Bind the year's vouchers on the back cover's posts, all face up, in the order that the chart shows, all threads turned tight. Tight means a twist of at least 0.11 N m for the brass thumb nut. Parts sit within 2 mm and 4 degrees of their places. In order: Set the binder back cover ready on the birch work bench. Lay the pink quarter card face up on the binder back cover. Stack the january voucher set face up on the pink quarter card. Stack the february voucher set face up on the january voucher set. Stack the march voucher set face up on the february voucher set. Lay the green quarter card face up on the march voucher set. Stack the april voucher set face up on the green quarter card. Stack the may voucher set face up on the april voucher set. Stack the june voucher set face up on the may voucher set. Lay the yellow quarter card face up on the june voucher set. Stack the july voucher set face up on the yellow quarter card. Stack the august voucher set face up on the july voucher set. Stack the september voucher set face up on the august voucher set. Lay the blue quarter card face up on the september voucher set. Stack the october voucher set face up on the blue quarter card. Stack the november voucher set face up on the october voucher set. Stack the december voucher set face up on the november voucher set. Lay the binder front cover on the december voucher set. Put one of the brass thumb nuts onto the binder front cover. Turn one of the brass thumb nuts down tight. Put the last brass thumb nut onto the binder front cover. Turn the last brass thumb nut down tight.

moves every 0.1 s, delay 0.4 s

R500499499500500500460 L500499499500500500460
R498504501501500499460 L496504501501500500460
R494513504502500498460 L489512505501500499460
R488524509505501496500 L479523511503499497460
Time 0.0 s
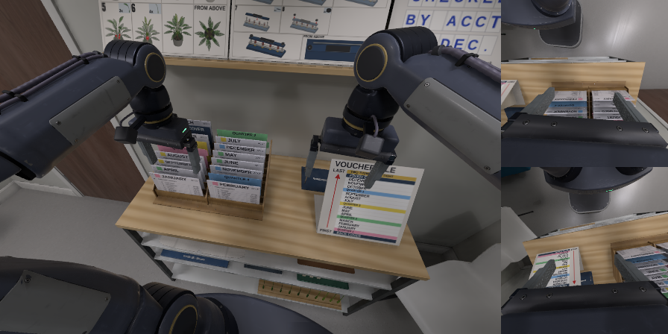C545 R543579320500600500404500527110e573535249 L450586336500600500404500527110e425537263

R483535515508501494460 L468533518505499496460
R478545520510501492460 L460541522507499495460
R474554523512500492460 L453548525509499495464
R471558525514500492464 L451552527511498495500
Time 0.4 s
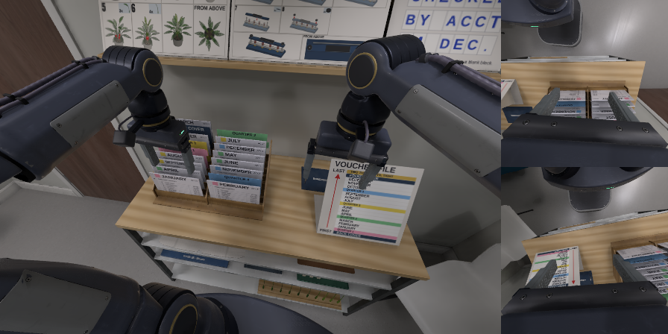C545 R541583321502600502404502527098e572535249 L447590338501600501404501527083e424537263

R471559526515499494500 L450552528512498496500
R471558525515497496500 L451551527513498497500
R472559525515496498500 L451551527514497498500
R471560525515495499500 L451553528516497499500
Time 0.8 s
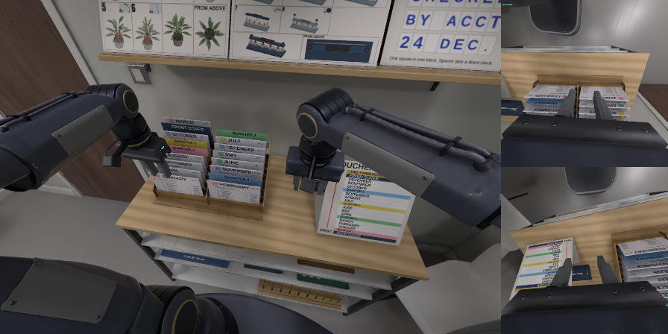C545 R534599329512598513404507529047e568535255 L433605346507599509403505526033e426537263

R473559525513494501500 L453552528516497499500
R475557524511494502500 L456551527516496500500
R478554524510494503500 L460549526515495501500
R483547521508495503500 L469544524512496501500
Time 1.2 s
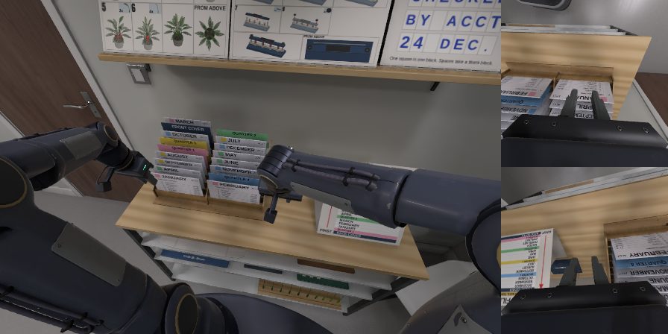C545 R522624340518592534404509527026e558537266 L413627358512596526403506524026e427537275

R489539518505496503500 L478537521509497501500
R495529516503497502500 L489529517506498501500
R500520513 L499520514
R502511507 L503512509
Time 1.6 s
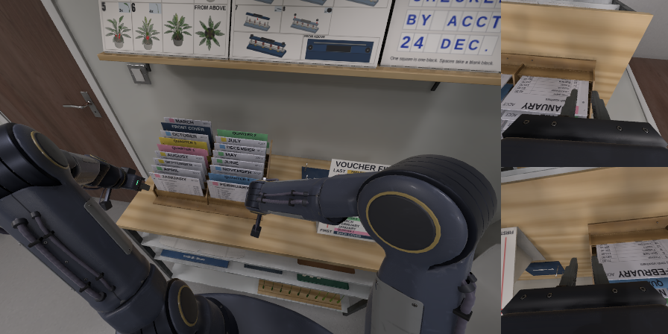C545 R511651351512586550402503520026e542543278 L393651370511587548402502519026e421544293

R502504503
hold
hold
hold
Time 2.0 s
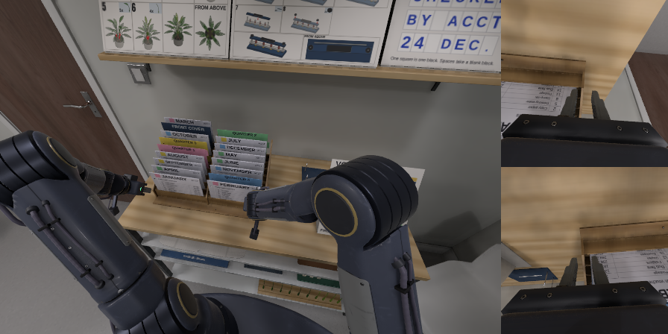C545 R509662357509584553401500517026e532550286 L389662377509584553401500517026e413553302

hold
R501499498
L501498498
R501498498
hold
L501499499
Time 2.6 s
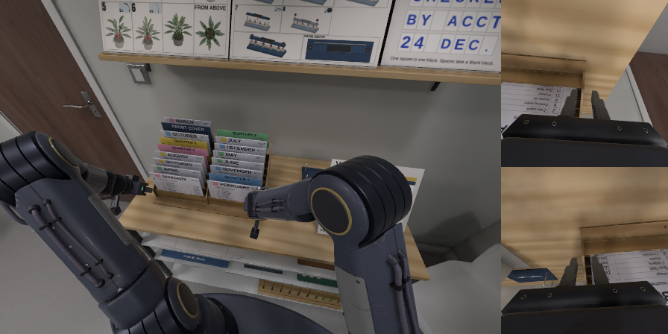C545 R509663358509584553401500516026e531551287 L389663378509584554401500517026e413554303

R501500499
R501502500 L502500500
R503509503500501500500 L504507505500501500500
R505516507 L505515511
R505520510 L504519513
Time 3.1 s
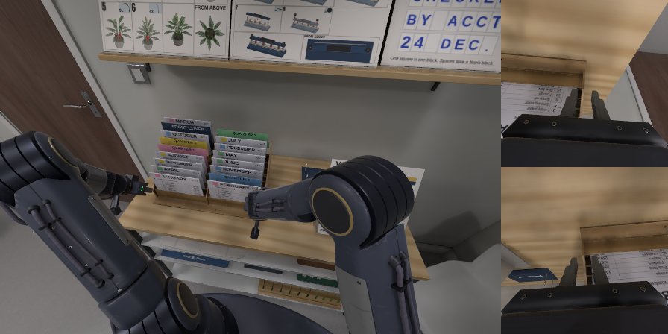C545 R509662357509584553401500516026e531551286 L390663378509584554401500517026e413554303

R503517510e493513512 L503516510
R502509505501500500500e497508508 L502508505
Re499503503
L501499499
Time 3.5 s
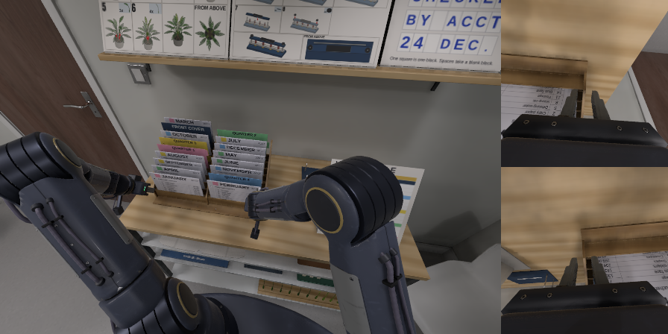C545 R510666359509584553402500517026e529553289 L391666380509584554402500517026e412557305

R500499498500500500474 L500499498500500500474
hold
hold
hold
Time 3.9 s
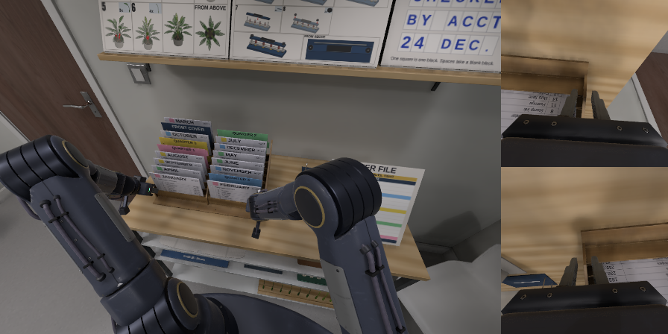C545 R510671362510584554402500517026e527557292 L391671383509584553402500517026e410560308

hold
R501499499
hold
hold
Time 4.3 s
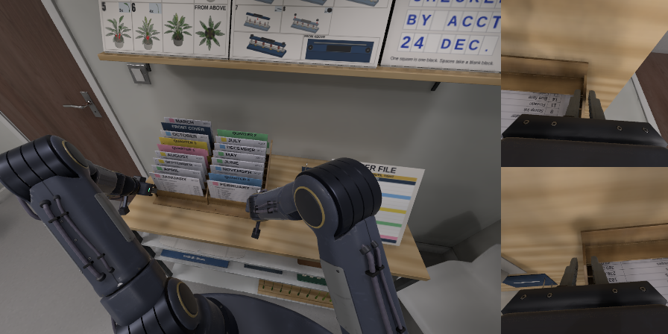C545 R510671362510584554402500517018e527557292 L391671383509584553402500517007e410560308

R496499495 L496498495
R490499491 L490498490
R481499484 L482498483
R476499479 L476498478
R472499477 L472498475
R470499475 L470498474
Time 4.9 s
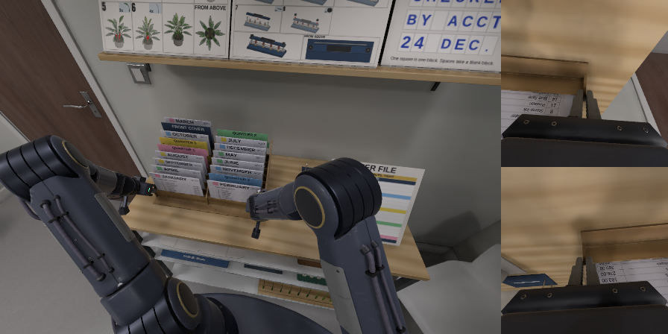C545 R510671361510584554402500518006e527557291 L391671383510584553402500518006e410560308

R468499475 L469498473
R468499474500499501500 L469498472500499500500
R470499476 L470498473
R473499478 L473498476
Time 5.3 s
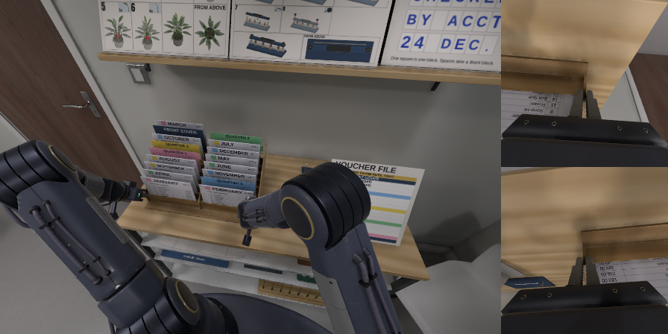C545 R502671355510584554402500518006e521556287 L383671376510584554402500518006e406560304

R477499481500499500500 L477498479
R481499484 L481498482
R485499487 L485498486
R488499489500499501500 L489498489
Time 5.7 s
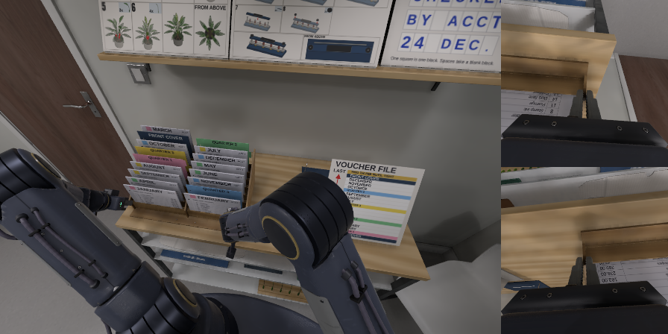C545 R490671345510584554402500518006e514556282 L371671366510584554401501517006e402561300

R493499493 L494498492
hold
hold
hold
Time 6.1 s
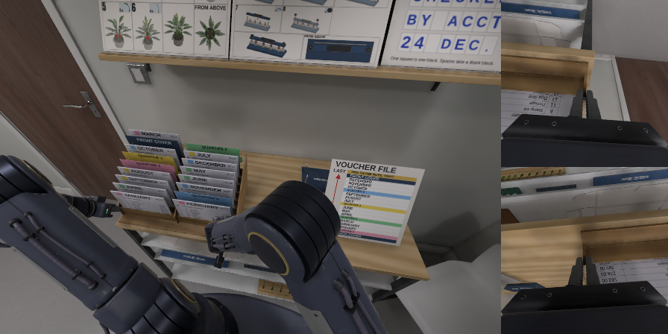C545 R483671339510584554401501517006e510556279 L363671360510584554401501517006e400562297

R499499498500499500518 L499498497500500501518
hold
hold
R499499498500500501500
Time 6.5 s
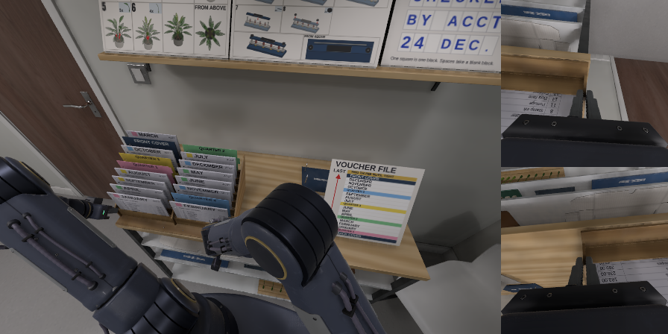C545 R481671338510584554401500517006e509556278 L362671358510584554401501517006e399562297

hold
L501499499500500500500
hold
hold
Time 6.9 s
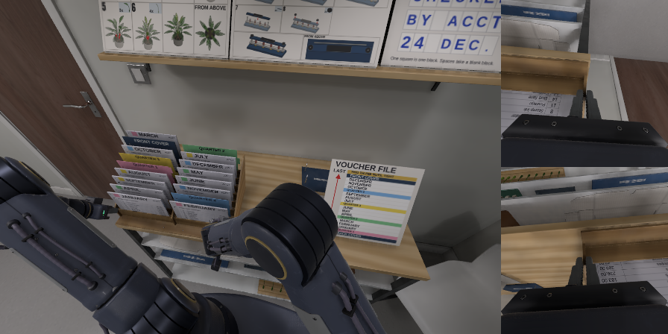C545 R481671338510584554401501517006e509556278 L362671358509584554401500517006e399562297

R500495496 L500494496
R498486491 L499485490
R499478486 L500476484499500500500
R505474483499502501500 L506470480497502501500
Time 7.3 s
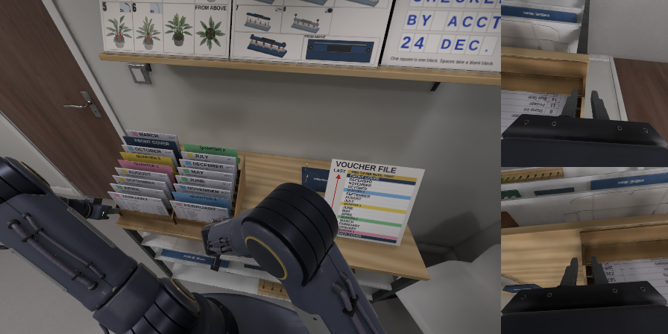C545 R481671338509584554401500517024e509556278 L362671358509584554401500517024e399562297

R515474482496505502540 L515465480494505502540
R526474483492509503540 L527461478490509503540
R540475484489514505540 L535462479488511504540
R555476486485519507540 L538464481488512504540
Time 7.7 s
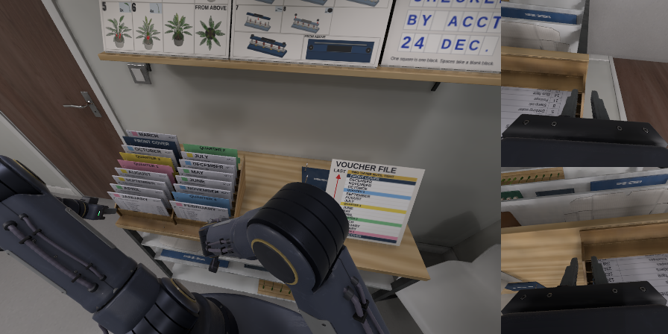C545 R480666335509584554401500517024e512553276 L361666355509584553401500517024e402559295

R565478489484522508540 L538468483489512503540
R571480493483524509540e572490499 L538471485490512502540
R571483495484525510540 L538473487491511502540
R571485497485525511540 L538474488491511502540
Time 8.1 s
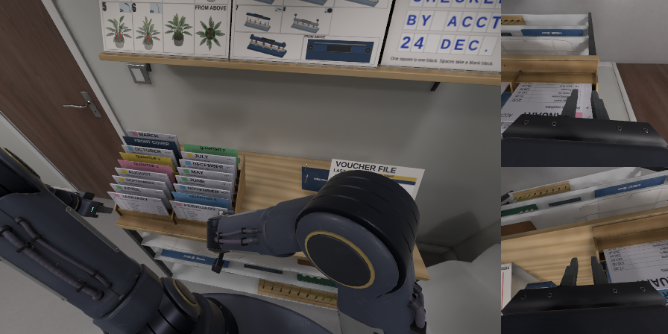C545 R490656329511589544404497528024e527544274 L370651347510590542404498527024e413547288

R572485497486525511533 L538474488492512503539
R571485498487525511500 L537475488494512502500
R571485498489525511500 L538475489495511502500
R569485498490523511500 L539475490495511502500
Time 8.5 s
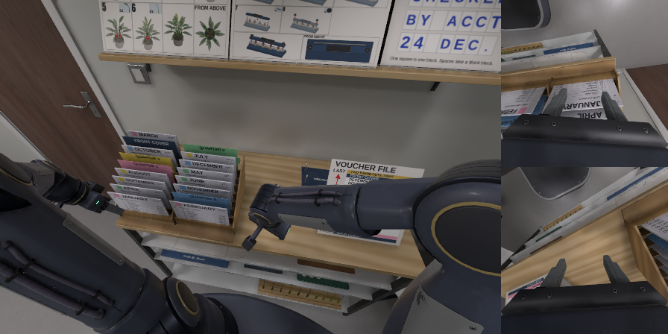C545 R517647325509598520419496558077e555539272 L385639341512596527409500542066e423539278

R567484498492521510500 L540474491496512502500
R562484498494518509500 L541473492498512502500
R553485497496514508500 L541474494499510502500
R545485496498510505500 L539475498499509502500
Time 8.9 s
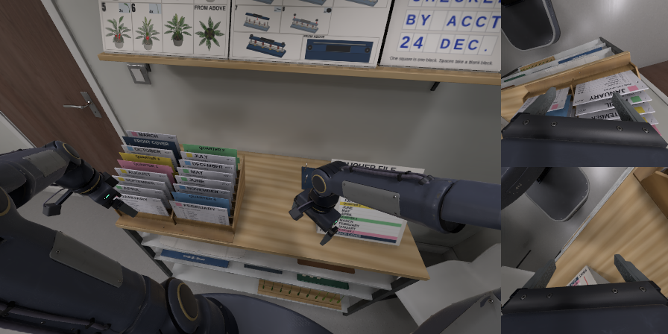C545 R545642325496600500445497583110e573539265 L400629336512598516417501556105e429536267

R534487496499505502500 L532480502500506501500
R525488496 L523485505
R514492497 L514491504500500499500
L506496502
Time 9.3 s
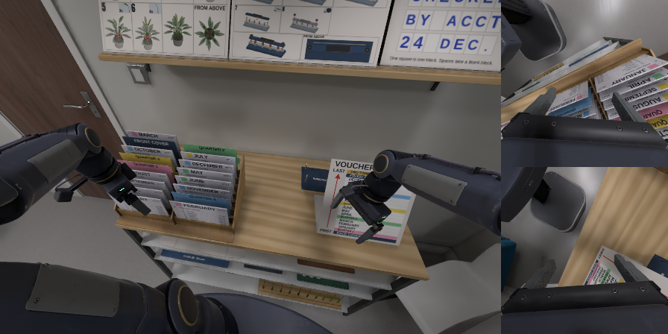C545 R568636325483598494467500594110e582540259 L415620334511599511426501568105e432535256

R501499499500500500500
hold
hold
hold
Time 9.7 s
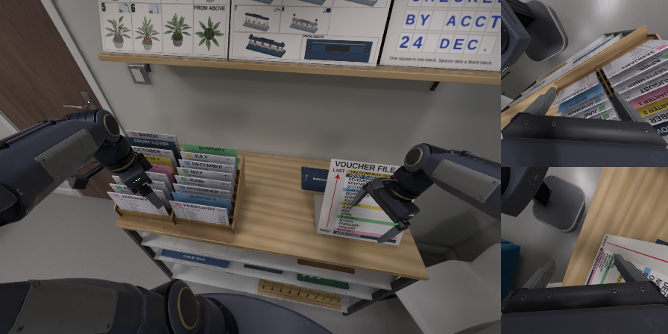C545 R582631323478597494473500596110e584540257 L427612335510599510431500572105e432535254

hold
R499500499 L499500499
hold
L499500498
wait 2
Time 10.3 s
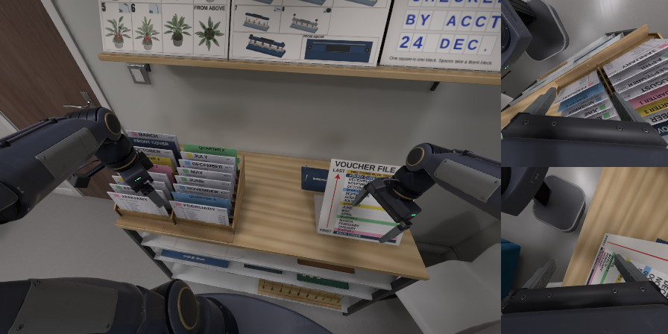C545 R582630323478597494473500596110e584540256 L428612336510599509431500572105e432535254

hold
B500501495
B499502486
B498504475
B497505465
B496507455
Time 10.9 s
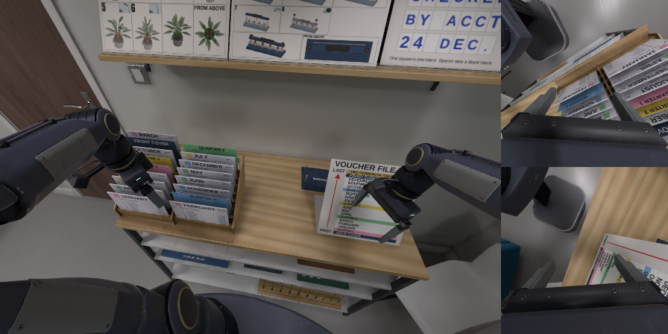C545 R582631323478597494473500596110e584540257 L427612335510599509431500572105e432535254

B495508446
B495510438
B494511430
B494512426
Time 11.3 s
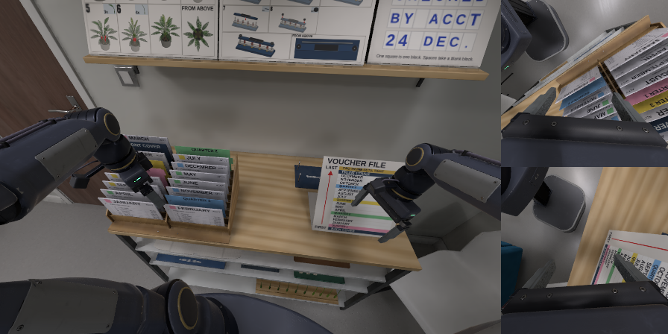C545 R582631323478597494473500596110e584540256 L427612335510599509431500572105e432535254

B494512420
B494513418
B493513415
B493514414
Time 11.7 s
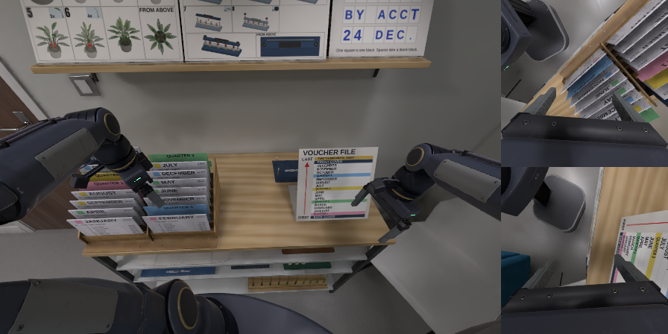C545 R582631323478597494473500596110e584540254 L427612335510599509431500572105e431535256

B494513417
B494513419
B494512423
B494511428
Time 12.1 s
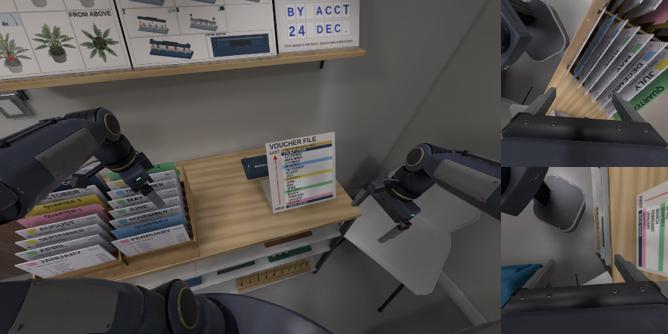C545 R582631323478597494473500596110e584540256 L427612335510599509431500572105e432535254

B495510434
B495509442
B496508450
B497506459
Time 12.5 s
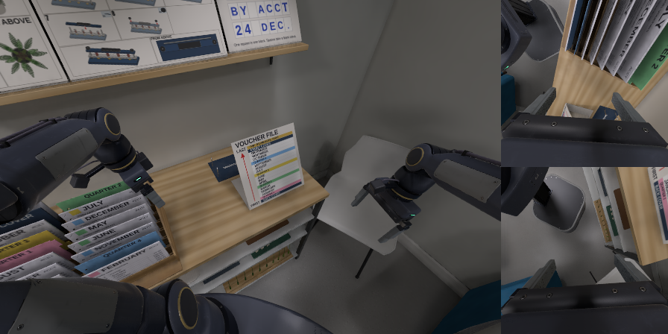C545 R582631323478597494473500596110e584540256 L427612335510599509431500572105e432535254

B498505469
B498503479
B499502490
hold
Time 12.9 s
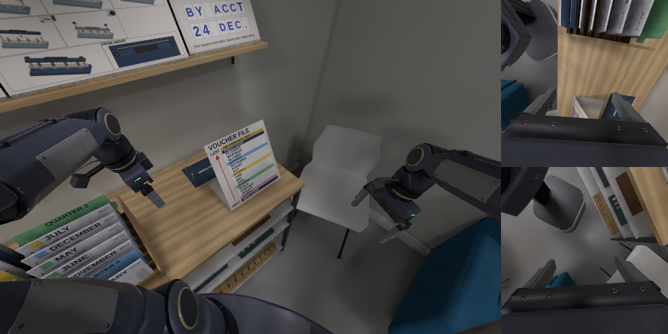C545 R582631323478597494473500596110e584540257 L427612336510599509431500572105e432535255

hold
hold
hold
L497505508
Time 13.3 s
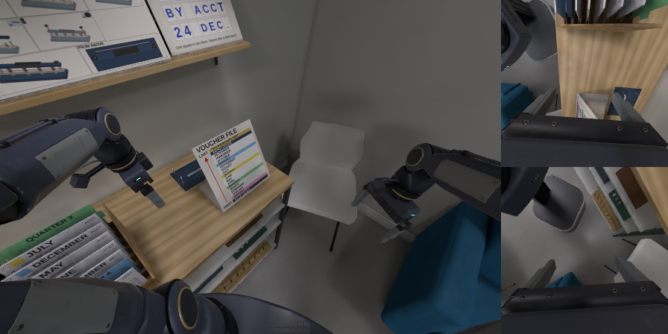C545 R582631323478597494473500596110e584540257 L427612336510599509431500572105e432535255

L494512520499500499500
L490521535
L486527548499501499500
L484532557499501499500
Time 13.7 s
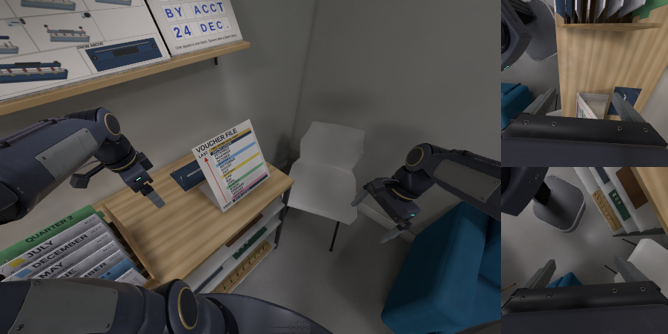C545 R582631323478597494473500596110e584540257 L427612335510599509431500572105e432535254

L482535562499500499500
L481537565
L481537565
L481538565
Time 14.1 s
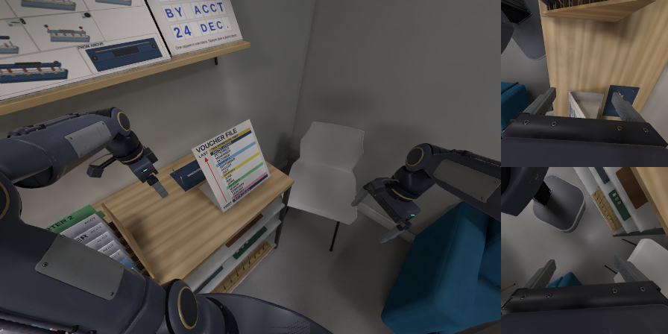C545 R582631323478597494473500596110e584540256 L423621352512599507432503573105e427537271

L481540565501499501500
L483540560502499502500
L487538551503499502500
L491534538504500502500
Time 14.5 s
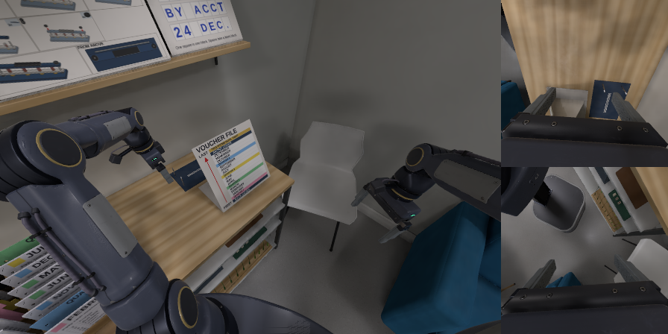C545 R582631323478597494473500596110e584540256 L415637378513599506431505573105e421547299

L494531526
L498525514
L501520505
L501511501
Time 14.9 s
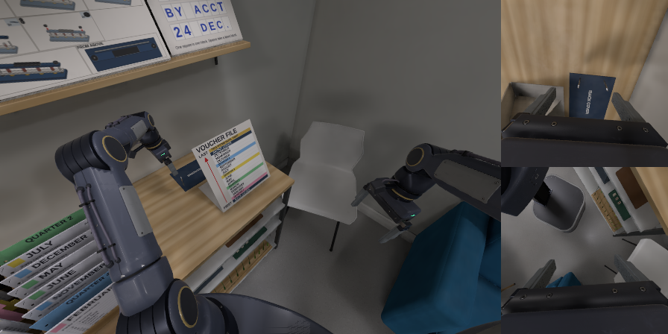C545 R582631323479597494473500596110e584540256 L409653401511599507430503572105e418567322

hold
hold
hold
hold
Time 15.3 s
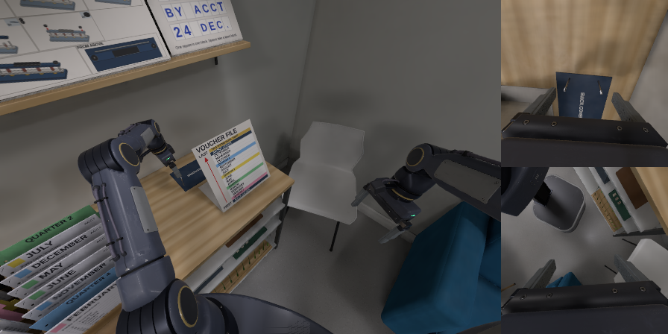C545 R582631323479597494473500596110e584540256 L408664407510599509431501572105e418578329

L501498499
L502498499
L502498499
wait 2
L502506500
L504513501
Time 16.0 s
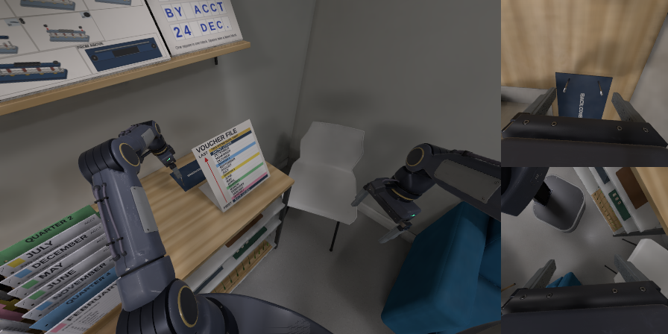C545 R582631323479597494473500596110e584540256 L408664407510599509431500572105e418578330

L505519501
L504520501
L503519501
L501514500
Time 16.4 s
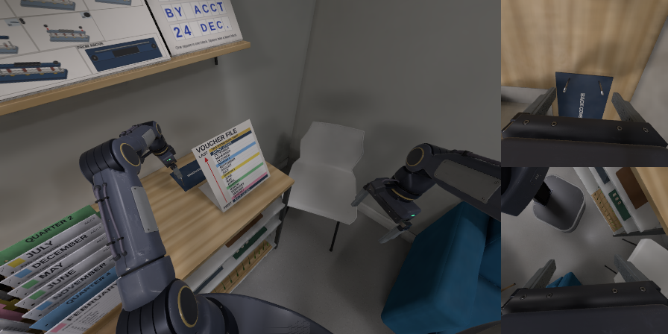C545 R582631323478597494473500596110e584540256 L409665407510599510431500572105e418578330

L501507500
hold
hold
L501498499500500500460
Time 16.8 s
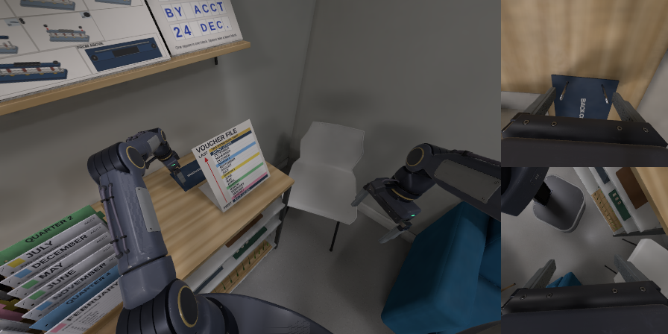C545 R582631323479597494473500596110e584540256 L410673408510599509431500572105e419582332

L500499499500500500460
L500499499500500500460
hold
L501499498501500500460
L501499499501500500490
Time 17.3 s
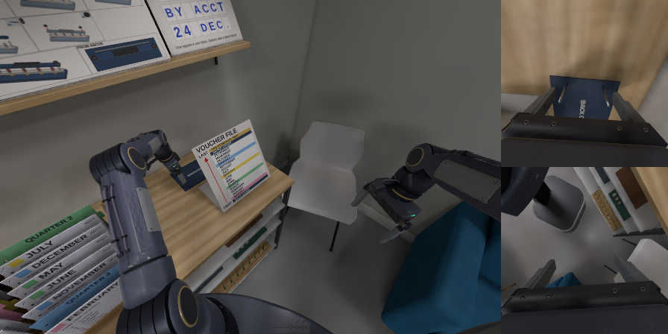C545 R582631323479597494473500596110e584540256 L411675408510599509431500572105e419584333

L500499499500500500490
L500499499500500500490
hold
hold
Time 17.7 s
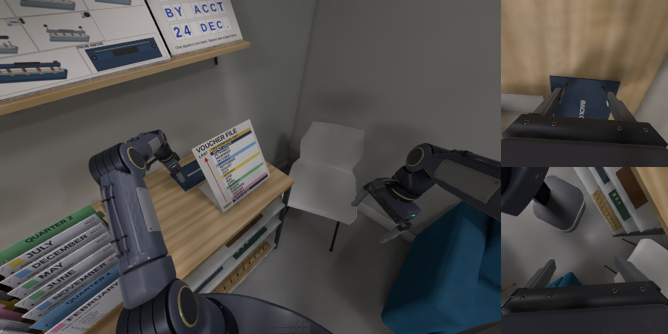C545 R582631323479597494473500596110e584540256 L410675408510599510431500572084e418583333

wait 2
L501488499
L501478499
L496473496500498502500
L489474490498495504500
L479474480495490507500
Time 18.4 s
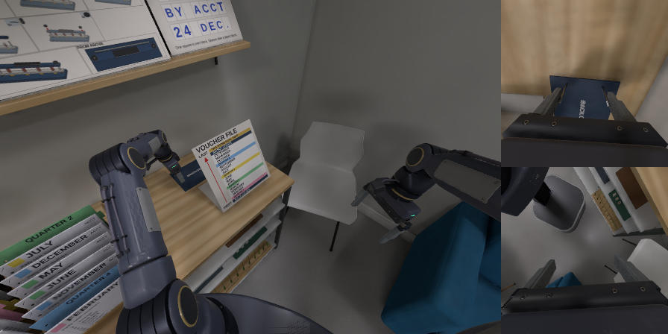C545 R582631323479597494473500596110e584540256 L410675408510599509431500572084e418583333

L473474470491486509500
L473471457488482509500
L477467448486479508500
L485468444486476504500
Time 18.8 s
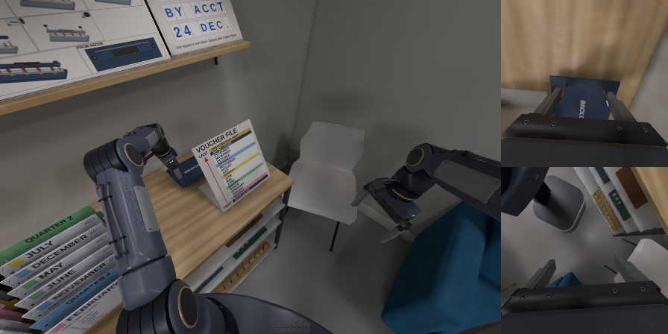C545 R582631323479597494473500596110e584540256 L408666407507599508428499570084e420578330

L494471446488474501500
L503474450491470497500
L511476456495467494500
L516480464498465493500
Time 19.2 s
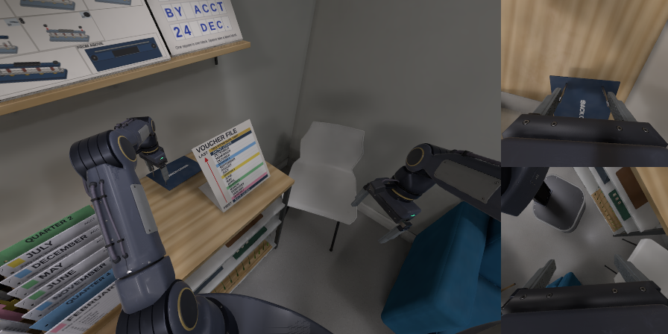C545 R582631323479597494473500596110e584540256 L398654391494600492414498551084e422568325

L519482470501464493500
L521485477502465493500
L522486482503465493500
L523488486504465493500
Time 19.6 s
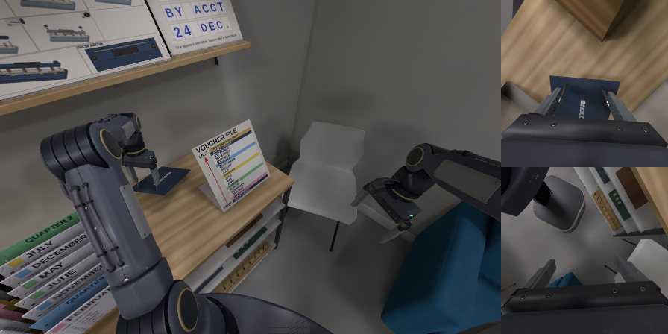C545 R582631323478597494473500596110e584540256 L398644371502598478401505512084e422558315

L524489488505465493500
L524490490504465493500
L524491492503465493500
L526493494502465493500
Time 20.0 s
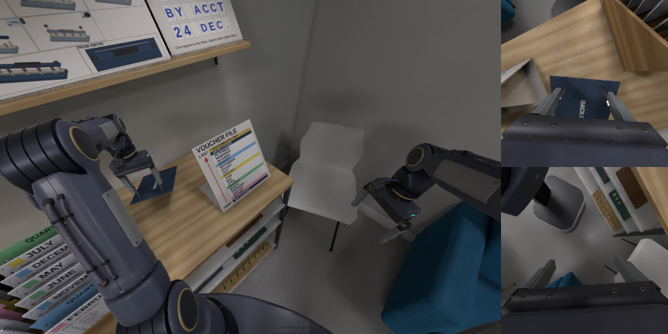C545 R582631323478597494473500596110e584540256 L406638361521597486409515462084e422549304

L526495495501465493500
L528498497500464493500
L529500498499465494500
L530504499496466495500
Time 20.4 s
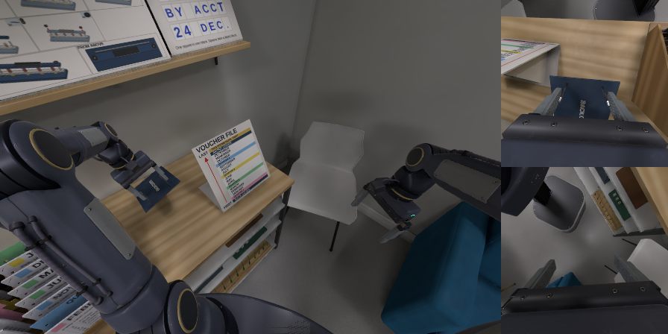C545 R582631323478597494473500596110e584540256 L416635358532594505440525424084e424542291

L532509499494466495500
L530515499491470498500
L528519498488474501500
L526523497485476504500
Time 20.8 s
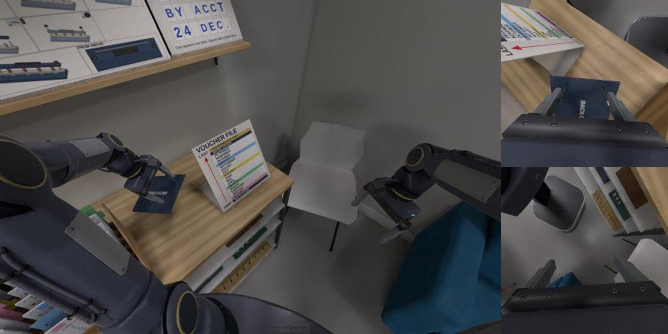C545 R582631323479597494473500596110e584540256 L427634357534591522486528405084e426538280

L524527496484478507500
L524532494483480510500
L524536494483481513500
L522539494485482515500
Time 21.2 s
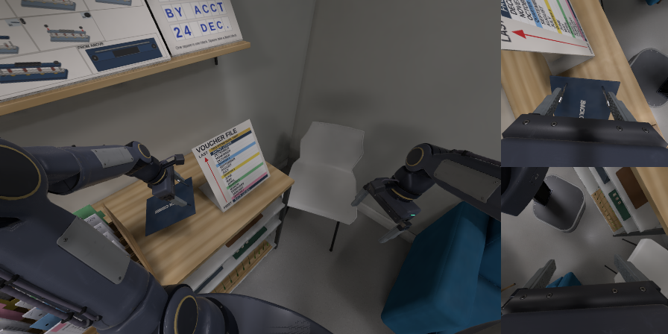C545 R582631323479597494473500596110e584540256 L439640356526594523530515406084e427538280

L520540494487483517500
L514537495490488513500
L508531497494493509500
L502525498
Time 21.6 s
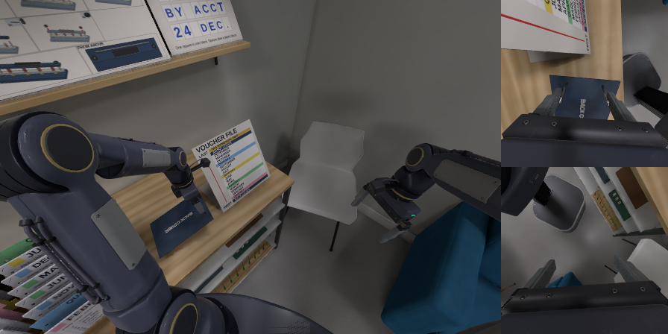C545 R582631323479597494473500596110e584540256 L448651355512599508553501415084e435541296

L500519498500499501500e505511515
L499510498
L500503499
L500500499
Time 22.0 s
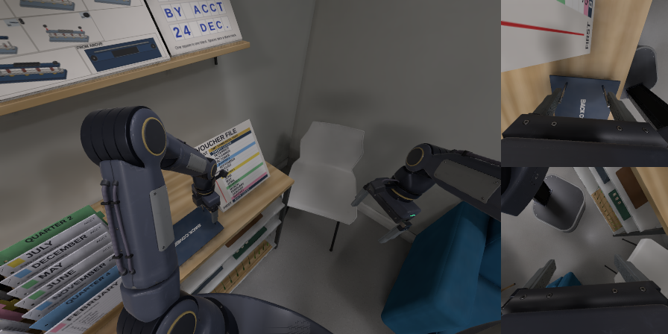C545 R582631323478597494473500596110e583540256 L455669353491599490569499428084e450548313

hold
L500500499500500499519
hold
hold
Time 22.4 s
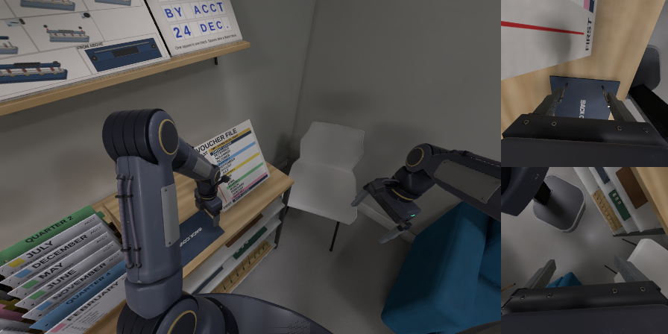C545 R582631323478597494473500596110e584540256 L455674353489599490570500428084e452551317

hold
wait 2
L500498500
L501489501500499500500
L503478502500498500500
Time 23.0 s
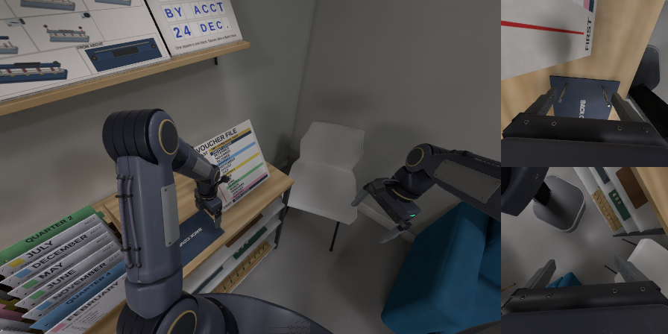C545 R582631323478597494473500596110e584540256 L455675353490599490570500428103e451551317

L503468502500501500500
L501464501500506500460
L498462500499515500460
L494462498497525501460
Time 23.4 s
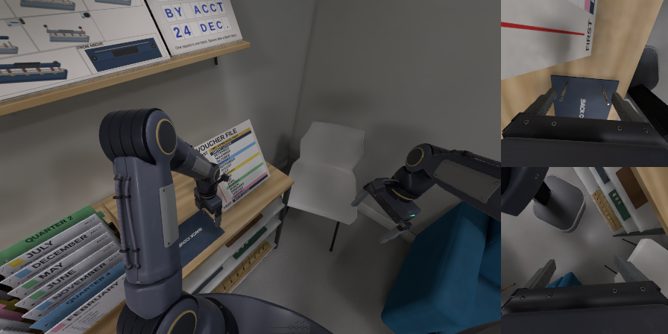C545 R582631323478597494473500596110e584540256 L456672353490599490571500429103e451550316

L490464495496535501460
L487466493495542501460
L483470492493546500460
L482476491493546500460
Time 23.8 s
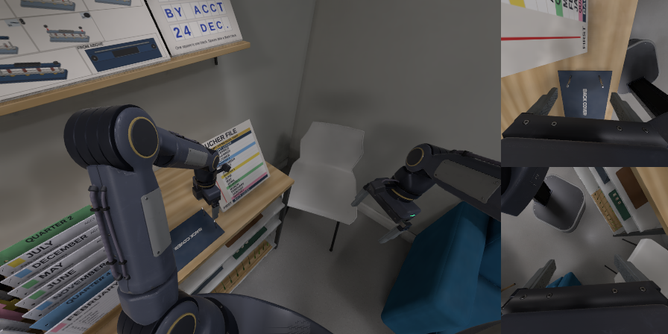C545 R582631323478597494473500596110e584540256 L456657354489599490560499420091e448544308

L482479491492546499460
L482481490492546499463
L480482490492547499500
L480484490492546499500
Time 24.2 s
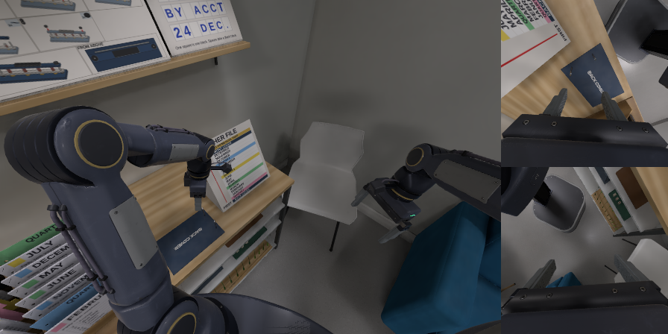C545 R582631323478597494473500596110e584540256 L450644352483598492504492400060e441540298

L480484490491546499500
L480485490491546499500
L479487490490546498500
L479487489490547498500
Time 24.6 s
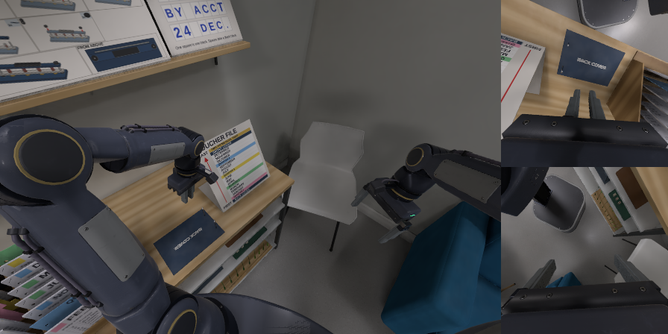C545 R582631323478597494473500596110e584540256 L444637348479598494449484415015e434538289

L479487489490547498500
L480488489490546498500
L479488490489546498500
L479488490489546499500
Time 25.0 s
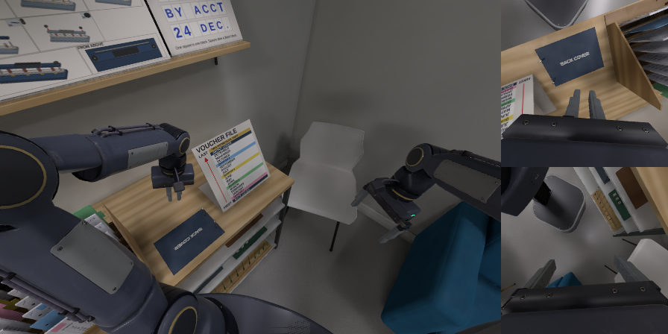C545 R582631323478597494473500596110e584540256 L434631344478597495406478475015e430537281

L479487489488546499500
L480487489488546499500
L480486489488543499500
L481486489489539499500
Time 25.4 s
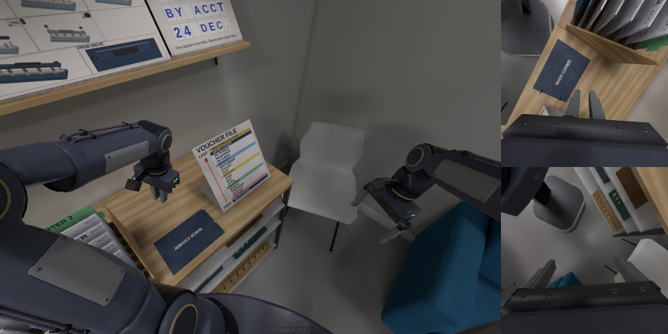C545 R582631323478597494473500596110e584540256 L426626340478597495410482540015e427537273

L484486490492529500500
L487486491495518500500
L490486491497509500500
L492486491499503500500
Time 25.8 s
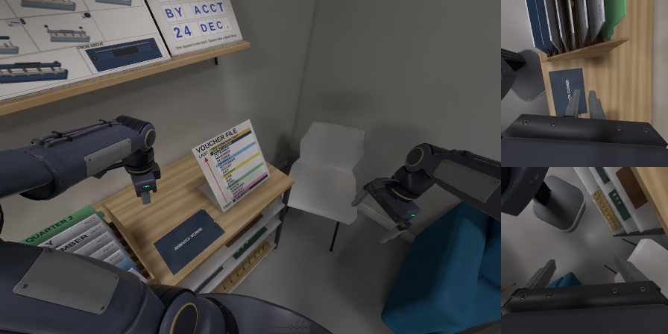C545 R582631323478597494473500596110e584540256 L418621336476597494452494587015e426537267

L495491494
L498496497
hold
hold
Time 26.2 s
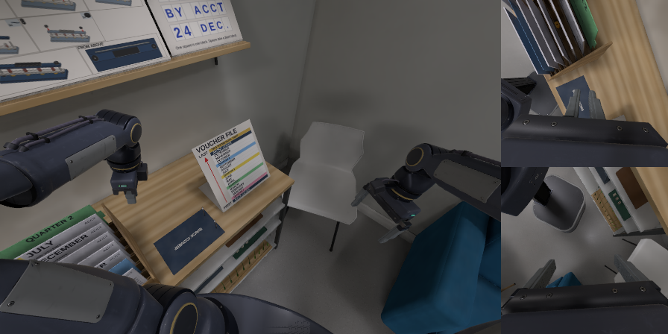C545 R582631323478597494473500596110e584540256 L413615333475597493473501596015e425537262

hold
hold
hold
L500500499
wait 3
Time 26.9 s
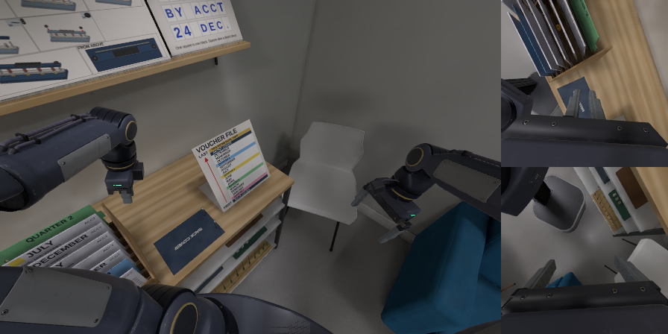C545 R582631323478597494473500596110e584540257 L412614332475597493473500596015e424537260

B498501503
B494503513
B488506528
B481510544
L498500498 B475513557
B471514567
B469515573
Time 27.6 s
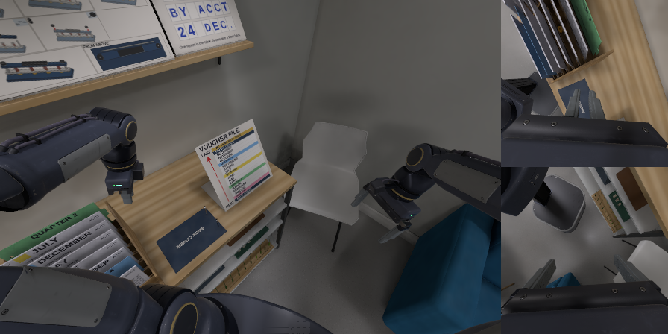C545 R582631323478597494473500596110e584540256 L411614332475597493473500596015e425537261

B467516576
B467516577
B469515571
B473513563
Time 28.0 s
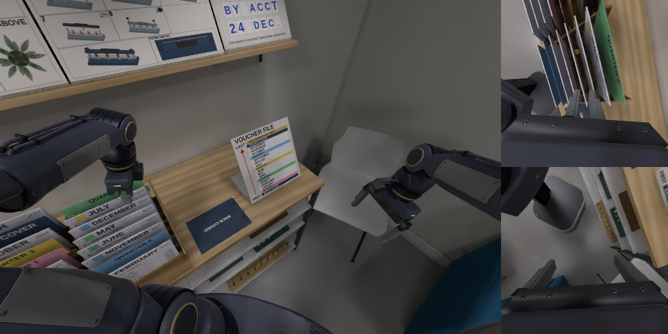C545 R582631323478597494473500596110e586540255 L412614331475597493473500596015e427537263

B477511552
B482509541
B489506526
hold
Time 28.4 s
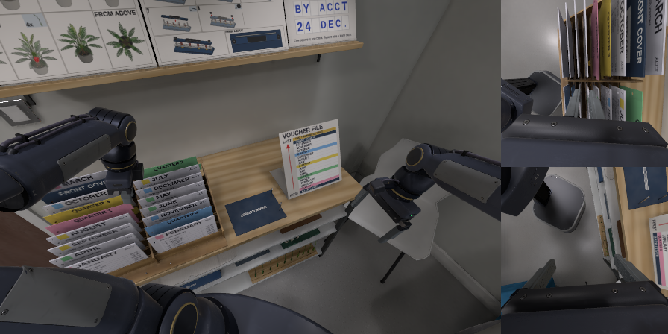C545 R582630323479598494473500596110e586540256 L412614332475597493473500596015e427537263

hold
hold
hold
hold
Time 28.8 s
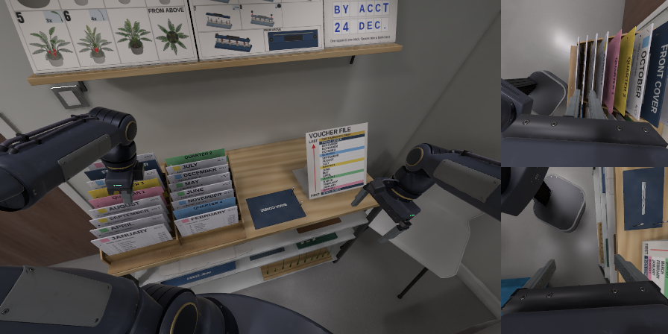C545 R582630324479598494473500596110e585540257 L412614332475597493473500596015e425537261

R497501509 L498497500
R494503521499499499500 L496495503
R489506538498499499500 L490496509500500499500
R486509552498499499500 L483498515500500498500
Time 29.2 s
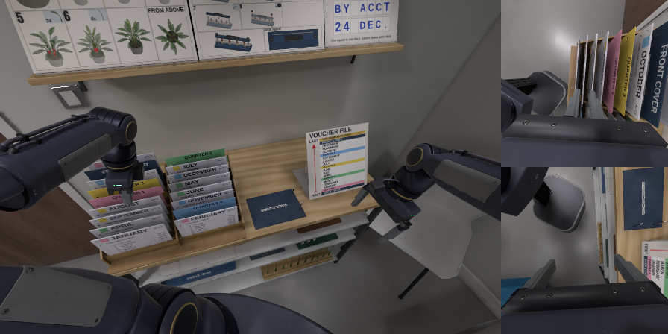C545 R582631323478597494473500596110e584540257 L412614332475597493473500596015e424537260

R482511564 L475501521
R479512567 L471504525
R474512566502501501500 L472508523
R472511561503501501500 L476512519500499501500
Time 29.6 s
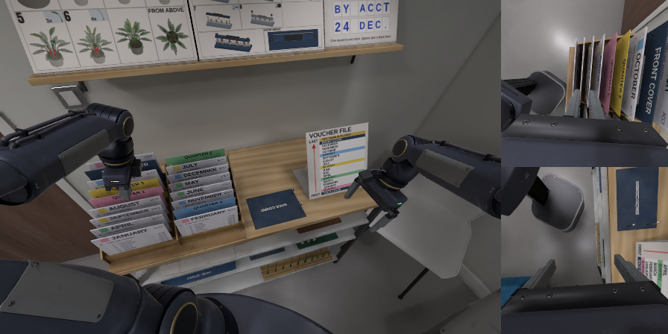C545 R579632335479598492473502596110e583543265 L409613335476597493473500596015e425537262

R472508546503501501500 L485516511501499502500
R472506533 L491520506
R476503520 L497519501
R481501511 L500515499
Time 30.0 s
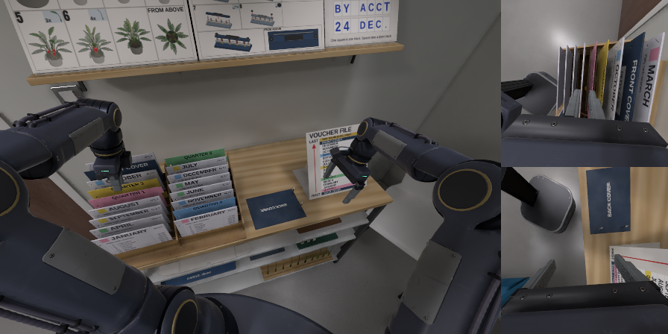C545 R570638361479597492473502596110e579556289 L398615344477597492473501596015e427537273

R489500505 L502508498
L501502499
R501499499
hold
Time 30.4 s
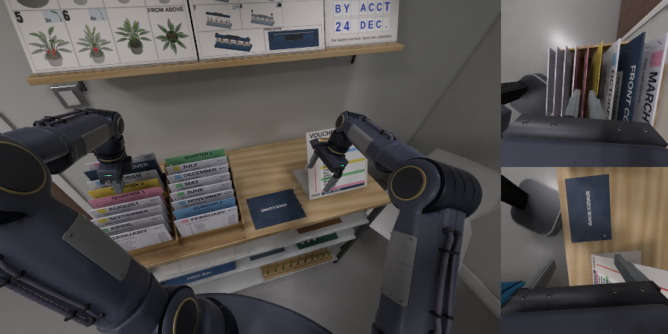C545 R559640374479597493473501596110e572565301 L394623347476597493472500596015e428538280

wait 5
R501499498e506503500
Re513505500
Re518508500
Re519510501
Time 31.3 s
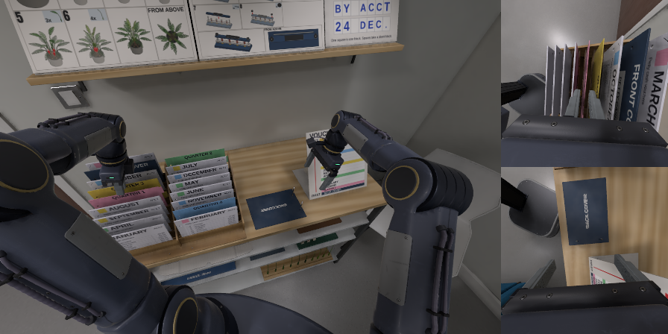C545 R557640375478597494473500596110e571566302 L395625347475597493472500596015e428538281

R501500499e519512501
Re518513501
Re517514502
Re517515502
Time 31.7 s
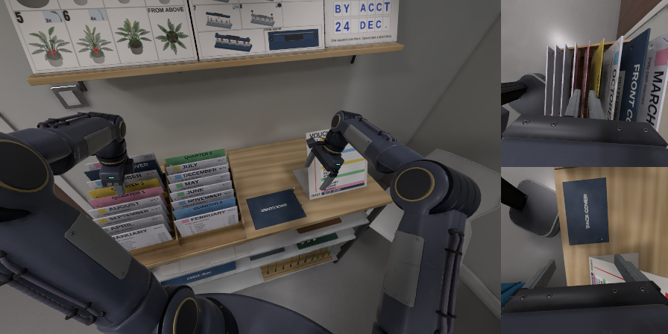C545 R557640375478597494473500596110e575567302 L395625347475597493472500596015e428538281

Re516516502
Re515518503
Re514519503
Re512519503
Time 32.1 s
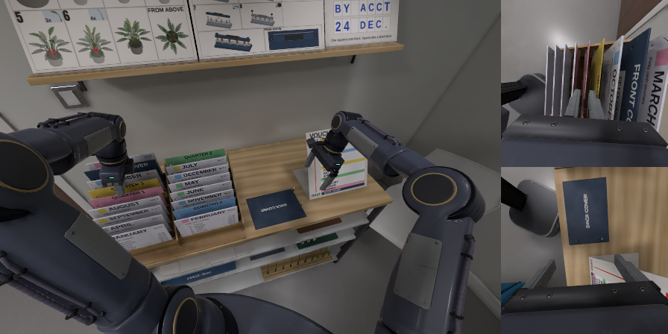C545 R557640375478597494473500596110e583572302 L395625347475597493472500596015e428538281

Re511520504
hold
Re503508502
hold
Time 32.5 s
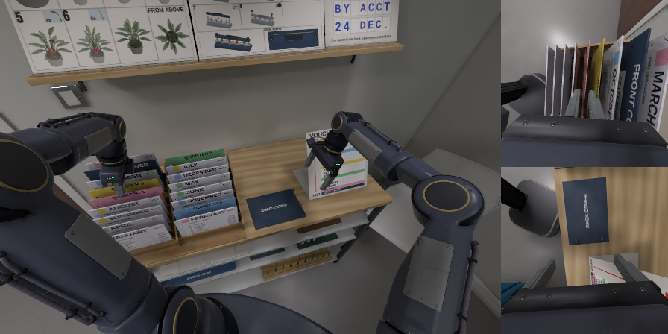C545 R557640375478597494473500596110e589579303 L395625347475597493472500596015e428538281

hold
hold
L501508498
L502516498
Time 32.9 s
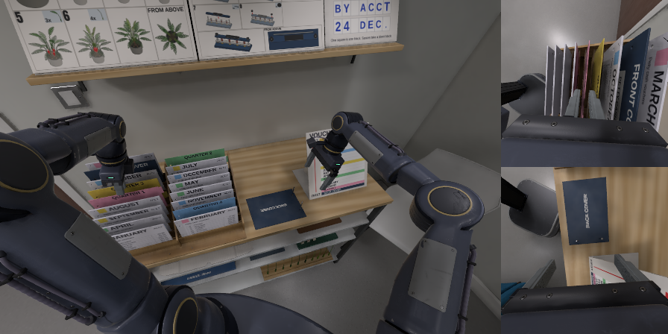C545 R557640375478597494473500596110e592584304 L395625347475597493472500596015e428538280

L501518499
L500514499
L500509498
L501505499
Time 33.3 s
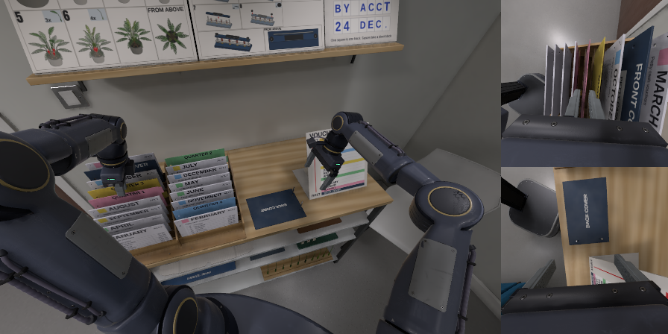C545 R557640375478597494473500596110e593585304 L395627347475597493472500596015e428538281

hold
hold
hold
L500499498500500500485
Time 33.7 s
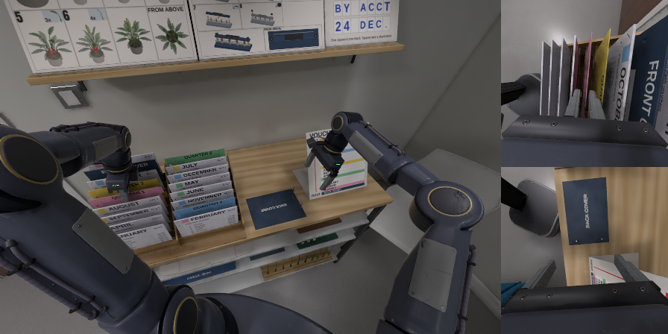C545 R557640375478597494473500596110e593585304 L395632347475597493472500596015e428538284

hold
hold
hold
hold
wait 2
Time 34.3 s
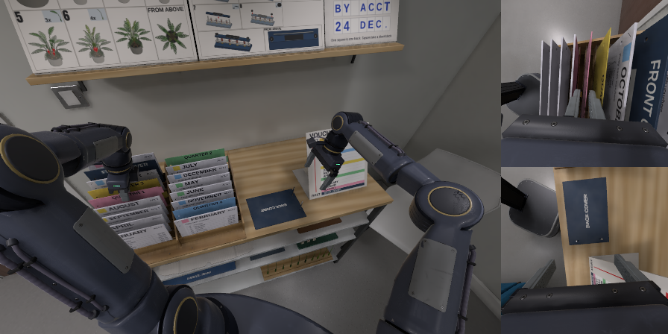C545 R557640375478597494473500596110e593585304 L395633347475597493472500596012e428539284

hold
L501489499
L501476499
L500459499
L500447499
L500442499
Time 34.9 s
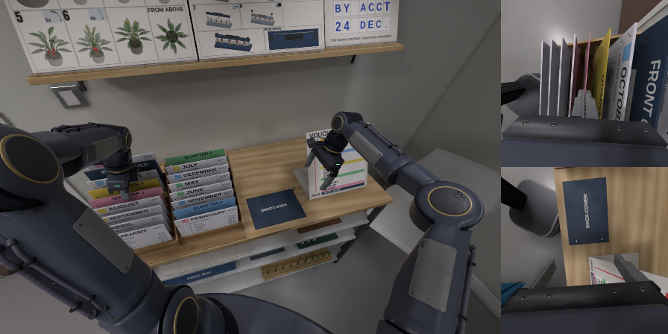C545 R557640375478597494473500596110e593585304 L395632347475597493472500596001e428539284

L500444499
L501454499
L503462498498502501500
L509471496494505503500
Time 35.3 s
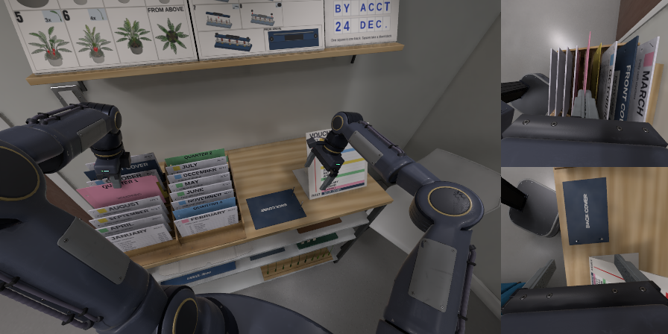C545 R557640375478597494473500596110e593585304 L395615347476597493472500596001e428537278

L517477495490509505500
L527483494484514509500
L536489493479519512500
L543496494477523516500
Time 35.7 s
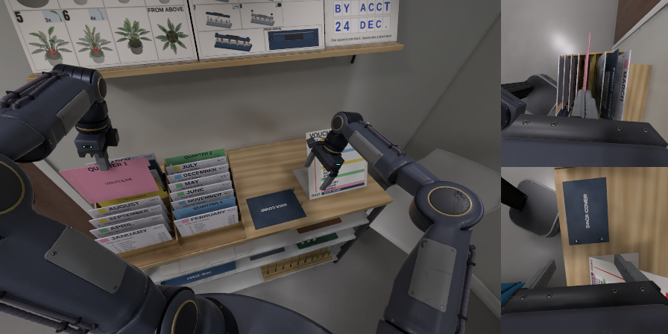C545 R557640375478597494473500596110e593585304 L396597346475596492474501597001e427537274

L546502495477525519500
L548508497479526522500
L549511500481526523500
L550514502483527524500
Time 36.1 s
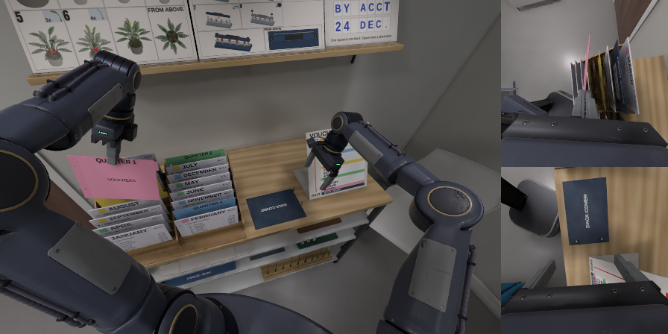C545 R557640375478597494473500596110e593585304 L407591344458588477494523597001e429537278

L550515503485528525500
L549515503486527525500e550504527
L550516504487527525500e566504519
L551516504488527525500e576507509
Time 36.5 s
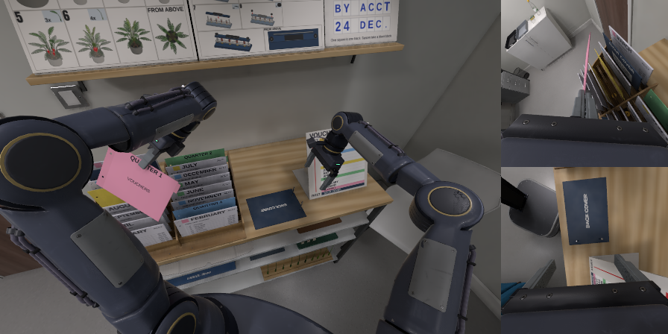C545 R557640375478597494473500596110e593585304 L427595344425562477517552584001e435538288

L551516504488527526500e582512499
L552517504489527526500e585517488
L553518504489528526500e587523477
L554519504489528526500e583530467
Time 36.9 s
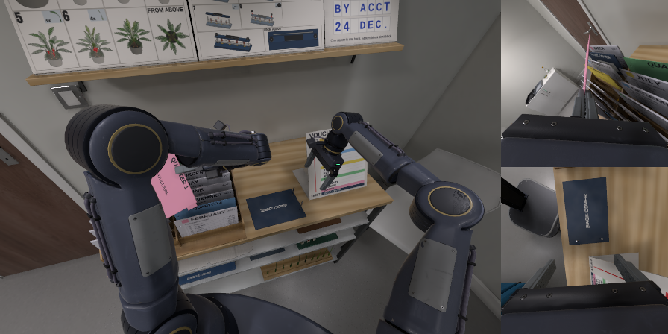C545 R557640375478597494473500596110e592585303 L448601346404527502523574563001e455539299

L554519504490527526500e570533469
L555521504490528527500e555535477
L556524503490528527500
L556528503490528526500
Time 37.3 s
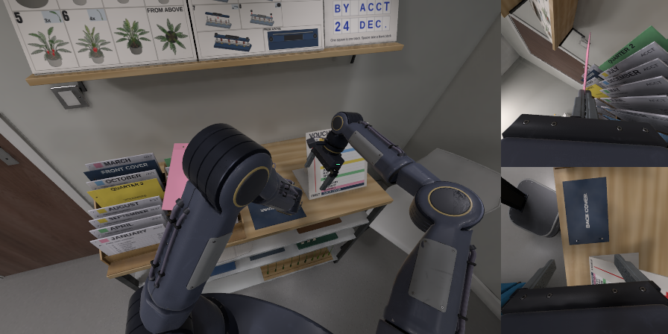C545 R557640375478597494473500596110e592585304 L469609348408494539512590542001e489546295

L557531503491529524500
L553535503491529520500
L548538503490527516500
L538539504488524508500
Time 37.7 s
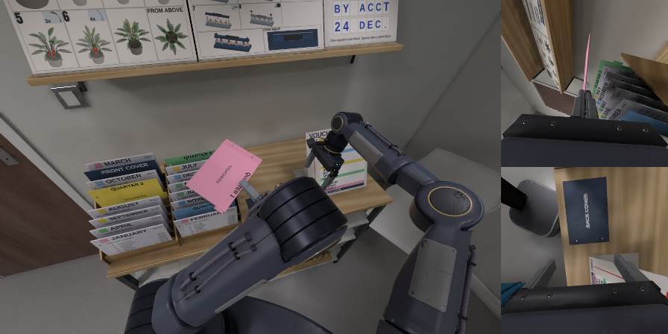C545 R557640375478597494473500596110e592585304 L493618350437471572489595528001e514560284

L528539506487519500500
L520544507485515493500
L515548507483512489500
L509546506484508487500
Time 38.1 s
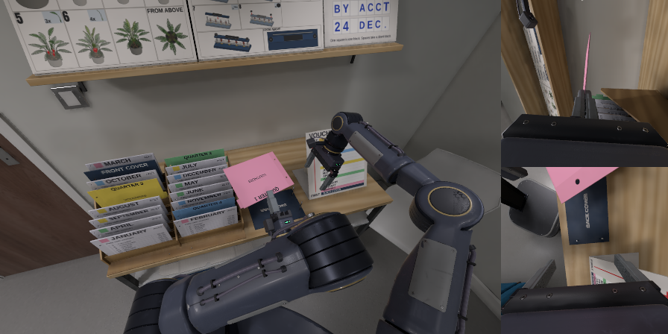C545 R557640375478597494473500596110e592585304 L514633352478471593473594523001e525573279

L504540504488505489500
L501530502493502493500
L499522500
L499511499
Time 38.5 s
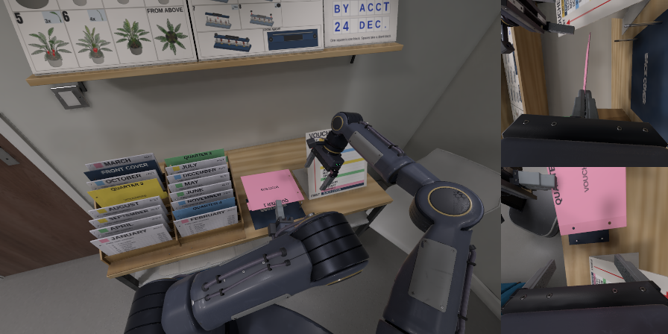C545 R557640375478597494473500596110e592585304 L522651355497493600486599507001e527578282

hold
hold
hold
hold
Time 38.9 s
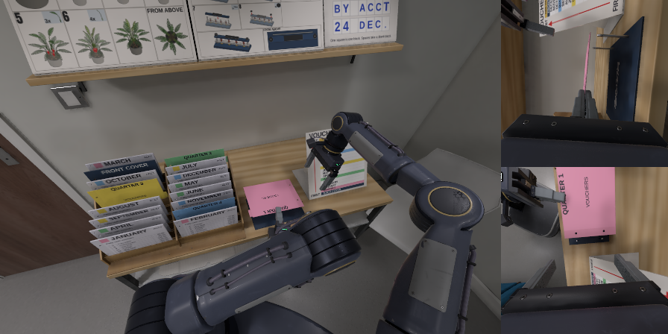C545 R557640375478597494473500596110e592585304 L523663356499502600495600498001e529584287

hold
L498499500
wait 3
L507499501
L515499502
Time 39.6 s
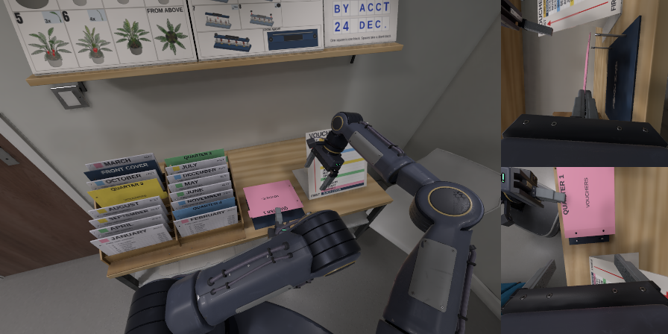C545 R557640375478597494473500596110e592585304 L523664356499502600495600498001e529585287

L515501501
L509504500e500505505
L503505500e501507504
L500505500e501506503
L499505499500500501500e502506501
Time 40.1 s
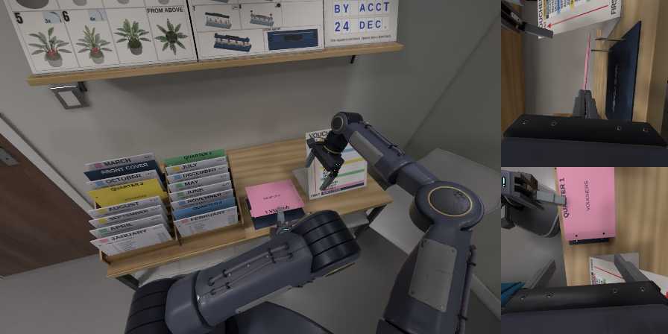C545 R557640375478597494473500596110e592585304 L526663356499502600495600498001e529585287

L499506499500500502500
L499510500500500502500
L499515500499500503500
L499517500499500503500
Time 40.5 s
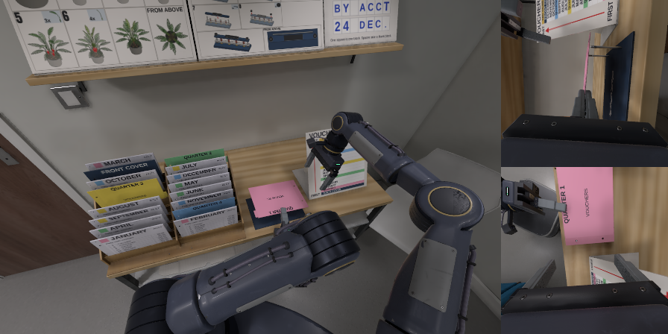C545 R557640375478597494473500596110e592585304 L528665357499502600495600498001e530587288

L499518499499500503500
L499519499499500503500
L499517499
L499511499
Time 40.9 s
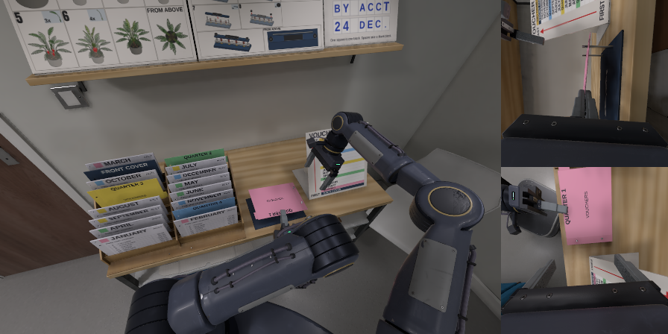C545 R557640375478597494473500596110e592585304 L528670357499502600492600498001e531591289

L499503499500500501500
hold
hold
L500499500500500499512
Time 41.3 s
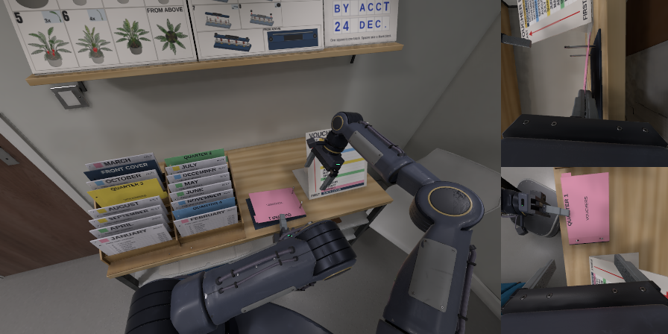C545 R557640375478597494473500596110e592585304 L528677357498504600487599496001e533598289

hold
hold
hold
hold
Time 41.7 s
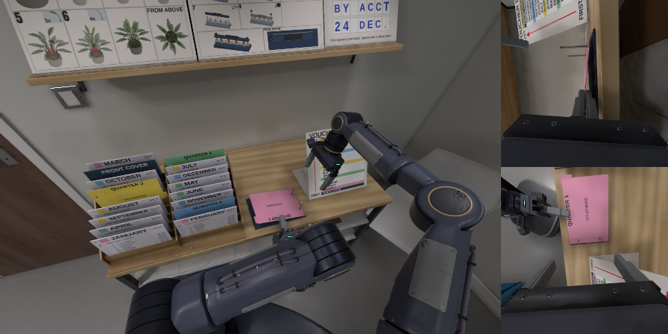C545 R557640375478597494473500596110e592585304 L528678356498504600487599496001e533599289

hold
L497500497
L488500487500495501500
L477499477500489500500
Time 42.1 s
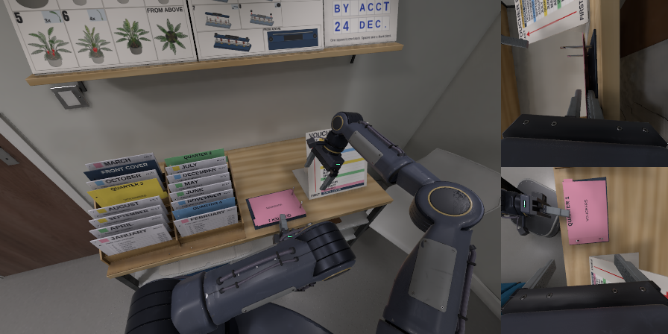C545 R557640375478597494473500596110e592585304 L529678357498504600487599496012e533598289

L472496474500485499500
L470493476501482497503
L465486478502476493500e493486511
L457478477502468489500
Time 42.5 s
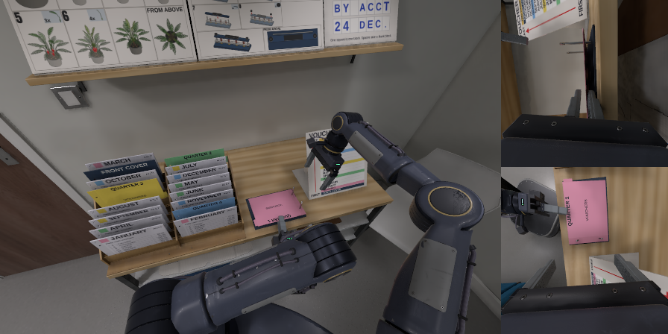C545 R557640375478597494473500596110e592585304 L526679353494504600487599495012e533599289

L451472476503463486500
L448470474504462483500
L445468473506463481500
L443466472508462480500
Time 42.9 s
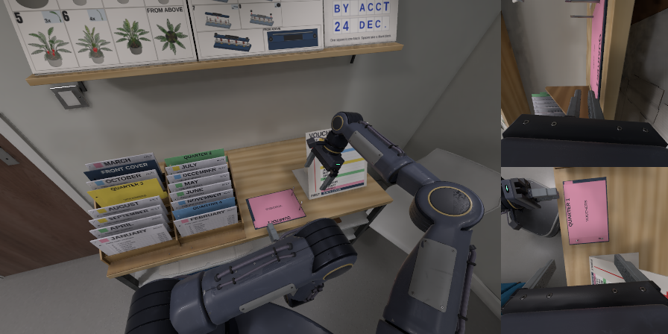C545 R557640375478597494473500596110e592585304 L513675344466504594495600494013e532595289

L444466474509463480500
L443466476511464479500
L442466478513464478500
L444468480514465479500
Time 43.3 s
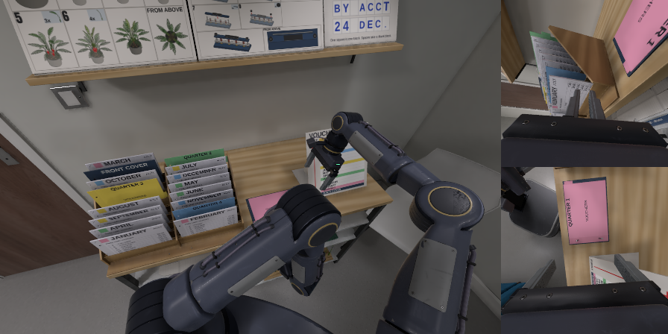C545 R557640375478597494473500596110e592585304 L492662333426513566521598504015e522580298

L445470482515465479500
L445472484515466479500
L446475488516467479500
L446477492517467480500
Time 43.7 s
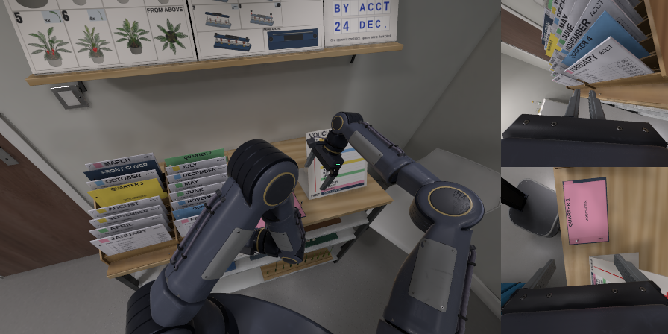C545 R557640375478597494473500596110e592585304 L472650325410529531538587530015e501559304

L447480496518468480500
L446482498519468480500
L445485501520469480500
R500499499 L447487503520471481500
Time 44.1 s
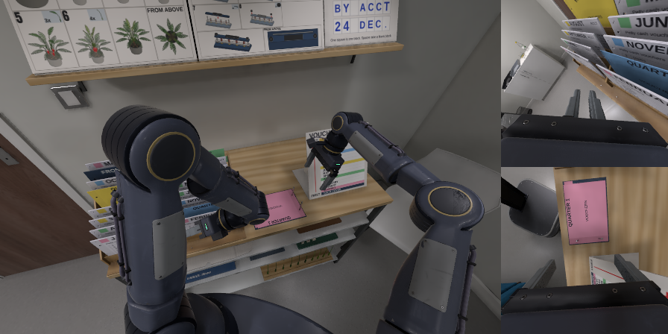C545 R557640375478597494473500596110e592585304 L447638318418557494537562569015e466540298

L448490506521472483500
L450494506521473484500
L458501506517477487500
L465507505514481490500
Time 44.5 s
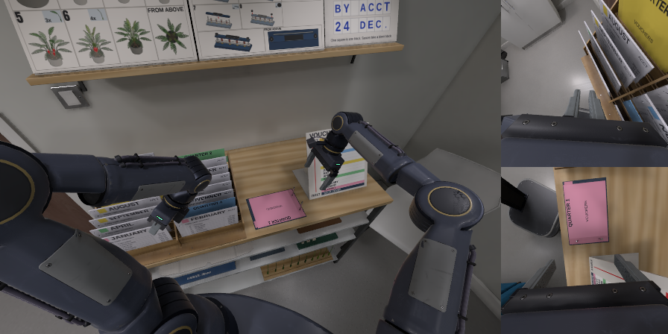C545 R557640375478597494473500596110e593585304 L426631318445581481513531594015e432536277

L478514505509488495500
L485519503506492497500
L494521501
L499519499
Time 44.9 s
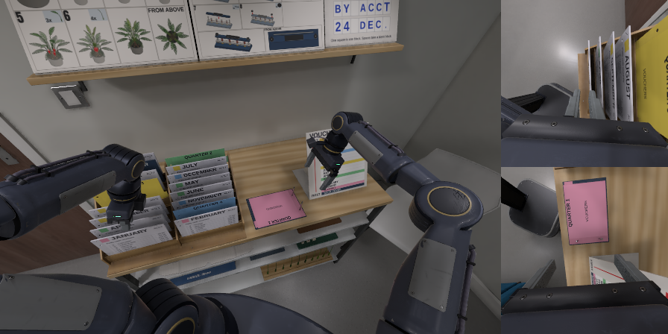C545 R557640376478597494473500596110e593585304 L407630321470595489482506598015e419540258

L501512498
hold
hold
hold
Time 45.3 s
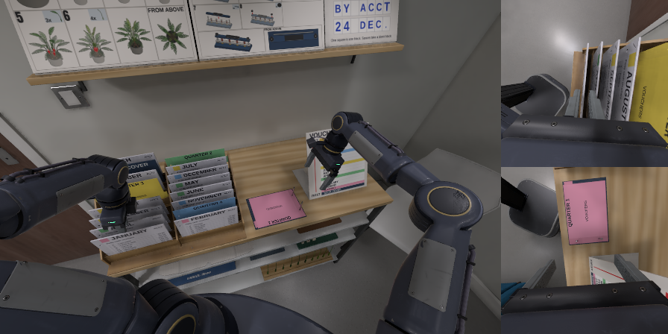C545 R557640375478597494473500596110e593585304 L402638322476597493472500596015e421539260

hold
hold
L502499499
hold
hold
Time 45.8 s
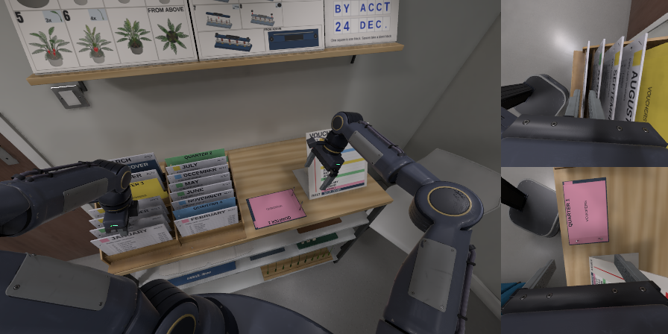C545 R557640375478597494473500596110e593585304 L402641322475597493472500596015e422538262

hold
L500507499
L500515499
L500517499
L501514499
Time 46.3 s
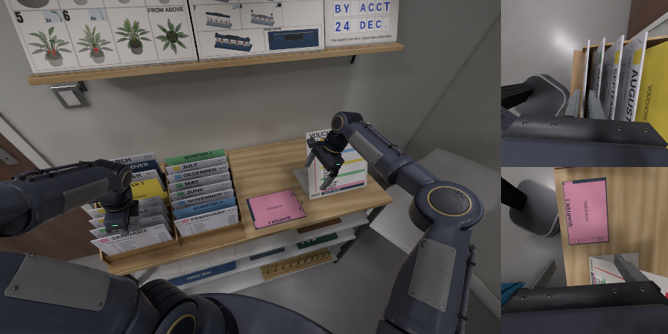C545 R557640375478597494473500596110e593585304 L402640322475597493473500596015e422538262

L501510498
L500505499
hold
L500500499
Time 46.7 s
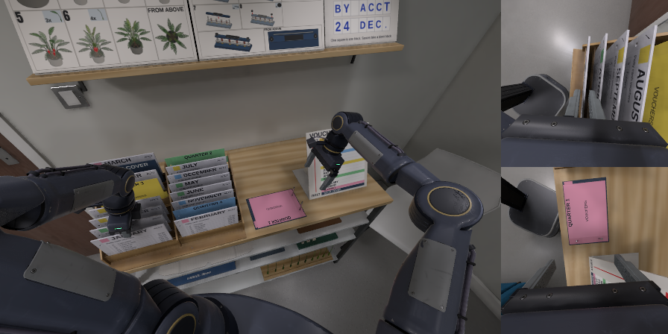C545 R557640375478597494473500596110e593585304 L402645322475597493473500596015e425537267

hold
L500499499500500500484
hold
hold
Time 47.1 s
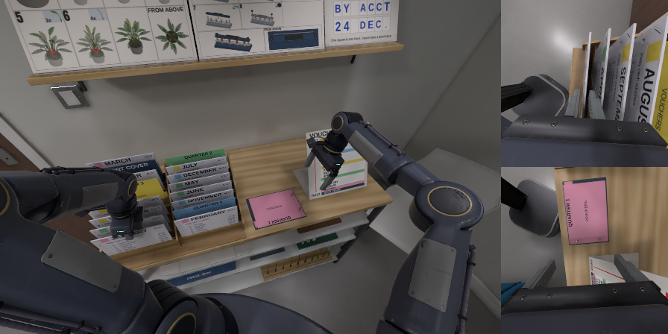C545 R557640375478597494473500596110e593585304 L402648322475597493473500596015e426537270

hold
hold
hold
hold
hold
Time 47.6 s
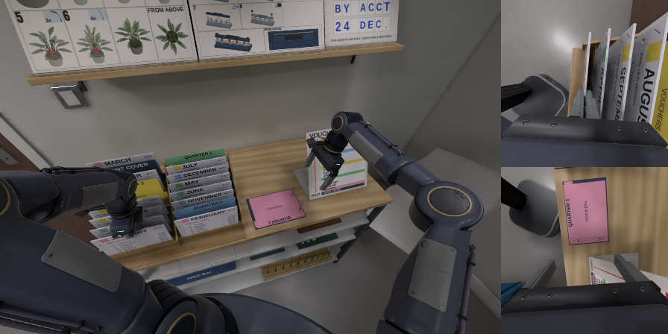C545 R557640375478597494473500596110e593585304 L402648322475597493473500596003e426537270

L501488499
L501476499
L500462498e478508463
L500457498
L502461499499501501500
L505468498496502504500
L513472497490505509500
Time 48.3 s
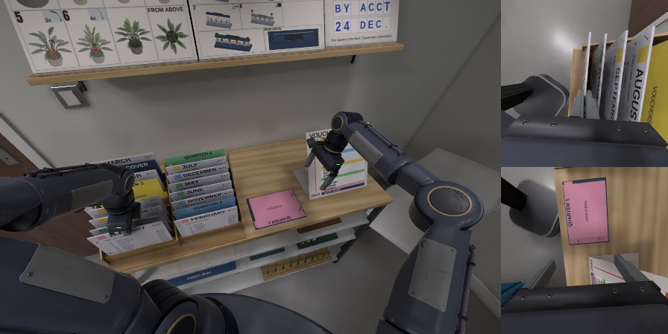C545 R557640375478597494473500596110e593585304 L402642322475597493472500596003e424538265

L522475497484508514500
L532479498479513520500
L537482499476516525500
L541486502476519527500
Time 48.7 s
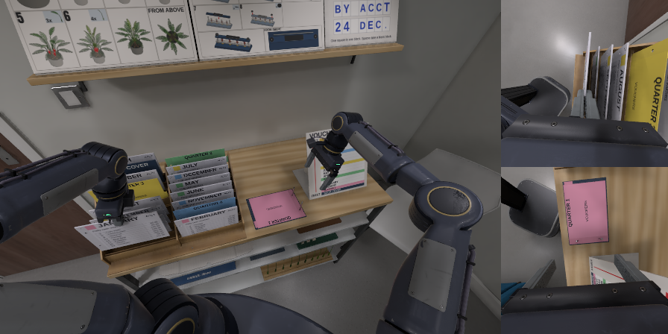C545 R557640376478597494473500596110e593585304 L403627321472595490475502597003e417541254

L542490505478521527500
L544493508479524527500
L544495510481525526500
L545497512482526525500
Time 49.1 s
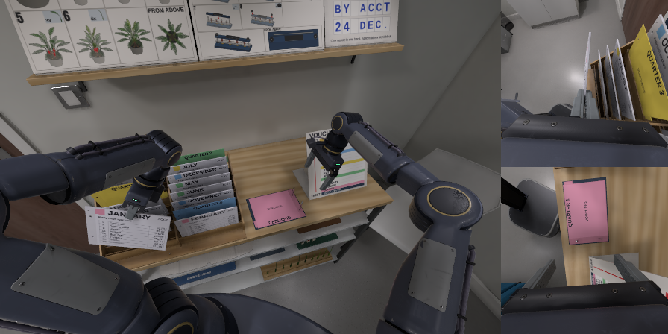C545 R557640375478597494473500596110e592585304 L416619321441576472489526596003e425537270

L546499514483527526500e575516531
L548500516484527526500e586521515
L550501517484528527500e595525496
L551502517485527526500e593530479
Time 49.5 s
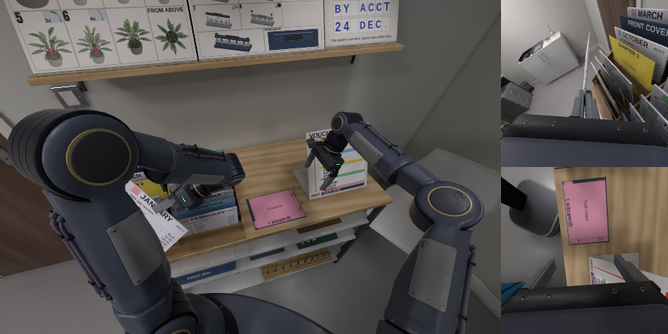C545 R557640375478597494473500596110e592585304 L434616325410539481505552585003e449537291

L552504517486527527500e590537465
L553506518487527527500e578542460
L554508518487527528500e560543468
L554511518488527529500e548544470
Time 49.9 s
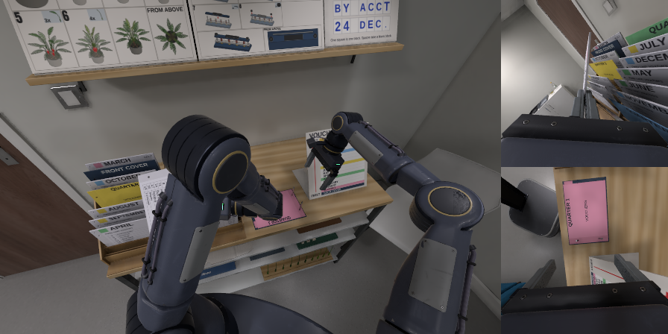C545 R557640375478597494473500596110e592585303 L455616332401502515511574566003e482544298

L557514518488527530500e541544471
L557516517489527529500e531539476
L559522517488528528500
L555527516488527523500
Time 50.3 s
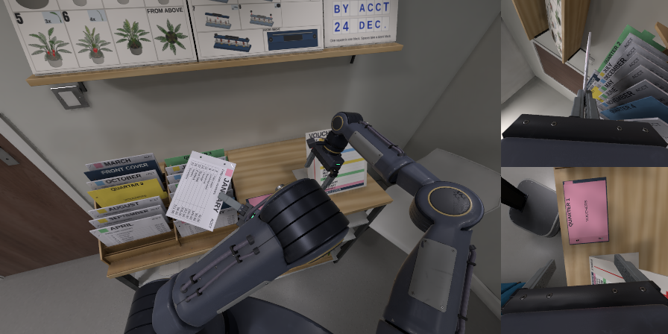C545 R557640375478597494473500596110e592585304 L474619339416475548503587550003e514560284

L551531514487526518500
L543534511485523511500
L533535509483519503500
L524540509480514495500
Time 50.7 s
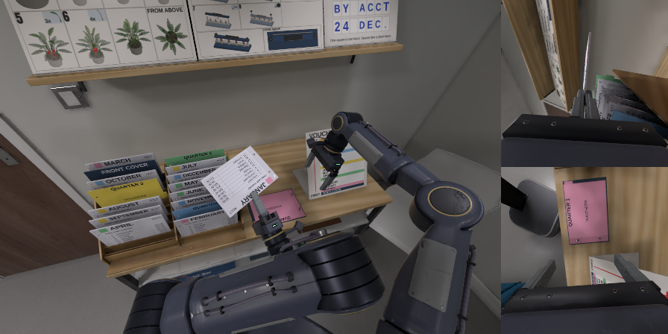C545 R557640375478597494473500596110e592585304 L501627348462458582479591537003e528577274

L517544508479510489500
L512544507480506487500
L507539504484502489500
L502530502490500493500
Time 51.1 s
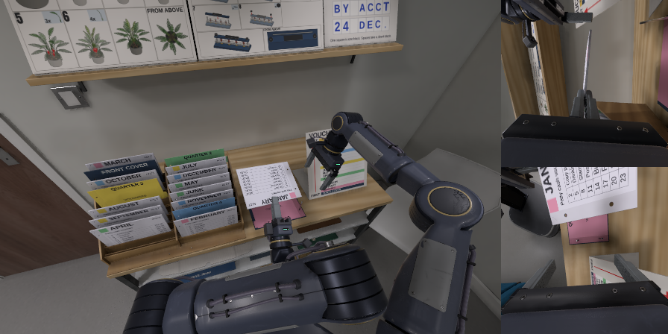C545 R557640375478597494473500596110e592585304 L518642352494474596477594524003e531583272

L500522500
L499511500
L499503499
hold
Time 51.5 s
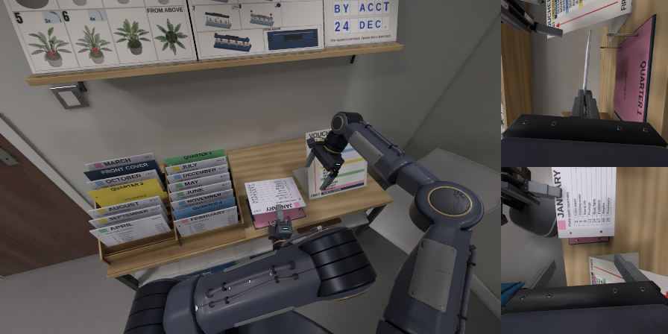C545 R557640375478597494473500596110e592585304 L523657355499498600492600502003e530582278

hold
hold
hold
L497499500
hold
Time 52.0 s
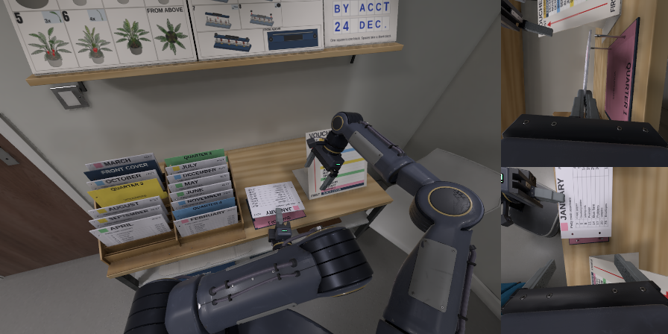C545 R557640375478597494473500596110e592585304 L523663355499502600495600498003e531586280

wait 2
L507499502501498500500
L514499506501497500500
L514501506500497500500
L507503503500498500500
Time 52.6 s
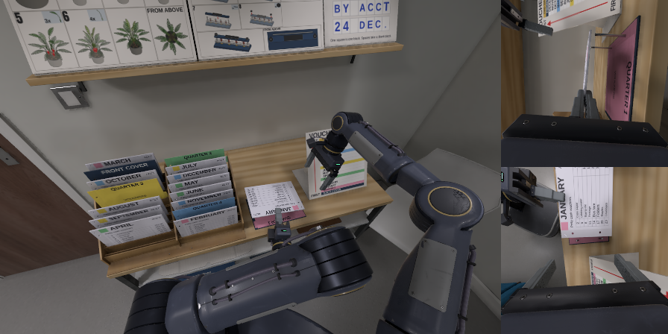C545 R557640375478597494473500596110e592585304 L523663355499502600495600498003e531586280

L503505501
L500505500
L499505500
L499506499500500501500
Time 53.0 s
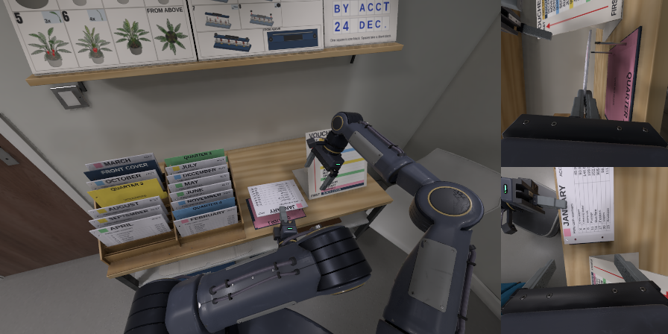C545 R557640375478597494473500596110e592585304 L527664357496501600495600498003e531586281

L499510499499500502500
L499514499499500503500
L499517500499500503500
L500518499500500503500
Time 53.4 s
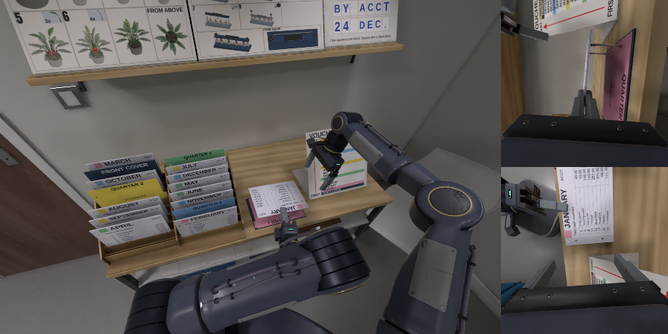C545 R557640375478597494473500596110e592585304 L528666357495501600494600498003e532589282

L500517499500500503500
L499516499499500502500
L499510500499500501500
hold
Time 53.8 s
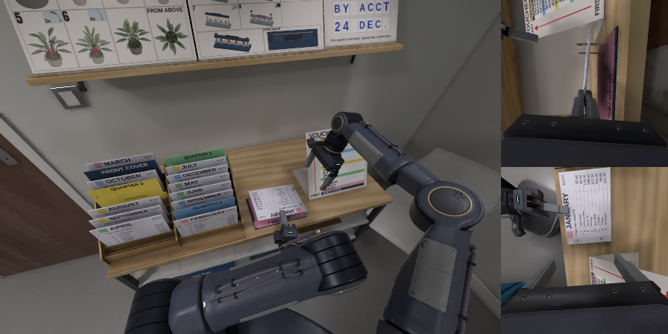C545 R557640375478597494473500596110e592585304 L528673357494503600490599497003e533593282

hold
hold
L498499499500500500510
hold
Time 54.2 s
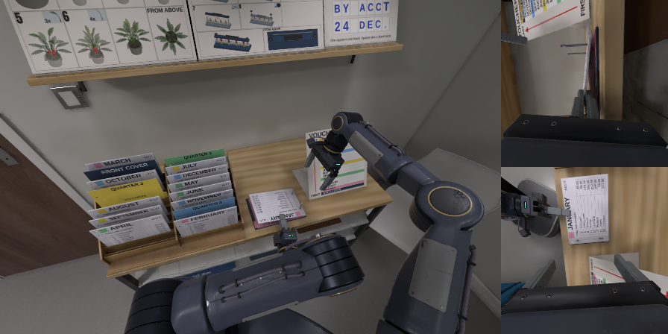C545 R557640375478597494473500596110e592585304 L528678357494504600488599496003e535599283

L499499499
hold
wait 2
L493499494501497500500
L483499483501492500500
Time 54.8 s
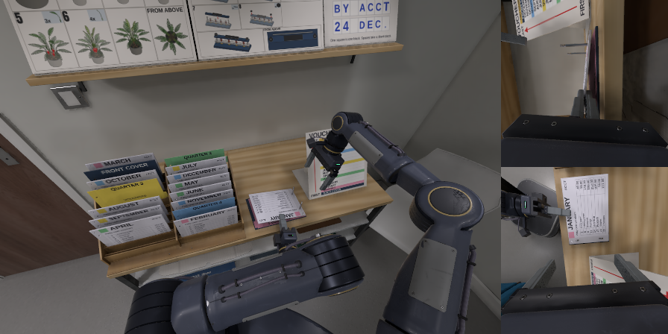C545 R557640375478597494473500596110e592585304 L528678357494504600487599495003e535599283

L476499475500488500500
L474497474500486498500
L472491476502483493503
L468483476504478486500
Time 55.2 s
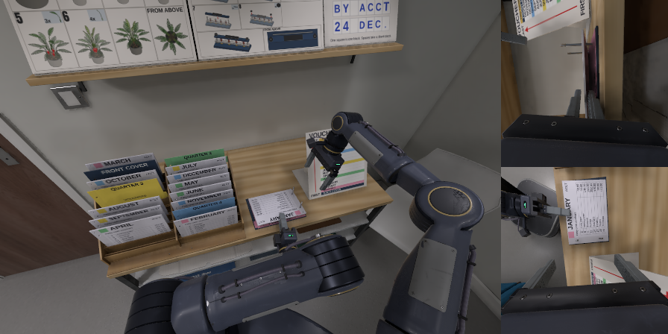C545 R557640375478597494473500596110e592585304 L527678357493503600488599496013e535599283

L465476477506473481500
L465471479508470478500
L466468481510469476500
L467467482511468475500
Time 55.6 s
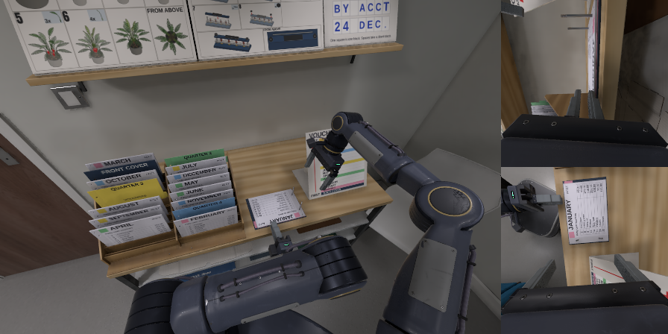C545 R557640375478597494473500596110e592585304 L517677347474503596492600495013e534597282

L469469483511469475500
L470469483511469475500
L471469484512469476500
L473470486512470477500
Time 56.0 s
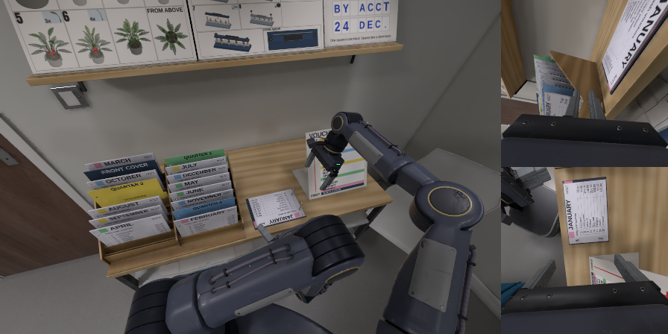C545 R557640375478597494473500596110e592585304 L503666338440507580522597508016e529584286

L473471488513469476500
L474472490513469476500
L475474493513470477500
L476476496513471477500
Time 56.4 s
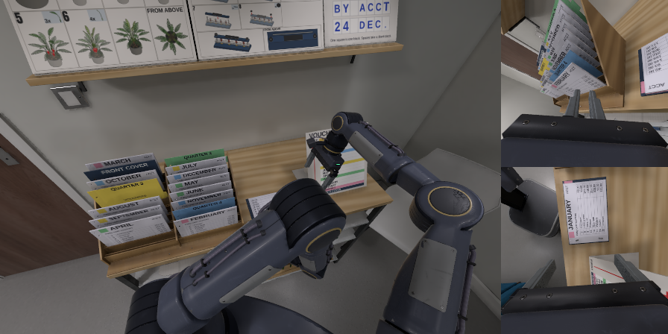C545 R557640375478597494473500596110e592585304 L492653331417523550544582536016e516566291

L476479500513470477500
L475481504513470477500
L475483509514470477500
L476485511515471477500
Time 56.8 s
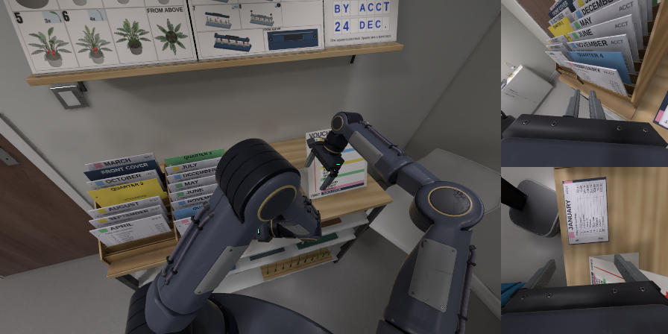C545 R557640375478597494473500596110e592585304 L482642327413546519545556569016e496549294

L477489513515471477500
L478492514514472477500
L480497515513474479500
L483502514511477481500
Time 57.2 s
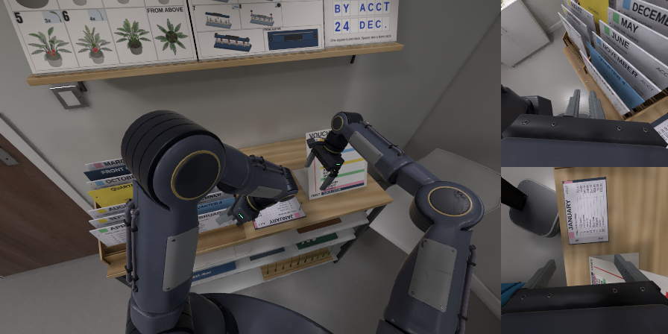C545 R557640375478597494473500596110e592585304 L472634329430571497525529593016e472538292

L488509510509482486500
L492515506506488491500
L496518503503494495500
L499518501
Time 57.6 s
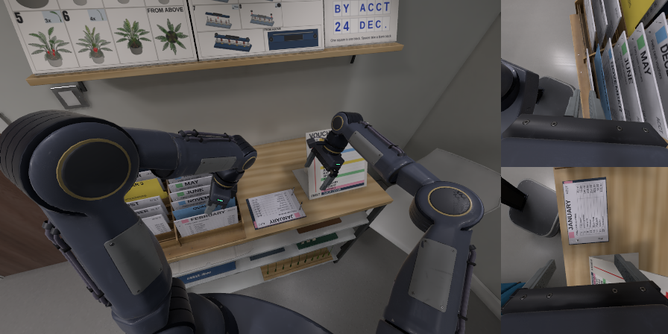C545 R557640375478597494473500596110e593585304 L463631335460591491491506599016e450535286

L500514499
L500508498500501501500
hold
hold
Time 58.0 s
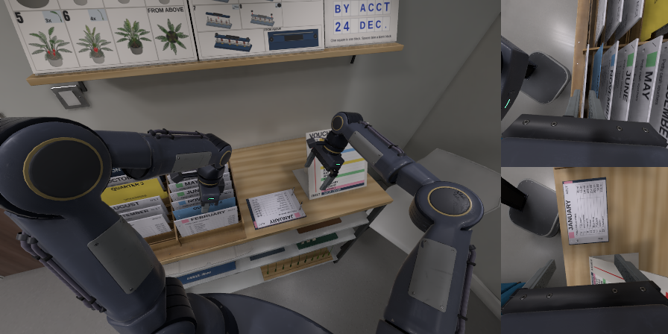C545 R557640375478597494473500596110e593585304 L460637338476597493472500596016e444535285

hold
hold
hold
L501499499
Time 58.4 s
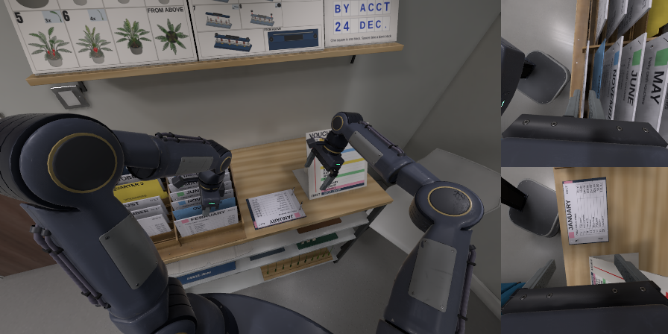C545 R557640375478597494473500596110e592585304 L460641338475597493473500596016e446535287

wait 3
L501508499
L501516499500499500500
L501519499
L500515499
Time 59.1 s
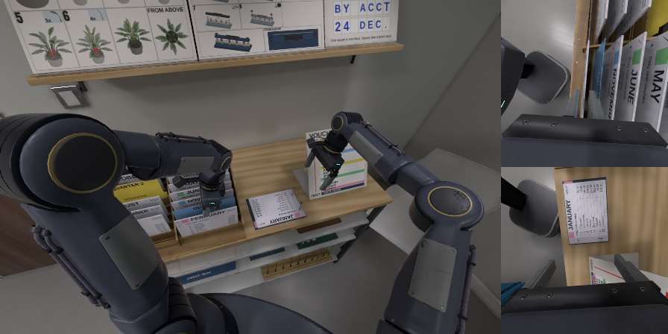C545 R557640375478597494473500596110e592585304 L460641338475597493473500596016e446535287

L500509499
L500505499
hold
hold
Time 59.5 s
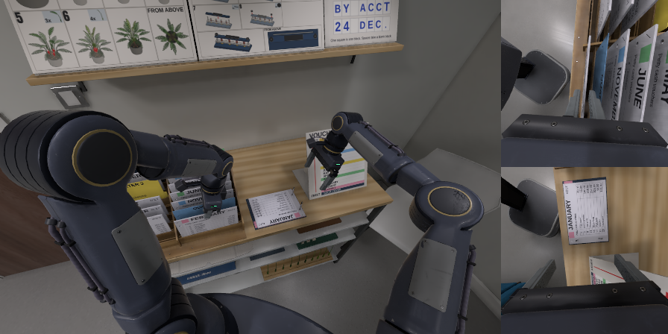C545 R557640375478597494473500596110e592585304 L460646338475597492472500596016e449536290

hold
L500499499501500500484
hold
hold
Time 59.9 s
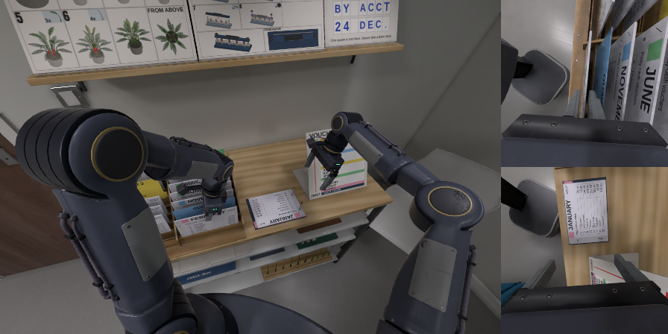C545 R557640375478597494473500596110e592585304 L460649338475597492472500596016e451537292

hold
hold
hold
hold
hold
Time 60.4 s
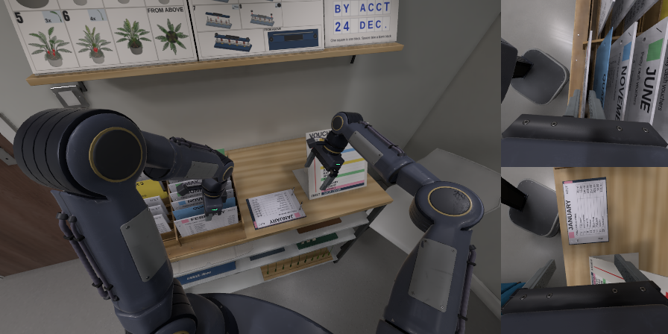C545 R557640375478597494473500596110e592585304 L460649338475597493472500596015e451536292

L500489499
L500477499
L500465499
L500460499
L500461498499501501500
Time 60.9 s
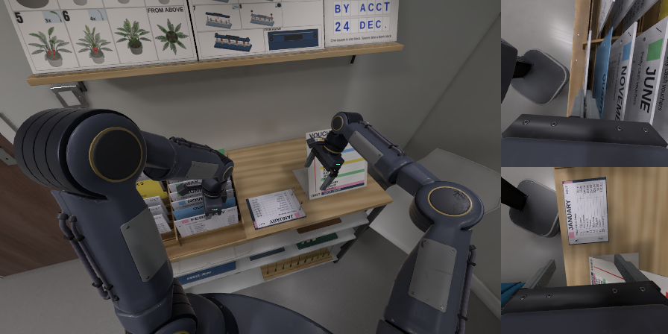C545 R557640375478597494473500596110e592585304 L460649338475597493472500596003e451536292

L501469497497502503500
L504474495493505509500
L508477492489509516500e531500511
L513482490485513523500
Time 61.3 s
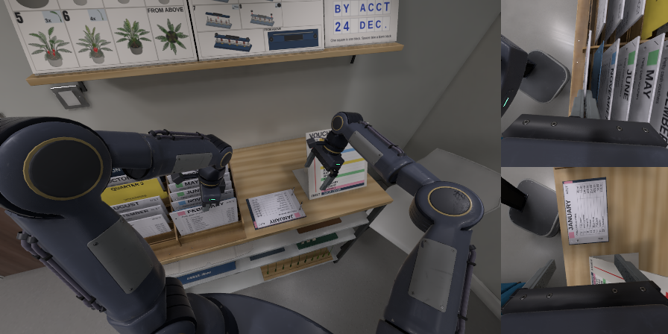C545 R557640375478597494473500596110e592585304 L460636338475597493472499596003e444535285

L516485489483515528500
L517489490482517530500
L518492492482519531500
L518495495483520529500
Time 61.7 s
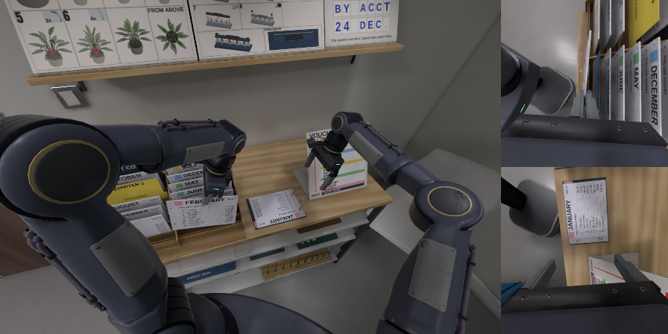C545 R557640375478597494473500596110e593585304 L463624336459590486481507598003e447535285

L520497498484522529500
L521499501485522528500e558526504
L523501503486523528500e566530488
L524502505486524528500e571534472
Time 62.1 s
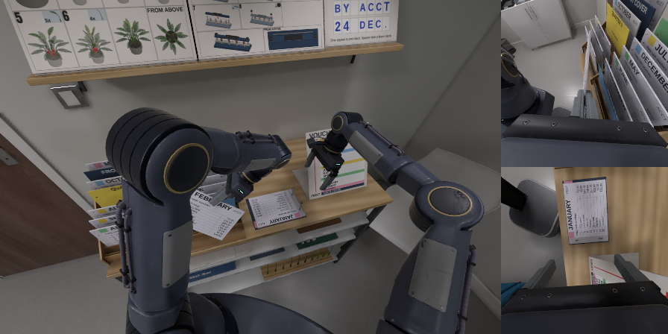C545 R557640375478597494473500596110e592585304 L470620333422560481498528596003e471539293

L526503506486525529500e570540459
L527503508487524528500e560542458
L528505509487524528500e546541464
L530506510487524529500e537540466
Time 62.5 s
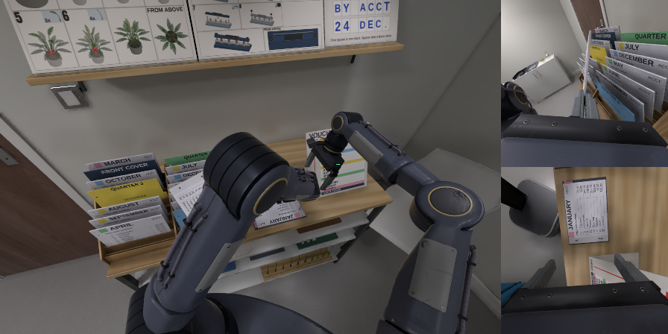C545 R557640375478597494473500596110e592585303 L479620334402521501512550585003e496549294

L530509510486524529500e529538471
L532510510486523530500
L533512510487522529500
L535515512487523529500
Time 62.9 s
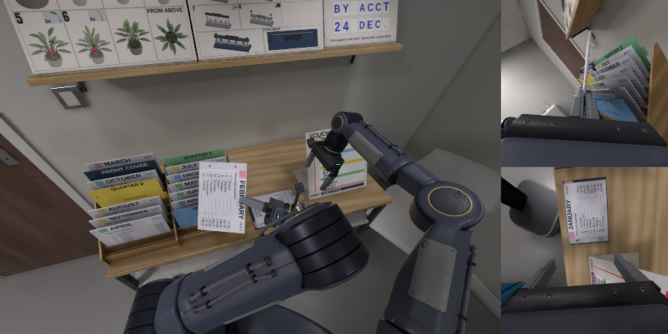C545 R557640375478597494473500596110e592584304 L490622338407485534514571569003e520565278

L535518512486524528500
L532523512485524525500
L530527513484524522500
L524530514483522514500
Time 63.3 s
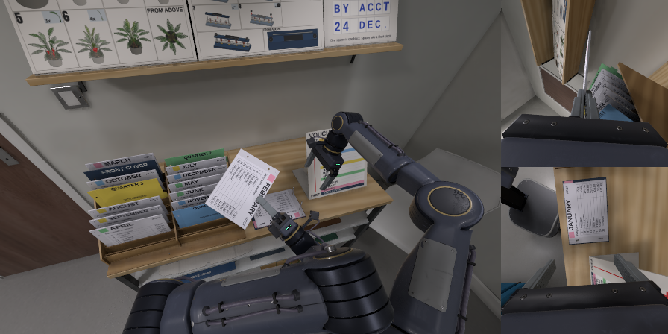C545 R557640375478597494473500596110e592585304 L505626342436460566499586551003e530579268

L518533514482520507500
L510538515479516499500
L505542514478512495500
L500540511480507493500
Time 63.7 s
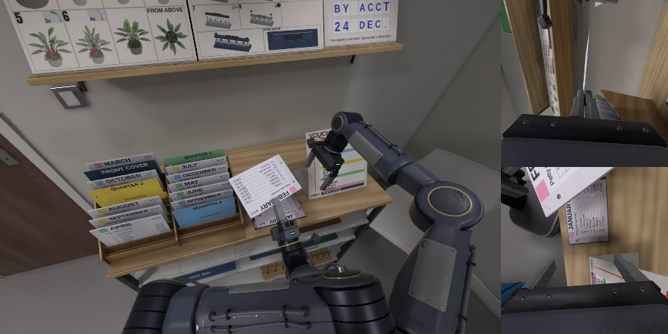C545 R557640375478597494473500596110e592585304 L518636348477462590483592534003e533587263

L498534508484504493500
L498526504491502495500
L498520501
L499511499
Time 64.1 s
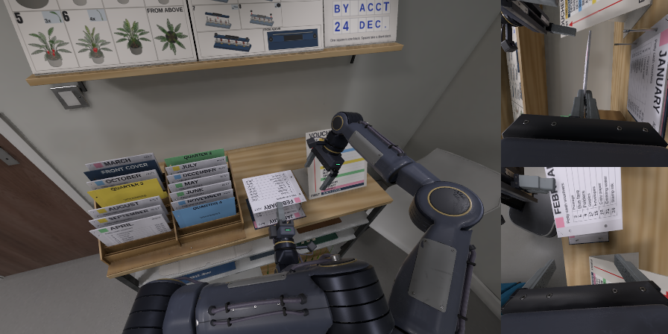C545 R557640375478597494473500596110e592585304 L523653354497491600489599509003e533586267

L499503499
hold
hold
hold
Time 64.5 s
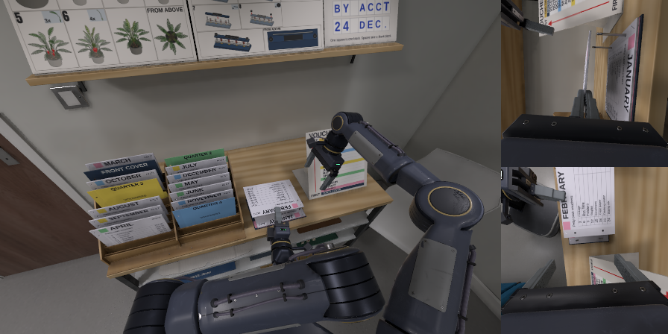C545 R557640375478597494473500596110e592585304 L522663356500502600495600498003e533588273

hold
L498498500
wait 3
L507499501
L515500503
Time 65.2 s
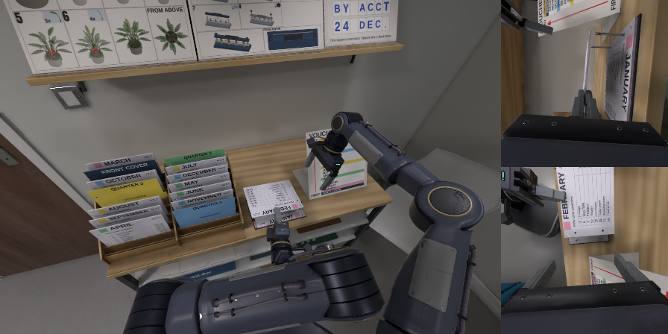C545 R557640375478597494473500596110e592585304 L522663356500502600495600498003e533589273

L515502502500499500500
L509504501
L504504500
L500504500
L499505500
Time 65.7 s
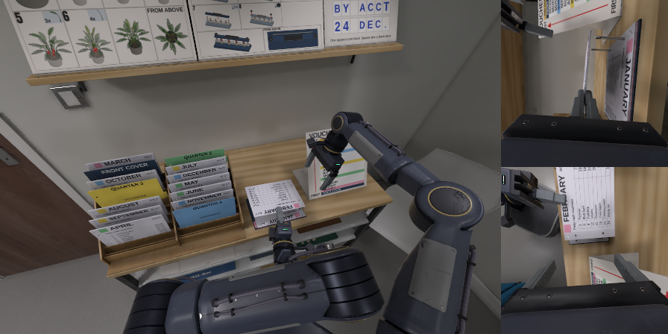C545 R557640375478597494473500596110e592585304 L525663356500502600495600498003e533589273

L499506499500500502500
L499510499500500503500
L499514499499500503500
L499515500499500502500
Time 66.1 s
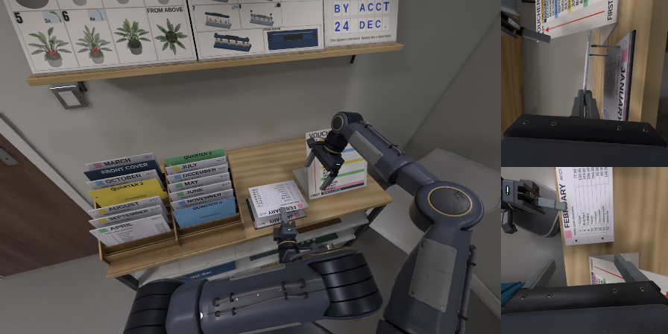C545 R557640375478597494473500596110e592585304 L528665357499502600495600498003e534590273

L499516499499500503500
L499516499500500503500
L499516499500500503500
L499509500
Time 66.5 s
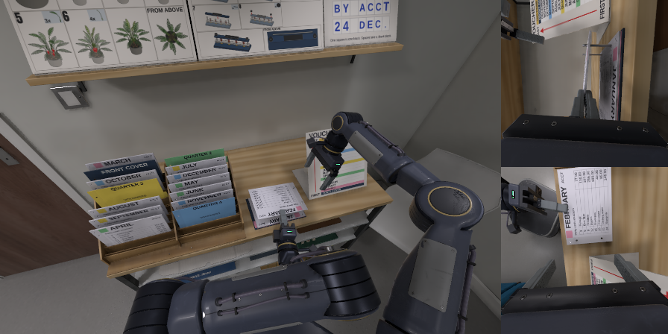C545 R557640375478597494473500596110e592585304 L528670357499502600492600498003e535594274

hold
hold
hold
L499499499500500500510
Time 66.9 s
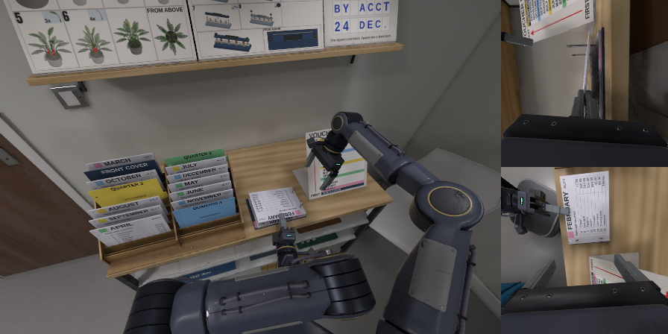C545 R557640375478597494473500596110e592585304 L528676357499503600487599497003e536600275

hold
hold
hold
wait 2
L493499493500497500500
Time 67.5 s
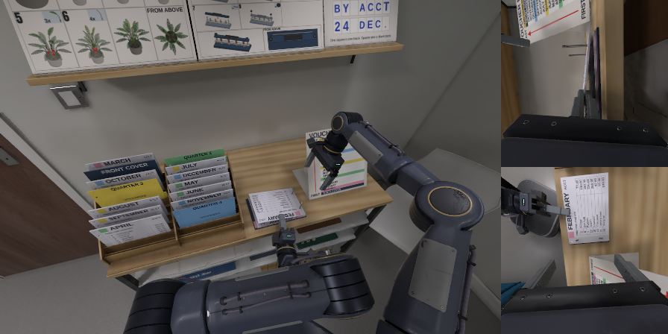C545 R557640375478597494473500596110e592585304 L528677357499504600487599496003e536601275

L482500482500492500500
L475498475500488499500
L473495475501485498500
L468487477502479496503
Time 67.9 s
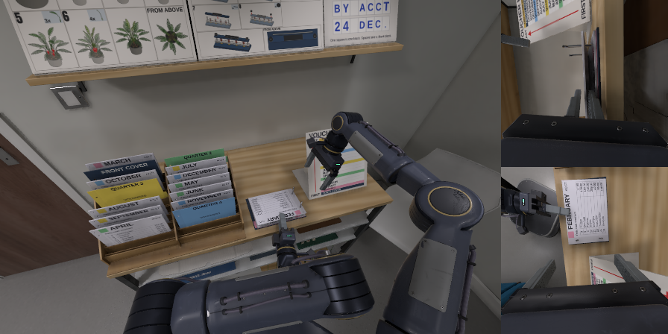C545 R557640375478597494473500596110e592585304 L528677357499503600487599496013e536601275

L462476479503472492500
L457464481504467488500
L453455481505463486500
L451450482506461485500
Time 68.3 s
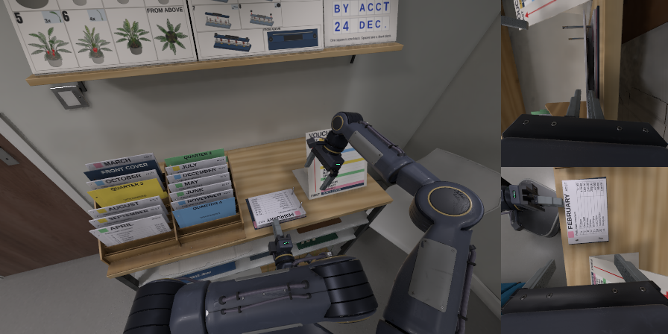C545 R557640375478597494473500596110e592585304 L520677349484503599489599495013e536599274

L451448483507460485500
L450448485508460484500
L449448488509460483500
L448451493509461483500
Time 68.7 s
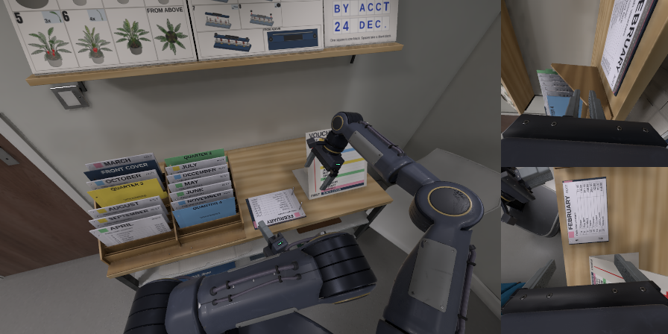C545 R557640375478597494473500596110e592585304 L503664341445504583505600498016e531584279

L447453498510462483500
L444457504511463482500
L443462511513465482500e436468510
L441465517515466482500e438475508
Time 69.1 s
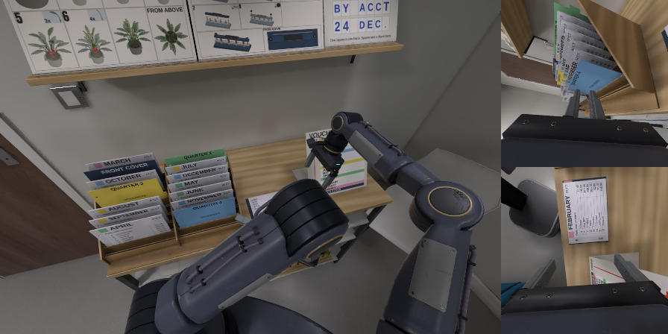C545 R557640375478597494473500596110e592585304 L484643334411515544524596516016e514562288

L441468522516467482500e441482506
L439470525518468482500e443487505
L439473526519470483500e450492503
L440474526520473484500e457496502
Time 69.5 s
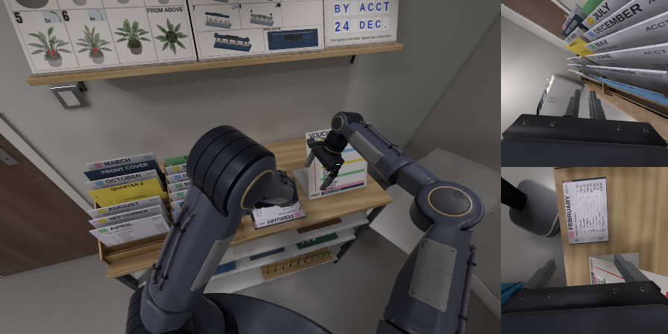C545 R557640375478597494473500596110e592585304 L462625336407536498532583545016e487545294

L439474528521474484500e462499503
L439475529522475485500
L438477530524476486500
L441480530524478488500
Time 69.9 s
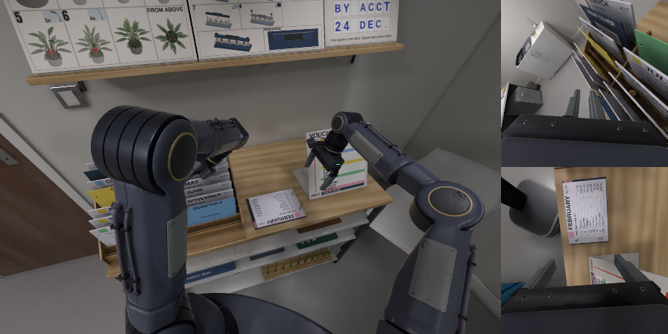C545 R557640375478597494473500596110e592585303 L437613346428563471522561576016e464539296

L447484527522481490500
L455491524518484492500
L462498520515487494500
L473508516512490496500
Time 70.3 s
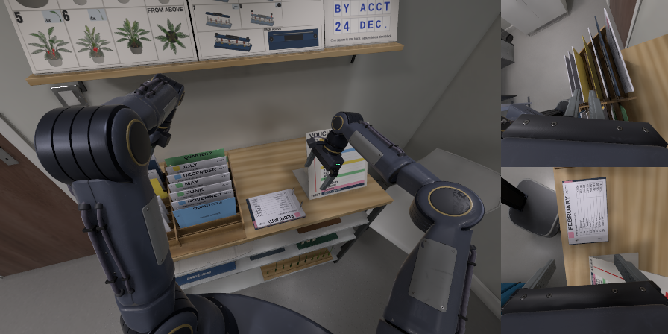C545 R557640375478597494473500596110e593585303 L412603358456585472500531595016e449539298

L484516510508494497500
L492520506504497498500
L498520501
L501515499
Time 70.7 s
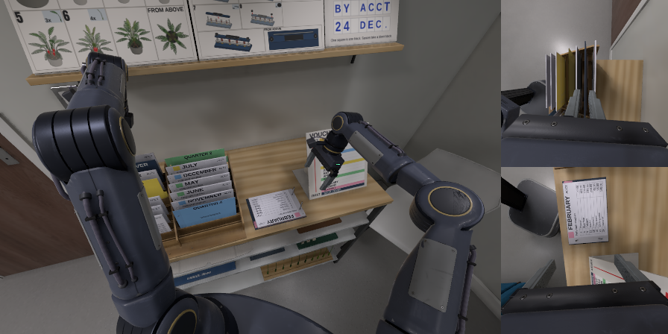C545 R557640375478597494473500596110e593585303 L392599368472595488478506597016e441543304

hold
L501501498
hold
hold
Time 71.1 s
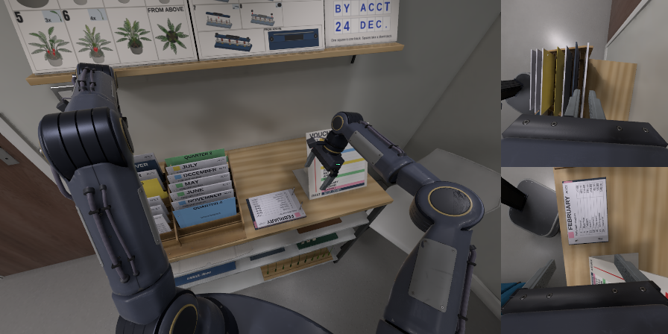C545 R557640375478597494473500596110e593585303 L387607371476597493472500596016e439545306

hold
hold
L502499498
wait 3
L500508499
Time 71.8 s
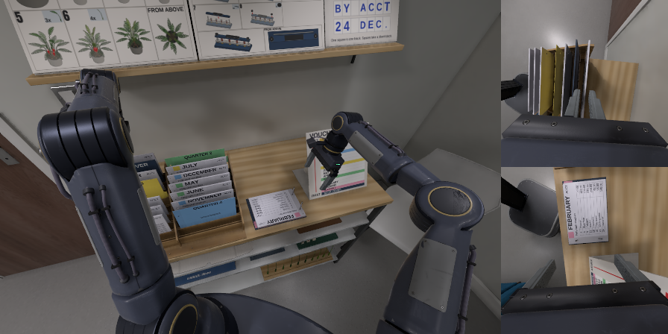C545 R557640375478597494473500596110e593585303 L388609371476597493472500596016e439545306

L499516499
L500519499e504503506
L500515499
L501510499
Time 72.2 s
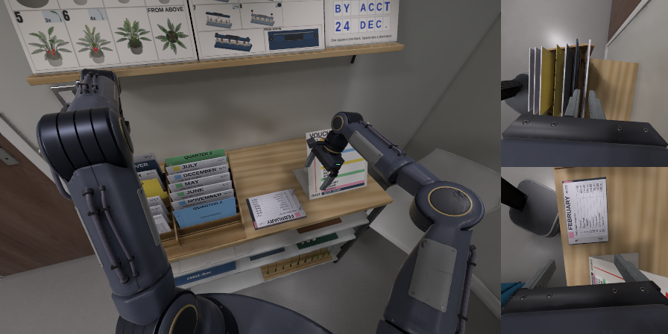C545 R557640375478597494473500596110e593585303 L388609371476597493472500596016e439545306

L500504499
L501501498
hold
hold
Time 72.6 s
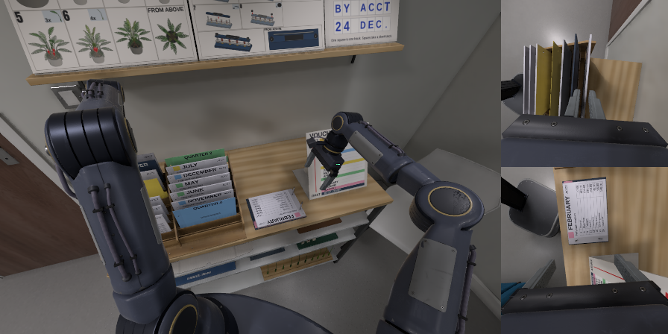C545 R557640375478597494473500596110e593585303 L388616371476597493472500596016e440546308

L500499499500500501484
hold
hold
hold
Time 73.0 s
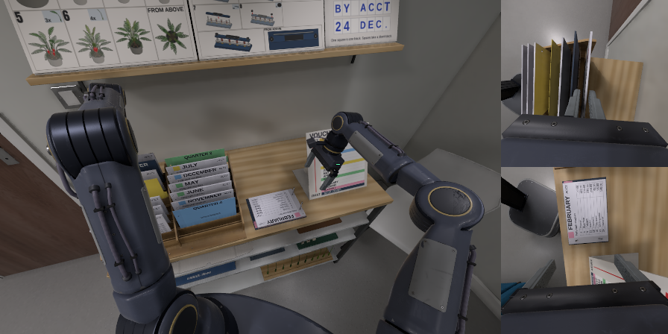C545 R557640375478597494473500596110e593585303 L388617371476597493472500596016e440546308

hold
hold
hold
hold
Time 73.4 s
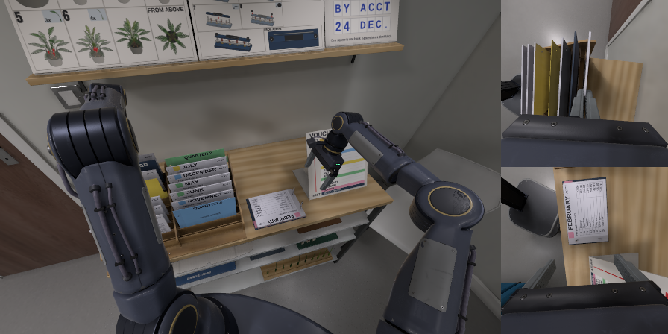C545 R557640375478597494473500596110e593585303 L388617371475596493472500596003e440546308

L501488498
L501475498
L501460498501500500500
L501451497502500500500
L502443494504500501500
L502441491506500502500
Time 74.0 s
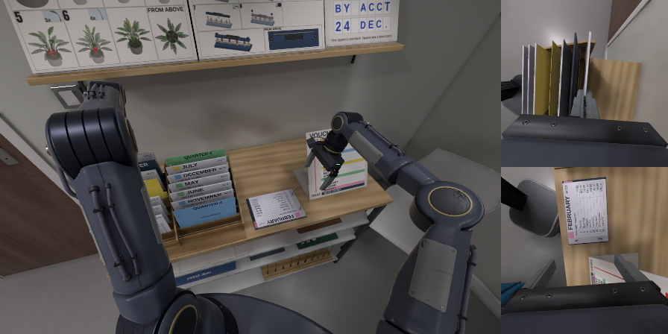C545 R557640375478597494473500596110e593585303 L388614371475597493472500596003e440545307

L503447491506500502500
L505457492504501502500
L511466491499504504500
L518473489494507506500
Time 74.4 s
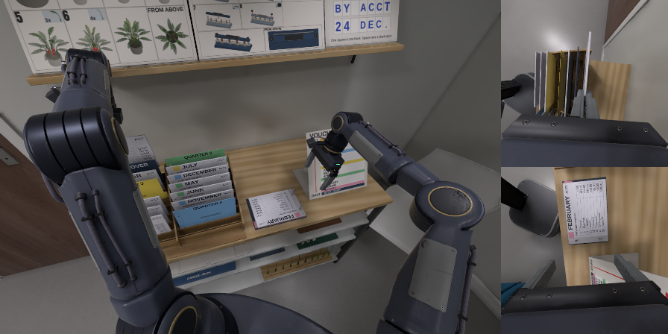C545 R557640375478597494473500596110e593585303 L388594370474597497473496596003e439543303

L527481486488510508500e516496497
L537488484482514511500
L547498483476517516500
L551506484474518521500
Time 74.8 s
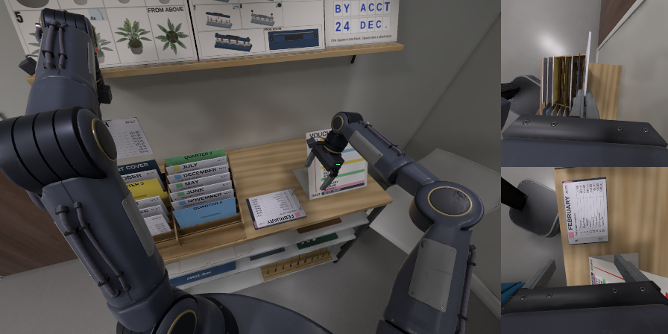C545 R557640375478597494473500596110e593585304 L391577367470595500476492597003e439540297

L555513487474520524500
L555517489475521526500
L555520491477522528500
L553521493479521528500
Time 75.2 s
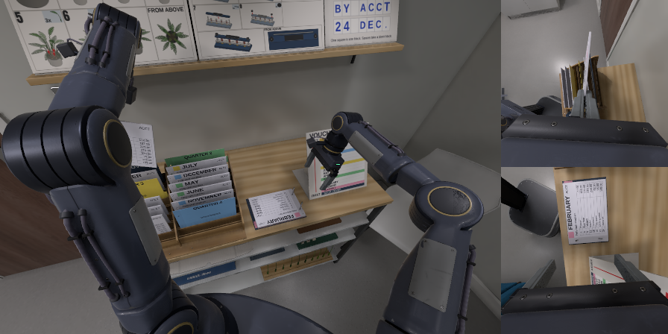C545 R557640375478597494473500596110e593585304 L407574361451586484496516599003e446538294

L553522494481522528500e551509502
L555523494482523528500e555512501
L556523494483524528500e560516497
L554523495484523528500e564522492
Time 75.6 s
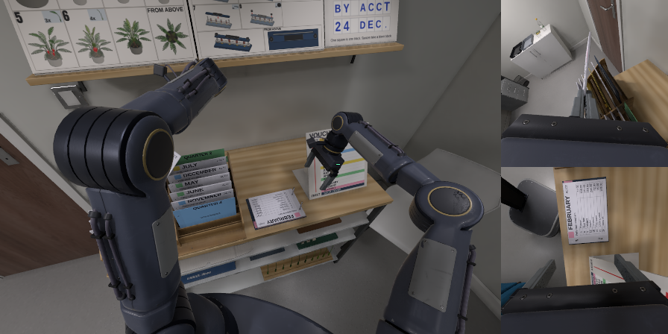C545 R557640375478597494473500596110e592585304 L429581357418553480511550586003e460537293

L554524496485524528500e562527489
L554525496485525528500e555529488
L555527496486526528500e550531487
L555528496487526528500e546533485
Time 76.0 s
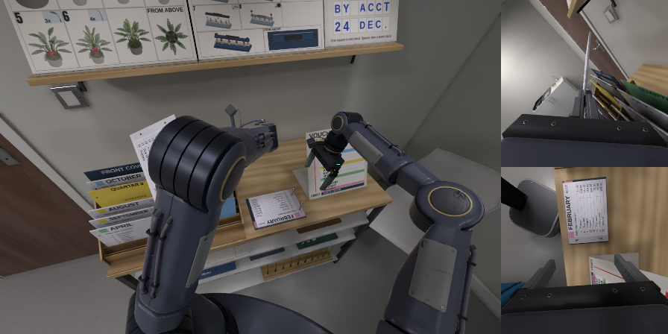C545 R557640375478597494473500596110e592585303 L451591356401512502511575566003e482542292

L556530497487526528500e543535483
L557533496487527528500
L557536496487528527500
L555539496487528525500
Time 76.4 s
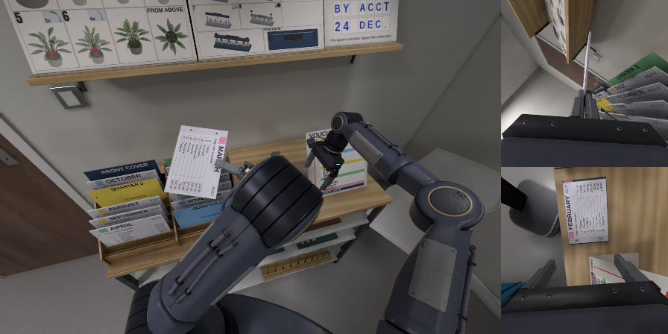C545 R557640375478597494473500596110e592585304 L474602354411477538497588547003e505553287

L551543497487528520500
L546545498486528515500
L538546500485525507500
L528546502484521500500
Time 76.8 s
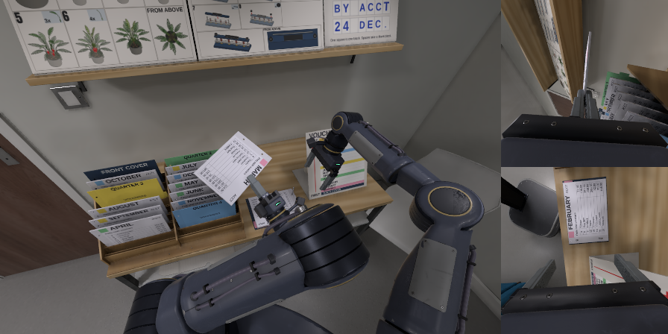C545 R557640375478597494473500596110e592585304 L498616353447458574477591535003e522568279

L520549503481516492500
L514551503479512487500
L508546503481508486500
L503541502485505488500
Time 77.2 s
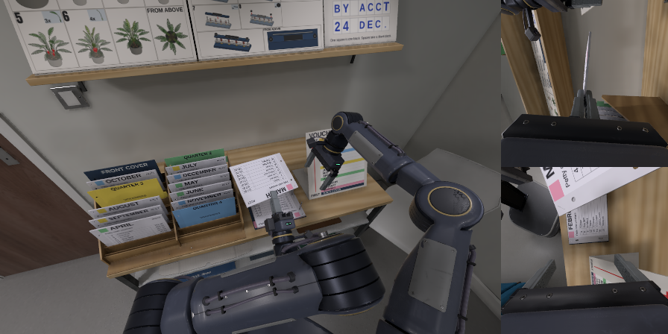C545 R557640375478597494473500596110e592585304 L517635353486469594472592526003e529578274

L500531501492502493500
L499522500
L500511500
L499503499500500500500
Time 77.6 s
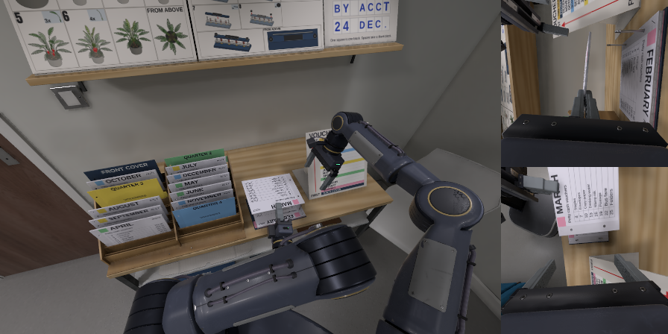C545 R557640375478597494473500596110e592585304 L522653354498494600489599506003e529581279

hold
hold
L499499500
hold
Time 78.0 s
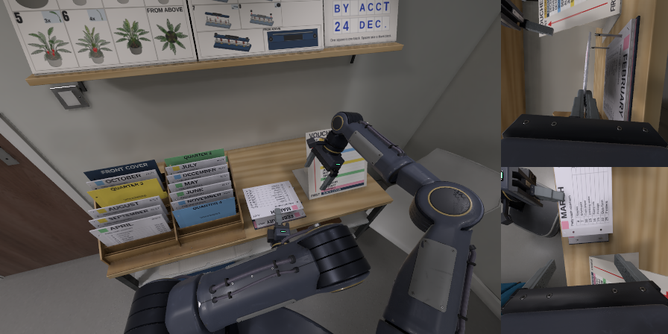C545 R557640375478597494473500596110e592585304 L522664355500501600495600499003e531586282

L498499501
L498499501
hold
hold
L508499502
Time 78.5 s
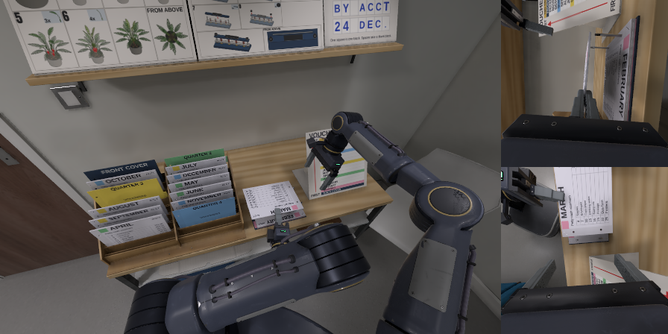C545 R557640375478597494473500596110e592585304 L522664355500502600495600498003e531586282

L515499505
L516501505
L510504503
L503505501
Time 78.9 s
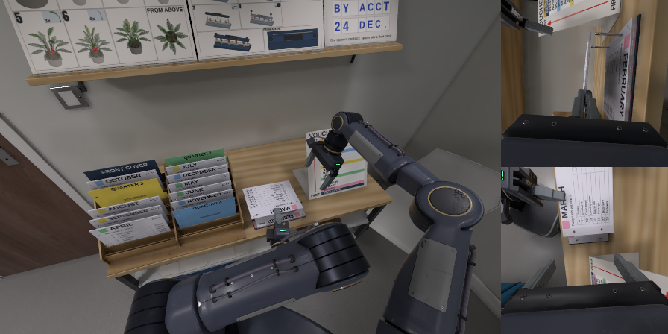C545 R557640375478597494473500596110e592585304 L522664355500502600495600498003e531586282

L500504500
L499504500500500501500
L499506499500500502500
L499509499500500502500
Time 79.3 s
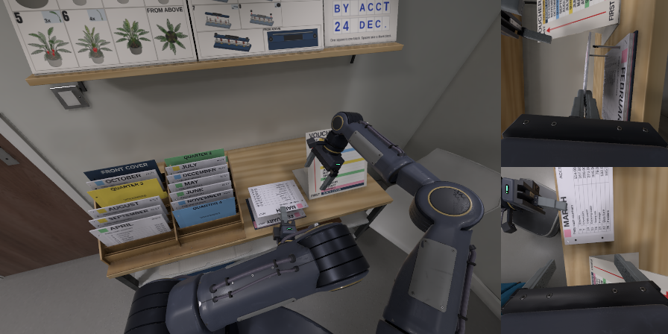C545 R557640375478597494473500596110e592585304 L528665357500502600495600498003e531587282

L499512499500500502500
L499514500499500503500
L499515500499500503500
L499515499499500503500
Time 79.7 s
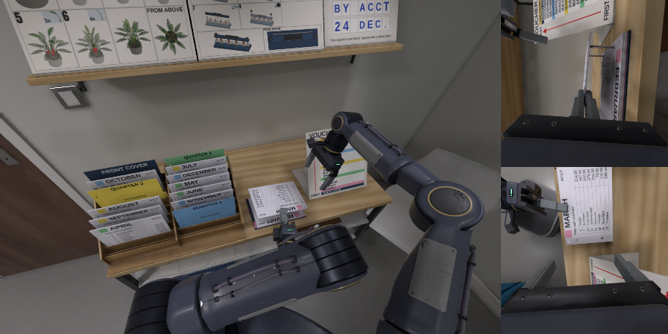C545 R557640375478597494473500596110e592585304 L528667357500502600493600498003e532589283

L499514499
L499509499500500501500
hold
hold
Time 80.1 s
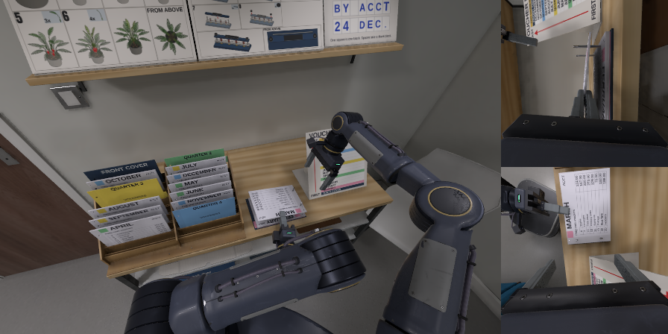C545 R557640375478597494473500596110e592585304 L528673357500503600489599497003e533594283

hold
hold
hold
L499499499
hold
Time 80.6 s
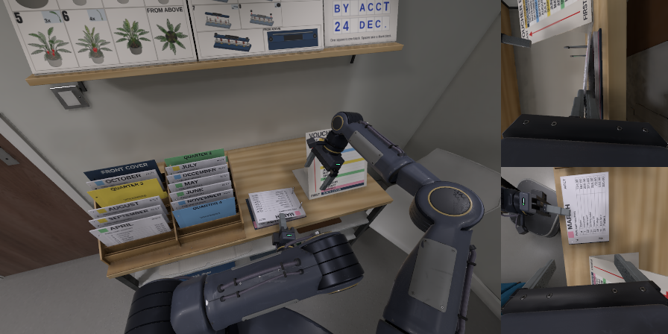C545 R557640375478597494473500596110e592585304 L528677357500503600488599497003e534598284

hold
L499499499500500500510
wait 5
L493499493500497500500e499499503
L482500482500492500500
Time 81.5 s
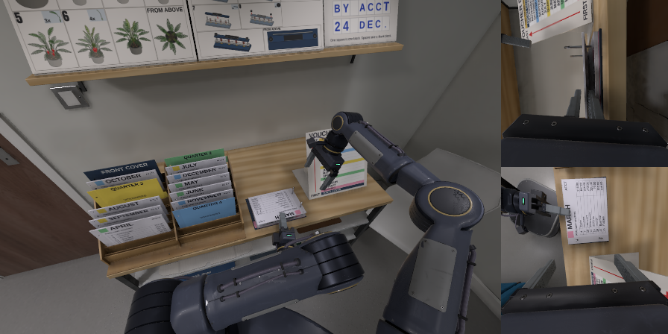C545 R557640375478597494473500596110e592585304 L528677357500504600488599496013e534598284

L475499475500488500500
L475496476501486499500
L475488481502483494503
L473477485503477488500
L471465489505472482500
L472458494506469478500
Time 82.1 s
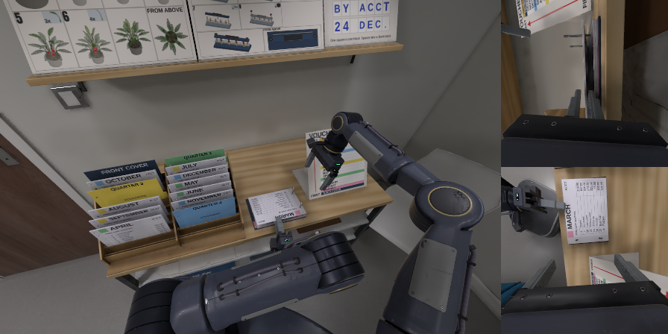C545 R557640375478597494473500596110e592585304 L523677351491504599488599495013e534597283

L473453499508468475500
L475451502509468473500
L475450504509468473500
L475450506509469472500
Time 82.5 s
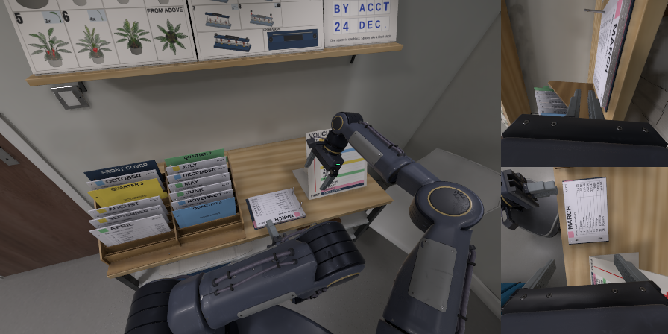C545 R557640375478597494473500596110e592585304 L514670345467503594500600496013e531588285

L473452508509470472500
L471454510510471472500
L467455514511470473500
L465459516511469474500
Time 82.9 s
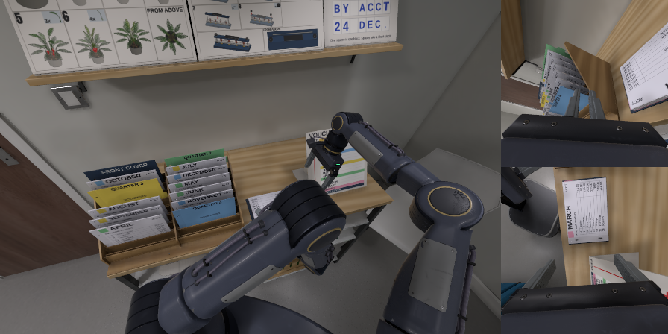C545 R557640375478597494473500596110e592585304 L502649345428516568537591518016e517567292

L463463518510468476500
L461466521510468477500
L460469524511467478500
L460471526511465479500
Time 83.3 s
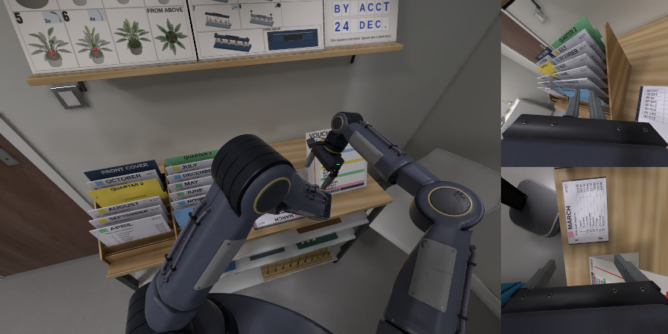C545 R557640375478597494473500596110e592585304 L492632349417538542555570545016e494549296

L461474528511465479500
L462476529512467479500
L462479529513468479500
L463484529514470480500
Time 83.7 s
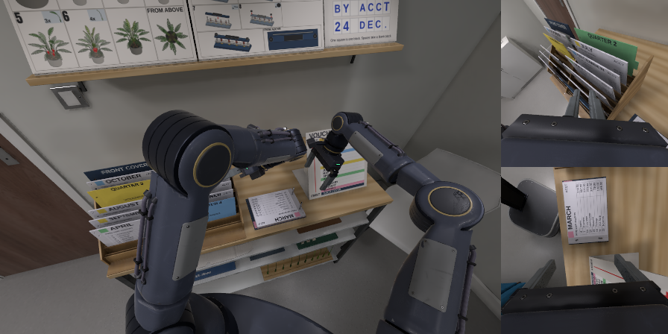C545 R557640375478597494473500596110e592585304 L475616358424565508543540581016e475542299

L468491527514474483500
L474498523512479485500
L481506516509485489500
L487514511507489493500
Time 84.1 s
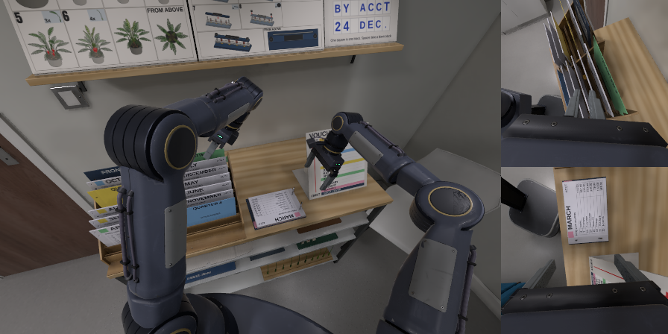C545 R557640375478597494473500596110e592585303 L460606370449585489507517598016e462542304

L493519505504494496500
L498521501
L501515499
L501507498
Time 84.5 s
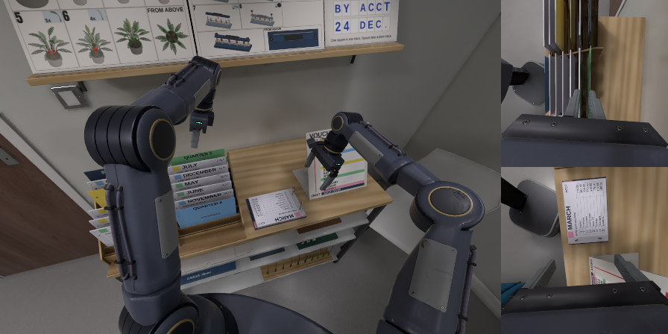C545 R557640375478597494473500596110e593585303 L449605380472596491477502597016e454544307

hold
hold
hold
hold
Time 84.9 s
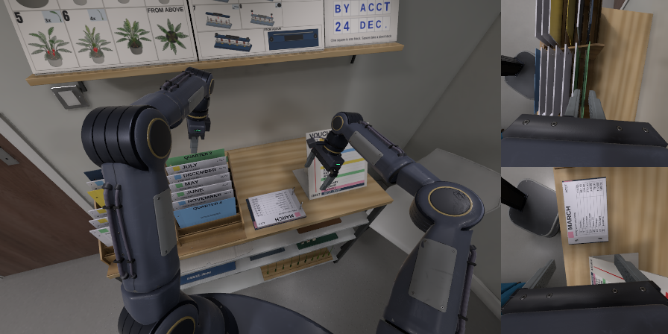C545 R557640375478597494473500596110e593585303 L447612382476597493472500596016e453544308

hold
L501500499
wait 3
L500507498
L500515498
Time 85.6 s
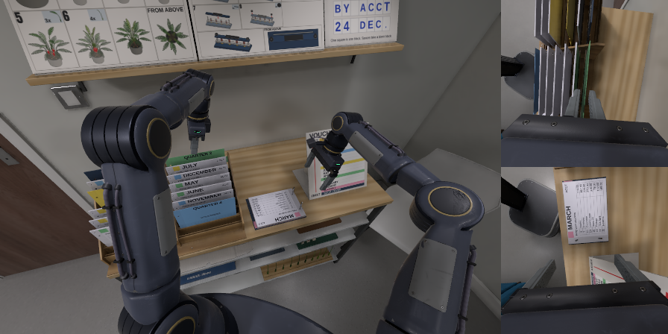C545 R557640375478597494473500596110e593585303 L447613382476597493472500596016e453544308

L500518498
L500514499
L500509499
L500505499
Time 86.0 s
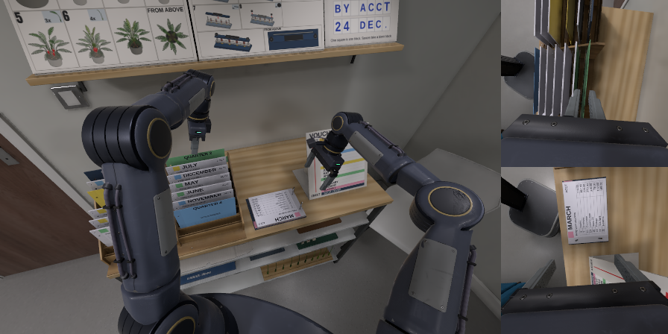C545 R557640375478597494473500596110e593585303 L447614382476597493472500596016e453544308

hold
hold
L500499499500501500484
hold
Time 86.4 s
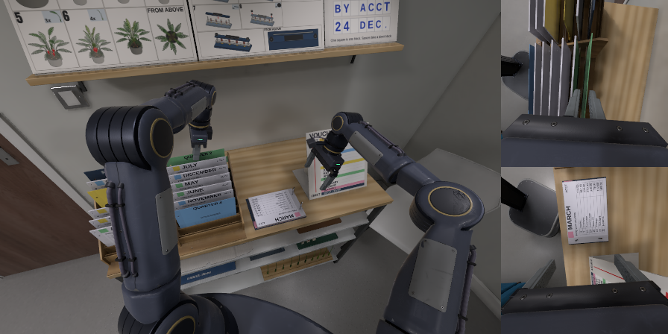C545 R557640375478597494473500596110e593585303 L447620382475597493472500596016e453545309

hold
hold
hold
hold
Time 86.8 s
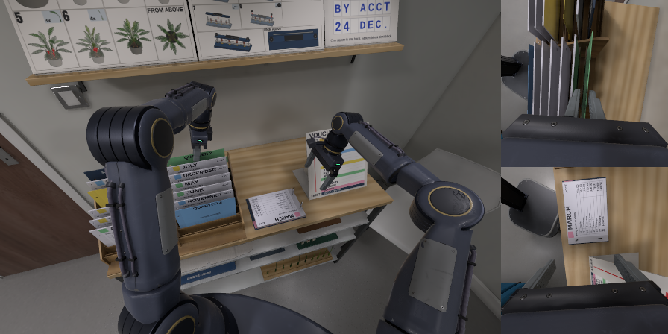C545 R557640375478597494473500596110e593585303 L447621382476597493473500596016e453545310

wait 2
L500488498
L500474498
L500457498500500500500
L500446499
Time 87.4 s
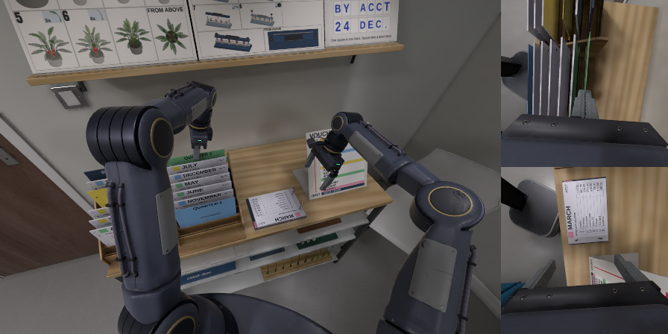C545 R557640375478597494473500596110e593585303 L447621382475597493473500596001e453545309

L501440499
L501445498500499500500
L501454498500501501500
L502465496501504502500
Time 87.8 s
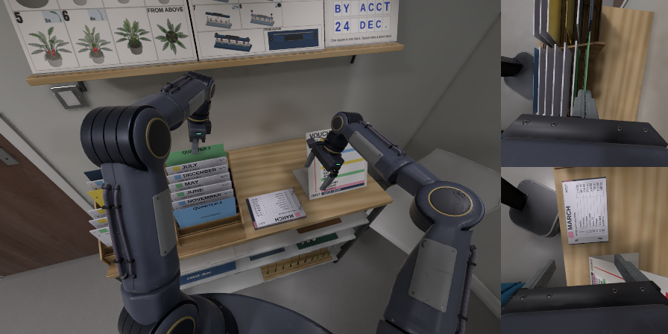C545 R557640375478597494473500596110e593585303 L447612382475597493473500596001e452544308

L507473491500511504500e508496493
L512477485499517506500
L519482478496525510500
L524489473492529515500
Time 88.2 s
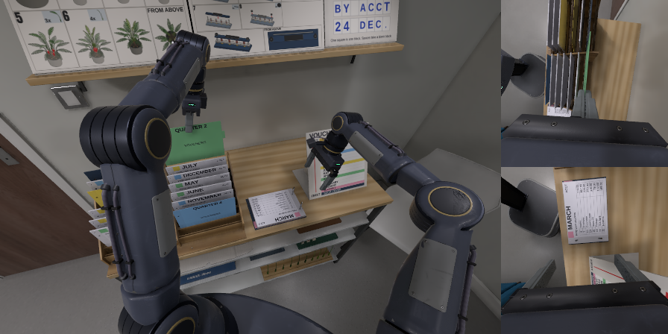C545 R557640375478597494473500596110e593585303 L447589381475597494473499596000e453544308

L527497471489530520500
L528504471487530524500
L528510473487528528500
L528514475488526530500
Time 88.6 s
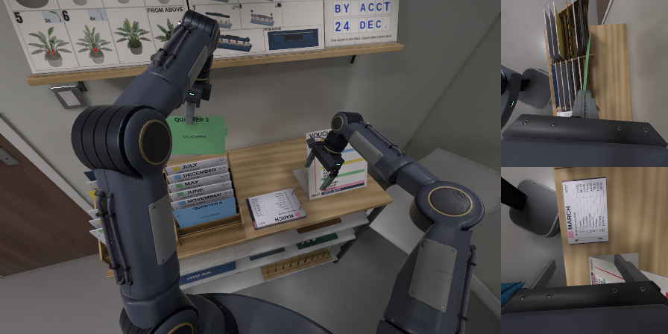C545 R557640375478597494473500596110e593585303 L452580376466594499496500600000e455541302

L528517478489524531500
L529519480489523532500
L529520482490523533500e544507491
L531522483491523534500e554509482
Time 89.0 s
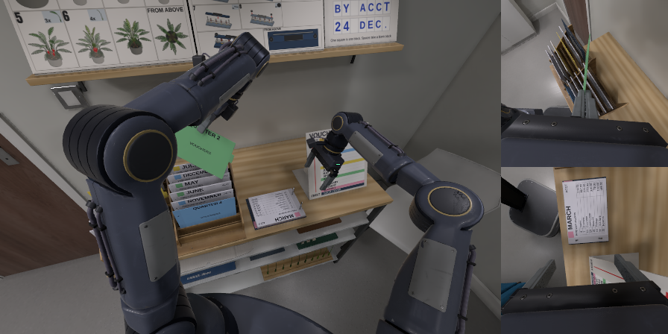C545 R557640375478597494473500596110e592585304 L463581365437578504534522591000e461538294

L531523484493523534500e557513480
L532524487493522533500e556518479
L532526489493522533500e555524479
L534528490493522533500e552528481
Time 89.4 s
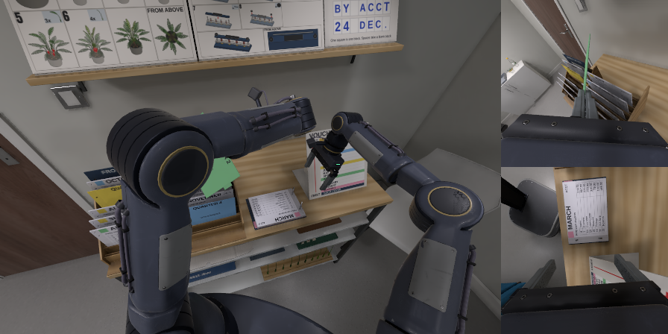C545 R557640375478597494473500596110e592585303 L475589357413545521545554571000e474539291

L535530491493523534500
L536532493492523534500
L537536495492523534500
L537538497492523532500
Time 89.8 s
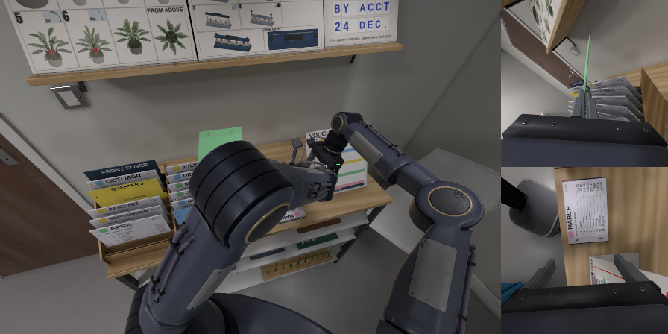C545 R557640375478597494473500596110e592585304 L488599352412504547532580552000e497546282

L537542499492524528500
L535546501491526524500
L528547504489524516500
L522548507486522508500
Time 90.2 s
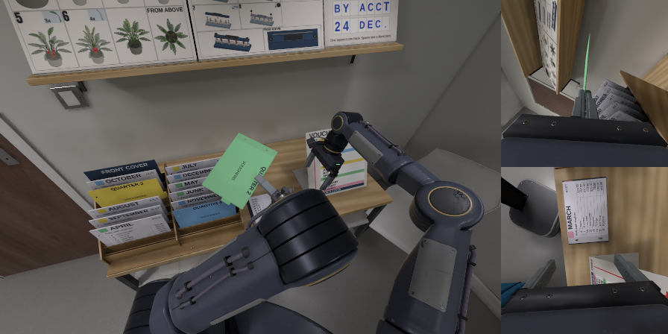C545 R557640375478597494473500596110e592585304 L504612349438473574503593536000e515559277

L514551509483518499500
L508555509481514494500
L502552508482509492500
L499544506485505492500
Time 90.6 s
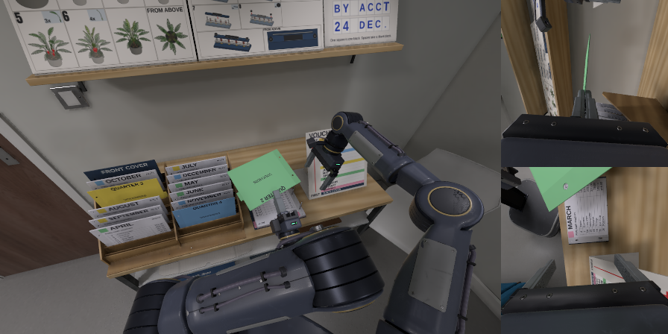C545 R557640375478597494473500596110e592585304 L518631350478469593481594527000e527574274

L498533503491503494500
L498522501
L499512500
hold
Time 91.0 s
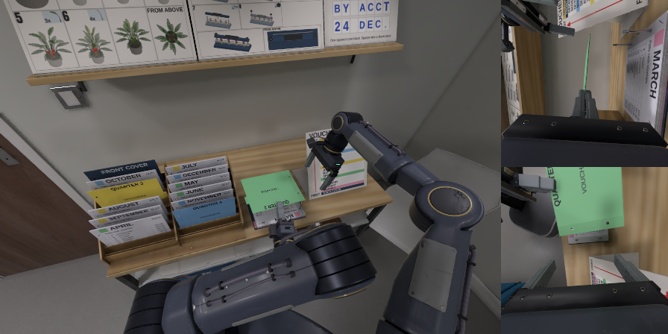C545 R557640375478597494473500596110e592585304 L523653354498493600490599506000e529580279

L499499499
hold
hold
hold
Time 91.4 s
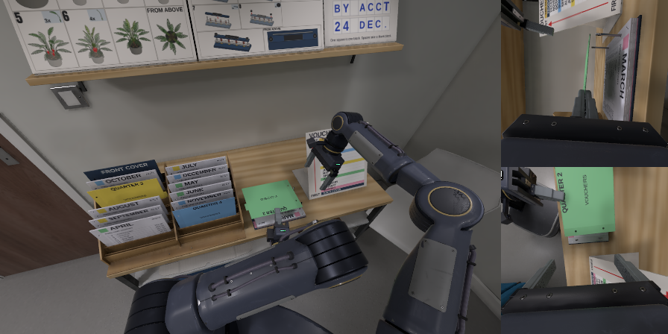C545 R557640375478597494473500596110e592585304 L522663355500501600495600499000e531586283

L499499500
hold
L498499500
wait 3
L509499501500501500500
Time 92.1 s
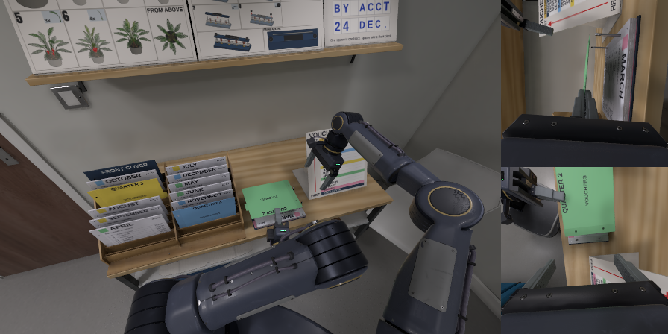C545 R557640375478597494473500596110e592585304 L522663355500501600495600499000e531586283

L517500503500502500500
L517502503
L510504501500501500500
L504505500500501500500
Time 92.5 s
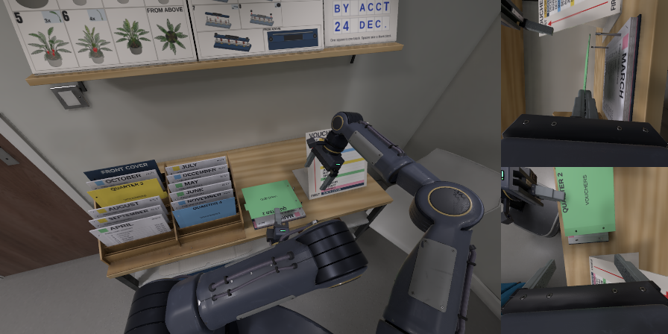C545 R557640375478597494473500596110e592585304 L522663355500501600495600499000e531586283

L501505500
L499505500500500501500
L499506499500500502500
L499509499499500502500
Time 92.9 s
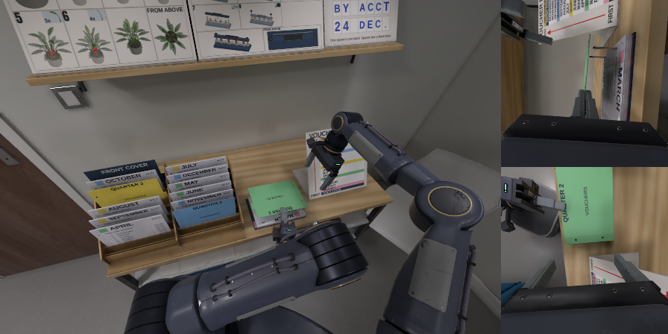C545 R557640375478597494473500596110e592585304 L528665356502502600495600499000e531587283

L499511499499500503500
L499512499499500503500
L499513499499500503500e502512506
L499513500499500503500
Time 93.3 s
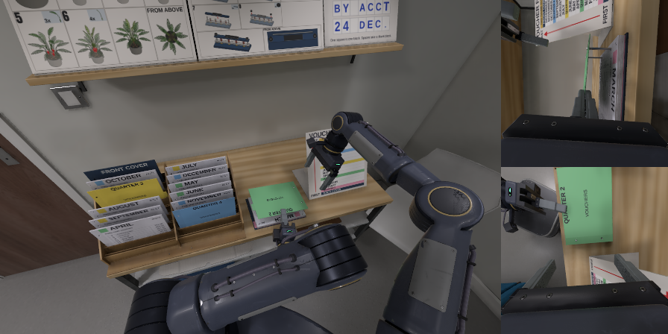C545 R557640375478597494473500596110e592585304 L529667356502502600493600498000e532589283

L499512500499500503500
L499507499
L499502499500500501500
hold
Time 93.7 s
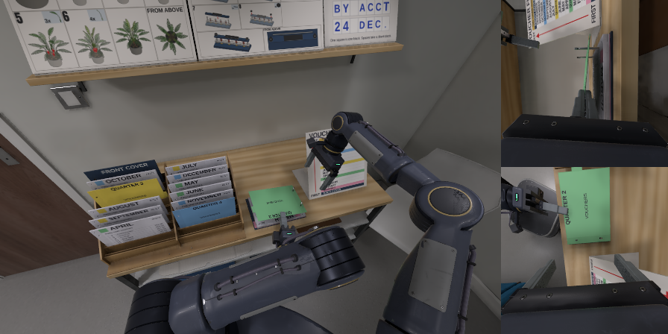C545 R557640375478597494473500596110e592585304 L529673356502504600489599497000e533593284

hold
L499499499500500500512
hold
hold
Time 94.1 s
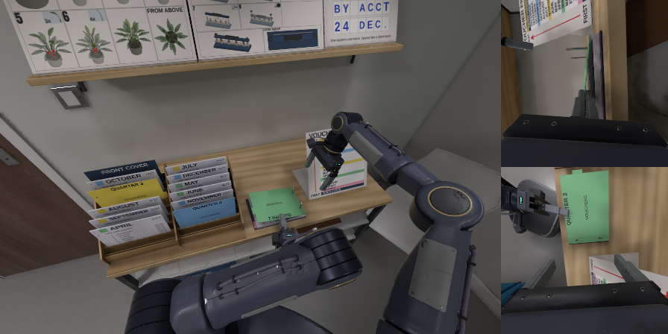C545 R557640375478597494473500596110e592585304 L529676356502504600486599496000e533596285

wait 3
L498499498
L489500489500495500500
L479500479500490500500
L475498475501487499500
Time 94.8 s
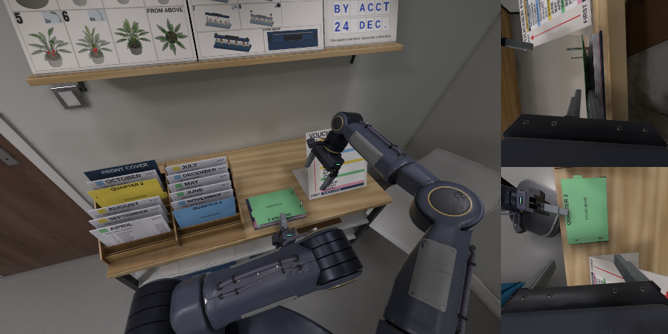C545 R557640375478597494473500596110e592585304 L529676356502504600486599496012e533596285

L473496477501484497503
L469491480500477493500
L465485481500470489500
L461478480501466486500
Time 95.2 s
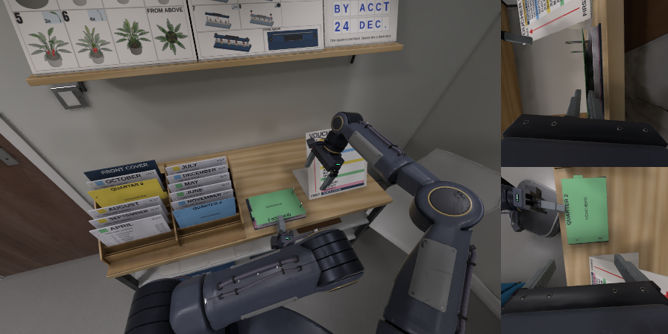C545 R557640375478597494473500596110e592585304 L526676353498505600486599495012e534596284

L458474478503465484500
L455470477504464482500
L453469476506465481500
L449467479508465481500
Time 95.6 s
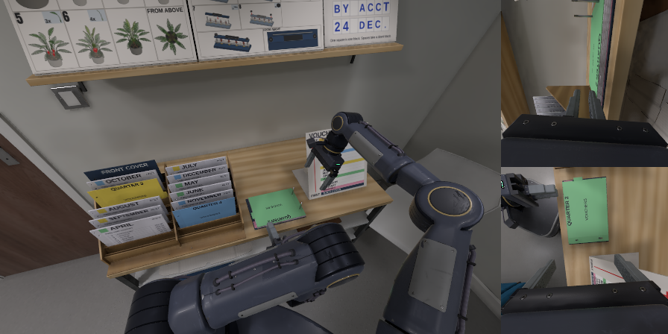C545 R557640375478597494473500596110e592585304 L513672344466506594497600492015e532591286

L445467482510465481500
L443468485511466480500
L443469486513466481500
L444471488513467482500
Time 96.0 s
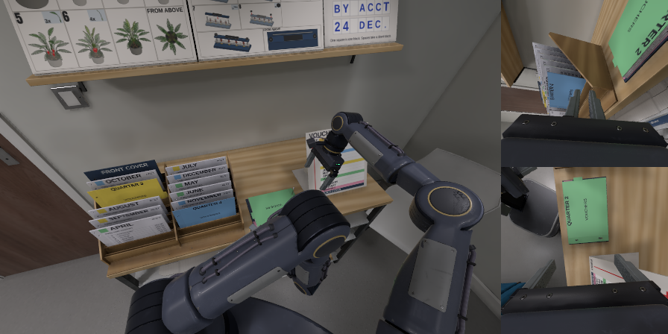C545 R557640375478597494473500596110e592585304 L495661334428515568523597502015e522575293

L444472490514467481500
L444472491515467481500
L445474492515468481500
L445476494515468481500
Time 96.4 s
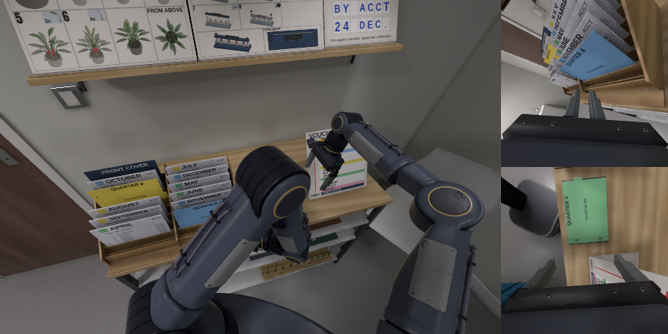C545 R557640375478597494473500596110e592585304 L473648328410530533541586531015e502556299

L446478496516469481500
L447481499517470481500
L447483501518471481500
L447485503519472482500
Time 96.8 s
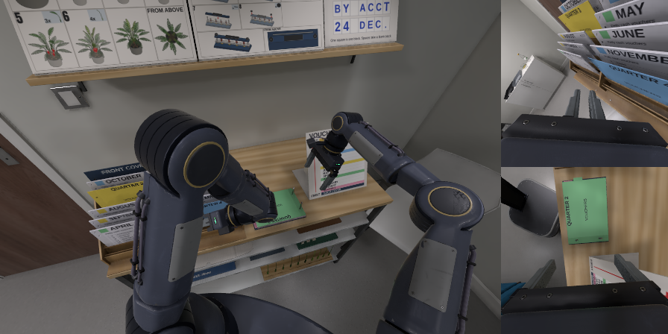C545 R557640375478597494473500596110e592585304 L451637324414552499539565566015e470540297

L447486504520473482500
L450491506520475484500
L454496506518477486500
L463502506515481489500
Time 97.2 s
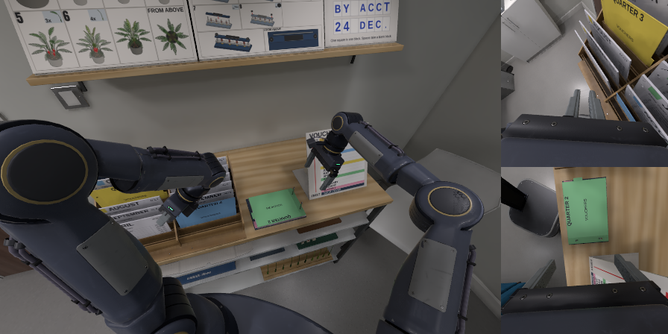C545 R557640375478597494473500596110e593585304 L432630324434573483522541588015e437535281

L472508505511485491500
L481515504508490495500
L488520502505494497500
L496520500
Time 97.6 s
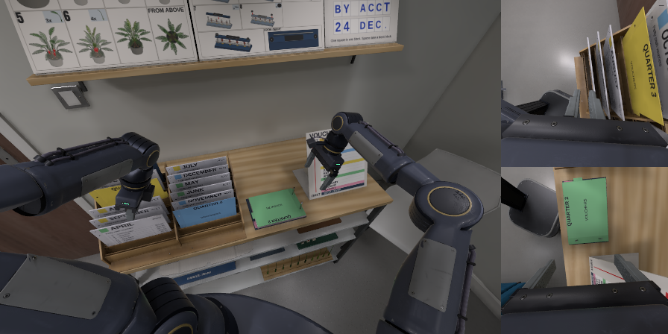C545 R557640375478597494473500596110e593585304 L409626326464592486489510599015e421539263

L500518499
L501511499
hold
hold
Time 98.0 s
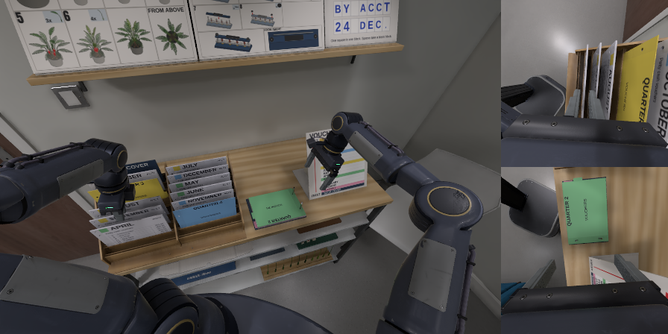C545 R557640376478597494473500596110e593585304 L400632328475597493473500596015e421538263

hold
L501499499
hold
L502499498
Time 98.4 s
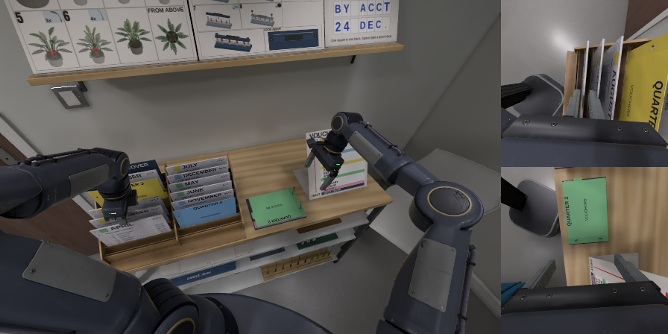C545 R557640375478597494473500596110e593585304 L400637328475597493473500596015e424538267

L502500498
hold
L501499499
hold
L501500499
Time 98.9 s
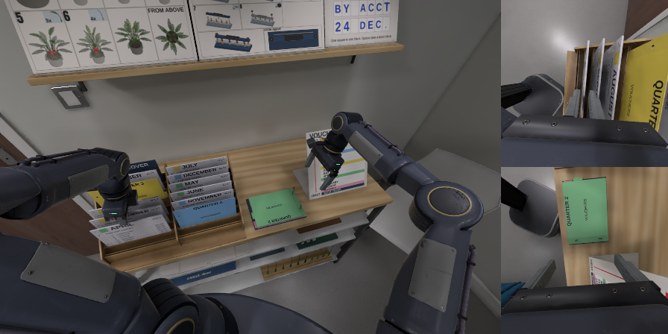C545 R557640375478597494473500596110e593585304 L400637328475597493473500596015e424538266

L500507499
L500514498
L500516498
L501514498
L501510498
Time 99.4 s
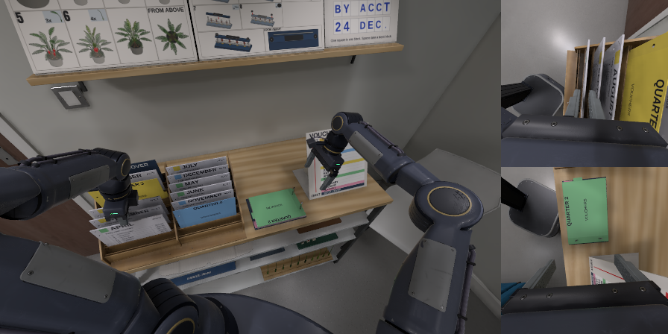C545 R557640375478597494473500596110e593585304 L400637328475597493473500596015e424538266

L500505499
hold
hold
hold
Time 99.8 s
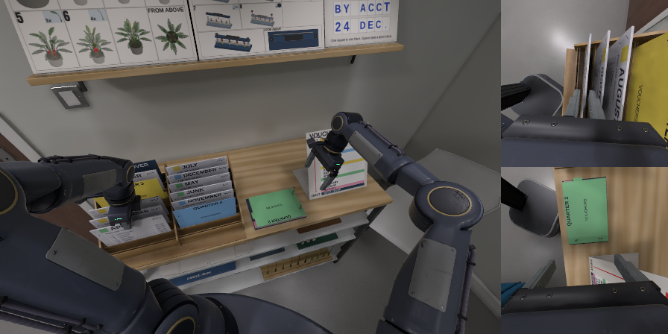C545 R557640375478597494473500596110e593585304 L400644328475597493473500596015e427537272

L500500499500500500484
hold
hold
hold
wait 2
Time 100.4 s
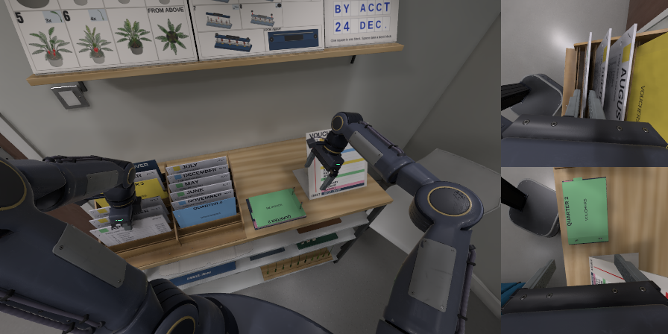C545 R557640375478597494473500596110e593585304 L400645328475597493473500596015e428537274

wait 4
L500499498
hold
hold
hold
L501487498
L501475498
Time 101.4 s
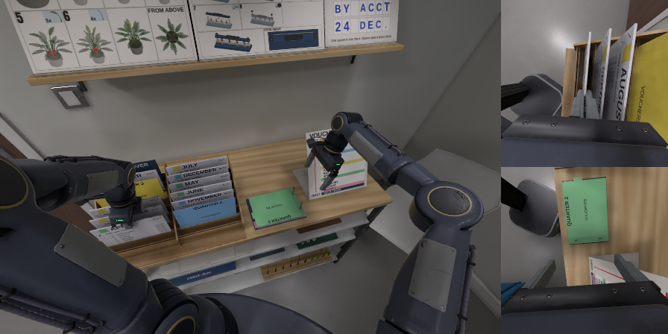C545 R557640375478597494473500596110e593585304 L400645328475597493473500596003e428537274

L500463498e477508468
L500457499e476510468
L502460499499501501500
L505468498496502504500
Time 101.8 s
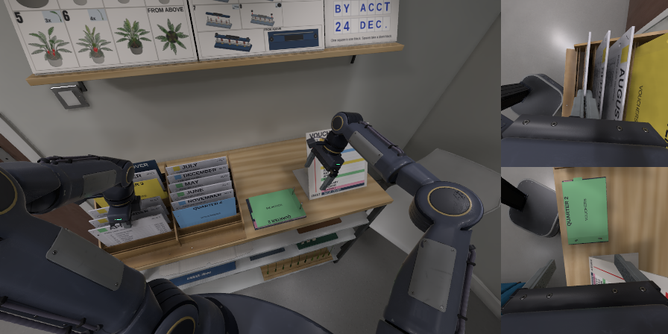C545 R557640375478597494473500596110e593585303 L400642327475597493473500596003e427537272

L514474498490505509500
L522477497484509514500
L531481497478513519500
L537484497475517524500
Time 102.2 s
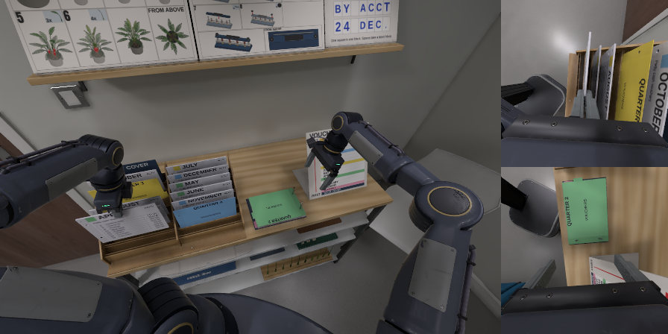C545 R557640376478597494473500596110e593585304 L400626328474596493474500596003e418540259

L541489500475519526500
L543492502477521527500
L545495504479523527500
L545497507481525526500
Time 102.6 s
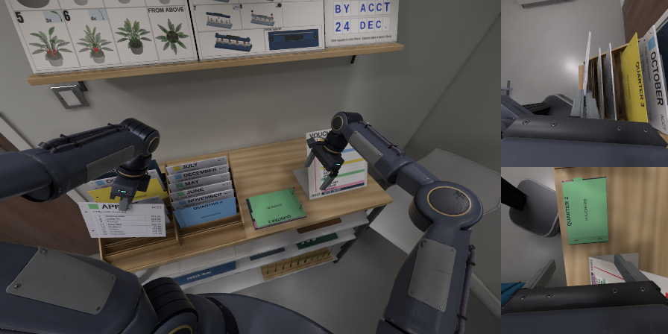C545 R557640376478597494473500596110e593585304 L410617327452584475486520597003e423538267

L545499509482526525500
L548500511482527526500e573516526
L548502512483527526500e576521516
L550503513484528526500e585526499
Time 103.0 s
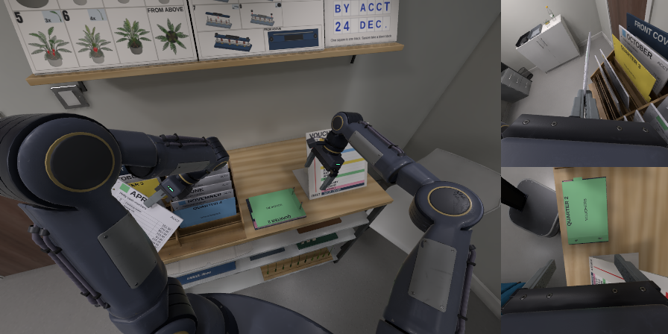C545 R557640375478597494473500596110e592585304 L428614328417549474501548588003e445535287

L551504513485528526500e589531481
L553505513486528526500e581535474
L555507514487528527500e571540471
L555510515487527528500e559542472
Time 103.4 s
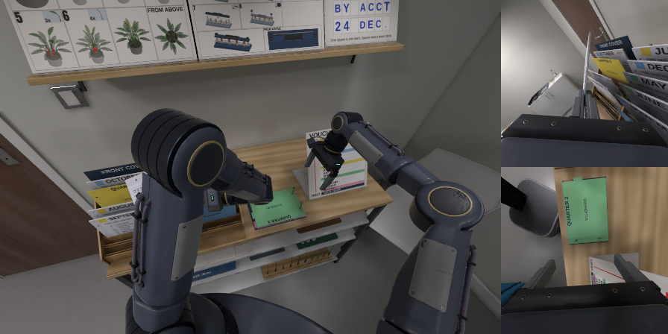C545 R557640375478597494473500596110e592584303 L448615333401511503510571570003e475542298

L557512516487527529500e552544467
L559515516488528529500e542543470
L560518515489528529500e533539476
L559523514488528527500
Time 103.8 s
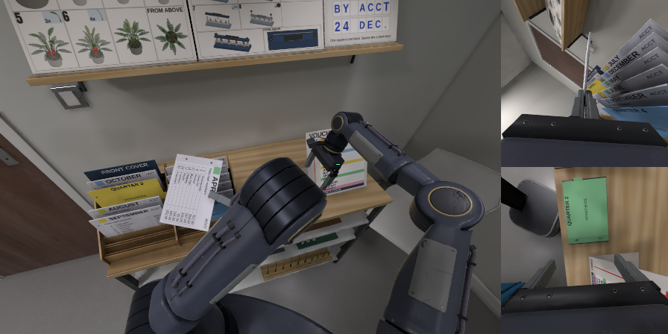C545 R557640375478597494473500596110e592585304 L470618340412479543504586551003e507555289

L556527513488528523500
L552530511487527518500
L543533510486523511500
L534536509484519503500
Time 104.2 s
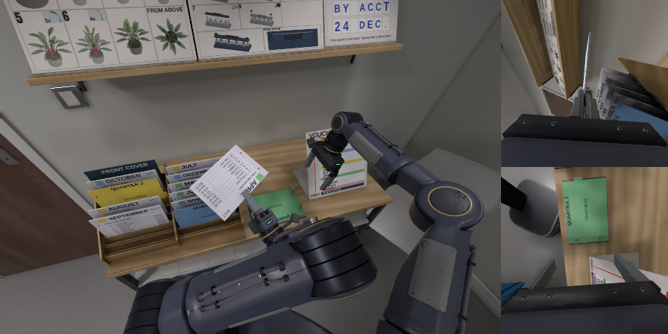C545 R557640375478597494473500596110e592585304 L495625346450459576483591538003e525573277

L524541509481514494500
L517545509478511488500
L511544507480507487500
L506538505484503488500
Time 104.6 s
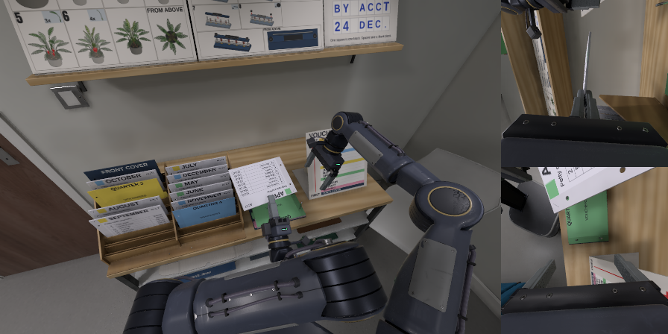C545 R557640375478597494473500596110e592585304 L514636350486466593473592530003e531582272

L502530502490501493500
L500521500
L499512499
hold
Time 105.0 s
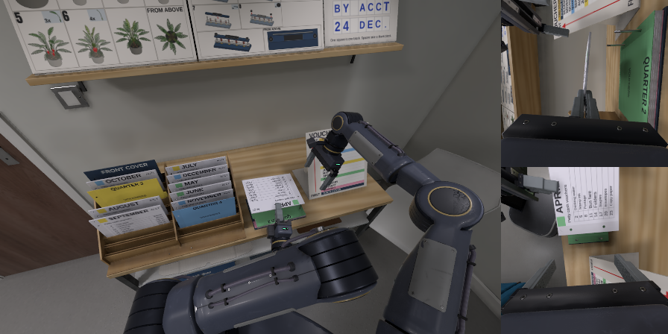C545 R557640375478597494473500596110e592585304 L522656354500496600490599504003e530582278

hold
hold
hold
hold
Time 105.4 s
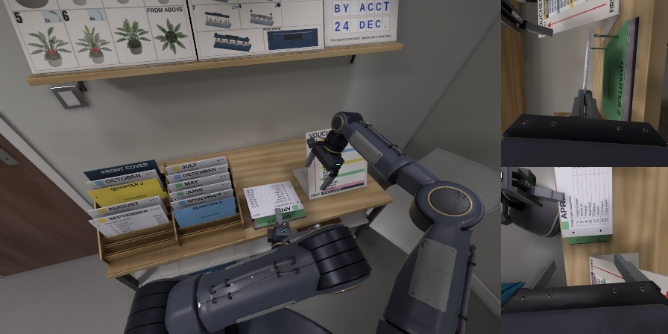C545 R557640375478597494473500596110e592585304 L523663355500502600494600498003e531586281

L498499500
hold
L498499500
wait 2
L507499502501499499500
L515500505
L515502504500499500500
L508503502
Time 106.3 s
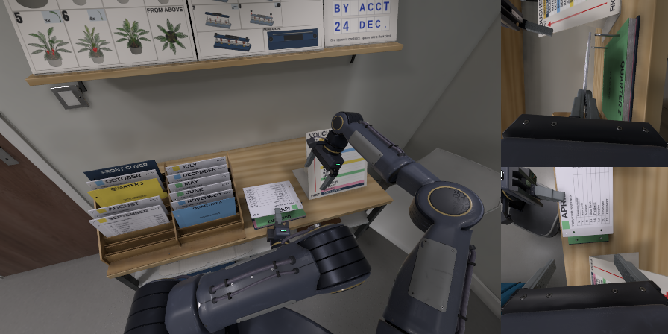C545 R557640375478597494473500596110e592585304 L522663355500502600494600498003e531586281

L503503501
L500504500
L499505499500500501500
L499506499500500502500
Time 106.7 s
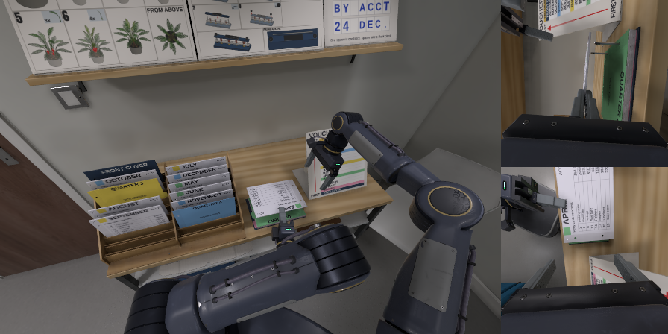C545 R557640375478597494473500596110e592585304 L527664356499502600495600498003e531586282

L499508500500500502500
L499511500499500503500
L499512499499500503500
L499514499499500503500
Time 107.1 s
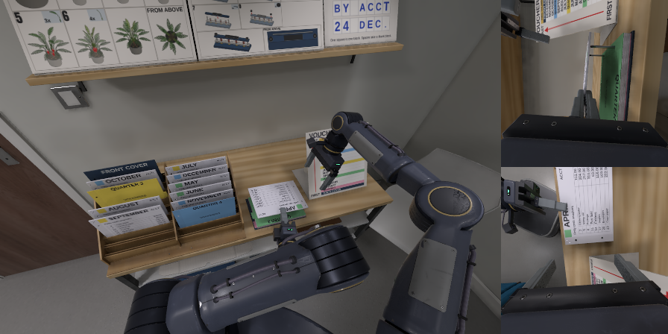C545 R557640375478597494473500596110e592585304 L528666357499502600494600498003e532588282

L500516499498500504500
L500515499497500505500
L500511499
hold
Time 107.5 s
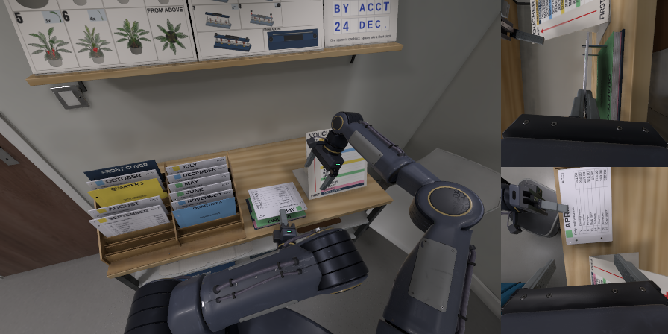C545 R557640375478597494473500596110e592585304 L528669357499502600492600498003e533592283

hold
hold
L499499499500500500510
hold
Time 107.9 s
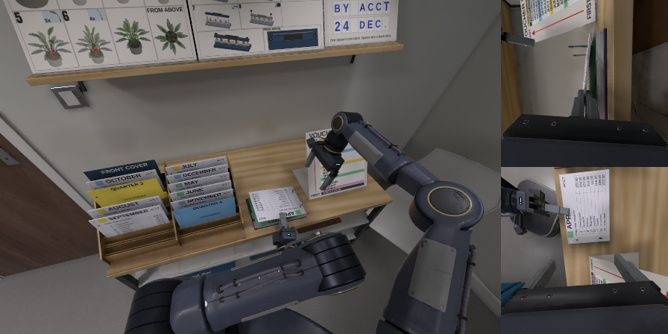C545 R557640375478597494473500596110e592585304 L528675357498503600488599497003e534596283

hold
hold
hold
hold
L497499498
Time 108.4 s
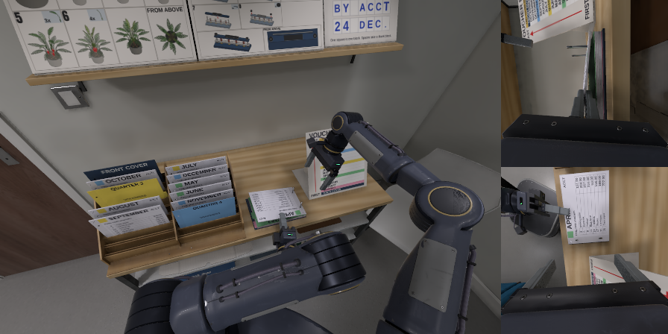C545 R557640375478597494473500596110e592585304 L528675357499504600487599496003e534596283

L488500489500495500500
L479500479500490500500
L475497474500487499500e499496499
L475493477501486497503
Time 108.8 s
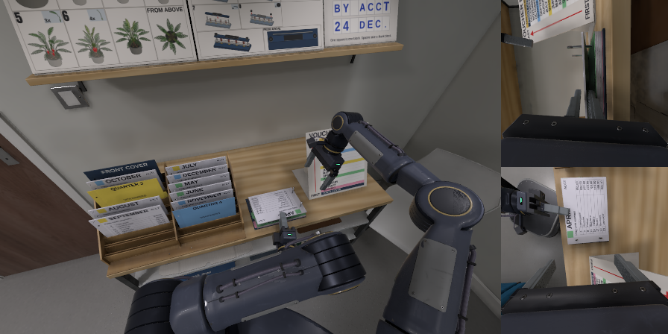C545 R557640375478597494473500596110e592585304 L528675357499504600487599496013e534596283

L473483481503481491500
L471473484506475485500
L471462488509472479500
L470456491510470476500
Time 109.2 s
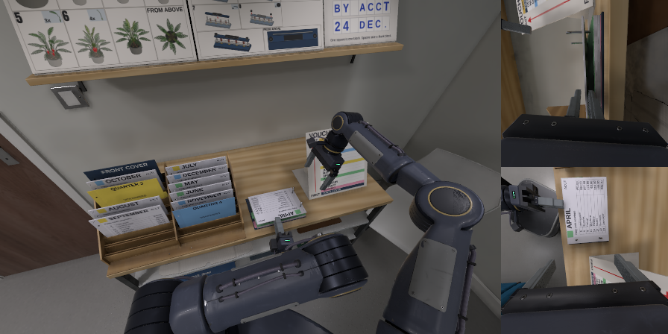C545 R557640375478597494473500596110e592585304 L522675350488504599488599495013e534595282

L472454494511469475500
L473453495512468473500
L475455497512470474500
L474456499512471475500
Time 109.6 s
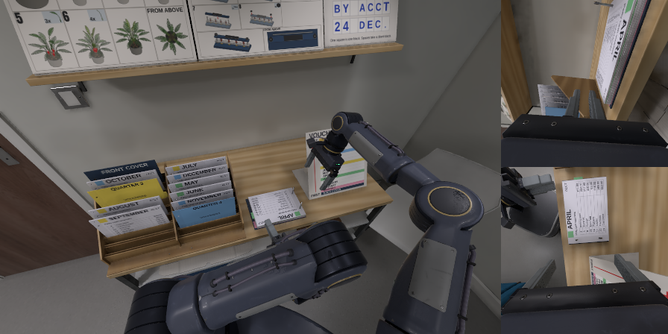C545 R557640375478597494473500596110e592585304 L511665343458503591508600501016e530586284

L474458501513470475500
L473461502512470475500
L471465505512470475500
L469468508512470474500
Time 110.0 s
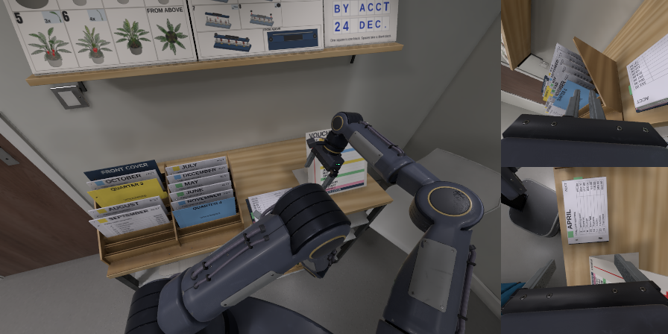C545 R557640375478597494473500596110e592585304 L500646341426512566538589526016e517566289

L467473511512470475500
L466476513513470475500
L465480515513470476500
L466482517512471476500
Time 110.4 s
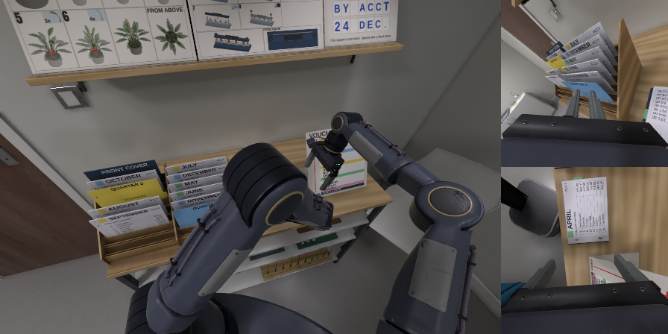C545 R557640375478597494473500596110e592585304 L489630343412534534548565559016e499551293

L465484519512470475500
L466487519513470475500
L467490519514471476500
L468494519514472477500
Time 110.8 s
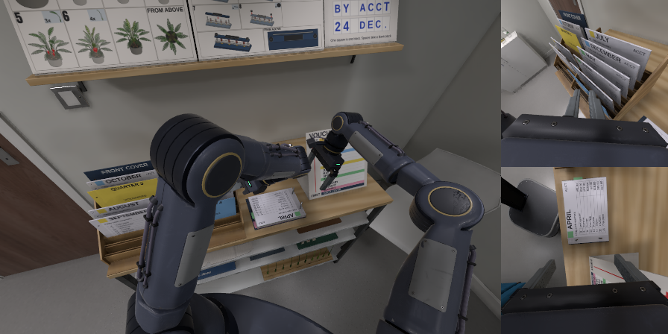C545 R557640375478597494473500596110e592585304 L476621348421561506535536586016e478541295

L473500517512476480500
L479505514509481484500
L486512510507486489500
L492517506504491493500
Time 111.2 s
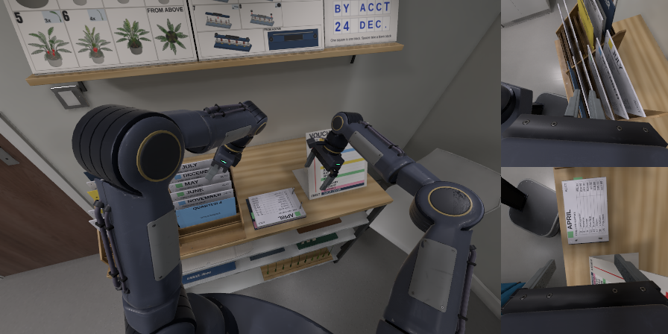C545 R557640375478597494473500596110e592585303 L462615356448585491503512599016e460538295

L497520502
L499518499
L501512498
hold
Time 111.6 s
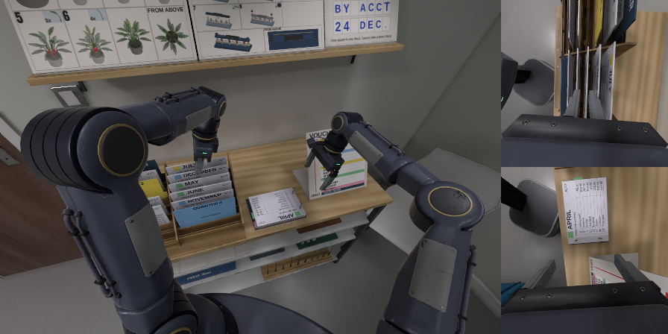C545 R557640375478597494473500596110e593585303 L453617362472596492476501597016e450537294

hold
hold
hold
hold
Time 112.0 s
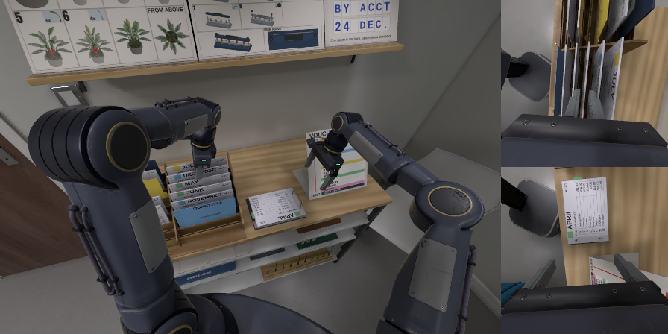C545 R557640375478597494473500596110e592585303 L452625363475597492472500596016e450538296

L501499498
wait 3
L499508498
L499516498500501500500
L500518499
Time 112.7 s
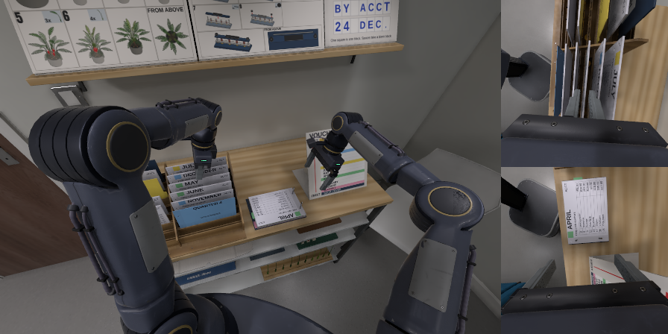C545 R557640375478597494473500596110e592585304 L453625363475597493472500596016e450538296

L500515499
L500510499e507502504
L500505499
L500501499501500500500
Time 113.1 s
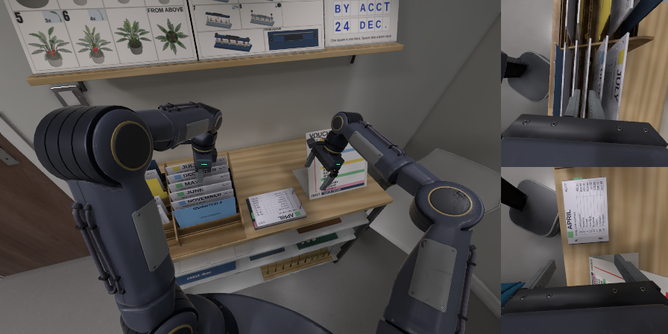C545 R557640375478597494473500596110e593585304 L452629363475597493473500596016e451539297

L500500499
hold
L500499499500500500484
hold
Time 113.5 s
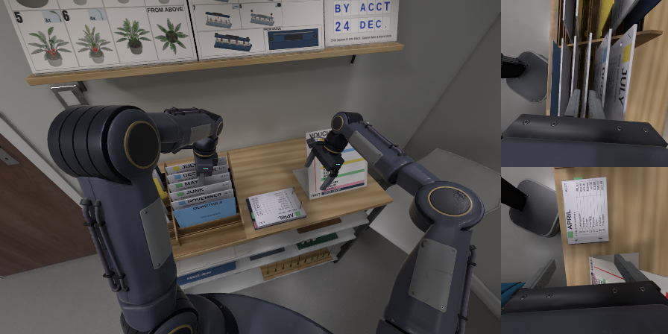C545 R557640375478597494473500596110e592585303 L453633363475597493473500596016e453539299

hold
hold
hold
hold
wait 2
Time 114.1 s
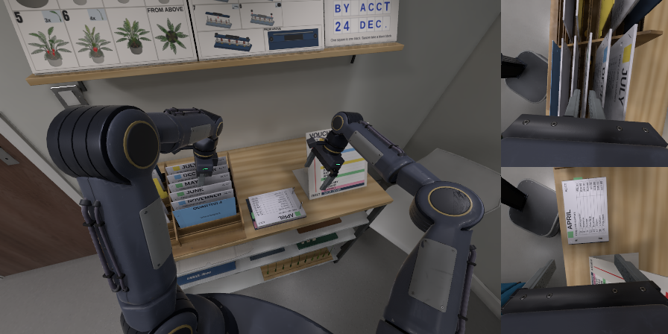C545 R557640375478597494473500596110e592585303 L453633363475597493473500596009e453539298

L500489498
L500476498
L500459499
L501448499
L500442499
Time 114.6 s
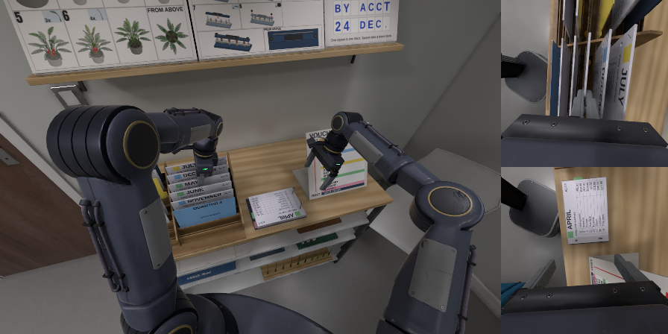C545 R557640375478597494473500596110e592585303 L452632363475597493473500596003e453539298

L500446499
L500456499
L501464498499502501500
L504472494496507505500
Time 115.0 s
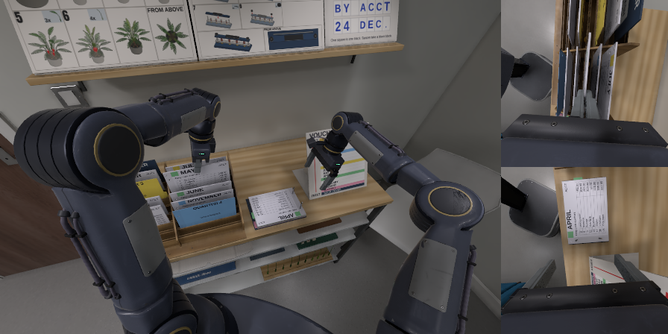C545 R557640375478597494473500596110e592585303 L453615363475597493473500596003e449537294

L508476490493514509500
L513481485489521513500
L517485482486526517500
L520492482484527522500
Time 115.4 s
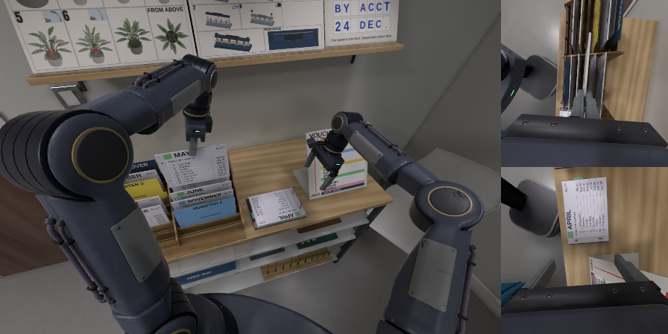C545 R557640375478597494473500596110e593585304 L453598362474596493475501597003e447536291

L521497483485528525500
L521501486486526526500e534502501
L521504488487525527500
L523508491489524528500
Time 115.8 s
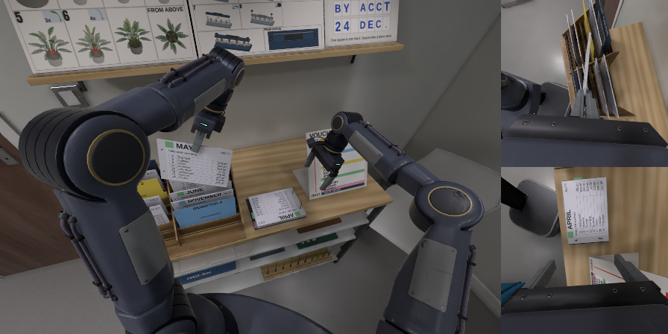C545 R557640375478597494473500596110e593585304 L458590357452587489504515599003e452536291

L525511492489525530500e551509491
L526512494490524530500e563512479
L528513494491524530500e561516478
L528515496493523530500e553519482
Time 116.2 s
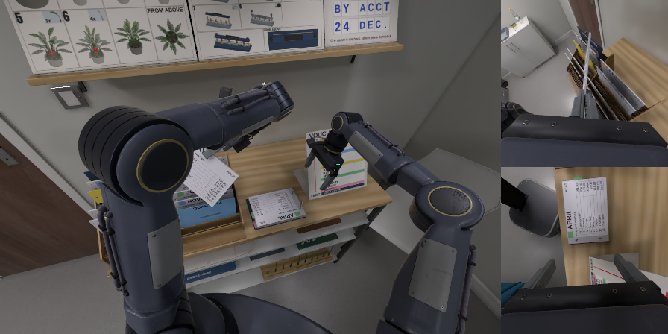C545 R557640375478597494473500596110e592585304 L467592352420561498529541587003e465537292

L529518498492524531500e552523480
L531519499492524530500e549526481
L534521499492525530500e542527484
L534524500492524530500
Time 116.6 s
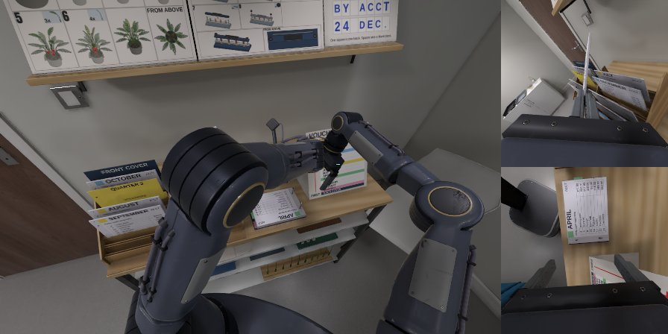C545 R557640375478597494473500596110e592584304 L478597350406524523533566568003e487541286

L535527502492525530500
L536529503492525529500
L538534502490526529500
L537539503489526527500
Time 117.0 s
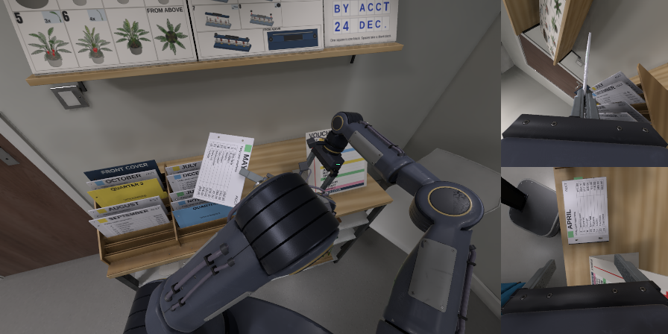C545 R557640375478597494473500596110e592585304 L492605350417488554520584550003e507551278

L535543504489525523500
L530546504487523516500
L524549504485521510500
L517553505483518502500
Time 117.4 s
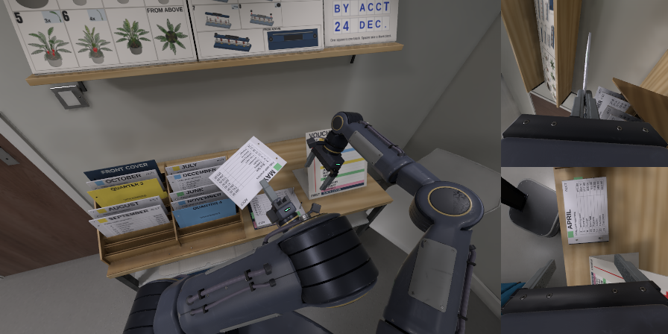C545 R557640375478597494473500596110e592585304 L508619351452468582497594535003e520565274

L511556506482514497500
L506552505483510494500
L502544503487506494500
L501532501493503496500
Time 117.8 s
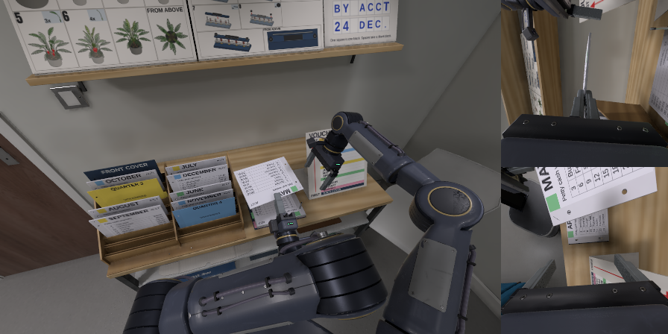C545 R557640375478597494473500596110e592585304 L520638353487479597486597519003e528575272

L500523500
L499511499
L498503499500500500500
hold
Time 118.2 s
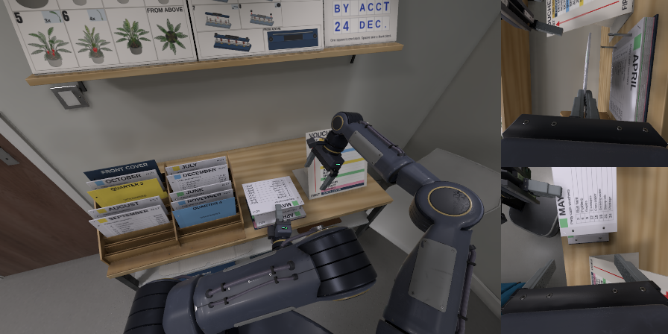C545 R557640375478597494473500596110e592585304 L522659355499501600495600499003e530582278

hold
hold
hold
L499499500
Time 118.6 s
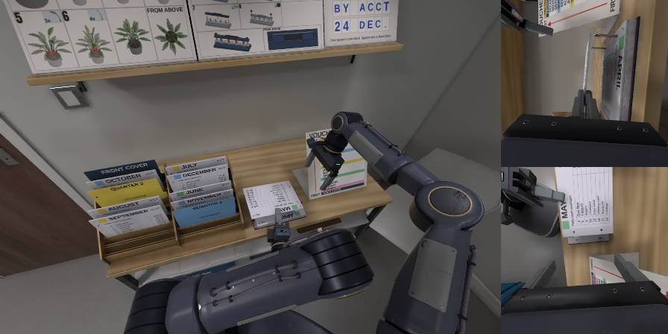C545 R557640375478597494473500596110e592585304 L522664355500502600495600498003e532587280

L499499501
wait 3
L507499501
L515499503
L515501503
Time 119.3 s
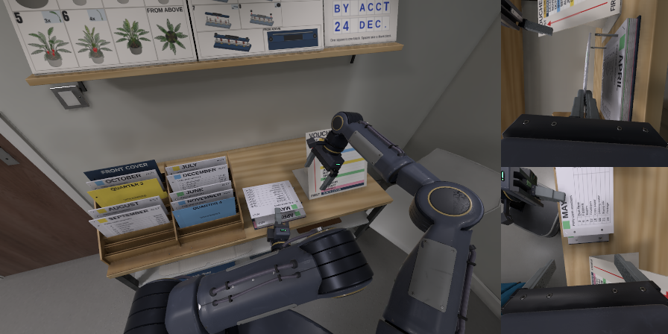C545 R557640375478597494473500596110e592585304 L522664355500502600495600498003e532586280

L510503502
L503504500
L500504500
L499505499500500501500
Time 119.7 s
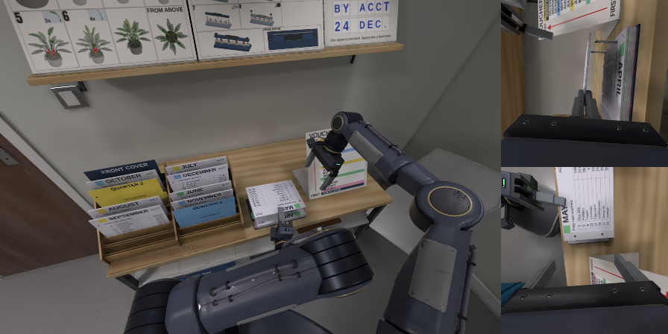C545 R557640375478597494473500596110e592585304 L526663356500502600495600498003e532586280

L500506499500500502500
L499510499500500503500
L499515500499500504500
L499517500499500504500
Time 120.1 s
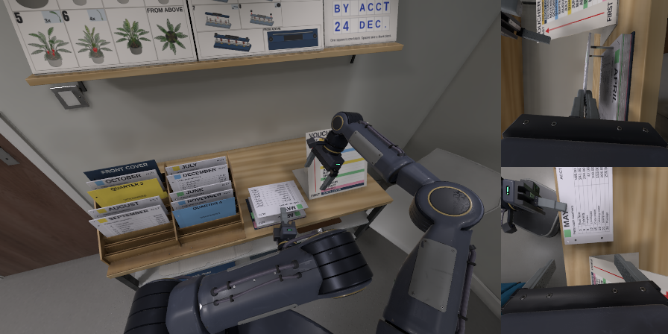C545 R557640375478597494473500596110e592585304 L528666357500502600495600498003e532588280

L499516499499500504500
L499510499
hold
hold
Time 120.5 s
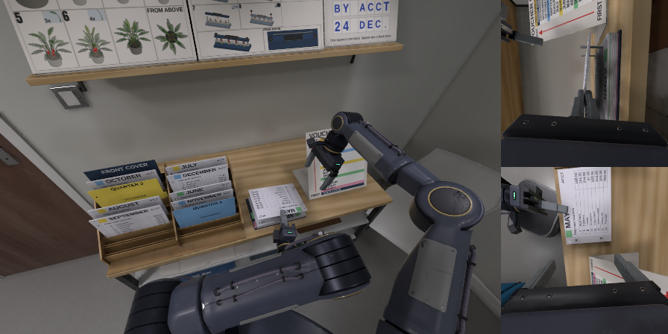C545 R557640375478597494473500596110e592585304 L528671357500503600490599497003e533592281

hold
L499499499500500500510
hold
hold
hold
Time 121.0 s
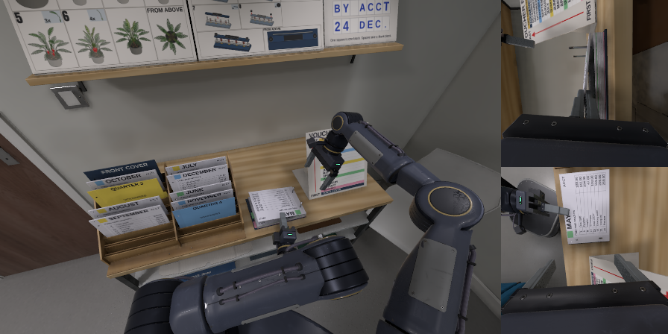C545 R557640375478597494473500596110e592585304 L528674357500504600487599496003e534596281

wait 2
L493499494500497500500
L483500483500492500500
L476499476500488500500
L474496475501486498500
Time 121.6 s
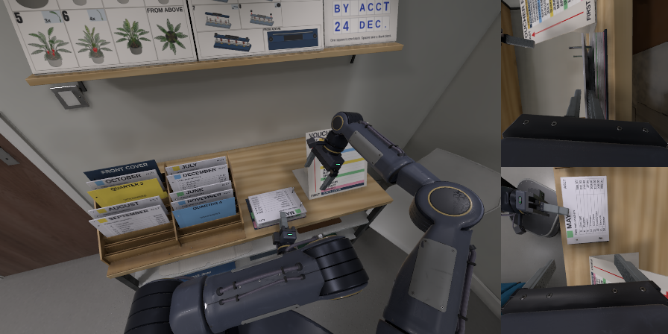C545 R557640375478597494473500596110e592585304 L528674357500504600487599496013e534596281

L472489478502482494503
L468481481504476488500
L465473483506471482500
L464466484509468479500
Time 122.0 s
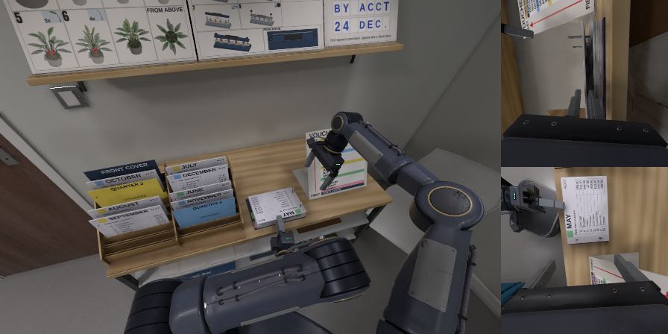C545 R557640375478597494473500596110e592585304 L523674351490504599487599495013e534595280

L465462486510468477500
L466461488511467476500
L467462489512468476500
L468462490512468477500
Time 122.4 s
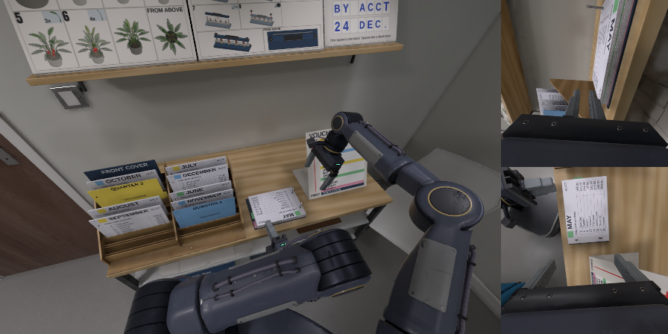C545 R557640375478597494473500596110e592585304 L512669344465503594500600497016e532588282

L469462491512468477500
L470463494513468477500
L470466497514468476500
L470468500514468476500
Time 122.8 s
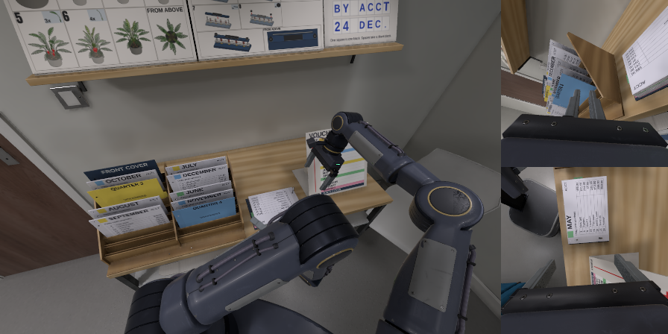C545 R557640375478597494473500596110e592585304 L497652338426511567532592521016e521571287

L471472504513469477500
L471474509514470477500
L472478513514471476500
L472480516515471476500
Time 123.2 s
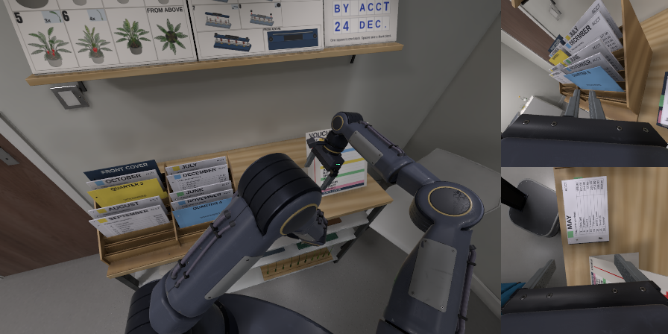C545 R557640375478597494473500596110e592585304 L485637335410530533544572554016e504554292

L472482519515471476500
L472484521515471476500
L473487522516472476500
L475490522516473477500
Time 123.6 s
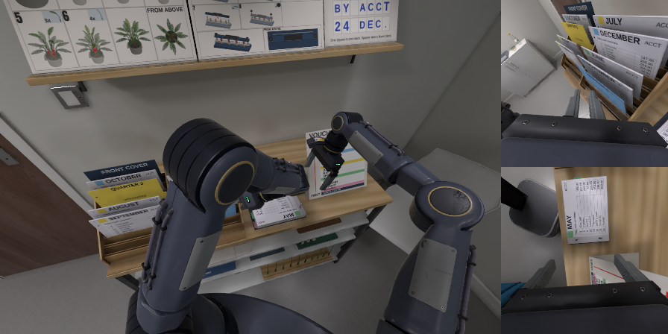C545 R557640375478597494473500596110e592585304 L474627339418557503534545583016e482542294

L478494522515475479500
L481500519513478482500
L486508514510483486500
L491514509507489491500
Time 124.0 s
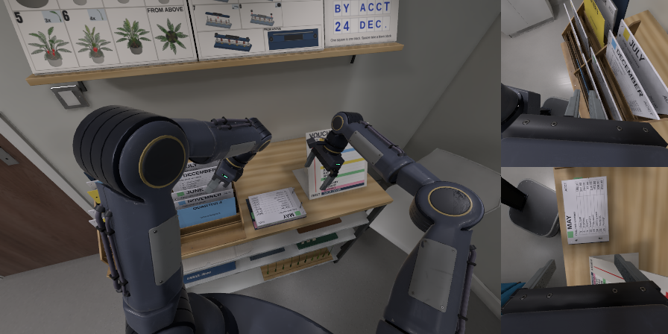C545 R557640375478597494473500596110e592585303 L463621347444582489507518598016e462537292

L495518504503494495500
L499519501501498498500
L500516499
L501508498
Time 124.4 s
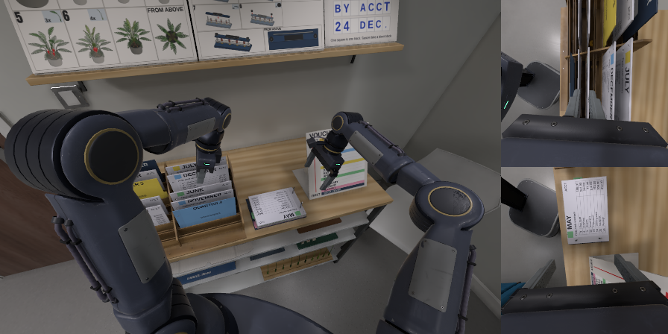C545 R557640375478597494473500596110e593585304 L455621355471595492477502597016e450536290

hold
hold
hold
hold
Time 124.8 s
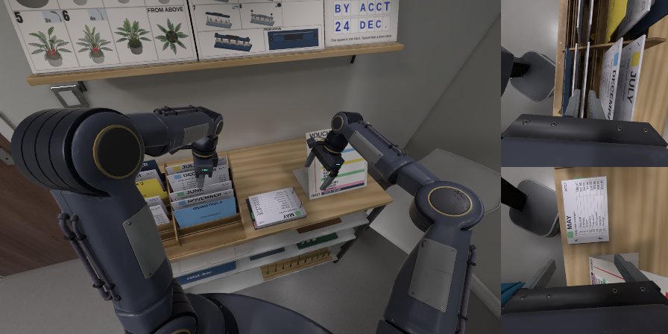C545 R557640375478597494473500596110e592585303 L454628357476597493472500596016e450537293

hold
L501499498
hold
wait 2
L501508500
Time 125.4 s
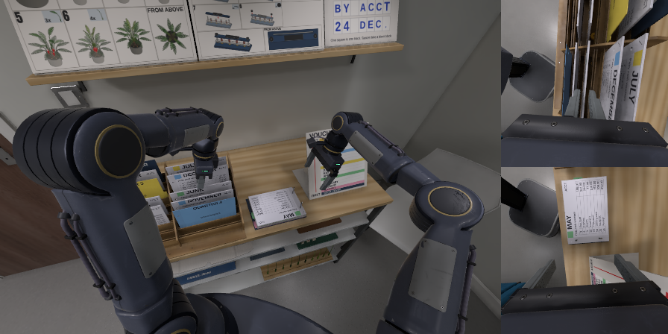C545 R557640375478597494473500596110e592585304 L454629357476597493473500596016e450537293

L501516500
L501519500
L500515499
L500509499
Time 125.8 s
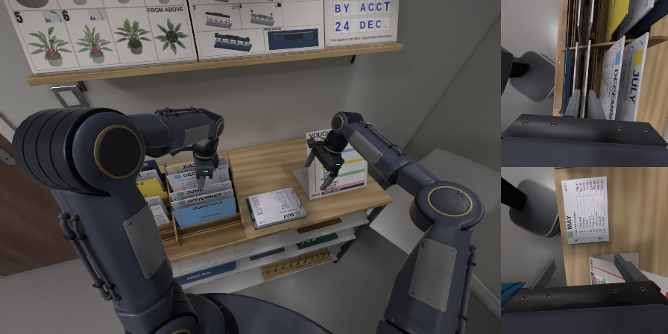C545 R557640375478597494473500596110e592585304 L454629357476597493473500596016e450537293

L500505499
hold
hold
L500499499500500500484
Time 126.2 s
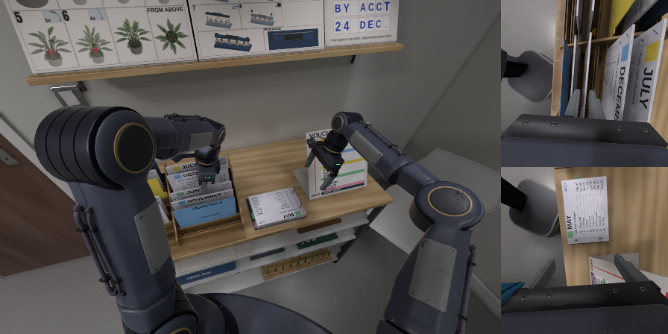C545 R557640375478597494473500596110e592585303 L455636357476597493472500596016e452538296

hold
hold
hold
hold
hold
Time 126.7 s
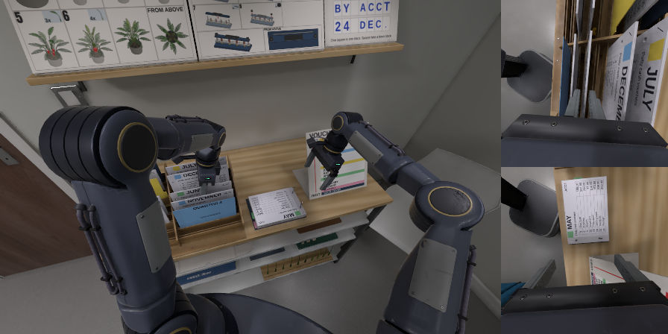C545 R557640375478597494473500596110e592585304 L455637357476597493472500596016e453538296

L500488498e502498496
L500475498
L500457499
L499445499
L500441499
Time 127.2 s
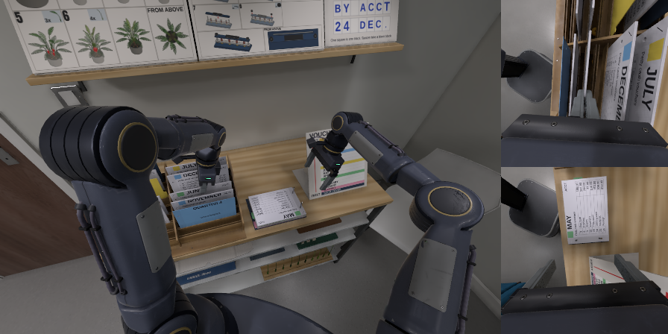C545 R557640375478597494473500596110e592585303 L455637357476597493473500596003e453538296

L500445499500499500500
L501454499500500501500
L502464497498503503500
L506472493494510506500
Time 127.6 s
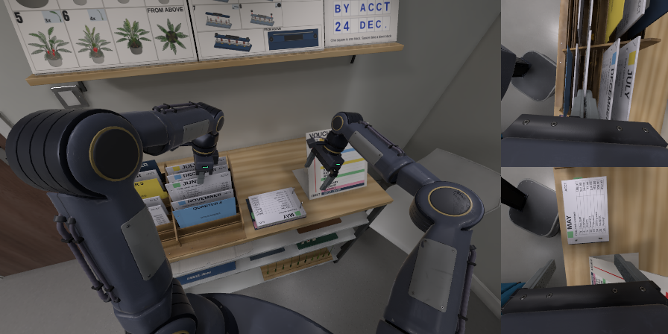C545 R557640375478597494473500596110e592585303 L455621357476597493473500596003e449536290

L510476489490516510500
L515482485486523516500
L518488484484527520500
L520494485483529524500
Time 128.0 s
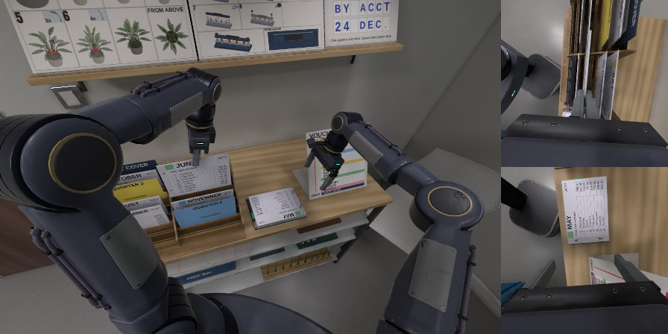C545 R557640375478597494473500596110e593585304 L455603357474596493474500596003e447535287

L521499487484528525500e539504506
L523503490486528527500
L524506492487527529500
L524509494488526529500e546511501
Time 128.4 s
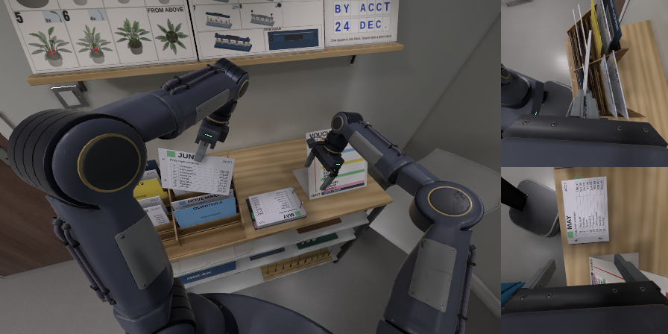C545 R557640375478597494473500596110e592585304 L461595352452587487502516599003e454536289

L526512496488526529500e556514490
L528514498490526530500e563518481
L530516499491526530500e563522478
L531518501491526530500e554525482
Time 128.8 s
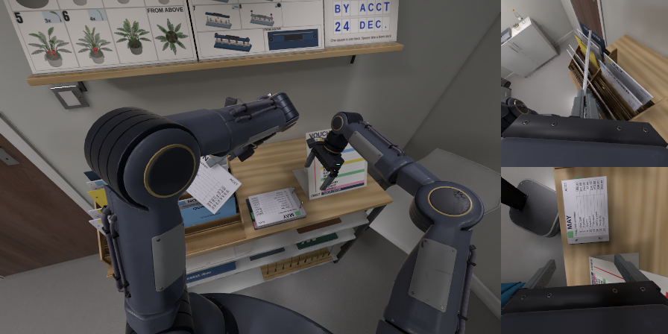C545 R557640375478597494473500596110e592585304 L470596348420559497528542586003e470538291

L532520502491526530500
L534523503491526531500
L535525504491527530500
L536527505491527529500
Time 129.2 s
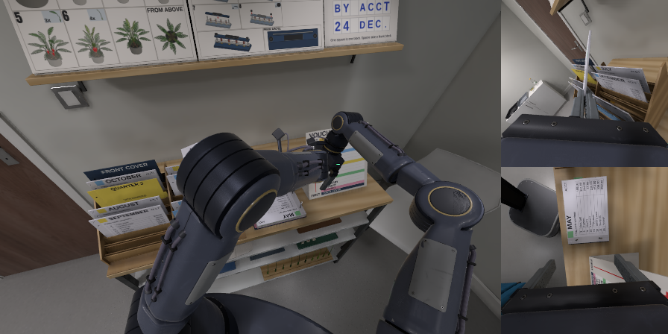C545 R557640375478597494473500596110e592585304 L481602347405522524533568566003e494544284

L537530505490527529500
L538535505490528528500
L538540505489529526500
L535546505488529521500
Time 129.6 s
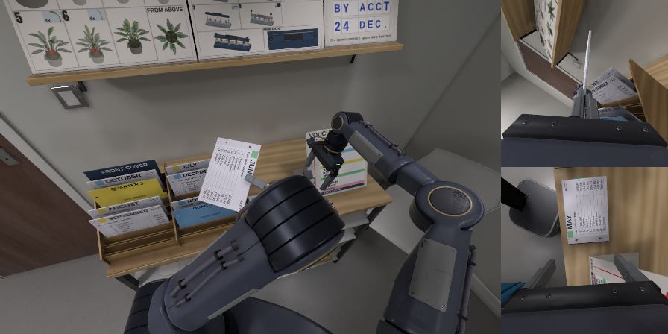C545 R557640375478597494473500596110e592585304 L496611349419488557519587545003e511556279

L529549505487526515500
L522554505484523508500
L515555506483519502500
L507552505484514497500
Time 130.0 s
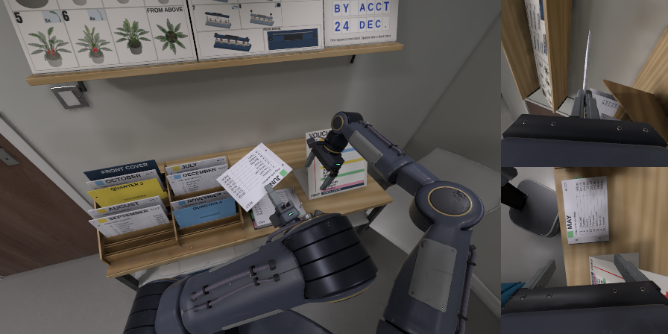C545 R557640375478597494473500596110e592585304 L512625351457472586496596529003e523569275

L502545504487509495500
L499534502492504496500
L499523500497501498500
L499512499
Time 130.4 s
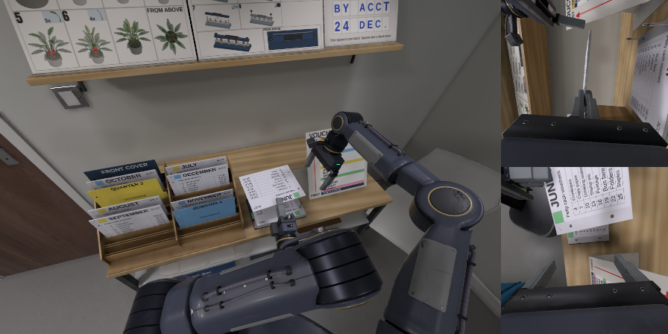C545 R557640375478597494473500596110e592585304 L521644353489486598489598513003e529578276

hold
hold
hold
hold
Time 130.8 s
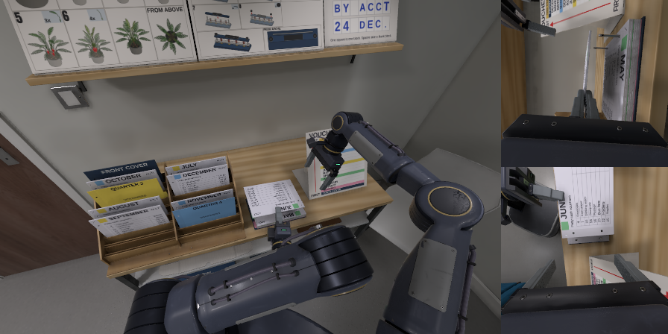C545 R557640375478597494473500596110e592585304 L523663355500502600495600498003e531585280

L498499500
hold
L498499500
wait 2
L507499502
L513499504
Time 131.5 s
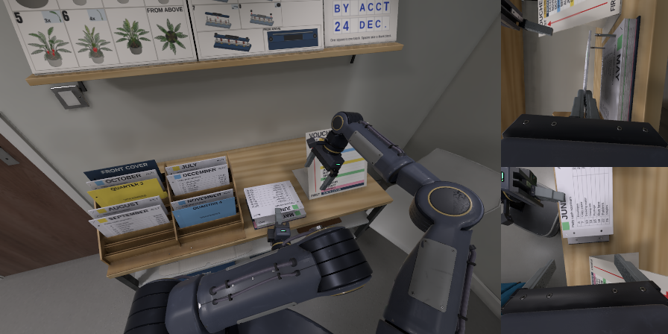C545 R557640375478597494473500596110e592585304 L522664355500502600495600498003e531586281

L513501504
L508503503
L503504501
L500504500
L499504499500501501500
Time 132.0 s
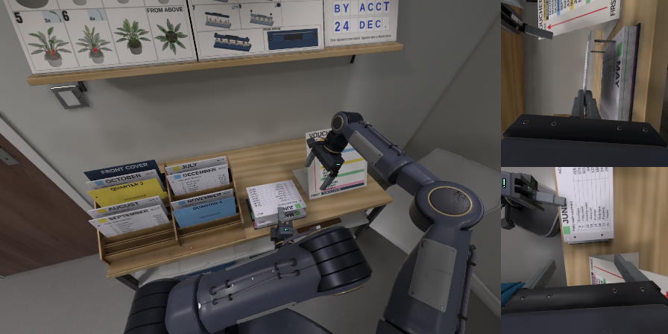C545 R557640375478597494473500596110e592585304 L526664356499502600495600498003e531586281

L499506499500500502500
L499509499499500503500
L499513500499500503500
L499515500499500503500
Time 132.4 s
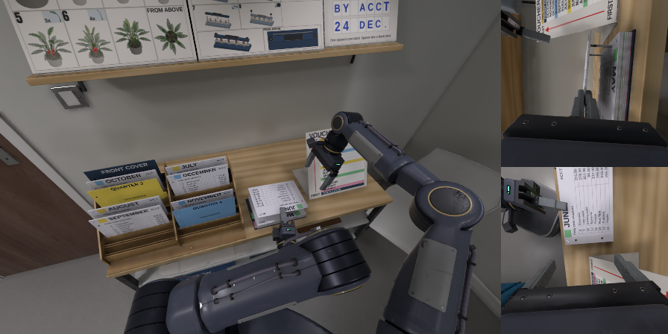C545 R557640375478597494473500596110e592585304 L528666357500502600495600498003e532588281

L499515499499500503500
L500509499500500503500
hold
L499499499500500500500
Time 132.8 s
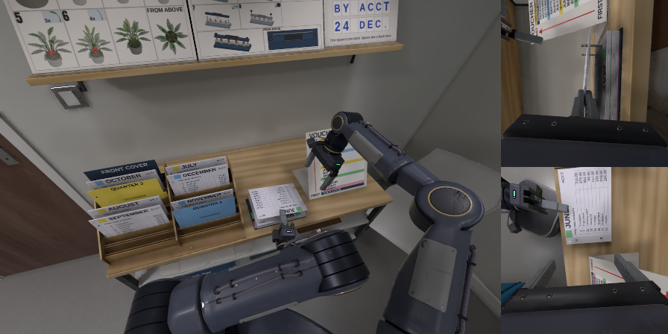C545 R557640375478597494473500596110e592585304 L527670357500503600491600497003e533591282

hold
L499499499500500500510
hold
hold
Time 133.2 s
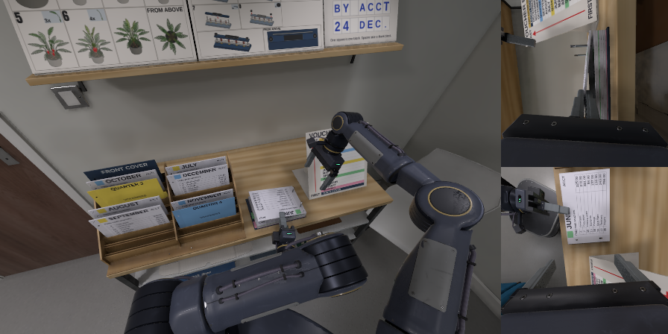C545 R557640375478597494473500596110e592585304 L528673357499503600487599497003e534595282

hold
hold
hold
L497500498
L488500489500495500500
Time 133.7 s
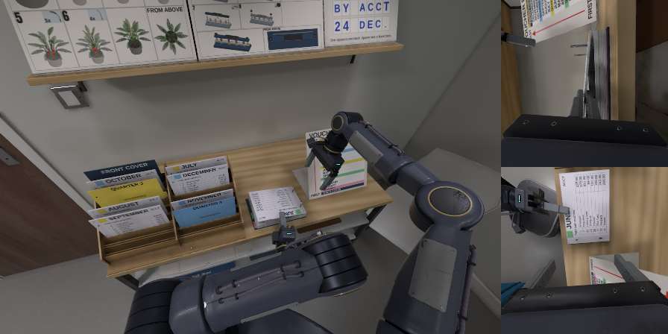C545 R557640375478597494473500596110e592585304 L528673357499504600487599496012e534595282

L479499479500490500500
L474497475500486499500
L472494477501484497503
L467486479502478494500
L461477480503471490500
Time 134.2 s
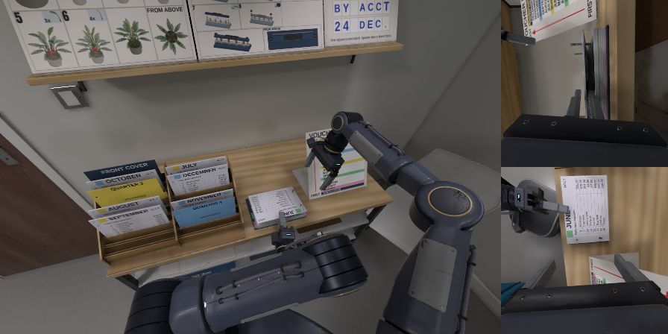C545 R557640375478597494473500596110e592585304 L526674355497504600487599496012e534595282

L455466481504466487500
L452460481505464485500
L449456481507463484500
L447456482508463483500
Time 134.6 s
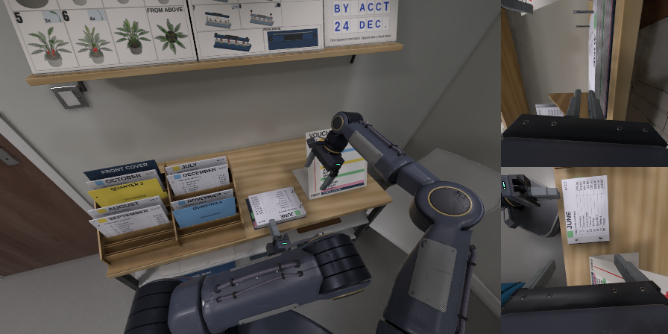C545 R557640375478597494473500596110e592585304 L515671346475503597493600495016e533591281

L445455484509463483500
L444456486510463483500
L443458489511463483500
L445462493511465483500
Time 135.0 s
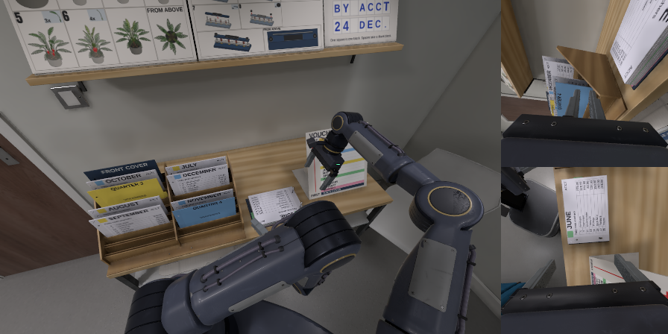C545 R557640375478597494473500596110e592585304 L496656338433507574514599503016e524575287

L443465497512465483500
L443470501513466482500
L442473507515467482500
L443476511516468482500
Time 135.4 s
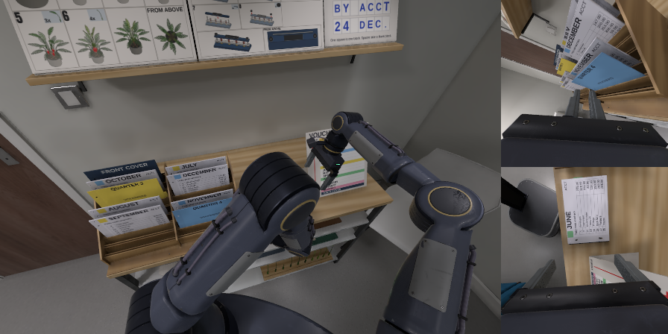C545 R557640375478597494473500596110e592585304 L475639333408520535530592527016e504555294

L443478513517469482500
L443479515518470481500
L444480516519472482500
L443481518521472482500
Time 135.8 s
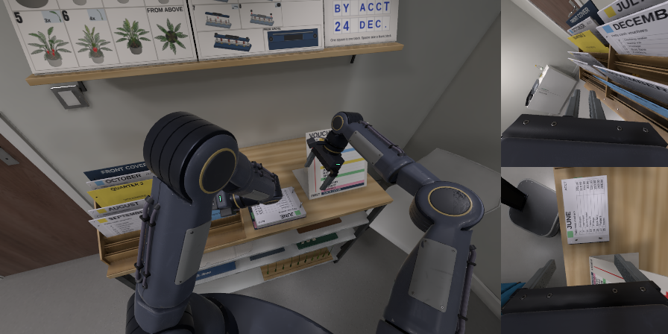C545 R557640375478597494473500596110e592585304 L452626333409542495531575558016e475541296

L444482519522473482500
L446484519523475483500
L450488518522477486500
L455493516521480488500
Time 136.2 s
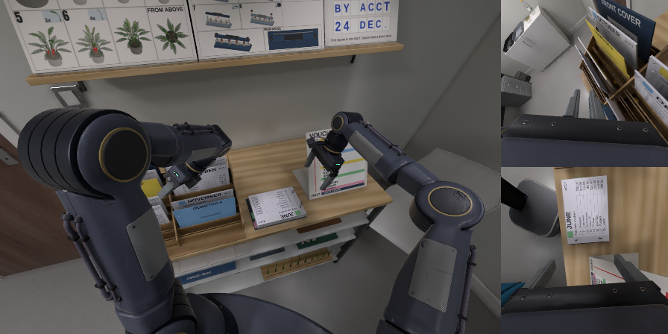C545 R557640375478597494473500596110e592585304 L429618339432568473517550585016e450536291

L464499514518484491500
L472505511514488493500
L482513506509492495500
L489519504506495497500
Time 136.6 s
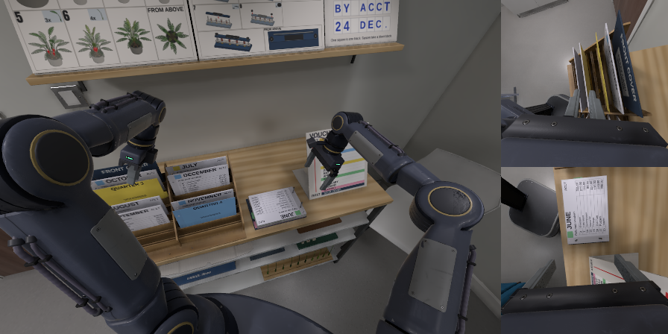C545 R557640375478597494473500596110e593585304 L406611347461589478491520598016e437536285

L496520501
L500518499e505501508
L502511498e505500505
hold
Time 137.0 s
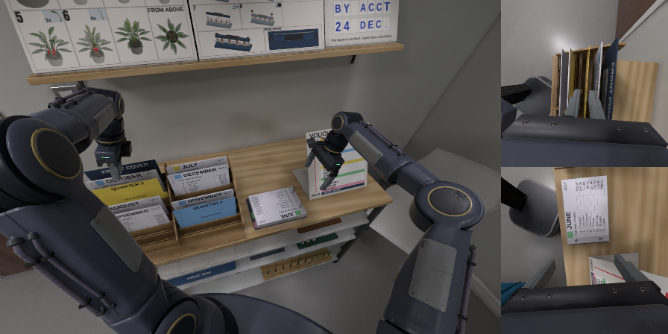C545 R557640375478597494473500596110e593585304 L394613352474596491474502596016e434537286

hold
hold
L500499499
L500500499
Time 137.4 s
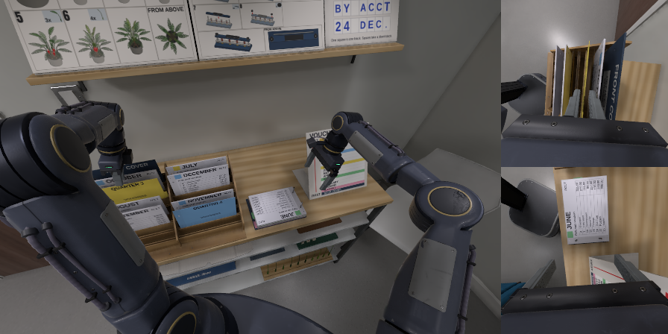C545 R557640375478597494473500596110e593585304 L393621353475597492472500596016e435538288

L500507499
L499515499
L499517499
L500515499
L501509499
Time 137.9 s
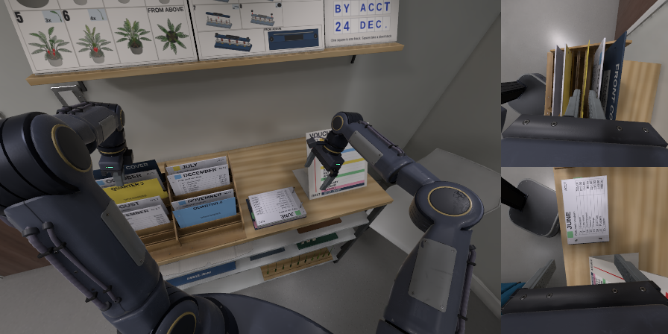C545 R557640375478597494473500596110e593585304 L393621353475597493472500596016e435538288

L501505499
hold
hold
hold
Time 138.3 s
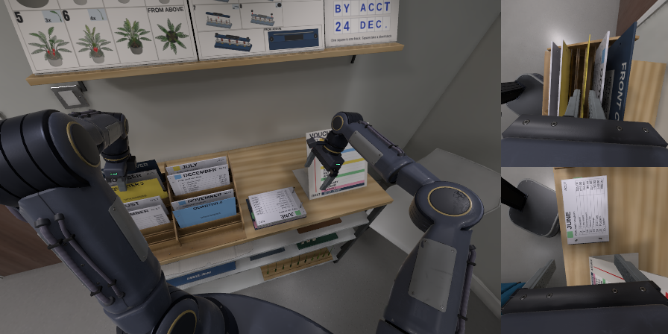C545 R557640375478597494473500596110e593585304 L392628353475597492472500596016e436539291

L500499499501500500484
hold
hold
hold
hold
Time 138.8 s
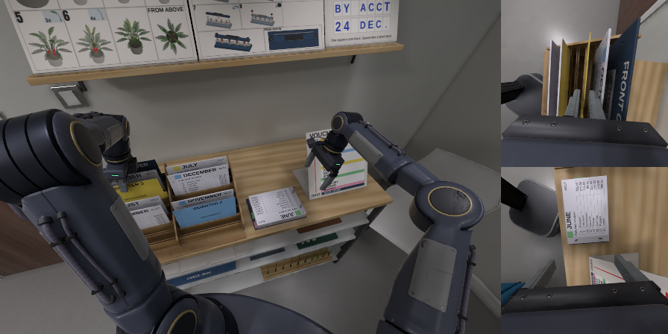C545 R557640375478597494473500596110e593585304 L393629353475597493472500596016e436539292

hold
hold
hold
hold
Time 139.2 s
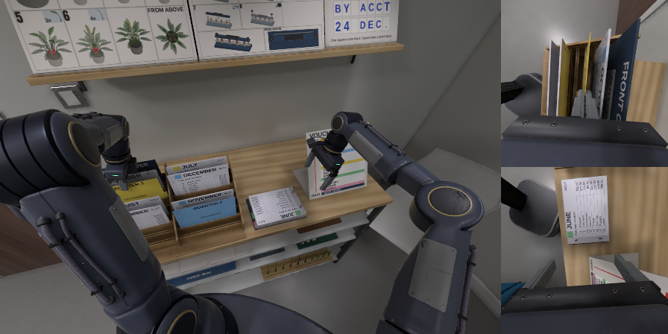C545 R557640375478597494473500596110e593585304 L392629353475597493472500596001e436539292

hold
L502499498
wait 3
L500489498
L500476498
L500461498
L501452499
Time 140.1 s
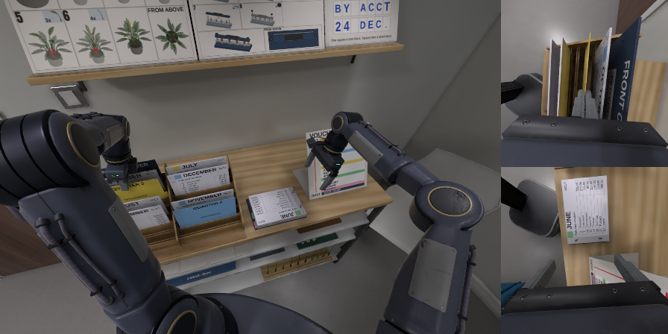C545 R557640375478597494473500596110e593585304 L393629353475597493472500596000e436539292

L501452499
L503458499499501500500
L509463498496504500500
L518466497493508501500
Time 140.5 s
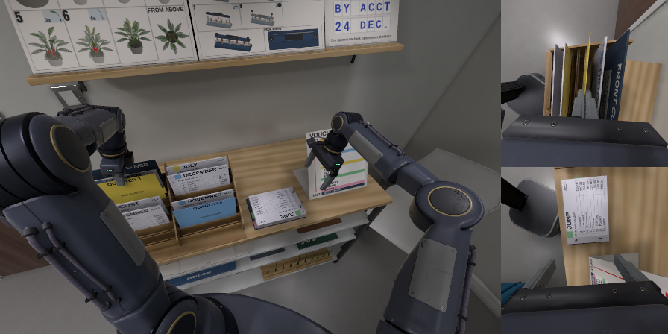C545 R557640375478597494473500596110e593585304 L393620352475597493472500596000e435537287

L528470494489512502500
L535475492485516505500
L542481490479520510500
L546487489476523514500e526498515
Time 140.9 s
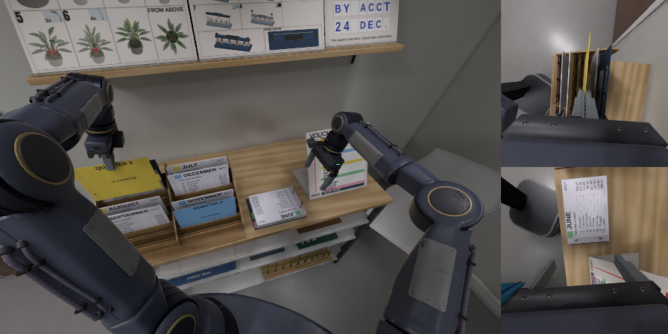C545 R557640375478597494473500596110e593585304 L394603353475597492474501597000e433537283

L549495491476524518500
L549501492478525521500
L549508495480526523500
L548511497482526524500
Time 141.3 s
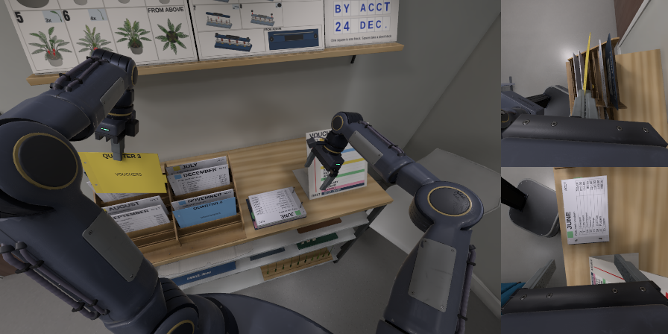C545 R557640375478597494473500596110e593585304 L408592350465591479495521598000e437536284

L549514498484526525500
L550515499485527526500
L550517500487527526500e562512506
L550518501488527525500e572516496
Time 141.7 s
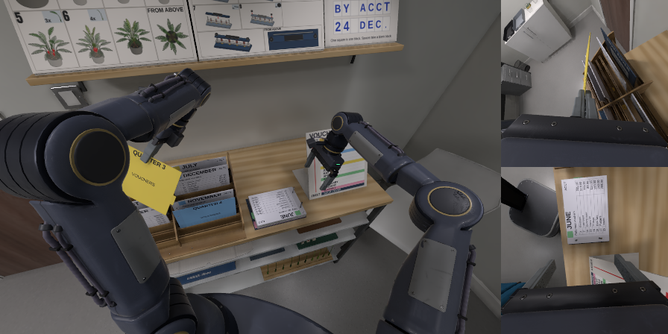C545 R557640375478597494473500596110e592585304 L428592347432568471517553583000e449536289

L552519501489528526500e574521490
L552518501489528525500e564524490
L552521502490528525500e557527490
L554523502490529525500e560533480
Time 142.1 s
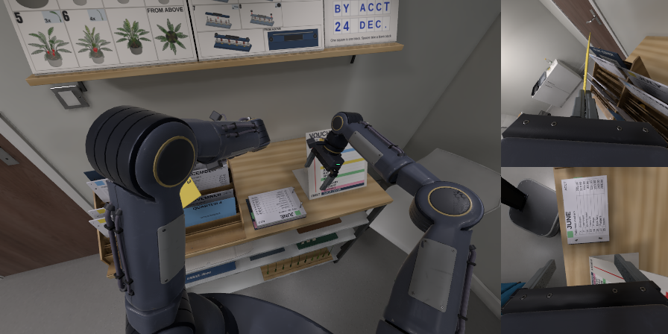C545 R557640375478597494473500596110e592585304 L445598347408537488521574564000e470539294

L554524502491530525500e556535475
L555524501491530525500e546534477
L555528501491530524500e538534481
L556532502491531523500
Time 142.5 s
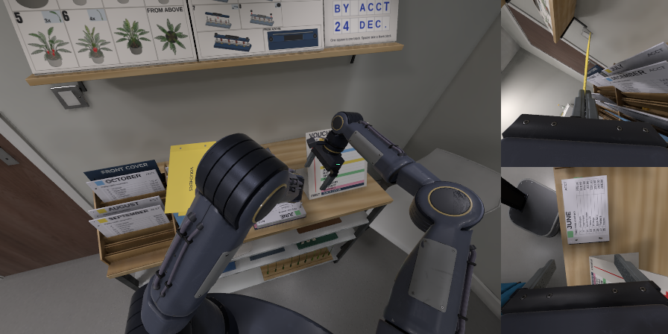C545 R557640375478597494473500596110e592585304 L470607349404498529510590541000e497548289

L554535502491531519500
L551539503489531516500
L544544504488530510500
L534545506487526504500
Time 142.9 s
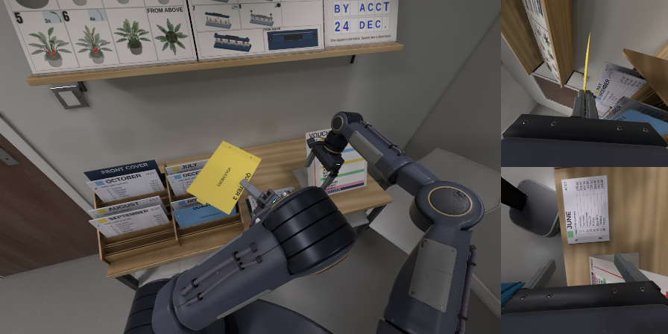C545 R557640375478597494473500596110e592585304 L493618350431473567491595528000e517563280

L524547508485521497500
L517549508484517493500
L509547507485512491500
L504540505488507491500
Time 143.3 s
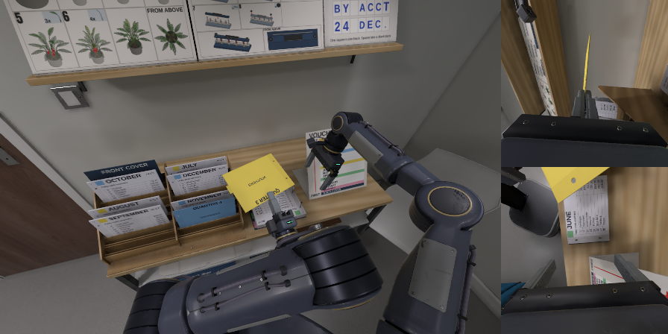C545 R557640375478597494473500596110e592585304 L514634351473474593479596521000e527574274

L501530503493504494500
L499521500
L499511499499500500500
hold
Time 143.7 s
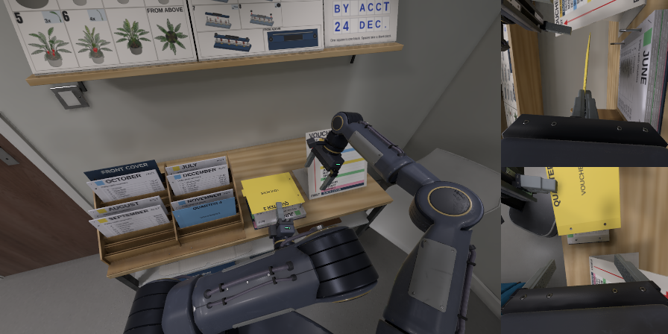C545 R557640375478597494473500596110e592585304 L522654354497495600490599505000e529581278

hold
hold
hold
hold
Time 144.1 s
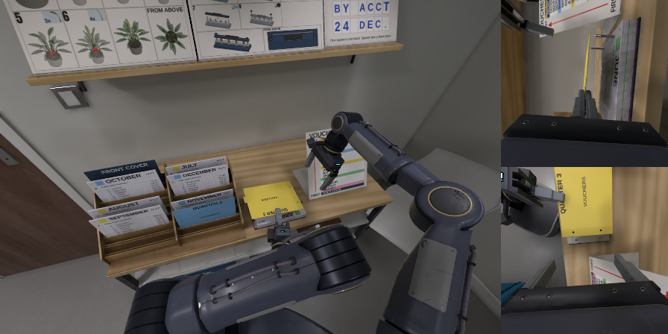C545 R557640375478597494473500596110e592585304 L523664355500501600495600499000e531586281

L497499500
hold
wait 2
L508499503
L516499505
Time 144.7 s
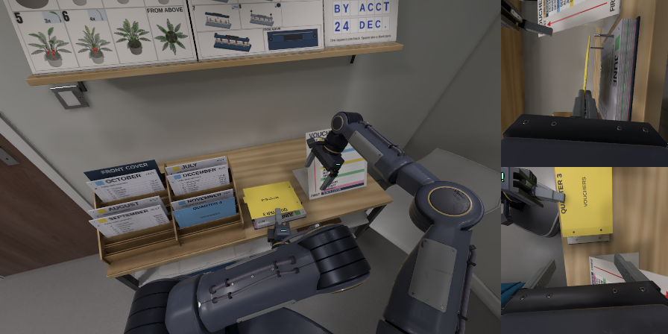C545 R557640375478597494473500596110e592585304 L522664355500502600495600498000e531586282

L515501505
L509504503
L503505501
L501505499
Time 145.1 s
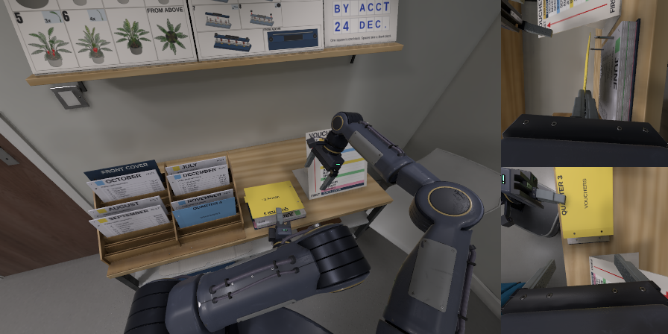C545 R557640375478597494473500596110e592585304 L525664356500502600495600498000e531586282

L499504499500501501500
L499505499500500502500
L499508500500500503500
L499512499499500504500
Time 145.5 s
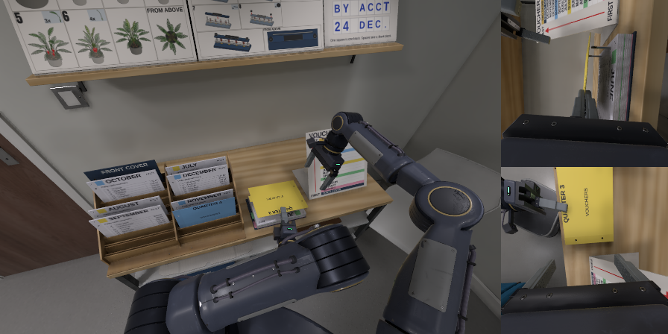C545 R557640375478597494473500596110e592585304 L528665357499502600495600498000e531588282

L499513499499500504500
L500512499499500504500
L500507500
L499502500
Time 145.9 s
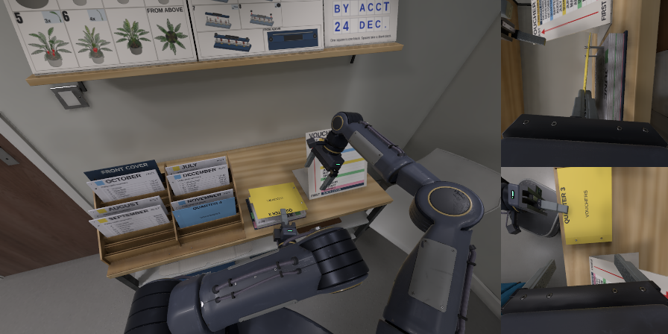C545 R557640375478597494473500596110e592585304 L528669357500502600491600498000e532590282

hold
hold
L499499499500500500512
hold
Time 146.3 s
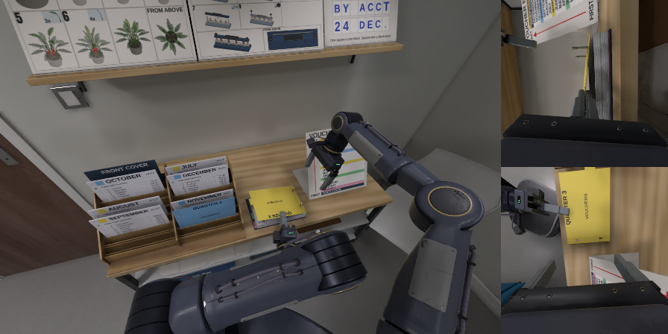C545 R557640375478597494473500596110e592585304 L528673357499503600487599497000e533594283

hold
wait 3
L493500494500497500500
L483500483500492500500
L476498476500489500500
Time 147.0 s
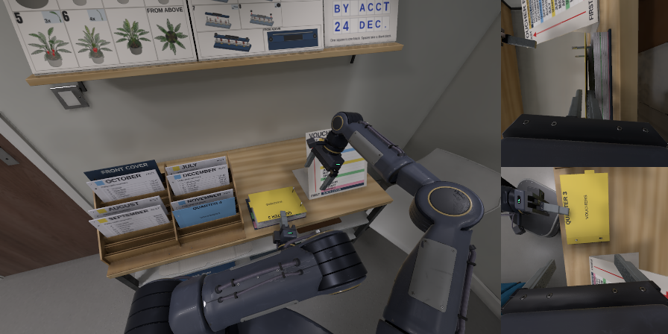C545 R557640375478597494473500596110e592585304 L528673357499504600487599496013e533594283

L475496476500488498500e498494500
L475489482502484494503
L473479488504480488500
L472467494506476482500
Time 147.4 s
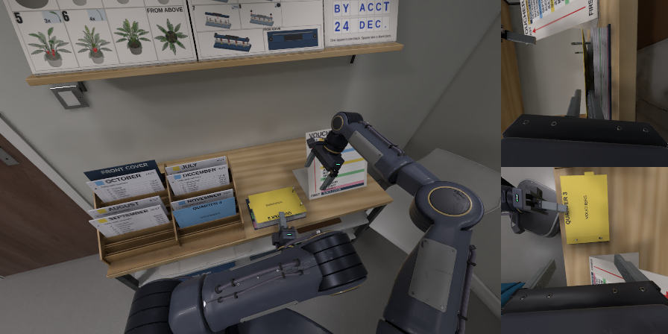C545 R557640375478597494473500596110e592585304 L526673354495504600487599496012e533594282

L471458499508473476500
L471452504510471473500
L471450507512471471500
L473452509512472472500
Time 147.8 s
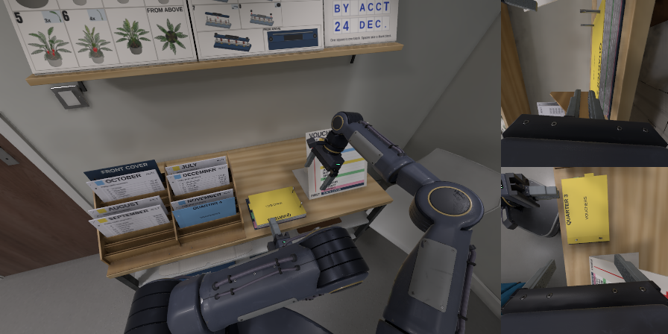C545 R557640375478597494473500596110e592585304 L515668347473503596496600496015e532589283

L472452510512471471500
L471456511512472472500
L468459512512471472500
L467464513511472473500
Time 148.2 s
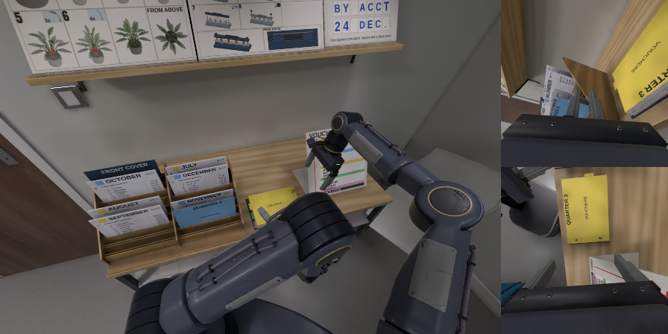C545 R557640375478597494473500596110e592585304 L504650348440508580531594514015e521571288

L465466514511471472500
L464470514510471472500
L464473515510470473500
L464475516510470474500
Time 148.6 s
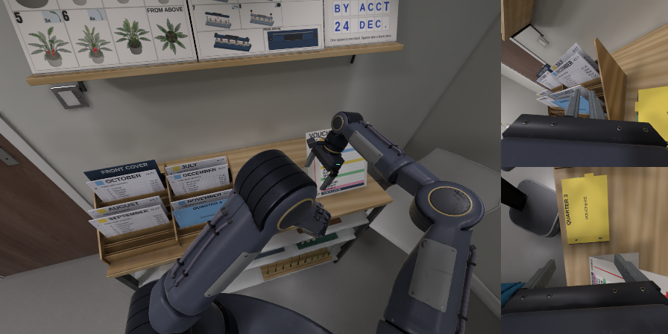C545 R557640375478597494473500596110e592585304 L493632352419526553553572546015e503554293

L464477517510469475500
L464479517510469475500
L464481518510469475500
L465484518510470476500
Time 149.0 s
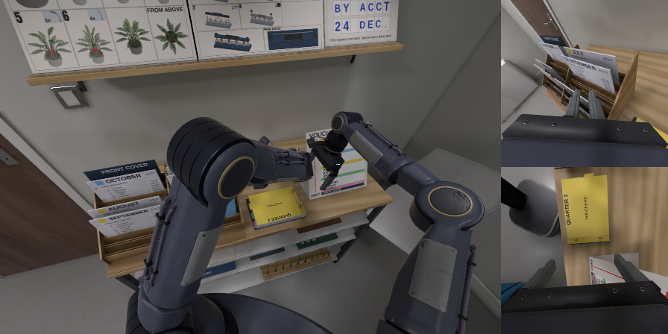C545 R557640375478597494473500596110e592585304 L480621358418550528552545573015e482544297

L467488518510470477500
L471493517509472478500
L475498515508477482500
L482506511506483487500
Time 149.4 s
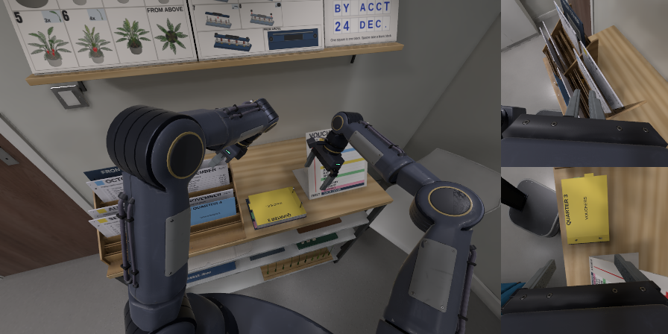C545 R557640375478597494473500596110e592585303 L464611366438578501520515597015e466540299

L488514507504488491500
L495519503503494495500
L498520500501498498500
L501515498
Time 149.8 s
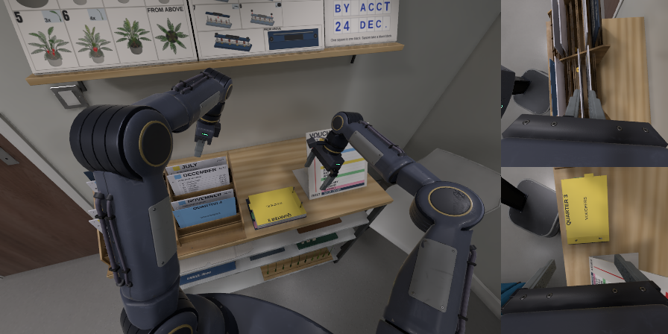C545 R557640375478597494473500596110e593584303 L452608373466594492483502599015e455541302

hold
L501501499
hold
hold
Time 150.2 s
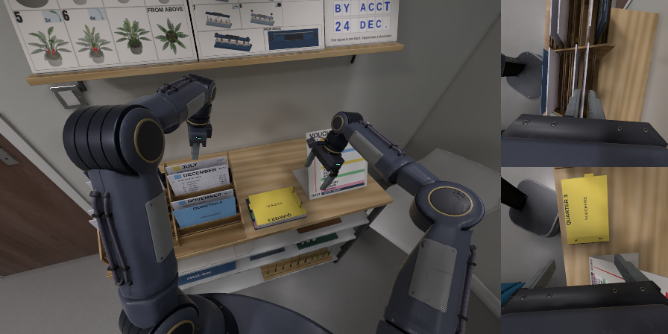C545 R557640375478597494473500596110e593585303 L449615376476597493472500596015e452542303

hold
hold
L501499498
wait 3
L501508499
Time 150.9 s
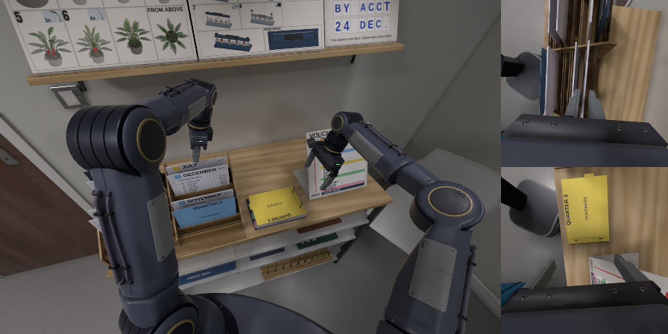C545 R557640375478597494473500596110e592585303 L449617376475597493472500596015e452542304

L501516499
L501518498
L500514499
L500510499
L500506499
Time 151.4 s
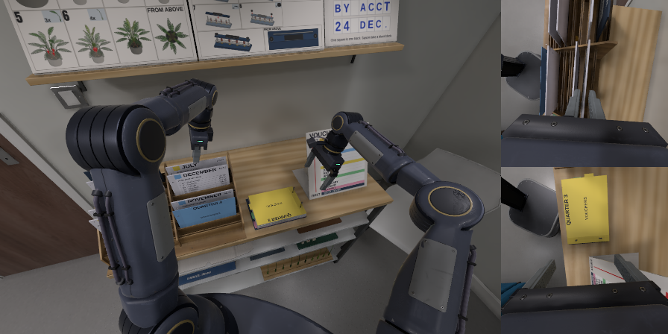C545 R557640375478597494473500596110e592584303 L449618376475597493472500596015e453542304

hold
hold
L500499499500500500484
hold
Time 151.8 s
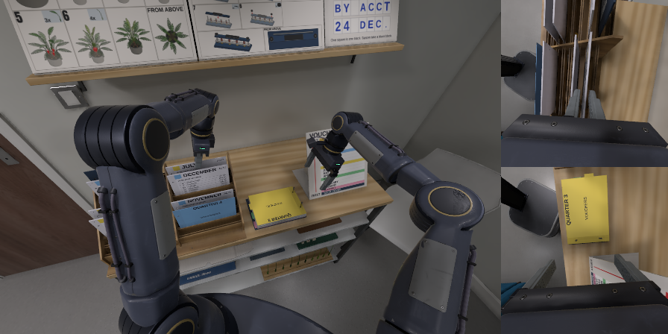C545 R557640375478597494473500596110e592585303 L450624375475597493472500596015e453543306

hold
hold
hold
hold
L500489498
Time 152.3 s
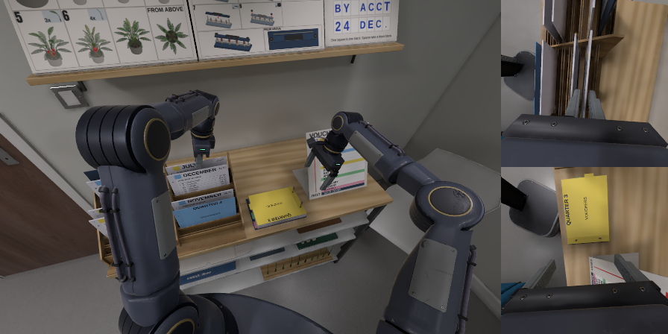C545 R557640375478597494473500596110e592584303 L450625376475597493472500596009e453543306

L500476498
L500459498e501495492
L500448498
L500443499
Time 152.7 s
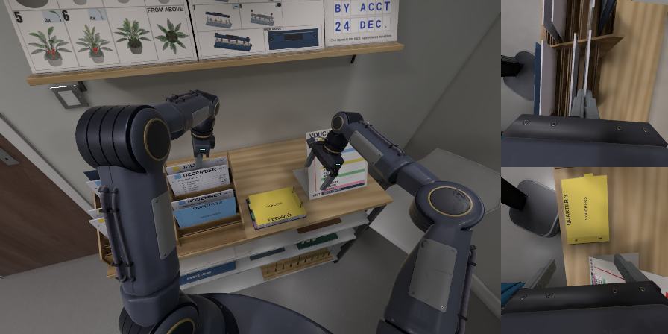C545 R557640375478597494473500596110e592584303 L450625376475597493472500596003e453543306

L500445499
L500455499
L501465497500502501500
L505472493498507503500
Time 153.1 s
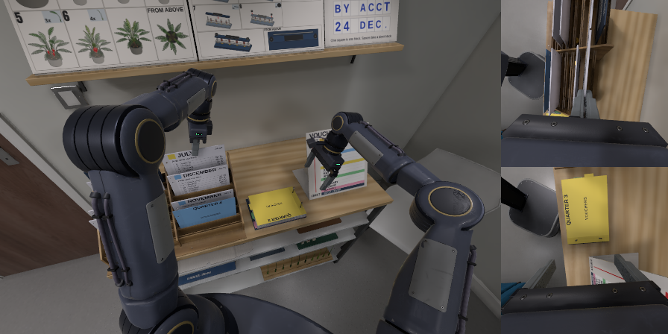C545 R557640375478597494473500596110e593584303 L450607375476597493472500596003e453541303

L511477488496514506500
L518482482494522510500
L522488477492528514500
L526495474489531518500
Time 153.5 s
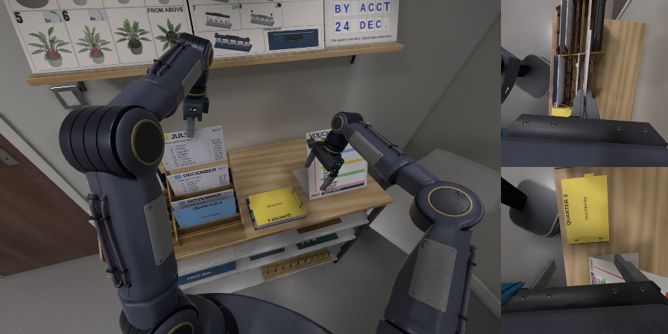C545 R557640375478597494473500596110e593585303 L450590375475596493474500597003e453541301

L528502475488530521500
L530508476487529524500
L530511477488527525500
L530514478488526527500
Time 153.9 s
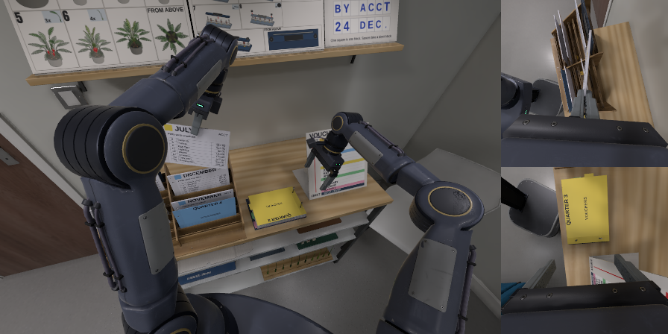C545 R557640375478597494473500596110e592585304 L457584368458591495506508599003e455539297

L531517480488525529500e537505495
L532520482489525530500e545508493
L532521484491524529500e551510486
L533523485492524530500e557514480
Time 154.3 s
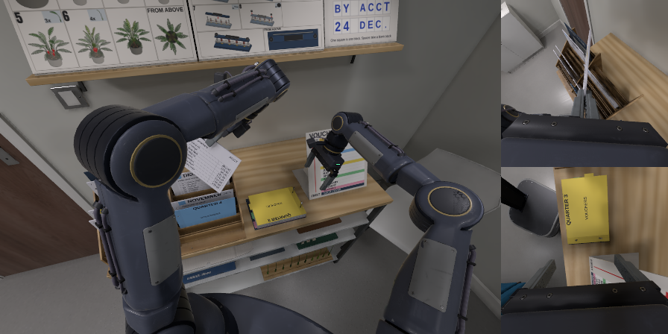C545 R557640375478597494473500596110e592585304 L469587358429571504538533586003e463538293

L534523486493524530500e557518479
L535525488493524531500e556523477
L535527490493524531500e552527479
L535529491493523530500e547531482
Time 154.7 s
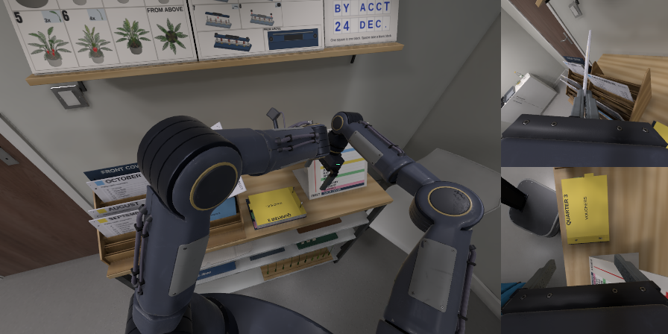C545 R557640375478597494473500596110e592585304 L483596352411537525544563564003e480540290

L536531493493524529500
L537534495493525530500
L537536497493526529500
L536540500493527526500
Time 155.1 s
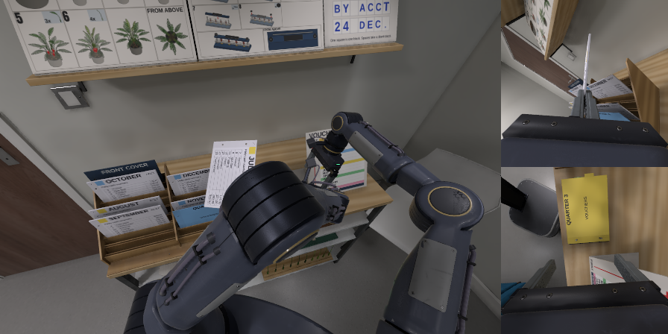C545 R557640375478597494473500596110e592585304 L497607348416501554529585543003e503549280

L533543503492528522500
L526546507490527516500
L519547511488525510500
L509549514486521504500
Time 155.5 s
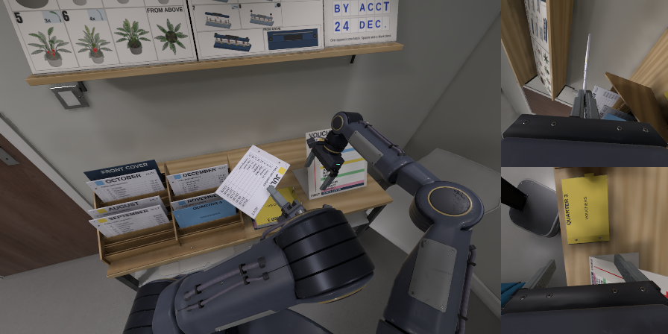C545 R557640375478597494473500596110e592585304 L513621346445478580503596528003e519563274

L503553515485518500500
L497549513486513498500
L495541510489508497500
L496529506494504498500
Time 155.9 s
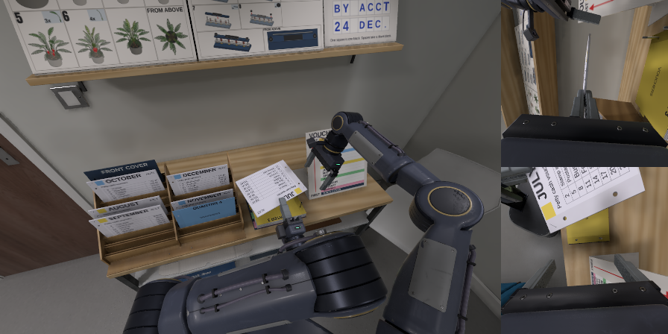C545 R557640375478597494473500596110e592585304 L523638349479481596491598518003e527574272

L498521502
L499510500
hold
hold
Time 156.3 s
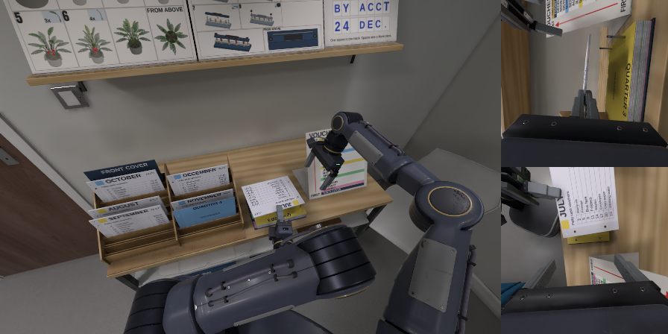C545 R557640375478597494473500596110e592585304 L523660355499501600495600499003e530582279

L499499499
hold
hold
hold
L498499500
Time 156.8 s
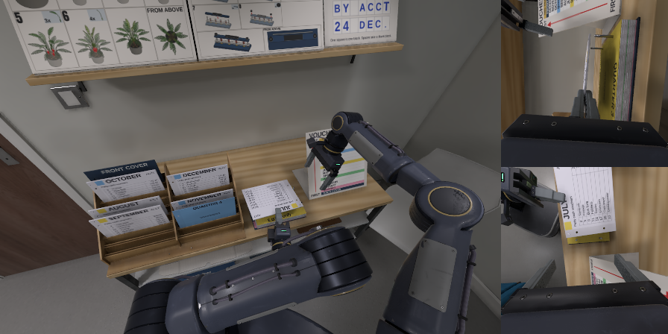C545 R557640375478597494473500596110e592585304 L523664355500502600495600498003e531586281

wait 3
L507499501501503500500
L514499502501505500500
L514501502500505500500
L508502502500503500500
L503503501500502500500
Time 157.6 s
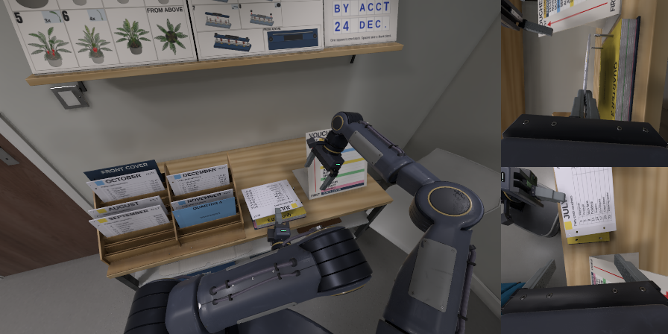C545 R557640375478597494473500596110e592585304 L523664355500502600495600498003e531586281

L500504500
L499505499500500501500
L499506499500500502500
L499508499500500503500
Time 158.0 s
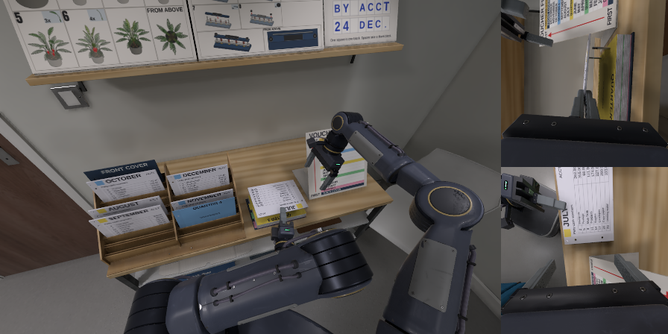C545 R557640375478597494473500596110e592585304 L528664356506501600495600499003e532587280

L499511499499500503500
L500512500499500503500
L499512500499500503500
L499507499
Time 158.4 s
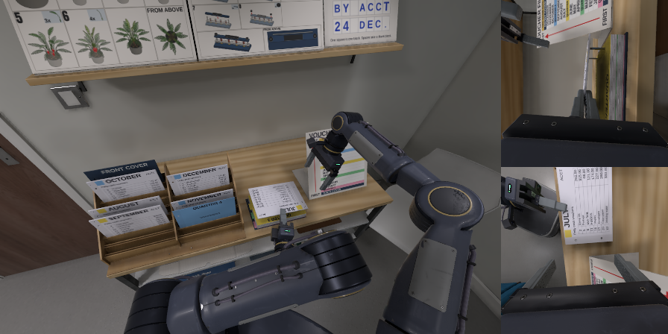C545 R557640375478597494473500596110e592585304 L528667356507502600493600498003e533590280

L499502499
hold
hold
L499499499500500500510
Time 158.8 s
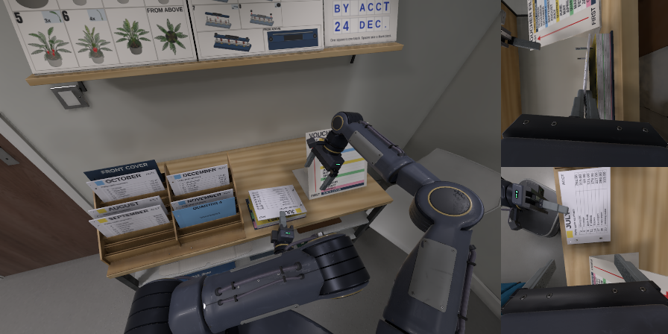C545 R557640375478597494473500596110e592585304 L528672356506504600488599497003e534594281

hold
hold
hold
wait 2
L493500494500496500500
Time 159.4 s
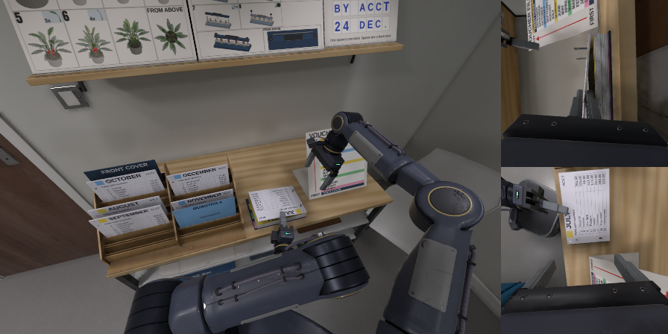C545 R557640375478597494473500596110e592585304 L528672356506504600488599497012e534594281

L482500483500489500500
L474498475500483500500e499495498
L471496473501480499500e498493501
L468489477501476495503e494487508
L460481479502469489500
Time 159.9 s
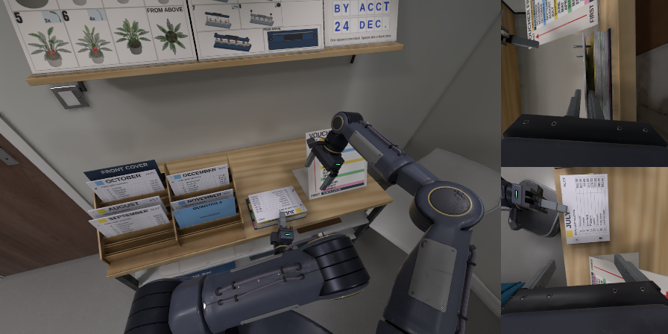C545 R557640375478597494473500596110e592585304 L527672355503504600488599496013e534594281

L454472480503464485500
L449465479505462483500
L446461479506462482500
L444460481508462481500
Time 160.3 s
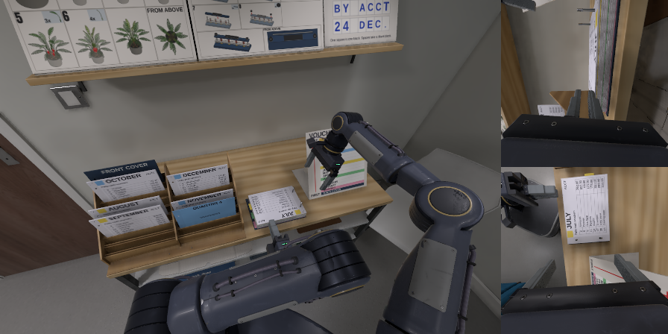C545 R557640375478597494473500596110e592585304 L514670345473504596494600494014e533591281

L442459482510462480500
L440460484511462481500
L440462486512463481500
L440464488512463481500
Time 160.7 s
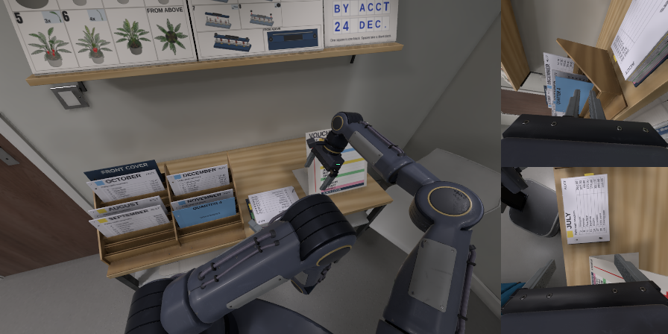C545 R557640375478597494473500596110e592585304 L494656337430511571519598504016e524575288

L440466491513463481500
L441470494514464481500
L441474499515466481500e426471491
L441477503517467481500e426478484
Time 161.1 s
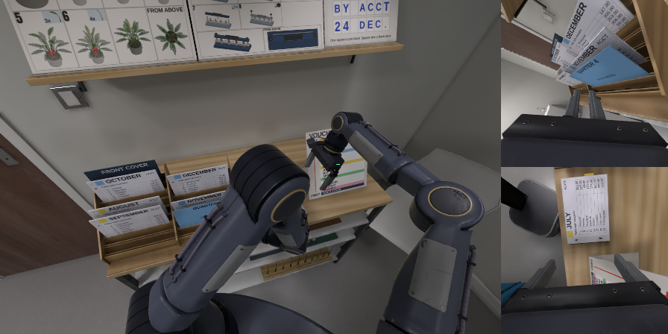C545 R557640375478597494473500596110e592585304 L471640330408526530536587533016e503555295

L442480506518468481500e429485480
L442481509519468481500
L443483511520470481500
L442485512522470480500
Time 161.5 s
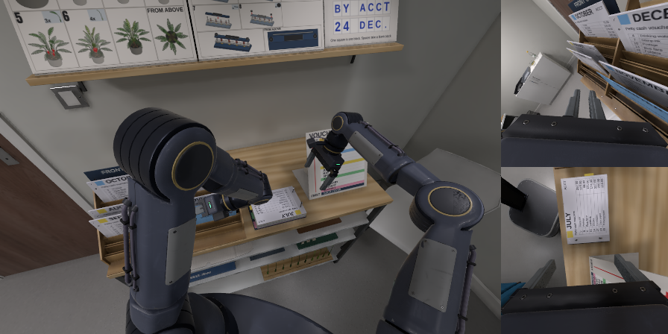C545 R557640375478597494473500596110e592585304 L447629329414550492532567567016e472540295

L444488512523472481500
L449491513522475484500
L455496512520478486500
L463501510518482489500
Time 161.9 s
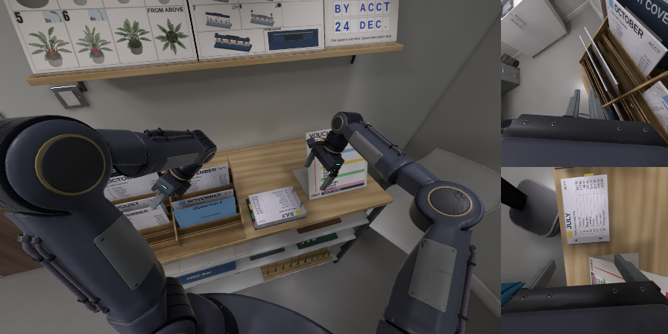C545 R557640375478597494473500596110e592585304 L423622333440576476511538592016e444535285

L474509507514487492500
L483515505510492495500
L490520502505496497500
L497520500
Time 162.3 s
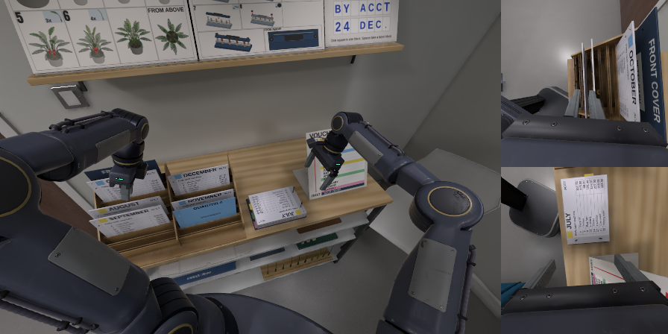C545 R557640375478597494473500596110e593585304 L403619338468593485482510598016e429536275

L501516499
hold
hold
hold
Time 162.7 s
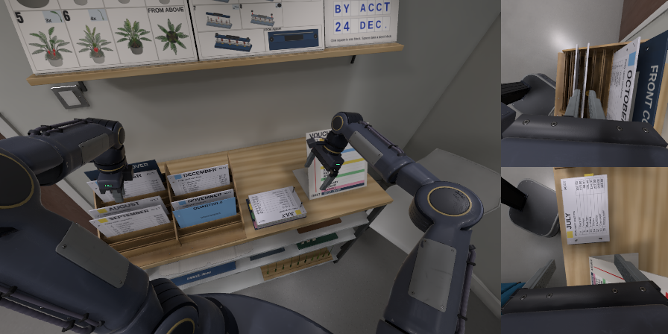C545 R557640375478597494473500596110e593585304 L396626340476597492472500596016e429536275

hold
hold
L502499498
hold
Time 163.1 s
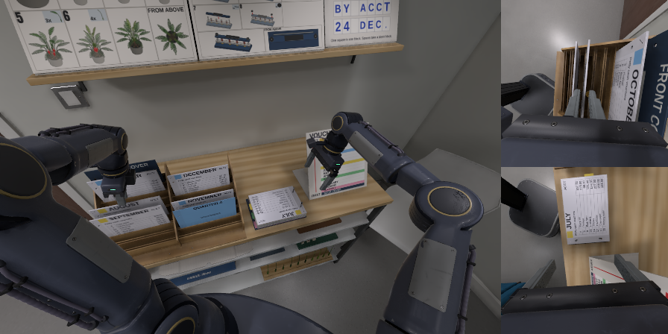C545 R557640375478597494473500596110e593585304 L397629340476597493472500596016e430536277

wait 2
L501507499
L501515499
L500517499
L500514499
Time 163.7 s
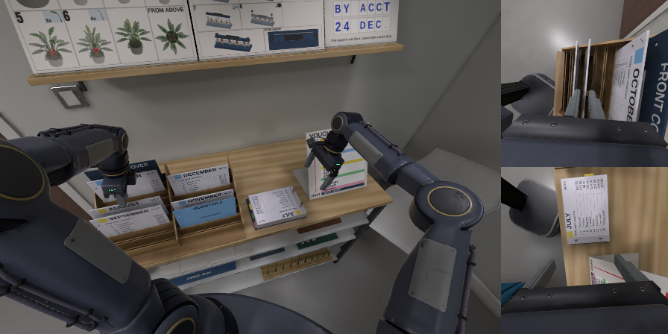C545 R557640375478597494473500596110e593585304 L397629340476597493473500596016e430536277

L500509499
L500505499
hold
hold
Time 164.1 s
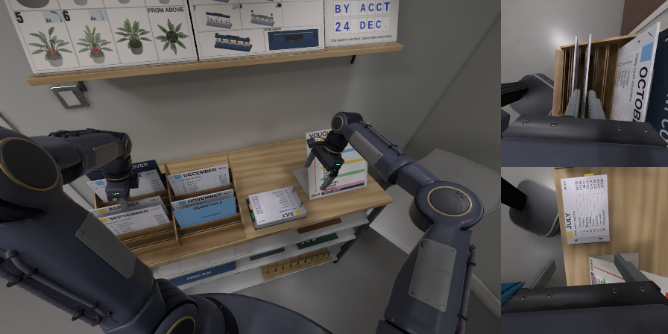C545 R557640375478597494473500596110e593585304 L397634340476597492473501596016e432536280

hold
L501499499500500500484
hold
hold
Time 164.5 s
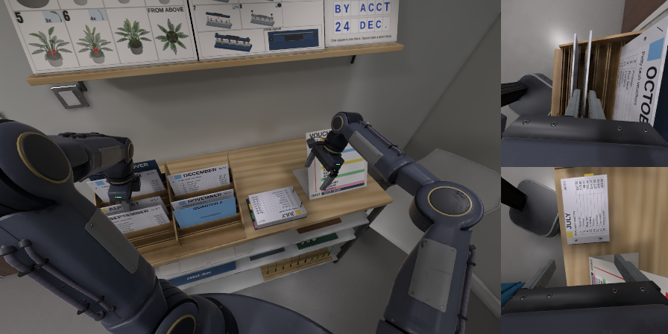C545 R557640375478597494473500596110e593585304 L397637340476597493473500596016e433537283

hold
hold
hold
hold
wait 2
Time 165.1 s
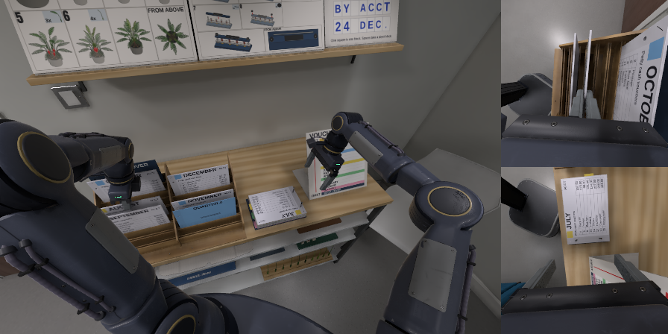C545 R557640375478597494473500596110e593585304 L397637340476597493473500596003e433537283

L500499498
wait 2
L500489498
L500477498
L500464498
L501458498
L501455499
L501454499
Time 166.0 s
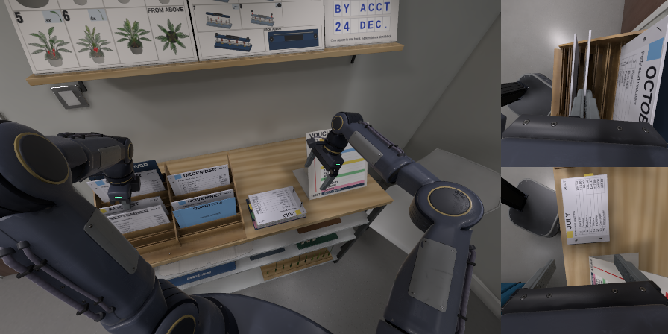C545 R557640375478597494473500596110e593585303 L397636340475597493473500596003e432537281

L500456499
L500457499
L504463498498502502500
L510469497495505504500
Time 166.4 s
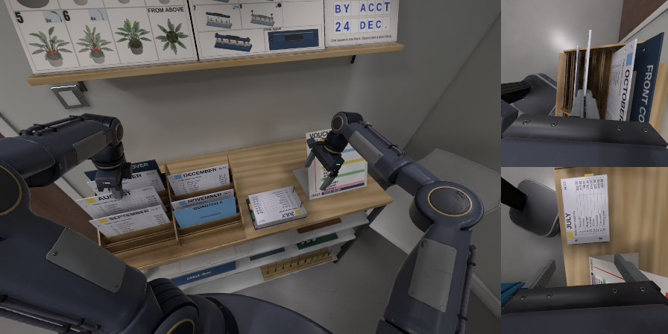C545 R557640375478597494473500596110e593585304 L397620340476597493473500596003e427537272

L519478495491509507500
L526482494486514510500
L537487493481519514500
L543492493478522518500
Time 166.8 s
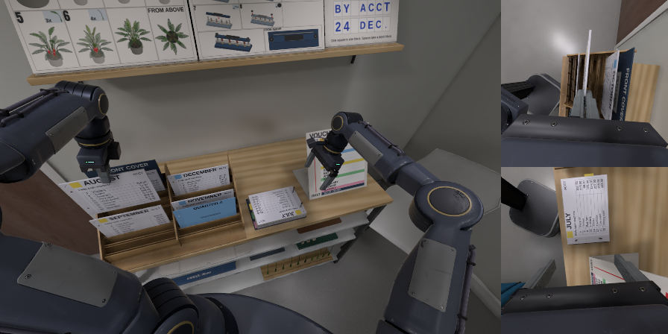C545 R557640375478597494473500596110e593585304 L397602340475596492473501596003e424538267

L548498495477524522500
L547503498479524523500e540495529
L548507500481525525500
L549509502483525526500
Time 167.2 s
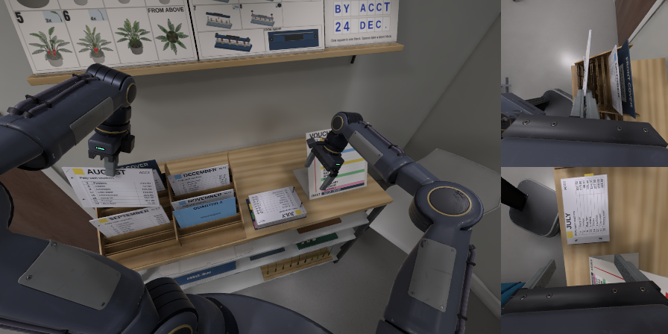C545 R557640375478597494473500596110e593585304 L405595339463591483487513598003e426537271

L549511503484525526500
L550512505484526526500
L549513506486526525500e569510514
L550515506487526525500e582514500
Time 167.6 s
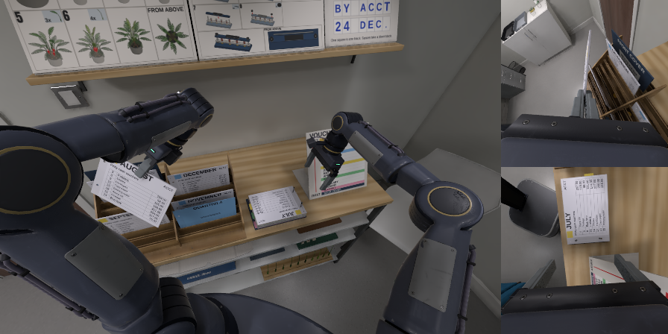C545 R557640375478597494473500596110e592585304 L427596338426563477513546588003e441535282

L552516506488527525500e587521489
L553516507488527526500e576526488
L555518507488528526500e571532483
L554520508488527525500e562534481
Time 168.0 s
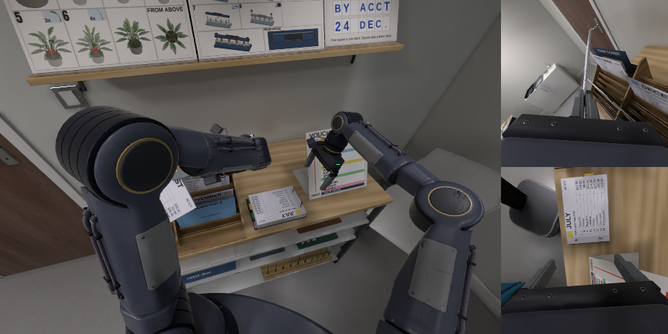C545 R557640375478597494473500596110e592585303 L447601340404528499520571568003e465537291

L555521507489528525500
L555524507489528525500
L557527507490529525500
L557530508490529524500
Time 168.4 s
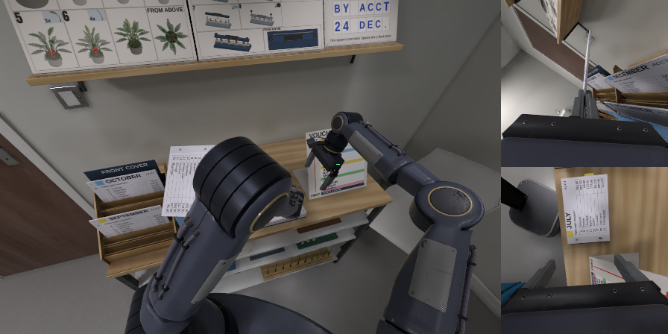C545 R557640375478597494473500596110e592585304 L469608343407494535512587547003e498547286

L556535508489530521500
L552539508488530518500
L543540508488526511500
L535543509487523505500
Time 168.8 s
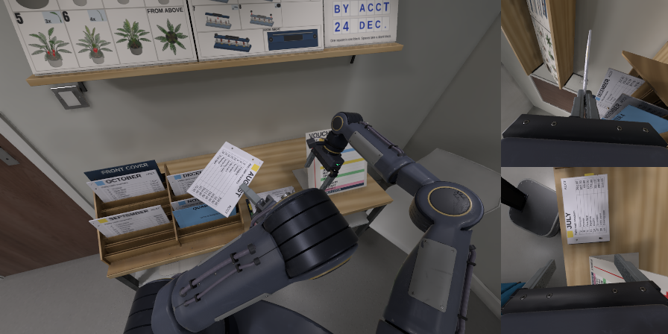C545 R557640375478597494473500596110e592585304 L493618347435473571494595531003e517562279

L524547510485519497500
L515549510484515493500
L508546508486511491500
L504540506489506491500
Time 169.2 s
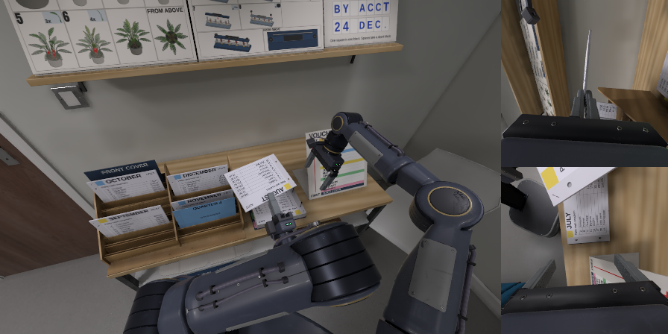C545 R557640375478597494473500596110e592585304 L514634350476474594480596521003e526573275

L501531503493503494500
L499521501
L499511499
hold
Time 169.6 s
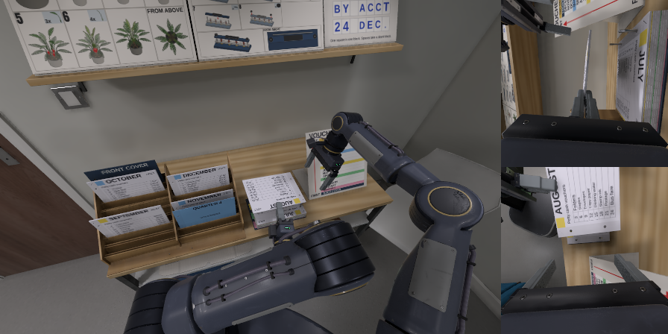C545 R557640375478597494473500596110e592585304 L523654354498495600490599504003e529580280

hold
hold
hold
L498499500
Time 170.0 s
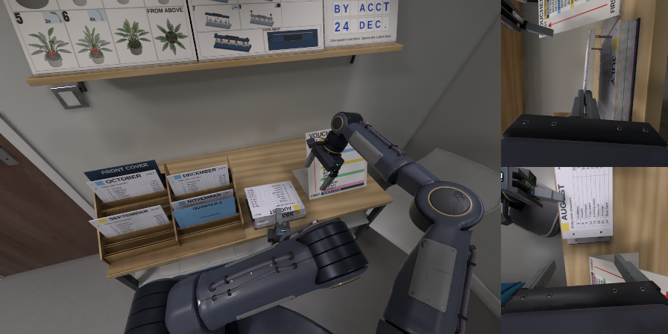C545 R557640375478597494473500596110e592585304 L523664355500502600495600498003e531586283

L497499501
hold
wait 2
L506499502501499500500
L512499504
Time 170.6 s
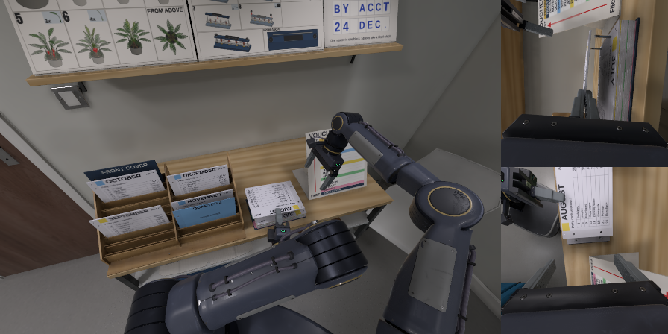C545 R557640375478597494473500596110e592585304 L523664355500502600495600498003e531586283

L512500503
L507502501500500500500
L503504500
L500504500
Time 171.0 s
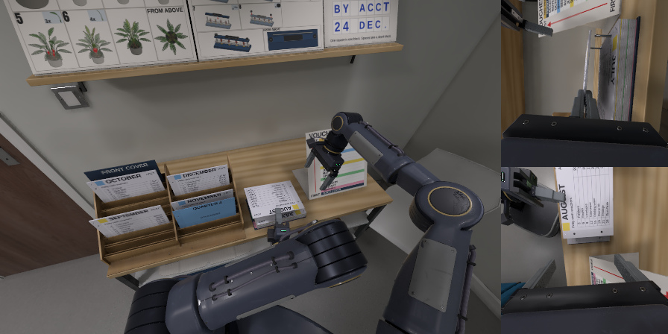C545 R557640375478597494473500596110e592585304 L524664356500501600495600499003e531586283

L499505500500500501500
L499505499500500502500
L499507499499500503500
L499509499499500503500
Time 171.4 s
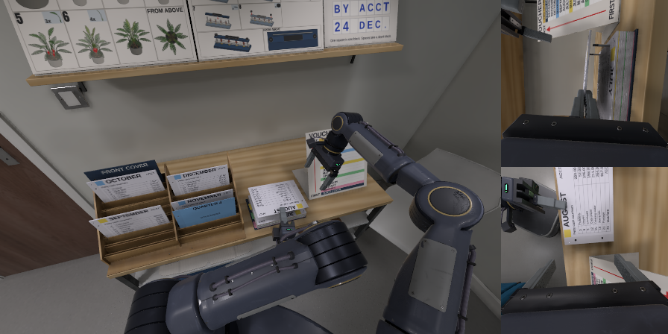C545 R557640375478597494473500596110e592585304 L527665357499501600495600499003e531587284

L499510500499500504500
L499510500500500504500
L499506500500500502500
hold
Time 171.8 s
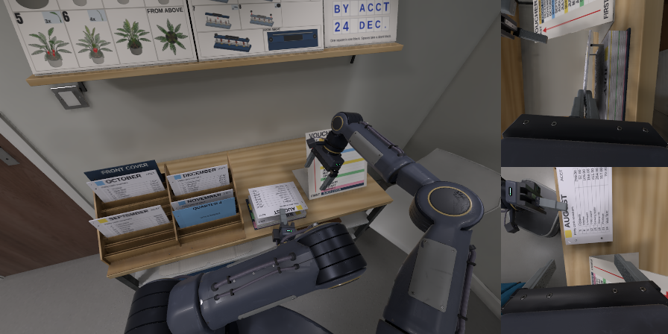C545 R557640375478597494473500596110e592585304 L527667357499502600492600498003e532589284

L499499499
hold
L499499499500500500510
hold
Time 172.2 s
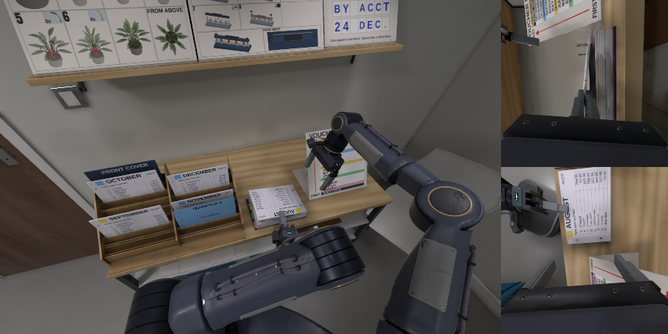C545 R557640375478597494473500596110e592585304 L527671357499503600488599497003e533593284

hold
hold
hold
hold
L497499498500499500500
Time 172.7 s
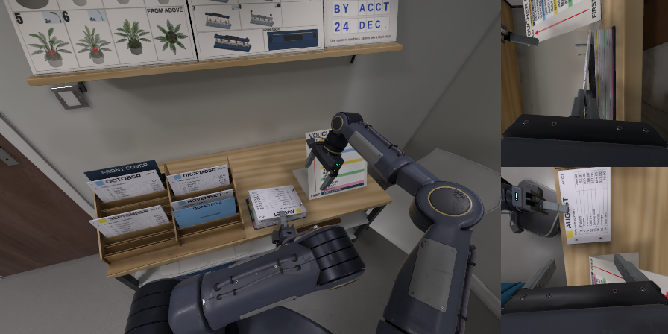C545 R557640375478597494473500596110e592585304 L527671357499503600488599496003e533593284

L488499488500494500500
L478499477500489500500
L472497473500486499500
L470494476501483496503
L465486479502476491500
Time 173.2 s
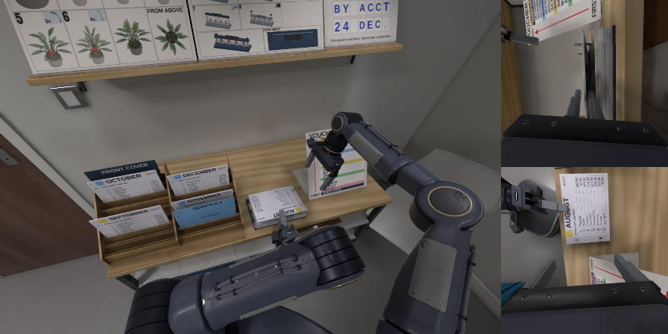C545 R557640375478597494473500596110e592585304 L527671356498503600488599496013e533593284

L459478480503469486500
L453470479504464482500
L449466478505463480500
L446463479507464480500
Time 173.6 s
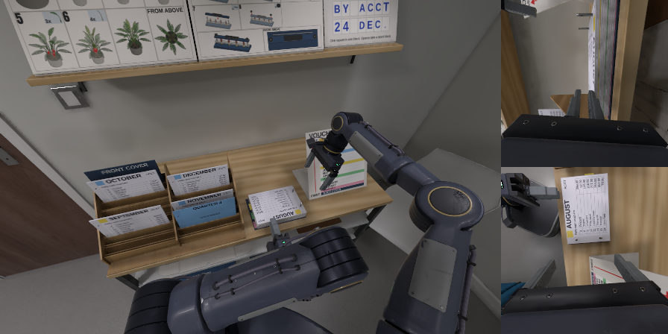C545 R557640375478597494473500596110e592585304 L516670346477503597492600495013e532591283

L443462480508463479500
L441463483510463479500
L441465484511464479500
L441468486512465480500
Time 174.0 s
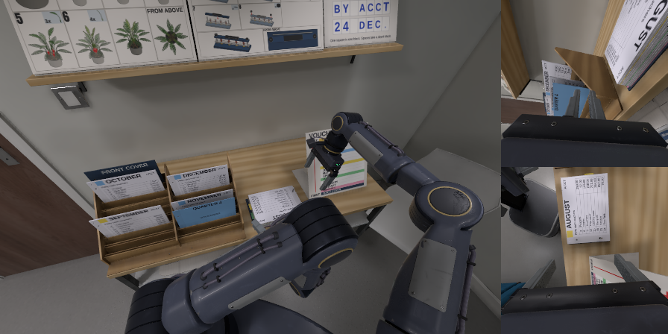C545 R557640375478597494473500596110e592585304 L497658338436510576518598502016e525577288

L442469487513465480500
L442471490514465480500
L441473492515465480500
L441476496516466480500
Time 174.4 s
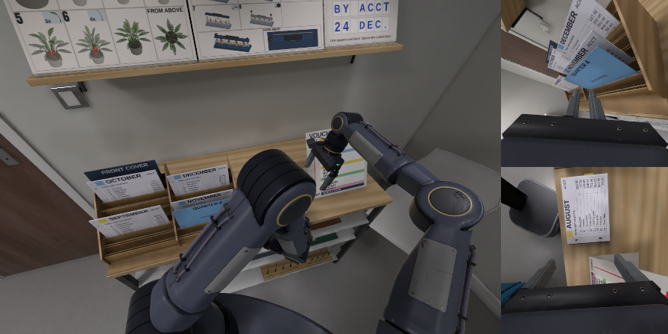C545 R557640375478597494473500596110e592585304 L474643331412525539538587530016e506557295

L443479499516468480500
L444481502517469480500
L443483504519469480500
L444485506520470481500
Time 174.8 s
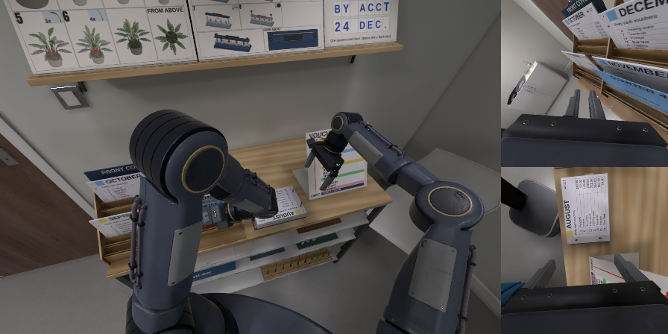C545 R557640375478597494473500596110e592585304 L450632327412548502537566565016e475541295

L446488508521472481500
L448491509521473481500
L452495508520475483500
L459500507517479486500
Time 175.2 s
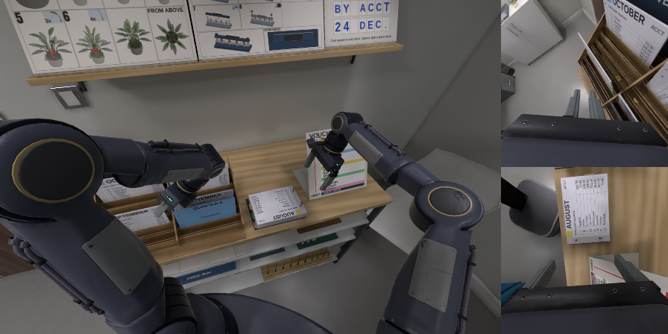C545 R557640375478597494473500596110e593585304 L427625329435574482517538591016e442535284

L469506506514484489500
L480514505509489492500
L487519503506493495500
L495521501503497498500
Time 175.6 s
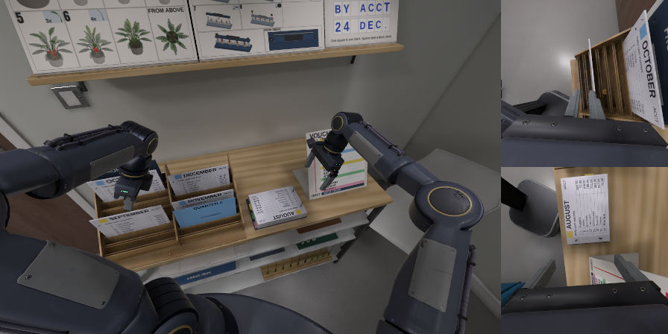C545 R557640375478597494473500596110e593585304 L406622332464592486486509599016e425537269

L499519499
L501511499
hold
hold
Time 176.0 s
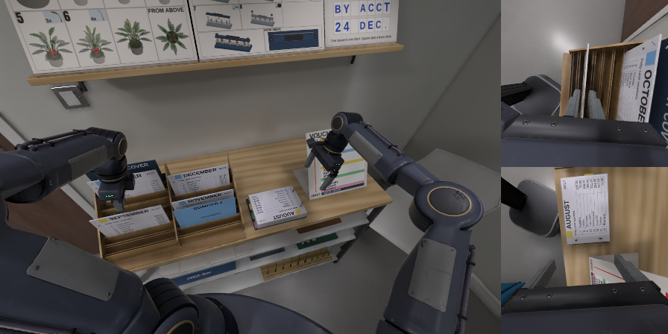C545 R557640375478597494473500596110e593585304 L398629334475597493472500596016e425537268

hold
hold
hold
L502499499
hold
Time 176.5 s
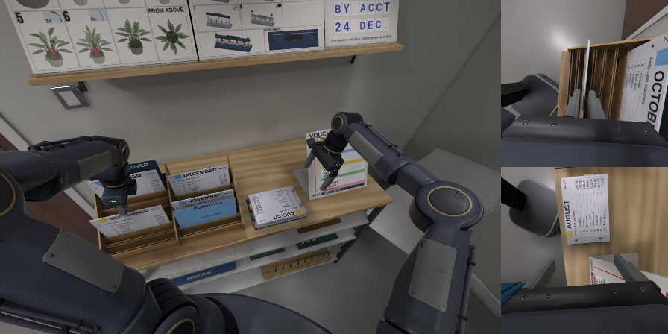C545 R557640375478597494473500596110e593585304 L398633334475597493472500596016e427537272

L502500498
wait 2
L500507499
L500515499
L500517498
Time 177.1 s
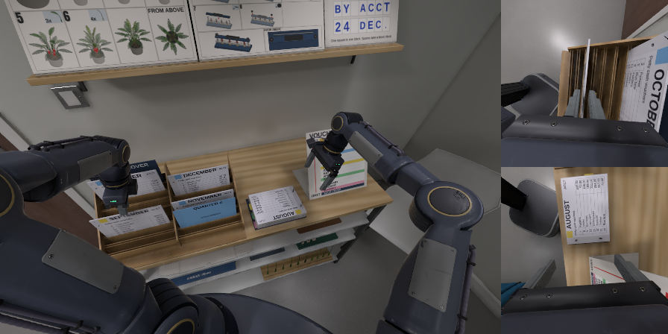C545 R557640375478597494473500596110e593585304 L399633334475597493472500596016e427537271

L500514498
L500509498500500500500
L501505499
hold
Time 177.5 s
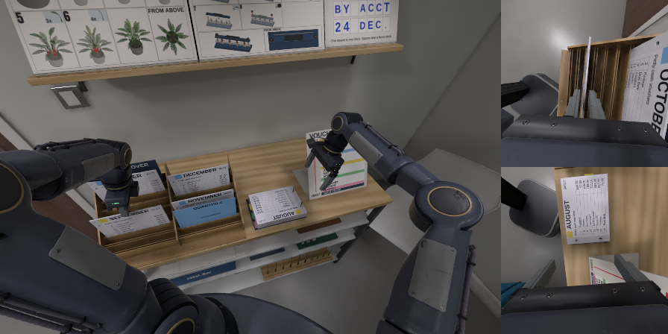C545 R557640375478597494473500596110e593585304 L399635334475597493472500596016e428537274

hold
hold
L500499499500500500484
hold
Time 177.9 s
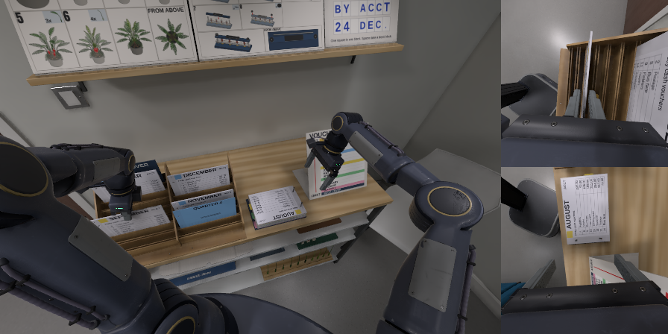C545 R557640375478597494473500596110e593585304 L399641334475597493472500596016e431536278

hold
hold
hold
hold
hold
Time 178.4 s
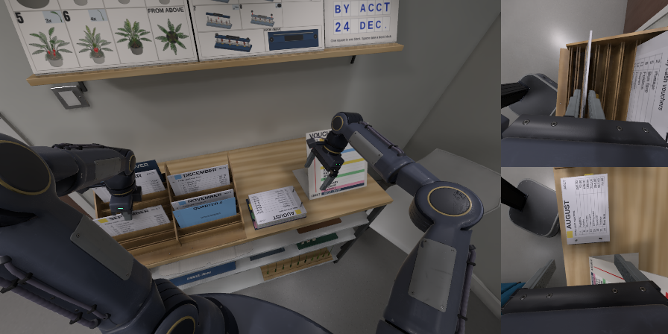C545 R557640375478597494473500596110e593585304 L399641334475597493472500596008e431536278

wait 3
L500500498
hold
hold
L500489498
L500477498
L500464498
L500458498
L502461498499501500500
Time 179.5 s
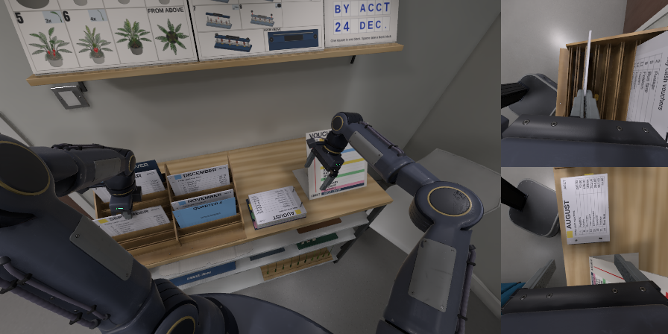C545 R557640375478597494473500596110e593585304 L399641334475597493472500596003e431536278

L504468498497503502500e489505488
L510474498492508506500
L516477496487514510500
L524480495482520515500
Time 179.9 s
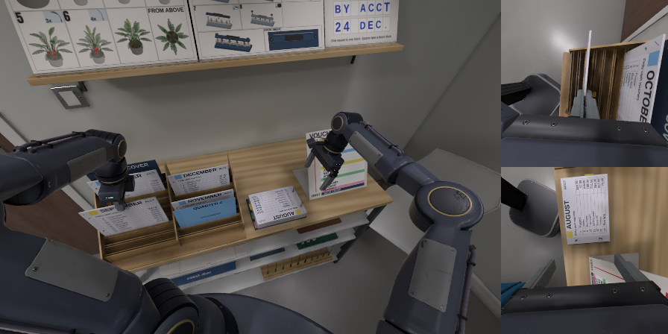C545 R557640375478597494473500596110e593585304 L399626334475597493472500596003e424537268

L531484495479523518500
L537487496477526521500
L539491498478526521500
L543495501480526522500
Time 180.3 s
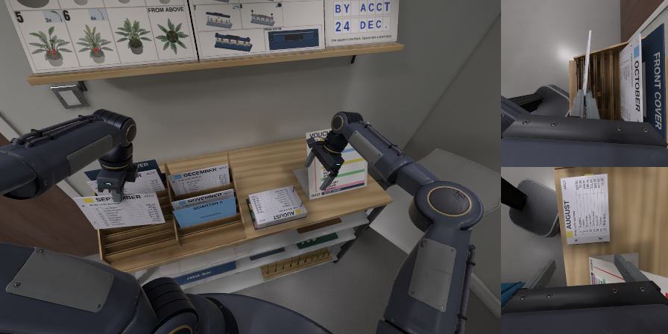C545 R557640375478597494473500596110e593585304 L403616333464592485486511598003e422538266

L548497503481527523500
L550499505483527524500
L553501507484528525500e566504527
L553503509486527524500e570509521
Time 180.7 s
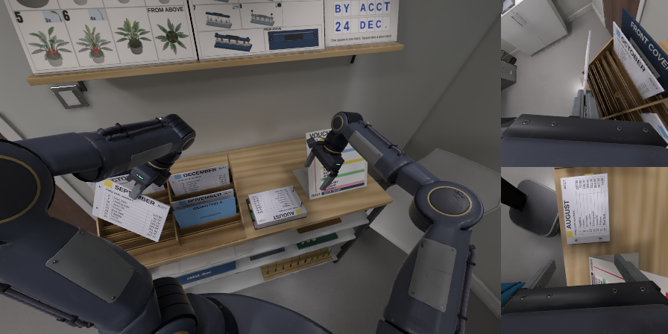C545 R557640375478597494473500596110e593585304 L418611332432570478513542590003e432536277

L555504509487528525500
L555505509488528525500
L558506510489528526500e572524502
L558508511490527525500e575528487
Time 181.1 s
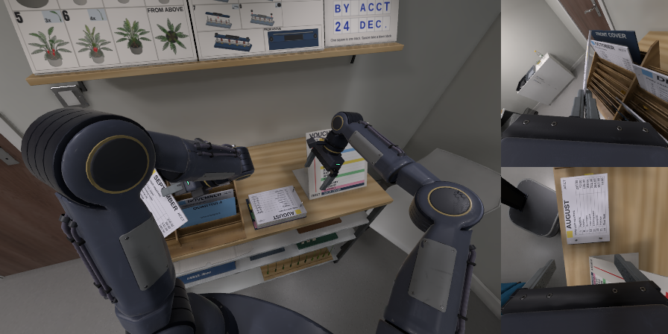C545 R557640375478597494473500596110e592585304 L439611335407538497526568568003e455536289

L560510511491528526500e574532476
L562512510492529527500e565536476
L561514509493529526500e556538471
L560518510493529526500e547538471
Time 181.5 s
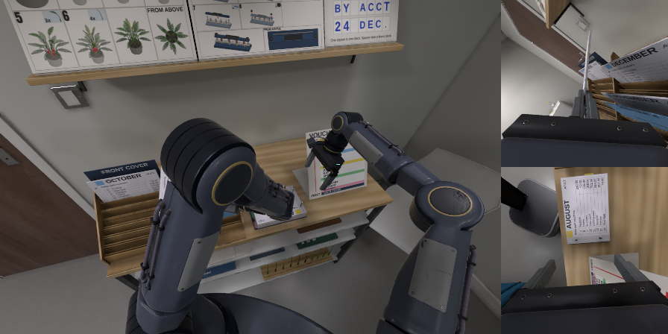C545 R557640375478597494473500596110e592585304 L463614340405505531520587546003e484543293

L562521511493530525500e538537477
L560528512492531522500
L554533512491529517500
L546539512488527512500
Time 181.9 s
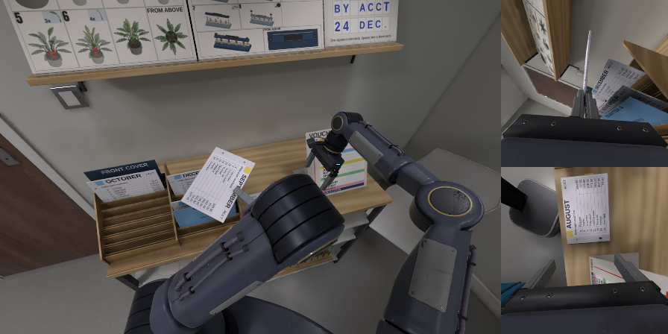C545 R557640375478597494473500596110e592585304 L488619344429478567500595531003e511557283

L537543512486524506500
L524545512485519499500
L515547510485515494500
L508547508485511492500
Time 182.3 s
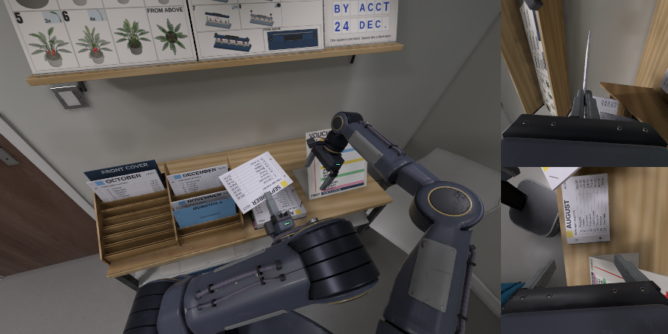C545 R557640375478597494473500596110e592585304 L513632349471472592483596523003e525571275

L502542505488507492500
L499533503493503495500
L499522501
L499511500
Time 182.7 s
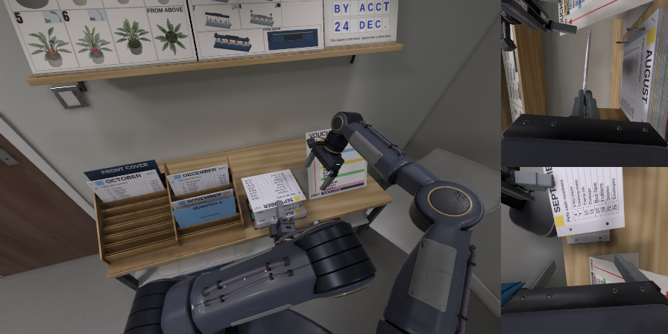C545 R557640375478597494473500596110e592585304 L523651354496492600489599507003e528578278

hold
hold
hold
hold
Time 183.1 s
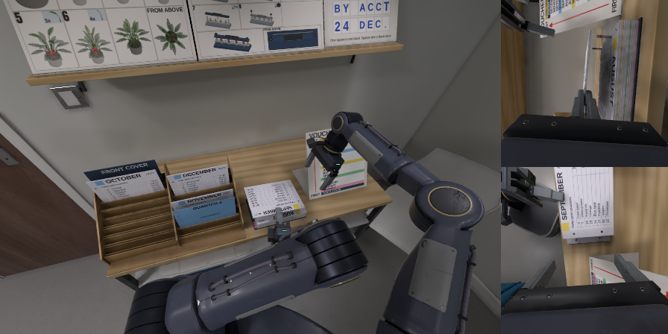C545 R557640375478597494473500596110e592585304 L523663355500501600494600499003e530585283

hold
L498499500
hold
L498499500
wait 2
L506499501
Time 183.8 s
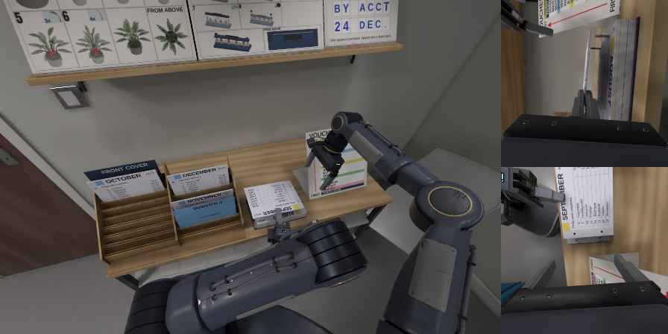C545 R557640375478597494473500596110e592585304 L523664355500501600494600499003e531586283

L512499503
L512500503
L507502502
L503504500
L500505500
L499505499
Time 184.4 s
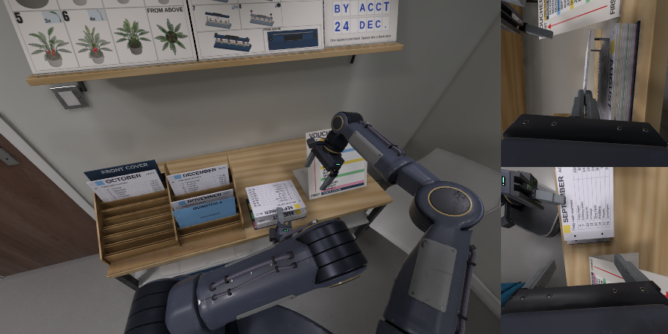C545 R557640375478597494473500596110e592585304 L525664356500501600494600499003e531586284

L499505499500500501500
L499506499499500503500
L499507500499500504500
L499508500499500504500
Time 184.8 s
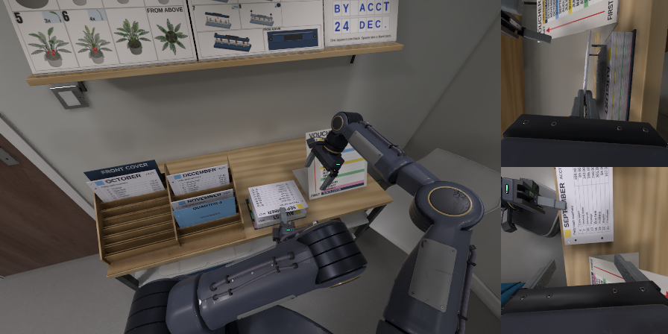C545 R557640375478597494473500596110e592585304 L527665356500501600494600499003e531588284

L499507499499500504500
L499504499
hold
hold
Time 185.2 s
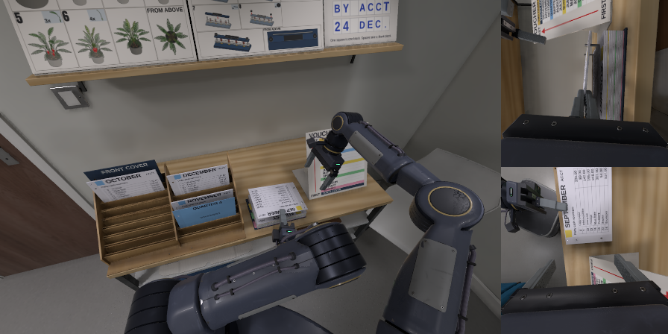C545 R557640375478597494473500596110e592585304 L527668356500502600491600498003e532590284

hold
L499499499500500500510
hold
hold
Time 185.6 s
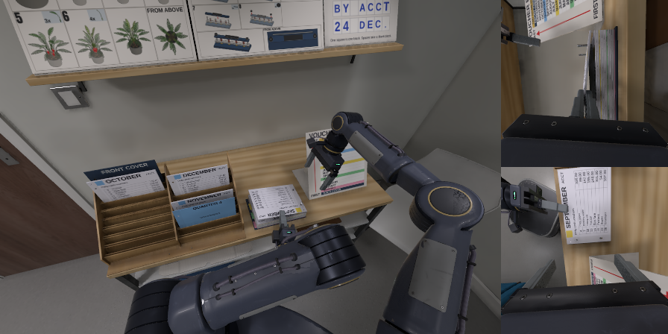C545 R557640375478597494473500596110e592585304 L527670356500504600487599496003e532591284

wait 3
L493500494500497500500
L483500483500492500500e500499499
L476499476500488500500e499498500
L474497476501487498500e499497499
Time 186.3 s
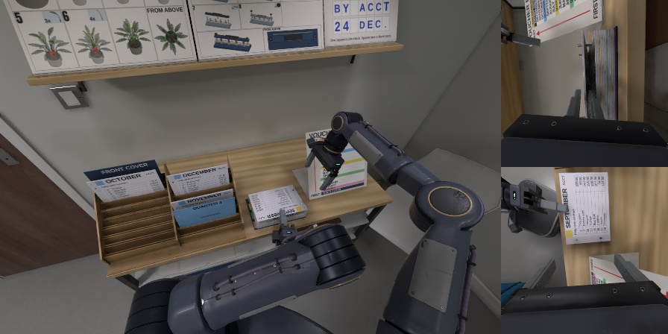C545 R557640375478597494473500596110e592585304 L527670356500504600487599496013e532591284

L473492480502483493503
L469484482504477487500
L466478484506472481500
L464474486508469477500
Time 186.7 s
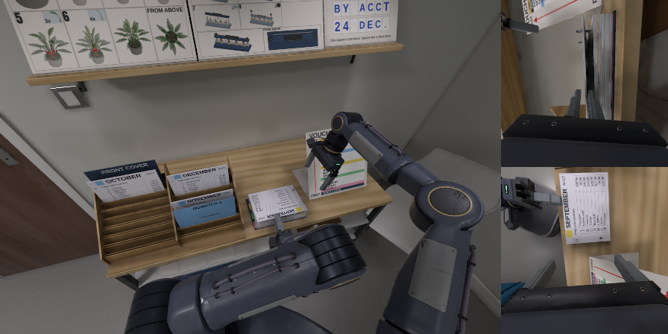C545 R557640375478597494473500596110e592585304 L521670350488504599488599495013e532590284

L466472488509469476500
L466470488510468475500
L467470488511469475500
L469471489511470475500
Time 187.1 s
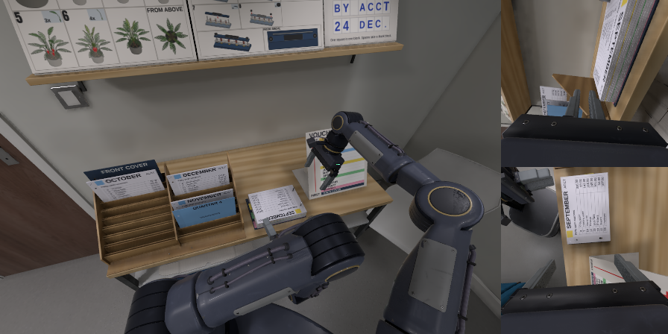C545 R557640375478597494473500596110e592585304 L509663343458504591509600500016e529584285

L471471490512470475500
L471471491512469475500
L472473492512469476500
L473474493512469476500
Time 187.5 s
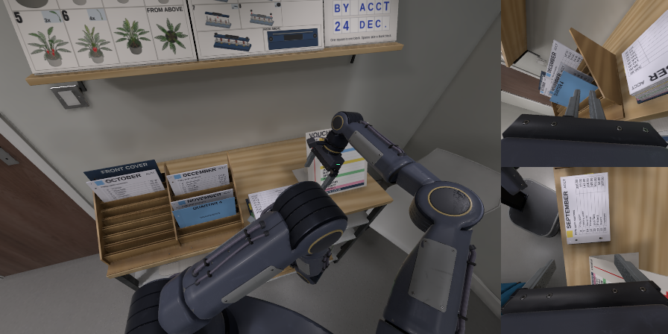C545 R557640375478597494473500596110e592585304 L495652338426514566538589524016e520570291

L475477496512470477500
L475478499513470476500
L475480502513470476500
L475482504513470476500
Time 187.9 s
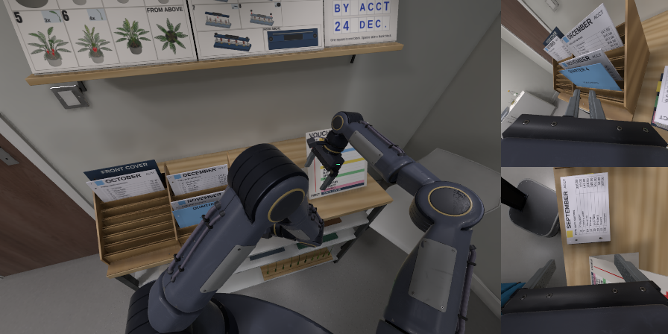C545 R557640375478597494473500596110e592585304 L484640335412535534548566557016e503554295

L476485507513471477500
L477487510513471476500
L478490512513471476500
L478493513514471477500
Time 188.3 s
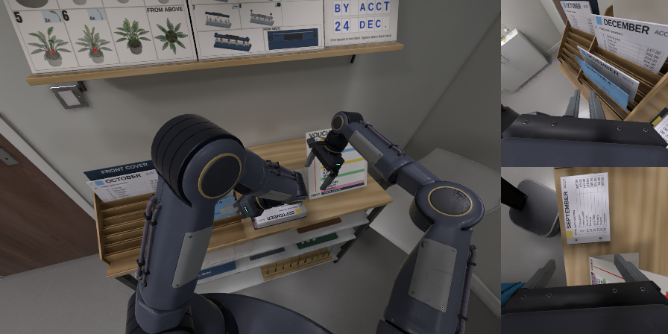C545 R557640375478597494473500596110e592585304 L474632335421561506535538585016e481542295

L480498513513473479500
L483503512511477481500
L488509510509482485500
L492514507506487490500
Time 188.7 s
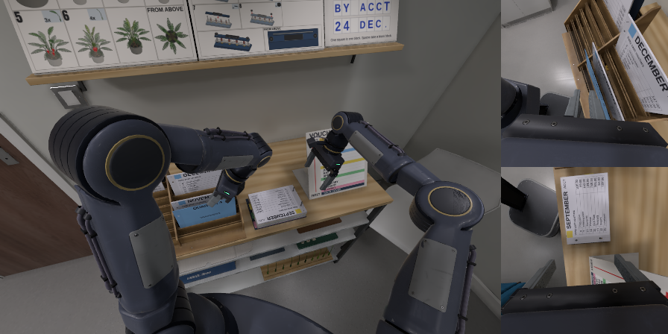C545 R557640375478597494473500596110e592585304 L465627339447584491504513599016e459536291

L496518503504493494500
L499519500502498498500
L500515498
hold
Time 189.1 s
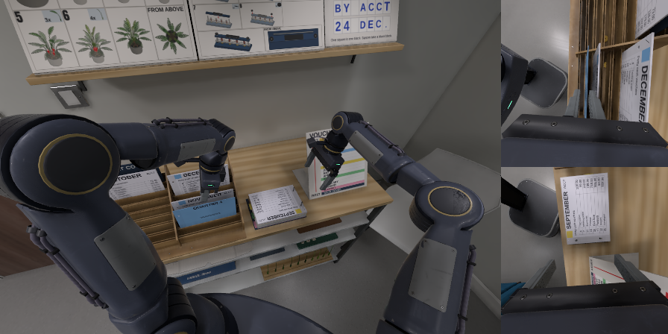C545 R557640375478597494473500596110e593585304 L459629344470595492478502597016e445535287

L500501499
hold
hold
hold
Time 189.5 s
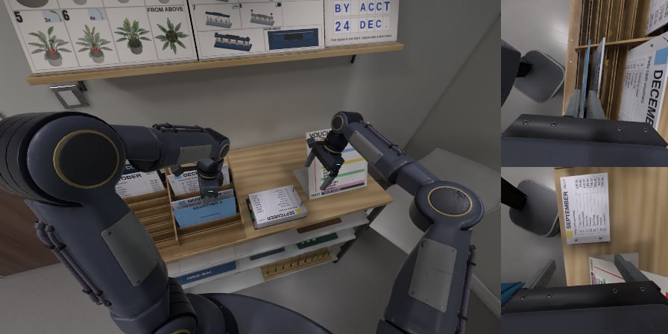C545 R557640375478597494473500596110e592585304 L458636345476597493472500596016e446536289

hold
L501500499
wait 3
L500508497501500501500
L500516495503500501500e509499504
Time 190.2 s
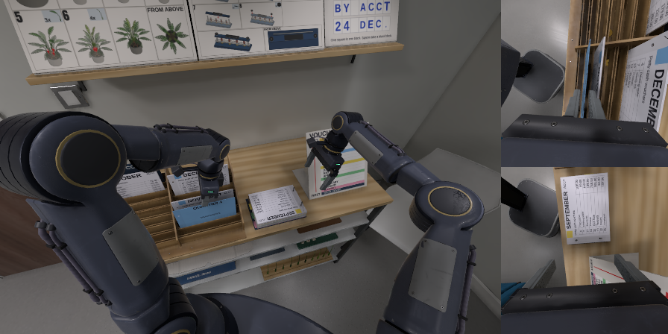C545 R557640375478597494473500596110e592585304 L459637345475597493472500596016e446536289

L500518496e510500505
L500514497
L500510499
L500505499
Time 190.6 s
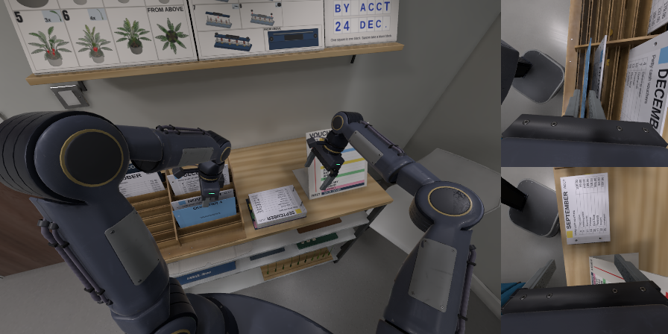C545 R557640375478597494473500596110e592585304 L459639344475597494472499596016e447536290

L500502499
hold
hold
L500499499500500500484
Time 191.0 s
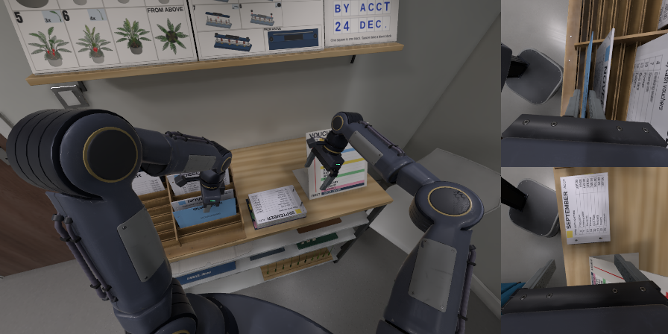C545 R557640375478597494473500596110e592585304 L459645344474597496472497596016e450536291

hold
hold
hold
hold
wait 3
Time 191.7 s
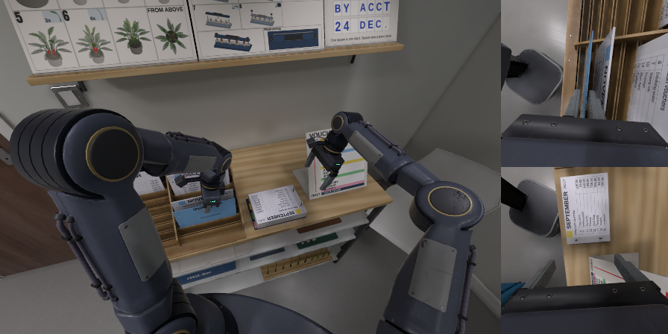C545 R557640375478597494473500596110e592585304 L459645344474597495472497596015e450537292

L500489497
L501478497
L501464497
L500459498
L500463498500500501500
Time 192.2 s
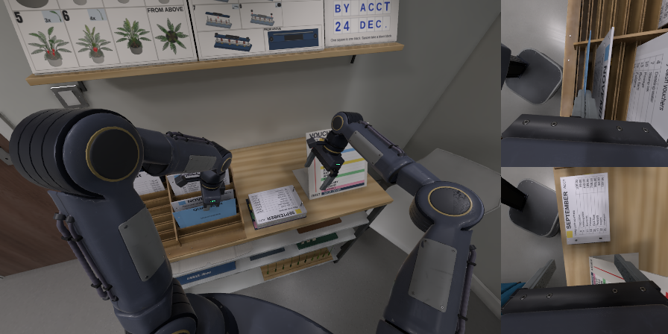C545 R557640375478597494473500596110e592585303 L459645344474597496472497596001e450537292

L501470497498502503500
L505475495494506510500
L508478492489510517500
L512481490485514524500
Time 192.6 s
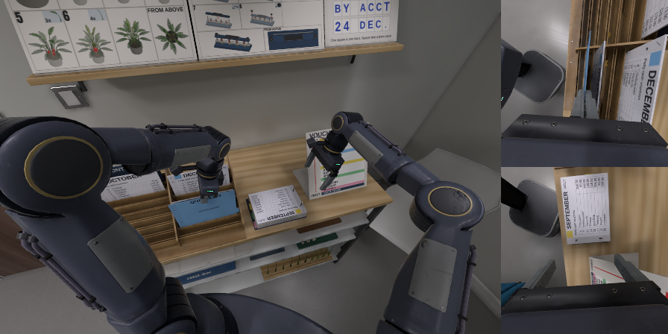C545 R557640375478597494473500596110e592585304 L459630343475597496472497596002e444535285

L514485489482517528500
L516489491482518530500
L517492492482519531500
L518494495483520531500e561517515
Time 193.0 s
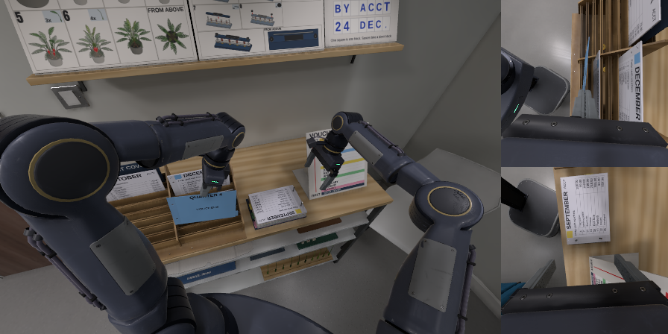C545 R557640375478597494473500596110e592585304 L461621341458590489482504598000e446535285

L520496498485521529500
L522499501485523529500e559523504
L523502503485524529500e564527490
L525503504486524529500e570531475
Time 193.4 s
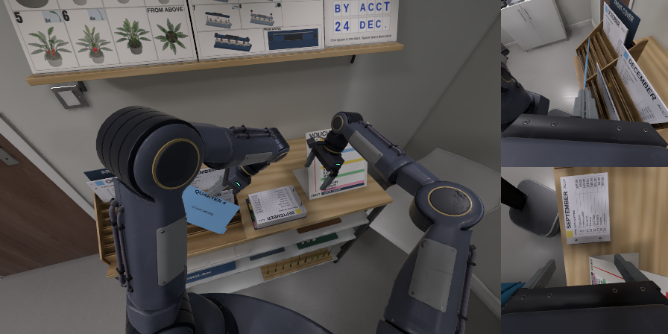C545 R557640375478597494473500596110e592585304 L468616338422561486502525597000e468538294

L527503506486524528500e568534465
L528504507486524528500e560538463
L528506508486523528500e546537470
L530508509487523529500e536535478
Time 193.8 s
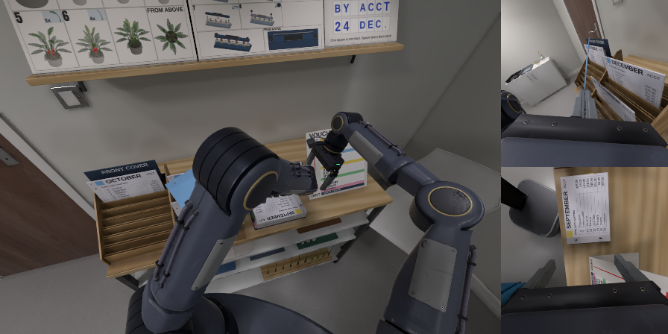C545 R557640375478597494473500596110e592584303 L477616339403522506517550585000e492547295

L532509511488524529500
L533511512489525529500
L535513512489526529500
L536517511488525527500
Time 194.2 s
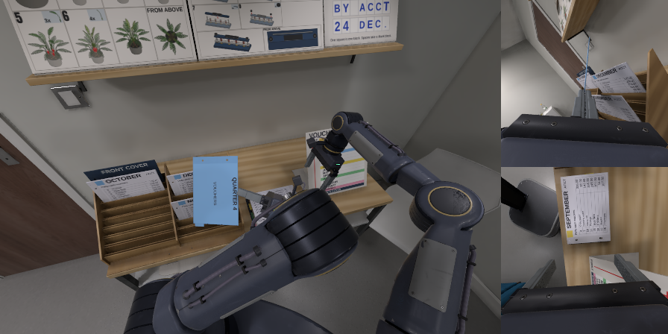C545 R557640375478597494473500596110e592585304 L489618342408487537517573567000e516562281

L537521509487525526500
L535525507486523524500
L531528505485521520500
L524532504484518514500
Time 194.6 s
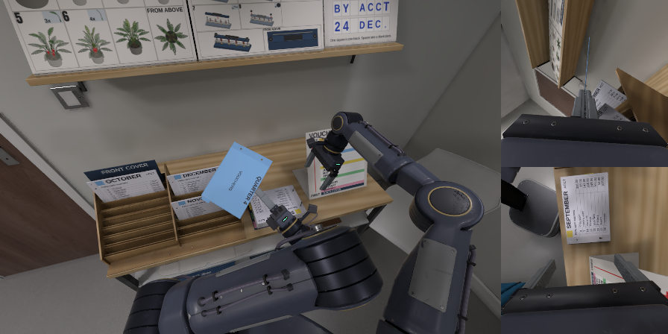C545 R557640375478597494473500596110e592585304 L502623347433465566506585552000e527574274

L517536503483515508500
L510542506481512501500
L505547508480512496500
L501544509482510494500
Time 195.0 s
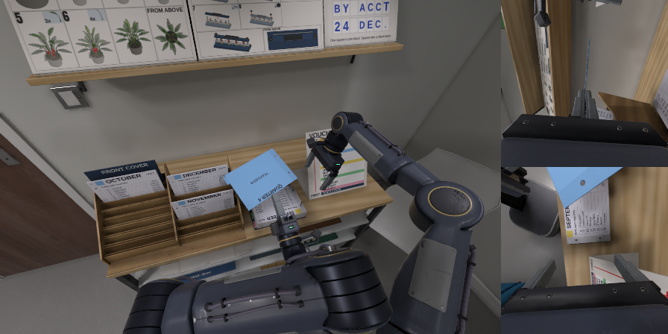C545 R557640375478597494473500596110e592585304 L518635351477466591488594532000e531581269

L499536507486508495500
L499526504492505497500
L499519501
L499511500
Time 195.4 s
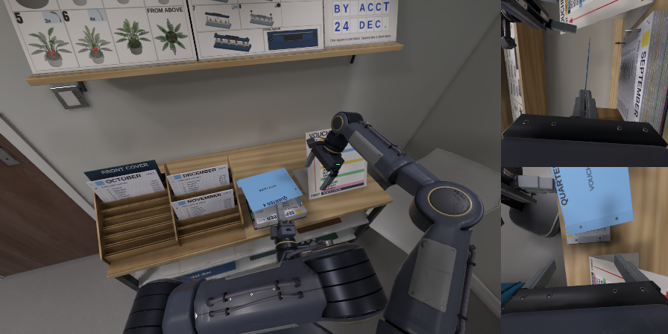C545 R557640375478597494473500596110e592585304 L522653353495491599491599508000e531583272

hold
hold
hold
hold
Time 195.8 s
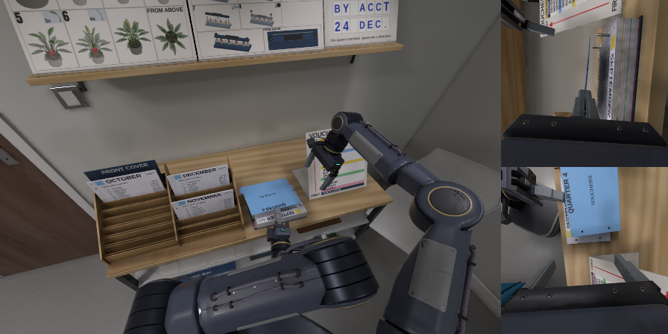C545 R557640375478597494473500596110e592585304 L522663355500501600494600499000e532587277

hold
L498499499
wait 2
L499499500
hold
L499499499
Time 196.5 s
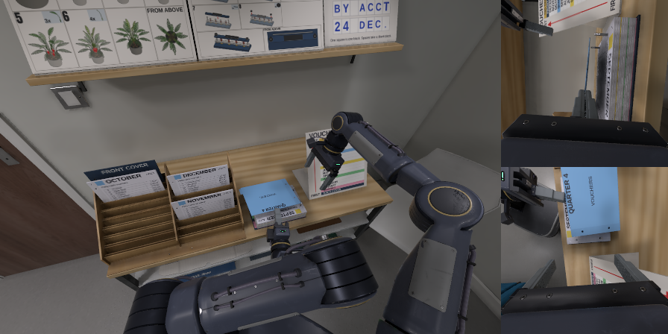C545 R557640375478597494473500596110e592585304 L522664355500501600494600499000e533588277

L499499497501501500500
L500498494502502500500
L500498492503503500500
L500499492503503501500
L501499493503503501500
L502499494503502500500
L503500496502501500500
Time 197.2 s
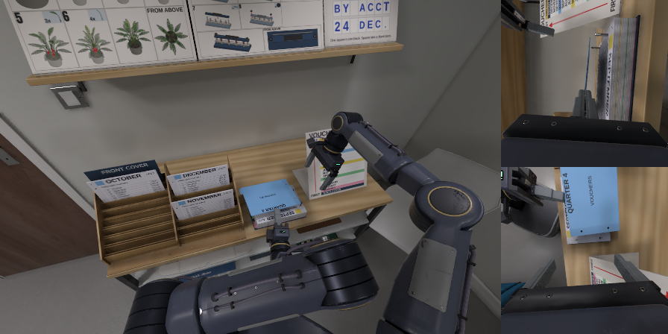C545 R557640375478597494473500596110e592585304 L522663354502500600494600500000e533589276

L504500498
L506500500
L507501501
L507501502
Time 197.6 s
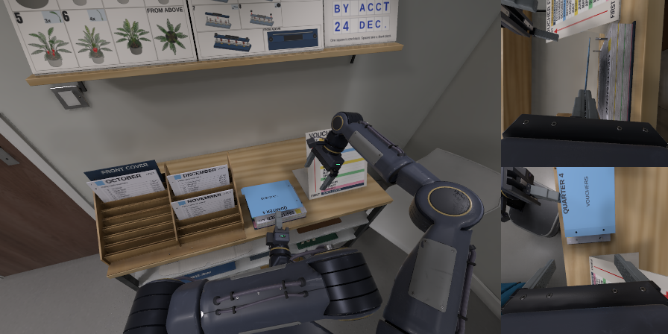C545 R557640375478597494473500596110e592585304 L523663351506496600494600505000e534591273

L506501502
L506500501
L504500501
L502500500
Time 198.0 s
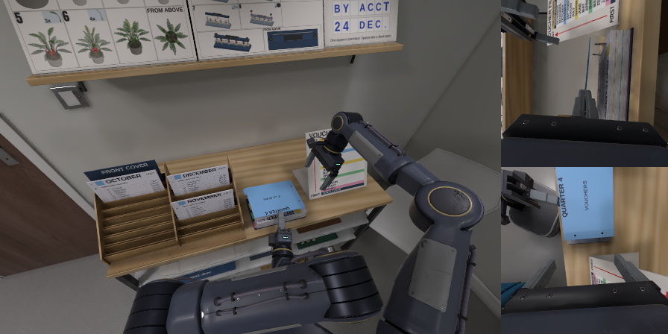C545 R557640375478597494473500596110e592585304 L526664351506495600493600505000e534592273

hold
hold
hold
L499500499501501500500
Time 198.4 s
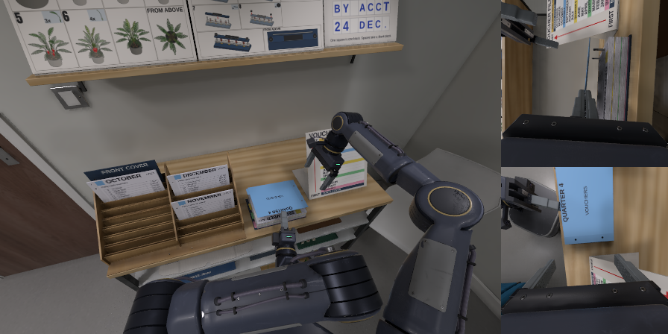C545 R557640375478597494473500596110e592585304 L528664352506495600493600505000e535592273

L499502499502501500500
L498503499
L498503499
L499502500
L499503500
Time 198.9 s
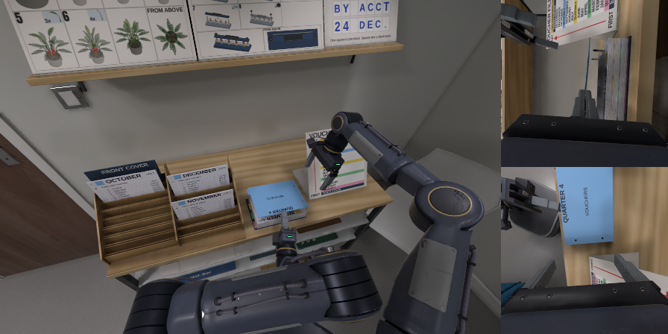C545 R557640375478597494473500596110e592585304 L529664352506495600493600506000e535592273

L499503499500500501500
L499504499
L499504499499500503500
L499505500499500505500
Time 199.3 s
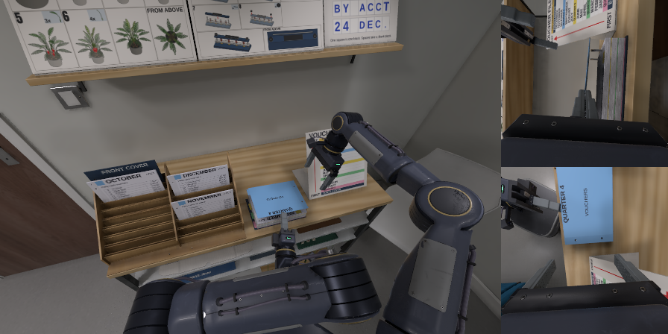C545 R557640375478597494473500596110e592585304 L529666352507494600493600507000e535595273

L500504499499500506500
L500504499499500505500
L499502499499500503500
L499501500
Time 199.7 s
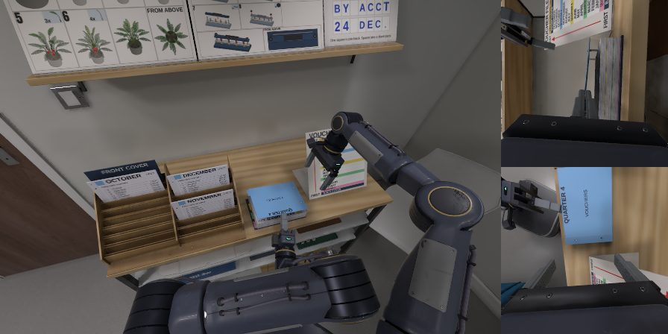C545 R557640375478597494473500596110e592585304 L529667352507494600492599507000e536596273

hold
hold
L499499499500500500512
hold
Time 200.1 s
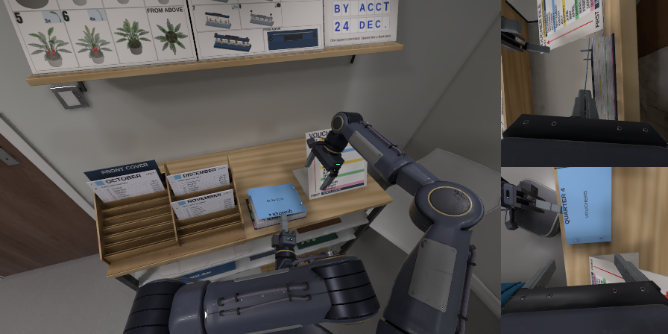C545 R557640375478597494473500596110e592585304 L529669352507496600484599505000e536597273

hold
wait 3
L497499498500498500500
L491499490500489499500
L482498480500479499500
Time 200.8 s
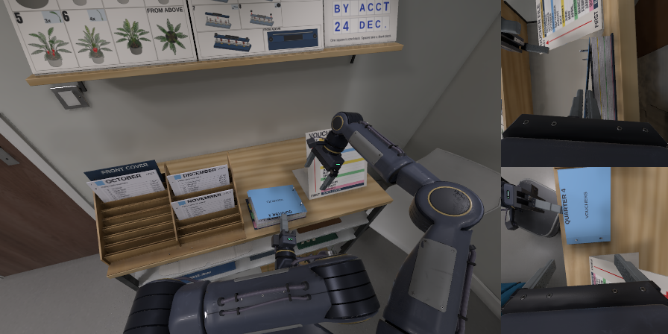C545 R557640375478597494473500596110e592585304 L529670352507497600484599504012e536597273

L472494475500470497500
L464487476500466495504
L455478479500463491500
L447470482501461487500
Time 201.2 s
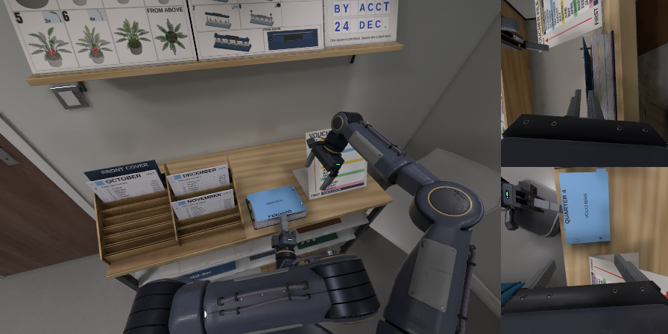C545 R557640375478597494473500596110e592585304 L528669351501497600484599503012e536596273

L442464487504461484500
L441461490506462482500
L441459493508463481500
L440458494509463480500
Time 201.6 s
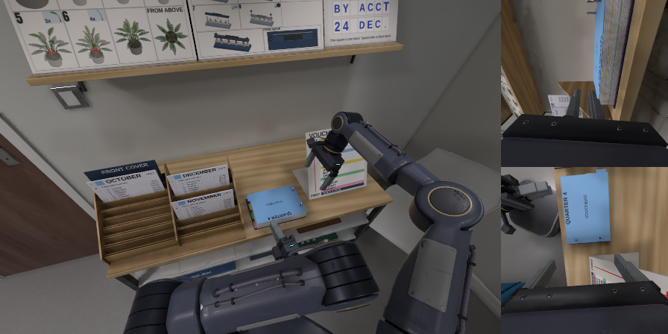C545 R557640375478597494473500596110e592585304 L517666342463498593489599498014e533588277

L440458496510464480500
L441459497511465481500
L439460500513465480500
L441464502514466480500
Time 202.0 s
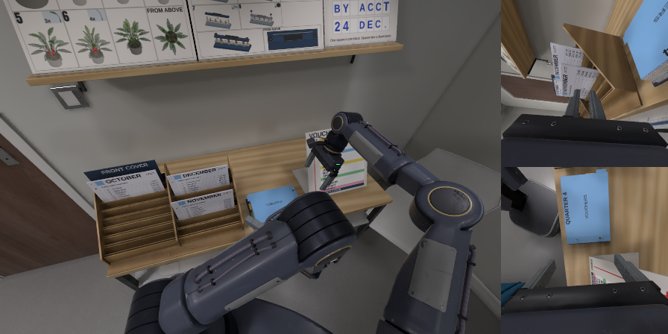C545 R557640375478597494473500596110e592585304 L491649337418510557516599505016e520569289

L441467506514466481500
L441469510515466481500
L440473514517468482500e439484494
L440475516519469482500e446489491
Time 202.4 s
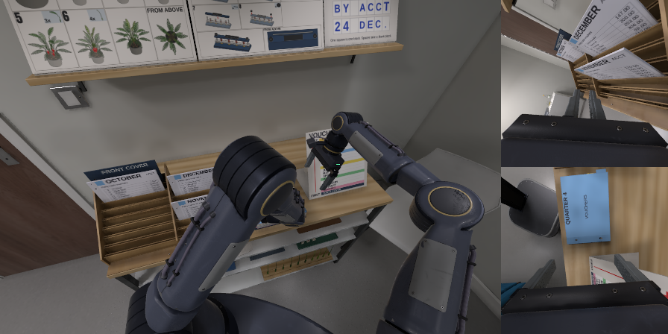C545 R557640375478597494473500596110e592585304 L467633336406531515534588533016e494549296

L439476518520469482500
L438477520521469483500
L439479521522471484500
L441481521523472486500
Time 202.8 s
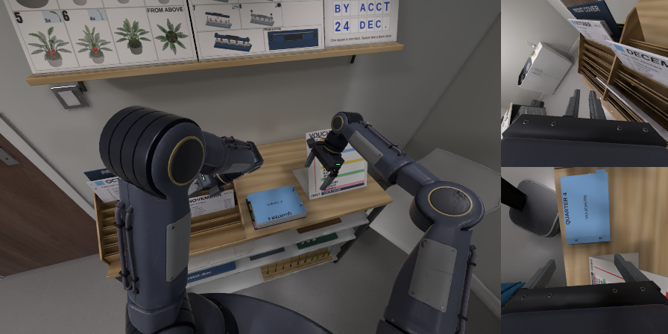C545 R557640375478597494473500596110e592585303 L443620340420557481532567567016e466538295

L444484520523475487500
L450489519522478489500
L460497516519482492500
L470504512514486494500
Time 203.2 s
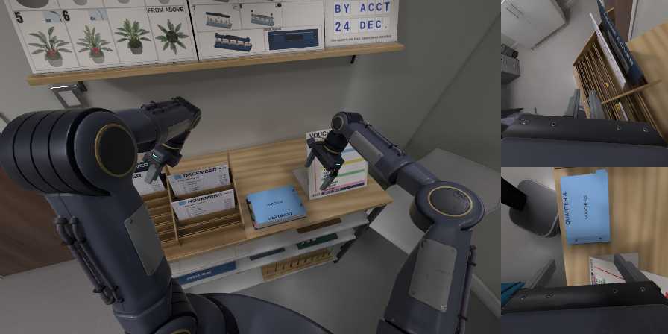C545 R557640375478597494473500596110e593585304 L418612349449581472510538592016e447537291

L480512508510490496500
L487518505507494498500
L495521501
L500519499
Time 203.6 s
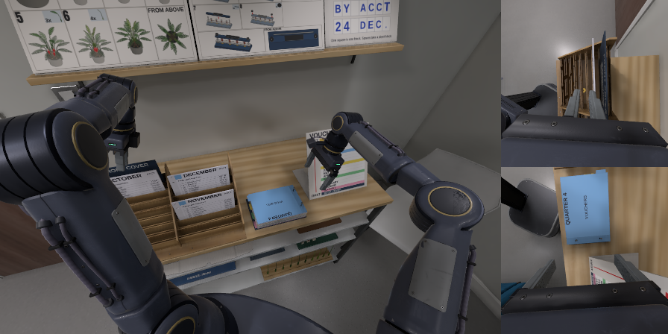C545 R557640375478597494473500596110e593585304 L398607357470594486482509598016e439538291

L502512499
hold
hold
hold
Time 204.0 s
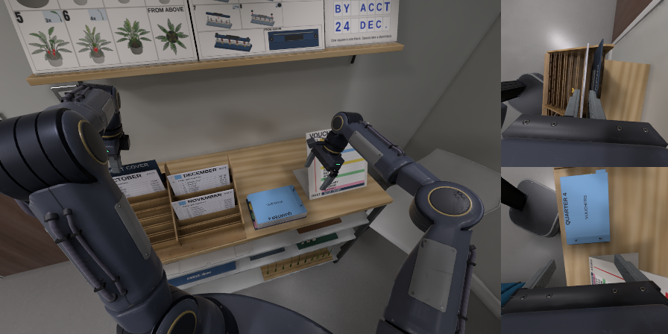C545 R557640375478597494473500596110e593585304 L391614359475597493472500596016e437539294

hold
hold
L502499498
hold
L501499498
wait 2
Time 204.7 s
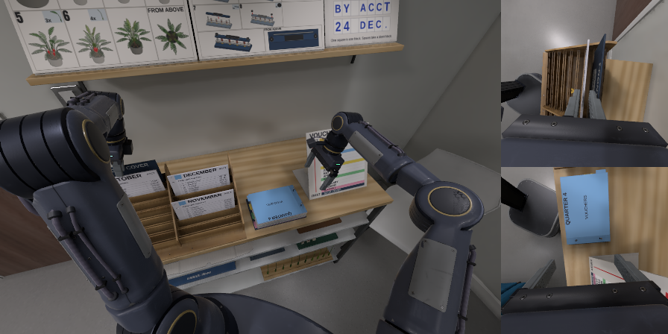C545 R557640375478597494473500596110e593585304 L391617359475597493472500596016e438539295

L501508498
L501516498e505502508
L501519498
L501515499
L500509498
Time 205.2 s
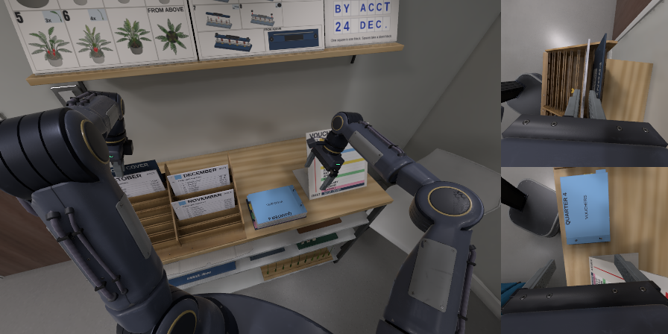C545 R557640375478597494473500596110e593585304 L392617359475597493472500596016e437539294

L500505499
hold
L501500499
hold
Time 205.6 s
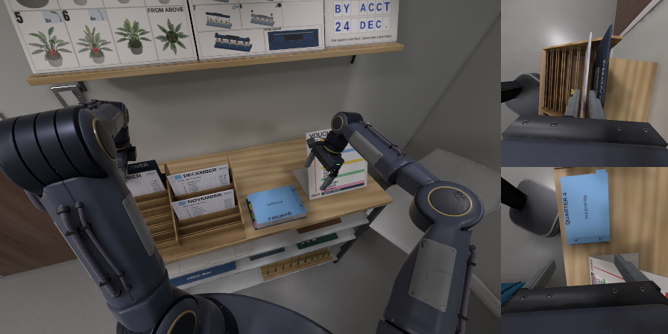C545 R557640375478597494473500596110e593585303 L392623359475597493472500596016e439540297

L501499498500500500484
hold
hold
L500499499
hold
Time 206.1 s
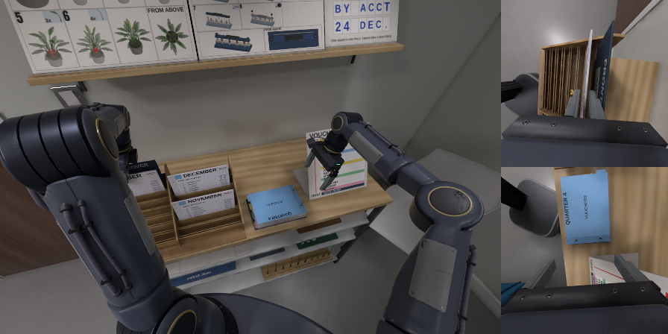C545 R557640375478597494473500596110e593585304 L392625359475597493472500596016e439540297

hold
hold
hold
L500488498
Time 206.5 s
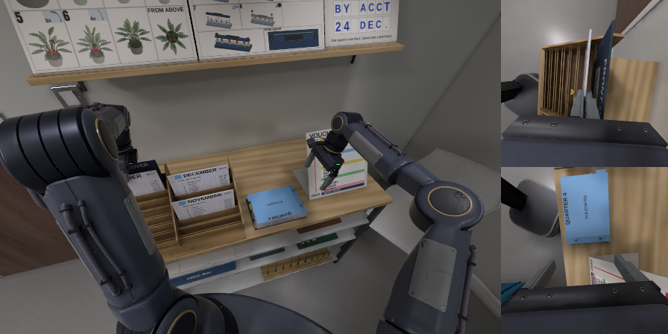C545 R557640375478597494473500596110e593585303 L392625359475597493472500596003e439540297

L500475498
L501463499
L501457499
L502460498499501501500
L504469497497503502500
L510476494492507506500
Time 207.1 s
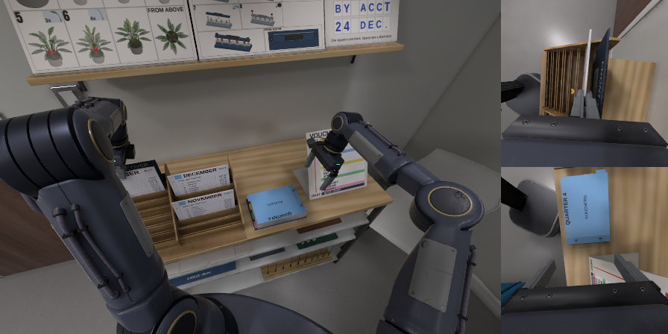C545 R557640375478597494473500596110e593585303 L392619359475597493472500596003e438540295

L518481491486511511500
L528486487479517516500
L534490486475520519500e527499508
L541495485473522521500e533500508
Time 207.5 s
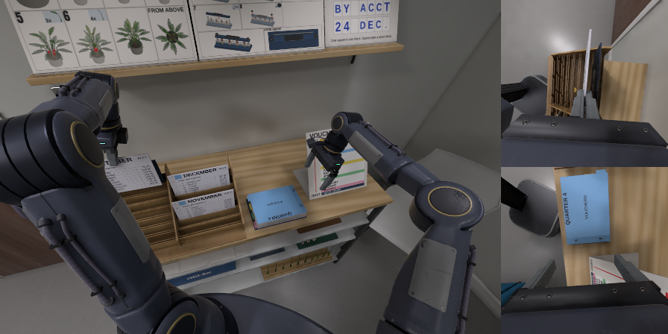C545 R557640375478597494473500596110e593585304 L393605358473596491475503597003e438538292

L545499486474522522500e535501508
L551503487475524523500e539501507
L555505488476525523500e544503506
L559508489478526524500
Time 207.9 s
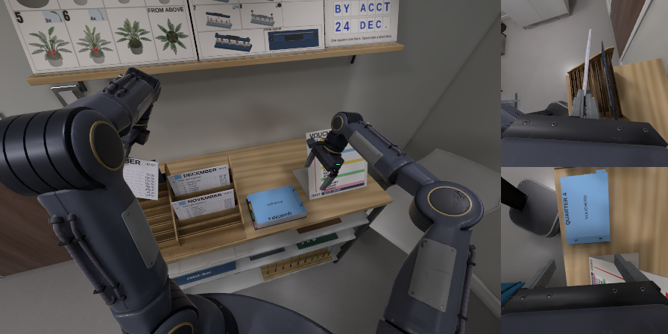C545 R557640375478597494473500596110e593585304 L404599354448581474495528596003e444537292

L561509491481526524500
L565512492483528524500
L565513493484528524500
L565515494486528525500
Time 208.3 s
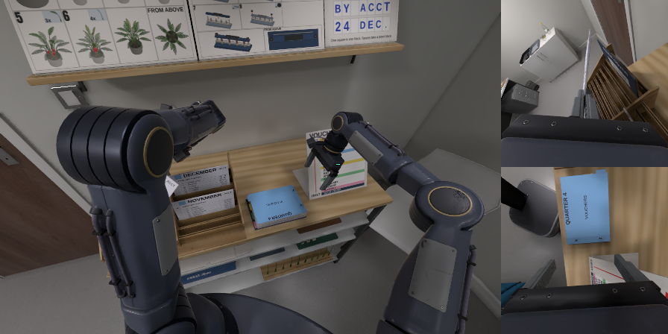C545 R557640375478597494473500596110e592584304 L425601349416549474511561579003e459537294

L567517495487529525500e570529484
L566518495488529525500e571534474
L566519496489529526500e563537472
L565522497490529526500e558543467
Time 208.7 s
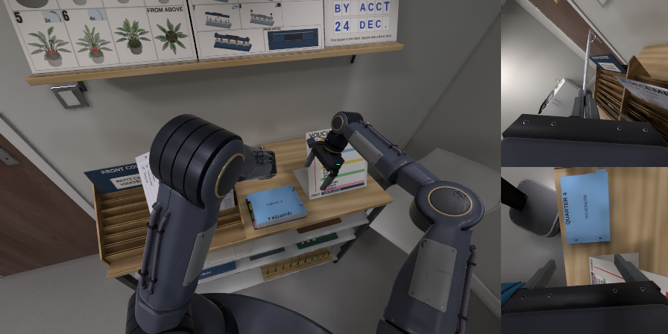C545 R557640375478597494473500596110e592585304 L452606346401512505513582556003e481542294

L567526498491530526500e552546463
L568529498492531526500e542545465
L564531499492530523500e530540474
L559536503490530520500
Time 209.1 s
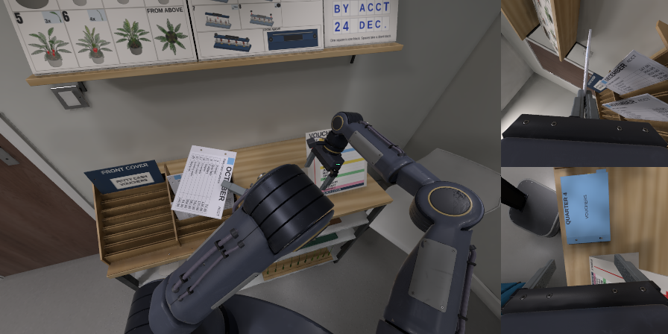C545 R557640375478597494473500596110e592585304 L479614345413481545499593538003e509555286

L551539505489529515500
L538539509487526507500
L527539512485523501500
L515540516482520496500
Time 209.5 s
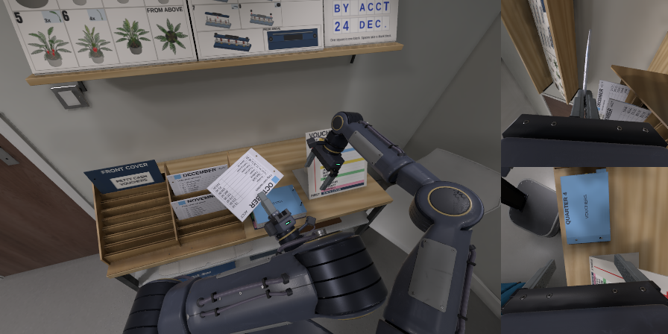C545 R557640375478597494473500596110e592585304 L507627345451463579480593531003e526573272

L506543517481517492500
L499540515482511491500
L496536512486507491500
L496527506492503494500
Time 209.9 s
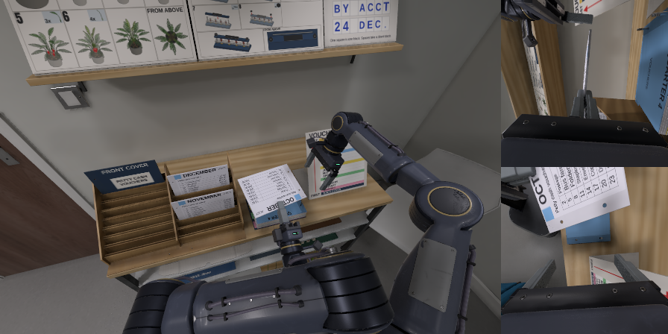C545 R557640375478597494473500596110e592585304 L522643349486477596481596520003e531582269

L497520502497501498500
L499511500
hold
L499499499
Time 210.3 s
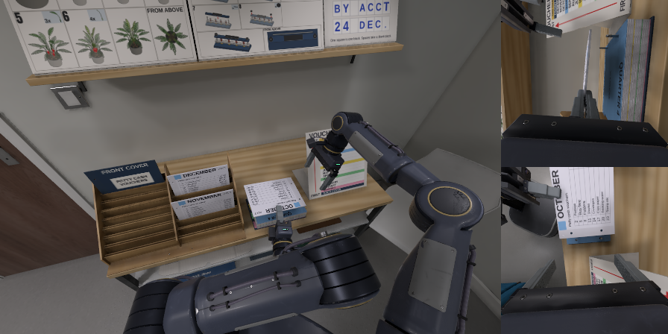C545 R557640375478597494473500596110e592585304 L523659355500500600494600500003e531583276

hold
hold
hold
L498499500
hold
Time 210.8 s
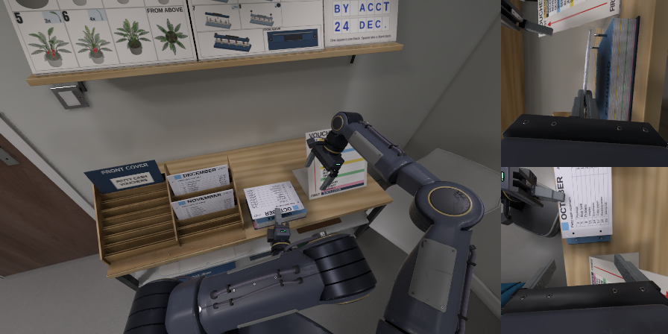C545 R557640375478597494473500596110e592585304 L522664355500502600495600498003e532587278

L498499500
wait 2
L506499503
L513499506
L513501506
L508503503
L503504501
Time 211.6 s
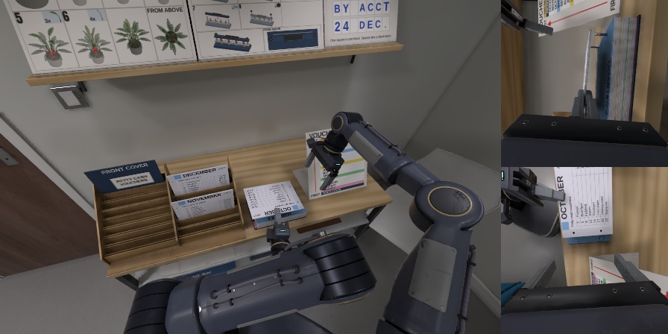C545 R557640375478597494473500596110e592585304 L522664355500502600495600498003e532587278

L500504499
L499505499500500501500
L499506499500500502500
L499507500499500504500
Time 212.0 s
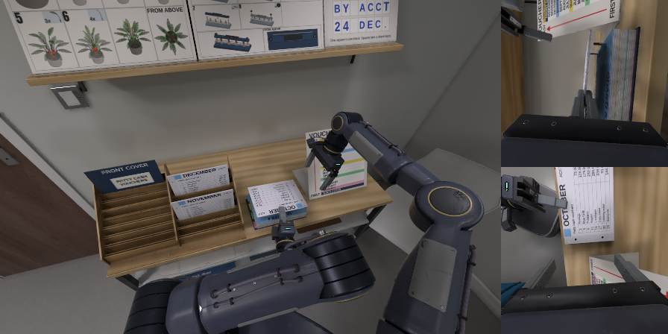C545 R557640375478597494473500596110e592585304 L527664357500501600495600498003e532588279

L499508499499500506500
L499506499
L499503499499500502500
hold
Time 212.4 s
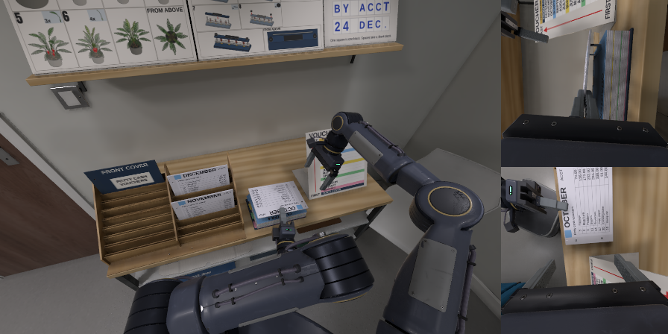C545 R557640375478597494473500596110e592585304 L527667357500502600493600498003e533590279

hold
L499499499500500500510
hold
hold
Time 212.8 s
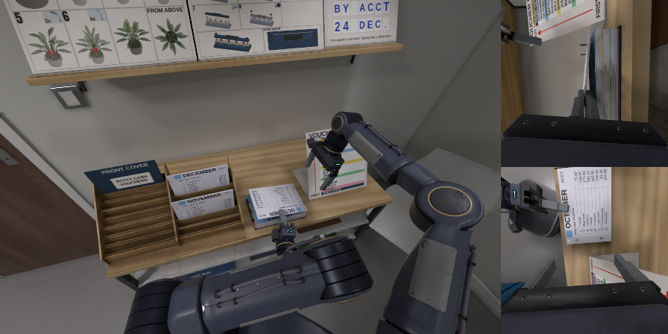C545 R557640375478597494473500596110e592585304 L527669357500503600488599497003e533592279

hold
hold
hold
L493499494501497500500
L483500483500492500500
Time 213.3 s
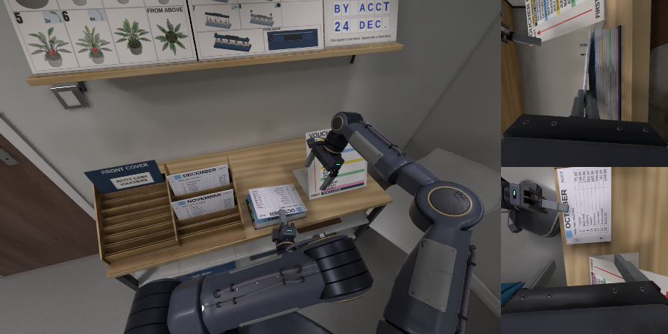C545 R557640375478597494473500596110e592585304 L527669357500504600488599496009e533591279

L476499476500489500500
L474496476501487498500
L472491480502483493503
L468484482504477487500
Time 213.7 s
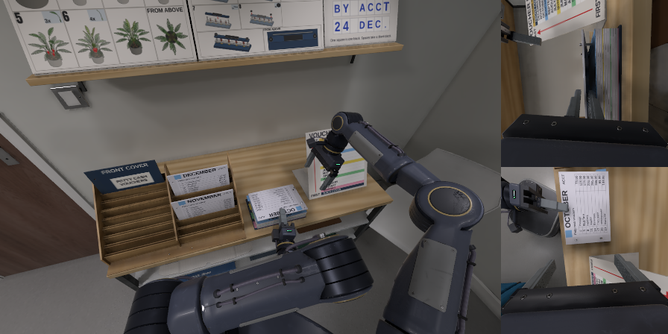C545 R557640375478597494473500596110e592585304 L527669356498503600488599497013e533591279

L465477485506472481500
L463472488508470477500
L464470491509469475500
L466470493511469475500
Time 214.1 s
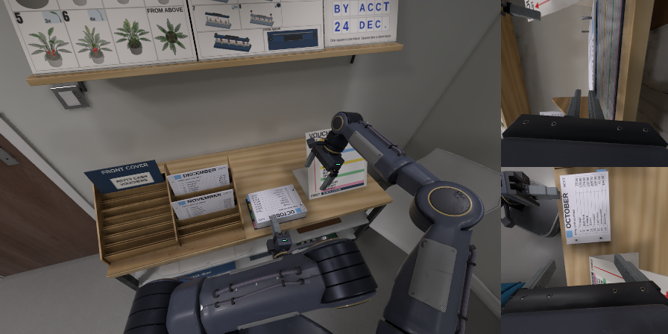C545 R557640375478597494473500596110e592585304 L517668347480503598492600496013e533589277

L468470494511469475500
L468470494512470475500
L469470495512470475500
L470471495512470476500
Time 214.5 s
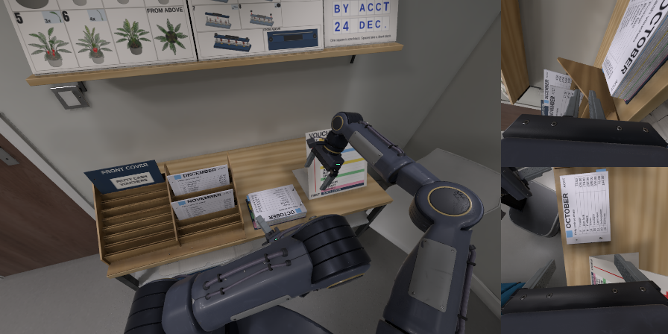C545 R557640375478597494473500596110e592585304 L502657342444506583522597508016e527577282

L472472496512470476500
L473473497512470476500
L474474499512470476500
L474476501512470476500
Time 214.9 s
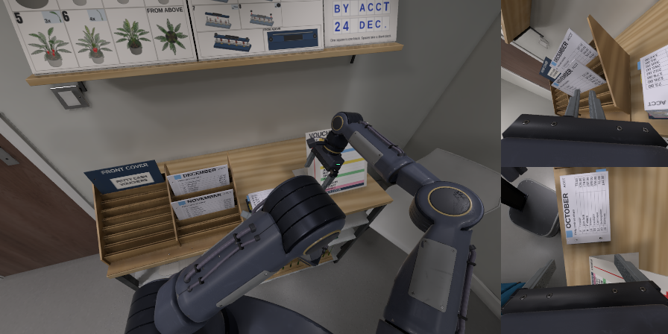C545 R557640375478597494473500596110e592585304 L490645340418520554545581538016e513561289

L475479503512471476500
L476481506513471476500
L476483508513470476500
L476485511513471476500
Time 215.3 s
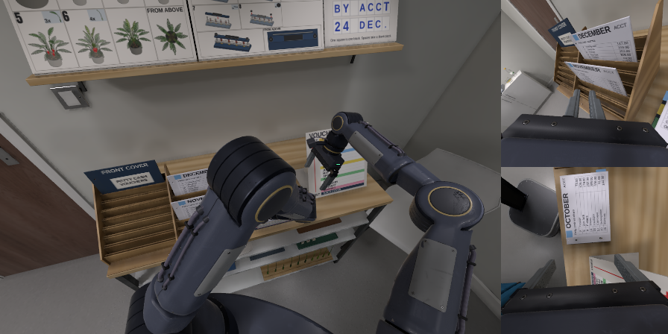C545 R557640375478597494473500596110e592585304 L479634339413544522546555570016e494547292

L477488513513471476500
L478492514514471476500
L480497514513473478500
L484502513511477481500
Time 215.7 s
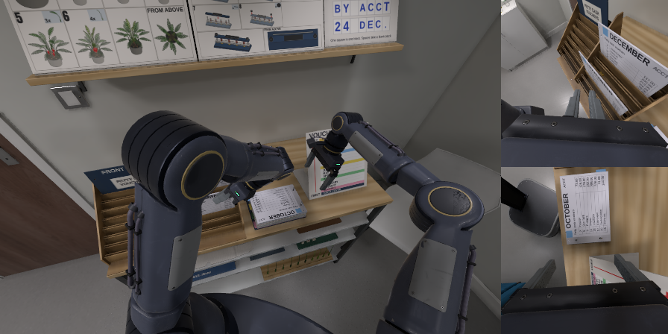C545 R557640375478597494473500596110e592585304 L469626341429570498525527593016e473539292

L488508510508483486500
L492515507506488490500
L496519503504493495500
L499519500502498498500
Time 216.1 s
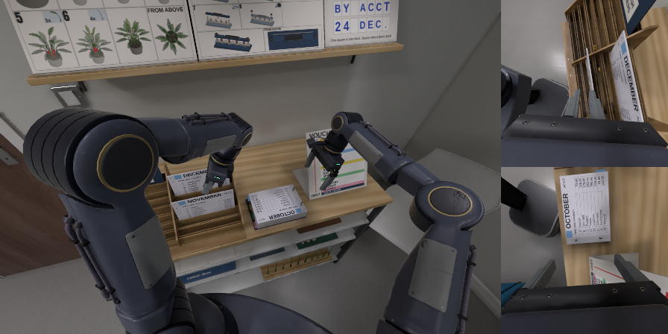C545 R557640375478597494473500596110e593585304 L460623347459591490490506599016e454535289

L500514498500501500500
L500507498
hold
hold
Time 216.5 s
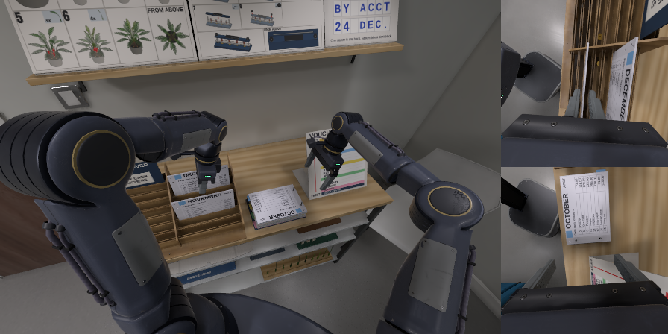C545 R557640375478597494473500596110e593585304 L457629351475597493472500596016e449536289

hold
hold
hold
L501500499
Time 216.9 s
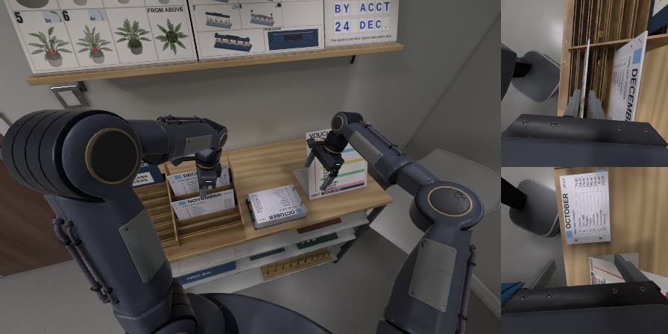C545 R557640375478597494473500596110e592585304 L457633351475597493472500596016e450536290

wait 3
L500507498
L500515498e511502507
L500518498
L500515499
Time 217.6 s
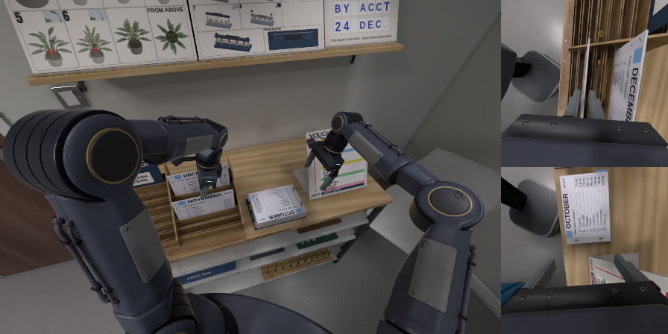C545 R557640375478597494473500596110e592585304 L457633351475597493472500596016e450536290

L500509499
L500505499
hold
hold
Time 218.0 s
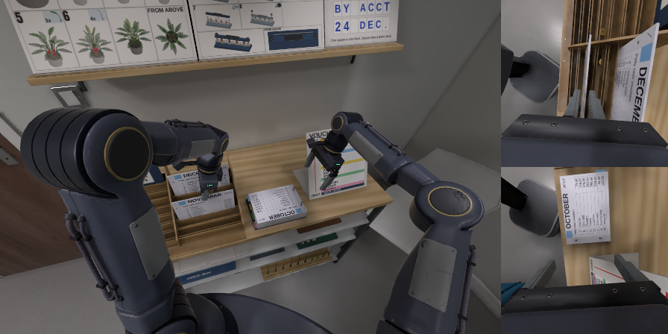C545 R557640375478597494473500596110e593585304 L457637351475597493472500596016e453537292

hold
L500499499500500500484
hold
hold
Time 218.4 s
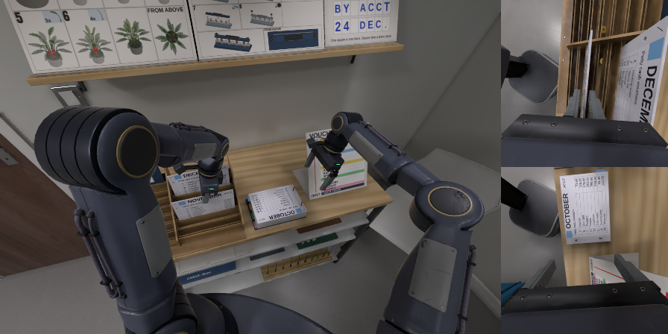C545 R557640375478597494473500596110e592585304 L457641350475597493472500596016e454537294

hold
hold
hold
hold
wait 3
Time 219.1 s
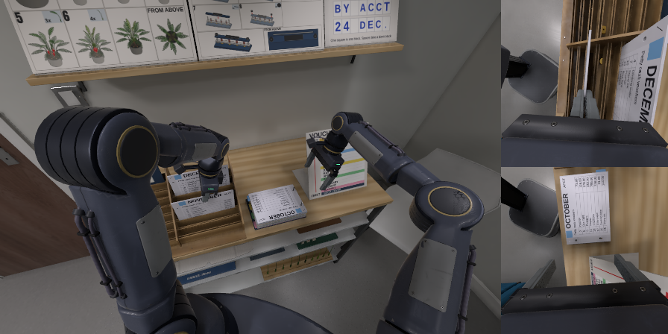C545 R557640375478597494473500596110e592585304 L457641350475597493472500596003e454537294

L500489498
L500477499
L500462499
L500454499
L501455498499501502500
L502461497498503505500
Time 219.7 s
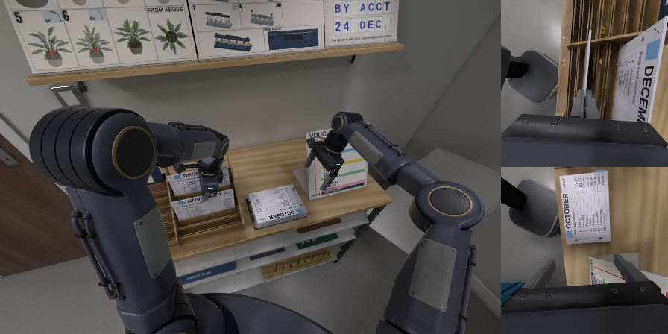C545 R557640375478597494473500596110e592585303 L457638350475597493473500596003e454537293

L506468496496508510500
L510473495494512515500
L515480493491516522500
L518486492490519527500
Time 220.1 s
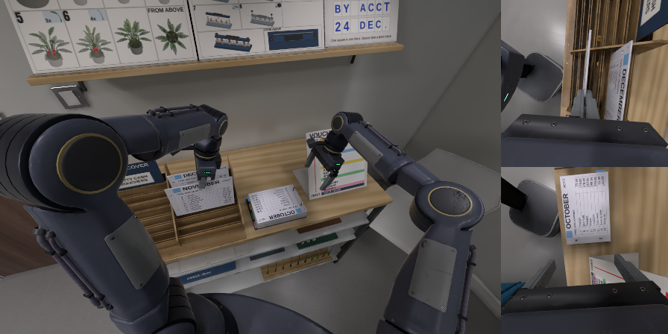C545 R557640375478597494473500596110e593585304 L457621350474596492473500596003e448535287

L522492492488522530500e553508510
L523496492488523531500e557511508
L524500493487523531500
L526503494487523530500
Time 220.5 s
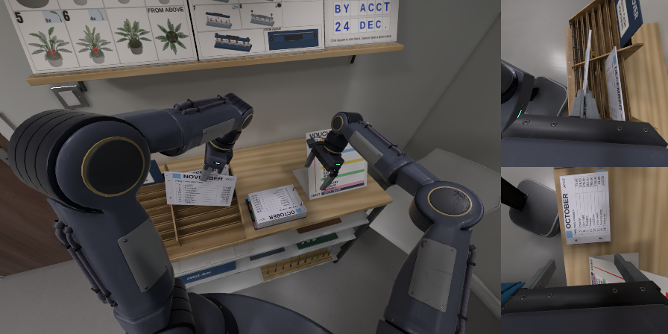C545 R557640375478597494473500596110e593585304 L462611348450586490491506599003e454535287

L527505496488523529500
L529507497488524530500
L529509497488524530500e553526492
L530510498488523530500e554529483
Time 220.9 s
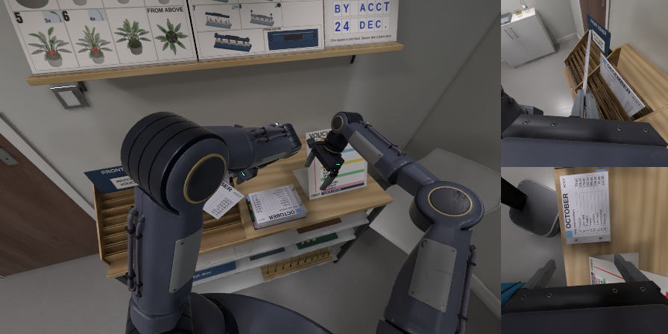C545 R557640375478597494473500596110e592585304 L471610346416555500517526595003e476539291

L532511498488524530500e556533472
L533513499488523529500e548534472
L534515500488524530500
L534517501488524529500
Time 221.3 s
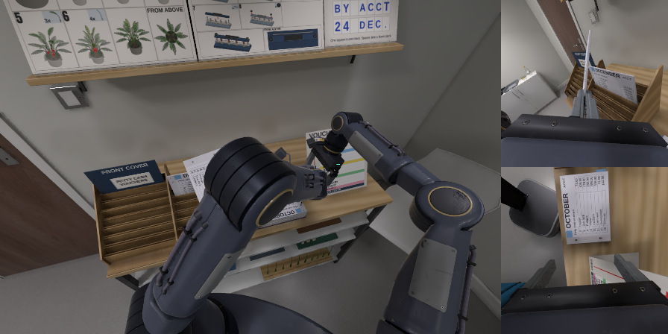C545 R557640375478597494473500596110e592585303 L484613345405518525530552580003e497548290

L534520501487524530500
L534523502487523529500
L534528504486524528500
L533533505485525526500
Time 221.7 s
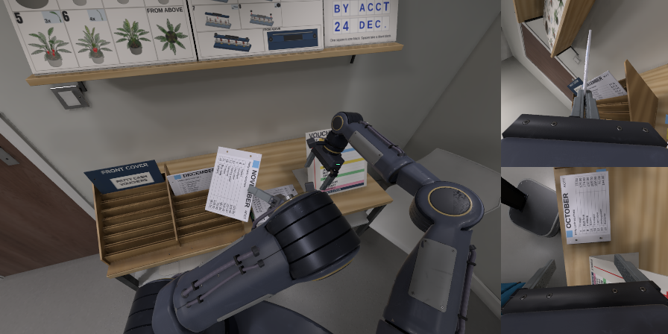C545 R557640375478597494473500596110e592585304 L498619345418485555526577559003e516561279

L529538507484525523500
L525543510482526519500
L517545513482524512500
L509543514483519505500
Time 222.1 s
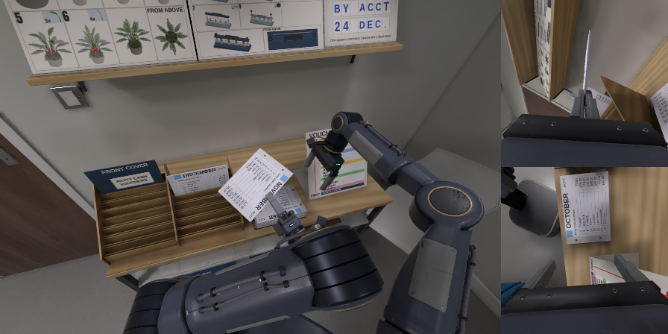C545 R557640375478597494473500596110e592585304 L512629347451471582507593536003e526572274

L502541513485513500500
L498537510488509498500
L497529506493505498500
L498520502497501499500
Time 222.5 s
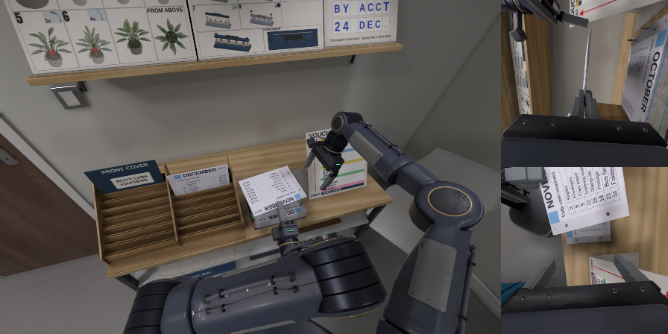C545 R557640375478597494473500596110e592585304 L522647351489486598493599513003e529579273

L499511499
L499503499
hold
hold
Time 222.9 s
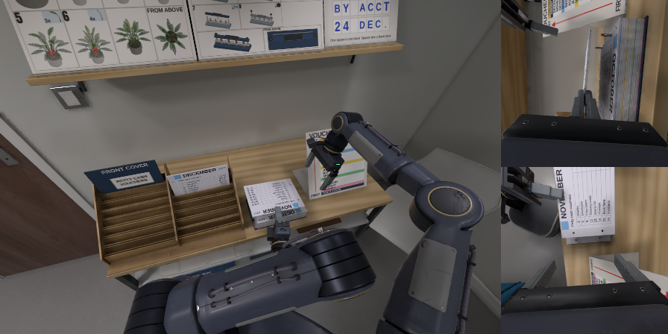C545 R557640375478597494473500596110e592585304 L522662355500501600495600499003e531584279

hold
hold
L498498500
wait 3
L506499501
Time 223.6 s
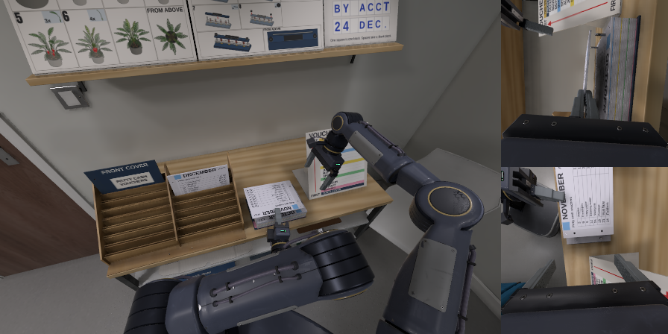C545 R557640375478597494473500596110e592585304 L522664355500502600495600498003e532587279

L513500503
L514502503
L508505502
L503505500
L500504500
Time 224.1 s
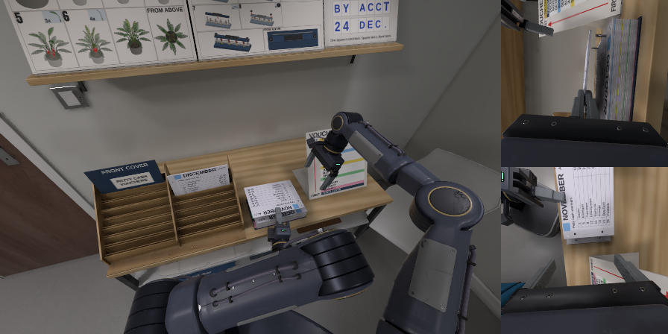C545 R557640375478597494473500596110e592585304 L523663355500501600495600499003e532587279

L499504499500501501500
L499505499500501502500
L500506499499500505500
L500506500499500507500
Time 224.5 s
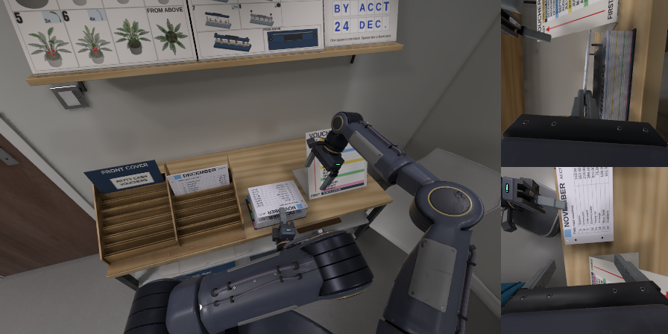C545 R557640375478597494473500596110e592585304 L527665356500501600495600499003e532588280

L499503500499500505500
hold
L499499499
hold
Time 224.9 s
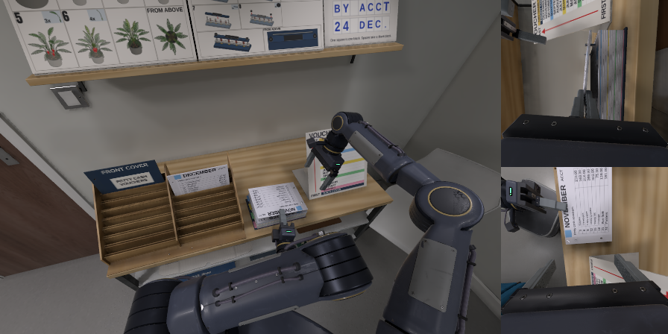C545 R557640375478597494473500596110e592585304 L527668356500503600490599497003e533590280

L499499499500500500510
hold
hold
hold
hold
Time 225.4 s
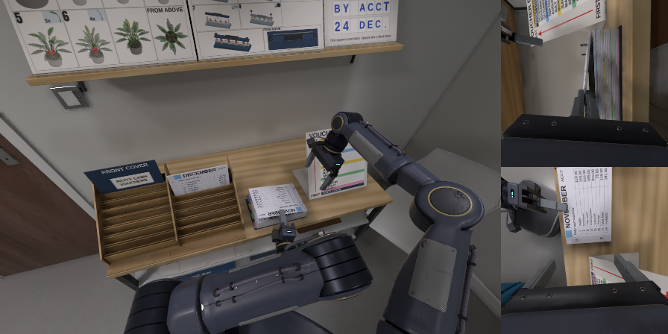C545 R557640375478597494473500596110e592585304 L527669356500503600487599497003e533590280

hold
L497499497500499500500
L488499488500495500500
L479499478500490500500
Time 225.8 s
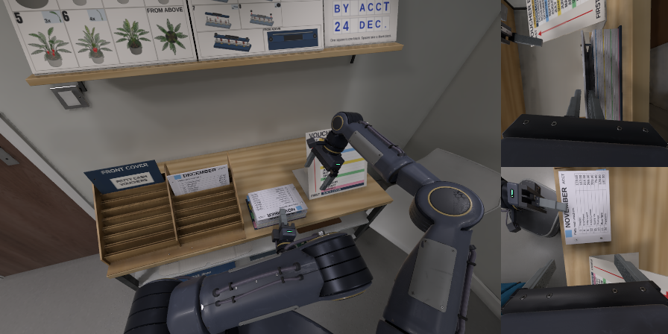C545 R557640375478597494473500596110e592585304 L527668356500504600487599496013e533590280

L475498476501487498500
L473495479502485496503
L469487484503480490500
L465478489505475485500
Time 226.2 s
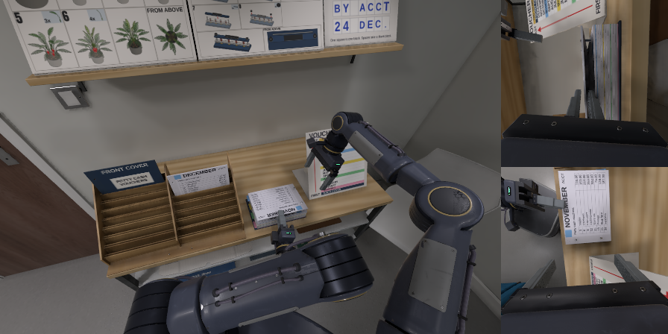C545 R557640375478597494473500596110e592585304 L524668353496504600487599496013e533590279

L462470495508471479500
L462467499510469477500
L463464502511468475500
L464464504511469475500
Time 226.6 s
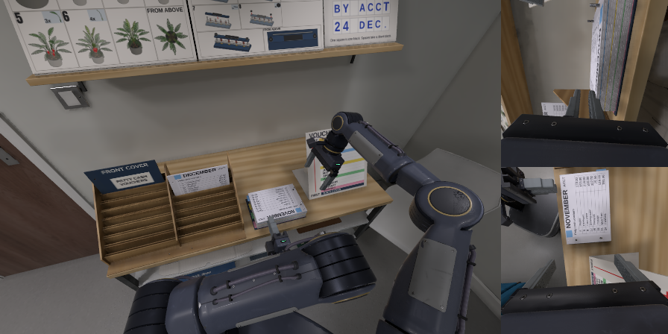C545 R557640375478597494473500596110e592585304 L513665346472503596498600497016e532587278

L466466505512470475500
L466467506512470476500
L467467507513469476500
L467468508513469475500
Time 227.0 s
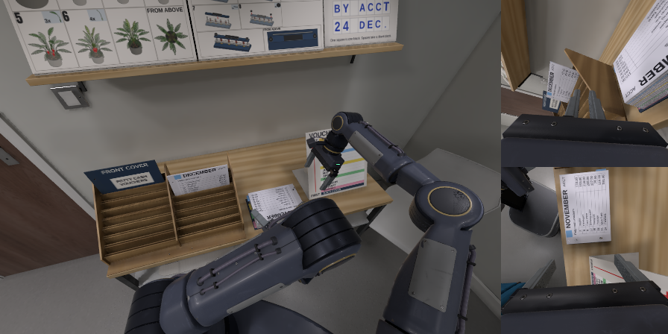C545 R557640375478597494473500596110e592585304 L498651346435507576528595516016e524574285

L469470508513470475500
L469470509513470475500
L471472510513471476500
L472473511513471476500
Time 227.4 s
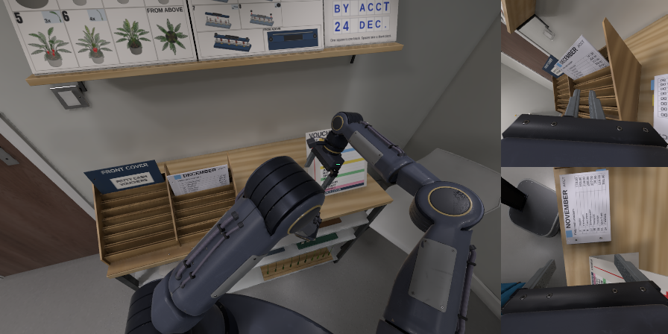C545 R557640375478597494473500596110e592585304 L486639348415520549544579543016e509558293

L473473512513470475500
L473475514513471475500
L474477516514471475500
L475480518514471476500
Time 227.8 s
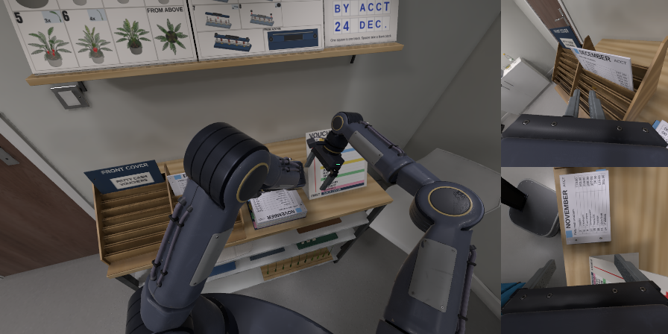C545 R557640375478597494473500596110e592585304 L473626352414550514540548578016e489547297

L476482520514471476500
L477487520513473477500
L481494517511477480500
L484500515510481483500
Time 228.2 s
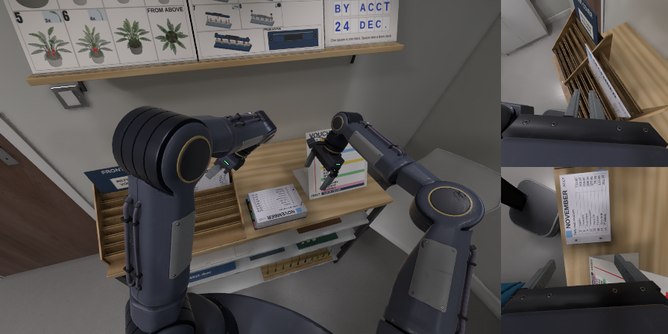C545 R557640375478597494473500596110e592585303 L464617358432574495519524595016e470540297

L490509510508486488500
L494515506505492493500
L498519502
L500518499
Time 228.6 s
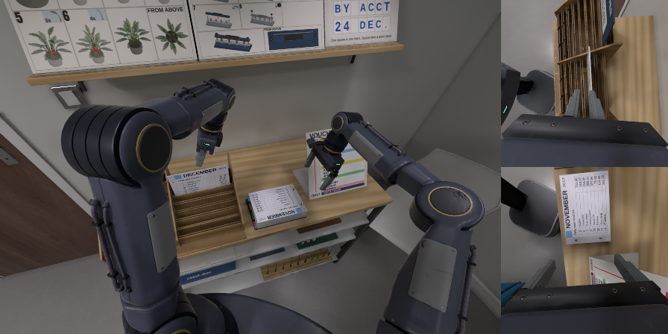C545 R557640375478597494473500596110e593585303 L454612367466594490482504598016e457539298

L501511498
hold
hold
hold
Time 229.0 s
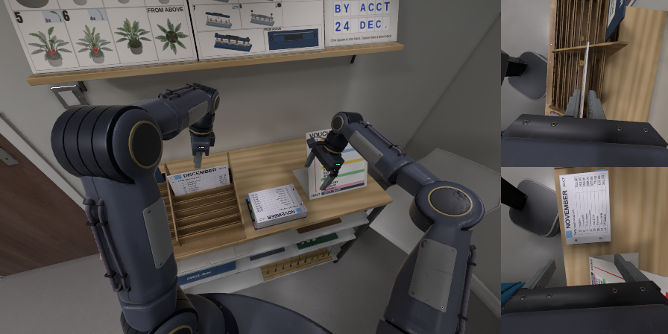C545 R557640375478597494473500596110e593585303 L451619370475597493472500596016e453539299

hold
L500500498
L501500498
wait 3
L500508498
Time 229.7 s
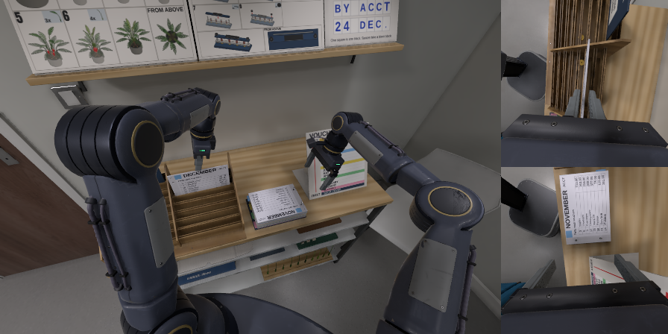C545 R557640375478597494473500596110e592585303 L452621369475597493473500596016e454540299

L500516497501500500500
L500519498e507502504
L500515499
L500509499
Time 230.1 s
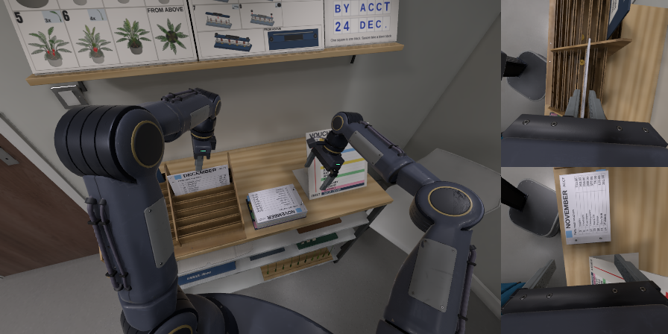C545 R557640375478597494473500596110e592585303 L452621369475597493473500596016e454540299

L500505498
L500502499
L500500499
hold
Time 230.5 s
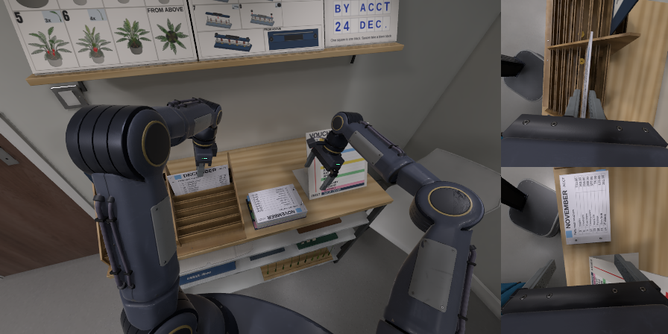C545 R557640375478597494473500596110e592585303 L452628369475597494473499596016e456540301

L499499499500500500484
hold
L500499499
hold
hold
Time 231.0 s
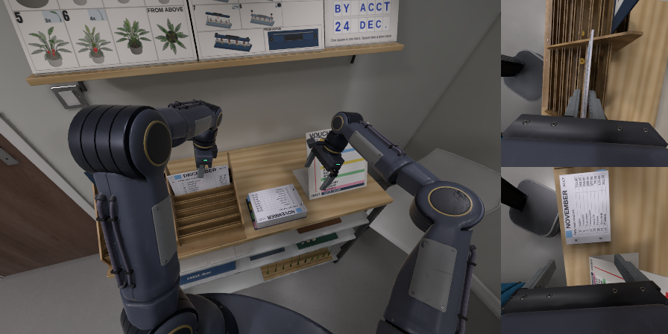C545 R557640375478597494473500596110e592585303 L452629369475597494473499596016e456540301

hold
hold
hold
L500488498
L500476498
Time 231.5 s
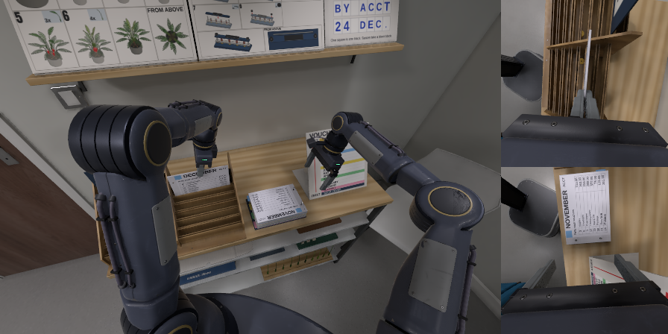C545 R557640375478597494473500596110e593585303 L452629369475597494473499596003e456540301

L500462498
L501454498
L502455497499501502500
L503461496499503505500
L507469493497508509500
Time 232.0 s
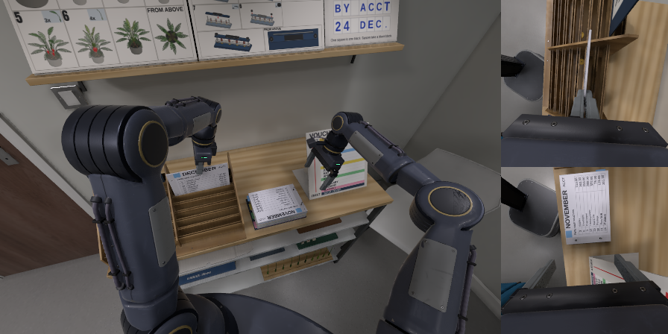C545 R557640375478597494473500596110e593585303 L452625369475597494473499596003e455540299

L511477490495513513500
L517486487492518519500
L522492485489522524500
L525499484488524527500
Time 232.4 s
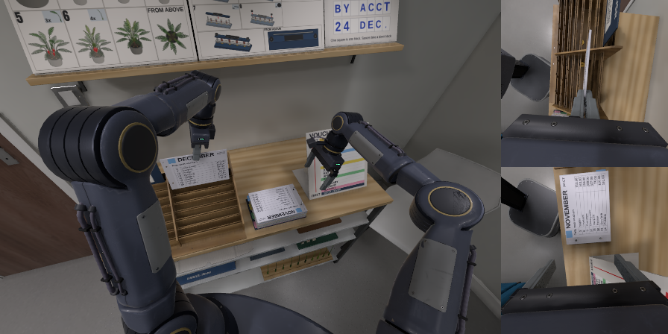C545 R557640375478597494473500596110e593585303 L452607368472596493474499597003e453538296

L526504484488526529500e541505498
L526508484489526528500
L528511484488526529500
L529513486489525529500
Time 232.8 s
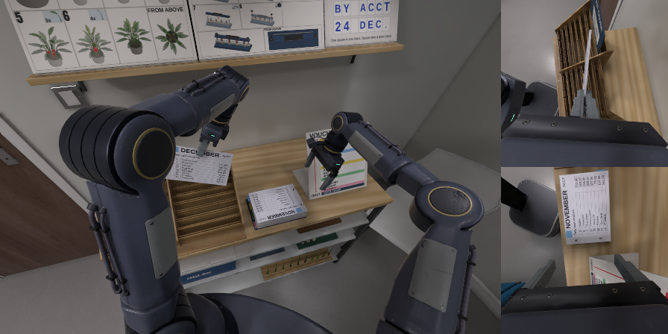C545 R557640375478597494473500596110e592585304 L459601364448585493498506600003e461538295

L531515487489526529500
L531515488489526529500
L532517489488525529500
L533518490489524529500
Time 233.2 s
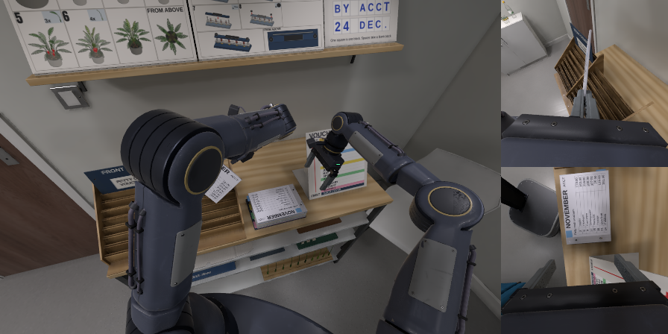C545 R557640375478597494473500596110e592585304 L468603358421561504524525594003e476540293

L534519491489525529500
L534521492489525529500
L536523493488525530500
L536525494489524530500
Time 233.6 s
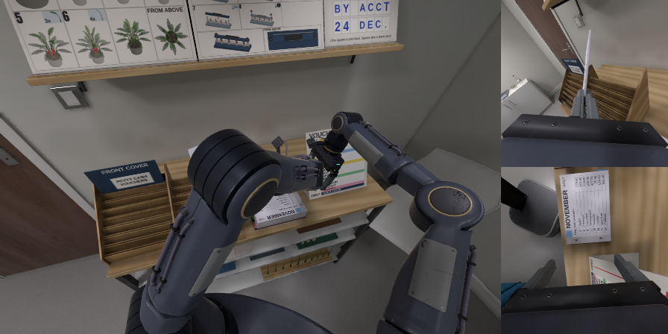C545 R557640375478597494473500596110e592585304 L483610353408523533540557572003e494547291

L537527494489525530500
L537531496489525529500
L535534498489526527500
L531538501489526524500
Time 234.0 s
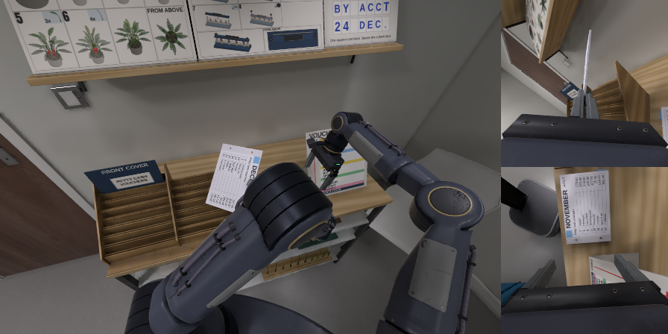C545 R557640375478597494473500596110e592585304 L497619350422494562531582548003e510557286

L527541504488526520500
L520543508487524513500
L512542511486520506500
L504541512487514500500
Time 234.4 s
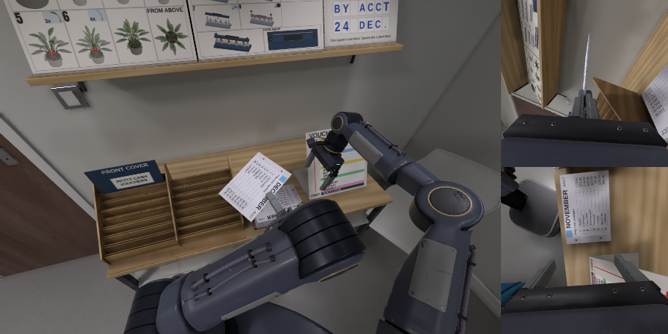C545 R557640375478597494473500596110e592585304 L511630349451480585510595528003e522569280

L499537510489509498500
L497531506493505498500
L498521502
L499511499
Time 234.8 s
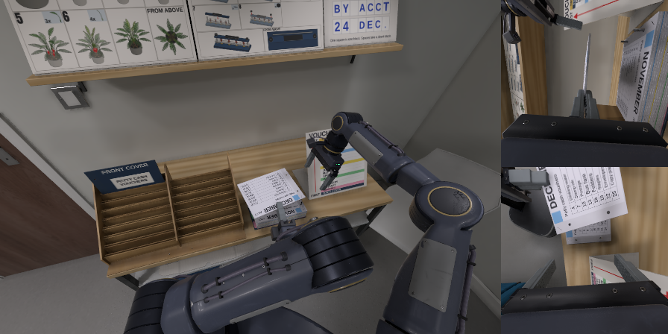C545 R557640375478597494473500596110e592585304 L522647351489488599493599511003e528578281

hold
hold
L499499500
hold
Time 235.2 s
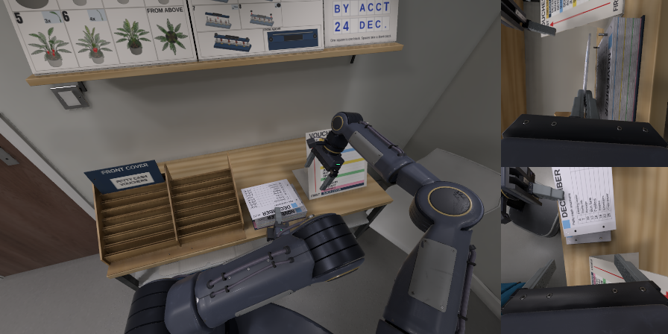C545 R557640375478597494473500596110e592585304 L522663355500501600495600499003e530585285

hold
hold
L498499500
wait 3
L508499502500503500500
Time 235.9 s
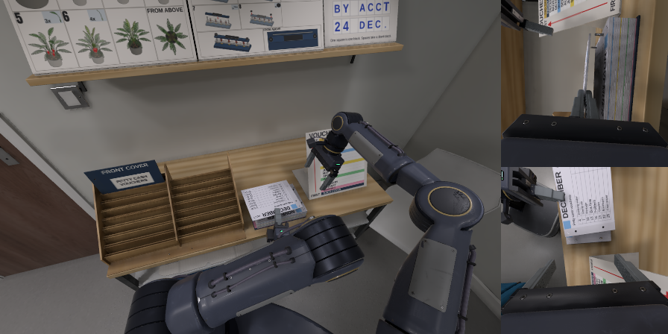C545 R557640375478597494473500596110e592585304 L522664355500501600495600499003e530586285

L516500505500505500500
L516501505501505500500
L509503503501503500500
L504504501500502500500
L500504500
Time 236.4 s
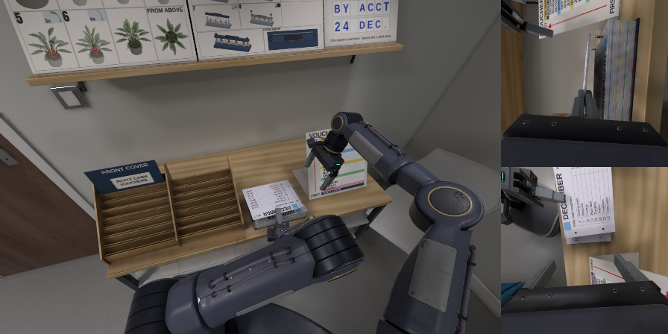C545 R557640375478597494473500596110e592585304 L524664356503502600495600498003e530586286

L499505499500500501500
L499505499500500502500
L500504499499500505500
L500502499498500507500
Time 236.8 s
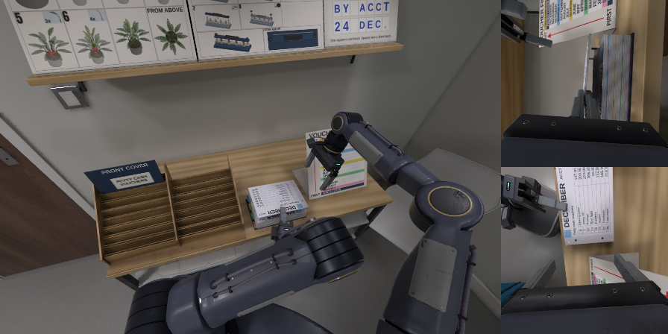C545 R557640375478597494473500596110e592585304 L528665357507502600495600499003e530587285

L499500499499500505500
hold
L499499500
L499499500500500500500
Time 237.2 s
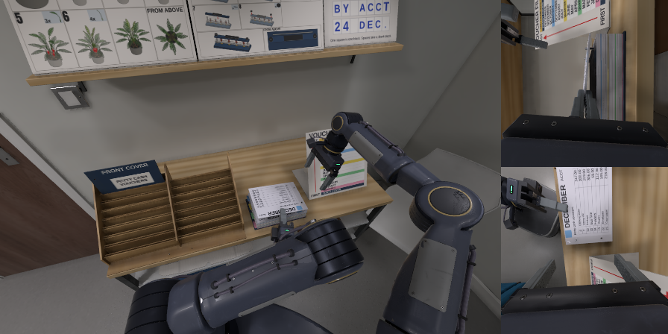C545 R557640375478597494473500596110e592585304 L528667357507503600489599498003e531589286

hold
L499499499500500500510
hold
hold
hold
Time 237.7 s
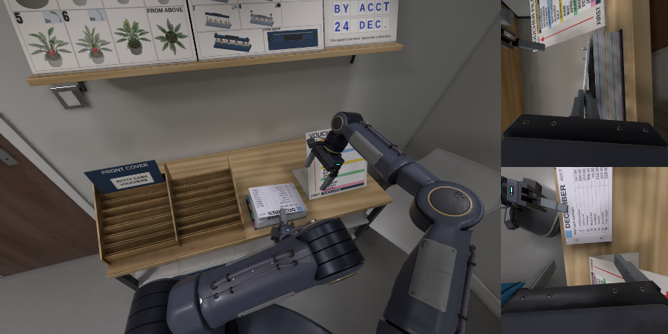C545 R557640375478597494473500596110e592585304 L528668357507504600486599497003e531588285

L497499498500499500500
L489500489500493500500
L479499479500486500500
L474498475501482499500
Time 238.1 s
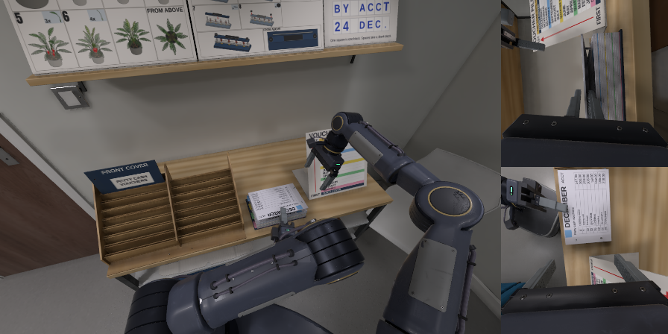C545 R557640375478597494473500596110e592585304 L528668357507504600486599497013e531588285

L471494477501481498503
L464486482502477495500
L456476486504472491500
L448466491506467487500
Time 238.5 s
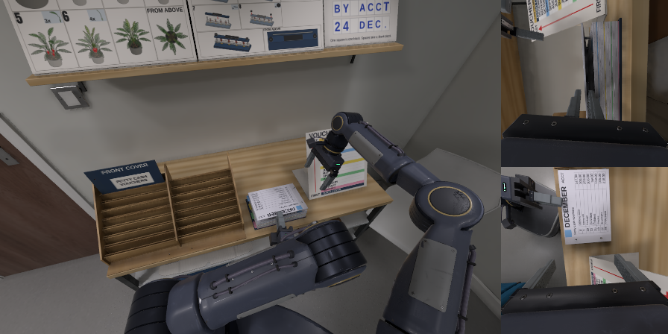C545 R557640375478597494473500596110e592585304 L523667352494504600487599495013e531588284

L443460494507465485500
L440457498509463484500
L440458501510464483500
L441461503511465482500
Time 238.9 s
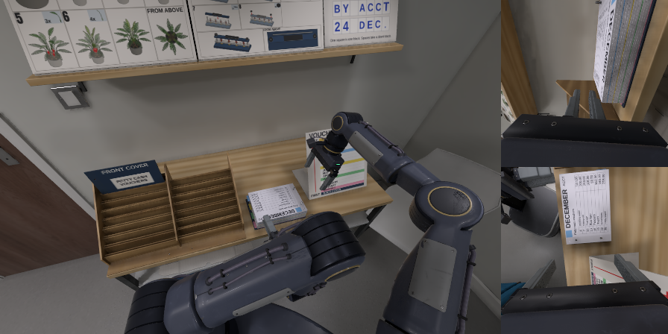C545 R557640375478597494473500596110e592585304 L508661345461503592498600496016e529582285

L441463505511465482500
L440465506512465481500
L441467507512466481500
L442469507513467481500
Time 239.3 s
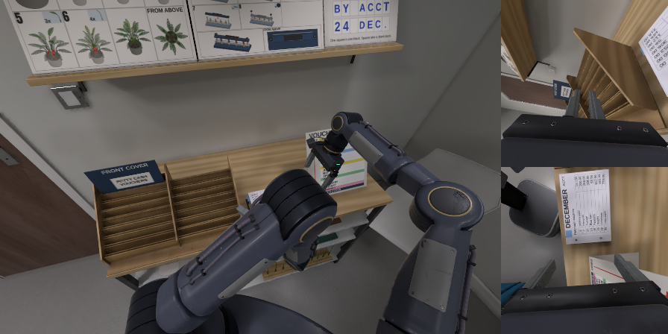C545 R557640375478597494473500596110e592585304 L484644344423507563519597512016e515566294

L445470508514468481500
L446471508514468481500
L446471509515469480500
L445472509516470480500
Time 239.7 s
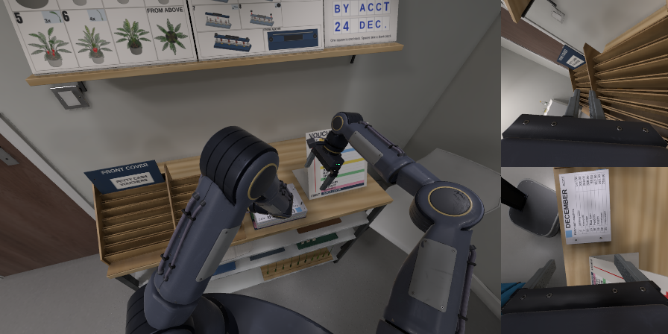C545 R557640375478597494473500596110e592585304 L463631347406522527531588537016e493551301

L446472510517471480500
L445472511518471480500
L447474512519472481500
L447476514521473482500
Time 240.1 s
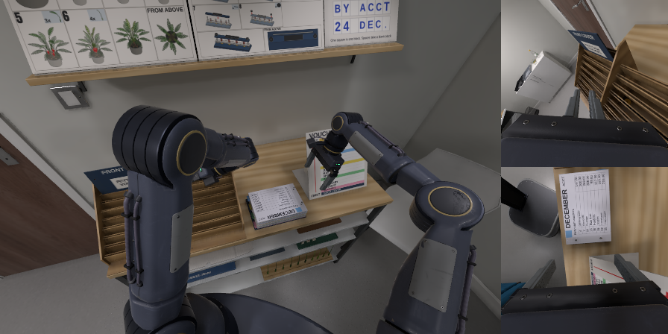C545 R557640375478597494473500596110e592585303 L438618351414550488528565571016e468541301

L446478516523474482500
L451484515521477484500
L458489514520480486500
L466497512517484490500
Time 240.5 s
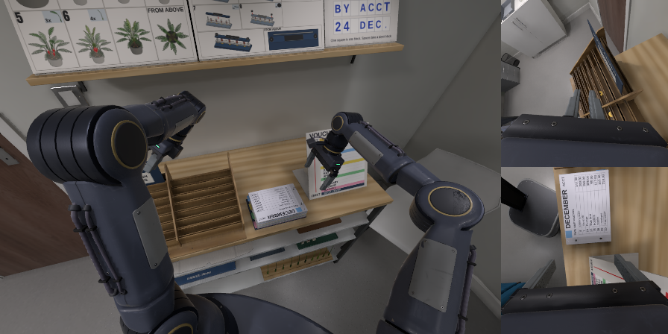C545 R557640375478597494473500596110e593585303 L416607356441577474508538592016e449538297

L473504509514488493500
L482512506509492495500
L489517503506495497500
L496520501
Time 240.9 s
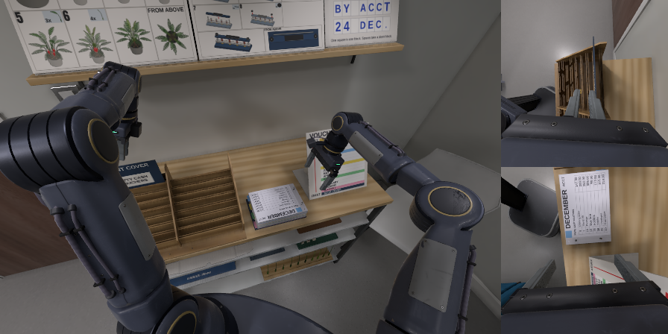C545 R557640375478597494473500596110e593585303 L397602362468593485482510598016e439540296

L500518499
L502511499
hold
hold
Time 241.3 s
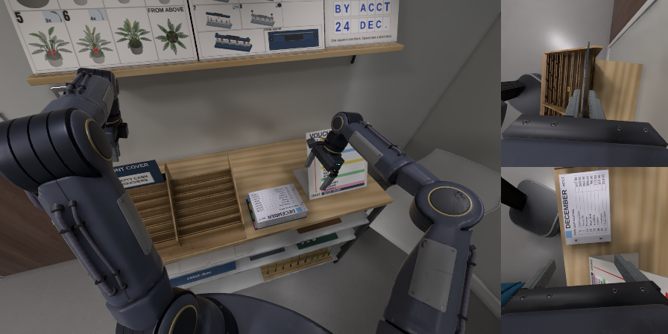C545 R557640375478597494473500596110e593585303 L390607365475597493472500596016e436541298

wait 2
L501499498
L501499497
hold
L501499498
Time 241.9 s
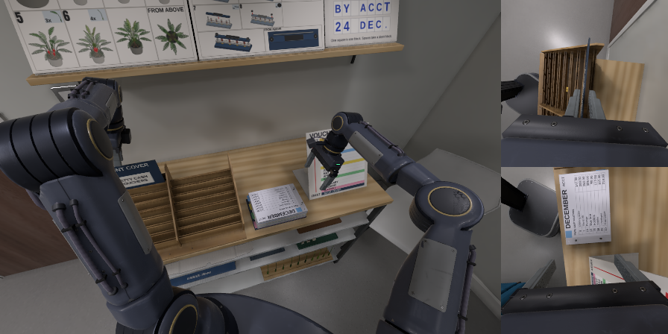C545 R557640375478597494473500596110e593585304 L390611365475597493472500596016e436541298

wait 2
L501508499
L501517499
L501520499e504503508
L500515499
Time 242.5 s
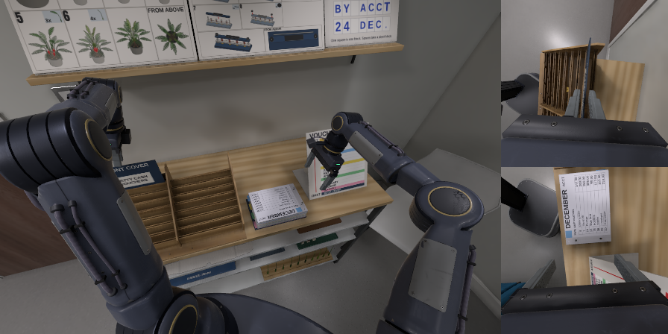C545 R557640375478597494473500596110e593585304 L390611365475597493472500596016e436541298

L500509499500501500500
L500504499
hold
L501500499
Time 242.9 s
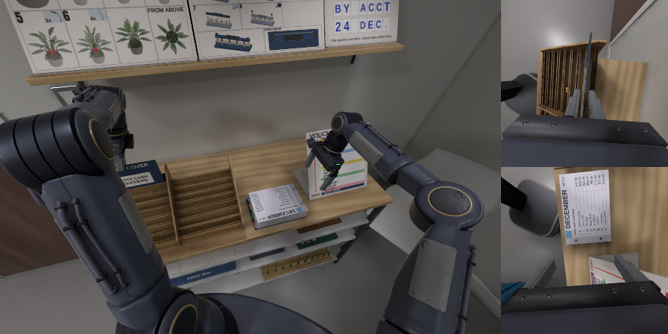C545 R557640375478597494473500596110e593585303 L390617365475597493472500596016e436542299

L501499499500500500484
hold
L500499498
hold
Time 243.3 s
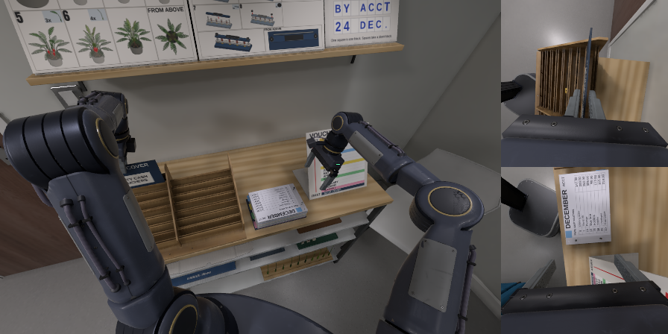C545 R557640375478597494473500596110e593585304 L390620365475597493473500596016e437542300

hold
hold
L500489498
L500476498
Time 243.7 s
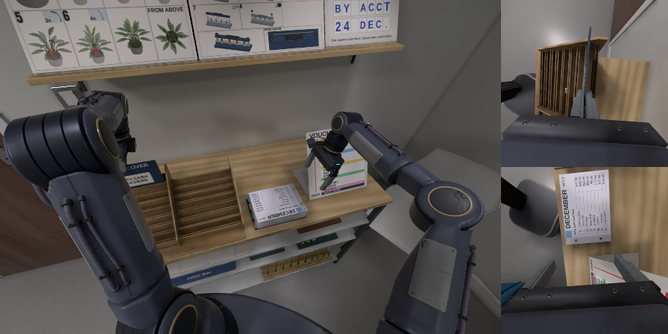C545 R557640375478597494473500596110e593585303 L390620365475597493473500596002e437542300

L501460499
L501451499
L504449497500501501500
L508456495499503502500
L515465493496506503500
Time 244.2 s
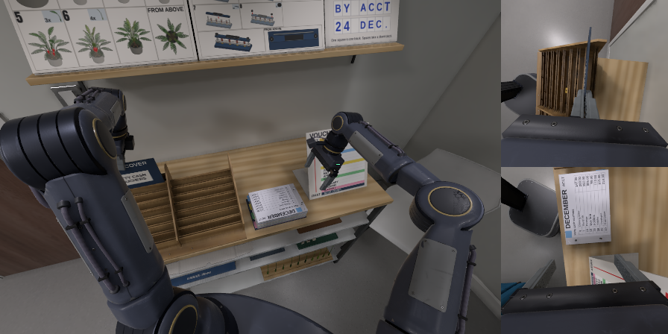C545 R557640375478597494473500596110e593585303 L390616365475597493473500596002e436542299

L522474491494509505500
L532484488490512509500
L540492486486515512500
L549501485481518516500
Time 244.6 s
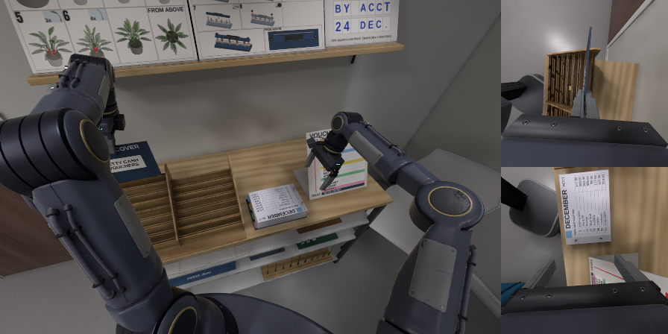C545 R557640375478597494473500596110e593585304 L392597364474596493475500597002e436540295

L555509486478521520500e528498505
L558514487477523523500
L560518488477524525500
L559519489479524525500
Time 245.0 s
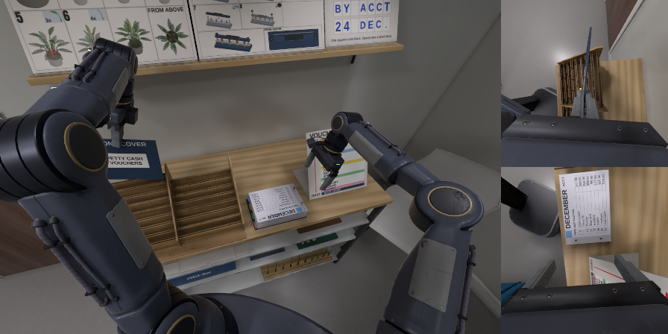C545 R557640375478597494473500596110e593585304 L403589360461591485490512599002e439538291

L559521491480524525500
L558521492482525525500
L558522493483527525500
L557523493485528524500e563518502
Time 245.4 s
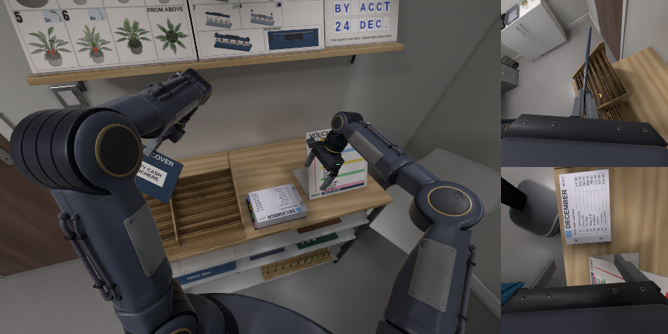C545 R557640375478597494473500596110e592585304 L426594355429567478512543590002e451537294

L558524494486528524500e570522493
L559525494486529524500e569527487
L559525495487530524500e566531479
L558525495488530523500e558532475
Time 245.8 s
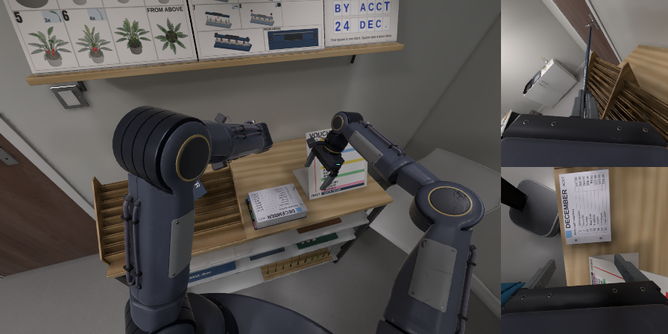C545 R557640375478597494473500596110e592584303 L450603353405532495520570568002e472541298

L560527495488531524500e552534476
L560529495489531523500
L560532496490531523500
L559535496490532522500
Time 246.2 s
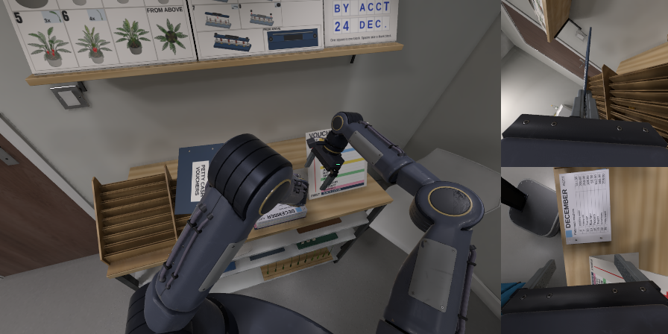C545 R557640375478597494473500596110e592585304 L472612351404504527517587547002e500552293

L554538497490533519500
L544538499490532514500
L535540503489530509500
L523539507488526503500
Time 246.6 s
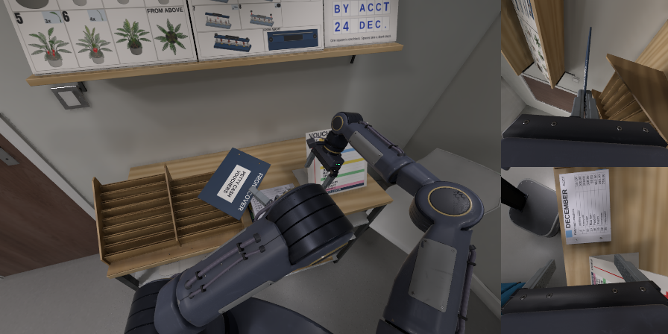C545 R557640375478597494473500596110e592585304 L500626349432481571499597526002e519566284

L513539510487522498500
L503537511488516495500
L498534510490510494500
L497527506494505496500
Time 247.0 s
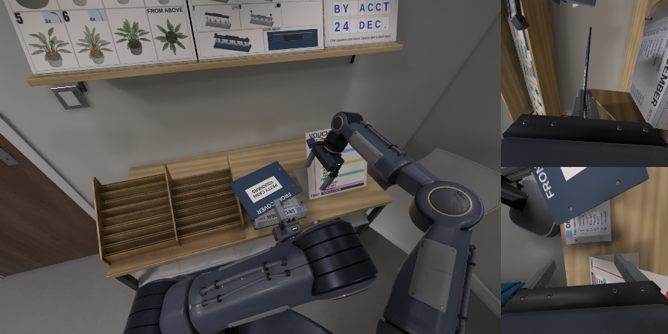C545 R557640375478597494473500596110e592585304 L518640349470480593487598516002e527576277

L498521502
L499511500
hold
L499499499
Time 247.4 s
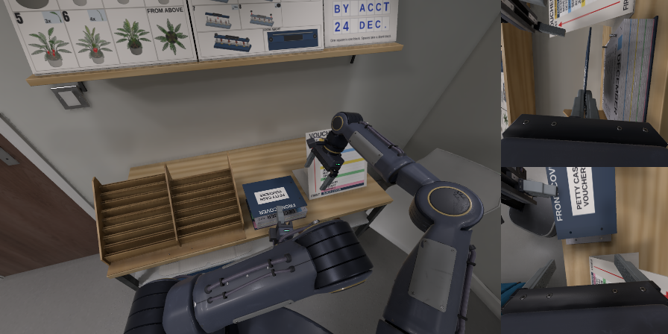C545 R557640375478597494473500596110e592585304 L523658353498499600493600501002e529582281

L499498499500500500500
L500498500
L506499503
L512500505
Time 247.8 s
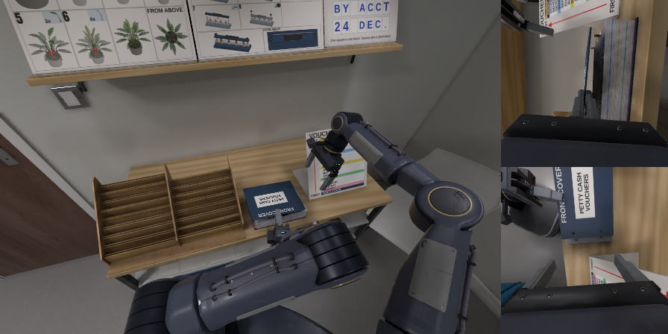C545 R557640375478597494473500596110e592585304 L523664354500501600495600499002e531586283

L511501505
L507502503
L502504501
L500505500
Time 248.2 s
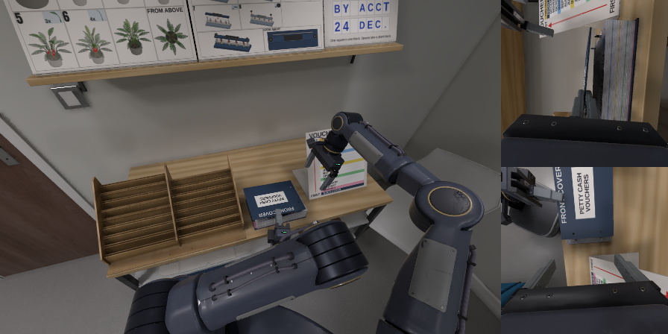C545 R557640375478597494473500596110e592585304 L524664354500501600495600499002e531586283

L499505500500500501500
L499504500500500502500
L499502499499500505500
L500499499498500506500
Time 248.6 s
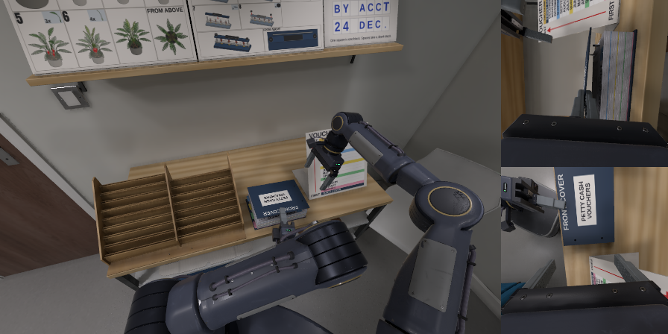C545 R557640375478597494473500596110e592585304 L527665356500501600495600499002e531587284

L500498499499500505500
hold
hold
hold
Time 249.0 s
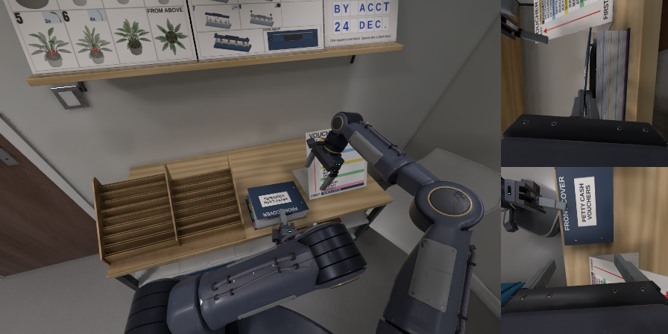C545 R557640375478597494473500596110e592585304 L527667356500502600491600498002e531589284

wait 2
L498499500
hold
L498499500
L498499500
hold
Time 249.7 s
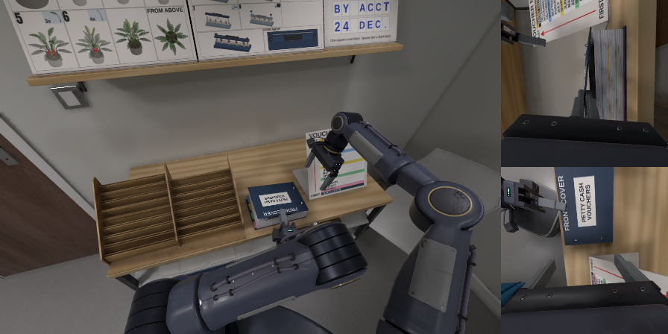C545 R557640375478597494473500596110e592585304 L527667356500503600487599497002e531588283

R500499498500501500500
R504500495501502503500
R510502491501503506500
R518504484502507513500
R523504478504511520500 L498499499500499500510
R532505471507517526500e563516442
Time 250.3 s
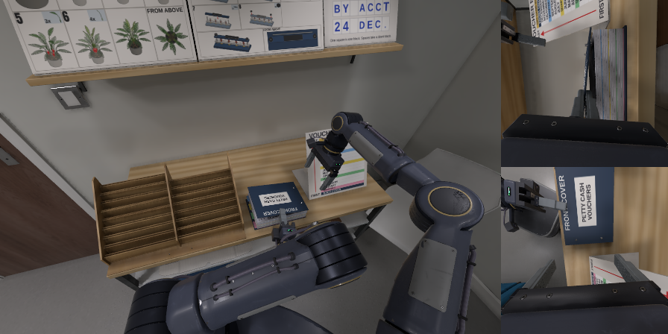C545 R557640375478597494473500596110e592585304 L527667356500503600487599497002e531588283

R537505468508522529500e563523430 L497499498
R542505466509527529500e558527419 L489500490500495500500
R543504467509529528500 L481500481500491500500
R544505469509530525500 L479499478500489500500
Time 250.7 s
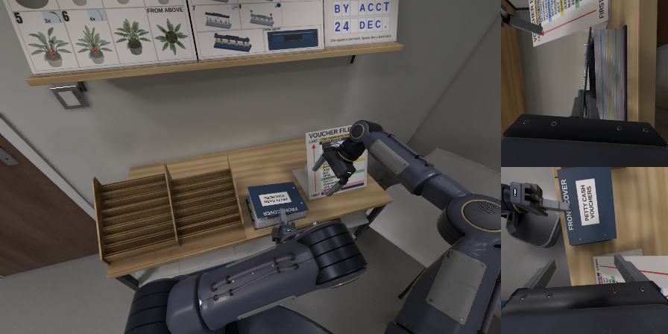C545 R564642369461592500483493598110e606586293 L527667356500503600487599497002e531588283

R546506471509531522500 L480498480501489498500
R544504475508529518500e512529428 L485493483501486491500
R540503481506525514500 L490489486502483484540
R535503489504518510500 L496485490503479477540
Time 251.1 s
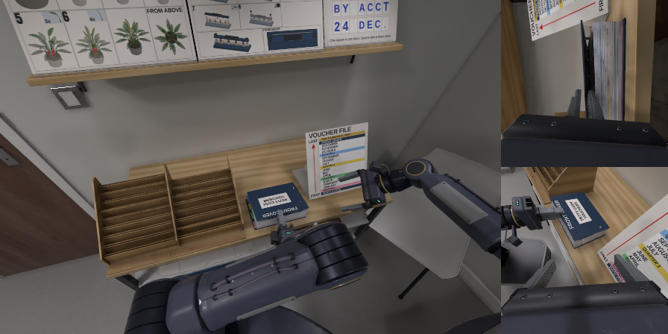C545 R580644357434570529523482596110e628595263 L523667353494504600487599495012e531587283

R529502494503512506500 L499483492504476473540
R523500500 L502481494505475470540
R518499503 L504482496505475470540
R510499503 L506484499505475469540
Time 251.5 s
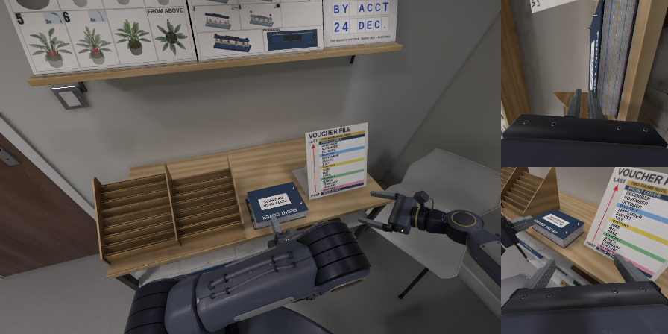C545 R599647347438547563564484575110e634606233 L517664346475504597499600495012e530584283

R503500501 L507485502505474469540
L508487505506474470539
L509489508506474471500
L510492511505474472500
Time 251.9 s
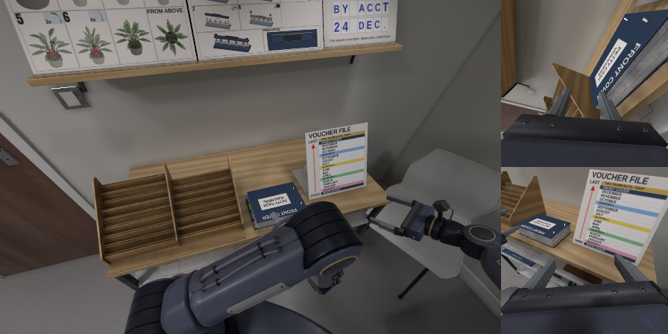C545 R609647347443541571573486567110e635609228 L518657343448515584538592508052e524575287

L511494513505473471500
L511496515505473472500
L512496517505473472500
L513498518505473472500
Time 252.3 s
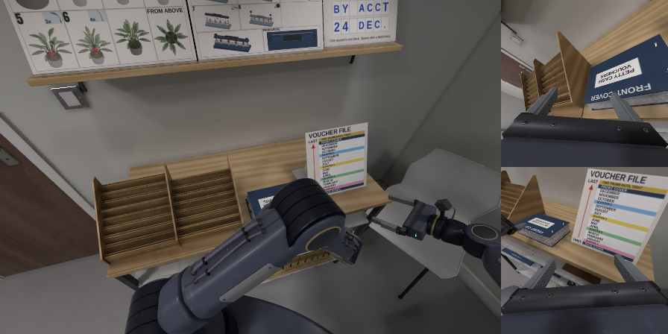C545 R610647347442542570572486568110e635609229 L522652345431536563566567534102e518569293

L514499520505472472500
L515500520504472473500
L516500521504472473500
L516501522503472473500
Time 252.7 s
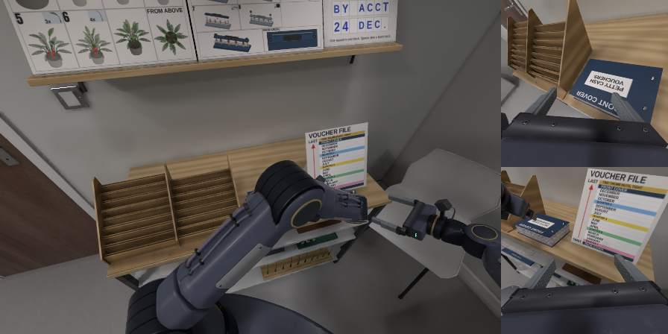C545 R610647347443542570572486568110e635609229 L527650351430560539567536564102e512567301

L516503523502471473500
L516504523502470474500
L517505523501470474500
L516507521500473476500
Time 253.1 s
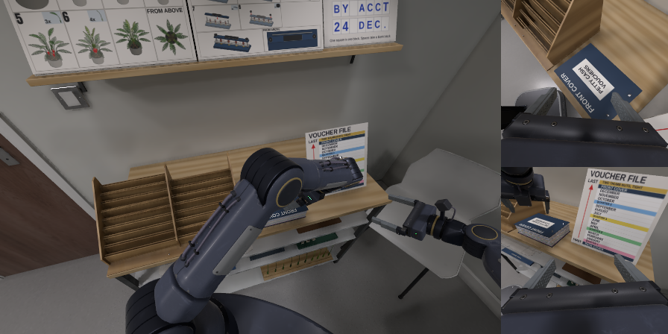C545 R610647347443542570572486568110e635609229 L534650360447583518544508589102e505568310

L514509519500475479500
L510512513499482485500
L506514509499488490500
L503516503
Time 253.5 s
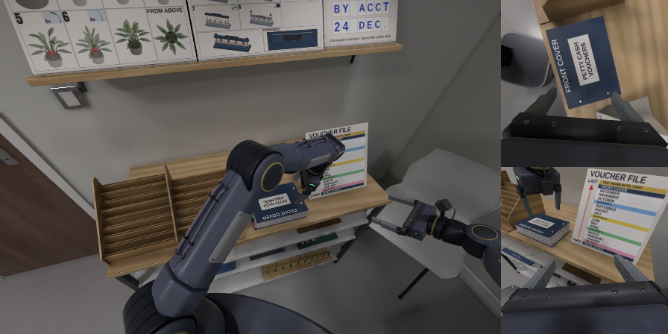C545 R610647347443542570572486568110e635609228 L541652370477597504503497600102e498569319

L500516500
L499510498
hold
hold
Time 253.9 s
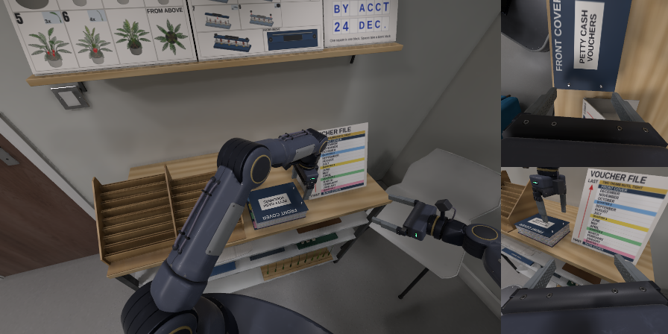C545 R611647347442542570572486568110e635609228 L546656376498600500476500597102e493572325

hold
hold
R498499500
R497498500
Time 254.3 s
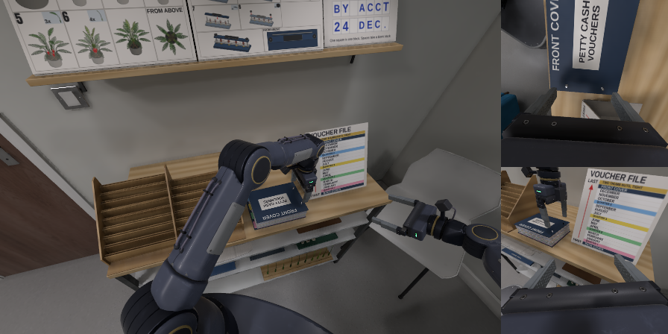C545 R611647347442542570572486568110e635609228 L546662376500600500474500597102e493574326

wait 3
L499507499500495500500
L498514500500490500500
L498517500500492500500
L499513500
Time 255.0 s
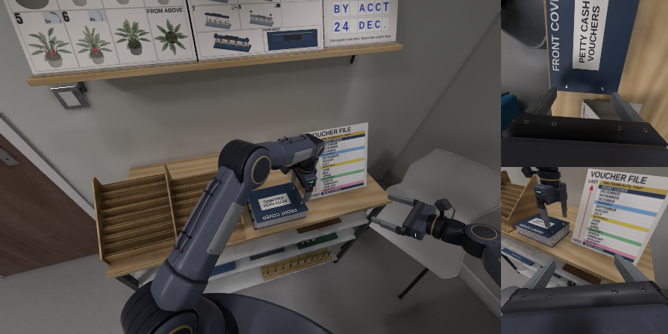C545 R610647347442542570572486568110e635609228 L546662376500600500474500597102e493574326

L499510499
L499507499500500500472
L499504500
L499501500
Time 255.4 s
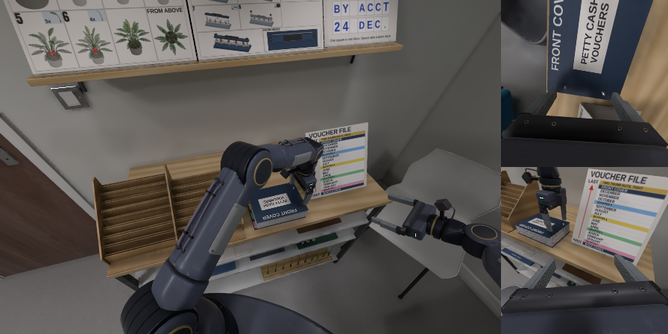C545 R610647347442542570572486568110e635609228 L546666376500600500465500594102e494576326

hold
hold
hold
hold
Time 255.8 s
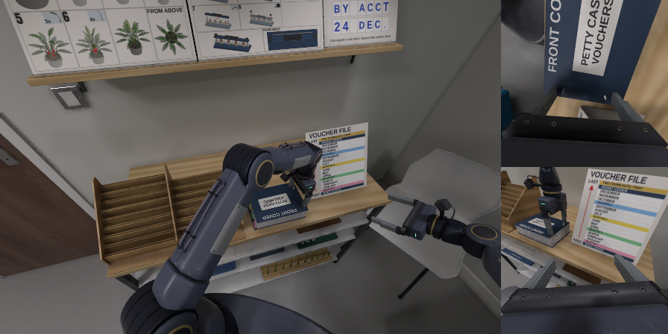C545 R610647347442542570572486568110e635609228 L546670376500600499465501594102e495578327

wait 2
L500499495501506500500
L501499490501513500500
L502499485500521500500
L501499483500525500500
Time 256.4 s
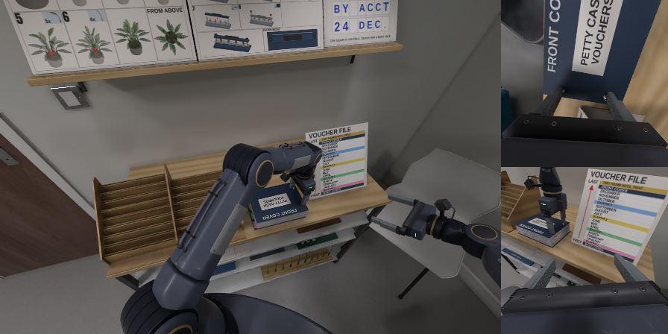C545 R610647347442542570572486568110e635609228 L546670376500600500465500594083e495578327

L500499482500528500500
L498499482500529500500
L496499482500529500500
L494499482500528500500
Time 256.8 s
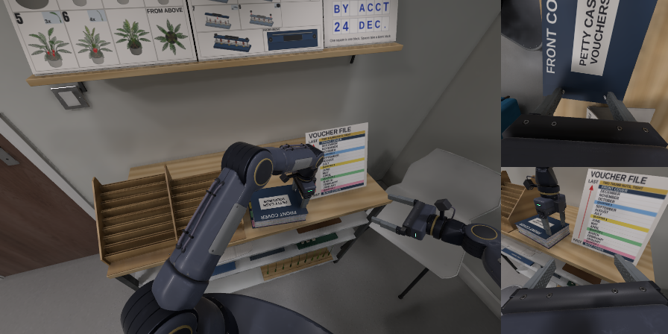C545 R610647347442542570572486568110e635609228 L547670373500600500482500598084e495576326

L493499483500527500500
L492499484500527500500
L491499485499526500500
L491499485499525501500
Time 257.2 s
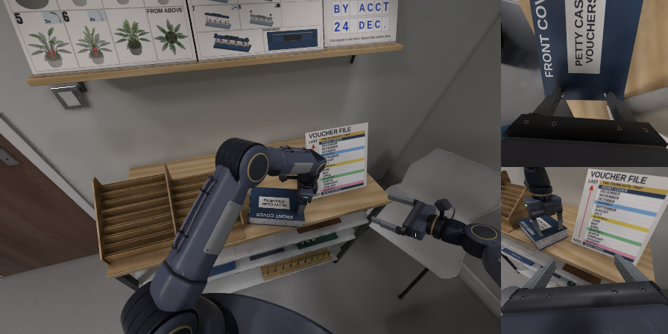C545 R610647347442542570572486568110e635609228 L547670365500600500519500598084e492572325

L493499489500520501500
L496500494
hold
hold
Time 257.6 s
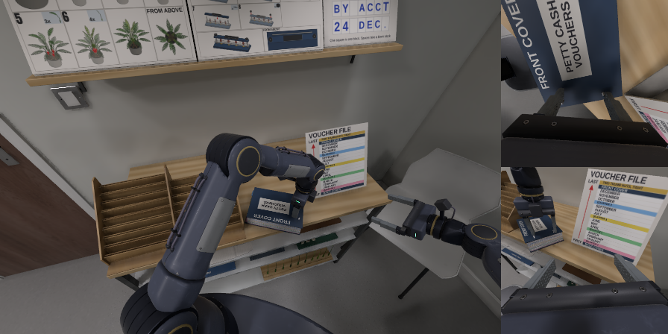C545 R610647347442542570572486568110e635609228 L544670359501600500554500584075e488569325

L499499499500500500500
hold
hold
hold
hold
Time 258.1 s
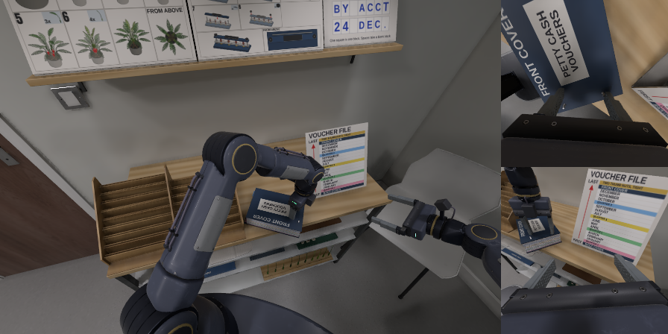C545 R610647347442542570572486568110e635609228 L543670358500600501565499576075e486567325

R493500499501498499500 L499499499500499500508
R487500498504495497500 L499498499
R482498498509488494500 L499489499
R480497497515481491500 L498479499
R473496496520475488500 L493472499501495500500
R466497495523471487500e500532518 L484472498501490500460
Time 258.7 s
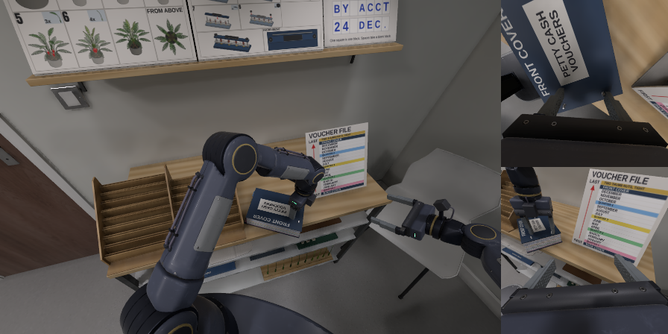C545 R609647347442541570571484569110e635609229 L543670358500600501566499576075e486567325

R462497495525468486500e499530526 L470471497503481501460
R460498493527466486500e497529530 L456470495504472501460
R459498492529465486500 L445472492506465500460
R459498492530465487500 L438475491507461499466
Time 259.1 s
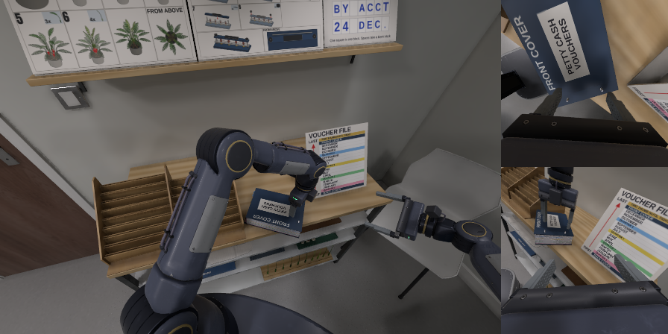C545 R599647346428536560546459579110e635617232 L542662357500600502562499578083e484564323

R459499492530465488500 L434479490507460499500
R460499492529465490500e491511541 L434481490507460498500
R461500492528465490500e489508542 L434484490507460497500
R462500492529465490500e487504544 L434485490507460495500
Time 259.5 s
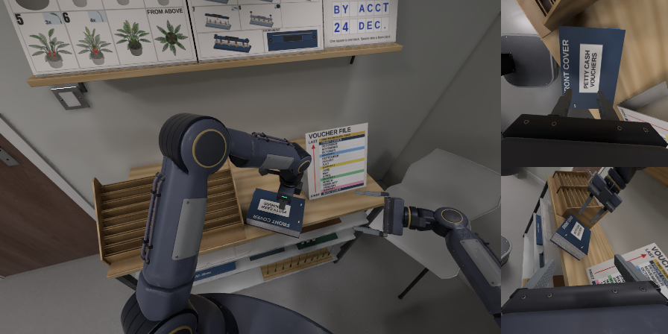C545 R586646343413532538504429570110e634629243 L527652356498600507533494594046e473551314

R461501492529464491500e484501545 L432486490507460494500
R463502493528464492500 L433488490507461494500
R464503493528463492500 L433490491507461493500
R465503494527463492500 L434491491506461492500
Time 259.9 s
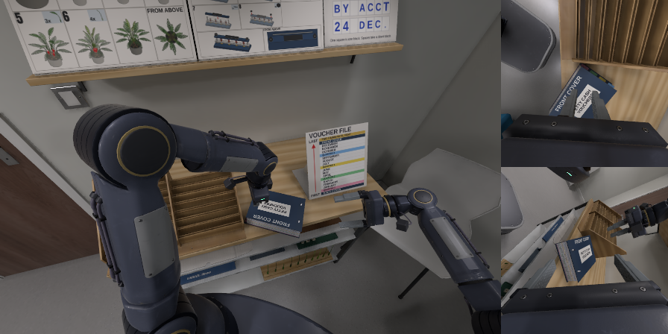C545 R568646340408539502462409519110e631633259 L497643351495599516469483594026e458539299

R466503495527463493500e476491541 L435494492506461492500
R467503496527462493500e476483538 L434496492505460492500
R468504496526461494500e477471534 L436499493505461491500
R469505497526461493500e476462532 L439502495504463491500
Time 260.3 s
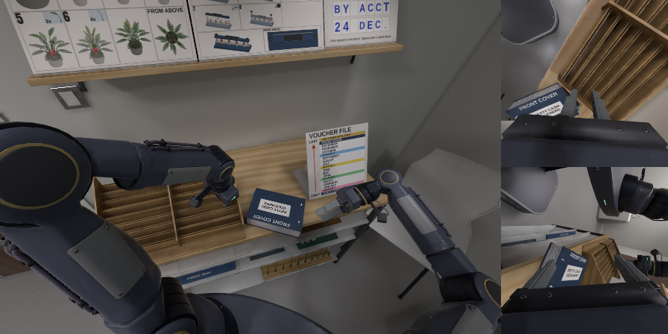C545 R553647337419553475458418461110e624632276 L470639347495597523423481561026e440535283

R470506499525461494500e474468530 L448507497504467492500
R472506500524461494500e472469526 L458510499503473494500
R473507501524460494500e469474525 L470513501502481496500
R474508502523461494500e470484522 L481515503502488497500e511496515
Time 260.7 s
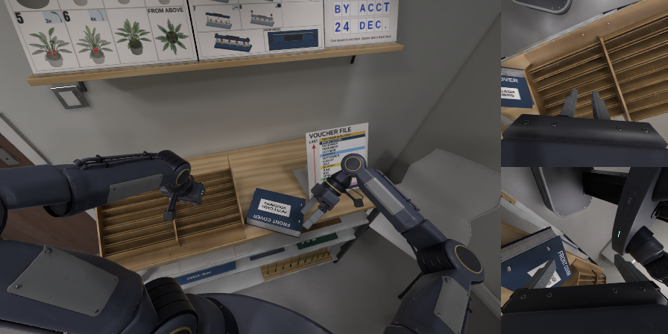C545 R540649336444573460486444418110e615624292 L444638344493596527401491509026e425537269

R473509503523459494500e469490521 L490517504
R475510504522459494500e472491517 L496516504
R476513504521459494500e473494515 L500511502
R478515504520460494500e474495513
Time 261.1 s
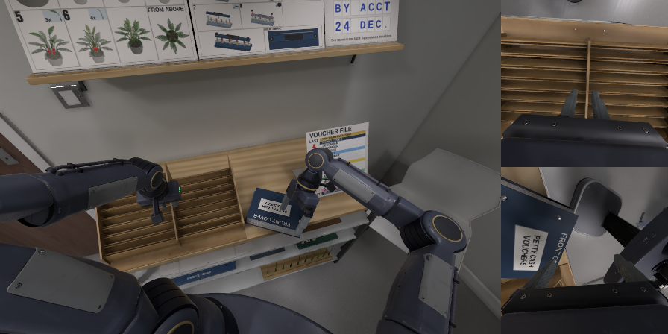C545 R529652336473590465533475409110e604611303 L428642345492596528403500475026e423538266

R481517503517466494500e479497510
R486519503513472495500e485501507
R491521502508482497500e491508505
R496524501504491499500e496513503
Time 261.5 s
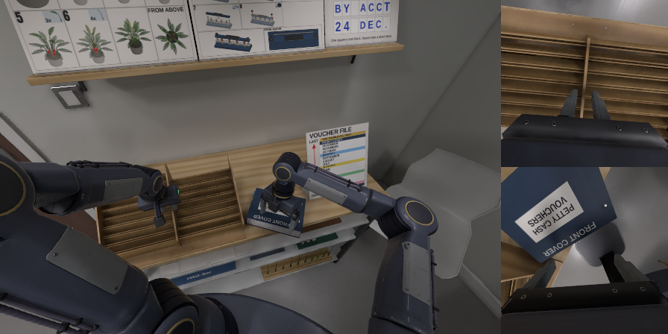C545 R518657338496599485579494439110e591608311 L427648346492596528404501472026e428537274

R499531500e501517501
R502536499500501501500e502519500
R501531498e502518500
R501522498e499513500
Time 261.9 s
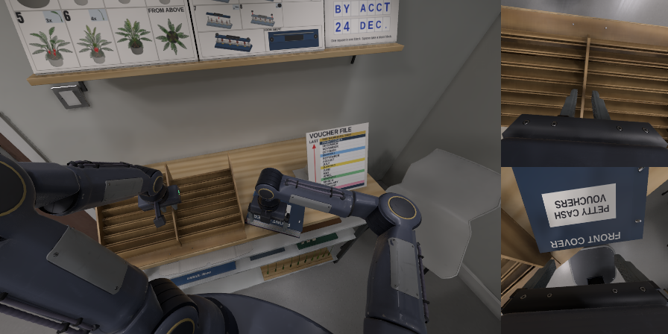C545 R513666340505600502595496468110e585608314 L427648346492596528404501472026e428537274

R501510499501500500500e500507500
hold
R500499499
R500499499
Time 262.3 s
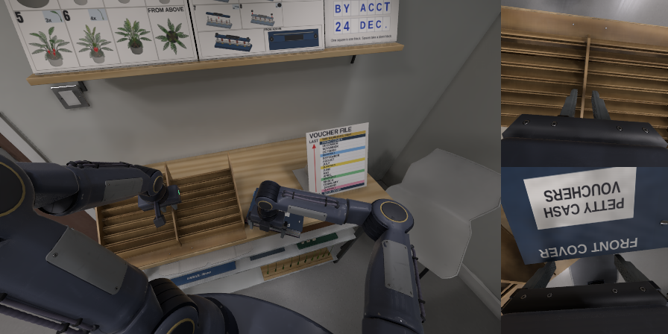C545 R513679340504600502595497469110e585615315 L427648346492596528404501472026e428537274

hold
hold
R501500499 L501499498
R502500499 L503499498
hold
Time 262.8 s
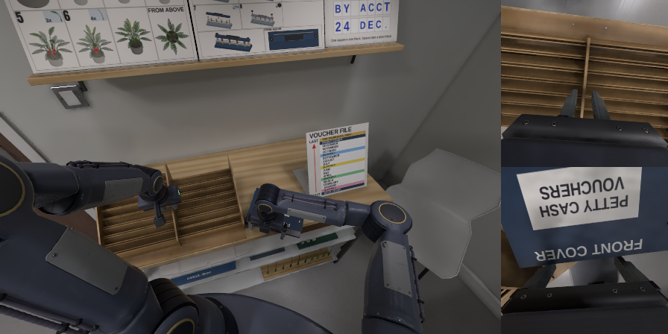C545 R513680340504600502595497469110e585617315 L427648346492596528404501472026e428537274

R502499499
R501499499
hold
R500501499
R502504501
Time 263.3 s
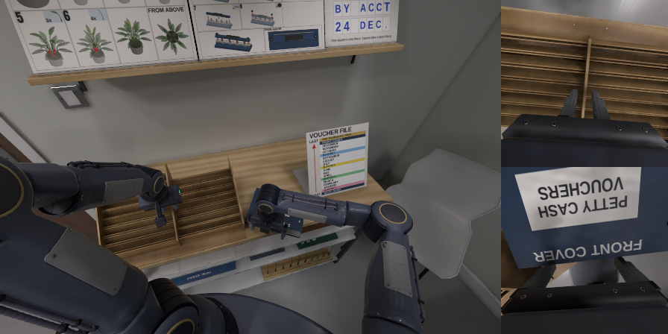C545 R513681340504600502595497469110e585617315 L427648346492596528404501472026e428537274

R503506502
R503505503
R502503503
R501501503
R501499503500501500500
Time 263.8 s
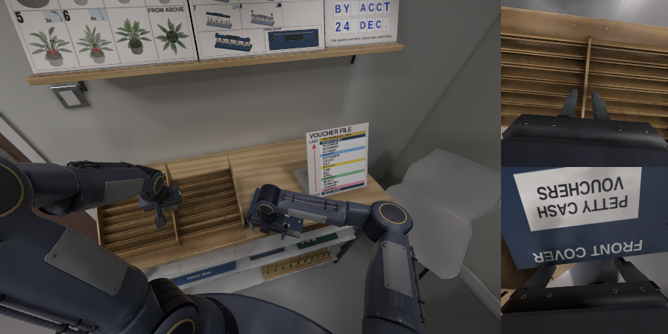C545 R513681340504600503595497469110e585617314 L427648346492596528404501472026e428537274

R499499504500503500500
R498499507500506500500
R497499509501508500500
R497499511501510500500
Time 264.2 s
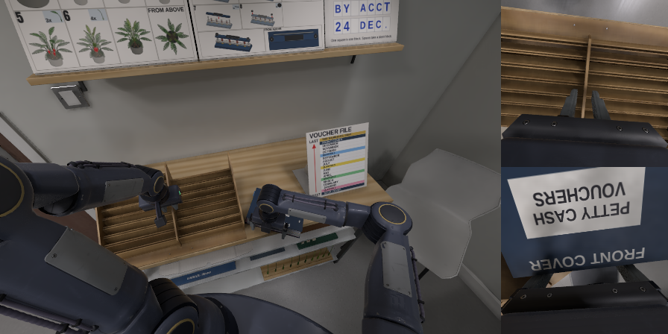C545 R514683341504600502595497469110e585618314 L427648346492596528404501472026e428537274

R496499514501512500500e492503503
R496499517501514500500e489504504
R497499517501514500500
R499499516501514499500
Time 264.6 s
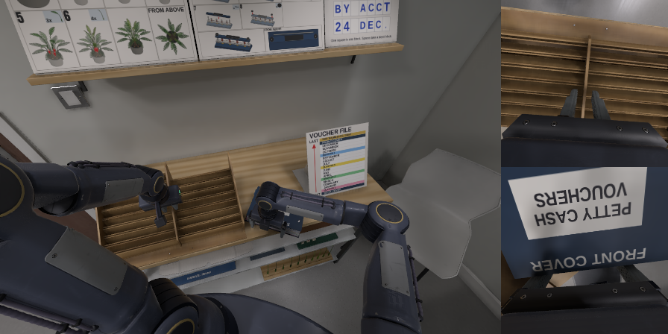C545 R513683344504600501593496463109e584618315 L427648346492596528404501472026e428537274

R499500514501513499500
R499499513501511500500
R501499511501510500500
R501499510501508500500
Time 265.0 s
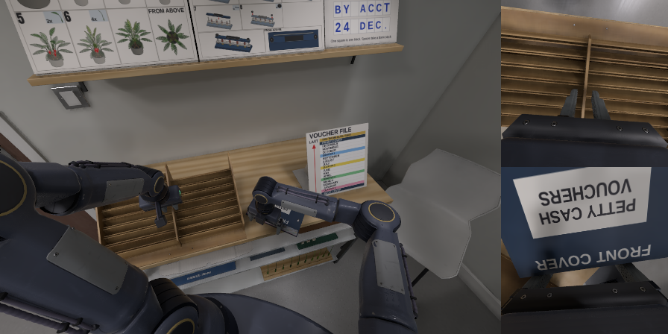C545 R511683349504600501586497448109e580619317 L428648346492596528404501472026e429536274

R501500507500506500500
R501499505500505500500
hold
hold
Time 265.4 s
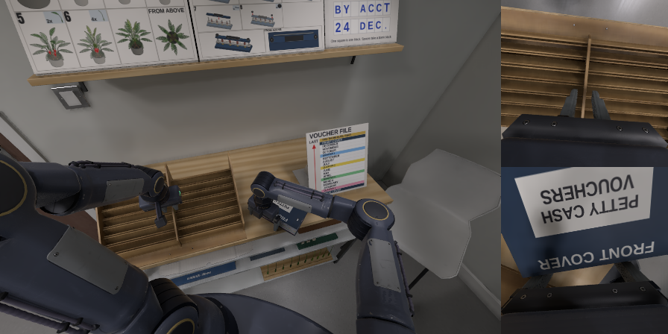C545 R510683354505600500577497436109e577619318 L427648346492596528404501472026e429536274

hold
R503499504501503499500
R504499506501505499500e499503500
R504500508501506499500
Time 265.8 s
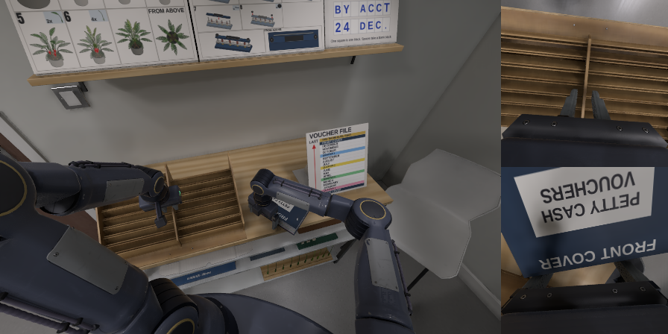C545 R510684356504600499573496432109e575619318 L428648346492596528404501472026e429536274

R504500509501507500500
R504499512501509500500
R504499514501511500500
R504499515501511500500
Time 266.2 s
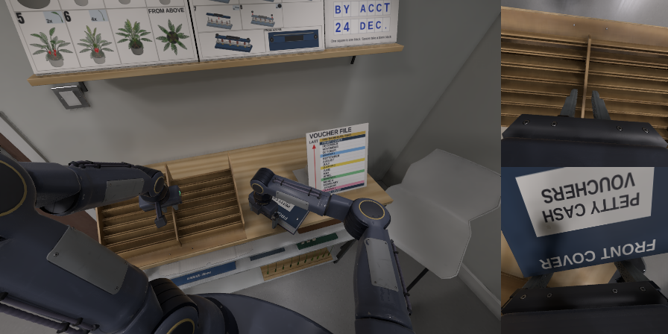C545 R510683358505600499571496430109e575619318 L428648346492596528404501472026e429536274

R505499515501511500500
R506499513501510499500
R506499512501509499500
R506499510500508500500
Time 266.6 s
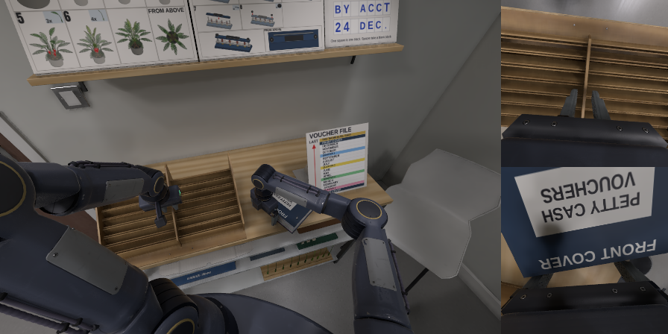C545 R511684362504600499562496422109e573619319 L427648346492596528404501472026e428537274

R506499509500507500500
R505499507501506499500e496504501
R504500505501505499500e498504500
R501499501
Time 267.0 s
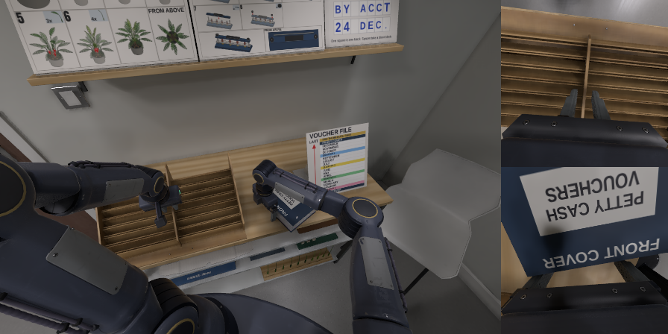C545 R512683368504600499553496415109e571619319 L428648346492596528404501472026e429536274

R499497498
R496493497
R495491495
R496493496
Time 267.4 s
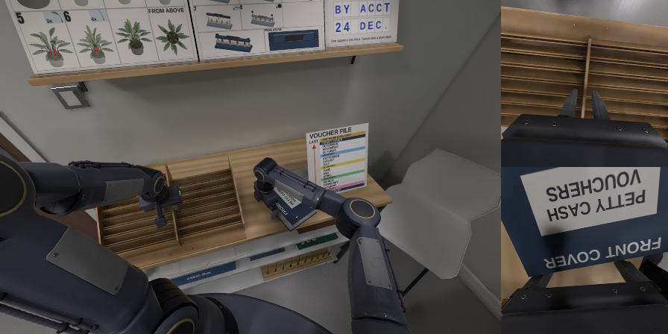C545 R513684370504600498548496412109e570620319 L428648346492596528404501472026e429536274

hold
hold
hold
R501489499
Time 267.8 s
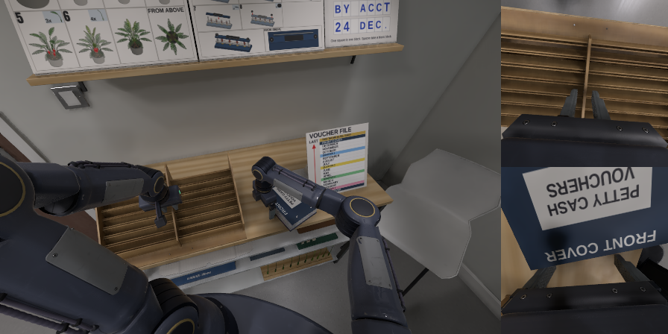C545 R511681369505600499546496412110e569618320 L427648346492596528404501472026e428537274

R501477499
R500463499e498483501
R500458498e498481500
R506458497500501500500e505480497
R515461494e513480495
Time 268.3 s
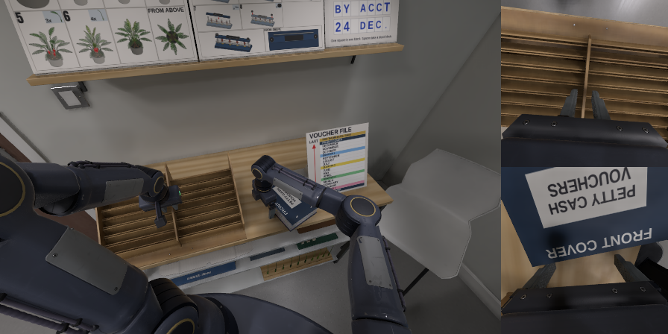C545 R511678369505600498546496411110e569617320 L427648346492596528404501472026e428537274

R529464489498503501500e525483492
R542468484497504501500e536477486
R555471479498506501500e548473478
R562475476498506500500e551467470
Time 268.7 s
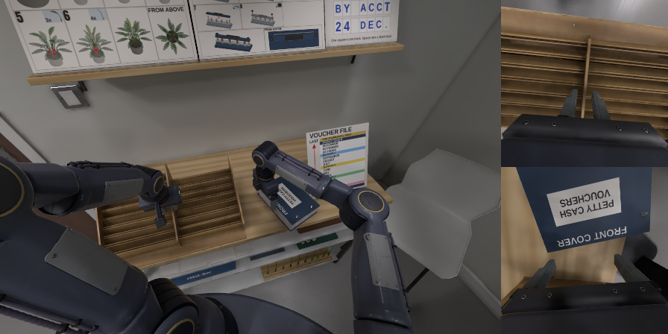C545 R513662368505600499546496411110e569609319 L427648346492596528404501472026e428537273

R568480474498507500500e553472464
R571483473498508500500e553481460
R571487472499509501500e550490458
R568488473499509500500e544491456
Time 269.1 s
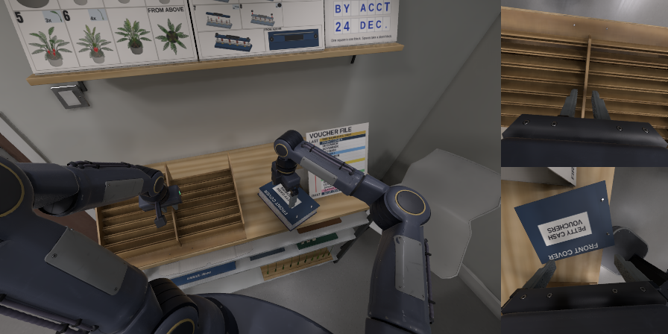C545 R530649362504600496540495409110e584600313 L427648346492596528404501472026e428536274

R570489472500510499500e540491453
R570489472500510499500e535491451
R569491473501510499500e530492450 L500500499
R568491473501510499500e525492450 L500501500
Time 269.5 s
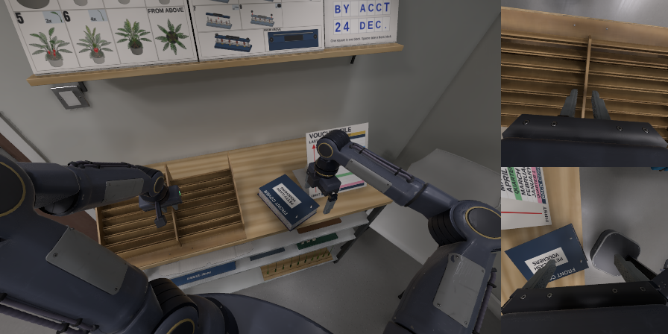C545 R559643351502600494529494405110e605591297 L427648346492596528404501472026e428536274

R566492474501509499500e519492453 L498505501
R563494477501508499500e515496458 L497511503
R553496482501506499500e510498468 L497516504
R544497486501504499500e507500477 L498518505
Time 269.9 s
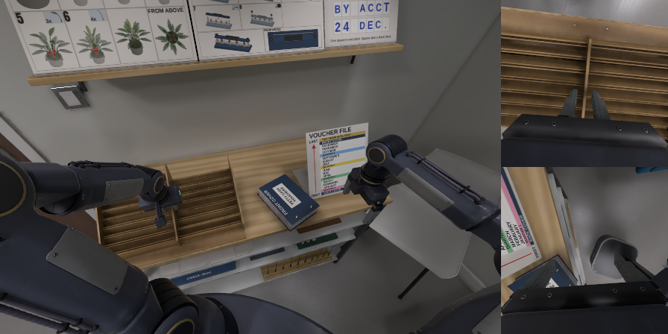C545 R587639341503600495516495401110e620588277 L427648346492596528404501472026e428537274

R532498491 L498517504
R521498495 L499512503500500500474
R511499497 L499506501
R504499498500500499500
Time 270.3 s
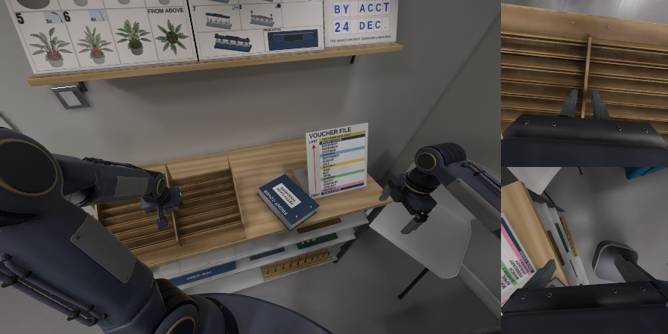C545 R611637332503600496505496400110e627586260 L426653348492596528404500472026e431536280

hold
hold
hold
hold
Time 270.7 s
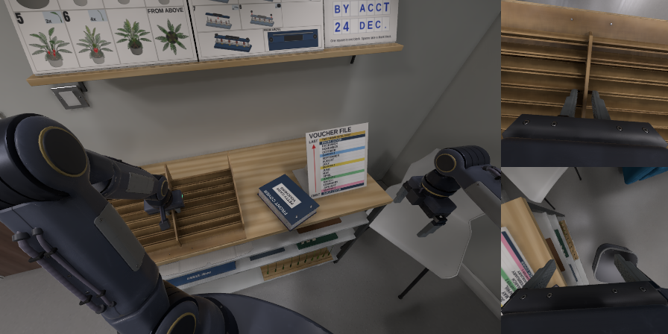C545 R619637330503600497504497400110e628586255 L426658349492596528404500472026e435537287

hold
L500498502498499499500
L499494504496499499500
L497489509493499498500
L495483512489499497500
L494479516487500496500
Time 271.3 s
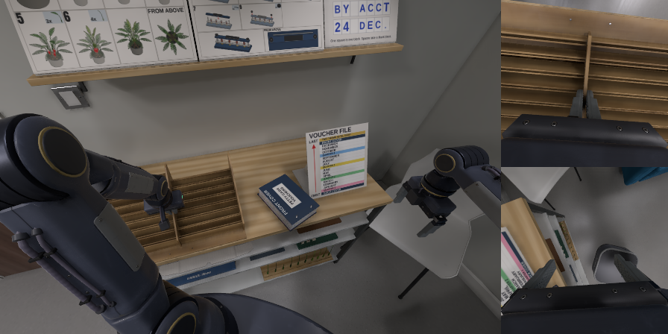C545 R619637330504600497505497400110e628585255 L426658349492596528404500472006e435537287

L494478519485500496500
L494479520485500496500
L494481520486500496500
L495484517489500497500
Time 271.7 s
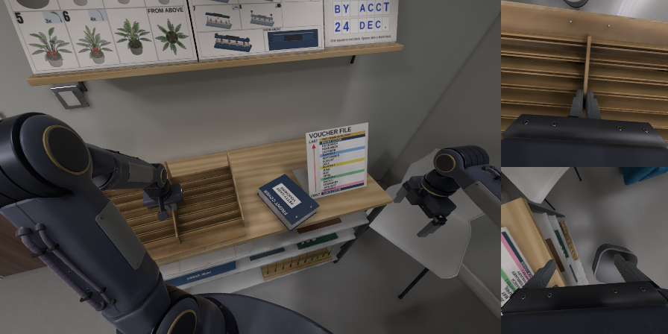C545 R619636330504600497505496400110e628585255 L425655352495598517404500472006e434538290

L495487514491500497500
L497488508
L499491503499500500500
hold
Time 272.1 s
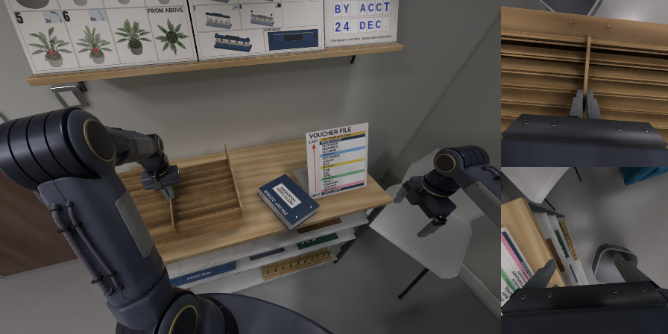C545 R619637330504600497505497400110e628585255 L423648359501600495404500472006e436542300

L500495499
L499495500500500500500
L498493504497500499500
L497490508494500499500
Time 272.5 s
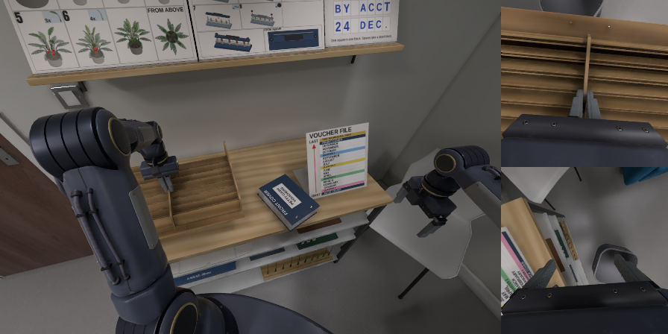C545 R619636330504600497505496400110e628585254 L422645363504599487404500472006e437545306

L497491509495500499500
L498492506497500499500
L499494502
L500494500499500500500
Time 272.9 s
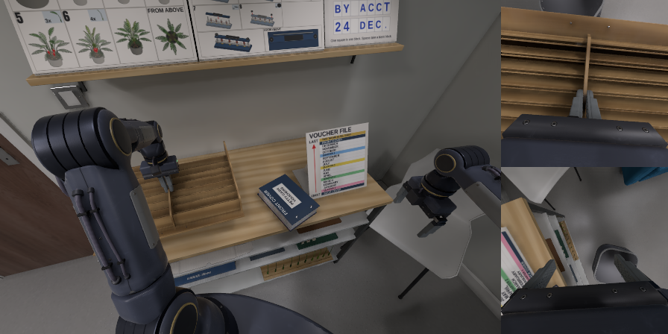C545 R619636330504600497505497400110e628585255 L422644364505599485404500471006e437546307

L500495500499500501500
L500495500
L500494500499500500500
hold
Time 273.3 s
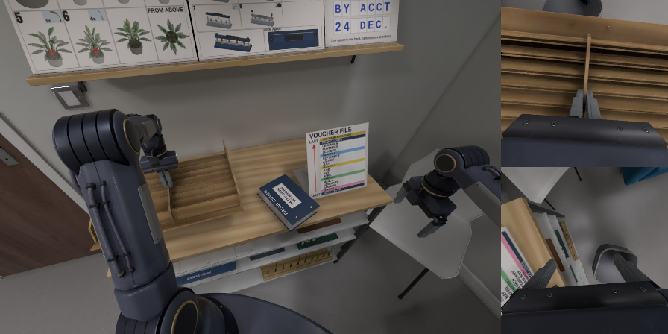C545 R619637330504600497505496400110e628585254 L421643366507598479404500471006e437549312

hold
L499495500
L499494500499500500500
hold
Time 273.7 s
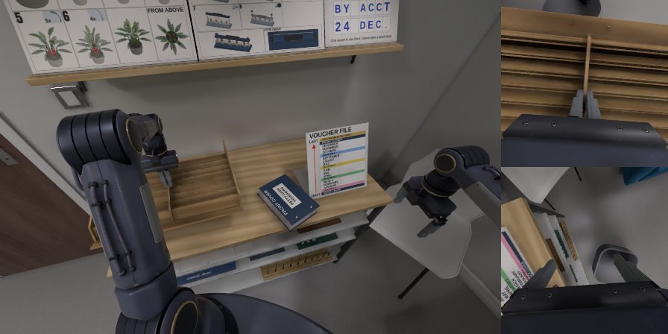C545 R619636330504600497505496400110e628585254 L421643367506597478404500471006e438549312

L500495500499500500500
L500495500
hold
L500495500499500500500
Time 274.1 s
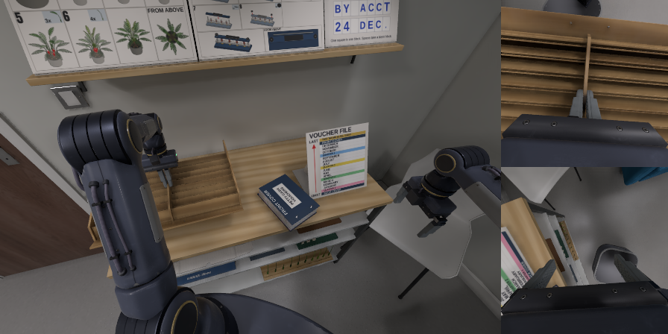C545 R619636330504600497505496400110e628585254 L421642367507597477404500471006e438550313

hold
L499495500
L499495500
L499495500499500500500
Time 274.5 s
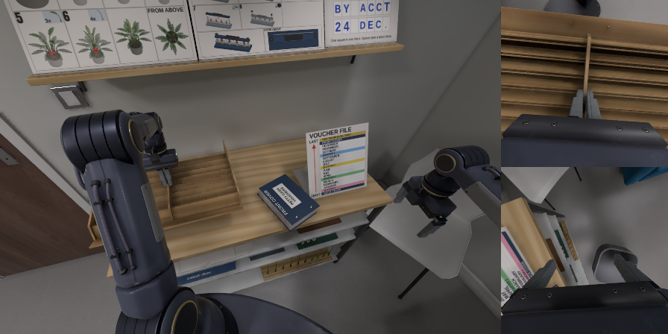C545 R619637330504600497505496400110e628585254 L421642367507597477404500471006e438550314

L500495500
hold
L500494500
L500494499499500500500
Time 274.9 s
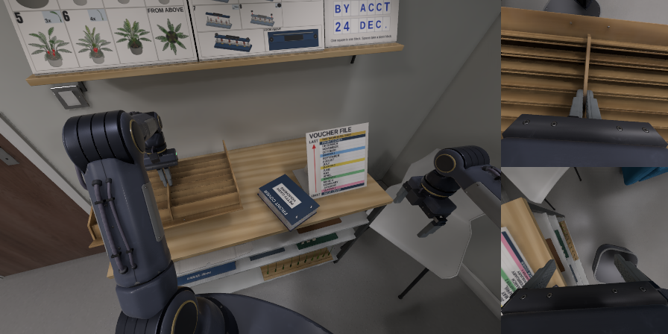C545 R619637330504600497505496400110e628585254 L421642368507597476404500471006e438551314

L500495500
L500495500
hold
L500495500499500499500
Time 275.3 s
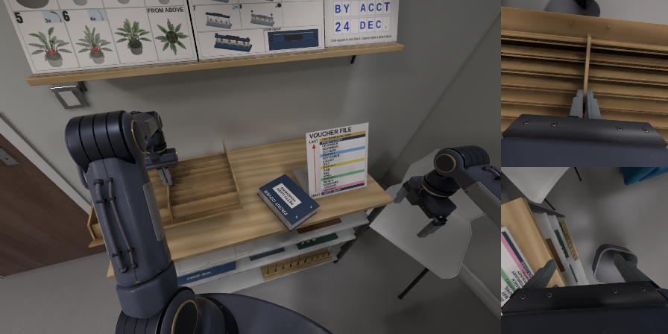C545 R619637330504600497505496400110e628585254 L421642368507597475404500471006e438551315

L500495500
hold
L500495499
L500495500499500500500
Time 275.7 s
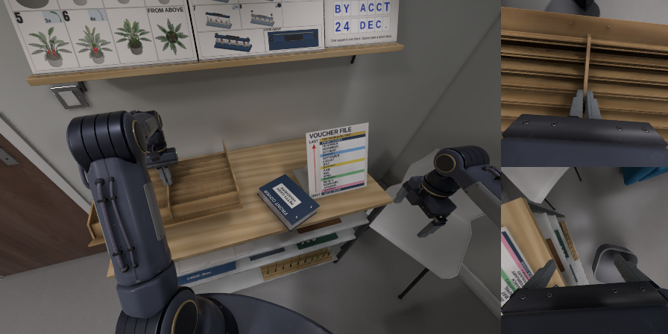C545 R619637330504600497505496400110e628585254 L421642368507596474404499471006e438551315

hold
L500495500499500500500
hold
L499495500499500500500
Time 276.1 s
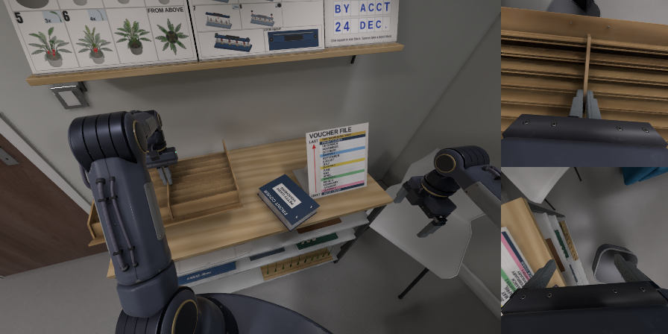C545 R619637330504600497505496400110e628585254 L420642369508596474404500471006e438552316

hold
L500495500
hold
hold
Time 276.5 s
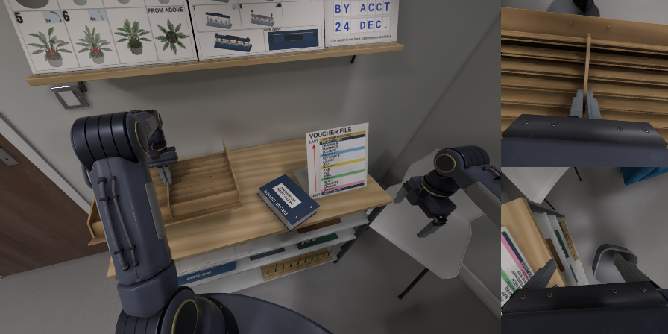C545 R619637330504600497505496400110e628585254 L420641369508596473404500471006e438553317

hold
L500495499499500500500
hold
hold
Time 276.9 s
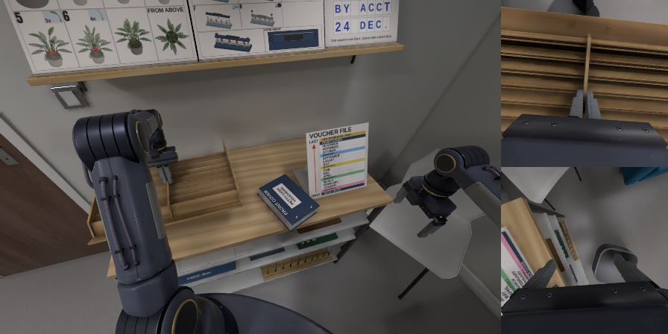C545 R619637330504600497505496400110e628585254 L420641369508596472404500471006e438553317

hold
hold
L499495499
L499495498
hold
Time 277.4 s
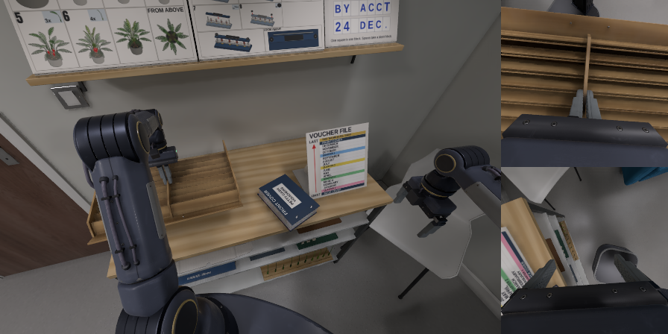C545 R619637330504600497505496400110e628585254 L420641369508596472404500471006e438553317

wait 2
L501497495502500500500
L503498490504500501500
L505499483507500502500
L506501479509500503500
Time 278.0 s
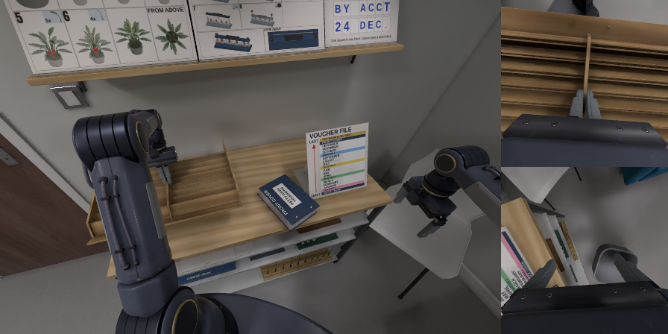C545 R619637330504600497505496400110e628585254 L420641369508596472404500471006e438553317

L507504474511500503500
L507505473512500503500
L508506473512500503500
L508507474512500503500
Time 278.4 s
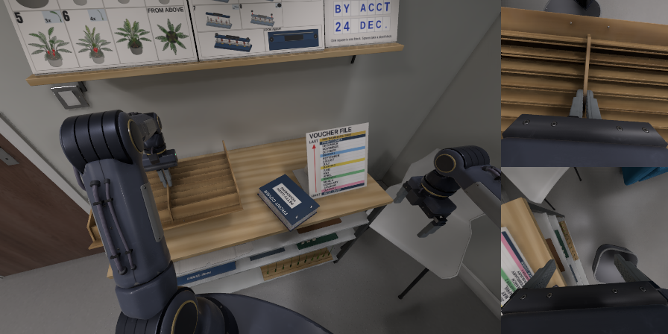C545 R619637330504600497505496400110e628585254 L421642366506597478404500471006e438549312

L507508474512500504500
L506509475513500504500
L506510476513500504500
L507510477512500503500
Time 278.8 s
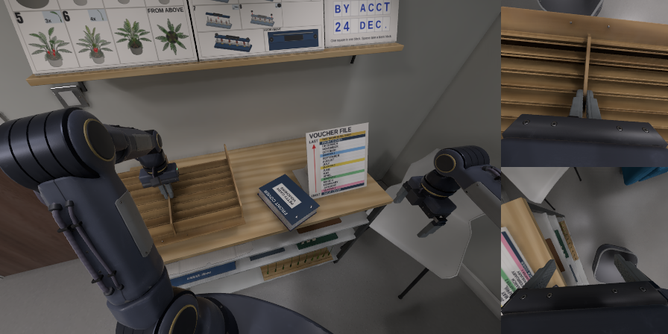C545 R619637330504600497505496400110e628585255 L424647356501600495404500471006e435541297

L506508481510501503500
L505507484508501502500
L503505488506501502500
L503502491504500501500
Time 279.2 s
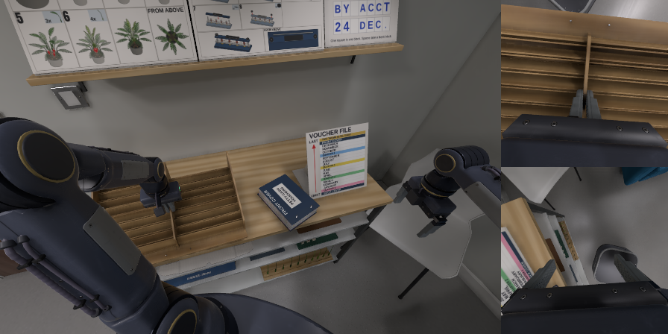C545 R619637330504600497505496400110e628585255 L426653346495599514404500471006e432537284

L502499494502500500500
hold
hold
hold
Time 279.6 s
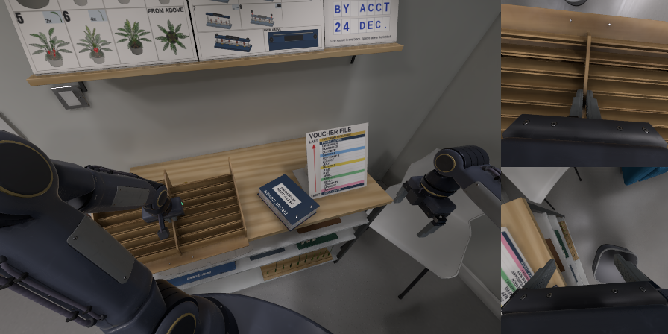C545 R619637330504600497505496400110e628585255 L428657340492596527404500472006e431537279

L500502499501500500520
hold
hold
hold
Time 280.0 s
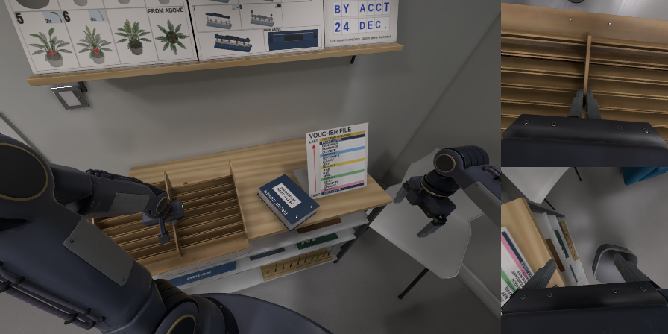C545 R619637330504600497505496400110e628585255 L429657339492596528404500472006e430536278

hold
hold
L500494497
L501484494
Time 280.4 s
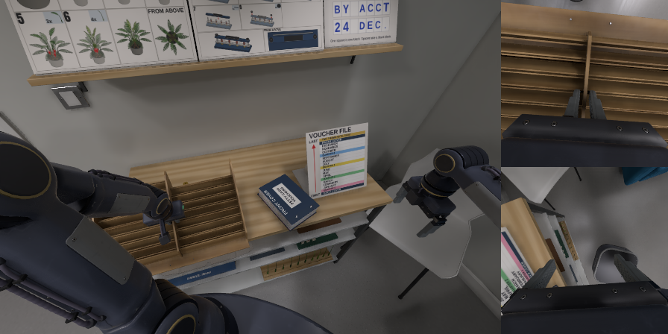C545 R619637330504600497505497400110e628585255 L429658339492595529404500472024e430536279

L500475492500499500500
L497471494500495500500
L490468499500486499509
L482465505500477499500
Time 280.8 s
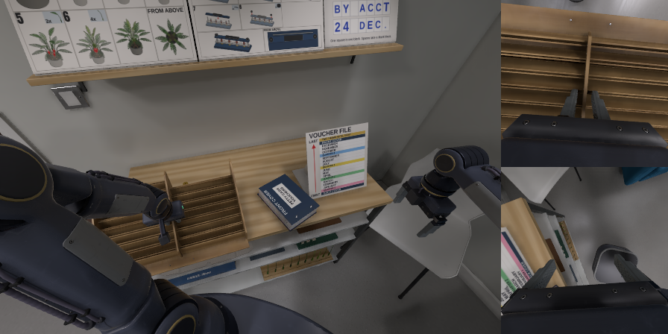C545 R619637330504600497505496400110e628585255 L429657339492595529404500472026e430536278

L476466511500469498500
L471468517500463498500
L469473522500459498500
L471479526501460498500
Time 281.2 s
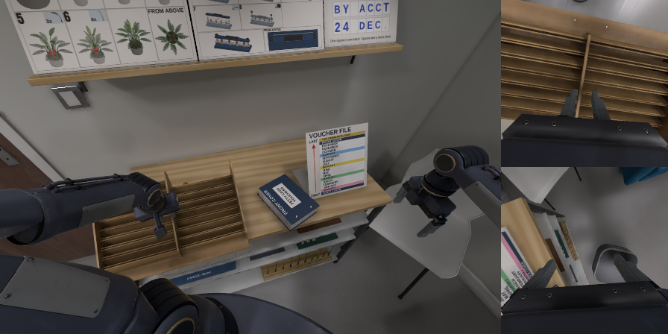C545 R619637330504600497504496400110e628585255 L427644338489595528409501460027e421538263

L473483530502460497500
L475487534503460497500
L477491537504460496500
L479496539504460496500e528506556
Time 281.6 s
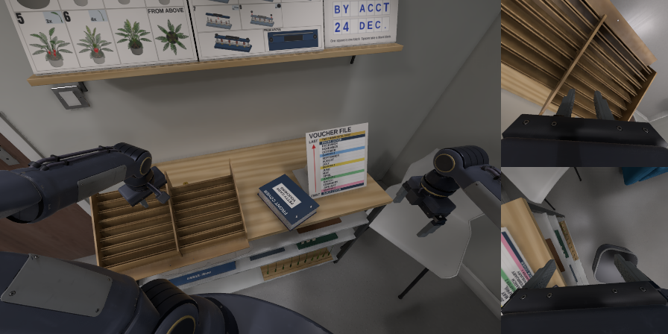C545 R619637331504600497505497400110e628585255 L415632345479596519442503419035e422538264

L480501541504460495500
L483506540505461494500
L483513537505461493500
L485521535504462492500
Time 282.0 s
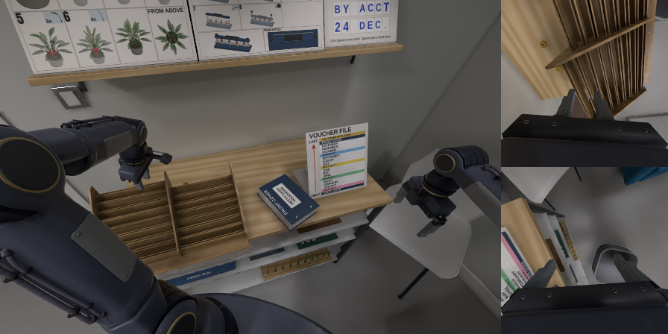C545 R619637330504600497505497400110e628585255 L405627360476597510496509400035e431537281

L487532533504461491500
L489542530503461491500
L491548525503464491500
L492552521503469491500
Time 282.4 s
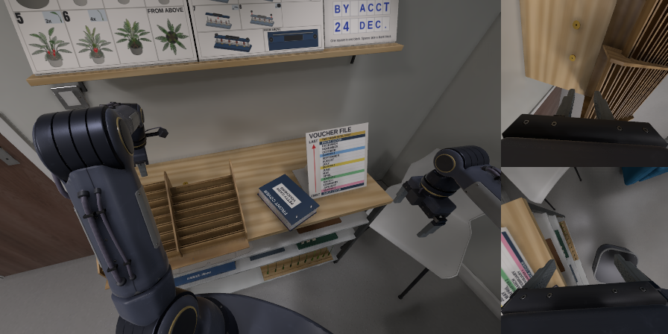C545 R619637330504600497505497400110e628585255 L398631376482598502551512415035e439544305

L494550515502476493500
L497545508501485496500
L499536503501493498500
L500527500
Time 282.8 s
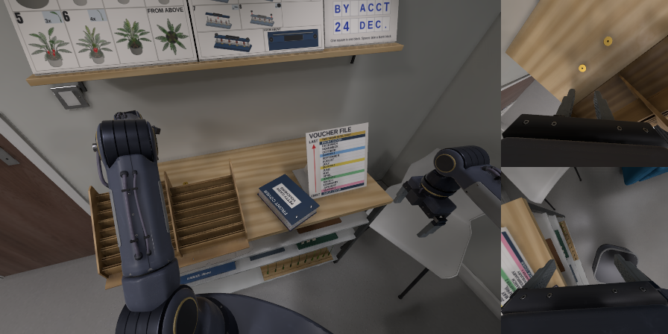C545 R619637330504600497505497400110e628585254 L394649388494600499588505454035e438560325

L500516499
hold
hold
hold
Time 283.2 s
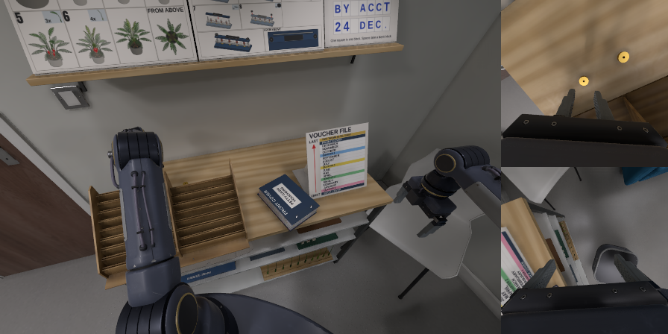C545 R619637330504600497505497400110e628585254 L393665392500600499596500471035e434573333

hold
hold
hold
hold
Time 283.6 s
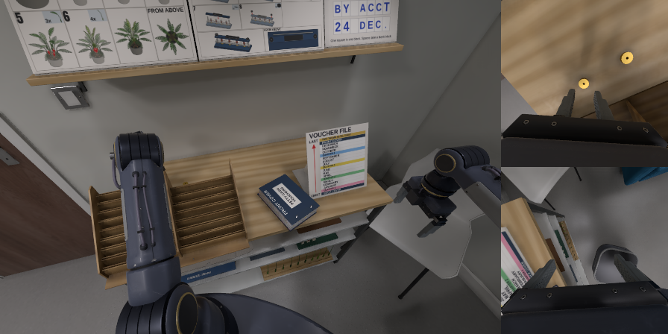C545 R619637330504600497505496400110e628585255 L393669392500600500596500472035e433575334

hold
L499508500500503500500
L499518501500505500500
L500526500500505500500
L500528500501504500500
L500525499
L500518499
L499509499
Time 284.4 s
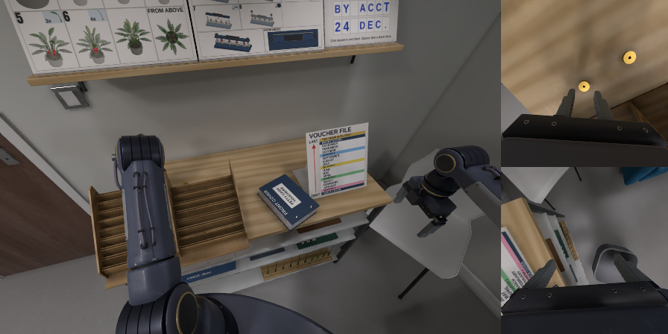C545 R619637330504600497505496400110e628585255 L393674392500600499594500467035e433577335

hold
hold
L501499499500500500483
hold
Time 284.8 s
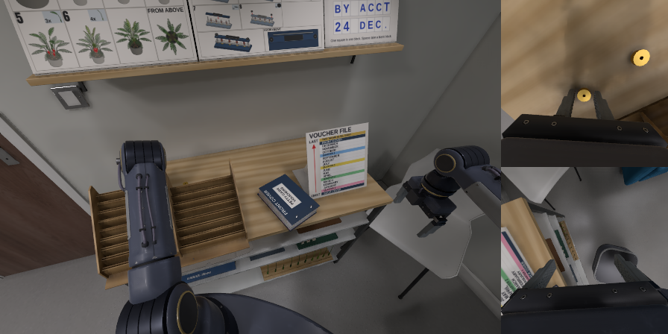C545 R619637330504600497505497400110e628585255 L393684392500600500594500465035e431582338

L500499499
hold
hold
hold
hold
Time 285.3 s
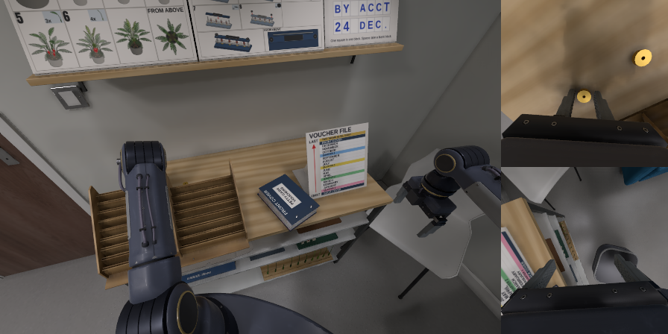C545 R619637330504600497505496400110e628585255 L393684392500600500594500465035e431583338

hold
L500488499500500501494
L500475499
L506459500499501499500
L513449500498503497500
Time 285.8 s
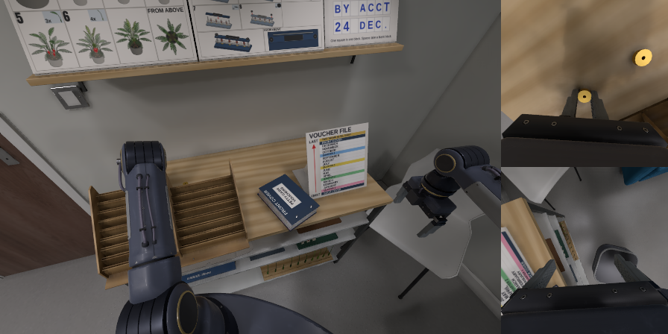C545 R619637330504600497505496400110e628585255 L393684392500600500594500465023e431583338

L525440499497505495500
L535438496497507494500
L545442493497509495500
L552450490497511495500
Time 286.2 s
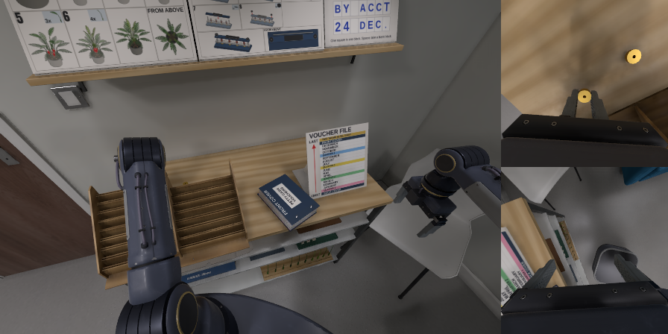C545 R619637330504600497505496400110e628585255 L394675392500600500593500464023e433578336

L560457487498513496500
L563463483500514497500
L567468480501516498500
L568471479501517499500
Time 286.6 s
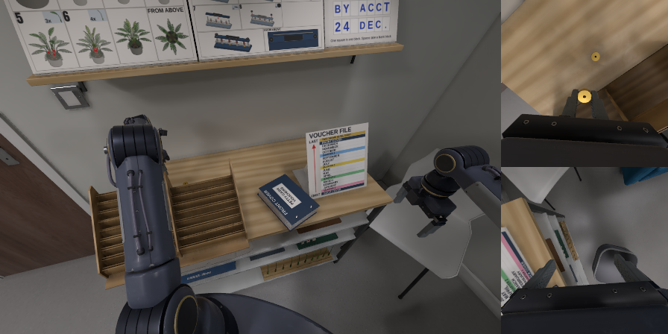C545 R619637330504600497505496400110e628585255 L407651391507600496589492456023e438565329

L567473479500517499500
L568473479499517499500
L569475479498518499500
L571479481498519499500
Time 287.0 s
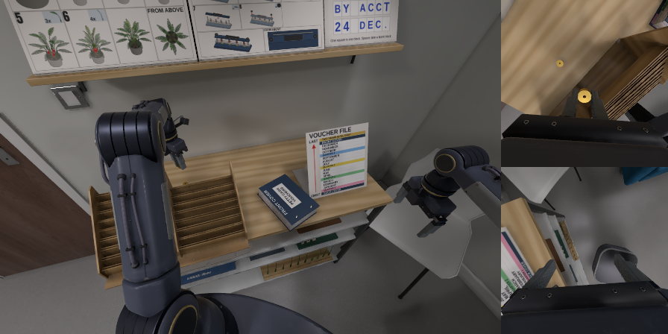C545 R619637330504600497505496400110e628585255 L433635385510599494578489439023e447551317

L571487482499518500500
L573495483499518501500
L573505485499518501500
L571513488500517501500
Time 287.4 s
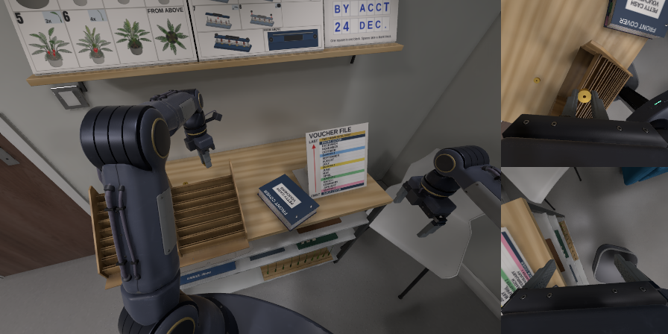C545 R619637330504600497505496400110e628585255 L461624377508599491561488422023e454543307

L569519489501516501500
R499499499 L569522489502516501500
L568525490503515500500
L569529491504515500500
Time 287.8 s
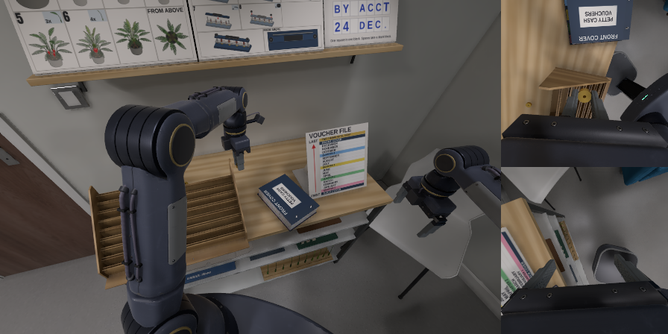C545 R619637330504600497505497400110e628585255 L491622370504599488538487409023e464543306

L566531492505515499500
L564532491505515499500
L557531492505513498500
L549531494505511498500
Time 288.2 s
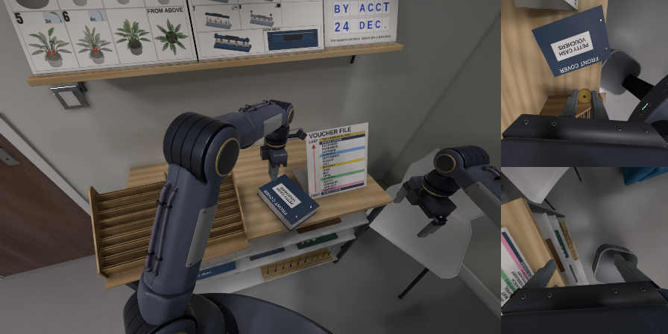C545 R619637330504600497505497400110e628585255 L520631366500599489517489402023e481549308

L536528496504508498500
L525525497503505499500
L512521498502503499500
L504518499
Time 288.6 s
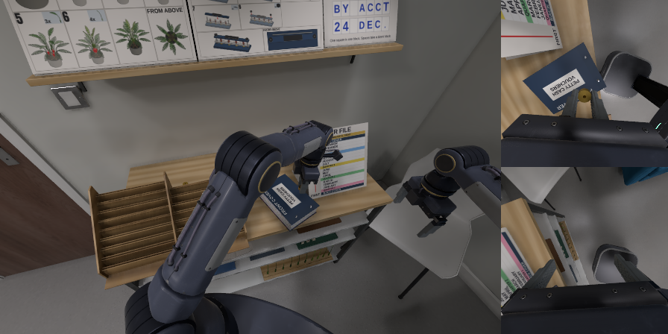C545 R619637330504600497505497400110e627585255 L546644363498600496497496400023e497560310

L499510500
hold
hold
hold
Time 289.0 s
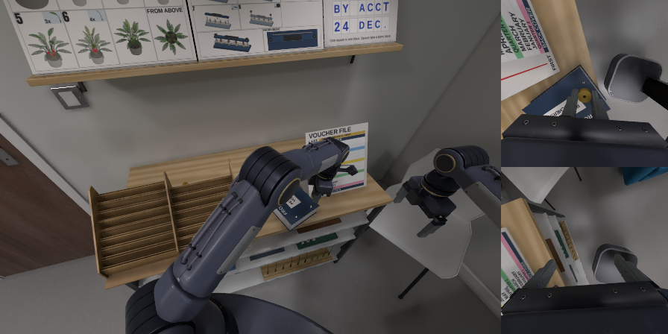C545 R619637330504600497505497400110e627585255 L558655361499600500488500401023e506568310

hold
L498499500
L497499500
hold
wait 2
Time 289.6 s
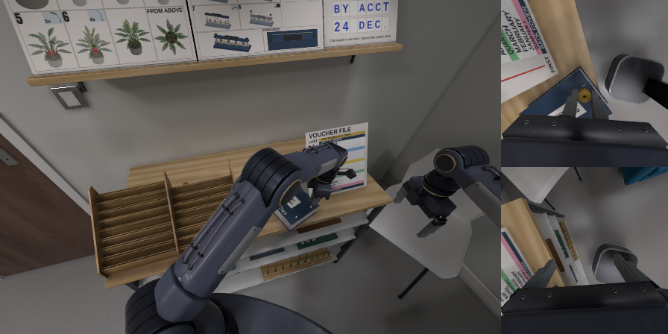C545 R619637330504600497505497400110e627585255 L558658362500600500487500401023e506569311

L498510500
L498519501
L497522500
L499515500
L499510499
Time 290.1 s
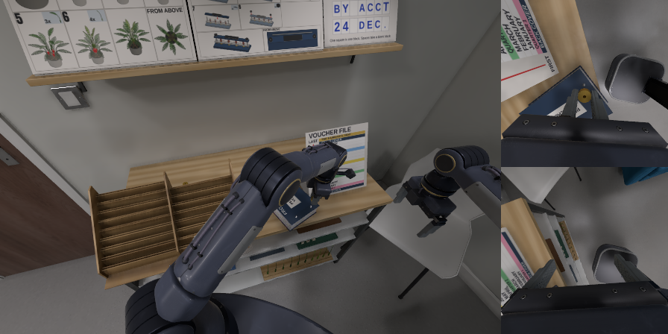C545 R619637330504600497505497400110e627585255 L558658362500600500488500401023e506569311

L499506500
L498504499
L498504499
L499504499
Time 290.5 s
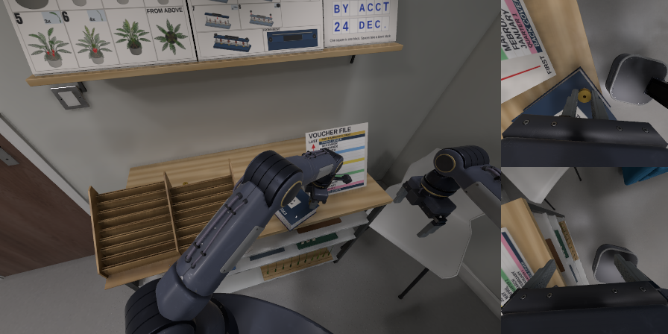C545 R619637330504600497505497400110e627585255 L557666362499600500487500401023e507572312

L499503499
hold
hold
L499501499500522500500
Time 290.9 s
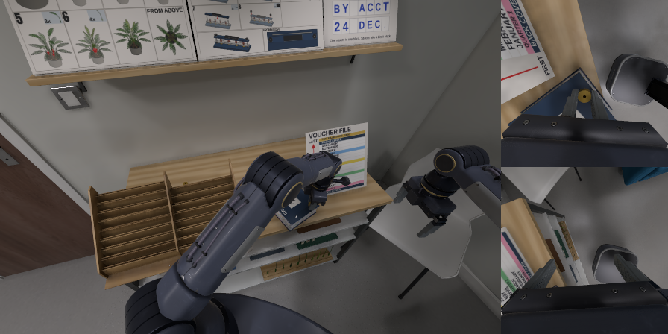C545 R619637330504600497505497400110e627585255 L557668362500600500488500401023e508573313

L499501499500545500500
L499501499500558500500
L498501499500558500500
L498501499500558500500
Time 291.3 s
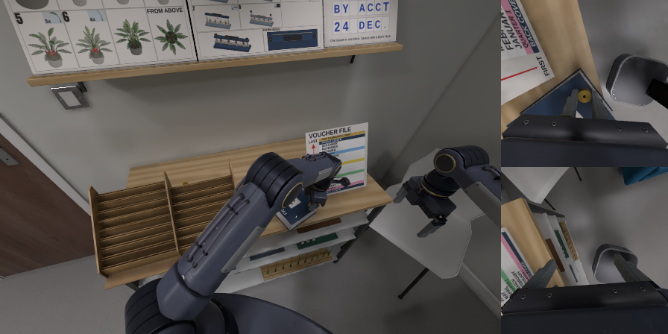C545 R619637330504600497505497400110e627585255 L557669362500600500488500401023e508574313

L498501499499558500500
L498500498499558500500
L498500498500557500500
L498500498500557500500e489507514
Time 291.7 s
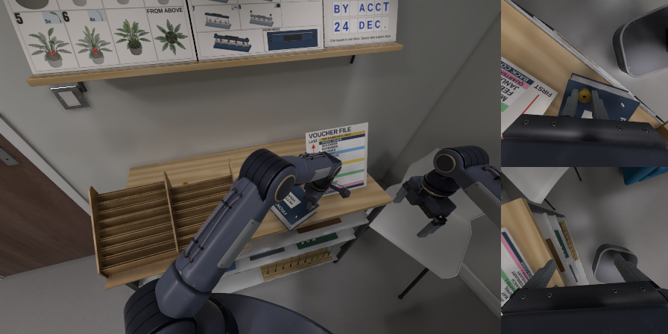C545 R619637330504600497505497400110e628585255 L557669362500600501426500432023e504574317

L498500498500558500500
L497500498499559501500
L497500498499557501500
L497500498500559501500
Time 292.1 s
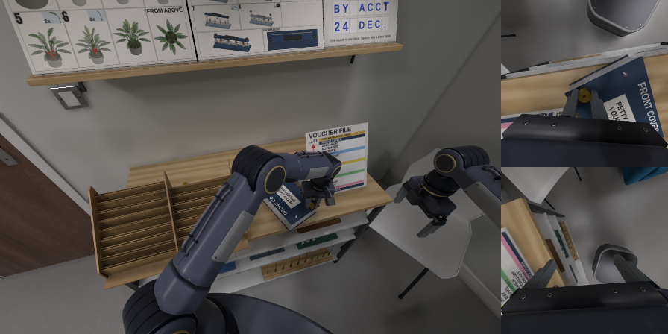C545 R619637330504600497505497400110e627585255 L558669362500600501400500508023e500575321

L497500499500558500500
L497500499500557500500
L497500499500559501500
L497500499500558501500
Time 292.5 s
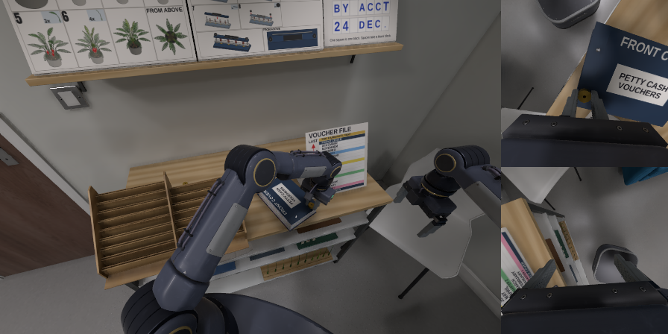C545 R619636330504600497505497400110e627585255 L558669362500600500437500577023e496577326

L497500500500558500500
L497500500500558500500
L497500500500559500500
L497500500500558500500
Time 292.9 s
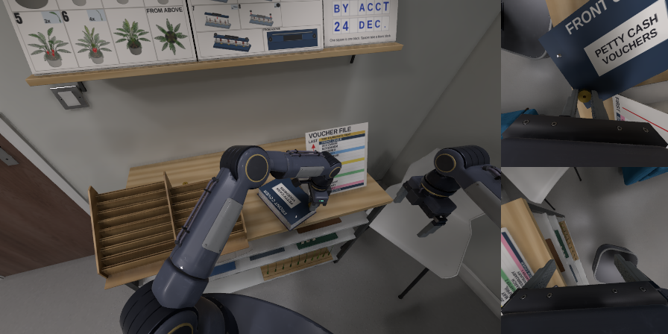C545 R619636330504600497505497400110e627585255 L558669362501600500514500599023e493579329

L497500500501554500510
L497500500501535500500
hold
hold
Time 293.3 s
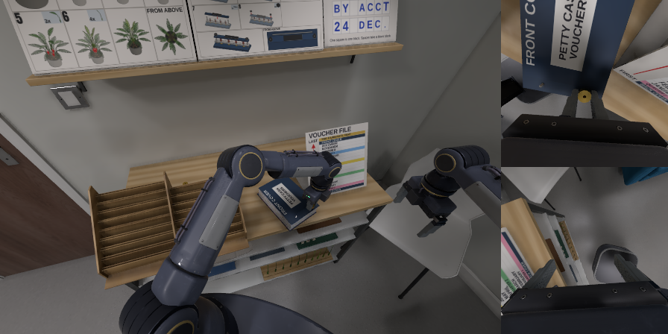C545 R619636330504600497505497400110e627585255 L558669362500600499581500558023e490582332

L499499500500496500500
L499499500500477500500
L499499499500457500500e504498497
L499499499500446500500
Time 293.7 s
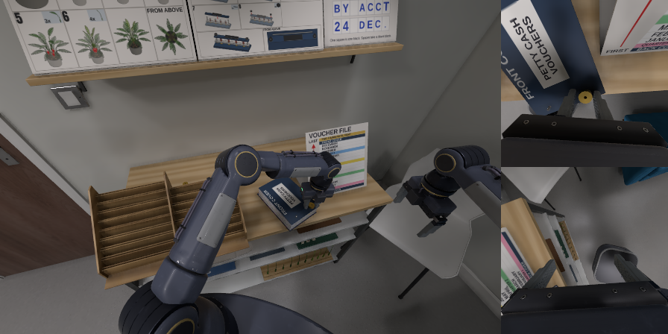C545 R619636330504600497505497400110e628585255 L557669362500600500600500510033e489584334

L499499499500443500500
L499499499500442500500
L499499499500442500500
L499499499500443500500
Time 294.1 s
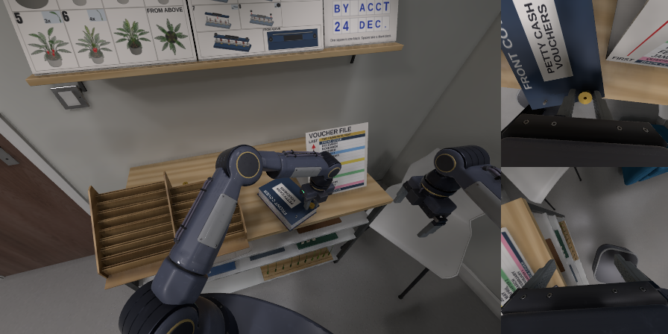C545 R619636330504600497505497400110e627585255 L557669362500600500592500539033e489583333

L499499500500443500500
L499499499500444500500
L499499500500443500500
L499499499500443500500
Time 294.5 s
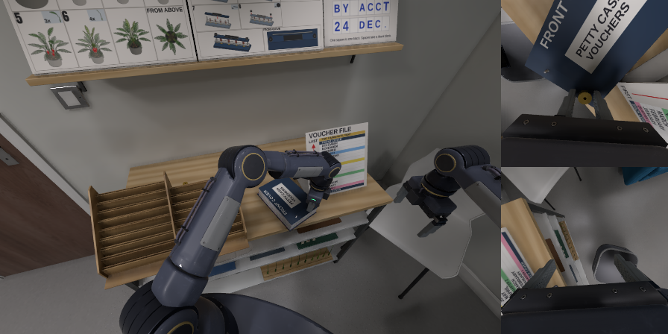C545 R619636330504600497505497400110e627585255 L557669362500600500534500594033e492580330

L499499500500441500500e507497493
L499499499500442500500
L499499499500444500500
L499499499500442500500
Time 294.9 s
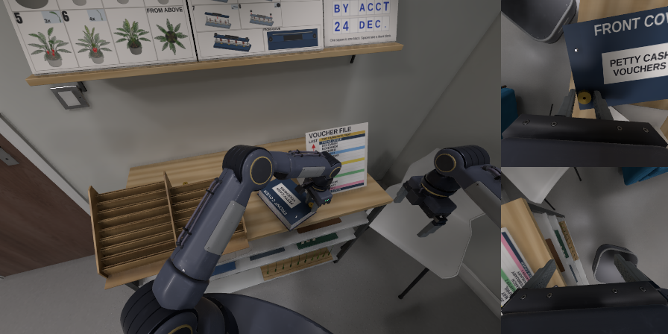C545 R619636330504600497505497400110e627585255 L557669362500600500456500590033e495577326

L499499500500443500500
L498499500500442500500
L498499499501443500500
L499499499501443500500
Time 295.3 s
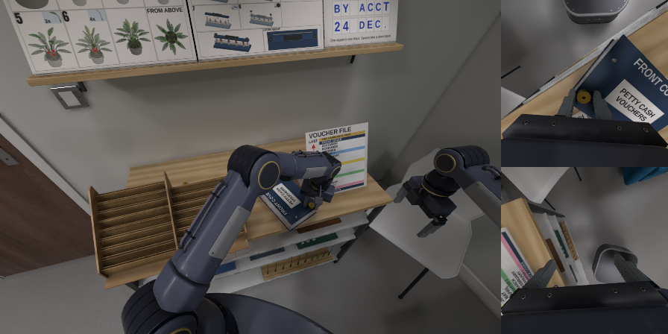C545 R619637330504600497505497400110e628585255 L557669362500600500404500529033e499576323

L499499499500443500500
L499500499500443500500
L499500499500446500500
L499499499500465500500
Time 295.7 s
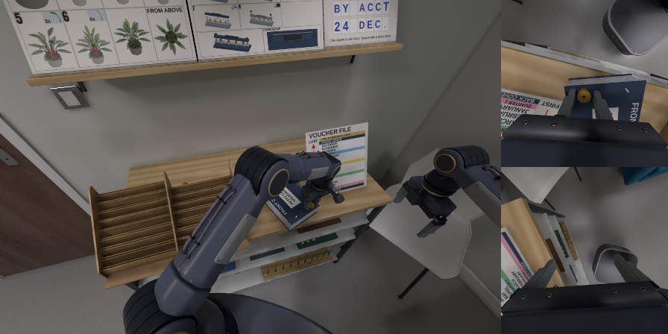C545 R619637330504600497505496400110e627585255 L557669362500600500414500449033e503574318

L498499500500485500500
hold
L499499499501500500485
hold
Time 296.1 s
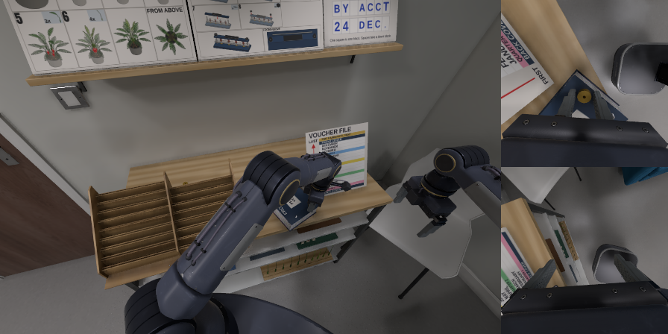C545 R619637330504600497505497400110e627585255 L557669362500600500475500403033e507574314

L499499499500501499500
hold
hold
hold
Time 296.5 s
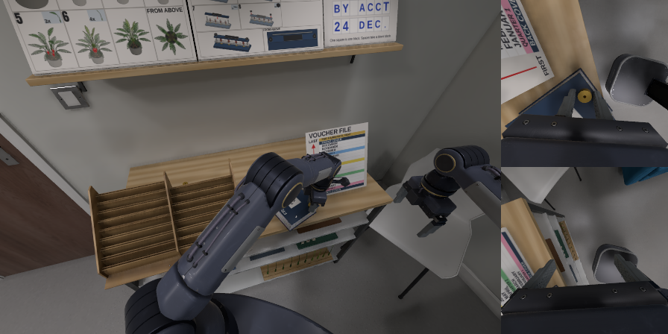C545 R619637330504600497505497400110e627585255 L557669362499600500488500401033e508574313

L499499499500522500492
L499499499500545500500
L499499499500556500500
L499499499500558500500
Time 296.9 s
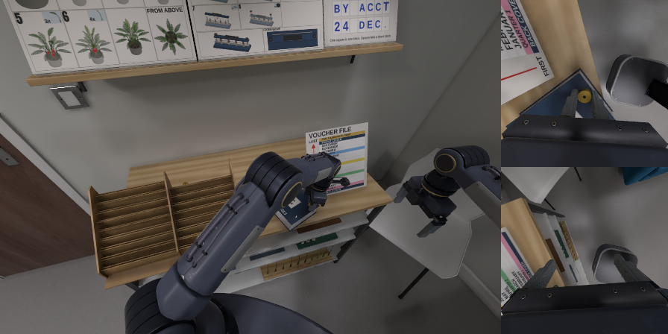C545 R619637330504600497505497400110e627585255 L557669362500600500488500401024e508573313

L498499499500557500500
L498499499500558500500
L498499499500557500500e489505514
L498499499500557500500
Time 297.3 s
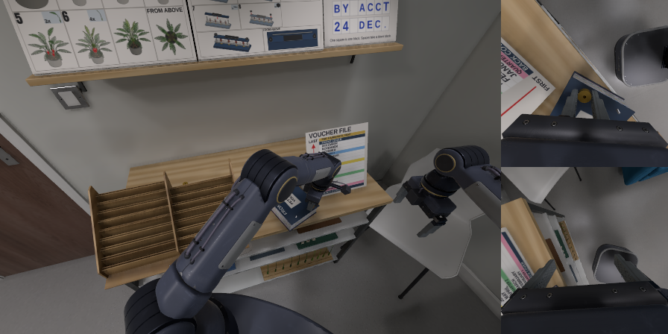C545 R619637330504600497505497400110e627585255 L557669362500600500441500419024e505574316

L498499498500558500500
L498499498500558500500
L498499498500557501500
L497499499500558501500
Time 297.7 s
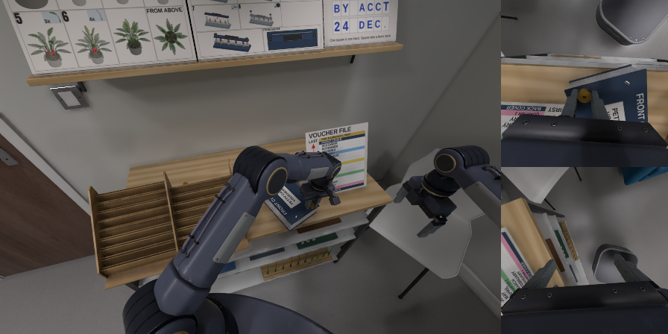C545 R619637330504600497505497400110e627585255 L557669362500600501401500487024e501574320

L497499499500558501500
L497499499499557501500
L497499499500558501500
L497499499500557500500
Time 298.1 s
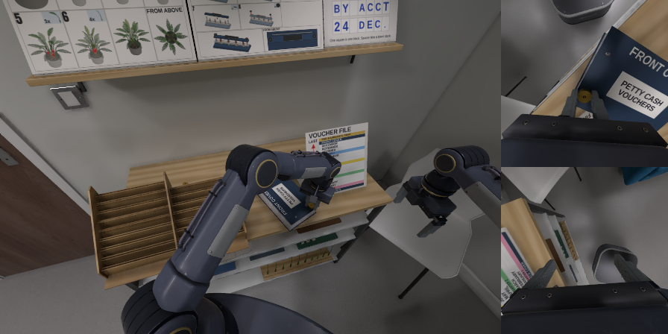C545 R619637330504600497505497400110e627585254 L558669362501600501423500563024e497576324

L497499500500558500500
L497499500500557500500
L497499500500556500500
L497499500500558501500e493513510
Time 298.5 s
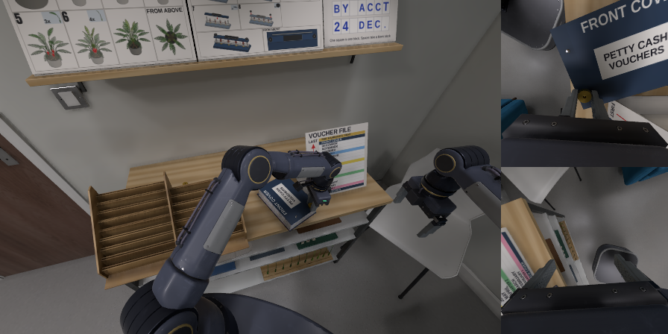C545 R619637330504600497505497400110e627585255 L558669362500600500493500600024e494579328

L497499500500557501500
L497499500500554500510
L497499501500535500508
hold
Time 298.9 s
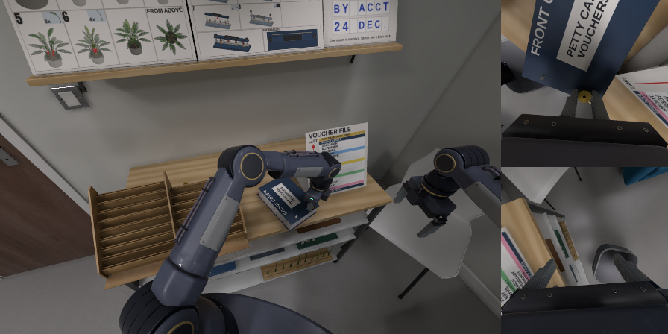C545 R619637330504600497505497400110e627585255 L558669362501600500568500573024e491581331

L498499501
L499499499500500500500
hold
hold
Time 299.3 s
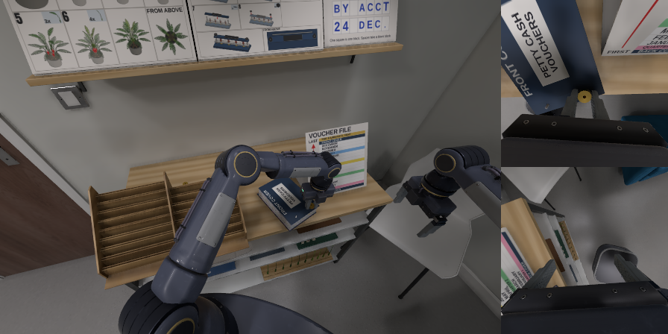C545 R619637330504600497505497400110e627585255 L557669362500600500599500512024e488585334

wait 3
L500501498500492500500
L501502497500482500500
L501501497500467500500
L500499499500454500500
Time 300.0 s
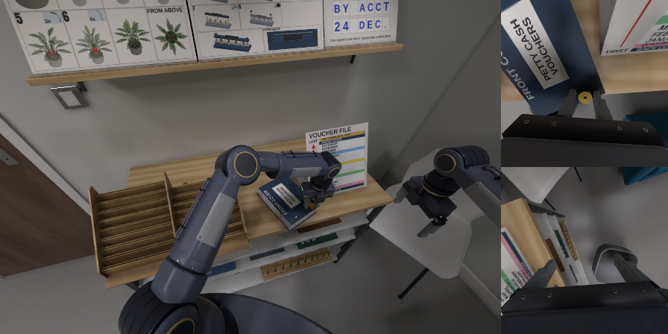C545 R619637330504600497505497400110e628585255 L557669362500600500600500510032e488585334

L499499500501447500500
L499499499501445500500
L499499499500443500500
L498498499500444499500
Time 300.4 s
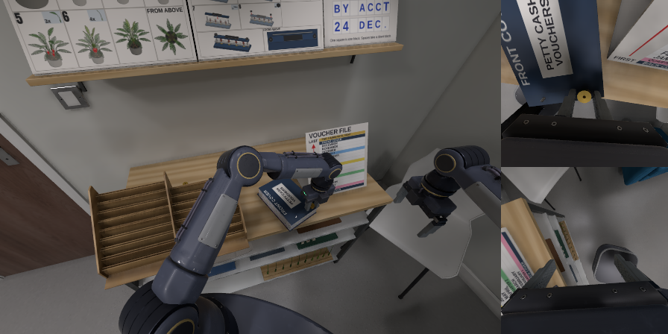C545 R619637330504600497505497400110e627585255 L558670361500600499590501543032e490584333

L499499500500444500500
L499499499500446500500
L499500499500444500500
L498499499500445500500
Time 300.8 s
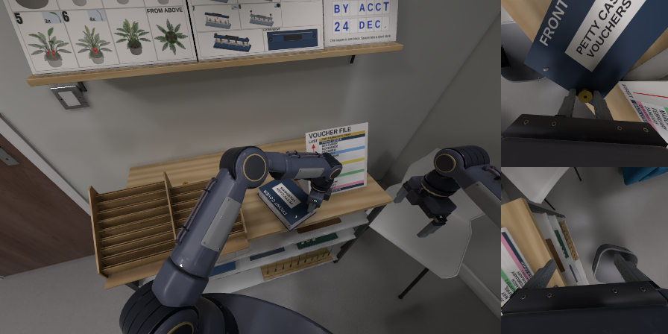C545 R619637330504600497505497400110e628585255 L558670362500600500533501594032e492581330

L499499499500445500500
L499499500500445500500e507498494
L499499500500445500500
L499499499500445500500
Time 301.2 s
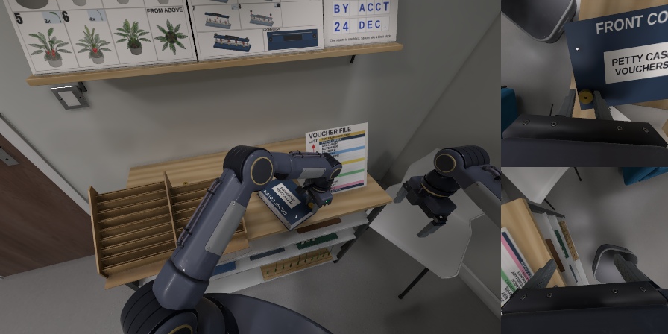C545 R619637330504600497505497400110e627585255 L558670362500600500457500590032e495578327

L499499499500445500500
L499499499500445500500
L498499500501445500500
L499499499501444500500
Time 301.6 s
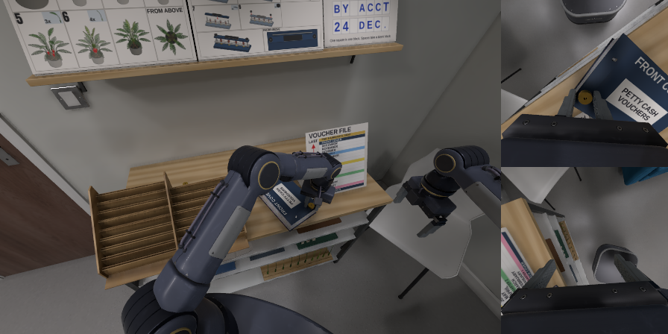C545 R619637330504600497505497400110e628585255 L558670362500600500406500533032e498576324

L499499499500444500500
L499499499500445500500
L499499500500444500500
L499500499500447500500
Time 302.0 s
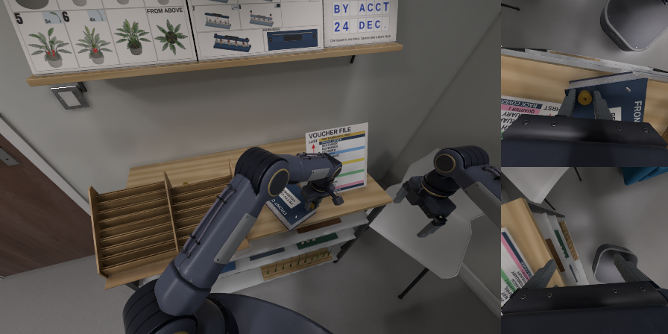C545 R619637330504600497505496400110e627585255 L558670362500600500410500456032e502575319

L499499499500467500500
L498499499501487500500
hold
L499499500500500499486
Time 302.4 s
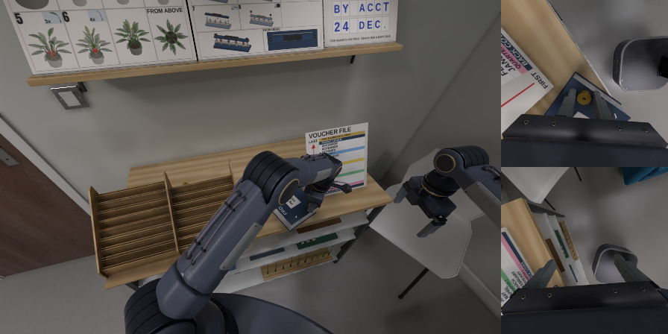C545 R619637330504600497505497400110e627585255 L558670362500600500468500405032e507574315

L499499500
hold
hold
hold
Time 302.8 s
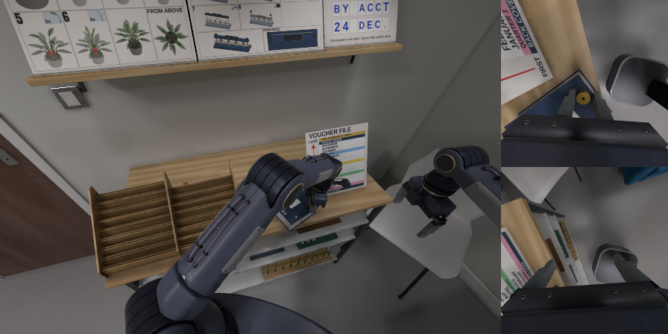C545 R619637330504600497505497400110e627585255 L558670362499600500488500401032e508574313

hold
hold
L499499498500500500492
hold
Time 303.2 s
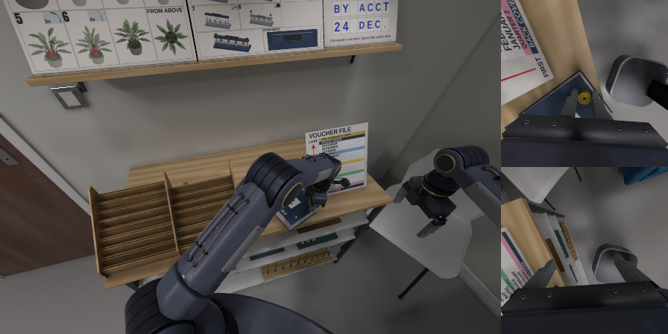C545 R619637330504600497505497400110e627585255 L558670362500600500488500401024e508574313

hold
L499499498500523500500
L499499498500546500500
L499499498500558500500
L499499499500558500500
L499499499500558500500
L499499499500557500500
L500499499500558500500
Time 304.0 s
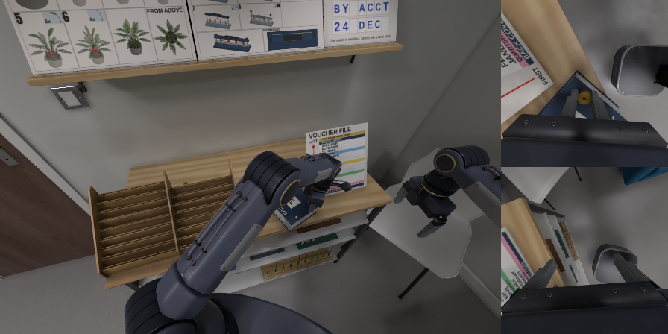C545 R619637330504600497505497400110e627585255 L558670362500600500459500409024e506574315

L500499499499557500500e488507514
L500499499499557500500
L500499499500557499500
L500499499500559499500
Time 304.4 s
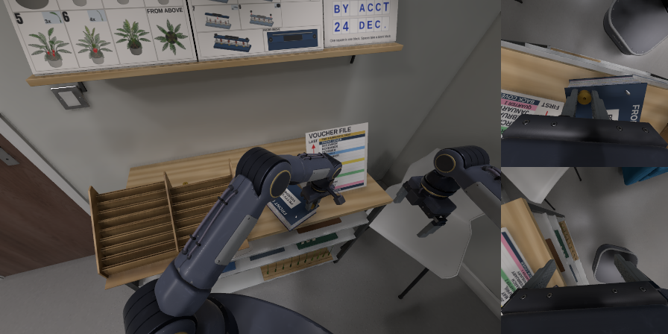C545 R619637330504600497505497400110e628585255 L558670362500600501405500468024e503574319

L501499499500558499500
L501499499500557500500
L501499499500557499500
L501499499499557499500
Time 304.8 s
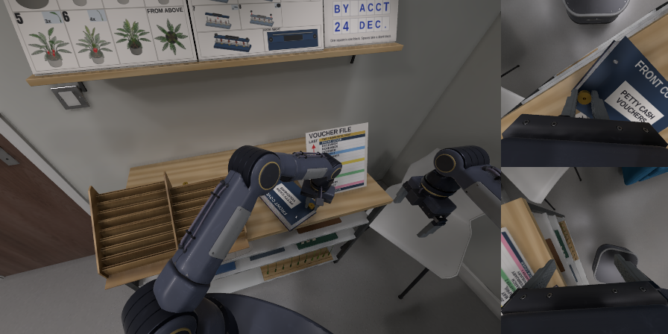C545 R619637330504600497505497400110e628585255 L558670362500600500411500546024e498576324

L501499498499558499500
L500499498500558500500
L499499498500558500500
L499499498500557500500
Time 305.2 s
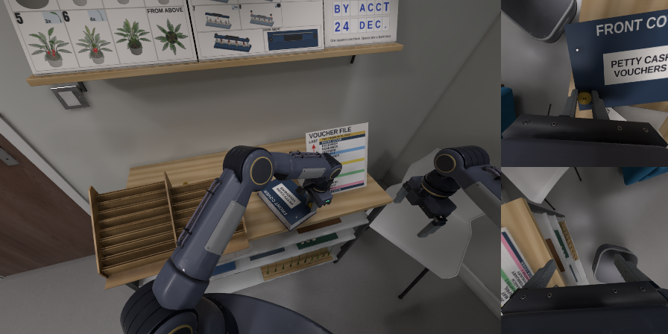C545 R619637330504600497505497400110e628585255 L558670362500600500473500596024e495578327

L499499499500558500500
L499499499500558500500
L500499499500554500510e494511508
L500499499500536500500
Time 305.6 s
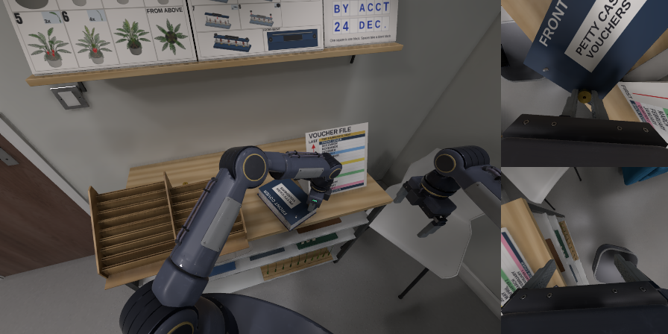C545 R619637330504600497505497400110e628585254 L558670362500600500551500586023e492581331

hold
L499499499499502500500
L498499499499496500500
L498499500500477499500
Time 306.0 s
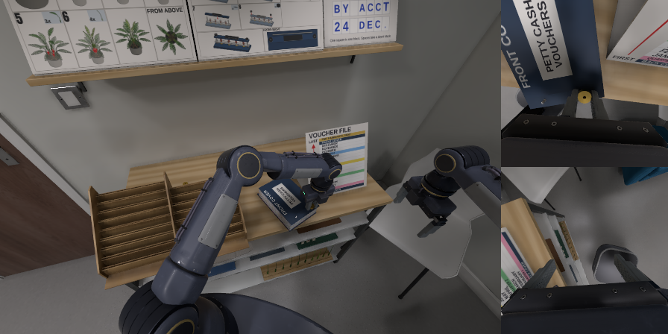C545 R619637330504600497505497400110e628585255 L558670362499600500595500531023e489584334

L499499500501456500500
L499499499500445500500
L499500499500442500500
L499499499500443500500
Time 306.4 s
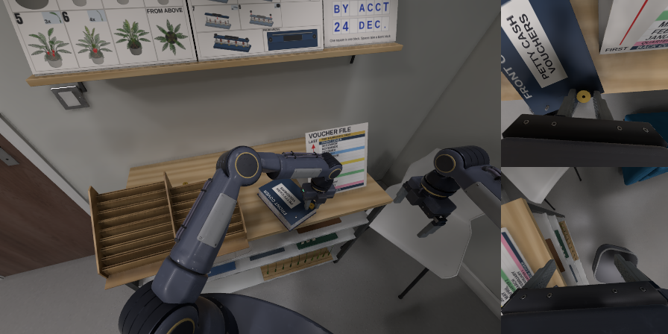C545 R619637330504600497505497400110e628585255 L558670362499600500599501510033e489585334

L499499499500443500500
L499499499500442500500
L498499500500443500500
L499499499500442500500
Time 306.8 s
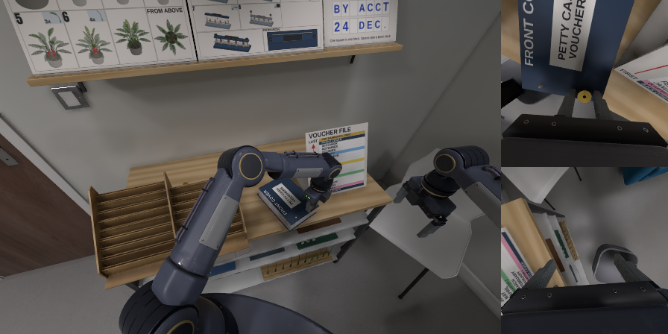C545 R619637330504600497505497400110e628585255 L558670362500600500569500573033e491582332

L499499500500442500500
L499499499500443500500e507497493
L498499500500443500500
L498499499500442500500
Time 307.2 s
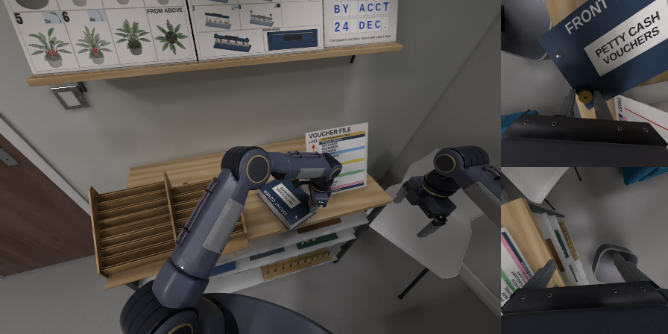C545 R619637330504600497505497400110e628585255 L558670362500600500505500600033e494579328

L499499499500443500500
L500499499500442500500
L499499499500443500500
L499499499500442500500
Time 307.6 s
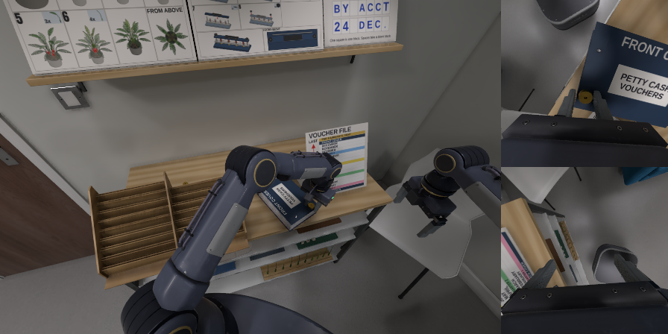C545 R619637330504600497505496400110e628585255 L558670362500600500423500564033e497577325

L498499499501443500500
L499500500501443500500
L499499499500442500500
L499499499500443500500
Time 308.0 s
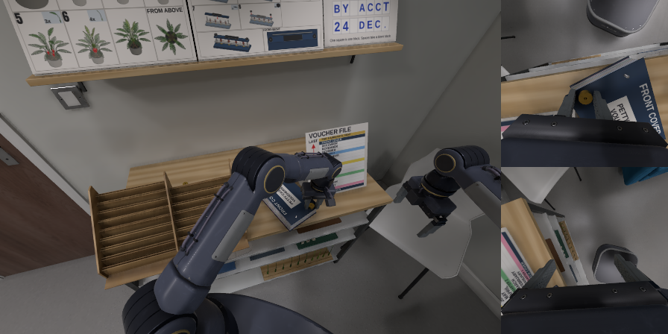C545 R619637330504600497505497400110e627585255 L558670362500600500401500488033e501575321

L498499499500446500500
L499500499500466500500
hold
L499499500
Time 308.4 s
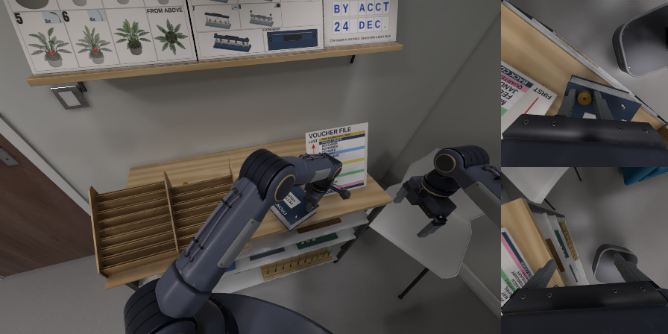C545 R619637330504600497505497400110e627585255 L558670362500600500440500420033e505574316

L499498500501500500485
hold
L499499499
hold
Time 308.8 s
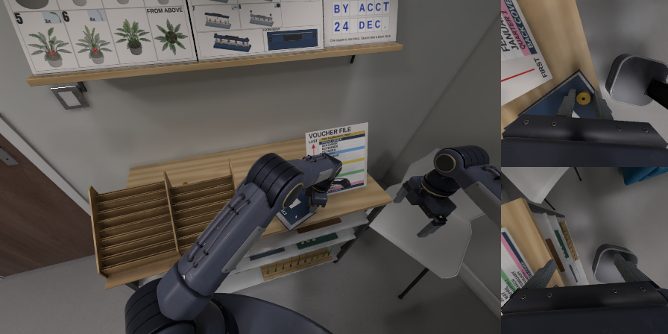C545 R619637330504600497505497400110e627585255 L558670362500600500488500401033e508574313

hold
hold
L498500499499500500492
hold
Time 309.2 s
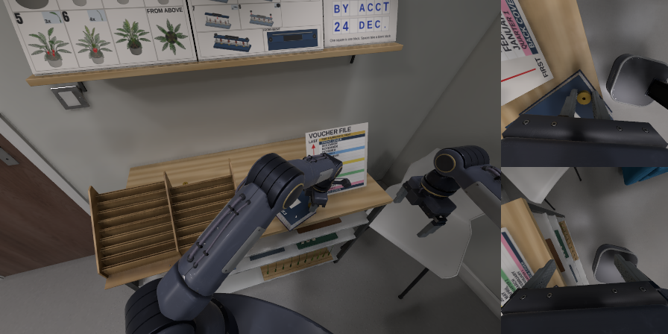C545 R619637330504600497505497400110e627585255 L558670362499600501488501401024e508574313

hold
L498500499500523500500e493501508
L498500499500546500500
L498500499500556500500
L499500499500557500500
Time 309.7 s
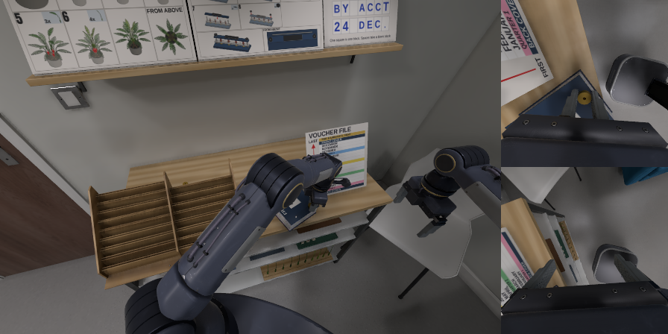C545 R619637330504600497505497400110e627585255 L558670362500600500488500401024e508574313

L499500499500556500500
L499500500500557500500
L499500500499558500500
L500500500499557500500
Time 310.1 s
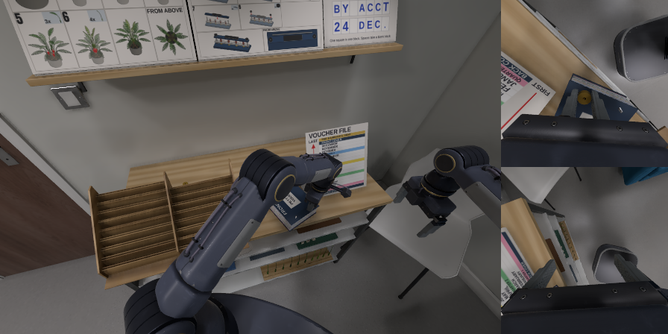C545 R619637330504600497505497400110e627585255 L558670362500600500440500420024e505574316

L500500500500557499500
L500499500500557499500
L501499500500557499500
L501499500500558499500
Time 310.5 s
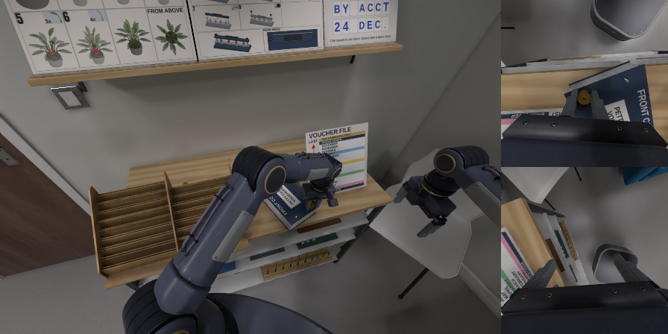C545 R619637330504600497505497400110e628585255 L558670362499600500400499498024e501575321

L501499500500557499500
L501499499500558499500
L502499499500558499500
L502499499500557499500
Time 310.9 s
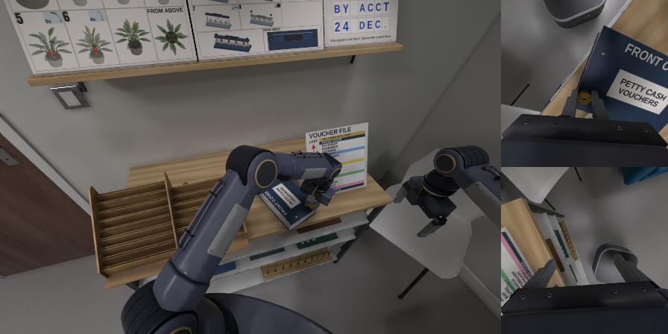C545 R619637330504600497505497400110e628585255 L557670362499600500429500571024e497577325

L502499498500557499500
L501499498499558499500
L501499498499558499500e493512510
L501499498500558499500
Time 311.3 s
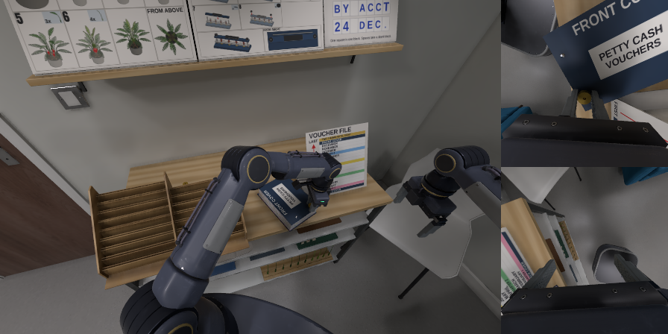C545 R619637330504600497505497400110e628585255 L557670362499600500504500600024e494579328

L501499498500558499500
L501499497500554500510
L501499497500535500509
L500499497499514499500
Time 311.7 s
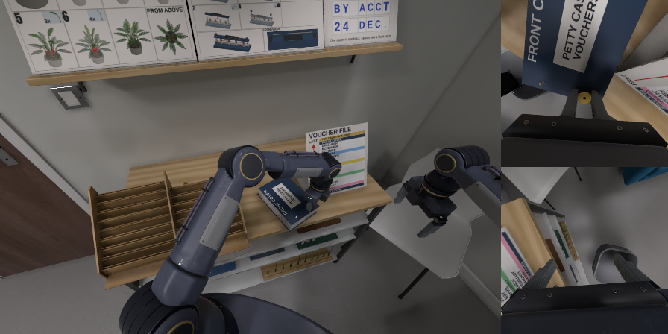C545 R619637330504600497505497400110e628585254 L557670362500600500575500566023e491582332

L500499498
L499499500500496500500
L499499499500477500500
L499500499500456500500
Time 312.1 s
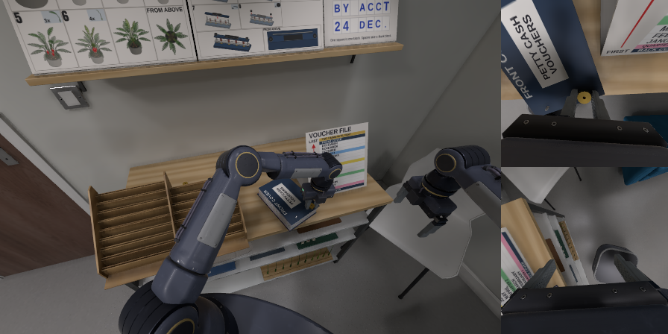C545 R619636330504600497505497400110e628585254 L558670362499600500599501511032e489585334

L499499500500445500500
L499499499500443500500
L499499499500442500500e505495495
L498499499500442500500
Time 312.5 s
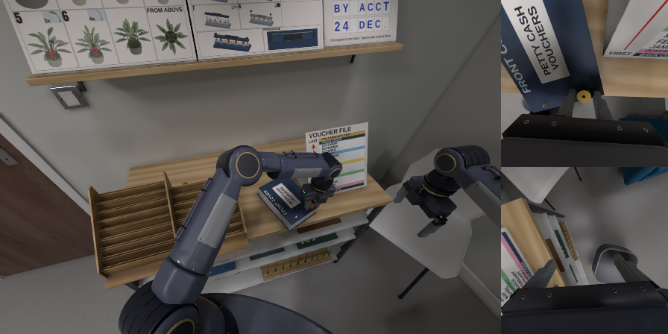C545 R619636330504600497505497400110e627585255 L558670362500600500595500530032e489584334

L499499500500443500500
L499499499500443500500
L499499499500443500500
L499499499500442500500
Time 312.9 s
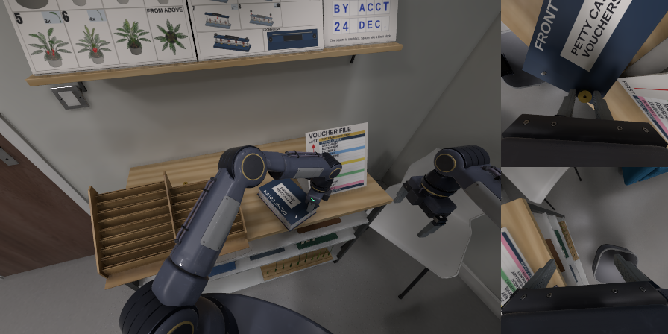C545 R619637330504600497505497400110e627585255 L558670362500600499544501590032e492582331

L499499500500442500500
L499499500500442500500
L499499499500444500500
L499499499500443500500
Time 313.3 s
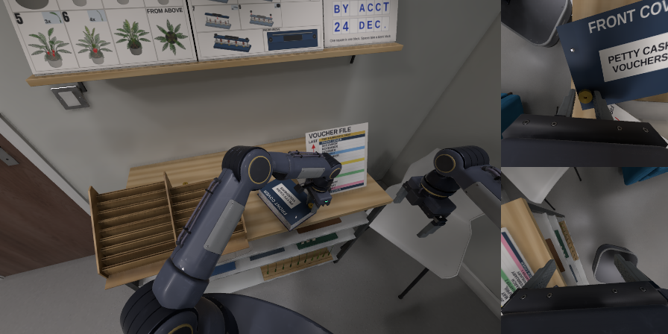C545 R619637330504600497505496400110e628585255 L558670362500600500465500594032e494579328

L499499499500442500500
L499499499500443500500e508498492
L498499499500443500500
L498499499500443500500
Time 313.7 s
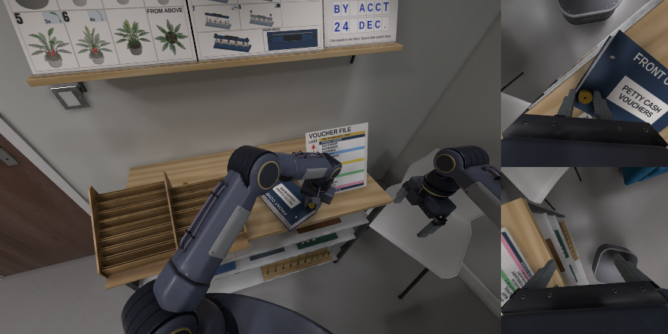C545 R619637330504600497505497400110e628585255 L558670362500600500408500538032e498576324

L499499499500443500500
L499499500500442500500
L499500500500442500500
L499500499501446500500
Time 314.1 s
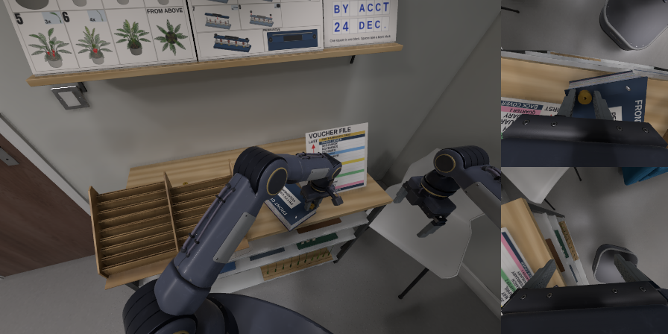C545 R619637330504600497505497400110e628585255 L558670362500600500409500459032e502575320

L499499499501465500500
L499499499500486500500
hold
L499499499500500500485
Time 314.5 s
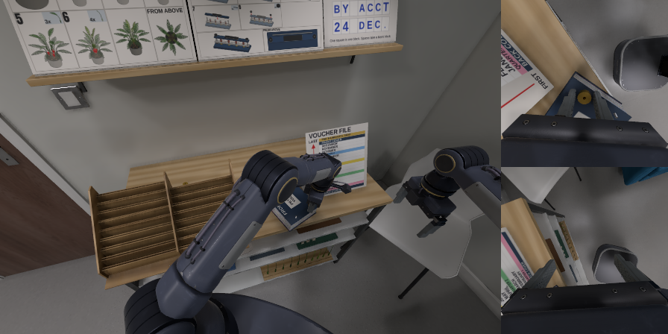C545 R619637330504600497505497400110e628585255 L558670362500600500467500406032e506574315

hold
hold
hold
hold
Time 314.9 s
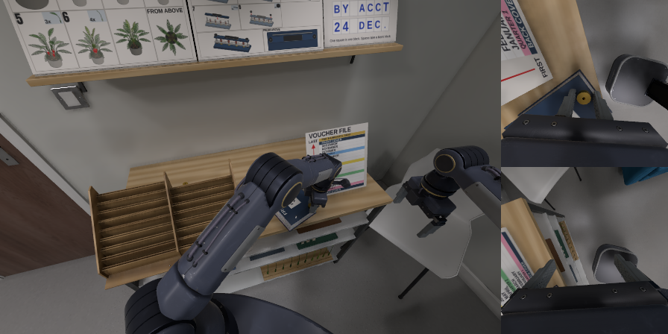C545 R619637330504600497505497400110e627585255 L558670362500600500488500401032e508574314

hold
L498500499500500500492
hold
hold
L498500499500523500500
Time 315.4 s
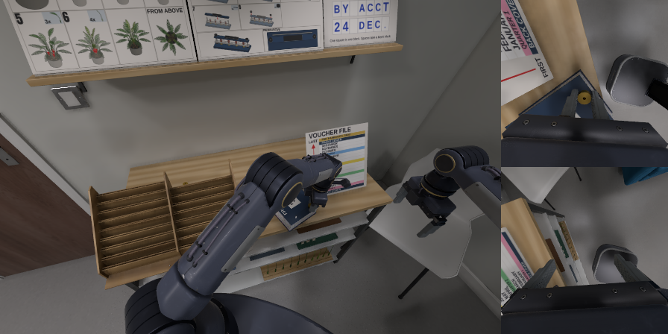C545 R619637330504600497505497400110e627585255 L558670362500600500488500401024e508574313

L498500499500546500500
L498500499500557500500
L499500500500557500500
L499500500500558500500
L499499500500557500500
L499499500500557500500
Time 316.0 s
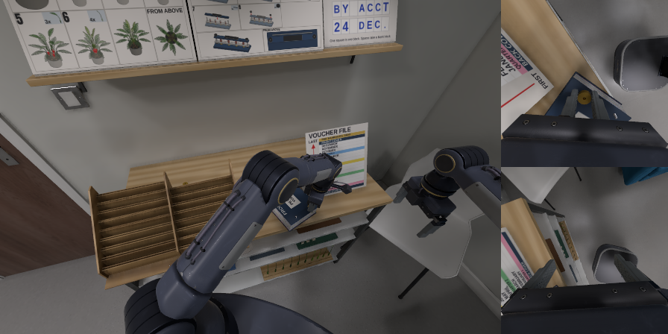C545 R619637330504600497505497400110e627585255 L558670362500600500450500414024e506574315

L500499501500557500500e489507514
L500499501500557500500
L500499501500558499500
L501499501500558499500
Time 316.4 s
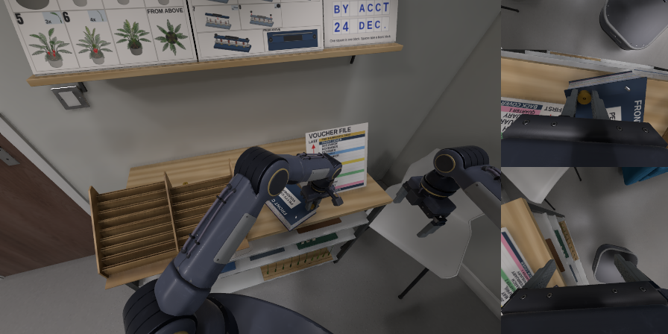C545 R619637330504600497505497400110e628585255 L558670361500600500403500478024e502574319

L501499500500557499500
L501499500500558499500
L501499500500558499500
L502499500500557499500
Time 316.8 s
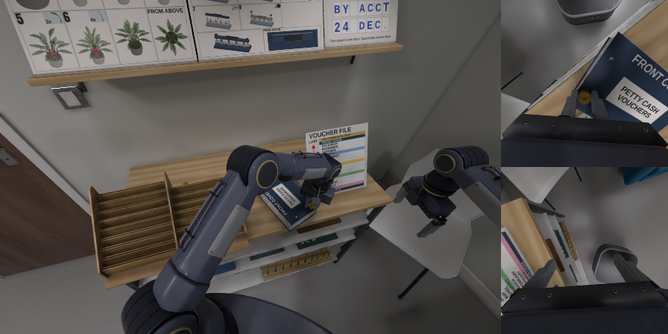C545 R619637330504600497505497400110e628585255 L557670362500600500417500555024e498576324

L502499499500558499500
L502499499500557499500
L502499498500559499500
L502499498499557499500
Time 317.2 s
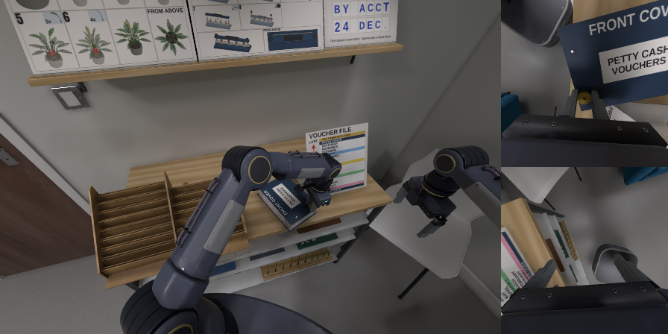C545 R619637330504600497505497400110e628585255 L557670362499600500484500599024e495579328

L501499498499557499500
L501499497499557499500
L501499497500553499510e494511508
L501499497500534499508
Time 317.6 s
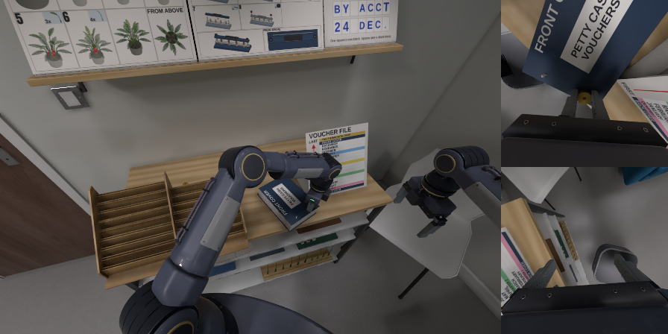C545 R619637330504600497505497400110e628585254 L557670362499600500561500579024e492581331

L501499497499514499500
hold
hold
hold
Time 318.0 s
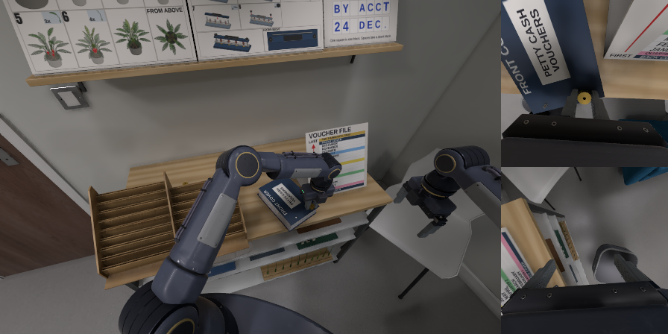C545 R619637330504600497504497400110e628585254 L558670362500600501599500516024e489584334

L498499500500496500500
L498499500500477500500
L499499499500456500500
L500499499500445500500
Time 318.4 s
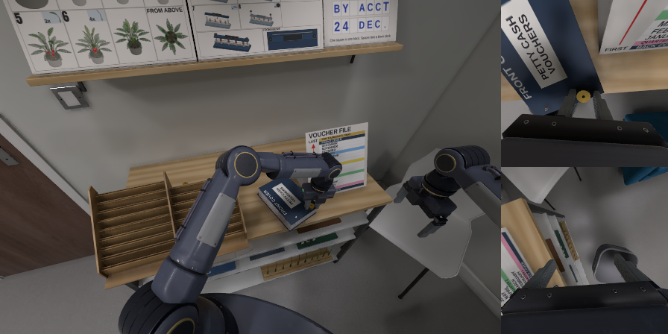C545 R619636330504600497505497400110e628585255 L558670362500600500600500510032e489585335

L499499499500443500500
L499499500500443500500
L498499499500442500500
L499499499500443500500
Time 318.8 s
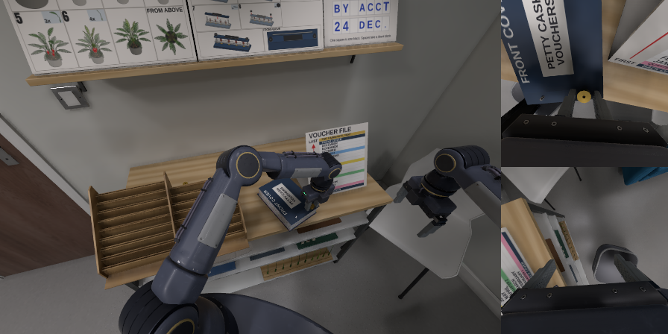C545 R619636330504600497505497400110e628585255 L558670362500600500588500548032e489584333

L499499499500442500500
L499499499500442500500
L499499500500442500500e507496493
L499499499500443500500
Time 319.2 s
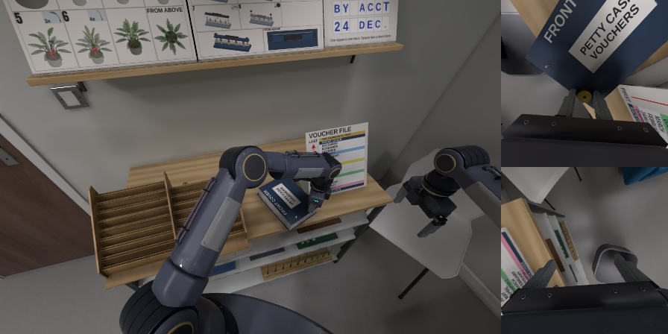C545 R619637330504600497505496400110e627585255 L558670362500600500525500597032e492581330

L498499500500444500500
L499499499500444500500
L499499499500442500500
L499499499500441500500
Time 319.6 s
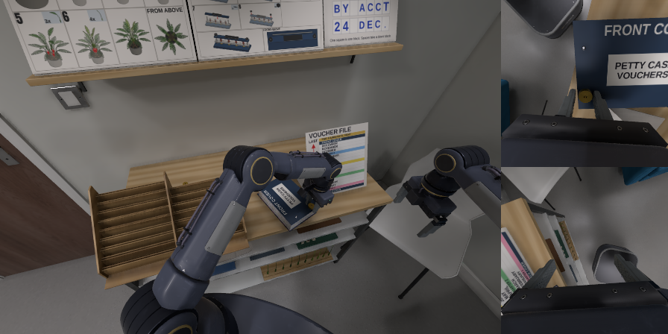C545 R619637330504600497505497400110e627585255 L558670362500600500446500584032e495578327

L498499500500442500500
L499499499500443500500
L499499499500442500500
L499499499500443500500
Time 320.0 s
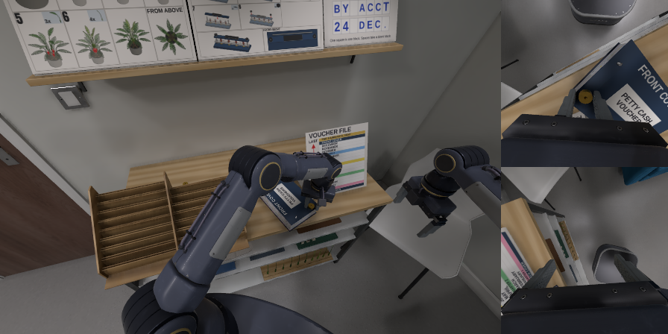C545 R619637330504600497505497400110e628585255 L558670362500600500404500529032e499576323

L499499500500443500500e508500492
L499500500501443500500
L498500499501446500500
L499500499500465500500
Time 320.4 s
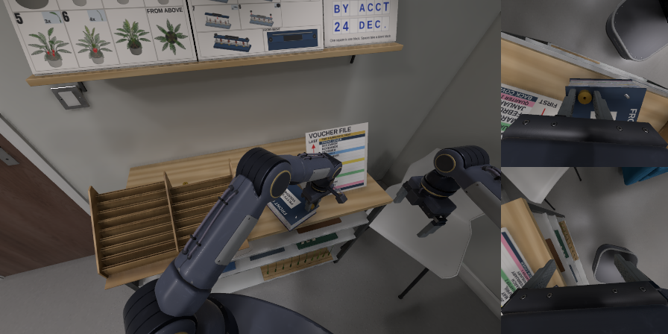C545 R619637330504600497505497400110e627585255 L558670362500600500419500441032e503574318

L499499499500486500500
hold
L499498499500500499484
hold
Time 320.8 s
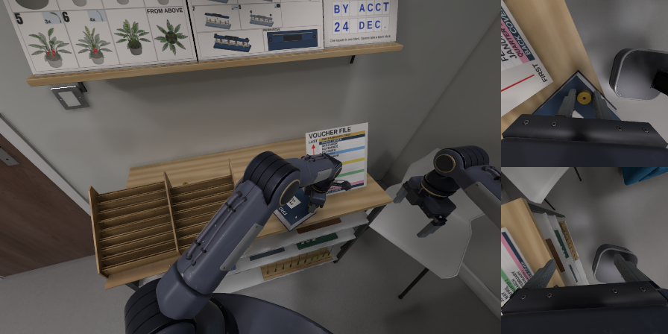C545 R619637330504600497505497400110e627585255 L558670362500600500483500402032e507574314

hold
hold
hold
hold
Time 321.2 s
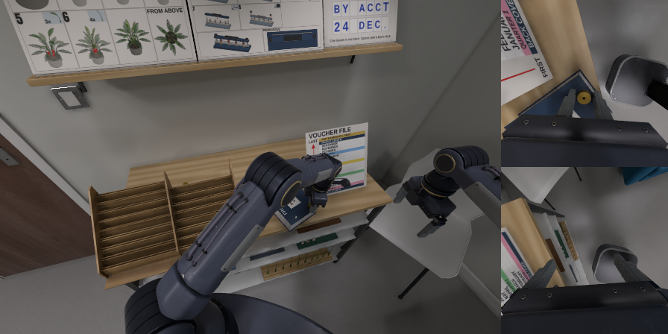C545 R619637330504600497505497400110e627585255 L558670362500600500488500401032e507574314

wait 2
L498500499500500500490
L498500499500504500500
L498500499500523500500
L499500499500544500500
L499500499500555500500
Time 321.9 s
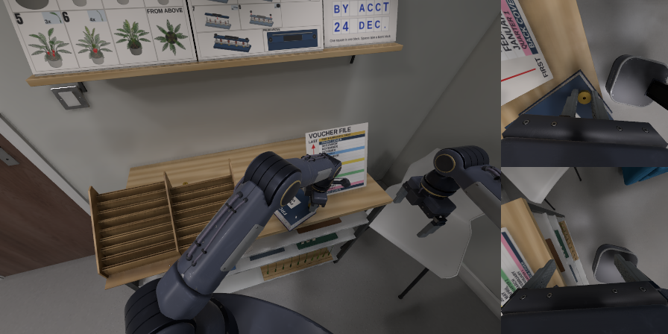C545 R619637330504600497505497400110e627585255 L558670362500600500488500401023e507574314

L499500499500557500500
L499500500500558500500
L499500500500558500500
L500500500500558500500
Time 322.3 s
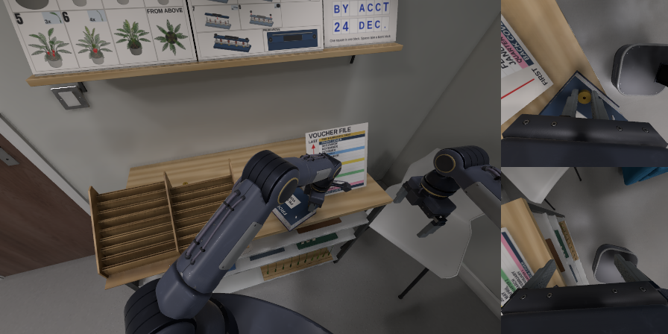C545 R619637330504600497505497400110e628585255 L558670362500600500458500409022e506574316

L500500500500557500500
L500500500500557500500
L500500500500557499500
L500499500500558499500
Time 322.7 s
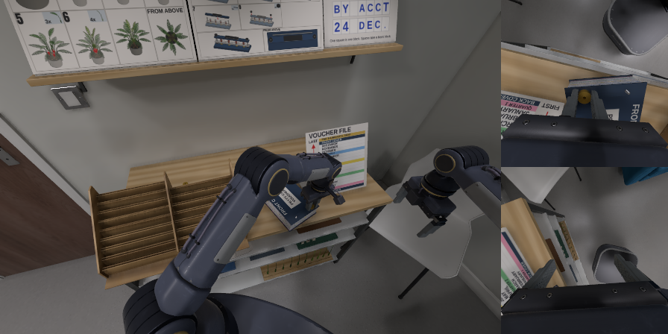C545 R619637330504600497505497400110e628585255 L558670362500600500405500469022e502575320

L500499500500557500500e490509512
L501499500500559500500
L501499499500558499500
L501499499500558499500
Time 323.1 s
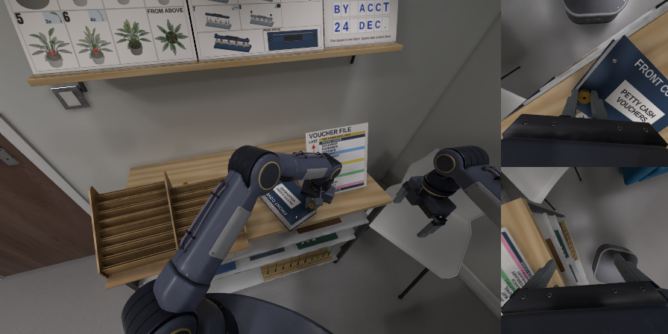C545 R619637330504600497505497400110e628585255 L558670362500600500413500548022e498576324

L501499499500559499500
L501499499499558499500
L500499499500558500500
L499499499501558500490
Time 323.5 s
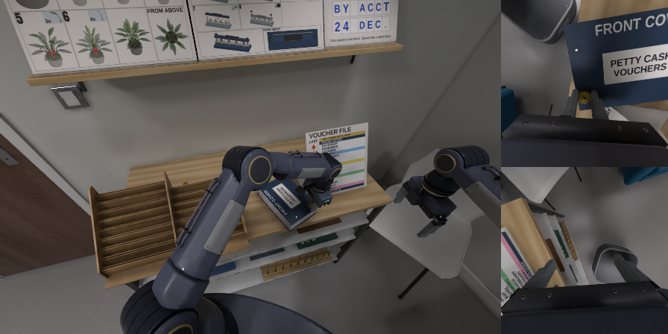C545 R619637330504600497505497400110e628585255 L557670362499600500475500597022e494579328

L499499500500554500490
L499499500500535500500
L499500500500514499500
hold
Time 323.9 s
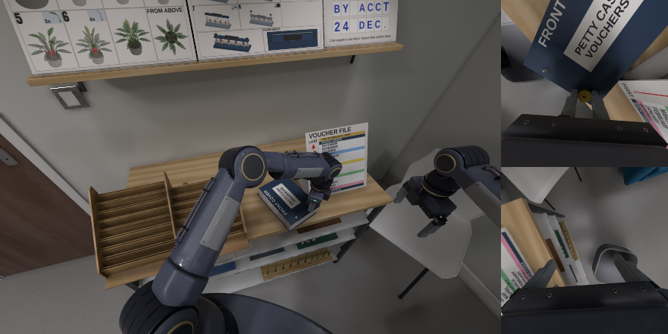C545 R619637330504600497505497400110e628585255 L558670361500600499554501584025e491582331

hold
hold
hold
L499500500500501500511
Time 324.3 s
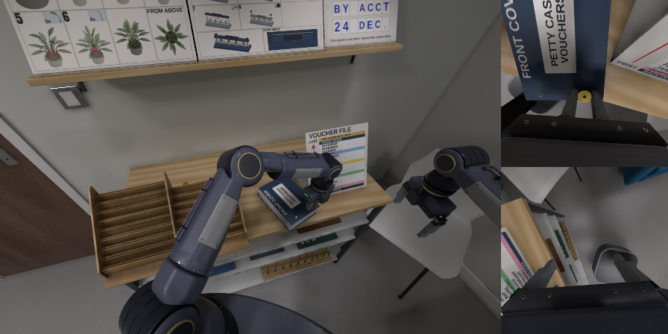C545 R619637330504600497505497400110e628585255 L558670362500600500588501547024e490584333

hold
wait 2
L499493499
L500482499
L498471499500498500500
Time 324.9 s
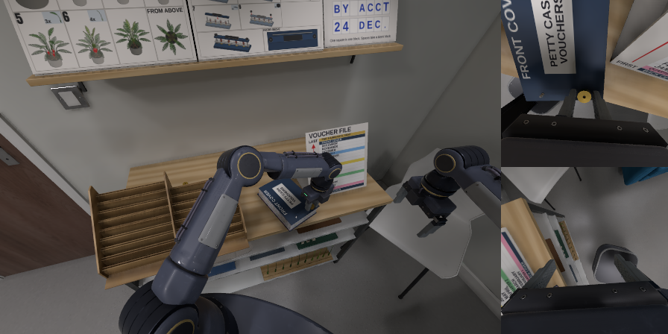C545 R619637330504600497505497400110e628585255 L558670362500600500589501546034e490584333

L494465501500494500500
L486464502499485500500
L477462505499475500500
L469463507498467500500e475478497
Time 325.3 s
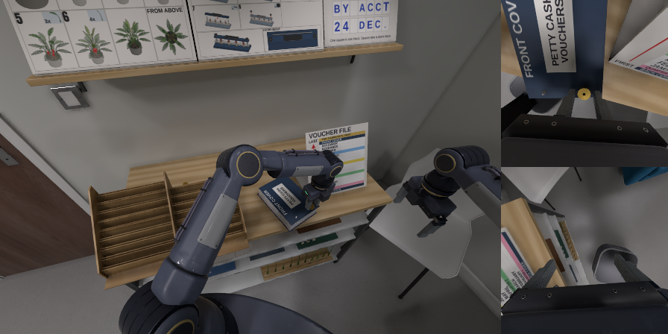C545 R619637330504600497505497400110e628585255 L558666362500600499589501546034e490583333

L465468507498462500500e473479497
L462472508498459501500
L461475509498458501500
L460478509498459501500
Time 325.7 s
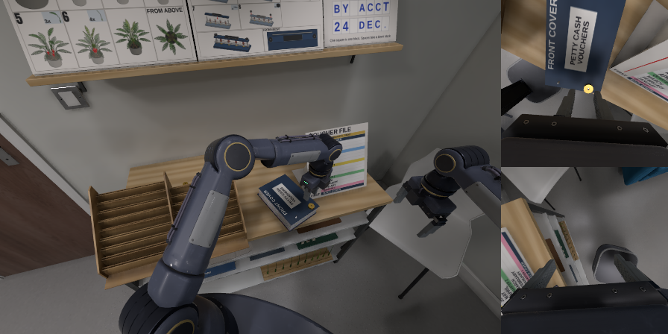C545 R619637330504600497505497400110e627585255 L551651363500600499574501567034e484574330

L460480509498459501500
L460481509499459501500
L460482509499459501500
L460482508499459500500
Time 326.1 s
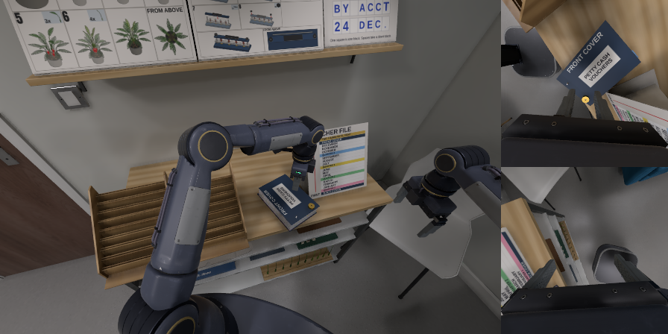C545 R619636330504600497505497400110e628585255 L537640367501600496525504597034e473564328

L459483509500458500500
L459484509500459501500
L459484509500458501500
L459485509500459500500
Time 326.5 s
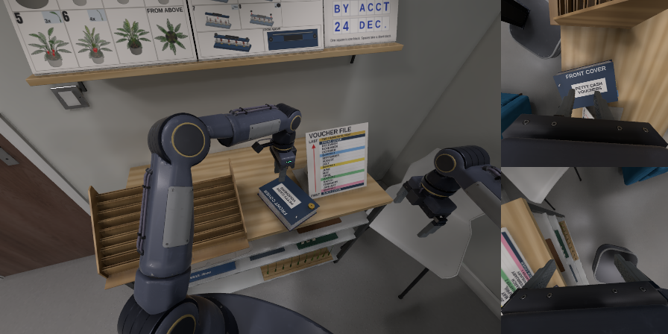C545 R619637330504600497505497400110e628585255 L521632371502600495467505594034e463557323

L459486510500459500500
L459488510500459500500
L459490510501459500500
L459492510501459500500
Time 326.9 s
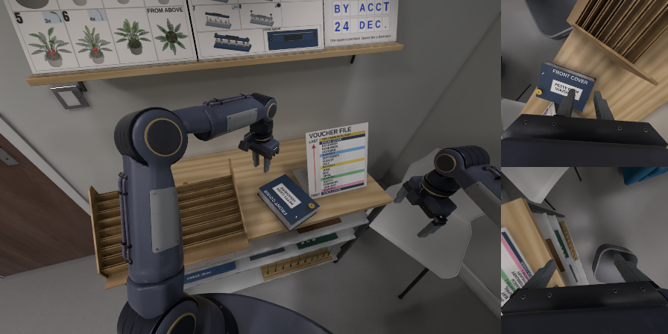C545 R619637330504600497505496400110e628585255 L505626375504600498420505560034e455551317

L460495510501459499500
L459498511500459499500
L459501511500459500500
L460505512500459500500
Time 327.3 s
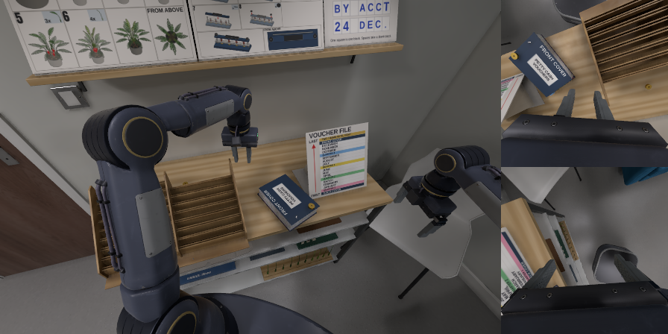C545 R619636330504600497505496400110e628585255 L488621379505600501400505506034e449547311

L460509512501459500500
L459513512500458500500
L460516511500458500500
L461518512499458500500
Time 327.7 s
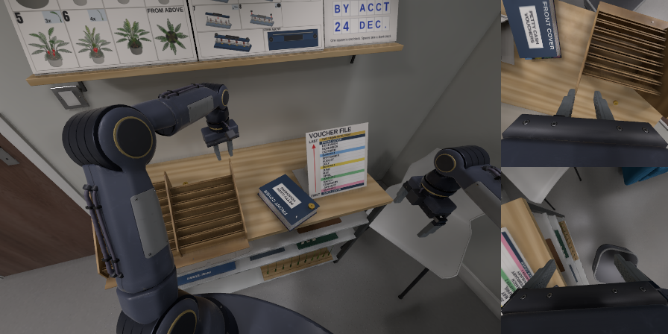C545 R619636330504600497505497400110e628585255 L472621384504600504414506450034e445545309

L462520512499459500500e498511515
L462521512499459500500e497513517
L463522512499459500500
L464522511499460500500
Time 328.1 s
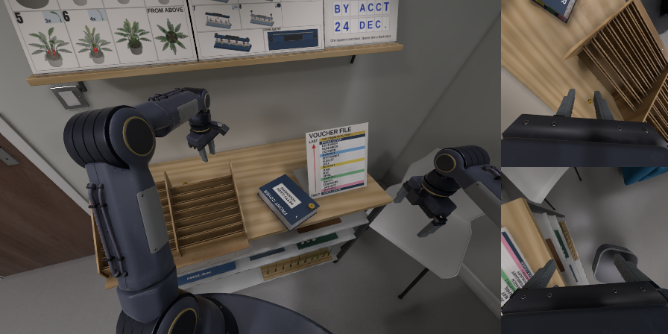C545 R619636330504600497505497400110e628585255 L456627389501600506457506410034e444546310

L465524511499460499500
L465526512499459499500
L466529512499459499500
L468534511499461499500
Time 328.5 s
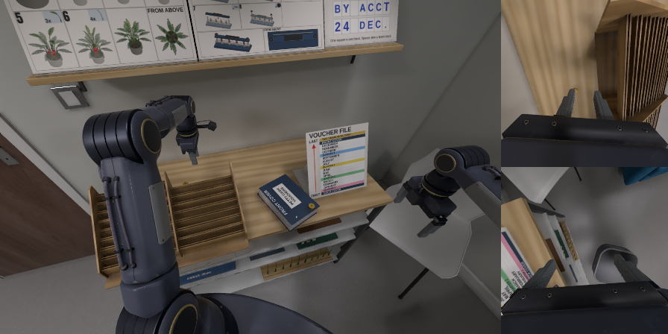C545 R619636330504600497505497400110e628585255 L441636394499600503514503401034e444551317

L472537508500466499500
L479539506500474500500
L487538504500483500500
L495532502501492500500
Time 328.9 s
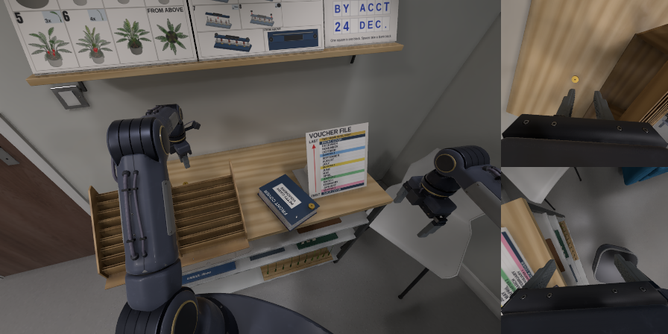C545 R619636330504600497505497400110e628585254 L426647399499600500567501426034e443560326

L498525499
L500517498
L500507499500501500500
hold
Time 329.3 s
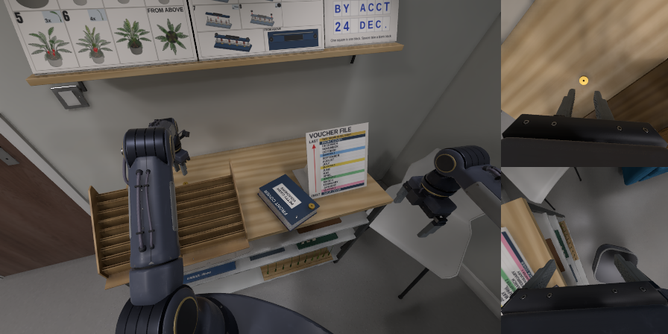C545 R619636330504600497505497400110e628585254 L419663402500600499587500451034e441571334

hold
hold
hold
hold
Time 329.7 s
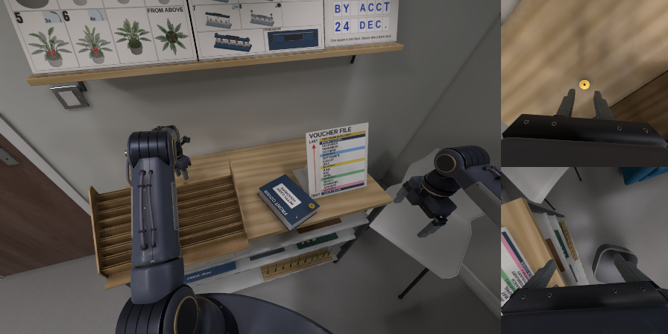C545 R619636330504600497505497400110e628585254 L419669402500600500588500452034e441574336

L501499499
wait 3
L499508499
L499518498
L499527498
L500528499
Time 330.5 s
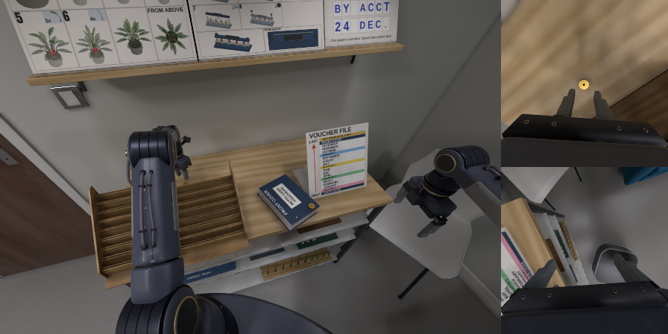C545 R619636330504600497505496400110e628585254 L419669402500600500588500452034e441574336

L500525499
L500518499
L499509499
hold
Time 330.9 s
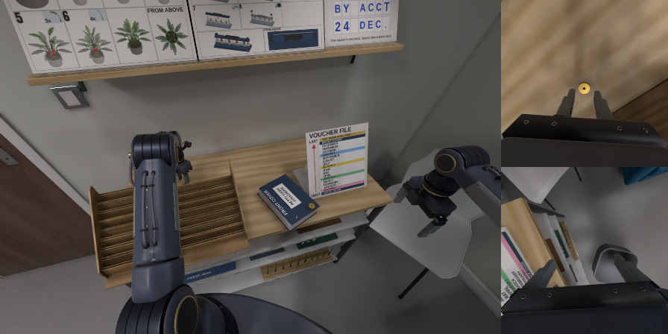C545 R619636330504600497505497400110e628585254 L419677402500600499588500452034e440577337

hold
L500499499501500500483
hold
hold
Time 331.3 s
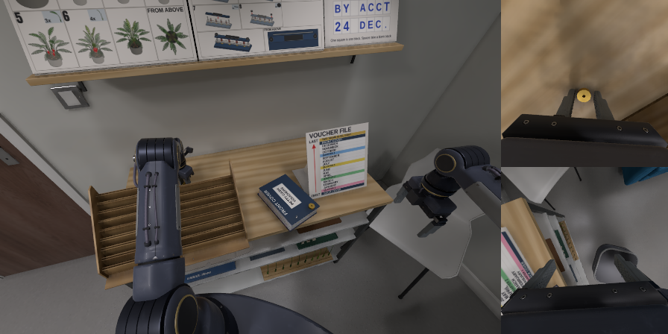C545 R619636330504600497505497400110e628585254 L419684402500600499588500452034e440582340

hold
hold
hold
L500500499500500500493
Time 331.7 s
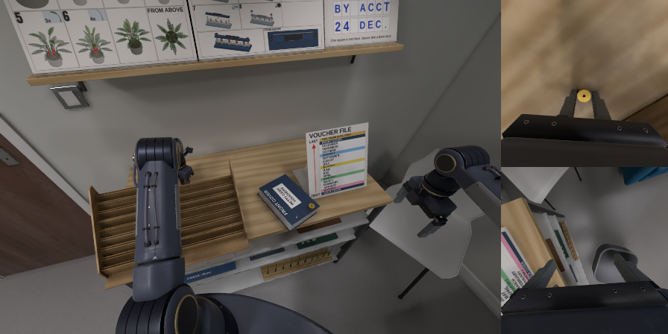C545 R619636330504600497505496400110e628585254 L419684402500600500588500452028e440582339

hold
L500500499500500500504
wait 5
L500489500
L500477499
L504460497499502500500
L510450493498504499500
L521440488497507499500
L530438482496510499500
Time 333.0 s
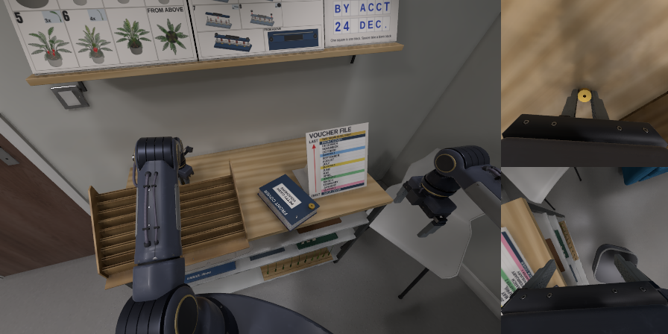C545 R619636330504600497505496400110e628585254 L419681402500600500588500452023e440581339

L539439477495512499500
L543443473494514499500
L548447469494516499500
L550454466494516499500
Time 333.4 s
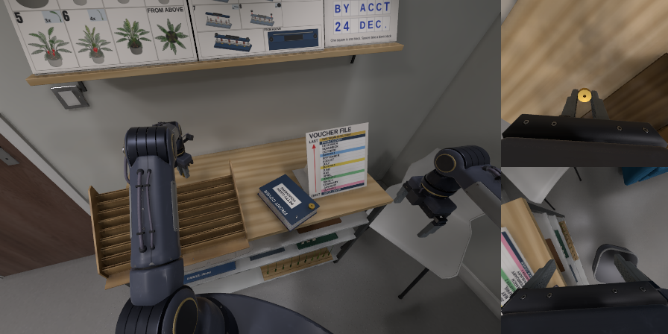C545 R619636330504600497505496400110e628585254 L425661398501600497584498446023e443570333

L554462462494517498500e508476472
L556470459493518498500
L558478458494519499500
L561485460495520499500
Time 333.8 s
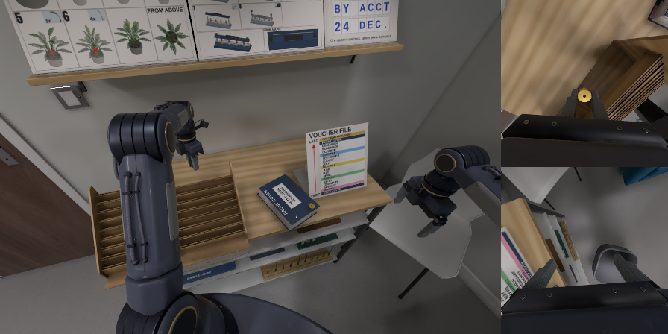C545 R619636330504600497505496400110e628585255 L443638388500600490571493430023e449554321

L564494463496520498500
L565502469498520498500
L566511475501519498500
L567517479503519497500
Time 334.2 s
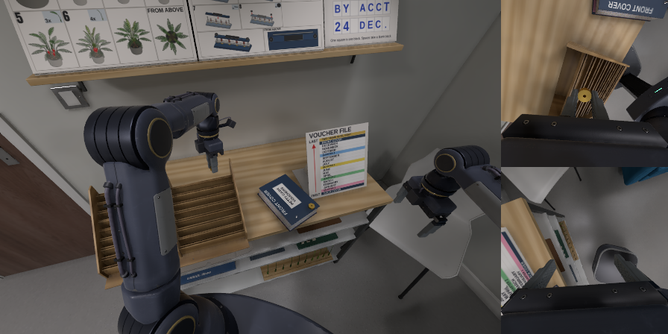C545 R619636330504600497505496400110e628585255 L466627371499598483551486415023e452545309

L567522482504519497500
L567525485505519497500
L566528486506518496500
L565531487507518495500
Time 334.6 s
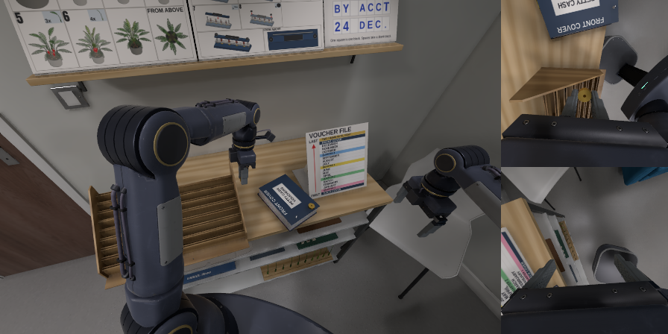C545 R619636330504600497505496400110e628585255 L494629360495598482525484404023e460543305

L556530489507515496500
L546529492506512496500
L535527494505509497500
L523525496504507497500
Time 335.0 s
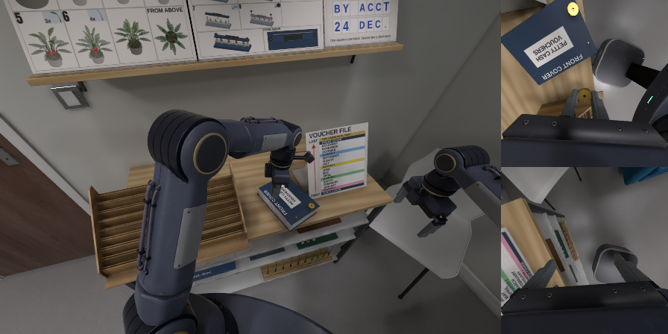C545 R619637330504600497505497400110e628585255 L521640354496599490497490401023e474546307

L511521498
L503517499501501499500e505508507
L499510500
hold
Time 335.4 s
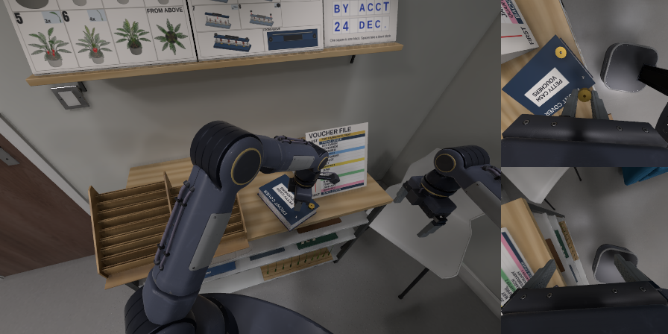C545 R619637330504600497505497400110e627585255 L540652350499600499481498402023e487552308

hold
hold
hold
hold
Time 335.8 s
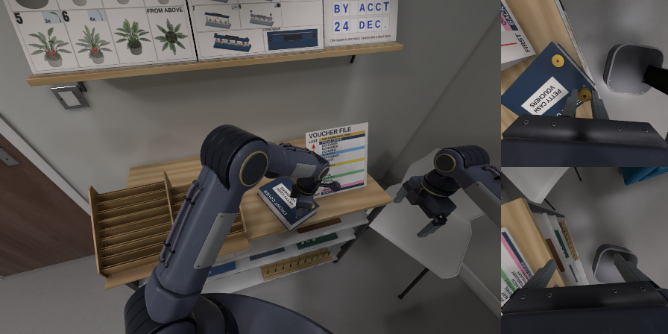C545 R619637330504600497505497400110e628585255 L542658350500600500479500402023e490555310

L498499499
hold
L498499500
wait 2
L497510500
L496519500
L496522500
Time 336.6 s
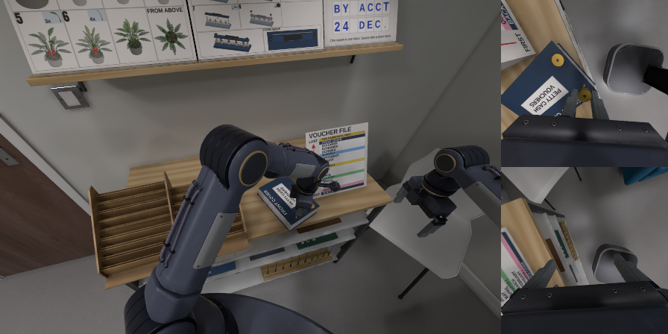C545 R619637330504600497505497400110e628585255 L541658350500600500479500402023e490555310

L498516500
L499510500
L499506499
L499504499
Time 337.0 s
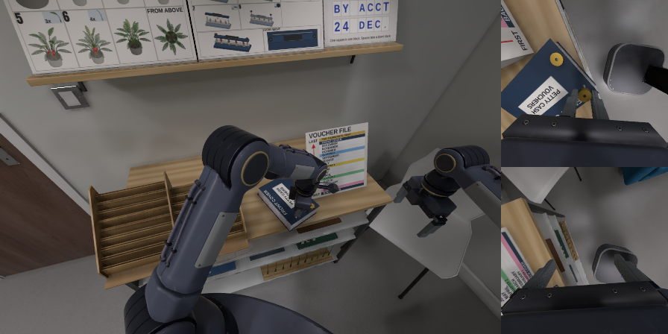C545 R619637330504600497505497400110e628585255 L541662351500600500479500402023e491557311

L499504499
L499503500
L499503500
hold
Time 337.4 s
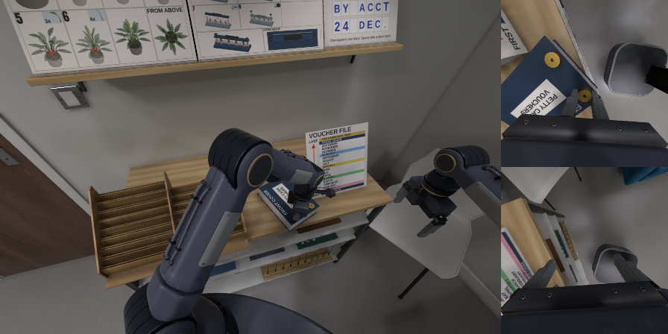C545 R619637330504600497505497400110e628585255 L540667351500600500479500402023e493559313

hold
L499501499500523500500
L499501499500545500500
L499501499500557500500
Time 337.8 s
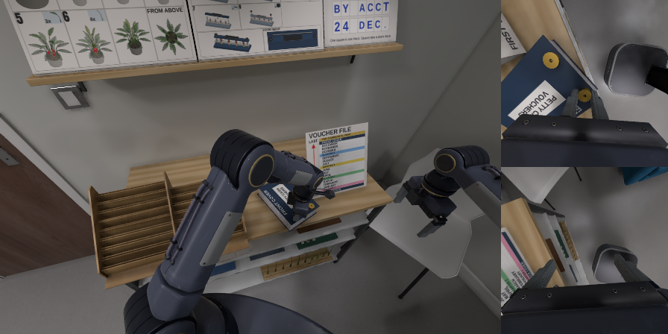C545 R619636330504600497505497400110e628585255 L540669351500600500479500402023e493560313

L498501499500558500500
L498501498500559500500e484508518
L498501498500558500500
L498501498499559500500
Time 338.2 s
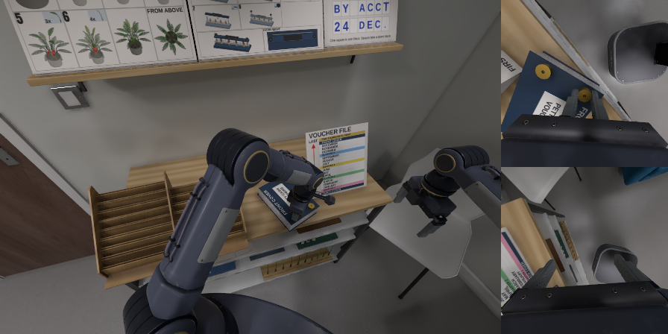C545 R619637330504600497505497400110e628585255 L541669351500600500443500418023e491560315

L497501498499558500500
L497501498499558501500
L496501498500559501500
L496501498500558501500
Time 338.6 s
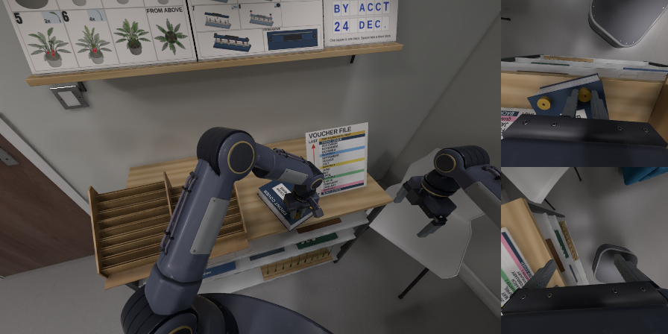C545 R619637330504600497505497400110e627585255 L541669351500600501401501486023e485562321

L496501498500558501500
L496501498500559501500
L495501499500558501500e489514514
L495501499500558501500e489515514
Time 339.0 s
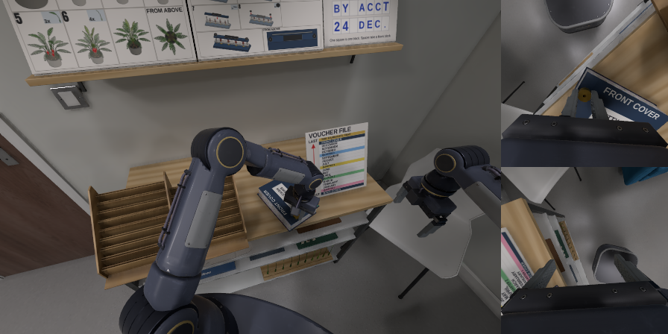C545 R619637330504600497505497400110e627585255 L541669351501600500422500562023e480566326

L495501500500557501500e491515512
L495501500500558501500e492514511
L496501501501558501500e493514510
L496501501501558501500
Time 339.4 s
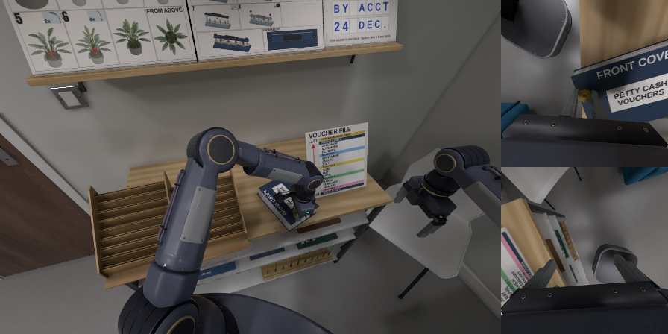C545 R619637330504600497505497400110e627585255 L541669350501600500492500600023e475570331

L496501502501557501500
L496501502501559500500
L497501502501555500510
L497501502501535500500
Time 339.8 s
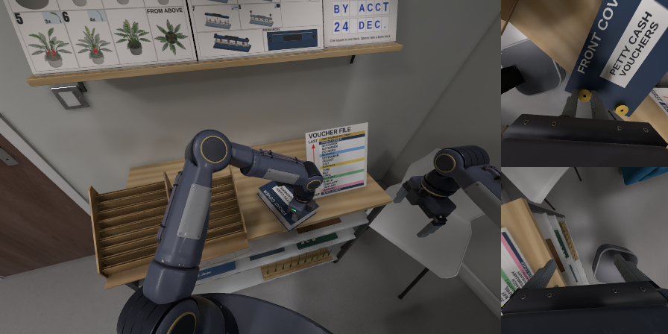C545 R619637330504600497505497400110e627585255 L541669350501600499560500580023e472575336

L497501502501514500500
hold
hold
hold
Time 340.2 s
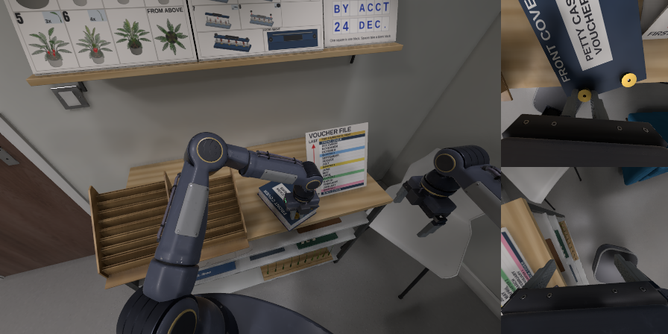C545 R619636330504600497505497400110e628585255 L541669350500600499600500507023e469579339

L500499499500497500500
L500499499500478500500e503499499
L499499499500457500500
L498499500500446500500
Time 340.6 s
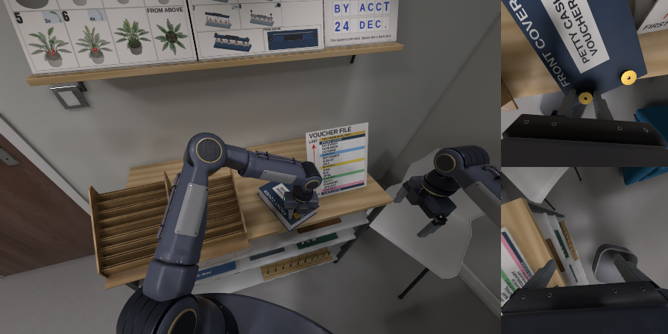C545 R619637330504600497505496400110e628585255 L540669351500600500600500501033e469580339

L499499499500443500500
L499499499500442500500
L499499499500442500500e507491493
L499499500500442500500
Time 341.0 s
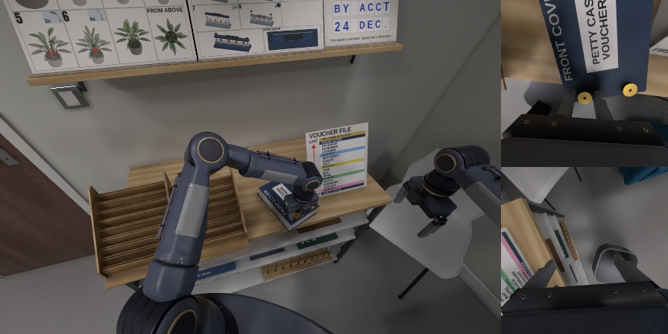C545 R619636330504600497505497400110e628585255 L540669351500600500592500540033e470579338

L499499500500443500500
L499499500500443500500
L499499499500444500500
L499499499500443500500
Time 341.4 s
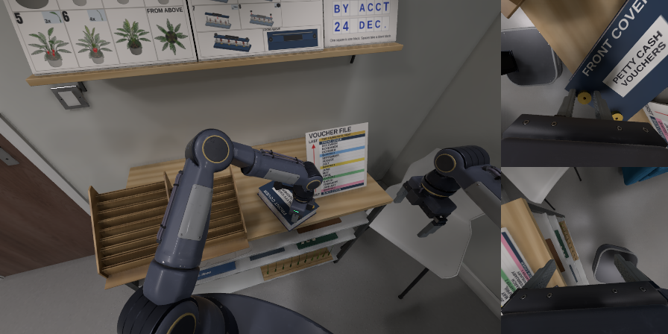C545 R619636330504600497505497400110e628585255 L540669350500600500533500594033e473574334

L499499499500443500500e509492491
L499499499500443500500
L499500500500444500500
L499499499500444500500
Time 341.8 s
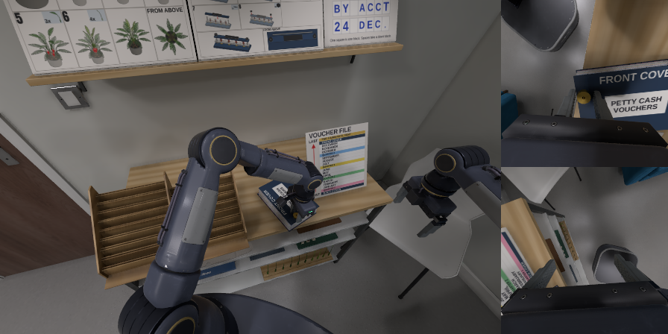C545 R619637330504600497505497400110e628585255 L540669351500600500454500589033e477569330

L499499499500442500500
L499499499501443500500
L499499500501442500500
L498499500500443500500e511495489
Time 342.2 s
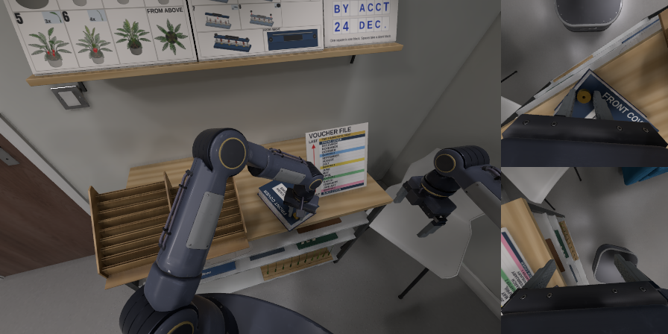C545 R619637330504600497505497400110e628585255 L540670351500600500404500528033e481566326

L498499500500443500500
L499500499500442500500
L500499499501447500500
L499499499501466500500
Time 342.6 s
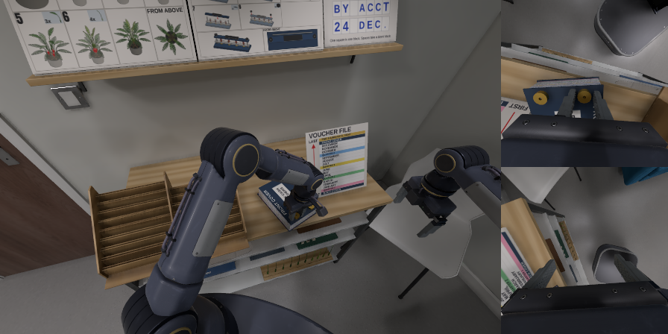C545 R619637330504600497505497400110e628585255 L540669351500600500414500449033e487562320

hold
hold
L499500500500501499485
hold
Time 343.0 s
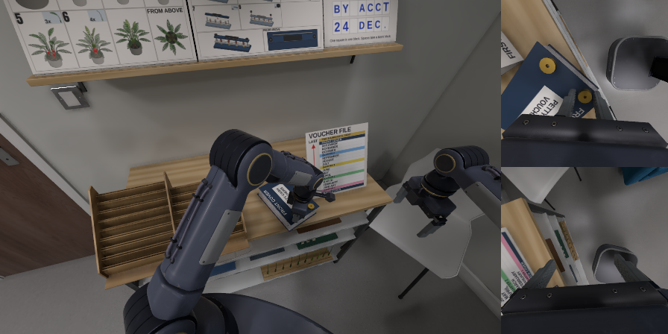C545 R619637330504600497505497400110e628585255 L540669351499600500474500403033e492560314

L499499499500500500500
hold
hold
hold
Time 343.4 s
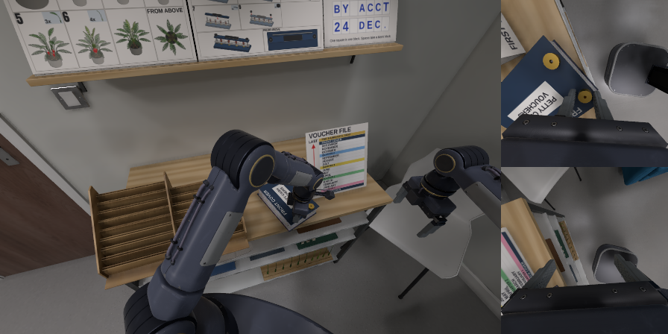C545 R619637330504600497505497400110e628585255 L540670351500600500479500402033e493560313

hold
L499499500500500500492
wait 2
L499499500500523500500
L499499500500545500500
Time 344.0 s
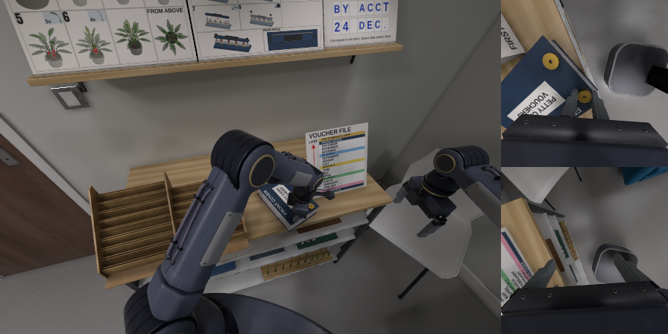C545 R619637330504600497505497400110e628585255 L540670351500600500479500402024e493560313

L499499500500556499500e484506517
L499499500500557500500
L499499500500558500500
L498499499500556500500
L498499499499556500500
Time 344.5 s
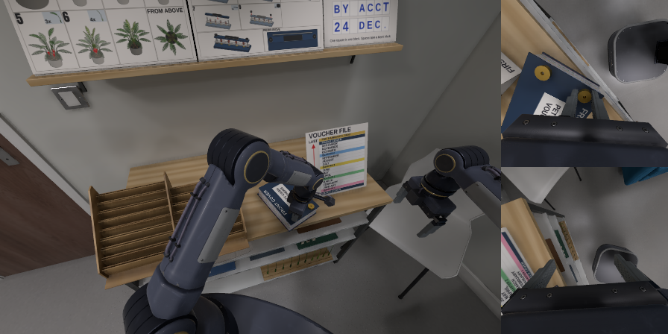C545 R619637330504600497505497400110e628585255 L540670351500600500443500418024e491560315

L498499499499558500500e485510517
L498499499500558500500
L498499499500556500500
L498499499500557500500
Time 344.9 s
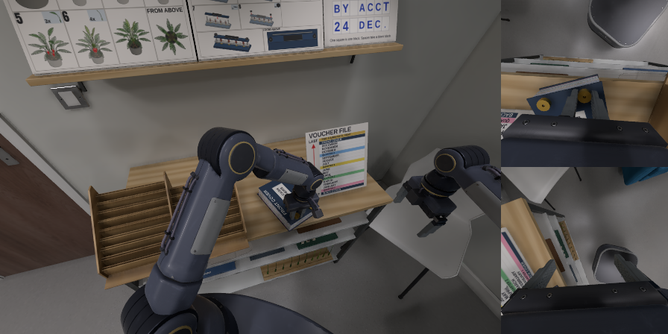C545 R619637330504600497505497400110e627585255 L541669351500600501401500486024e485563321

L498499499500558500500
L498499499500558500500
L497499500500557500500e489514513
L497499500500556500500
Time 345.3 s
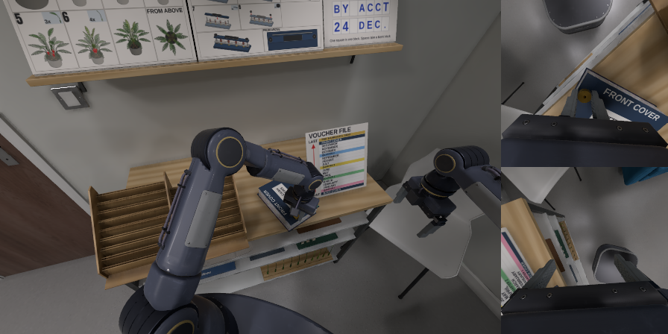C545 R619637330504600497505497400110e627585255 L541670351500600500422500563024e480566327

L497499500500557500500
L498499500500557501500
L498499500501558501500
L498499501501557500500e492514510
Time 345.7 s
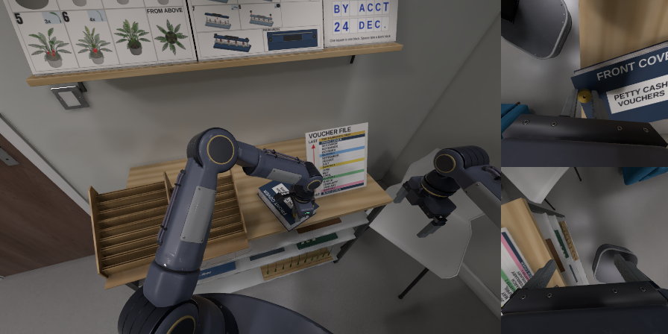C545 R619637330504600497504497400110e627585255 L541669350501600500493500600024e475570332

L498499501500558500500
L498499501500558500500
L498499500500553500510
L499499500500534500508
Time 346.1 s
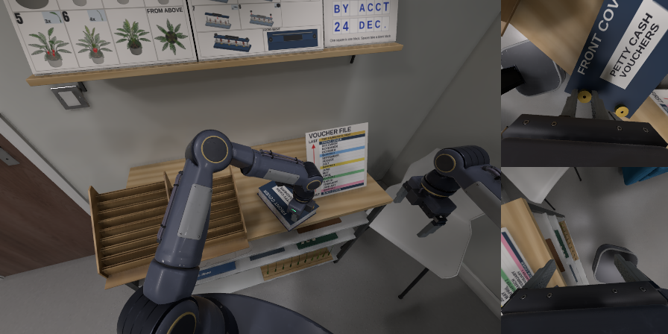C545 R619637330504600497505497400110e628585255 L541669350500600500567500574024e472575335

hold
hold
hold
hold
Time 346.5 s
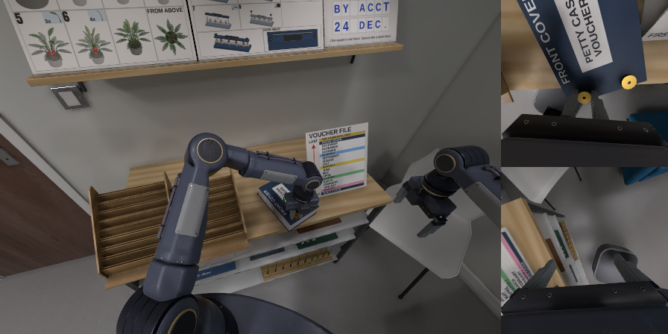C545 R619637330504600497505497400110e628585255 L540670351500600500600500506023e469580339

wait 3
L499500497500493500500
L499501496500482500500
L499501497500466500500
L499500499500453500500e504493496
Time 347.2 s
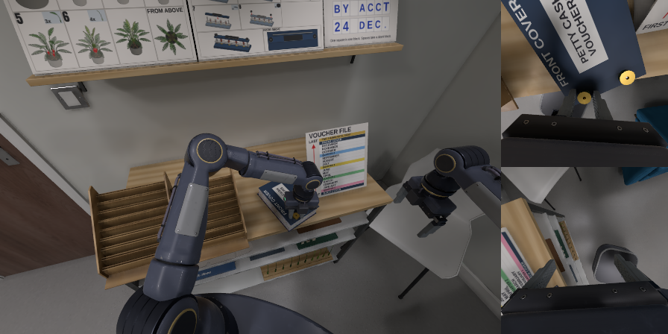C545 R619637330504600497505497400110e628585255 L541669351500600500600500501031e469581339

L499499499500446500500
L499499499501445500500
L499499499501445500500
L499499499500445500500
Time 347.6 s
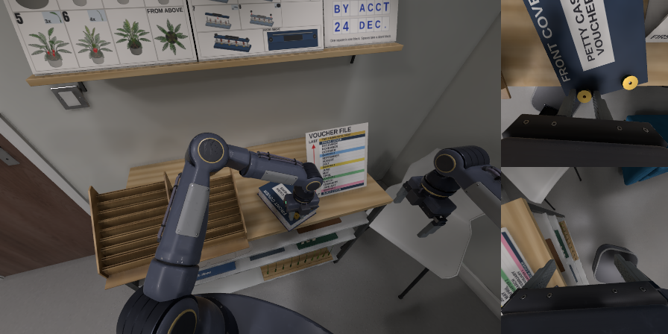C545 R619637330504600497505497400110e628585255 L541670350500600500597501525031e470579338

L499500500500444500500e507493493
L499499500500444500500
L499499499500445499500
L499499499500444499500
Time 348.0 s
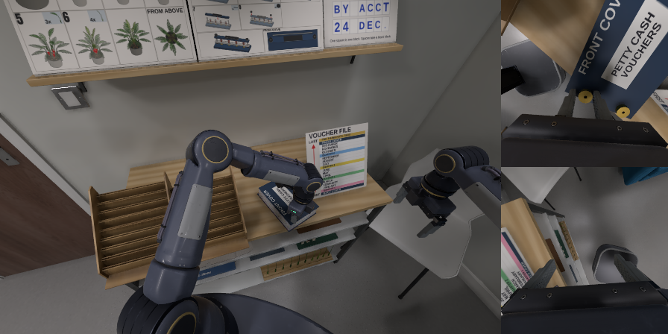C545 R619637330504600497505497400110e628585255 L541670350500600500551500586031e473575335

L498500499500445500500
L499499500500444500500
L499499500500445500500
L499499499500444500500e510493490
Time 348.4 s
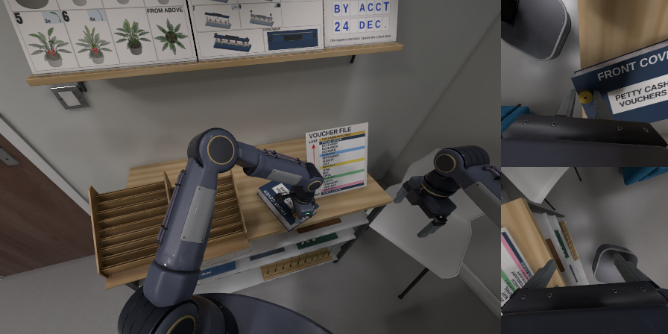C545 R619637330504600497505496400110e628585255 L541670350500600500485500599031e476570331

L499499499500444500500
L499499499500444500500
L499499499500445500500
L499499499500445500500
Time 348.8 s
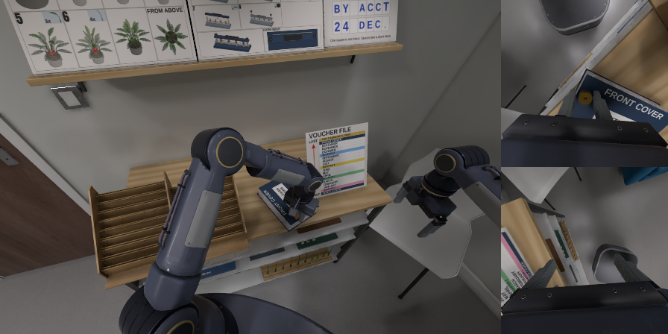C545 R619637330504600497505497400110e628585255 L541670350500600500414500550031e481566326

L499499500500445500500
L499499500500445500500
L499499499500446500500e512497489
L498499499501448500500
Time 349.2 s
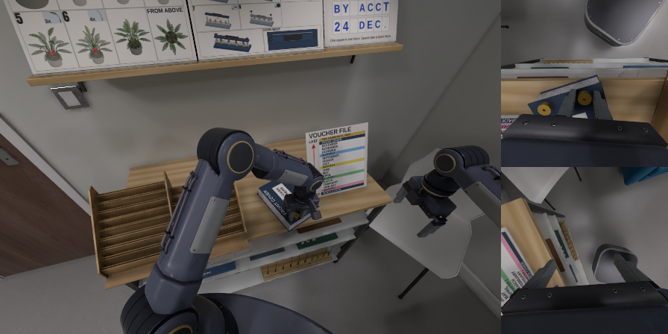C545 R619637330504600497505496400110e628585255 L541670350500600500404500473031e486563321

L498500499501467500500
L499500499500487500500
hold
L499499500500500500486
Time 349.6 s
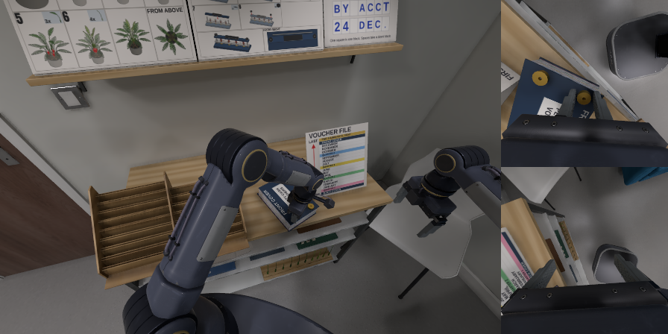C545 R619637330504600497505497400110e628585255 L541670350500600500451499413031e491561316

hold
hold
hold
hold
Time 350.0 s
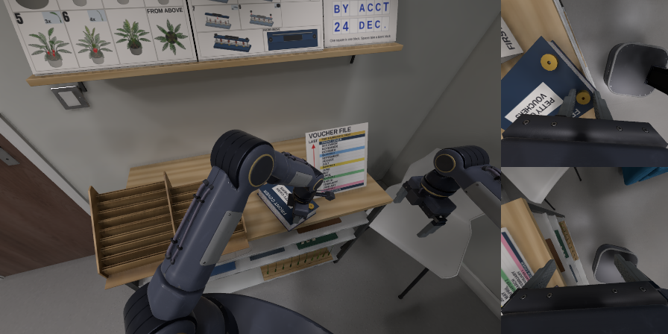C545 R619637330504600497505497400110e628585255 L540670350500600500479500402031e493560314

hold
L499499498500501500492
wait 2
L499499498500523500500
L499499498500545500500
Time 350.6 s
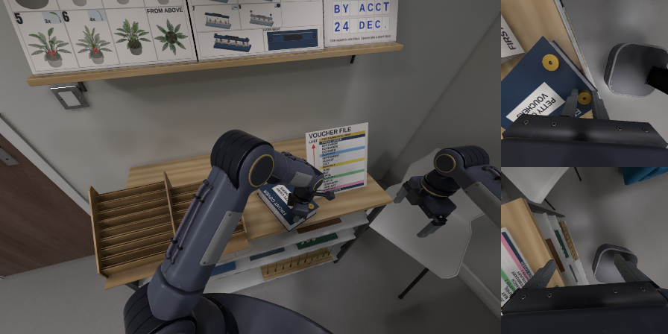C545 R619637330504600497505497400110e628585255 L541670350500600500479500402024e493560314

L499499498499556500500
L499499498499557500500
L499499499499559499500e483508518
L499499499499557499500
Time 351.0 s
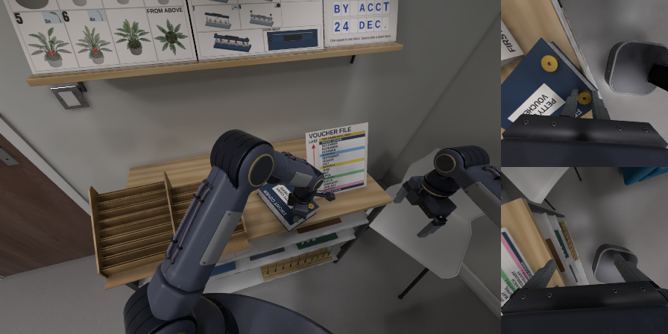C545 R619637330504600497505497400110e628585255 L540670350499600500468500405024e492560314

L499499499500557500500
L499499499500558500500
L500499499500558500500
L500499499500557500500e487512516
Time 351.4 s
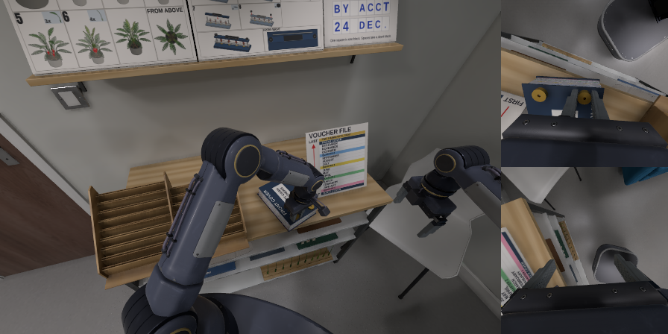C545 R619637330504600497505497400110e628585255 L540670350500600500409500458024e487562320

L500499499500557499500
L500499499499558499500
L500499499499557500500
L501499499500557500500
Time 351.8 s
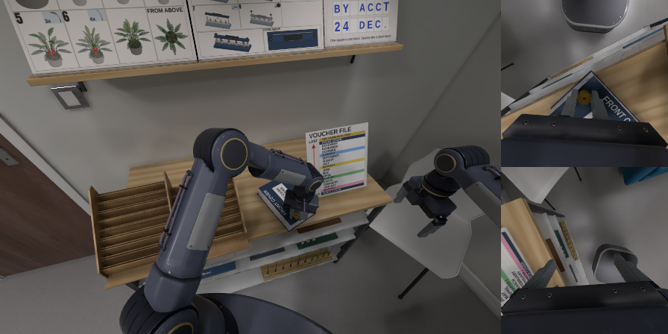C545 R619637330504600497505497400110e628585255 L540670350500600500404500527024e482565325

L501499498500558499500
L501499498500558499500
L501499498500557499500e491514511
L501499498500557500500
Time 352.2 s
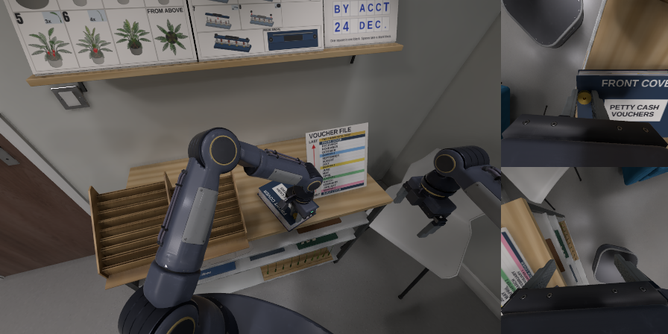C545 R619637330504600497505497400110e628585255 L540670350500600500462500593024e476570331

L500499498499558500500
L500499497499558500500
L500499497499558499500
L500499497499554499510e493514508
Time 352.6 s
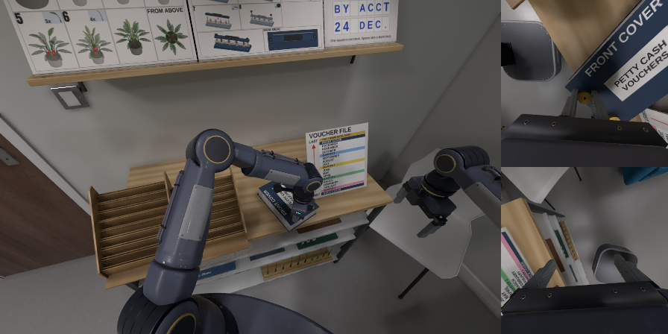C545 R619637330504600497505497400110e628585254 L540670350500600500542500591024e473574335

L500499497500535499508
L500499498500514500500
hold
hold
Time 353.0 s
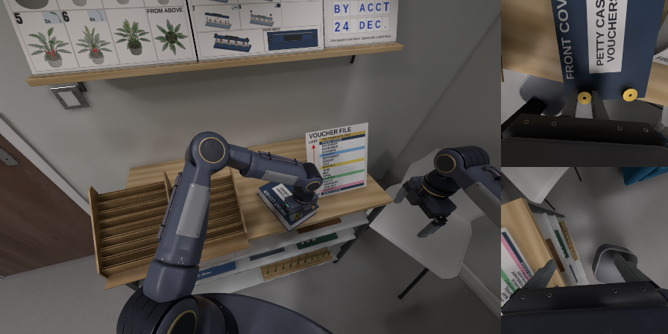C545 R619637330504600497505497400110e628585254 L540670350499600500595501532023e470579338

hold
L498500499500496499500
L498500499500477499500
L499499499500456500500
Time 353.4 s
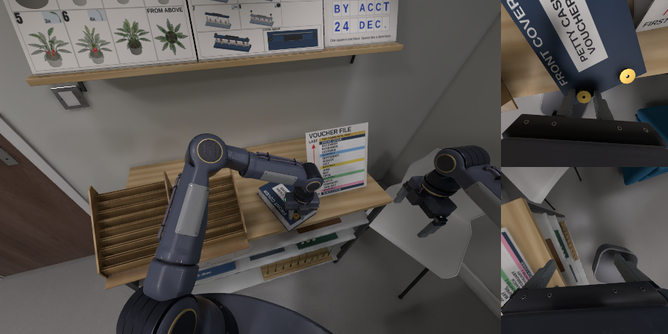C545 R619636330504600497505497400110e628585255 L541670350499600500600501500034e469581339

L500499499500445500500e507491494
L499499500500442500500
L498500500500444500500
L499499499500443500500
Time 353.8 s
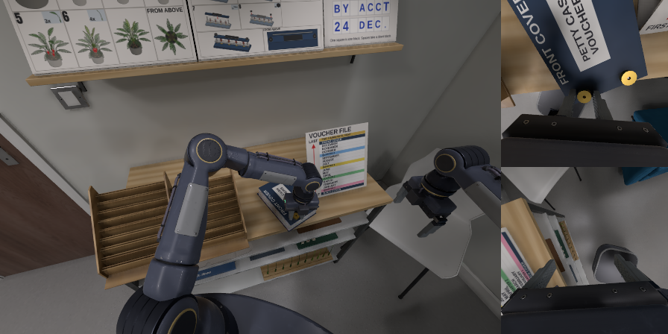C545 R619637330504600497505497400110e628585255 L540670350500600500599500513031e469580339

L499499499500442500500
L499499499500442500500e508491492
L499499500500443500500
L499499499500443500500
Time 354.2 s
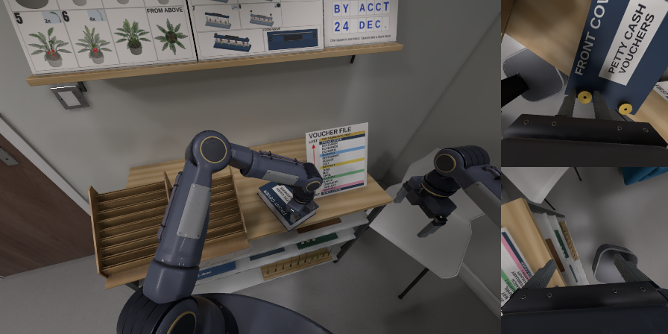C545 R619637330504600497505496400110e628585255 L541670350500600500561500579032e472576336

L499499499500443500500
L499499499500442500500
L499499500500443500500
L499499500500443500500e510492490
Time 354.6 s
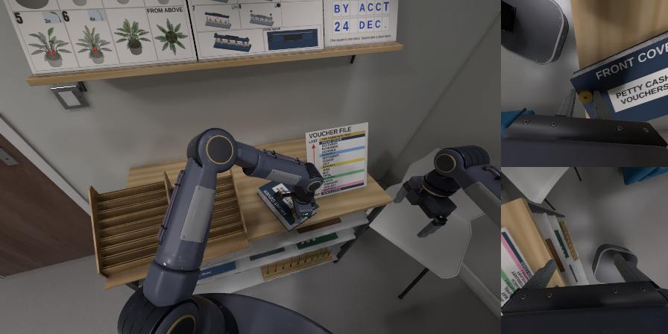C545 R619637330504600497505496400110e628585255 L541670350500600500483500599032e475571332

L499499499500443500500
L499499499501442500500
L498499499501443500500
L499499499500443500500
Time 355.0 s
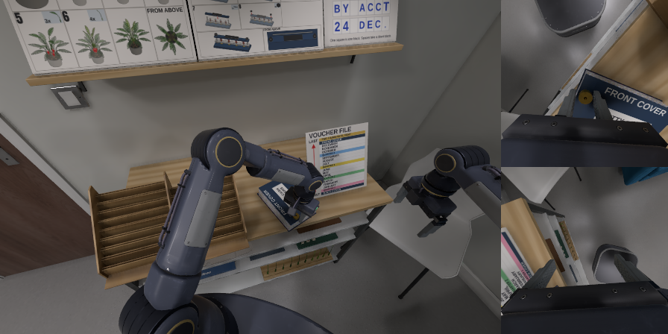C545 R619636330504600497505497400110e628585255 L541670350500600500416500555032e480567327

L499499499500443500500e511496489
L499499500500443500500
L498499500500444500500
L499499500501447499500
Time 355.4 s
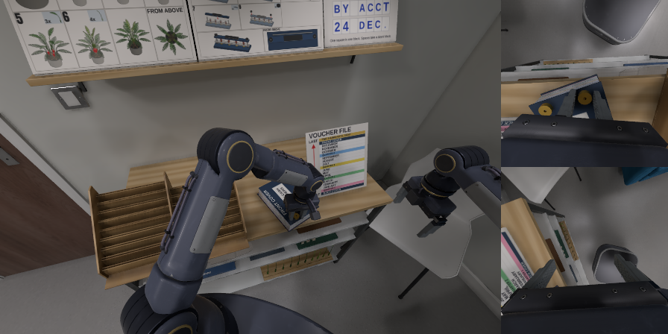C545 R619637330504600497505497400110e628585255 L541670350500600500403500477032e485563322

L499500499501466500500
hold
L499500499500498500500
L499499499500500499486
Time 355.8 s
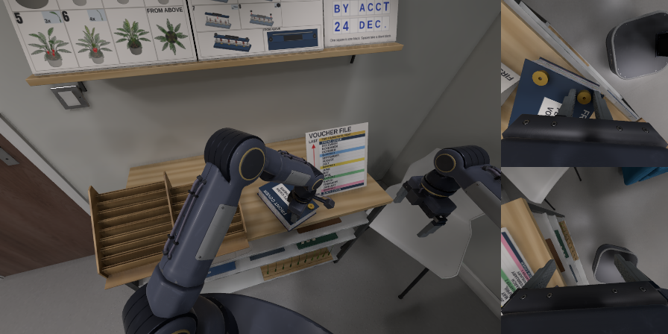C545 R619636330504600497505496400110e628585255 L540670350500600499451499413032e490561316

hold
hold
hold
hold
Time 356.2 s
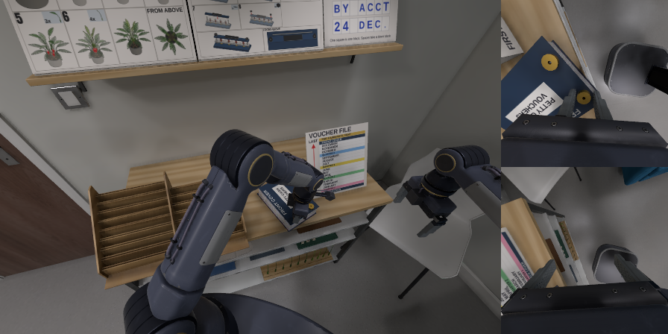C545 R619636330504600497505497400110e628585255 L540670350500600500479500402031e493560314

L499499499500501500492
hold
hold
L499499499500522500500
L499499499500545501500
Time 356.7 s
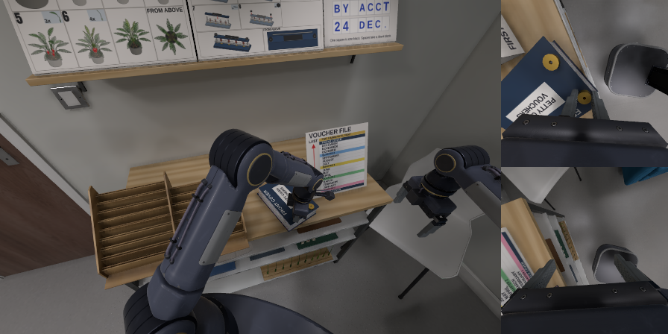C545 R619637330504600497505497400110e628585255 L541670350500600500479500402024e492560314

L499499499500556500500
L499499499500558500500
L499499499499557500500e484508518
L499499499499558500500
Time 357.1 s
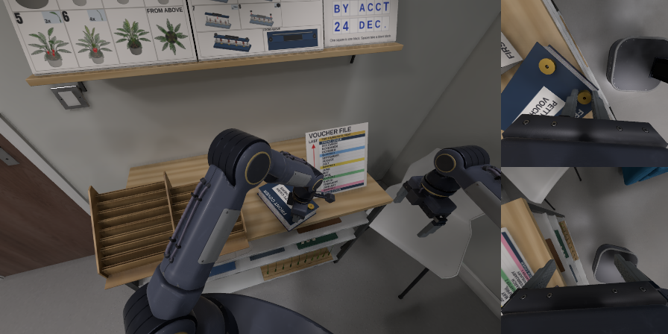C545 R619636330504600497505497400110e628585255 L540670350500600500460500408024e492560315

L499499499500558500500
L500499499500558500500
L500499499500556500500
L500499499499558500500
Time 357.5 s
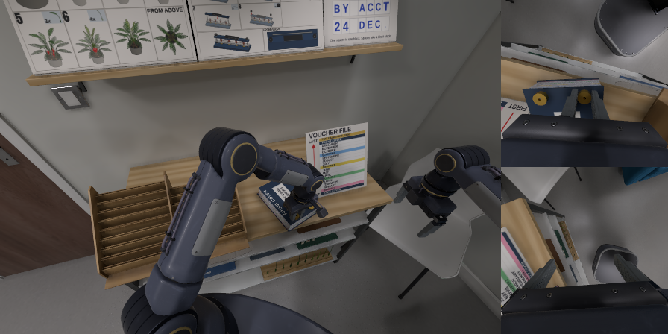C545 R619637330504600497505497400110e628585255 L540670350500600500410500457024e486562320

L500499499500558500500e487513515
L500499499500558499500
L500499499500558499500
L500499499499558500500
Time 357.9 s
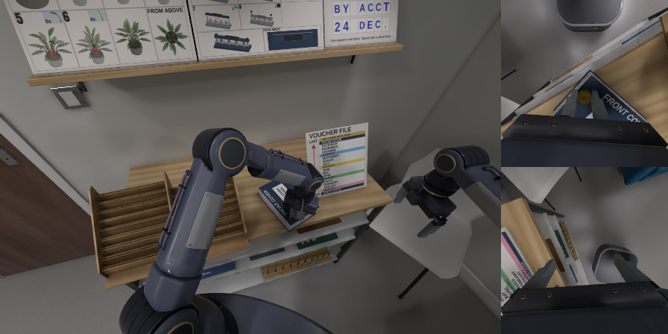C545 R619637330504600497505497400110e628585255 L540670350500600500411499545024e481566326

L501499499499557500500
L501499498500557499500
L501499498500557499500
L500499498499557499500
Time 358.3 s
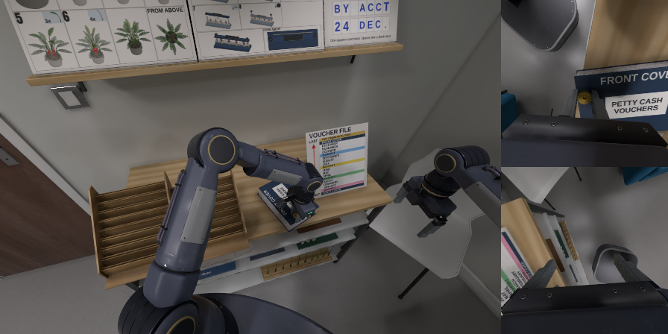C545 R619637330504600497505497400110e628585255 L540670350500600500473500596024e476570331

L500499498499557500500e491516511
L500499498500558500500
L500499498500558500500
L500499498499553500510
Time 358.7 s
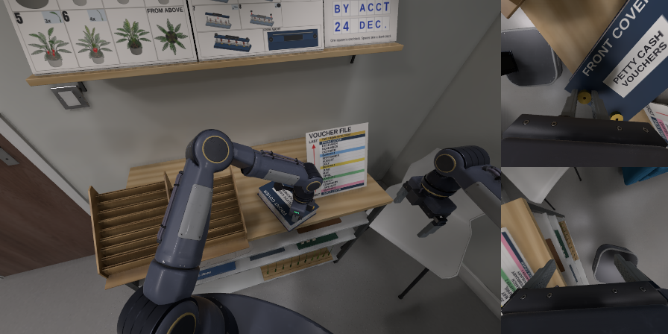C545 R619637330504600497505497400110e628585254 L540670350499600500551500586024e473574335

L500499498499534499508
hold
L500499498500503500500
L499500499500497500500
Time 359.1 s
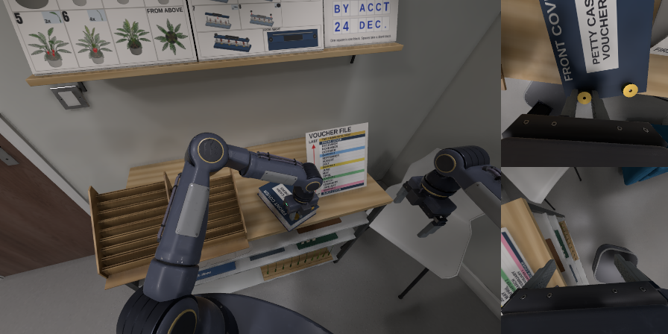C545 R619637330504600497505497400110e628585254 L540670350499600501598500521024e470580338

L498500499500477500500
L498500499500456500500e504493496
L499499499500445500500
L499499500500444500500
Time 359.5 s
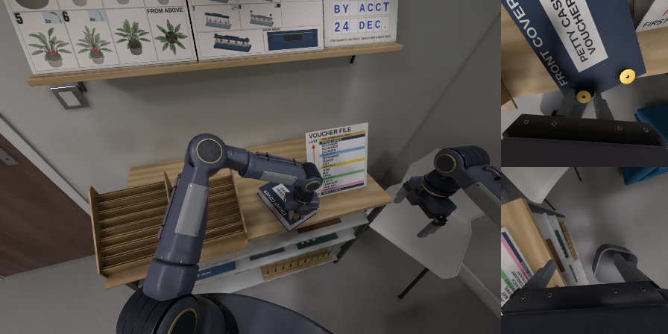C545 R619637330504600497505497400110e628585255 L541670350500600500600500501032e469581339

L499499499500442500500
L499499499500442500500e507491493
L499499499500442500500
L498499499500442500500
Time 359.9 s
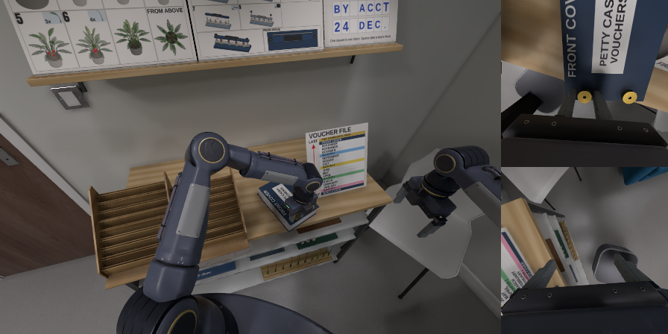C545 R619637330504600497505497400110e628585255 L541670350500600500582500558032e470579338

L499499499500443500500
L499499499500442500500
L499499500500443500500
L499499500500442500500e509492491
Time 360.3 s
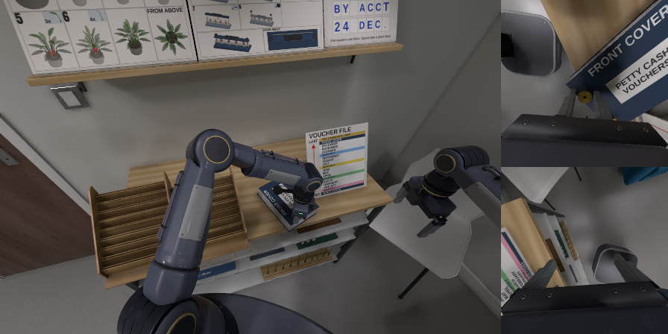C545 R619637330504600497505496400110e628585255 L541670350500600500523500597032e473574334

L499499500500443500500
L499500499500443500500
L499499499501442500500
L499499499500443500500
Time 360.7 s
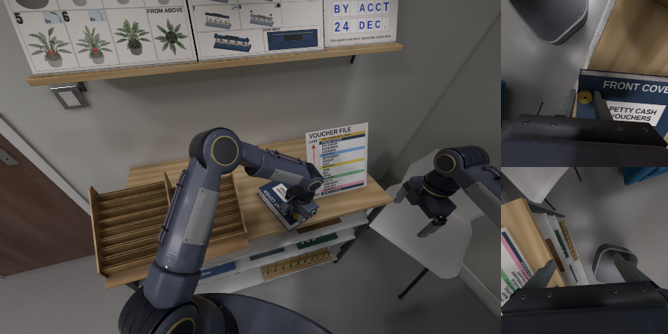C545 R619637330504600497505497400110e628585255 L541670350500600500437500578032e478569330

L499499499500443500500
L499499500500443500500
L499499499501442500500e512494488
L498499499501442500500
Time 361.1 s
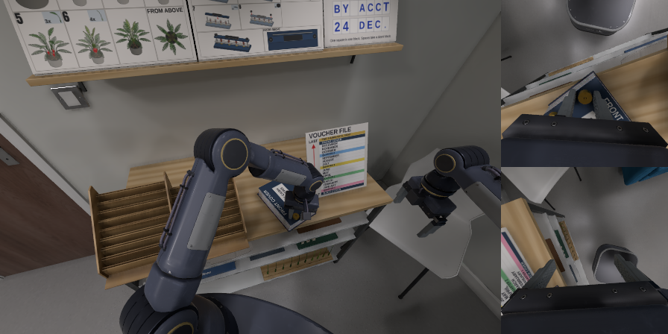C545 R619637330504600497505497400110e628585255 L541670350500600500400500508032e482565325

L498500499500443500500
L499499500500447499500
L499499500500466499500
L499499499
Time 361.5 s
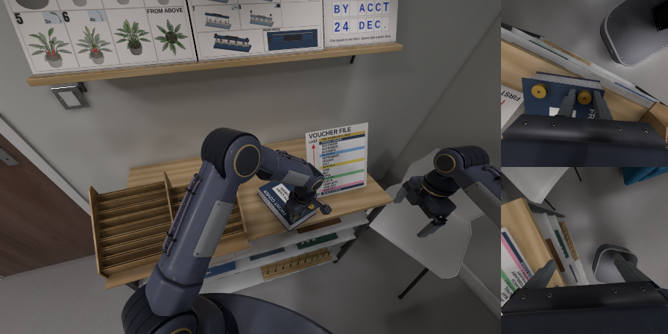C545 R619637330504600497505497400110e628585255 L541670350500600500427500432032e487562319

hold
L499500499500500500485
hold
hold
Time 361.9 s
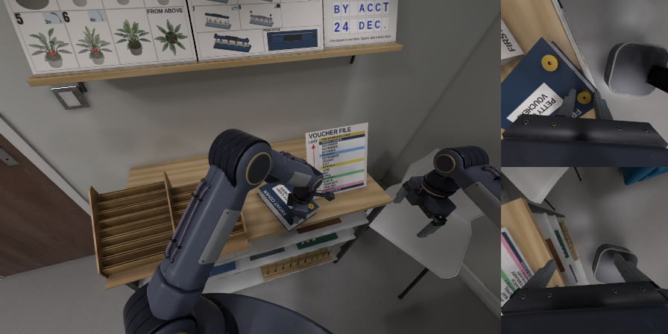C545 R619637330504600497505497400110e628585255 L540670350500600500479500402032e492560315

L499499499
hold
hold
L499499499500523500492
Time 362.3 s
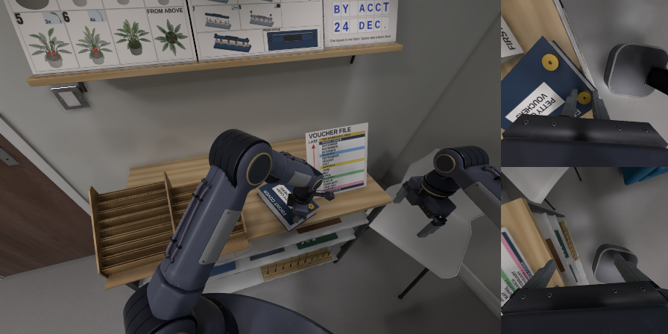C545 R619637330504600497505497400110e628585255 L541670350500600500479500402024e492560314

L499499499500546500500
L498499499500557500500
L499499499500558500504
L499499499500558500500e484509517
L499499499500558500500
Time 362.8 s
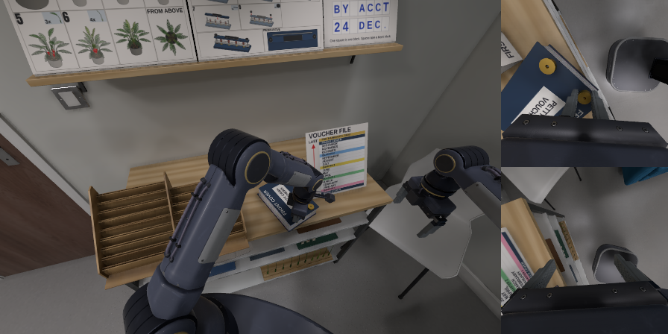C545 R619637330504600497505497400110e628585255 L541670350500600500469500405023e492561315

L499499499500558500500
L499499500500557500500
L500499500500557500500
L500499500500557500500
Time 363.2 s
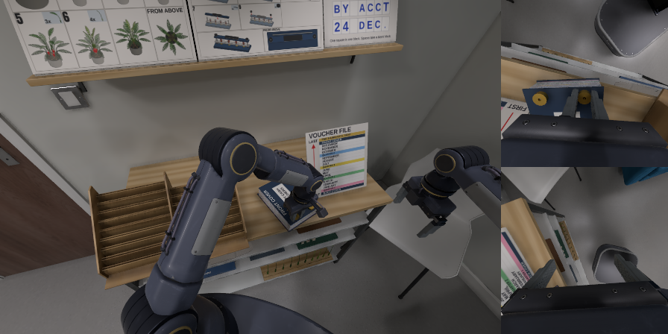C545 R619637330504600497504497400110e628585255 L540670350500600500406500466022e486562321

L500499499500557500500
L500499499500557500500e488513514
L500499499500557500500
L500499499499557499500
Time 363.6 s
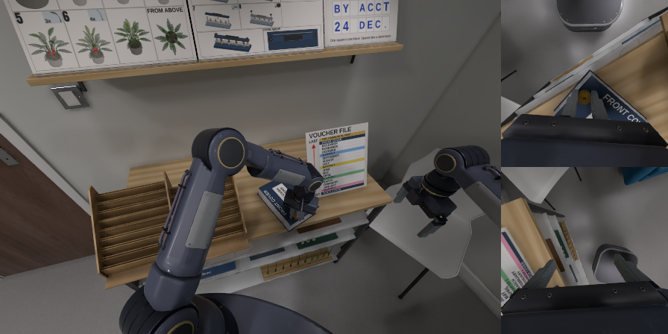C545 R619636330504600497505497400110e628585255 L540670350500600500411500546023e481566326

L500499499499558499500
L501499499500557500500
L501499498500557500500
L501499498500558499500
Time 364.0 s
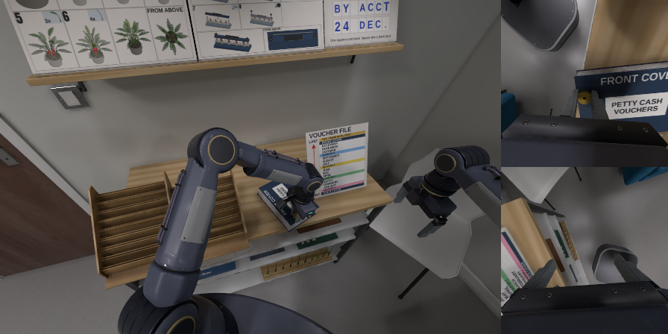C545 R619637330504600497505497400110e628585255 L540670350500600500462499593023e476570331

L500499498499558499500e491514510
L500499498499557500500
L500499498500558500500
L500499498500553500510e493514508
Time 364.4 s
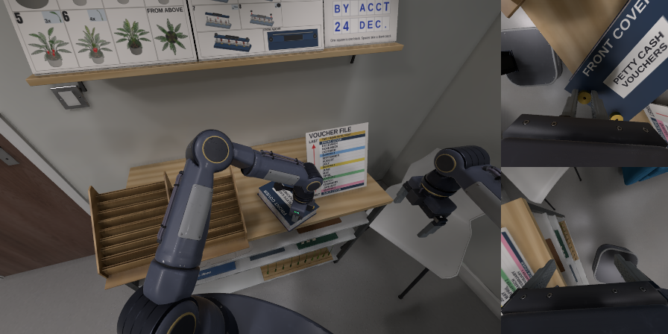C545 R619637330504600497505497400110e628585254 L540670350499600500551500586023e473575335

L500499497499535500500
L500499497499514500500
hold
hold
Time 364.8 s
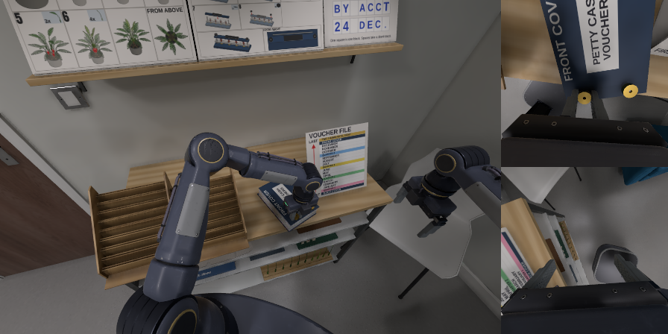C545 R619637330504600497505497400110e628585254 L540670350500600501598500522023e470580338

hold
L498499500500496499500
L498499500500478499500
L498499499500457500500
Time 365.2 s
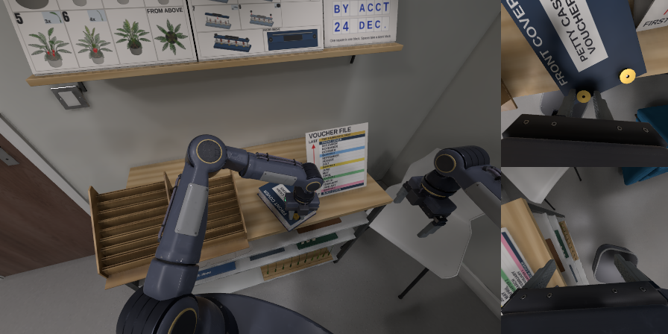C545 R619637330504600497505497400110e628585255 L541670350500600500600500501033e469582340

L500499499500444500500
L500499499500442500500
L499499500500442500500
L498499499500443500500e507491493
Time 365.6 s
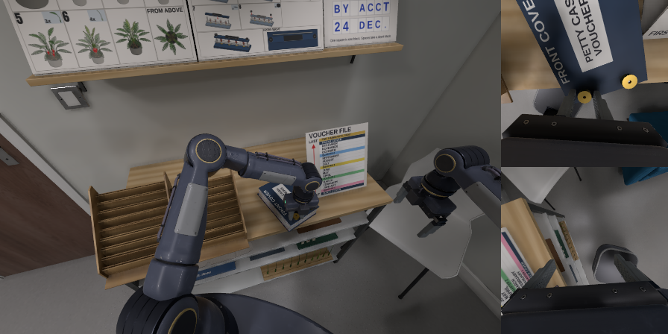C545 R619637330504600497505497400110e628585255 L540670350500600500598500521033e468581339

L499499499500443500500
L499500499500442500500
L500499500500443500500
L499499500500442500500
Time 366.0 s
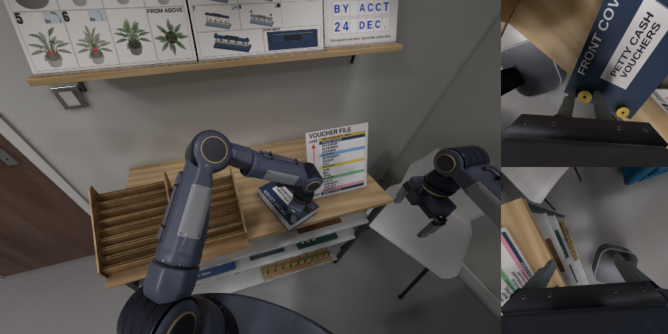C545 R619637330504600497505497400110e628585255 L541670350500600500560500580033e472576336

L498499499500443500500e509491491
L499499499500443500500
L499499499500443500500
L499499499500443500500
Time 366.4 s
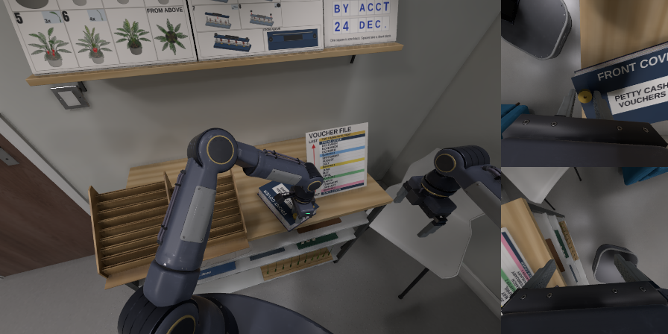C545 R619636330504600497505497400110e628585255 L541670350500600500472500596033e475571332

L498499499500443500500
L499499499500443500500e511493490
L499499500501444500500
L499500500501444500500
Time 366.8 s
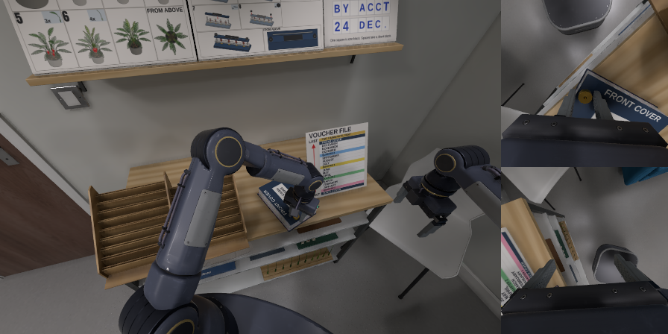C545 R619637330504600497505497400110e628585255 L541670350500600500411500546033e479567328

L499499499500443500500
L499499499500443500500
L499499500500443499500
L499499499500447500500e511497489
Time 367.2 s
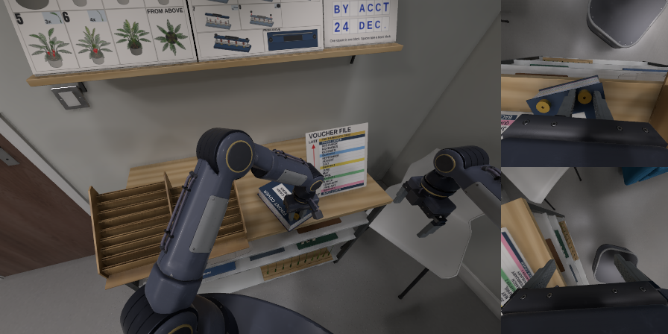C545 R619637330504600497505496400110e628585255 L541670350500600500406500467033e484564323

L499499499500466500500
hold
hold
L498500499500500500483
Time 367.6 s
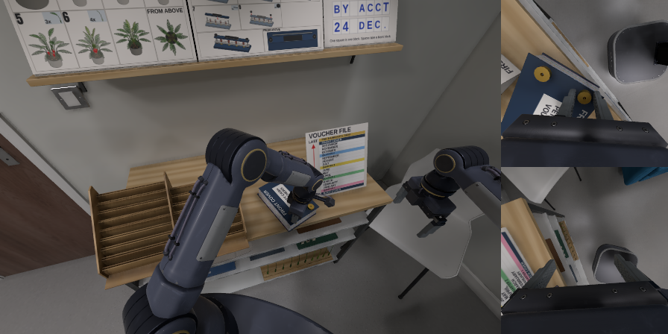C545 R619637330504600497505496400110e628585255 L540670350500600500459500409033e490561317

hold
hold
L499499500
hold
hold
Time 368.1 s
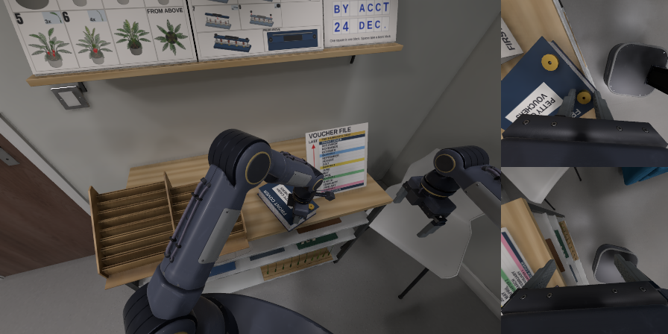C545 R619637330504600497505497400110e628585255 L540670350500600500479500402033e492561315

hold
hold
L499499499500521500500
L499499499500542500500
L499499499500553500500
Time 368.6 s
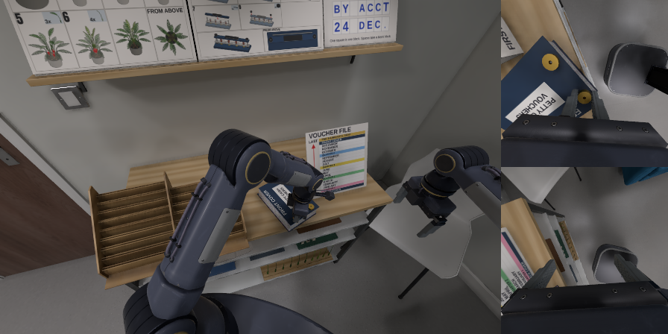C545 R619637330504600497505497400110e628585255 L540670350500600500479500402024e492561315

L499499499500553499500
L499499499500554499500
L499499499500553500500
L499499499500554500500e486509515
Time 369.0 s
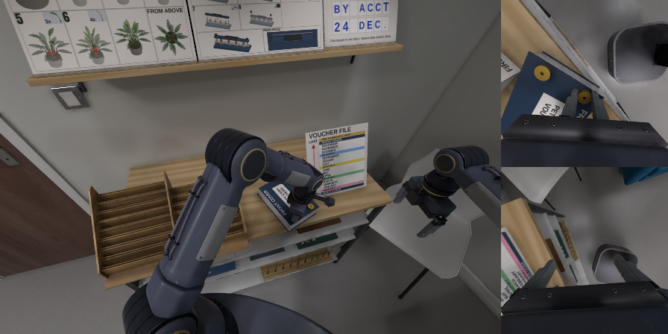C545 R619637330504600497505497400110e628585255 L540670350499600500445500417024e490561317

L499499499500553500500
L499499499500553500500
L500499499500554500500
L500499499499554500500
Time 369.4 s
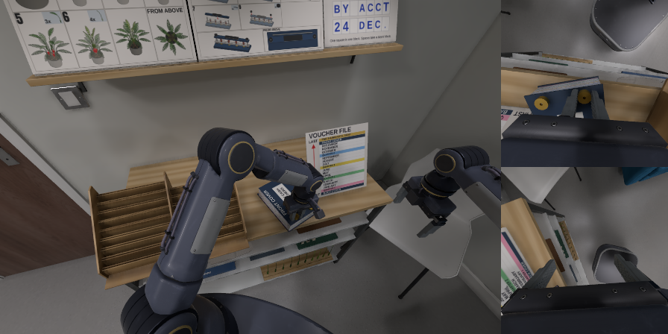C545 R619637330504600497505497400110e628585255 L540670350500600500402500478024e485563322

L500499499499554500500
L500499499500554500500
L500499499500554499500e488512512
L500499499500554499500
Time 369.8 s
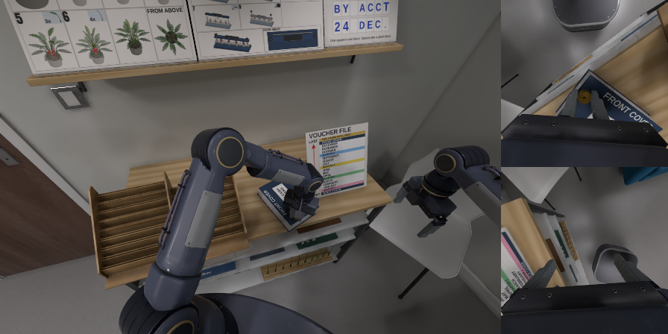C545 R619637330504600497505497400110e628585255 L540670350500600500414500551024e480566327

L500499499500553500500
L499499498500553500500
L499499499500554500500
L498499499500554500500e491514510
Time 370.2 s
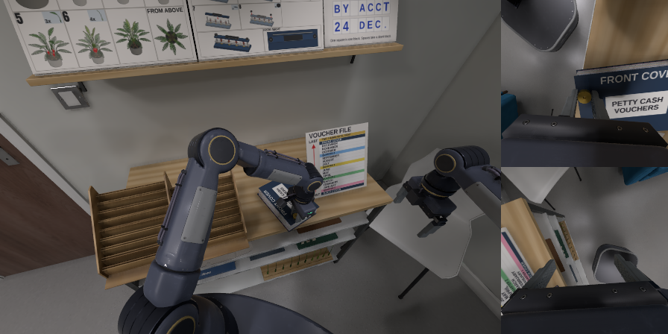C545 R619637330504600497505497400110e628585255 L540670350500600500464500593024e476570331

L499499499500554500500
L498500499500553500500
L499500499500550500500
L499500499500533500490
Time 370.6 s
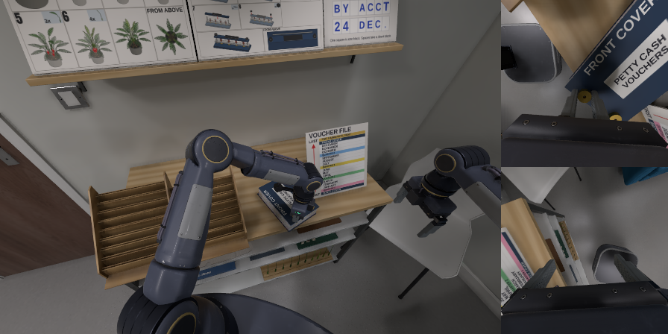C545 R619637330504600497505497400110e628585255 L541670350500600500546500589025e473574335

L499500499500514500500
hold
hold
hold
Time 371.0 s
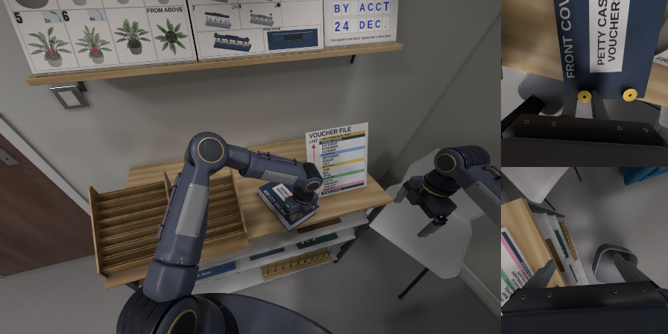C545 R619636330504600497505497400110e628585255 L541670350500600500593500537024e470579338

hold
hold
L499500500500500500511
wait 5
L499492499
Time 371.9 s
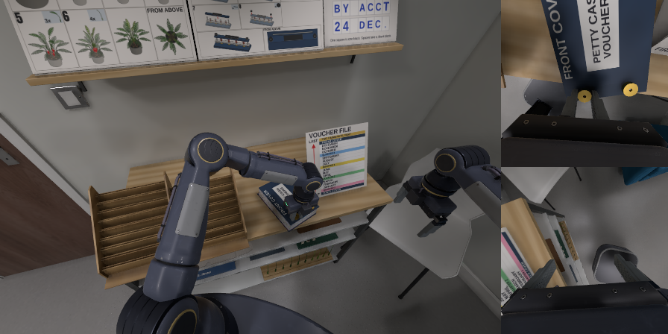C545 R619636330504600497505497400110e628585255 L541670350500600500595500532024e470580339

L499479499
L497470499500498500500
L492468498501494501500
L482469497502486502491e485480492
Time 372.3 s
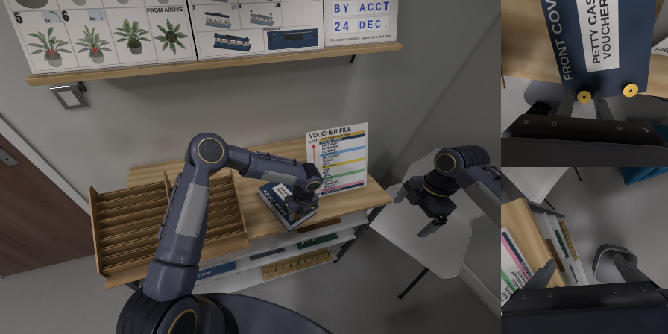C545 R619636330504600497505497400110e628585255 L541670350500600500595500532035e470580338

L471470496502477503500
L461473496503468503500
L455478494504464503500
L452482492504462502500
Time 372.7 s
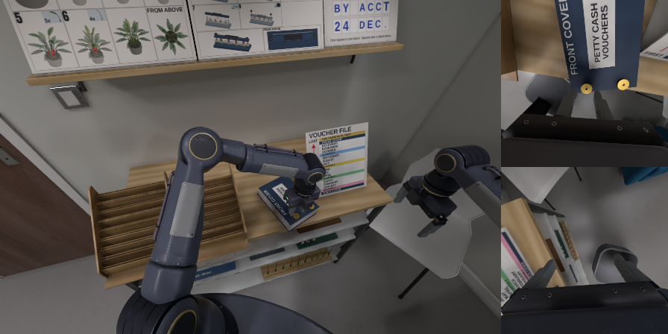C545 R619636330504600497505497400110e628585255 L539659350499600501593501538035e467574336

L449484492505460501500
L450487492505461500500
L449488492505461499500
L450490491505461498500
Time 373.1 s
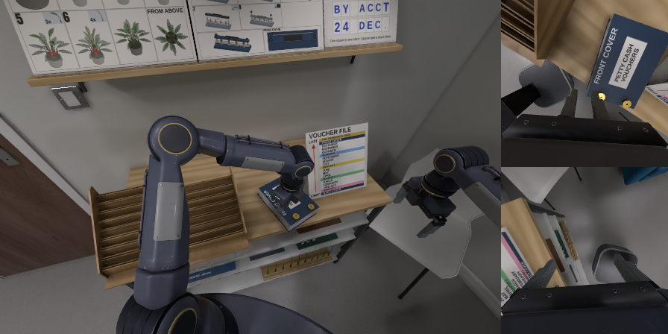C545 R619637330504600497505496400110e628585255 L523649348494600504566501575026e457563329

L449491491505460497500
L448492491505460496500
L449493491505462495500
L448493491506461494500
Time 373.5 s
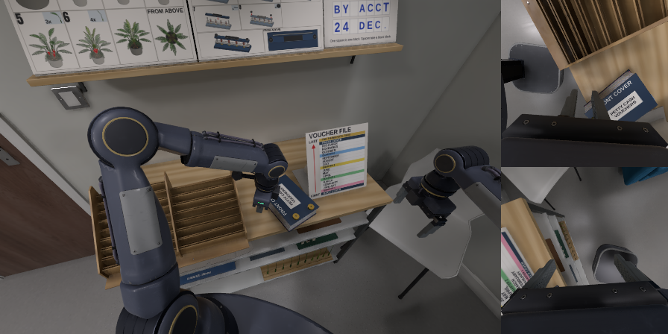C545 R619637330504600497505496400110e628585255 L503644345492599507517494598026e444551316

L449493491506462494500
L449494492506461493500
L451496492506462493500
L450497492507462493500
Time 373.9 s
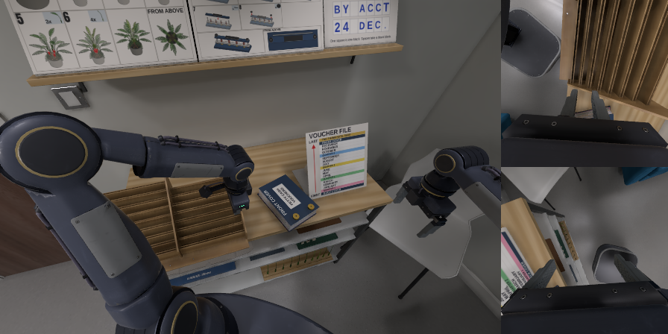C545 R619637330504600497505496400110e628585255 L482641341493599511461487591026e433542298

L452497492507463493500
L451498492507462492500
L453501493507463492500
L455504495507464493500
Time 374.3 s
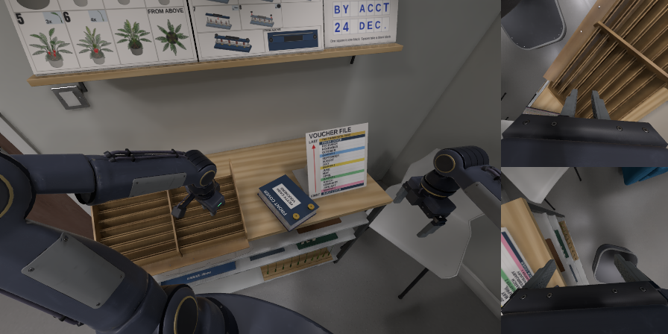C545 R619637330504600497505496400110e628585255 L462639338496599517418487555026e427537277

L460508497506468495500
L470511499504475497500
L479514501503483498500
L488516502502491499500
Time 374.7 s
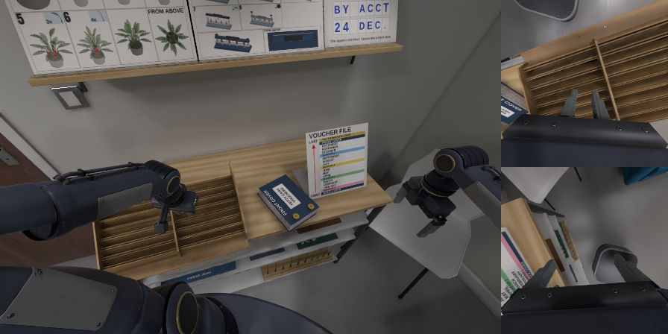C545 R619637330504600497505496400110e628585255 L442639336496597525400495504026e428536261

L494517503
L498513503
hold
L500501500
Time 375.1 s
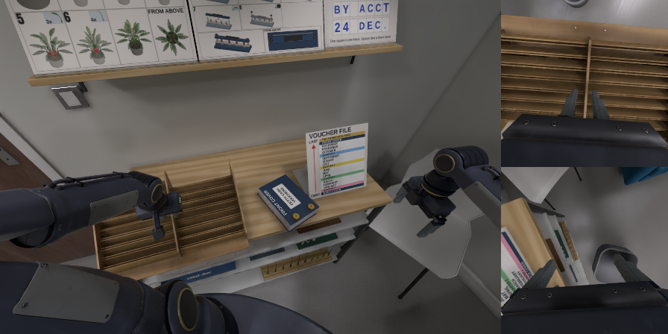C545 R619637330504600497505496400110e628586255 L431644336492596528404500471026e429536260

hold
hold
hold
L499506500
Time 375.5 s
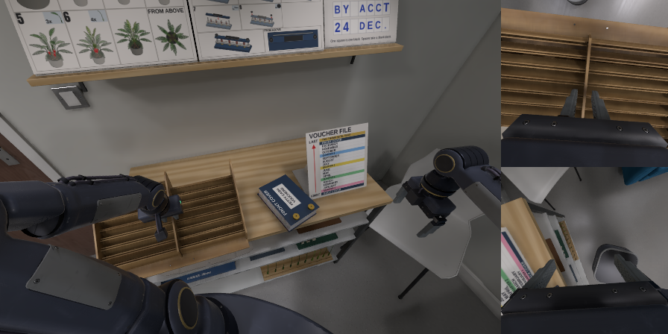C545 R619637330504600497505497400110e628585255 L430648337492596528404500471026e428536266

L498512502
L498517504
L498518504
L498516504
L498512503
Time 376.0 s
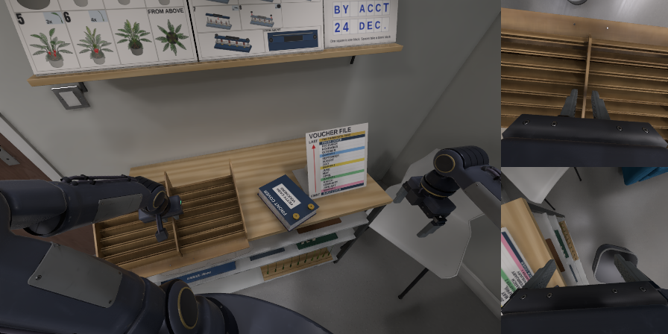C545 R619637330504600497505497400110e628585255 L430649337492596528404500471026e428536267

L499506502
hold
hold
L499500498500500500474
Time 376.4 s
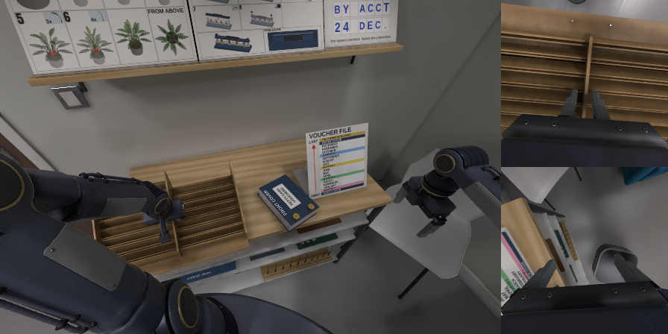C545 R619637330504600497505497400110e628585255 L429657339492596528404500471026e425538276

L499500499
hold
hold
hold
hold
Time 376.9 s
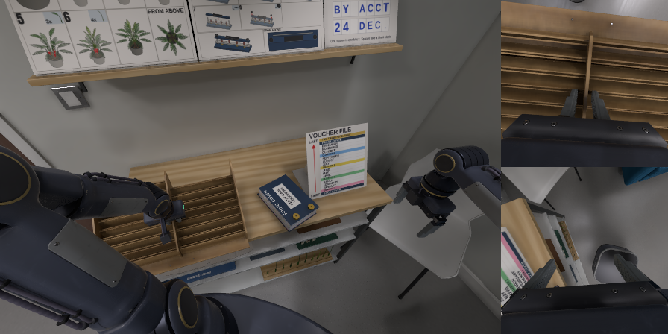C545 R619637330504600497505497400110e628585255 L429658340492596528404500471026e425538278

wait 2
L502499505
L503499512
L505499521
L505499527
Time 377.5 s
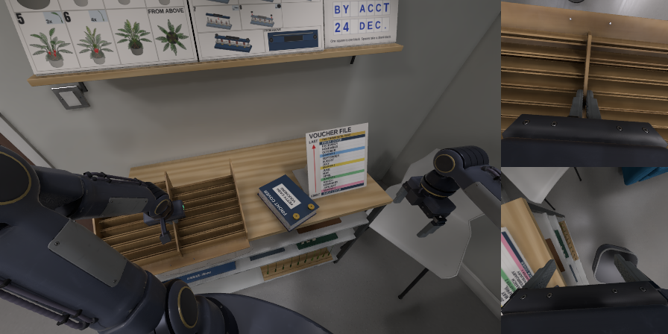C545 R619637330504600497505497400110e628585255 L429658340492596528404500471006e425538278

L506499532
L507499536501502500500e494511525
L507499538
L506499537
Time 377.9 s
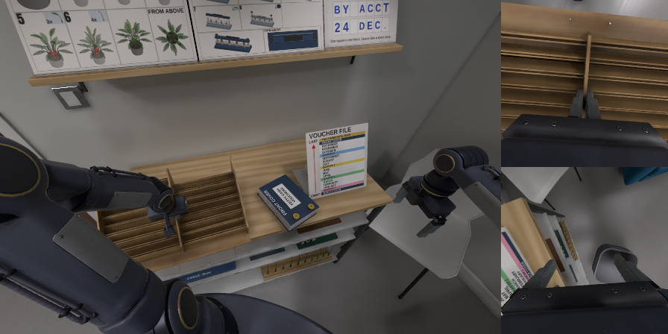C545 R619637331504600497505497400110e628586255 L430658345491596528405500470006e424539282

L507499537
L507499537501501500500
L506499534
L505499531
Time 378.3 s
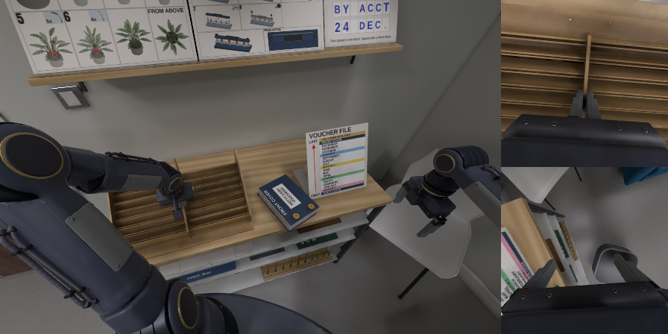C545 R619637330504600497505497400110e628585255 L433658359492596527404500471006e422543292

L505499525502501500500
L504499521
L503499516
L502499513
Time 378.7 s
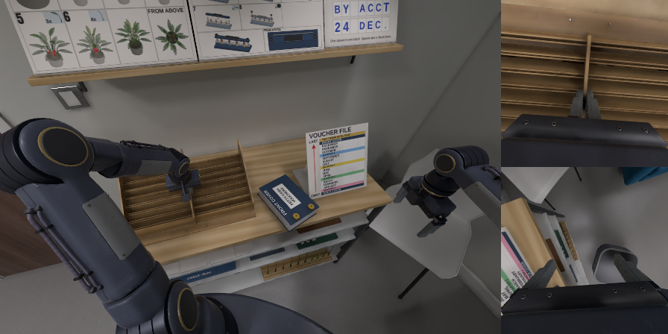C545 R619637330504600497505497400110e628585255 L436658373492596527404500472006e422548302

L501499507
hold
hold
L500499500501501500520
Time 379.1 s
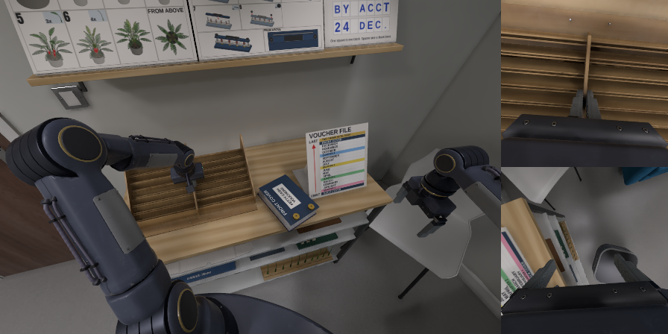C545 R619637330504600497505497400110e628585255 L437658381492596527404500472006e422551308

hold
hold
hold
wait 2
L499498498
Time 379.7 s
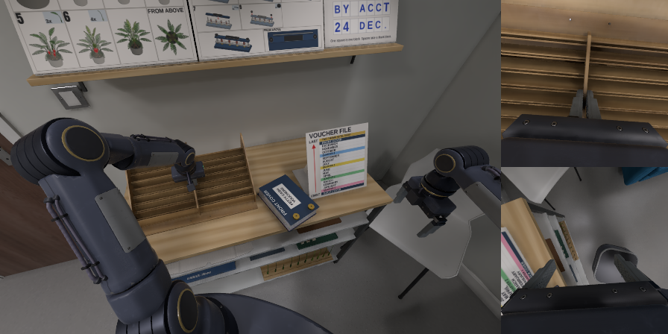C545 R619637330504600497505497400110e628585255 L438658383492596527404500473006e423552309

L500489496
L501476492
L503461485
L505451479500500500524
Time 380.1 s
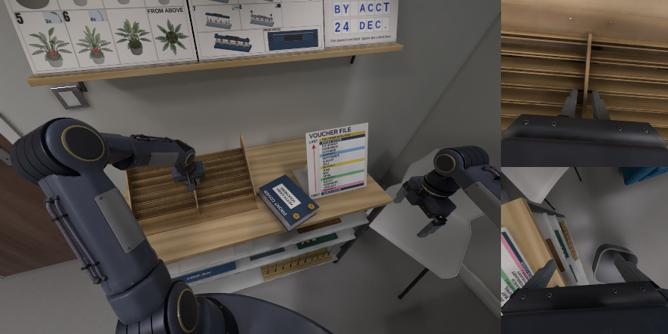C545 R619637330504600497505496400110e628585255 L438658383492596528404500473026e423552309

L506450478
L505456480
L504466485
L502476490
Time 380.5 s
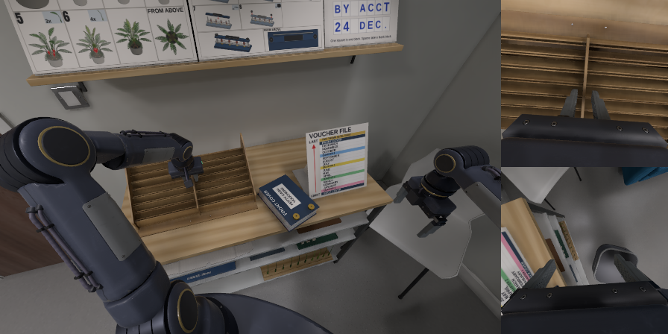C545 R619637330504600497505496400110e628585255 L439647379492596528404500473026e423548302

L501488494
hold
hold
hold
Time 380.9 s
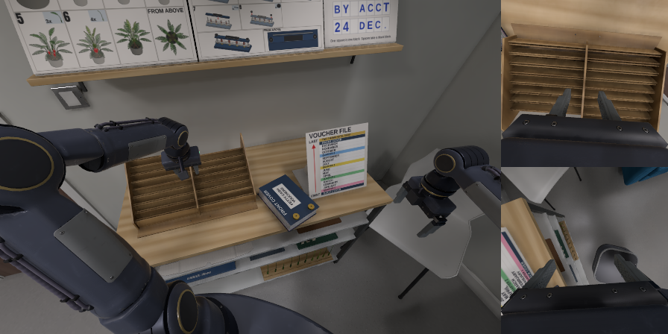C545 R619637330504600497505496400110e628585255 L441630372492596529404500473050e424541288

hold
hold
hold
hold
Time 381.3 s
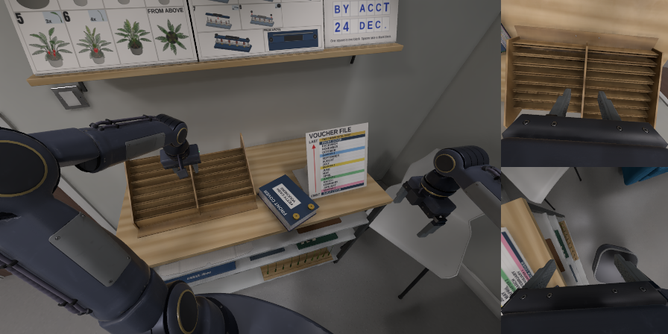C545 R619637330504600497505496400110e628585255 L441628371492596528404500473050e425540286

hold
hold
hold
hold
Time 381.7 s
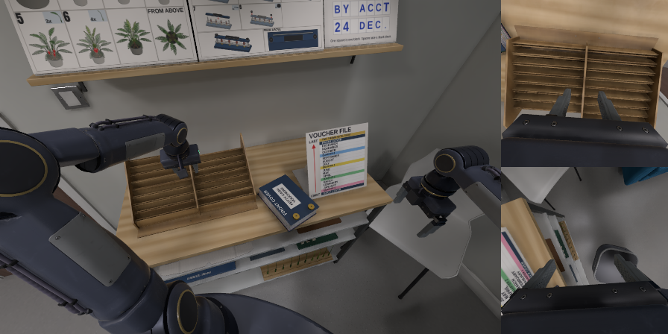C545 R619637330504600497505497400110e628585255 L441628371492596528404500473050e425540286

hold
hold
hold
hold
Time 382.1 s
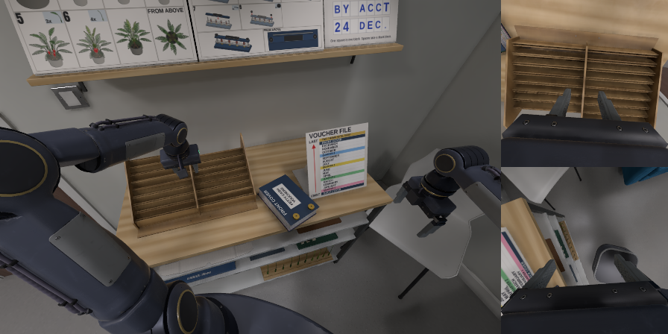C545 R619637330504600497505497400110e628585255 L441628371492596528404500473050e425540286

done
